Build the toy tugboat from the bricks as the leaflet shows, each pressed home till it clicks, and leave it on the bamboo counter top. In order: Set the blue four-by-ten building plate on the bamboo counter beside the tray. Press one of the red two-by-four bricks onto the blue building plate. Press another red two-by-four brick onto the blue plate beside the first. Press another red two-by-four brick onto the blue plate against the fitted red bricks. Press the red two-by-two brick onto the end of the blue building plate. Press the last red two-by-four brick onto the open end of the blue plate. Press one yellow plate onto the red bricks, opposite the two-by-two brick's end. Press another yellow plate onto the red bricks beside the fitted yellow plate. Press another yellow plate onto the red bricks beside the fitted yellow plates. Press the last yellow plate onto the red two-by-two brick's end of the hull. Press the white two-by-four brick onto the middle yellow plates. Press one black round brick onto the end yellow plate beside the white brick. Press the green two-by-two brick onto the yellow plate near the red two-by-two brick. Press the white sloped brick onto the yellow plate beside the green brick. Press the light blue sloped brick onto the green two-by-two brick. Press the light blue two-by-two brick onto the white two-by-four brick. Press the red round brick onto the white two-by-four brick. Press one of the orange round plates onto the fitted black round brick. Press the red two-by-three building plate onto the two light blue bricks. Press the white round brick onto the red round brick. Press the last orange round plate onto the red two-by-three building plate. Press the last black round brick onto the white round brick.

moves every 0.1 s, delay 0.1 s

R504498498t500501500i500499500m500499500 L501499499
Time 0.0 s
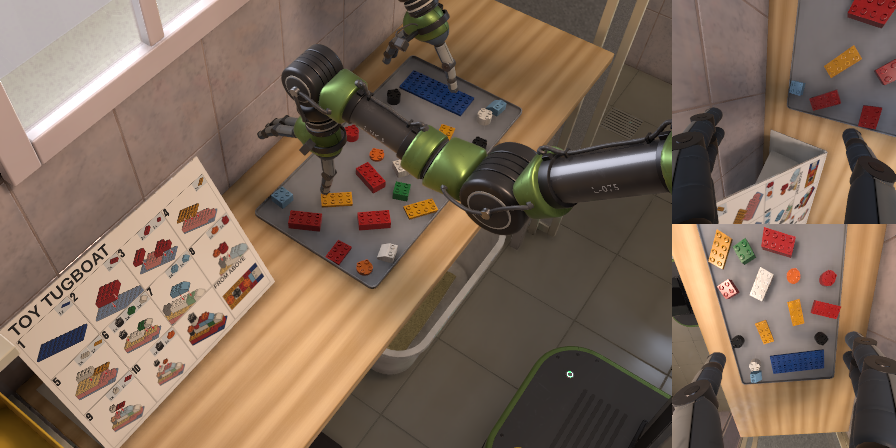C555 R539774534500600500420500560126t500425646i512574647m488574647e597687507 L479773476462588529570548448126t500575645i512426647m488426647e558720417

R507503502500498501500t500509500i500491500m500491500e505505502 L506502496
R512512508499494503500t500512500i500488500m500488500 L512508491501500501500
R521523518498490506500t500511500i500489500m500489500 L522515484502500502500
R530530527498485508500t500510499i500490499m500490499 L531519477502500503500
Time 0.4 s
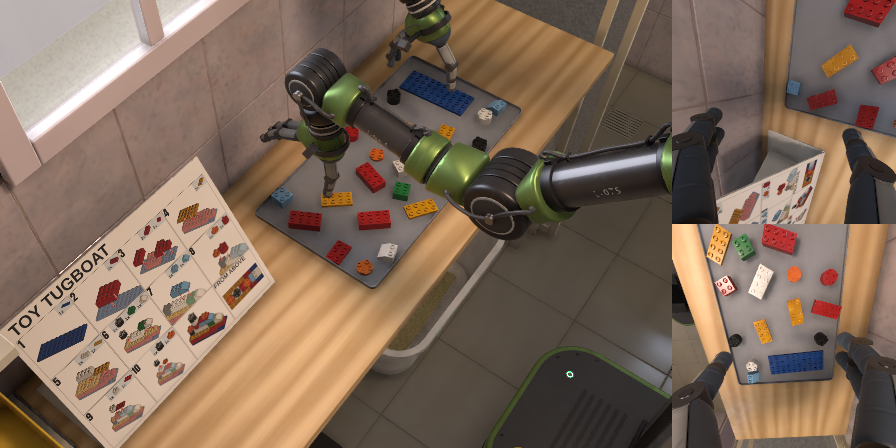C555 R542779538496600498416498554106t500438646i512561647m488561647e600691508 L483777473461587530570549448126t500575645i512426647m488426647e561724414

R539533533499482509500t500511500i500489500m500489500 L539520472502500504500
R545531536501481509500t500511500i500489500m500489500 L543518470502500504500
R549526536502481507500t500512500i500488500m500488500 L544515469503500504500
R552521534503481506500t500511500i500489500m500489500 L543511468503500503500
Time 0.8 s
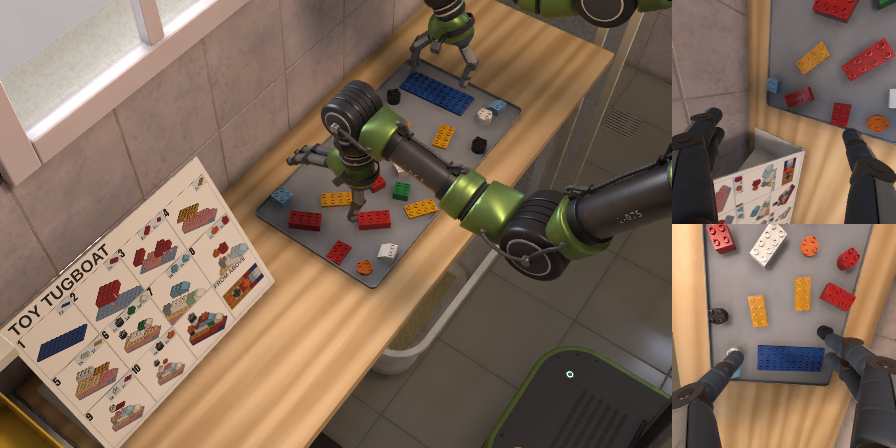C555 R554789549488599496407490536082t500449646i512549647m488549647e614710509 L495782464457585532568553449126t500575645i512426647m488426647e577736403

R554516531503482505500t500509500i500493500m500493500 L538508470502500503500
R556513528504482504500t500502500i500497500m500497500 L530505476502500502500
R558510525504482503500t500509499i500493499m500493499 L520502485
R561507522505482502500t500500499i500499500m500499500 L510500492
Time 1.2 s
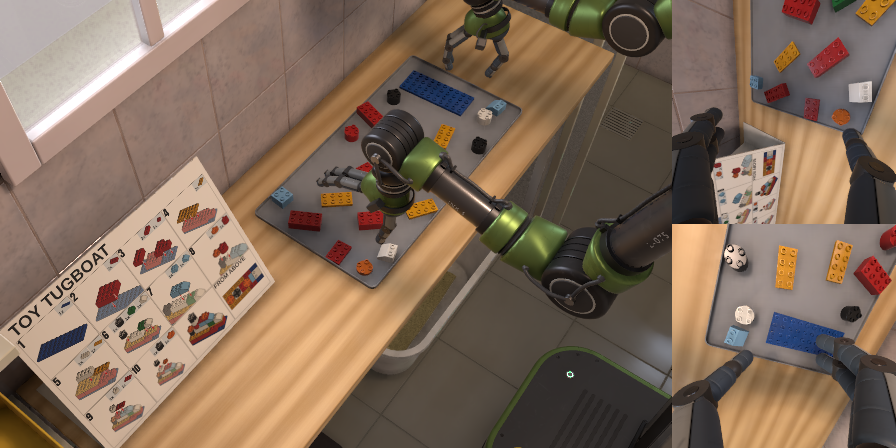C555 R573794559483598497402484515067t500458646i512542647m488542647e630724507 L507784455455582534566557451126t500575645i512426647m488426647e589742394

R562504518504482501500t500499500 L504499497
R564502513504482501500
R564500509504482500500
R565498506504482499500
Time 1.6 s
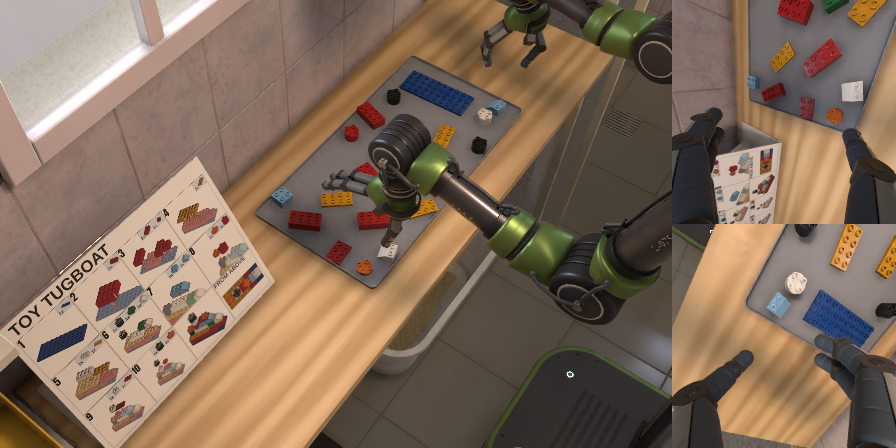C555 R595795565482598497402481492067t500457646i512541647m488541647e645734501 L507784455455582534566557451126t500575645i512426647m488426647e590742393

R564496504505481498500
R564495503504481497500
R564495502504481495500
R564494503504481494500
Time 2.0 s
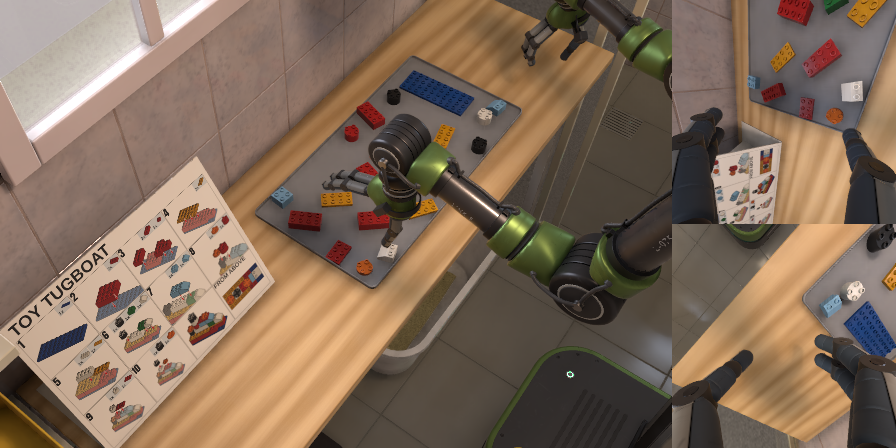C555 R617794567485599498406485470067t500457646i512541647m488541647e658740492 L508784455455582534566557451126t500575645i512426647m488426647e590742393

R564494503504482492500
R563493503503482490500
R556494503503485490500
R544495502502488491500
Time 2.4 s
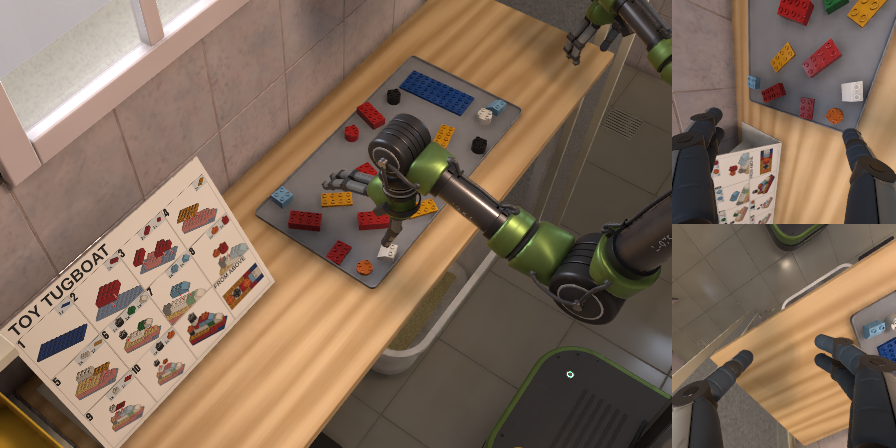C555 R640792569496600500414497448067t500457646i512541647m488541647e666743484 L507784455455582534566557451126t500575645i512426647m488426647e590742393

R529496502501493494500
hold
hold
R501500499
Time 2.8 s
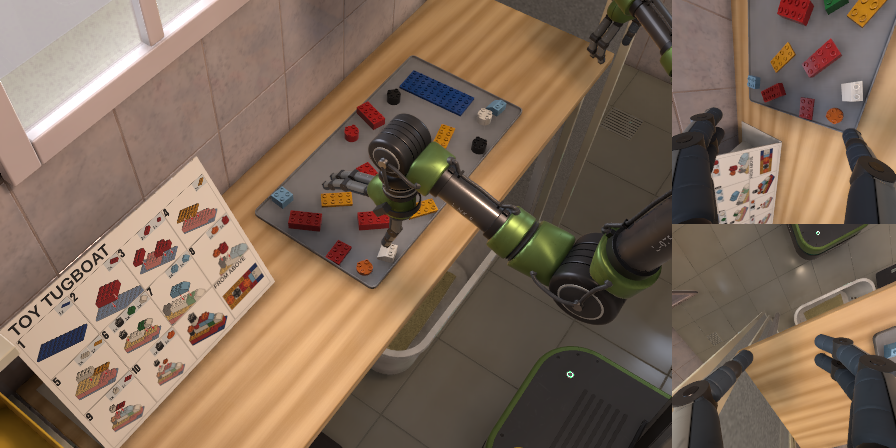C555 R646791569500600500417500445067t500457646i512541647m488541647e668744482 L507784455455582534566557451126t500575645i512426647m488426647e589742393

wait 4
R501499498 L501499498
hold
hold
hold
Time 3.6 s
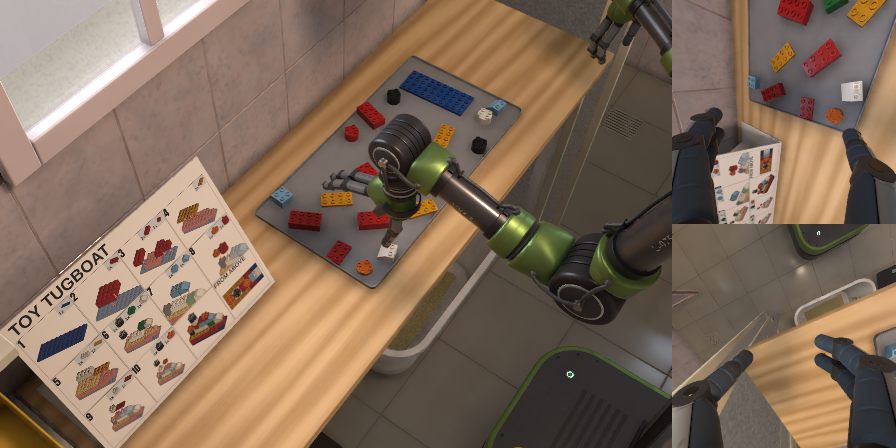C555 R646791569500600500417500445067t500457646i512541647m488541647e668744481 L508784455455582534566557451126t500575645i512426647m488426647e590742393

B500500501
B502499508
B506498520
R500499499 B511497535
B515496548
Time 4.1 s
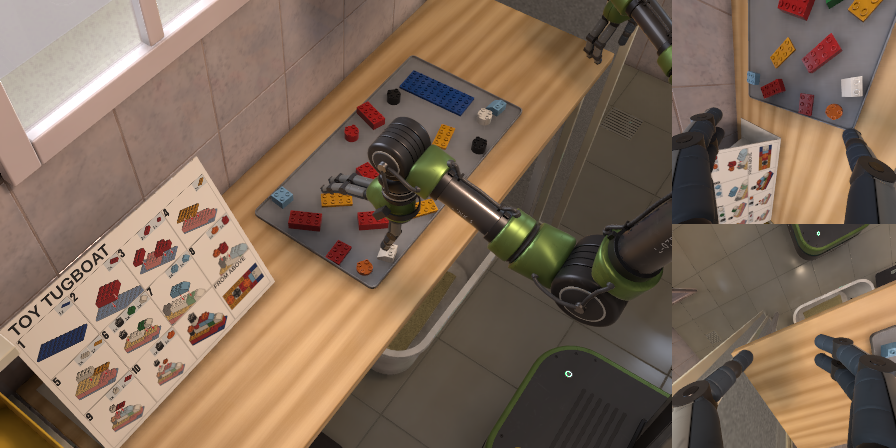C555 R637791570500600500420500441067t500457646i512541647m488541647e663744484 L505784448453582532569557454126t500575645i512426647m488426647e589742392

L499501500 B518496559
B520495568
B522495574
B523494578
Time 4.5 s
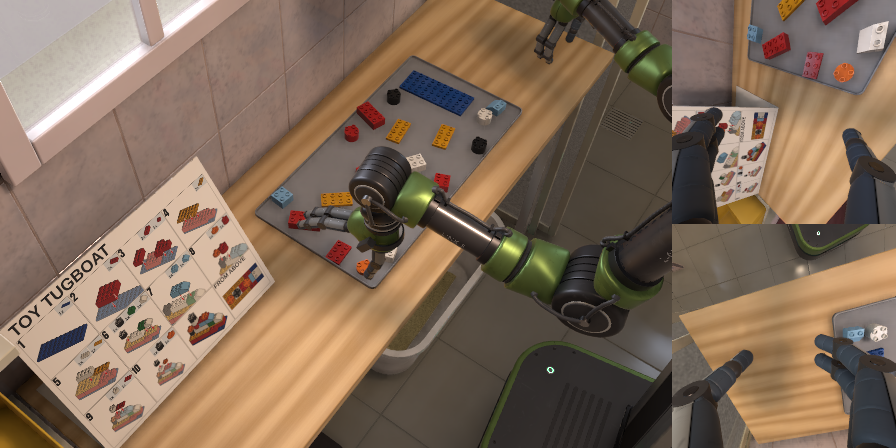C555 R606791570500600500430500428067t500457646i512541647m488541647e644744490 L495784429449583524575557466126t500575645i512426647m488426647e589742385

B524495579
B523495577
B521495572
B519495564
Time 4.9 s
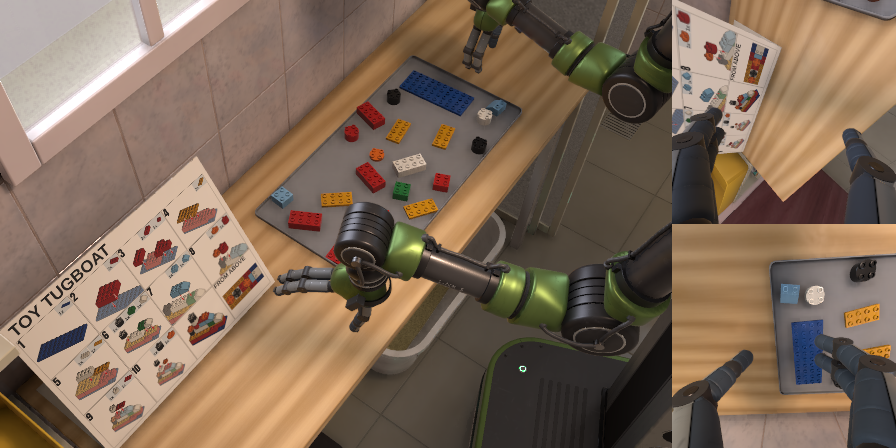C555 R562791560500600500450500413067t500457646i512541647m488541647e621744492 L489784396444583510581556485126t500575645i512426647m488426647e590742378

B517496555
B513497543
B508498530
B504498516
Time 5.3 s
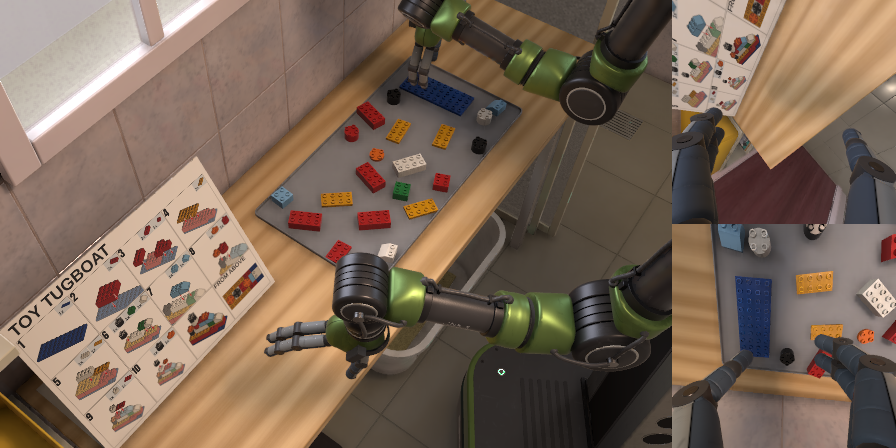C555 R540791552500600500461500408067t500457646i512541647m488541647e607744491 L488784380444583504582556496126t500575645i512426647m488426647e591742374

hold
hold
hold
hold
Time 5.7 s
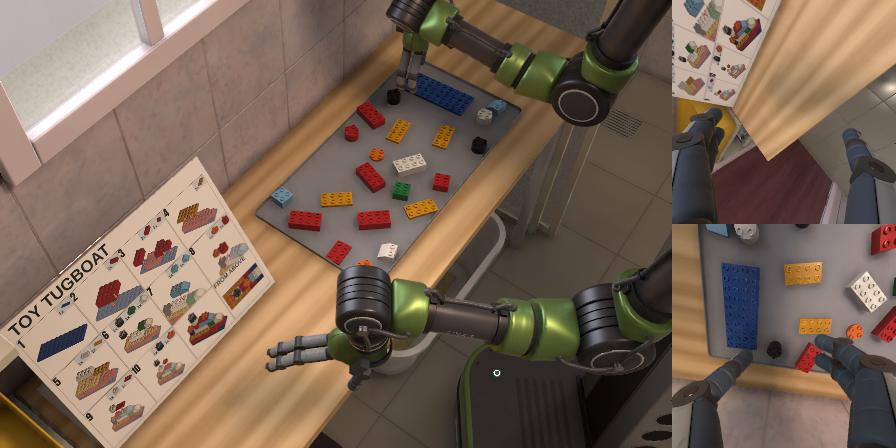C555 R538791550500600500463500407067t500457646i512541647m488541647e606744491 L489784378443582502582557497126t500575645i512426647m488426647e591742374

hold
hold
hold
hold
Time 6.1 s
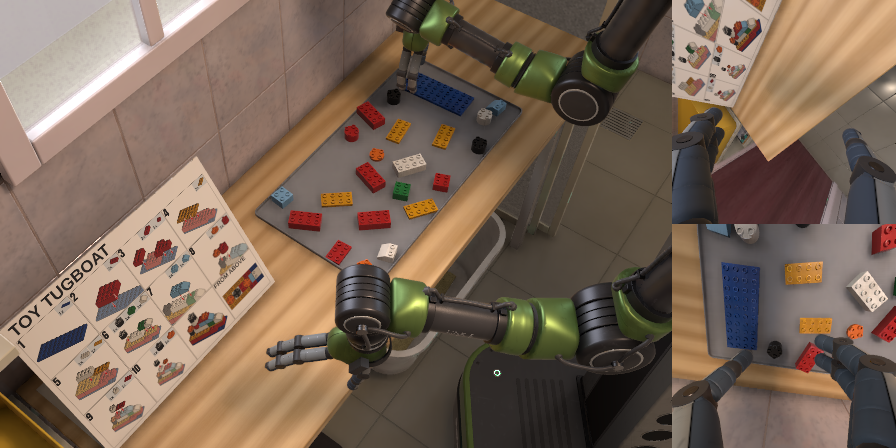C555 R538791550500600500463500407067t500457646i512541647m488541647e606744491 L489784378443582502582557497126t500575645i512426647m488426647e591742374

R503501501
R509508507500503500500
R517518515499506500500
R526528524499510501500
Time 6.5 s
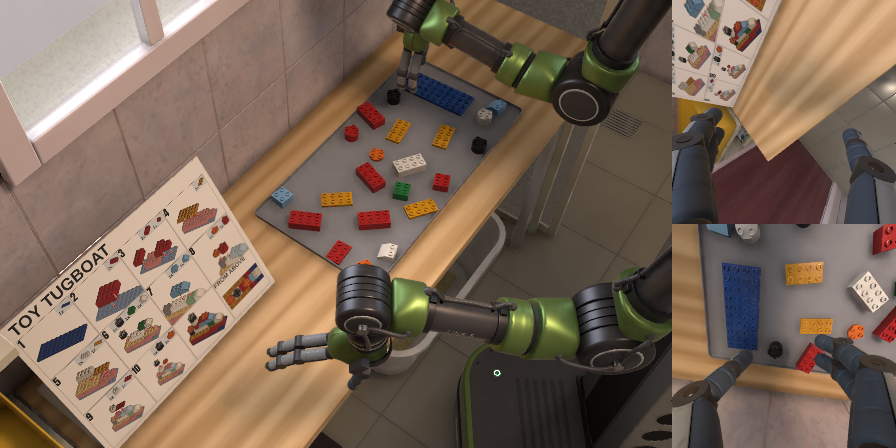C555 R539792552500600500461500408067t500457646i512541647m488541647e606744491 L489784378443582502582557497126t500575645i512426647m488426647e591742374

R531533528499512501500
R532533528499512501500
R528529525500510500500
R522522519500508500500
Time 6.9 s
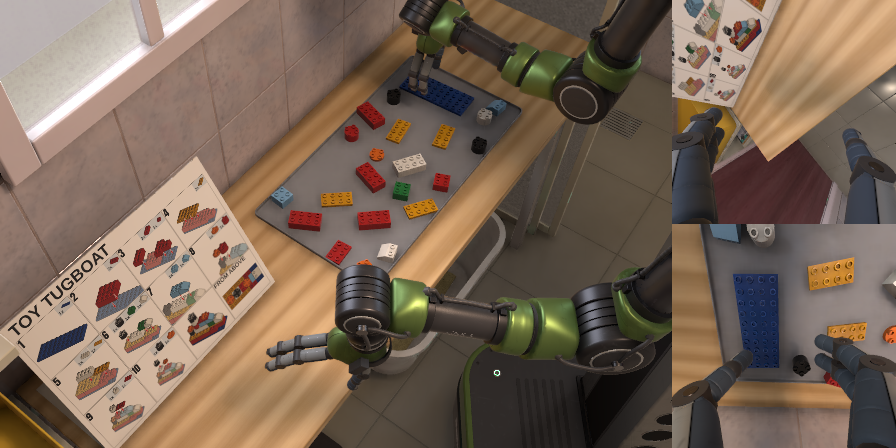C555 R549804561499600498449498414067t500457646i512541647m488541647e608744493 L489784378443582502582557497126t500575645i512426647m488426647e591742374

R515516513500505500500
R509508507
hold
R502500500
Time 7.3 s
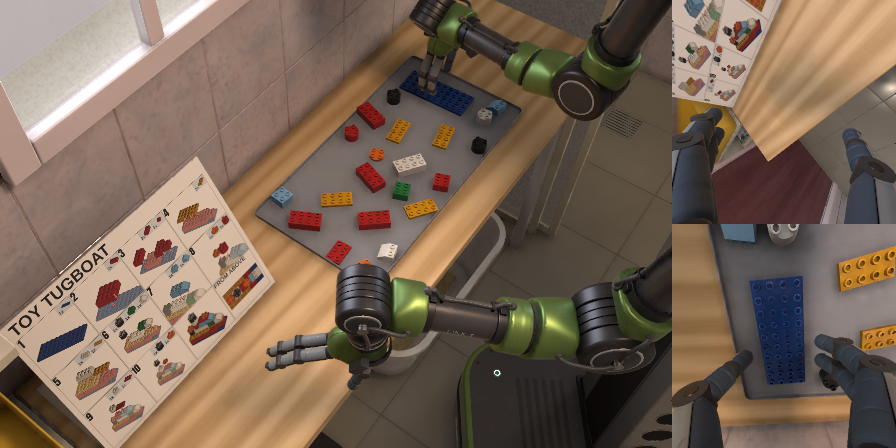C555 R554809565499600498444498417067t500457646i512541647m488541647e608744494 L489784378443582502582557497126t500575645i512426647m488426647e591742374

hold
hold
R501506499501501500500t500505500i500495500m500495500
R500513499
R500517499t500505500i500495500m500495500
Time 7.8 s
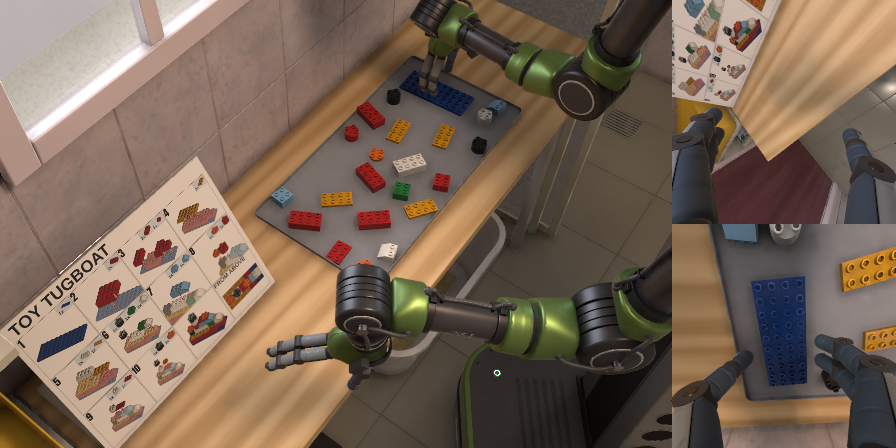C555 R554810565499600498444498417063t500459646i512540647m488540647e608744494 L489784378443582502582557497126t500575645i512426647m488426647e591742374

R501516499t500505500i500495500m500495500
R501511500t500505500i500495500m500495500
R501506500t500505500i500495500m500495500
Rt500505500i500495500m500495500
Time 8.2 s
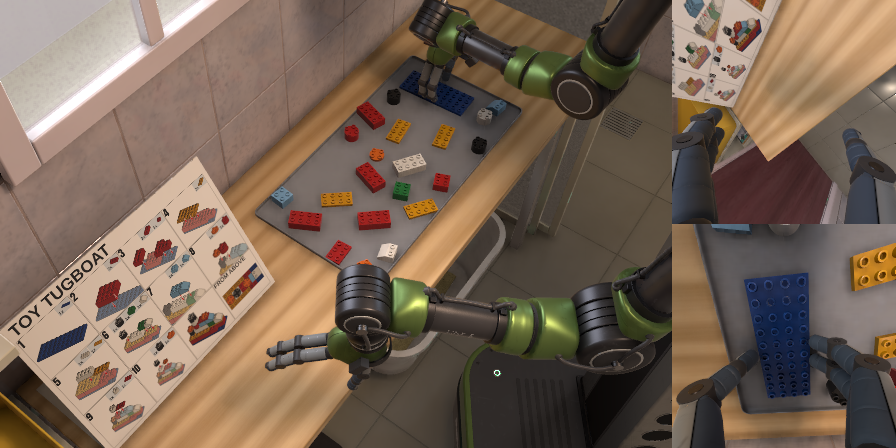C555 R554816565499600499444498417050t500465646i512533647m488533647e607744494 L489784378443582502582557497126t500575645i512426647m488426647e591742374

Rt500505500i500495500m500495500
Rt500505500i500494500m500494500
Rt500505500i500494500m500494500
Rt500506500i500494500m500494500
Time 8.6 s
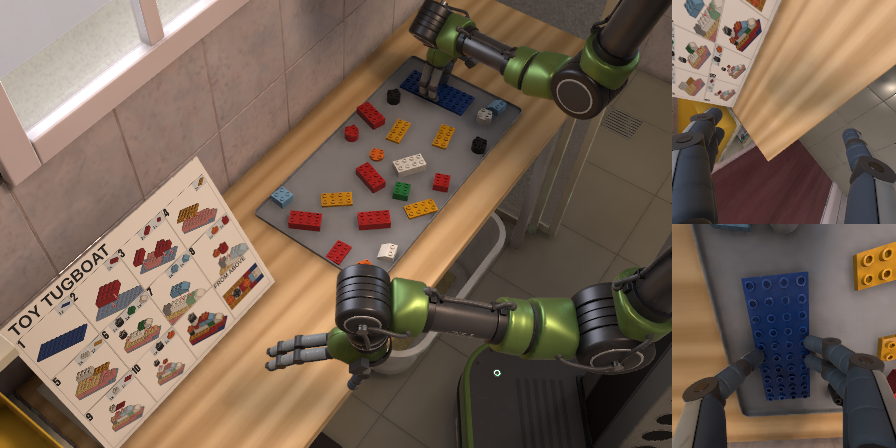C555 R554816565499600499444498417041t500470646i512529647m488529647e607744494 L489784378443582502582557497126t500575645i512426647m488426647e591742374

Rt500506500i500494500m500494500
Rt500501499i500498499m500498499
Rt500507498i500494498m500494498
R501500500t500514496i500489497m500489497
R501497500t500518494i500486496m500486496
R502489500
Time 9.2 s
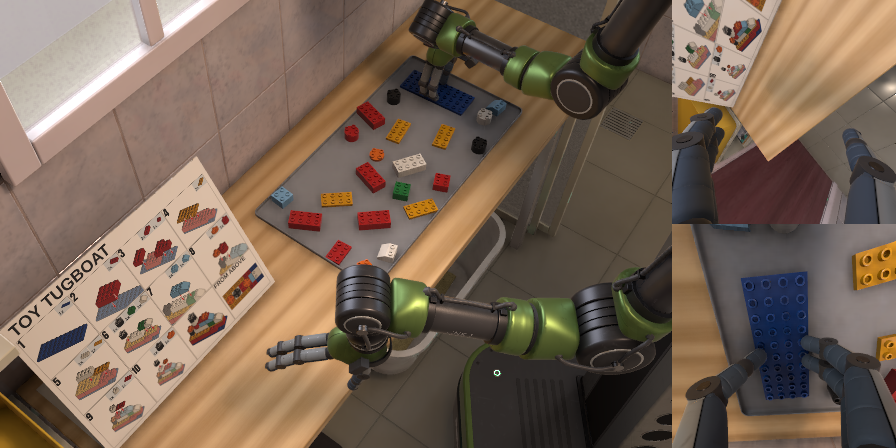C555 R554816565499600499444498417038t500472646i512527647m488527647e607744494 L489784378443582502582557497126t500575645i512426647m488426647e591742374

R504480501
R513477506
R524479513500501500500
R537487522500502500500
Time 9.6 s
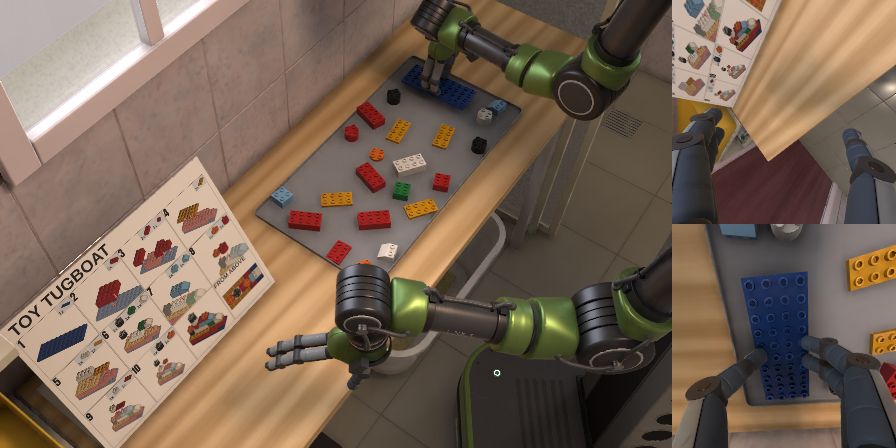C555 R557809567499600499443498418038t500472646i512527647m488527647e609744493 L489784378443582502582557497126t500575645i512426647m488426647e591742374

R546493529500502500500
R551498532500502500500
R551501531500502500500
R545505527500502500500
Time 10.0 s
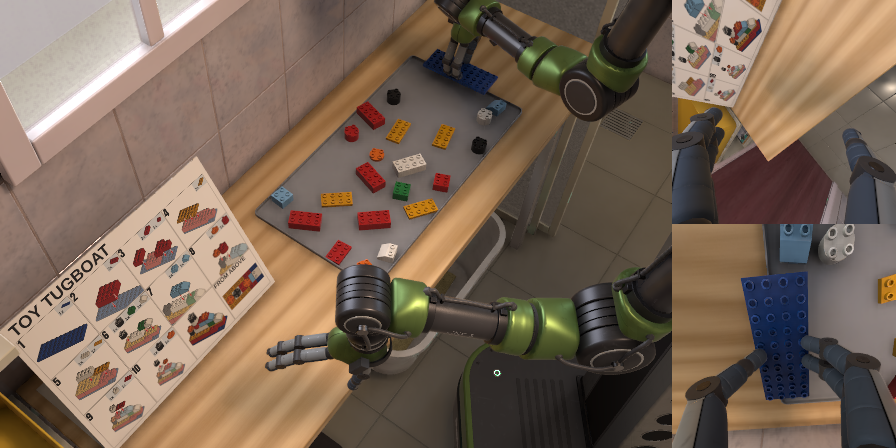C555 R573808578498600498441498419038t500472646i512527647m488527647e612744493 L489784378443582502582557497126t500575645i512426647m488426647e591742374

R535510521501502500500
R522515513
R512517506
R505515502
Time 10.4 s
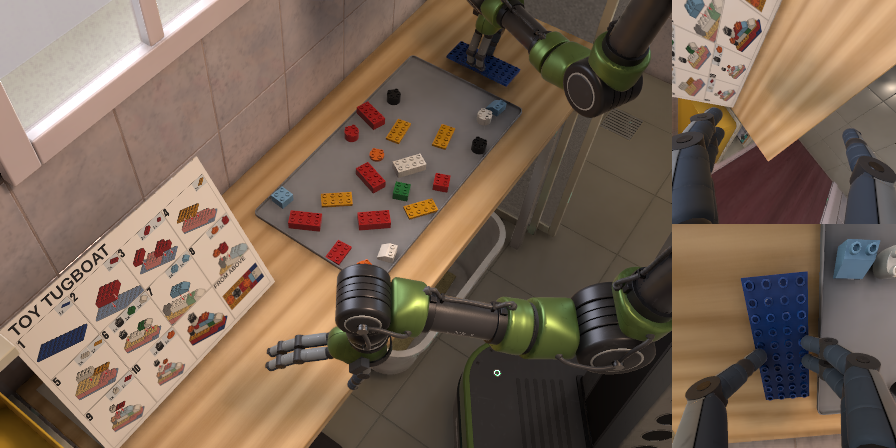C555 R582812584498600499440498420038t500472646i512527647m488527647e613744495 L489784378443582502582557497126t500575645i512426647m488426647e591742374

R502511500
R501508500500501500500
R501505499
R501504499
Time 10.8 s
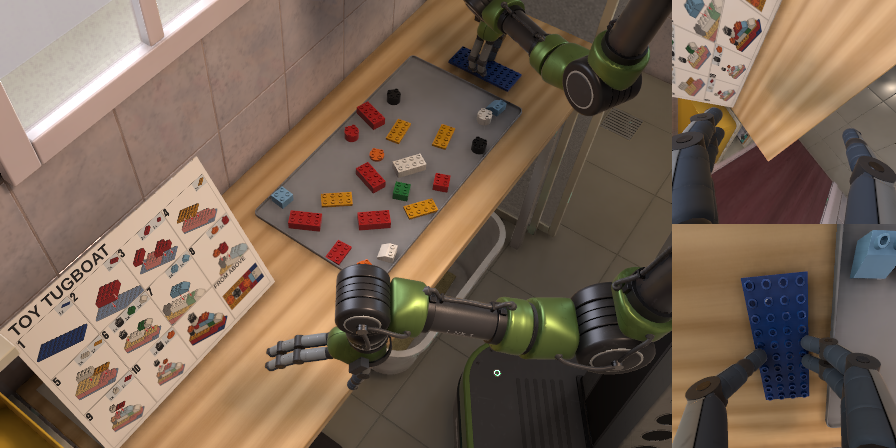C555 R583816584499600499440498420038t500472646i512527647m488527647e612744496 L489784378443582502582557497126t500575645i512426647m488426647e591742374

hold
R501501500
hold
hold
hold
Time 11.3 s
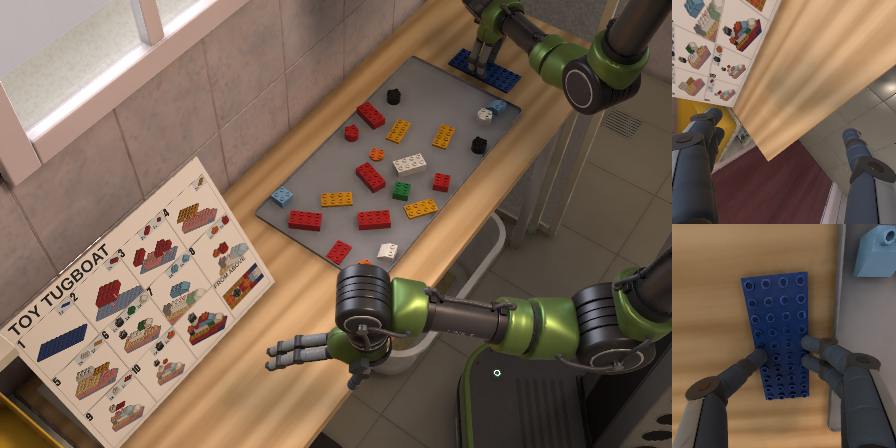C555 R583817584498600499439498421038t500472645i512527647m488527647e612744496 L489784378443582502582557497126t500575645i512426647m488426647e591742374

R501501499
R501502499
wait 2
R501500499
R501498499t500513496i500490497m500490497
R501496499t500503499i500498499m500498499
R501494499t500497500i500503500m500503500
R501492499t500496501i500504500m500504500
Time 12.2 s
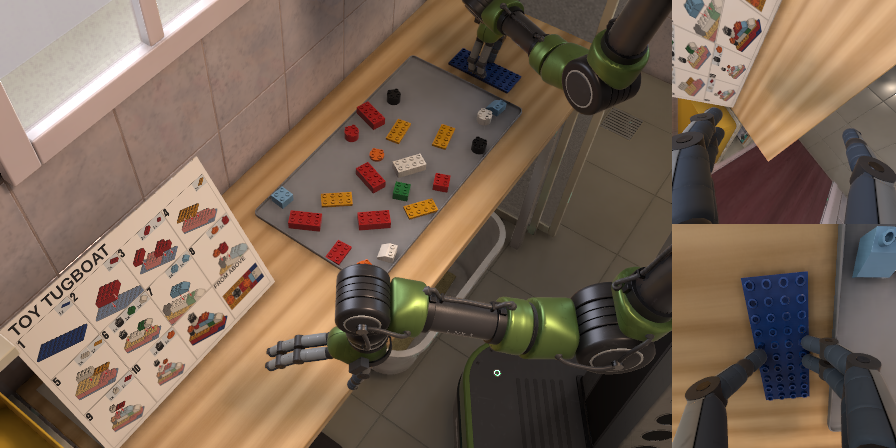C555 R583816584499600498439498421039t500471645i512528647m488528647e612744496 L489784378443582502582557497126t500575645i512426647m488426647e591742374

R499490498t500495500i500504500m500504500
R492484494500501500500t500497500i500502500m500502500
R481480489500502500500t500499500
R466483481500505500500
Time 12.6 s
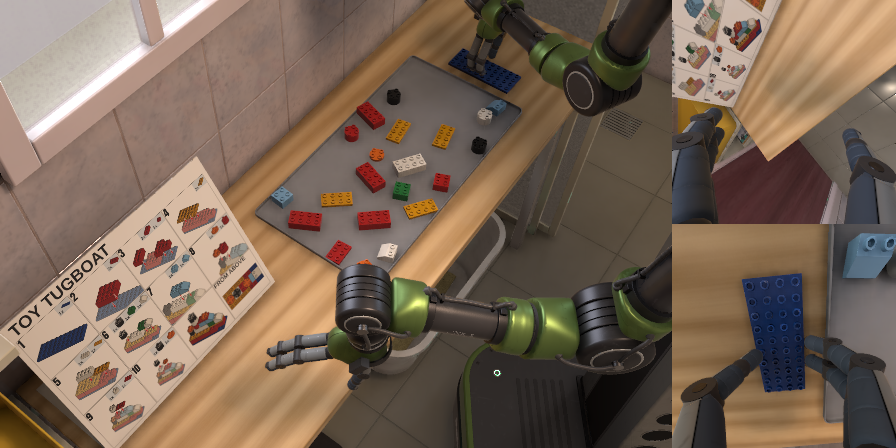C555 R579811582499600499438498421046t500468646i512531647m488531647e612744495 L489784378443582502582557497126t500575645i512426647m488426647e591742374

R453491473499507500500
R445497468499508501500
R441499466499508501500
R441499466499508501500
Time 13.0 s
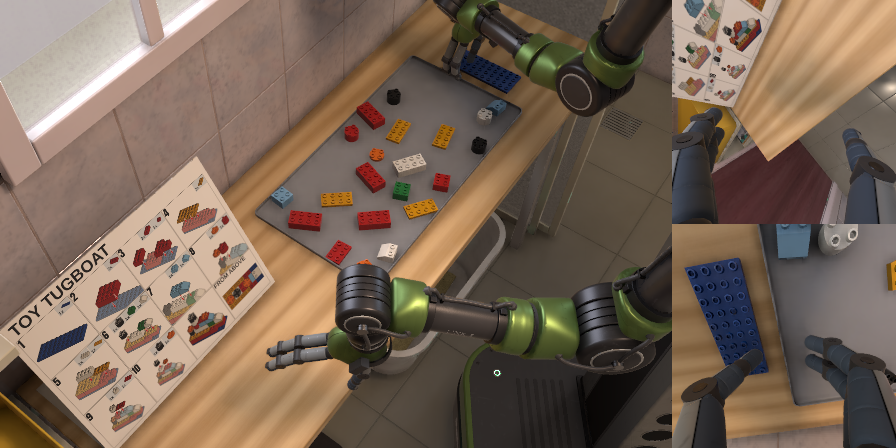C555 R563809573498600498432498427046t500468646i512531647m488531647e608744496 L489784378443582502582557497126t500575645i512426647m488426647e591742374

R440499466499508501500
R441499466499508501500
R441499466499508501500
R441499466499508501500
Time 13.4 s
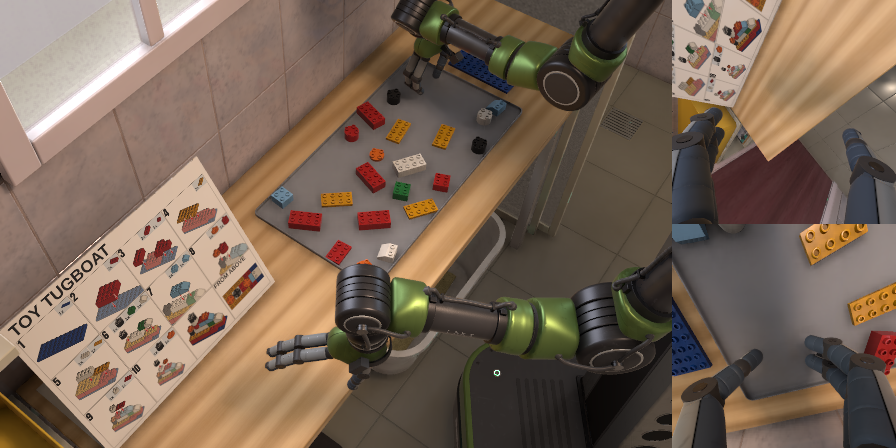C555 R542809561498600498425497434046t500468646i512531647m488531647e598741499 L489784378443582502582557497126t500575645i512426647m488426647e591742374

R442499467499508501500
R447499470499507501500
R454498474499506501500
R466498480499505501500
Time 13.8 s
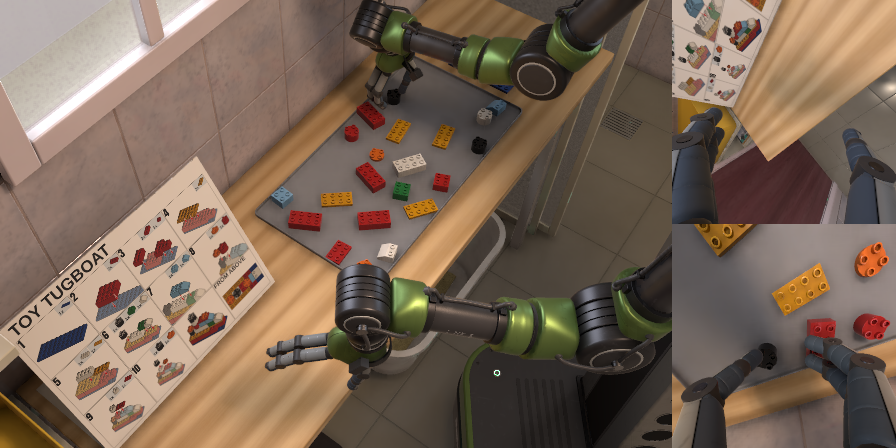C555 R523810551497600498420496441046t500468646i512531647m488531647e586737501 L489784378443582502582557497126t500575645i512426647m488426647e591742374

R476498486
R487499491
R495499496
hold
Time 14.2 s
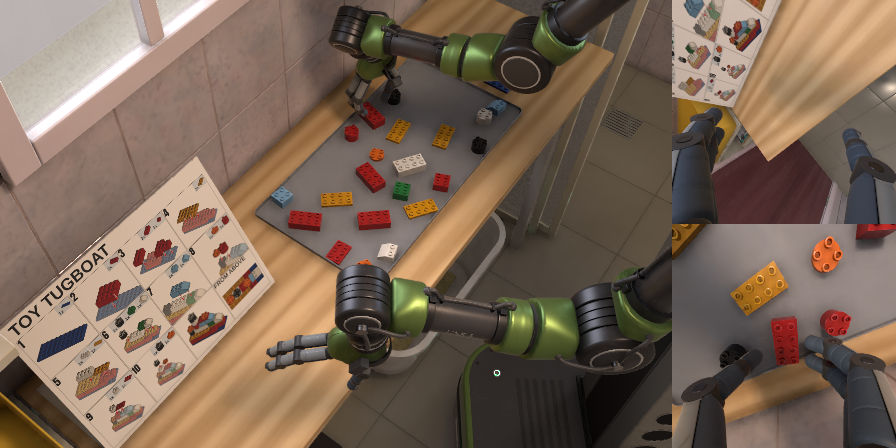C555 R516809547496600498418496443046t500468646i512531647m488531647e580735502 L489784378443582502582557497126t500575645i512426647m488426647e591742374

hold
R501500500t500505500i500495500m500495500
R501501499
Rt500506500i500495500m500495500
R501501499t500506500i500495500m500495500
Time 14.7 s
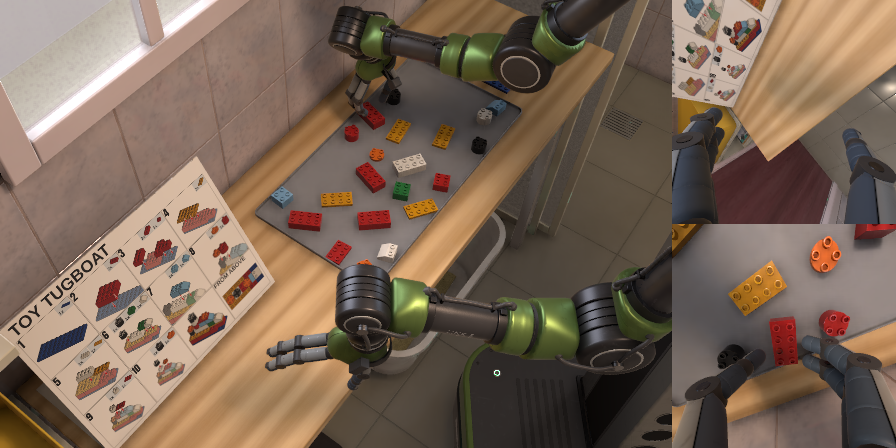C555 R516810547496600497418495443037t500473646i512526647m488526647e580735502 L489784378443582502582557497126t500575645i512426647m488426647e591742374

R501503499t500506500i500495500m500495500
R501504498t500506500i500495500m500495500
R501506498t500506500i500495500m500495500
R501506499t500506500i500495500m500495500
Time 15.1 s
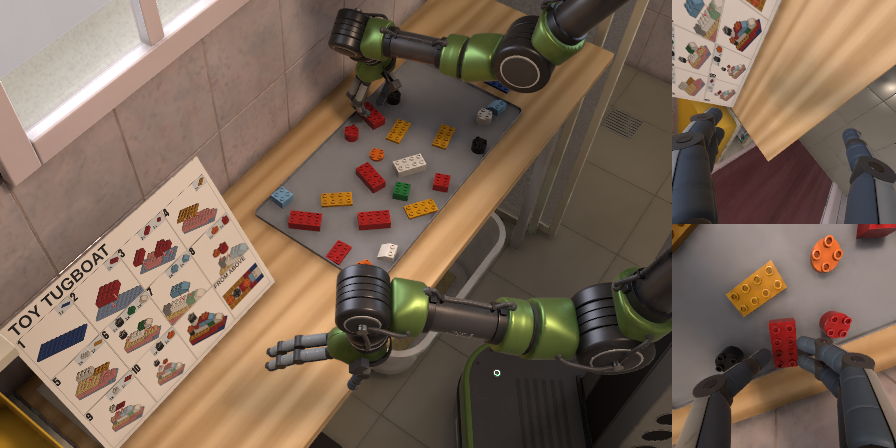C555 R516811546496600497418495443024t500480646i512521647m488521647e580735502 L489784378443582502582557497126t500575645i512426647m488426647e591742374

R500505500t500506500i500495500m500495500
R500503500t500506500i500495500m500495500
Rt500506500i500494500m500495500
Rt500506500i500494500m500494500
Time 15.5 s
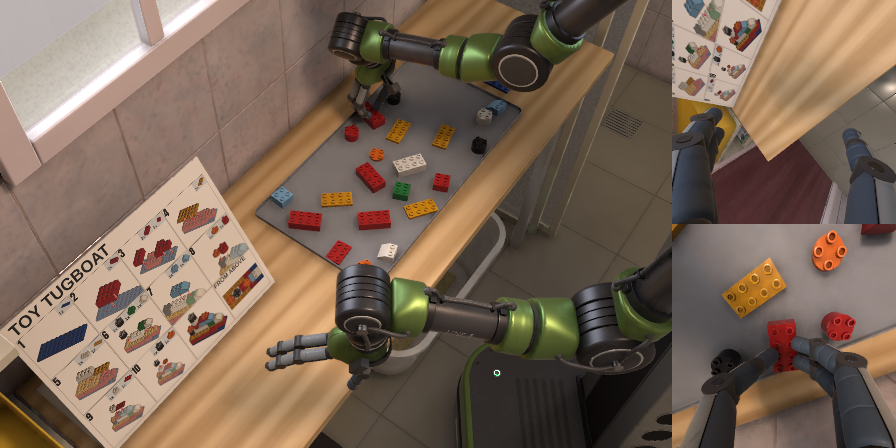C555 R516813547496600497418495443012t500486646i512515647m488515647e579734502 L489784378443582502582557497126t500575645i512426647m488426647e591742374

R501499499t500504498i500497499m500497499
Rt500506497i500496498m500496498
Rt500508497i500494498m500494498
Rt500508497i500493498m500493498
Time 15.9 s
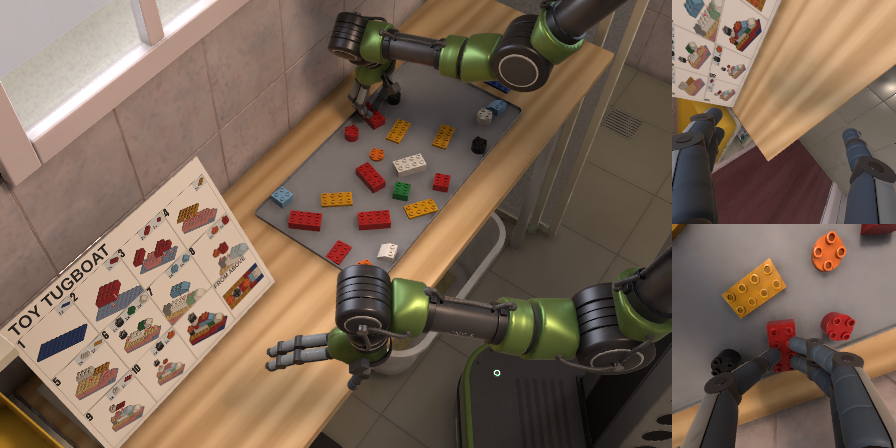C555 R516813547496600497418495443008t500488645i512513647m488514647e579734502 L489784378443582502582557497126t500575645i512426647m488426647e591742374

Rt500509497
Rt500510496i500492497m500492497
Rt500511496i500491497m500491497
R502497500
R502488500t500513495i500490496m500490496
R505479501500499500500
R515476506500498500500t500514494i500489496m500489496
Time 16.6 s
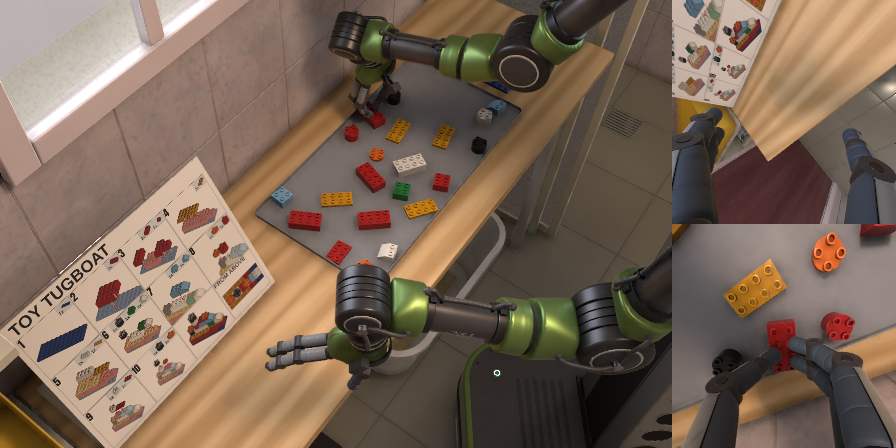C555 R516811547496600497418495443008t500488646i512513647m488514647e581735501 L489784378443582502582557497126t500575645i512426647m488426647e591742374

R529479512500496500500
R544487520500494500500t500516493i500487495m500487495
R555493525500493500500
R560498527500493500500t500517492i500486494m500486494
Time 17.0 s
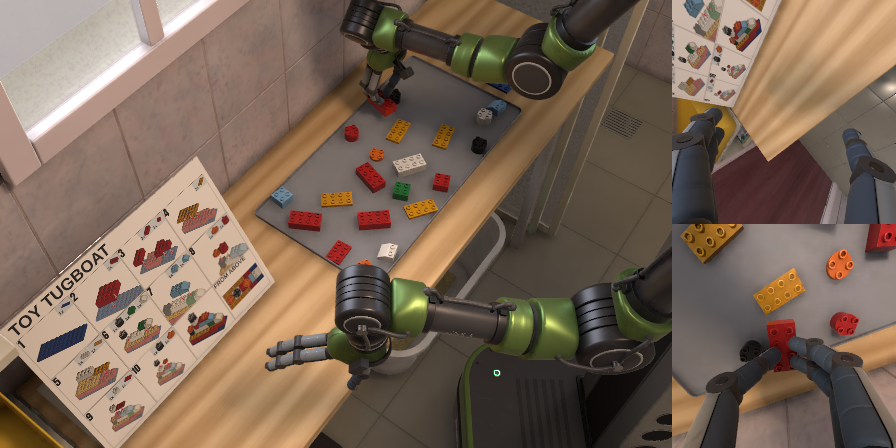C555 R529804553496600497422495438008t500489646i512514647m488514647e591739500 L489784378443582502582557497126t500575645i512426647m488426647e591742374

R562500528501493500500
R562500528501492500500
R563500528501492500500
R563500529500492500500
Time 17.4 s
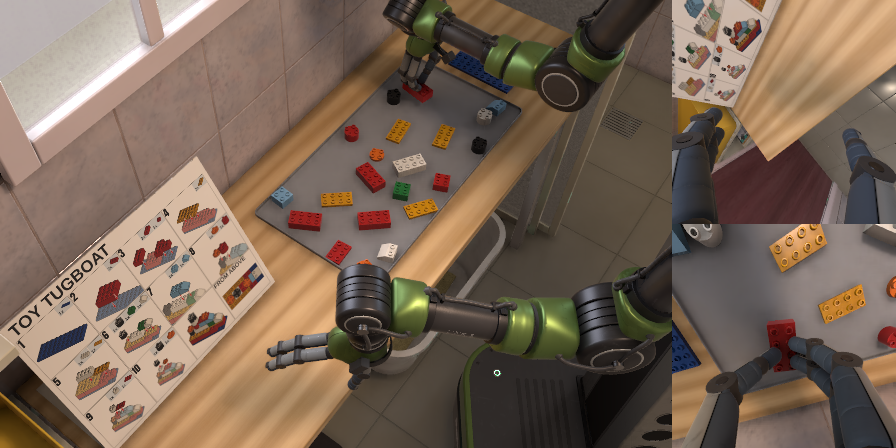C555 R547805561496600497427495432008t500489646i512514647m488514647e605743496 L489784378443582502582557497126t500575645i512426647m488426647e591742374

R562500529500493499500
R562500529501493499500
R561501527501493499500
R555503524501493500500
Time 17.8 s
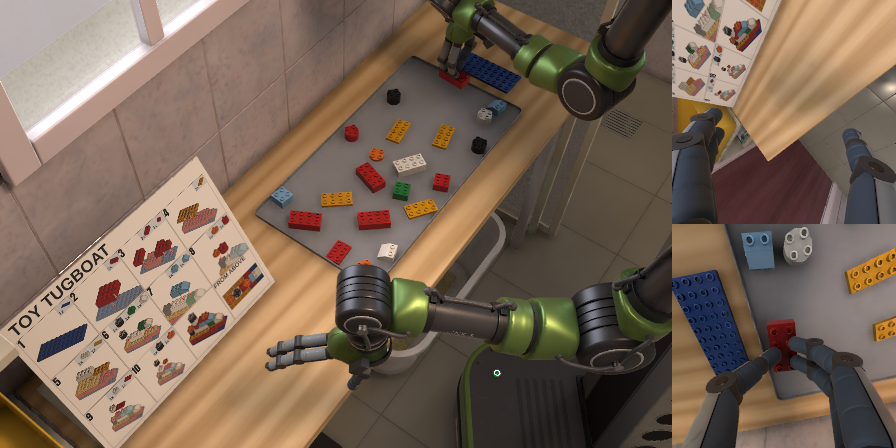C555 R568805572497600496433495426008t500489646i512514647m488514647e612744492 L489784378443582502582557497126t500575645i512426647m488426647e591742374

R547505520501494500500
R531509514501496500500
R518513508
R507511503500499500500
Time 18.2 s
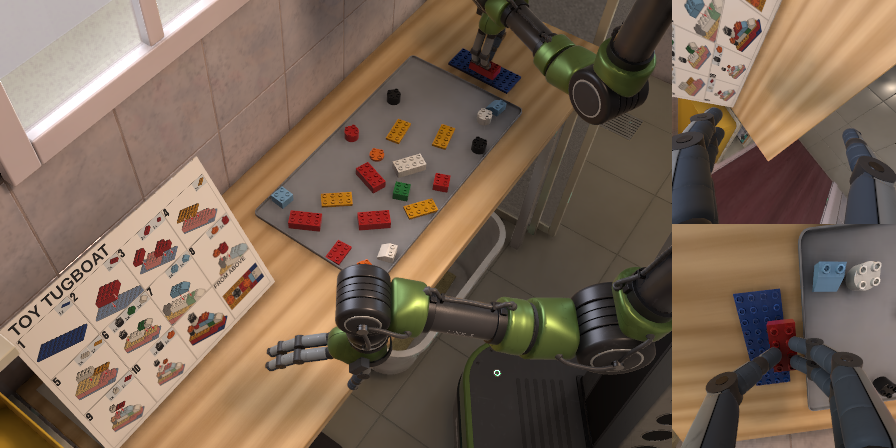C555 R583807578497600496439495421008t500489646i512514647m488514647e615745491 L489784378443582502582557497126t500575645i512426647m488426647e591742374

hold
hold
hold
R501501499
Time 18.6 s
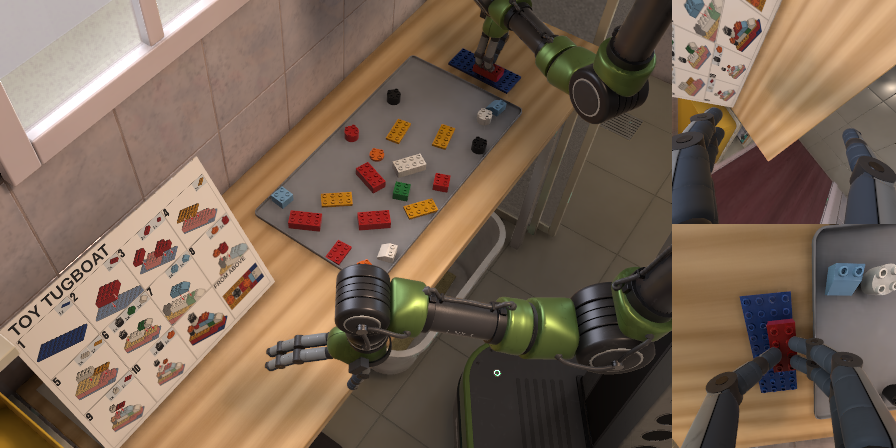C555 R584809579497600496439495421008t500489646i512514647m488514647e615745491 L489784378443582502582557497126t500575645i512426647m488426647e591742374

R501503499500501500500
R501505499
R500505499
R501502499
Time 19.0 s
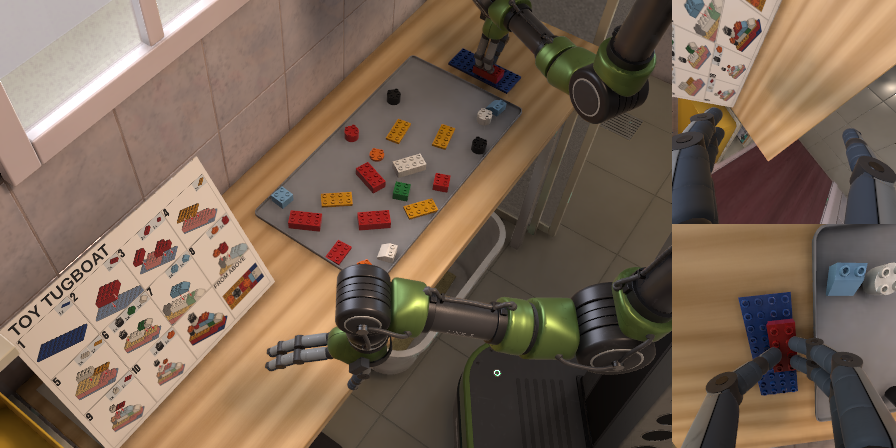C555 R584811579497600496438495421008t500489646i512514647m488514647e615745491 L489784378443582502582557497126t500575645i512426647m488426647e591742374

hold
R502499500
R501499501
R500499500
R499499498
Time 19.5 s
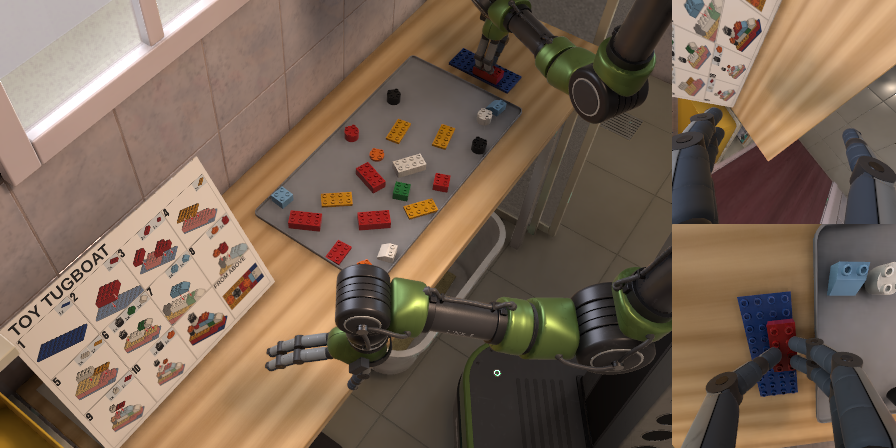C555 R584811579497600496438495421008t500489646i512514647m488514647e615745492 L489784378443582502582557497126t500575645i512426647m488426647e591742374

R501499497
R503500497
R502505500
R500512502
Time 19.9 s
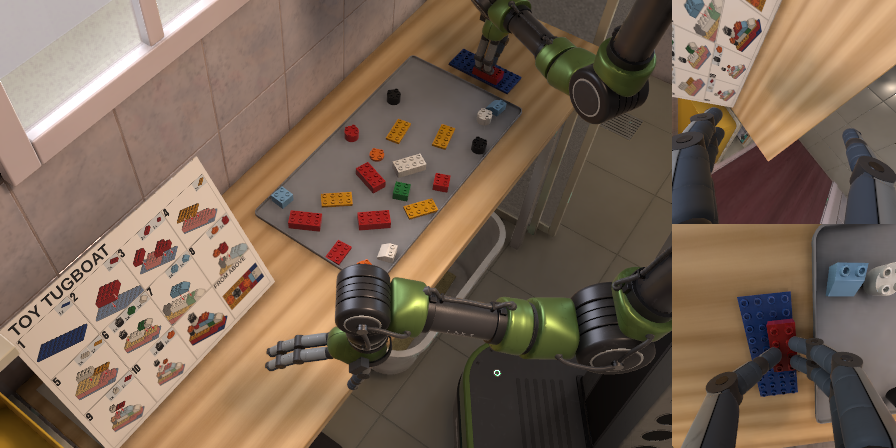C555 R584811579497600496438495421008t500489646i512514647m488514647e615745491 L489784378443582502582557497126t500575645i512426647m488426647e591742374

R499518504
R499522504
R500521502
R500519501
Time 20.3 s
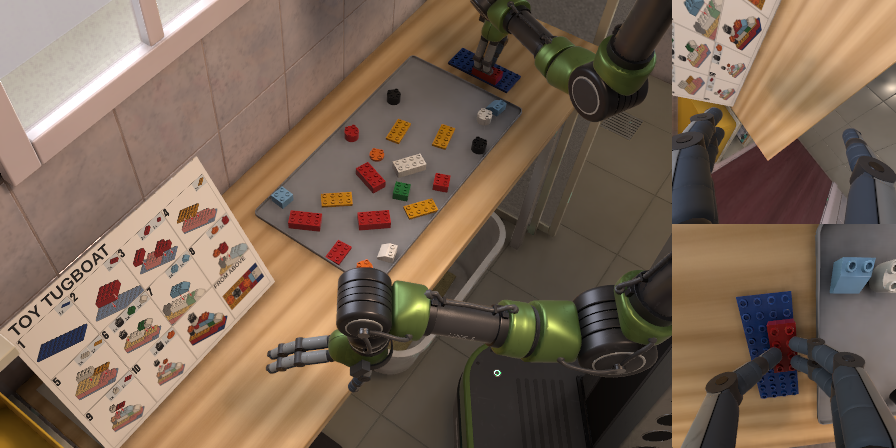C555 R584812580496600497438495421008t500489645i512514646m488514646e614744493 L489784376443582503582557497126t500575645i512426647m488426647e591742374

R501510499
R501502497
R502500497
hold
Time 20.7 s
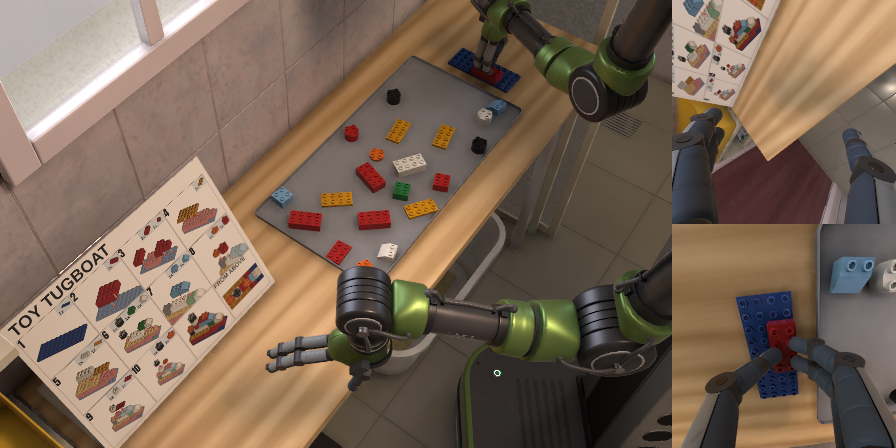C555 R584812580497600496438495421008t500489645i512514647m488514647e614745492 L488784378444582502582557497126t500575645i512426647m488426647e591742374

hold
hold
hold
hold
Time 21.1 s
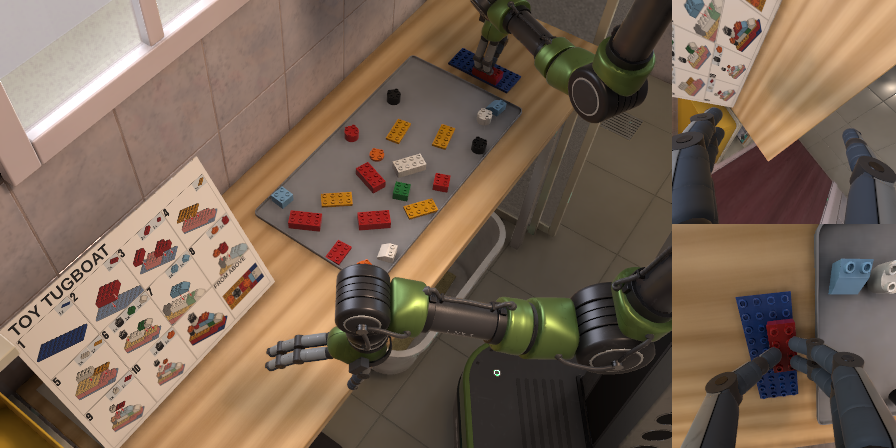C555 R584812579497600496438495421008t500488646i512514647m488514647e615745492 L489784378443582502582557497126t500575645i512426647m488426647e591742374

hold
R500499500
R500497500t500509495i500492497m500492497
R500495500t500496499i500503499m500503499
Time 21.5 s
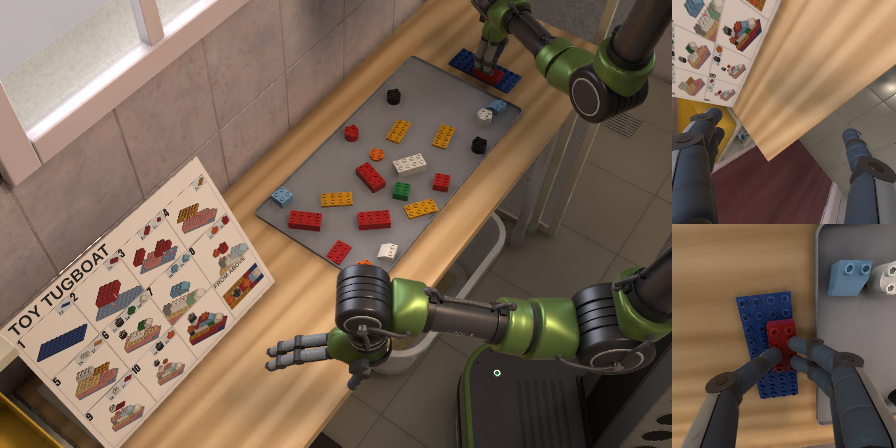C555 R584812579497600496438495421008t500489646i512514647m488514647e615745492 L489784378443582502582557497126t500575645i512426647m488426647e591742374

R501493499t500486500i500511500m500511500
R501492499t500484500i500513500m500513500
R500492497t500488501
R492494487500497500500i500505500m500504500
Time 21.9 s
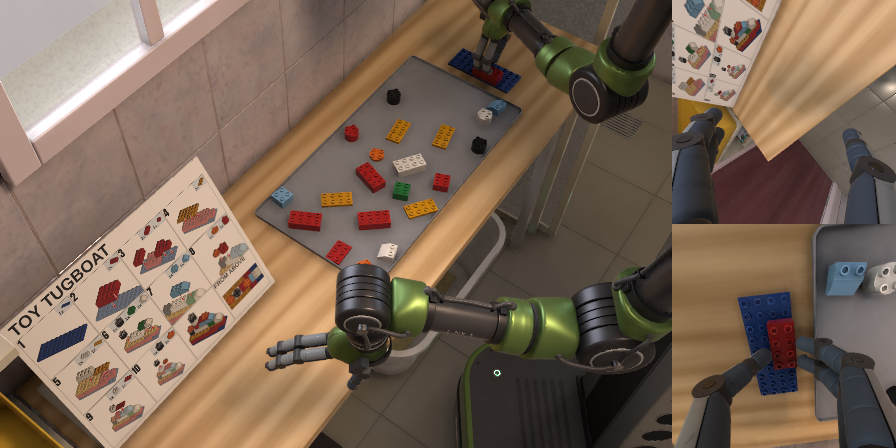C555 R584810579497600496438495421033t500474645i512525646m488525647e615745491 L489784378443582502582557497126t500575645i512426647m488426647e591742374

R483497473500494500500i500501500m500501500
R474498459500491500500
R469499450500490500500
R465499445500489500500
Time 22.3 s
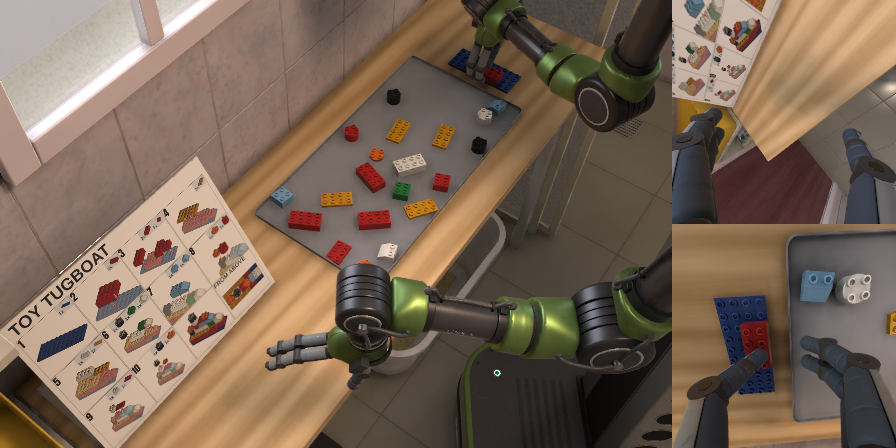C555 R575809565498600496447495415036t500473646i512526646m488526647e618745485 L489784378443582502582557497126t500575645i512426647m488426647e591742374

R464500443500488500500
R464500443500488501500
R464500444499488501500
R463500444499488501500
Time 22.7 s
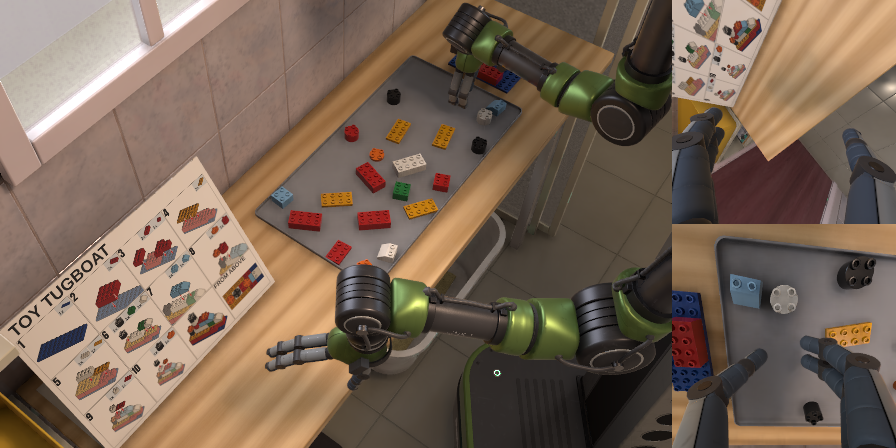C555 R562809546498600496459496409036t500473646i512526646m488526647e623745479 L489784378443582502582557497126t500575645i512426647m488426647e591742374

R463500443499488500500
R462500443499488500500
R463499443499488501500
R463499443499488501500
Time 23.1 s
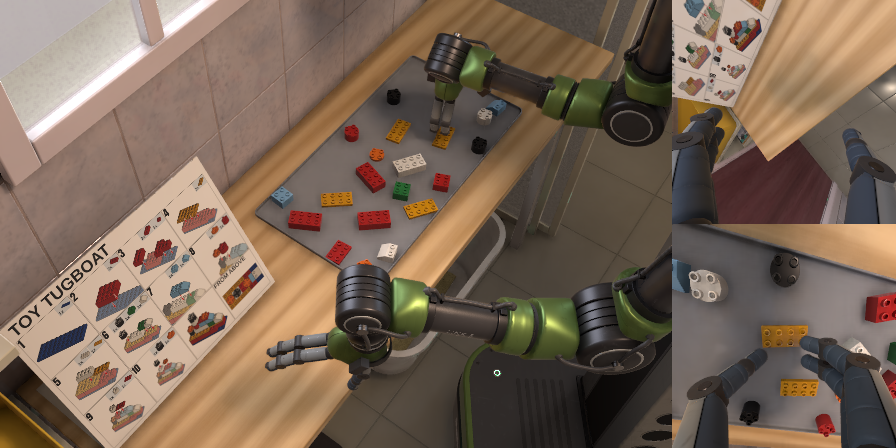C555 R551809528499600496471496404036t500473646i512526646m488526647e625745480 L489784378443582502582557497126t500575645i512426647m488426647e591742374

R463499443499488501500
R462500443499488501500
R462500443499488500500
R462500443499488500500
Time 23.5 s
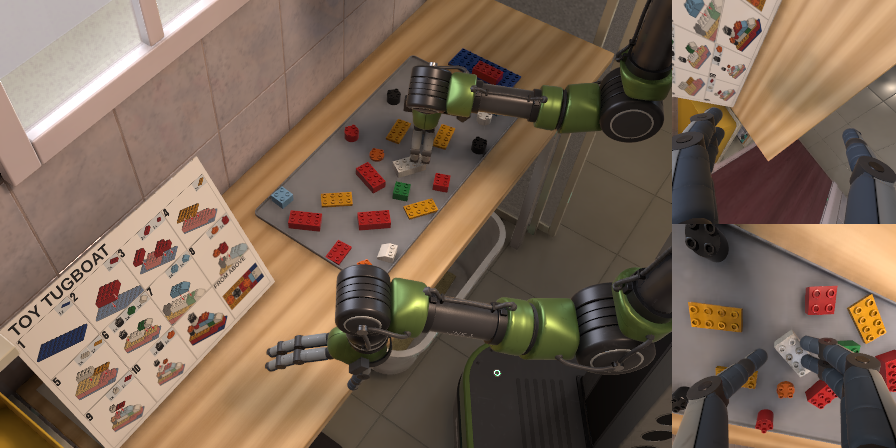C555 R538809509500600496485496401036t500473646i512526646m488526647e621745483 L489784378443582502582557497126t500575645i512426647m488426647e591742374

R462500443499488500500
R462499443499488501500
R463499444499488501500
R467499449499490501500
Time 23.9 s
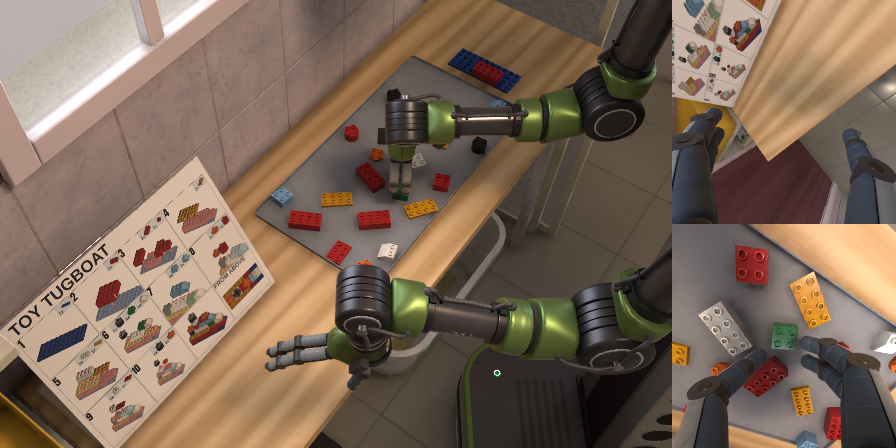C555 R525809489500600496499496400036t500473646i512526646m488526647e610745482 L489784378443582502582557497126t500575645i512426647m488426647e591742374

R472499456500491500500
R479499467500493500500
R485499477
R493500487499498500500
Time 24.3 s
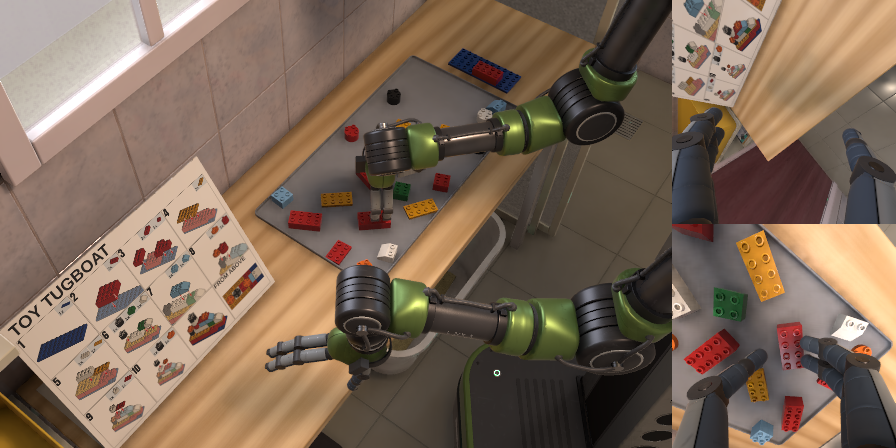C555 R516809476501600496509496400036t500473646i512526646m488526647e601743479 L489784378443582502582557497126t500575645i512426647m488426647e591742374

hold
hold
R501499501
hold
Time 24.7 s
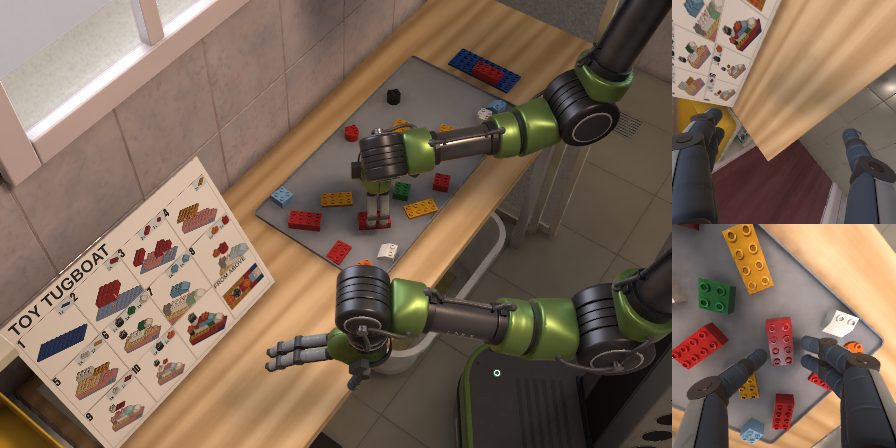C555 R515809475501600495509495401036t500473646i512526646m488526647e600743479 L489784378443582502582557497126t500575645i512426647m488426647e591742374

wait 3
R501499501
hold
hold
R501503501t500506500i500495500m500495500
R502507502
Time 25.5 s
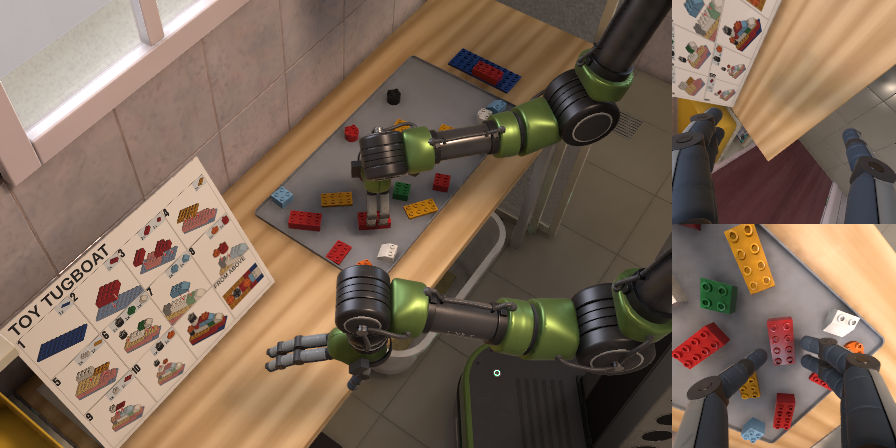C555 R515810475501600495509495401031t500475646i512524646m488524647e600743479 L489784378443582502582557497126t500575645i512426647m488426647e591742374

R502509502t500506500m500495500
R501508502t500506500i500495500m500495500
R501506501t500506500i500495500m500495500
Rt500506500m500495500
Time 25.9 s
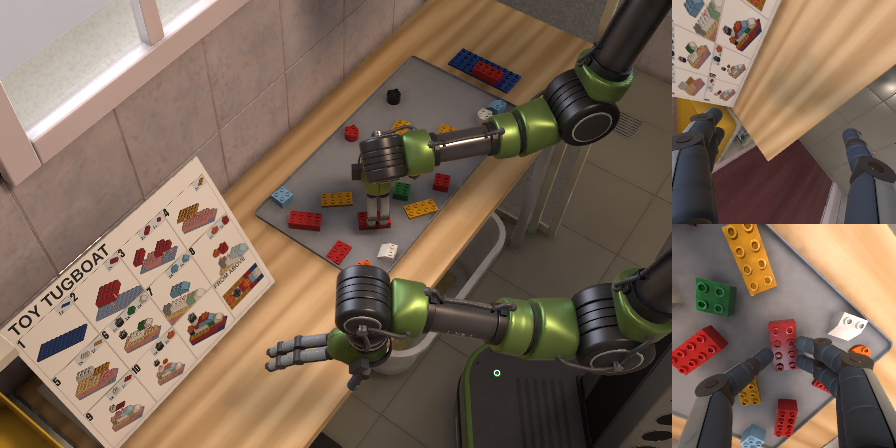C555 R515812476501600495509495401020t500482646i512519646m488519647e600743479 L489784378443582502582557497126t500575645i512426647m488426647e591742374

Rt500506500i500495500m500495500
Rt500506500i500495500m500495500
Rt500506500i500495500m500495500
Rt500501499i500495500m500495500
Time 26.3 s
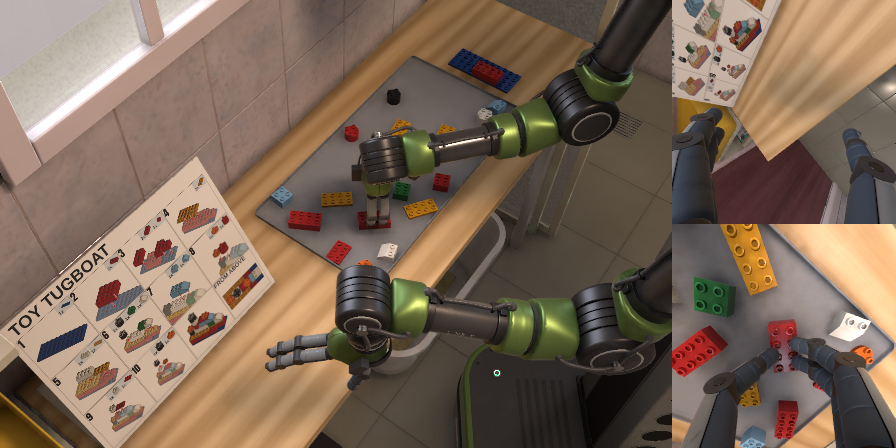C555 R516813476501600495509495401010t500487646i512514647m488514647e600743479 L489784378443582502582557497126t500575645i512426647m488426647e591742374

R501500500i500500499m500494500
Ri500501499m500494499
Rt500501500i500499500m500498499
Rt500508497i500494498m500495497
Rt500514495i500489497m500490496
R501497500t500517492i500487495m500486494
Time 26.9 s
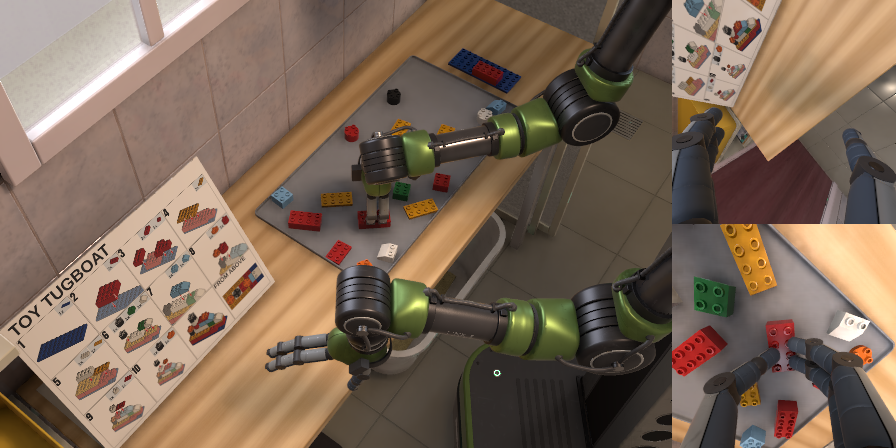C555 R516813476501600495509495401008t500487646i512513646m488512647e600743479 L489784378443582502582557497126t500575645i512426647m488426647e591742374

R501489501
R503480503t500515494i500489496m500488495
R509476512500502501500t500512495i500491497m500490496 L501499500
R517479524500505501500
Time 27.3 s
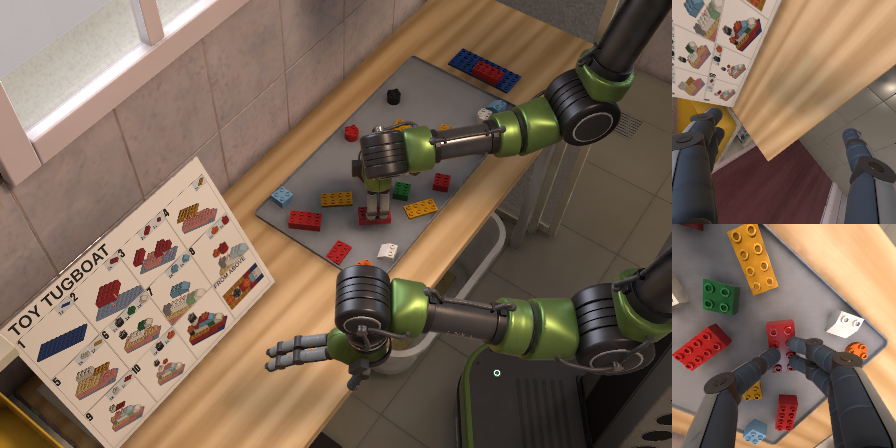C555 R516808477501600495509495400008t500487646i512513647m488512647e602743480 L489784378443582502582557497126t500575645i512426647m488426647e591742374

R527487537500508500500
R533493547500510500500
R536498552500511500500
R537499554500511500500t500513494i500490496
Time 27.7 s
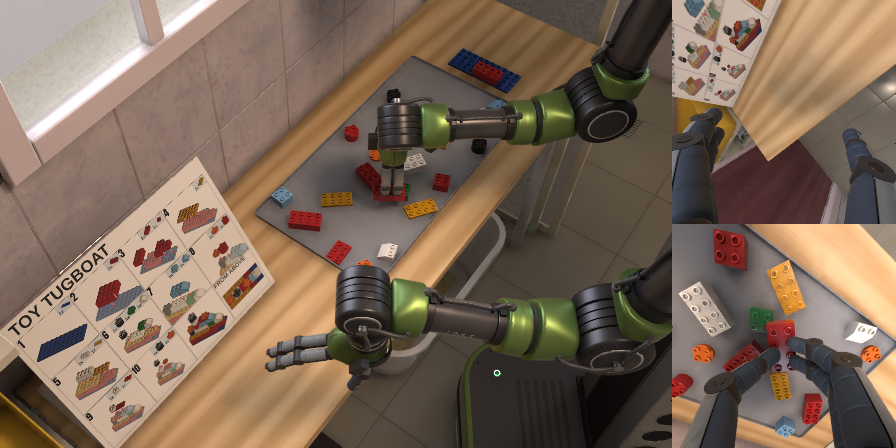C555 R526804491500600495498495400008t500487646i512513647m488512647e612745483 L489784378443582503582557497126t500575645i512426647m488426647e591742374

R537500555501510500500t500514493i500489495m500488495
R538500555501510500500t500516493i500488495m500487495
R538500554501510500500t500517492i500487494m500486494
R538500554501511500500
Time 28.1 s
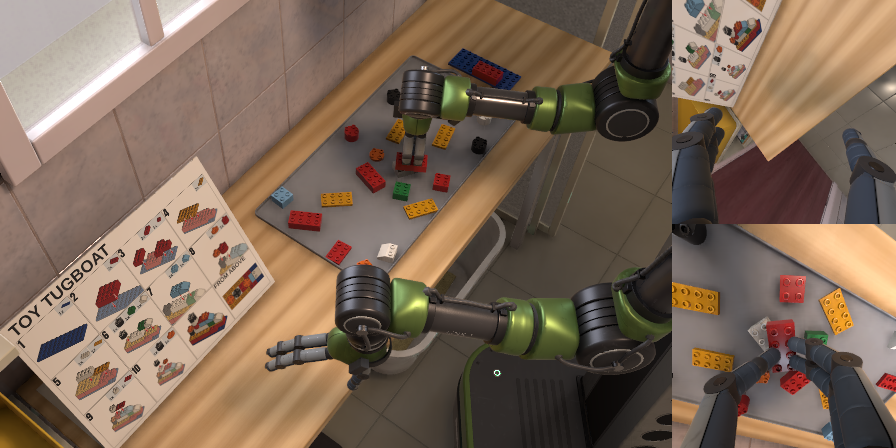C555 R540804513499600495484495401008t500488645i512513647m488513647e622745483 L489784378443582503582557497126t500575645i512426647m488426647e591742374

R538500554501511499500
R538499555501511500500
R538499554501511500500
R538499555501511500500
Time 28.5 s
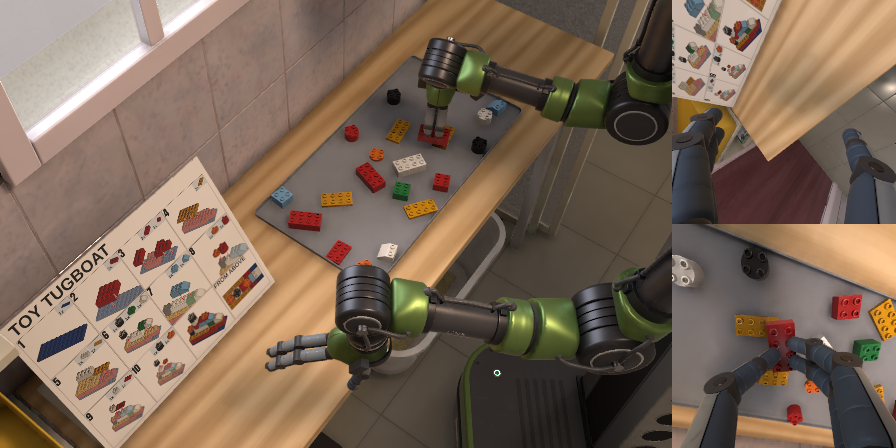C555 R553804532498600495471495404008t500488645i512513647m488513647e626745480 L489784378443582503582557497126t500575645i512426647m488426647e591742374

R538500554501511499500
R538500554501510499500
R537500554501510500500
R537500555501510500500
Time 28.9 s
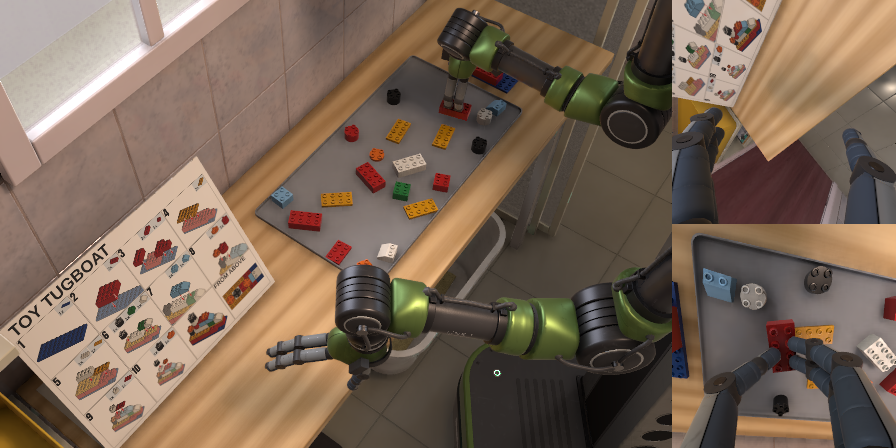C555 R564804548498600495461495408008t500488645i512513647m488513647e624745479 L489784378443582503582557497126t500575645i512426647m488426647e591742374

R537499556501511500500
R538499555501511499500
R537499555501511499500
R537500553500511499500
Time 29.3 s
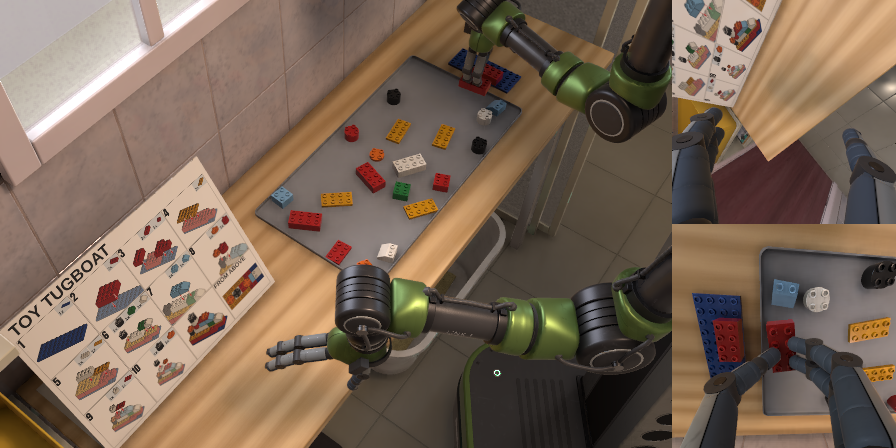C555 R577804567497600496449495414008t500488645i512513647m488513647e619745483 L489784378443582502582557497126t500575645i512426647m488426647e591742374

R533500549501510500500
R529500542501508500500
R522499532501506500500
R515499523
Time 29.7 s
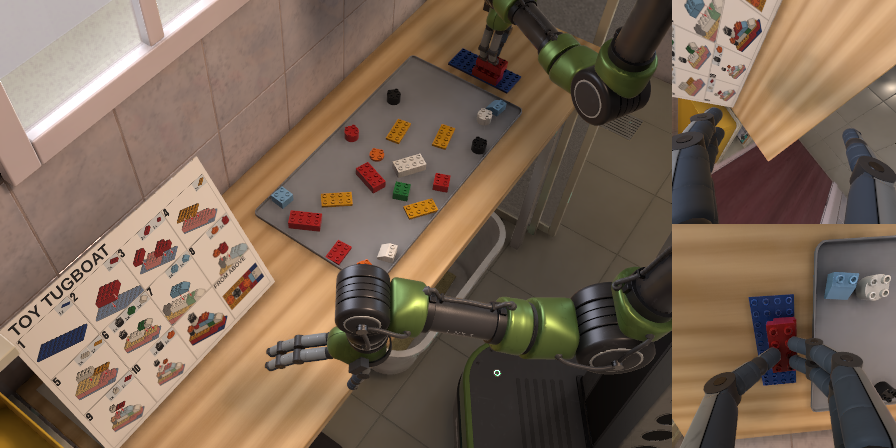C555 R588805583497600496440495420008t500488645i512513647m488513647e615745492 L489784378443582502582557497126t500575645i512426647m488426647e591742374

R509499512t500512495i500490496m500490496
R504499505
hold
hold
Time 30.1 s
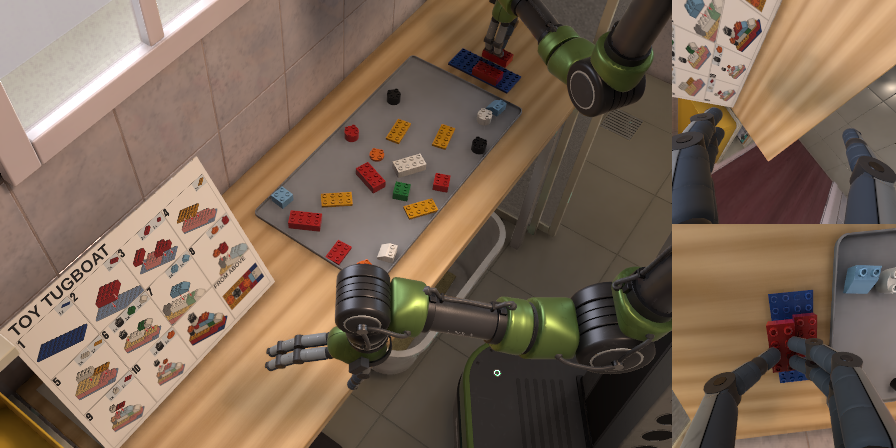C555 R589805586497600496440495421008t500488645i512513647m488513647e614744494 L489784378443582502582557497126t500575645i512426647m488426647e591742374

hold
R501499499500501500500
R501501499
R500505499499500500500
R499509499499499500500
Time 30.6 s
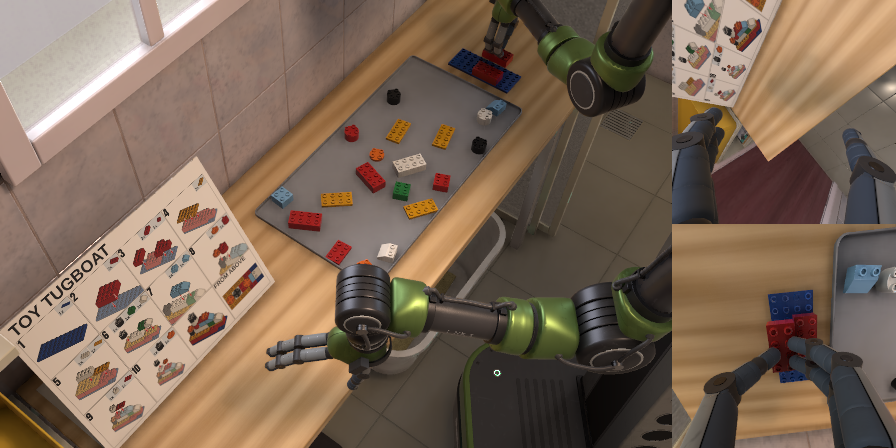C555 R589805586497600496439495421008t500488645i512513647m488513647e614744495 L489784378443582502582557497126t500575645i512426647m488426647e591742374

R499512499
R500512498
R501511498
R501508498
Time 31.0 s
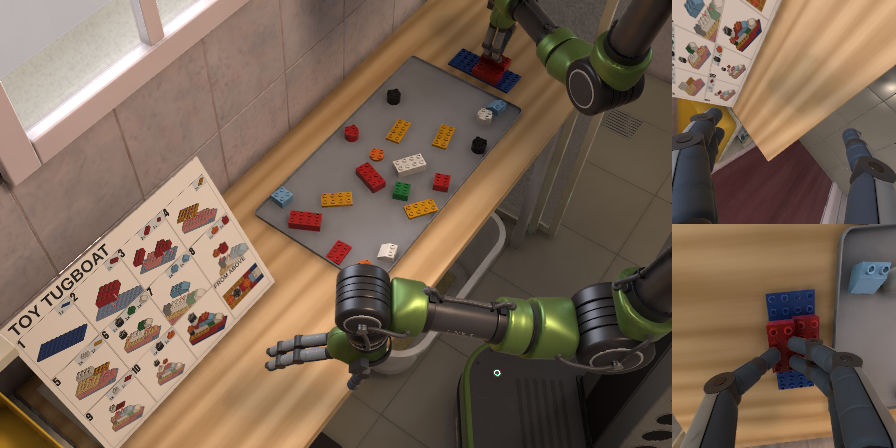C555 R589810585497600495440494420008t500488645i512513647m488513647e614744495 L489784378443582502582557497126t500575645i512426647m488426647e591742374

R501506499
hold
R501500500
Rm500489495
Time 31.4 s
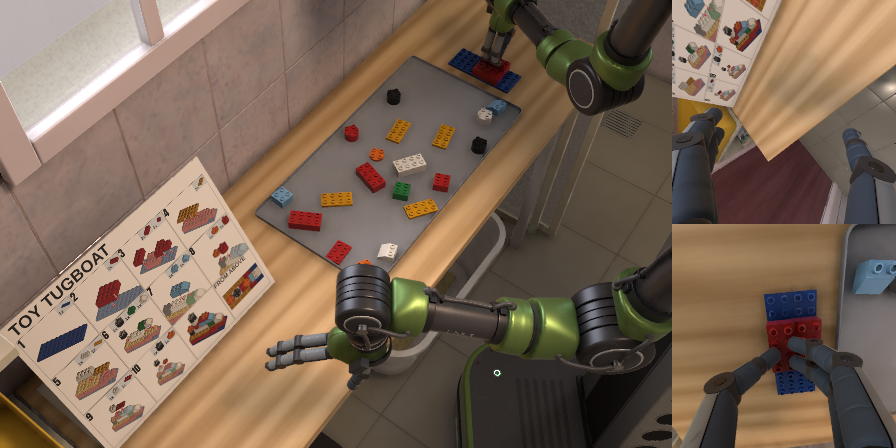C555 R589811585497600495440494420008t500488645i512513647m488513647e614744495 L489784378443582502582557497126t500575645i512426647m488426647e591742374

R500499500m500490496
R500499499
R501499498
R502499498
R503499500
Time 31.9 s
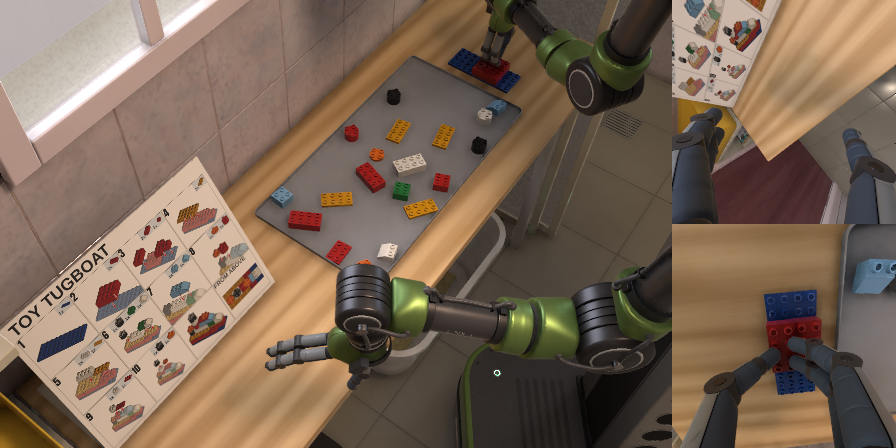C555 R588811585497600495440495420008t500488645i512513647m488513647e614744495 L489784378443582502582557497126t500575645i512426647m488426647e591742374

R502503502
R500509502
R499515502m500489495
R499520502t500514494i500489496m500488495
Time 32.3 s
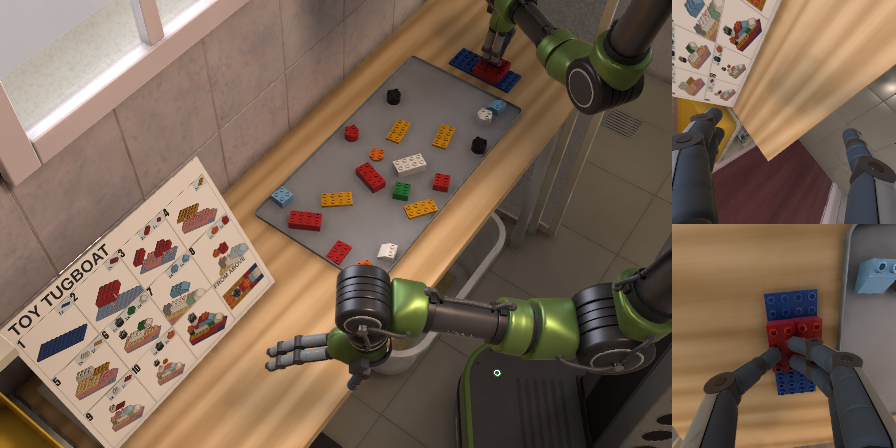C555 R589812586497600496440495420008t500488645i512513647m488513647e613744496 L489784377443582503582557497126t500575645i512426647m488426647e591742374

R499521502t500516493i500487495m500486495
hold
R500515499t500516493m500485495
R500505497
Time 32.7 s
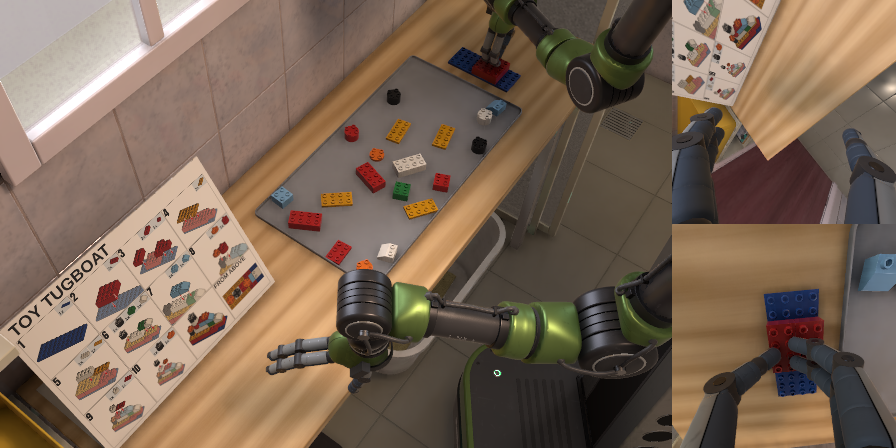C555 R589812586497600496440495420008t500488645i512513646m488513646e613744497 L489784376443582503582557497126t500575645i512426647m488426647e591742374

R501501496
R501500496
hold
hold
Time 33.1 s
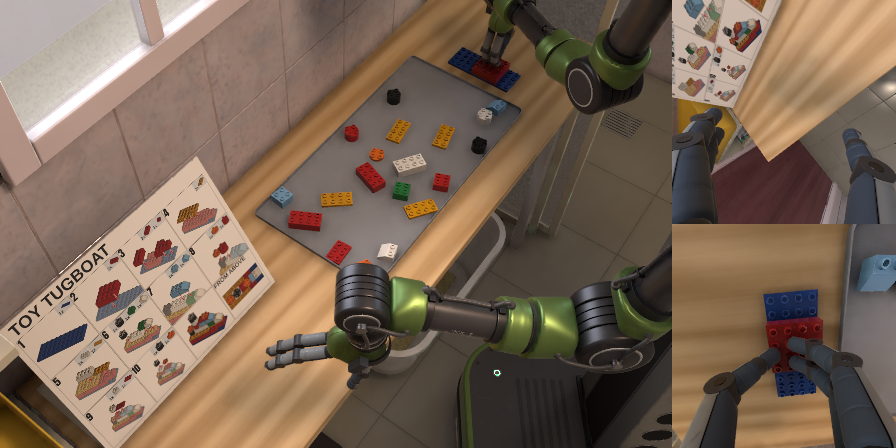C555 R588812586497600495440495420008t500487645i512513647m488512647e614744496 L488784378443582502582557497126t500575645i512426647m488426647e591742374

hold
hold
hold
hold
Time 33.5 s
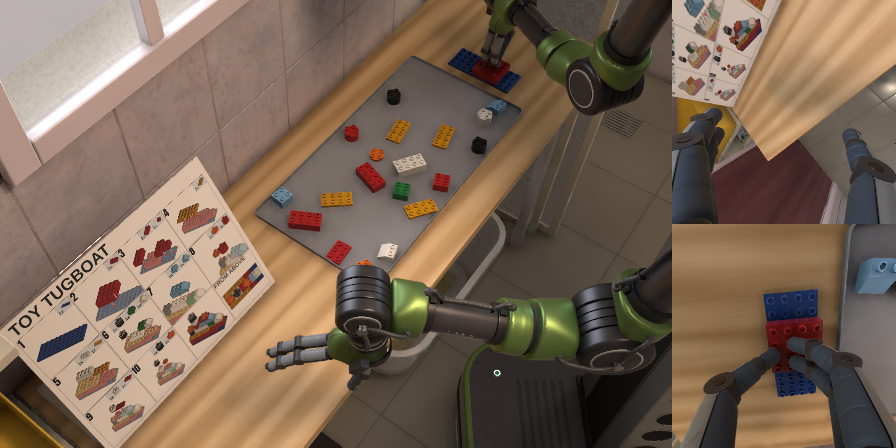C555 R588812585497600495440494420008t500487645i512513647m488512647e614744495 L489784378443582502582557497126t500575645i512426647m488426647e591742374

R501499500t500515493i500488495m500488495
R501497500t500508496i500494497m500493497
R501495500t500500499i500500499m500500499
R501493500t500497500i500502500m500502500
R501493499t500497500m500503500
R501493499t500497501i500502501
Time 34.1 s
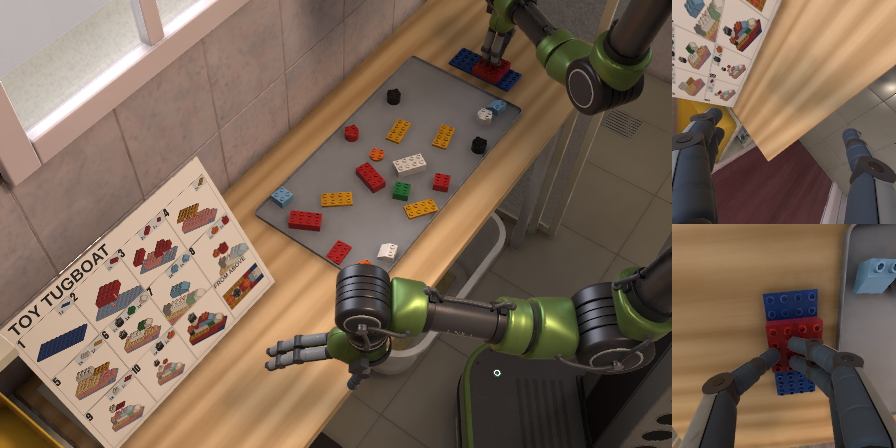C555 R589810586497600495440495420011t500485645i512514646m488514646e614744495 L489784378443582502582557497126t500575645i512426647m488426647e591742374

Ri500501500m500501500
hold
hold
hold
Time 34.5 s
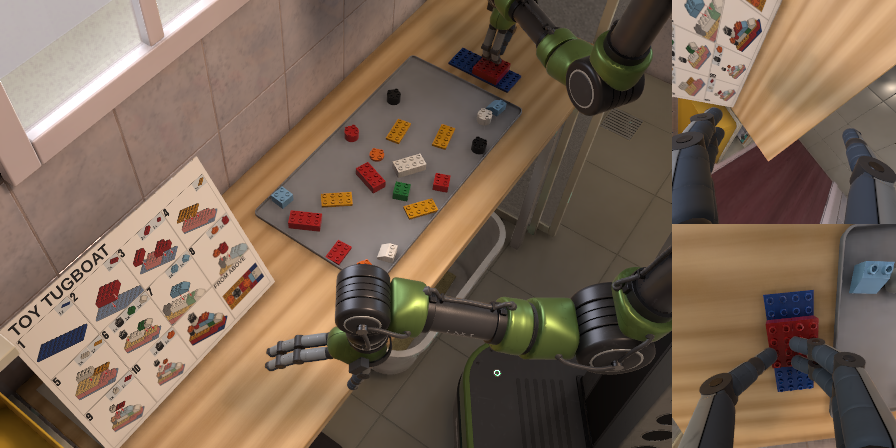C555 R589810585497600495440495420014t500484646i512514646m488515647e614744495 L489784378443582502582557497126t500575645i512426647m488426647e591742374

hold
hold
R501499498
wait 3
R490499488500495500500t500496500i500504500m500504500
R479499476500490500500t500488500i500513500m500512500
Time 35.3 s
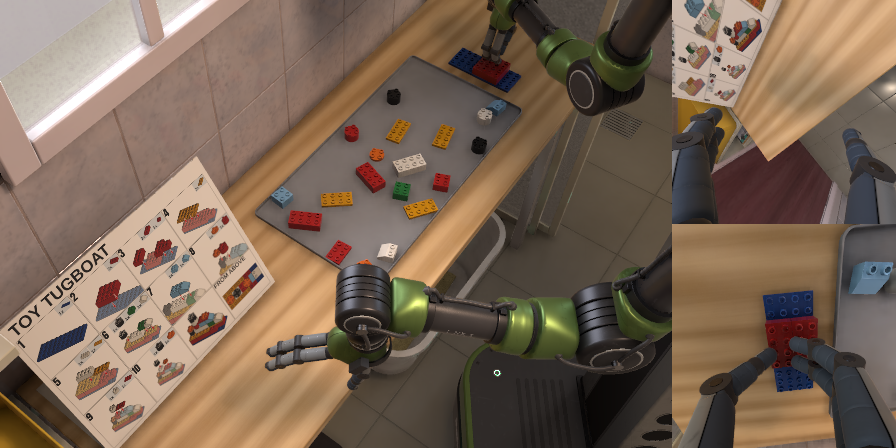C555 R588809585497600495440495420015t500483646i512515646m488515646e614744494 L489784378443582502582557497126t500575645i512426647m488426647e591742374

R468499462501484500500t500480499i500521500m500520500
R462499456501481500500t500478499i500523500m500523500
R459500451501479500500t500484500i500517500
R457500450500478500500
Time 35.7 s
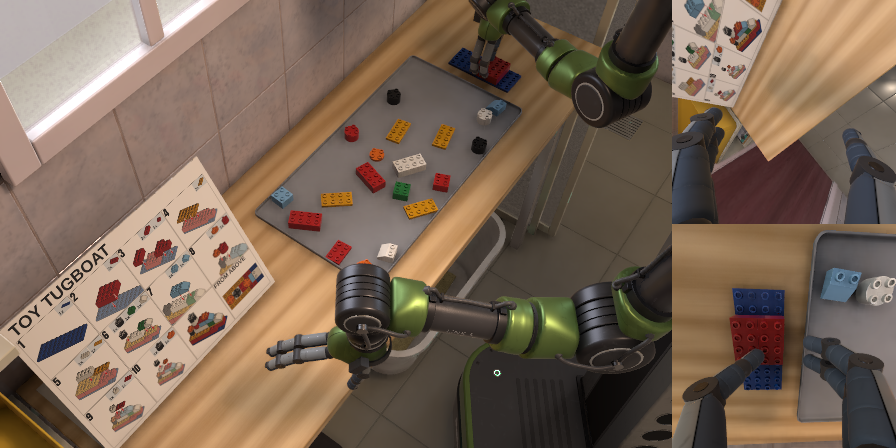C555 R576809571499600496458496409060t500460645i512538647m488538647e617745486 L489784378443582502582557497126t500575645i512426647m488426647e591742374

R456500450500479500500
R456499450500479501500t500499500
R456499450500479501500
R456499450500478501500
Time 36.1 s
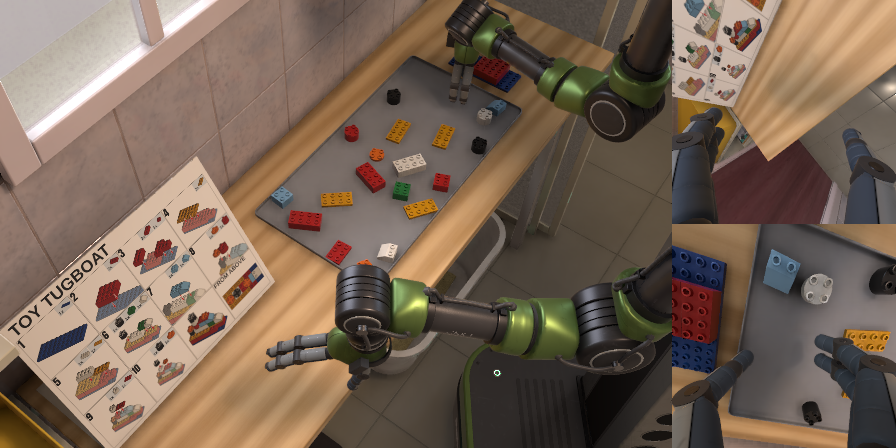C555 R562809556500600497479497402067t500457646i512542647m488541647e621745481 L489784378443582502582557497126t500575645i512426647m488426647e591742374

R455500450500478501500
R455499450500478501500
R455499450500479501500
R455499450499479501500
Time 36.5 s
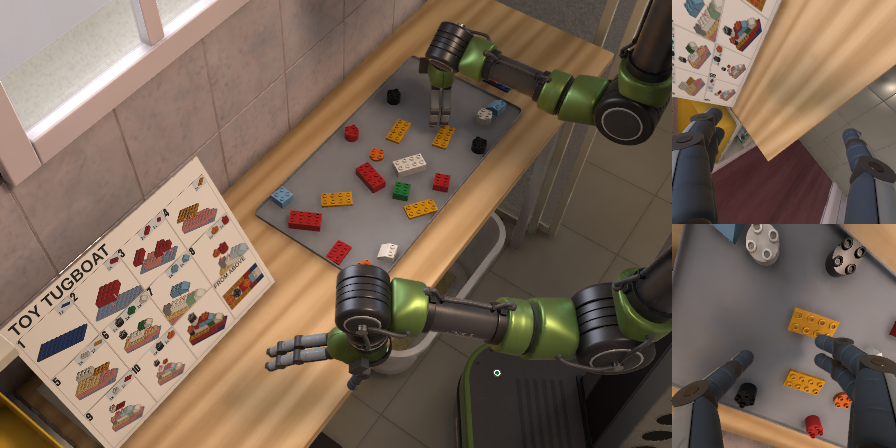C555 R547809539501600498505497400067t500457646i512542647m488541647e623745481 L489784378443582502582557497126t500575645i512426647m488426647e591742374

R455500450499479501500
R455500450499478501500
R456500450500478501500
R457499451500479501500
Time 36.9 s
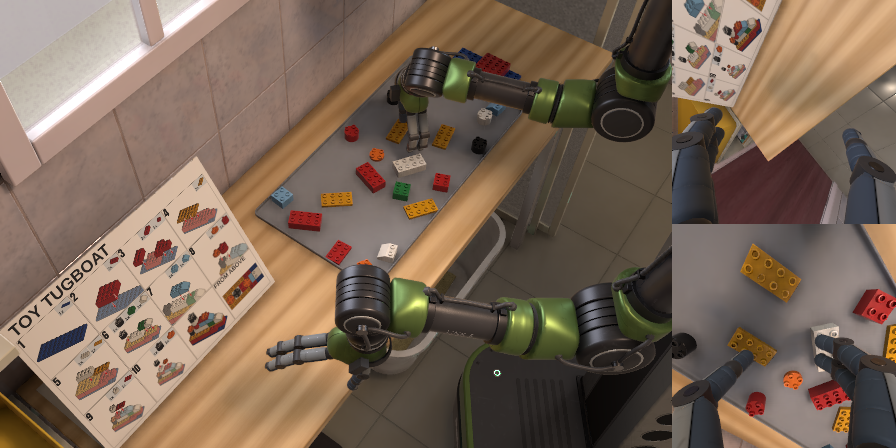C555 R531809521502600498531497405067t500457646i512542647m488541647e618745483 L489784378443582502582557497126t500575645i512426647m488426647e591742374

R461499455500481501500
R466498462500483501500
R475499471499488501500
R483499480499492500500
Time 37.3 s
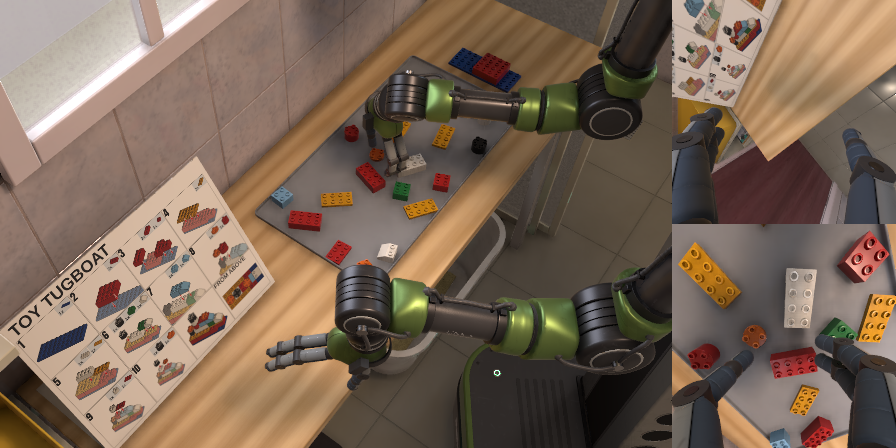C555 R518809506501600499551498414067t500457646i512542647m488541647e611745484 L489784378443582502582557497126t500575645i512426647m488426647e591742374

R491499489
R496499495500498500500
hold
hold
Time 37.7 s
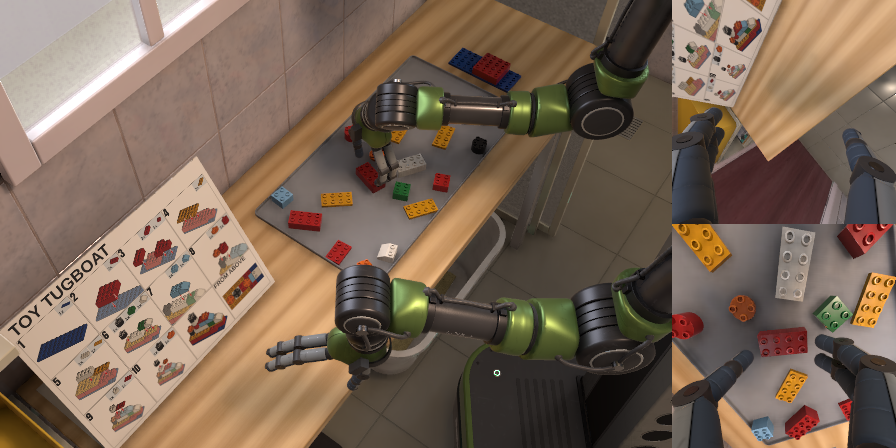C555 R514809502502600499556498417067t500457646i512542647m488541647e609745484 L489784378443582502582557497126t500575645i512426647m488426647e591742374

hold
R501503500t500505500i500495500m500495500
R501507501500499501500
R501509501t500505500i500495500m500495500
R502508501t500505500i500495500m500495500
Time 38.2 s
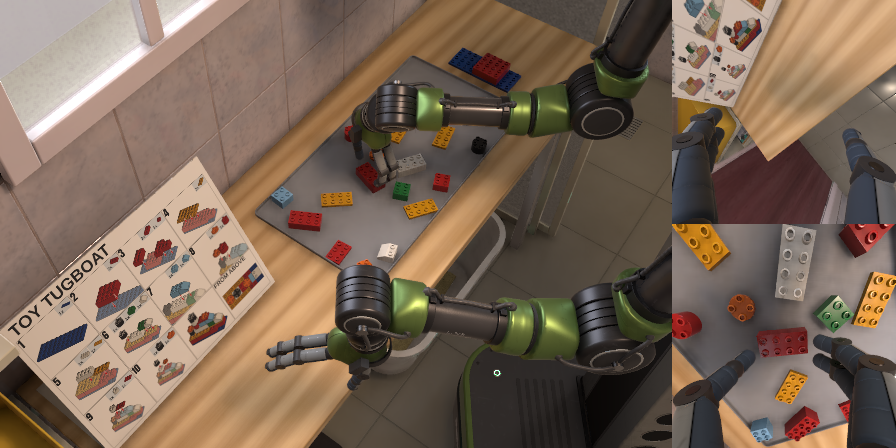C555 R514811503501600499556498417058t500462646i512538647m488537647e609745484 L489784378443582502582557497126t500575645i512426647m488426647e591742374

R502505500t500505500i500495500m500495500
R501503500t500505500i500495500m500495500
R501501500t500505500i500495500m500495500
Rt500505500i500495500m500495500
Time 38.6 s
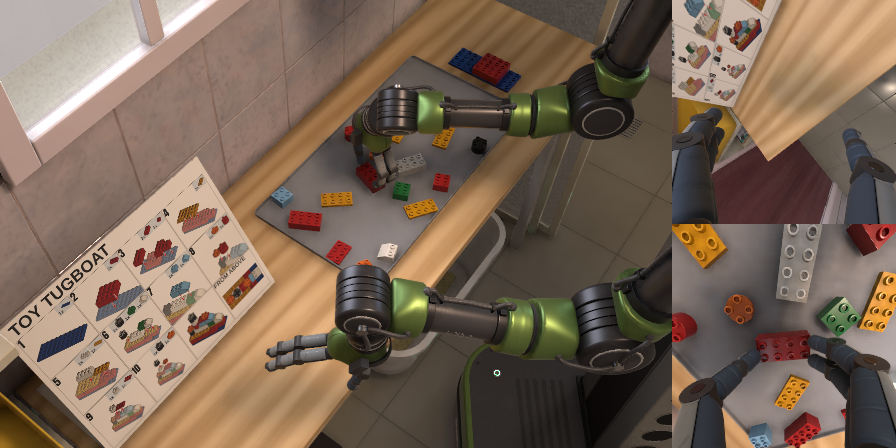C555 R514813503501600499556498417047t500467646i512532647m488532647e609745484 L489784378443582502582557497126t500575645i512426647m488426647e591742374

R501499500t500506500i500495500m500495500
Rt500506500i500495500m500495500
Rt500506500i500495500m500495500
Rt500506500i500495500m500495500
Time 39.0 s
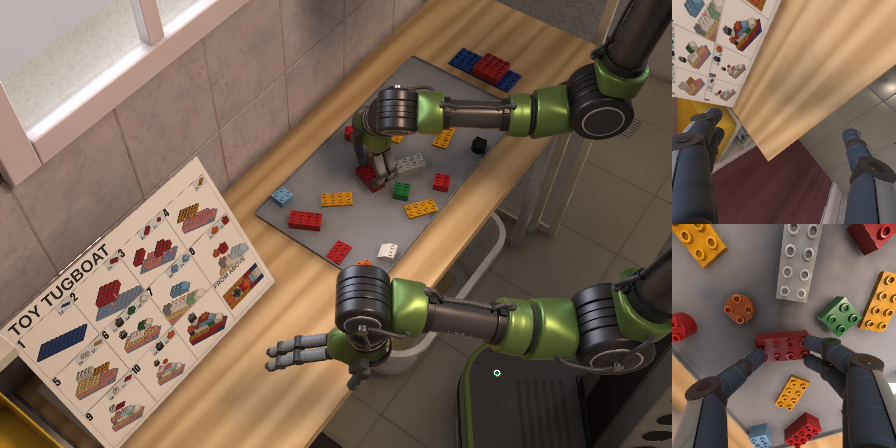C555 R514812503501600499556498417038t500473646i512528647m488528647e610745484 L489784378443582502582557497126t500575645i512426647m488426647e591742374

Rt500504499i500498499m500497499
Rt500510497i500493498m500493498
R501500500t500516494i500488496m500488496
R501497500t500518493i500486496m500486496
R502489501500501500500
R503480503500502500500
R509477511500506500500
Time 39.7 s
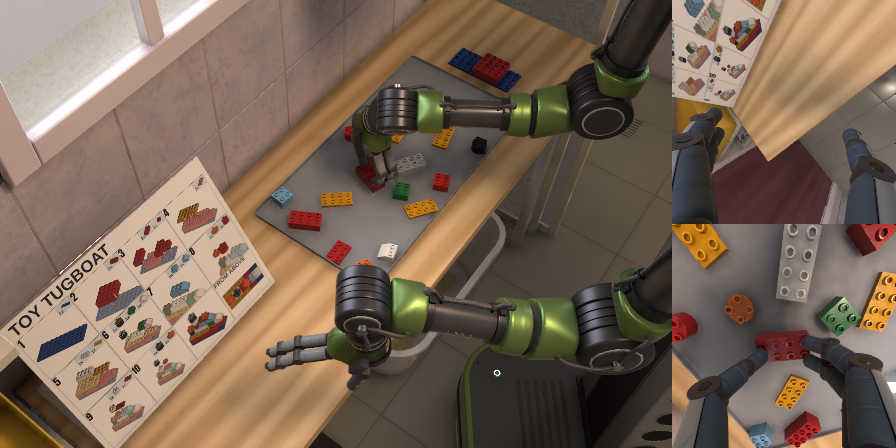C555 R515811503501600499556498417038t500473645i512528647m488528647e610745484 L489784378443582502582557497126t500575645i512426647m488426647e591742374

R517479521500510500500
R526486534500515500500
R532493544500519500500
R537498550500521500500
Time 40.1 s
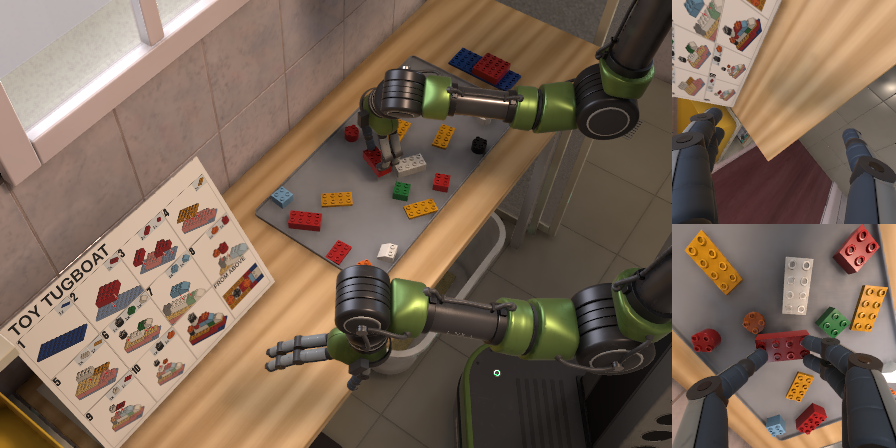C555 R520804511501600498545498411038t500473645i512528647m488528647e614745484 L489784378443582503582557497126t500575645i512426647m488426647e591742374

R538499552500522500500
R539500553500522500500
R539500553500521500500
R539499552501521499500
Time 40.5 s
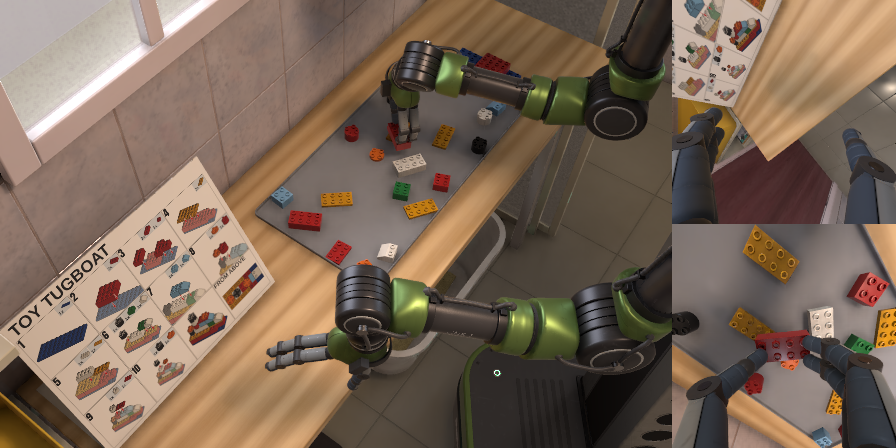C555 R535804531500600497517497402038t500473645i512528647m488528647e618745483 L489784378443582503582557497126t500575645i512426647m488426647e591742374

R539499552501521499500
R539499552501522499500
R539500552501522500500
R539500552501522500500
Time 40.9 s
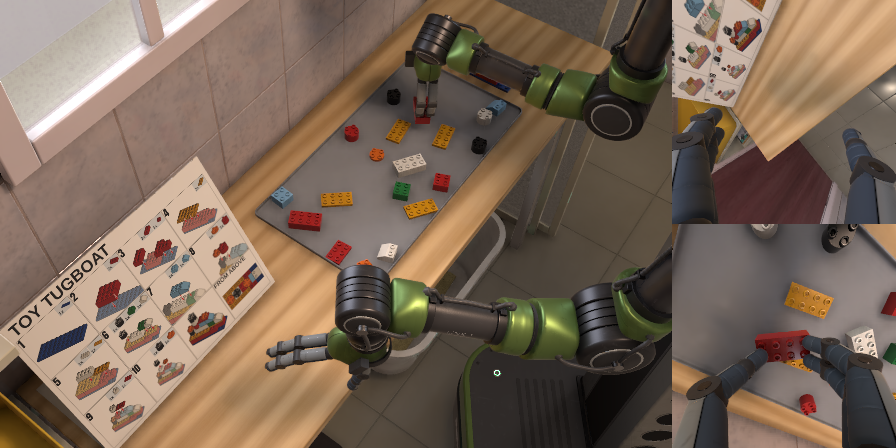C555 R546804547500600497495497400038t500473645i512528647m488528647e618745484 L489784378443582503582557497126t500575645i512426647m488426647e591742374

R538500552501521500500
R538499553501521499500
R538499552500522499500
R538499552501522499500
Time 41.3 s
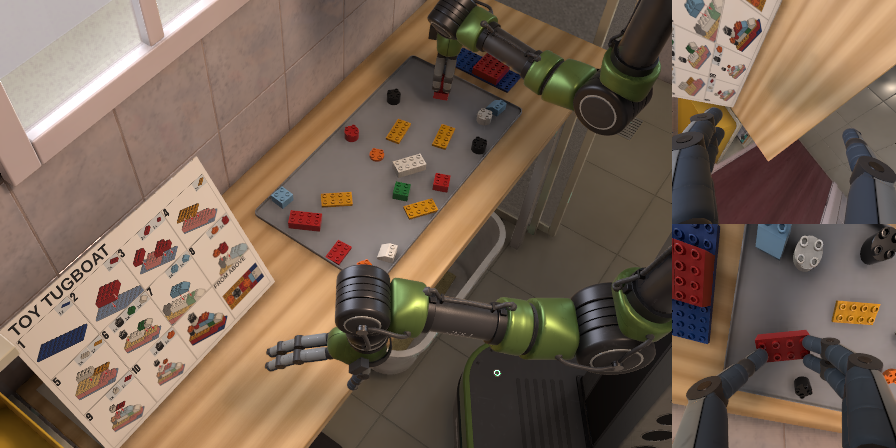C555 R561804567499600498466497406038t500473645i512528647m488528647e614745489 L489784378443582502582557497126t500575645i512426647m488426647e591742374

R537500550501521500500
R534500546501519500500
R530499539500516500500
R523499530500512499500
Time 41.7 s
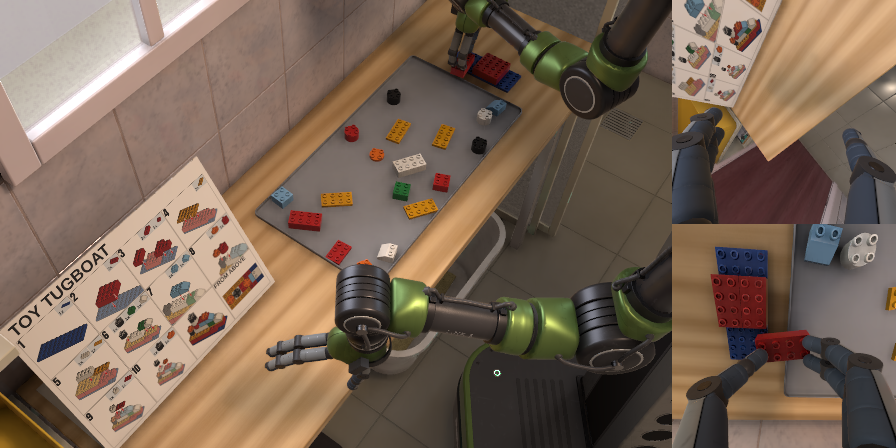C555 R571805582498600498447497415038t500473645i512528647m488528647e610744497 L489784378443582502582557497126t500575645i512426647m488426647e591742374

R516499520500508499500
R509499511501505499500
R504498504501502500500
R502499500
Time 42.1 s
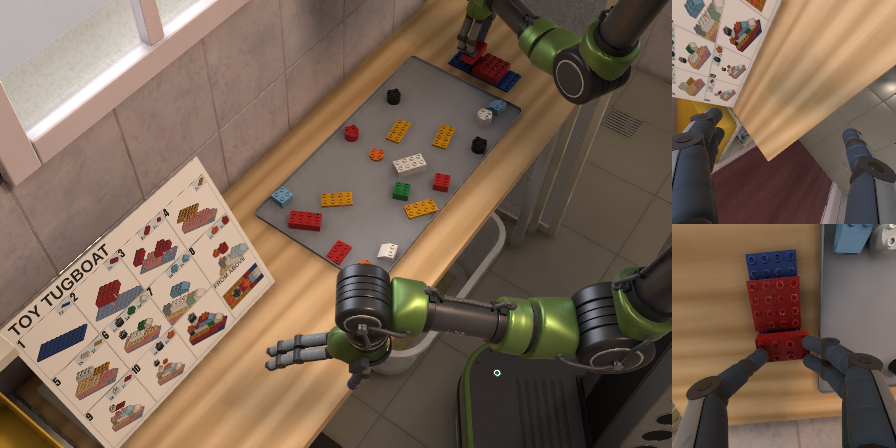C555 R576805590499600498439498421038t500473645i512528647m488528647e609743501 L489784378443582502582557497126t500575645i512426647m488426647e591742374

hold
hold
R501503500
R501507500500499501500
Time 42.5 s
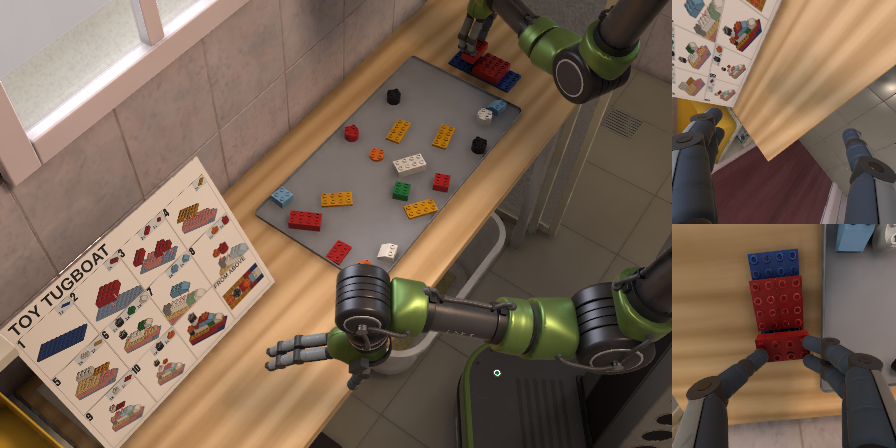C555 R576805590499600498439498421038t500473645i512528647m488528647e609743501 L489784378443582502582557497126t500575645i512426647m488426647e591742374

R502511500
R502512499
R502512499
R502509499
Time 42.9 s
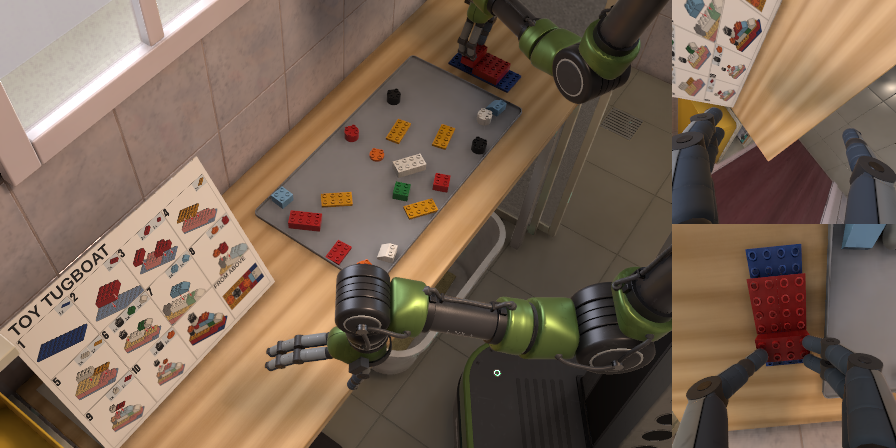C555 R577809590498600498440497420038t500473645i512528647m488528647e609743502 L489784378443582502582557497126t500575645i512426647m488426647e591742374

R501506499
R501504499
hold
R500500500
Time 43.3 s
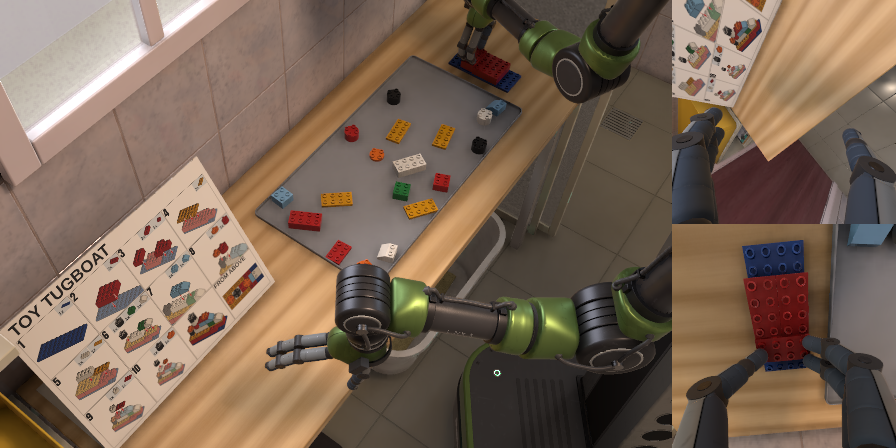C555 R577811590498600498440497420038t500473645i512528647m488528647e609743502 L489784378443582502582557497126t500575645i512426647m488426647e591742374

R500499498
R501499498
R503499498
R503499500
R501499501
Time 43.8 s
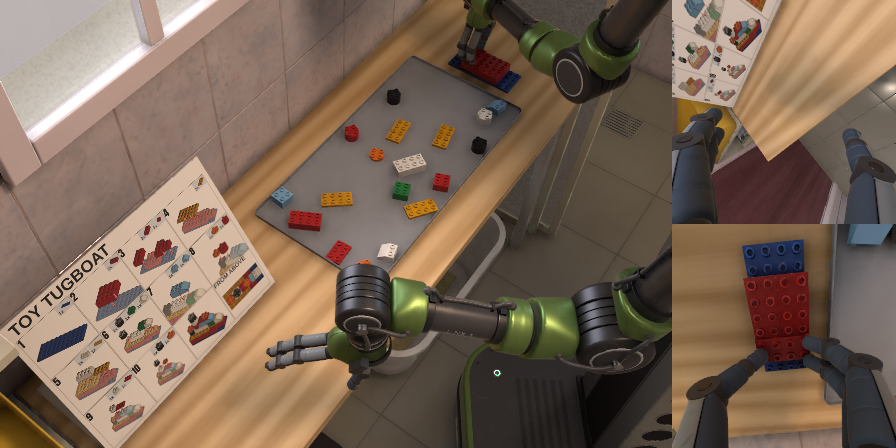C555 R577811590498600498440497420038t500473645i512528647m488528647e609743501 L489784378443582502582557497126t500575645i512426647m488426647e591742374

R498500502
R498505501
R500512501
R501518501
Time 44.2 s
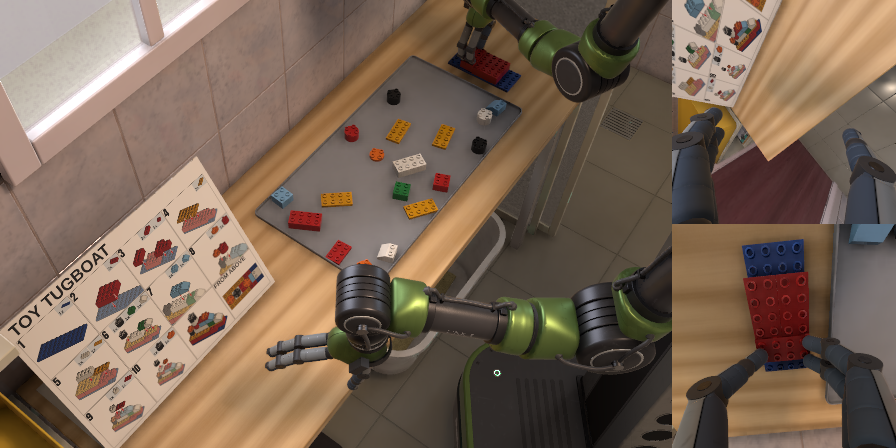C555 R576811590498600499440498420038t500474645i512529647m488529647e608742502 L489784378443582502582557497126t500575645i512426647m488426647e591742374

R501522501
R500521501
R500519500
R501510499
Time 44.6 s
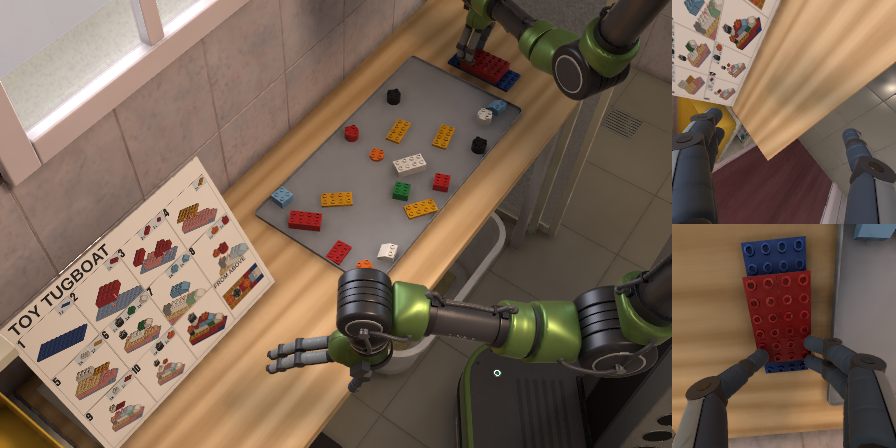C555 R577812590497600499440497420038t500474644i512529645m488529646e608742504 L489784376443582503582557497126t500575645i512426647m488426647e591742374

R502501497
R502499497
hold
hold
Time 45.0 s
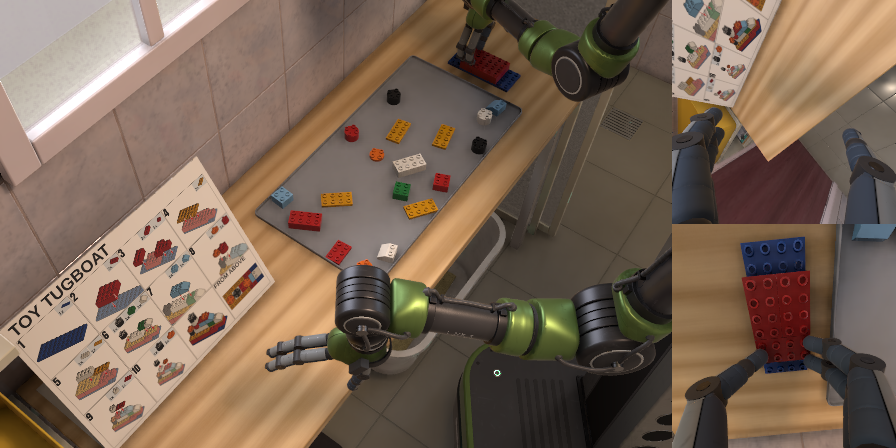C555 R576812590498600498440497420038t500474645i512529646m488529646e609743502 L488784378444583502582556497126t500575645i512426647m488426647e591742374

hold
R502500497
hold
hold
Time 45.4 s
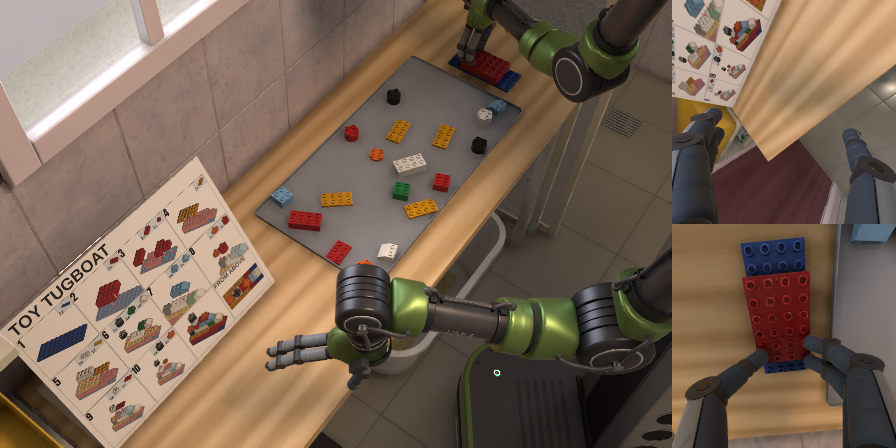C555 R577812590498600498440497420038t500474645i512529646m488529646e609743502 L489784378443582502582557497126t500575645i512426647m488426647e591742374

R501498500t500517495i500486497
R501497500t500511497i500490498m500490498
R501495499t500501500i500498500m500498500
R501493499t500492501i500504500m500504500
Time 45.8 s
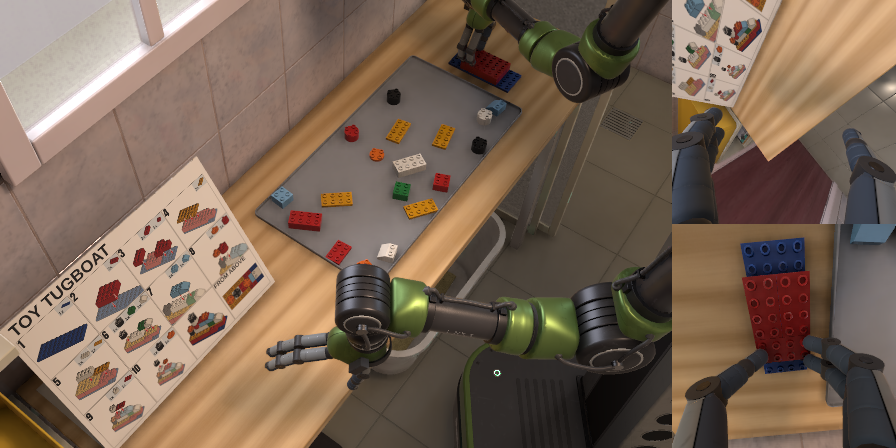C555 R577812590498600498440497420038t500474645i512529647m488529647e609743502 L489784378443582502582557497126t500575645i512426647m488426647e591742374

R501491499t500491501i500505500m500505500
R500491497
R497494486500499500500
R492497471500497500500t500499500
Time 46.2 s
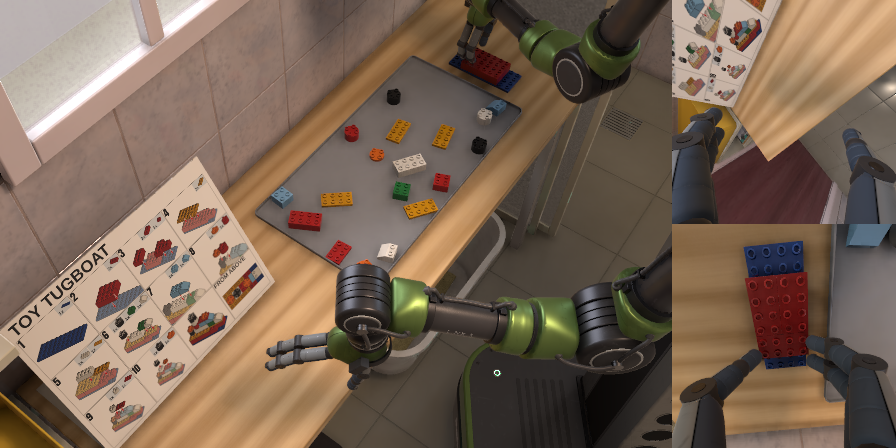C555 R577809589498600498440497420050t500465646i512533646m488533647e609743501 L489784378443582502582557497126t500575645i512426647m488426647e591742374

R488499456499494500500
R486499446499493500500
R485499441499492500500
R484499438500492501500
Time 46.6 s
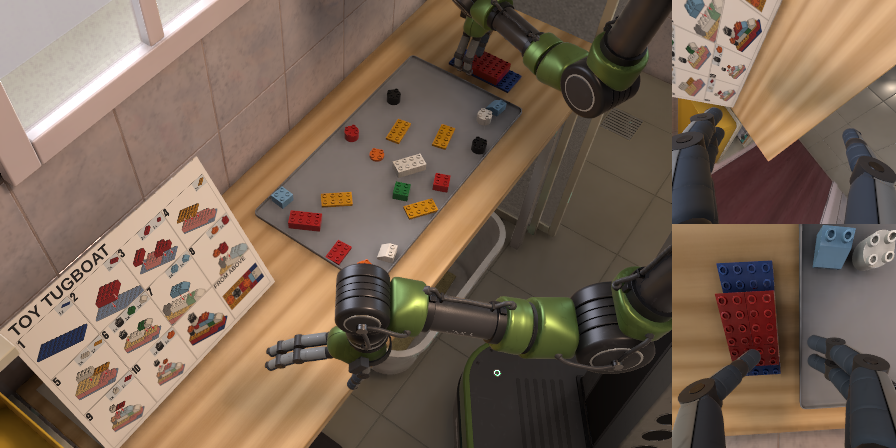C555 R572809575498600498445497417051t500465646i512534646m488534647e614745489 L489784378443582502582557497126t500575645i512426647m488426647e591742374

R483500438500492501500
R483500438499492501500
R484500439499492500500
R484500439499492500500
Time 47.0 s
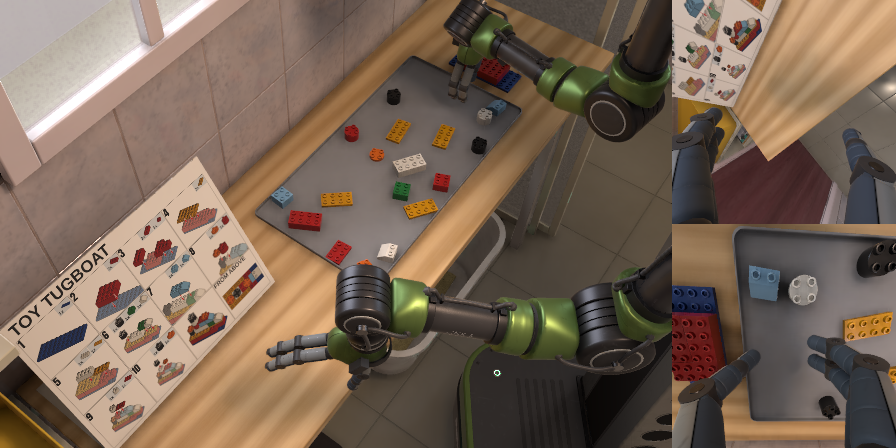C555 R566809551498600498454497411051t500465646i512534646m488534647e623745479 L489784378443582502582557497126t500575645i512426647m488426647e591742374

R484500438499492500500
R483500438499492501500
R483500438498493501500
R483500438498493501500
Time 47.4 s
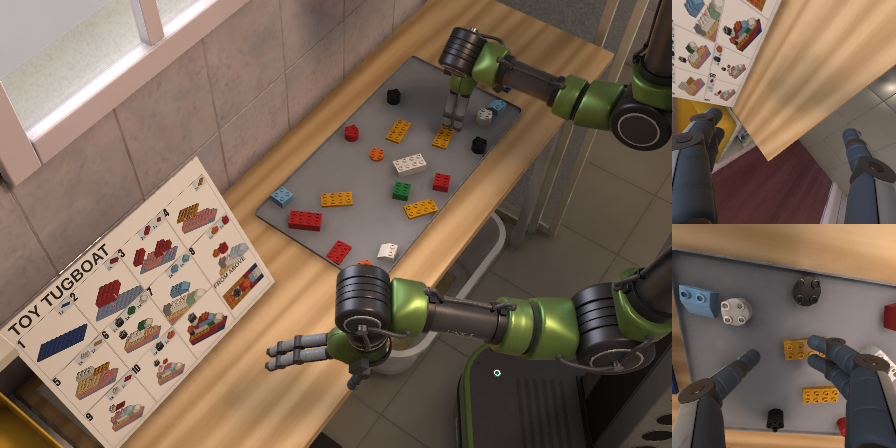C555 R561809532499600498462497408051t500465646i512534646m488534647e632744477 L489784378443582502582557497126t500575645i512426647m488426647e591742374

R483500439498492500500
R483501440499492500500
R485500446499493500500
R487500454499494501500
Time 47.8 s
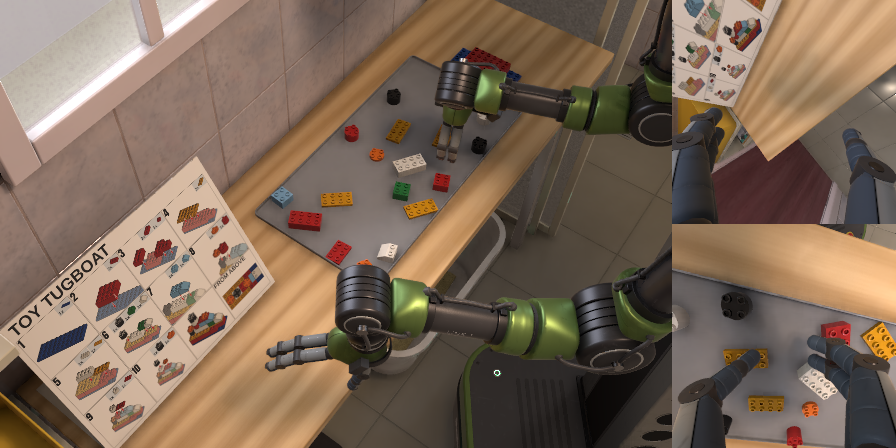C555 R555809511499600497470497405051t500465646i512534646m488534647e635744481 L489784378443582502582557497126t500575645i512426647m488426647e591742374

R490500465
R493500475498497500500
R496500486
R499500494499499500500
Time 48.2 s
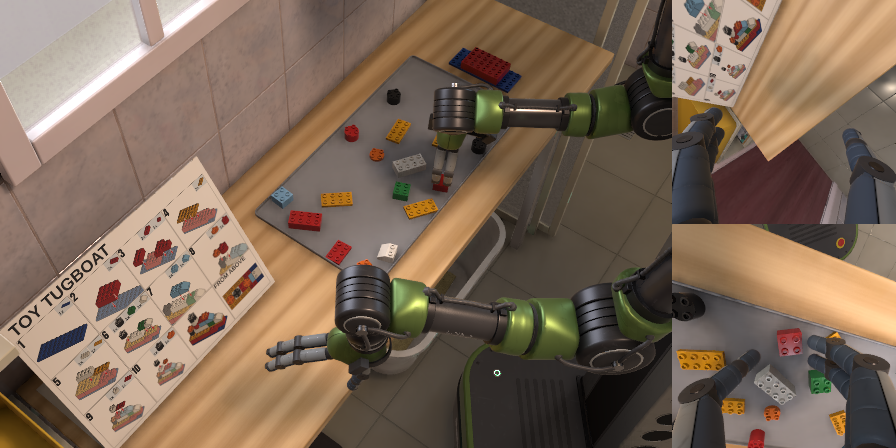C555 R551809499499600496476496403051t500465646i512534646m488534647e634744483 L489784378443582502582557497126t500575645i512426647m488426647e591742374

hold
hold
hold
R501500500t500509500i500492500m500492500
R500501500t500512500i500488500m500488500
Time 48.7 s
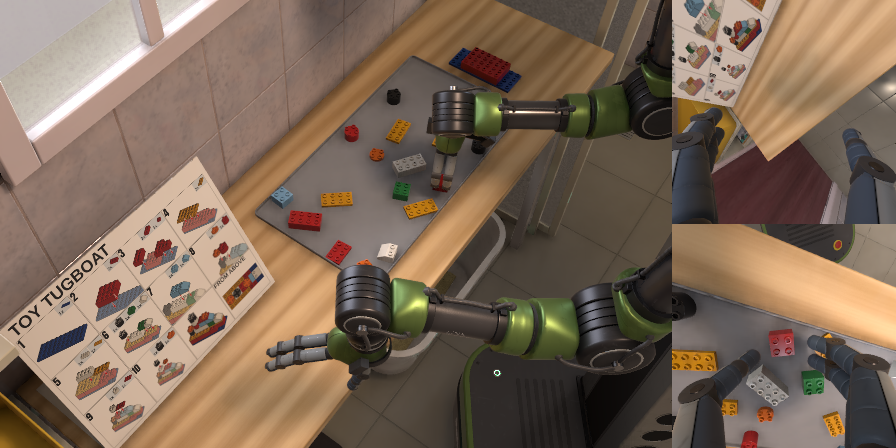C555 R551809499499600496476495403051t500465646i512533646m488533647e634744483 L489784378443582502582557497126t500575645i512426647m488426647e591742374

Rt500512500i500488500m500488500
R500502500t500512500i500488500m500488500
R501503500t500502500i500499500m500499500
R501505500t500507498i500495499m500495499
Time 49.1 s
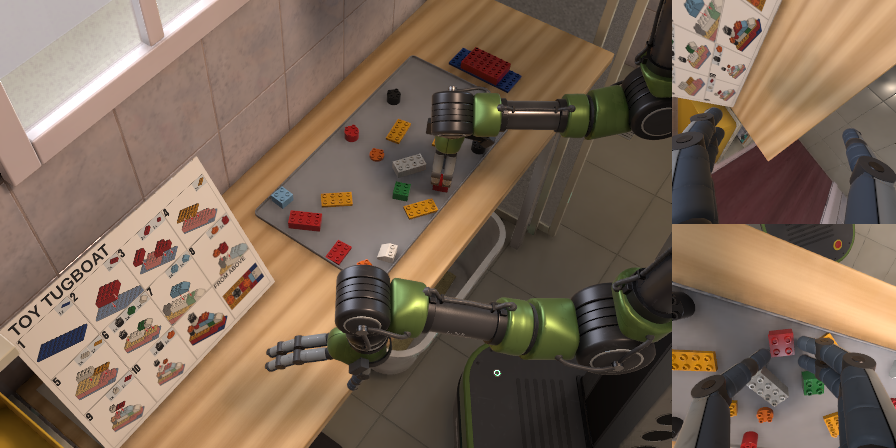C555 R551810499499600495476495403022t500480646i512520647m488520647e633744483 L489784378443582502582557497126t500575645i512426647m488426647e591742374

R501506500t500504500i500495500m500495500
R501507500t500507498i500495499m500495499
R501506500t500501500i500498500m500498500
R501504500t500502499i500498499m500498499
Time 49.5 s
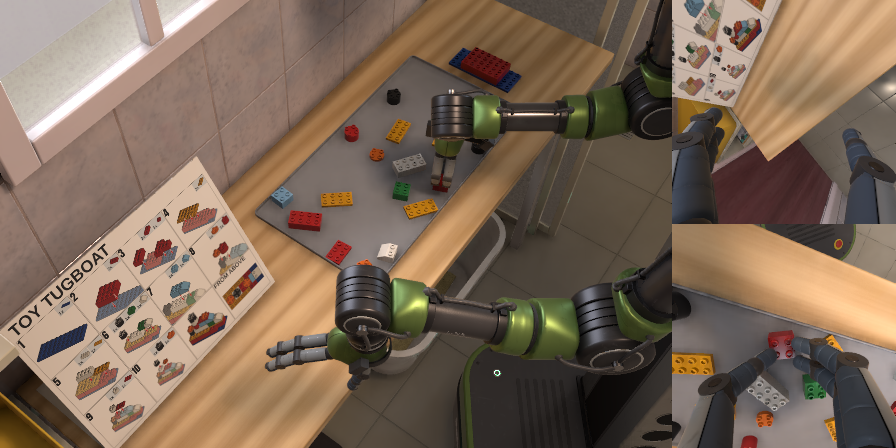C555 R551813499499600495476495403013t500486644i512515646m488515646e633744483 L489784378443582502582557497126t500575645i512426647m488426647e591742374

Rt500507498i500494498m500494498
Rt500500501i500499500m500499500
Rt500504499i500496499m500496499
R501500500t500510495i500492497m500492497
Rt500512495i500490497m500490497
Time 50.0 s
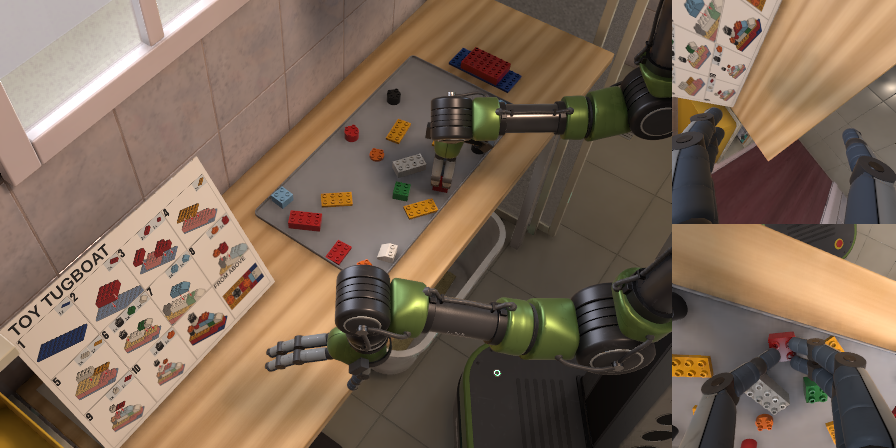C555 R551813499499600496476495403009t500487644i512513645m488513646e633744483 L489784378443582502582557497126t500575645i512426647m488426647e591742374

R501501500t500510495i500491497m500491497
Rt500510496
Rt500509496i500492497m500492497
Ri500493498
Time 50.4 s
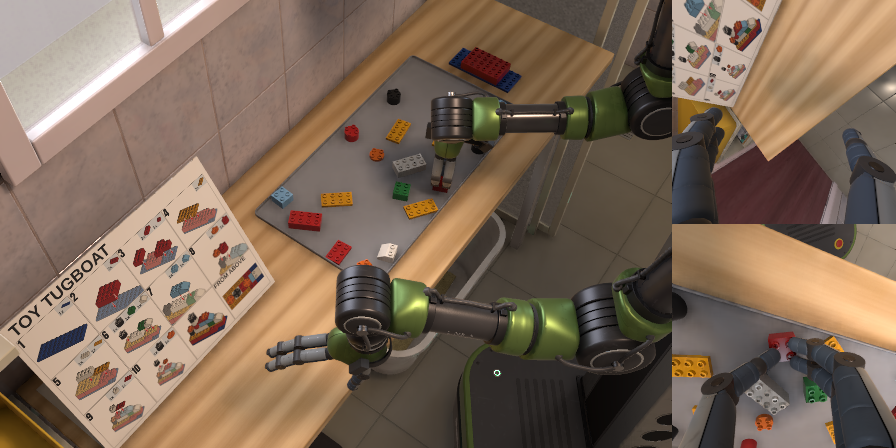C555 R551813499499600495476495403009t500487644i512513646m488513646e633744483 L489784378443582502582557497126t500575645i512426647m488426647e591742374

Rt500508497m500493498
Ri500494498
Rt500509496i500492497m500492497
Rt500512494i500490496m500490496
Rt500513494
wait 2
R500500500
R500498501
R501489501
R502480504
R504476514500502500500
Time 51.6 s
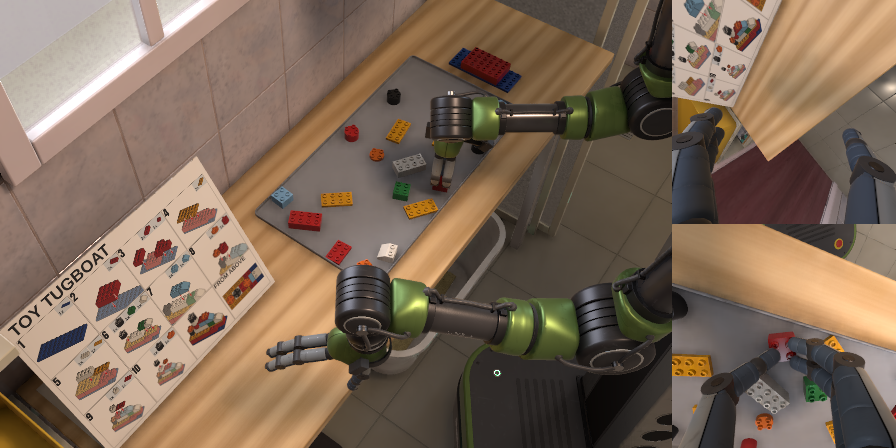C555 R551811499499600495476495403009t500487644i512513646m488513646e633744483 L489784378443582502582557497126t500575645i512426647m488426647e591742374

R507479528500504500500
R510487544500506500500
R512493555500507500500
R513498562500507500500
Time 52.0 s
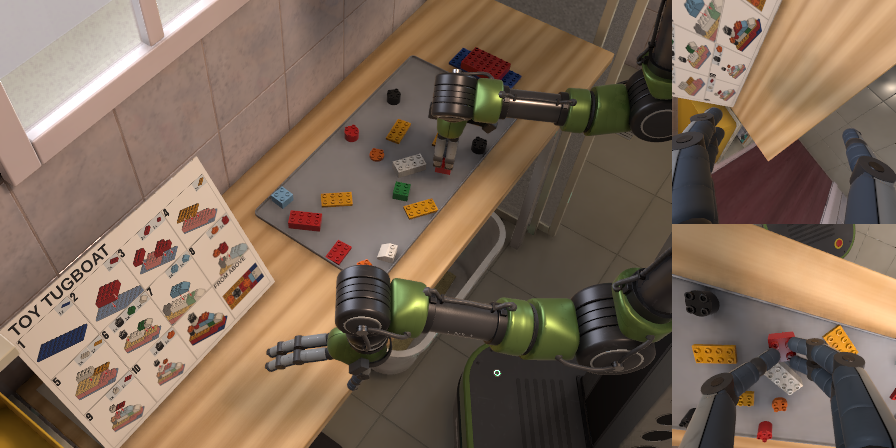C555 R554805512498600495470495405009t500487644i512513646m488513646e634744480 L489784378443582503582557497126t500575645i512426647m488426647e591742374

R514499564501508500500
R515500565501508500500
R515500565501508500500
R514500565501508500500
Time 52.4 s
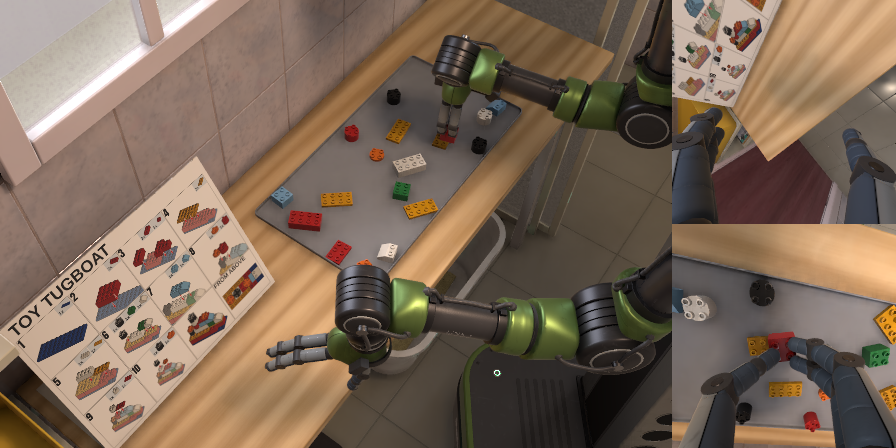C555 R557805531498600495462494407009t500487644i512513646m488513646e628745478 L489784378443582502582557497126t500575645i512426647m488426647e591742374

R514499565501508500500
R514499565501508500500
R514499565501507500500
R514500565501507500500
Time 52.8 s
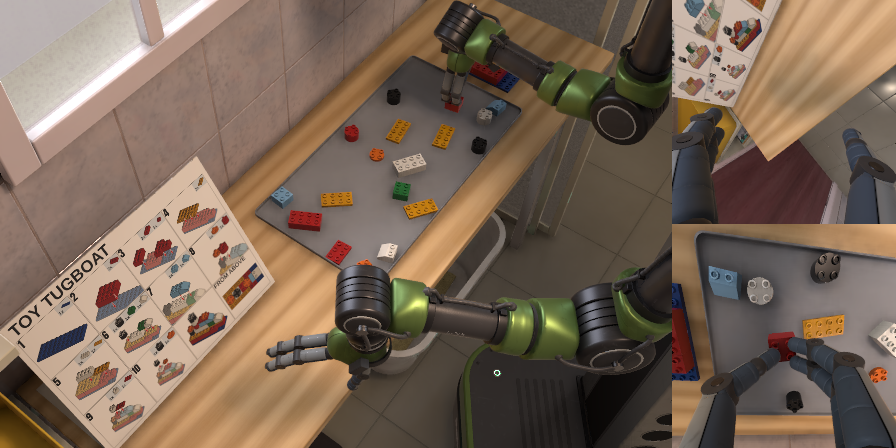C555 R563805556497600495453494412009t500487644i512513646m488513646e618745484 L489784378443582502582557497126t500575645i512426647m488426647e591742374

R514500565501508500500
R514500565501508500500
R514499563500508500500
R512499557500507500500
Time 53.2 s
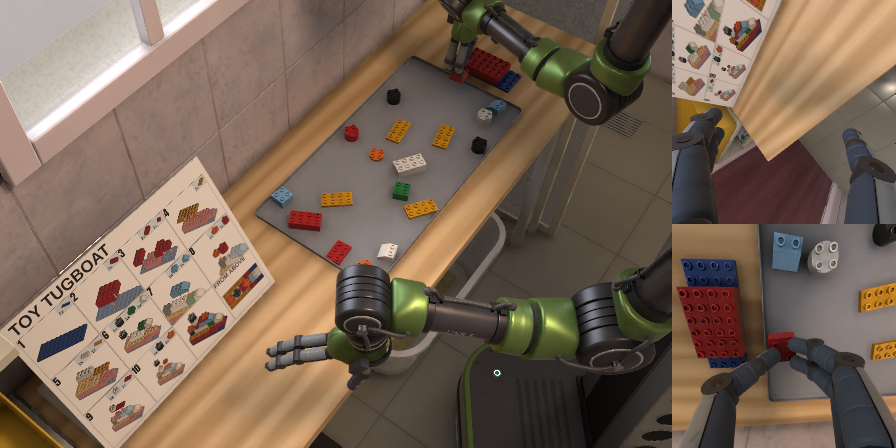C555 R566805576497600495446494416009t500487644i512513646m488513646e609744497 L489784378443582502582557497126t500575645i512426647m488426647e591742374

R511499549501506500500
R508499537501504500500
R507499525501503500500
R504499513
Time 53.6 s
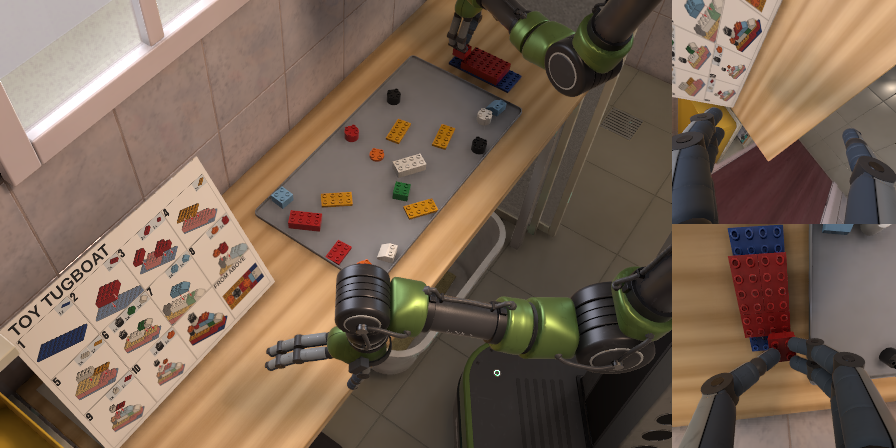C555 R570805593496600495440494420009t500487644i512513646m488513646e605741508 L489784378443582502582557497126t500575645i512426647m488426647e591742374

R502499505
hold
hold
hold
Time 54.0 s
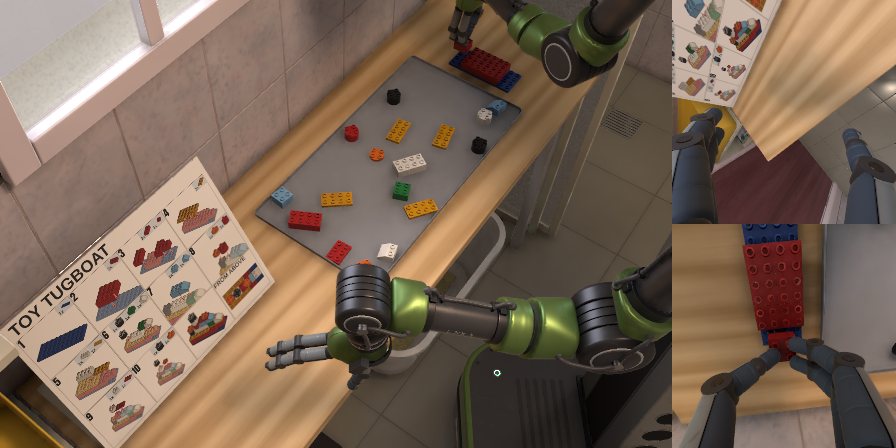C555 R570805595496600495440494420009t500487644i512513646m488513646e604740509 L489784378443582502582557497126t500575645i512426647m488426647e591742374

R501503498
R501507498
R502511497
R502512498
R502511498
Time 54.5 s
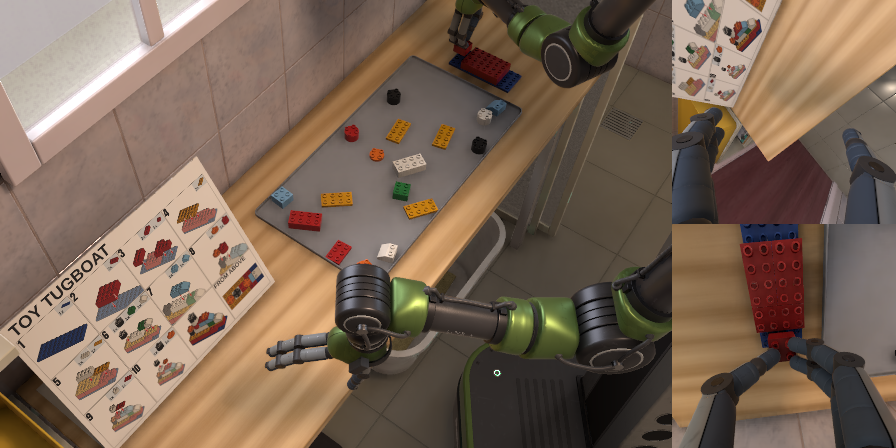C555 R570808595496600495440494420009t500487644i512513646m488513646e604740509 L489784378443582502582557497126t500575645i512426647m488426647e591742374

R501510499
R501506499
R501504499
hold
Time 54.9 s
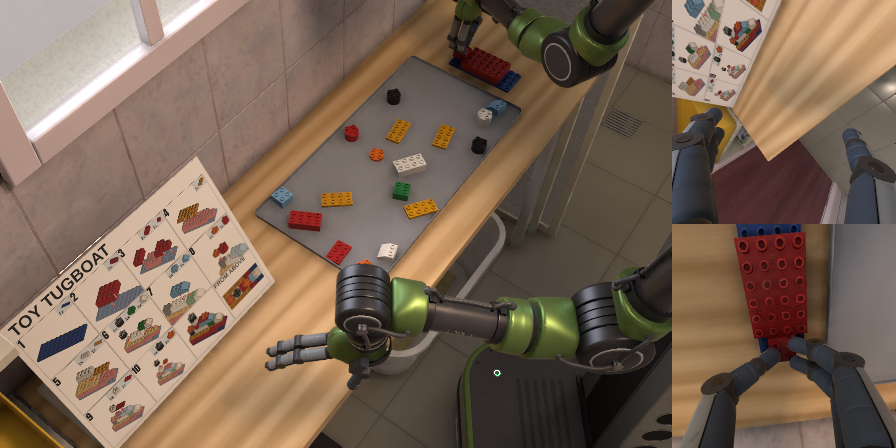C555 R570811594496600495440494420009t500487644i512513646m488513646e604740509 L489784378443582502582557497126t500575645i512426647m488426647e591742374

R500500499
R501499498
R501499497
R502499498
R503499500
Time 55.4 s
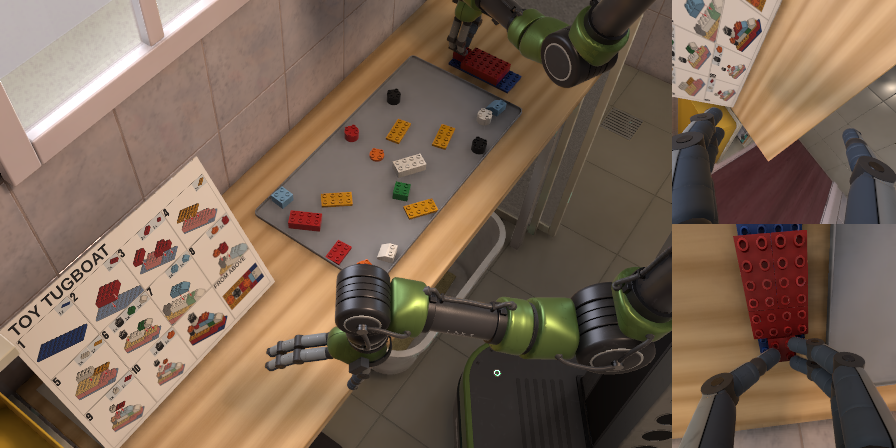C555 R571812594496600495440494420009t500487644i512513646m488513646e604740509 L489784378443582502582557497126t500575645i512426647m488426647e591742374

R501499502
R499499502
R498504501
R500508500
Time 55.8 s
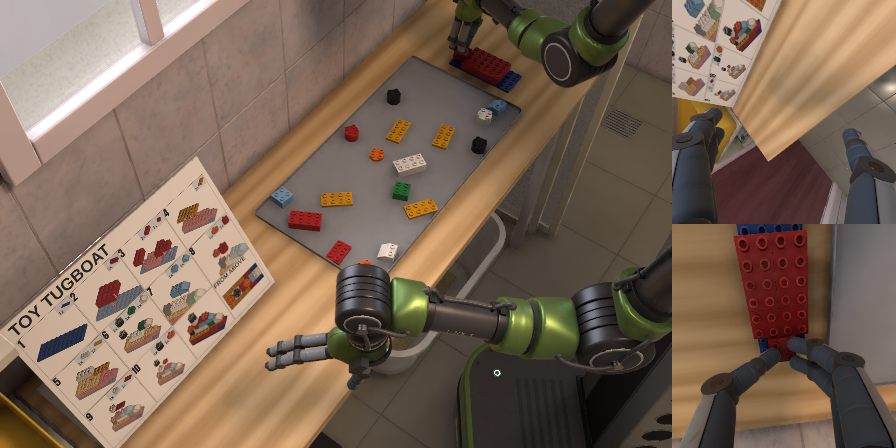C555 R570812595496600495440494420009t500487644i512513646m488513646e604740509 L489784378443582502582557497126t500575645i512426647m488426647e591742374

R501512500
R501513500
R501513500
R501512500500500500500
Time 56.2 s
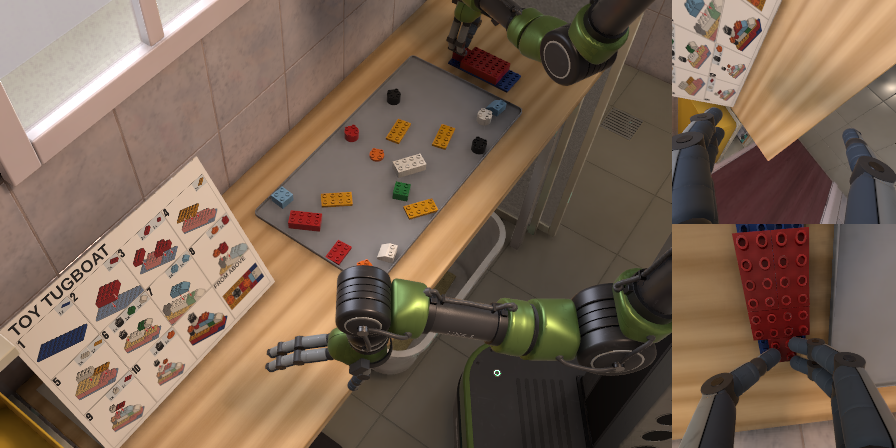C555 R570813595496600496440494420009t500488644i512514645m488514645e604740510 L489784377443582503582557497126t500575645i512426647m488426647e591742374

R501507499
R501501497
R502500497
hold
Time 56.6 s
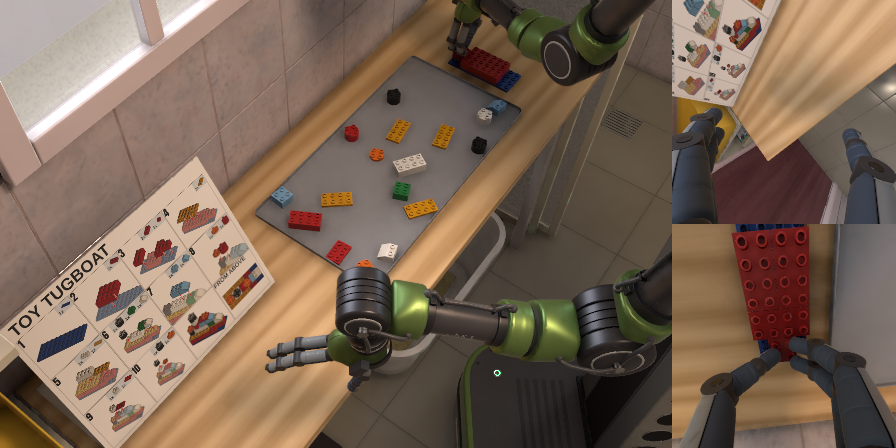C555 R570813595496600496440494420009t500487644i512513645m488513645e604740509 L489784378443582502582557497126t500575645i512426647m488426647e591742374

hold
hold
hold
hold
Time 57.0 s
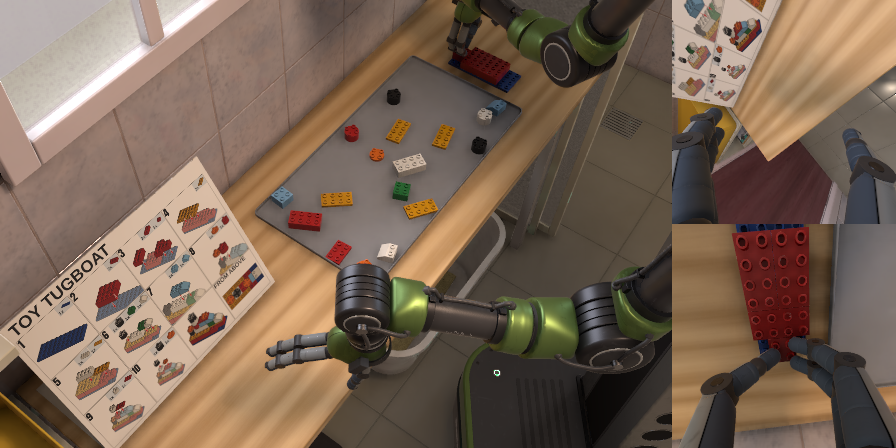C555 R570813595496600496440494420009t500487644i512513646m488513646e604740509 L489784378443582502582557497126t500575645i512426647m488426647e591742374

hold
R500499500t500512495
R500497500t500502498i500499499m500499499
R501495500t500484501i500516501m500516501
R501493499t500471502i500525502m500525502
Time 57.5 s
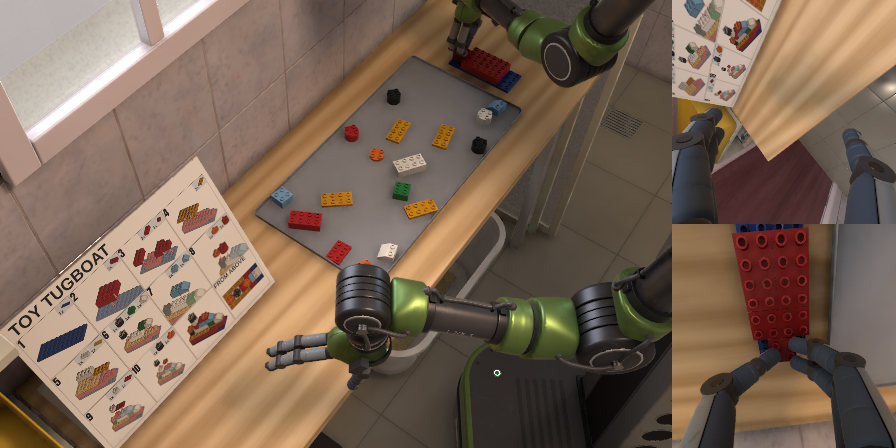C555 R570812595496600496440494420013t500485643i512515645m488515645e604740509 L489784378443582502582557497126t500575645i512426647m488426647e591742374

R501492499t500472502i500526501m500526501
R499491497500499500500i500517500m500517500
R491493487500494500500t500493500
R482496473500487500500
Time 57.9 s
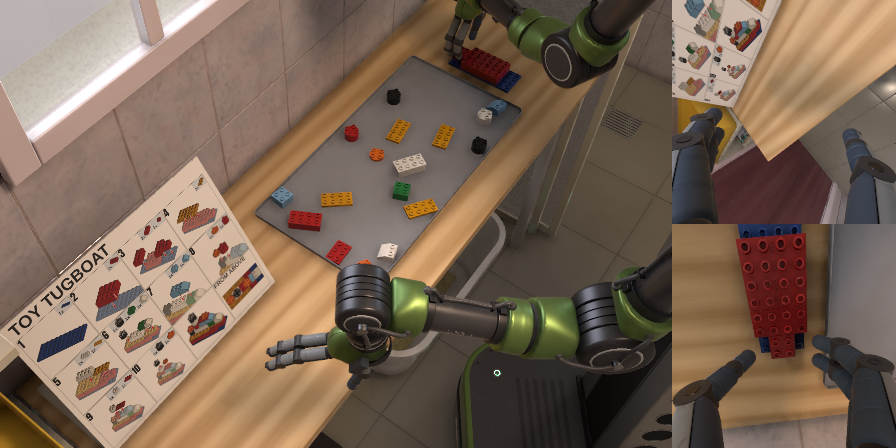C555 R569809593497600495443494418066t500458646i512541647m488541647e605741508 L489784378443582502582557497126t500575645i512426647m488426647e591742374

R471499460501480500500
R465499451501476500500
R461499447501473500500
R461499445500473500500
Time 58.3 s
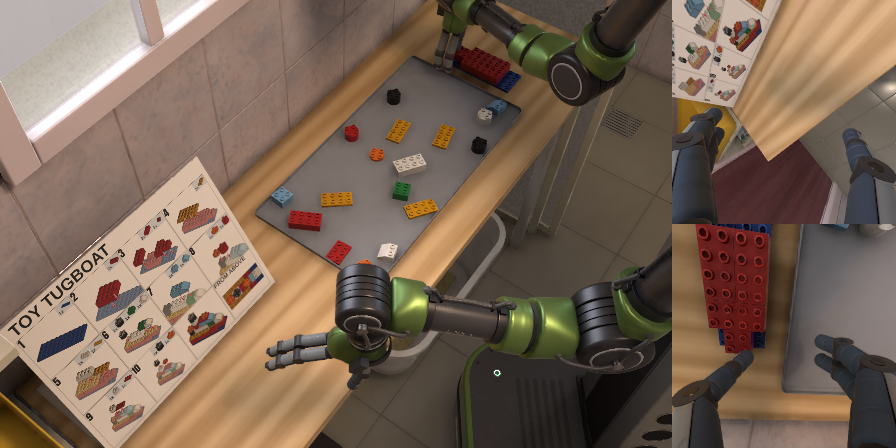C555 R557809576499600496468496405067t500457646i512541647m488541647e607743498 L489784378443582502582557497126t500575645i512426647m488426647e591742374

R460499445500472500500
R460499445500472501500
R460500445500473501500
R460500445500473501500
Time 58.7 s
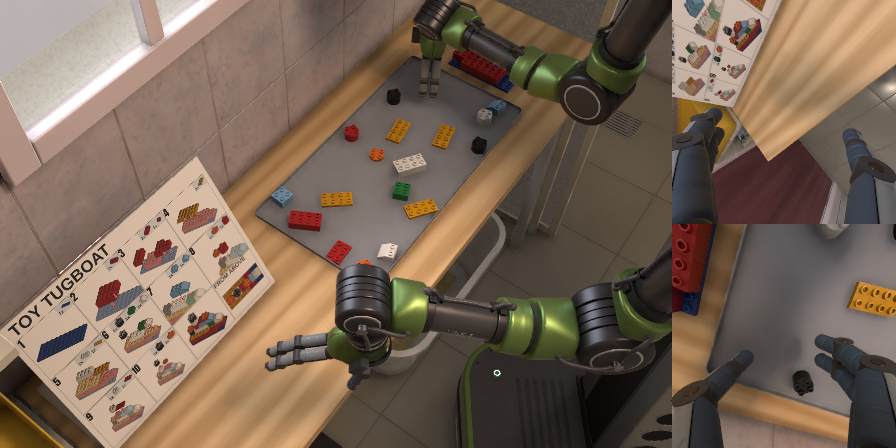C555 R543809557500600496500496400067t500457646i512541647m488541647e611744490 L489784378443582502582557497126t500575645i512426647m488426647e591742374

R460499445500473500500
R460499445499473500500
R460499445499473501500
R459500445499473501500
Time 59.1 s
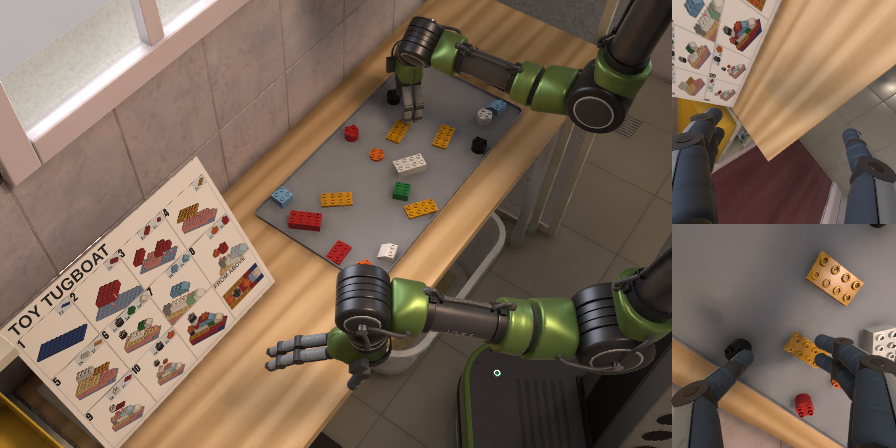C555 R530809541502600496529496404067t500457646i512541647m488541647e611745487 L489784378443582502582557497126t500575645i512426647m488426647e591742374

R459500445500472501500
R459499445500472501500
R460499445500473501500
R460499445500473501500
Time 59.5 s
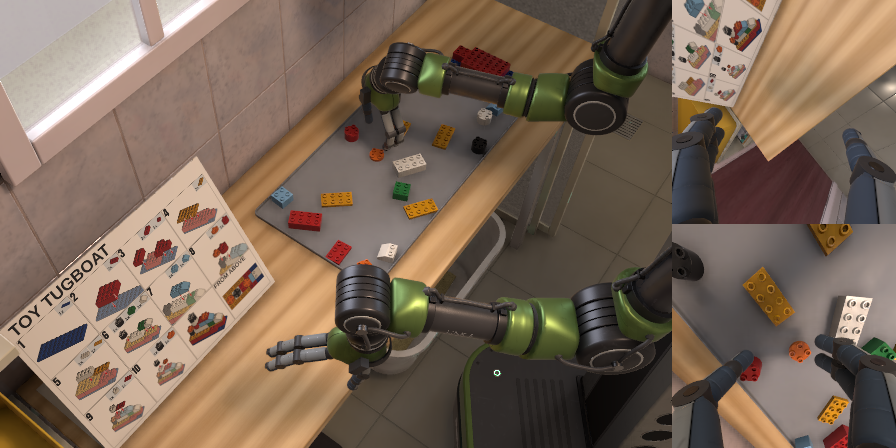C555 R516809522502600498558497419067t500457646i512541647m488541647e608744486 L489784378443582502582557497126t500575645i512426647m488426647e591742374

R460499445500473501500
R460499445499473501500
R460499445499473501500
R460499445499473501500
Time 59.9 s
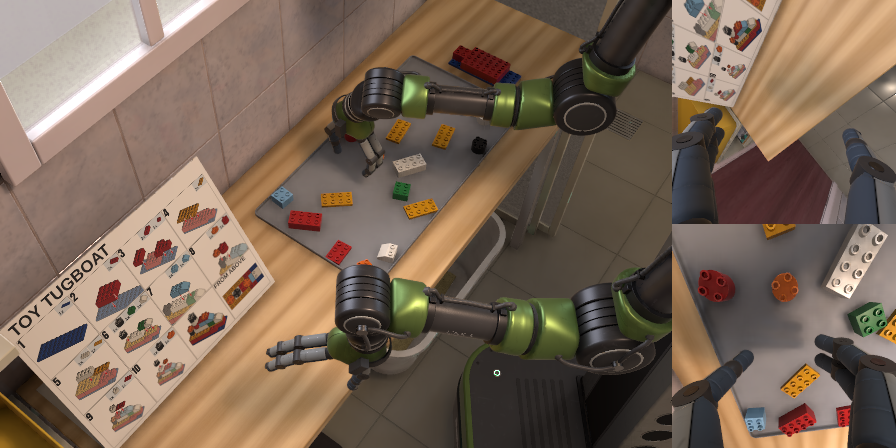C555 R500809500503600499584497445067t500457646i512541647m488541647e601743485 L489784378443582502582557497126t500575645i512426647m488426647e591742374

R460499445500472501500
R461499447500473501500
R464499451500475501500
R469499458499479501500
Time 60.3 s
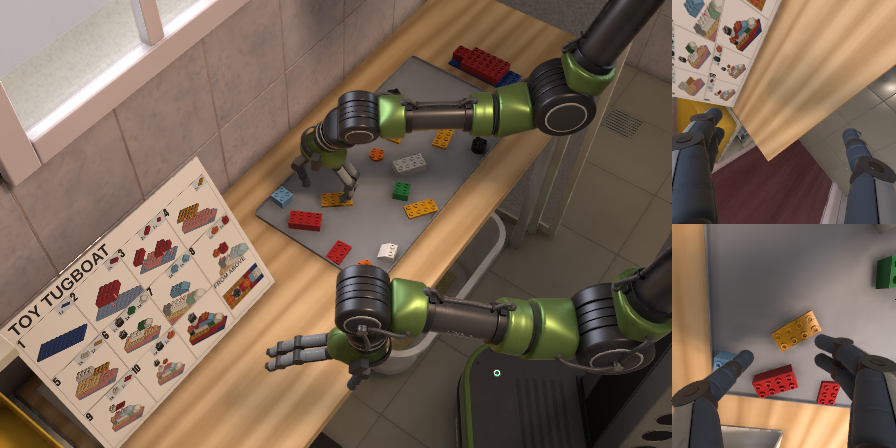C555 R488810484503600500596498471067t500457646i512541647m488541647e589740482 L489784378443582502582557497126t500575645i512426647m488426647e591742374

R477498468499484501500
R484498477499489501500
R492499488
hold
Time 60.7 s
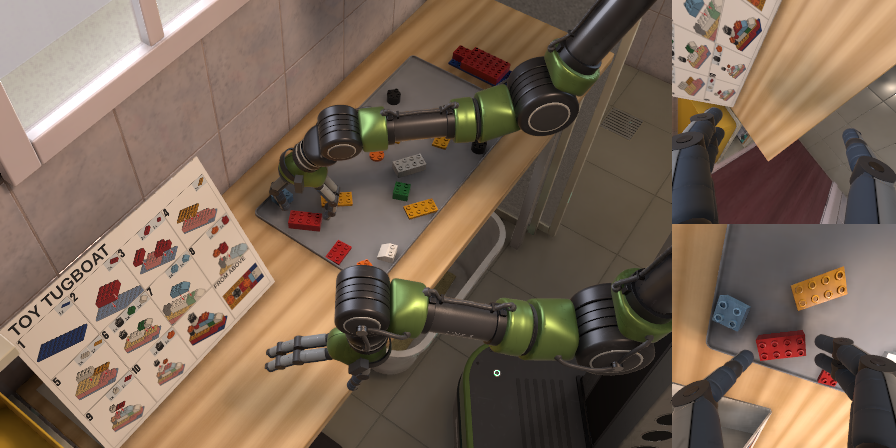C555 R481809475502600500599498486067t500457646i512541647m488541647e583738480 L489784378443582502582557497126t500575645i512426647m488426647e591742374

hold
R501499500500500500500
hold
Rt500504500i500496500m500496500
R501503500t500505500i500495500m500495500
R501506501t500505500i500495500m500495500
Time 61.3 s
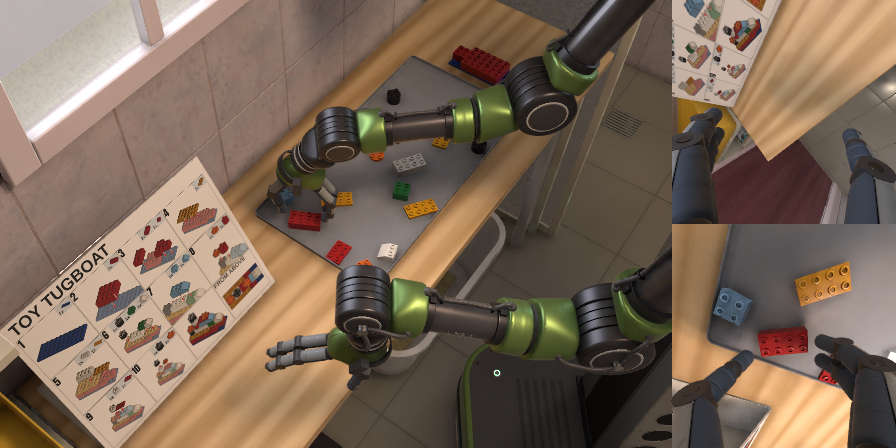C555 R481809475502600500599498486064t500459646i512540647m488540647e583738480 L489784378443582502582557497126t500575645i512426647m488426647e591742374

R501508501t500505500i500495500m500495500
R501507501t500505500i500495500m500495500
R501506500t500505500i500495500m500495500
Rt500505500i500495500m500495500
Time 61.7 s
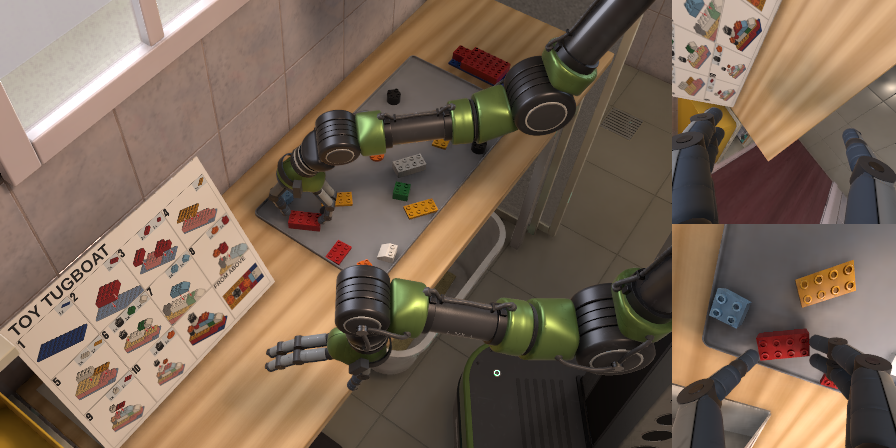C555 R481812475502600500599498486051t500466646i512534647m488533647e582737480 L489784378443582502582557497126t500575645i512426647m488426647e591742374

Rt500505500i500495500m500495500
Rt500505500i500495500m500495500
Rt500506500i500495500m500495500
Rt500506500i500495500m500495500
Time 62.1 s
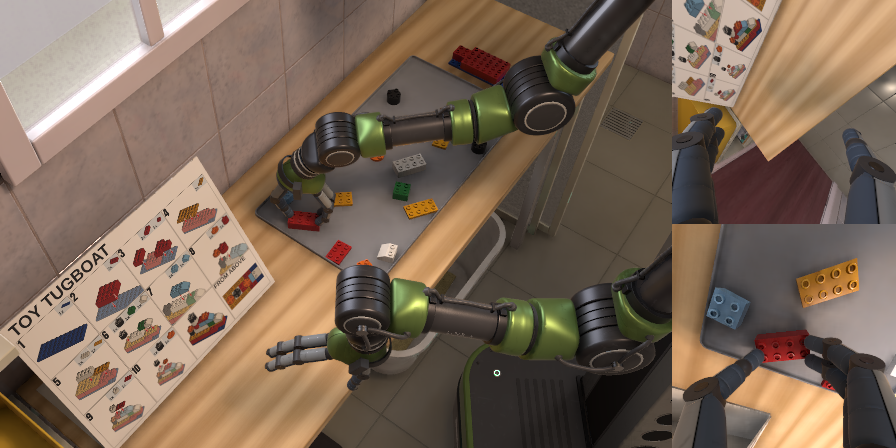C555 R481813475502600500599498486042t500470646i512529647m488529647e582737480 L489784378443582502582557497126t500575645i512426647m488426647e591742374

Rt500506500i500495500m500495500
Rt500503500i500494500m500499500
Rt500507498i500495499m500495499
Rt500513495i500490497m500490497
R501500501t500518494i500486496m500486496
R502498501t500518494
R503489501500501500500
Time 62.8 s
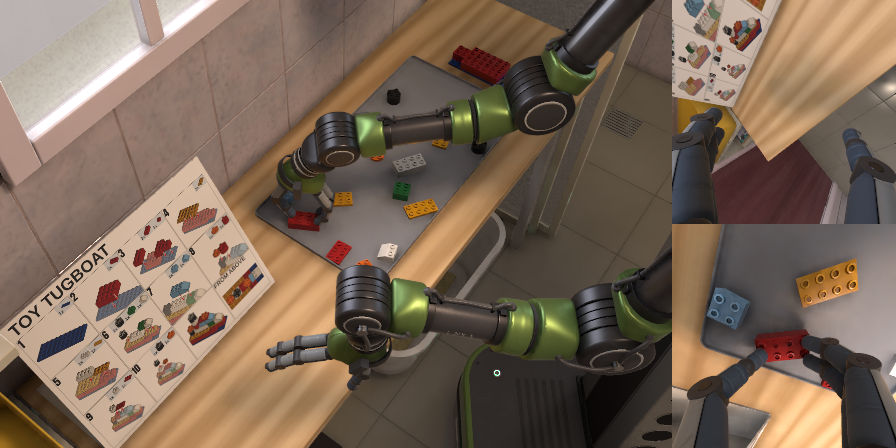C555 R481813475502600500599498486038t500473646i512528647m488528647e582737480 L489784378443582502582557497126t500575645i512426647m488426647e591742374

R505479503500502500500
R513475511500508500500
R525478521500514500500
R539487533500521500500
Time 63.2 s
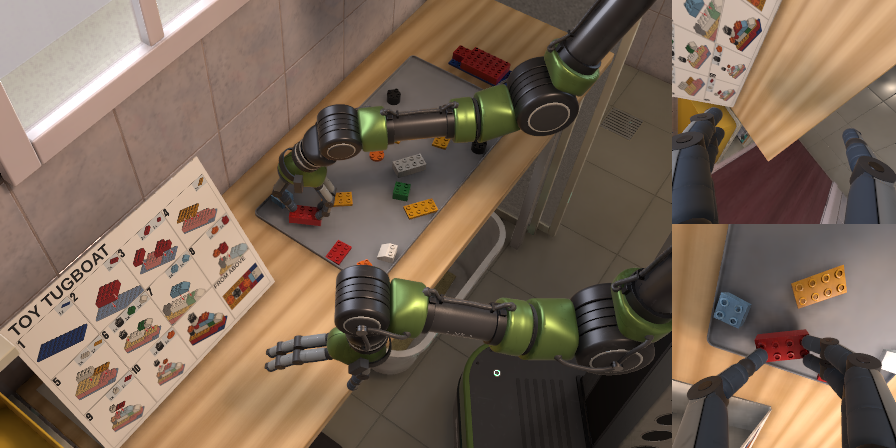C555 R483807477502600500598498481038t500473646i512528647m488528647e587739481 L489784378443582502582557497126t500575645i512426647m488426647e591742374

R547493540500524500500
R552498544500527500500
R553500545500527500500
R553500545500528500500
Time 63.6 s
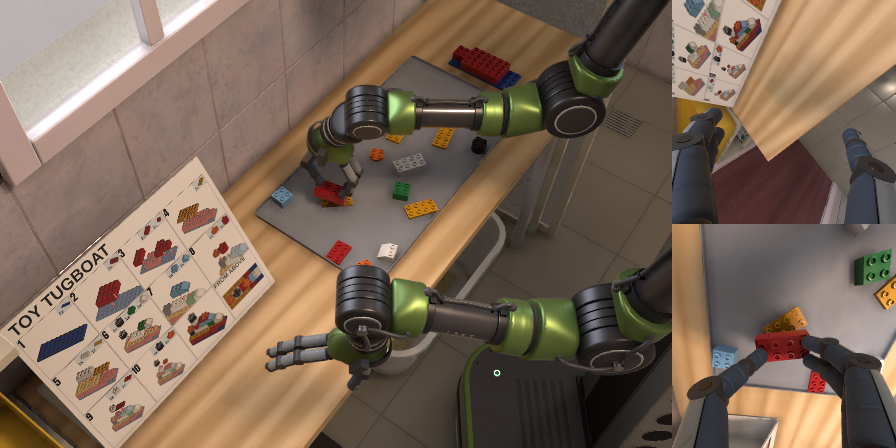C555 R499804490501600498589498454038t500473646i512528647m488528647e602744483 L489784378443582503582557497126t500575645i512426647m488426647e591742374

R553500545501527499500
R553500545501527499500
R554500545501526499500
R554500545501527500500
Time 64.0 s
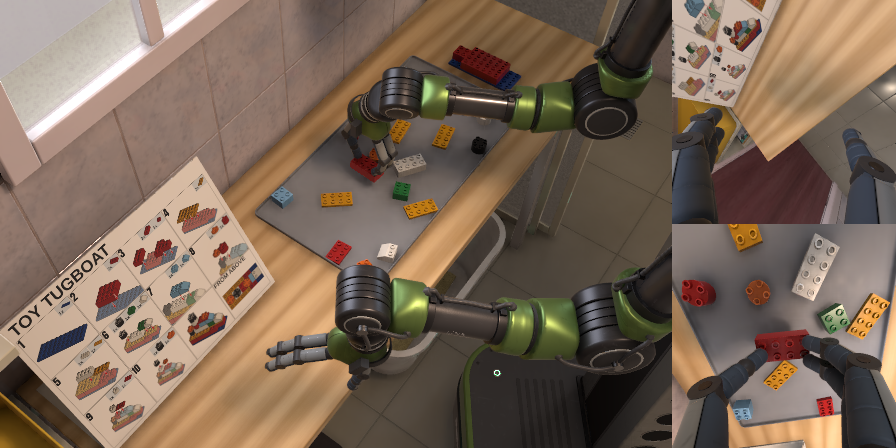C555 R519804508501600498566498425038t500473646i512528647m488528647e616745484 L489784378443582503582557497126t500575645i512426647m488426647e591742374

R554500545500527500500
R553500545500527500500
R553499545500527499500
R553499545501528499500
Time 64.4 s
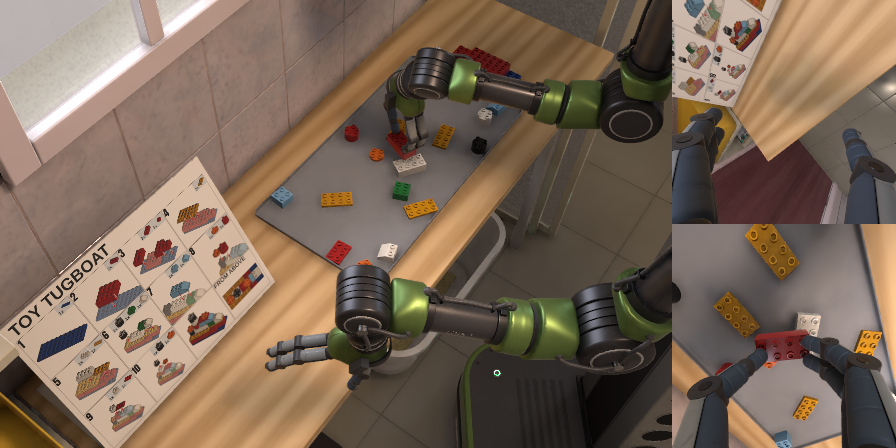C555 R538804524500600497539497408038t500473646i512528647m488528647e626745481 L489784378443582503582557497126t500575645i512426647m488426647e591742374

R553500545501528499500
R554500545501527499500
R553500545501526499500
R554500545501526499500
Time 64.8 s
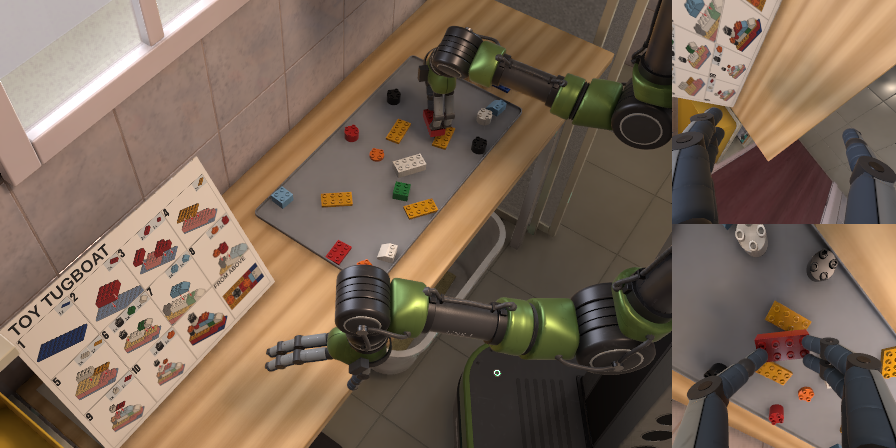C555 R556804539500600497507497400038t500473646i512528647m488528647e630744476 L489784378443582503582557497126t500575645i512426647m488426647e591742374

R553500546501527499500
R553499546500527500500
R553499546500527500500
R553500545501527499500
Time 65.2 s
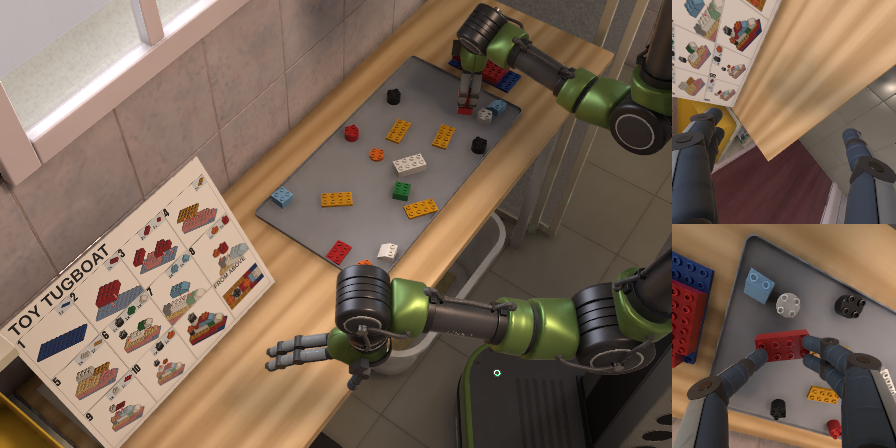C555 R574804555499600497475497403038t500473646i512528647m488528647e627744474 L489784378443582503582557497126t500575645i512426647m488426647e591742374

R552500545501527499500
R548500541501525499500
R542500536500522499500
R532500528500516499500
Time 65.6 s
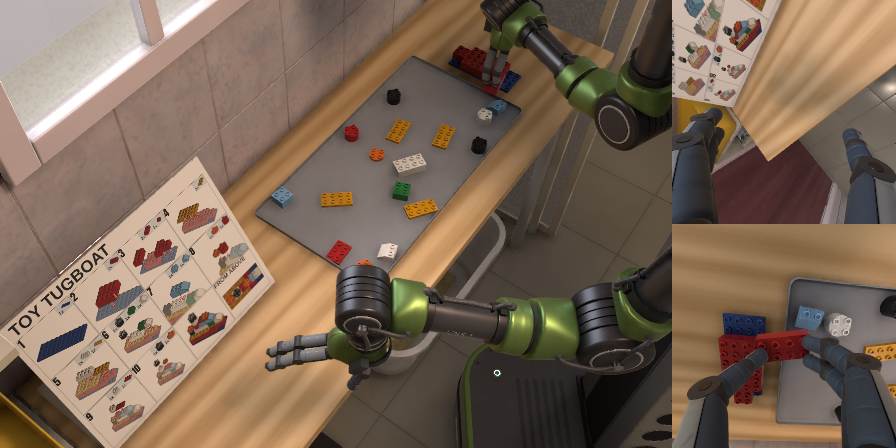C555 R589804568498600498450497413038t500473646i512528647m488528647e621745479 L489784378443582502582557497126t500575645i512426647m488426647e591742374

R523500520500511499500
R513499511
R507499504
hold
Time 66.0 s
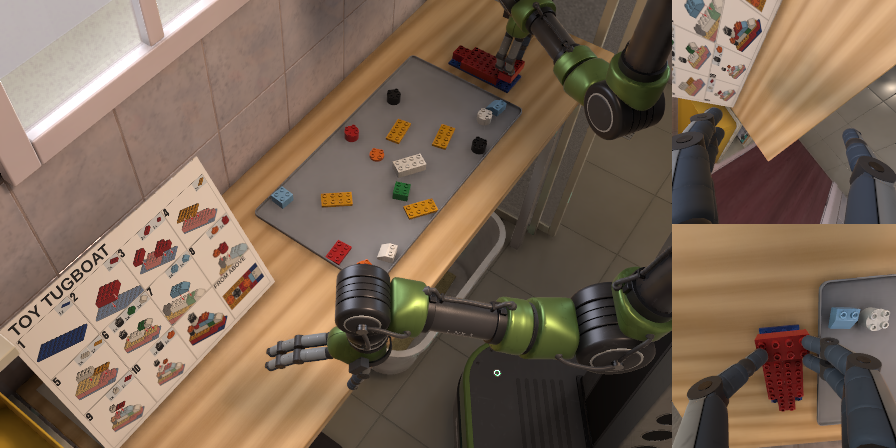C555 R596805575499600498439497421038t500473646i512528647m488528647e619745482 L489784378443582502582557497126t500575645i512426647m488426647e591742374

hold
hold
R500504500
R499508501500501501500
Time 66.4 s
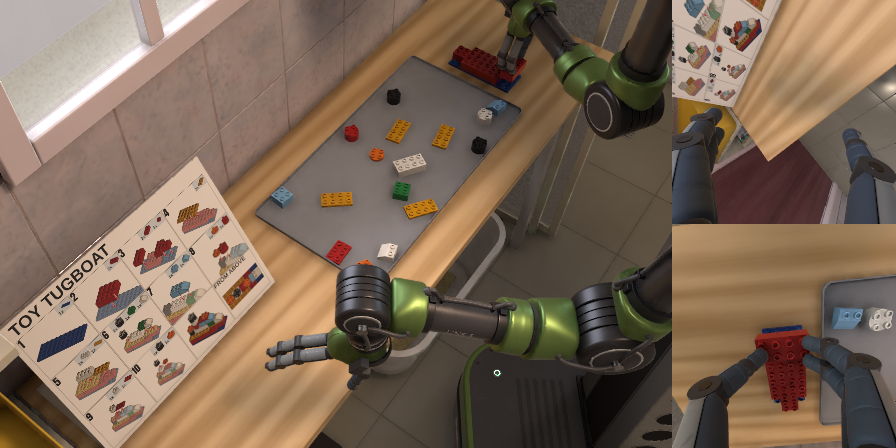C555 R596805575499600498439498421038t500473646i512528647m488528647e619745482 L489784378443582502582557497126t500575645i512426647m488426647e591742374

R499511501
R500512501
R500511500
R500510500
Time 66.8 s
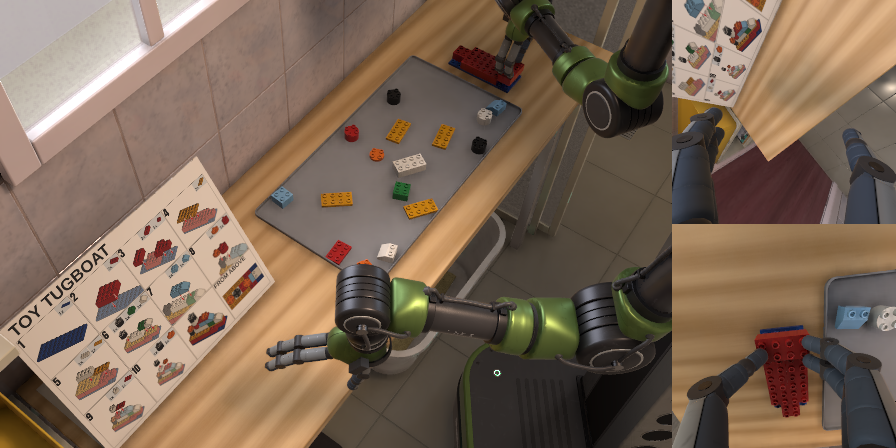C555 R596809575498600498439497421038t500473646i512528647m488528647e619745483 L489784378443582502582557497126t500575645i512426647m488426647e591742374

R500507500
R501505500
R501502499
R502500499
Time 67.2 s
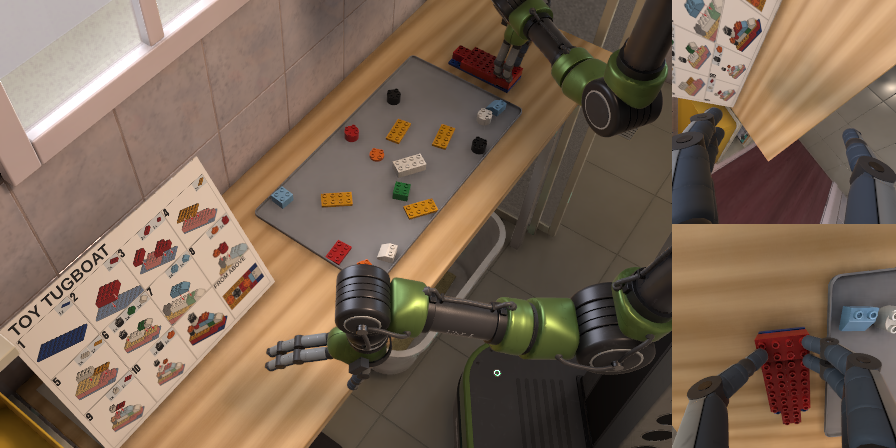C555 R596811575498600498439497421038t500473646i512528647m488528647e619745483 L489784378443582502582557497126t500575645i512426647m488426647e591742374

hold
R501499501
R499499500
R498499499
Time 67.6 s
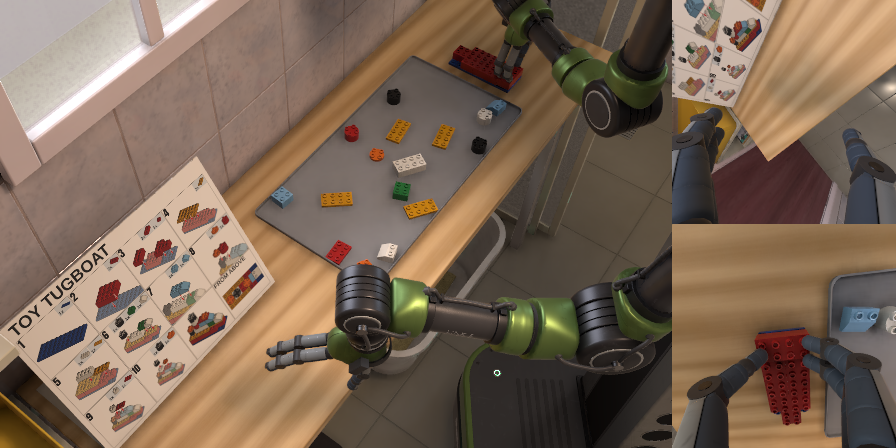C555 R596811575498600498439497421038t500473646i512528647m488528647e619745484 L489784378443582502582557497126t500575645i512426647m488426647e591742374

R501499497
R503500497
R503506500
R501512503
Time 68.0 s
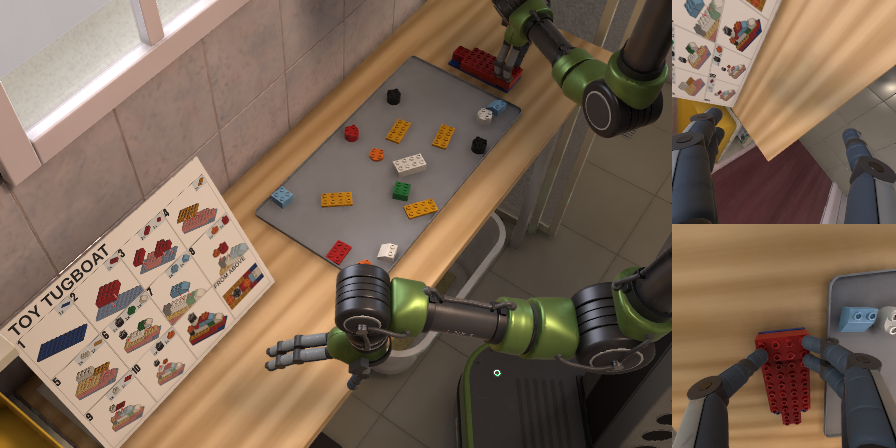C555 R596811575498600498439497421038t500474645i512529647m488529647e619745483 L489784378443582502582557497126t500575645i512426647m488426647e591742374

R500518504
R499522503
R500520502
R500518501
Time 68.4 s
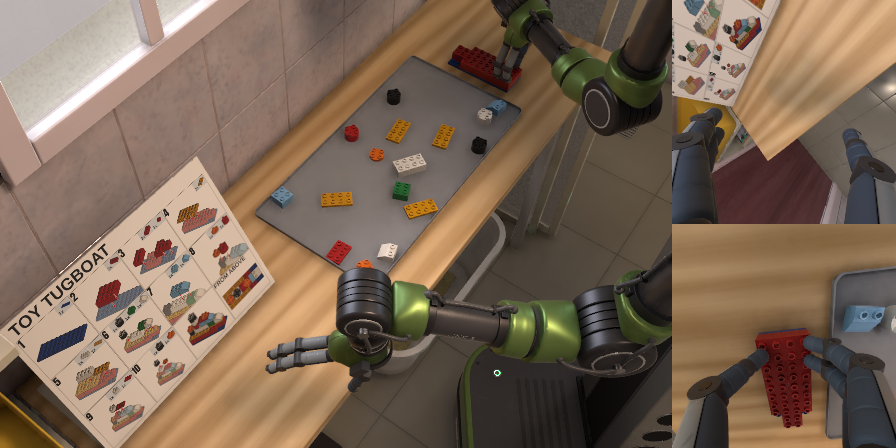C555 R596812576498600498439497421038t500474645i512529646m488529647e618745485 L489784376443582503582557497126t500575645i512426647m488426647e591742374

R500510500
R501502498
R501500498
R501500498
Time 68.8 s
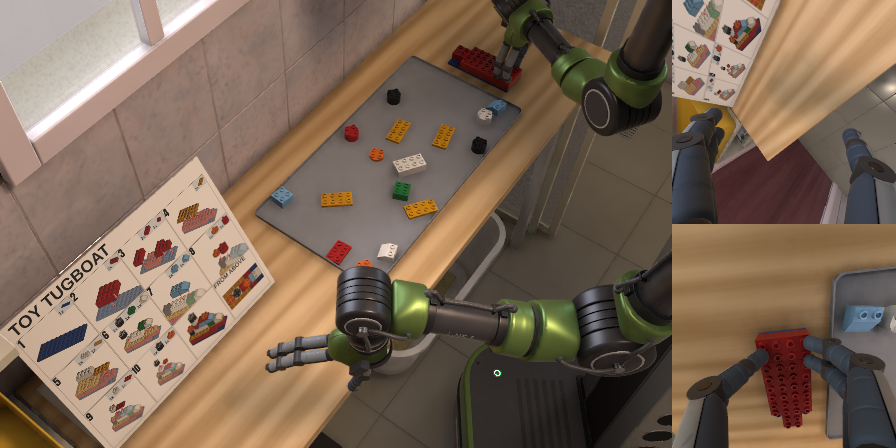C555 R596812576498600497439497421038t500474645i512529646m488529647e619745484 L489784378443582502582557497126t500575645i512426647m488426647e591742374

R501500498
hold
hold
hold
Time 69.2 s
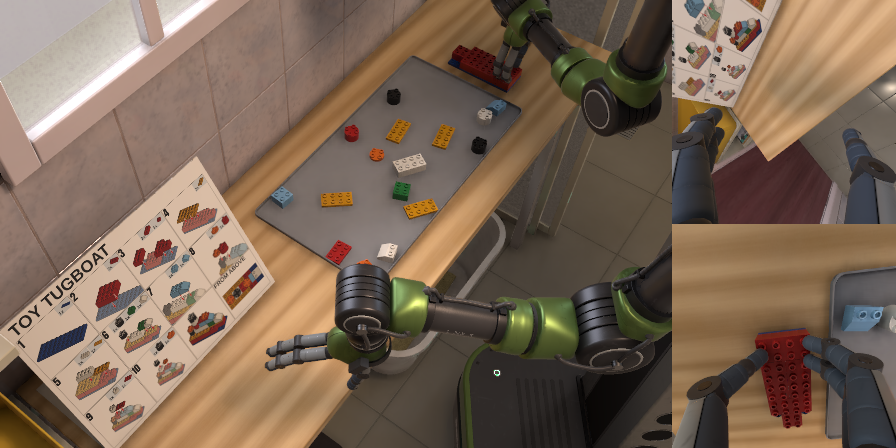C555 R596812575498600498439497421038t500474645i512529647m488529647e619745484 L489784378443582502582557497126t500575645i512426647m488426647e591742374

hold
R501499500
R501497500t500511497i500490498m500490498
R501495500t500500499i500498499m500498499
R501493499t500492500i500504499m500504499
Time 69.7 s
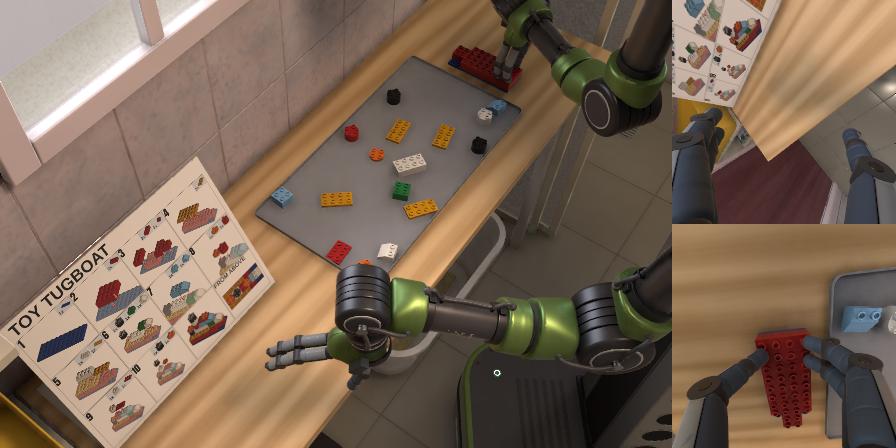C555 R596812575498600498439497421038t500474645i512529647m488529647e619745484 L489784378443582502582557497126t500575645i512426647m488426647e591742374

R501492499t500491501i500505500m500505500
R499492497501501500500i500506500m500506500
R493494487500509500500t500497500i500503500m500503500
R485497474500518500500i500501500
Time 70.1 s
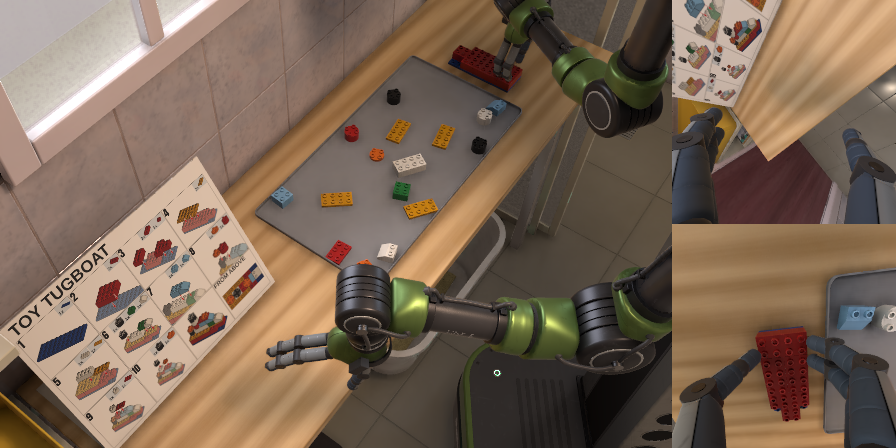C555 R594809573498600498435497424051t500465646i512534646m488534647e619745483 L489784378443582502582557497126t500575645i512426647m488426647e591742374

R477499461500527500500
R471499452500532500500
R469500446499536500500
R467500445499537501500
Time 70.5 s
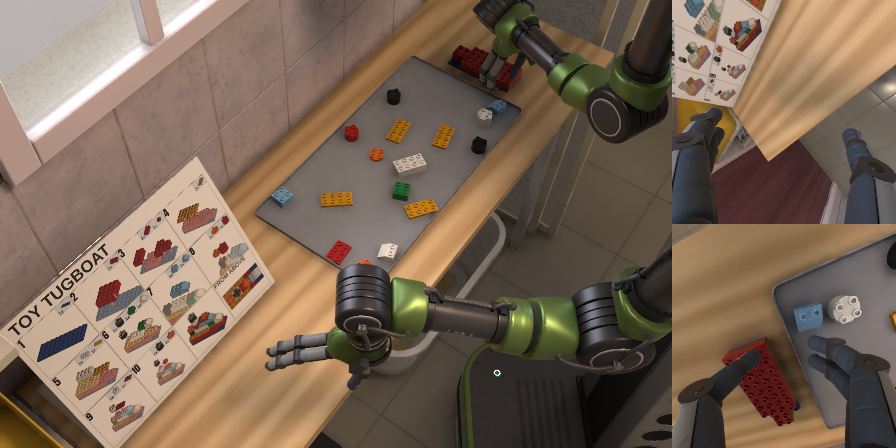C555 R584809557498600499411498454051t500465645i512534646m488534647e621745480 L489784378443582502582557497126t500575645i512426647m488426647e591742374

R464500448500536503500
R460501453502533505500
R453503462504530510500
R447504469505528515500
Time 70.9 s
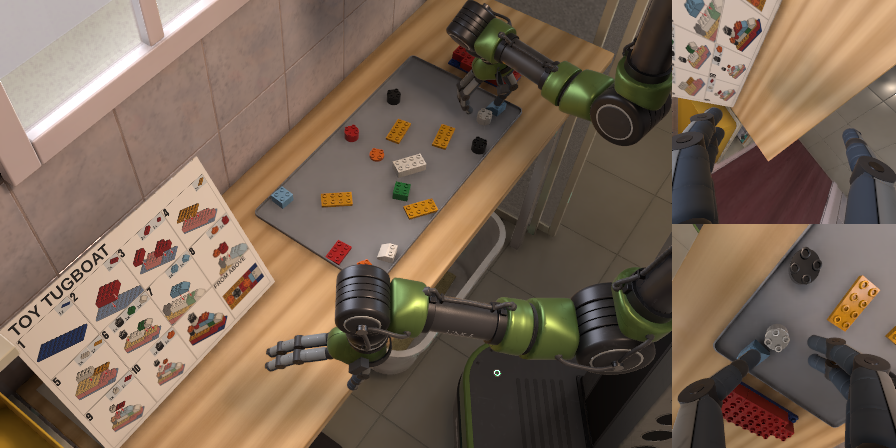C555 R570810542491599506401492491051t500465645i512534646m488534647e622745480 L489784378443582502582557497126t500575645i512426647m488426647e591742374

R444504471505528518500
R445504468502530518500
R449503462498533517500
R455501457494535515500
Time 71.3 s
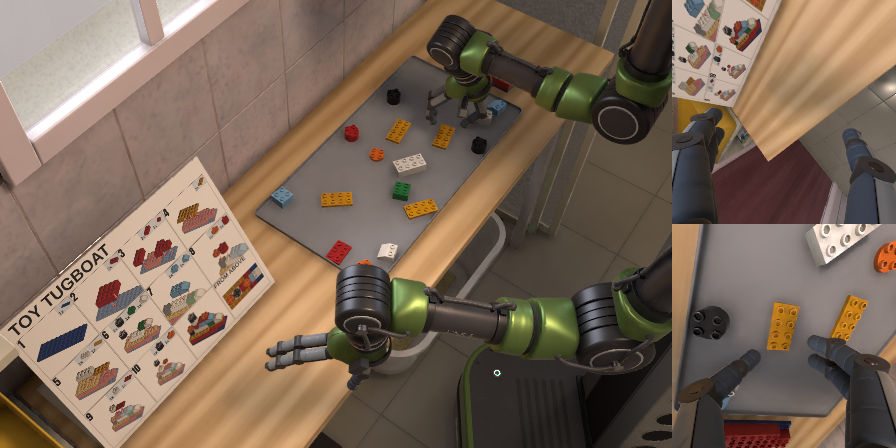C555 R553811532477596515406475521051t500465645i512534646m488534646e621745482 L489784378443582502582557497126t500575645i512426647m488426647e591742374

R462500451491536511500
R469499446488536507500
R478498441486536502500
R486497438485535497500
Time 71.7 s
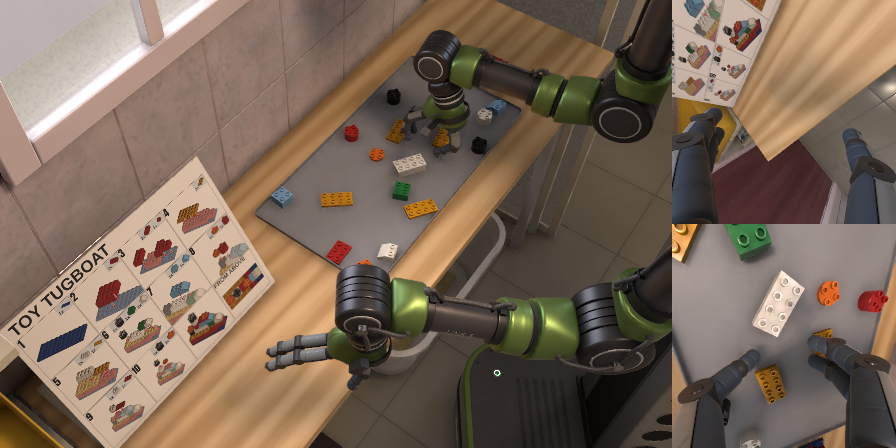C555 R541811512476596514429473565051t500465645i512534646m488534646e621745482 L489784378443582502582557497126t500575645i512426647m488426647e591742374

R494496437486533492500
R500496437487530488500
R503496443489526487500
R503496452492522489500
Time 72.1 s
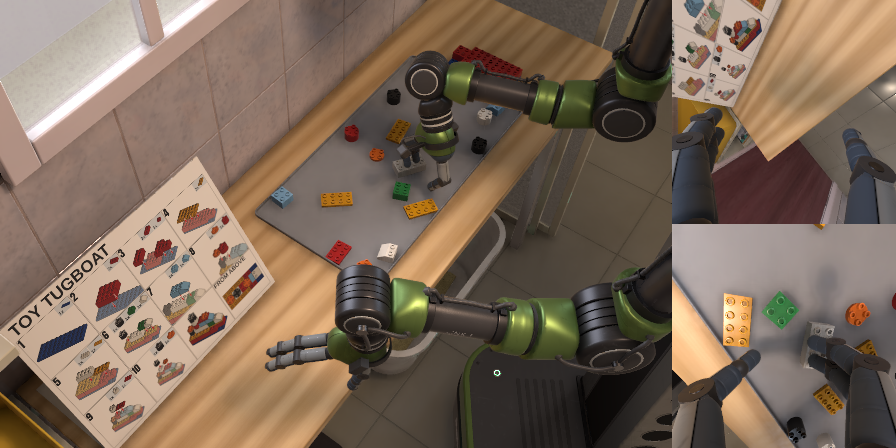C555 R541810494491599508451489587051t500465645i512534646m488534646e620745483 L489784378443582502582557497126t500575645i512426647m488426647e591742374

R499497464495517493500
R495498475497513497500
R495499486
hold
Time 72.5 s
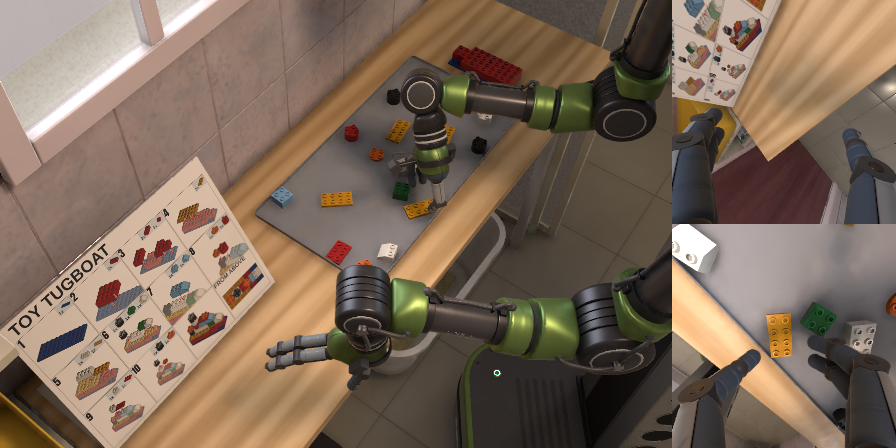C555 R540809483499600505467495594051t500465645i512534646m488534646e620745483 L489784378443582502582557497126t500575645i512426647m488426647e591742374

hold
R500499500
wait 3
R501501500t500505500i500495500m500495500
hold
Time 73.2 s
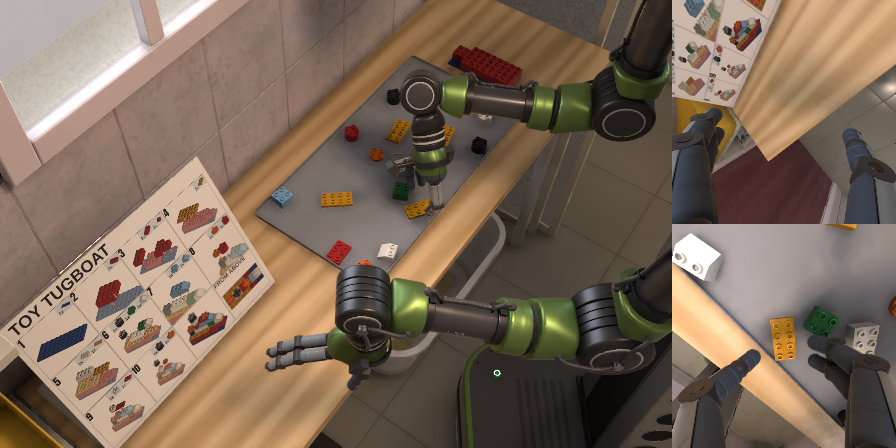C555 R540809483499600504467496594050t500466645i512533646m488533647e619745483 L489784378443582502582557497126t500575645i512426647m488426647e591742374

R501502500t500505500m500495500
R501502500t500505500i500495500m500495500
R500503500t500505500i500495500m500495500
R500503500t500505500m500495500
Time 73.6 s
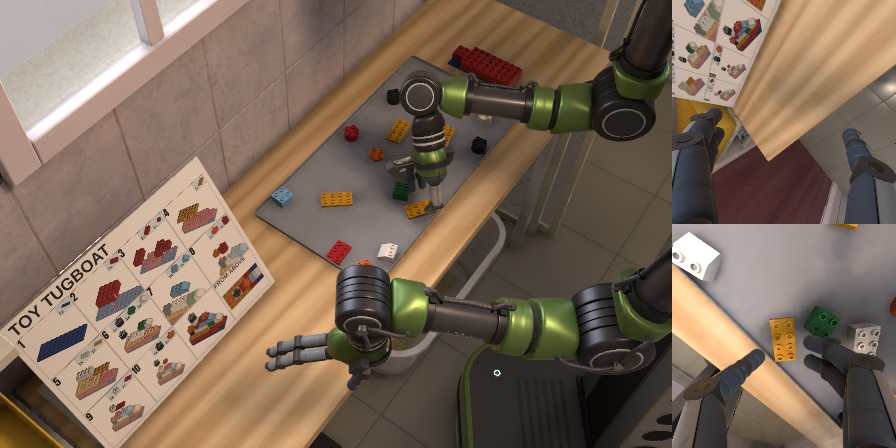C555 R540810483499600504467496594039t500472645i512528646m488528647e619745483 L489784378443582502582557497126t500575645i512426647m488426647e591742374

R500506500t500505500i500496500m500495500
R501509500t500505500i500496500m500495500
R501512500t500505500i500496500m500495500
R501512500t500505500i500496500m500495500
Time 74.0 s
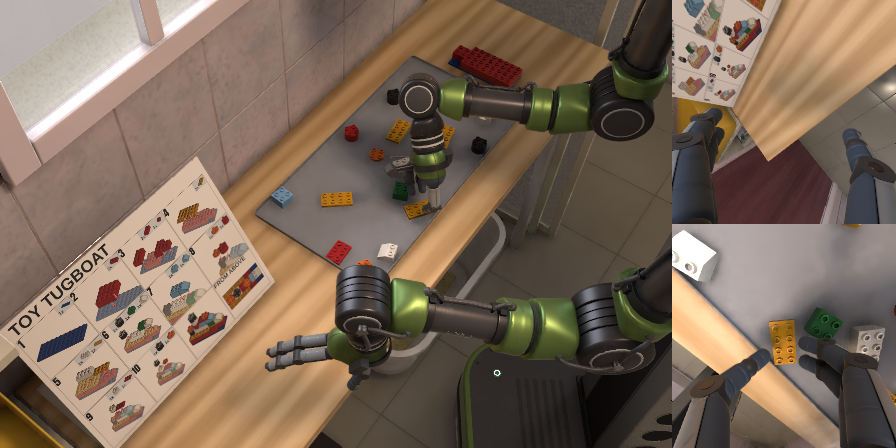C555 R539813483499600504467496594027t500478645i512523646m488522647e619745483 L489784378443582502582557497126t500575645i512426647m488426647e591742374

R501510500t500505500i500496500m500495500
R501506500t500505500i500496500m500495500
Rt500505500i500496500m500495500
Rt500505500i500496500m500495500
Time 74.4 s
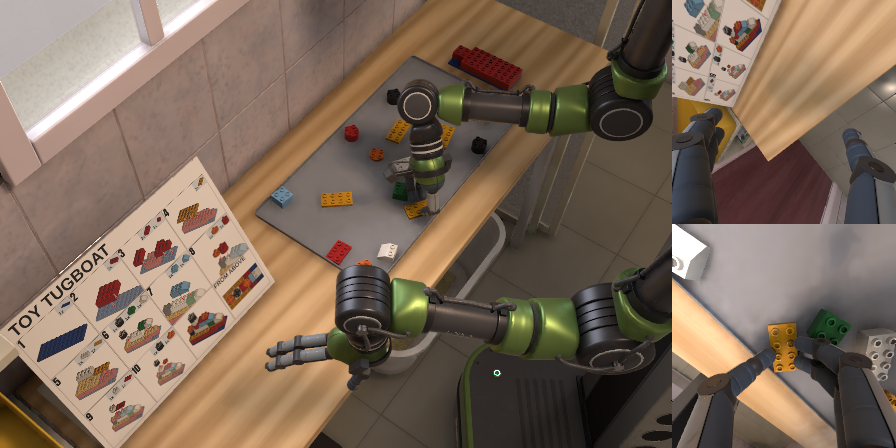C555 R539816483499600504467496594016t500484645i512518646m488516647e618745483 L489784378443582502582557497126t500575645i512426647m488426647e591742374

Rt500505500i500496500m500495500
Rt500505500i500496500m500495500
Rt500505500i500496500m500494499
Rt500501500i500496500m500493499
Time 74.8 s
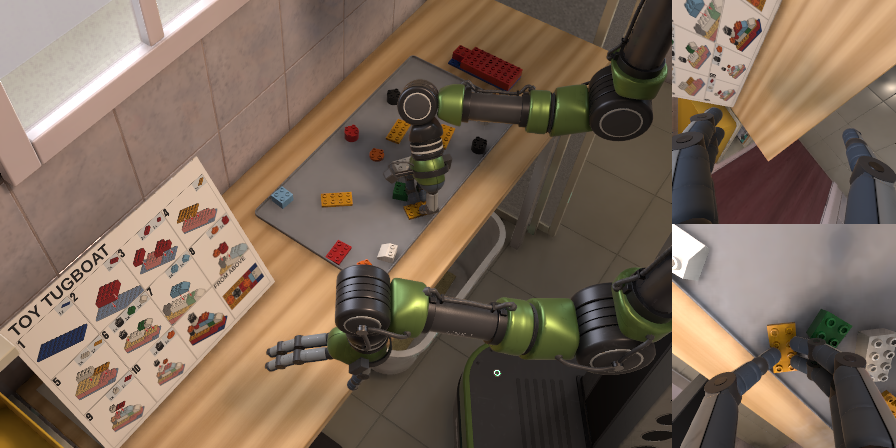C555 R539816483499600504467496594008t500488646i512514647m488514648e618745483 L489784378443582502582557497126t500575645i512426647m488426647e591742374

Rt500504498i500498499m500496498
Rt500510495i500494497m500491496
R501500500500501500500t500516492i500489495m500487494
R501498500t500517492i500488495m500485494
R502489501
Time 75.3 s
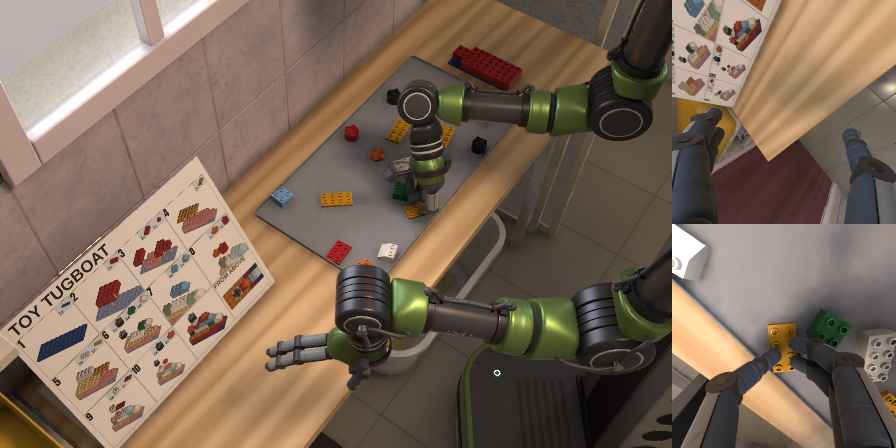C555 R539816483499600504467496594008t500489646i512514647m488513647e618745483 L489784378443582502582557497126t500575645i512426647m488426647e591742374

R504480503500503500500t500515493i500489496m500487495
R509476512500511500500t500512495i500491497m500489496
R516479523500522500500
R522487535500531500500
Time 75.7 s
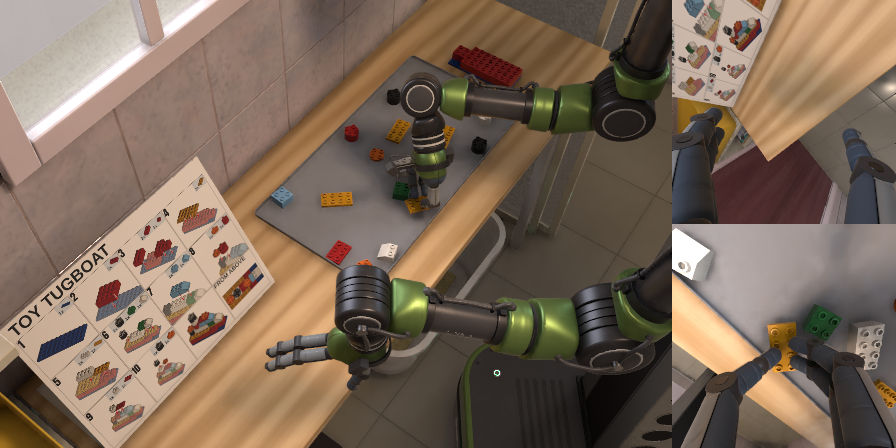C555 R541810485499600504474496596008t500489646i512514647m488513647e622745482 L489784378443582502582557497126t500575645i512426647m488426647e591742374

R528494543500536500500
R530498547500538500500
R531499548501539500500t500514494i500490496m500488495
R531499549501539500500t500515493i500489496m500486495
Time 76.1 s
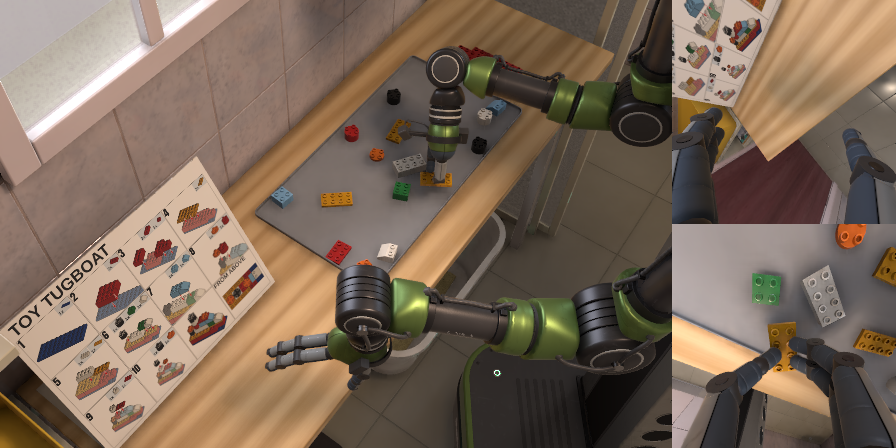C555 R551807502501600503522496598008t500489646i512514647m488513647e630744477 L489784378443582502582557497126t500575645i512426647m488426647e591742374

R531500550501539500500t500517492i500487495m500485494
R531500550501539500500
R531500550501539500500
R532500549501539499500
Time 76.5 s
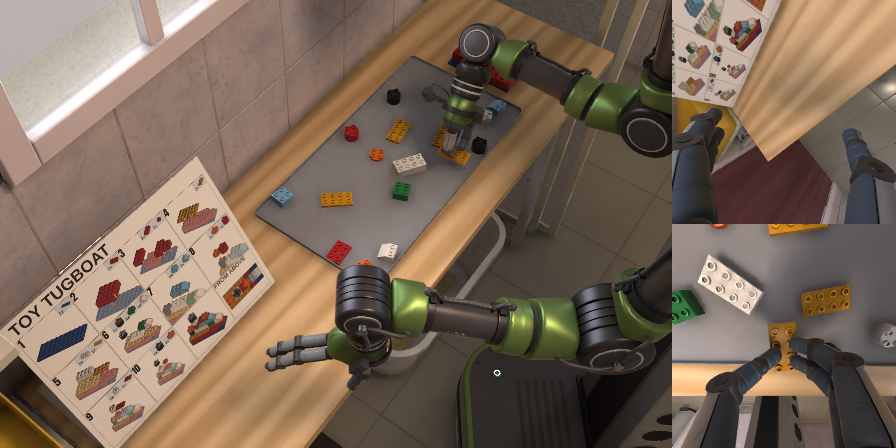C555 R560807517502600503559496581008t500489646i512514647m488513648e632743470 L489784378443582503582557497126t500575645i512426647m488426647e591742374

R531500549501539499500
R531500549501539499500
R531500550501539500500
R531499551501539500500
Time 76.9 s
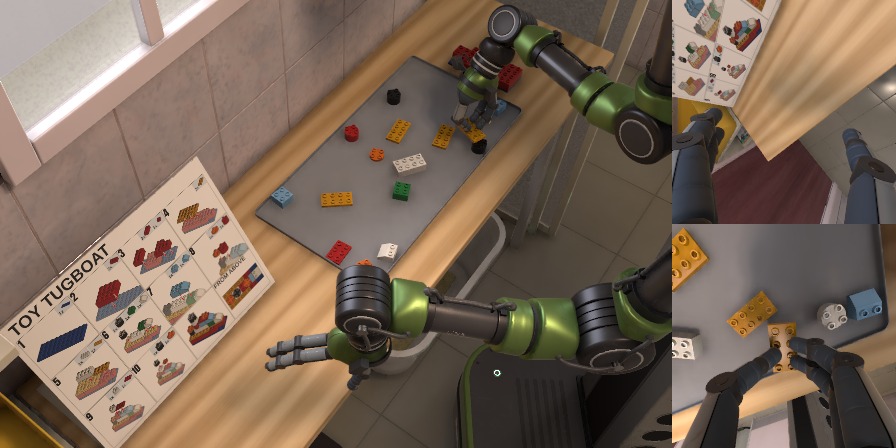C555 R572808536504600501591496541008t500489646i512514647m488513648e628743468 L489784378443582502582557497126t500575645i512426647m488426647e591742374

R532499551501539500500
R531500550501539499500
R531500550501539499500
R531500550501539499500
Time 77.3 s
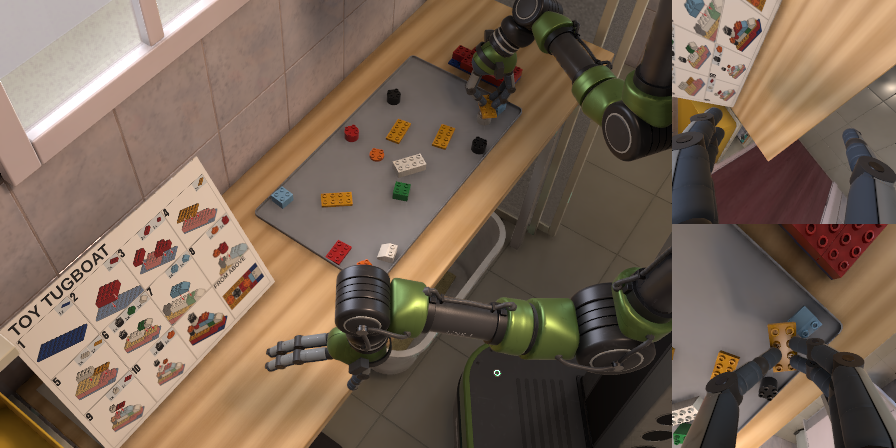C555 R582808553504600499600496495008t500489646i512514647m488513648e623744471 L489784378443582502582557497126t500575645i512426647m488426647e591742374

R531500549501539499500
R529500546501536499500
R526500541501532499500
R520499532501525500500
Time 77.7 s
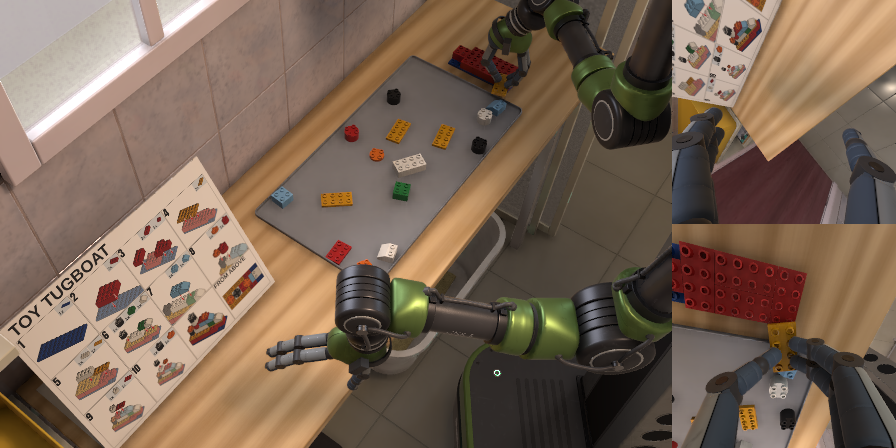C555 R592808569504600497588495453008t500489646i512514647m488513648e620745478 L489784378443582502582557497126t500575645i512426647m488426647e591742374

R515499523501517500500
R508499512501509500500t500515493i500489495m500487494
R504500505t500512495i500491497m500489496
hold
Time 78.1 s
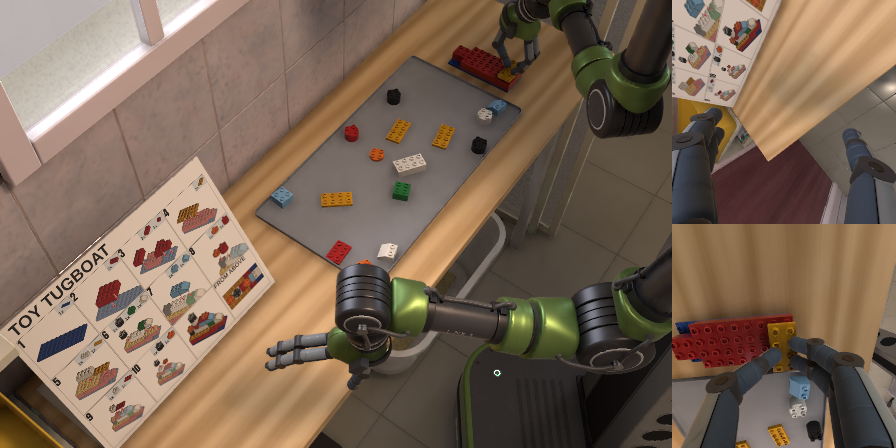C555 R596808575503600497580496440008t500489646i512514647m488513647e619745481 L489784378443582502582557497126t500575645i512426647m488426647e591742374

hold
R501499499
hold
R501501500500499499500
R500504501499498499500
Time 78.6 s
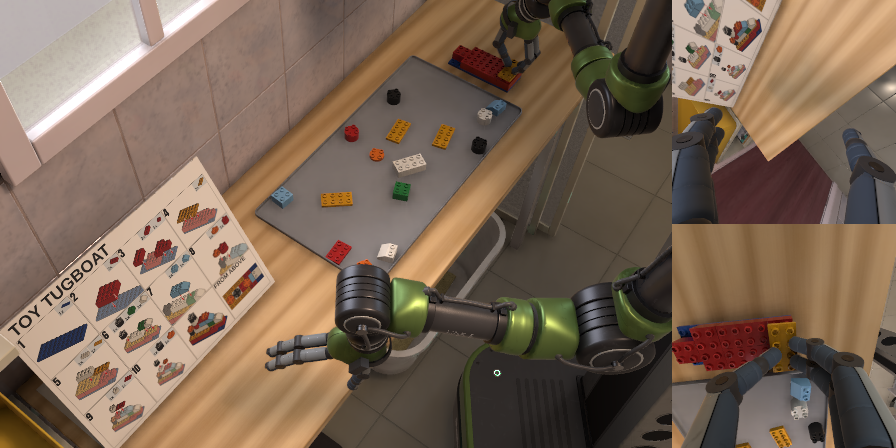C555 R596808575504600497580496440008t500489646i512514647m488513648e619745481 L489784378443582502582557497126t500575645i512426647m488426647e591742374

R500505501499498499500
R500505501
hold
R501500501
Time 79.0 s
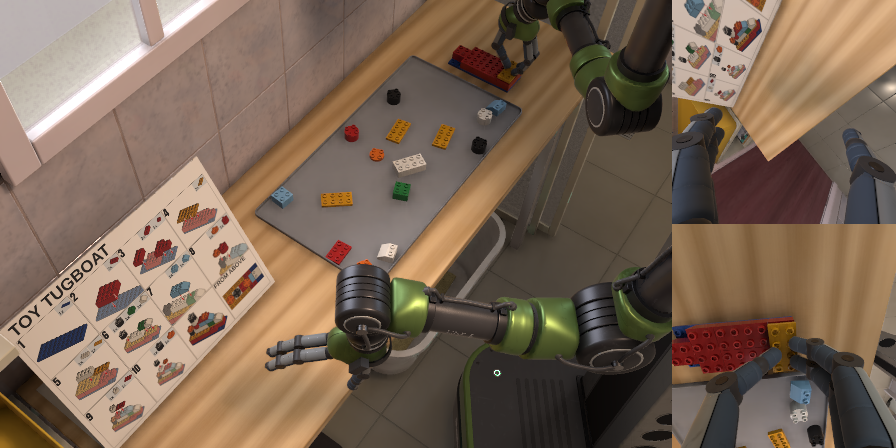C555 R596810576505600496581494441008t500489646i512514647m488513648e619745482 L489784378443582502582557497126t500575645i512426647m488426647e591742374

Rt500514494i500490496m500488495
R500500500t500515493i500489495m500486494
R500500498t500512494i500491496m500489495
R502499497
R503499499
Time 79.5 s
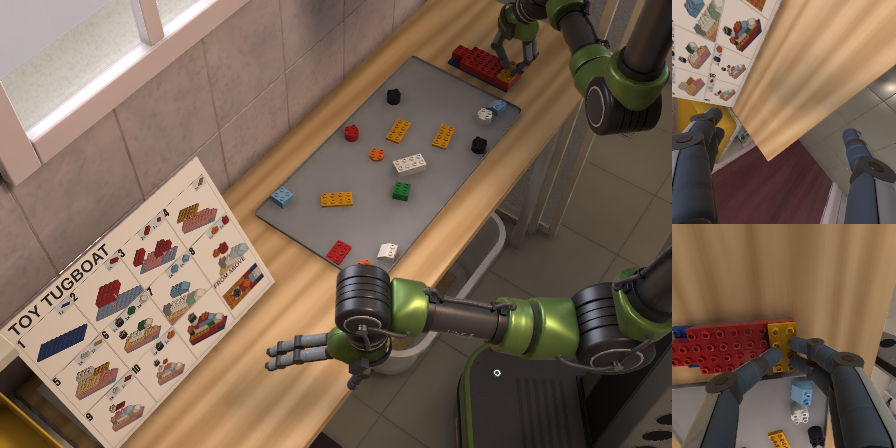C555 R595810576505600496581494441008t500489645i512514647m488513647e619745482 L489784378443582502582557497126t500575645i512426647m488426647e591742374

R503500502t500512495
R501505503
R499512502
R499518501t500513494
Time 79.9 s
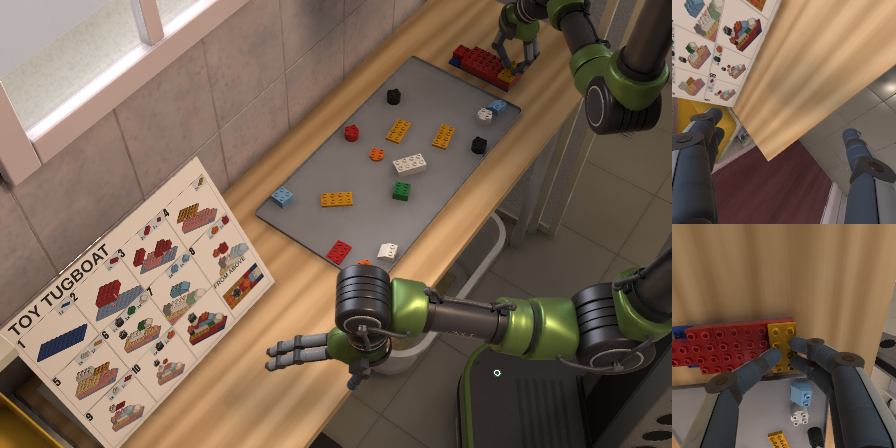C555 R596810576505600497581494441008t500489645i512514647m488514647e619745483 L489784378443582502582557497126t500575645i512426647m488426647e591742374

R499521501t500514494i500489496m500487495
R500520500t500515493i500487495m500485495
R500518500t500516493m500484495
R501510498
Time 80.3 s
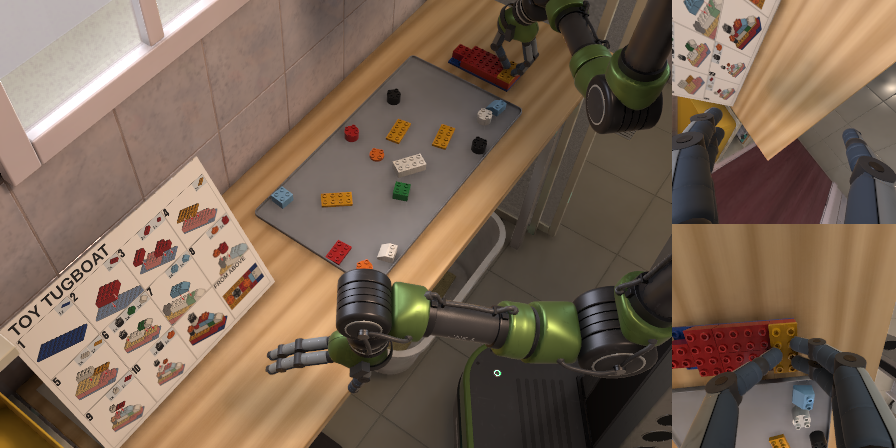C555 R595811577505600498581495441008t500490645i512515646m488515646e619745484 L489784376443582503582557497126t500575645i512426647m488426647e591742374

R501502497
R501500496
hold
hold
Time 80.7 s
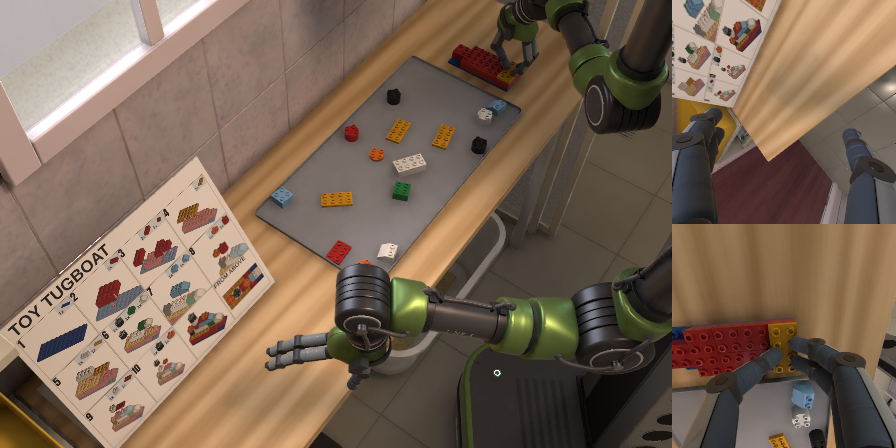C555 R595811577505600496581494441008t500489645i512515647m488514647e619745483 L488784378444582502582557497126t500575645i512426647m488426647e591742374

hold
hold
hold
Rt500514494i500489496m500487496
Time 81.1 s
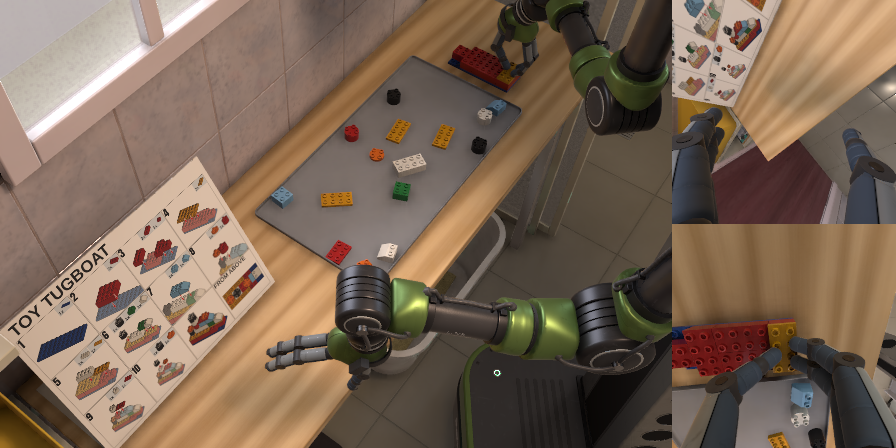C555 R595811576505600496581494441008t500489645i512514647m488514647e619745483 L489784378443582502582557497126t500575645i512426647m488426647e591742374

R501500500t500511495i500491497m500489497
R501499500t500502498i500500499m500498499
R501497500t500483500i500516500m500515500
R501495500t500474501i500523501m500526500
R501493500t500471501i500525500m500527500
R501492499t500481500
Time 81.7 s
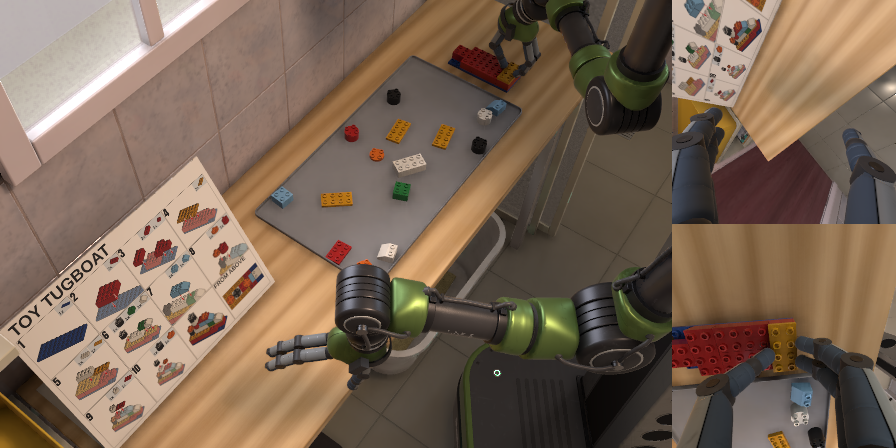C555 R595810576505600496581494441042t500471646i512530647m488530647e619745482 L489784378443582502582557497126t500575645i512426647m488426647e591742374

R499492498500498500500
R489495492500491500500m500503500
R477497485500482500500
R465499478500472501500i500501500
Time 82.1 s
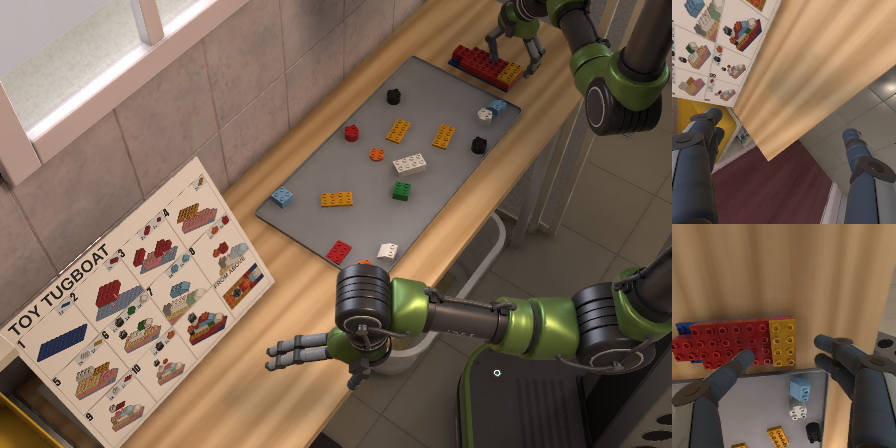C555 R592808574505600497586494449067t500457646i512541646m488542647e619745482 L489784378443582502582557497126t500575645i512426647m488426647e591742374

R457500473500467501500
R454501470500464501500
R452501469500464501500
R452501469500463502500
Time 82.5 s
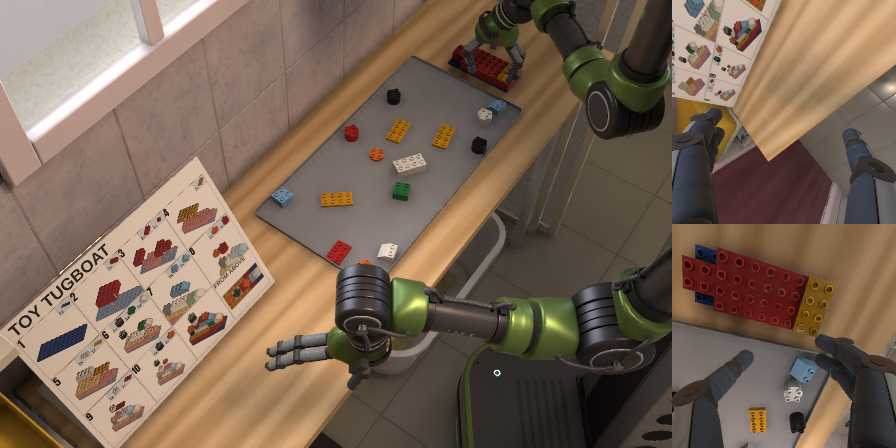C555 R579808566506600499598494482067t500457646i512542646m488542647e620745481 L489784378443582502582557497126t500575645i512426647m488426647e591742374

R452501470500463502500
R453501470499463502500
R453501470499463502500
R452501470499463502500
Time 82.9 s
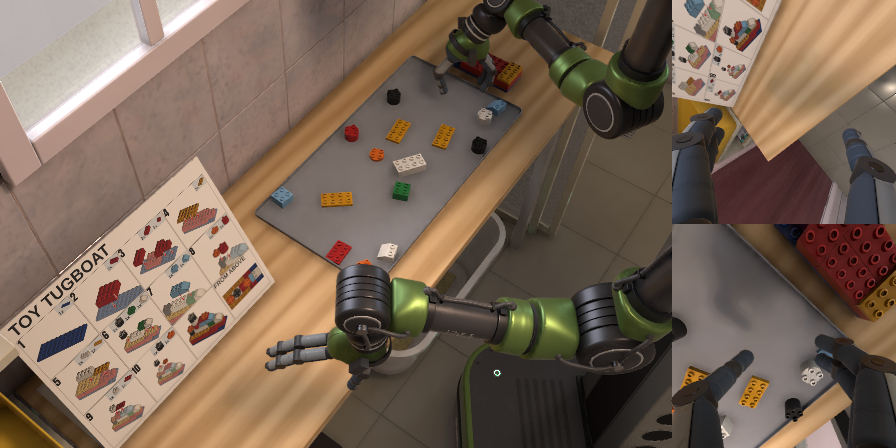C555 R562808555505600502597495526067t500457646i512542646m488542647e618745484 L489784378443582502582557497126t500575645i512426647m488426647e591742374

R452501470499463501500
R452501470499464501500
R453501470499464501500
R458501473498467501500
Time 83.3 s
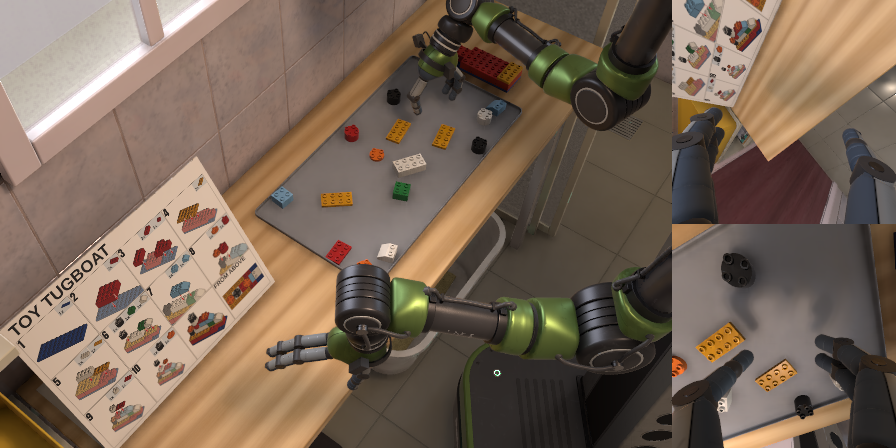C555 R545809545503600503576496565067t500457646i512542646m488542647e612745491 L489784378443582502582557497126t500575645i512426647m488426647e591742374

R463500476499471501500
R472499482499478501500
R480499487499485501500
R490499492499492501500
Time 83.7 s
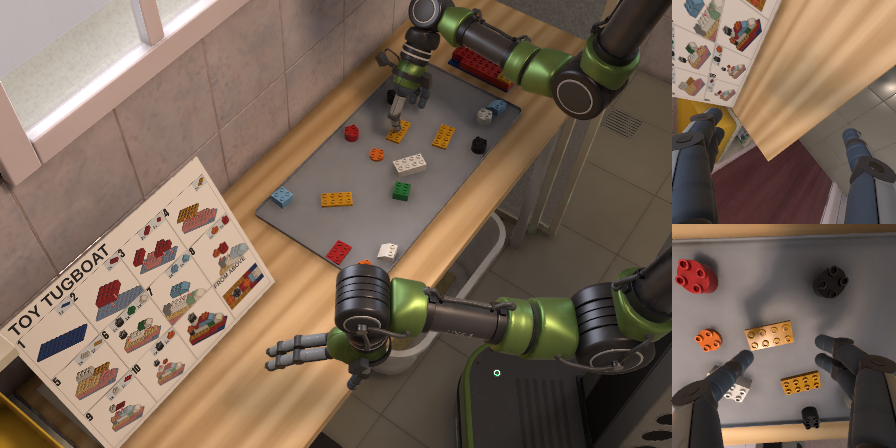C555 R532809537501600502549497587067t500457646i512542646m488542647e605743495 L489784378443582502582557497126t500575645i512426647m488426647e591742374

R496499496
hold
R501499500500500500500
hold
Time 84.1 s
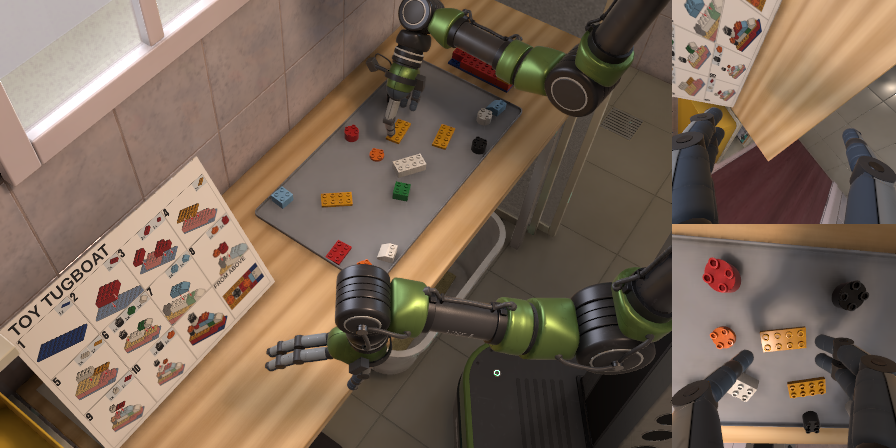C555 R531809536501600502547498588067t500457646i512542646m488542647e604743495 L489784378443582502582557497126t500575645i512426647m488426647e591742374

R501501500t500504500i500496500m500496500
R500507500t500505500i500495500m500495500
R500513499500499500500i500495500m500495500
R500516499t500505500i500495500m500495500
R501515499t500505500i500495500m500495500
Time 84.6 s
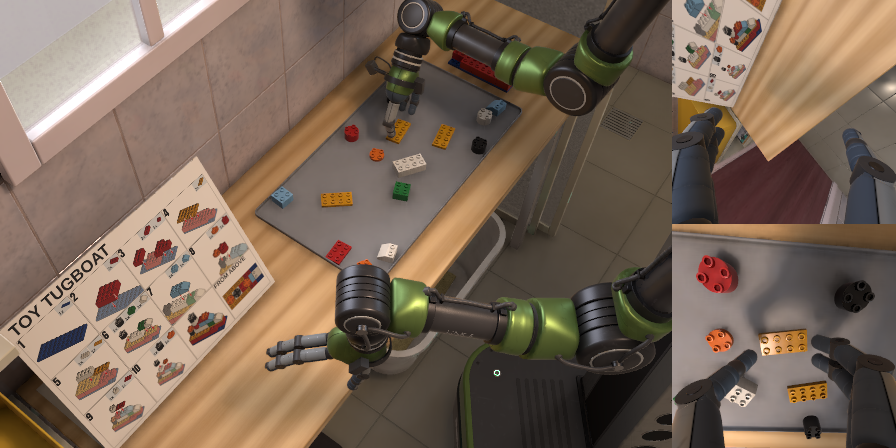C555 R531813536501600502546498589057t500462646i512537646m488537647e604743496 L489784378443582502582557497126t500575645i512426647m488426647e591742374

R501511500t500505500i500495500m500495500
R501507500t500505500i500495500m500495500
Rt500505500i500495500m500495500
R501500499t500506500i500495500m500495500
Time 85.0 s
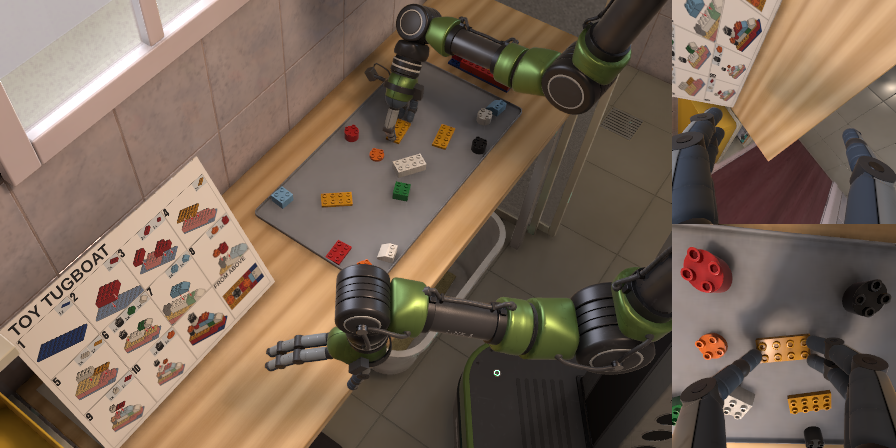C555 R530816536501600502546498589046t500468646i512531647m488531647e603743497 L489784378443582502582557497126t500575645i512426647m488426647e591742374

Rt500506500i500499500m500499500
Rt500506500i500501500
Rt500506500
Rt500506499
Rt500507499
Rt500507499
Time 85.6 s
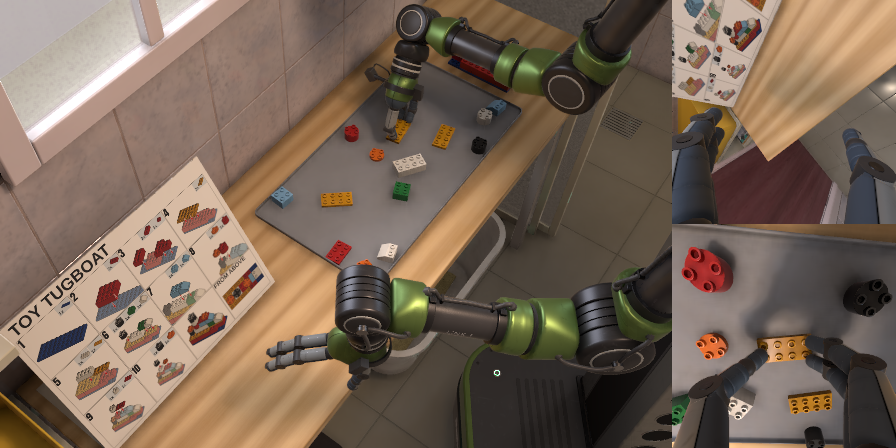C555 R530816536501600502546498589040t500474646i512531647m488531647e603743496 L489784378443582502582557497126t500575645i512426647m488426647e591742374

R501499500
R501497500t500504499i500497500m500496499
R502489501500499500500t500509496i500492498m500491498
R504480502500495500500t500515494i500487497m500486497
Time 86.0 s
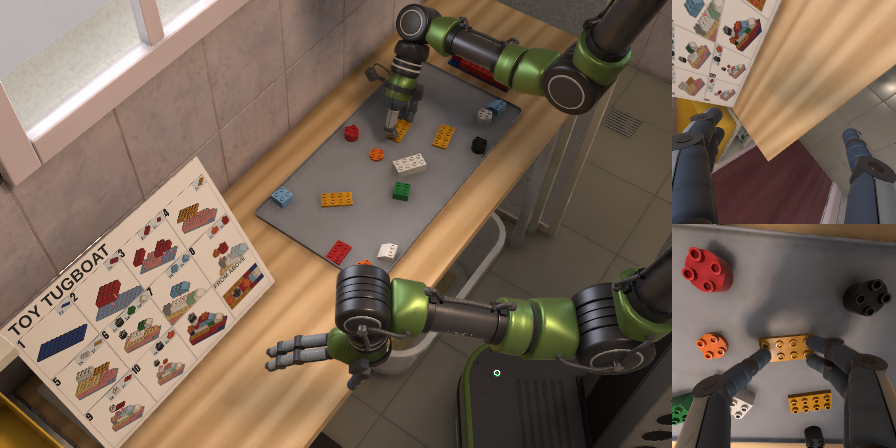C555 R531815536501600502546498589038t500477646i512532647m488532647e603743496 L489784378443582502582557497126t500575645i512426647m488426647e591742374

R510476506500484500500t500517494i500486497m500485497
R516478512501472501500
R517487523504465502500
R514495532507463504500
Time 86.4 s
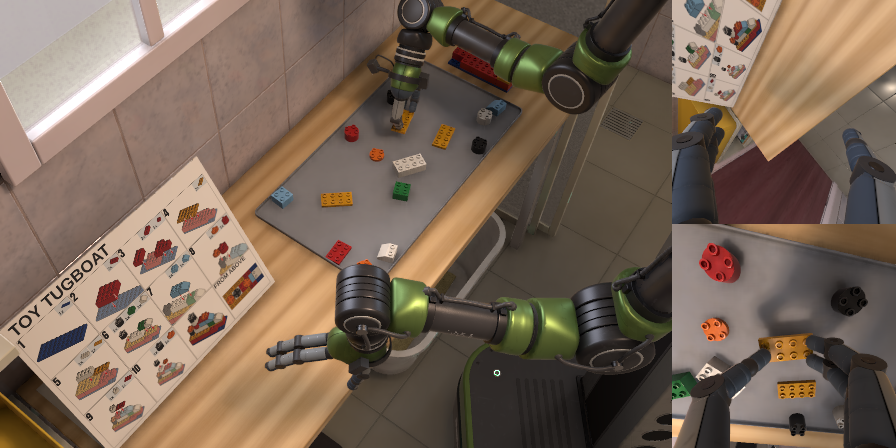C555 R534808539500600503526497596038t500477645i512532647m488532647e603742498 L489784378443582502582557497126t500575645i512426647m488426647e591742374

R509501539511463506500
R506503543514463507500
R508503542516463506500
R511502539515462503500
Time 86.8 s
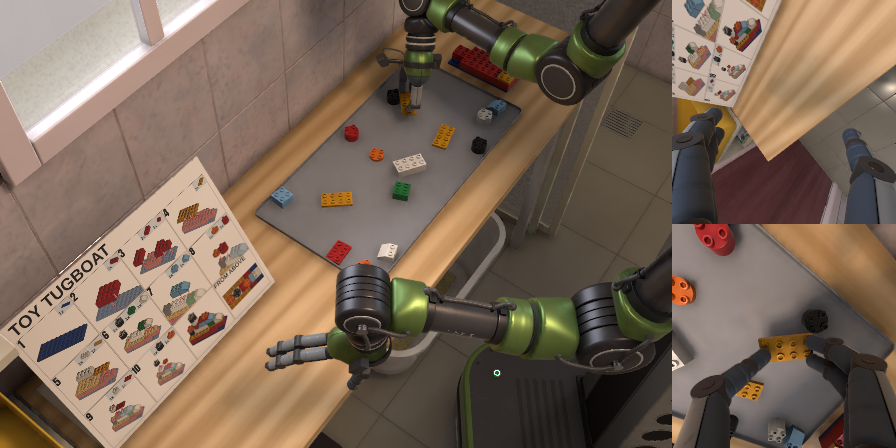C555 R537809553489598513483485597038t500477645i512532647m488532647e601741502 L489784378443582502582557497126t500575645i512426647m488426647e591742374

R515500533514461500500
R518499528512461497500
R522499523510461495500
R526498519508461492500
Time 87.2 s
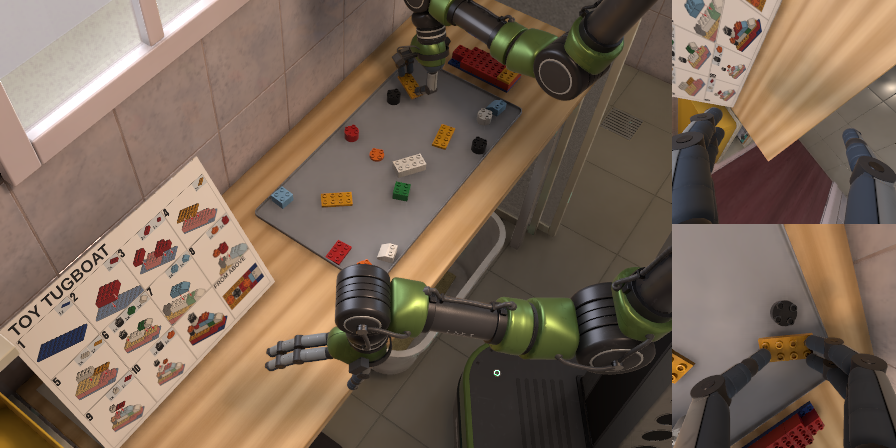C555 R541809565480596522443471577038t500477645i512532647m488532647e601741503 L489784378443582502582557497126t500575645i512426647m488426647e591742374

R531498514505461490500
R535496510502461488500
R540496505498462486500
R543494500496462485500
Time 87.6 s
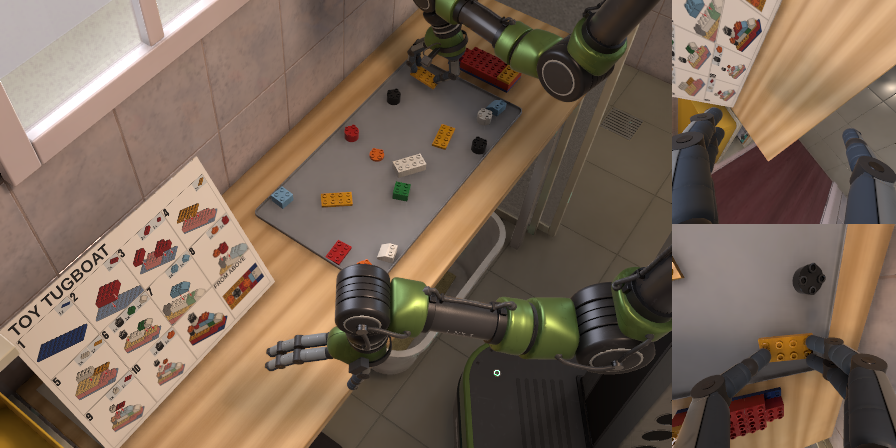C555 R554808570483597516409478535038t500477645i512532647m488532647e603742502 L489784378443582502582557497126t500575645i512426647m488426647e591742374

R549493495492463484500
R553493493490464485500
R548494500492463489500
R540497508495461493500
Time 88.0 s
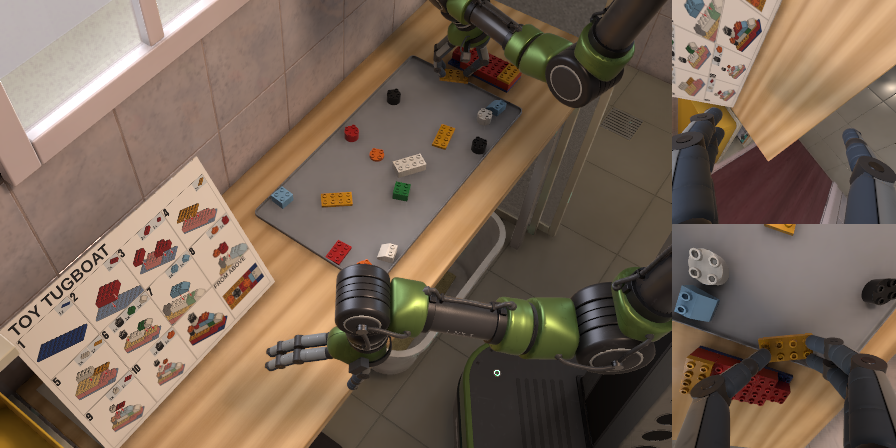C555 R571806569496600502400496494038t500477645i512532647m488532647e608743498 L489784378443582502582557497126t500575645i512426647m488426647e591742374

R532498516499459497500
R530499519500459499500
R529499520501459500500
R528499519501460500500
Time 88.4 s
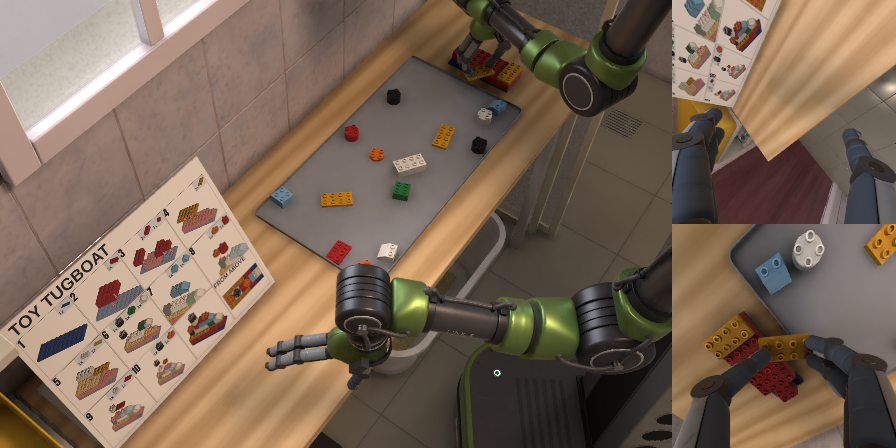C555 R580806574498600498412497453038t500477645i512532647m488532647e613744493 L489784378443582502582557497126t500575645i512426647m488426647e591742374

R525499517501466499500
R520499514501474500500
R513500508501484500500
hold
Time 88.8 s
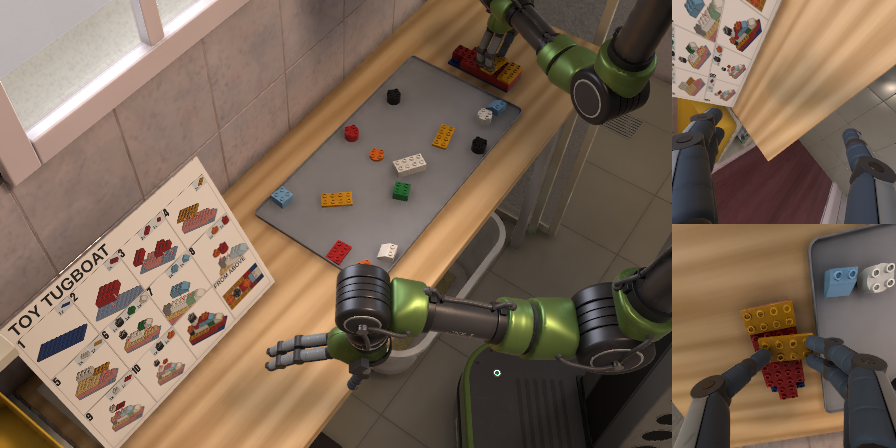C555 R588806580499600498436498423038t500477645i512532647m488532647e616745490 L489784378443582502582557497126t500575645i512426647m488426647e591742374

hold
hold
hold
R503500501
R504502502499500501500
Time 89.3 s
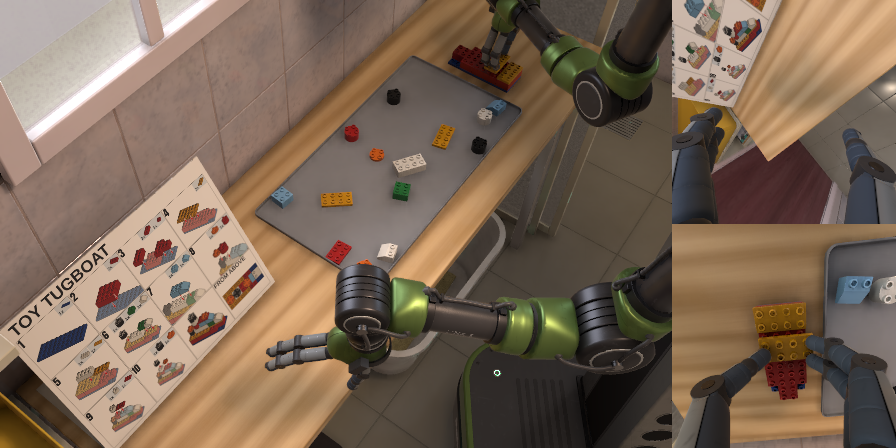C555 R589806581499600499439498421038t500477645i512532647m488532647e616745489 L489784378443582502582557497126t500575645i512426647m488426647e591742374

R504505502
R502507501
R501506500
R501505499
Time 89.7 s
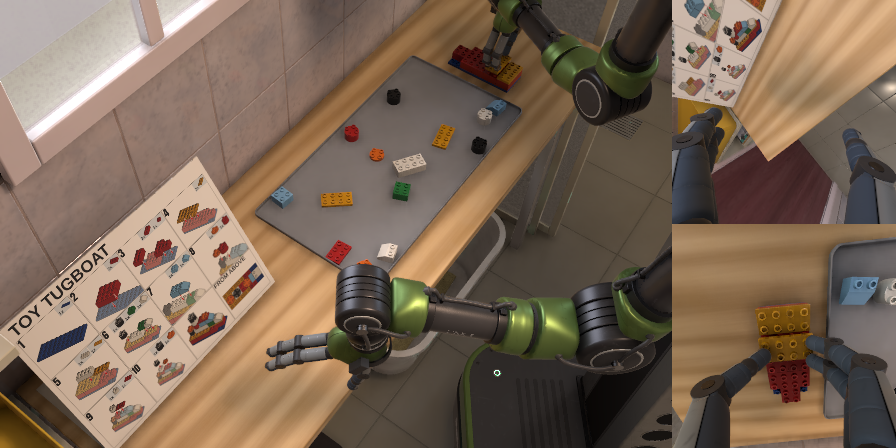C555 R590808581498600498439497421038t500477645i512532647m488532647e616745490 L489784378443582502582557497126t500575645i512426647m488426647e591742374

R501503499
R502503499
R501501499
R500500500
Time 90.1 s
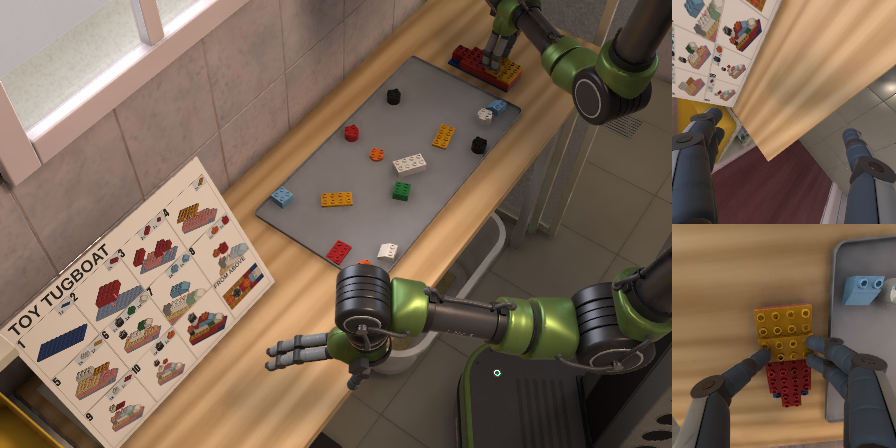C555 R590810581498600498439497421038t500477645i512532647m488532647e616745490 L489784378443582502582557497126t500575645i512426647m488426647e591742374

R500499498
R501499498
R502499498
R503499500
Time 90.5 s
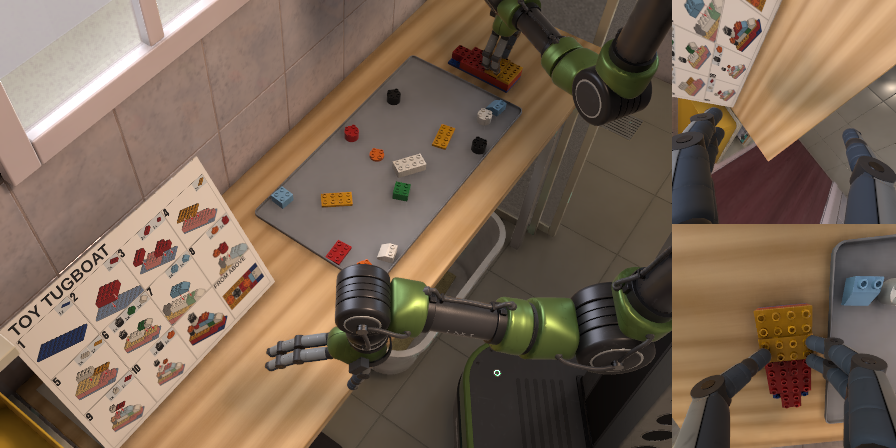C555 R590810581498600498439497421038t500477645i512532647m488532647e616745490 L489784378443582502582557497126t500575645i512426647m488426647e591742374

R501499502
R499500502
R499506502
R500512500
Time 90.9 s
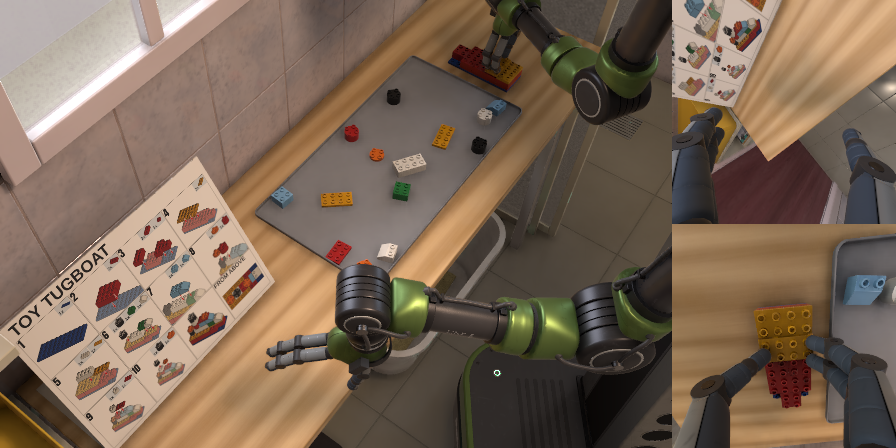C555 R590810582498600498439497421038t500477645i512532647m488532647e616745491 L489784378443582502582557497126t500575645i512426647m488426647e591742374

R501518500
R501521501
R501521501
R501519500499500499500
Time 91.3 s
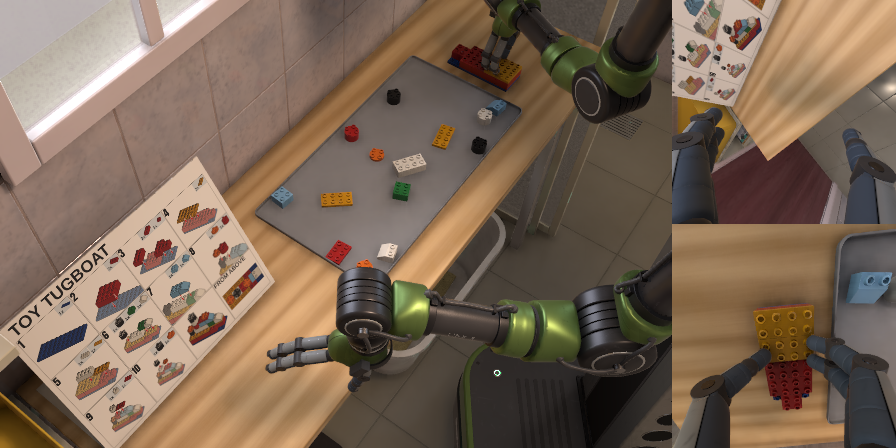C555 R590811582497600498439497421038t500478645i512533646m488533646e615744492 L489784376443582503582557497126t500575645i512426647m488426647e591742374

R501510499
R501502497
R501500496
hold
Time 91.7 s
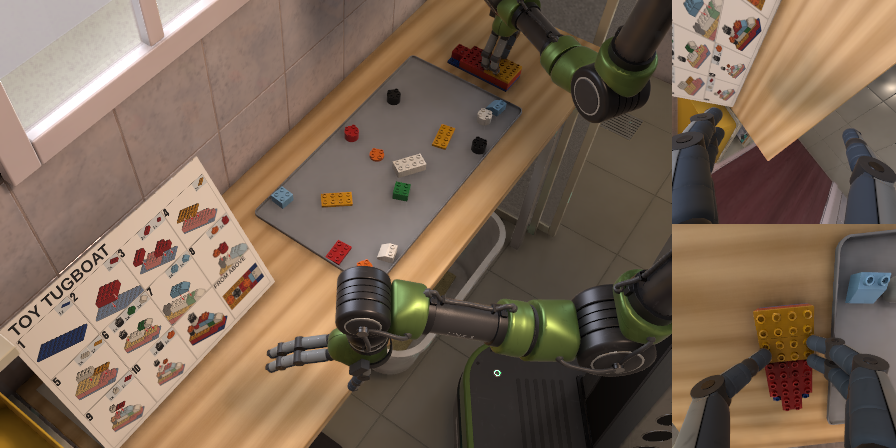C555 R590811582498600497439496421038t500477645i512532646m488532647e615745491 L489784378443582502582557497126t500575645i512426647m488426647e591742374

hold
R502500497
hold
hold
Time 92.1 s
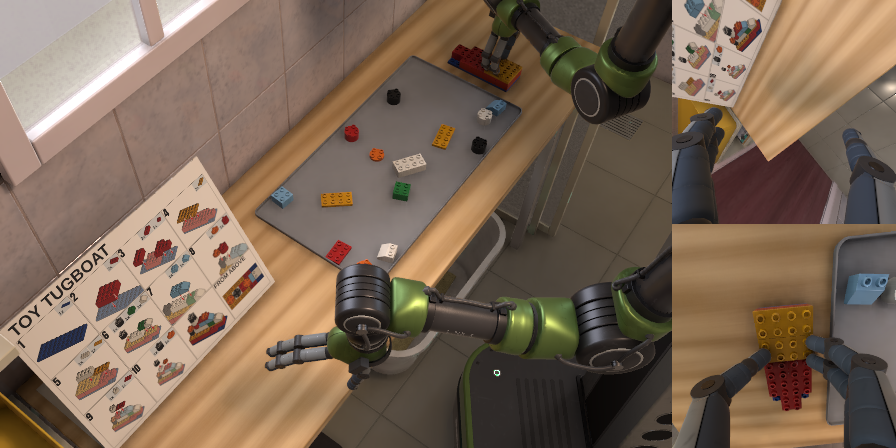C555 R590811581498600497439497421038t500477645i512532647m488532647e616745491 L489784378443582502582557497126t500575645i512426647m488426647e591742374

hold
R501499500t500516494
R501497500t500508497i500492498m500491498
R501495500t500492500i500502500m500502500
R501493499t500482500i500509500m500509500
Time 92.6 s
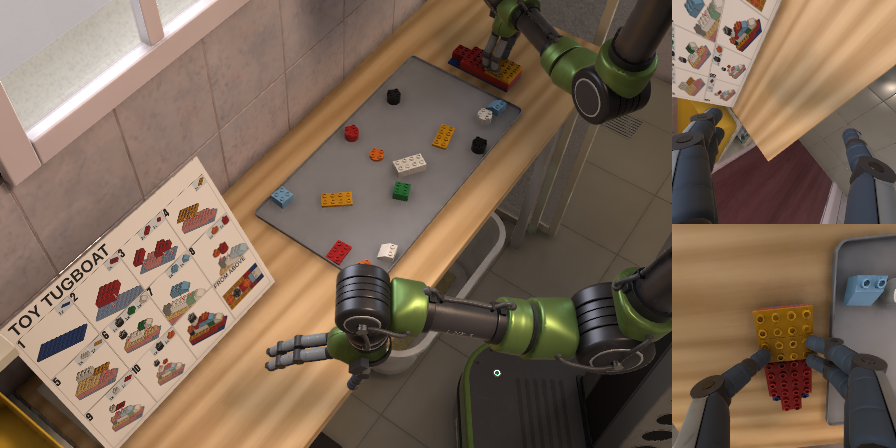C555 R590810581498600497439497421038t500476645i512531646m488531647e616745491 L489784378443582502582557497126t500575645i512426647m488426647e591742374

R501492499t500480500i500511500m500511500
R499492497t500486500
R493494488500498500500t500494500i500504500
R484497476500497500500m500501500
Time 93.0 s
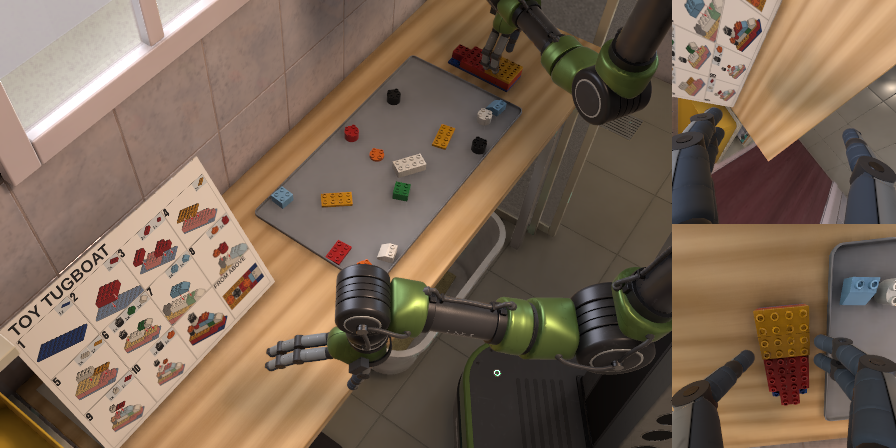C555 R589808580498600497440497420067t500457645i512542647m488542647e616745490 L489784378443582502582557497126t500575645i512426647m488426647e591742374

R476500463500495500500
R470501455500494500500
R467501451500493500500
R465501449500493500500
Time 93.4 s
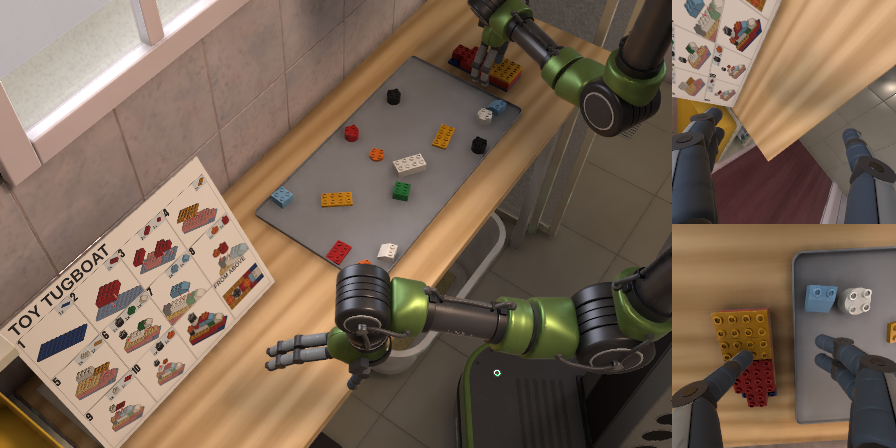C555 R579808567499600498445497417068t500457645i512542647m488542647e620745482 L489784378443582502582557497126t500575645i512426647m488426647e591742374

R465502448500493500500
R465502449500493501500
R465502449500493501500
R466502450500494501500
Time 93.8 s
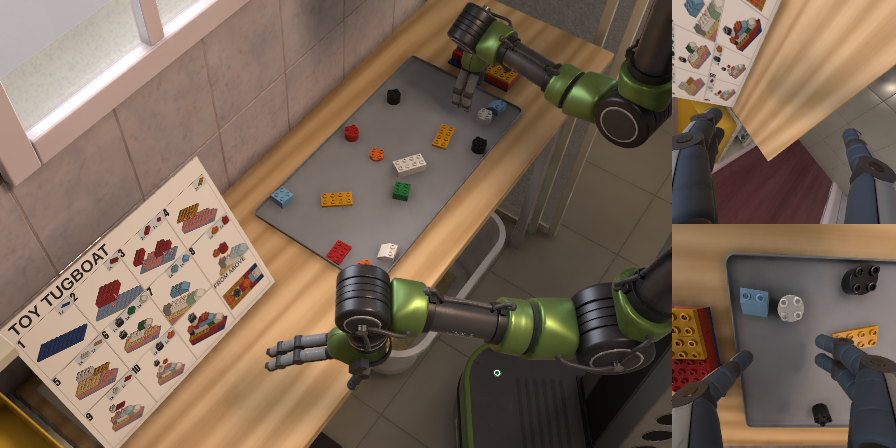C555 R567809549499600498452498412068t500457645i512542647m488542647e625745478 L489784378443582502582557497126t500575645i512426647m488426647e591742374

R469502455500494500500
R474502462499495500500
R480501471499496500500
R486501479
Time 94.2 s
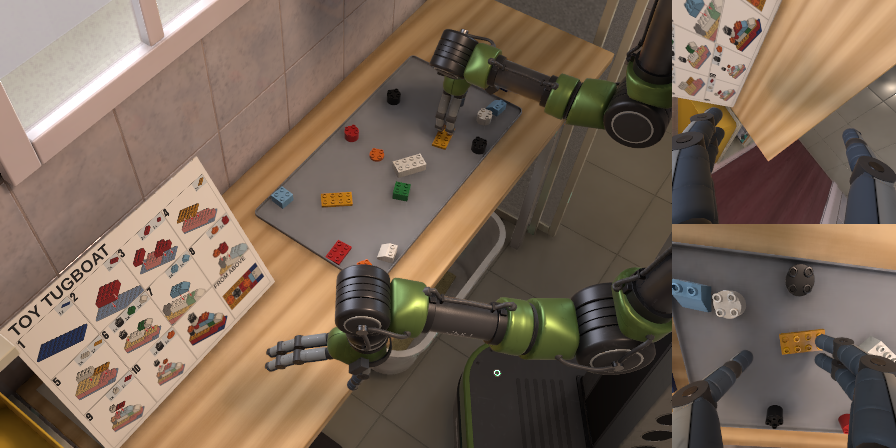C555 R557809534500600499458499409068t500457645i512542647m488542647e626745479 L489784378443582502582557497126t500575645i512426647m488426647e591742374

R492500488
hold
hold
hold
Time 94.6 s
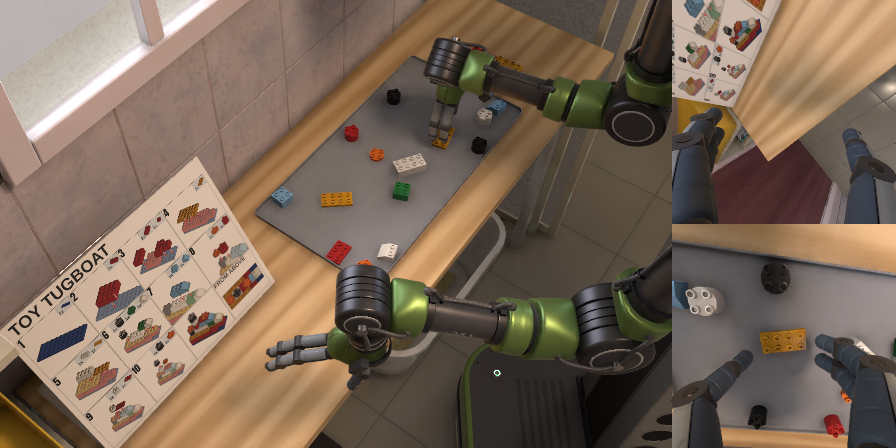C555 R555809532500600498458498409068t500457645i512542647m488542647e626745480 L489784378443582502582557497126t500575645i512426647m488426647e591742374

hold
hold
hold
R501500501
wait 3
R500506500500499500500t500504500i500496500m500496500
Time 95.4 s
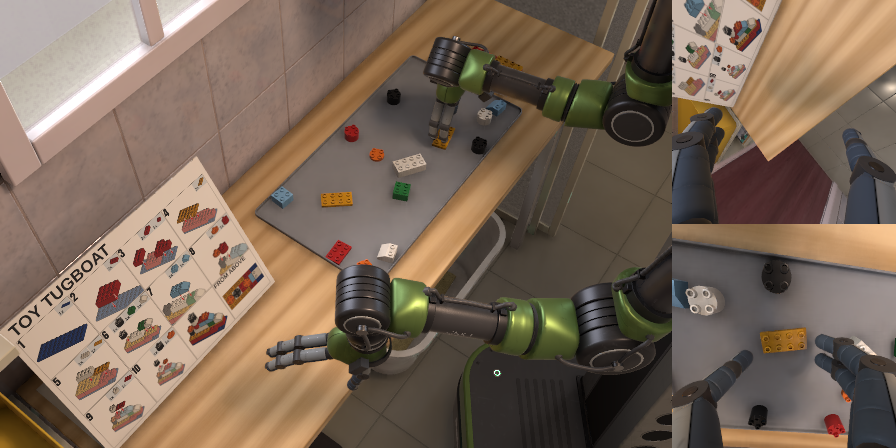C555 R555810532500600498459498409068t500457645i512542647m488542647e626745480 L489784378443582502582557497126t500575645i512426647m488426647e591742374

R500513500t500505500i500495500m500495500
R500517500t500505500i500495500m500495500
R501515500t500505500i500495500m500495500
R501511500500500501500t500505500i500495500m500495500
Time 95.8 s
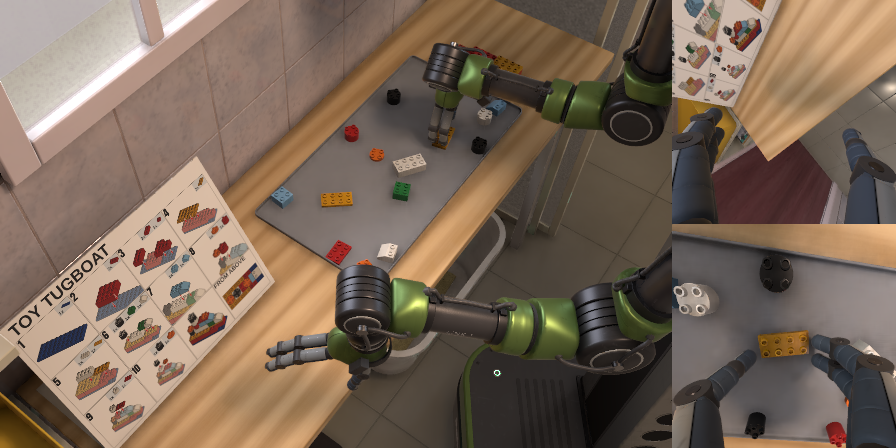C555 R555815532500600498459498409056t500463645i512536647m488536647e625745480 L489784378443582502582557497126t500575645i512426647m488426647e591742374

R501506500t500505500i500495500m500495500
Rt500505500i500495500m500495500
Rt500505500i500495500m500495500
Rt500505500i500495500m500495500
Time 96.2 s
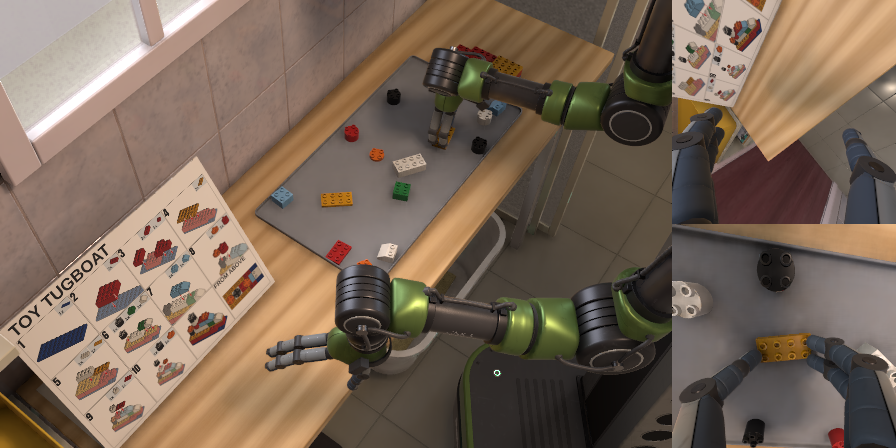C555 R555816532499600498459498409046t500468645i512531647m488531647e625745480 L489784378443582502582557497126t500575645i512426647m488426647e591742374

Rt500505500i500495500m500495500
Rt500505500i500495500m500494500
Rt500505500i500494500m500494500
Rt500505500i500494500m500499500
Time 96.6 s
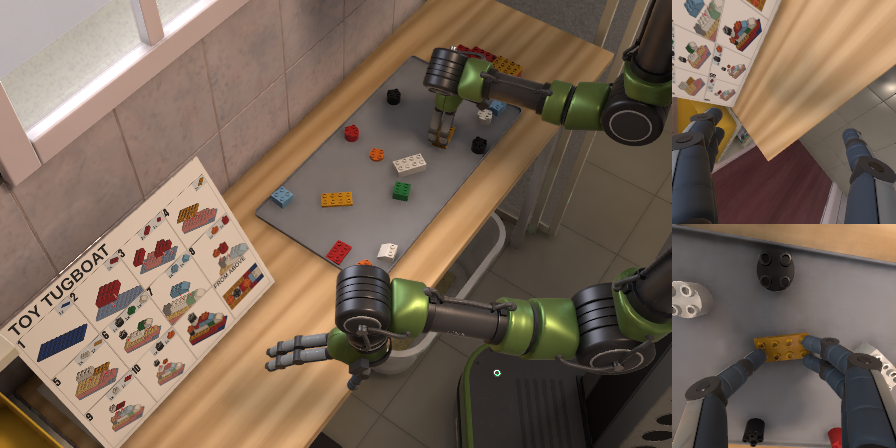C555 R555816532499600498459498409038t500472646i512527647m488527647e625745480 L489784378443582502582557497126t500575645i512426647m488426647e591742374

R501500500t500501499i500499499m500498499
Rt500507498i500494498m500493498
R501498500t500513496i500489497m500488497
R501490500t500518494i500486496m500485496
R503481502
R507476511500501500500
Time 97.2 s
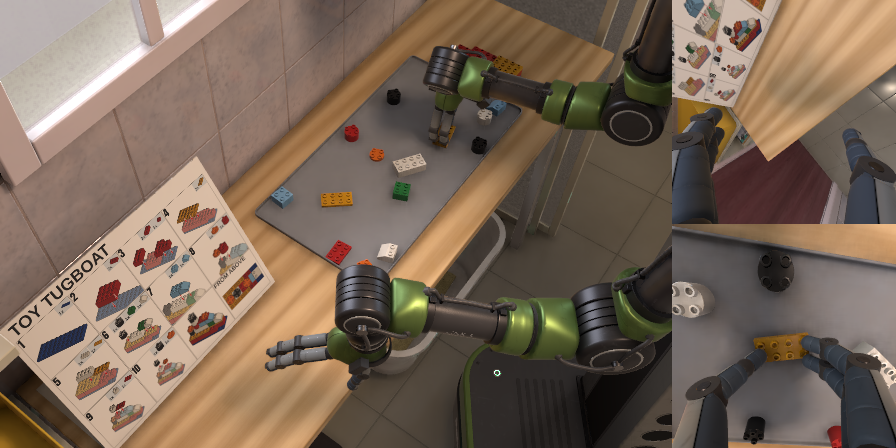C555 R555813533499600498459498409038t500472645i512527647m488527647e625745480 L489784378443582502582557497126t500575645i512426647m488426647e591742374

R513477522500503500500
R520484536500505500500
R525491546500506500500
R528496553500507500500
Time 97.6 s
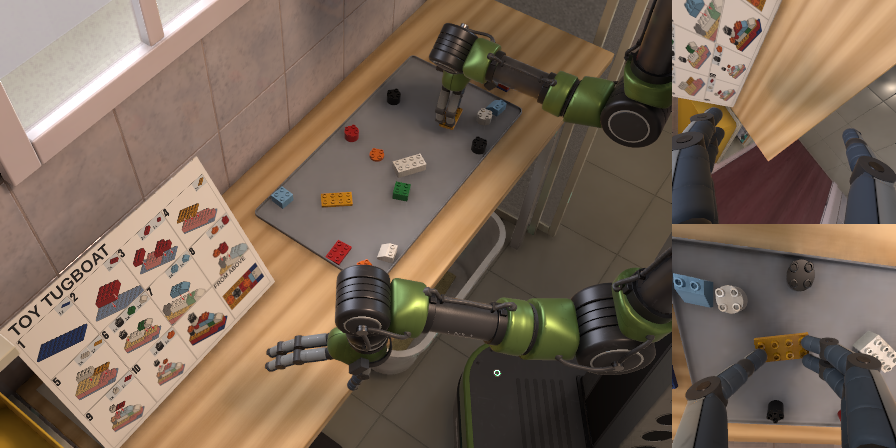C555 R560807543499600498455497411038t500472645i512527647m488527647e624745480 L489784378443582503582557497126t500575645i512426647m488426647e591742374

R530497556501507500500
R530497556501508499500
R530497556501507499500
R530498555501507499500
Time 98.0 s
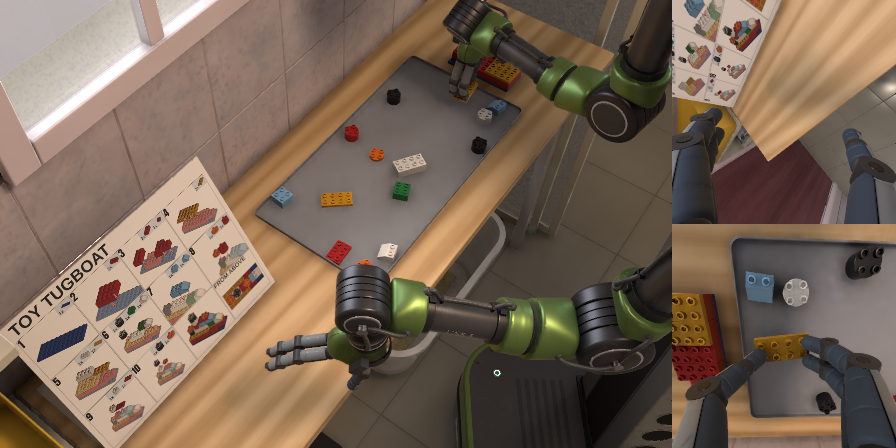C555 R570806562499600498447497415038t500472645i512527647m488527647e619745484 L489784378443582502582557497126t500575645i512426647m488426647e591742374

R530499554501507500500
R527499549501507500500
R523500541501506500500
R517500531
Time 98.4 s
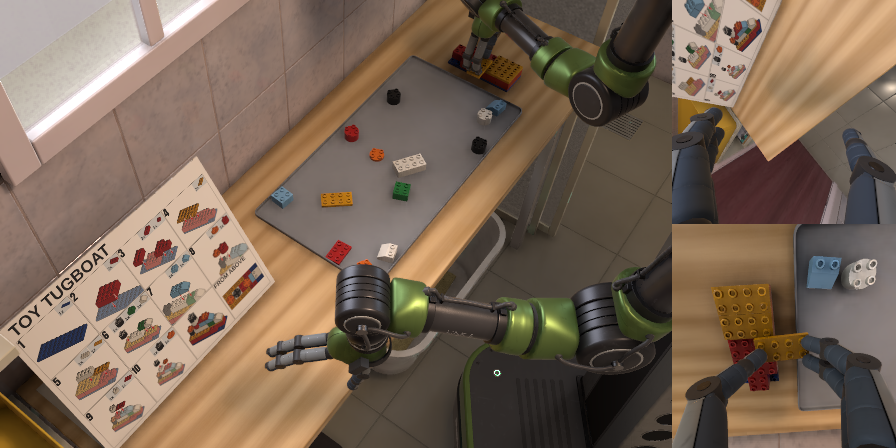C555 R579806580499600498441497419038t500472645i512527647m488527647e614744492 L489784378443582502582557497126t500575645i512426647m488426647e591742374

R513499521501503500500
R508499512
hold
hold
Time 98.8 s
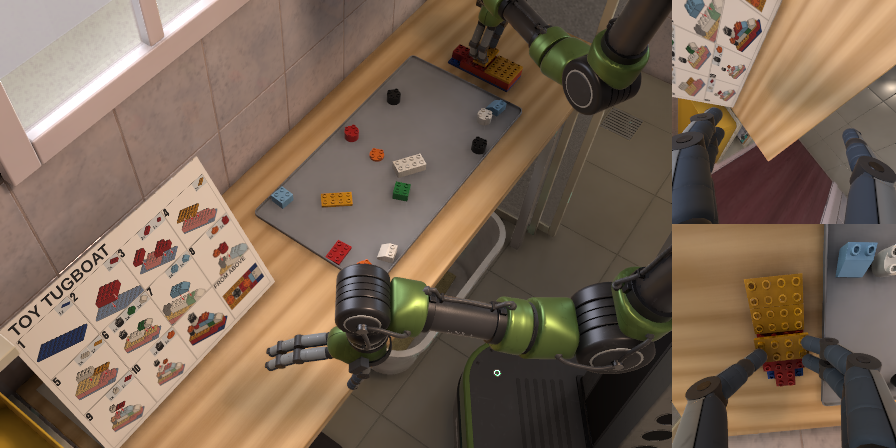C555 R582806586498600498439498421038t500472645i512527647m488527647e612744496 L489784378443582502582557497126t500575645i512426647m488426647e591742374

hold
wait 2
R500499498
hold
hold
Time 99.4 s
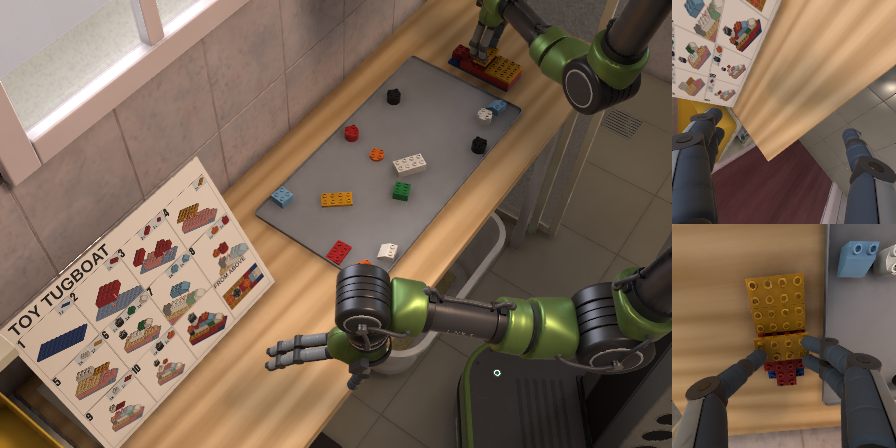C555 R582806585499600499439498421038t500472645i512527647m488527647e612744496 L489784378443582502582557497126t500575645i512426647m488426647e591742374

hold
R502503500499500500500
R502507500499501501500
R502508500
R501506500
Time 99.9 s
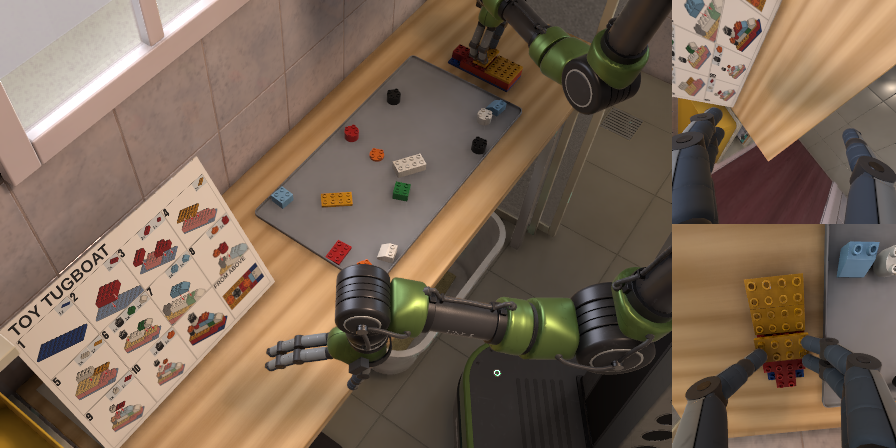C555 R583808585498600498438497421038t500472645i512527647m488527647e612744496 L489784378443582502582557497126t500575645i512426647m488426647e591742374

R502504499500500500500
hold
R501501499
hold
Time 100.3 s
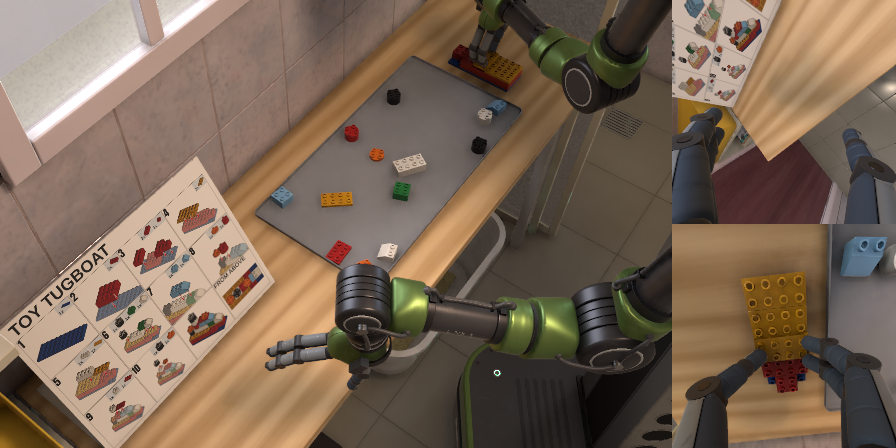C555 R583809585498600498438497421038t500472645i512527647m488527647e612744496 L489784378443582502582557497126t500575645i512426647m488426647e591742374

R500499499
R501499498
R502499499
R503499500
R501499501
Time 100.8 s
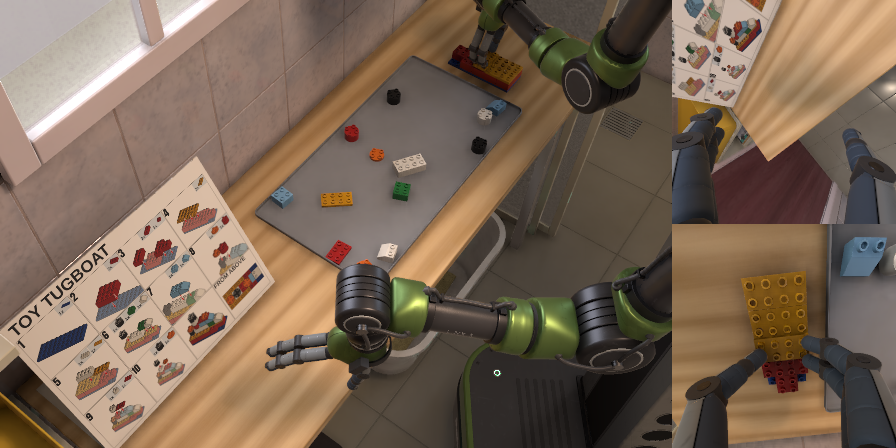C555 R583809585498600497438497421038t500472645i512527647m488527647e612744496 L489784378443582502582557497126t500575645i512426647m488426647e591742374

R499500502
R498505501
R500512501
R501518500
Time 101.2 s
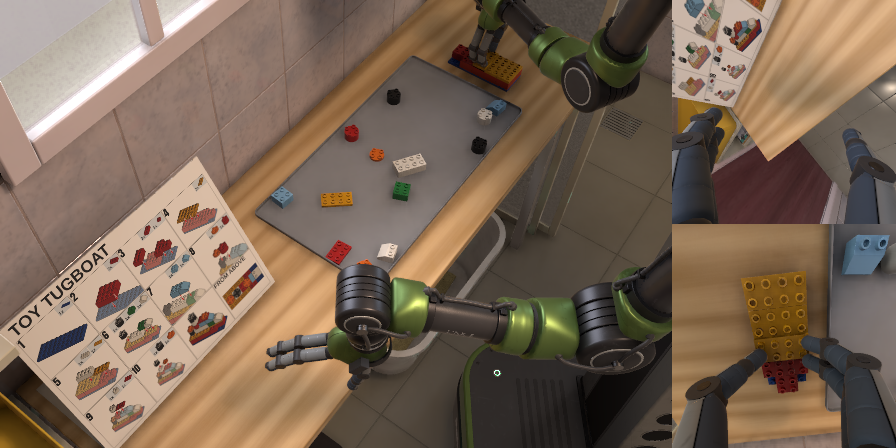C555 R582810586498600498438497421038t500473645i512528647m488528647e612744497 L489784378443582502582557497126t500575645i512426647m488426647e591742374

R501521501
R500520501
R500518500
R501510499
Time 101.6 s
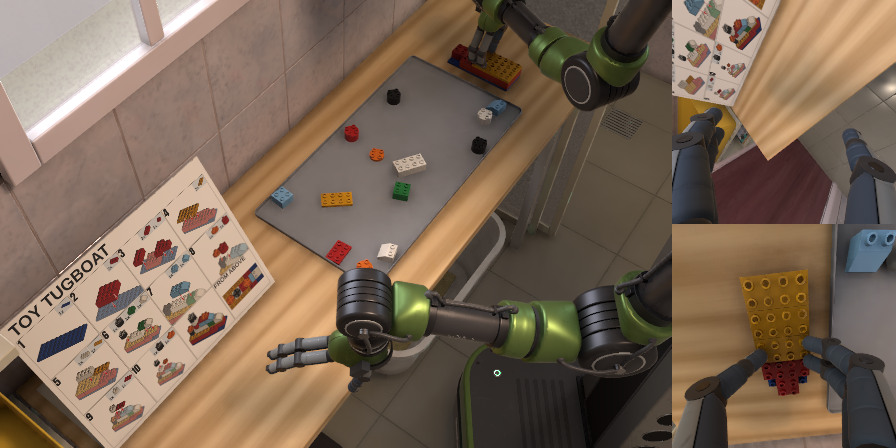C555 R582811586497600498438497421038t500473645i512528646m488528646e611743499 L489784376443582503582557497126t500575645i512426647m488426647e591742374

R502501497
R502499497
hold
hold
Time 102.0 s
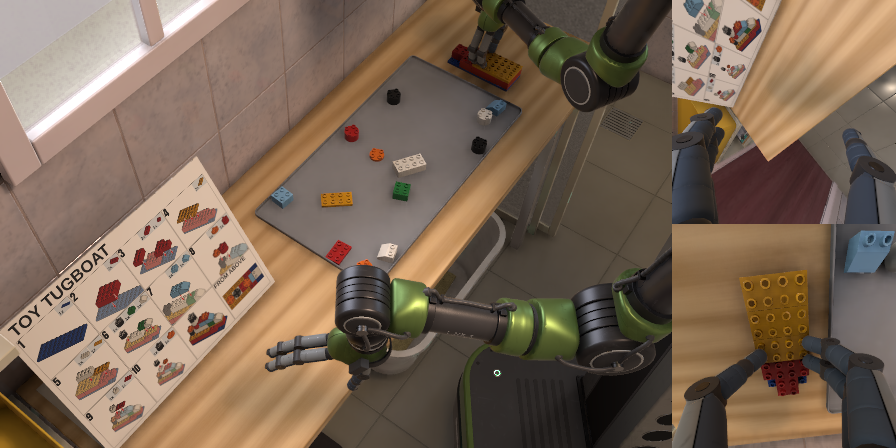C555 R582811586498600497438496421038t500473645i512528646m488528647e612744497 L488784378444583502582557497126t500575645i512426647m488426647e591742374

hold
hold
hold
hold
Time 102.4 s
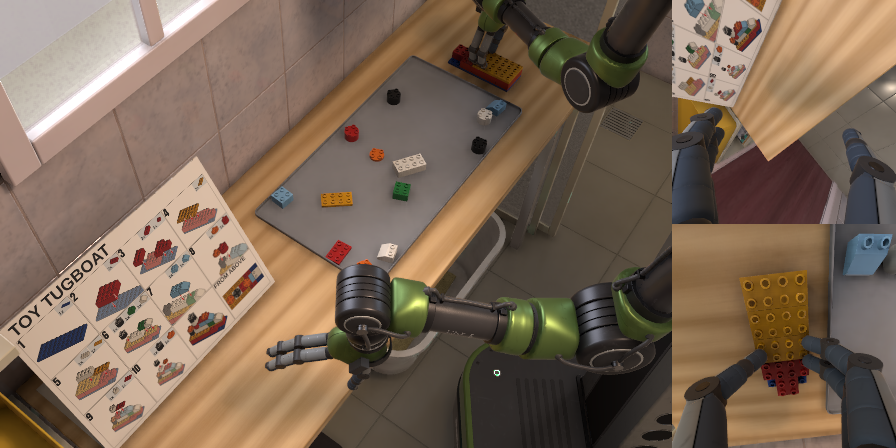C555 R583811585498600497438497421038t500473645i512528646m488528647e612744497 L489784378443582502582557497126t500575645i512426647m488426647e591742374

hold
hold
R501500500
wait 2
R501499500t500515496i500487497m500486496
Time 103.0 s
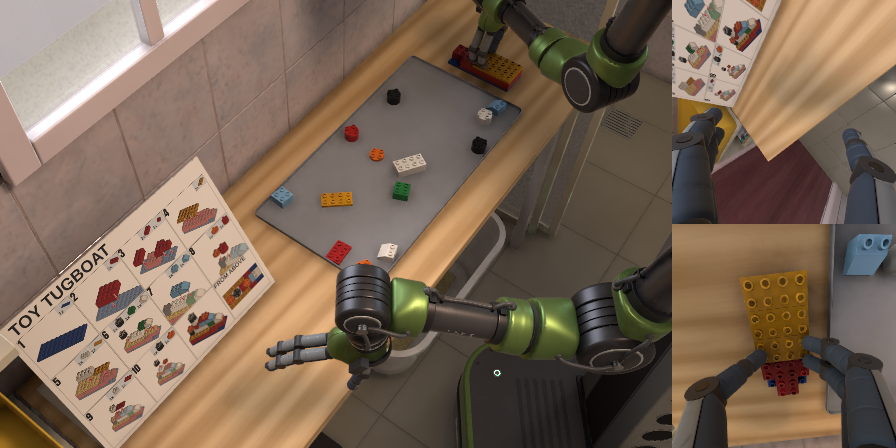C555 R583811586498600497438497421038t500473645i512528646m488528647e612744497 L489784378443582502582557497126t500575645i512426647m488426647e591742374

R501497500t500507499i500494499m500494498
R501495500t500498500i500502500m500502499
R501493499t500494501i500505500m500505500
R501492499t500493500i500506500
R499492497t500495500i500504500
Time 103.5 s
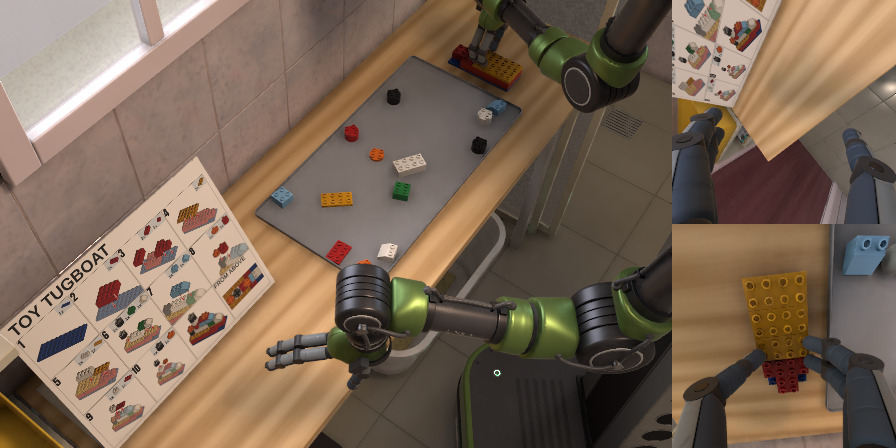C555 R583809586498600498438497421047t500467645i512532646m488532647e612744497 L489784378443582502582557497126t500575645i512426647m488426647e591742374

R491494488500498500500
R481497477500495500500
R470500466500492500500
R464501458500491500500t500501500
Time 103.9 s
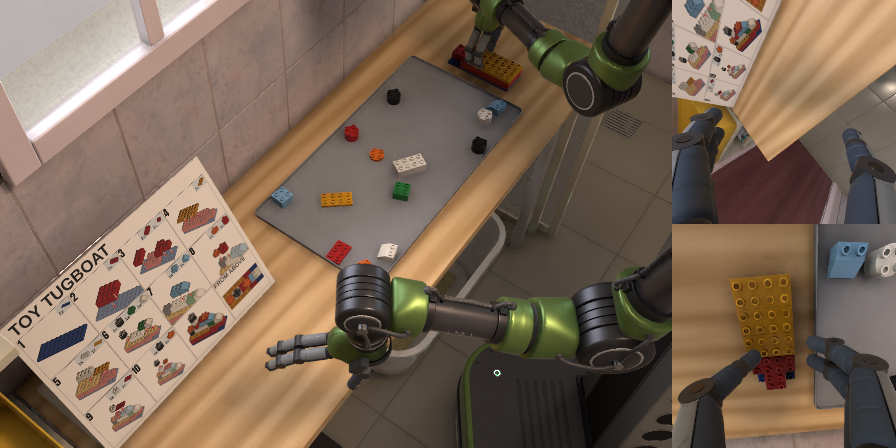C555 R577808580498600498442497419049t500466645i512532646m488532647e613744493 L489784378443582502582557497126t500575645i512426647m488426647e591742374

R460501454500490501500
R458500452499489501500
R458500452499489501500
R458500452499489501500
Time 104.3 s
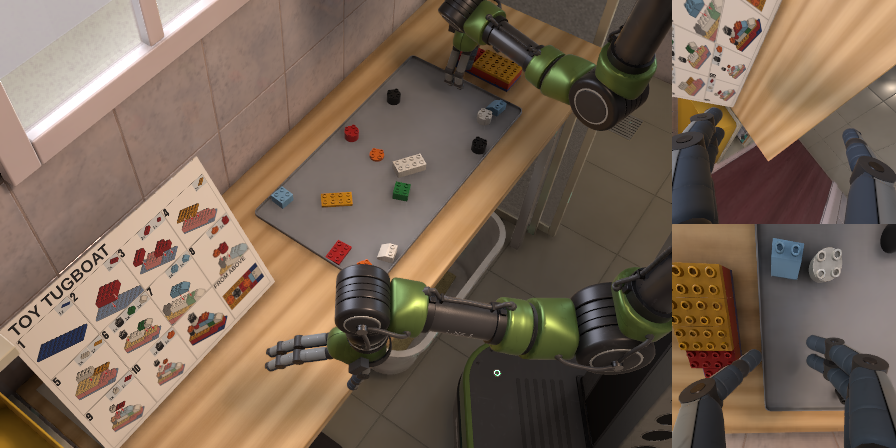C555 R563808564499600497453497412048t500467645i512533646m488532647e615745487 L489784378443582502582557497126t500575645i512426647m488426647e591742374

R458501451499490500500
R458501452499490500500
R458500452499489500500
R458500452499489501500
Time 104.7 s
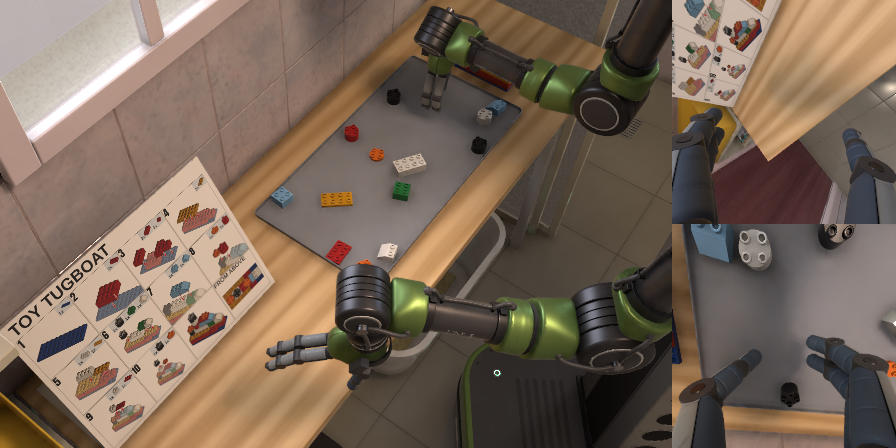C555 R548809547500600497464497407048t500467645i512533646m488532647e615745486 L489784378443582502582557497126t500575645i512426647m488426647e591742374

R457500451499489501500
R457500452499489501500
R458500452499489501500
R458500452499489501500
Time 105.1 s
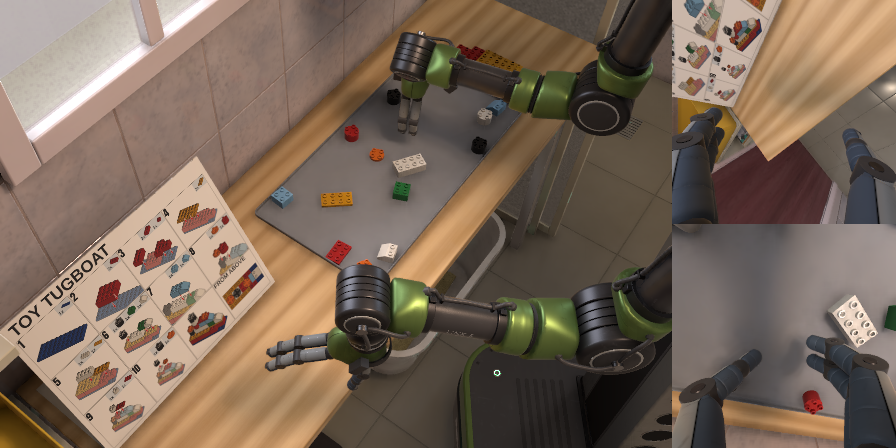C555 R533809530500600497477497403048t500467645i512533646m488532647e611745486 L489784378443582502582557497126t500575645i512426647m488426647e591742374

R458500452499490501500
R458500452499490500500
R458500452499490500500
R457500452499489500500
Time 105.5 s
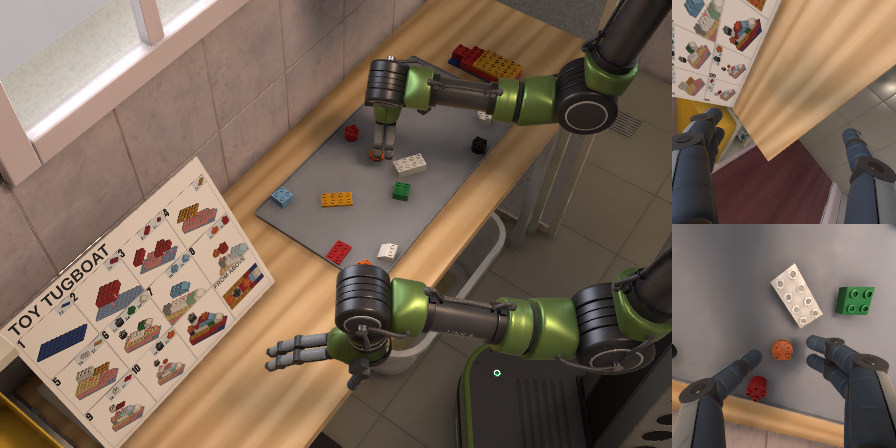C555 R517809512500600496490496401048t500467645i512533646m488532647e602743486 L489784378443582502582557497126t500575645i512426647m488426647e591742374

R458500452499489501500
R459500453499489501500
R463500457499491501500
R468500464499492500500
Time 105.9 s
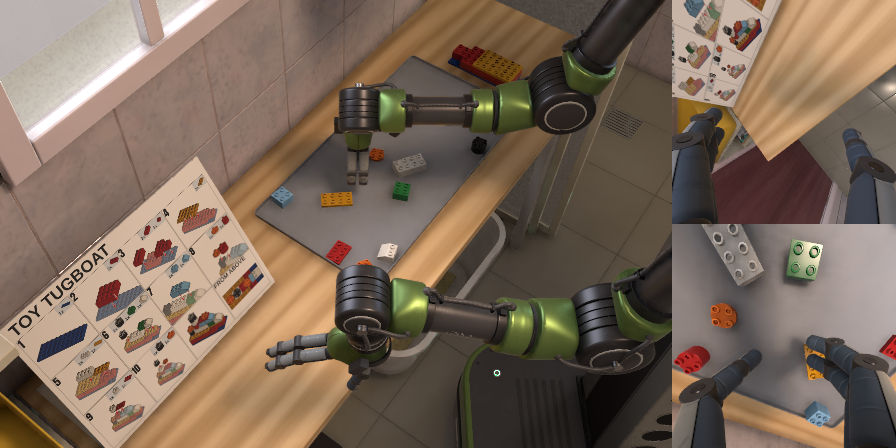C555 R504809498500600496501496400048t500467645i512533646m488532647e590740483 L489784378443582502582557497126t500575645i512426647m488426647e591742374

R476499473500494500500
R484499481500496501500
R492499489500498501500
hold
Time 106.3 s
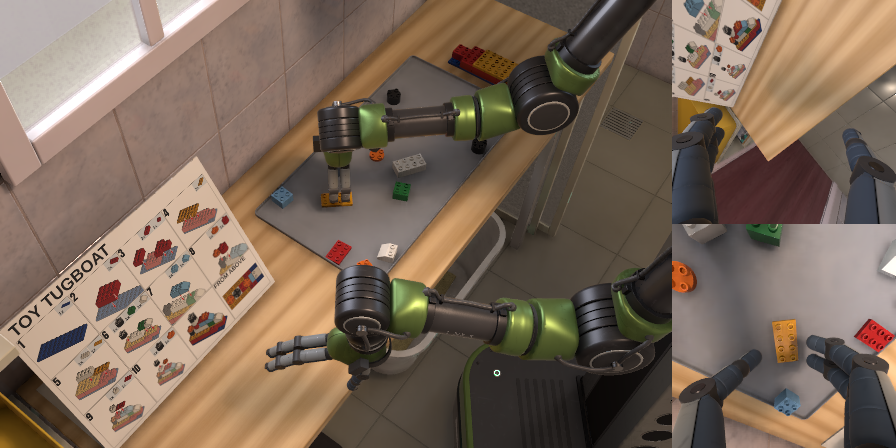C555 R497810490500600496507496400048t500467645i512533646m488532647e583738481 L489784378443582502582557497126t500575645i512426647m488426647e591742374

hold
hold
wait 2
R501501501t500505500i500495500m500495500
R501502501
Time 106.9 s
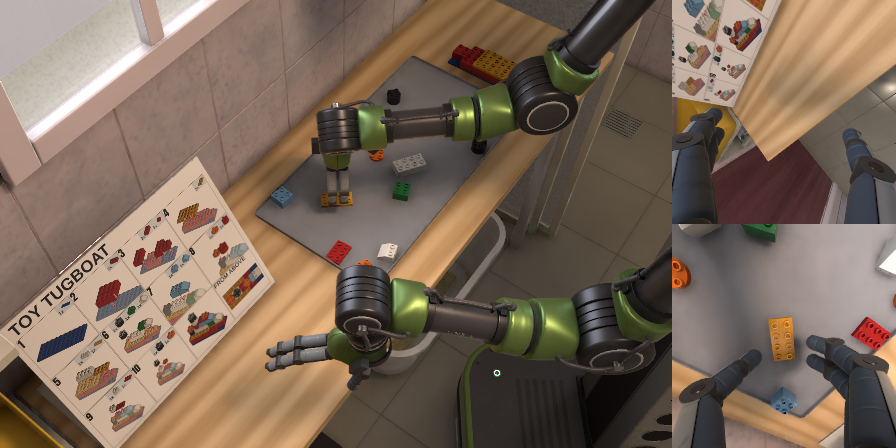C555 R497810489500600495507495400047t500468645i512532646m488532647e583738480 L489784378443582502582557497126t500575645i512426647m488426647e591742374

R501503501m500495500
R501504500t500504500i500495500m500495500
R501506500t500504500i500495500m500495500
R502509500t500504500m500495500
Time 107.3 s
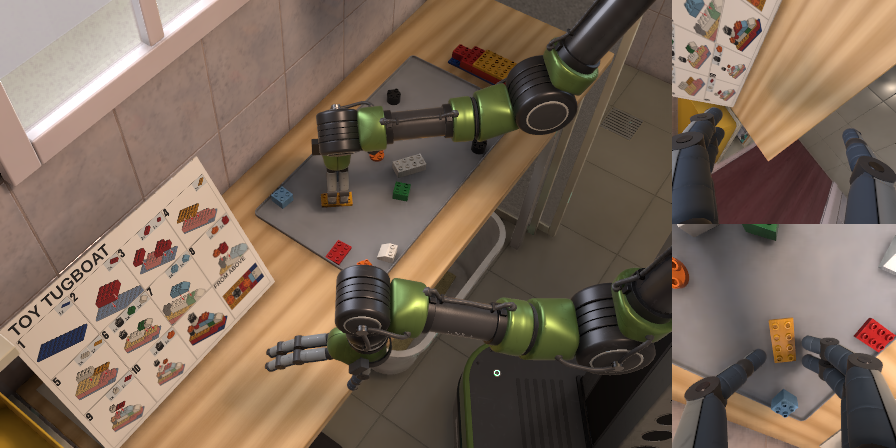C555 R497812490500600495507495400033t500474645i512525646m488524647e583738481 L489784378443582502582557497126t500575645i512426647m488426647e591742374

R501511500t500504500i500495500m500495500
R502513501t500504500i500495500m500495500
R501510500t500504500m500495500
R501506500t500504500i500495500m500495500
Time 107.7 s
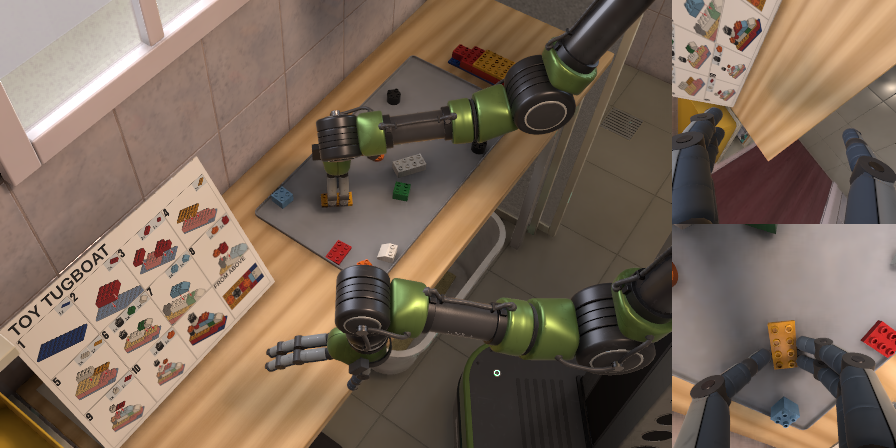C555 R497816490500600495507495400025t500478645i512520646m488519647e582737481 L489784378443582502582557497126t500575645i512426647m488426647e591742374

R501502500t500504500i500496500m500495500
R501500500t500504500i500496500m500495500
Rt500504500i500495500m500494500
Rt500504500m500494500
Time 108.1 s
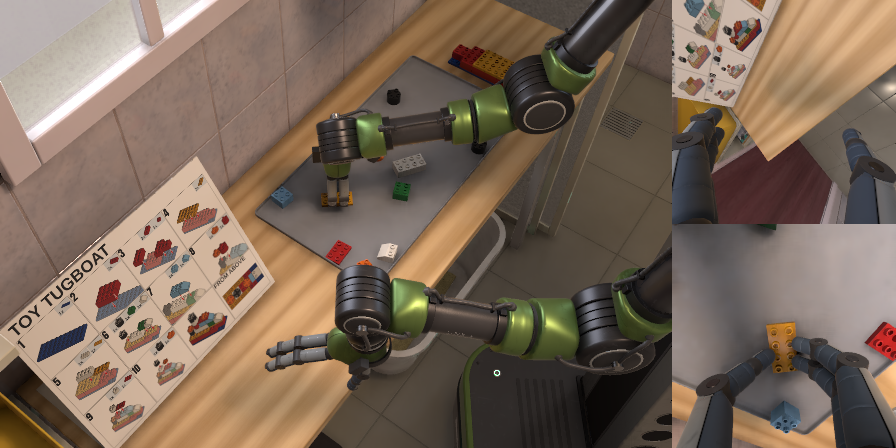C555 R497816490500600495507495400015t500483645i512516646m488514647e582737480 L489784378443582502582557497126t500575645i512426647m488426647e591742374

Rt500504500i500495500m500494499
R501499500t500499500i500495500m500500499
Ri500495500
Ri500495500
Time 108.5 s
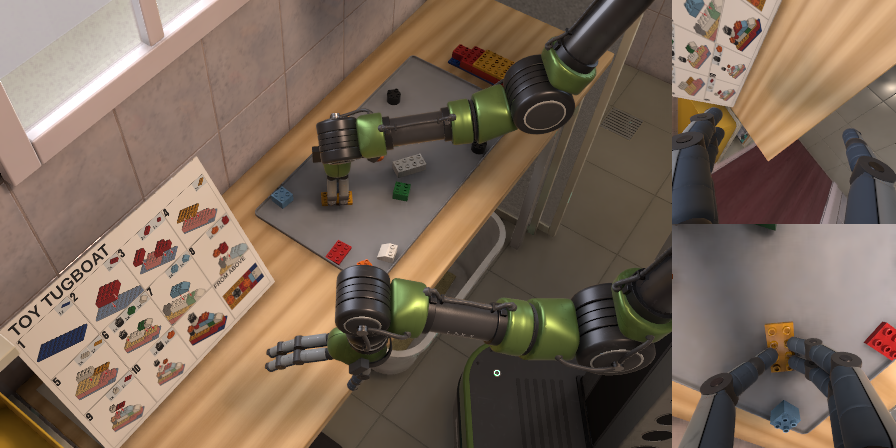C555 R497816490500600495507495400011t500483645i512510647m488512646e582737480 L489784378443582502582557497126t500575645i512426647m488426647e591742374

Ri500495500
R501497501i500494499
R502489501t500504499i500497499m500498500
R503481503t500510497i500494497m500493498
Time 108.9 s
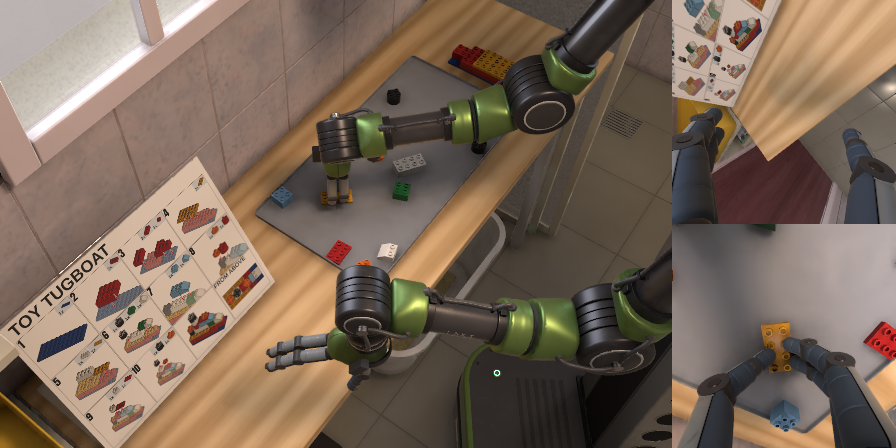C555 R497815490500600495507495400010t500482645i512507647m488512646e582738481 L489784378443582502582557497126t500575645i512426647m488426647e591742374

R509476511500502500500t500512495i500492496m500491497
R517478522500505500500t500507498i500494497m500496499
R527485535500508500500
R533492543500509500500i500492497
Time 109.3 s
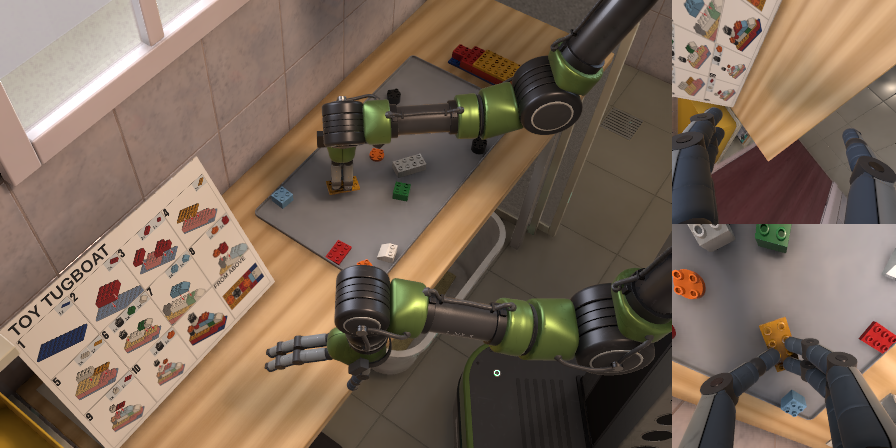C555 R501808496500600495503495400000t500490643i512505645m488506645e588740483 L489784378443582503582557497126t500575645i512426647m488426647e591742374

R538497549500510500500t500504499i500495499m500498500
R538499550500510500500t500498502i500501502m500501502
R528499536500507500500t500500502m500499502
Rt500500502m500498501
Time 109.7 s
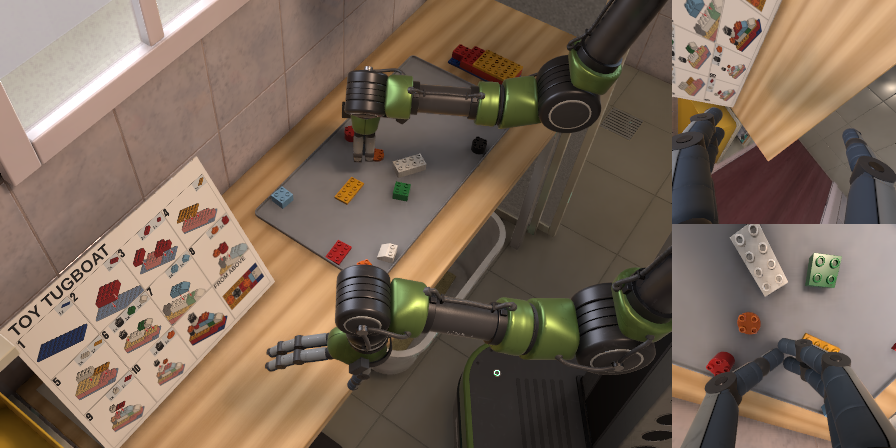C555 R513807512499600495491495401000t500490645i512503646m488507646e598743486 L489784378443582502582557497126t500575645i512426647m488426647e591742374

Rt500503501
Rt500504500
Rt500500499i500499500
R498500494500491500500t500496500i500502500m500503500
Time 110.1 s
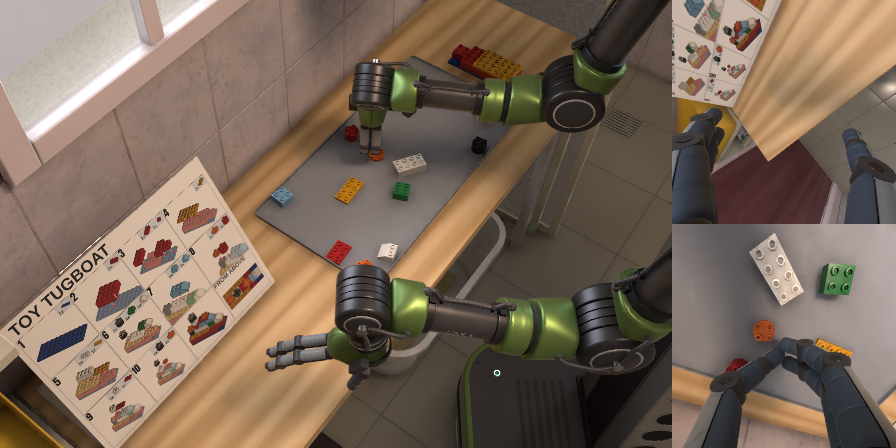C555 R514807513499600495491495401000t500492645i512504647m488504646e598743486 L489784378443582502582557497126t500575645i512426647m488426647e591742374

R493501488500478500500t500489501i500511501m500512501
R489502481500467500500t500483501i500520501m500519501
R487501478500463500500t500485500i500519500m500518500
R487501477500462501500
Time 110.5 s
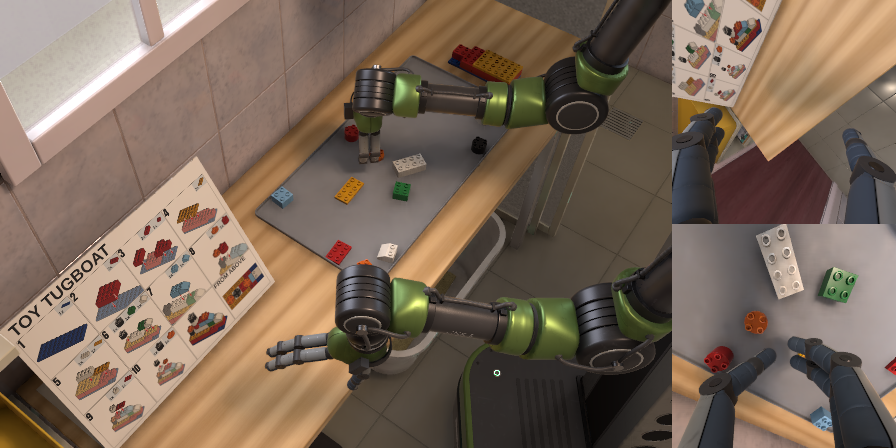C555 R511808508502600495522495403025t500477646i512519647m488520647e600743485 L489784378443582502582557497126t500575645i512426647m488426647e591742374

R486502477500462501500
R487503477500462501500m500503500
R487502477500462501500
R488502479500465501500i500501500
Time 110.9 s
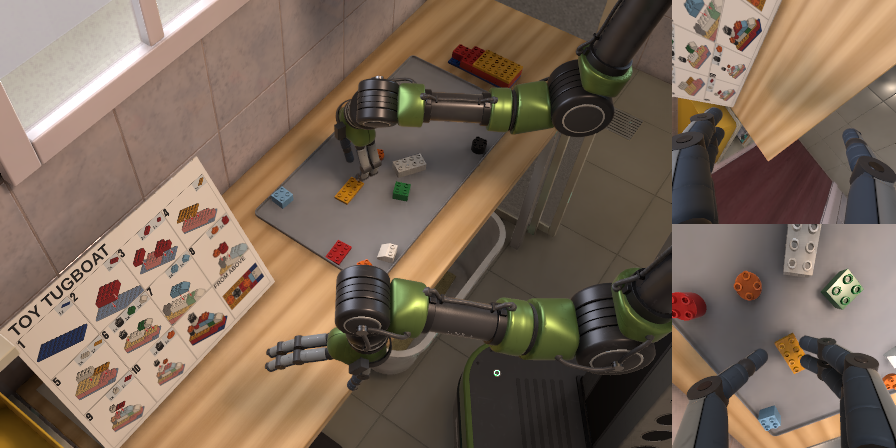C555 R506809500503600496563495422035t500473645i512525647m488525647e601743484 L489784378443582502582557497126t500575645i512426647m488426647e591742374

R489501482500470501500
R493501488500479500500
hold
hold
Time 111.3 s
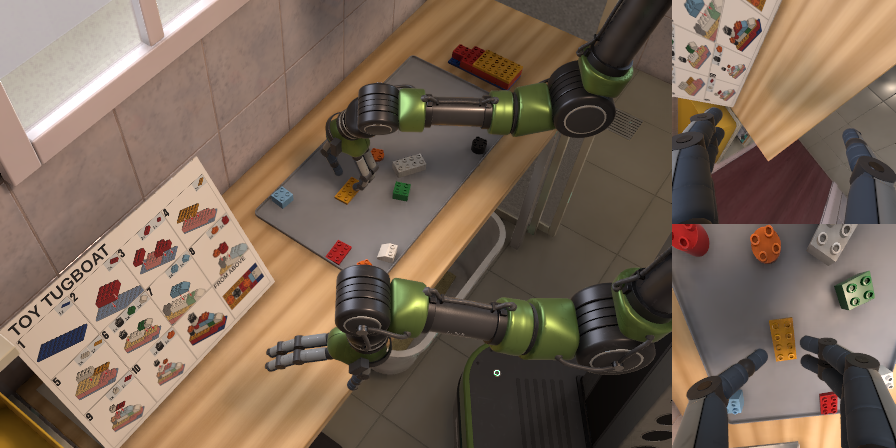C555 R503809495504600498582495443035t500473645i512526647m488526647e601743484 L489784378443582502582557497126t500575645i512426647m488426647e591742374

R501499500
hold
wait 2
R502507500t500505500i500495500m500495500
R502513500
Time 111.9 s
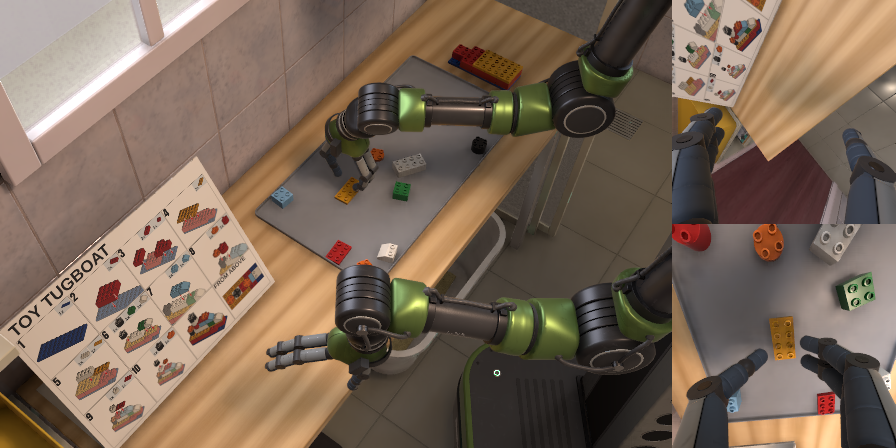C555 R503810495504600497582495444034t500474645i512525647m488525647e601743484 L489784378443582502582557497126t500575645i512426647m488426647e591742374

R502517501t500505500i500495500m500495500
R501515501t500505500i500495500m500495500
R501511500t500505500i500495500m500495500
R501507500t500505500i500495500m500495500
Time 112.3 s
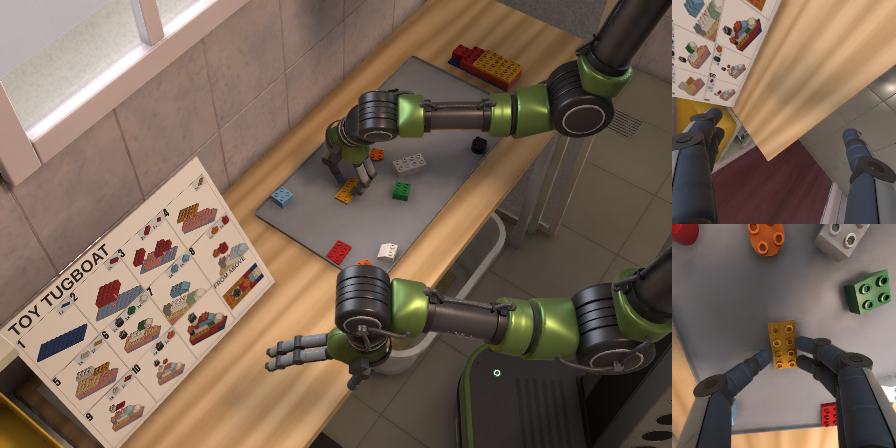C555 R503815495504600497582495444021t500481645i512519647m488519647e601743484 L489784378443582502582557497126t500575645i512426647m488426647e591742374

Rt500505500i500495500m500495500
Rt500505500i500495500m500495500
Rt500505500i500494500m500495500
R501499500t500501500i500499500m500495500
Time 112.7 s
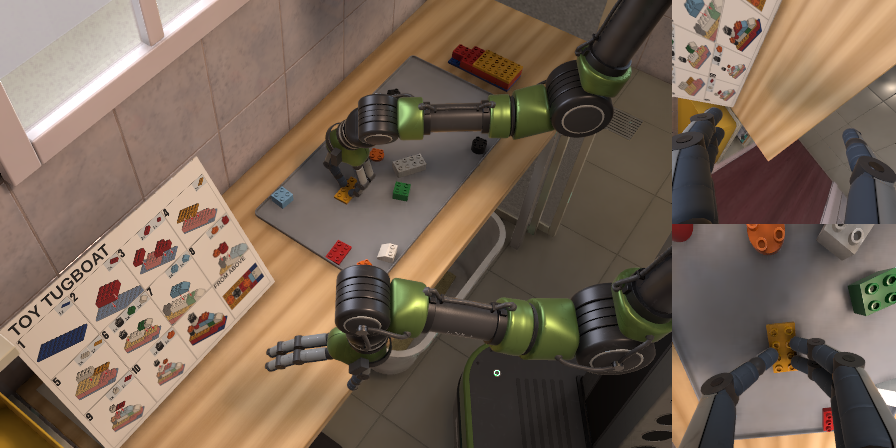C555 R503816495504600497582495444010t500486646i512514647m488514647e601743484 L489784378443582502582557497126t500575645i512426647m488426647e591742374

Rt500499500m500494500
Rm500494500
R501500500t500501499i500499499m500498499
R501500500t500507497i500494498m500495497
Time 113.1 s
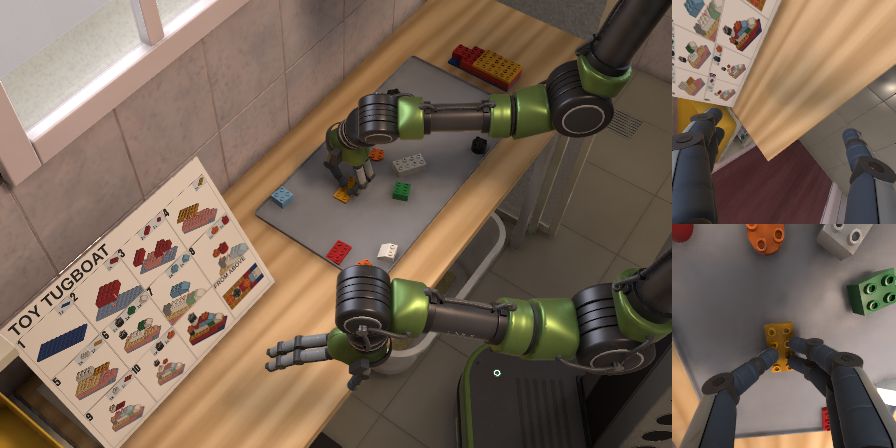C555 R503816495504600497582495444009t500485646i512513647m488510648e601743484 L489784378443582502582557497126t500575645i512426647m488426647e591742374

Rt500513494i500490496m500491495
R501497500t500515494i500490496m500489495
R502489500t500512495i500492497m500490496
R503480503500501501500
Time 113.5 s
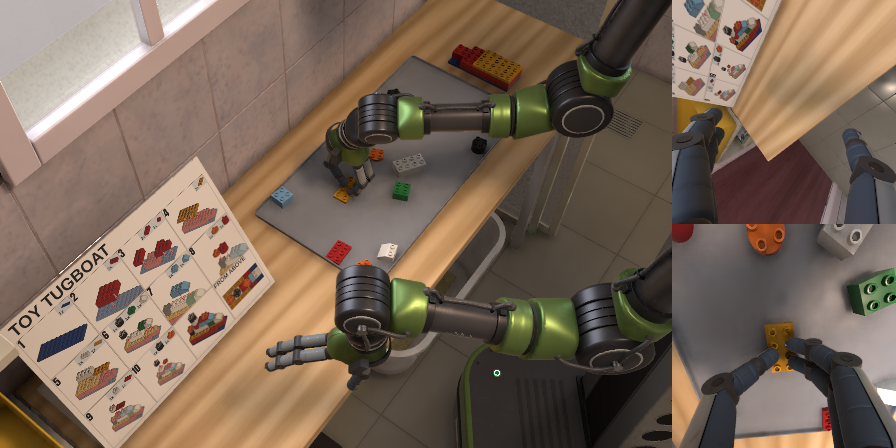C555 R503815495504600497582495444008t500486645i512512646m488511647e601743484 L489784378443582502582557497126t500575645i512426647m488426647e591742374

R510476512500506501500
R518478523500512500500
R526485534500518500500
R531492542500521500500
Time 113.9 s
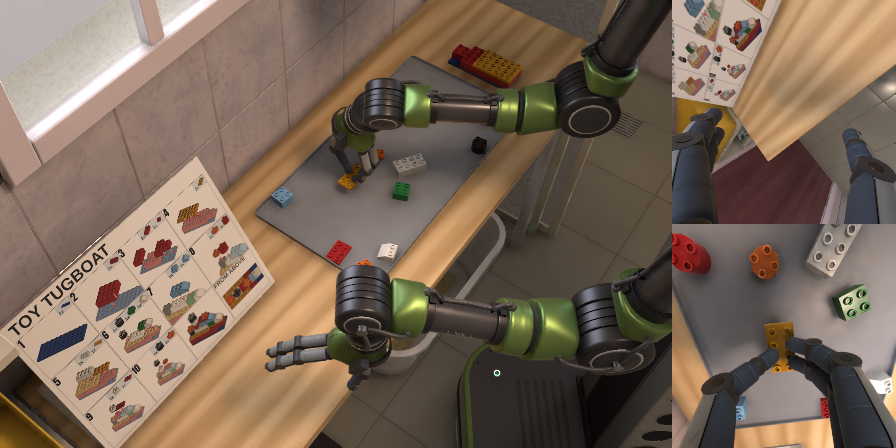C555 R508808502503600497576495435008t500486645i512512646m488511647e606744484 L489784378443582503582557497126t500575645i512426647m488426647e591742374

R534497546500523500500t500513495i500491497
R535498548500523500500
R535498548500523500500
R536499548501523499500t500514494i500490496m500488495
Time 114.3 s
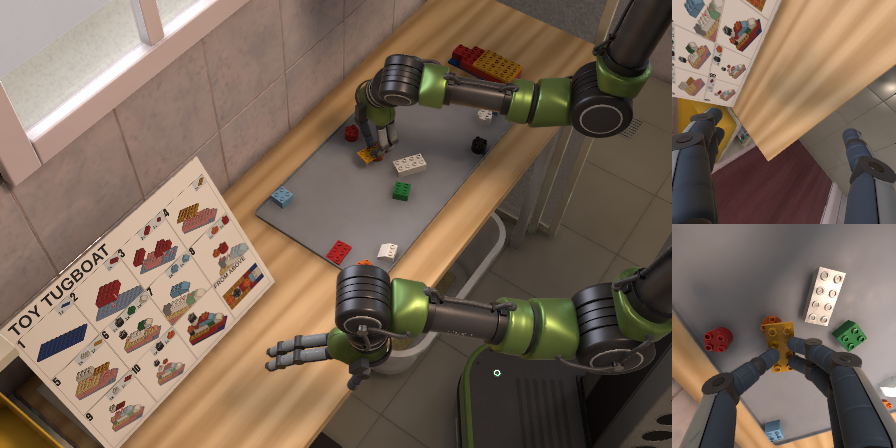C555 R521807520501600495552495415008t500487645i512512647m488512647e612745485 L489784378443582502582557497126t500575645i512426647m488426647e591742374

R536499548501523499500t500515493i500488495m500487494
R536499547501523499500t500516493m500486494
R535498547501522500500
R535498547501522500500
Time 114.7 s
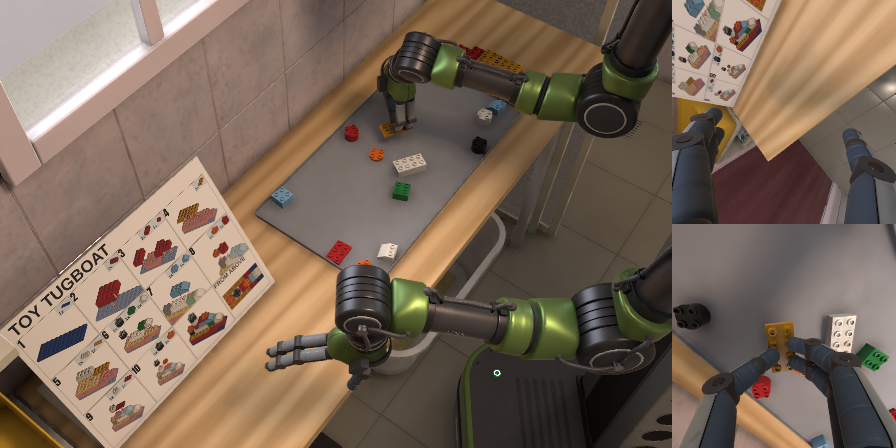C555 R531807535501600495530495405008t500487645i512512647m488512647e615745485 L489784378443582502582557497126t500575645i512426647m488426647e591742374

R535499547500523500500
R536499547500523500500
R536498548500523499500
R536498548501522499500
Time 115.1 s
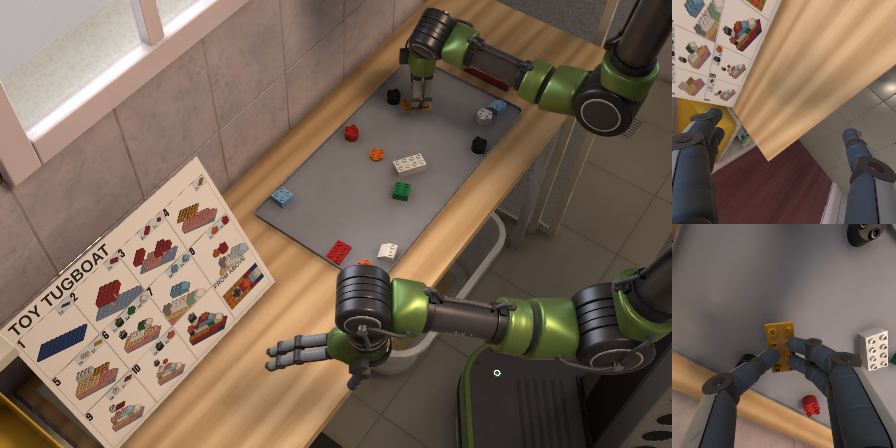C555 R543807551499600494503495400008t500487645i512512647m488512647e615745486 L489784378443582502582557497126t500575645i512426647m488426647e591742374

R535498548501522499500
R536499547501523500500
R535498547501523500500
R536498547501523500500
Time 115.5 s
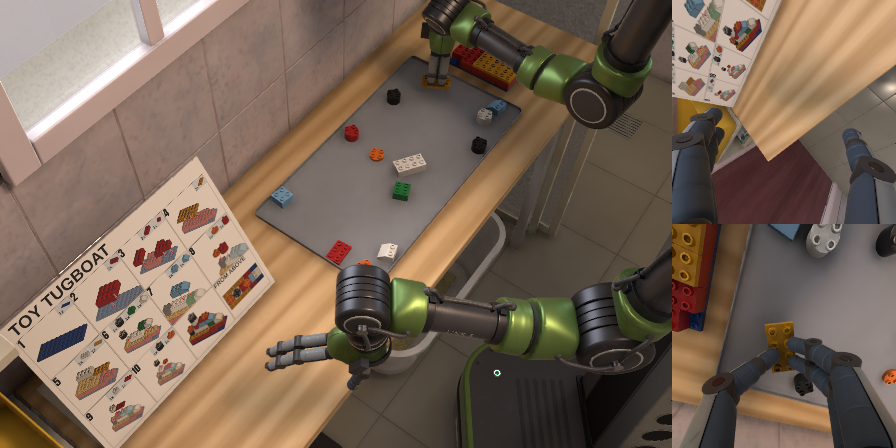C555 R557806570498600495473495404008t500487645i512512647m488512647e612744491 L489784378443582502582557497126t500575645i512426647m488426647e591742374

R535499547500523499500
R535499546500523499500
R532499543500521499500
R529499538501518499500
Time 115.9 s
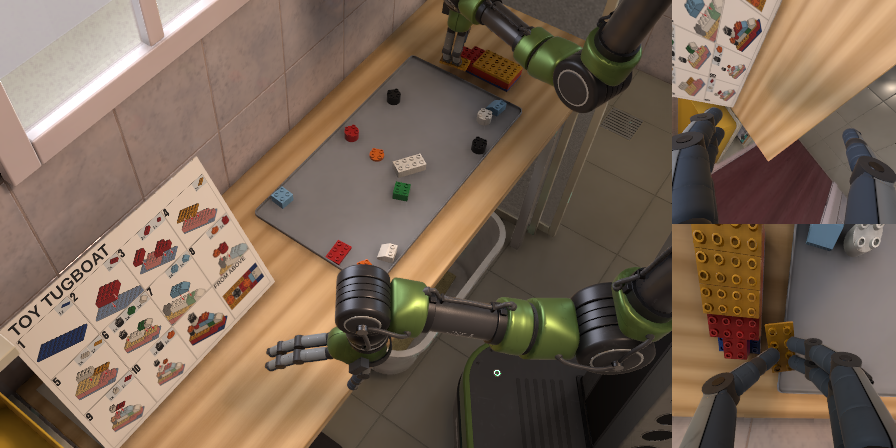C555 R567806584497600495451495413008t500487645i512512647m488512647e608743500 L489784378443582502582557497126t500575645i512426647m488426647e591742374

R523499530501514500500t500515494i500489496m500487495
R517499521501510500500t500512496i500491497m500490496
R510499511
Rt500511495
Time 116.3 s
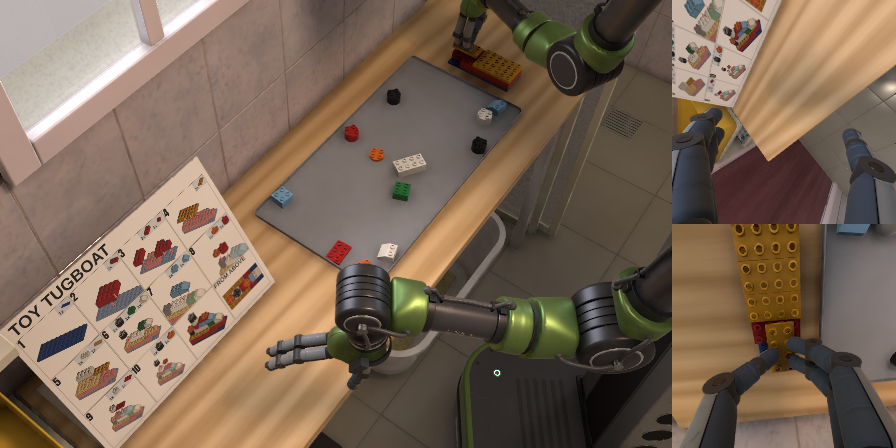C555 R573806593497600496440495420008t500487645i512512647m488512647e606741506 L489784378443582502582557497126t500575645i512426647m488426647e591742374

hold
hold
hold
hold
R501498499
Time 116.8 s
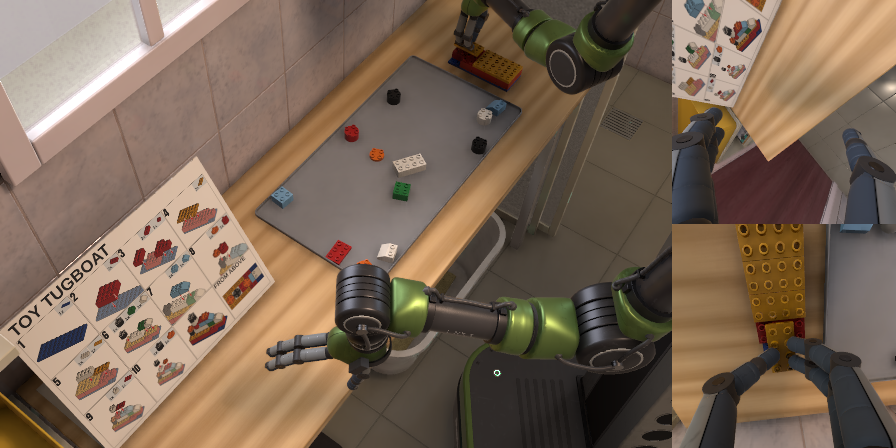C555 R573806593497600497439495421008t500487645i512512647m488512647e606741506 L489784378443582502582557497126t500575645i512426647m488426647e591742374

R501498498
hold
hold
hold
R500500500498500500500
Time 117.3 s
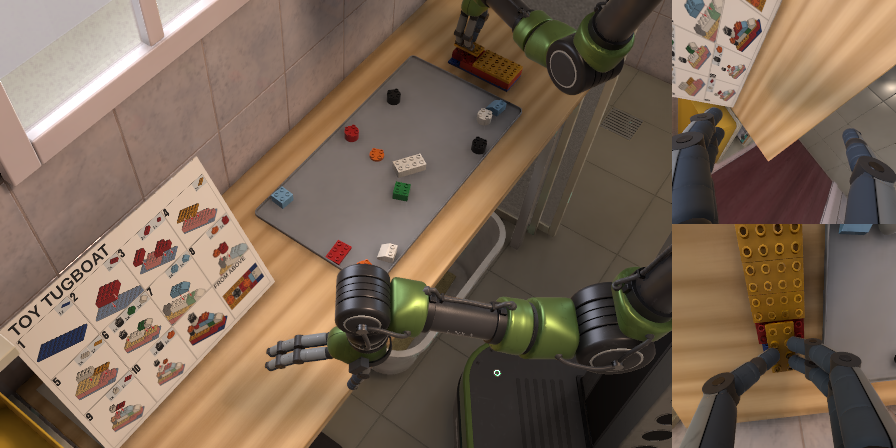C555 R573806593497600497439495421008t500487645i512512647m488512647e607741506 L489784378443582502582557497126t500575645i512426647m488426647e591742374

R500501501497500501500
R500504501
R500507499
R501507499
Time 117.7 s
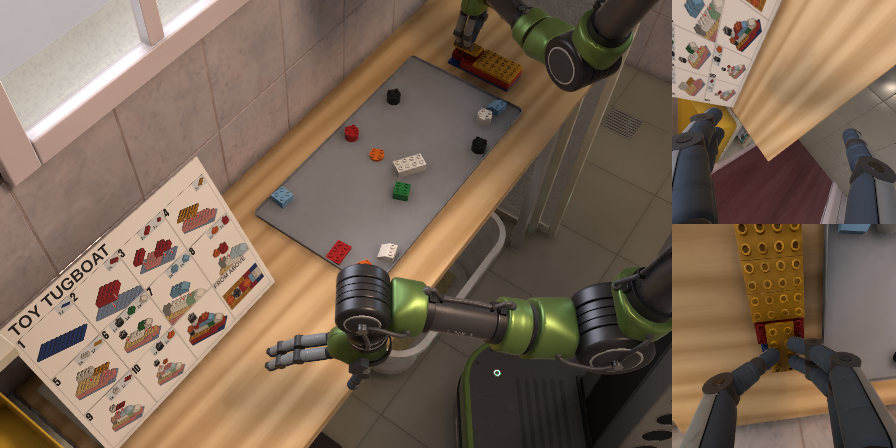C555 R573808593496600494440493421008t500487645i512512647m488512647e606741507 L489784378443582502582557497126t500575645i512426647m488426647e591742374

R501505499
R502503499
R501502499
hold
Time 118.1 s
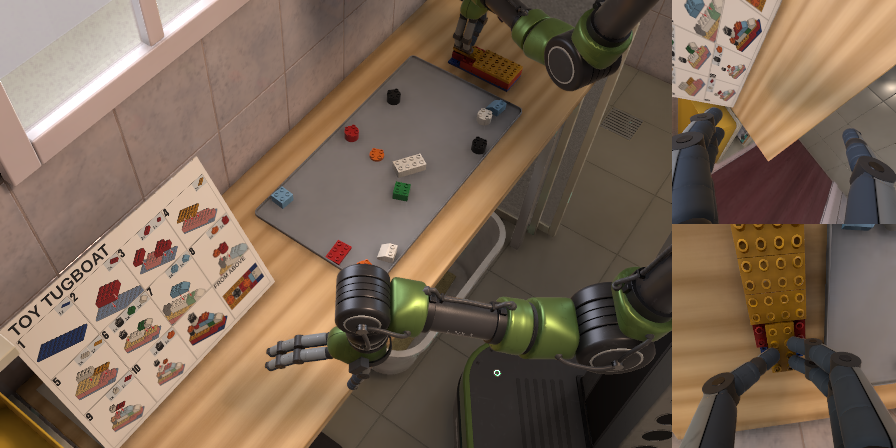C555 R573809593496600494439493421008t500487645i512512647m488512647e606741507 L489784378443582502582557497126t500575645i512426647m488426647e591742374

R500500499
R500499498
R501499497
R502499498
R503499500
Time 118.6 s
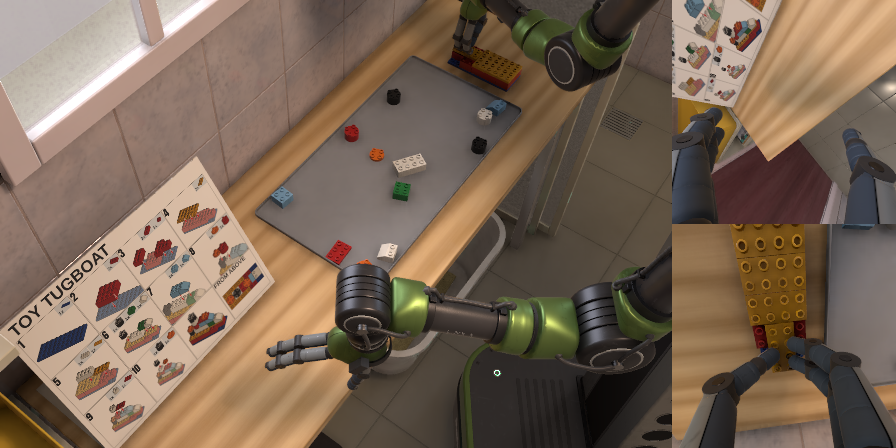C555 R573809593496600494440493421008t500487645i512512647m488512647e606741507 L489784378443582502582557497126t500575645i512426647m488426647e591742374

R501499502
R499500502
R499505501
R500512500
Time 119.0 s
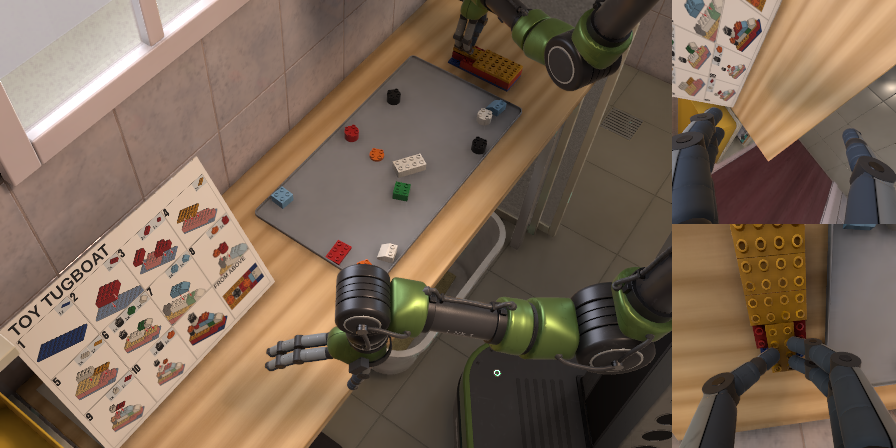C555 R573810593496600494439493421008t500487645i512512647m488512647e606741508 L489784378443582502582557497126t500575645i512426647m488426647e591742374

R500518501t500512495i500491496m500489495
R500522501t500513494i500489495m500487494
R500521501t500515494i500488495m500486495
R501519500t500516493
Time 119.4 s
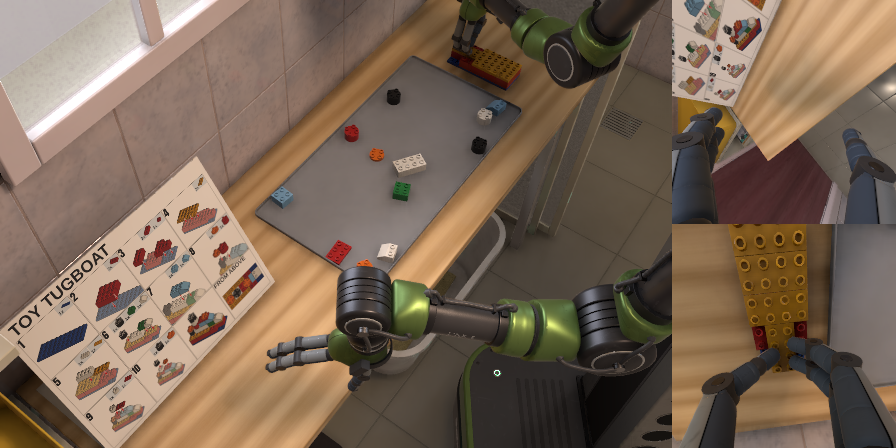C555 R573811594496600495440493421008t500487644i512512646m488512646e605740509 L489784376443582503582557497126t500575645i512426647m488426647e591742374

R502510498
R502501496
R502499496
hold
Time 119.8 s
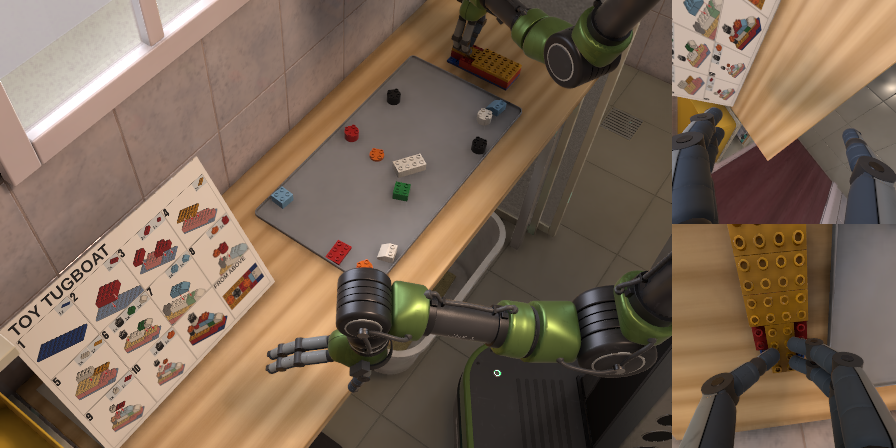C555 R573811594496600494440493421008t500486645i512512646m488512647e605741508 L488784378444582502582557497126t500575645i512426647m488426647e591742374

hold
hold
hold
Rt500514494i500490496m500488495
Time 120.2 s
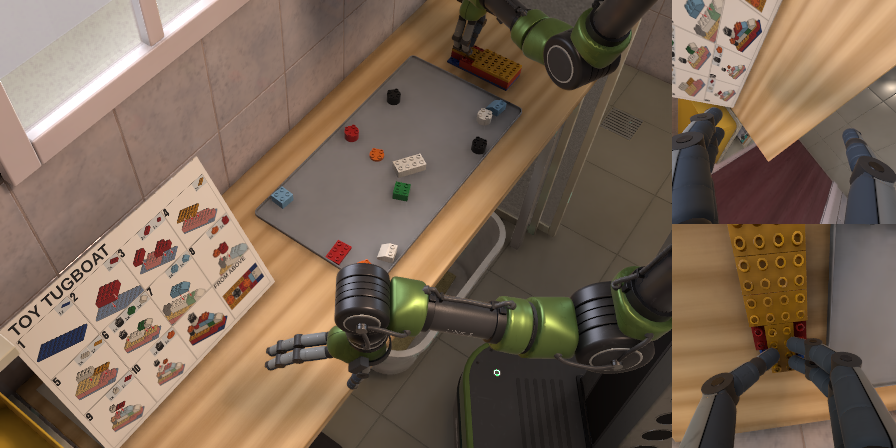C555 R573811593496600494440493421008t500486645i512512646m488512647e606741508 L489784378443582502582557497126t500575645i512426647m488426647e591742374

R501500499t500512496i500492497m500490496
Rt500511496
R501498499t500506497i500497498m500496497
R501496499t500495499i500507499m500506499
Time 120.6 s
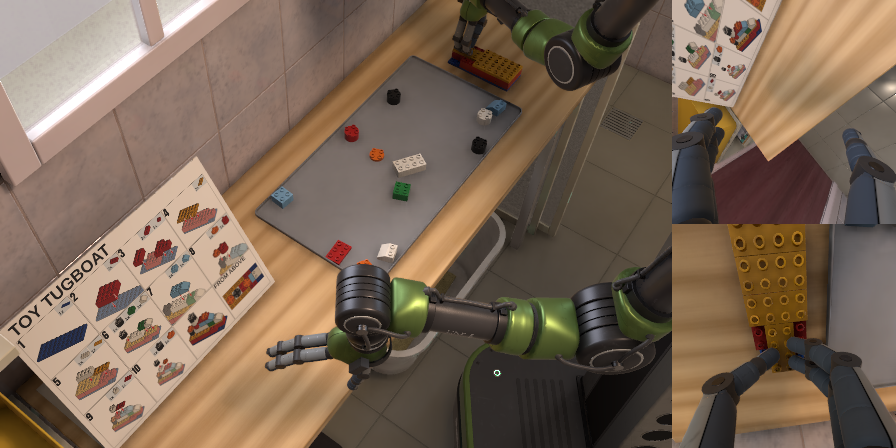C555 R573811593496600494440493421008t500486645i512512646m488512647e606741507 L489784378443582502582557497126t500575645i512426647m488426647e591742374

R501494499t500487500i500513500m500513500
R501493499t500486502i500514501m500514501
R501492499t500490501i500509501m500510501
R500492497
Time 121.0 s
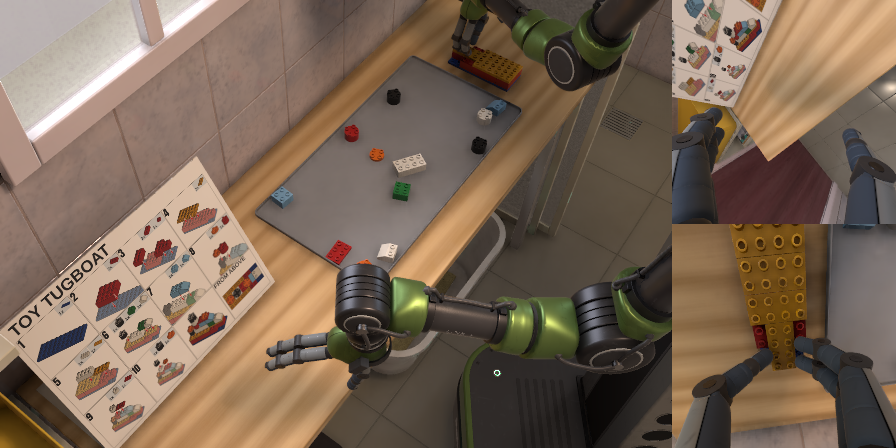C555 R573809593496600494439493421031t500475646i512523646m488523647e606741507 L489784378443582502582557497126t500575645i512426647m488426647e591742374

R494494485500495500500t500499500
R487497470500490500500
R480500454500484500500
R476500445501481500500
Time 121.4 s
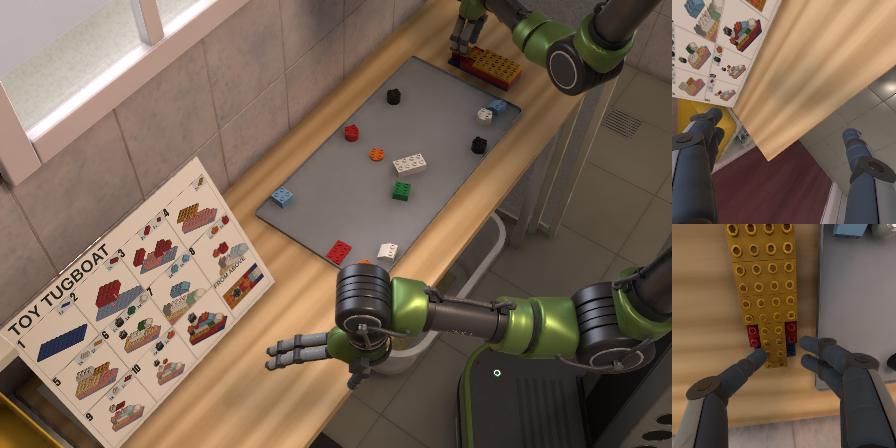C555 R569808585497600494447493415036t500473646i512525647m488526647e608743501 L489784378443582502582557497126t500575645i512426647m488426647e591742374

R473501439501479500500
R472501437500478500500
R472501437500478500500
R472501437500478500500
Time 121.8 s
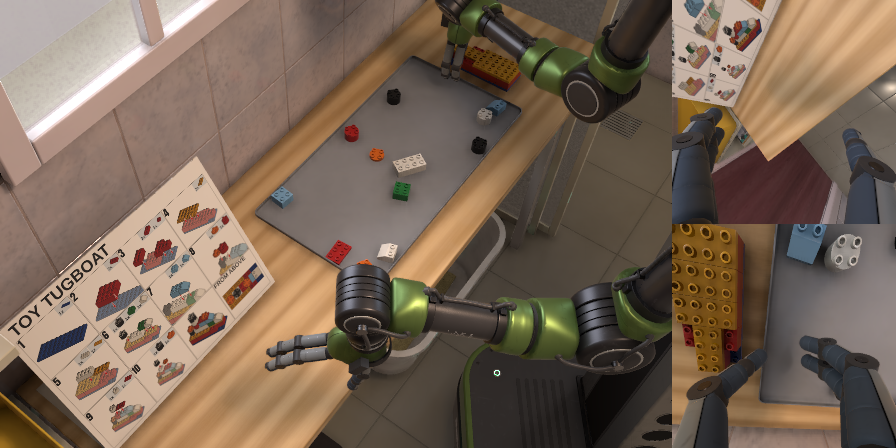C555 R560808564499600494471494405036t500473646i512525647m488526647e614745488 L489784378443582502582557497126t500575645i512426647m488426647e591742374

R472501437500478501500
R472501437500478501500
R472501437500478501500
R472501437500478501500
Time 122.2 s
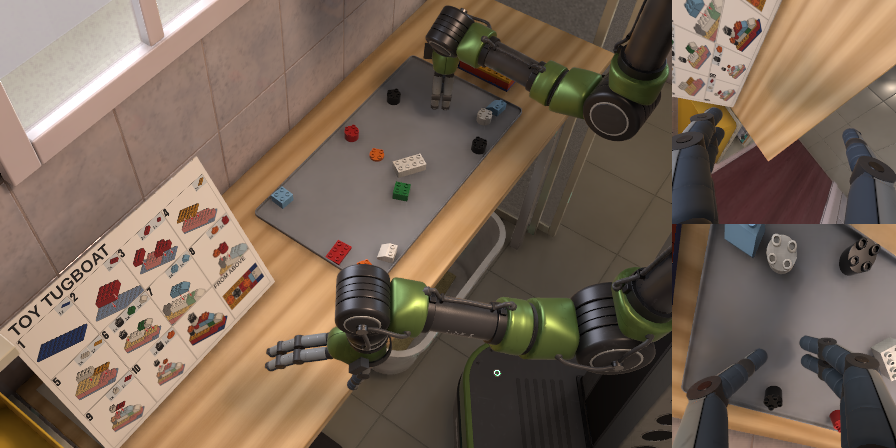C555 R550808542501600495496495400036t500473646i512525647m488526647e622745481 L489784378443582502582557497126t500575645i512426647m488426647e591742374

R472501437499478501500
R472501439499479501500
R474501444499481501500
R477501452500483501500
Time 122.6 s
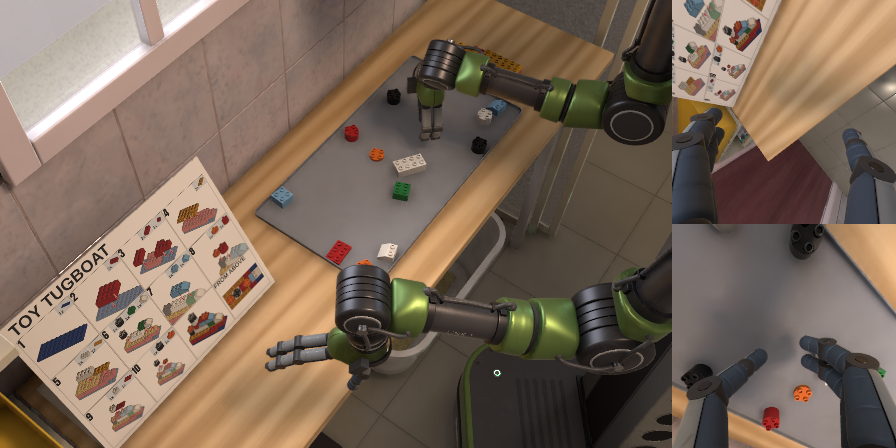C555 R541809524502600496519495402036t500473646i512525647m488526647e626745481 L489784378443582502582557497126t500575645i512426647m488426647e591742374

R483500463500487501500
R488500474499491501500
R494500485
R497500493499498500500
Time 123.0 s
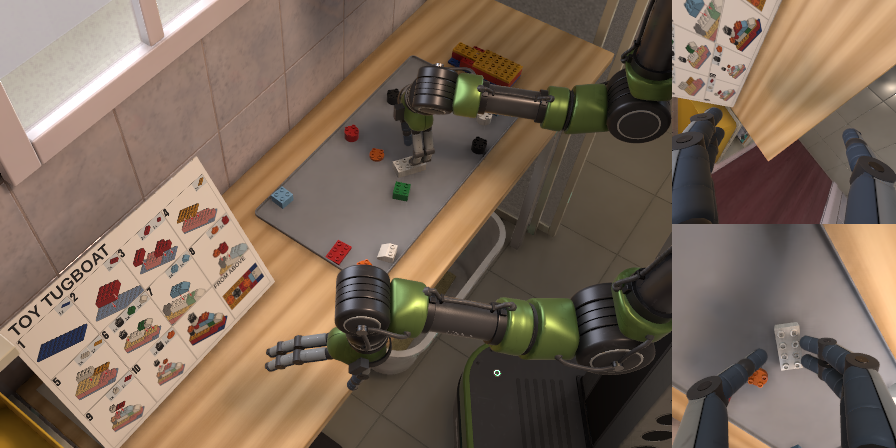C555 R535809511502600496534496406036t500473646i512525647m488526647e625745482 L489784378443582502582557497126t500575645i512426647m488426647e591742374

hold
hold
hold
hold
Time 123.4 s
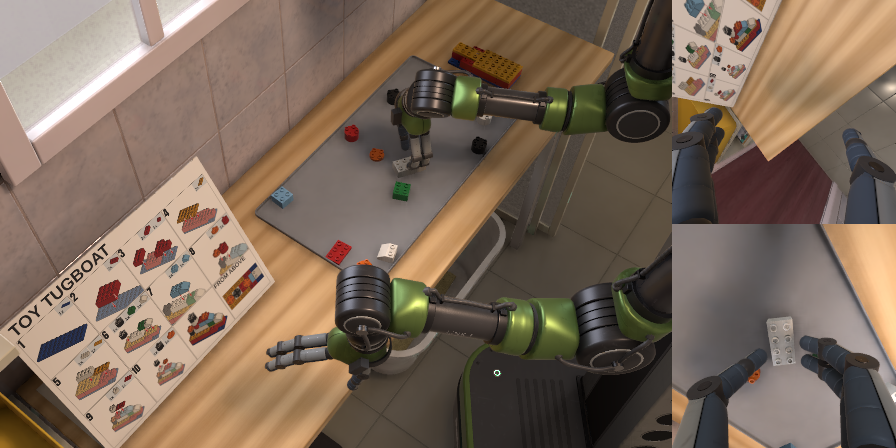C555 R535809510502600496534495406036t500473646i512525647m488526647e625745482 L489784378443582502582557497126t500575645i512426647m488426647e591742374

hold
R501499501
hold
R501500501
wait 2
R501503500t500505500i500495500m500494500
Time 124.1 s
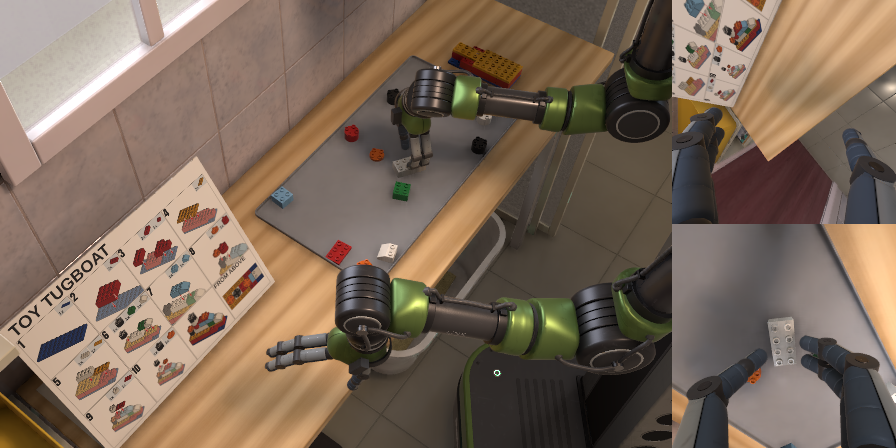C555 R535809511502600496534495406035t500473646i512525647m488526647e625745482 L489784378443582502582557497126t500575645i512426647m488426647e591742374

R501506501
R501508501t500505500i500495500m500494500
R501508500t500505500i500495500m500494500
R501506500t500505500i500495500m500494500
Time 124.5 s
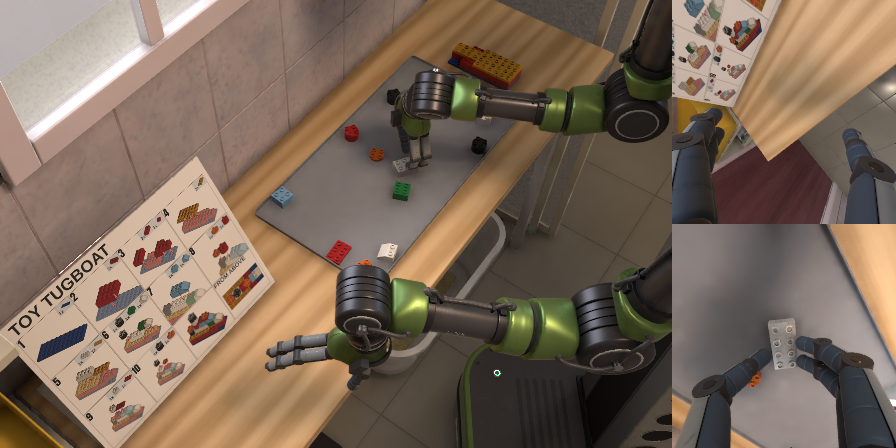C555 R535812511502600496534495406022t500480646i512519647m488518647e625745482 L489784378443582502582557497126t500575645i512426647m488426647e591742374

R501504500t500505500i500495500m500494500
Rt500505500i500495500m500494500
R501500500t500505500i500495500m500494500
Rt500505500i500495500m500494500
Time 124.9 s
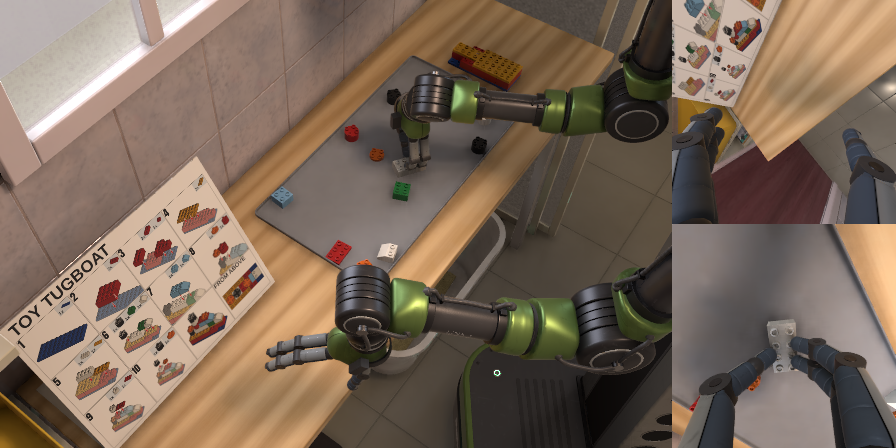C555 R535813511502600496534495406010t500486646i512513647m488513647e624745482 L489784378443582502582557497126t500575645i512426647m488426647e591742374

R501499500t500505500i500495500m500494500
Rt500506500i500495500m500493499
R501500500t500501500i500499500m500492499
Rt500507497i500494498m500493497
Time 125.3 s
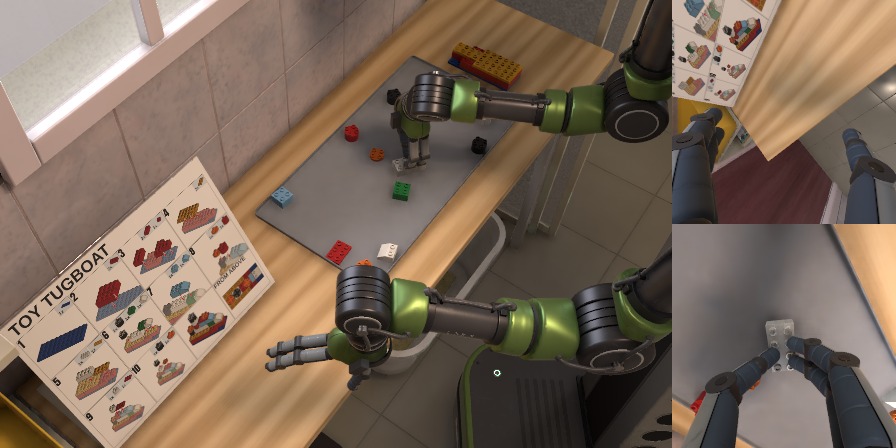C555 R535812511502600495534495406008t500487646i512511647m488511648e625745482 L489784378443582502582557497126t500575645i512426647m488426647e591742374

Rt500513493i500490495m500488494
Rt500518491i500487494m500485493
R501498500m500485493
R502489501
R503480503500501500500t500515493i500488495m500487494
R510476513500505501500t500513494i500490496m500489495
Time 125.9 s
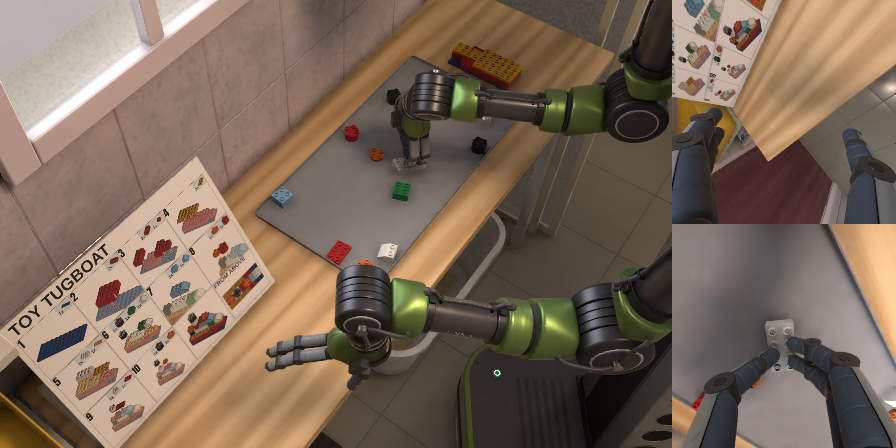C555 R535809511502600495534495406008t500487646i512512647m488511648e625745482 L489784378443582502582557497126t500575645i512426647m488426647e591742374

R518478524500511500500
R528485538500516500500
R535492547500520500500
R539497553500521500500t500514494m500488495
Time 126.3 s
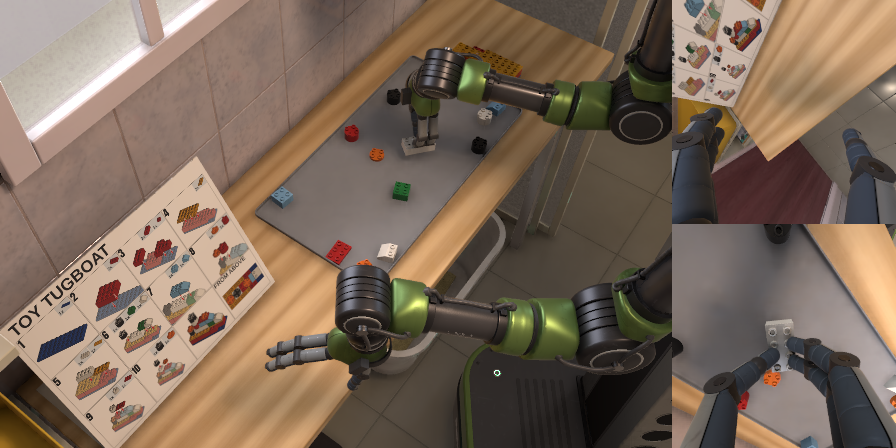C555 R543804522501600495519495402008t500487646i512512647m488511648e628745480 L489784378443582503582557497126t500575645i512426647m488426647e591742374

R540498555501521500500t500516493i500488495m500487494
R540498555501521499500t500517492i500487494m500485493
R540498555501522499500t500518492
R540498555501522499500
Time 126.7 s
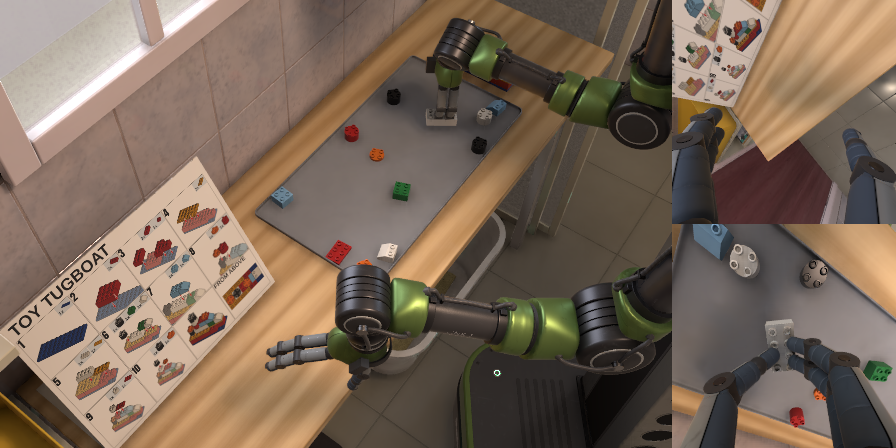C555 R556803541500600495493495400008t500487646i512512647m488511648e627745478 L489784378443582502582557497126t500575645i512426647m488426647e591742374

R540498556501522500500
R540498556501522500500
R540498556501522500500
R540498556501522499500
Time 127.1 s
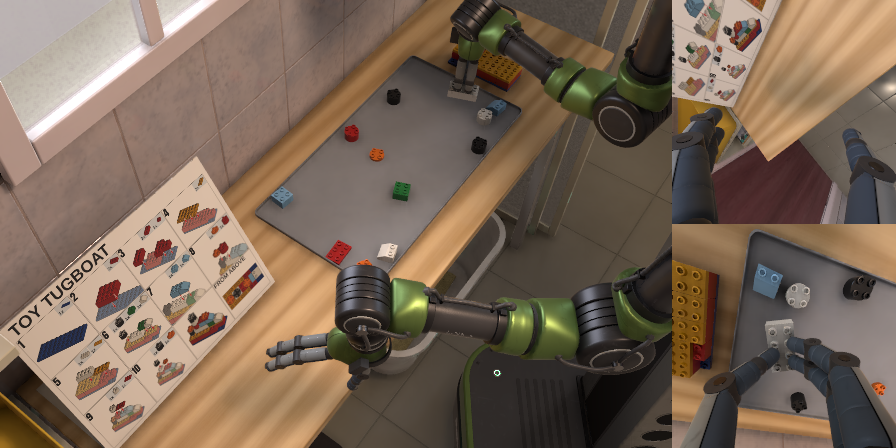C555 R570803560498600495468495406008t500487646i512512647m488511648e621745480 L489784378443582503582557497126t500575645i512426647m488426647e591742374

R539499554501521499500
R536499550501519499500
R531500543500517499500
R524499532500513500500
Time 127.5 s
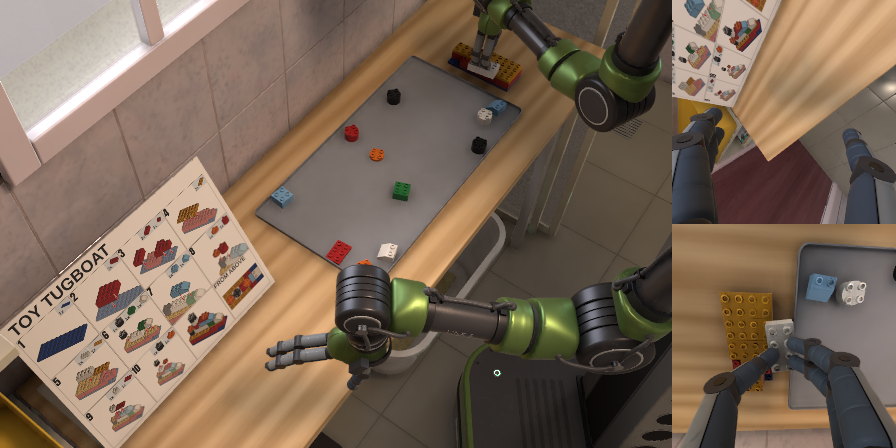C555 R582803578497600496446495416008t500487646i512512647m488511648e616745489 L489784378443582502582557497126t500575645i512426647m488426647e591742374

R517499522501509500500
R510499512t500513494i500490496m500489495
hold
hold
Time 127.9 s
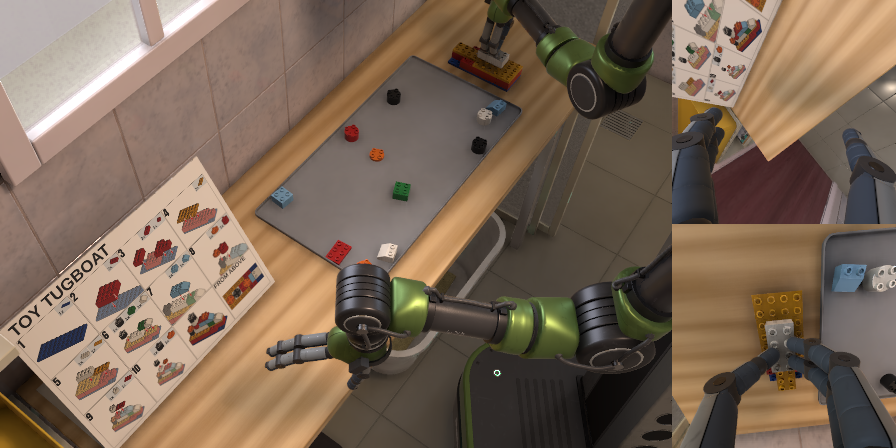C555 R586803584497600496440495420008t500487646i512512647m488511648e614744494 L489784378443582502582557497126t500575645i512426647m488426647e591742374

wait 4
R501499499
hold
hold
R509499492499500500500
R516499486
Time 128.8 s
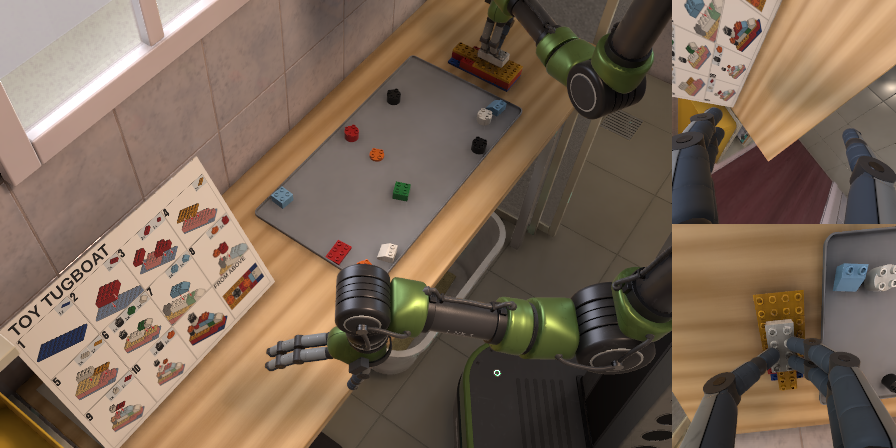C555 R586803584497600497440496420008t500487646i512512647m488511648e614744493 L489784378443582502582557497126t500575645i512426647m488426647e591742374

R519499483498500500500
R516499485
R510499491
hold
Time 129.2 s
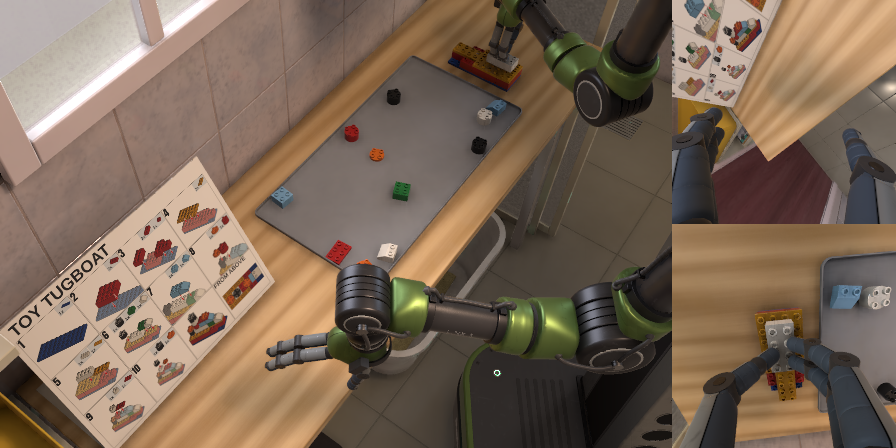C555 R592803579497600495440494420008t500487646i512512647m488511648e617745488 L489784378443582502582557497126t500575645i512426647m488426647e591742374

hold
hold
hold
R493499506
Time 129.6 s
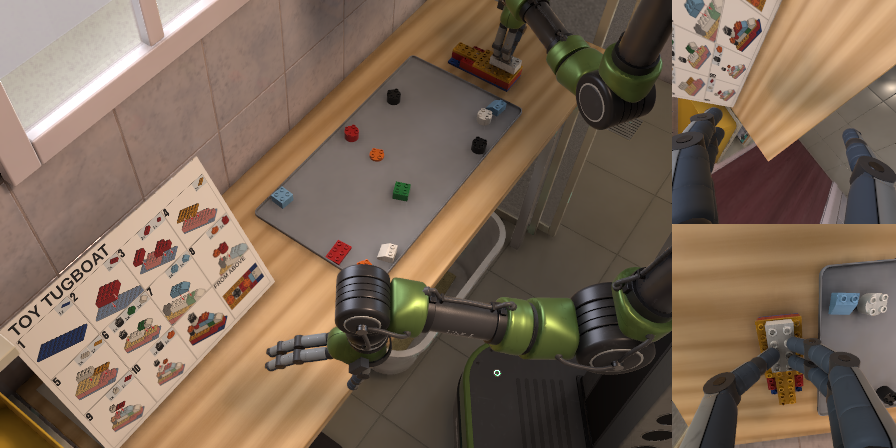C555 R592803578497600495440494420008t500487646i512512647m488511648e617745488 L489784378443582502582557497126t500575645i512426647m488426647e591742374

R485499512
R482499514500500501500
R485500512
R491500507
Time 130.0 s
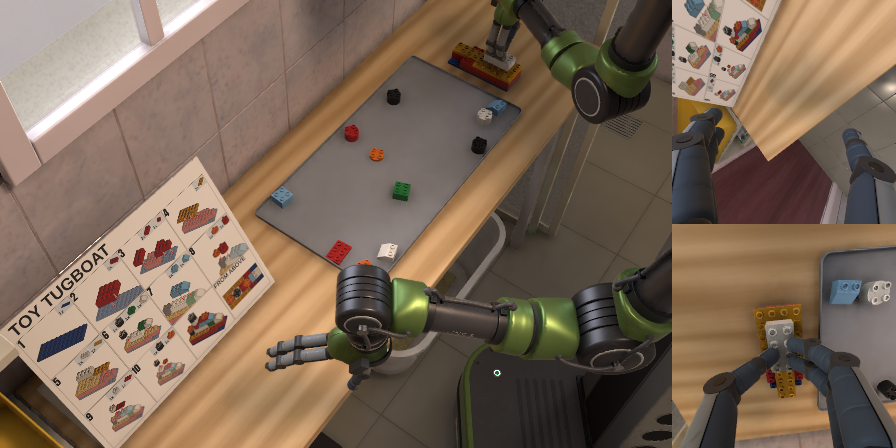C555 R587803582497600495440494420008t500487646i512512647m488511648e614744493 L489784378443582502582557497126t500575645i512426647m488426647e591742374

hold
hold
hold
hold
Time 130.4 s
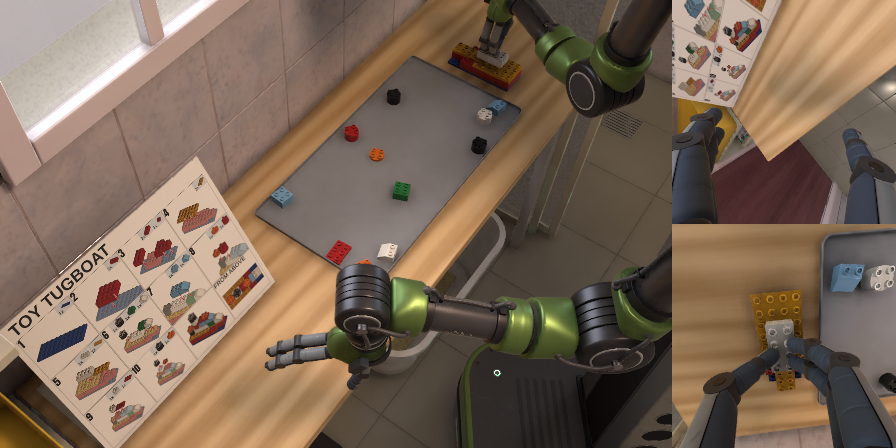C555 R586803583496600495440493420008t500487646i512512647m488511648e614744494 L489784378443582502582557497126t500575645i512426647m488426647e591742374

hold
R501502499
R501504499
R501505499
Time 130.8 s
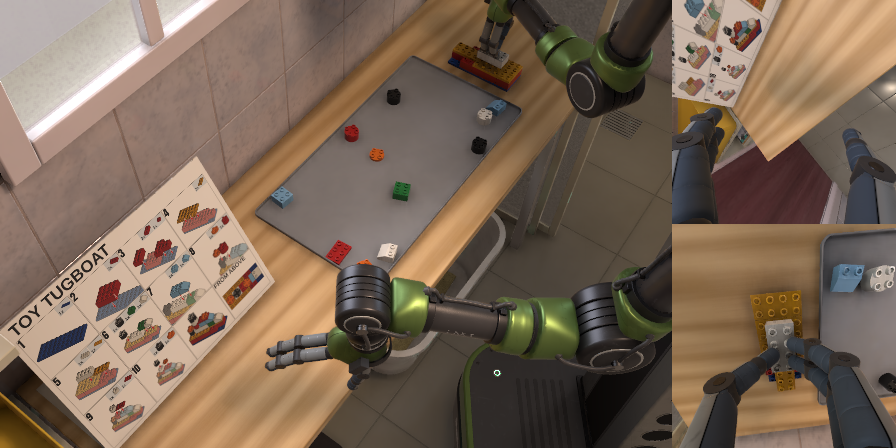C555 R586804583496600494440493420008t500487646i512512647m488511648e614744494 L489784378443582502582557497126t500575645i512426647m488426647e591742374

R501503499
R502501499
hold
hold
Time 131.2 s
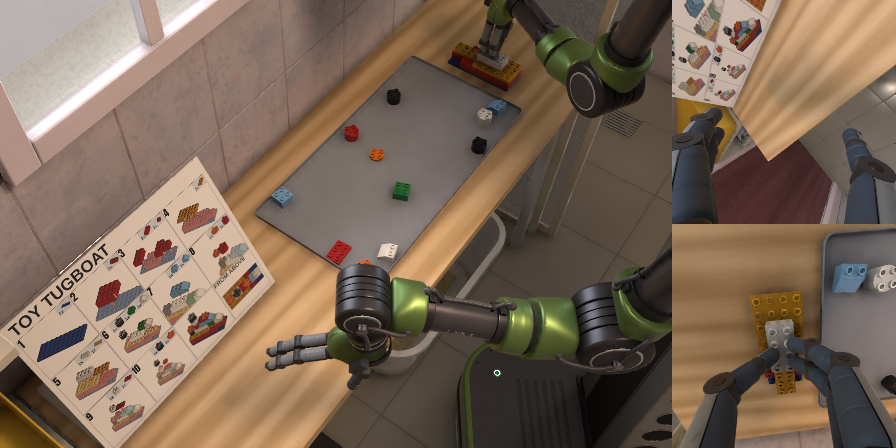C555 R586805583496600495440493420008t500487646i512512647m488511648e614744494 L489784378443582502582557497126t500575645i512426647m488426647e591742374

R500499501
R499499500
R499499499
R501500497
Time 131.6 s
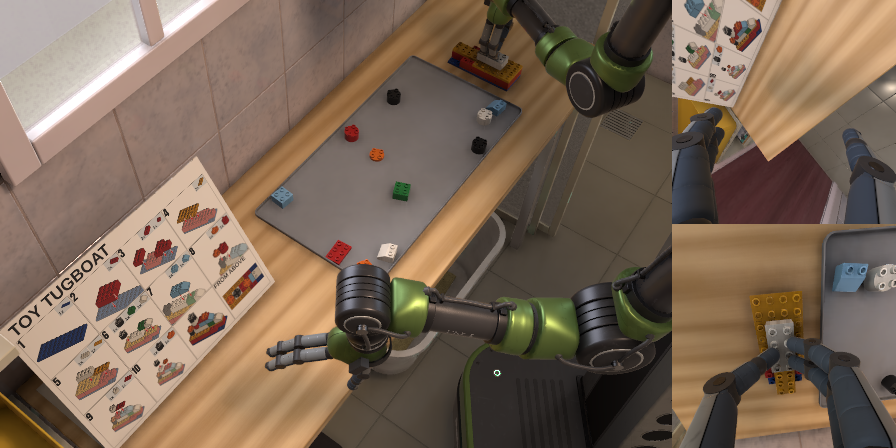C555 R586805583496600495440493420008t500487646i512512647m488511648e614744494 L489784378443582502582557497126t500575645i512426647m488426647e591742374

R503500497
R504500499
R503500501
R500500502
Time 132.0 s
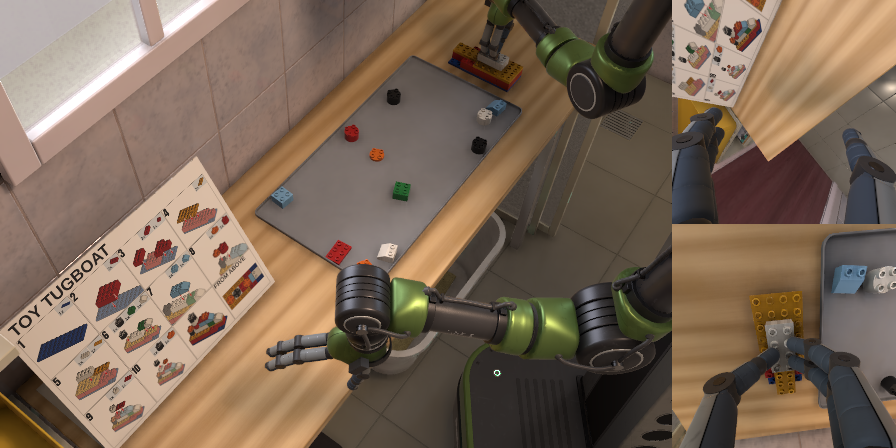C555 R586805583496600495440493420008t500487646i512512647m488511648e614744494 L489784378443582502582557497126t500575645i512426647m488426647e591742374

R497500500
R499500497
R501501496
R502506498
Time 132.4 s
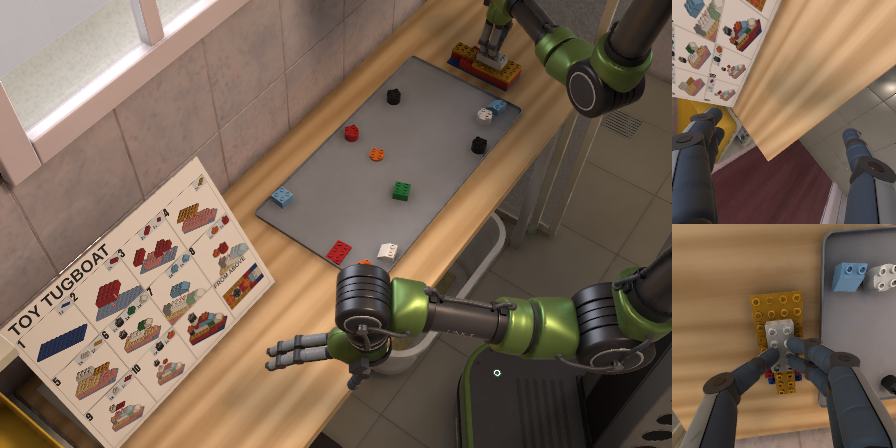C555 R586805583496600495440494420008t500487646i512512647m488511648e614744494 L489784378443582502582557497126t500575645i512426647m488426647e591742374

R501512502t500515494i500489495m500487495
R501518504t500516493i500488495m500486494
R500522504t500517492i500486494m500484493
R500521503
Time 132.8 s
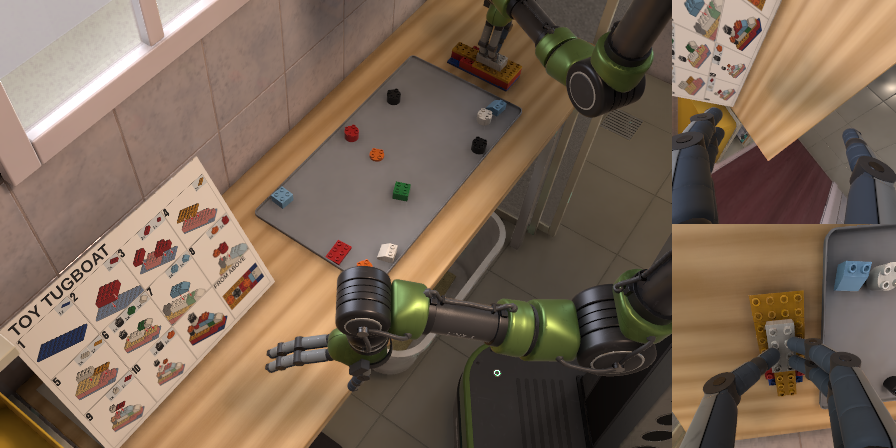C555 R586806584496600495440494420008t500487645i512513647m488512647e613744495 L489784377443582503582557497126t500575645i512426647m488426647e591742374

R500519502
R501511500
R502502498
R502500498
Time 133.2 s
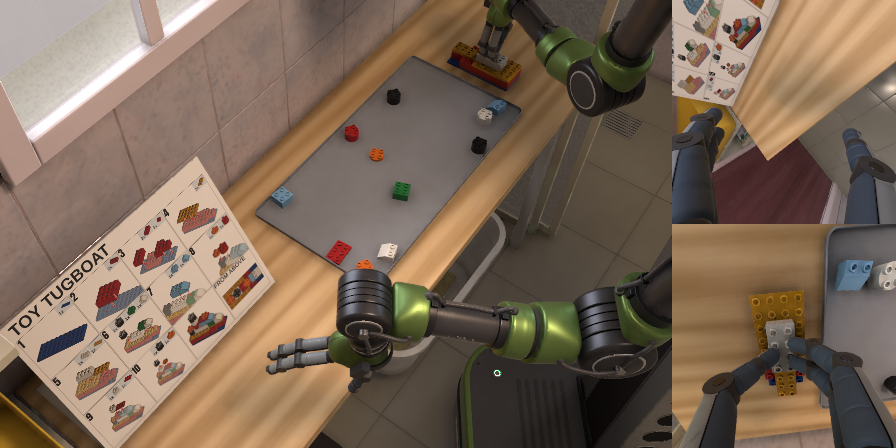C555 R586806584496600495440494420008t500487645i512512647m488512647e613744495 L489784377443582503582557497126t500575645i512426647m488426647e591742374

hold
hold
hold
hold
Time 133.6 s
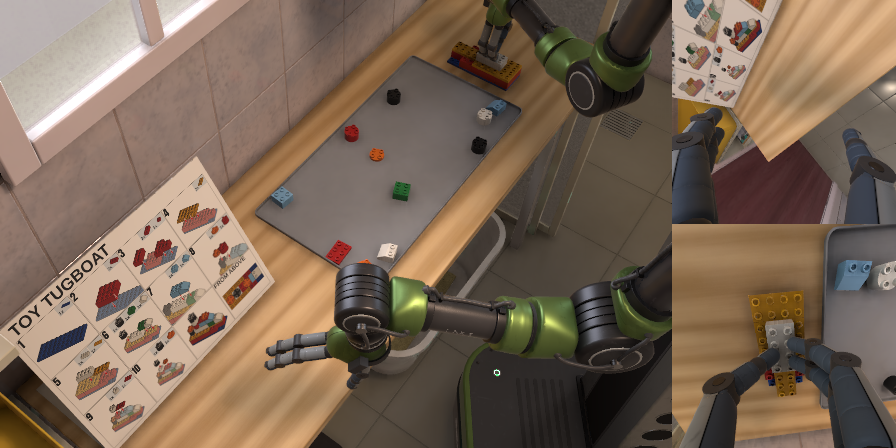C555 R586806584496600495440493420008t500487645i512512647m488512647e614744494 L489784378443582502582557497126t500575645i512426647m488426647e591742374

hold
hold
R501499499m500485494
R501497499t500510495i500493496m500492496
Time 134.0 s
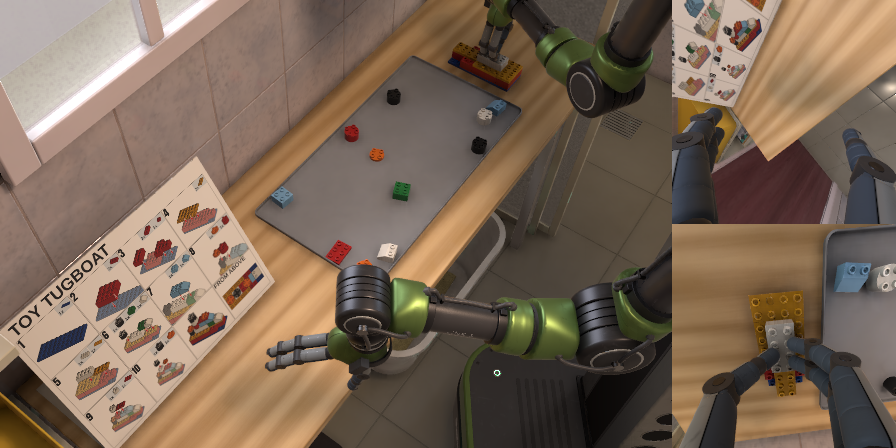C555 R586806583496600495440493420008t500487645i512512647m488512647e614744494 L489784378443582502582557497126t500575645i512426647m488426647e591742374

R501495499t500496499i500506499m500506499
R500493500t500486500i500515499m500515499
R500492500t500483501i500517500m500517500
R498492499t500487501i500512501m500512501
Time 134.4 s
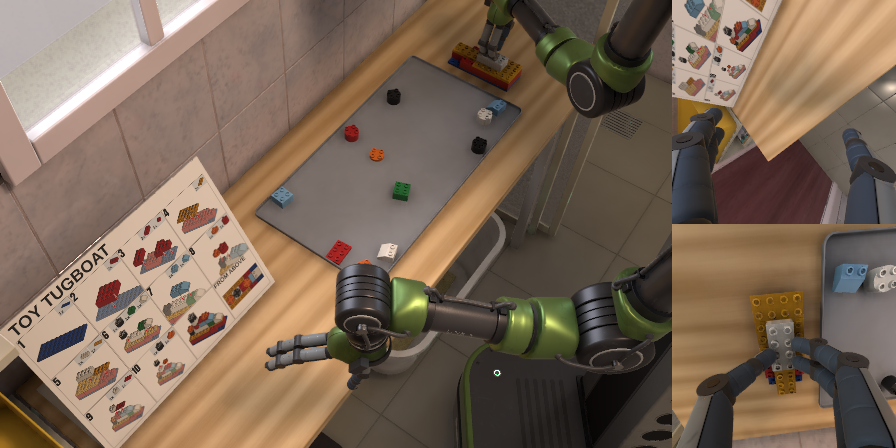C555 R586804583496600495440493420034t500474645i512525646m488525646e614744494 L489784378443582502582557497126t500575645i512426647m488426647e591742374

R488494494500504500500t500495500
R474497488500509500500t500499500
R459500482500515500500
R450502479500518500500
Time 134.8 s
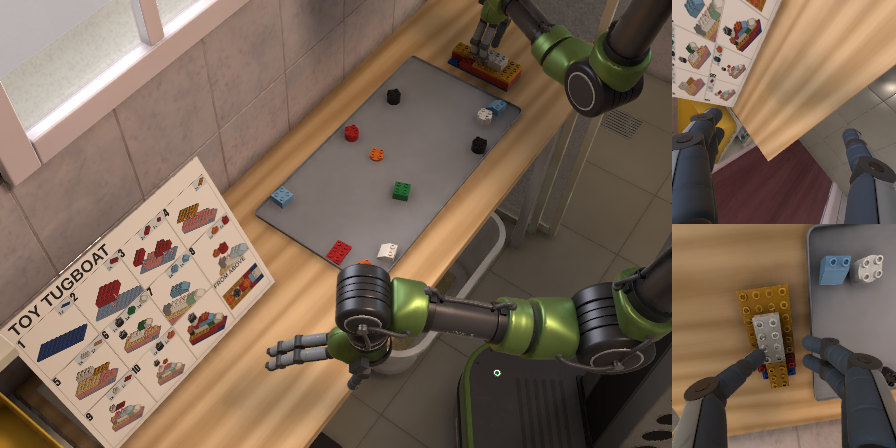C555 R576803579496600495431494428040t500471645i512528647m488528647e612744495 L489784378443582502582557497126t500575645i512426647m488426647e591742374

R445504477500520500500
R443506476500520500500
R442507476500521500500
R443508476500521500500
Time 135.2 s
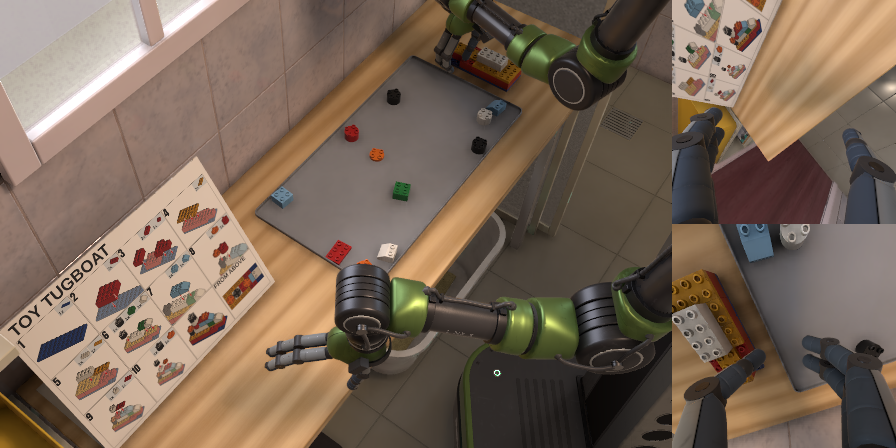C555 R559805572495600497418494444040t500471645i512528647m488528647e604742500 L489784378443582502582557497126t500575645i512426647m488426647e591742374

R443508476500521500500
R444508476500520500500
R449506478500518500500
R457505481500515500500
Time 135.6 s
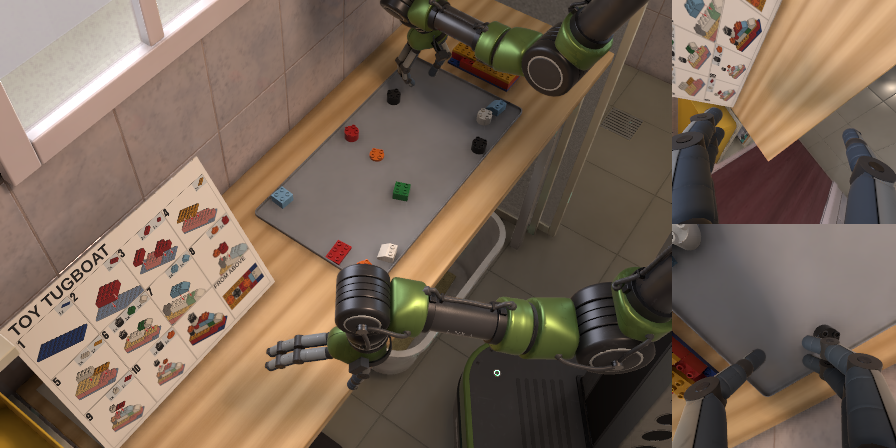C555 R537808564496600498406495467040t500471645i512528647m488528647e592738505 L489784378443582502582557497126t500575645i512426647m488426647e591742374

R469503486500512500500
R478502490500508500500
R488501494
R495500497500502501500
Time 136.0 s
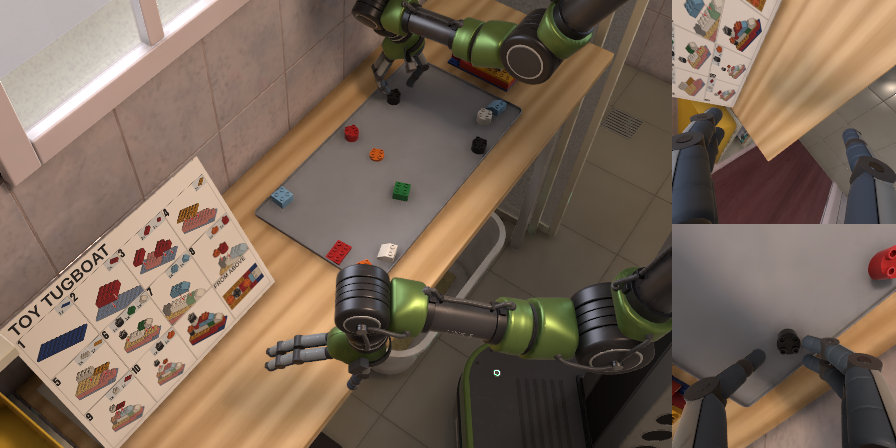C555 R530809560496600499403496476040t500471645i512528647m488528647e584735508 L489784378443582502582557497126t500575645i512426647m488426647e591742374

hold
hold
hold
R500503499t500508500i500491500m500491500
R499506499t500512500i500488500m500487500
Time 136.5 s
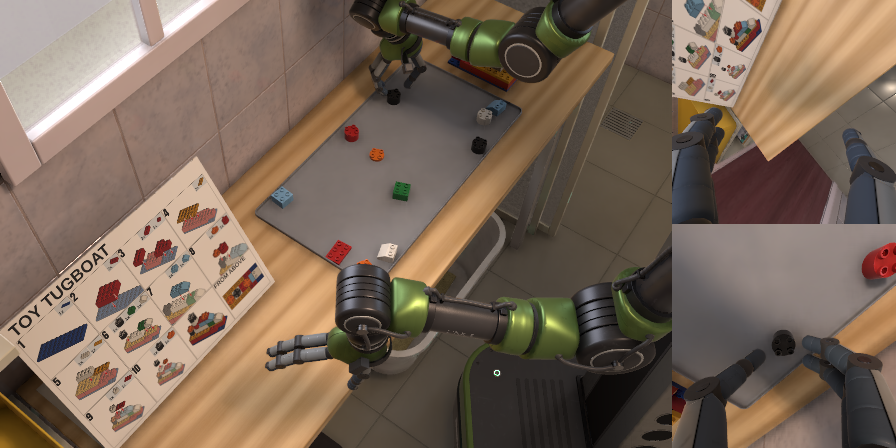C555 R529809560495600499403495477039t500471645i512528647m488528647e584735508 L489784378443582502582557497126t500575645i512426647m488426647e591742374

R499508499t500512500i500488500m500488500
R500508500t500503499i500497499m500497499
R501506500t500508498i500493498m500493498
R501504500t500502499i500498499m500497499
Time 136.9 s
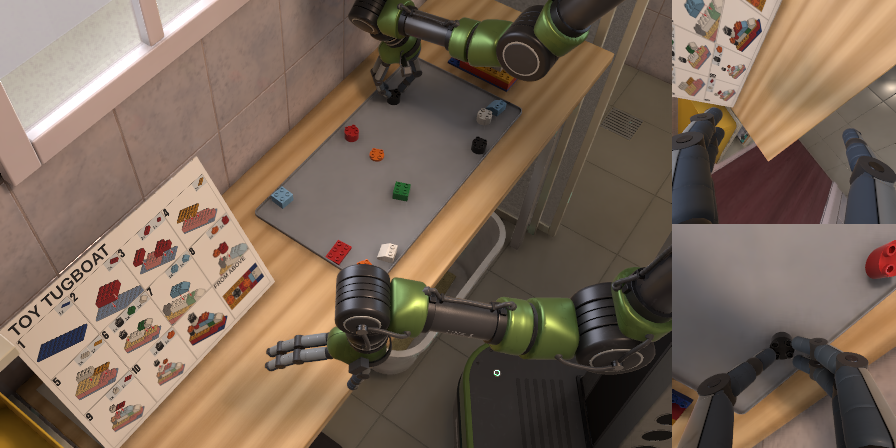C555 R529812560495600499403495477017t500482645i512517646m488516647e583734509 L489784378443582502582557497126t500575645i512426647m488426647e591742374

Rt500508498i500494498m500493498
Rt500511496i500491497m500491497
Rt500513495i500490497m500489496
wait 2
Rt500511495m500490496
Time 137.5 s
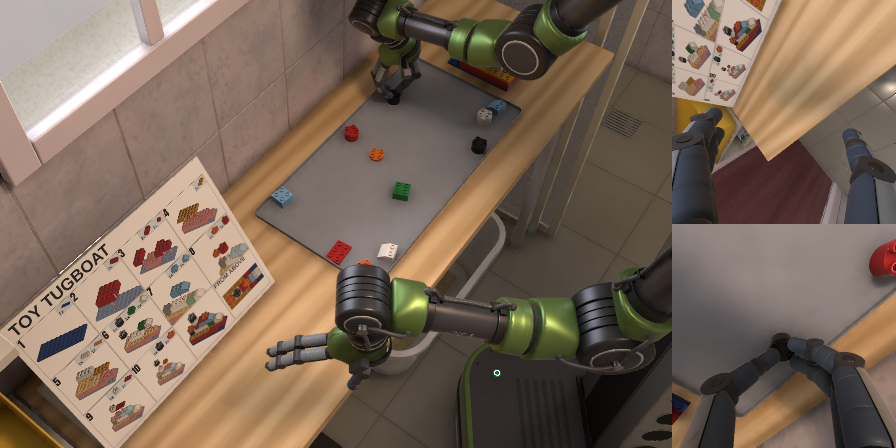C555 R529813560495600499403495477009t500487644i512513645m488513646e583734509 L489784378443582502582557497126t500575645i512426647m488426647e591742374

R501501499t500510496i500492497m500491497
Ri500493497m500492497
Rt500509496
hold
Ri500494498
Rt500510496i500492498m500491497
Rt500512495i500491497m500490496
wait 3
R501500499
R501497499
R502489500
R504480500500499500500
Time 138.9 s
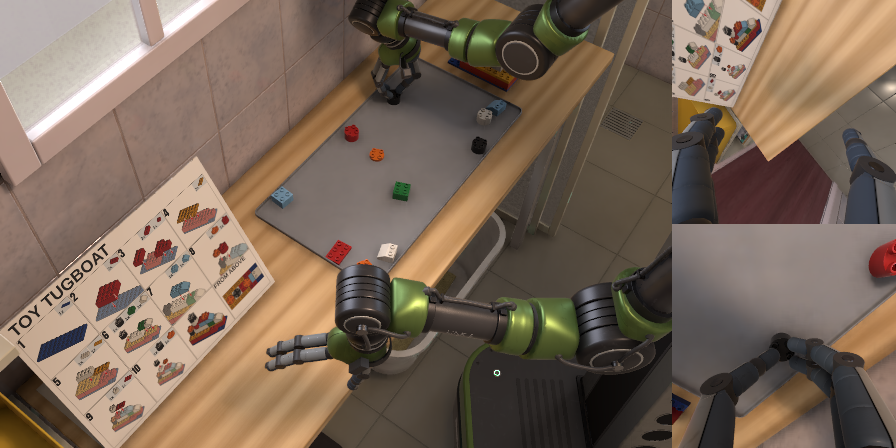C555 R529811560495600499403495477009t500487644i512512646m488512646e583734508 L489784378443582502582557497126t500575645i512426647m488426647e591742374

R513475502500496500500
R525475504500492500500
R539481508500487500500
R550486511500485500500
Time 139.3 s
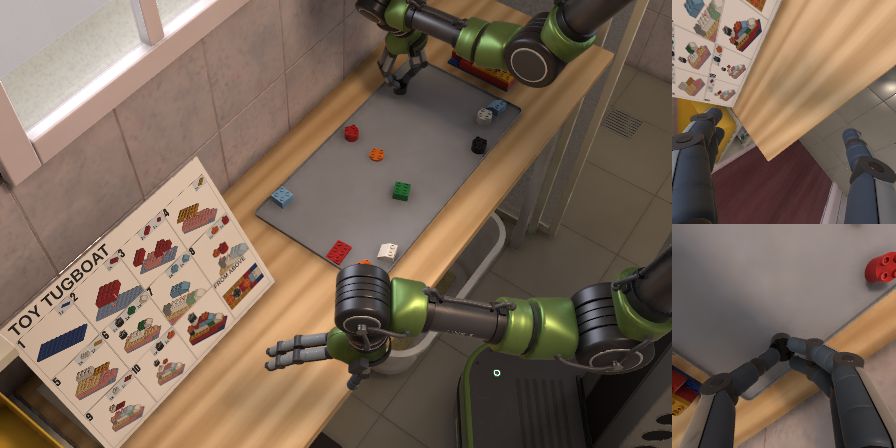C555 R535804562495600498405495469009t500487644i512512646m488512646e590738505 L489784378443582502582557497126t500575645i512426647m488426647e591742374

R558491513500483500500
R561492513500483500500
R562493513500483500500
R561492513500483500500
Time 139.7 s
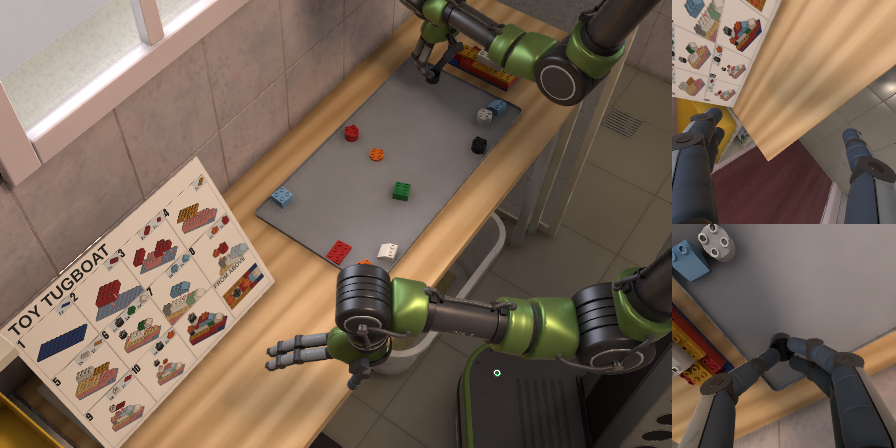C555 R555801567495600497413494451009t500487644i512512646m488512646e604743498 L489784378443582502582557497126t500575645i512426647m488426647e591742374

R561492513500483500500
R561492513501483500500
R561494513501483499500
R560495513501483499500
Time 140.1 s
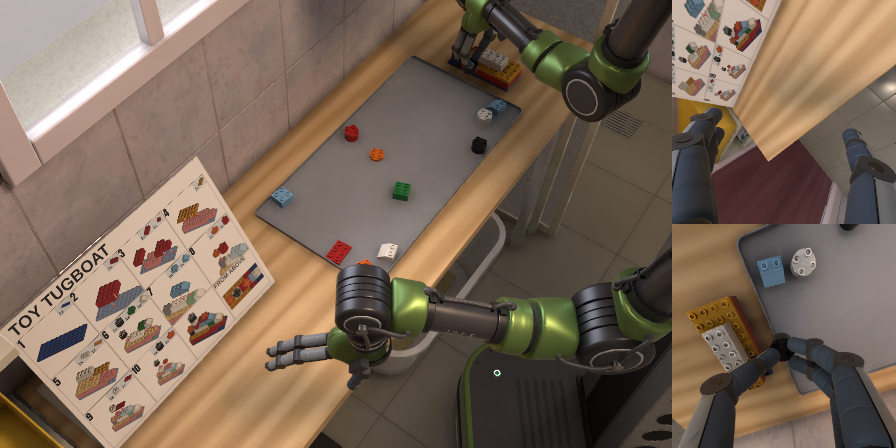C555 R576799572495600496425494434009t500487644i512512646m488512646e614745491 L489784378443582502582557497126t500575645i512426647m488426647e591742374

R554497512500484499500
R546498510500487500500
R534499507501490500500
R525500504501494500500
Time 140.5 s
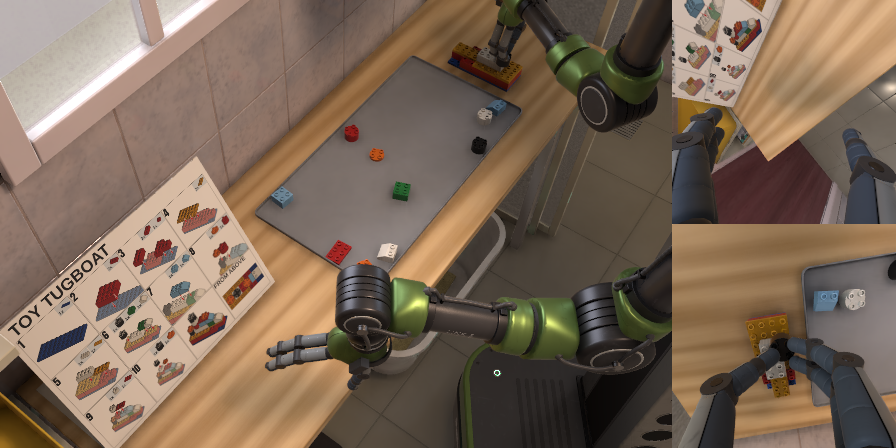C555 R594798576496600495438494422009t500487644i512512646m488512646e618745485 L489784378443582502582557497126t500575645i512426647m488426647e591742374

R514500502
hold
hold
hold
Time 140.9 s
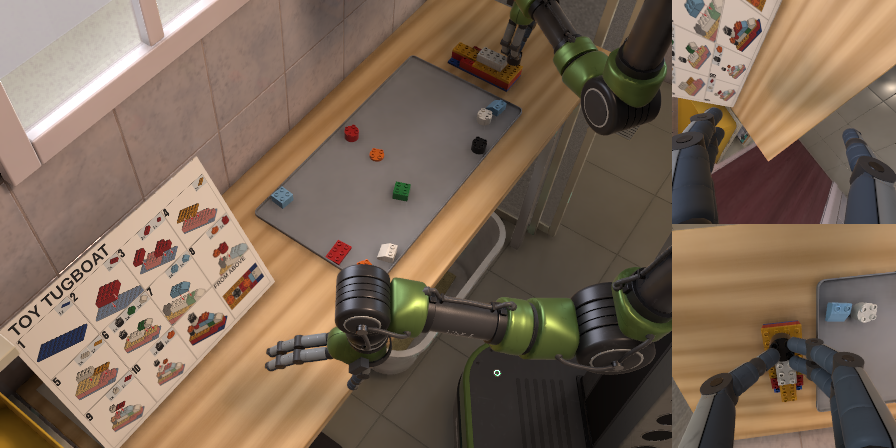C555 R596799576496600495439494421009t500487644i512512646m488512646e619745484 L489784378443582502582557497126t500575645i512426647m488426647e591742374

R500500499
R500502498
R500505498
R500507499
R500510499
R500511500
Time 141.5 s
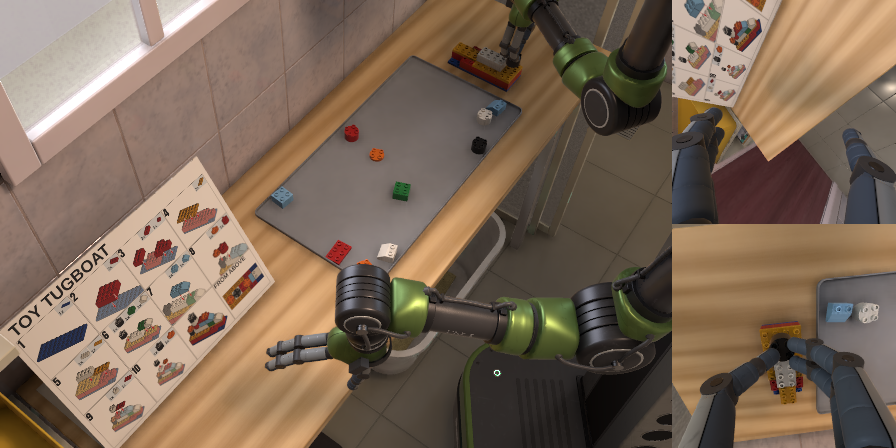C555 R596801576497600495439494421009t500487644i512512646m488512646e619745484 L489784378443582502582557497126t500575645i512426647m488426647e591742374

R500512500
R501510500
R501507500
R501504500
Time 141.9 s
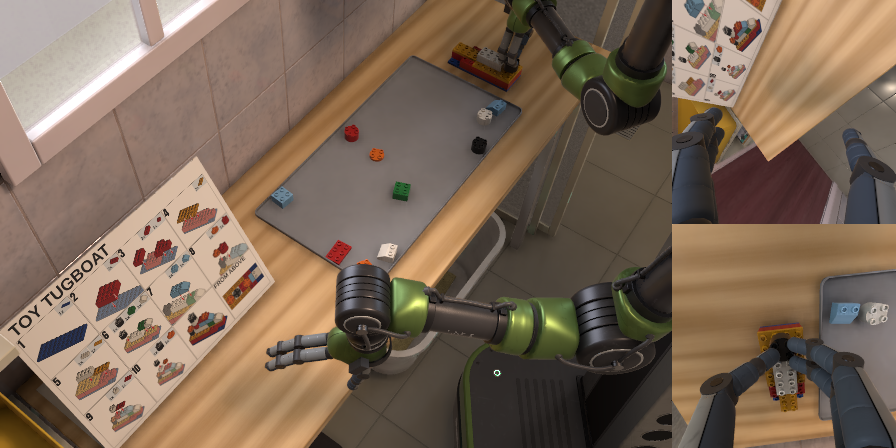C555 R595804576497600495439494421009t500487644i512512646m488512646e619745484 L489784378443582502582557497126t500575645i512426647m488426647e591742374

hold
R501500499
R501499500
R501499501
R500499500
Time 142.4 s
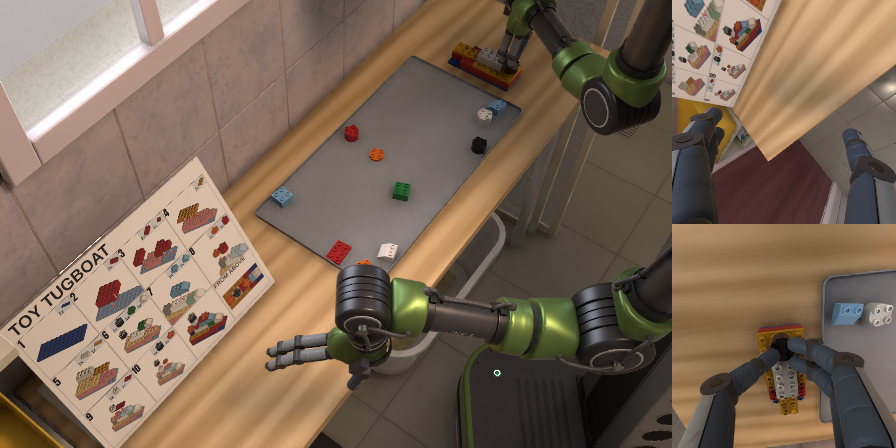C555 R595805576497600495439494421009t500487644i512512646m488512646e618745485 L489784378443582502582557497126t500575645i512426647m488426647e591742374

R499499499
R501499497
R503500497
R503504499
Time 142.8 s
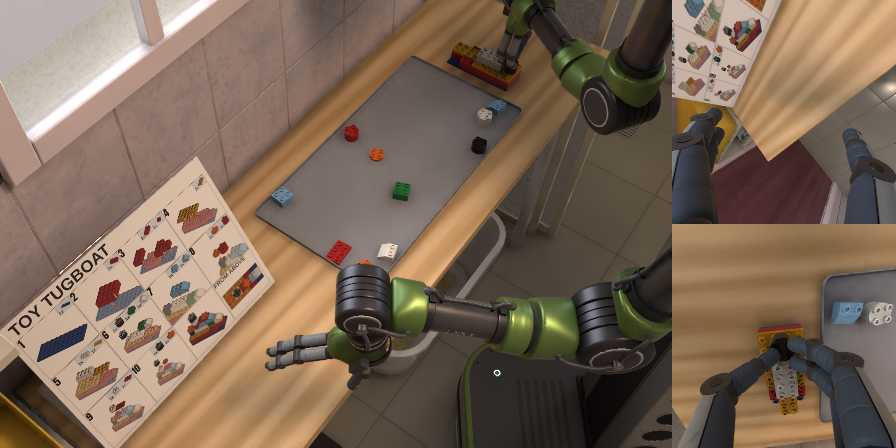C555 R595805576497600495439494421009t500487644i512512646m488512646e619745484 L489784378443582502582557497126t500575645i512426647m488426647e591742374

R501508502
R500512503
R499513503
R500512501
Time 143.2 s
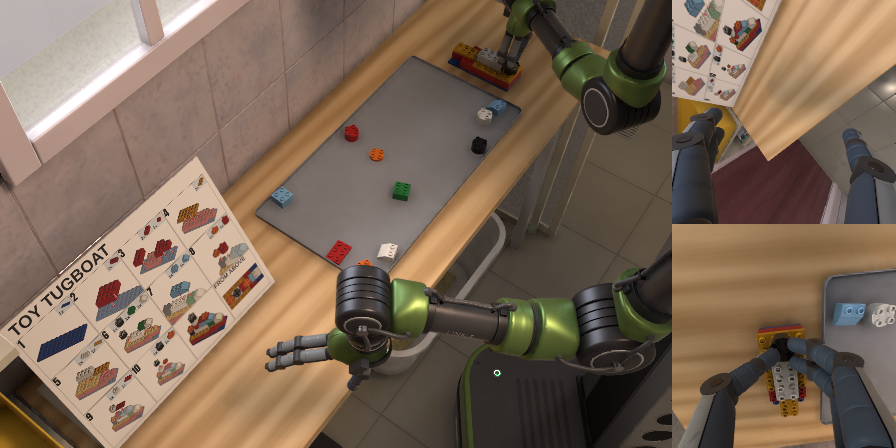C555 R595806576496600496439495421009t500487644i512513645m488513646e618745485 L489784377443582503582557497126t500575645i512426647m488426647e591742374

hold
R500506500
R500502499
R501501498
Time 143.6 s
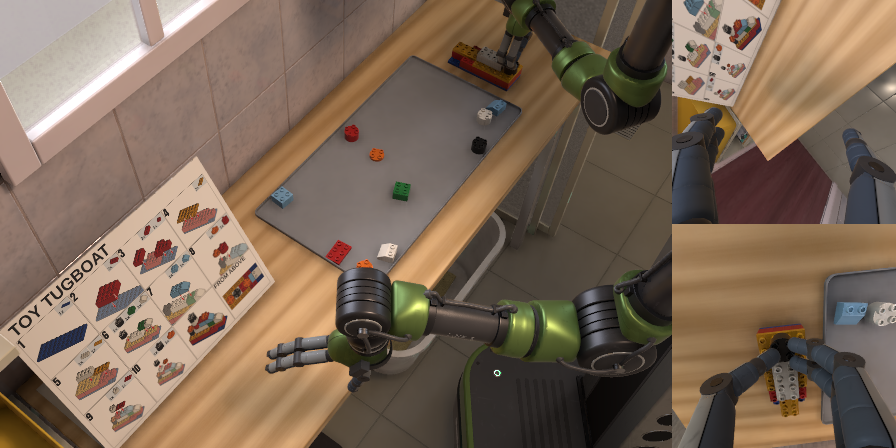C555 R595806576496600496439495421009t500487644i512513645m488513645e618745485 L489784377443582503582557497126t500575645i512426647m488426647e591742374

hold
R501501498
hold
hold
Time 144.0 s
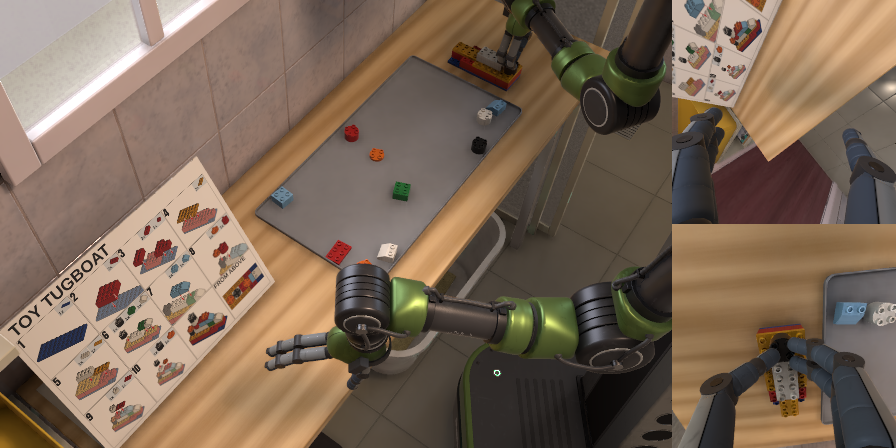C555 R595806576496600496439494421009t500487644i512513645m488513646e618745485 L489784378443582502582557497126t500575645i512426647m488426647e591742374

hold
R501499499
R501497499t500504498i500498499m500498499
R501495500t500489501i500512501m500511501
R501494500t500479501i500521501m500521501
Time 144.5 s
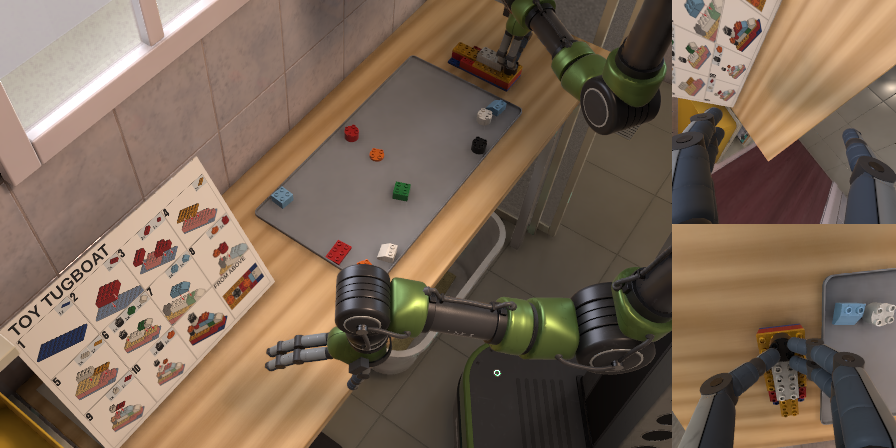C555 R595805576496600495439494421017t500483644i512517646m488517646e618745485 L489784378443582502582557497126t500575645i512426647m488426647e591742374

R501492500t500478502i500521501m500521501
R499492497500499500500
R492494488500498500500
R482497476500496500500
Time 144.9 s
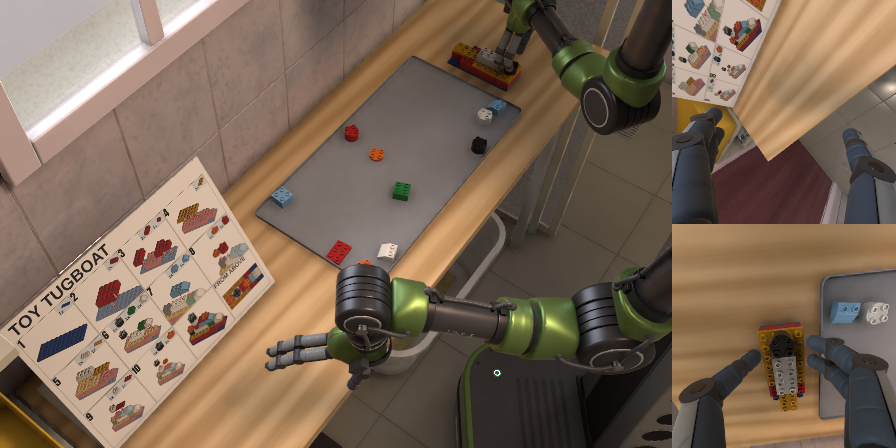C555 R594803574497600495440494420053t500464646i512534647m488534647e619745484 L489784378443582502582557497126t500575645i512426647m488426647e591742374

R473499464500495499500
R467501456501494499500
R463502452501493500500
R462503450501493500500
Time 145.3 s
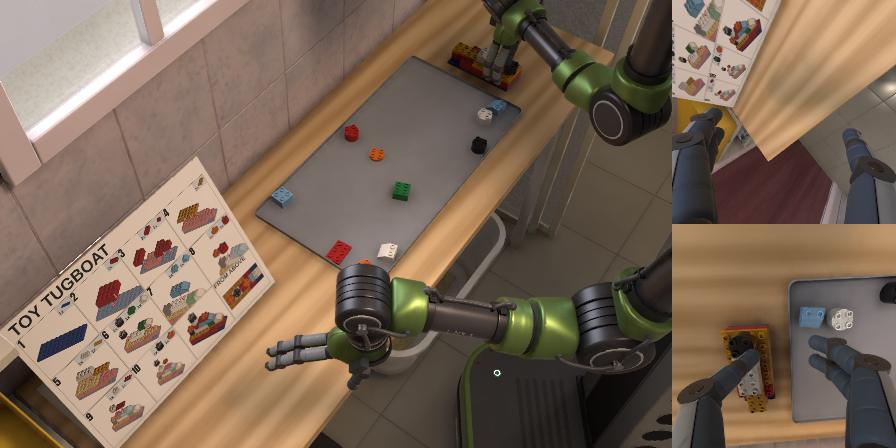C555 R582804560498600497446496416053t500464646i512535647m488535647e623745477 L489784378443582502582557497126t500575645i512426647m488426647e591742374

R461503450500493500500
R462504450500493500500
R461504450500493500500
R461505449500493500500
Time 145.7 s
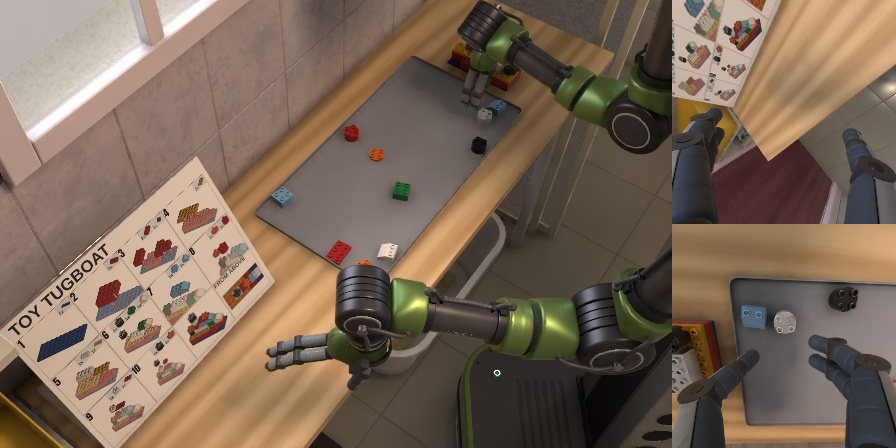C555 R570805545499600497453497412053t500464646i512535647m488535647e629744475 L489784378443582502582557497126t500575645i512426647m488426647e591742374

R460504449500493500500
R460504449500493501500
R460504450500493501500
R461504450500493501500
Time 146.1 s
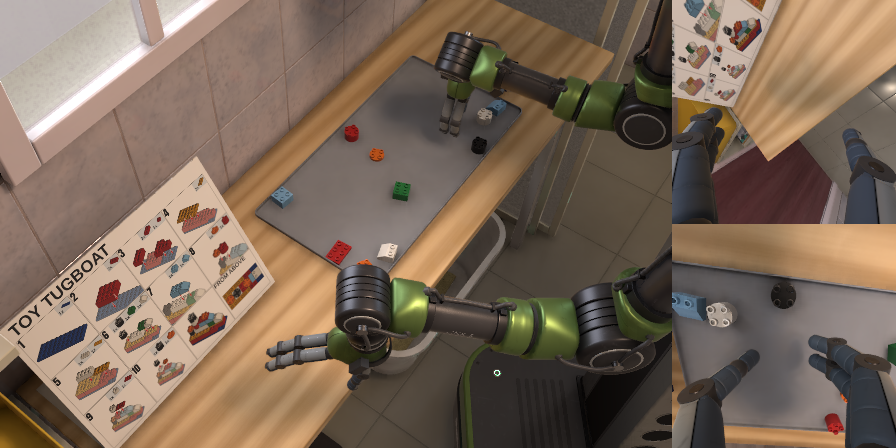C555 R555806525500600499461499408053t500464646i512535647m488535647e629744479 L489784378443582502582557497126t500575645i512426647m488426647e591742374

R461504450500493500500
R460504450500493500500
R460504450500493500500
R461504451500494500500
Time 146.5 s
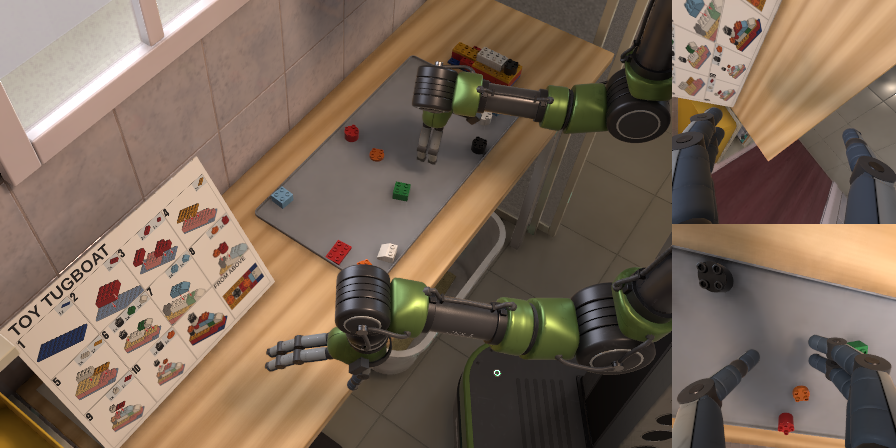C555 R543808510500600500468500405053t500464646i512535647m488535647e623745483 L489784378443582502582557497126t500575645i512426647m488426647e591742374

R465503455500494500500
R471502461499495500500
R478502471499496500500
R485501480
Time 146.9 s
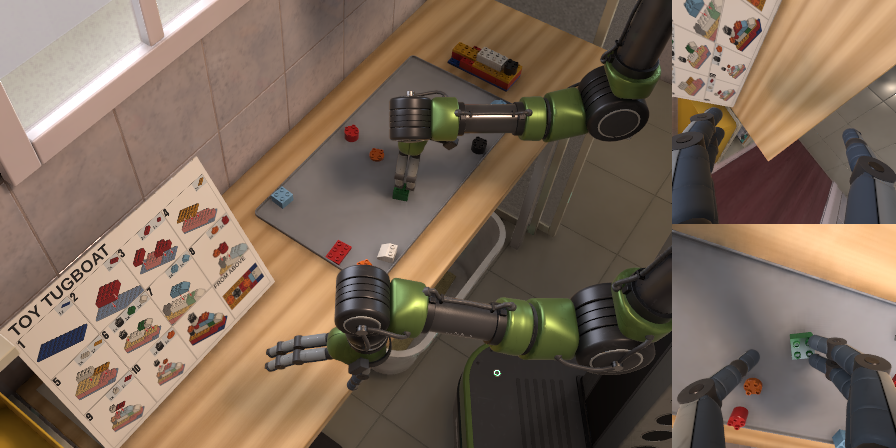C555 R532809496501600500474500403053t500464646i512535647m488535647e613745483 L489784378443582502582557497126t500575645i512426647m488426647e591742374

R492500489
R497500495500499501500
hold
hold
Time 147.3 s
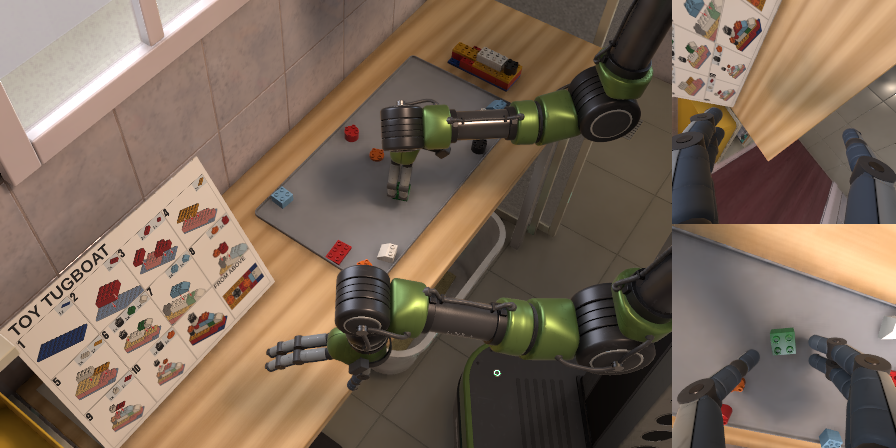C555 R530809493500600500475500403053t500464646i512535647m488535647e611745483 L489784378443582502582557497126t500575645i512426647m488426647e591742374

hold
hold
hold
R501499501
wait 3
R502506501t500504500i500496500m500496500
R502513501t500505500i500495500m500495500
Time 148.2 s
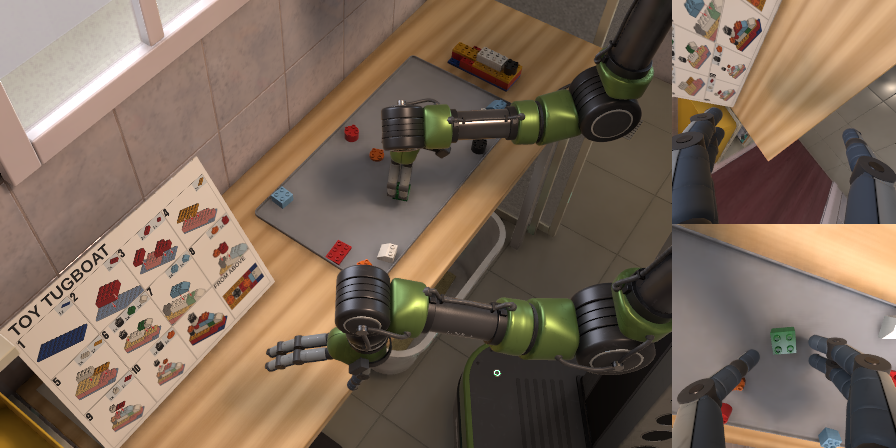C555 R530809494500600500475500403053t500464646i512535647m488535647e611745483 L489784378443582502582557497126t500575645i512426647m488426647e591742374

R502517501t500505500i500495500m500495500
R501516500t500505500i500495500m500495500
R501512500t500505500i500495500m500495500
R501508500t500505500i500495500m500495500
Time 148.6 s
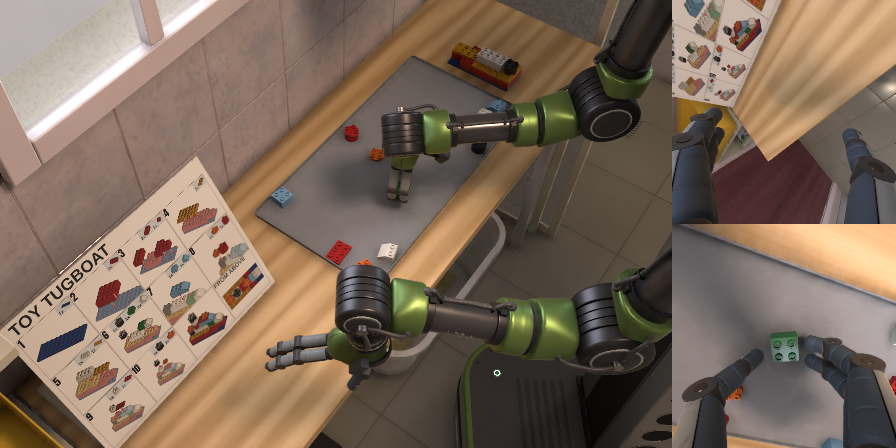C555 R530815494500600500475500403041t500470646i512529647m488529647e611745483 L489784378443582502582557497126t500575645i512426647m488426647e591742374

Rt500505500i500495500m500495500
Rt500505500i500495500m500495500
Rt500505500i500495500m500495500
Rt500505500i500495500m500495500
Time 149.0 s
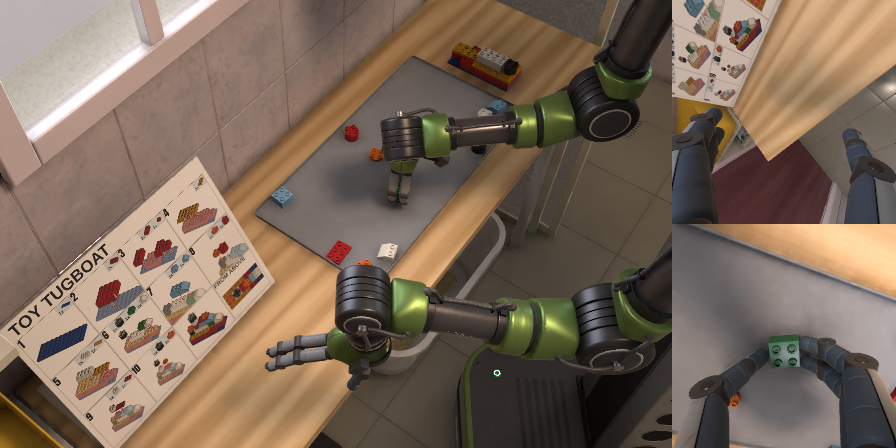C555 R530816494500600500475500403029t500476646i512523647m488523647e611745482 L489784378443582502582557497126t500575645i512426647m488426647e591742374

Rt500503499i500498499m500498499
R501498500t500509497i500493498m500493498
R501489501t500516494i500489496m500488496
R503480503t500517493i500487496m500487496
R507476513500502500500t500517493i500486495m500486495
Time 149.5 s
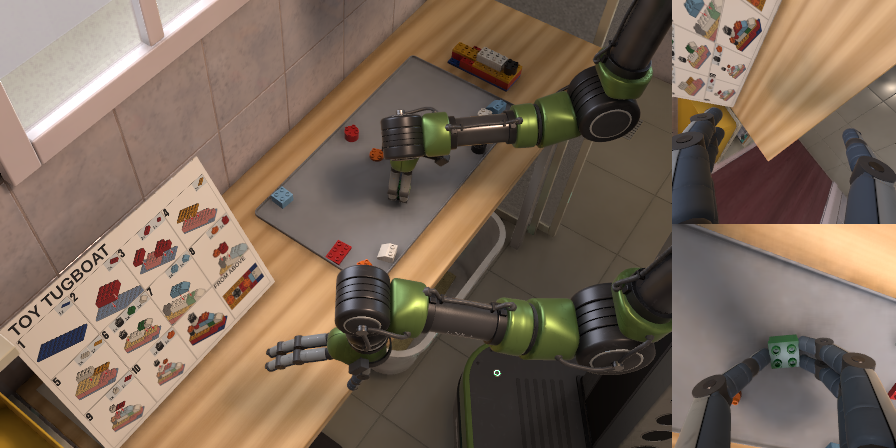C555 R530813494500600500475500403026t500479645i512522646m488522647e611745483 L489784378443582502582557497126t500575645i512426647m488426647e591742374

R513478525500504500500t500516494
R520484540500505499500m500485495
R525490550500506499500
R528494557500506500500
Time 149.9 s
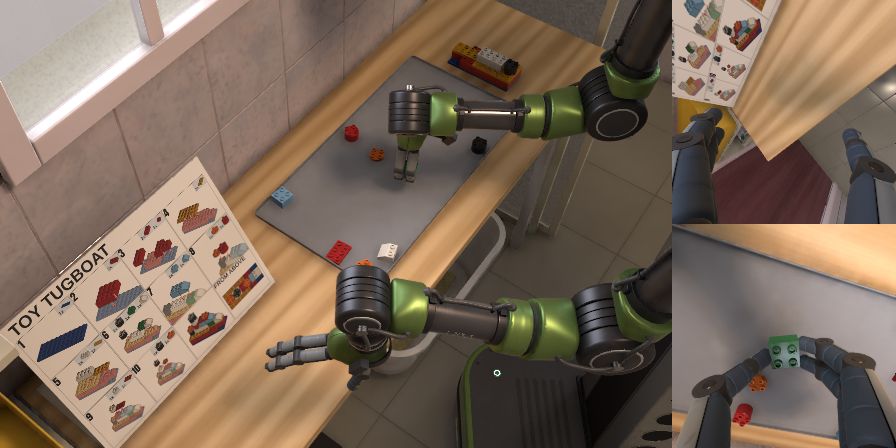C555 R535807506500600500470500404026t500479645i512522646m488522646e616745483 L489784378443582503582557497126t500575645i512426647m488426647e591742374

R529495558500507500500
R529495559501507500500
R529495558501507500500
R529495559501507500500
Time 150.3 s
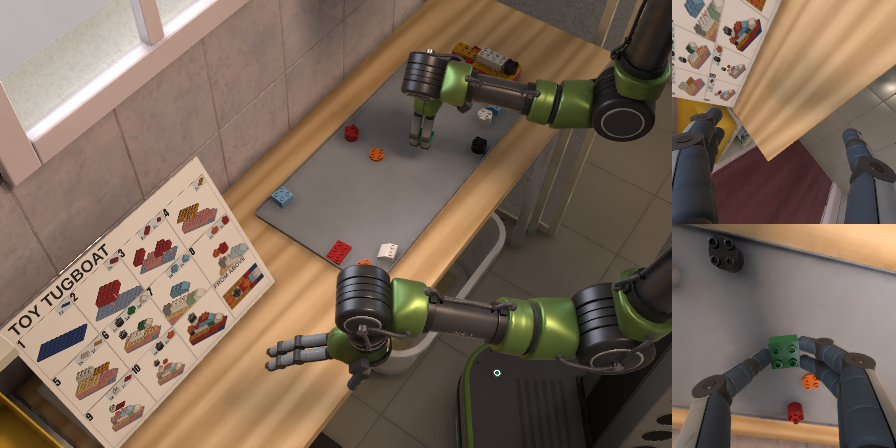C555 R545806526500600499463499407026t500479645i512522646m488522646e620745483 L489784378443582503582557497126t500575645i512426647m488426647e591742374

R529495559501507500500
R529496559501507500500
R529495559501507500500
R529495559501507500500
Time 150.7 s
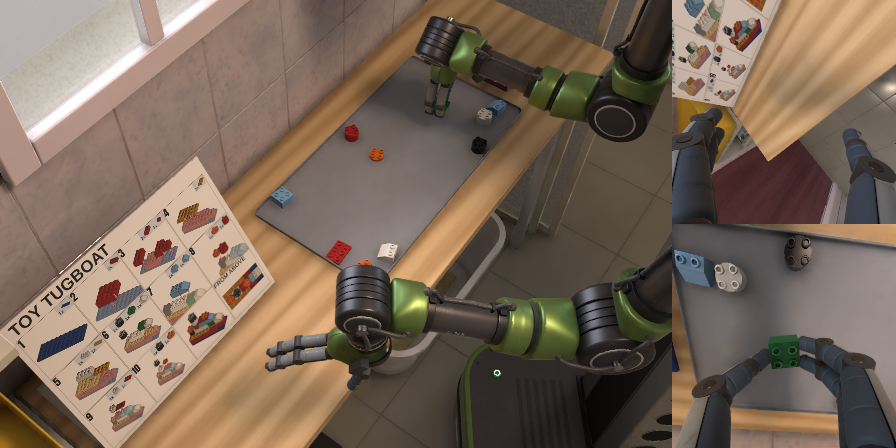C555 R556804549500600499454499411026t500479645i512522646m488522646e619745483 L489784378443582503582557497126t500575645i512426647m488426647e591742374

R529495559501507500500
R529495559501507500500
R528495559501506500500
R528496559501506499500
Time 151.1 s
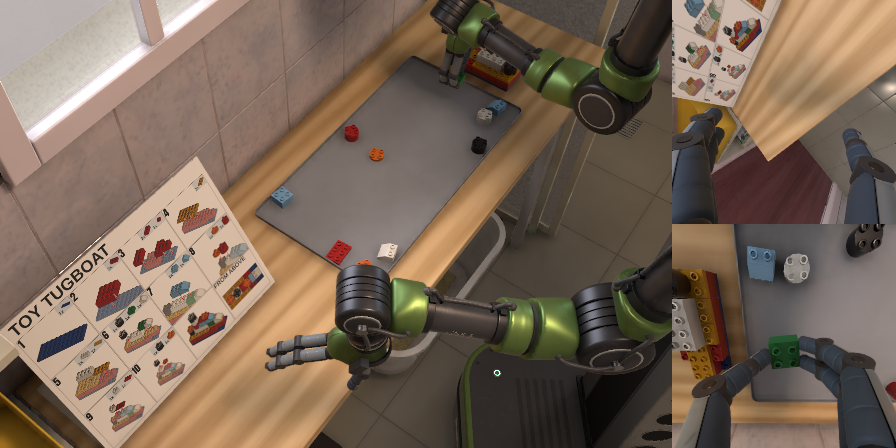C555 R566803569500600499447499415026t500479645i512522646m488522646e614745488 L489784378443582502582557497126t500575645i512426647m488426647e591742374

R528496558501507499500
R525497553501506500500
R522497545501506500500
R517498533
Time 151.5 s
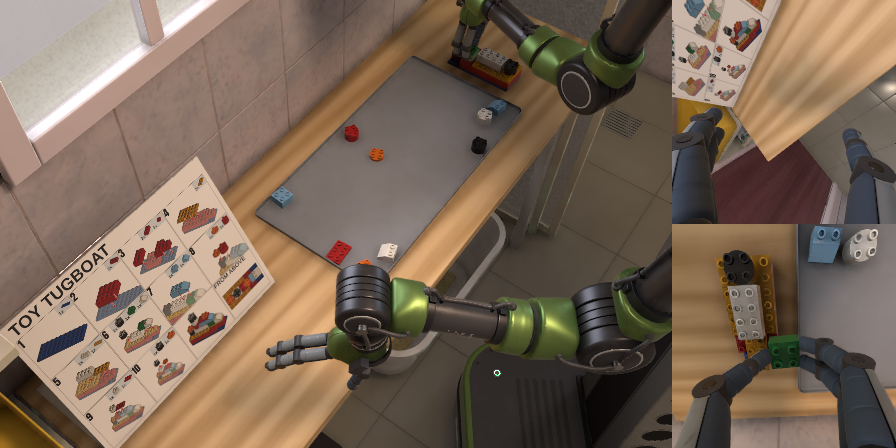C555 R573802585500600499442499419026t500479645i512522646m488522646e609743498 L489784378443582502582557497126t500575645i512426647m488426647e591742374

R513498523501503500500
R507499512
R504499505
hold
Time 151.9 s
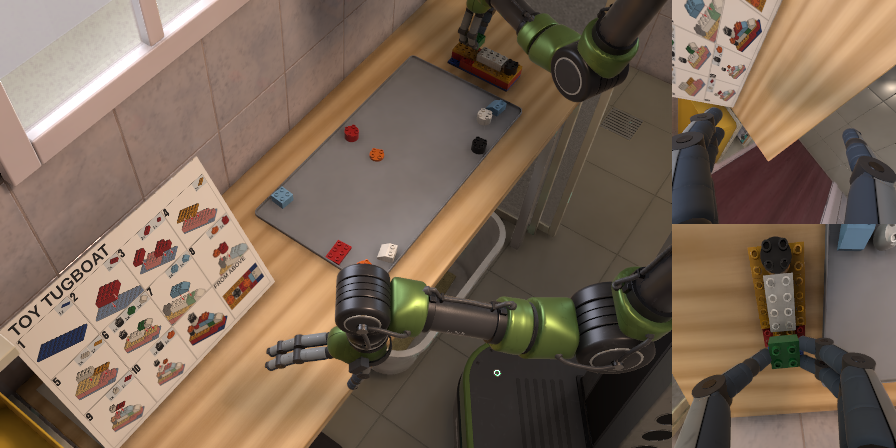C555 R576802592500600500440500420026t500479645i512522646m488522646e608742502 L489784378443582502582557497126t500575645i512426647m488426647e591742374

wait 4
R501499498
hold
hold
hold
R500503498499500501500
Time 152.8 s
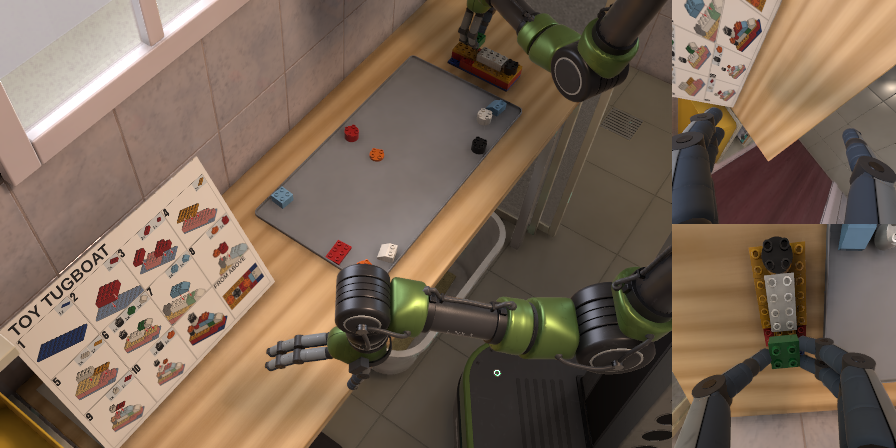C555 R576802592500600500440500420026t500479645i512522646m488522646e608742502 L489784378443582502582557497126t500575645i512426647m488426647e591742374

R501508498498500502500
R501512498
R502513499
R501511499
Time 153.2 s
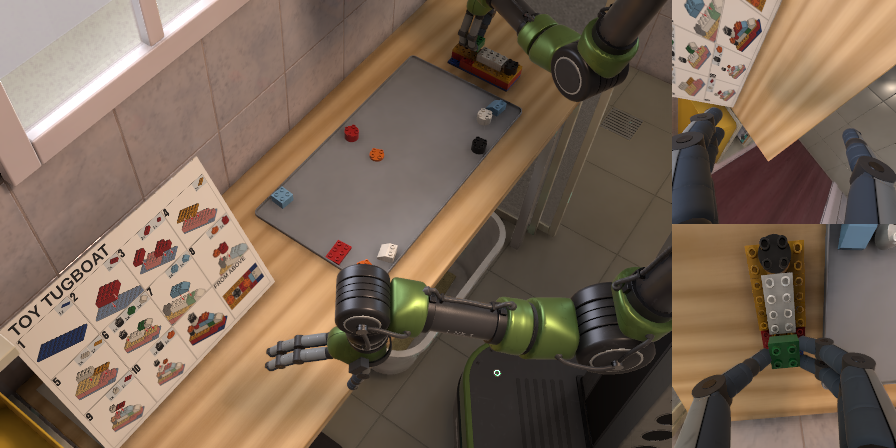C555 R576805591498600498440498420026t500479645i512522646m488522646e608742503 L489784378443582502582557497126t500575645i512426647m488426647e591742374

R502509499
R501507499t500515495i500485495
R501504499
hold
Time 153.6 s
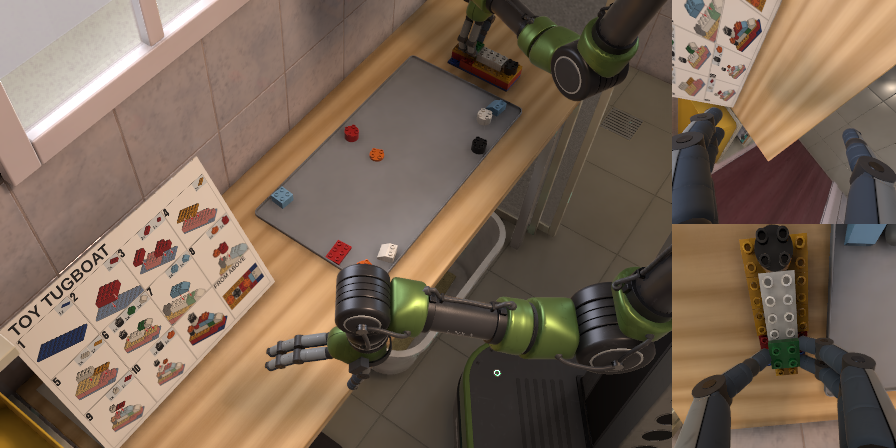C555 R576808591498600498440497420026t500479645i512522646m488522646e608742503 L489784378443582502582557497126t500575645i512426647m488426647e591742374

R500499499
hold
R501499498
R502499498
R503499500
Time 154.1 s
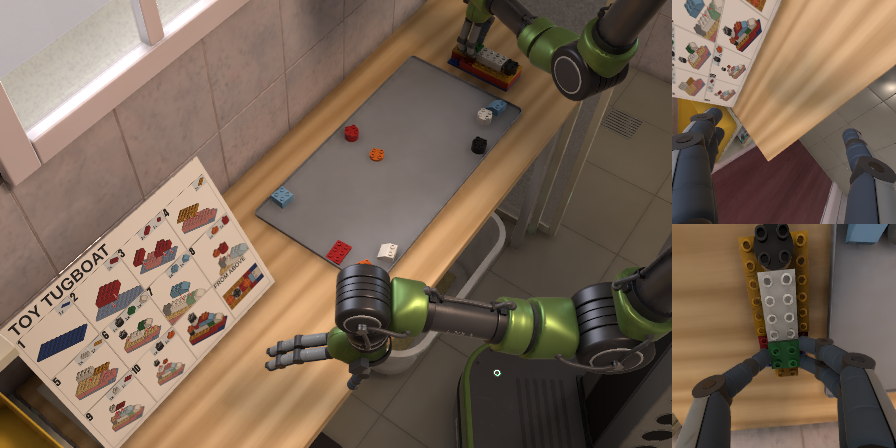C555 R576809591498600498440497420026t500479645i512522646m488522646e608742503 L489784378443582502582557497126t500575645i512426647m488426647e591742374

R501499501
R499500502
R499504501
R500509500
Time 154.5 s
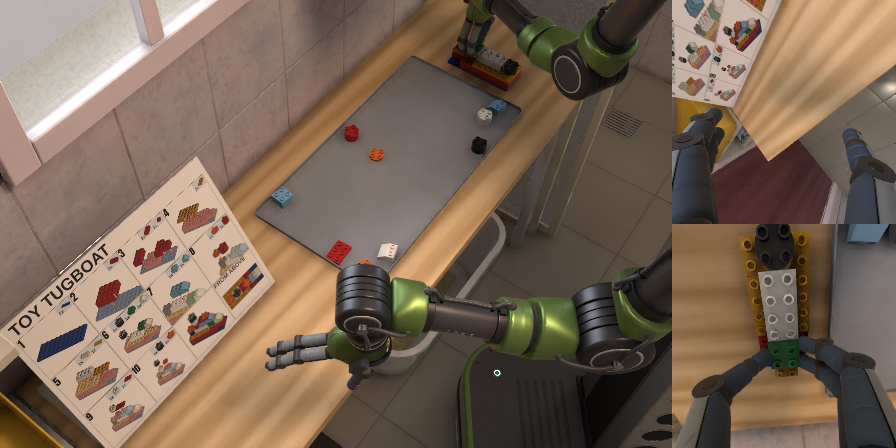C555 R576809592498600498440497420026t500479645i512522646m488522646e608742503 L489784378443582502582557497126t500575645i512426647m488426647e591742374

R501513499
R501514500
R501513500
R501512500t500516494i500487496m500487496
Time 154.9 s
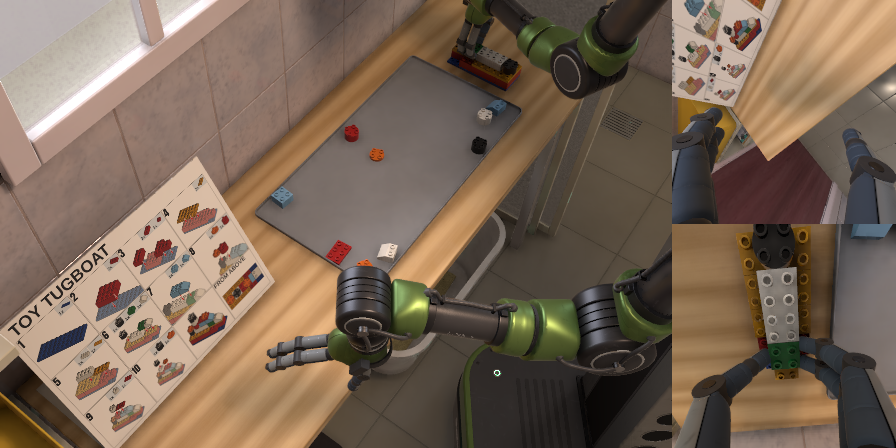C555 R576810592498600499440498420025t500479644i512522646m488522646e608742504 L489784377443582503582557497126t500575645i512426647m488426647e591742374

R501506499
R502501498
R502500497
R502500497
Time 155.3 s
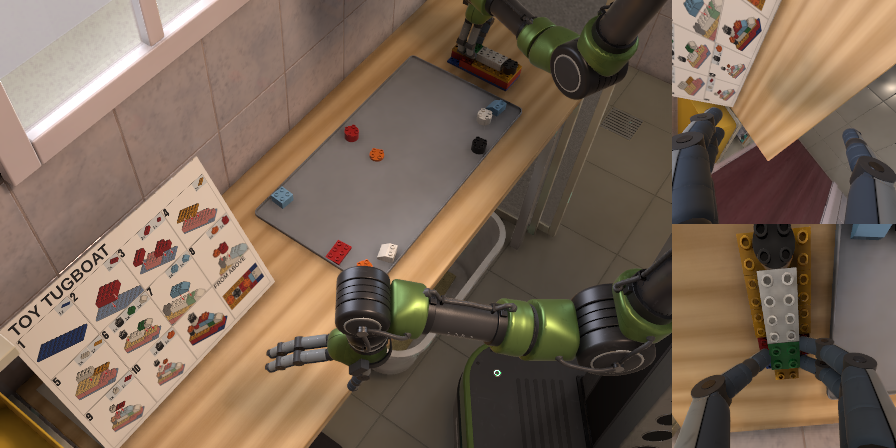C555 R576810592498600498440498420026t500479644i512522646m488522646e608742503 L489784378443582502582557497126t500575645i512426647m488426647e591742374

hold
hold
hold
hold
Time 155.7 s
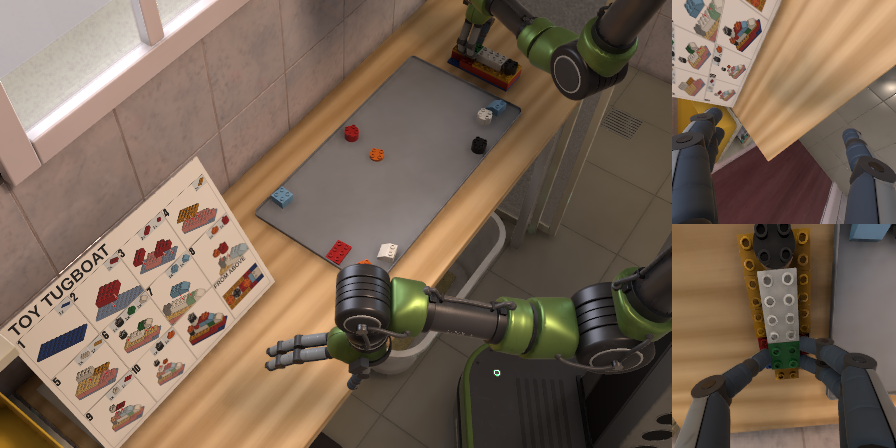C555 R576810591498600498440497420026t500479644i512522646m488522646e608742503 L489784378443582502582557497126t500575645i512426647m488426647e591742374

hold
R501500500t500512496i500490497m500489497
R501499500t500504499i500496499m500496499
Rt500499500i500501500m500501500
R501498499t500498500i500502500m500502500
R501496499t500497500i500503500m500503500
R500492498500501500500t500496500i500504500m500504500
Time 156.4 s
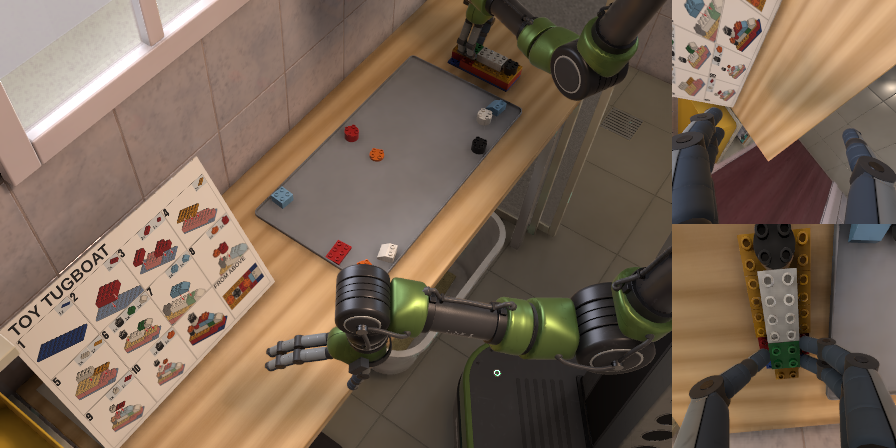C555 R576809591498600498440497420032t500476644i512525646m488525646e608742503 L489784378443582502582557497126t500575645i512426647m488426647e591742374

R498483492500505500500t500489500i500509500m500509500
R494477483500510500500
R488481468500519500500t500492500m500506500
R482490454500527500500t500496501i500503501
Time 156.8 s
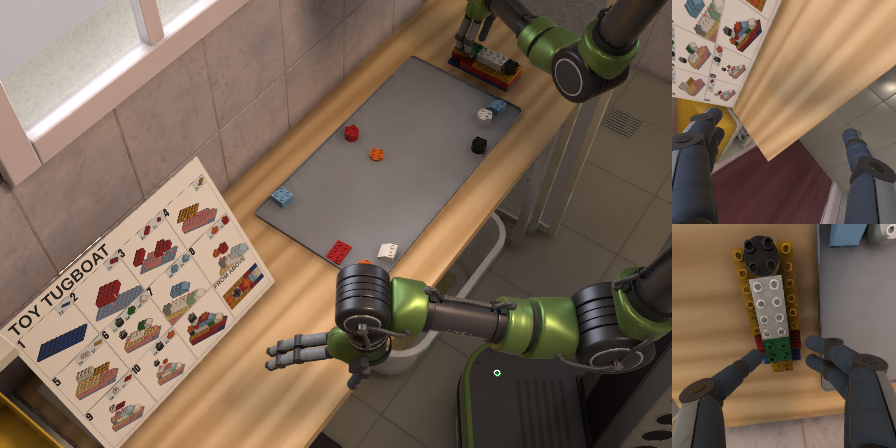C555 R574803585498600499429497430050t500466645i512533646m488533646e608743501 L489784378443582502582557497126t500575645i512426647m488426647e591742374

R478498444500534500500
R476501441500536500500m500501500
R474503441500536501500
R471504445501535503500
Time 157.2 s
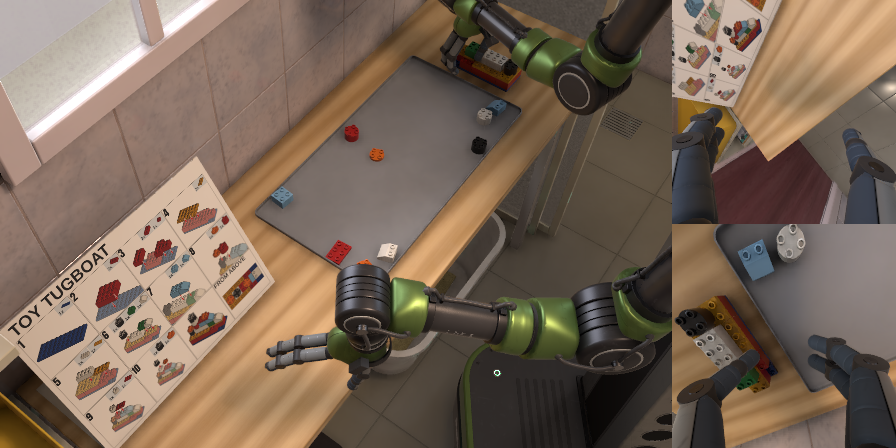C555 R566803567497600501408498460053t500464646i512534647m488534646e609744495 L489784378443582502582557497126t500575645i512426647m488426647e591742374

R462505454504531508500
R454507462507528513500
R448508465507527517500
R448508464504529519500
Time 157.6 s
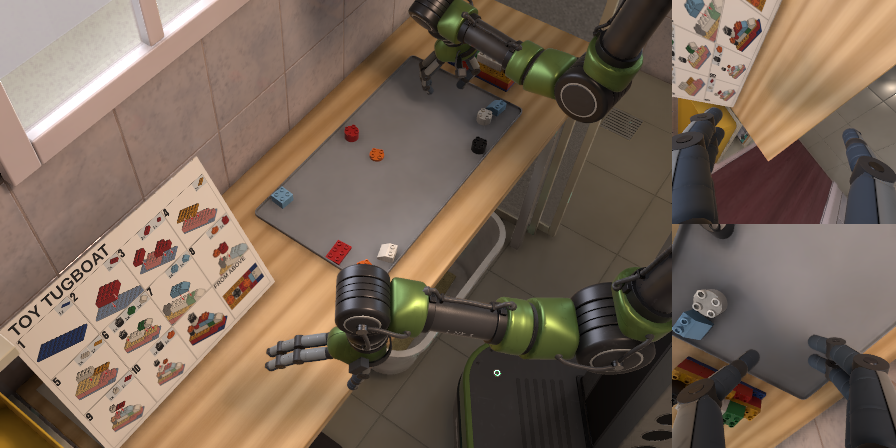C555 R549806552484598512401485498053t500464646i512534647m488534646e608744492 L489784378443582502582557497126t500575645i512426647m488426647e591742374

R451506460500532519500
R456505456496534518500
R463504452493535515500
R470503448490536512500
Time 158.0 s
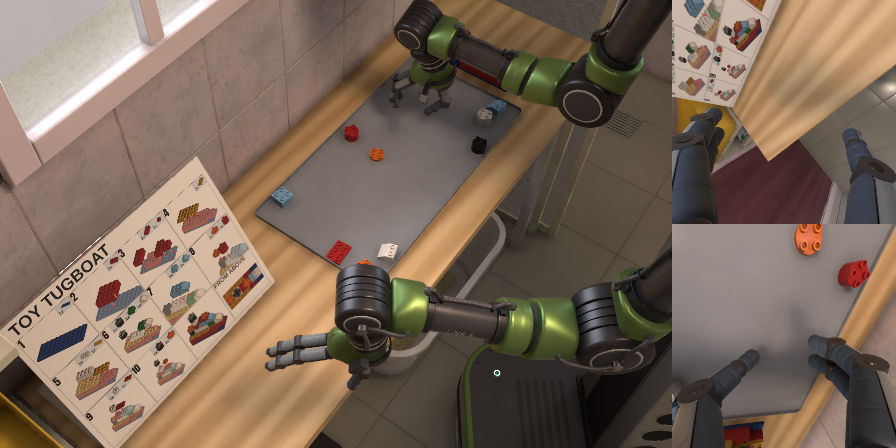C555 R535808539473595518411468531053t500464646i512534647m488534646e608744490 L489784378443582502582557497126t500575645i512426647m488426647e591742374

R478502444487536508500
R484501440485536504500
R492500438483534499500
R498500436483532495500
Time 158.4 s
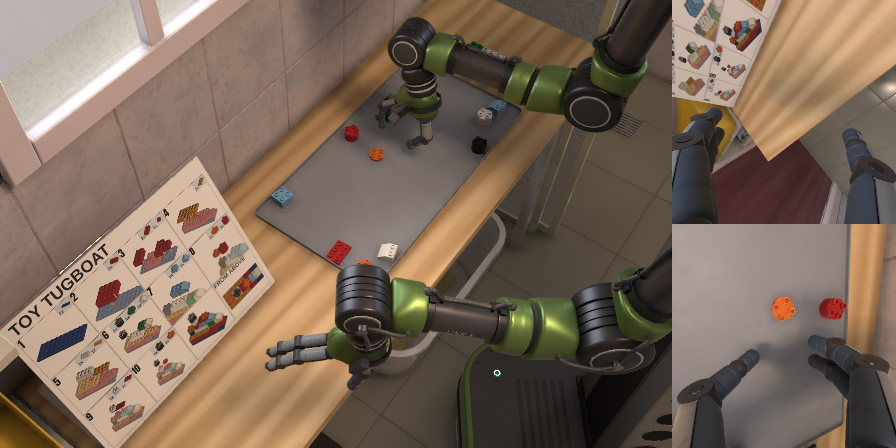C555 R529808519474595515434471570053t500464646i512534647m488534646e610745487 L489784378443582502582557497126t500575645i512426647m488426647e591742374

R505499436484529491500
R509498436486526488500
R512497437488524486500
R511497437490524486500
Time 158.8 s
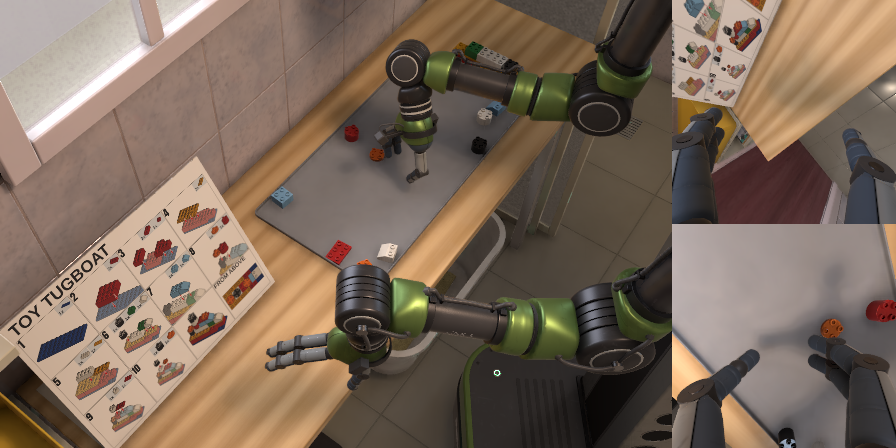C555 R532808495493600504461493592053t500464646i512534647m488534646e612745485 L489784378443582502582557497126t500575645i512426647m488426647e591742374

R500499438493528491500
R488501438496532496500
R480503439498535499500
R477503440498536500500
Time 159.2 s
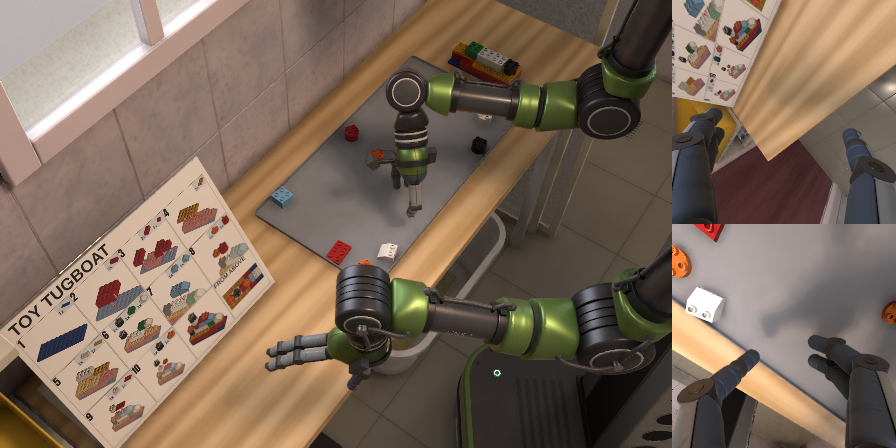C555 R529808474501600502497498600053t500464646i512534647m488534646e614745484 L489784378443582502582557497126t500575645i512426647m488426647e591742374

R478502446498533501500
R481501453498529502500
R485501464499521502500
R490501474499515502500
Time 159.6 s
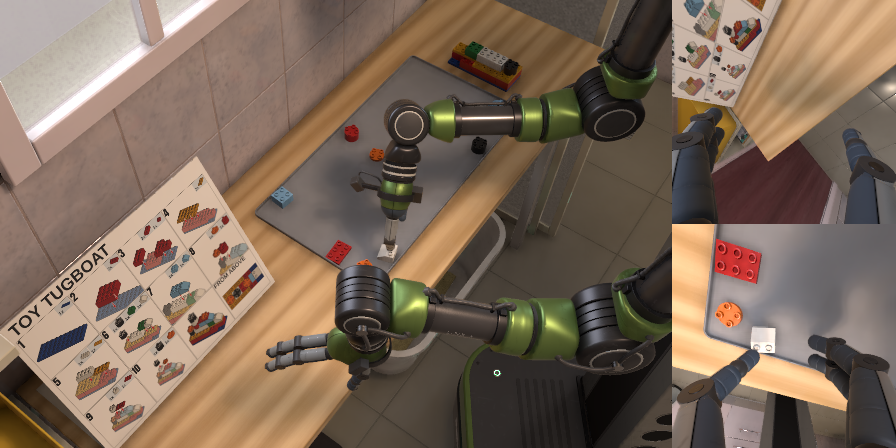C555 R522809458501600501528499596053t500464646i512534647m488534646e613745483 L489784378443582502582557497126t500575645i512426647m488426647e591742374

R494500486499508501500
R498500494
hold
hold
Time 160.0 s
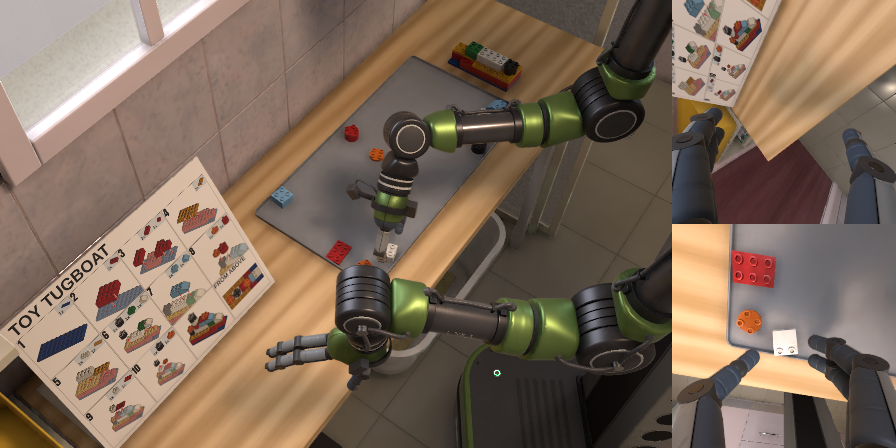C555 R521809456500600500533500594053t500464646i512534647m488534646e612745482 L489784378443582502582557497126t500575645i512426647m488426647e591742374

hold
hold
hold
R501500501
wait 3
R501508501t500504500i500495500m500496501
R501515502t500505500i500494500
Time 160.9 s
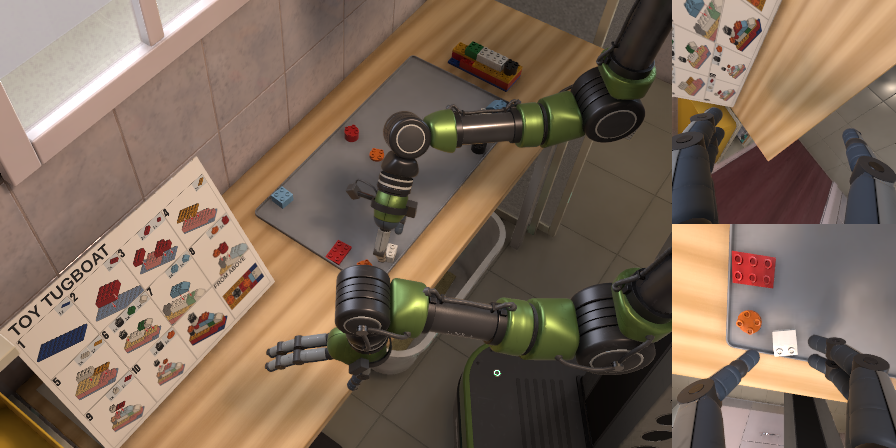C555 R521810456500600500533500594052t500465646i512534647m488534646e613745482 L489784378443582502582557497126t500575645i512426647m488426647e591742374

R501520502t500505500m500495500
R501518501t500505500i500494500m500494500
R501514500t500505500i500494500m500494500
R501509500t500505500i500494500m500495500
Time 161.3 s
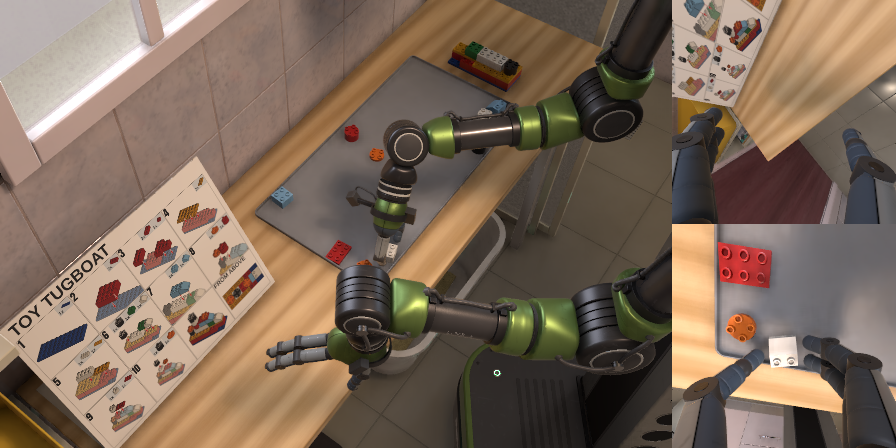C555 R521816456500600500533500594038t500471646i512526647m488527647e612745482 L489784378443582502582557497126t500575645i512426647m488426647e591742374

R501505500t500505500i500494500m500494500
Rt500505500i500494500m500494500
Rt500505500i500494500m500494500
Rt500501500i500499500m500498500
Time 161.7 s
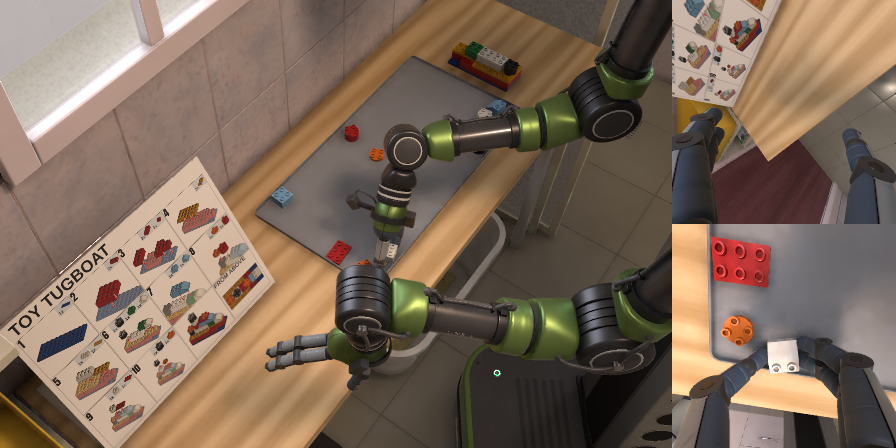C555 R521818456500600500533500594029t500476646i512521648m488521647e611745482 L489784378443582502582557497126t500575645i512426647m488426647e591742374

Rt500507498i500494498m500495498
R501498500t500513495i500489496m500490496
R501489501t500518493i500485495m500486495
R503479504i500486495
R507475516500501500500t500517494i500485495
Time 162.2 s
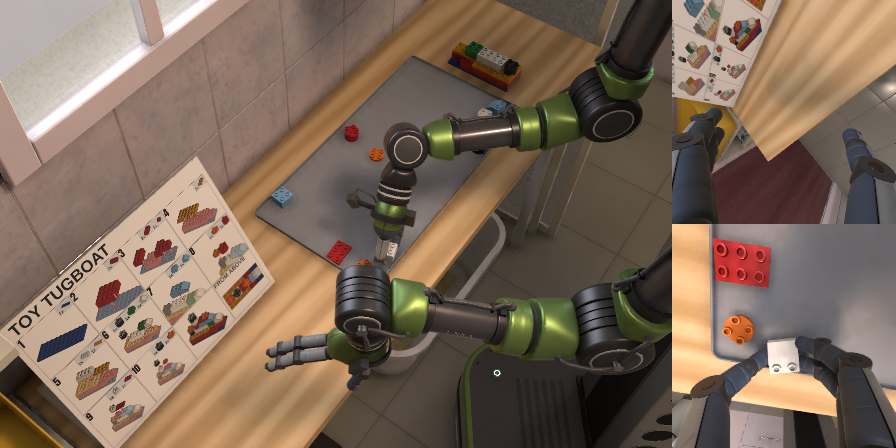C555 R521815457500600500533500594026t500478645i512521647m488521647e612745482 L489784378443582502582557497126t500575645i512426647m488426647e591742374

R512478530500502500500
R517486545500503500500
R520491555500504500500
R523496561500504500500
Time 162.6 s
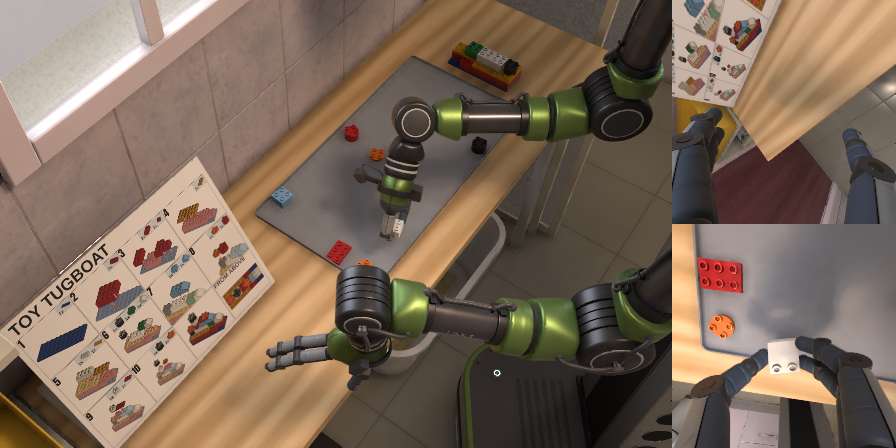C555 R527809472500600499536501593026t500478645i512521647m488521647e619745483 L489784378443582503582557497126t500575645i512426647m488426647e591742374

R523496564501504500500
R523497564501504500500
R523497564501504499500
R523497564501505499500
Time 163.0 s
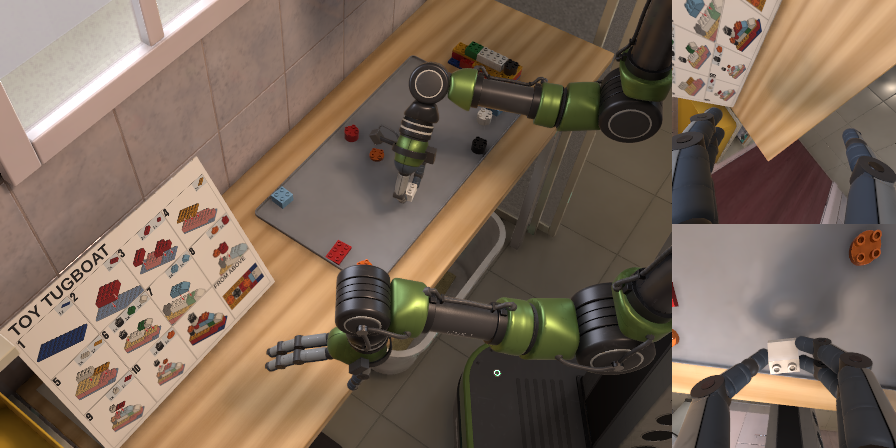C555 R534808494499600499541501591026t500478645i512521647m488521647e623745482 L489784378443582503582557497126t500575645i512426647m488426647e591742374

R523496564501504499500
R523496564501504500500
R523496564501504500500
R523497564501504500500
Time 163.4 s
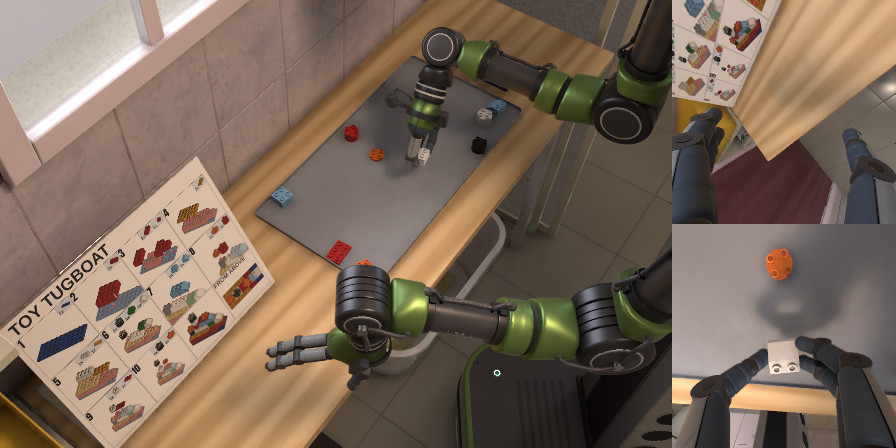C555 R541807514499600499545501589026t500478645i512521647m488521647e621745482 L489784378443582503582557497126t500575645i512426647m488426647e591742374

R524497565501504499500
R524497565501504499500
R524496565501504499500
R523496564501504499500
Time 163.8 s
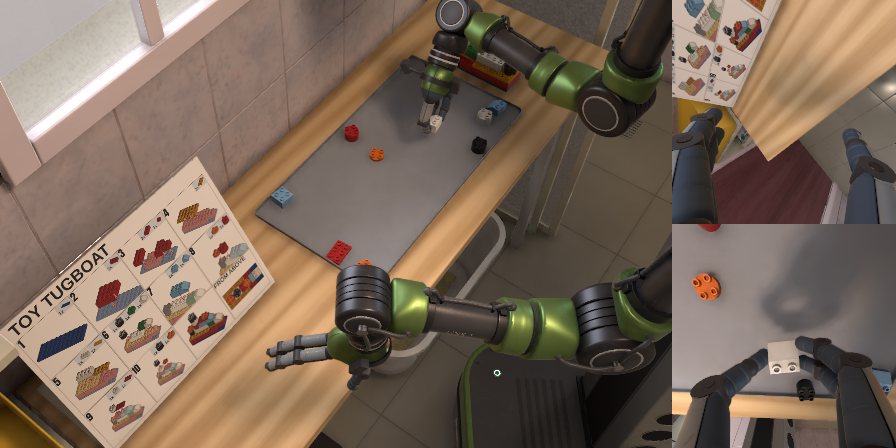C555 R549806536499600499549501587026t500478645i512521647m488521647e615745487 L489784378443582503582557497126t500575645i512426647m488426647e591742374

R523496564501504500500
R523496564501504500500
R523496564501504500500
R523496564501505499500
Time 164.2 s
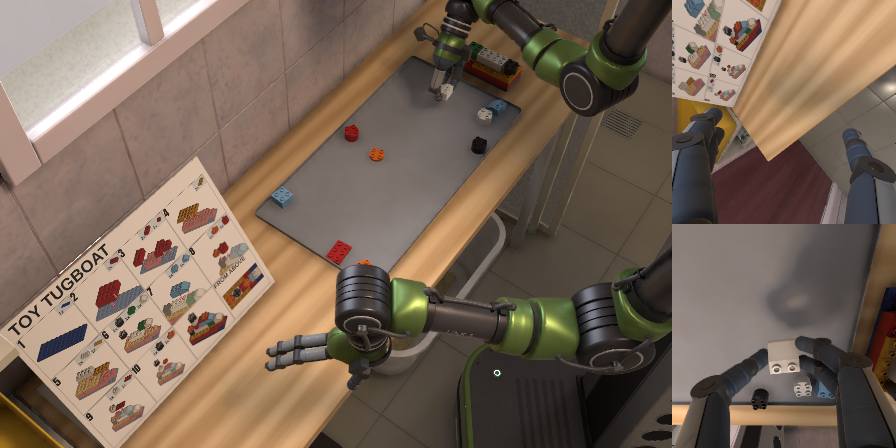C555 R556805558499600500554501584026t500478645i512521647m488521647e610743499 L489784378443582502582557497126t500575645i512426647m488426647e591742374

R523496563500505499500
R523496563500504499500
R523496561501504500500
R521497556501504500500
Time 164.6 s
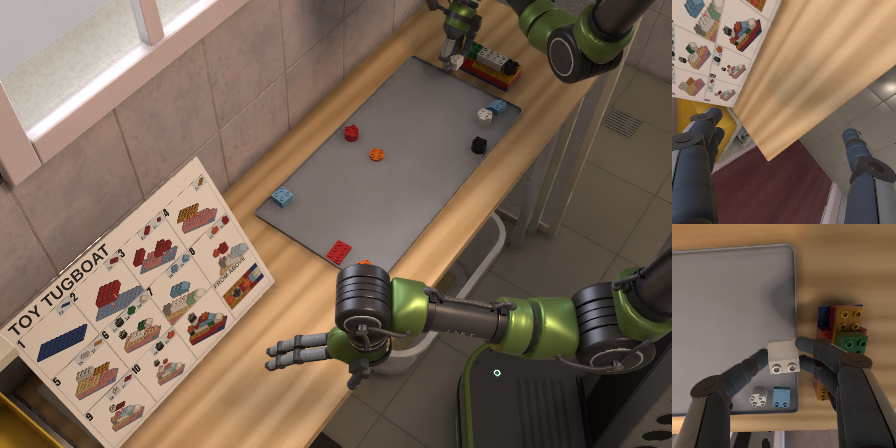C555 R565804583500600500559501581026t500478645i512521647m488521647e606739515 L489784378443582502582557497126t500575645i512426647m488426647e591742374

R519497548
R514498536501502500500
R510498525
R506499513500501500500
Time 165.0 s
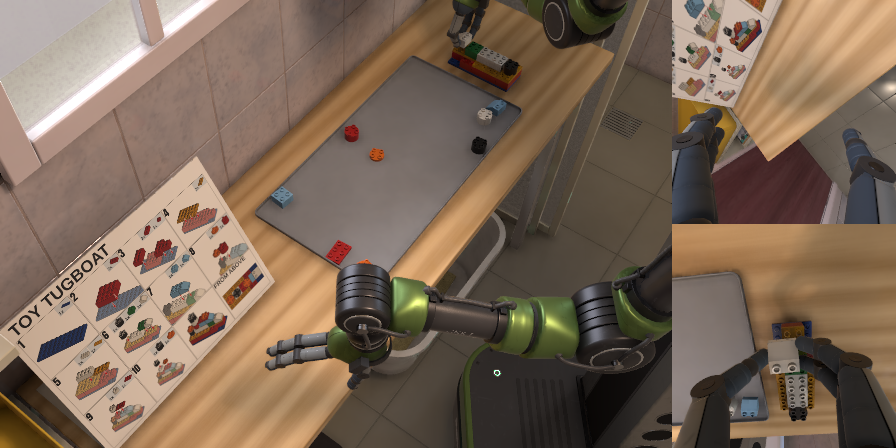C555 R569804595499600500560500580026t500478645i512521647m488521647e606733527 L489784378443582502582557497126t500575645i512426647m488426647e591742374

hold
hold
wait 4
R501498498
hold
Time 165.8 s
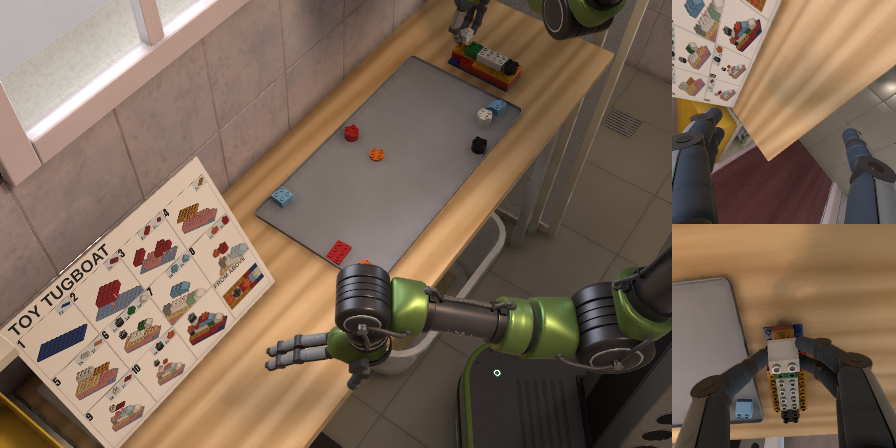C555 R570803596500600500561501579026t500478645i512521647m488521647e605732529 L489784378443582502582557497126t500575645i512426647m488426647e591742374

hold
hold
R500504499501501500500
R500508499502502500500
R500512498
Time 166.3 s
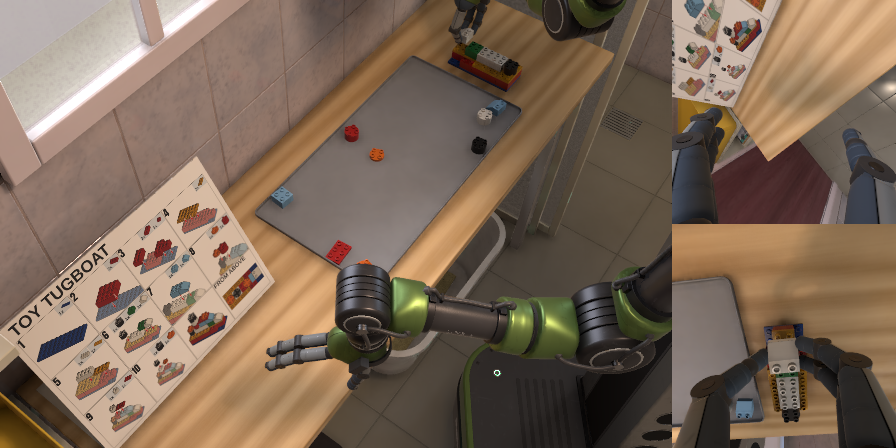C555 R570804596500600500561500579026t500478645i512521647m488521647e605732528 L489784378443582502582557497126t500575645i512426647m488426647e591742374

R501512498
R502511498
R502510499
R502507499
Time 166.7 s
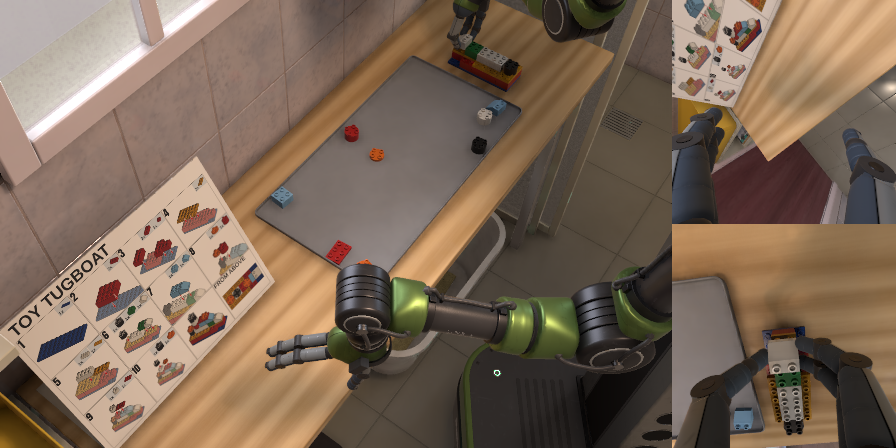C555 R570809596500600501562499578026t500478645i512521647m488521647e605732528 L489784378443582502582557497126t500575645i512426647m488426647e591742374

R501504499
hold
R500500500
R500500499
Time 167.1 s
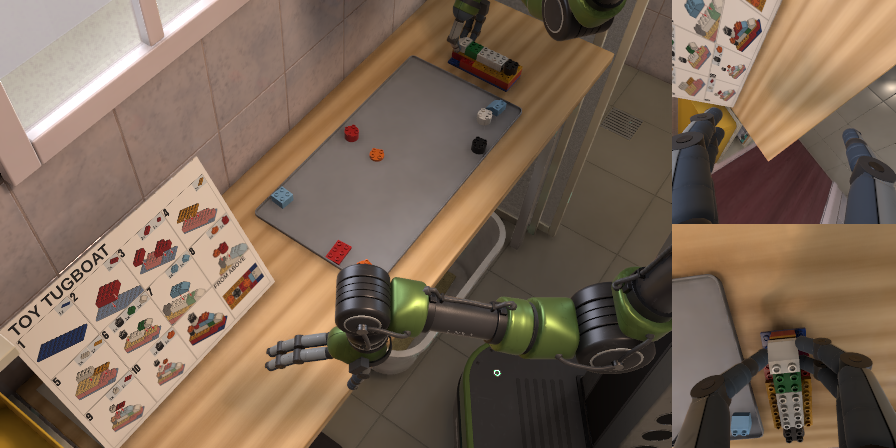C555 R570810596500600501562499578026t500478645i512521647m488521646e605732529 L489784378443582502582557497126t500575645i512426647m488426647e591742374

R501500498
R502500498
R503499499
R501499500
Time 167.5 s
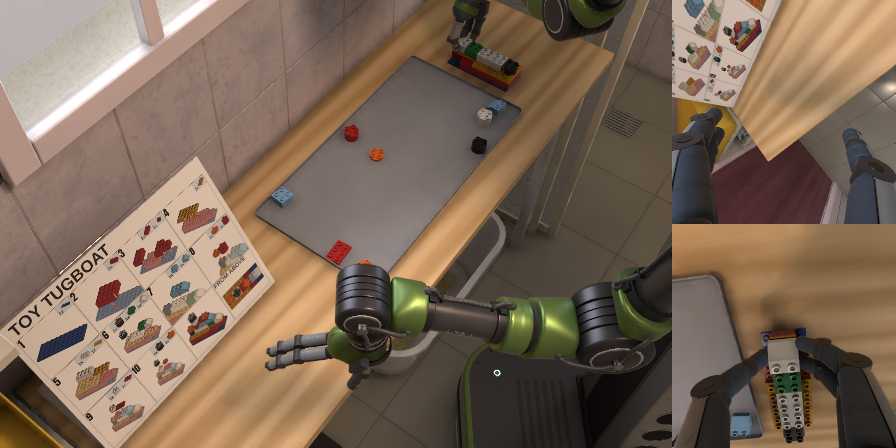C555 R570810596500600501562499578026t500478645i512521647m488521646e605732529 L489784378443582502582557497126t500575645i512426647m488426647e591742374

R499500501
R499504501
R500510500
R501514499
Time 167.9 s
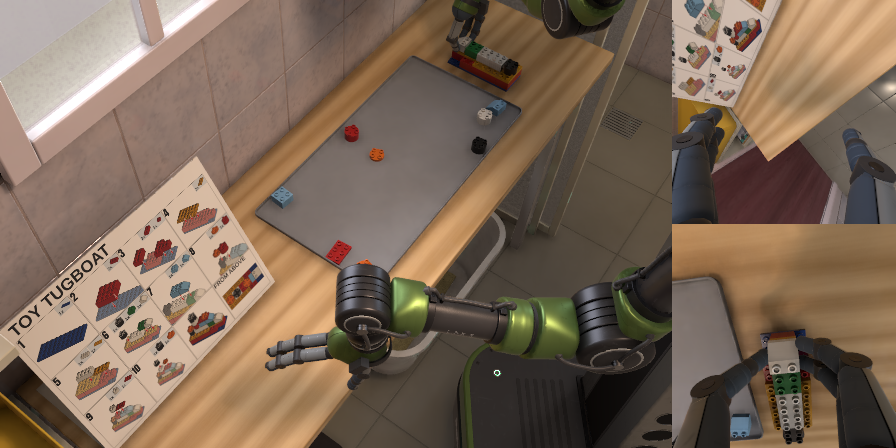C555 R569810596500600501562499578026t500478645i512520647m488520646e605731530 L489784378443582502582557497126t500575645i512426647m488426647e591742374

R501517499
hold
R501515499
R501510498
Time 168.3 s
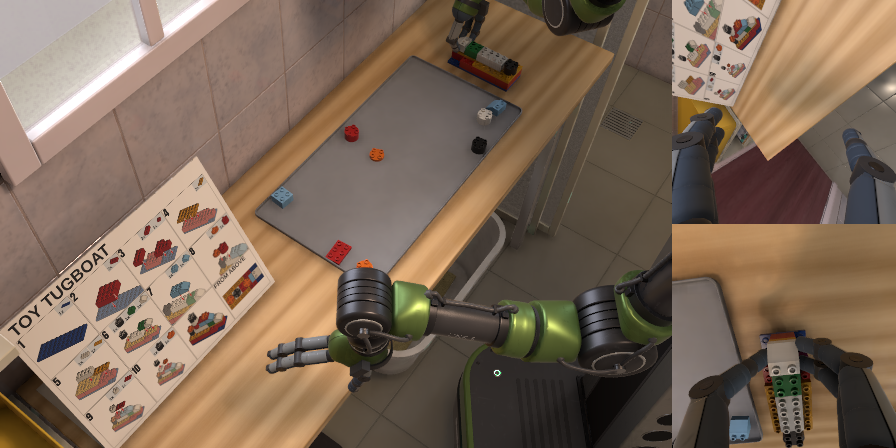C555 R570811596499600502562499578025t500478644i512520646m488520645e605731531 L489784377443582503582557497126t500575645i512426647m488426647e591742374

R502504497
R502503497
hold
hold
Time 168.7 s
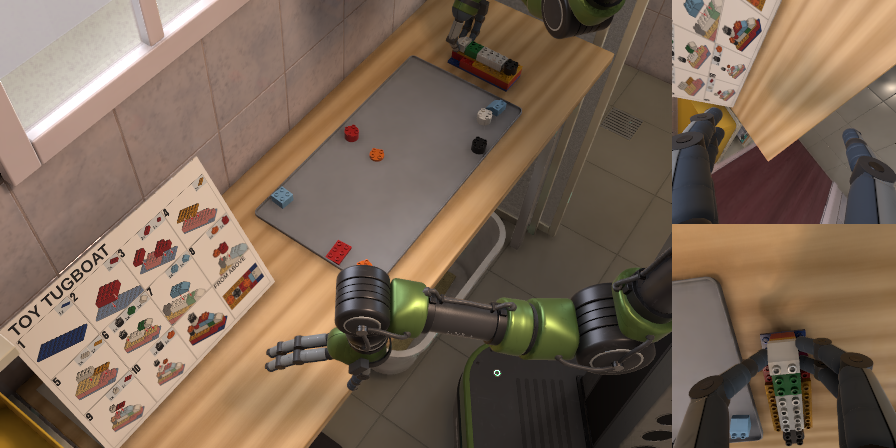C555 R570810596500600502562499578026t500477644i512520646m488520646e605732529 L489784378443582502582557497126t500575645i512426647m488426647e591742374

hold
hold
R502501498
R502498498
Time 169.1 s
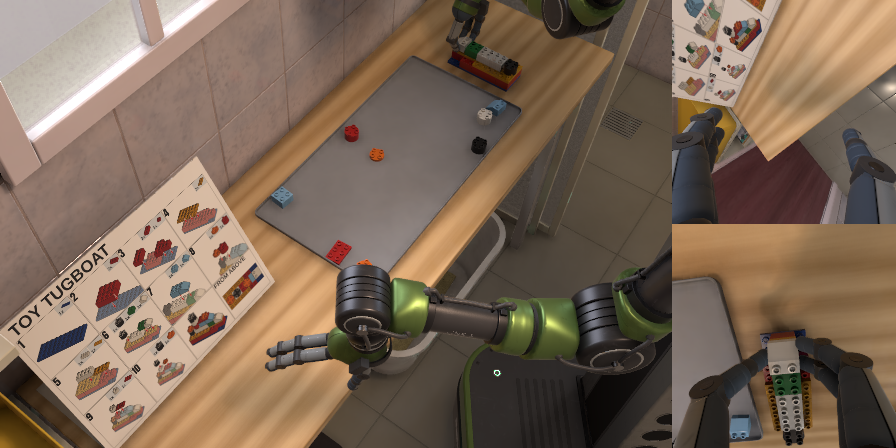C555 R570810596500600502562499578026t500477644i512520646m488521646e605732529 L489784378443582502582557497126t500575645i512426647m488426647e591742374

R502496498
R501495498
hold
hold
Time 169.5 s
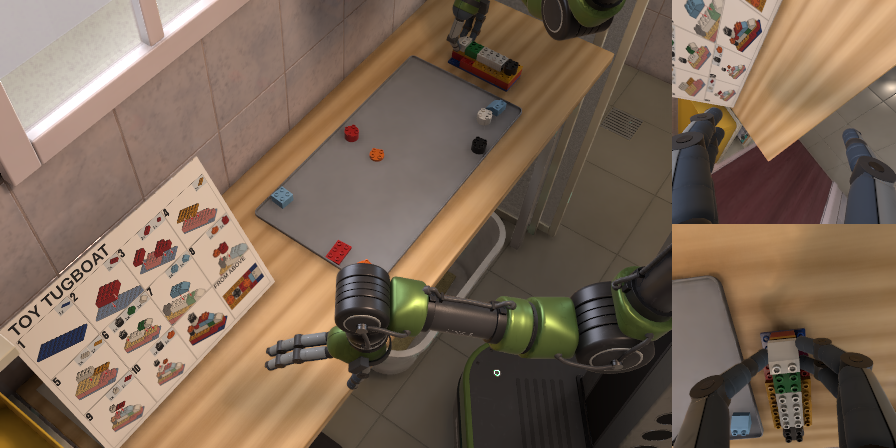C555 R570809596500600501562499578026t500478644i512521647m488521646e605732529 L489784378443582502582557497126t500575645i512426647m488426647e591742374

hold
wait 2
R501500499501500499500
R502502499
hold
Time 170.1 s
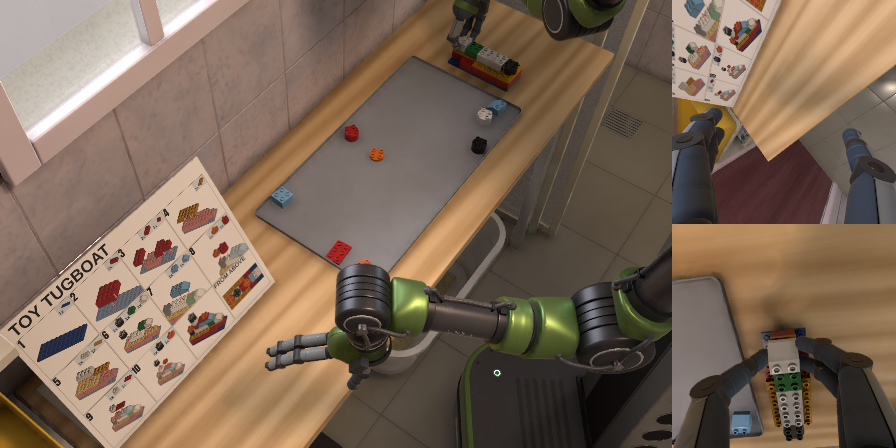C555 R570809596500600502562498578026t500478644i512521647m488521646e605732528 L489784378443582502582557497126t500575645i512426647m488426647e591742374

R502502499501500500500
R501500500
R500500500
R500499498
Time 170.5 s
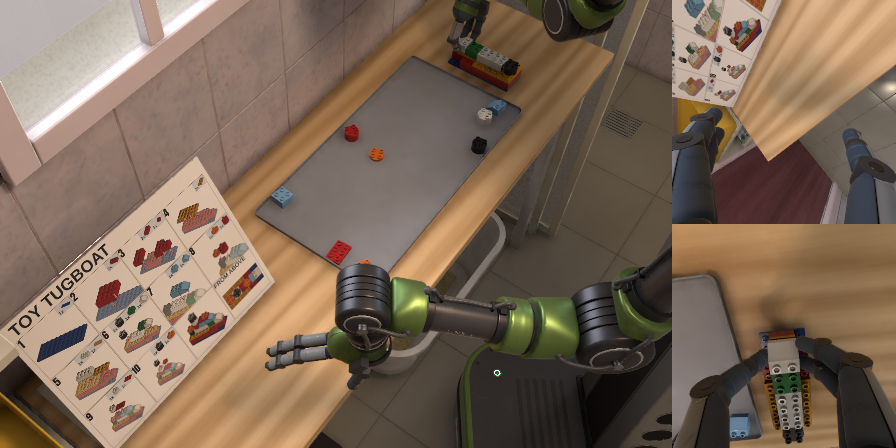C555 R570810596501600503562497578026t500478644i512521647m488521646e605732528 L489784378443582502582557497126t500575645i512426647m488426647e591742374

R501499497
R502499497
R503499499
R501499501
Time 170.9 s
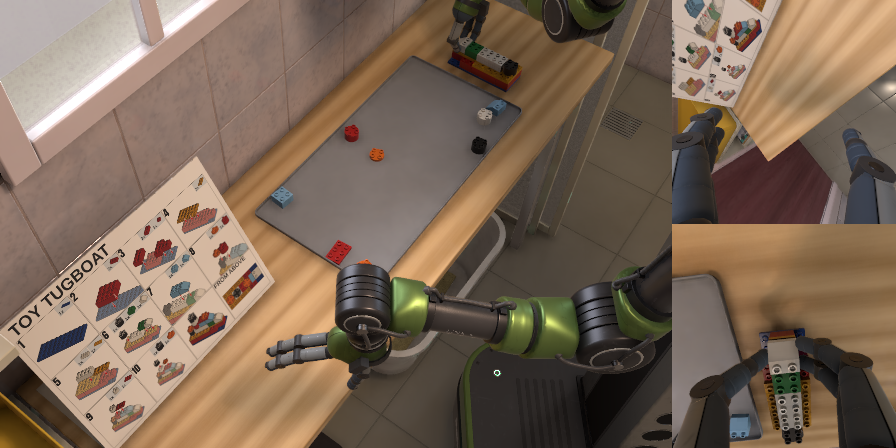C555 R570810596501600503562497578026t500478644i512521647m488521646e605733528 L489784378443582502582557497126t500575645i512426647m488426647e591742374

R499499501
R498499499
R499500497
R502499497
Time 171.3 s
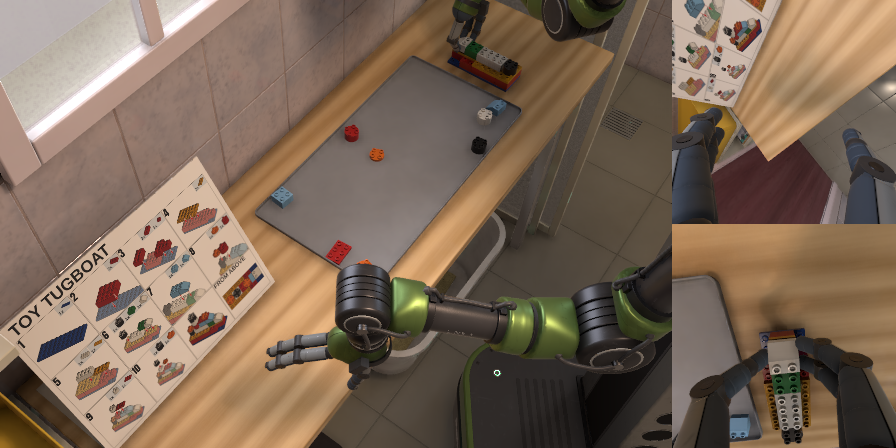C555 R570810596501600503562497578026t500478644i512521647m488521646e605732528 L489784378443582502582557497126t500575645i512426647m488426647e591742374

R504499499
R503499501
R500500503
R499504502
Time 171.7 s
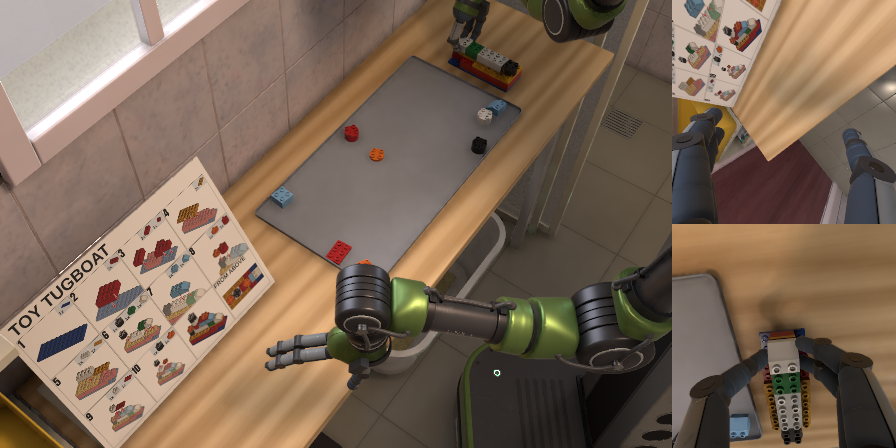C555 R570810596501600503562498578026t500478644i512521647m488521646e605732528 L489784378443582502582557497126t500575645i512426647m488426647e591742374

R500509500
R501513498
R500514499
R501514499
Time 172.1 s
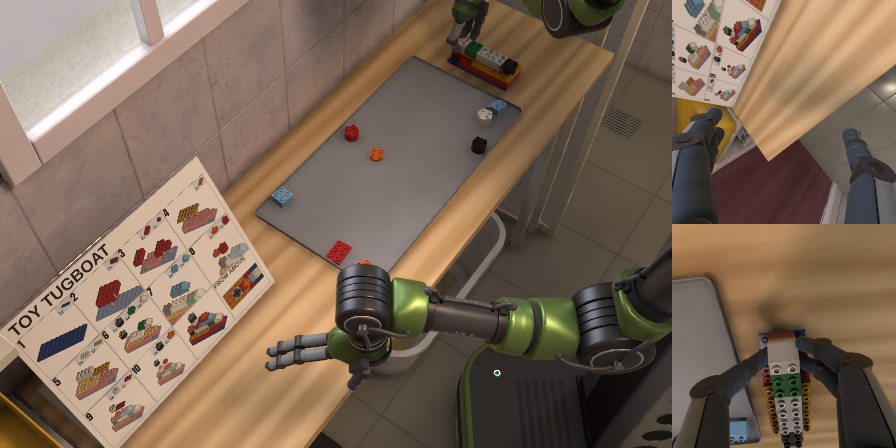C555 R570812597500600503562497578025t500478644i512520646m488521646e605731530 L489784377443582503582557497126t500575645i512426647m488426647e591742374

R501512499
R501507498
R501502497
R501501497
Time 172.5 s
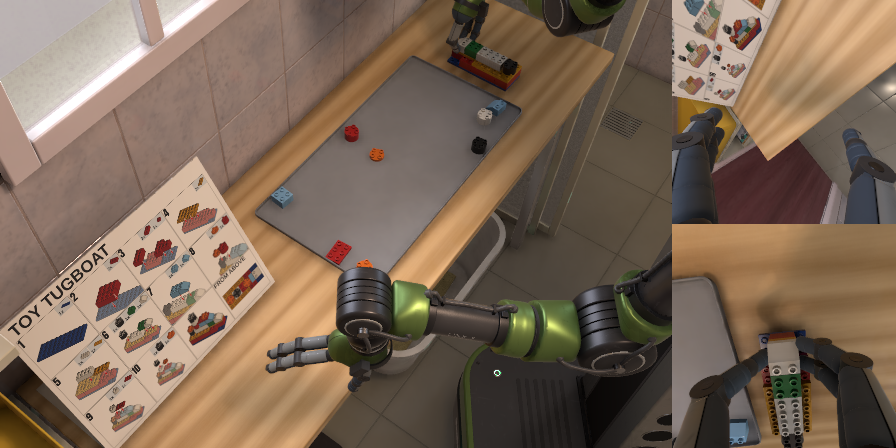C555 R570811597500600503562497578026t500478644i512521646m488521646e605732530 L489784377443582503582557497126t500575645i512426647m488426647e591742374

R502501497
hold
hold
hold
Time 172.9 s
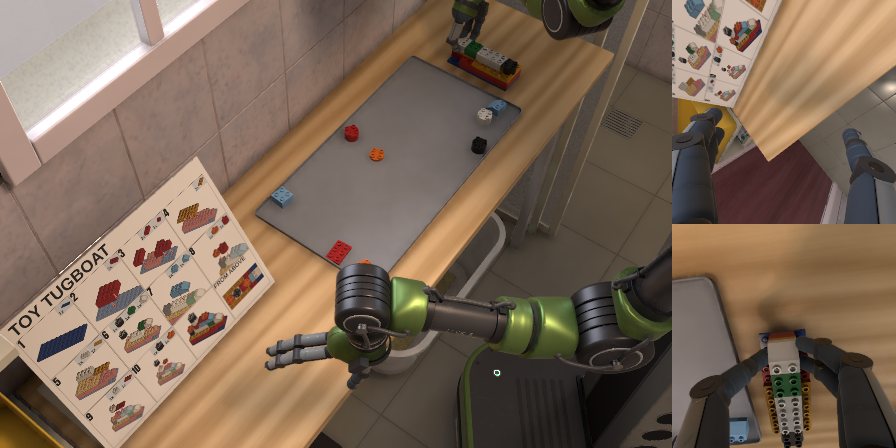C555 R570811597501600503562497578026t500478644i512521647m488521646e605732529 L489784378443582502582557497126t500575645i512426647m488426647e591742374

hold
R501500498t500512496i500489497m500490497
R501499498t500504499i500496499m500496499
Rt500499500i500501500m500501500
R501498498t500498500i500502500m500502500
R501496498t500497500i500503500m500503500
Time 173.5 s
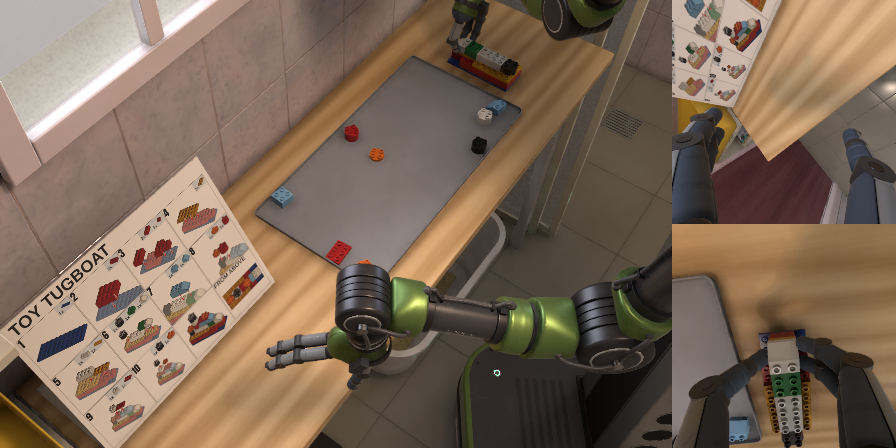C555 R570811596501600503562497578030t500476645i512522647m488523646e605732529 L489784378443582502582557497126t500575645i512426647m488426647e591742374

R501492498500501500500t500496500i500504500m500504500
R502481495500505500500t500489501i500512500m500511500
R504473490500512500500t500491501
R507476480500523500500
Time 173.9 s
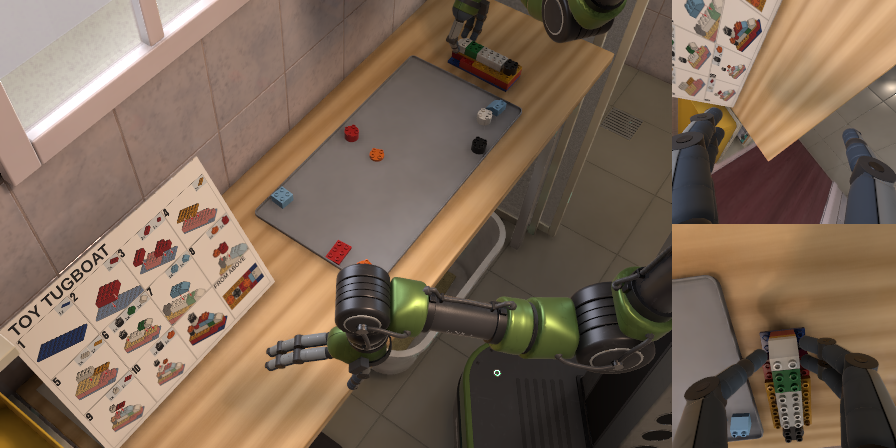C555 R570807596501600503565497576043t500469645i512530647m488529647e606734525 L489784378443582502582557497126t500575645i512426647m488426647e591742374

R511485471500532500500
R513494465499538501500t500499500
R514498462499540501500
R513500462499541501500
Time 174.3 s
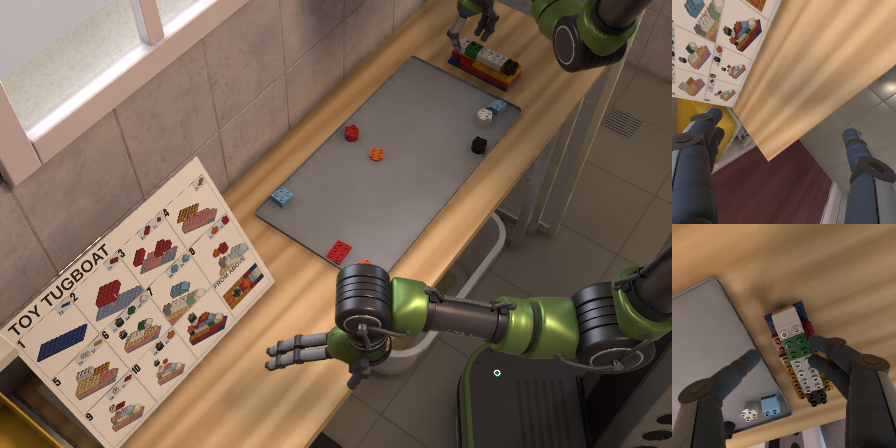C555 R573803586502600502588498548052t500465646i512535647m488534646e612741508 L489784378443582502582557497126t500575645i512426647m488426647e591742374

R513500462500541501500
R513501462500540501500
R514501462500540501500
R514504463500540500500
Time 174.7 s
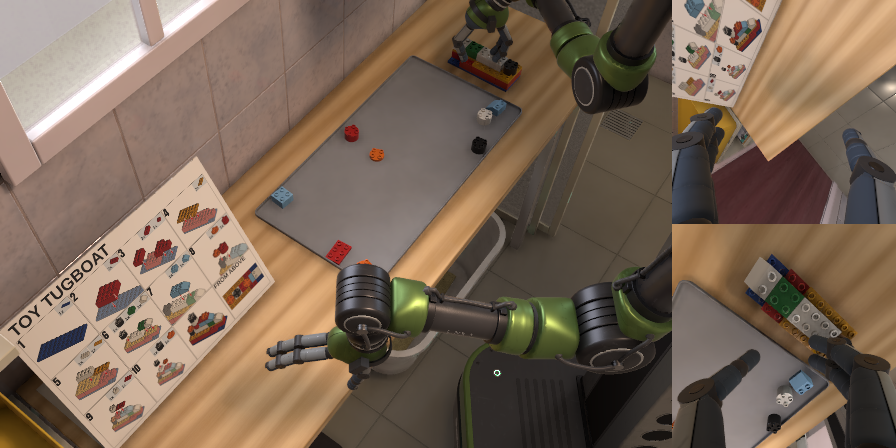C555 R578803572501600500600499495053t500465646i512535647m488534646e618745487 L489784378443582502582557497126t500575645i512426647m488426647e591742374

R513507464500540501500
R512512465500540501500
R511514467500539501500
R510513472500533500500
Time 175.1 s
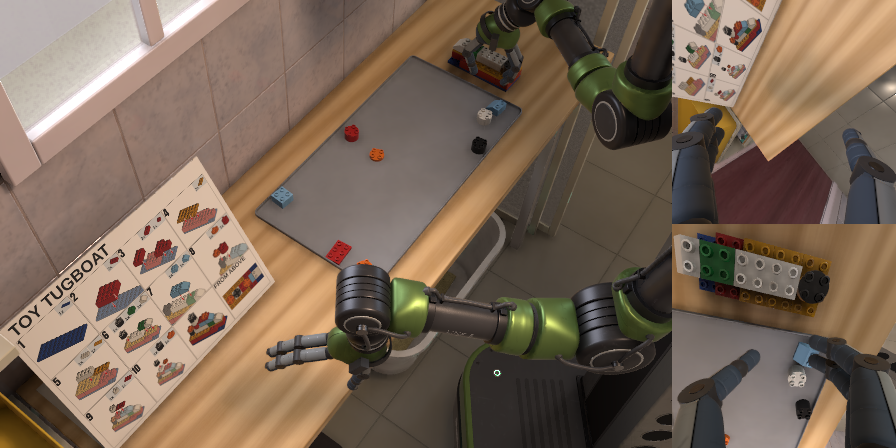C555 R582806560501600500586499449053t500465646i512535647m488534646e623744469 L489784378443582502582557497126t500575645i512426647m488426647e591742374

R508510479501525500500
R505506488501514500500
hold
R501500499500502500500
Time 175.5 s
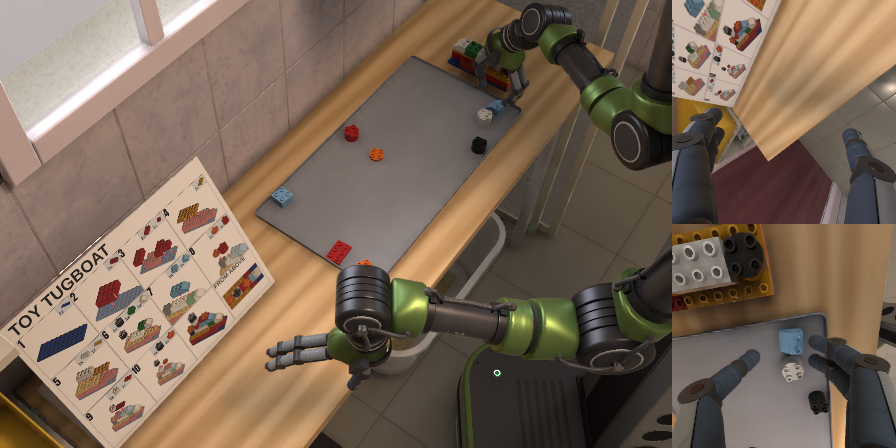C555 R584809554500600500573500432053t500465646i512535647m488534646e627742462 L489784378443582502582557497126t500575645i512426647m488426647e591742374

hold
R501500499
hold
hold
hold
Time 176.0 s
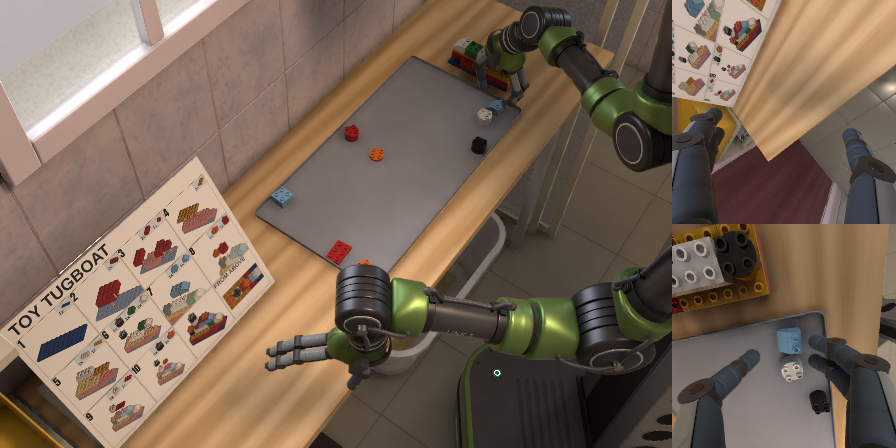C555 R584809554501600500572500431053t500465646i512535647m488534646e627742462 L489784378443582502582557497126t500575645i512426647m488426647e591742374

R501500500
R501501500
hold
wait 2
R501507501
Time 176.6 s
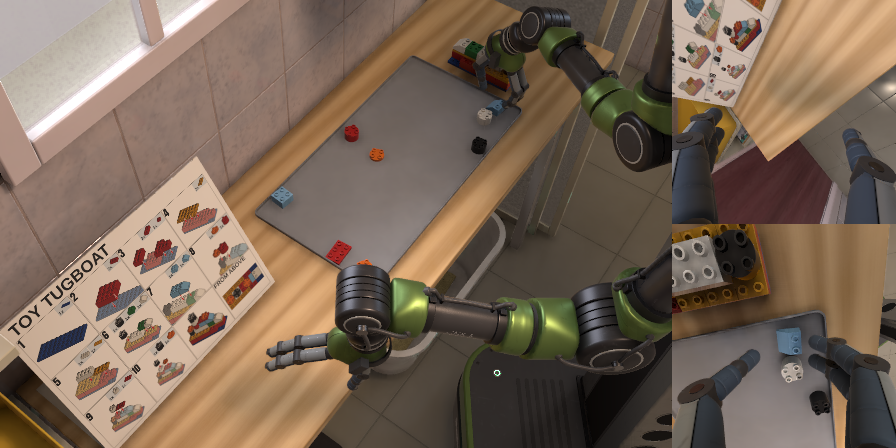C555 R584810554501600500572500431053t500465646i512535647m488534646e627742462 L489784378443582502582557497126t500575645i512426647m488426647e591742374

R501515501
R501520501
R501519500
R501513500
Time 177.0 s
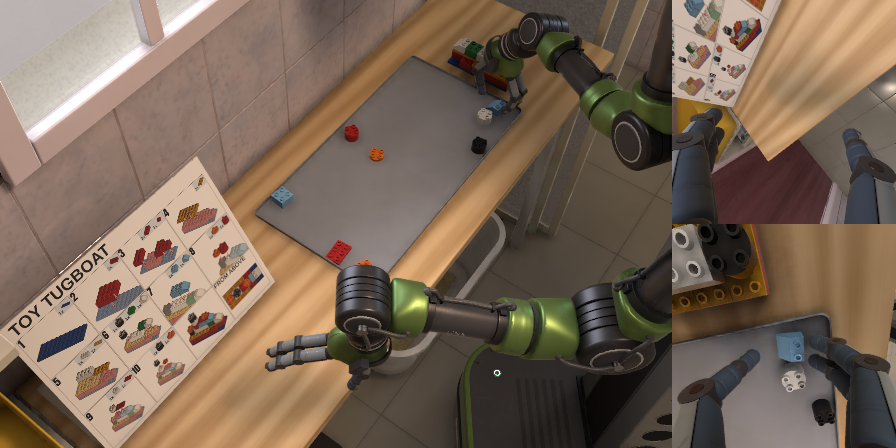C555 R584815554501600500572499431053t500465646i512535647m488534646e626743463 L489784378443582502582557497126t500575645i512426647m488426647e591742374

R500507501
R497503503500499501500
R494500505
R491500507
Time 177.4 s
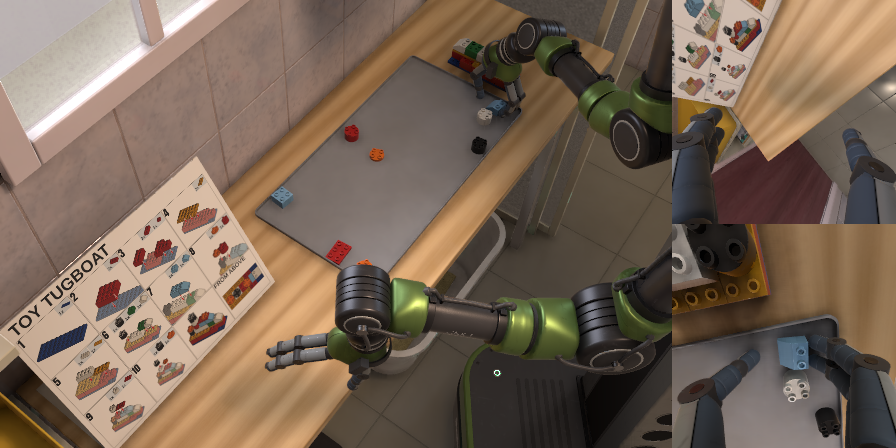C555 R583817555500600500573500431053t500465646i512535647m488534646e626743465 L489784378443582502582557497126t500575645i512426647m488426647e591742374

R489499508500498500500
R486500510
R484499510500497500500
R483500509500497500500
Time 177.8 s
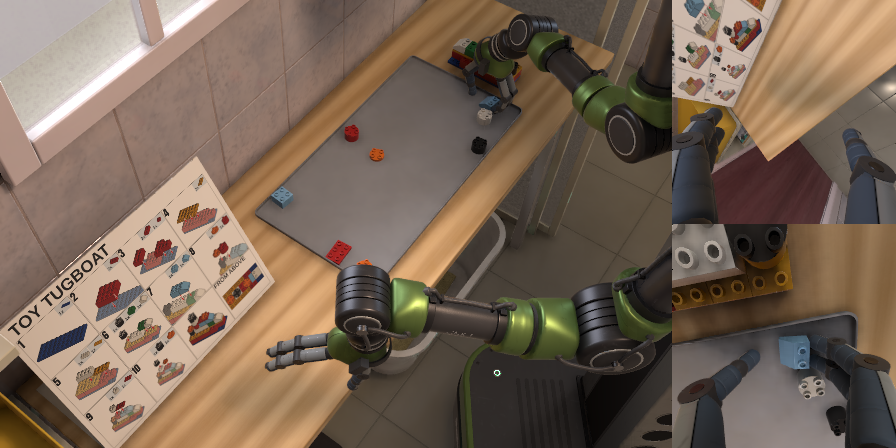C555 R579817559500600500574500433053t500465646i512535647m488534646e625744469 L489784378443582502582557497126t500575645i512426647m488426647e591742374

R481499508500497500500
R481499507500498500500
R481499506500498500500
R484499505
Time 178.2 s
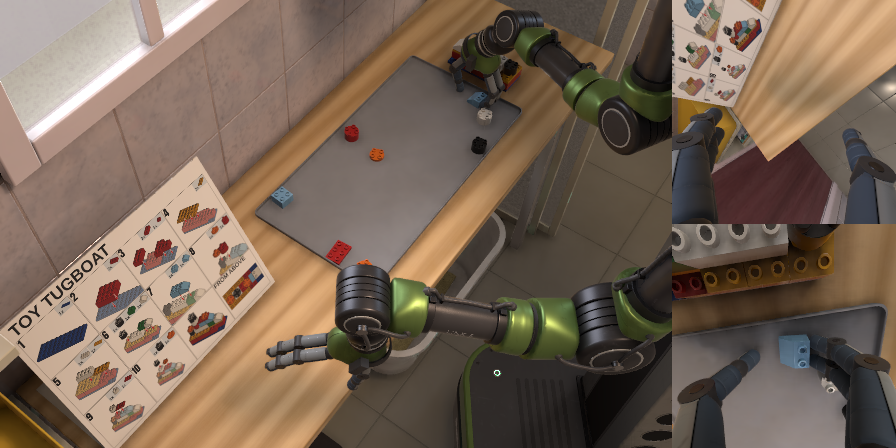C555 R572817561501600500576499435053t500465646i512535647m488534646e623745474 L489784378443582502582557497126t500575645i512426647m488426647e591742374

R488499503500498501500
R494498501
R499496498
R502490498500497500500
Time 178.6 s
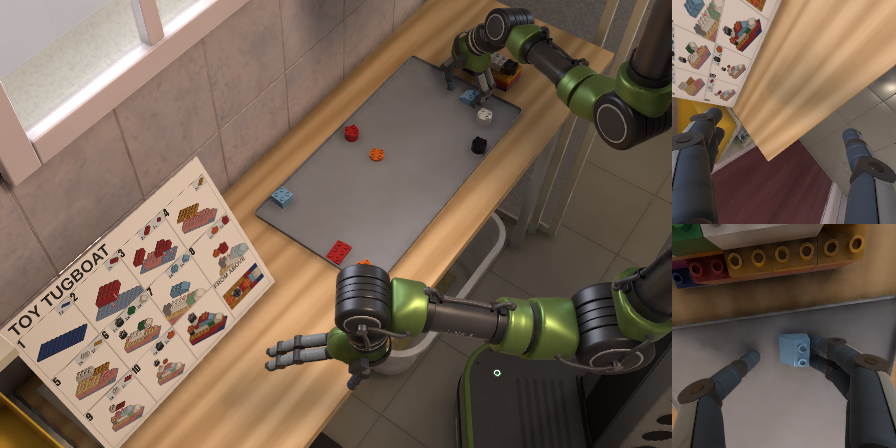C555 R569816562500600500577500437053t500465646i512535647m488534646e623745476 L489784378443582502582557497126t500575645i512426647m488426647e591742374

R503485498500493500500
R502485499500482500500
R501490499500472500500
R501494500500465500500
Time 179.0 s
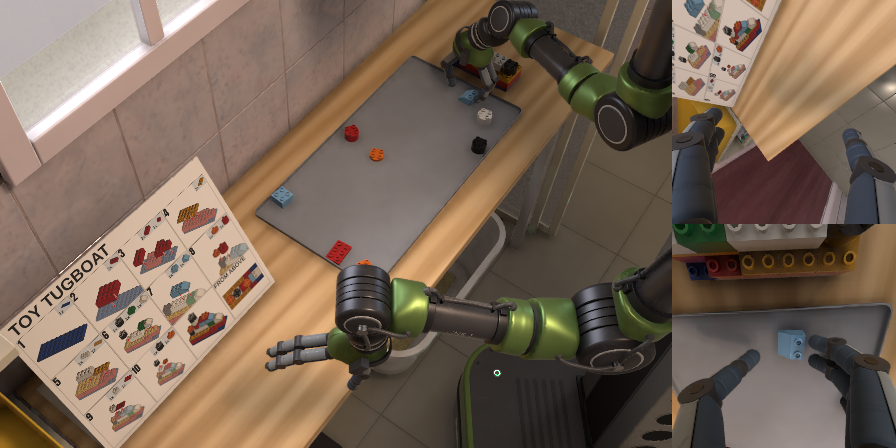C555 R569812561500600500587500451053t500465646i512535647m488534646e622745476 L489784378443582502582557497126t500575645i512426647m488426647e591742374

R501496500500463500500
R501495500500462500500
R502496499500462500500
R502495500500462501500
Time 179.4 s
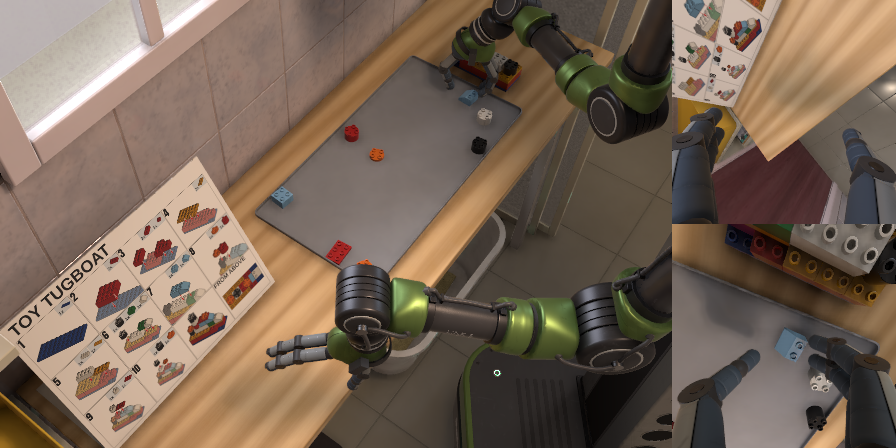C555 R569811561501600500600499499053t500465646i512535647m488534646e620745481 L489784378443582502582557497126t500575645i512426647m488426647e591742374

R502496499499462501500
R502495499499462500500
R502496499500463500500
R502497499500463500500
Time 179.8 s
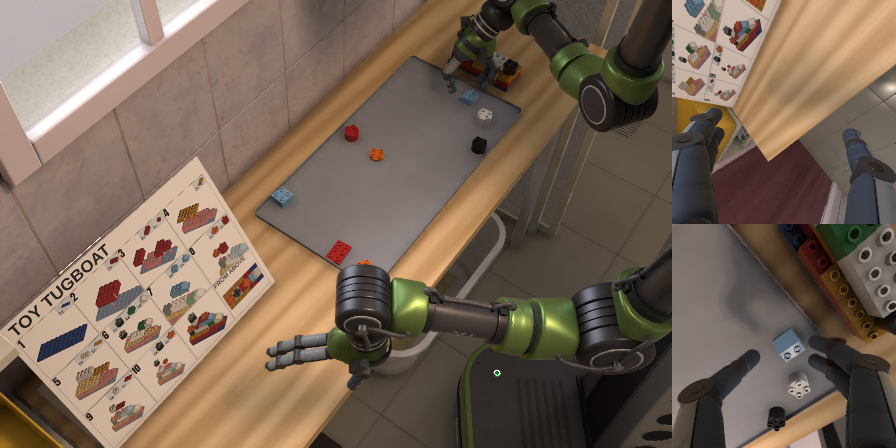C555 R570810561500600500593500538053t500465646i512535647m488534646e617745488 L489784378443582502582557497126t500575645i512426647m488426647e591742374

R503498498500463500500
R503498497499466500500
R503498497499471500500
R502499498500481500500
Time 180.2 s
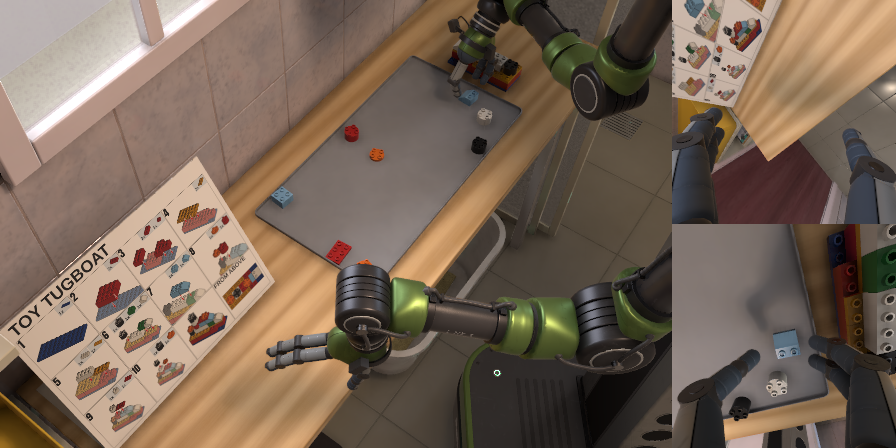C555 R570809560500600500567500574053t500465646i512535647m488534646e615744494 L489784378443582502582557497126t500575645i512426647m488426647e591742374

R502499499500491500500
hold
hold
hold
R502507500500502500500t500504500i500495500m500496500
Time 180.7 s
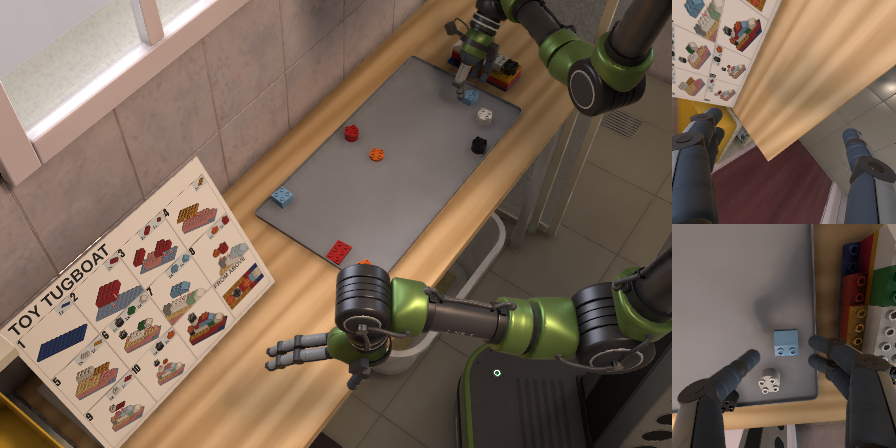C555 R571809560500600500564500577053t500465646i512535647m488534646e614744495 L489784378443582502582557497126t500575645i512426647m488426647e591742374

R503515501500503500500t500505500m500495500
R503520501500503500500t500505500i500494500
R502519500t500505500i500494500m500495500
R501514499t500505500i500494500m500495500
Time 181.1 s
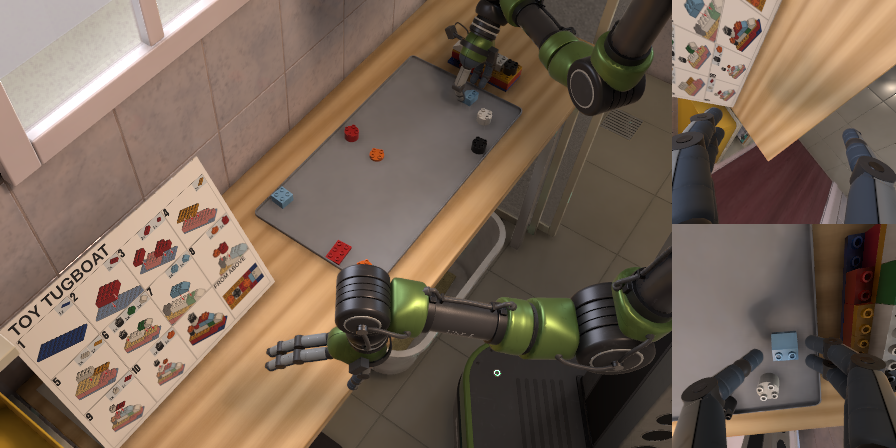C555 R571815561500600500566500575042t500470646i512529647m488529647e614744495 L489784378443582502582557497126t500575645i512426647m488426647e591742374

R501509499t500505500i500494500m500495500
Rt500505500i500494500m500495500
R501501500t500505500i500494500m500495500
Rt500505500i500494500m500495500
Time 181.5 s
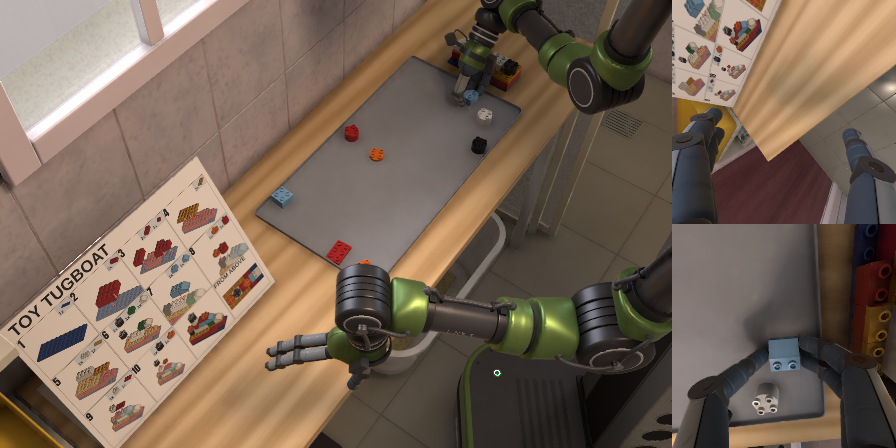C555 R571818561500600500566500575030t500476646i512522647m488523647e614744496 L489784378443582502582557497126t500575645i512426647m488426647e591742374

Rt500501500i500499500m500495500
Rt500504499i500496499m500498500
R500498499t500511496i500491497m500494498
R500491500t500517493i500487495m500489496
R501482501t500518493i500485495m500487495
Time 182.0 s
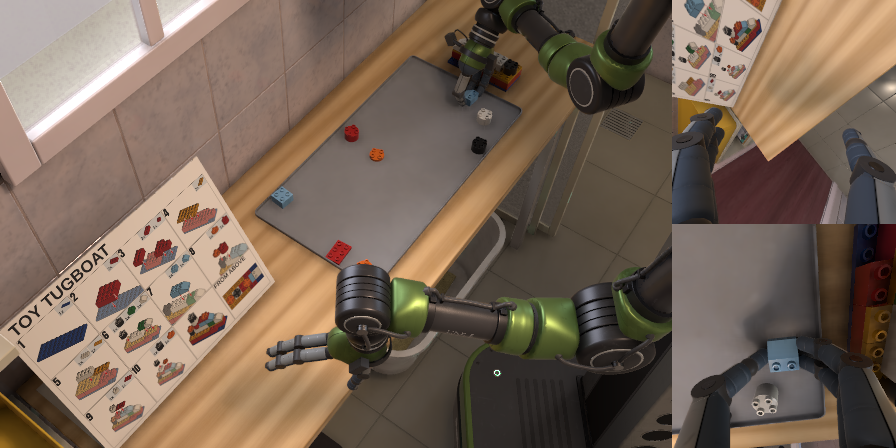C555 R571817561500600500566500575026t500478645i512521647m488522647e614744496 L489784378443582502582557497126t500575645i512426647m488426647e591742374

R503474507
R504471515500499500500
R506473529
R507477540500498500500
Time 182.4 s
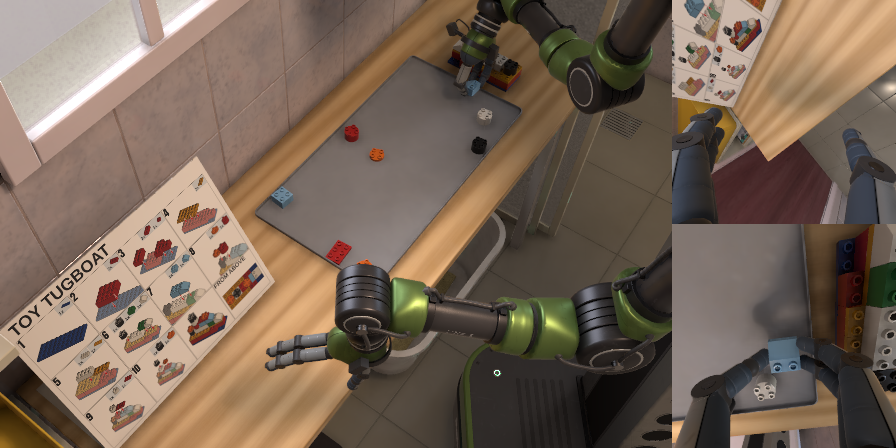C555 R572808565500600500565500576026t500478645i512521647m488522646e613744498 L489784378443582502582557497126t500575645i512426647m488426647e591742374

R509483548500498500500
R510488550500497500500
R510493546
R508496539500498499500
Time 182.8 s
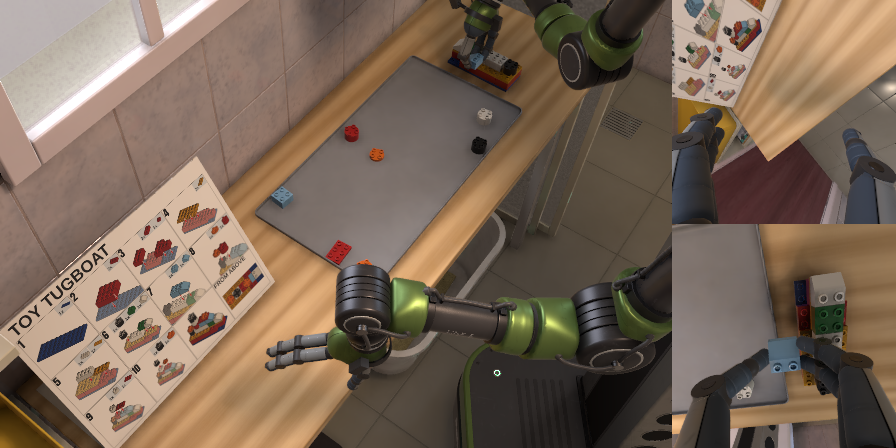C555 R574804580500600500563500577026t500478645i512521647m488522646e610740513 L489784378443582502582557497126t500575645i512426647m488426647e591742374

R506498529
R504498520
R503499511
hold
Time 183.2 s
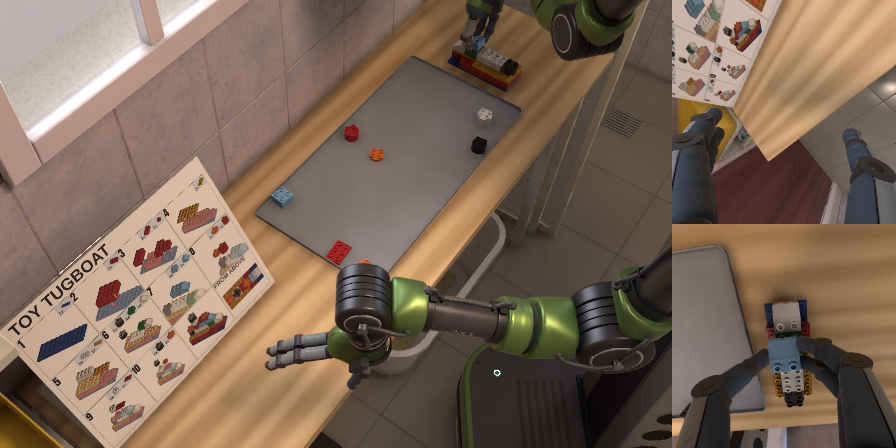C555 R576803591501600500562500578026t500478645i512521647m488522646e609736522 L489784378443582502582557497126t500575645i512426647m488426647e591742374

hold
hold
R501500498501501500500
R501501497502503499500
R501502497
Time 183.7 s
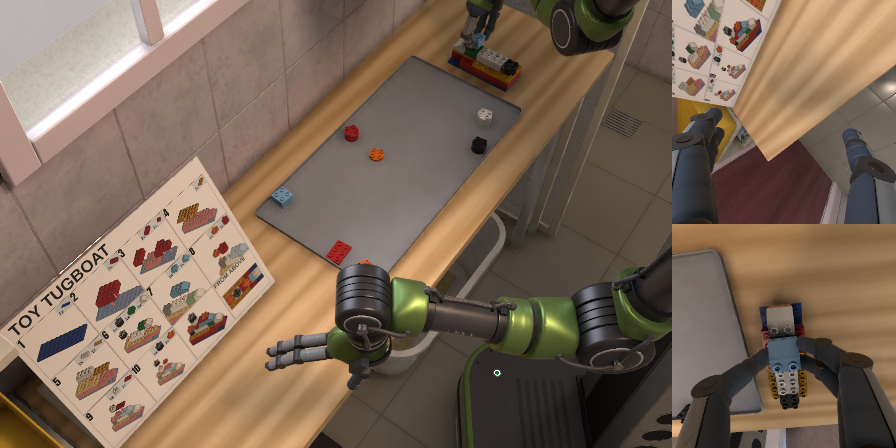C555 R576804591501600500563499578026t500478645i512521647m488522646e609736522 L489784378443582502582557497126t500575645i512426647m488426647e591742374

R501503497
R501503498
R501503499
hold
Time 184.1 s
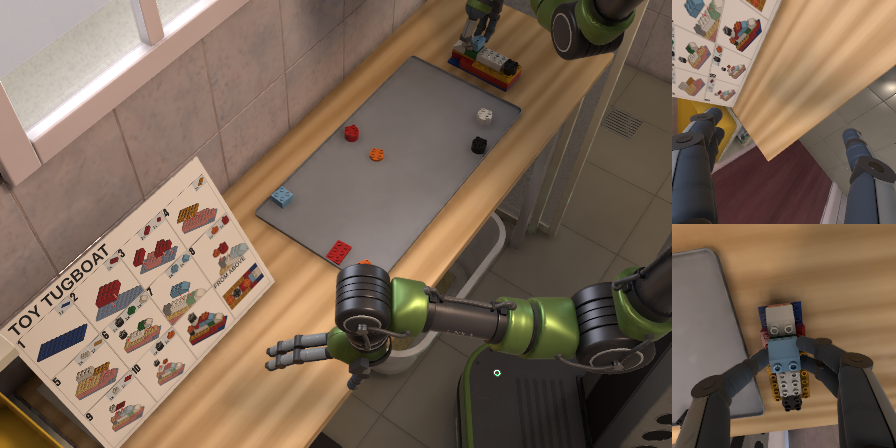C555 R576805591502600501564498576026t500478645i512521647m488522646e609737521 L489784378443582502582557497126t500575645i512426647m488426647e591742374

R500500500
R500500499
R501500498
R503500498
R503500499t500515495i500484494m500486495
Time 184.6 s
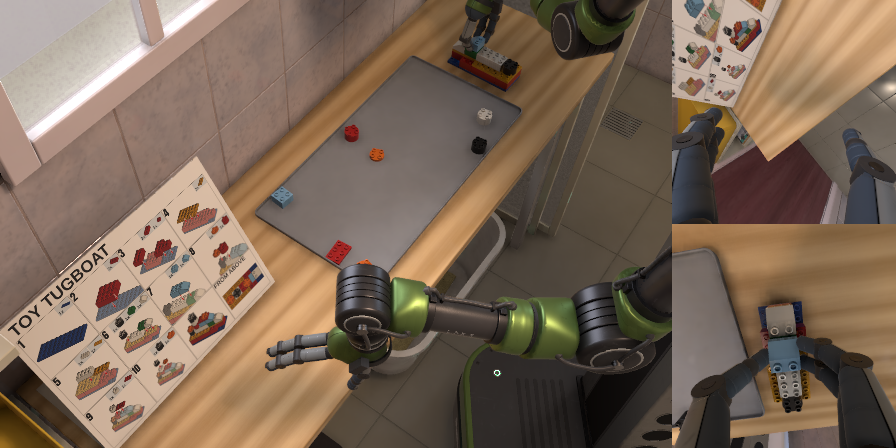C555 R576805591502600502564498576026t500478645i512521647m488522646e609737521 L489784378443582502582557497126t500575645i512426647m488426647e591742374

R501500501
R499500501
R499505501
R500510500
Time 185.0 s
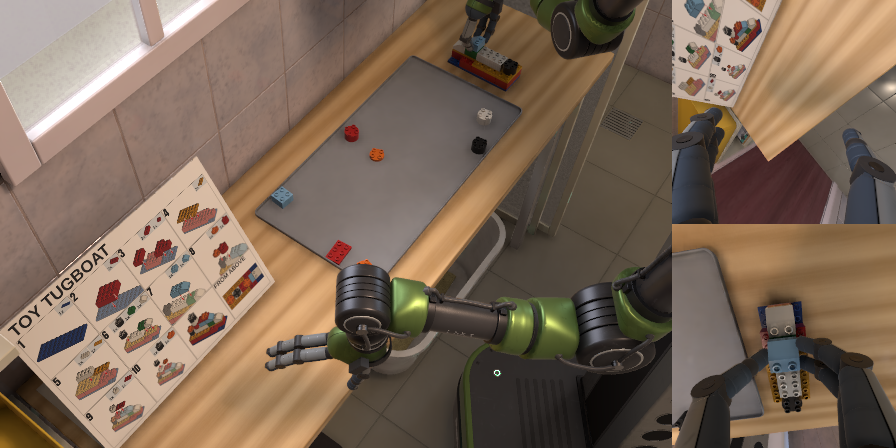C555 R576805591502600501564498576026t500478645i512520646m488521646e609736521 L489784378443582502582557497126t500575645i512426647m488426647e591742374

R501514500
R501515500
R501513499t500517494i500486496m500488497
R501512499
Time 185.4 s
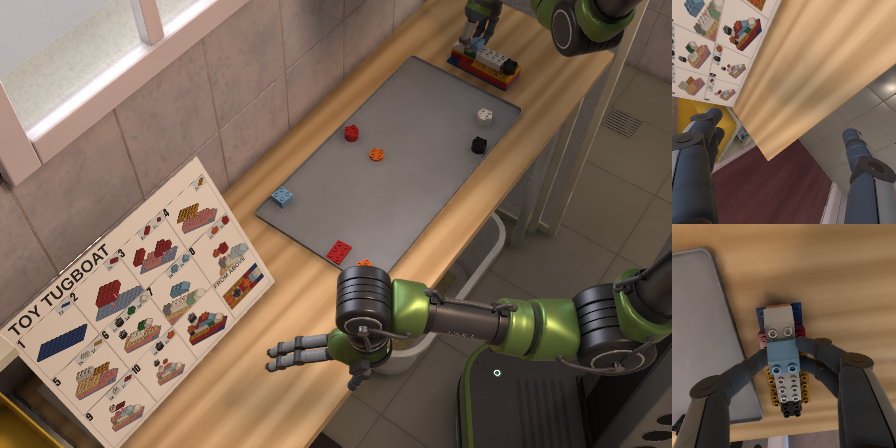C555 R576807591501600502564498577025t500478644i512520646m488521645e609736523 L489784377443582503582557497126t500575645i512426647m488426647e591742374

R501506499
R502501498
R502500498
hold
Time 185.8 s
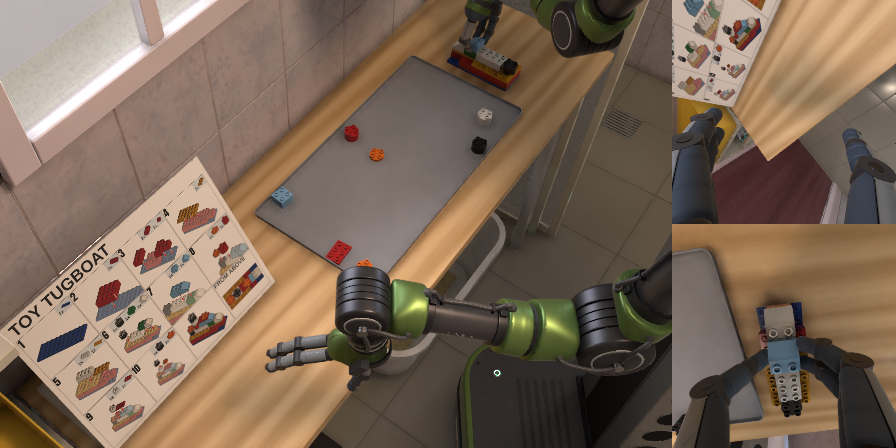C555 R576806591502600502564498577026t500478644i512521646m488521646e609736522 L489784378444582502582557497126t500575645i512426647m488426647e591742374

hold
hold
hold
R501501498
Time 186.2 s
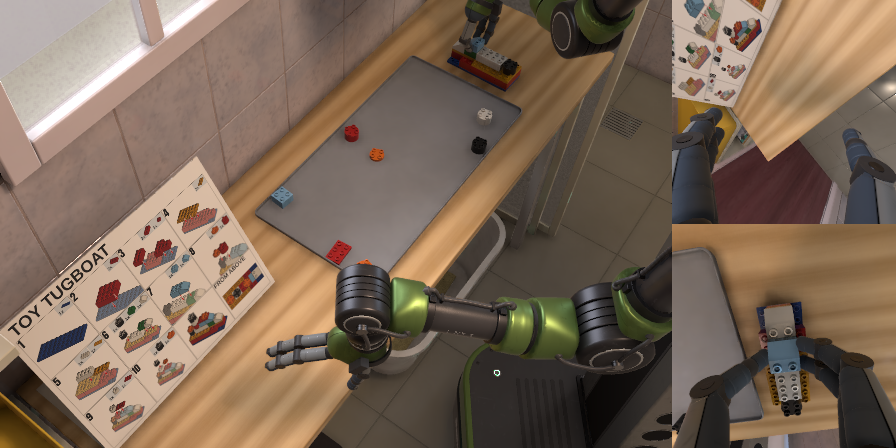C555 R576806591502600502564498576026t500478644i512521646m488522646e609736521 L489784378443582502582557497126t500575645i512426647m488426647e591742374

Rt500513496i500489497m500490497
R501500498t500504499i500496499m500497499
R501499498t500499500i500501500m500501500
Rt500498500i500502500m500502500
R501497499t500497500i500503500m500503500
R501493499t500496500i500504500m500504500
R501487499t500489501i500511500m500510500
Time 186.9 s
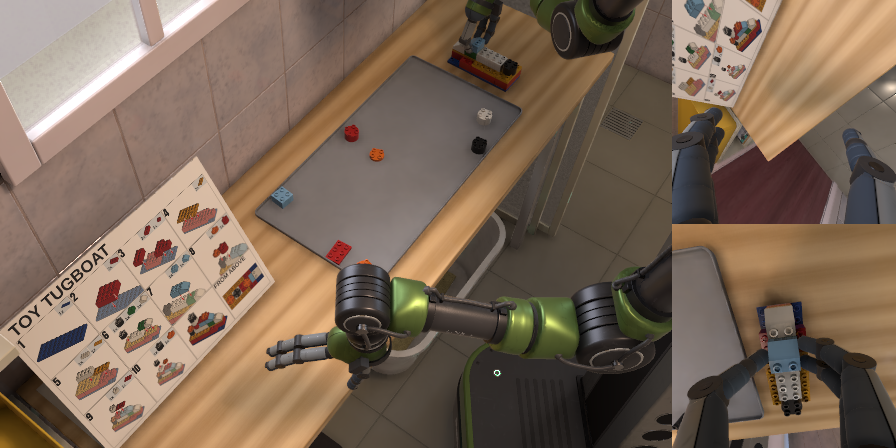C555 R576806591502600501564498576033t500474644i512524647m488525646e609737521 L489784378443582502582557497126t500575645i512426647m488426647e591742374

R501482499t500491501
R499480498t500493501
R490481491501500501500
R479485482501501501500
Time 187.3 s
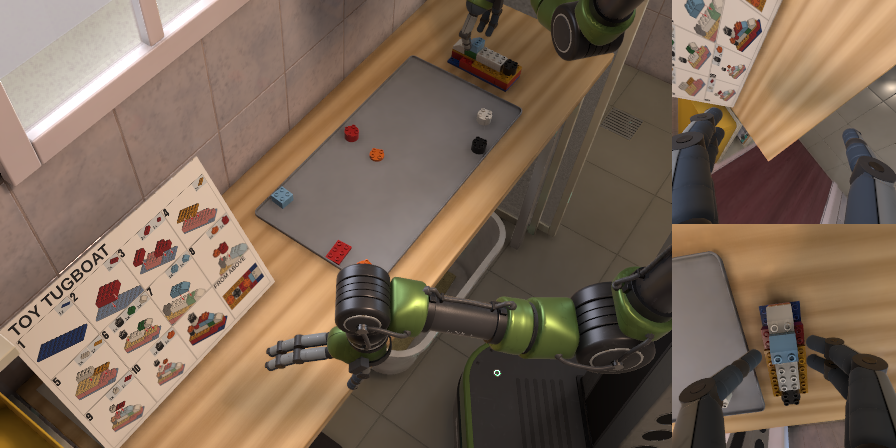C555 R576800591502600502564498576051t500466645i512534647m488533646e609737520 L489784378443582502582557497126t500575645i512426647m488426647e591742374

R468493469
R461498459499500500500
R455503453
R452504452
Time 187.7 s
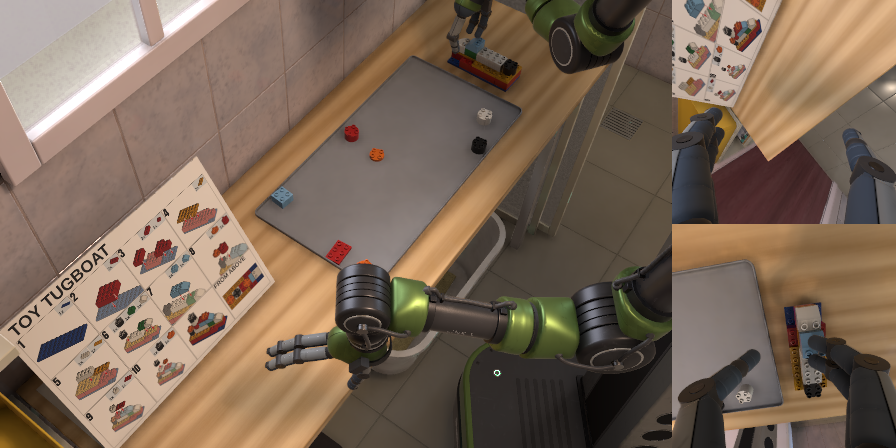C555 R563798578501600502565498576052t500465646i512534647m488534646e607740511 L489784378443582502582557497126t500575645i512426647m488426647e591742374

R452505453
R452505453500501501500
R452505453
R451505452
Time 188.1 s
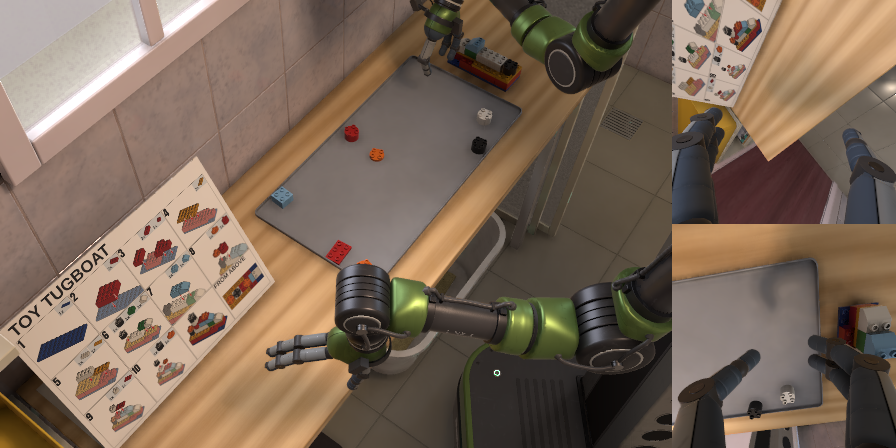C555 R548800564502600502565498576052t500465646i512534647m488534646e605742503 L489784378443582502582557497126t500575645i512426647m488426647e591742374

R451505452499501501500
R452505452
R452505453
R452505453
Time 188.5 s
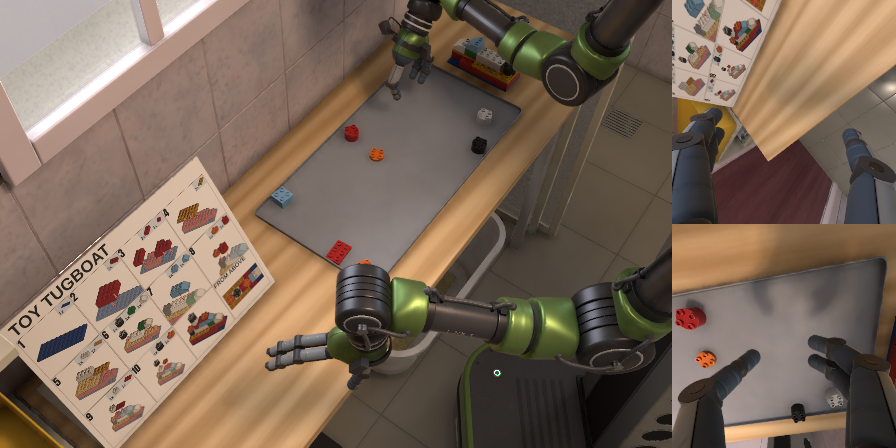C555 R529802546501600501566498575052t500465646i512534647m488534646e602742499 L489784378443582502582557497126t500575645i512426647m488426647e591742374

R451505453
R451505453
R451505453
R451504453500501501500
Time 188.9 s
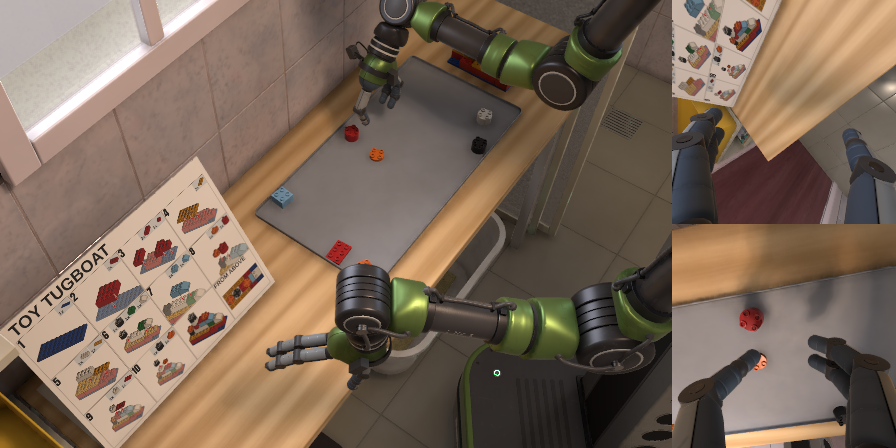C555 R514804532501600501566498575052t500465646i512534647m488534646e596741497 L489784378443582502582557497126t500575645i512426647m488426647e591742374

R452505453
R452505453499501501500
R452505453
R452504453
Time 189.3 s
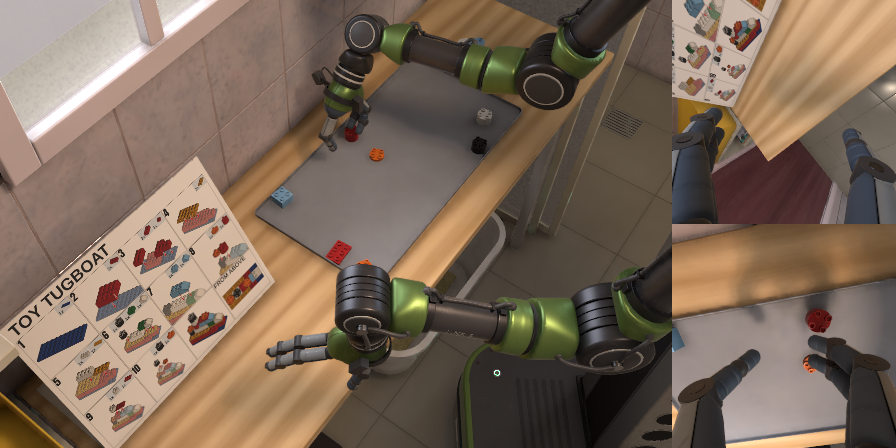C555 R494807514501600501567499575052t500465646i512534647m488534646e586738496 L489784378443582502582557497126t500575645i512426647m488426647e591742374

R451504453
R452504454500501501500
R457504458
R463503464
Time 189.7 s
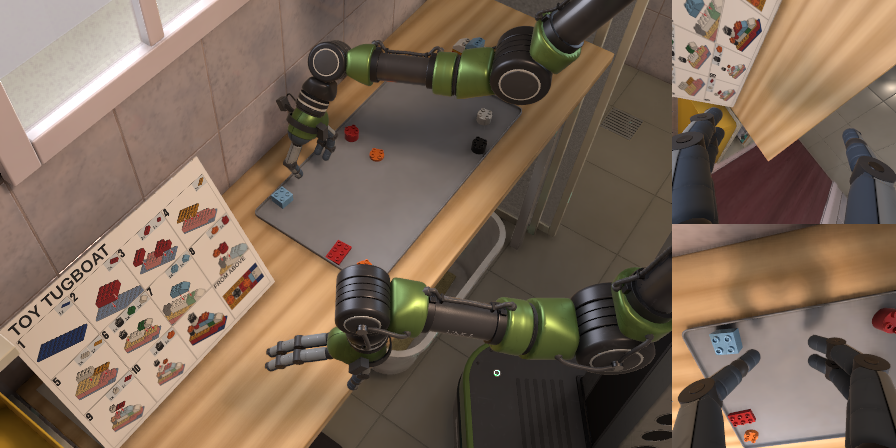C555 R479808500501600501567499574052t500465646i512534647m488534646e571731493 L489784378443582502582557497126t500575645i512426647m488426647e591742374

R473502472
R481501480
R490500489
hold
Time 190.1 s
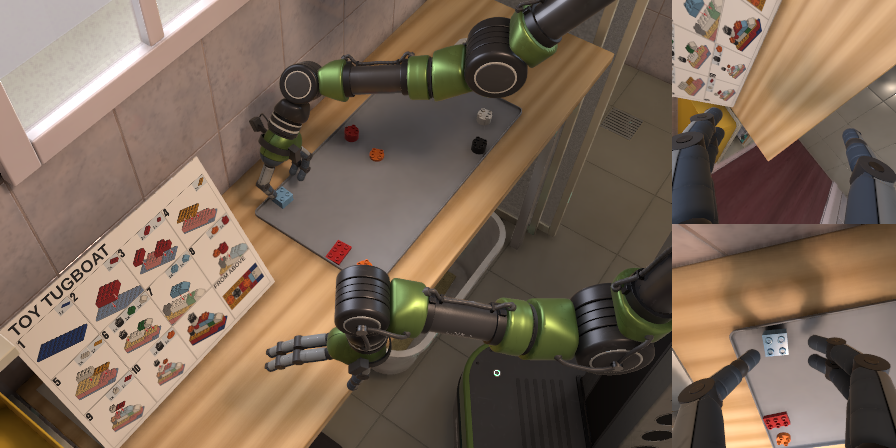C555 R470810490501600501567499574052t500465646i512534647m488534646e562726491 L489784378443582502582557497126t500575645i512426647m488426647e591742374

hold
hold
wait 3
R502498500
hold
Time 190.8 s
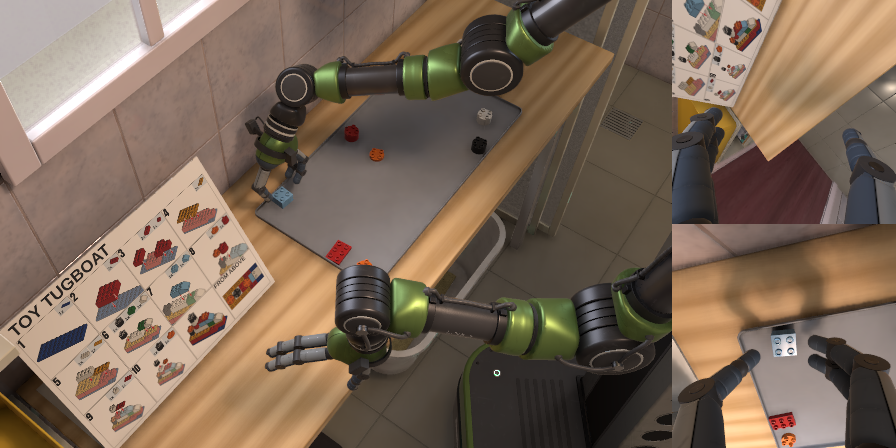C555 R469809490501600501567499574052t500465646i512534647m488534646e562725491 L489784378443582502582557497126t500575645i512426647m488426647e591742374

hold
R501499500
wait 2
R501506500500500501500t500505500i500495500m500495501
R502512500
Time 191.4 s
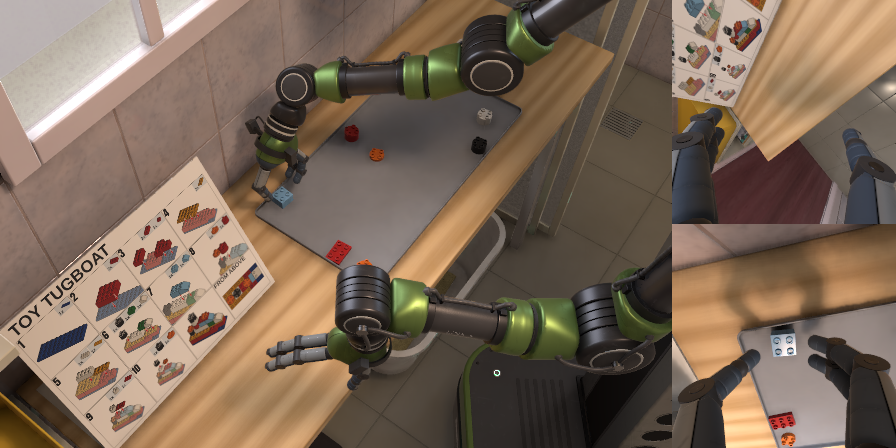C555 R469809490501600501567499574052t500465646i512534647m488534646e562725491 L489784378443582502582557497126t500575645i512426647m488426647e591742374

R502516500t500505500i500495500m500495500
R502515500t500505500i500495500m500495500
R501511500t500505500i500495500m500494500
R501507500t500506500i500495500
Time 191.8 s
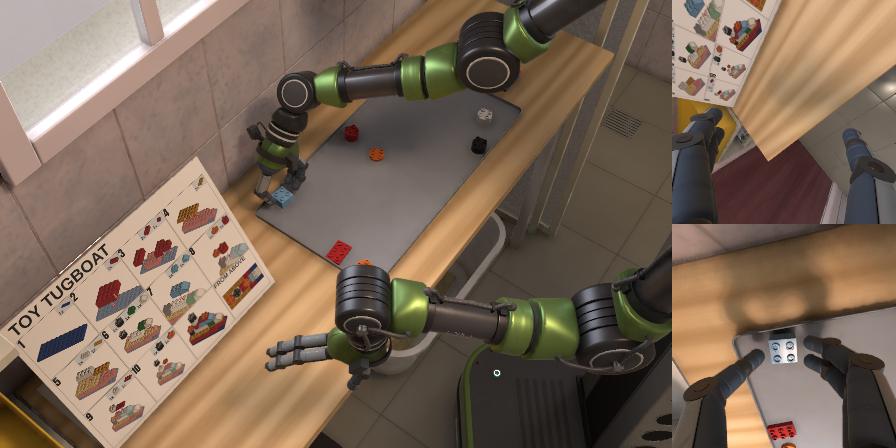C555 R469815490500600500567500574039t500471646i512528647m488528647e559723492 L489784378443582502582557497126t500575645i512426647m488426647e591742374

Rt500505500i500495500m500495500
Rt500505500i500495500m500494500
Rt500505500i500495500m500494500
Rt500501500i500499500m500499500
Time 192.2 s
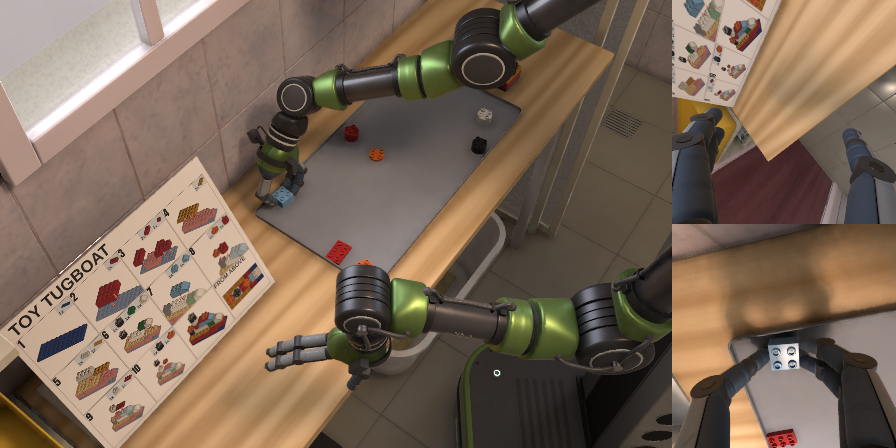C555 R469816490500600501567500574029t500477646i512523647m488522647e558722492 L489784378443582502582557497126t500575645i512426647m488426647e591742374

Rt500507497i500495498m500495498
R502497500t500514495i500490497m500490496
R502489500499499500500t500518493i500487496m500486495
R505479502499496500500
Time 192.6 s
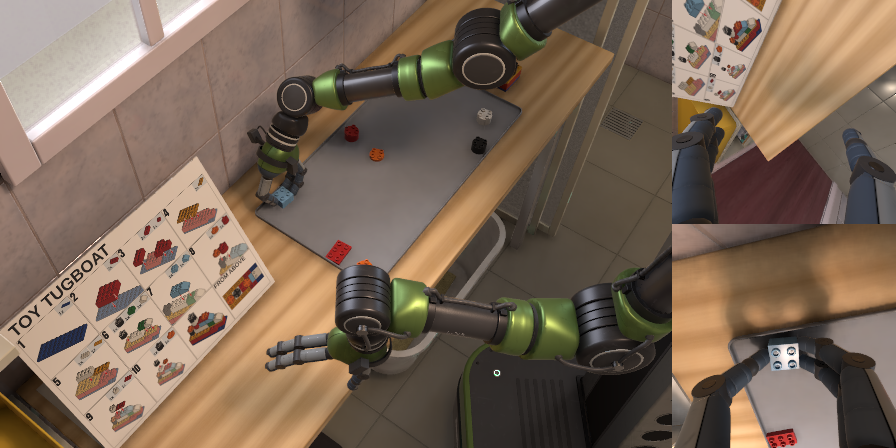C555 R469815490500600500567500574026t500478645i512522647m488522647e559723492 L489784378443582502582557497126t500575645i512426647m488426647e591742374

R514474510500488500500i500486496
R525476519500479500500m500486495
R537483530500470500500
R544489536500464500500
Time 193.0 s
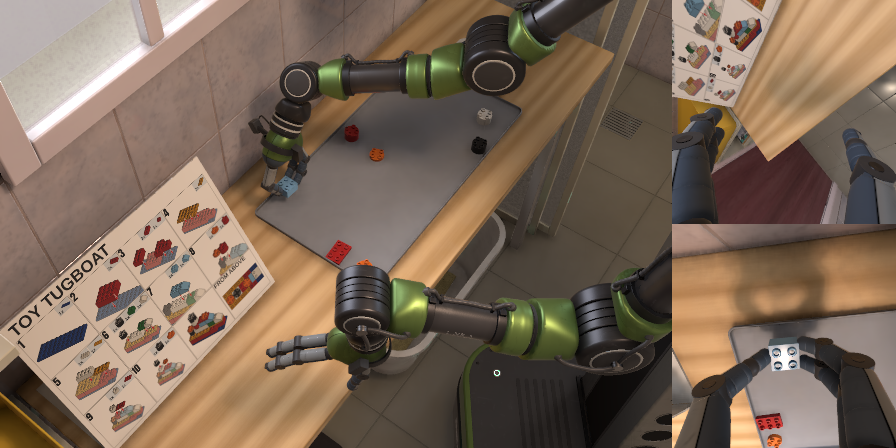C555 R474808494500600500555500584026t500479645i512522647m488522647e567729494 L489784378443582503582557497126t500575645i512426647m488426647e591742374

R549493540500461500500
R550494541500460499500
R551495541500460499500
R549494542501460500500
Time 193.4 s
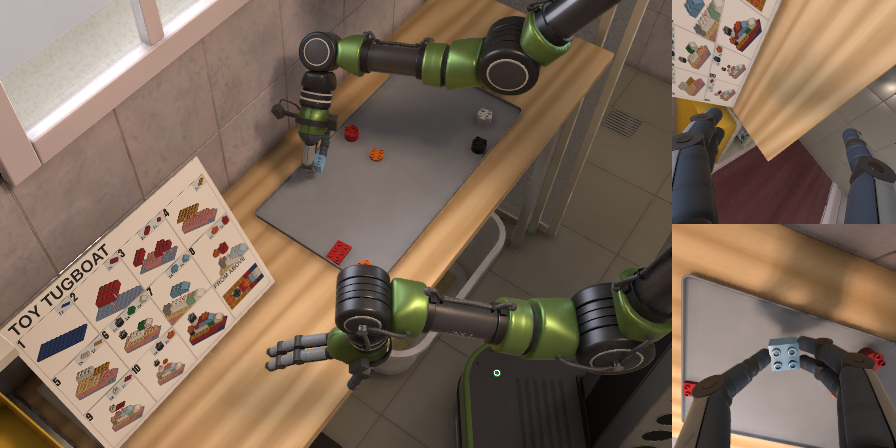C555 R490806507499600500512500599026t500479645i512522647m488522647e574732499 L489784378443582502582557497126t500575645i512426647m488426647e591742374

R544496545503461502500
R536497549506463505500
R527500554510465509500
R519501557513466512500
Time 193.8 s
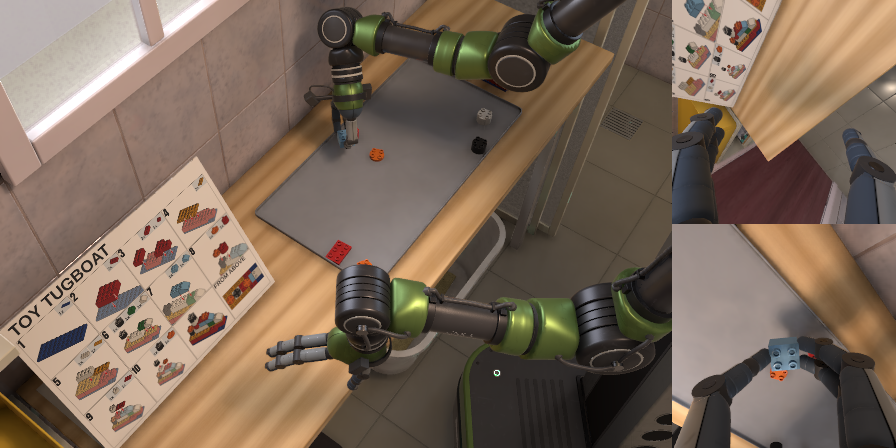C555 R505805526492600504463493593026t500479645i512522647m488522647e580734502 L489784378443582502582557497126t500575645i512426647m488426647e591742374

R517500556515466511500
R519499553516465508500
R524498549516463504500
R529497546515462501500
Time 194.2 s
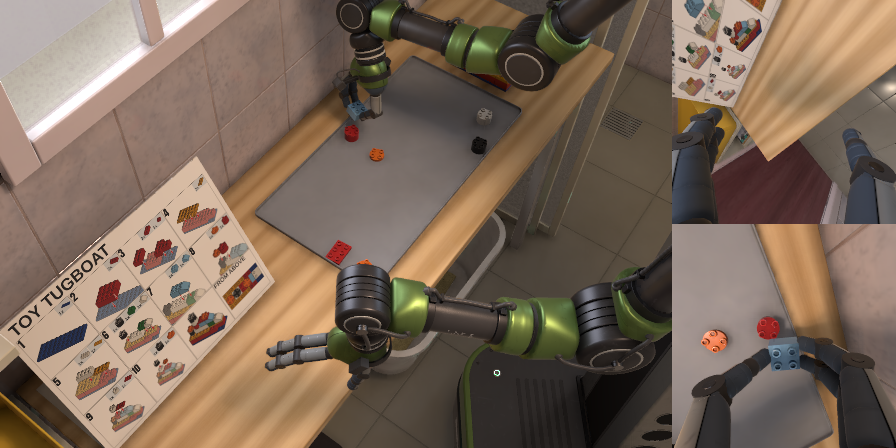C555 R510805543478597513435475572026t500479645i512522647m488522647e585736504 L489784378443582502582557497126t500575645i512426647m488426647e591742374

R536496541513462497500
R542494538511462493500
R549494534509463489500
R554492530506465486500
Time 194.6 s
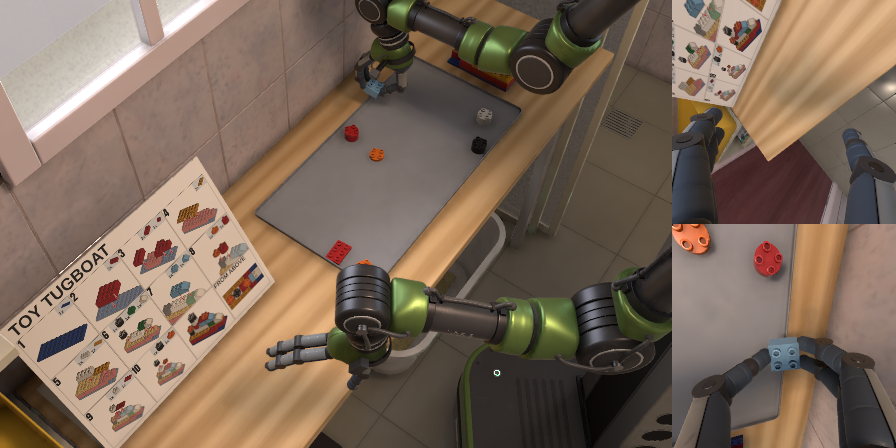C555 R522803557474595516410470532026t500479645i512522647m488522647e591739504 L489784378443582502582557497126t500575645i512426647m488426647e591742374

R559492525503467484500
R562491520500470483500
R564491513496473483500
R565490510494475484500
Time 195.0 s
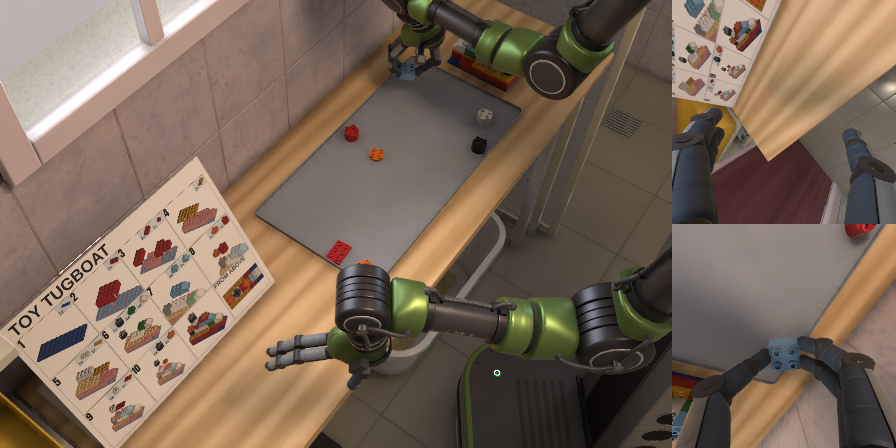C555 R542801566486599510401487494026t500479645i512522647m488522647e598741502 L489784378443582502582557497126t500575645i512426647m488426647e591742374

R563491512494474487500
R560492519495470491500
R556493528497466494500
R552494534499463497500
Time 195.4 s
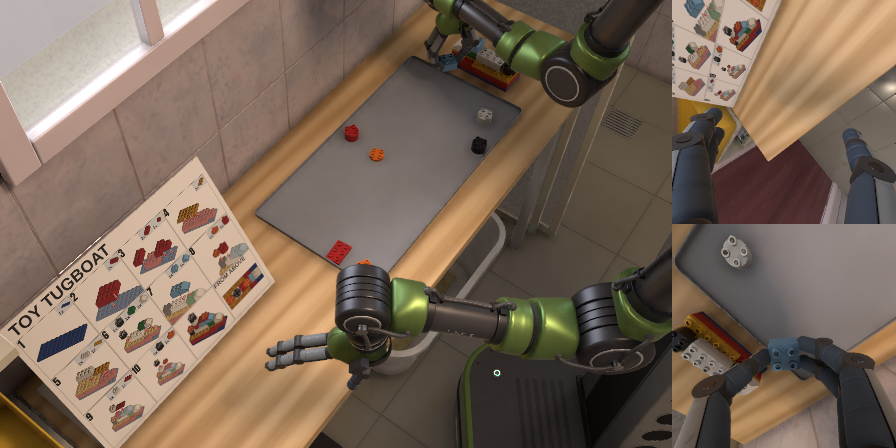C555 R566798572499600500409499458026t500479645i512522647m488522647e606743499 L489784378443582502582557497126t500575645i512426647m488426647e591742374

R547496535500465498500
R540498532501468500500
R530499525501476500500
R522499518501483500500
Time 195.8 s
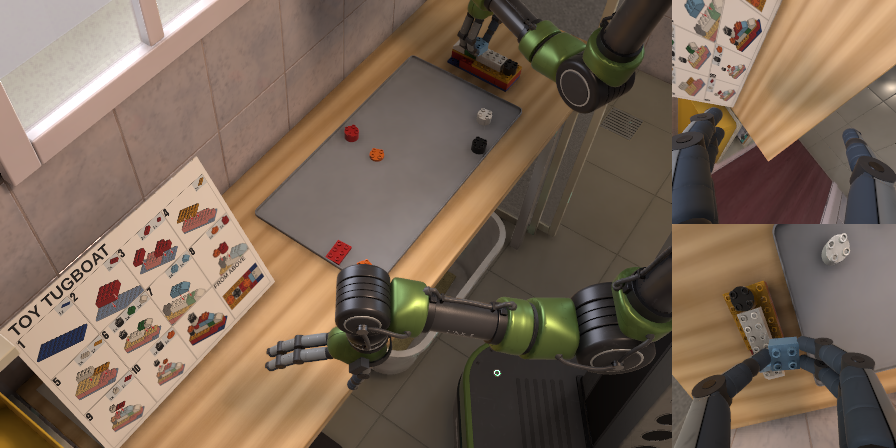C555 R579797582500600499430499429026t500479645i512522647m488522647e611744496 L489784378443582502582557497126t500575645i512426647m488426647e591742374

R513499509
hold
R502499500501499500500
hold
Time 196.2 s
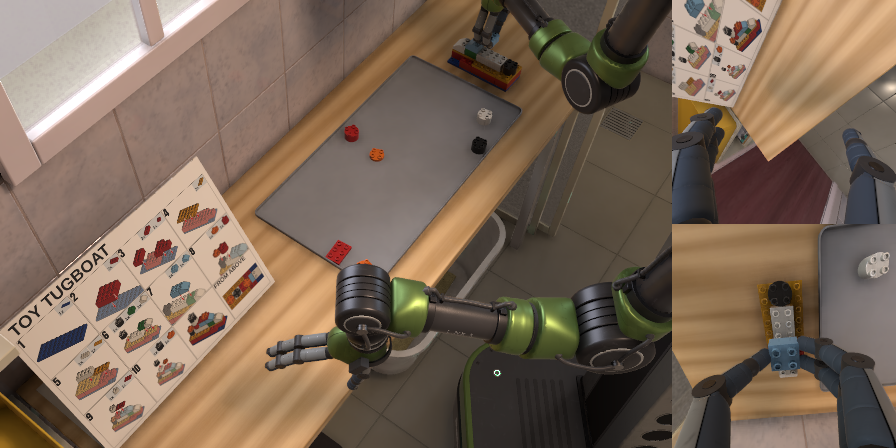C555 R583797586500600499438500422026t500479645i512522647m488522647e612744496 L489784378443582502582557497126t500575645i512426647m488426647e591742374

hold
R501500499499500501500
R501502499497500501500
R502505499
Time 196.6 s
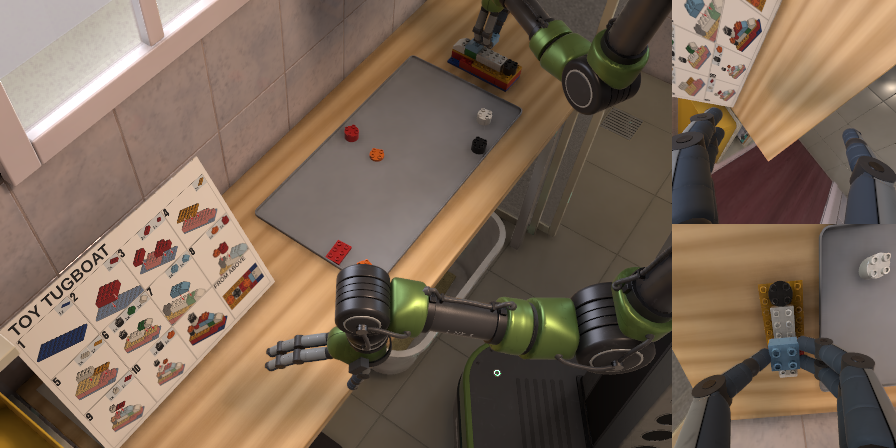C555 R583797586500600499438499421026t500479645i512522647m488522647e612744496 L489784378443582502582557497126t500575645i512426647m488426647e591742374

R501508499
R501511499
R500512499
R500511500
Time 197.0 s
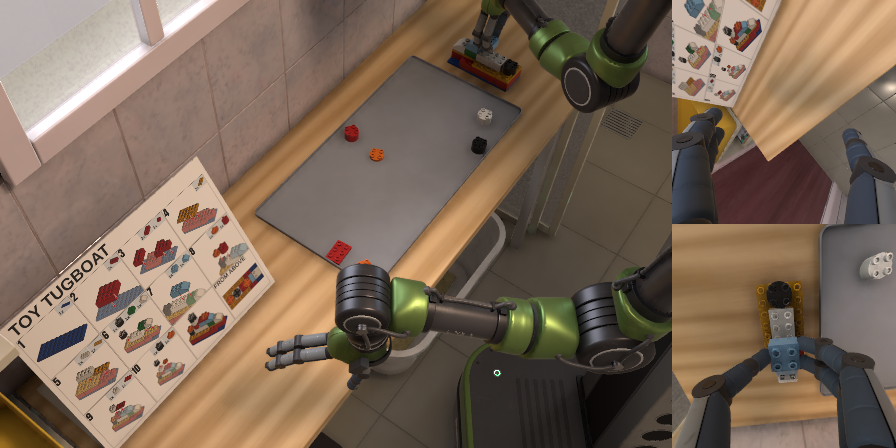C555 R583801586500600497438498421026t500479645i512522647m488522647e612744497 L489784378443582502582557497126t500575645i512426647m488426647e591742374

R501510499
R501507500
Rt500515495i500486495
R501501499
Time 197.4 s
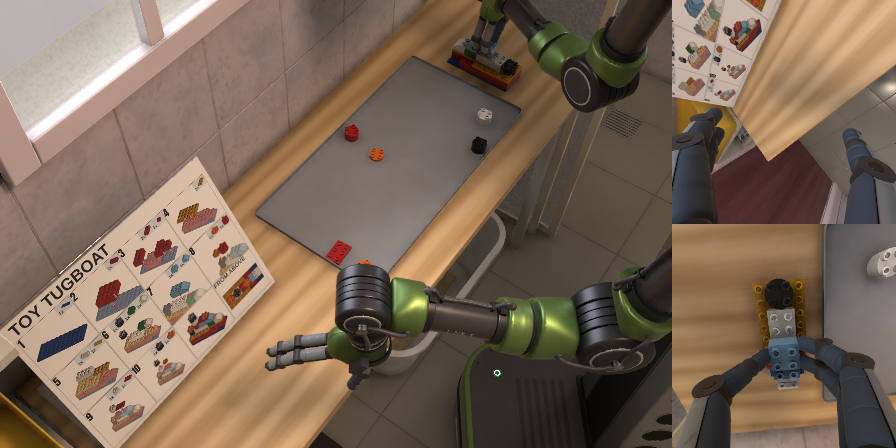C555 R583804586500600497438498421026t500479645i512522646m488522646e612744497 L489784378443582502582557497126t500575645i512426647m488426647e591742374

hold
R501499500
R501499501
R500499500
R499499498
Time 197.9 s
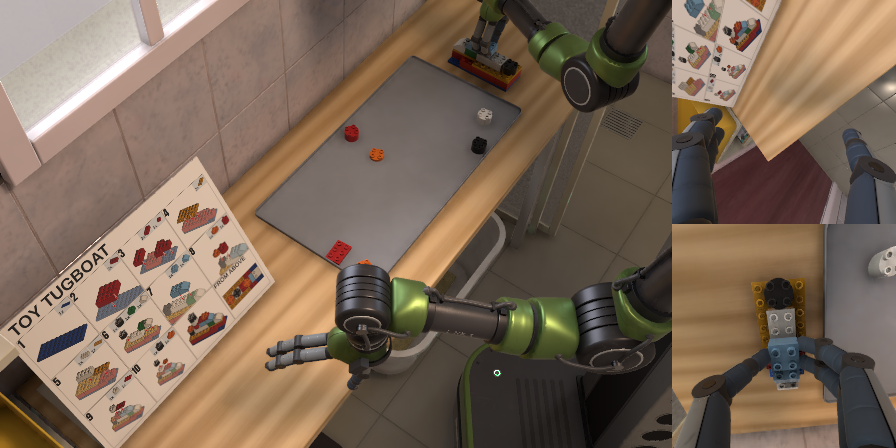C555 R583804586500600497438498421026t500478645i512522646m488521646e612744497 L489784378443582502582557497126t500575645i512426647m488426647e591742374

R501499497
R503500497
R503504499
R501509501
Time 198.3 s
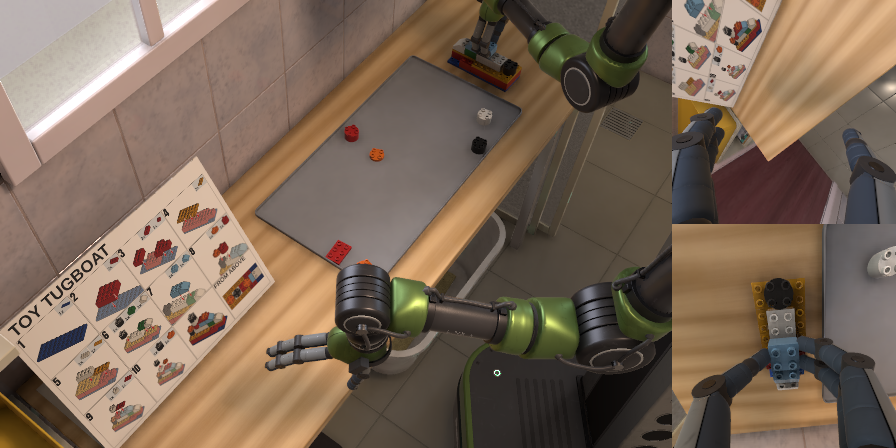C555 R583804586500600497438498421026t500478645i512522646m488521646e612744497 L489784378443582502582557497126t500575645i512426647m488426647e591742374

R499512502
R499514503
R500513502
R500511501t500516494i500487496
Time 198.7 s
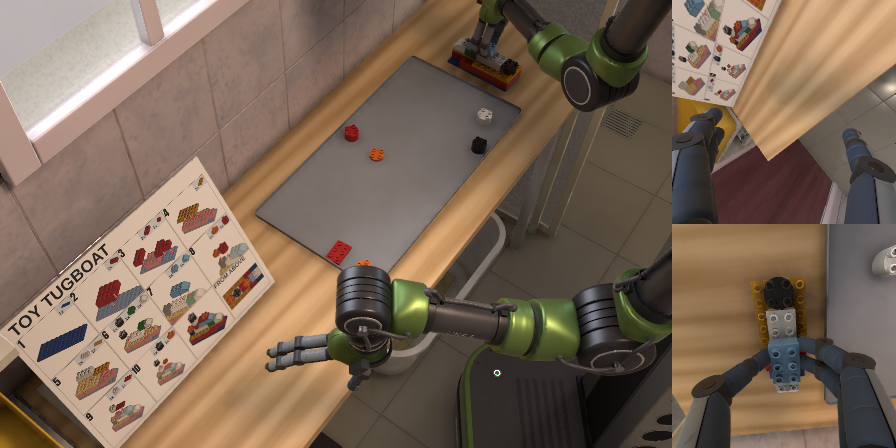C555 R583805586500600498438498421026t500479644i512522646m488522646e611743498 L489784377443582503582557497126t500575645i512426647m488426647e591742374

R500506500
R501500499
R501499498
hold
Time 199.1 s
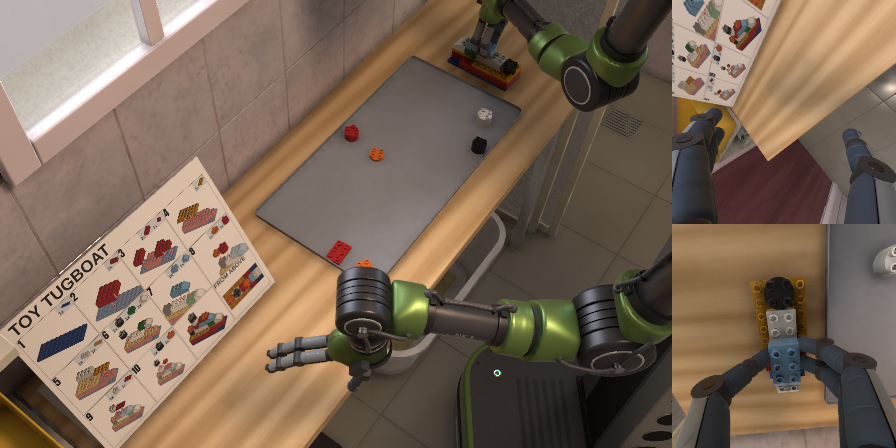C555 R583805586500600497438498422026t500479644i512522646m488522646e612744497 L489784378443582503582557497126t500575645i512426647m488426647e591742374

hold
hold
R501499499t500512496i500490497m500489497
Rt500504499i500496499m500496499
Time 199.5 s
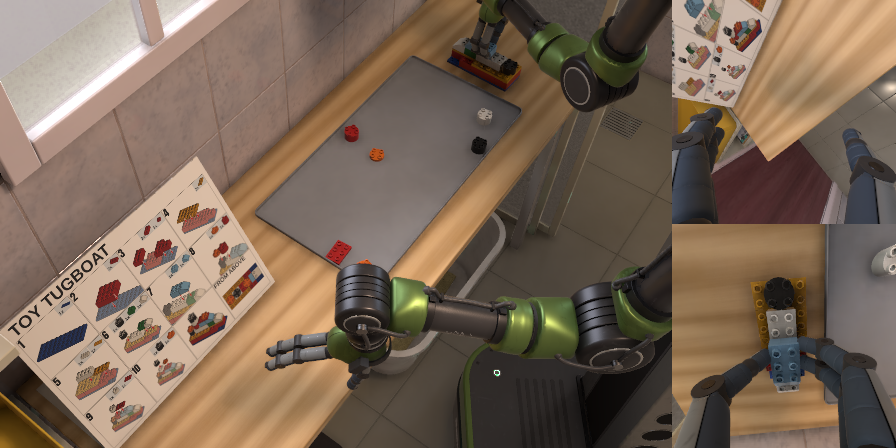C555 R583805586500600497438498422026t500479644i512522646m488522646e612744497 L489784378443582502582557497126t500575645i512426647m488426647e591742374

Rt500499500i500501500m500501500
R501497500t500498500i500502500m500502500
R501490499t500497500i500503500m500503500
R499483498t500496500i500504500m500504500
R491479492t500491500i500508500m500509500
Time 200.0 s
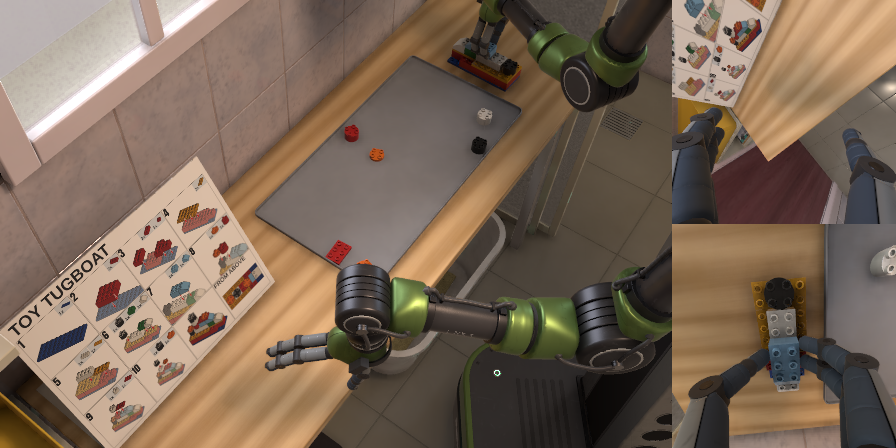C555 R583803586500600497438498422032t500476645i512525646m488525646e612744497 L489784378443582502582557497126t500575645i512426647m488426647e591742374

R481481485500501500500t500491500
R467489476500503500500t500493500i500506500
R457497470500504500500t500497500
R450503465500505500500t500498501
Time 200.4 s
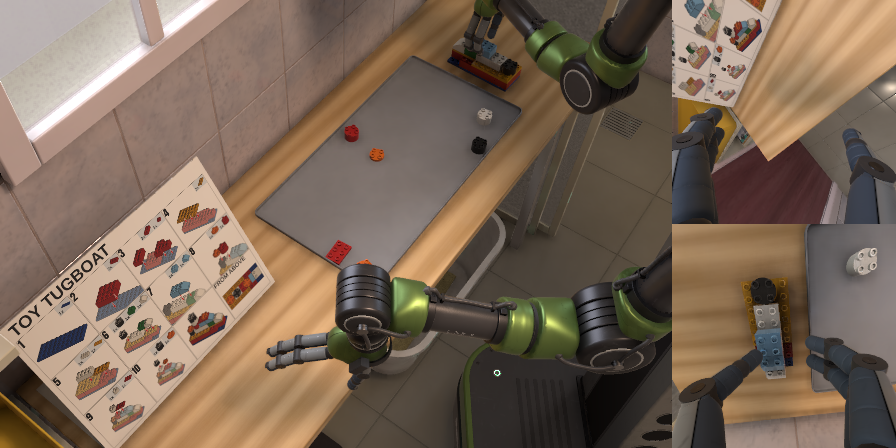C555 R575798581500600497437498423049t500467645i512532646m488533646e610744496 L489784378443582502582557497126t500575645i512426647m488426647e591742374

R448506464500505500500t500499501
R447508463500505501500
R448508463500505501500
R448508463501505501500
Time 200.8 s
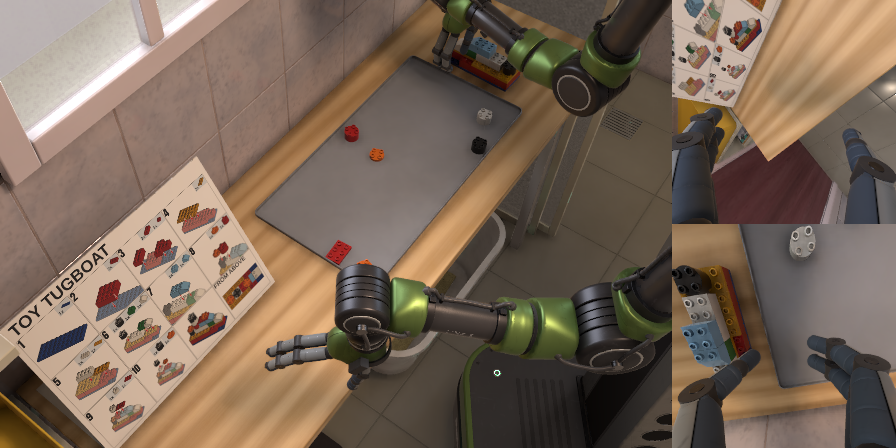C555 R555801567500600498432499427051t500465646i512533646m488533646e606743496 L489784378443582502582557497126t500575645i512426647m488426647e591742374

R448508463500505500500
R447508463500505500500
R447508463500505500500
R447508463500505500500
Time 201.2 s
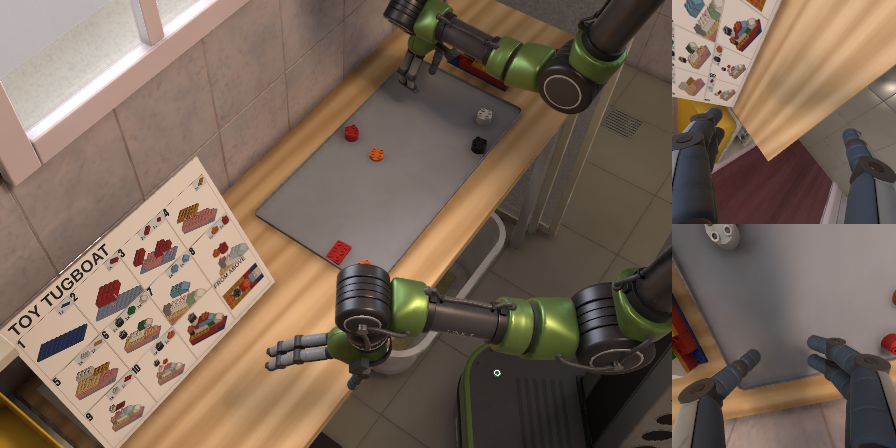C555 R539803556500600499428499431051t500465646i512533646m488533646e597741497 L489784378443582502582557497126t500575645i512426647m488426647e591742374

R448508463500505500500
R448508463500505500500
R449508464500505501500
R454507468500504501500
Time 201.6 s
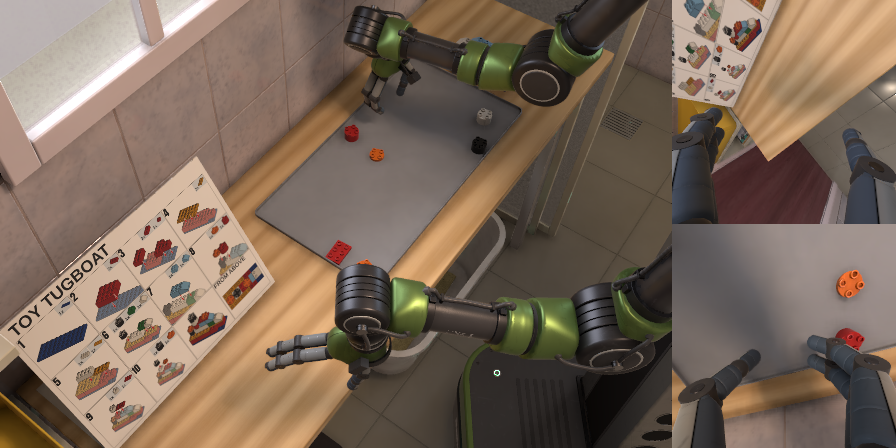C555 R520807543501600500424500435051t500465646i512533646m488533646e583737498 L489784378443582502582557497126t500575645i512426647m488426647e591742374

R461506472500504501500
R471504479
R480502485500502500500
R489500492
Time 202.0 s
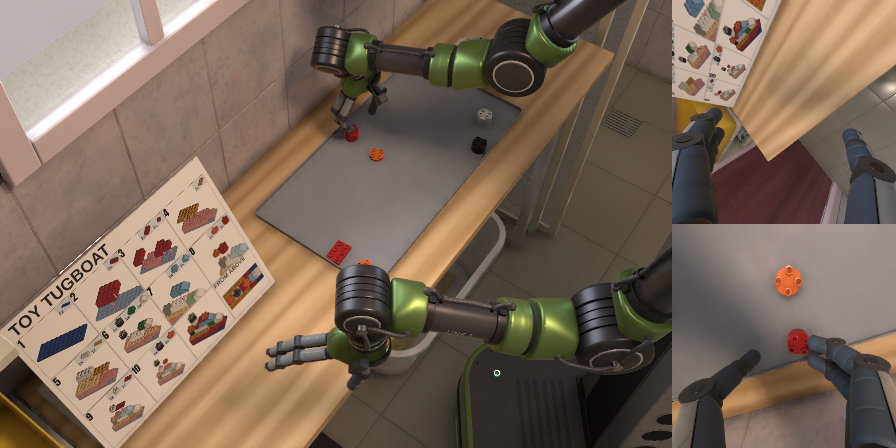C555 R506809534500600500421500439051t500465646i512533646m488533646e572731498 L489784378443582502582557497126t500575645i512426647m488426647e591742374

R496500496
hold
hold
hold
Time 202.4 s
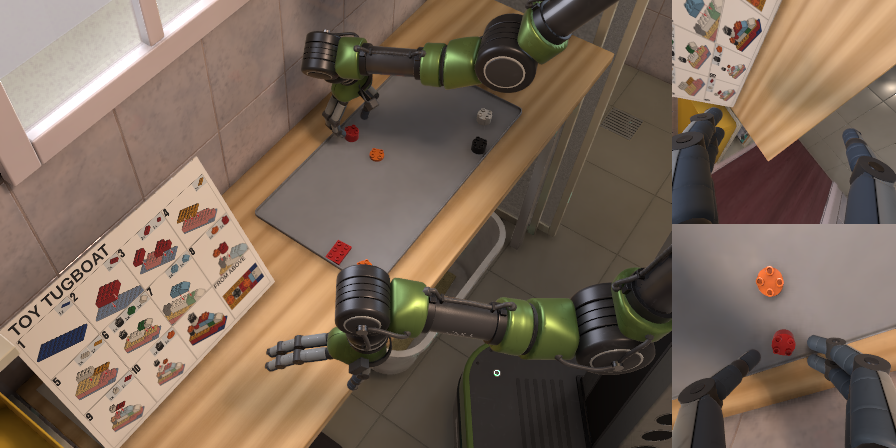C555 R505809533501600500421501439051t500465646i512533646m488533646e571730498 L489784378443582502582557497126t500575645i512426647m488426647e591742374

R502505500t500505500i500496501m500496501
R502512501
R502516501t500505500i500496500m500495500
R502515500t500505500i500495500m500494500
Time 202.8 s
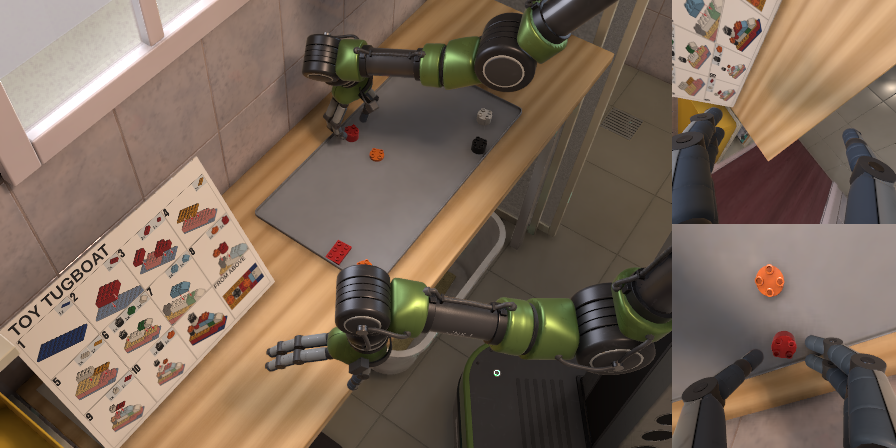C555 R505814533501600500421500439042t500470646i512530647m488529647e570730498 L489784378443582502582557497126t500575645i512426647m488426647e591742374

R501511500t500505500i500495500m500494500
R501507499t500505500i500495500m500495500
Rt500505500i500495500m500494500
Rt500505500i500495500m500494500
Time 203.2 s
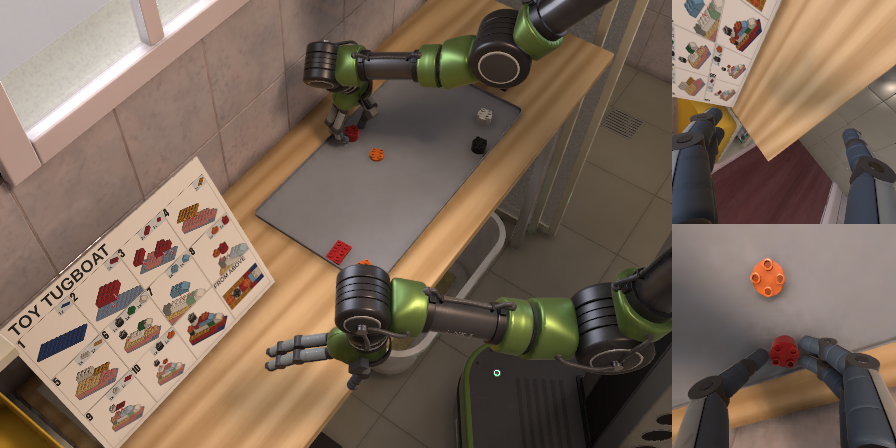C555 R505816533500600500421500439030t500476646i512524647m488522647e568729499 L489784378443582502582557497126t500575645i512426647m488426647e591742374

Rt500505500i500495500m500494500
Rt500503500i500495500m500494500
Rt500500499i500495500m500499500
R501498500t500504498i500498499m500496498
R502489501t500511497i500494498m500492497
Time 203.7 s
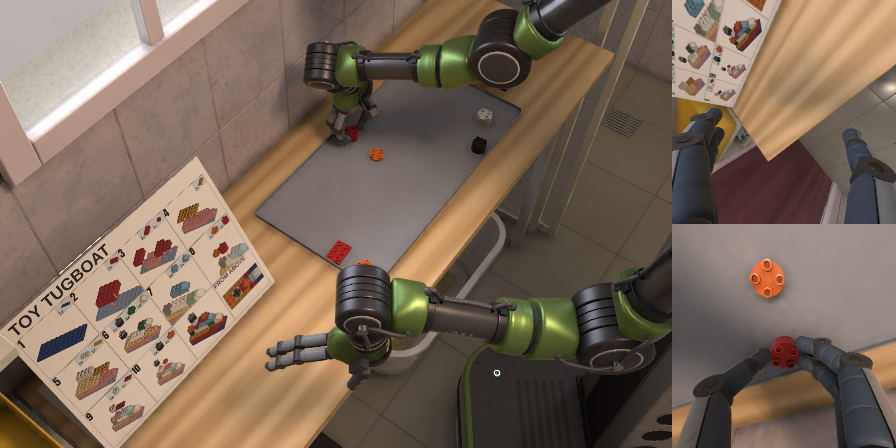C555 R505816533500600500421500439026t500477646i512520647m488520648e568729499 L489784378443582502582557497126t500575645i512426647m488426647e591742374

R505480502500499501500t500516495i500491497m500489496
R514474507500497501500t500512496i500493497m500491497
R526475513500495500500i500492497
R540481521500493500500m500490497
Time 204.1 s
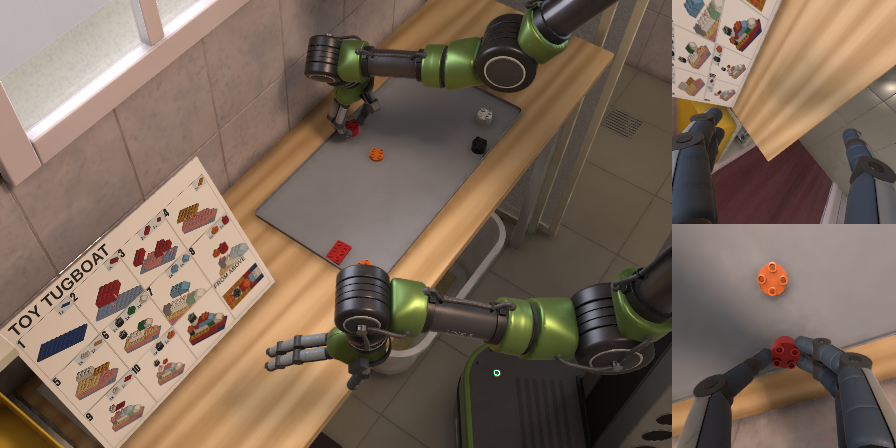C555 R509809535500600500422500437023t500480645i512520646m488520647e575733498 L489784378443582502582557497126t500575645i512426647m488426647e591742374

R550486527500492500500t500512496i500490497m500488496
R556490531500491500500t500514495i500489496m500487495
R557491532500491500500
R557491532500490499500
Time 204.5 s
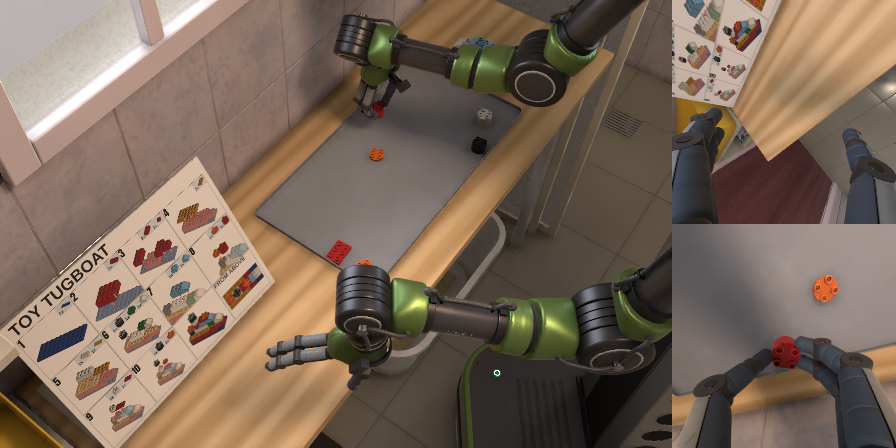C555 R524805544499600500428499430023t500480645i512520646m488520647e592740496 L489784378443582502582557497126t500575645i512426647m488426647e591742374

R557491532501490499500m500487496
R558491532501490500500t500513495i500490497m500488496
R558491531501491500500t500512496i500491498m500489497
R558491531500491500500t500513495i500490497m500488496
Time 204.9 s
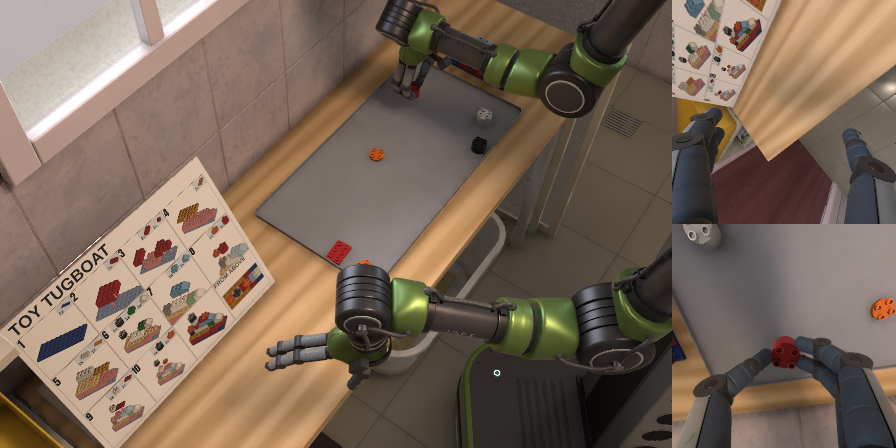C555 R543802555500600499437499422023t500480645i512520646m488520647e606744493 L489784378443582502582557497126t500575645i512426647m488426647e591742374

R557491531501491500500t500514495i500489497m500487496
R558491532501490500500i500488496
R558491532501490499500
R557491532501490499500t500512496i500490497m500488496
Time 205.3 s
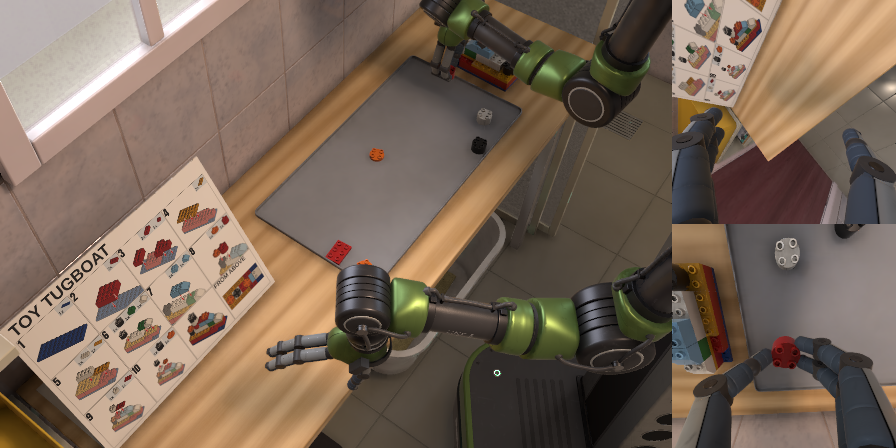C555 R563799566499600499446499416023t500480645i512520646m488520647e614745489 L489784378443582502582557497126t500575645i512426647m488426647e591742374

R556492531501491499500t500513496i500489497m500487496
R551494527501492500500t500514495i500488496
R544496524501493500500
R534498518500494500500
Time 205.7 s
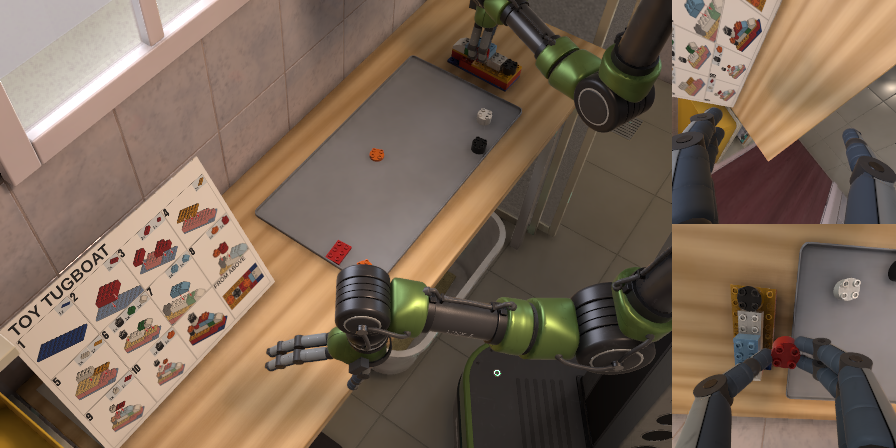C555 R581797577500600500455499410023t500480645i512520646m488520647e617745487 L489784378443582502582557497126t500575645i512426647m488426647e591742374

R524499513t500510497i500492497m500490497
R514499507
hold
hold
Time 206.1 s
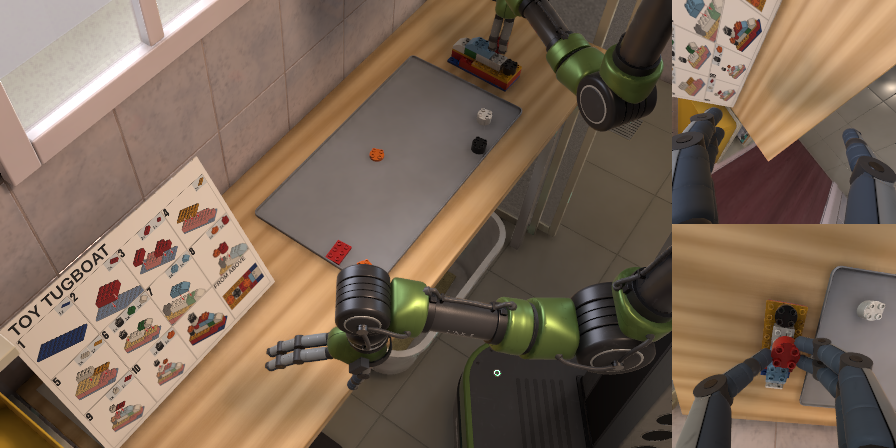C555 R589797581500600499459499409023t500480645i512520646m488520647e617745487 L489784378443582502582557497126t500575645i512426647m488426647e591742374

R501500499501500500500
hold
hold
R501503500500499500500
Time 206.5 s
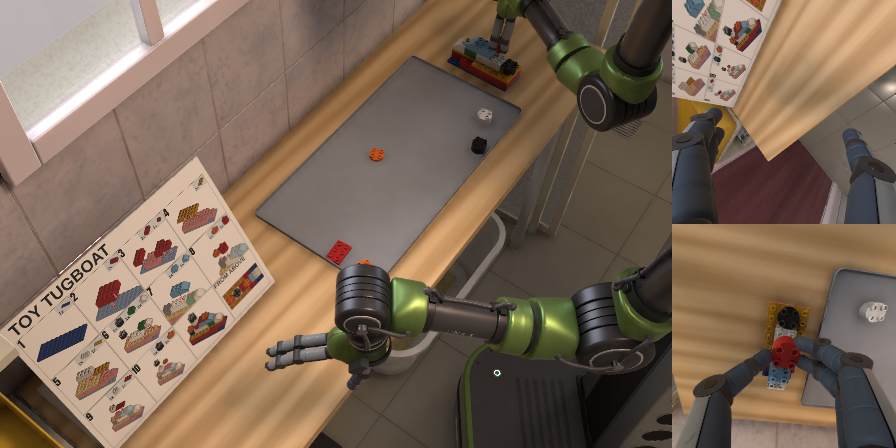C555 R589797581500600500459500409023t500479645i512520646m488520647e617745487 L489784378443582502582557497126t500575645i512426647m488426647e591742374

R501508500499498501500
R501512500
R501513500499499501500
R500512500
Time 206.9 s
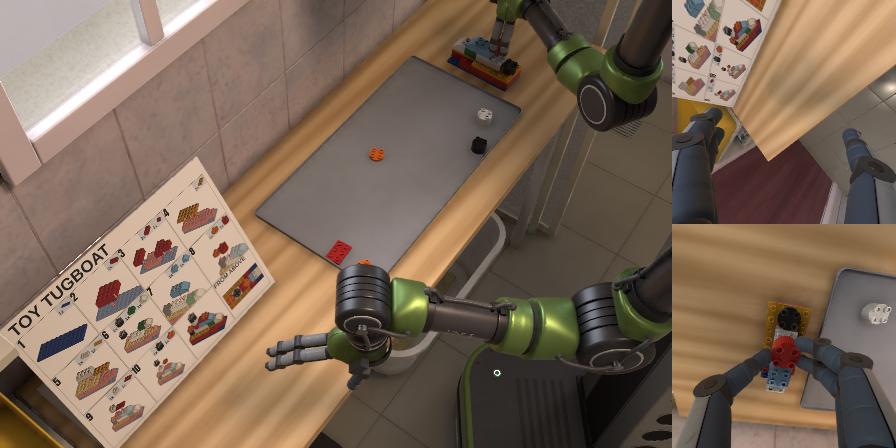C555 R589800582499600499461499408023t500479645i512520646m488520647e617745487 L489784378443582502582557497126t500575645i512426647m488426647e591742374

R500510500
R500507500
R501504500
hold
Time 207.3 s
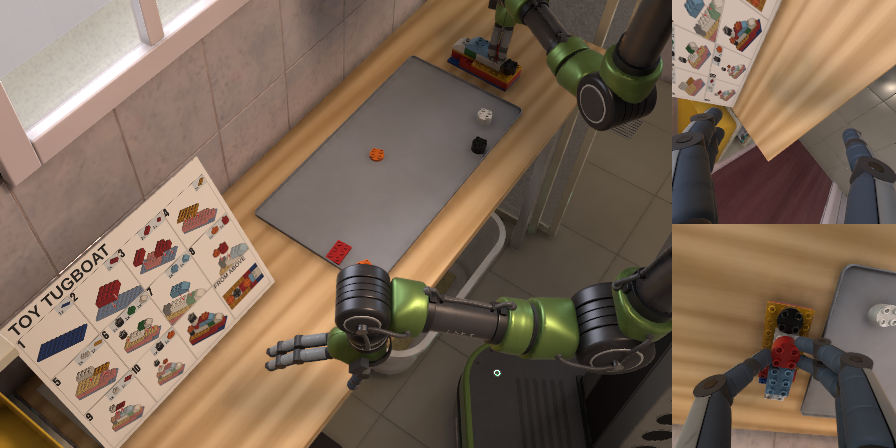C555 R589803582499600499461498408023t500479645i512520646m488520647e617745487 L489784378443582502582557497126t500575645i512426647m488426647e591742374

R502500499
R502499499
R501499500
R500499500
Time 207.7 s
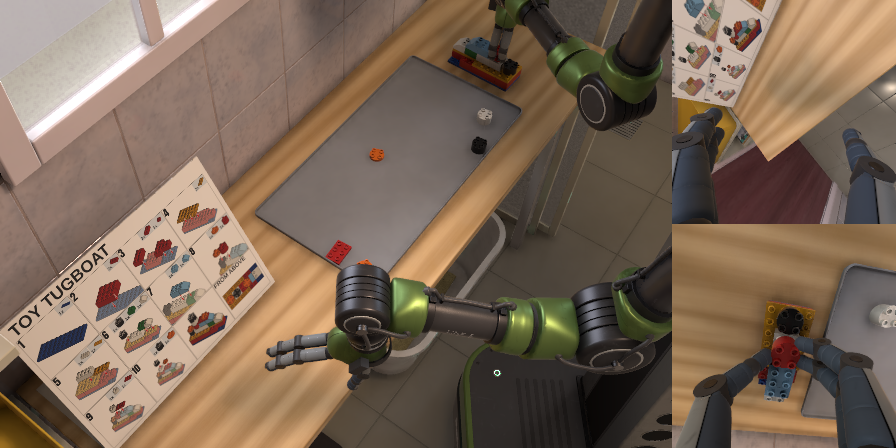C555 R589804582499600499461498408023t500479645i512520646m488520647e617745487 L489784378443582502582557497126t500575645i512426647m488426647e591742374

R499499499
R500499497
R503500497
R503504499
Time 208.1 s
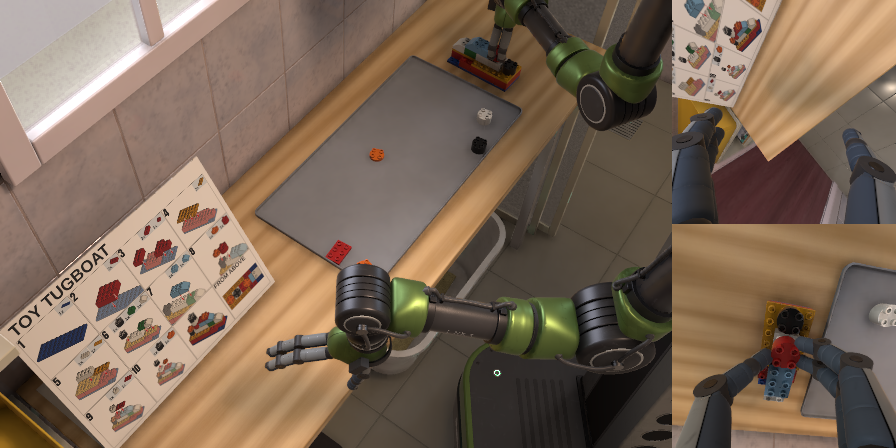C555 R589804581499600499461498408023t500479645i512520646m488520647e617745487 L489784378443582502582557497126t500575645i512426647m488426647e591742374

R501509502
R499513503
R499514503t500511496i500491497m500489496
R500513501t500512496i500489497m500488496
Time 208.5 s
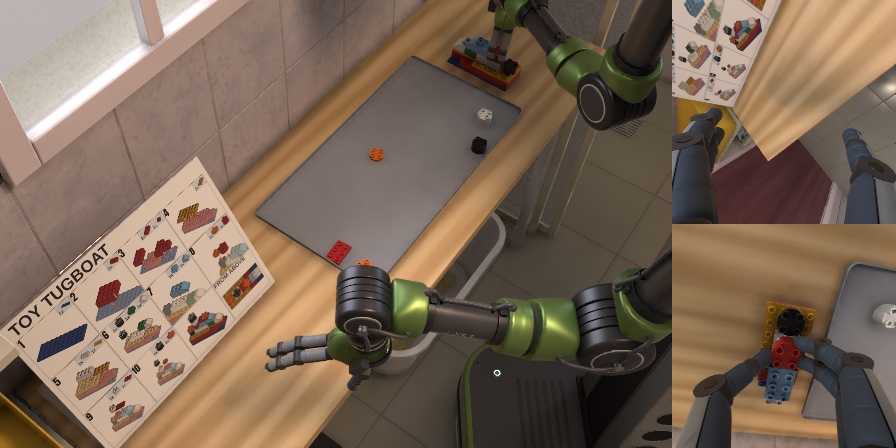C555 R589805582499600499461499408023t500480644i512520646m488520646e617745488 L489784377443582503582557497126t500575645i512426647m488426647e591742374

R500511500t500514495m500487496
R501505500
R501500499
R501499498
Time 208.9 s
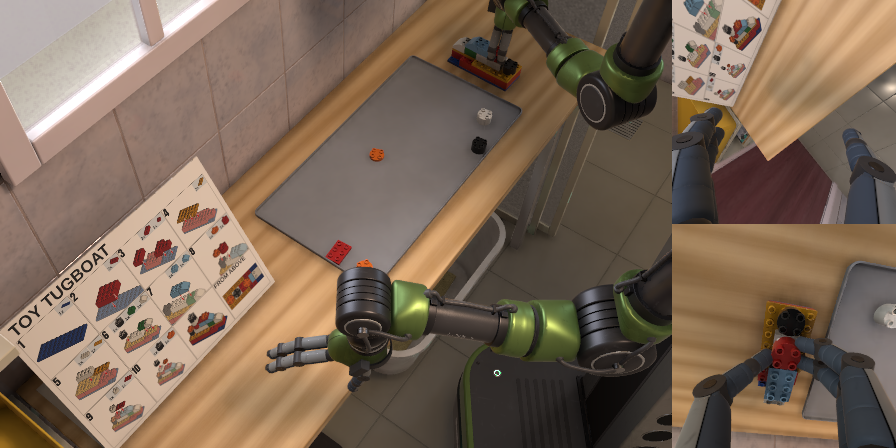C555 R589805582499600499461499408022t500480644i512520646m488520646e617745488 L489784377443582503582557497126t500575645i512426647m488426647e591742374

R501499498
hold
hold
R501499499t500511497i500491498m500490498
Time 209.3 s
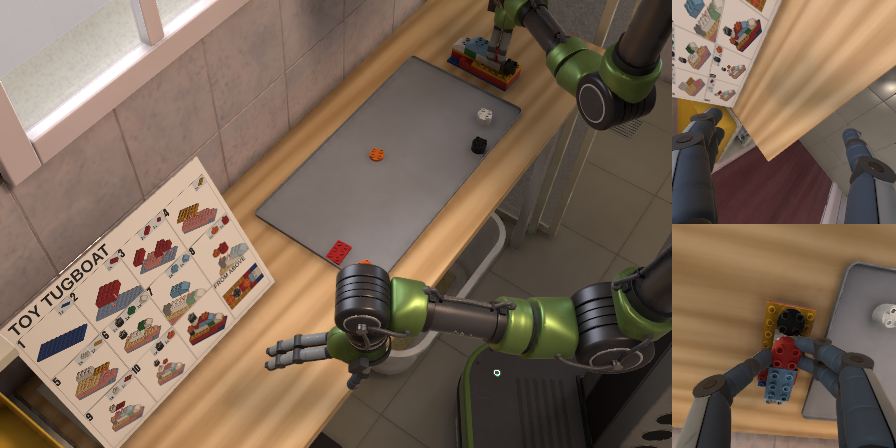C555 R589805582499600499461498408023t500480644i512520646m488520646e617745487 L489784378443582502582557497126t500575645i512426647m488426647e591742374

Rt500504499i500497499m500497499
Rt500499500i500501500m500501500
R501497500t500498500i500502500m500502500
R501488500t500497500i500503500m500503500
R500479497t500496500i500504500m500504500
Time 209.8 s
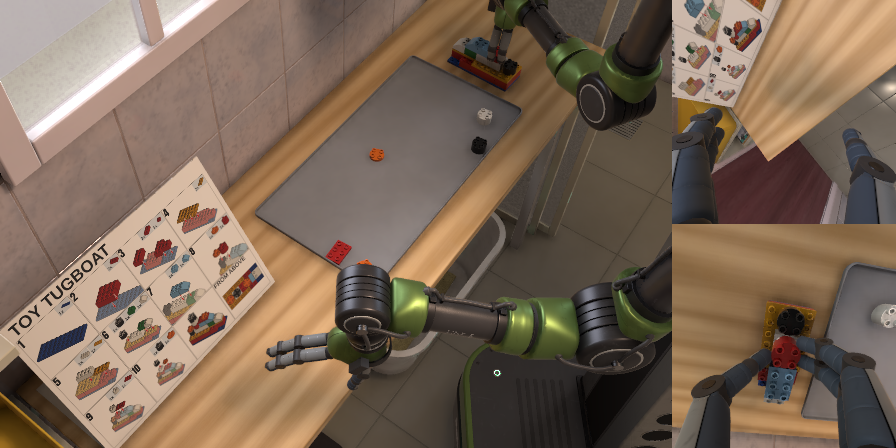C555 R589803582499600499461498408029t500477645i512523646m488523647e617745487 L489784378443582502582557497126t500575645i512426647m488426647e591742374

R494477487500498500500t500495500i500505500m500505500
R486483474500495500500t500495500
R478492460500492500500
R472499451499491500500
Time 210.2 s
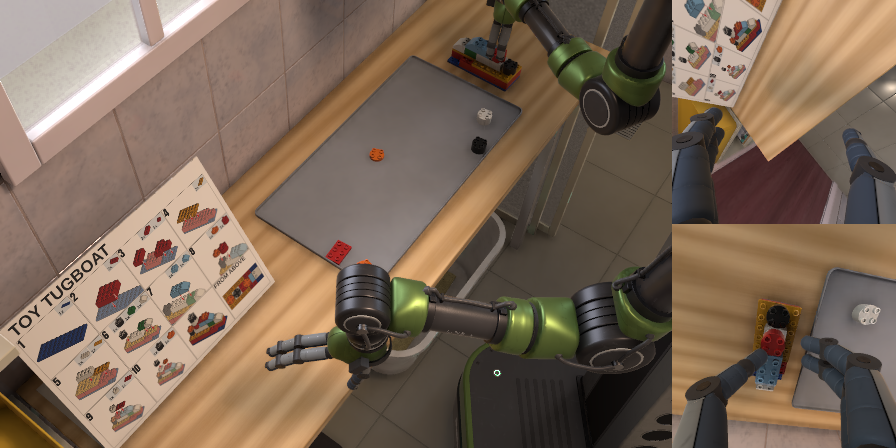C555 R584798573499600499467499406038t500472645i512527646m488527647e619745483 L489784378443582502582557497126t500575645i512426647m488426647e591742374

R469503446499490500500
R468504444499490501500
R468505443499490501500
R467505443499490501500
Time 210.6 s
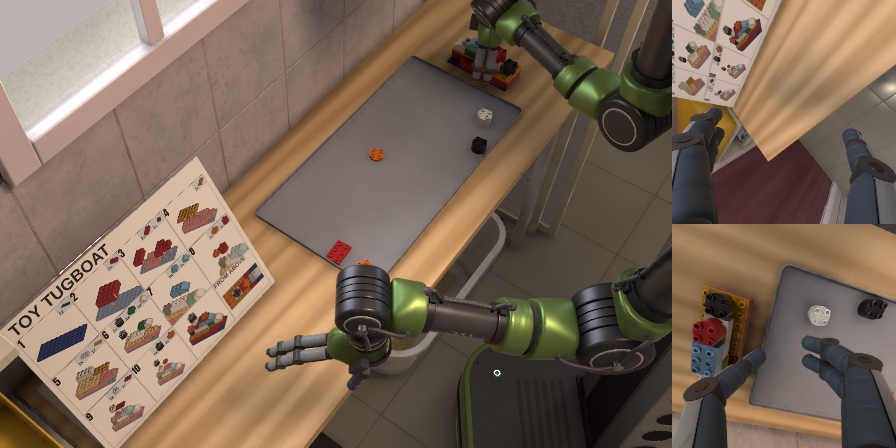C555 R574799556499600498477498403039t500471645i512528646m488527647e626744474 L489784378443582502582557497126t500575645i512426647m488426647e591742374

R467505443499490500500
R467506442499490501500
R467506442499490501500
R467505443499490501500
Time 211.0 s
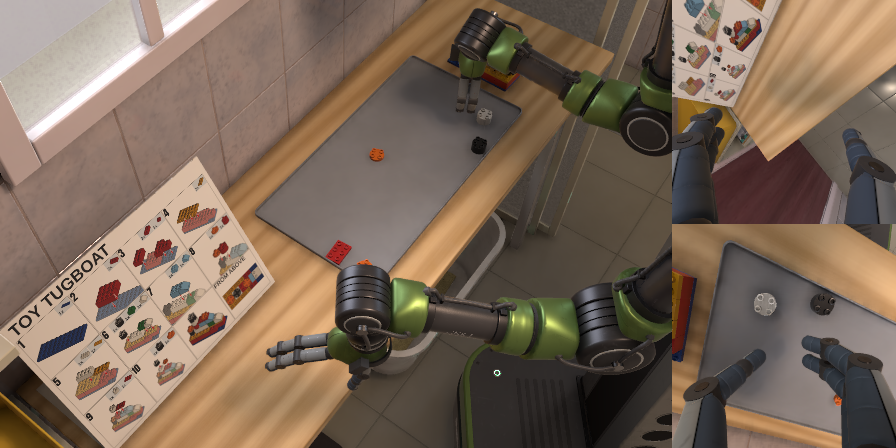C555 R562801536500600498489498401039t500471645i512528646m488527647e634743474 L489784378443582502582557497126t500575645i512426647m488426647e591742374

R467505443499490500500
R466505443498490500500
R466505443498490500500
R466505443498490501500
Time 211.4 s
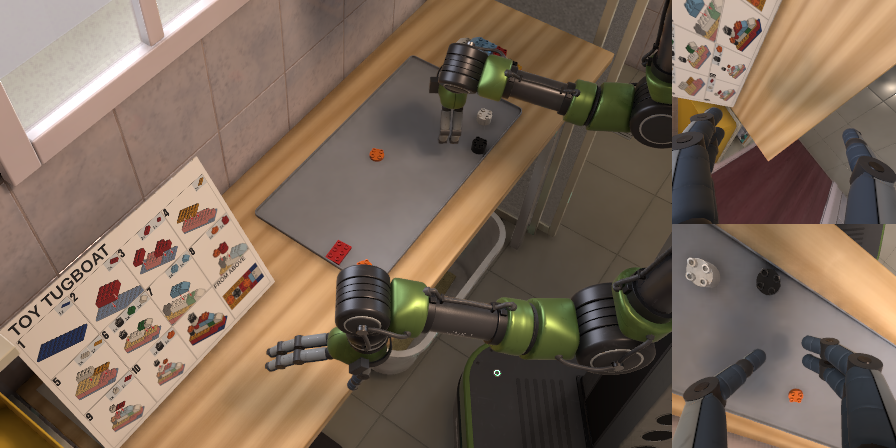C555 R549803514501600497502497400039t500471645i512528646m488527647e634744479 L489784378443582502582557497126t500575645i512426647m488426647e591742374

R466505442499490501500
R466505442499490501500
R466505442499490500500
R466505443498490500500
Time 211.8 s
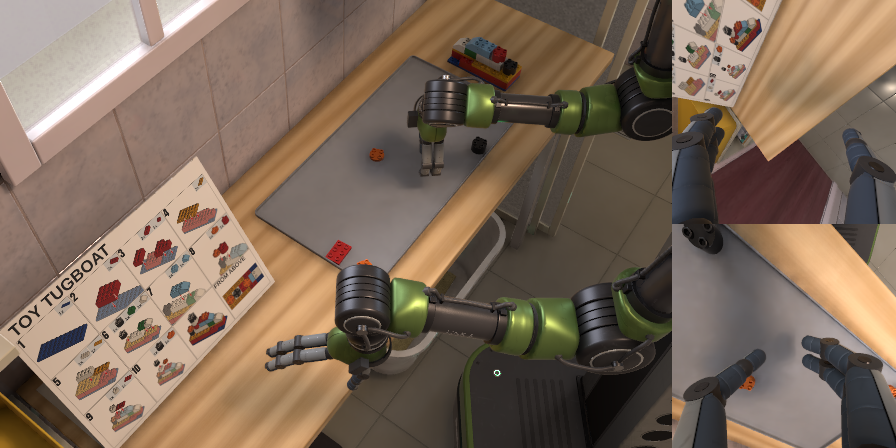C555 R539805497500600498512498401039t500471645i512528646m488527647e628745483 L489784378443582502582557497126t500575645i512426647m488426647e591742374

R466505443498490500500
R466505443498490500500
R467505442499490500500
R467505442499490500500
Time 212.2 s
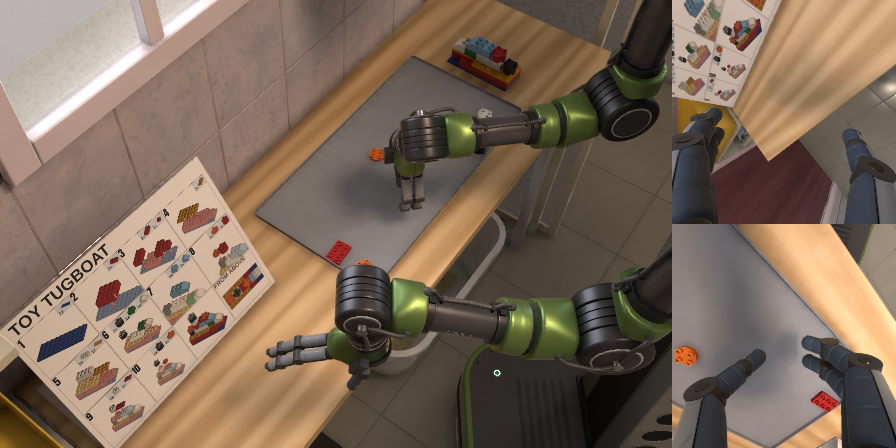C555 R526807475501600497526496403039t500471645i512528646m488527647e615745482 L489784378443582502582557497126t500575645i512426647m488426647e591742374

R467504443499490500500
R468504445499490500500
R471503450499491500500
R475503457499492500500
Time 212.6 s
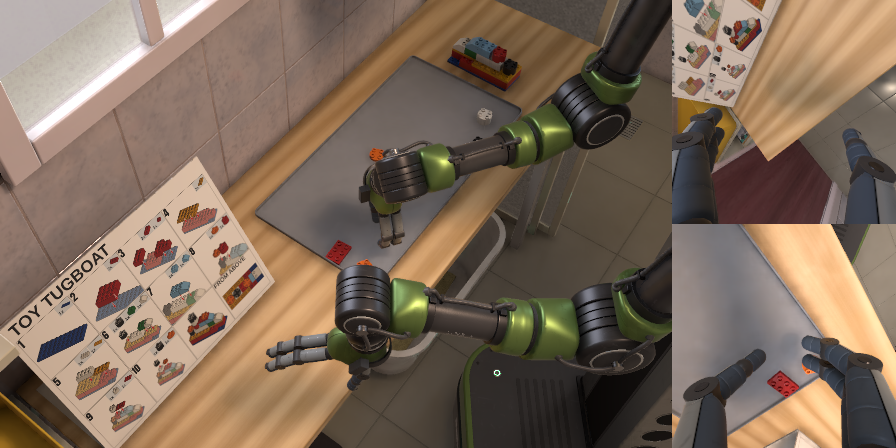C555 R516808458502600497535496407039t500471645i512528646m488527647e601743476 L489784378443582502582557497126t500575645i512426647m488426647e591742374

R481502467499494500500
R487502477499496500500
R493501487
hold
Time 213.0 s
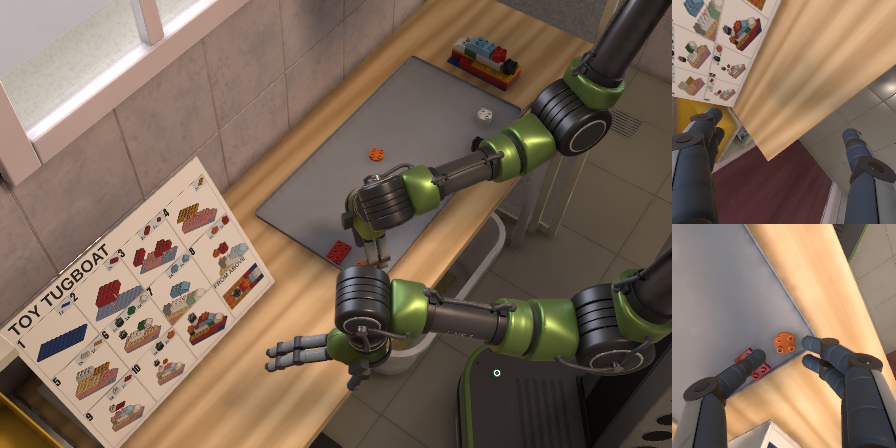C555 R510809448503600496541495409039t500471645i512528646m488527647e594741471 L489784377443582502582557497126t500575645i512426647m488426647e591742374

R500499499
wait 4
R501500501
hold
hold
R502506502t500507501i500492501m500491500
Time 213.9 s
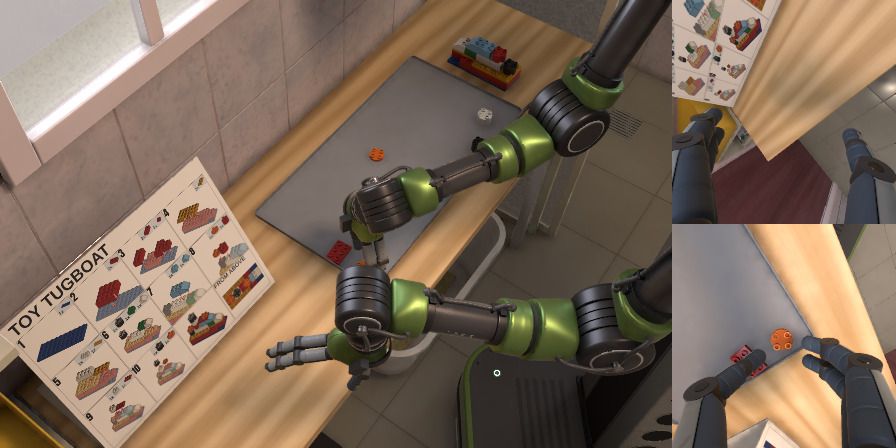C555 R510809448502600496541495409039t500471645i512528646m488527647e593741471 L489784377443582503582557497126t500575645i512426647m488426647e591742374

R502513502t500511501i500488501m500488500
R502517502t500511500i500488500m500488500
R501515500500500501500t500503499i500497499m500497499
R501511500t500508497i500493498m500493498
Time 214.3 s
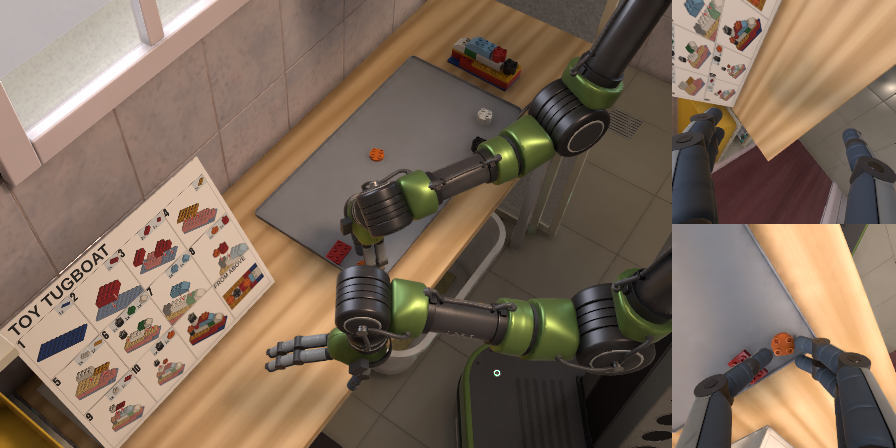C555 R510814448503600496541495409018t500481646i512517647m488516647e593741471 L489784378443582502582557497126t500575645i512426647m488426647e591742374

R501507500t500502499i500497499m500498499
Rt500508498i500493498m500493498
Rt500511496i500491497m500491497
Rt500512495i500490496m500490496
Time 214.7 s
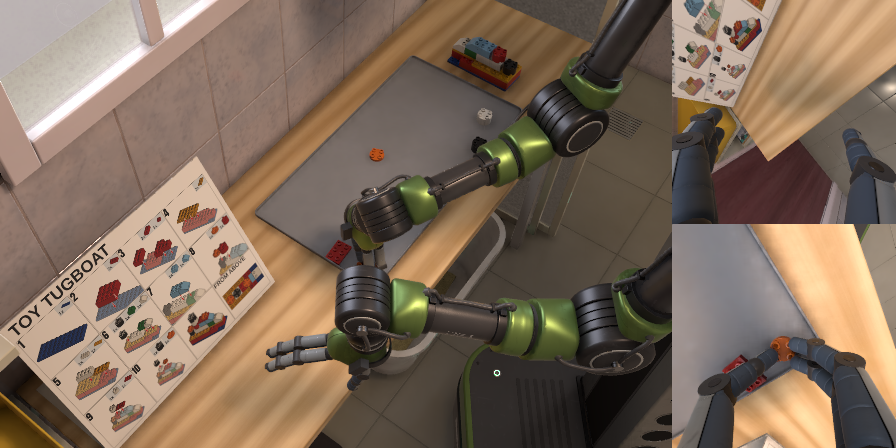C555 R510816448502600496541495409009t500486644i512513645m488512645e593741471 L489784377443582503582557497126t500575645i512426647m488426647e591742374

Rt500512495
hold
R502501500
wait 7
R501500501
R501498501
R502489501
R504480504500501500500
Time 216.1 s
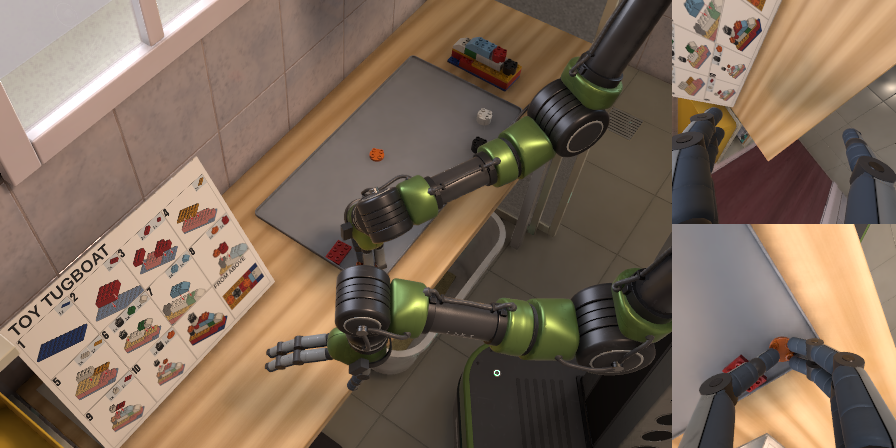C555 R510816448502600496541495409009t500486644i512513645m488512645e593741471 L489784377443582503582557497126t500575645i512426647m488426647e591742374

R509475512500503500500
R516477524500506500500
R525483537500510500500
R532489546500512500500
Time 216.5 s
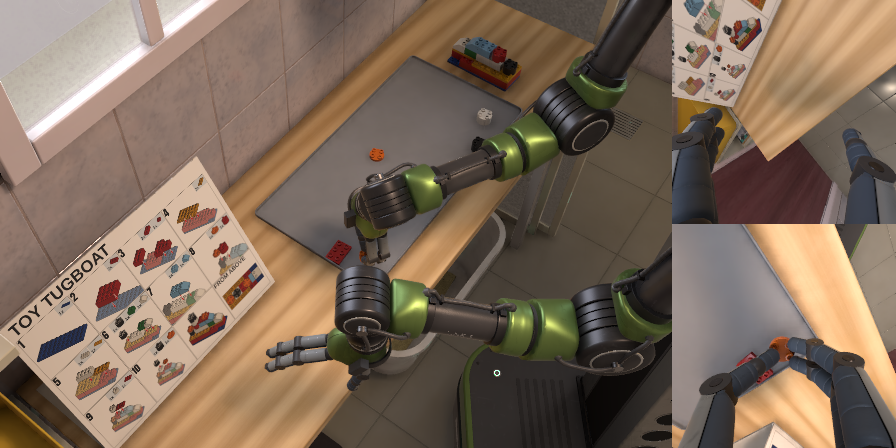C555 R515808455501600496535495407009t500486644i512513645m488512645e599743475 L489784377443582503582557497126t500575645i512426647m488426647e591742374

R536493552500513500500
R537495554500513500500
R537495555500514500500
R537495555500514500500
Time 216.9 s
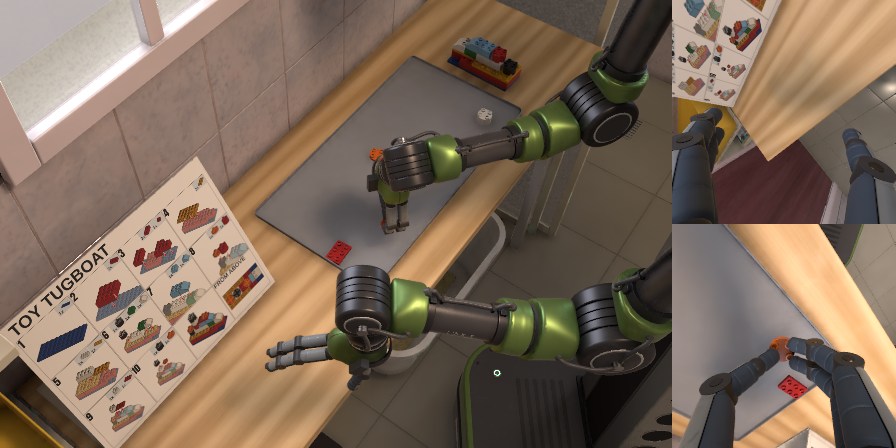C555 R525806471501600495522495403009t500486644i512513645m488512645e613745482 L489784378443582503582557497126t500575645i512426647m488426647e591742374

R538495555500513500500
R538495554501513499500
R538495554501513499500
R537494554501513500500
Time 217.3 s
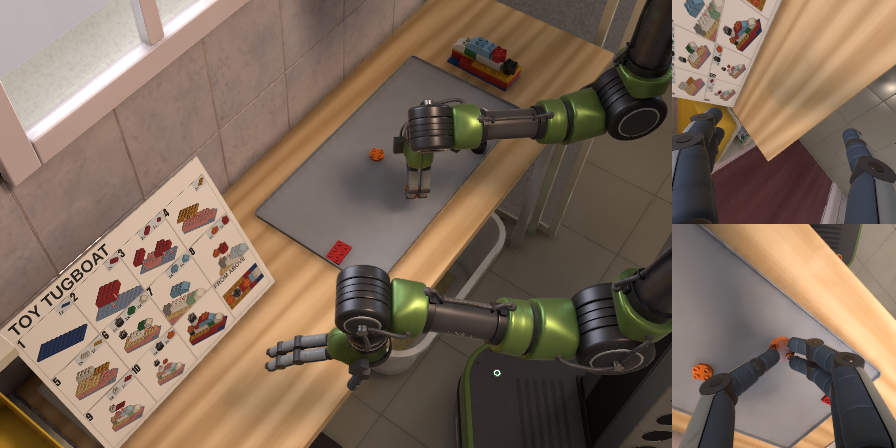C555 R538804490500600494506494400009t500486644i512513645m488512645e626745484 L489784378443582503582557497126t500575645i512426647m488426647e591742374

R537494554500513500500
R537494554501514500500
R537495554501514500500
R537495554501514500500
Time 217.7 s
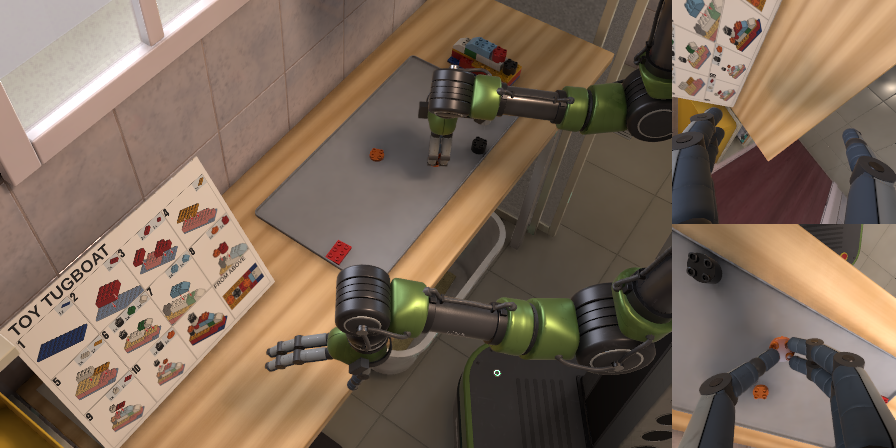C555 R550802509499600494490494401009t500486644i512513645m488512645e635744480 L489784378443582503582557497126t500575645i512426647m488426647e591742374

R537495555501513500500
R537495555501513500500
R537495555501513499500
R537495555501513499500
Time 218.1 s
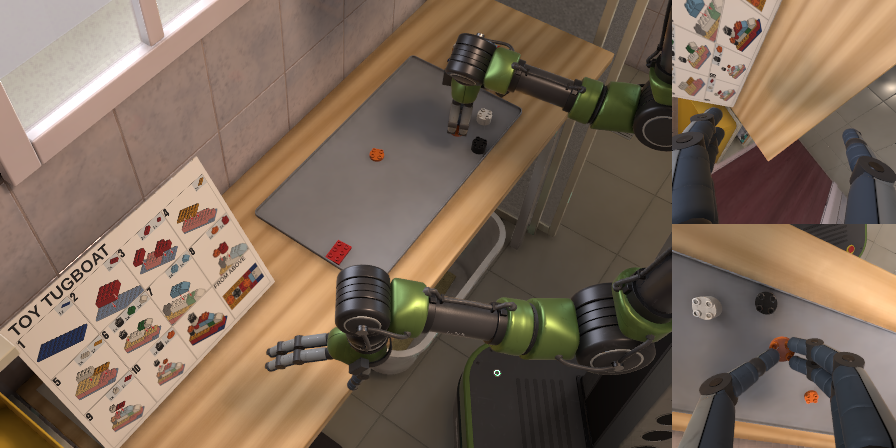C555 R563801528498600494474494404009t500486644i512513645m488512645e636743474 L489784378443582503582557497126t500575645i512426647m488426647e591742374

R537494555501513500500
R537495555501513500500
R537495555501513500500
R537495555500514499500
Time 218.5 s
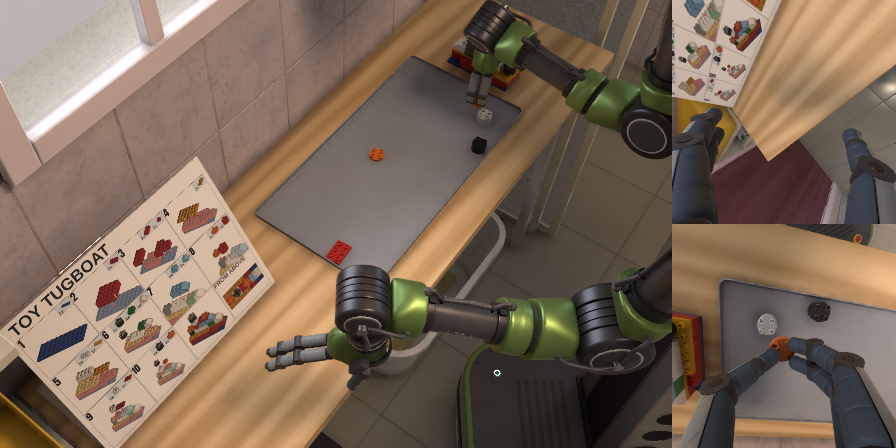C555 R575799546497600494459494409009t500486644i512513645m488512645e629744472 L489784378443582503582557497126t500575645i512426647m488426647e591742374

R536494555501514499500
R535494554501513499500
R532496549501512500500
R528497542500510500500
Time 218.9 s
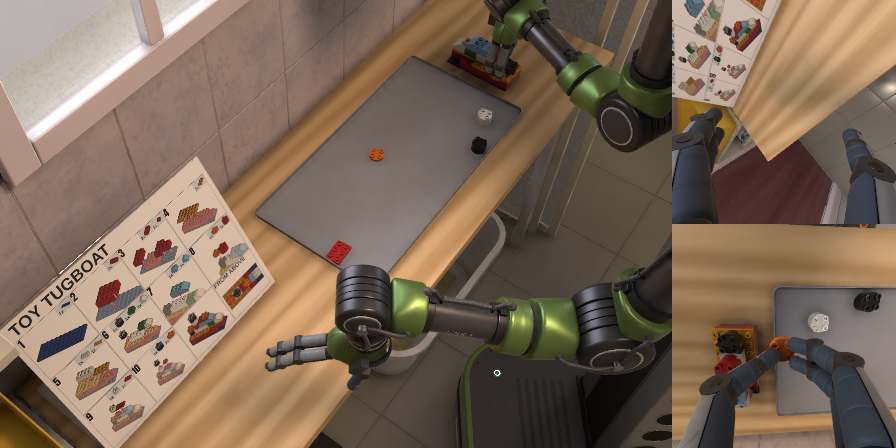C555 R588797565497600495445494417009t500486644i512513645m488512645e621745479 L489784378443582502582557497126t500575645i512426647m488426647e591742374

R522498532500507500500
R516499523501505499500
R510499513
hold
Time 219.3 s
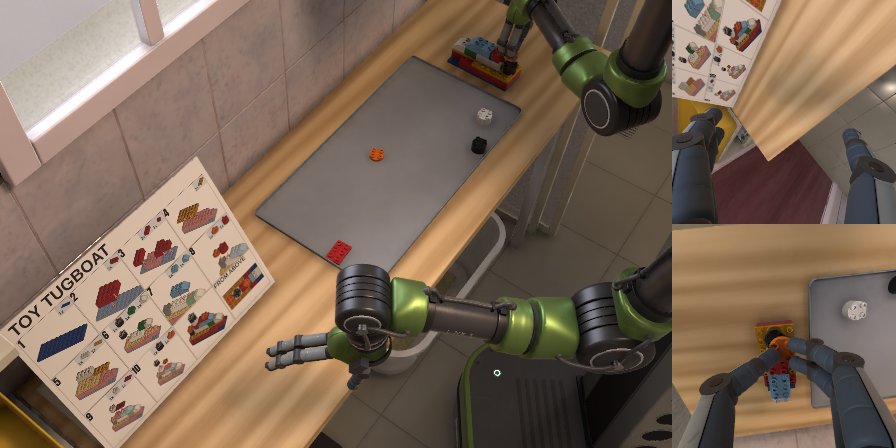C555 R595797576496600495438494422009t500486644i512513645m488512645e618745485 L489784378443582502582557497126t500575645i512426647m488426647e591742374

R502499501
R501499500500500500500
hold
R500500499
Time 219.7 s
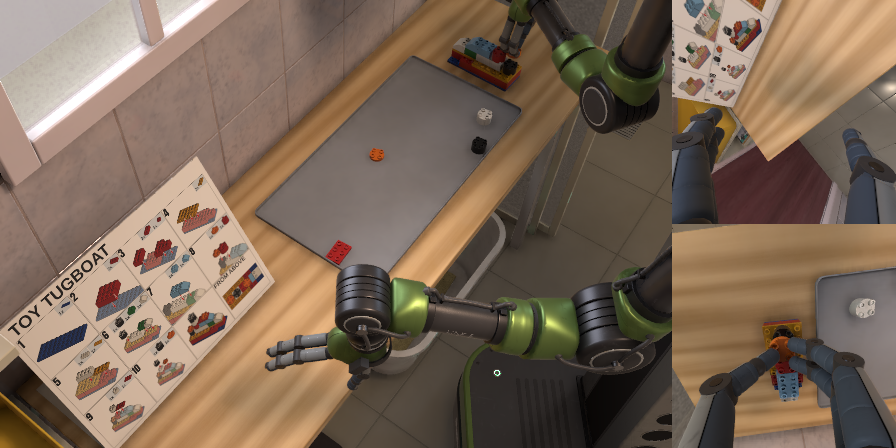C555 R595797577497600496438494422009t500486644i512513645m488512645e618745486 L489784378443582502582557497126t500575645i512426647m488426647e591742374

R500501498500498500500
R500502496500497500500
R501504496
R501507497
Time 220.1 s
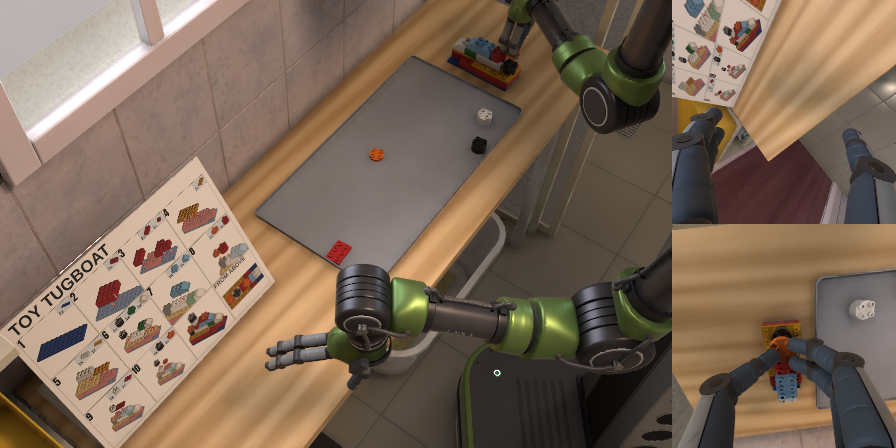C555 R595798576497600495440494420009t500486644i512513645m488512645e618745485 L489784378443582502582557497126t500575645i512426647m488426647e591742374

R501510499
R500512500
R500511501
R500509500
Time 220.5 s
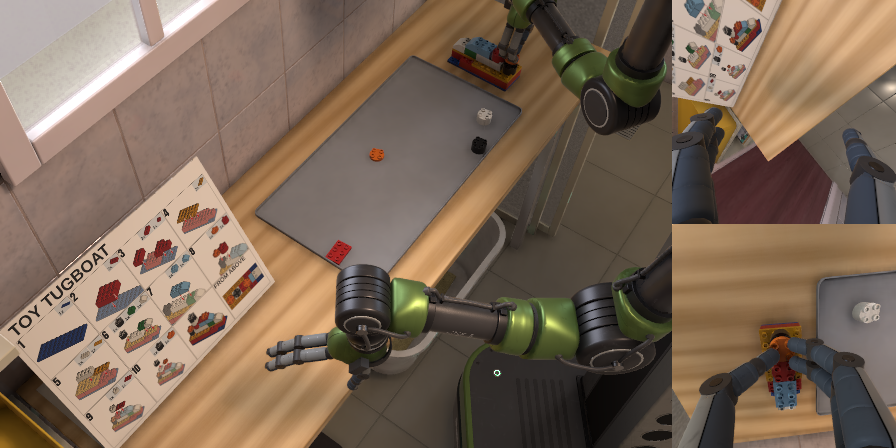C555 R595802576497600495440494420009t500486644i512513645m488512645e618745485 L489784378443582502582557497126t500575645i512426647m488426647e591742374

R500507500
R500504500
R501502499
R502500499
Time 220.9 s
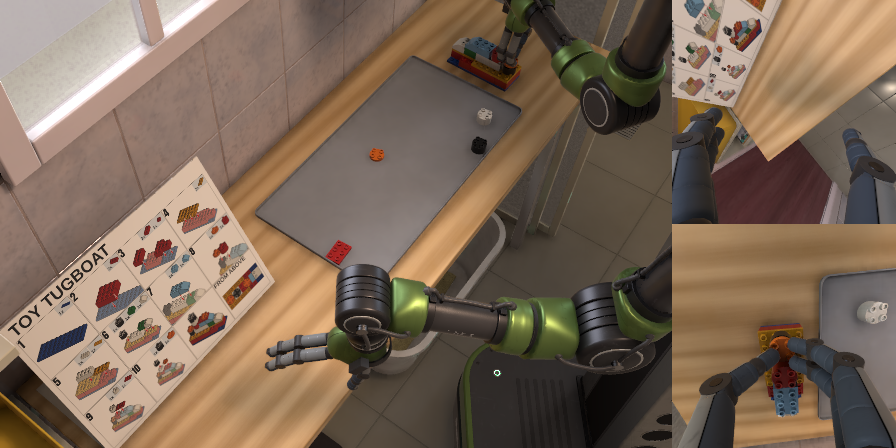C555 R595804576497600495440494420009t500486644i512513645m488512645e618745485 L489784378443582502582557497126t500575645i512426647m488426647e591742374

R502500500
R501500501
R500500500
R499500499
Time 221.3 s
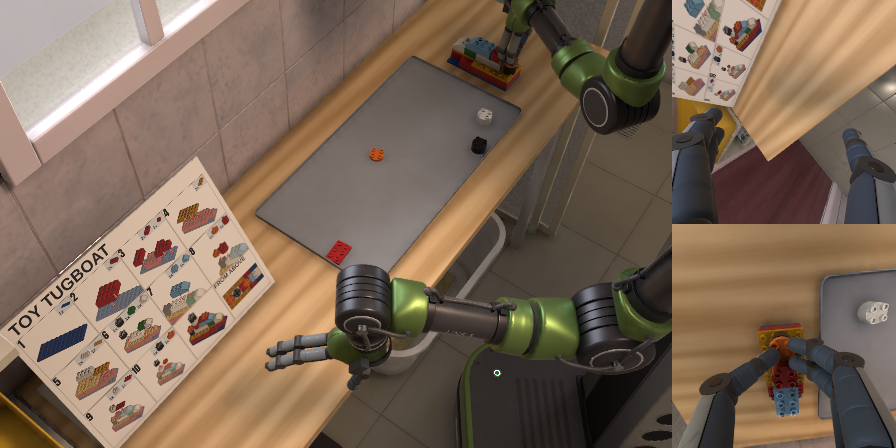C555 R595804576497600495440494420009t500486644i512513645m488512645e618745485 L489784378443582502582557497126t500575645i512426647m488426647e591742374

R501499497
R503500497
R502504499
R501508502
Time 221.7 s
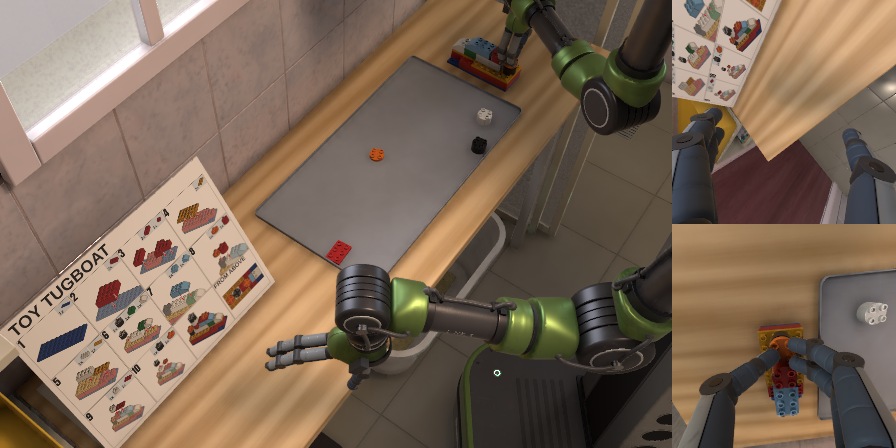C555 R595804576497600495440494420009t500487644i512513645m488512645e619745484 L489784378443582502582557497126t500575645i512426647m488426647e591742374

R500512503
R500512503
R500512502
R500511501
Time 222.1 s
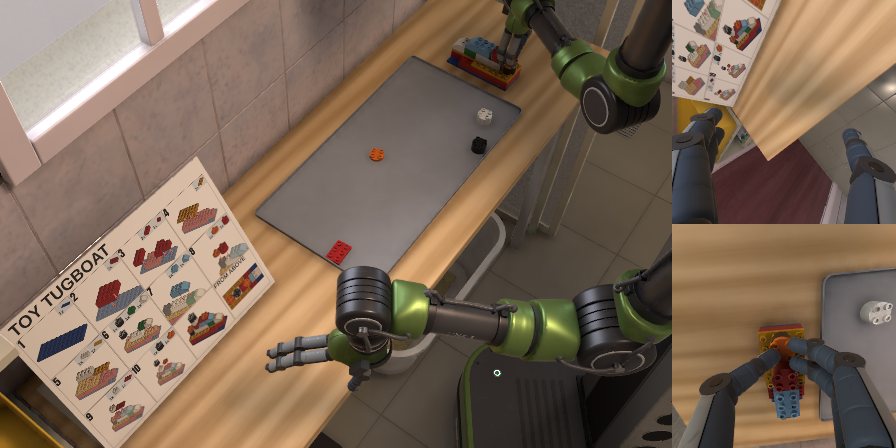C555 R595805576497600496440495420009t500487643i512513645m488513645e618745486 L489784377443582503582557497126t500575645i512426647m488426647e591742374

R500506500
R500502499
R500501499
hold
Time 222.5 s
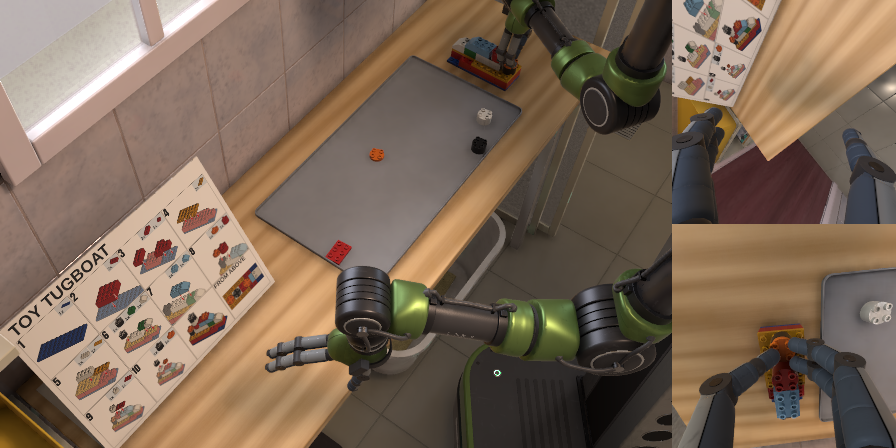C555 R595805576497600495440494420009t500487643i512513645m488513645e618745485 L489784378443582502582557497126t500575645i512426647m488426647e591742374

R501501499
hold
hold
R501499499
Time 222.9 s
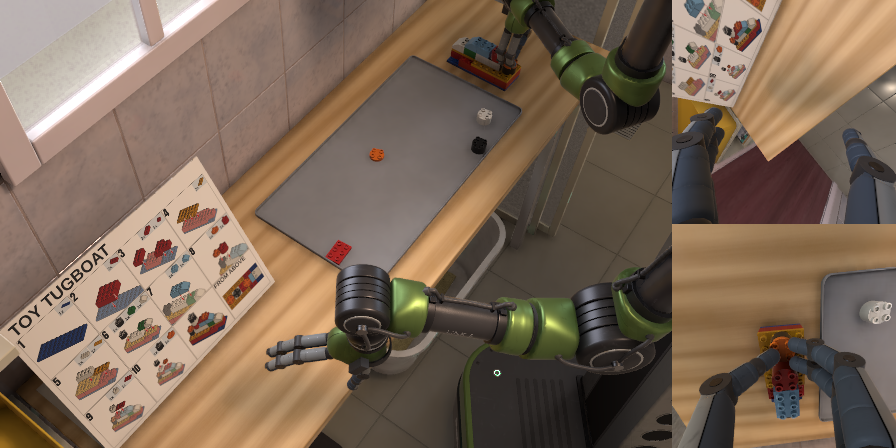C555 R595805576497600495440494420009t500487644i512513645m488513645e618745485 L489784378443582502582557497126t500575645i512426647m488426647e591742374

R501497499t500505497i500495498m500496498
R501495500t500495501i500505501m500506501
R501493500t500487502i500512501m500512501
R501492500t500486502i500514501m500513501
R500491498500499500500i500509501m500509501
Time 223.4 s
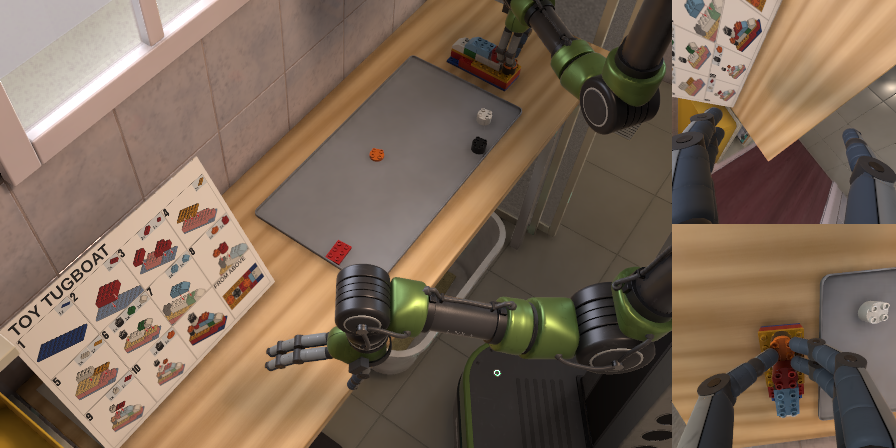C555 R595803576497600495440494420028t500477645i512522646m488522646e618745485 L489784378443582502582557497126t500575645i512426647m488426647e591742374

R494487491500496500500
R486485482500492501500t500499500
R476490469500487501500
R468497459500484500500
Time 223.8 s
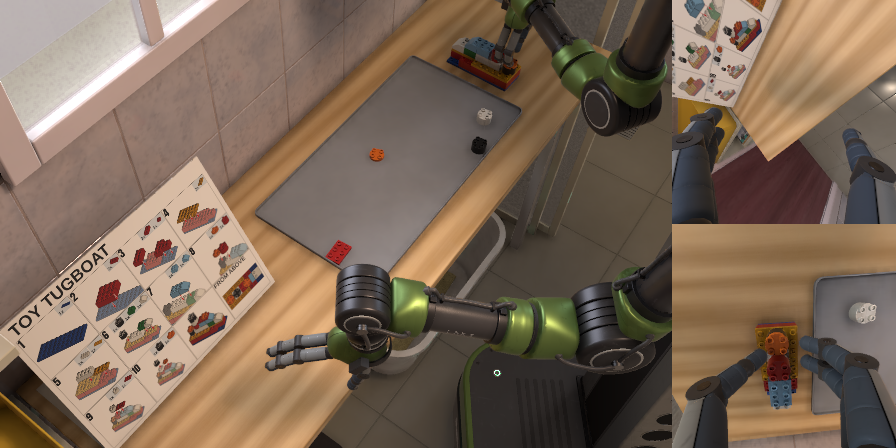C555 R592799573497600495444494417035t500473645i512525647m488525646e620745481 L489784378443582502582557497126t500575645i512426647m488426647e591742374

R462502452500481500500
R460504450500480500500
R460505449500479501500
R459505449500479501500
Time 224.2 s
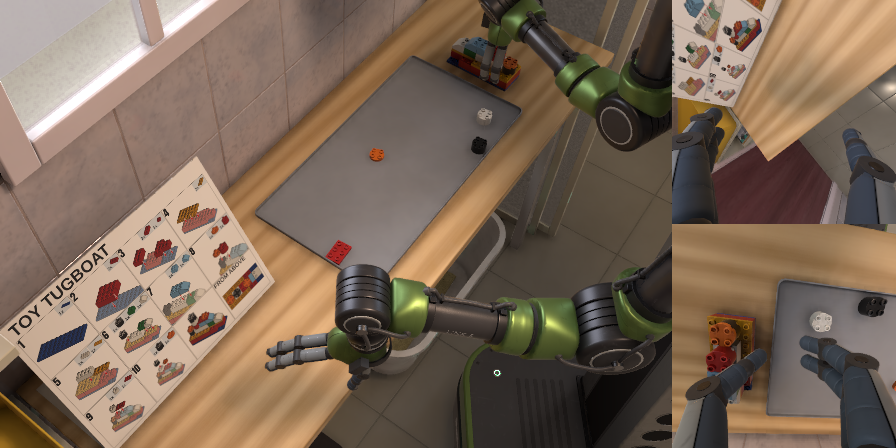C555 R579800557499600495464495407035t500473645i512525647m488525646e626744474 L489784378443582502582557497126t500575645i512426647m488426647e591742374

R459505449500479501500
R459505449499480501500
R459505449499480501500
R458505449499480501500
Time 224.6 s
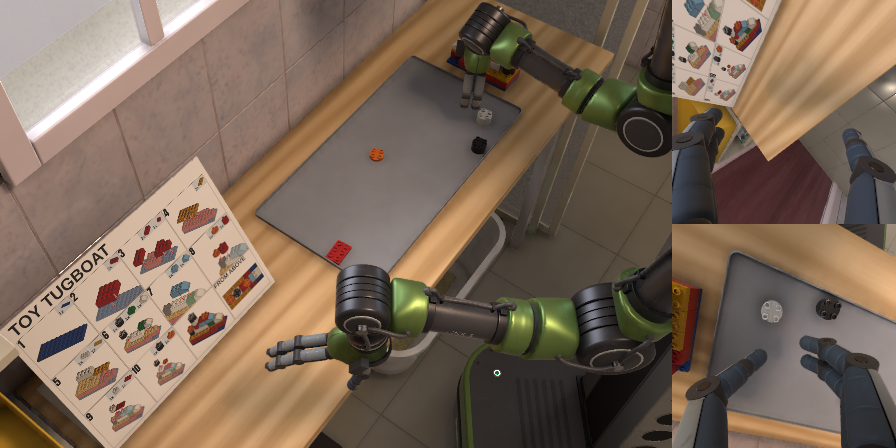C555 R563802537500600495491495401036t500473645i512525647m488525646e633744474 L489784378443582502582557497126t500575645i512426647m488426647e591742374

R458505449499479501500
R458505449499479500500
R459505449499479501500
R458504449500479501500
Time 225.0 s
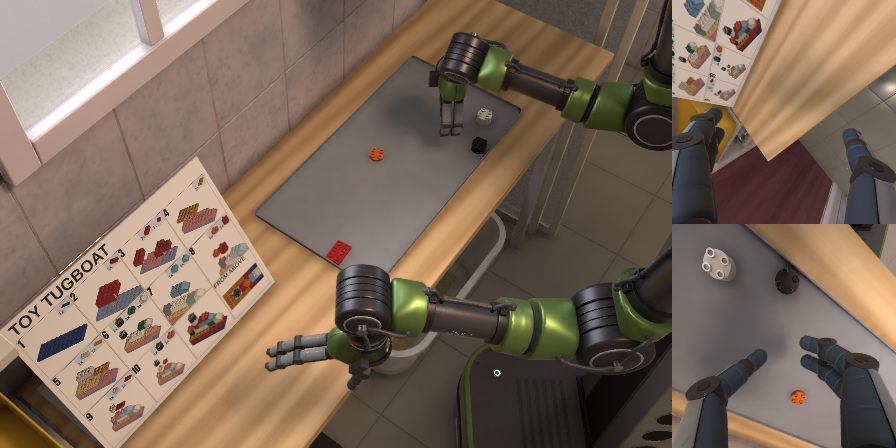C555 R548803520501600495515495401036t500473645i512525647m488525646e633744479 L489784378443582502582557497126t500575645i512426647m488426647e591742374

R459505449500479501500
R458504449499479501500
R458505449499480500500
R457504449499480500500
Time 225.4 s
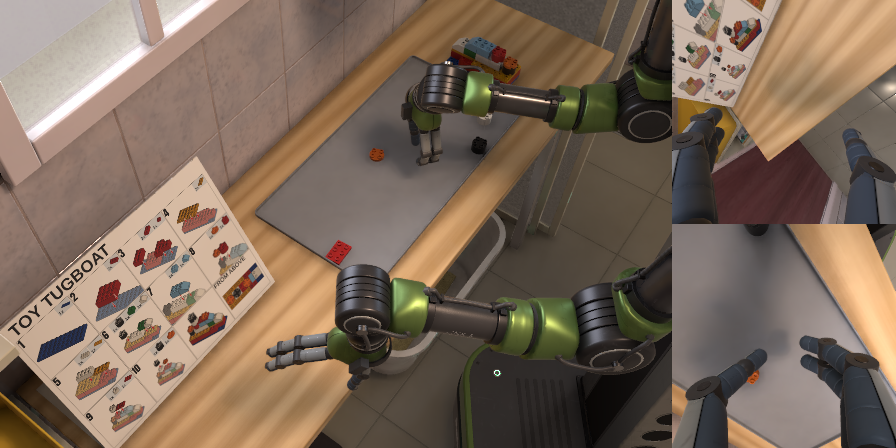C555 R534805502502600496539495408036t500473645i512525647m488525646e626745483 L489784378443582502582557497126t500575645i512426647m488426647e591742374

R458504449499480500500
R459504449499480501500
R459504449499479501500
R459504449499479501500
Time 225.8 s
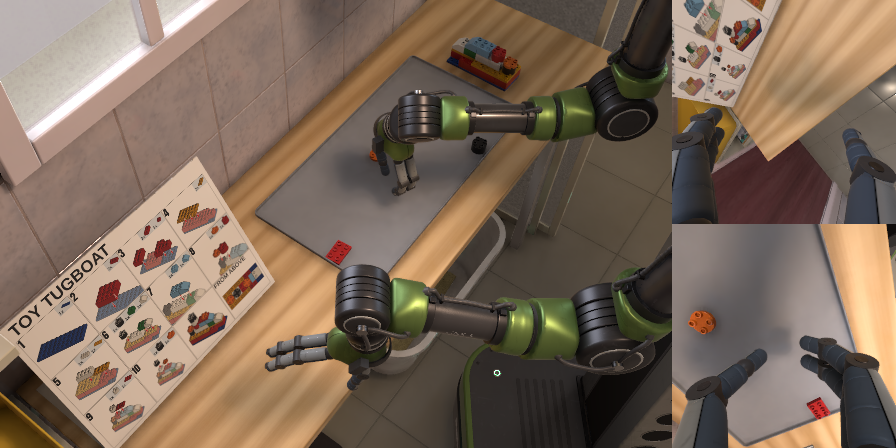C555 R521807487503600496558495418036t500473645i512525647m488525646e614745483 L489784378443582502582557497126t500575645i512426647m488426647e591742374

R459504449500479500500
R460504450500480501500
R464504455500482501500
R470503462499485501500
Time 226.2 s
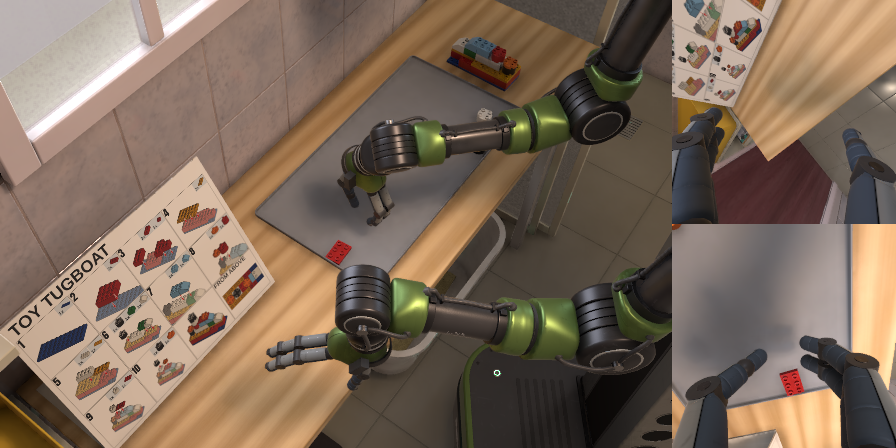C555 R507808469504600498576495435036t500473645i512525647m488525646e601743479 L489784378443582502582557497126t500575645i512426647m488426647e591742374

R478502471499489500500
R484501480499492500500
R491500489
hold
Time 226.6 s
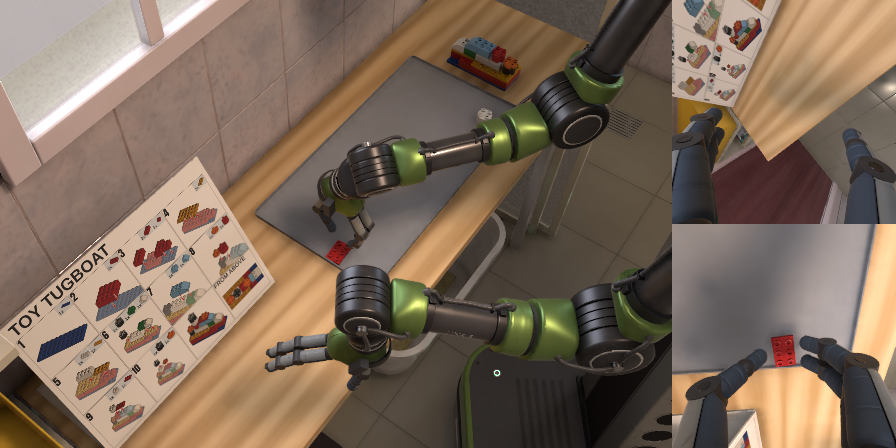C555 R499809459505600498584495446036t500473645i512525647m488525646e593741475 L489784377443582502582557497126t500575645i512426647m488426647e591742374

hold
hold
R502506501t500504500i500495500m500496500
R502513501500499501500m500495500
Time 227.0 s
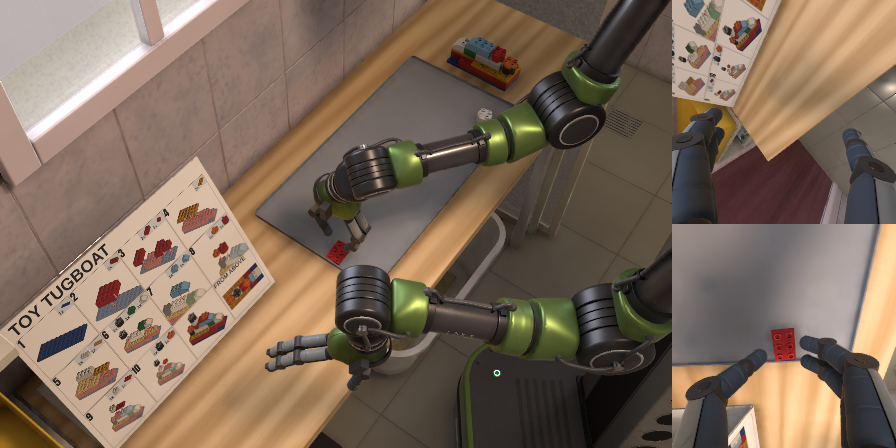C555 R499810459504600497584495446032t500475645i512523647m488524646e593741475 L489784378443582502582557497126t500575645i512426647m488426647e591742374

R502517501t500504500i500495500
R502516500t500504500i500495500m500495500
R501511500t500504500i500495500m500495500
R501507500t500504500i500495500m500495500
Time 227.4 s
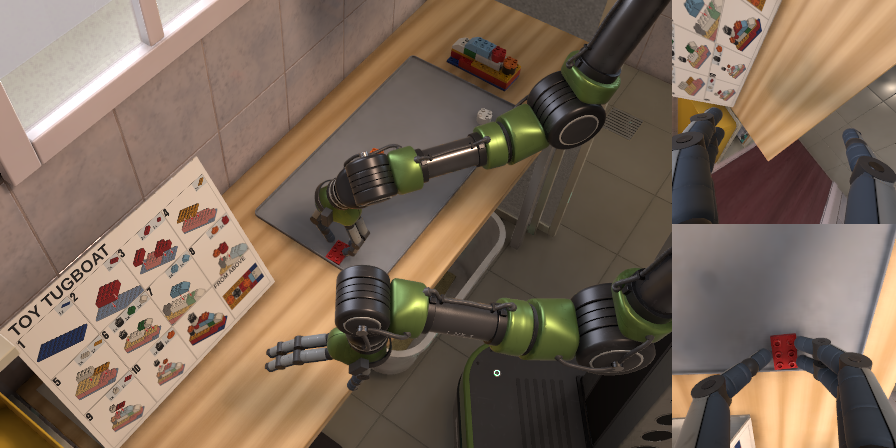C555 R499816459504600497585495447021t500479645i512518647m488518646e593741475 L489784378443582502582557497126t500575645i512426647m488426647e591742374

Rt500504500i500495500m500495500
Rt500504500i500495500m500495500
R501499501t500504500i500499500m500495500
Rt500504500i500501500m500495500
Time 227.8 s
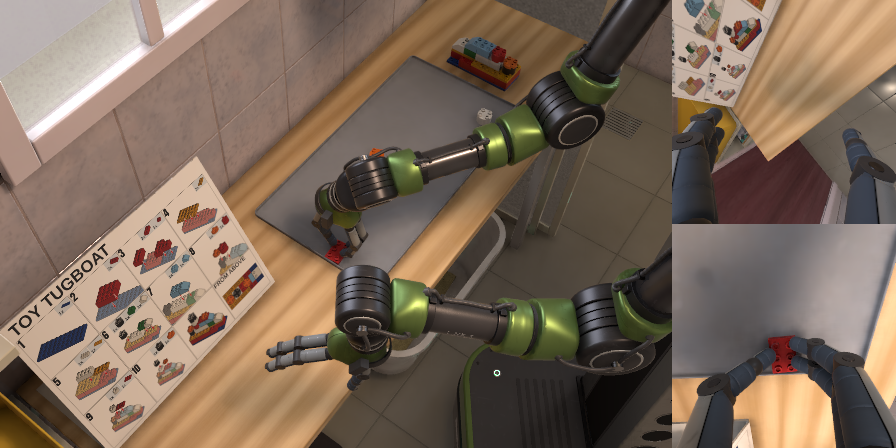C555 R499816459504600497585495447013t500483645i512514647m488513647e593741475 L489784378443582502582557497126t500575645i512426647m488426647e591742374

R501499501t500504500m500495500
R501499500t500505500m500501500
Rt500505500
Rt500501499i500499499m500498499
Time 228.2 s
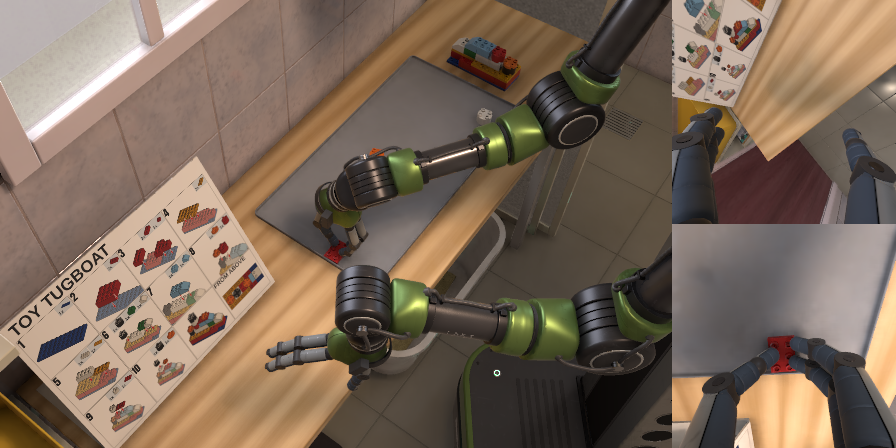C555 R499816459504600497585495447010t500487646i512515647m488513647e593741475 L489784378443582502582557497126t500575645i512426647m488426647e591742374

R501499500t500505497i500494498m500492498
R501497500t500510495i500490497m500488496
R502489501500501500500t500515493i500488495m500485494
R503480504500502500500
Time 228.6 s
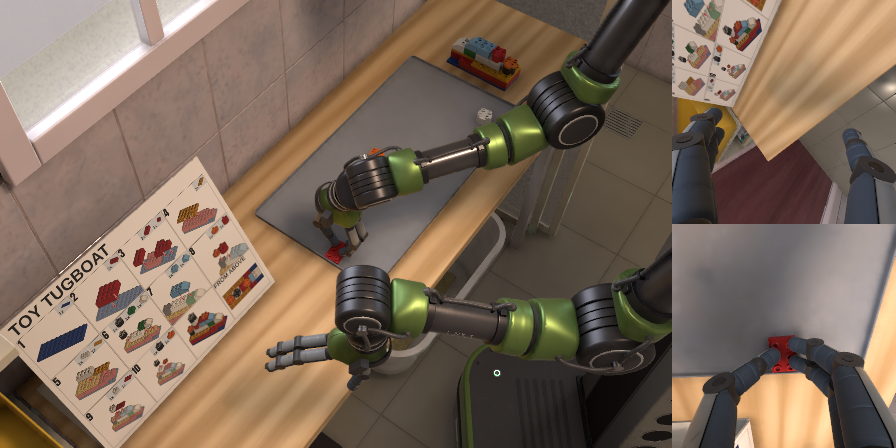C555 R499815459504600497585495447008t500487645i512513646m488512647e593741475 L489784378443582502582557497126t500575645i512426647m488426647e591742374

R509475512500506500500
R516477523500510500500
R525483536500515500500
R531489546500518500500
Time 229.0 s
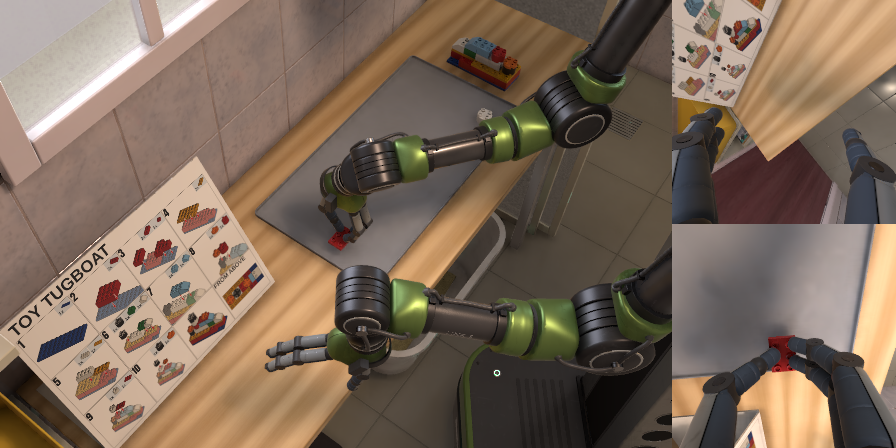C555 R503807466503600497579495439008t500487645i512513646m488512647e599743478 L489784377443582503582557497126t500575645i512426647m488426647e591742374

R535493552500520500500
R536494554500520500500
R537494555500520499500
R537494555501521499500
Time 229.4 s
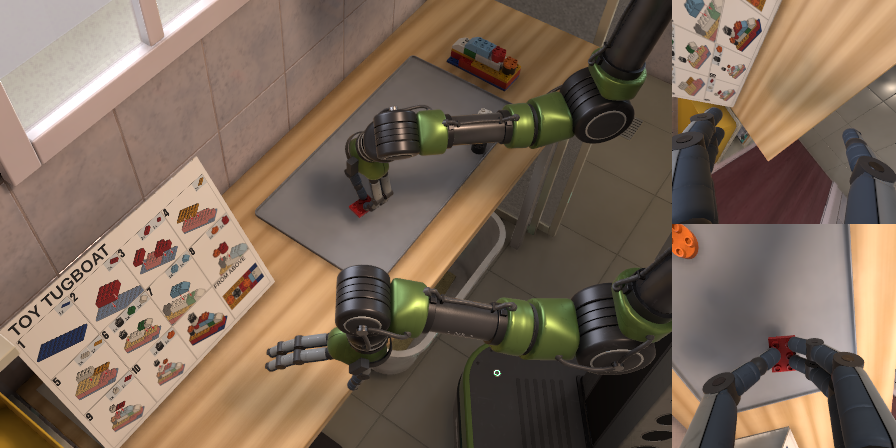C555 R516805486502600495560495420008t500487645i512513646m488512647e610745482 L489784378443582503582557497126t500575645i512426647m488426647e591742374

R537495554501520500500
R537495554501520500500
R537495554500520500500
R537494554500520499500
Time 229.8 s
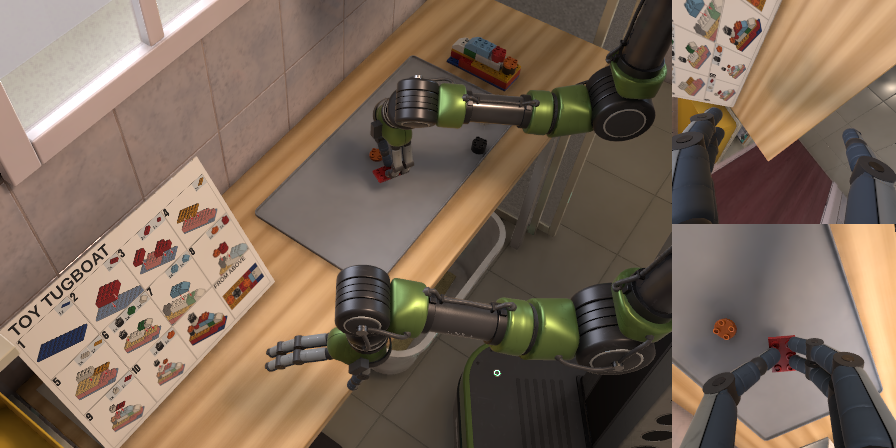C555 R527803503501600495541495409008t500487645i512513646m488512647e620745483 L489784378443582503582557497126t500575645i512426647m488426647e591742374

R537494554501521499500
R536494554501521500500
R536494554501521500500
R537495554501520500500
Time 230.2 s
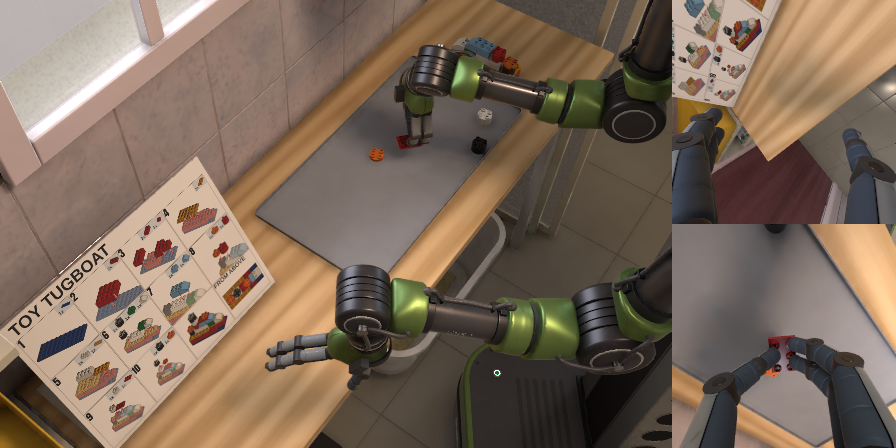C555 R539801522500600495518495402008t500487645i512513646m488512647e625745481 L489784378443582503582557497126t500575645i512426647m488426647e591742374

R537495554501520499500
R537494554501520499500
R536494554501520499500
R536494554501520500500
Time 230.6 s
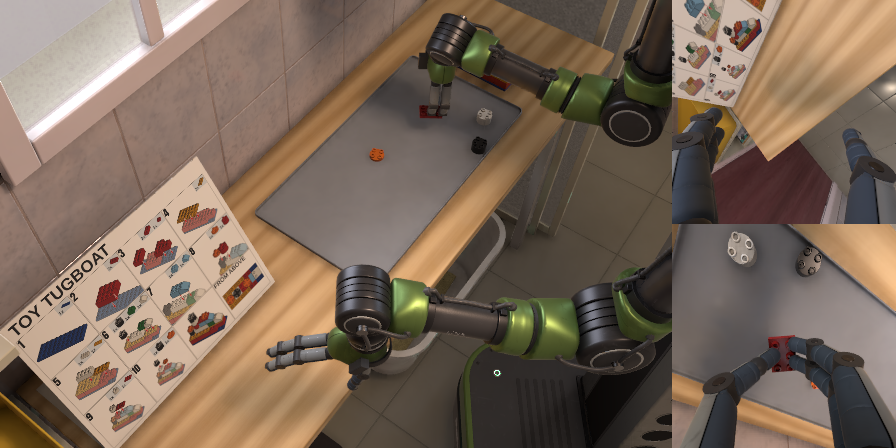C555 R553800543499600495491495401008t500487645i512513646m488512647e624745480 L489784378443582503582557497126t500575645i512426647m488426647e591742374

R536495554501520500500
R537495554501520500500
R537494555501521499500
R536494555501521499500
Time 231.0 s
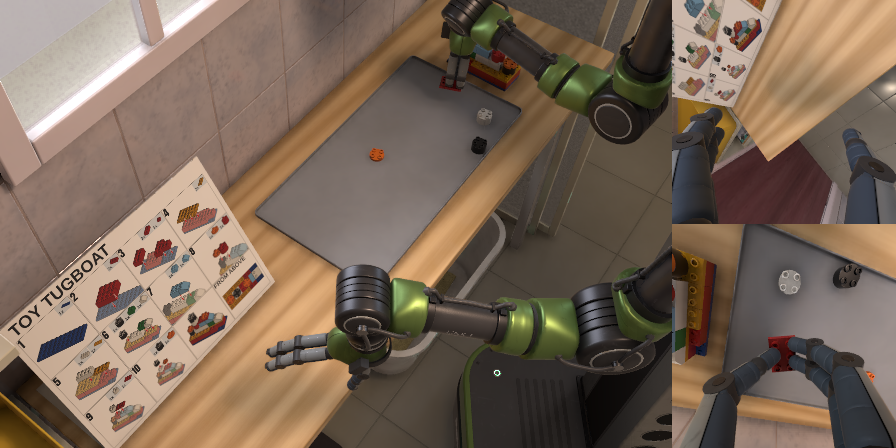C555 R566798561498600495467495406008t500487645i512513646m488512647e620745482 L489784378443582503582557497126t500575645i512426647m488426647e591742374

R536494555500521499500
R535495553500520500500
R532496548501518500500
R528498541501515499500
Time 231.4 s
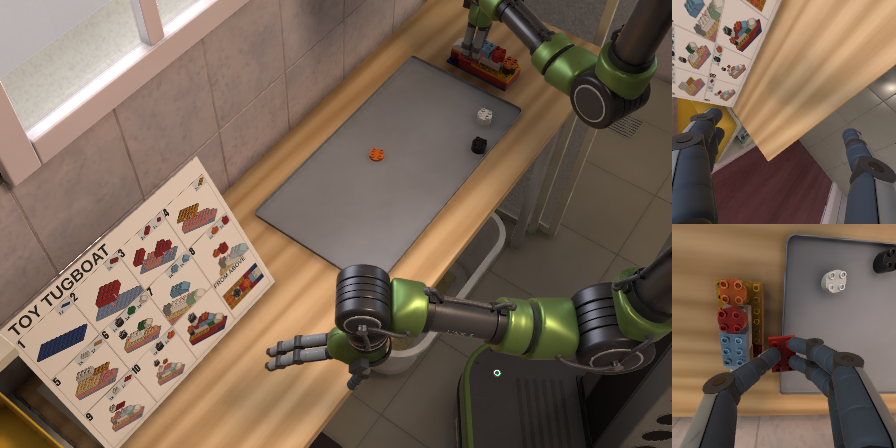C555 R576797577497600495448494415008t500487645i512513646m488512647e614745491 L489784378443582502582557497126t500575645i512426647m488426647e591742374

R522499531501511499500
R516499522500508499500
R509499512
hold
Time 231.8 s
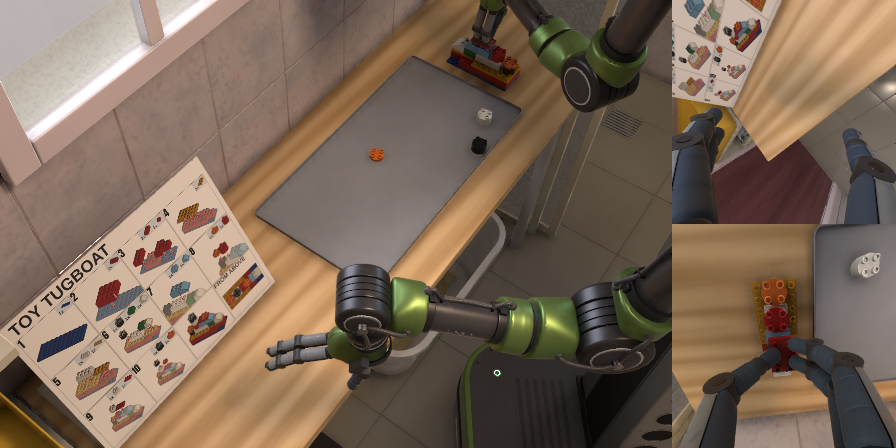C555 R582797587497600496438495421008t500487645i512513646m488512647e612744498 L489784378443582502582557497126t500575645i512426647m488426647e591742374

R502499500501500500500
R501499499
hold
hold
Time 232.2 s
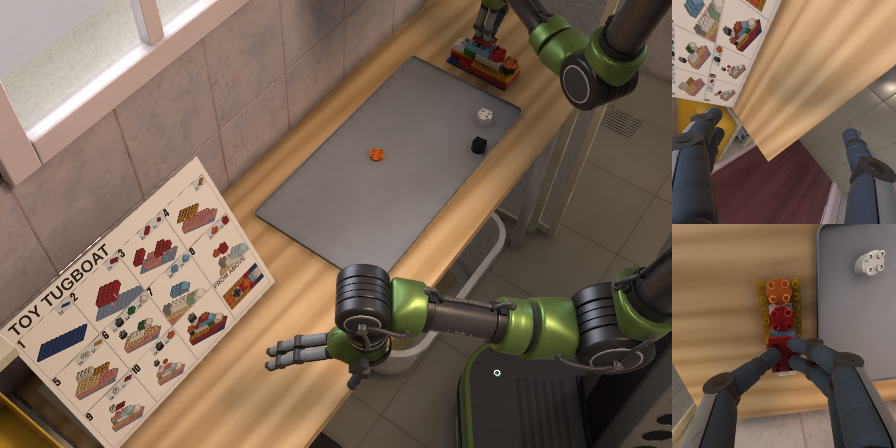C555 R582797587497600497438495421008t500487645i512513646m488512647e612744498 L489784378443582502582557497126t500575645i512426647m488426647e591742374

R501500498500499500500
R501501496500497501500
R501502496
R501502497
R500503499
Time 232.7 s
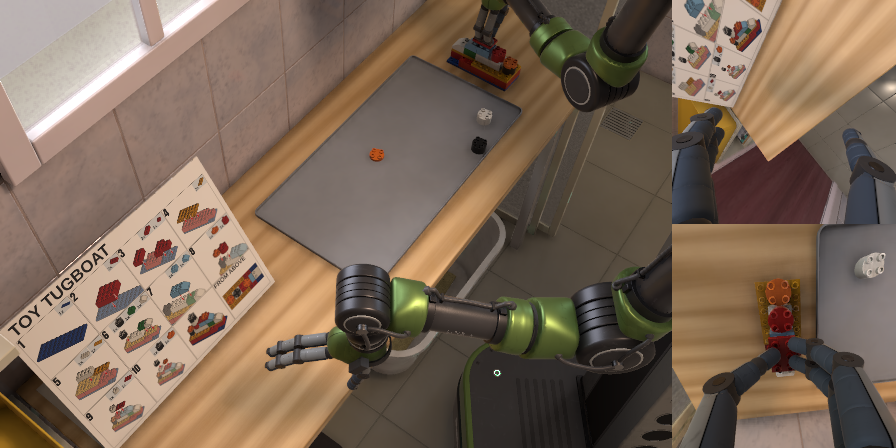C555 R582797586496600496440495420008t500487645i512513646m488512647e612744497 L489784378443582502582557497126t500575645i512426647m488426647e591742374

R500503499
R501502499
R502500499
R502499500
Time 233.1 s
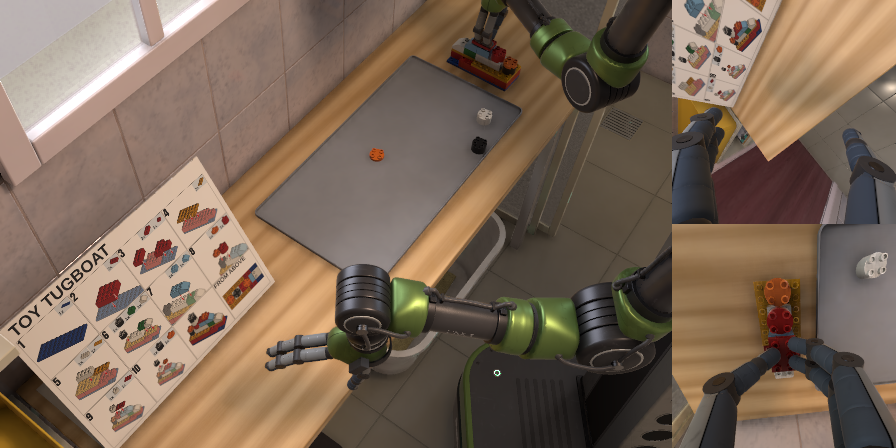C555 R582798586496600496440495420008t500487645i512513646m488512647e612744497 L489784378443582502582557497126t500575645i512426647m488426647e591742374

R501499501
R500499500
R499499498
R501499497
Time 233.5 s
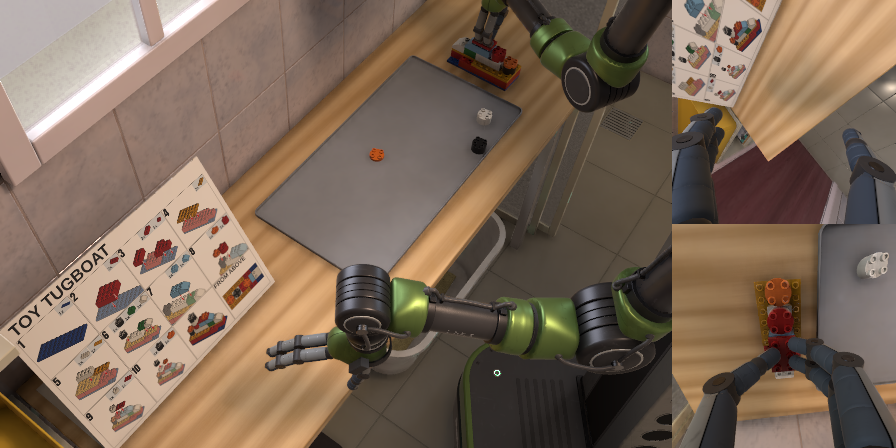C555 R582798586496600496440495420008t500487645i512513646m488512647e612744497 L489784378443582502582557497126t500575645i512426647m488426647e591742374

R503500497
R503505499
R501510502
R499515503
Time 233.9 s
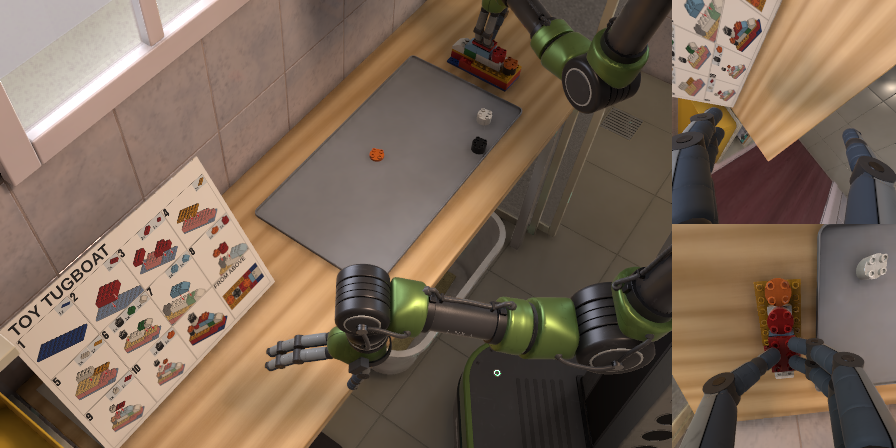C555 R582799586496600497440495420008t500488645i512513646m488512647e612744497 L489784378443582502582557497126t500575645i512426647m488426647e591742374

R499517503
R499517502
R500515501
R500508500
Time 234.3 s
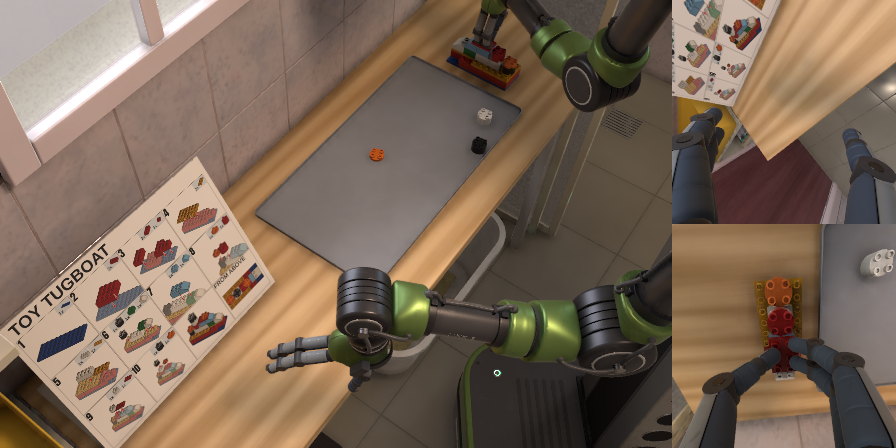C555 R582800587496600497440495420008t500487645i512513646m488513646e612743498 L489784377443582503582557497126t500575645i512426647m488426647e591742374

R501501499
R501499498
hold
hold
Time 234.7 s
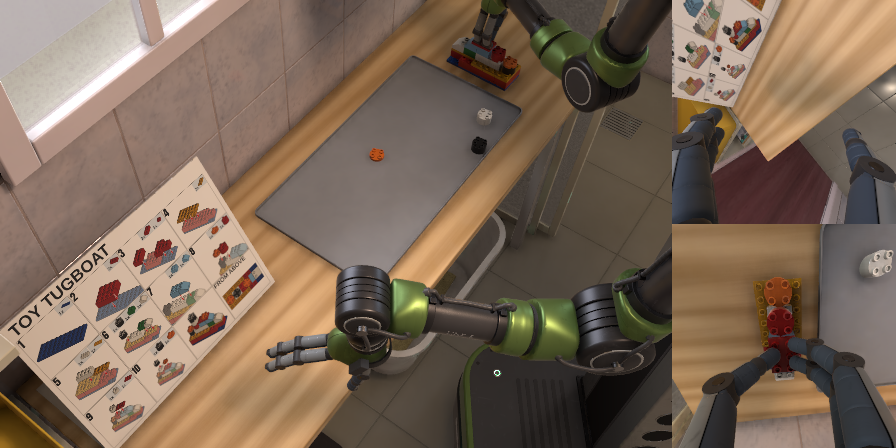C555 R582799587496600496440495420008t500487645i512513646m488512646e612744497 L488784378444582502582557497126t500575645i512426647m488426647e591742374

hold
hold
hold
hold
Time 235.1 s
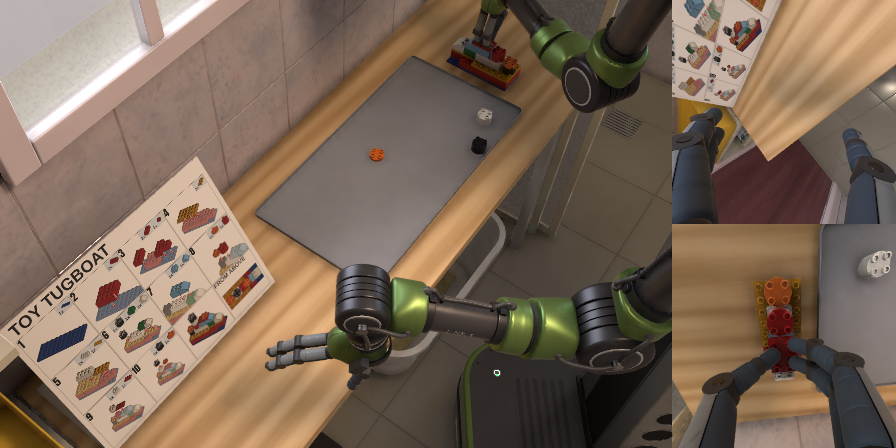C555 R582799586496600496440495420008t500487645i512513646m488512646e612744497 L489784378443582502582557497126t500575645i512426647m488426647e591742374

hold
hold
R501500499
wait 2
R501498499t500512495i500492497m500489496
R501496499t500499499i500503500m500502499
R501494499t500484500i500516501m500516500
R501493499t500478501i500521501m500521500
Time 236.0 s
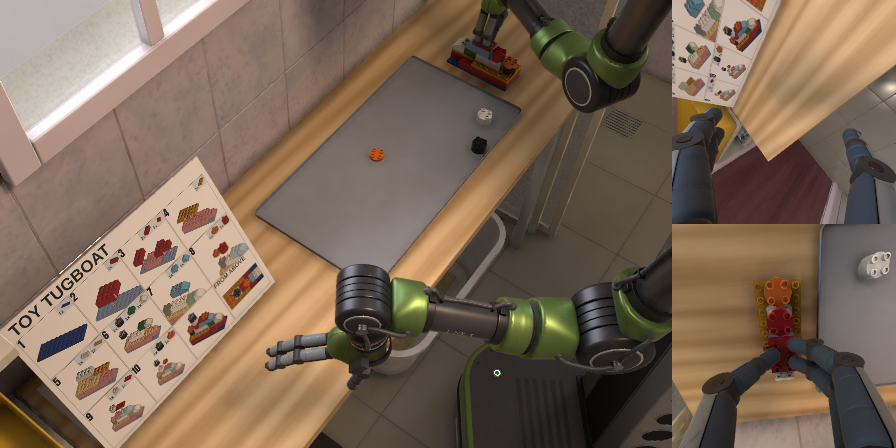C555 R582799586496600496440495420014t500484644i512516646m488515646e612744497 L489784378443582502582557497126t500575645i512426647m488426647e591742374

R501492499m500519501
R501492497
R499494487501499500500m500504500
R498498474501498499500i500501500
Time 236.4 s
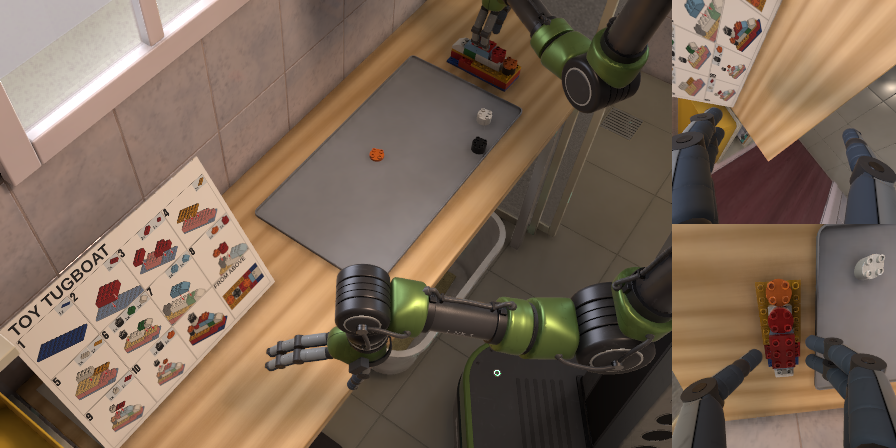C555 R582797586496600496440495420050t500466646i512533647m488533647e613744496 L489784378443582502582557497126t500575645i512426647m488426647e591742374

R497501459501497499500
R497503451501497499500
R496508446501496499500
R495515446501496499500
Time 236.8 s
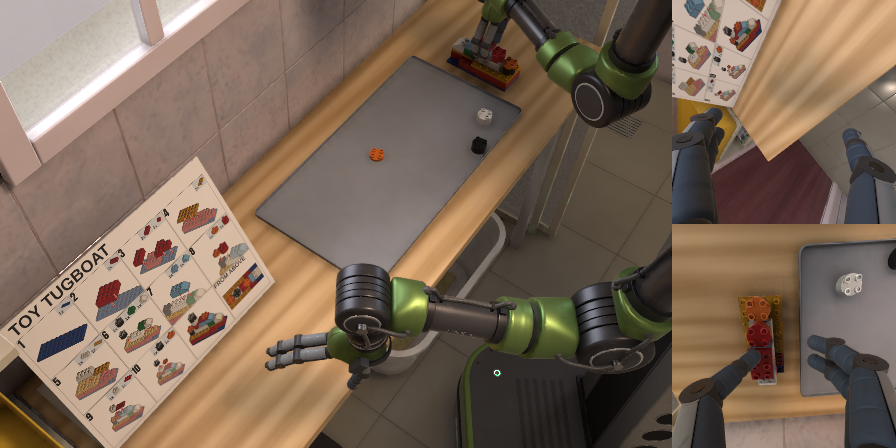C555 R581797572498600498443497418051t500465646i512534647m488533647e618745484 L489784378443582502582557497126t500575645i512426647m488426647e591742374

R495521448501496499500
R496524451501496499500
R497522457501496499500
R498519464
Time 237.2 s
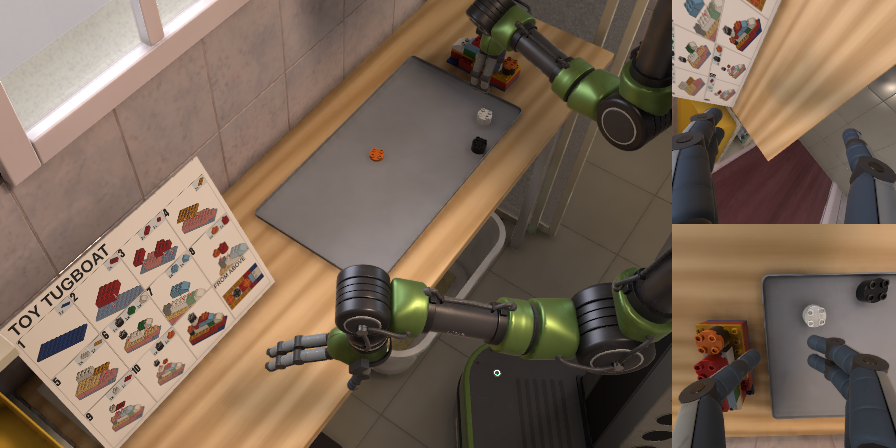C555 R579804555500600500447499415051t500465646i512534647m488533647e627744474 L489784378443582502582557497126t500575645i512426647m488426647e591742374

R498514473500498500500
R499510480
R499505489500499500500
hold
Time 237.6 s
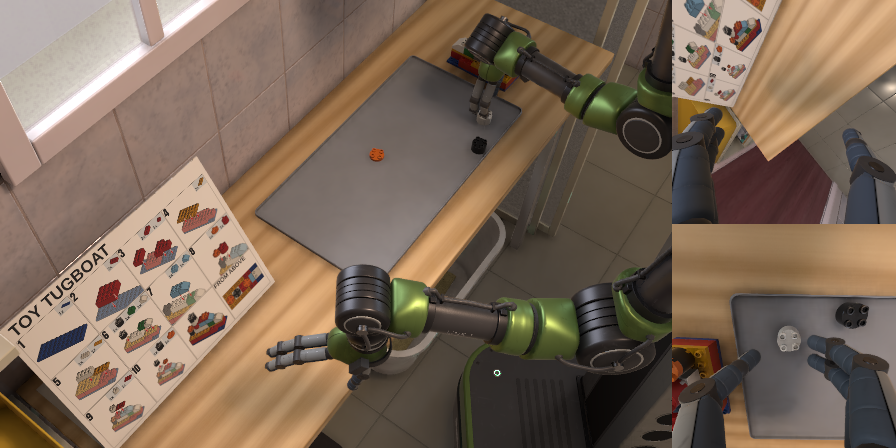C555 R578809545500600500449500414051t500465646i512534647m488533647e632743471 L489784378443582502582557497126t500575645i512426647m488426647e591742374

R501501499
hold
hold
R501506499t500505500i500496500m500496500
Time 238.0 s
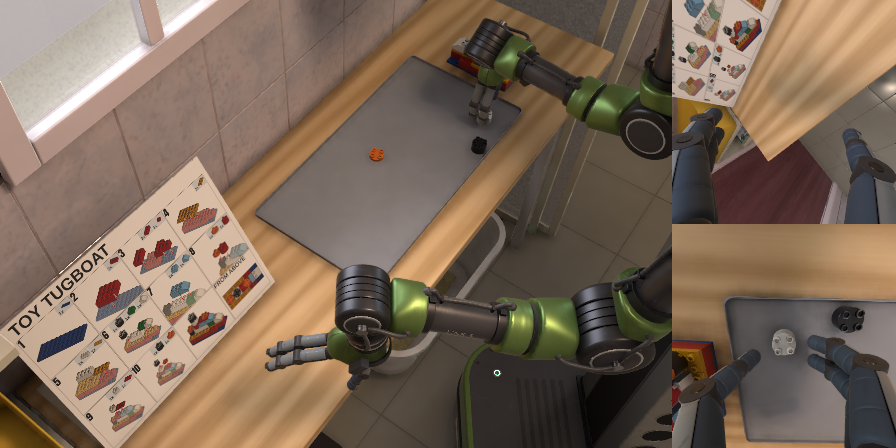C555 R578809545500600500450500414051t500465646i512534647m488533647e632743471 L489784378443582502582557497126t500575645i512426647m488426647e591742374

R501512499i500495500m500495500
R501516499t500505500i500495500m500495500
R501515500t500506500i500495500m500495500
R501512500t500506500i500494500m500495500
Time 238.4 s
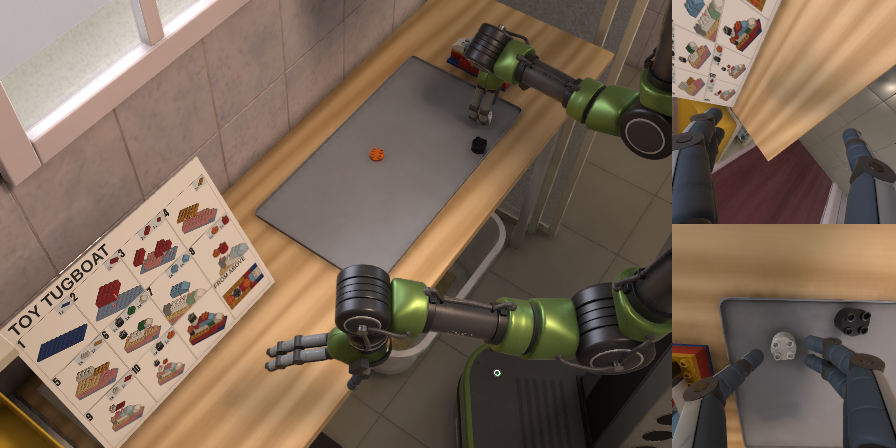C555 R578814545500600500450500414040t500471646i512528647m488528647e631744471 L489784378443582502582557497126t500575645i512426647m488426647e591742374

R501508500t500506500i500494500m500495500
Rt500506500i500494500m500495500
Rt500506500i500494500m500495500
Rt500506500i500494500m500495500
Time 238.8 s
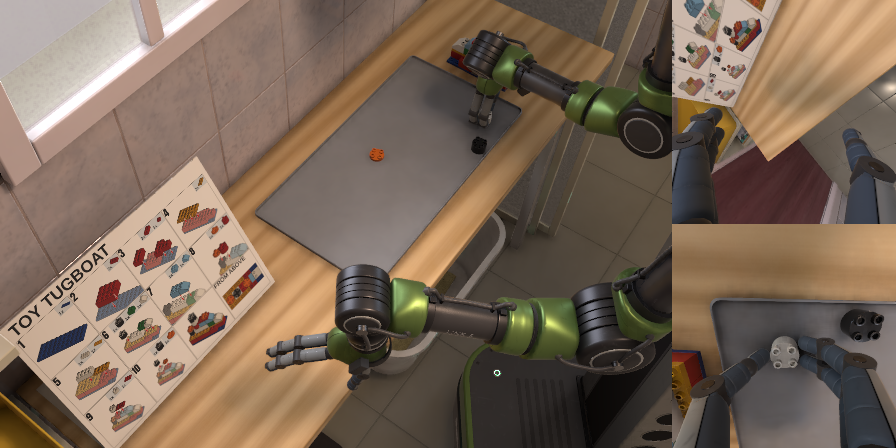C555 R578816545500600500449500414028t500478646i512522647m488523647e631744472 L489784378443582502582557497126t500575645i512426647m488426647e591742374

Rt500501500i500499500m500495500
Rt500506497i500495498m500496498
R501498500t500512495i500491497m500492497
R501490501t500517493i500488496m500489496
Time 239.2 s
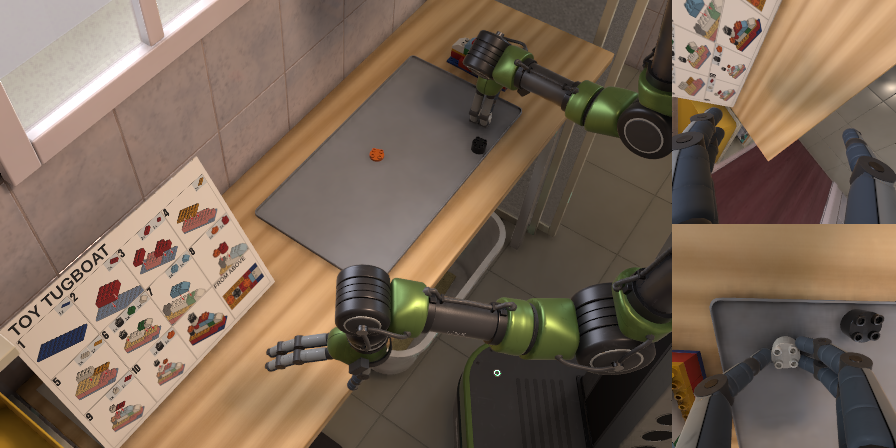C555 R578816545500600500449500414024t500480645i512520647m488521647e631744472 L489784378443582502582557497126t500575645i512426647m488426647e591742374

R502479503t500515494i500488496
R504471512500501501500t500514495m500488496
R507469523500503501500
R512470537500505500500
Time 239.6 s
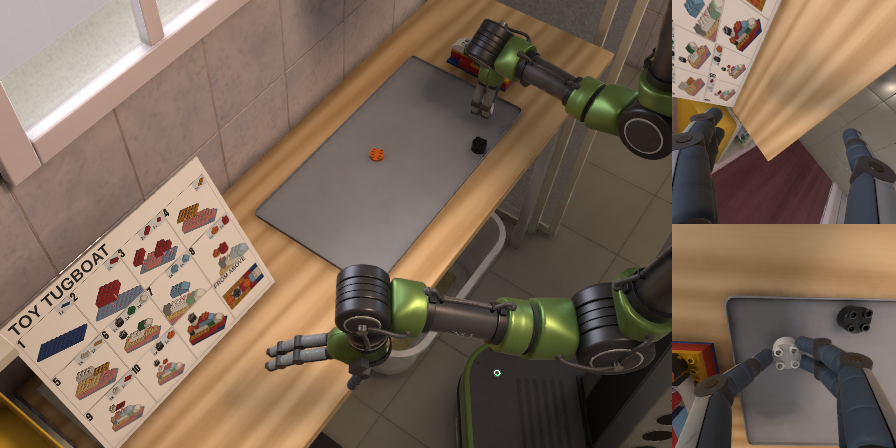C555 R579808548499600500449500414023t500481645i512520647m488521647e630744471 L489784378443582502582557497126t500575645i512426647m488426647e591742374

R515471548500506500500
R517472556500506500500
R517475557500506500500
R517481553501506499500
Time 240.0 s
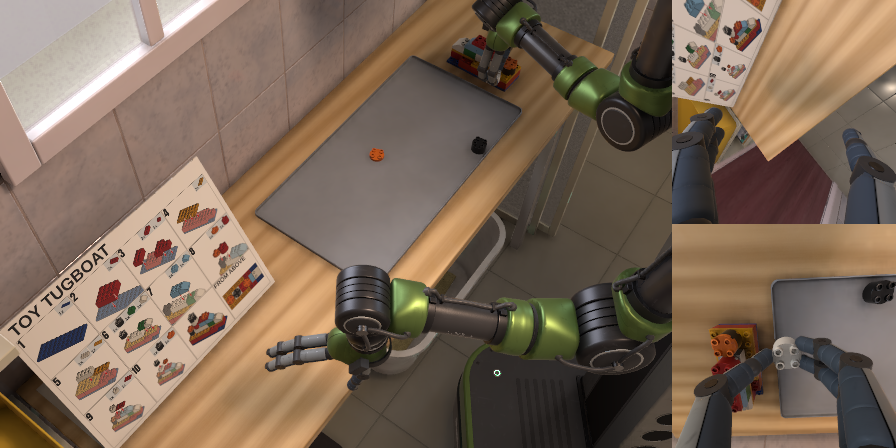C555 R584799566499600500443499418023t500481645i512520647m488521647e621745479 L489784378443582502582557497126t500575645i512426647m488426647e591742374

R515487546501505499500
R512493536501504499500
R509497525
R505499514
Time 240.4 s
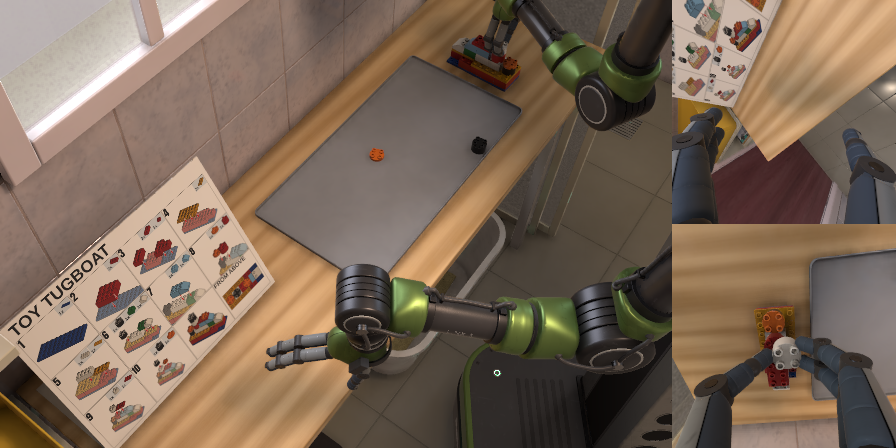C555 R589796581500600500438500421023t500481645i512520647m488521647e616745489 L489784378443582502582557497126t500575645i512426647m488426647e591742374

hold
hold
R501499499
hold
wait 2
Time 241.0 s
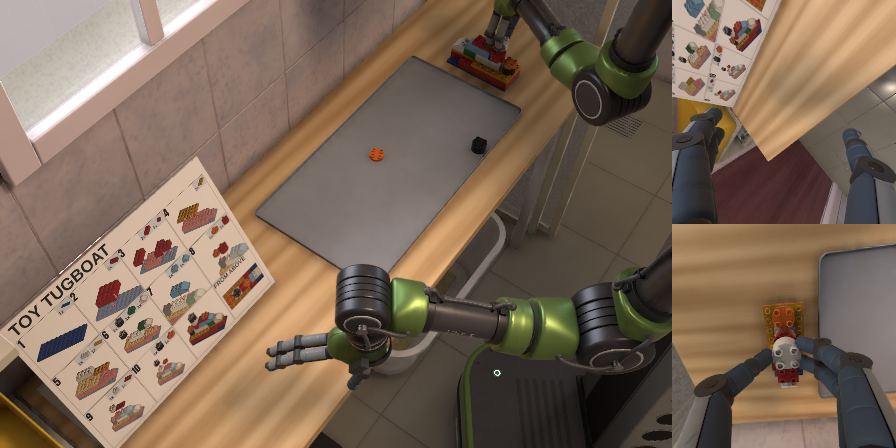C555 R589796581500600500438501421023t500481645i512520647m488521646e616745490 L489784378443582502582557497126t500575645i512426647m488426647e591742374

R502500500498501502500
R502501500496501503500
R503504501496501502500
R502507500
R501508499
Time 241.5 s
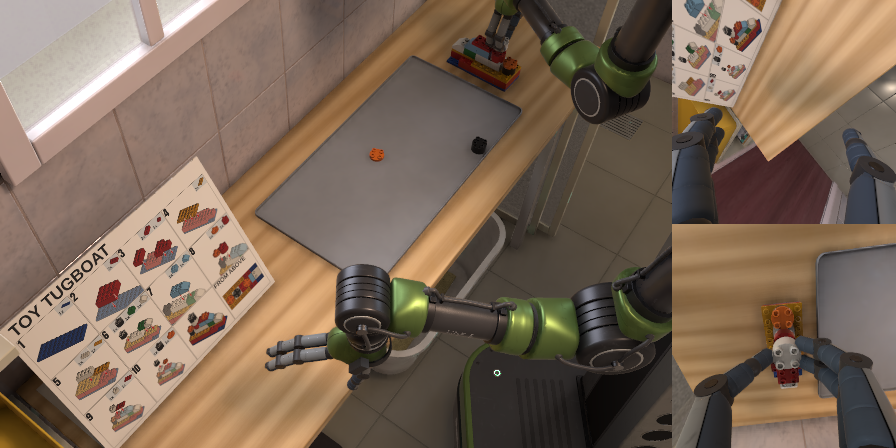C555 R589797582498600497438496422023t500481645i512520647m488521647e615745491 L489784378443582502582557497126t500575645i512426647m488426647e591742374

R501506499
R500504500
R500503500
R501501499
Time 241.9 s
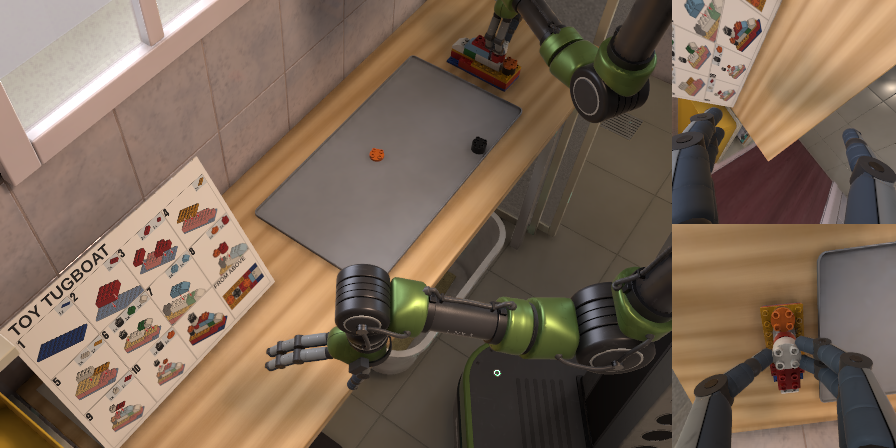C555 R589799582498600496437496422023t500481645i512520647m488521646e615745492 L489784378443582502582557497126t500575645i512426647m488426647e591742374

Rt500513496i500487495
R502499500
R501499501
R500499500
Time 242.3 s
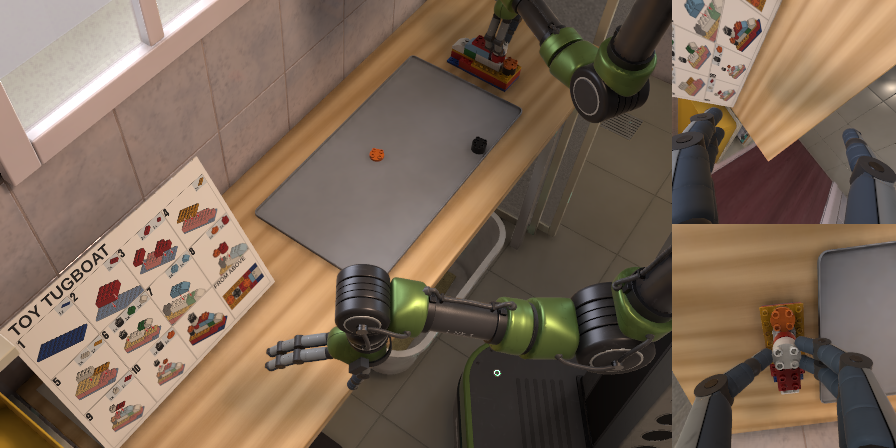C555 R589799582498600496438496422023t500480645i512520646m488521646e615745492 L489784378443582502582557497126t500575645i512426647m488426647e591742374

R499499498
R501499497
R503500497
R503504499
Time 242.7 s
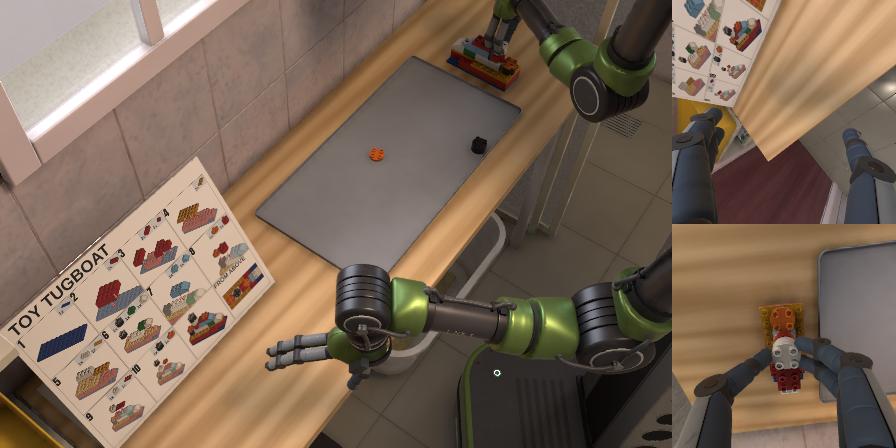C555 R589799582498600496438496422023t500480645i512520646m488521646e615745491 L489784378443582502582557497126t500575645i512426647m488426647e591742374

R501509501
R499513502
R499514503
R500513502
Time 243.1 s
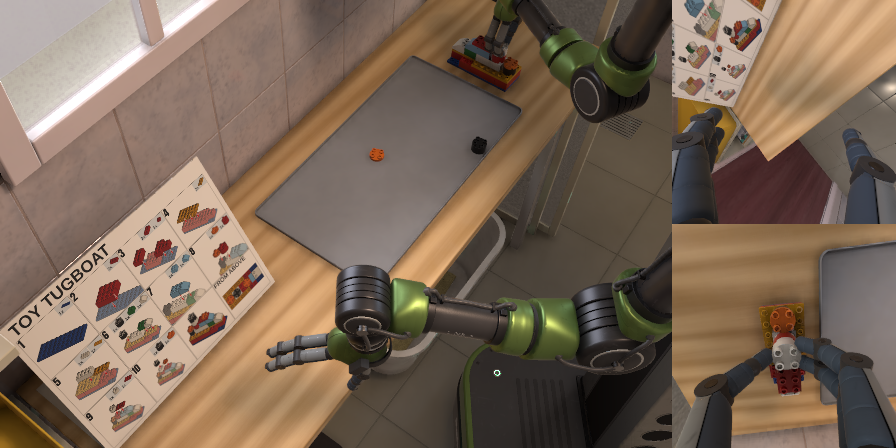C555 R589800582498600497438497422022t500481645i512520646m488521646e615744492 L489784377443582503582557497126t500575645i512426647m488426647e591742374

R500511501t500514495i500488497m500489497
R500506500
R500501499
R500500499
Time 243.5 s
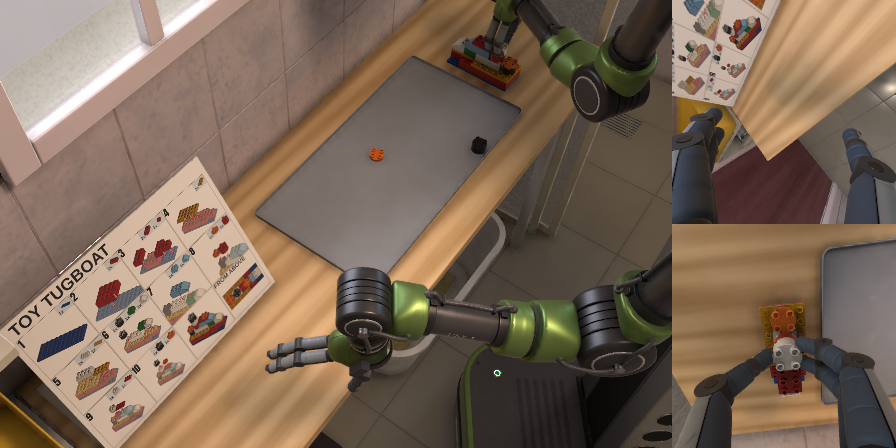C555 R589800582498600497438497422022t500481644i512521646m488521646e615745492 L489784377443582503582557497126t500575645i512426647m488426647e591742374

hold
hold
hold
hold
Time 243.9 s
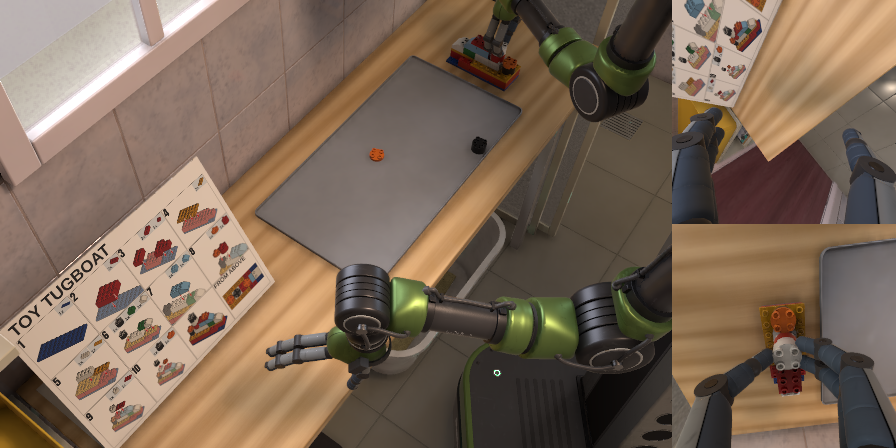C555 R589800582498600497438496422023t500481644i512521646m488522646e615745492 L489784378443582502582557497126t500575645i512426647m488426647e591742374

R501500499t500510497i500491498m500491498
Rt500504499i500497499m500497499
R501499499t500499500i500501500m500501500
R501498499t500498500i500502500m500502500
R501491499t500497500i500503500m500503500
R500483497t500496500i500504500m500504500
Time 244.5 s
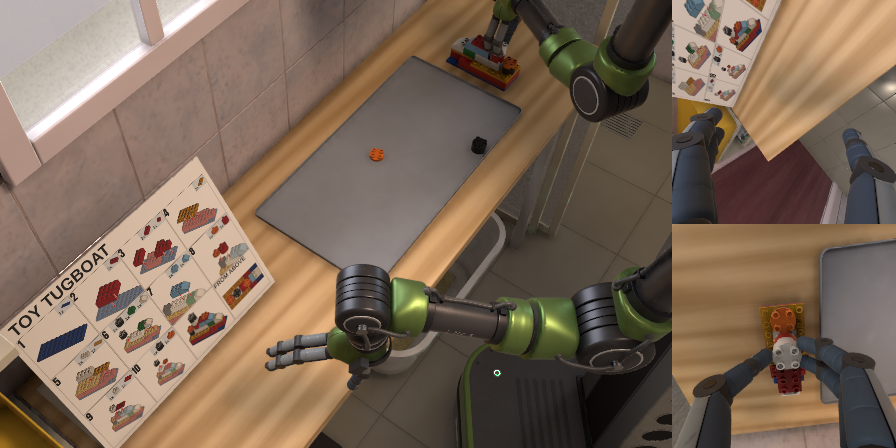C555 R589800582498600496438496422027t500479645i512523647m488524646e615745492 L489784378443582502582557497126t500575645i512426647m488426647e591742374

R492479491500499501500t500493500i500505500m500506500
R483482482500497501500m500503500
R470490472500495500500
R461498464500493500500t500498501
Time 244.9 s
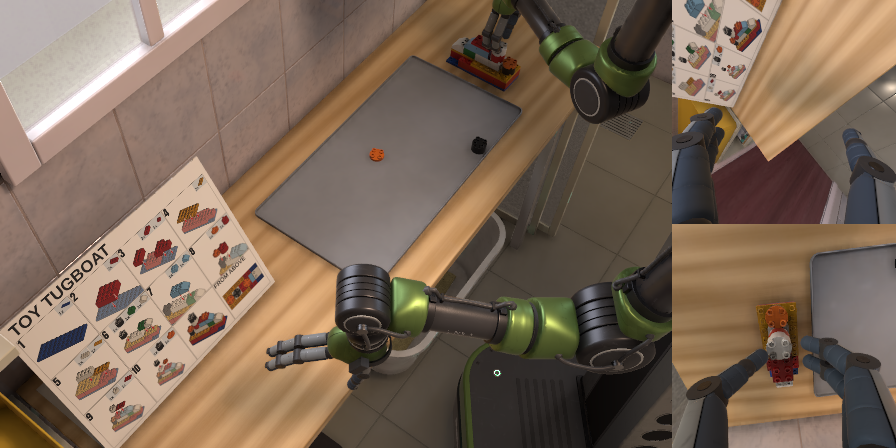C555 R585794578498600497439496421038t500472645i512527647m488528646e616745489 L489784378443582502582557497126t500575645i512426647m488426647e591742374

R455505459500492500500
R453509457499492501500
R453511457499492501500
R453512457499492501500
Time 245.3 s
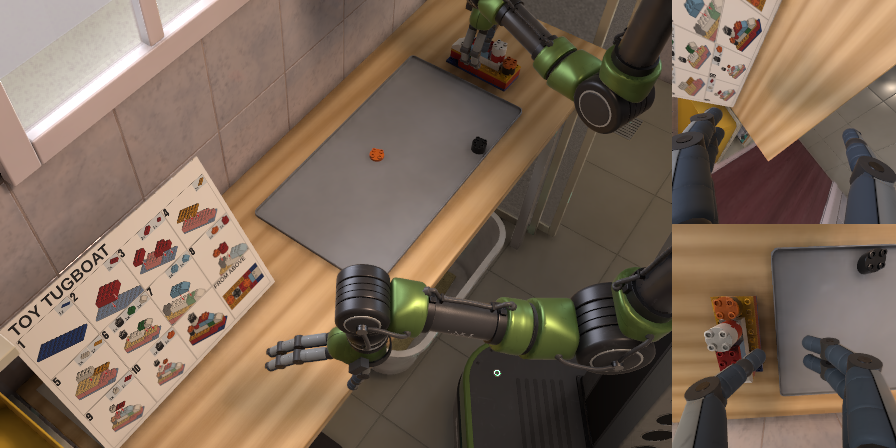C555 R570795565498600497446496416040t500471646i512528647m488528646e617745486 L489784378443582502582557497126t500575645i512426647m488426647e591742374

R453513457499492501500
R453513457500492501500
R452512457500492501500
R452512457500491501500
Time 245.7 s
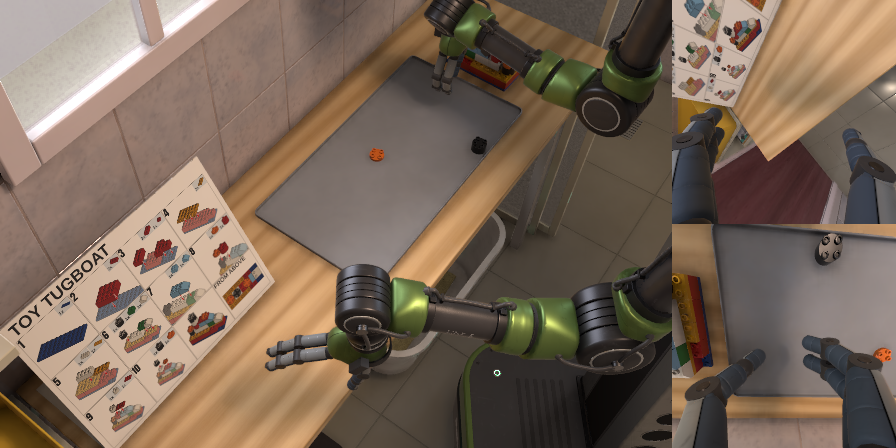C555 R553800550499600496455496411040t500471646i512528647m488528646e616745485 L489784378443582502582557497126t500575645i512426647m488426647e591742374

R452512457499491501500
R453512457499492501500
R453513457499492501500
R454512459499492501500
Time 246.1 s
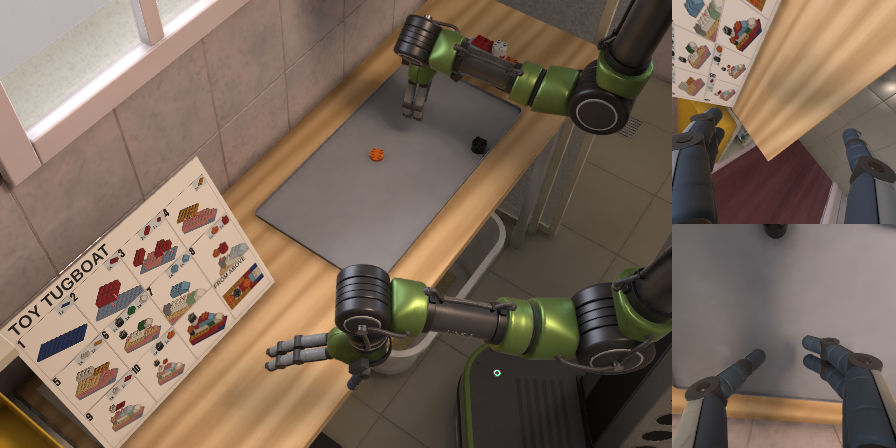C555 R536805535499600496464496407040t500471646i512528647m488528646e609744487 L489784378443582502582557497126t500575645i512426647m488426647e591742374

R458511462499493501500
R465509468500494501500
R473506475500496501500
R481504482500497501500
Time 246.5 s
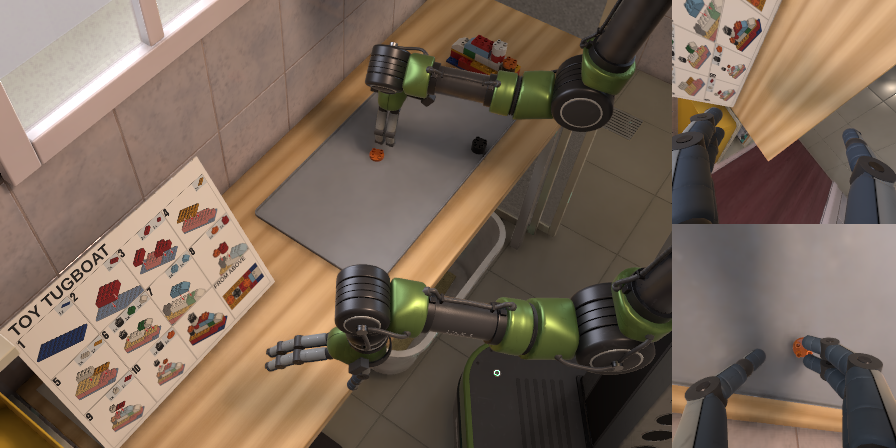C555 R522809523499600496472496404040t500471646i512528647m488528646e601743487 L489784378443582502582557497126t500575645i512426647m488426647e591742374

R490502490499498500500
hold
hold
hold
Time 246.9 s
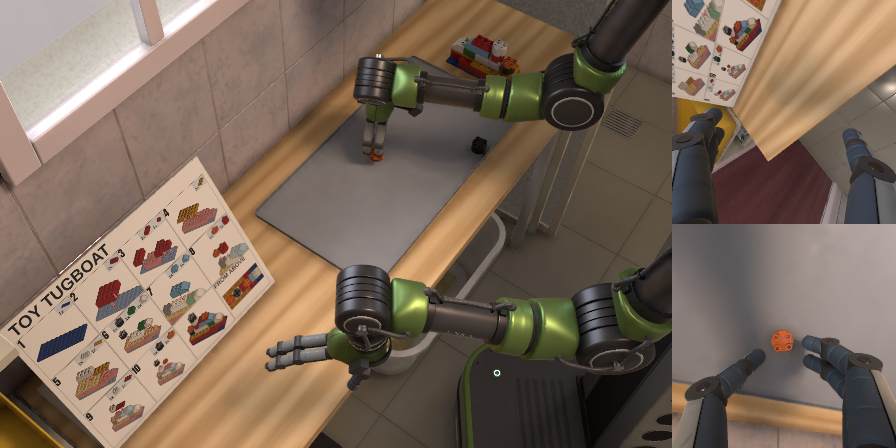C555 R518809519499600495474495404040t500471646i512528647m488528646e599743487 L489784378443582502582557497126t500575645i512426647m488426647e591742374

R501506500t500505500i500496500m500496500
R501513499t500513500i500488500m500488500
R501517499t500513500i500488500
R501516499t500506500i500493500m500490500
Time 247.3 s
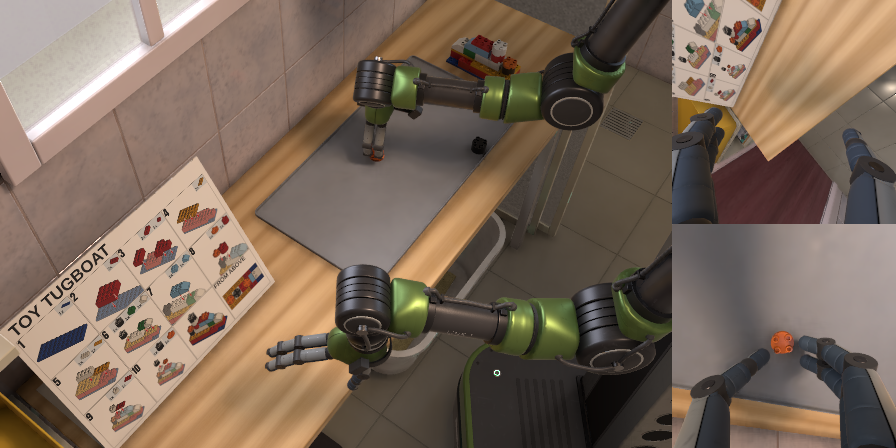C555 R518814519499600495474495404019t500482646i512518647m488519647e598743487 L489784378443582502582557497126t500575645i512426647m488426647e591742374

R501511500t500504500i500495500m500495500
R501507500t500503499i500498500m500499500
Rt500509497i500494498m500496498
Rt500501500i500498500m500499500
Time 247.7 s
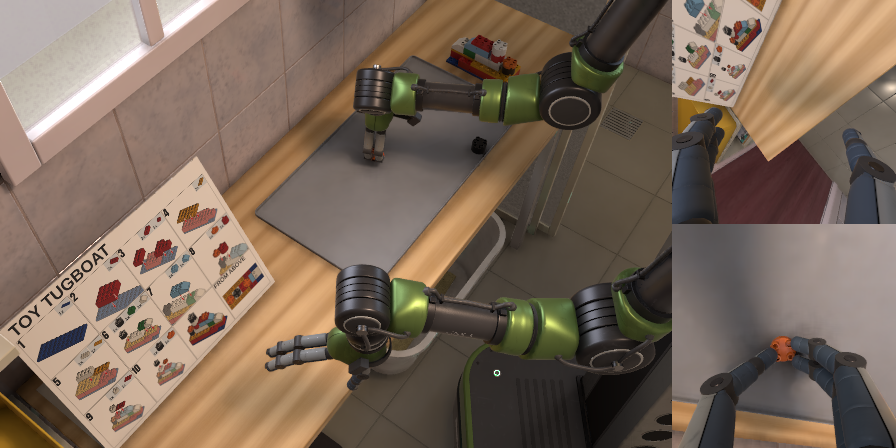C555 R518816519499600495474495404013t500485645i512515646m488515646e598742488 L489784378443582502582557497126t500575645i512426647m488426647e591742374

hold
Rm500499501
hold
R501501500
Rm500499500
Ri500498499
Rt500500499
hold
Rm500499500
Ri500495500m500495500
Rt500499500i500499500
Ri500501500m500495500
Ri500501500m500494500
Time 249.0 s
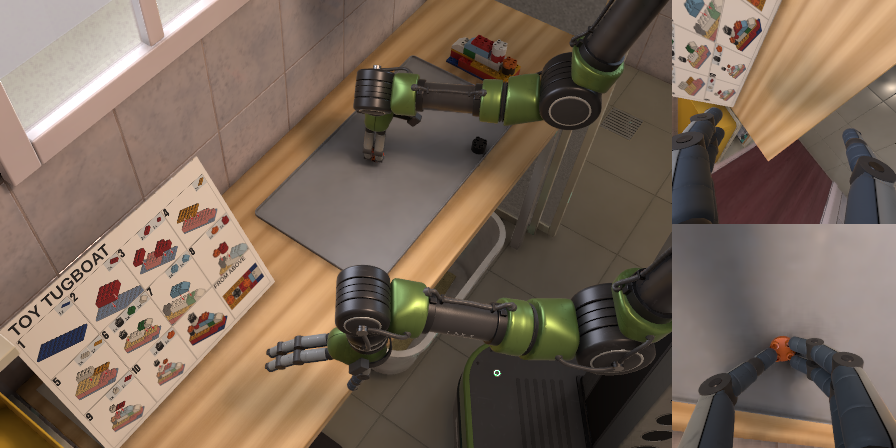C555 R518816519499600495474495404013t500483645i512514647m488512647e597742487 L489784377443582502582557497126t500575645i512426647m488426647e591742374

Rm500494499
Rm500493499
Ri500499500m500495499
Rt500504499i500496499m500495498
Rt500509497i500492497m500492496
Rt500512495i500491496m500489495
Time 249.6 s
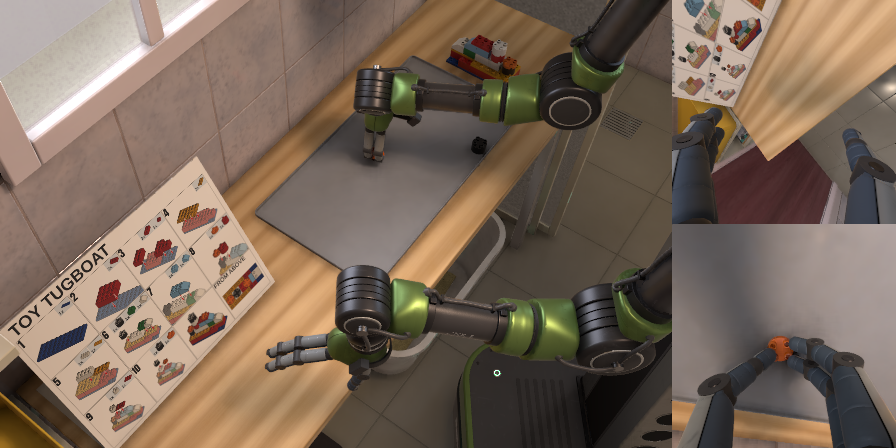C555 R518816519498600495474495403010t500484645i512512646m488510647e598742487 L489784377443582503582557497126t500575645i512426647m488426647e591742374

hold
Rt500510496
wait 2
R502498501
R502490501
R504481503
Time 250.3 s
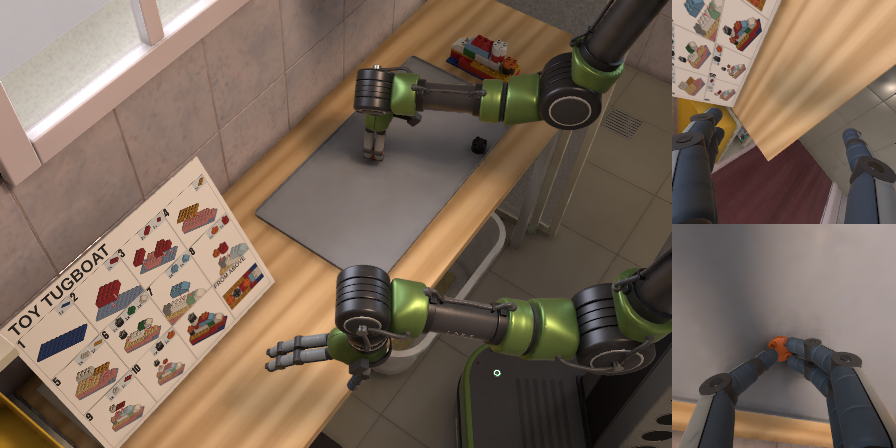C555 R518816519499600495474495404008t500485645i512511645m488510647e598743487 L489784378443582502582557497126t500575645i512426647m488426647e591742374

R509475509500502500500t500507498i500496499m500492497
R518474518500504500500
R528479530500506500500
R535484539500507500500
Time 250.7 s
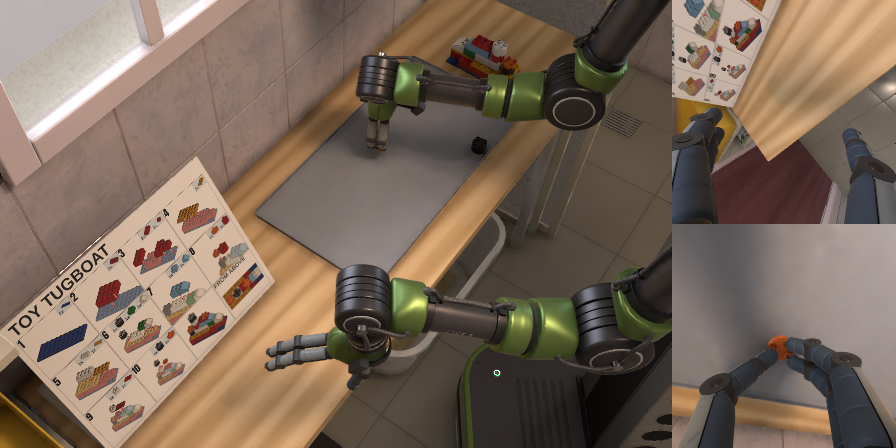C555 R522808523499600495472495404008t500485645i512510646m488510647e602743488 L489784378443582502582557497126t500575645i512426647m488426647e591742374

R540489545500508500500
R541490547500508500500
R542490548500508500500t500508497i500495498m500491497
R542489547501508500500t500509496m500490496
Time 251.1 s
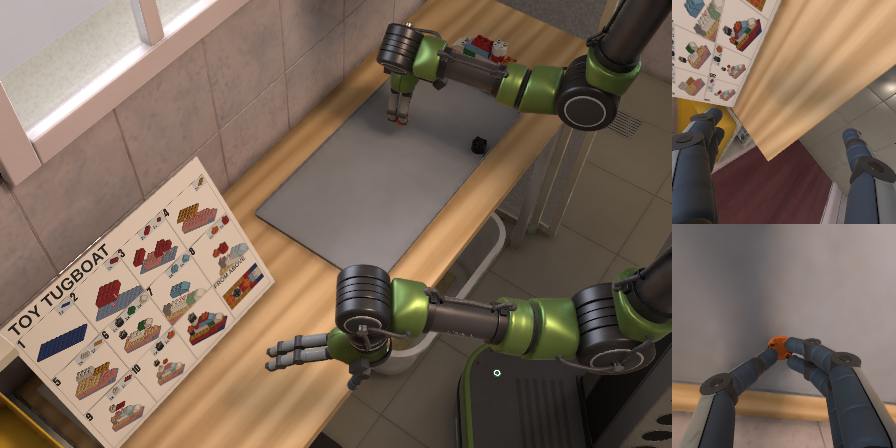C555 R536804540498600495462494408008t500485645i512510646m488510647e608744488 L489784378443582502582557497126t500575645i512426647m488426647e591742374

R543490547501508500500t500510496i500494498m500489496
R543489547501508500500
R543490547500508500500
R543490547500508500500i500494497
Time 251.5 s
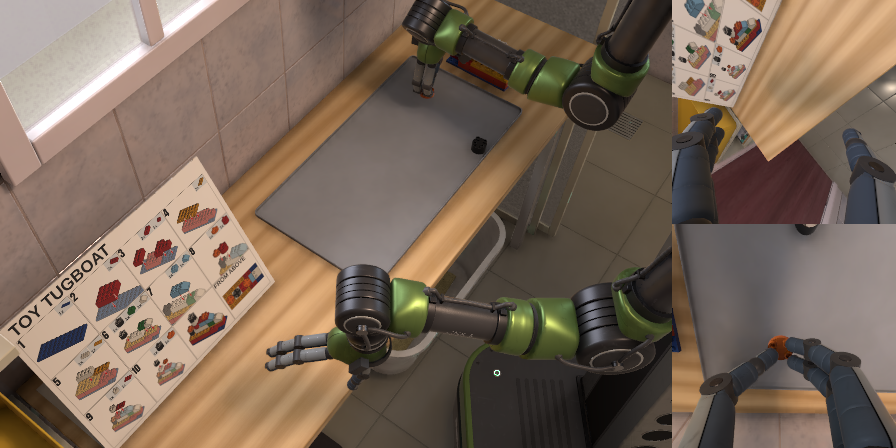C555 R551800557497600495453494412008t500485645i512510646m488510647e611745489 L489784378443582503582557497126t500575645i512426647m488426647e591742374

R542490547501508500500
R542489547501508499500
R542489546501508499500
R541491545500508499500
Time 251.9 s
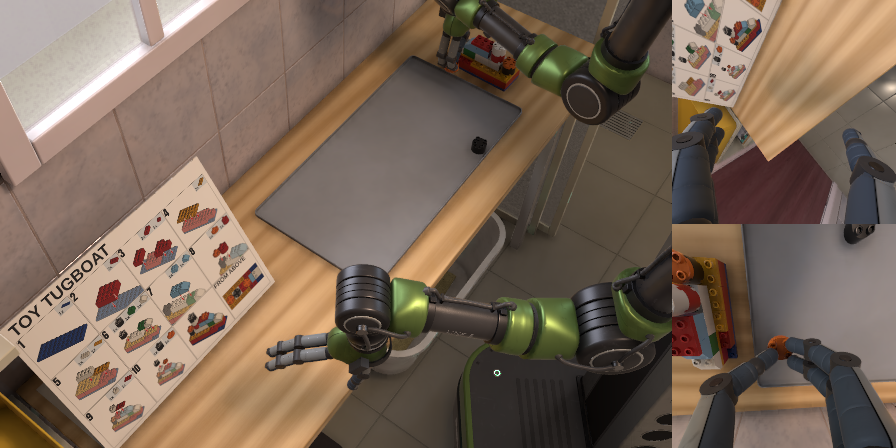C555 R563797571496600495446494416008t500485645i512510646m488510647e611744493 L489784378443582502582557497126t500575645i512426647m488426647e591742374

R537494541500507500500
R532497535500506500500
R525498526501504500500t500508497i500495498m500490496
R518499519501503500500t500507497i500496498m500492496
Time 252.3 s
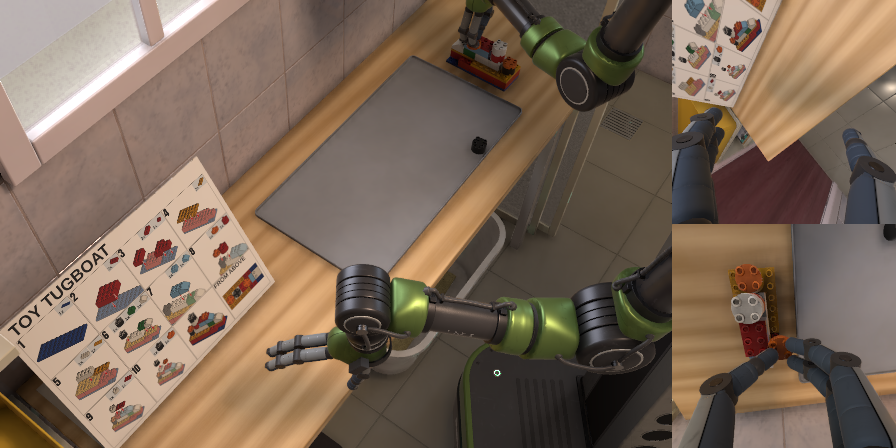C555 R576795586496600495439493421008t500485645i512510646m488510647e610743500 L489784378443582502582557497126t500575645i512426647m488426647e591742374

R510499510
hold
R502499500m500492497
hold
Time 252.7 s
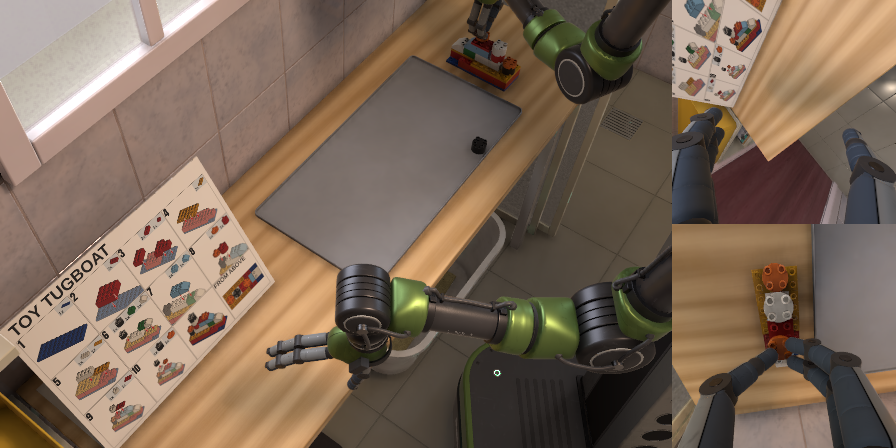C555 R579795589496600495438494422008t500485645i512510646m488510647e610743501 L489784378443582502582557497126t500575645i512426647m488426647e591742374

hold
hold
R500500498504499500500
R500500496507499501500
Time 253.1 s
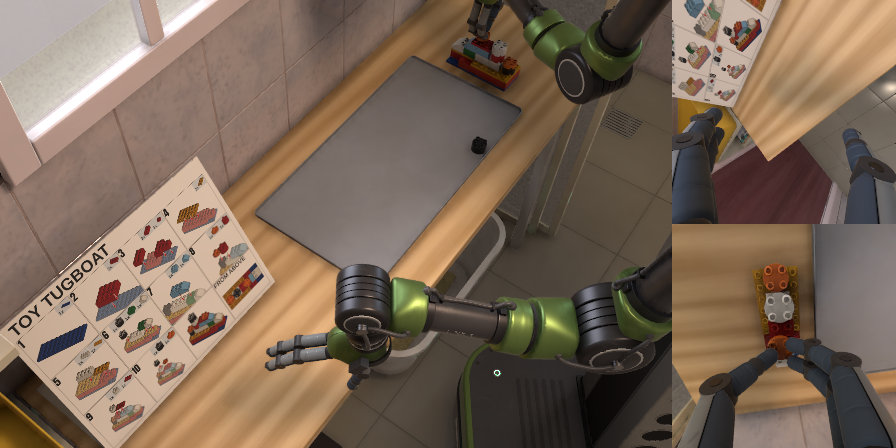C555 R579795589496600496438495422008t500485645i512510646m488510647e610743501 L489784378443582502582557497126t500575645i512426647m488426647e591742374

R499501494510498501500
R499500494510498502500
R500501496
R501502498504499501500
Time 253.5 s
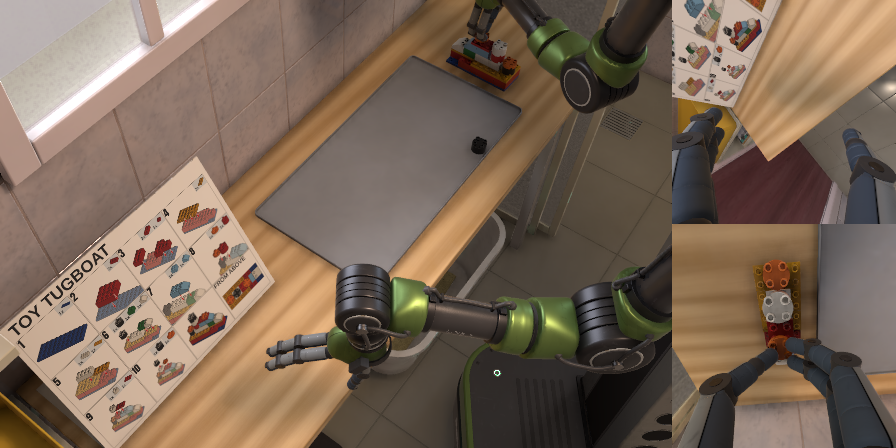C555 R578796588495600506440502420008t500485645i512510646m488510647e613744494 L489784378443582502582557497126t500575645i512426647m488426647e591742374

R501504499
R501505499
hold
R502501499
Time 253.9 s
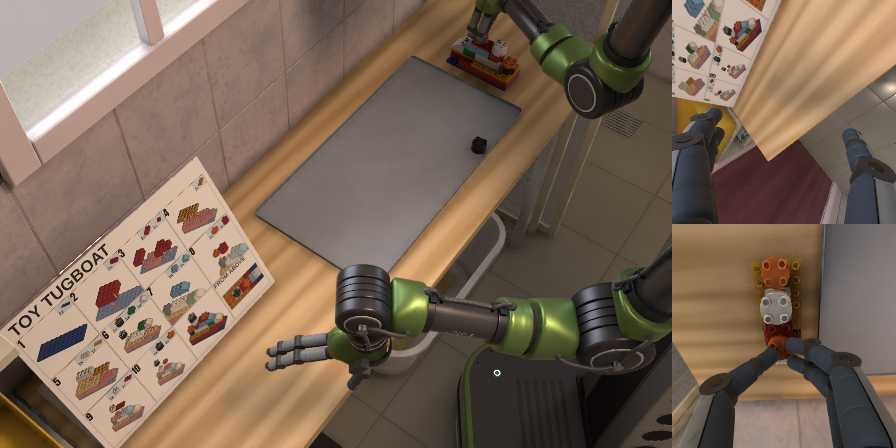C555 R578797588494599508440503420008t500485645i512511645m488510647e613744494 L489784378443582502582557497126t500575645i512426647m488426647e591742374

R502500500t500509497i500495498m500490496
R501500501t500510496i500494498
R500500500m500489496
R499500498t500509497m500490496
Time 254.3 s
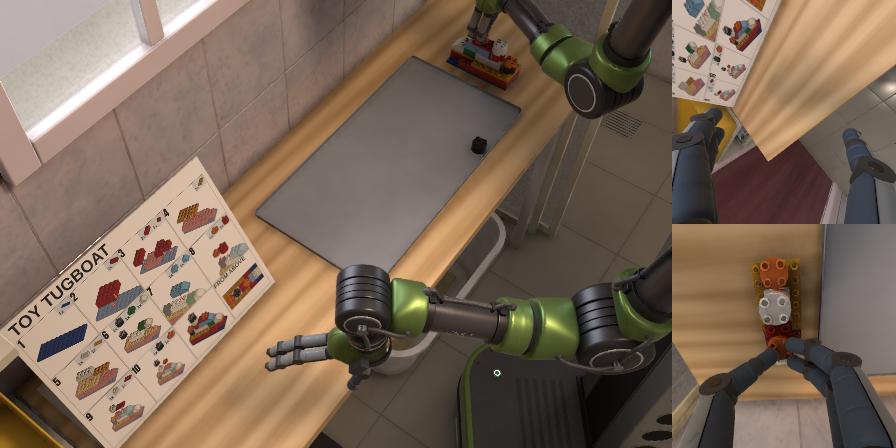C555 R578797588494599508440503420008t500485645i512510645m488510647e613744494 L489784378443582502582557497126t500575645i512426647m488426647e591742374

R501500497t500510496m500489496
R503501497
R503505499
R501509501m500489495
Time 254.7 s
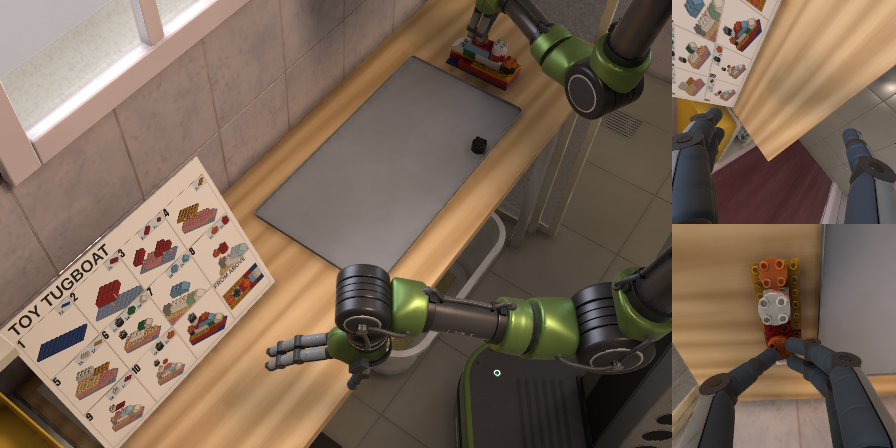C555 R578797588494599508440503420008t500485645i512510646m488510647e613744493 L489784378443582502582557497126t500575645i512426647m488426647e591742374

R500513502
R500514503
R500513502
hold
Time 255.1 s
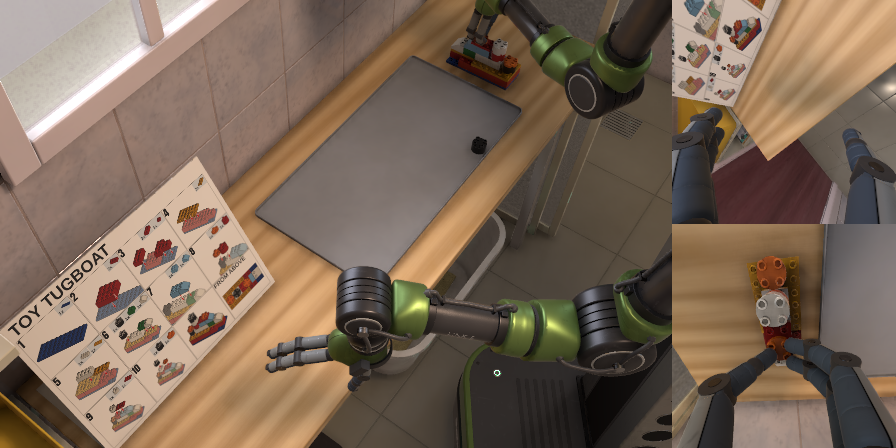C555 R578798588494599509440504420008t500483645i512509644m488509646e613744494 L489784377443582503582557497126t500575645i512426647m488426647e591742374

R501507500
R501502500
R502501499
hold
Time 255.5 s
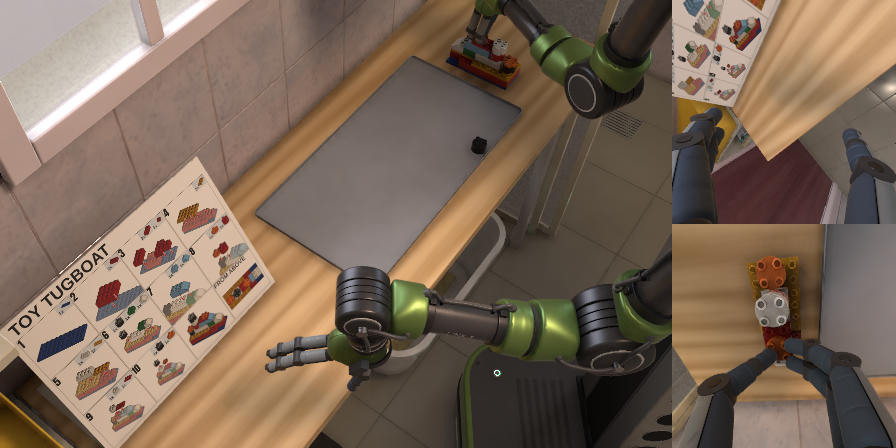C555 R578798588494599508440503420008t500483645i512509644m488509646e613744494 L489784378443582502582557497126t500575645i512426647m488426647e591742374

R502501499
hold
hold
R501499499m500491497
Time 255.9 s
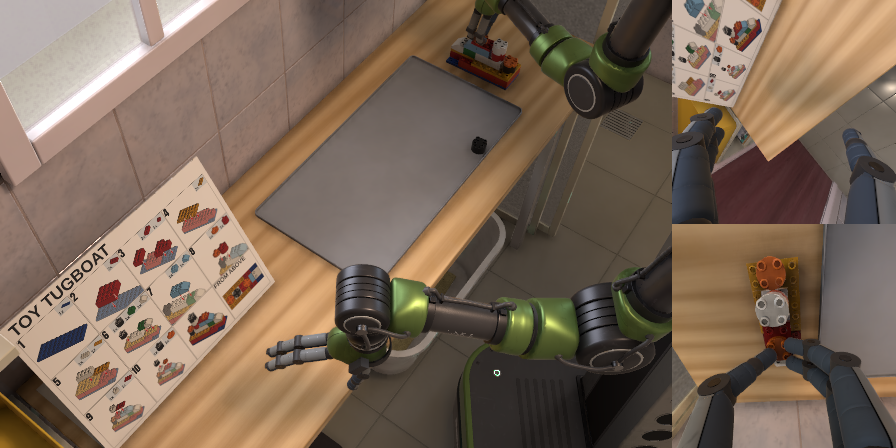C555 R578798588494599508440503420008t500483645i512509645m488509646e613744494 L489784378443582502582557497126t500575645i512426647m488426647e591742374

R501497500t500505498i500502501m500499499
R501495500t500492500i500515502m500514501
R501494500t500483501i500523502m500523501
R501492499t500481501i500522501m500523500
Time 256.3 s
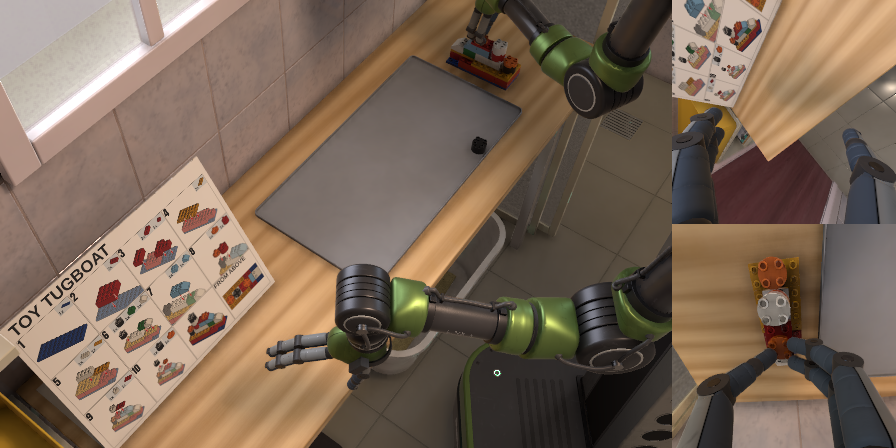C555 R578797588494599508440503420033t500473645i512524647m488523647e613744494 L489784378443582502582557497126t500575645i512426647m488426647e591742374

R501491497
R500489488500501500500t500495500
R499489476499502500500i500502500
R497493461499503499500m500501500
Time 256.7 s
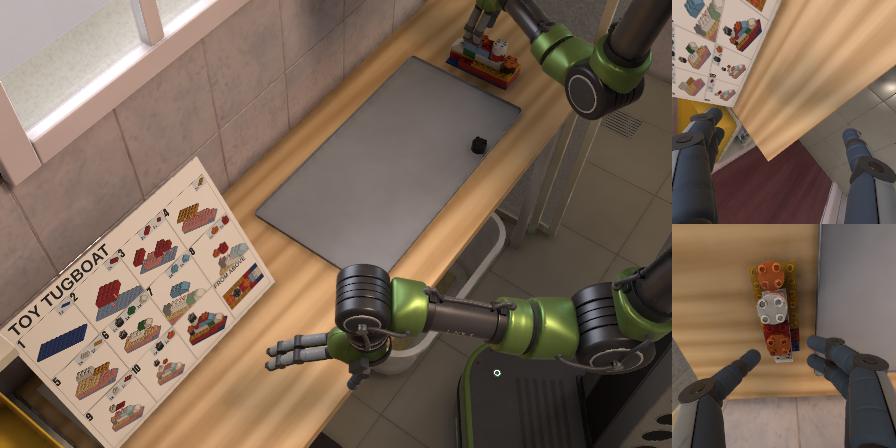C555 R578794585494600508439503421051t500465646i512533647m488533646e614745492 L489784378443582502582557497126t500575645i512426647m488426647e591742374

R496499451498503499500
R496507444498504498500
R496512442497504499500
R497516442497504499500
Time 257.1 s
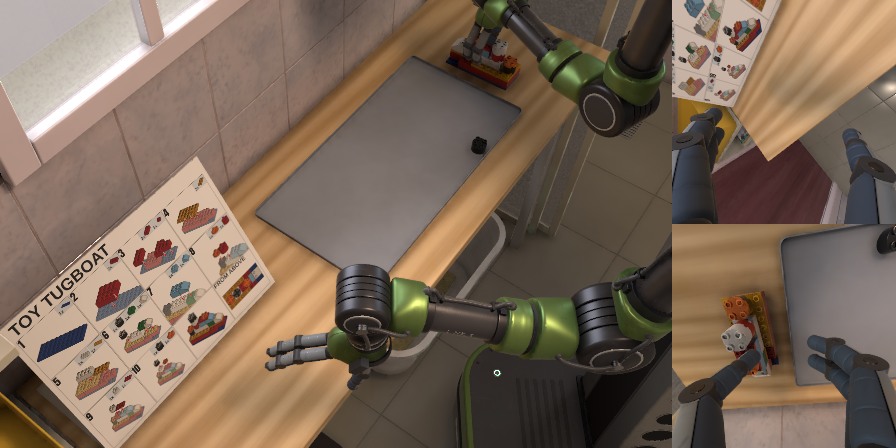C555 R576796564497600506435502424051t500465646i512534647m488534646e620745482 L489784378443582502582557497126t500575645i512426647m488426647e591742374

R497518443497504499500
R496519443497504499500
R496519443497504499500
R496518443497504499500
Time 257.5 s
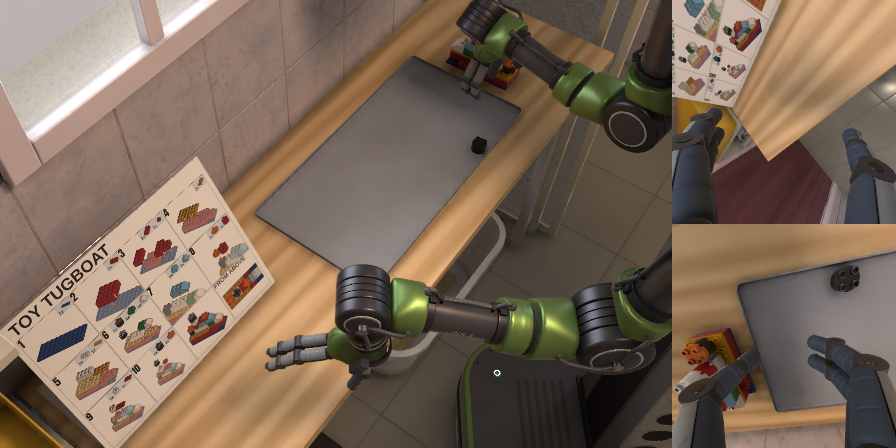C555 R575802547498600504432501426051t500465646i512534647m488534646e628744475 L489784378443582502582557497126t500575645i512426647m488426647e591742374

R497518445497504499500
R497516451498504499500
R497514459498503499500
R498510469498503500500
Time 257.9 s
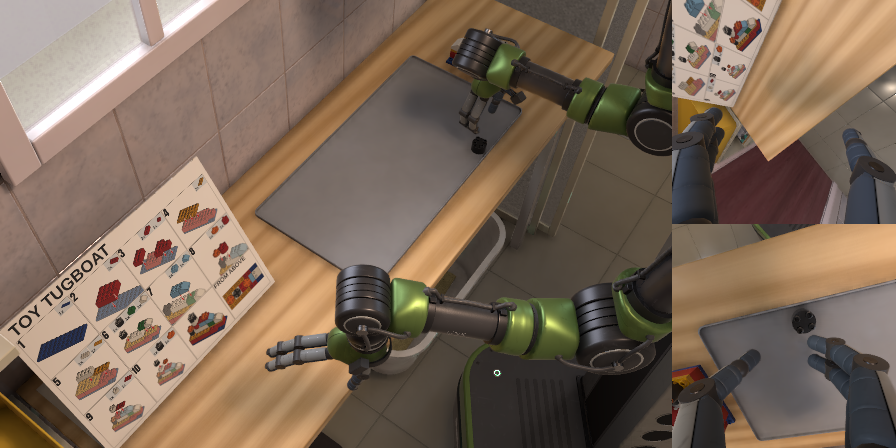C555 R574807530500600502429501430051t500465646i512534647m488534646e636743474 L489784378443582502582557497126t500575645i512426647m488426647e591742374

R499507478
R500504487
R501501494499500500500
hold
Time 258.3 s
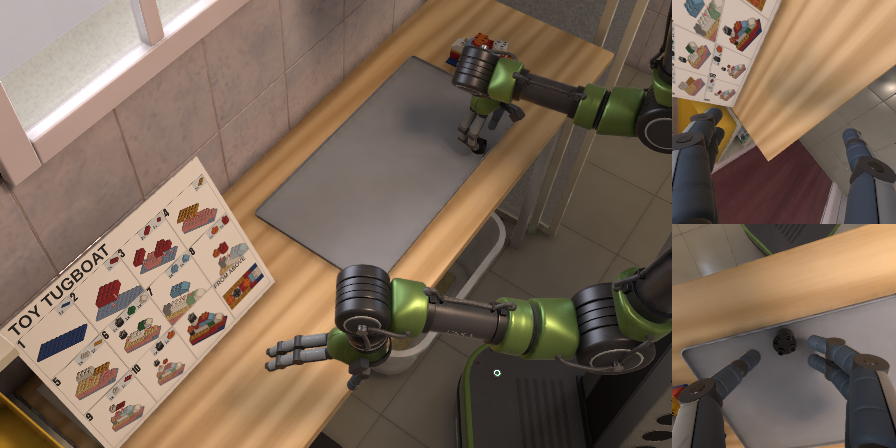C555 R573809524500600500428500431051t500465646i512534647m488534646e638743474 L489784378443582502582557497126t500575645i512426647m488426647e591742374

hold
hold
R500507501t500504500i500496500m500496500
R500513501t500505500i500495500m500495500
R501517500t500505500i500495500
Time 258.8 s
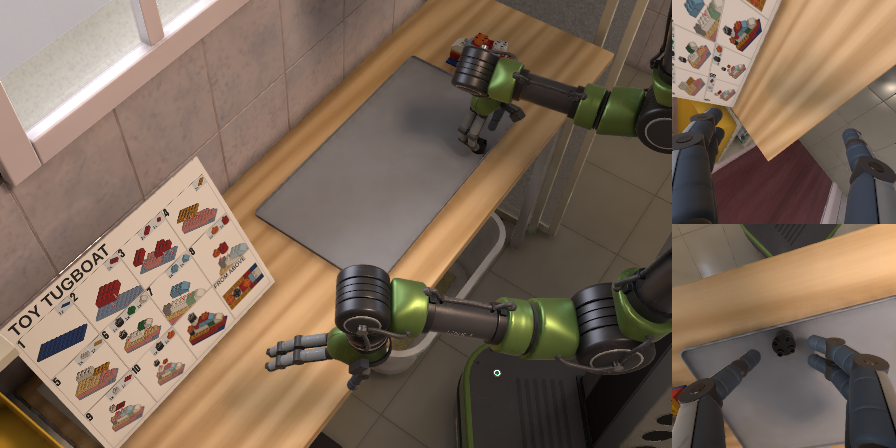C555 R573811524500600500428500431046t500468646i512531647m488531646e637743474 L489784378443582502582557497126t500575645i512426647m488426647e591742374

R501515500t500505500i500495500m500495500
R501512500t500505500i500495500m500495500
R501508500t500505500i500495500m500495500
Rt500505500i500495500m500495500
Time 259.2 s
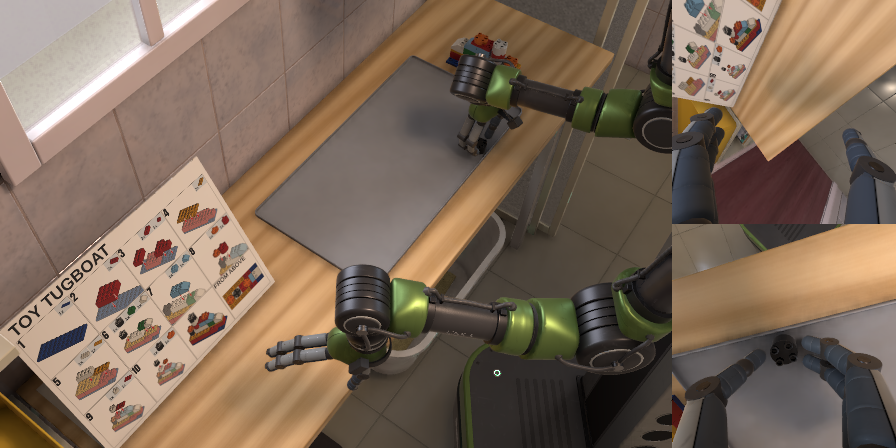C555 R573816524500600500428500431036t500473646i512526647m488526646e636743475 L489784378443582502582557497126t500575645i512426647m488426647e591742374

Rt500505500i500495500m500495500
Rt500505500i500495500m500495500
Rt500505500i500495500m500495500
Rt500501500i500499500m500500501
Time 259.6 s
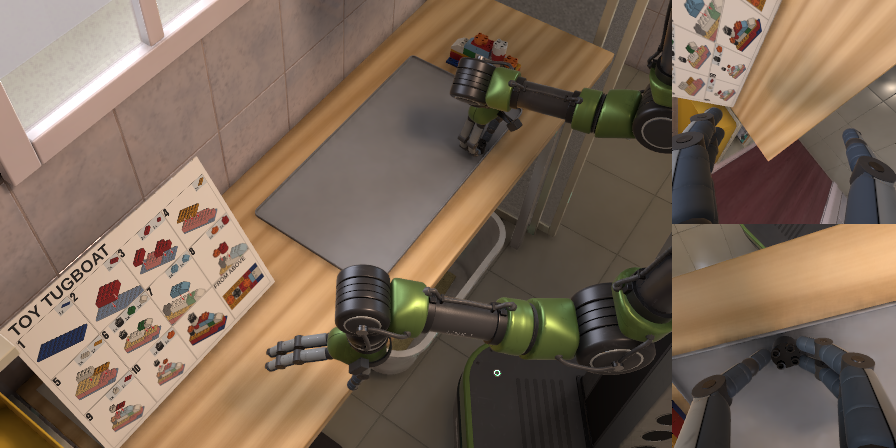C555 R573816524500600500428500431026t500478646i512521647m488521647e636743475 L489784378443582502582557497126t500575645i512426647m488426647e591742374

R501498500t500506498i500496499m500496499
R501490501t500512495i500491497m500492497
R501480503t500516494i500488496m500488496
R504473512500501500500t500514495
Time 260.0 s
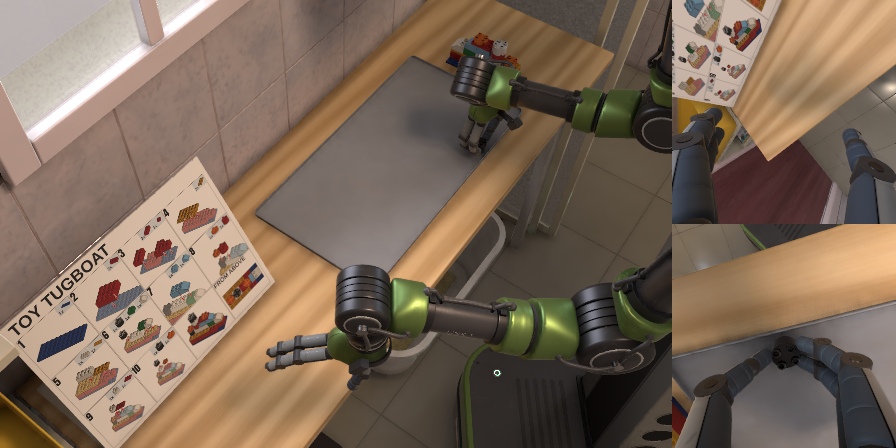C555 R573812525500600500428500431023t500480645i512521647m488521647e637743474 L489784378443582502582557497126t500575645i512426647m488426647e591742374

R508471524t500514495i500487496m500488496
R512473539500502500500
R514476551500502500500
R516478557500503500500
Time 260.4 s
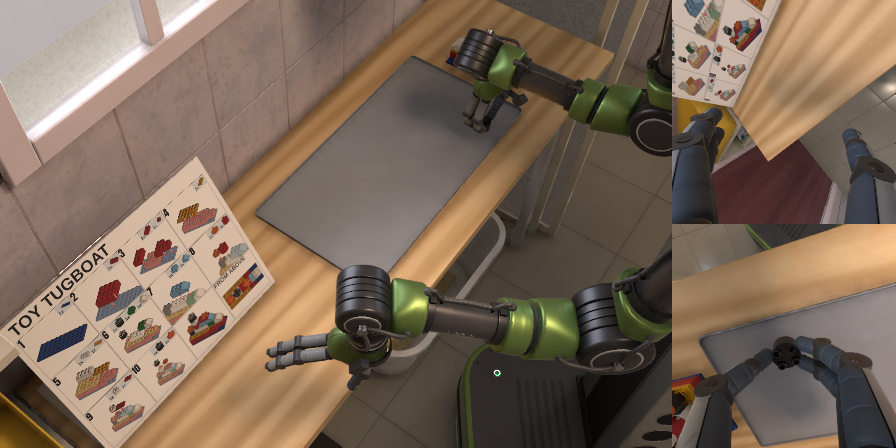C555 R576804535500600500427499432023t500480645i512520647m488521646e633743473 L489784378443582503582557497126t500575645i512426647m488426647e591742374

R517479560
R517479561501503500500
R517479561
R517480560501503499500
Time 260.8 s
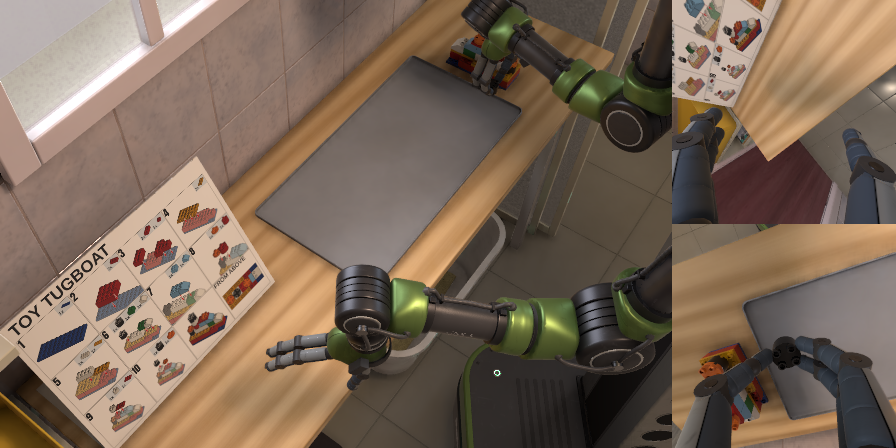C555 R581797556499600499424499434023t500480645i512520647m488521646e623745478 L489784378443582502582557497126t500575645i512426647m488426647e591742374

R517482559
R516488554501502499500
R514493547501502500500
R511497536
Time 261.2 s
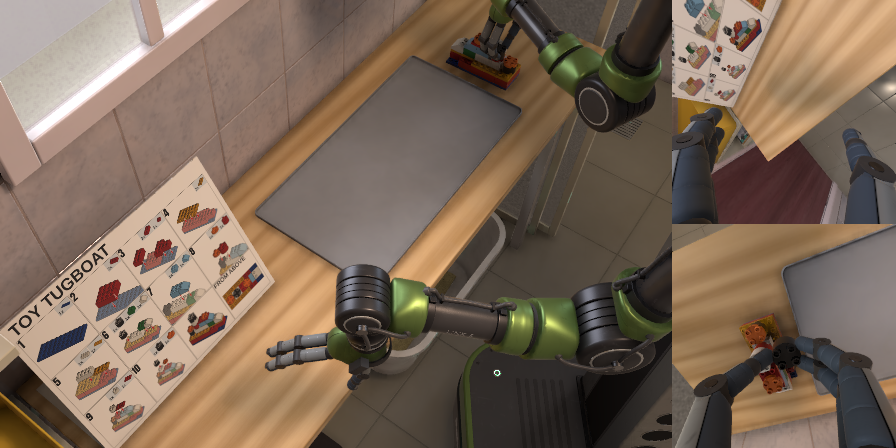C555 R587793577500600500423499437023t500480645i512520647m488521646e615745490 L489784378443582502582557497126t500575645i512426647m488426647e591742374

R508498525
R505499514
hold
hold
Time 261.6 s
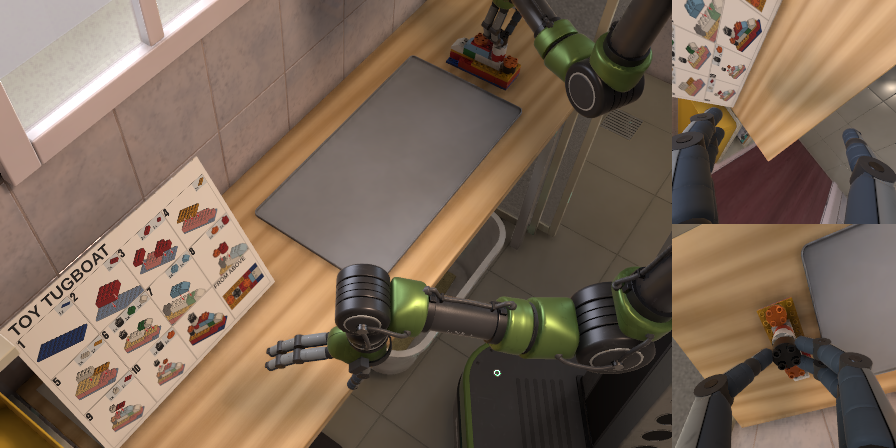C555 R589792583500600500422500437023t500480645i512520647m488521646e613744494 L489784378443582502582557497126t500575645i512426647m488426647e591742374

hold
hold
hold
R502500499498501501500
R503501499497501503500
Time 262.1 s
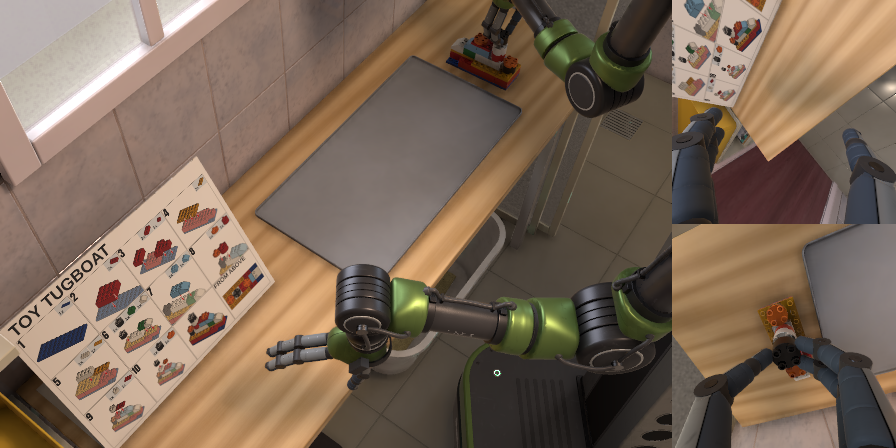C555 R589792582499600499422499437023t500480645i512520647m488521646e613744494 L489784378443582502582557497126t500575645i512426647m488426647e591742374

R503502499
R502503499
R501504500
R501504500
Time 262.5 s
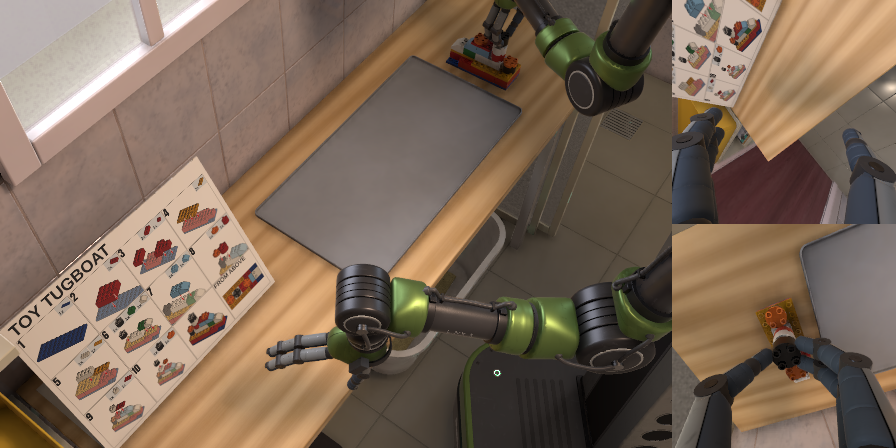C555 R589794582497600497422496438023t500480645i512520647m488521646e614744495 L489784378443582502582557497126t500575645i512426647m488426647e591742374

R501502499
hold
R502499499
R501499501
R500499500
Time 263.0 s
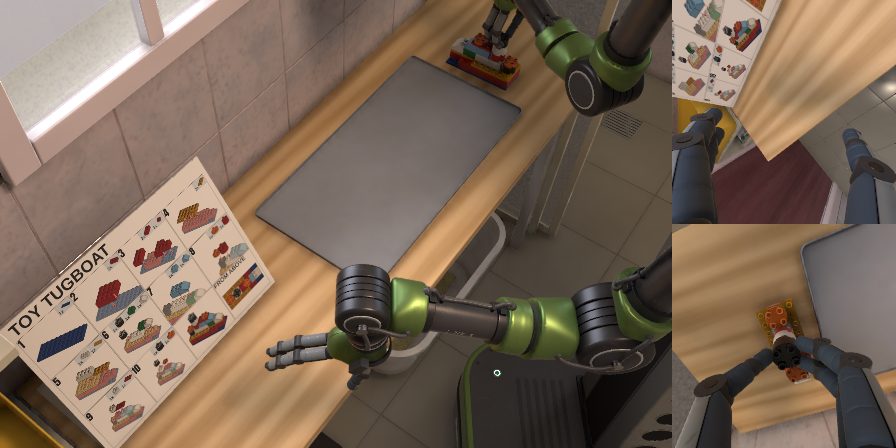C555 R589794582497600497422496438023t500480645i512520647m488520646e614744495 L489784378443582502582557497126t500575645i512426647m488426647e591742374

R499499499
R500499497
R503500497
R503504499
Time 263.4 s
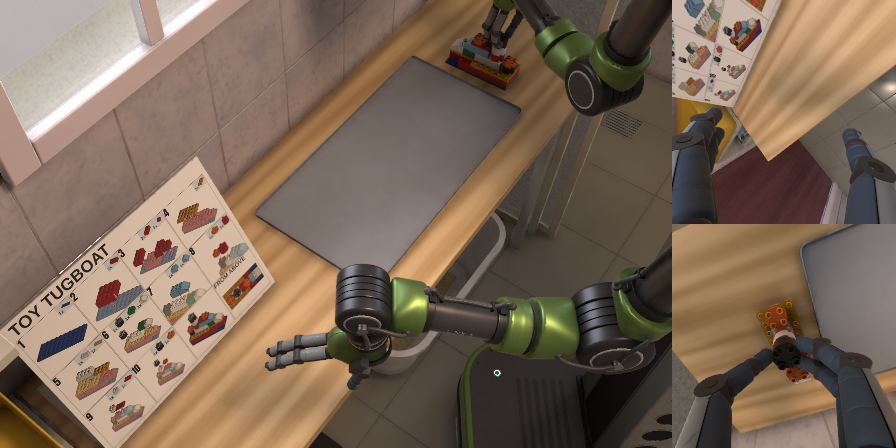C555 R589794582497600498422496438023t500480645i512520647m488520646e614744495 L489784378443582502582557497126t500575645i512426647m488426647e591742374

R501509501t500513496i500487495m500487496
R500513502
R500514503
R500513502499500500500
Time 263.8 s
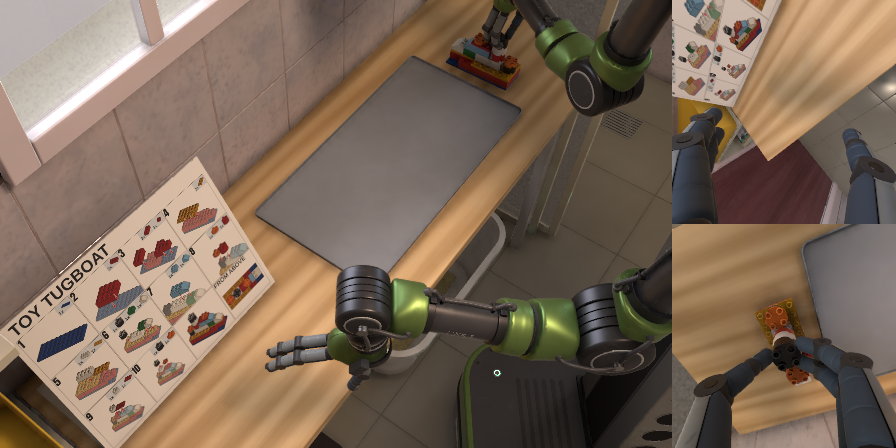C555 R589796583497600498422497437022t500481645i512520646m488520646e613744495 L489784377443582503582557497126t500575645i512426647m488426647e591742374

R500511501t500514495i500488497m500489497
R500506500
R501500499
R501500499
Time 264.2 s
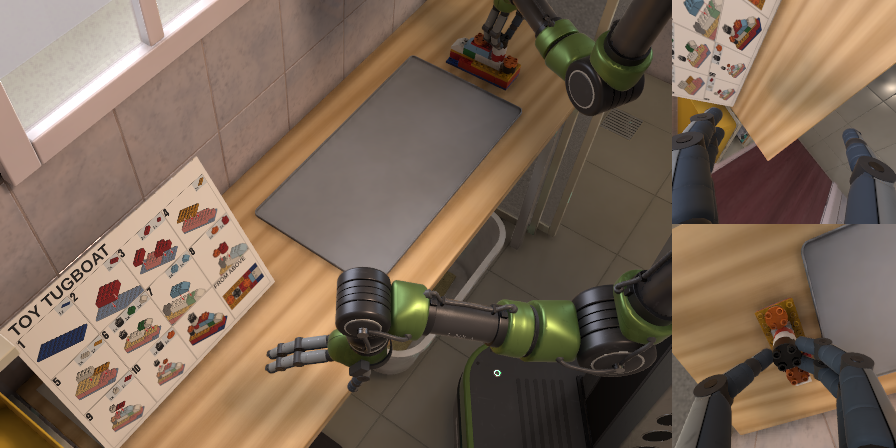C555 R589795583497600497422496438022t500481644i512521646m488521646e613744495 L489784378443582503582557497126t500575645i512426647m488426647e591742374

R501500499
hold
hold
R501500499t500510496i500490497m500491497
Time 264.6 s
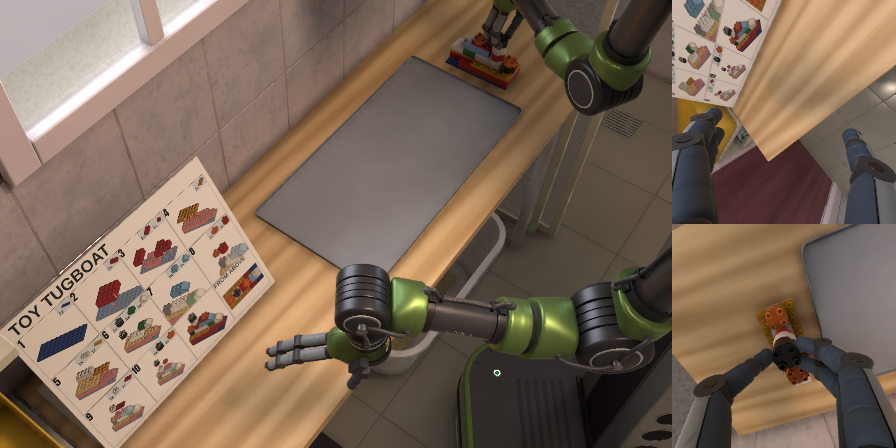C555 R589795583497600497422496438023t500481644i512521646m488521646e613744495 L489784378443582502582557497126t500575645i512426647m488426647e591742374

R501499499t500504499i500497499m500497499
Rt500499500i500501500m500501500
R501498499t500498500i500502500m500502500
R501495499t500497500i500503500m500503500
R501491499t500496500i500504500m500504500
R502480495t500488500i500512500m500512500
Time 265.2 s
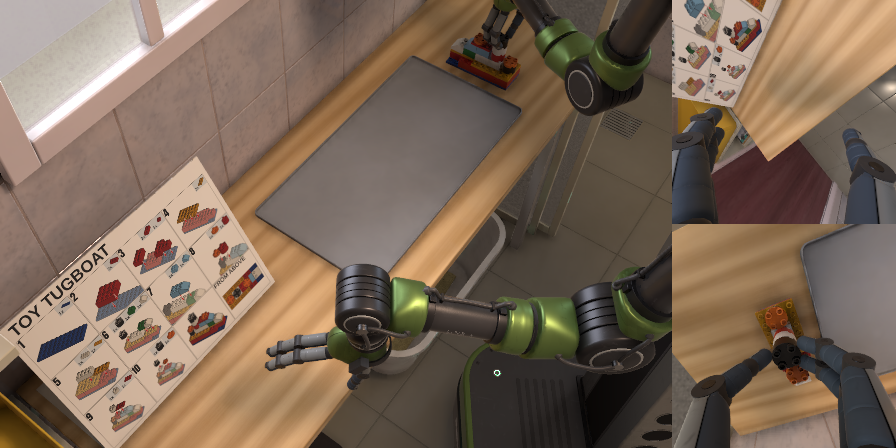C555 R589794582497600497422496438030t500477645i512524647m488524647e613744495 L489784378443582502582557497126t500575645i512426647m488426647e591742374

R504469489501500500500t500480501i500519500m500519500
R508461476501500499500t500474501i500525500m500525500
R512459464501500499500t500479501i500520500m500520500
R514458456501500499500t500487500
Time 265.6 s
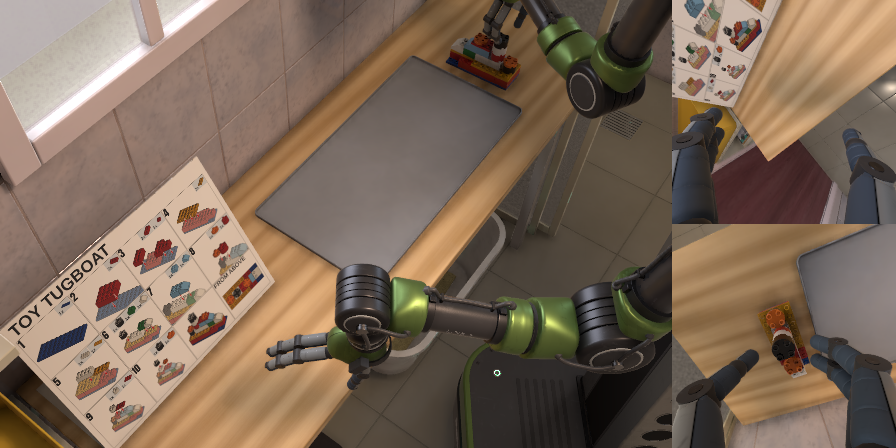C555 R590784578498600498422497437073t500455646i512545647m488545647e615745490 L489784378443582502582557497126t500575645i512426647m488426647e591742374

R515459453501500499500
R514462456501500499500
R512468462
R509476472500500499500
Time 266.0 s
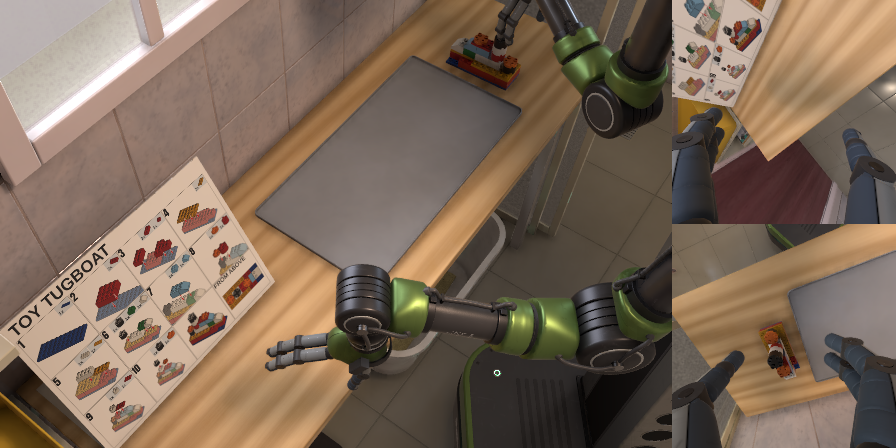C555 R596769561499600500422499437089t500446646i512552647m488552647e621745480 L489784378443582502582557497126t500575645i512426647m488426647e591742374

R506483481
R504490489500500499500
hold
hold
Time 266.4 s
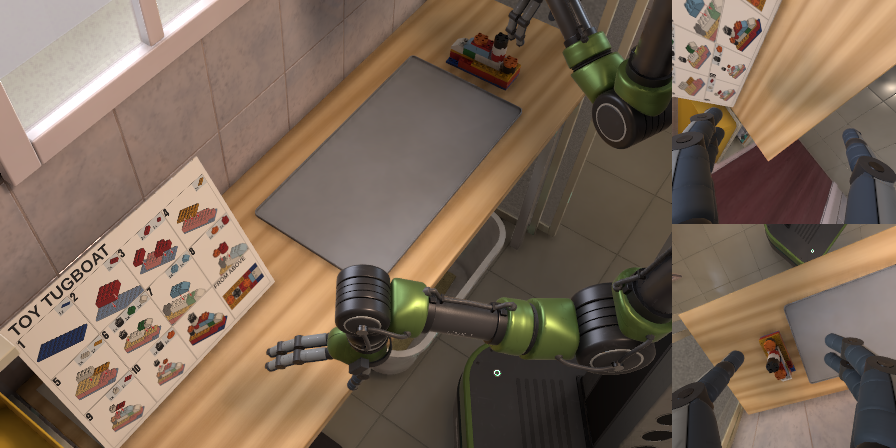C555 R597765556500600500422500437089t500446646i512552647m488553647e623745477 L489784378443582502582557497126t500575645i512426647m488426647e591742374

hold
hold
hold
hold
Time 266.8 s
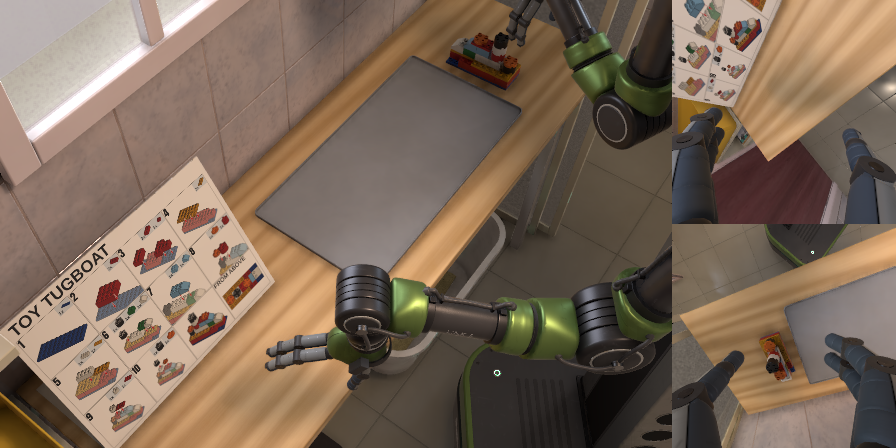C555 R597765556500600500422500437089t500446646i512552647m488553647e622745477 L489784378443582502582557497126t500575645i512426647m488426647e591742374

hold
hold
hold
hold
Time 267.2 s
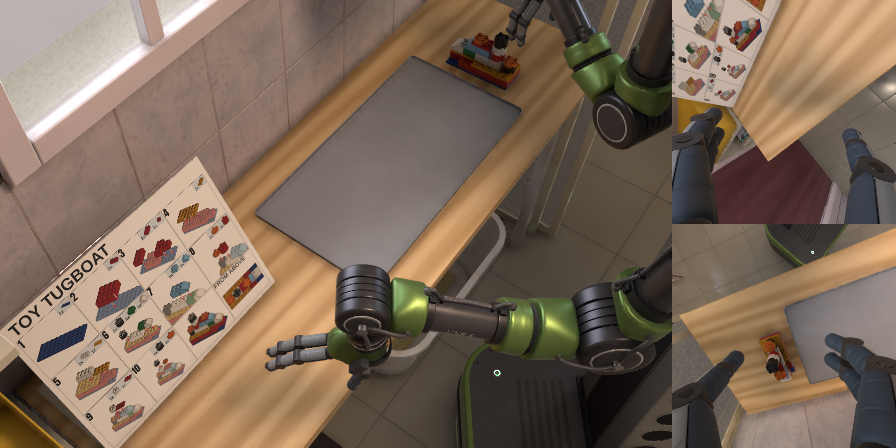C555 R597765556500600500422500437089t500446646i512552647m488553647e622745477 L489784378443582502582557497126t500575645i512426647m488426647e591742374

done
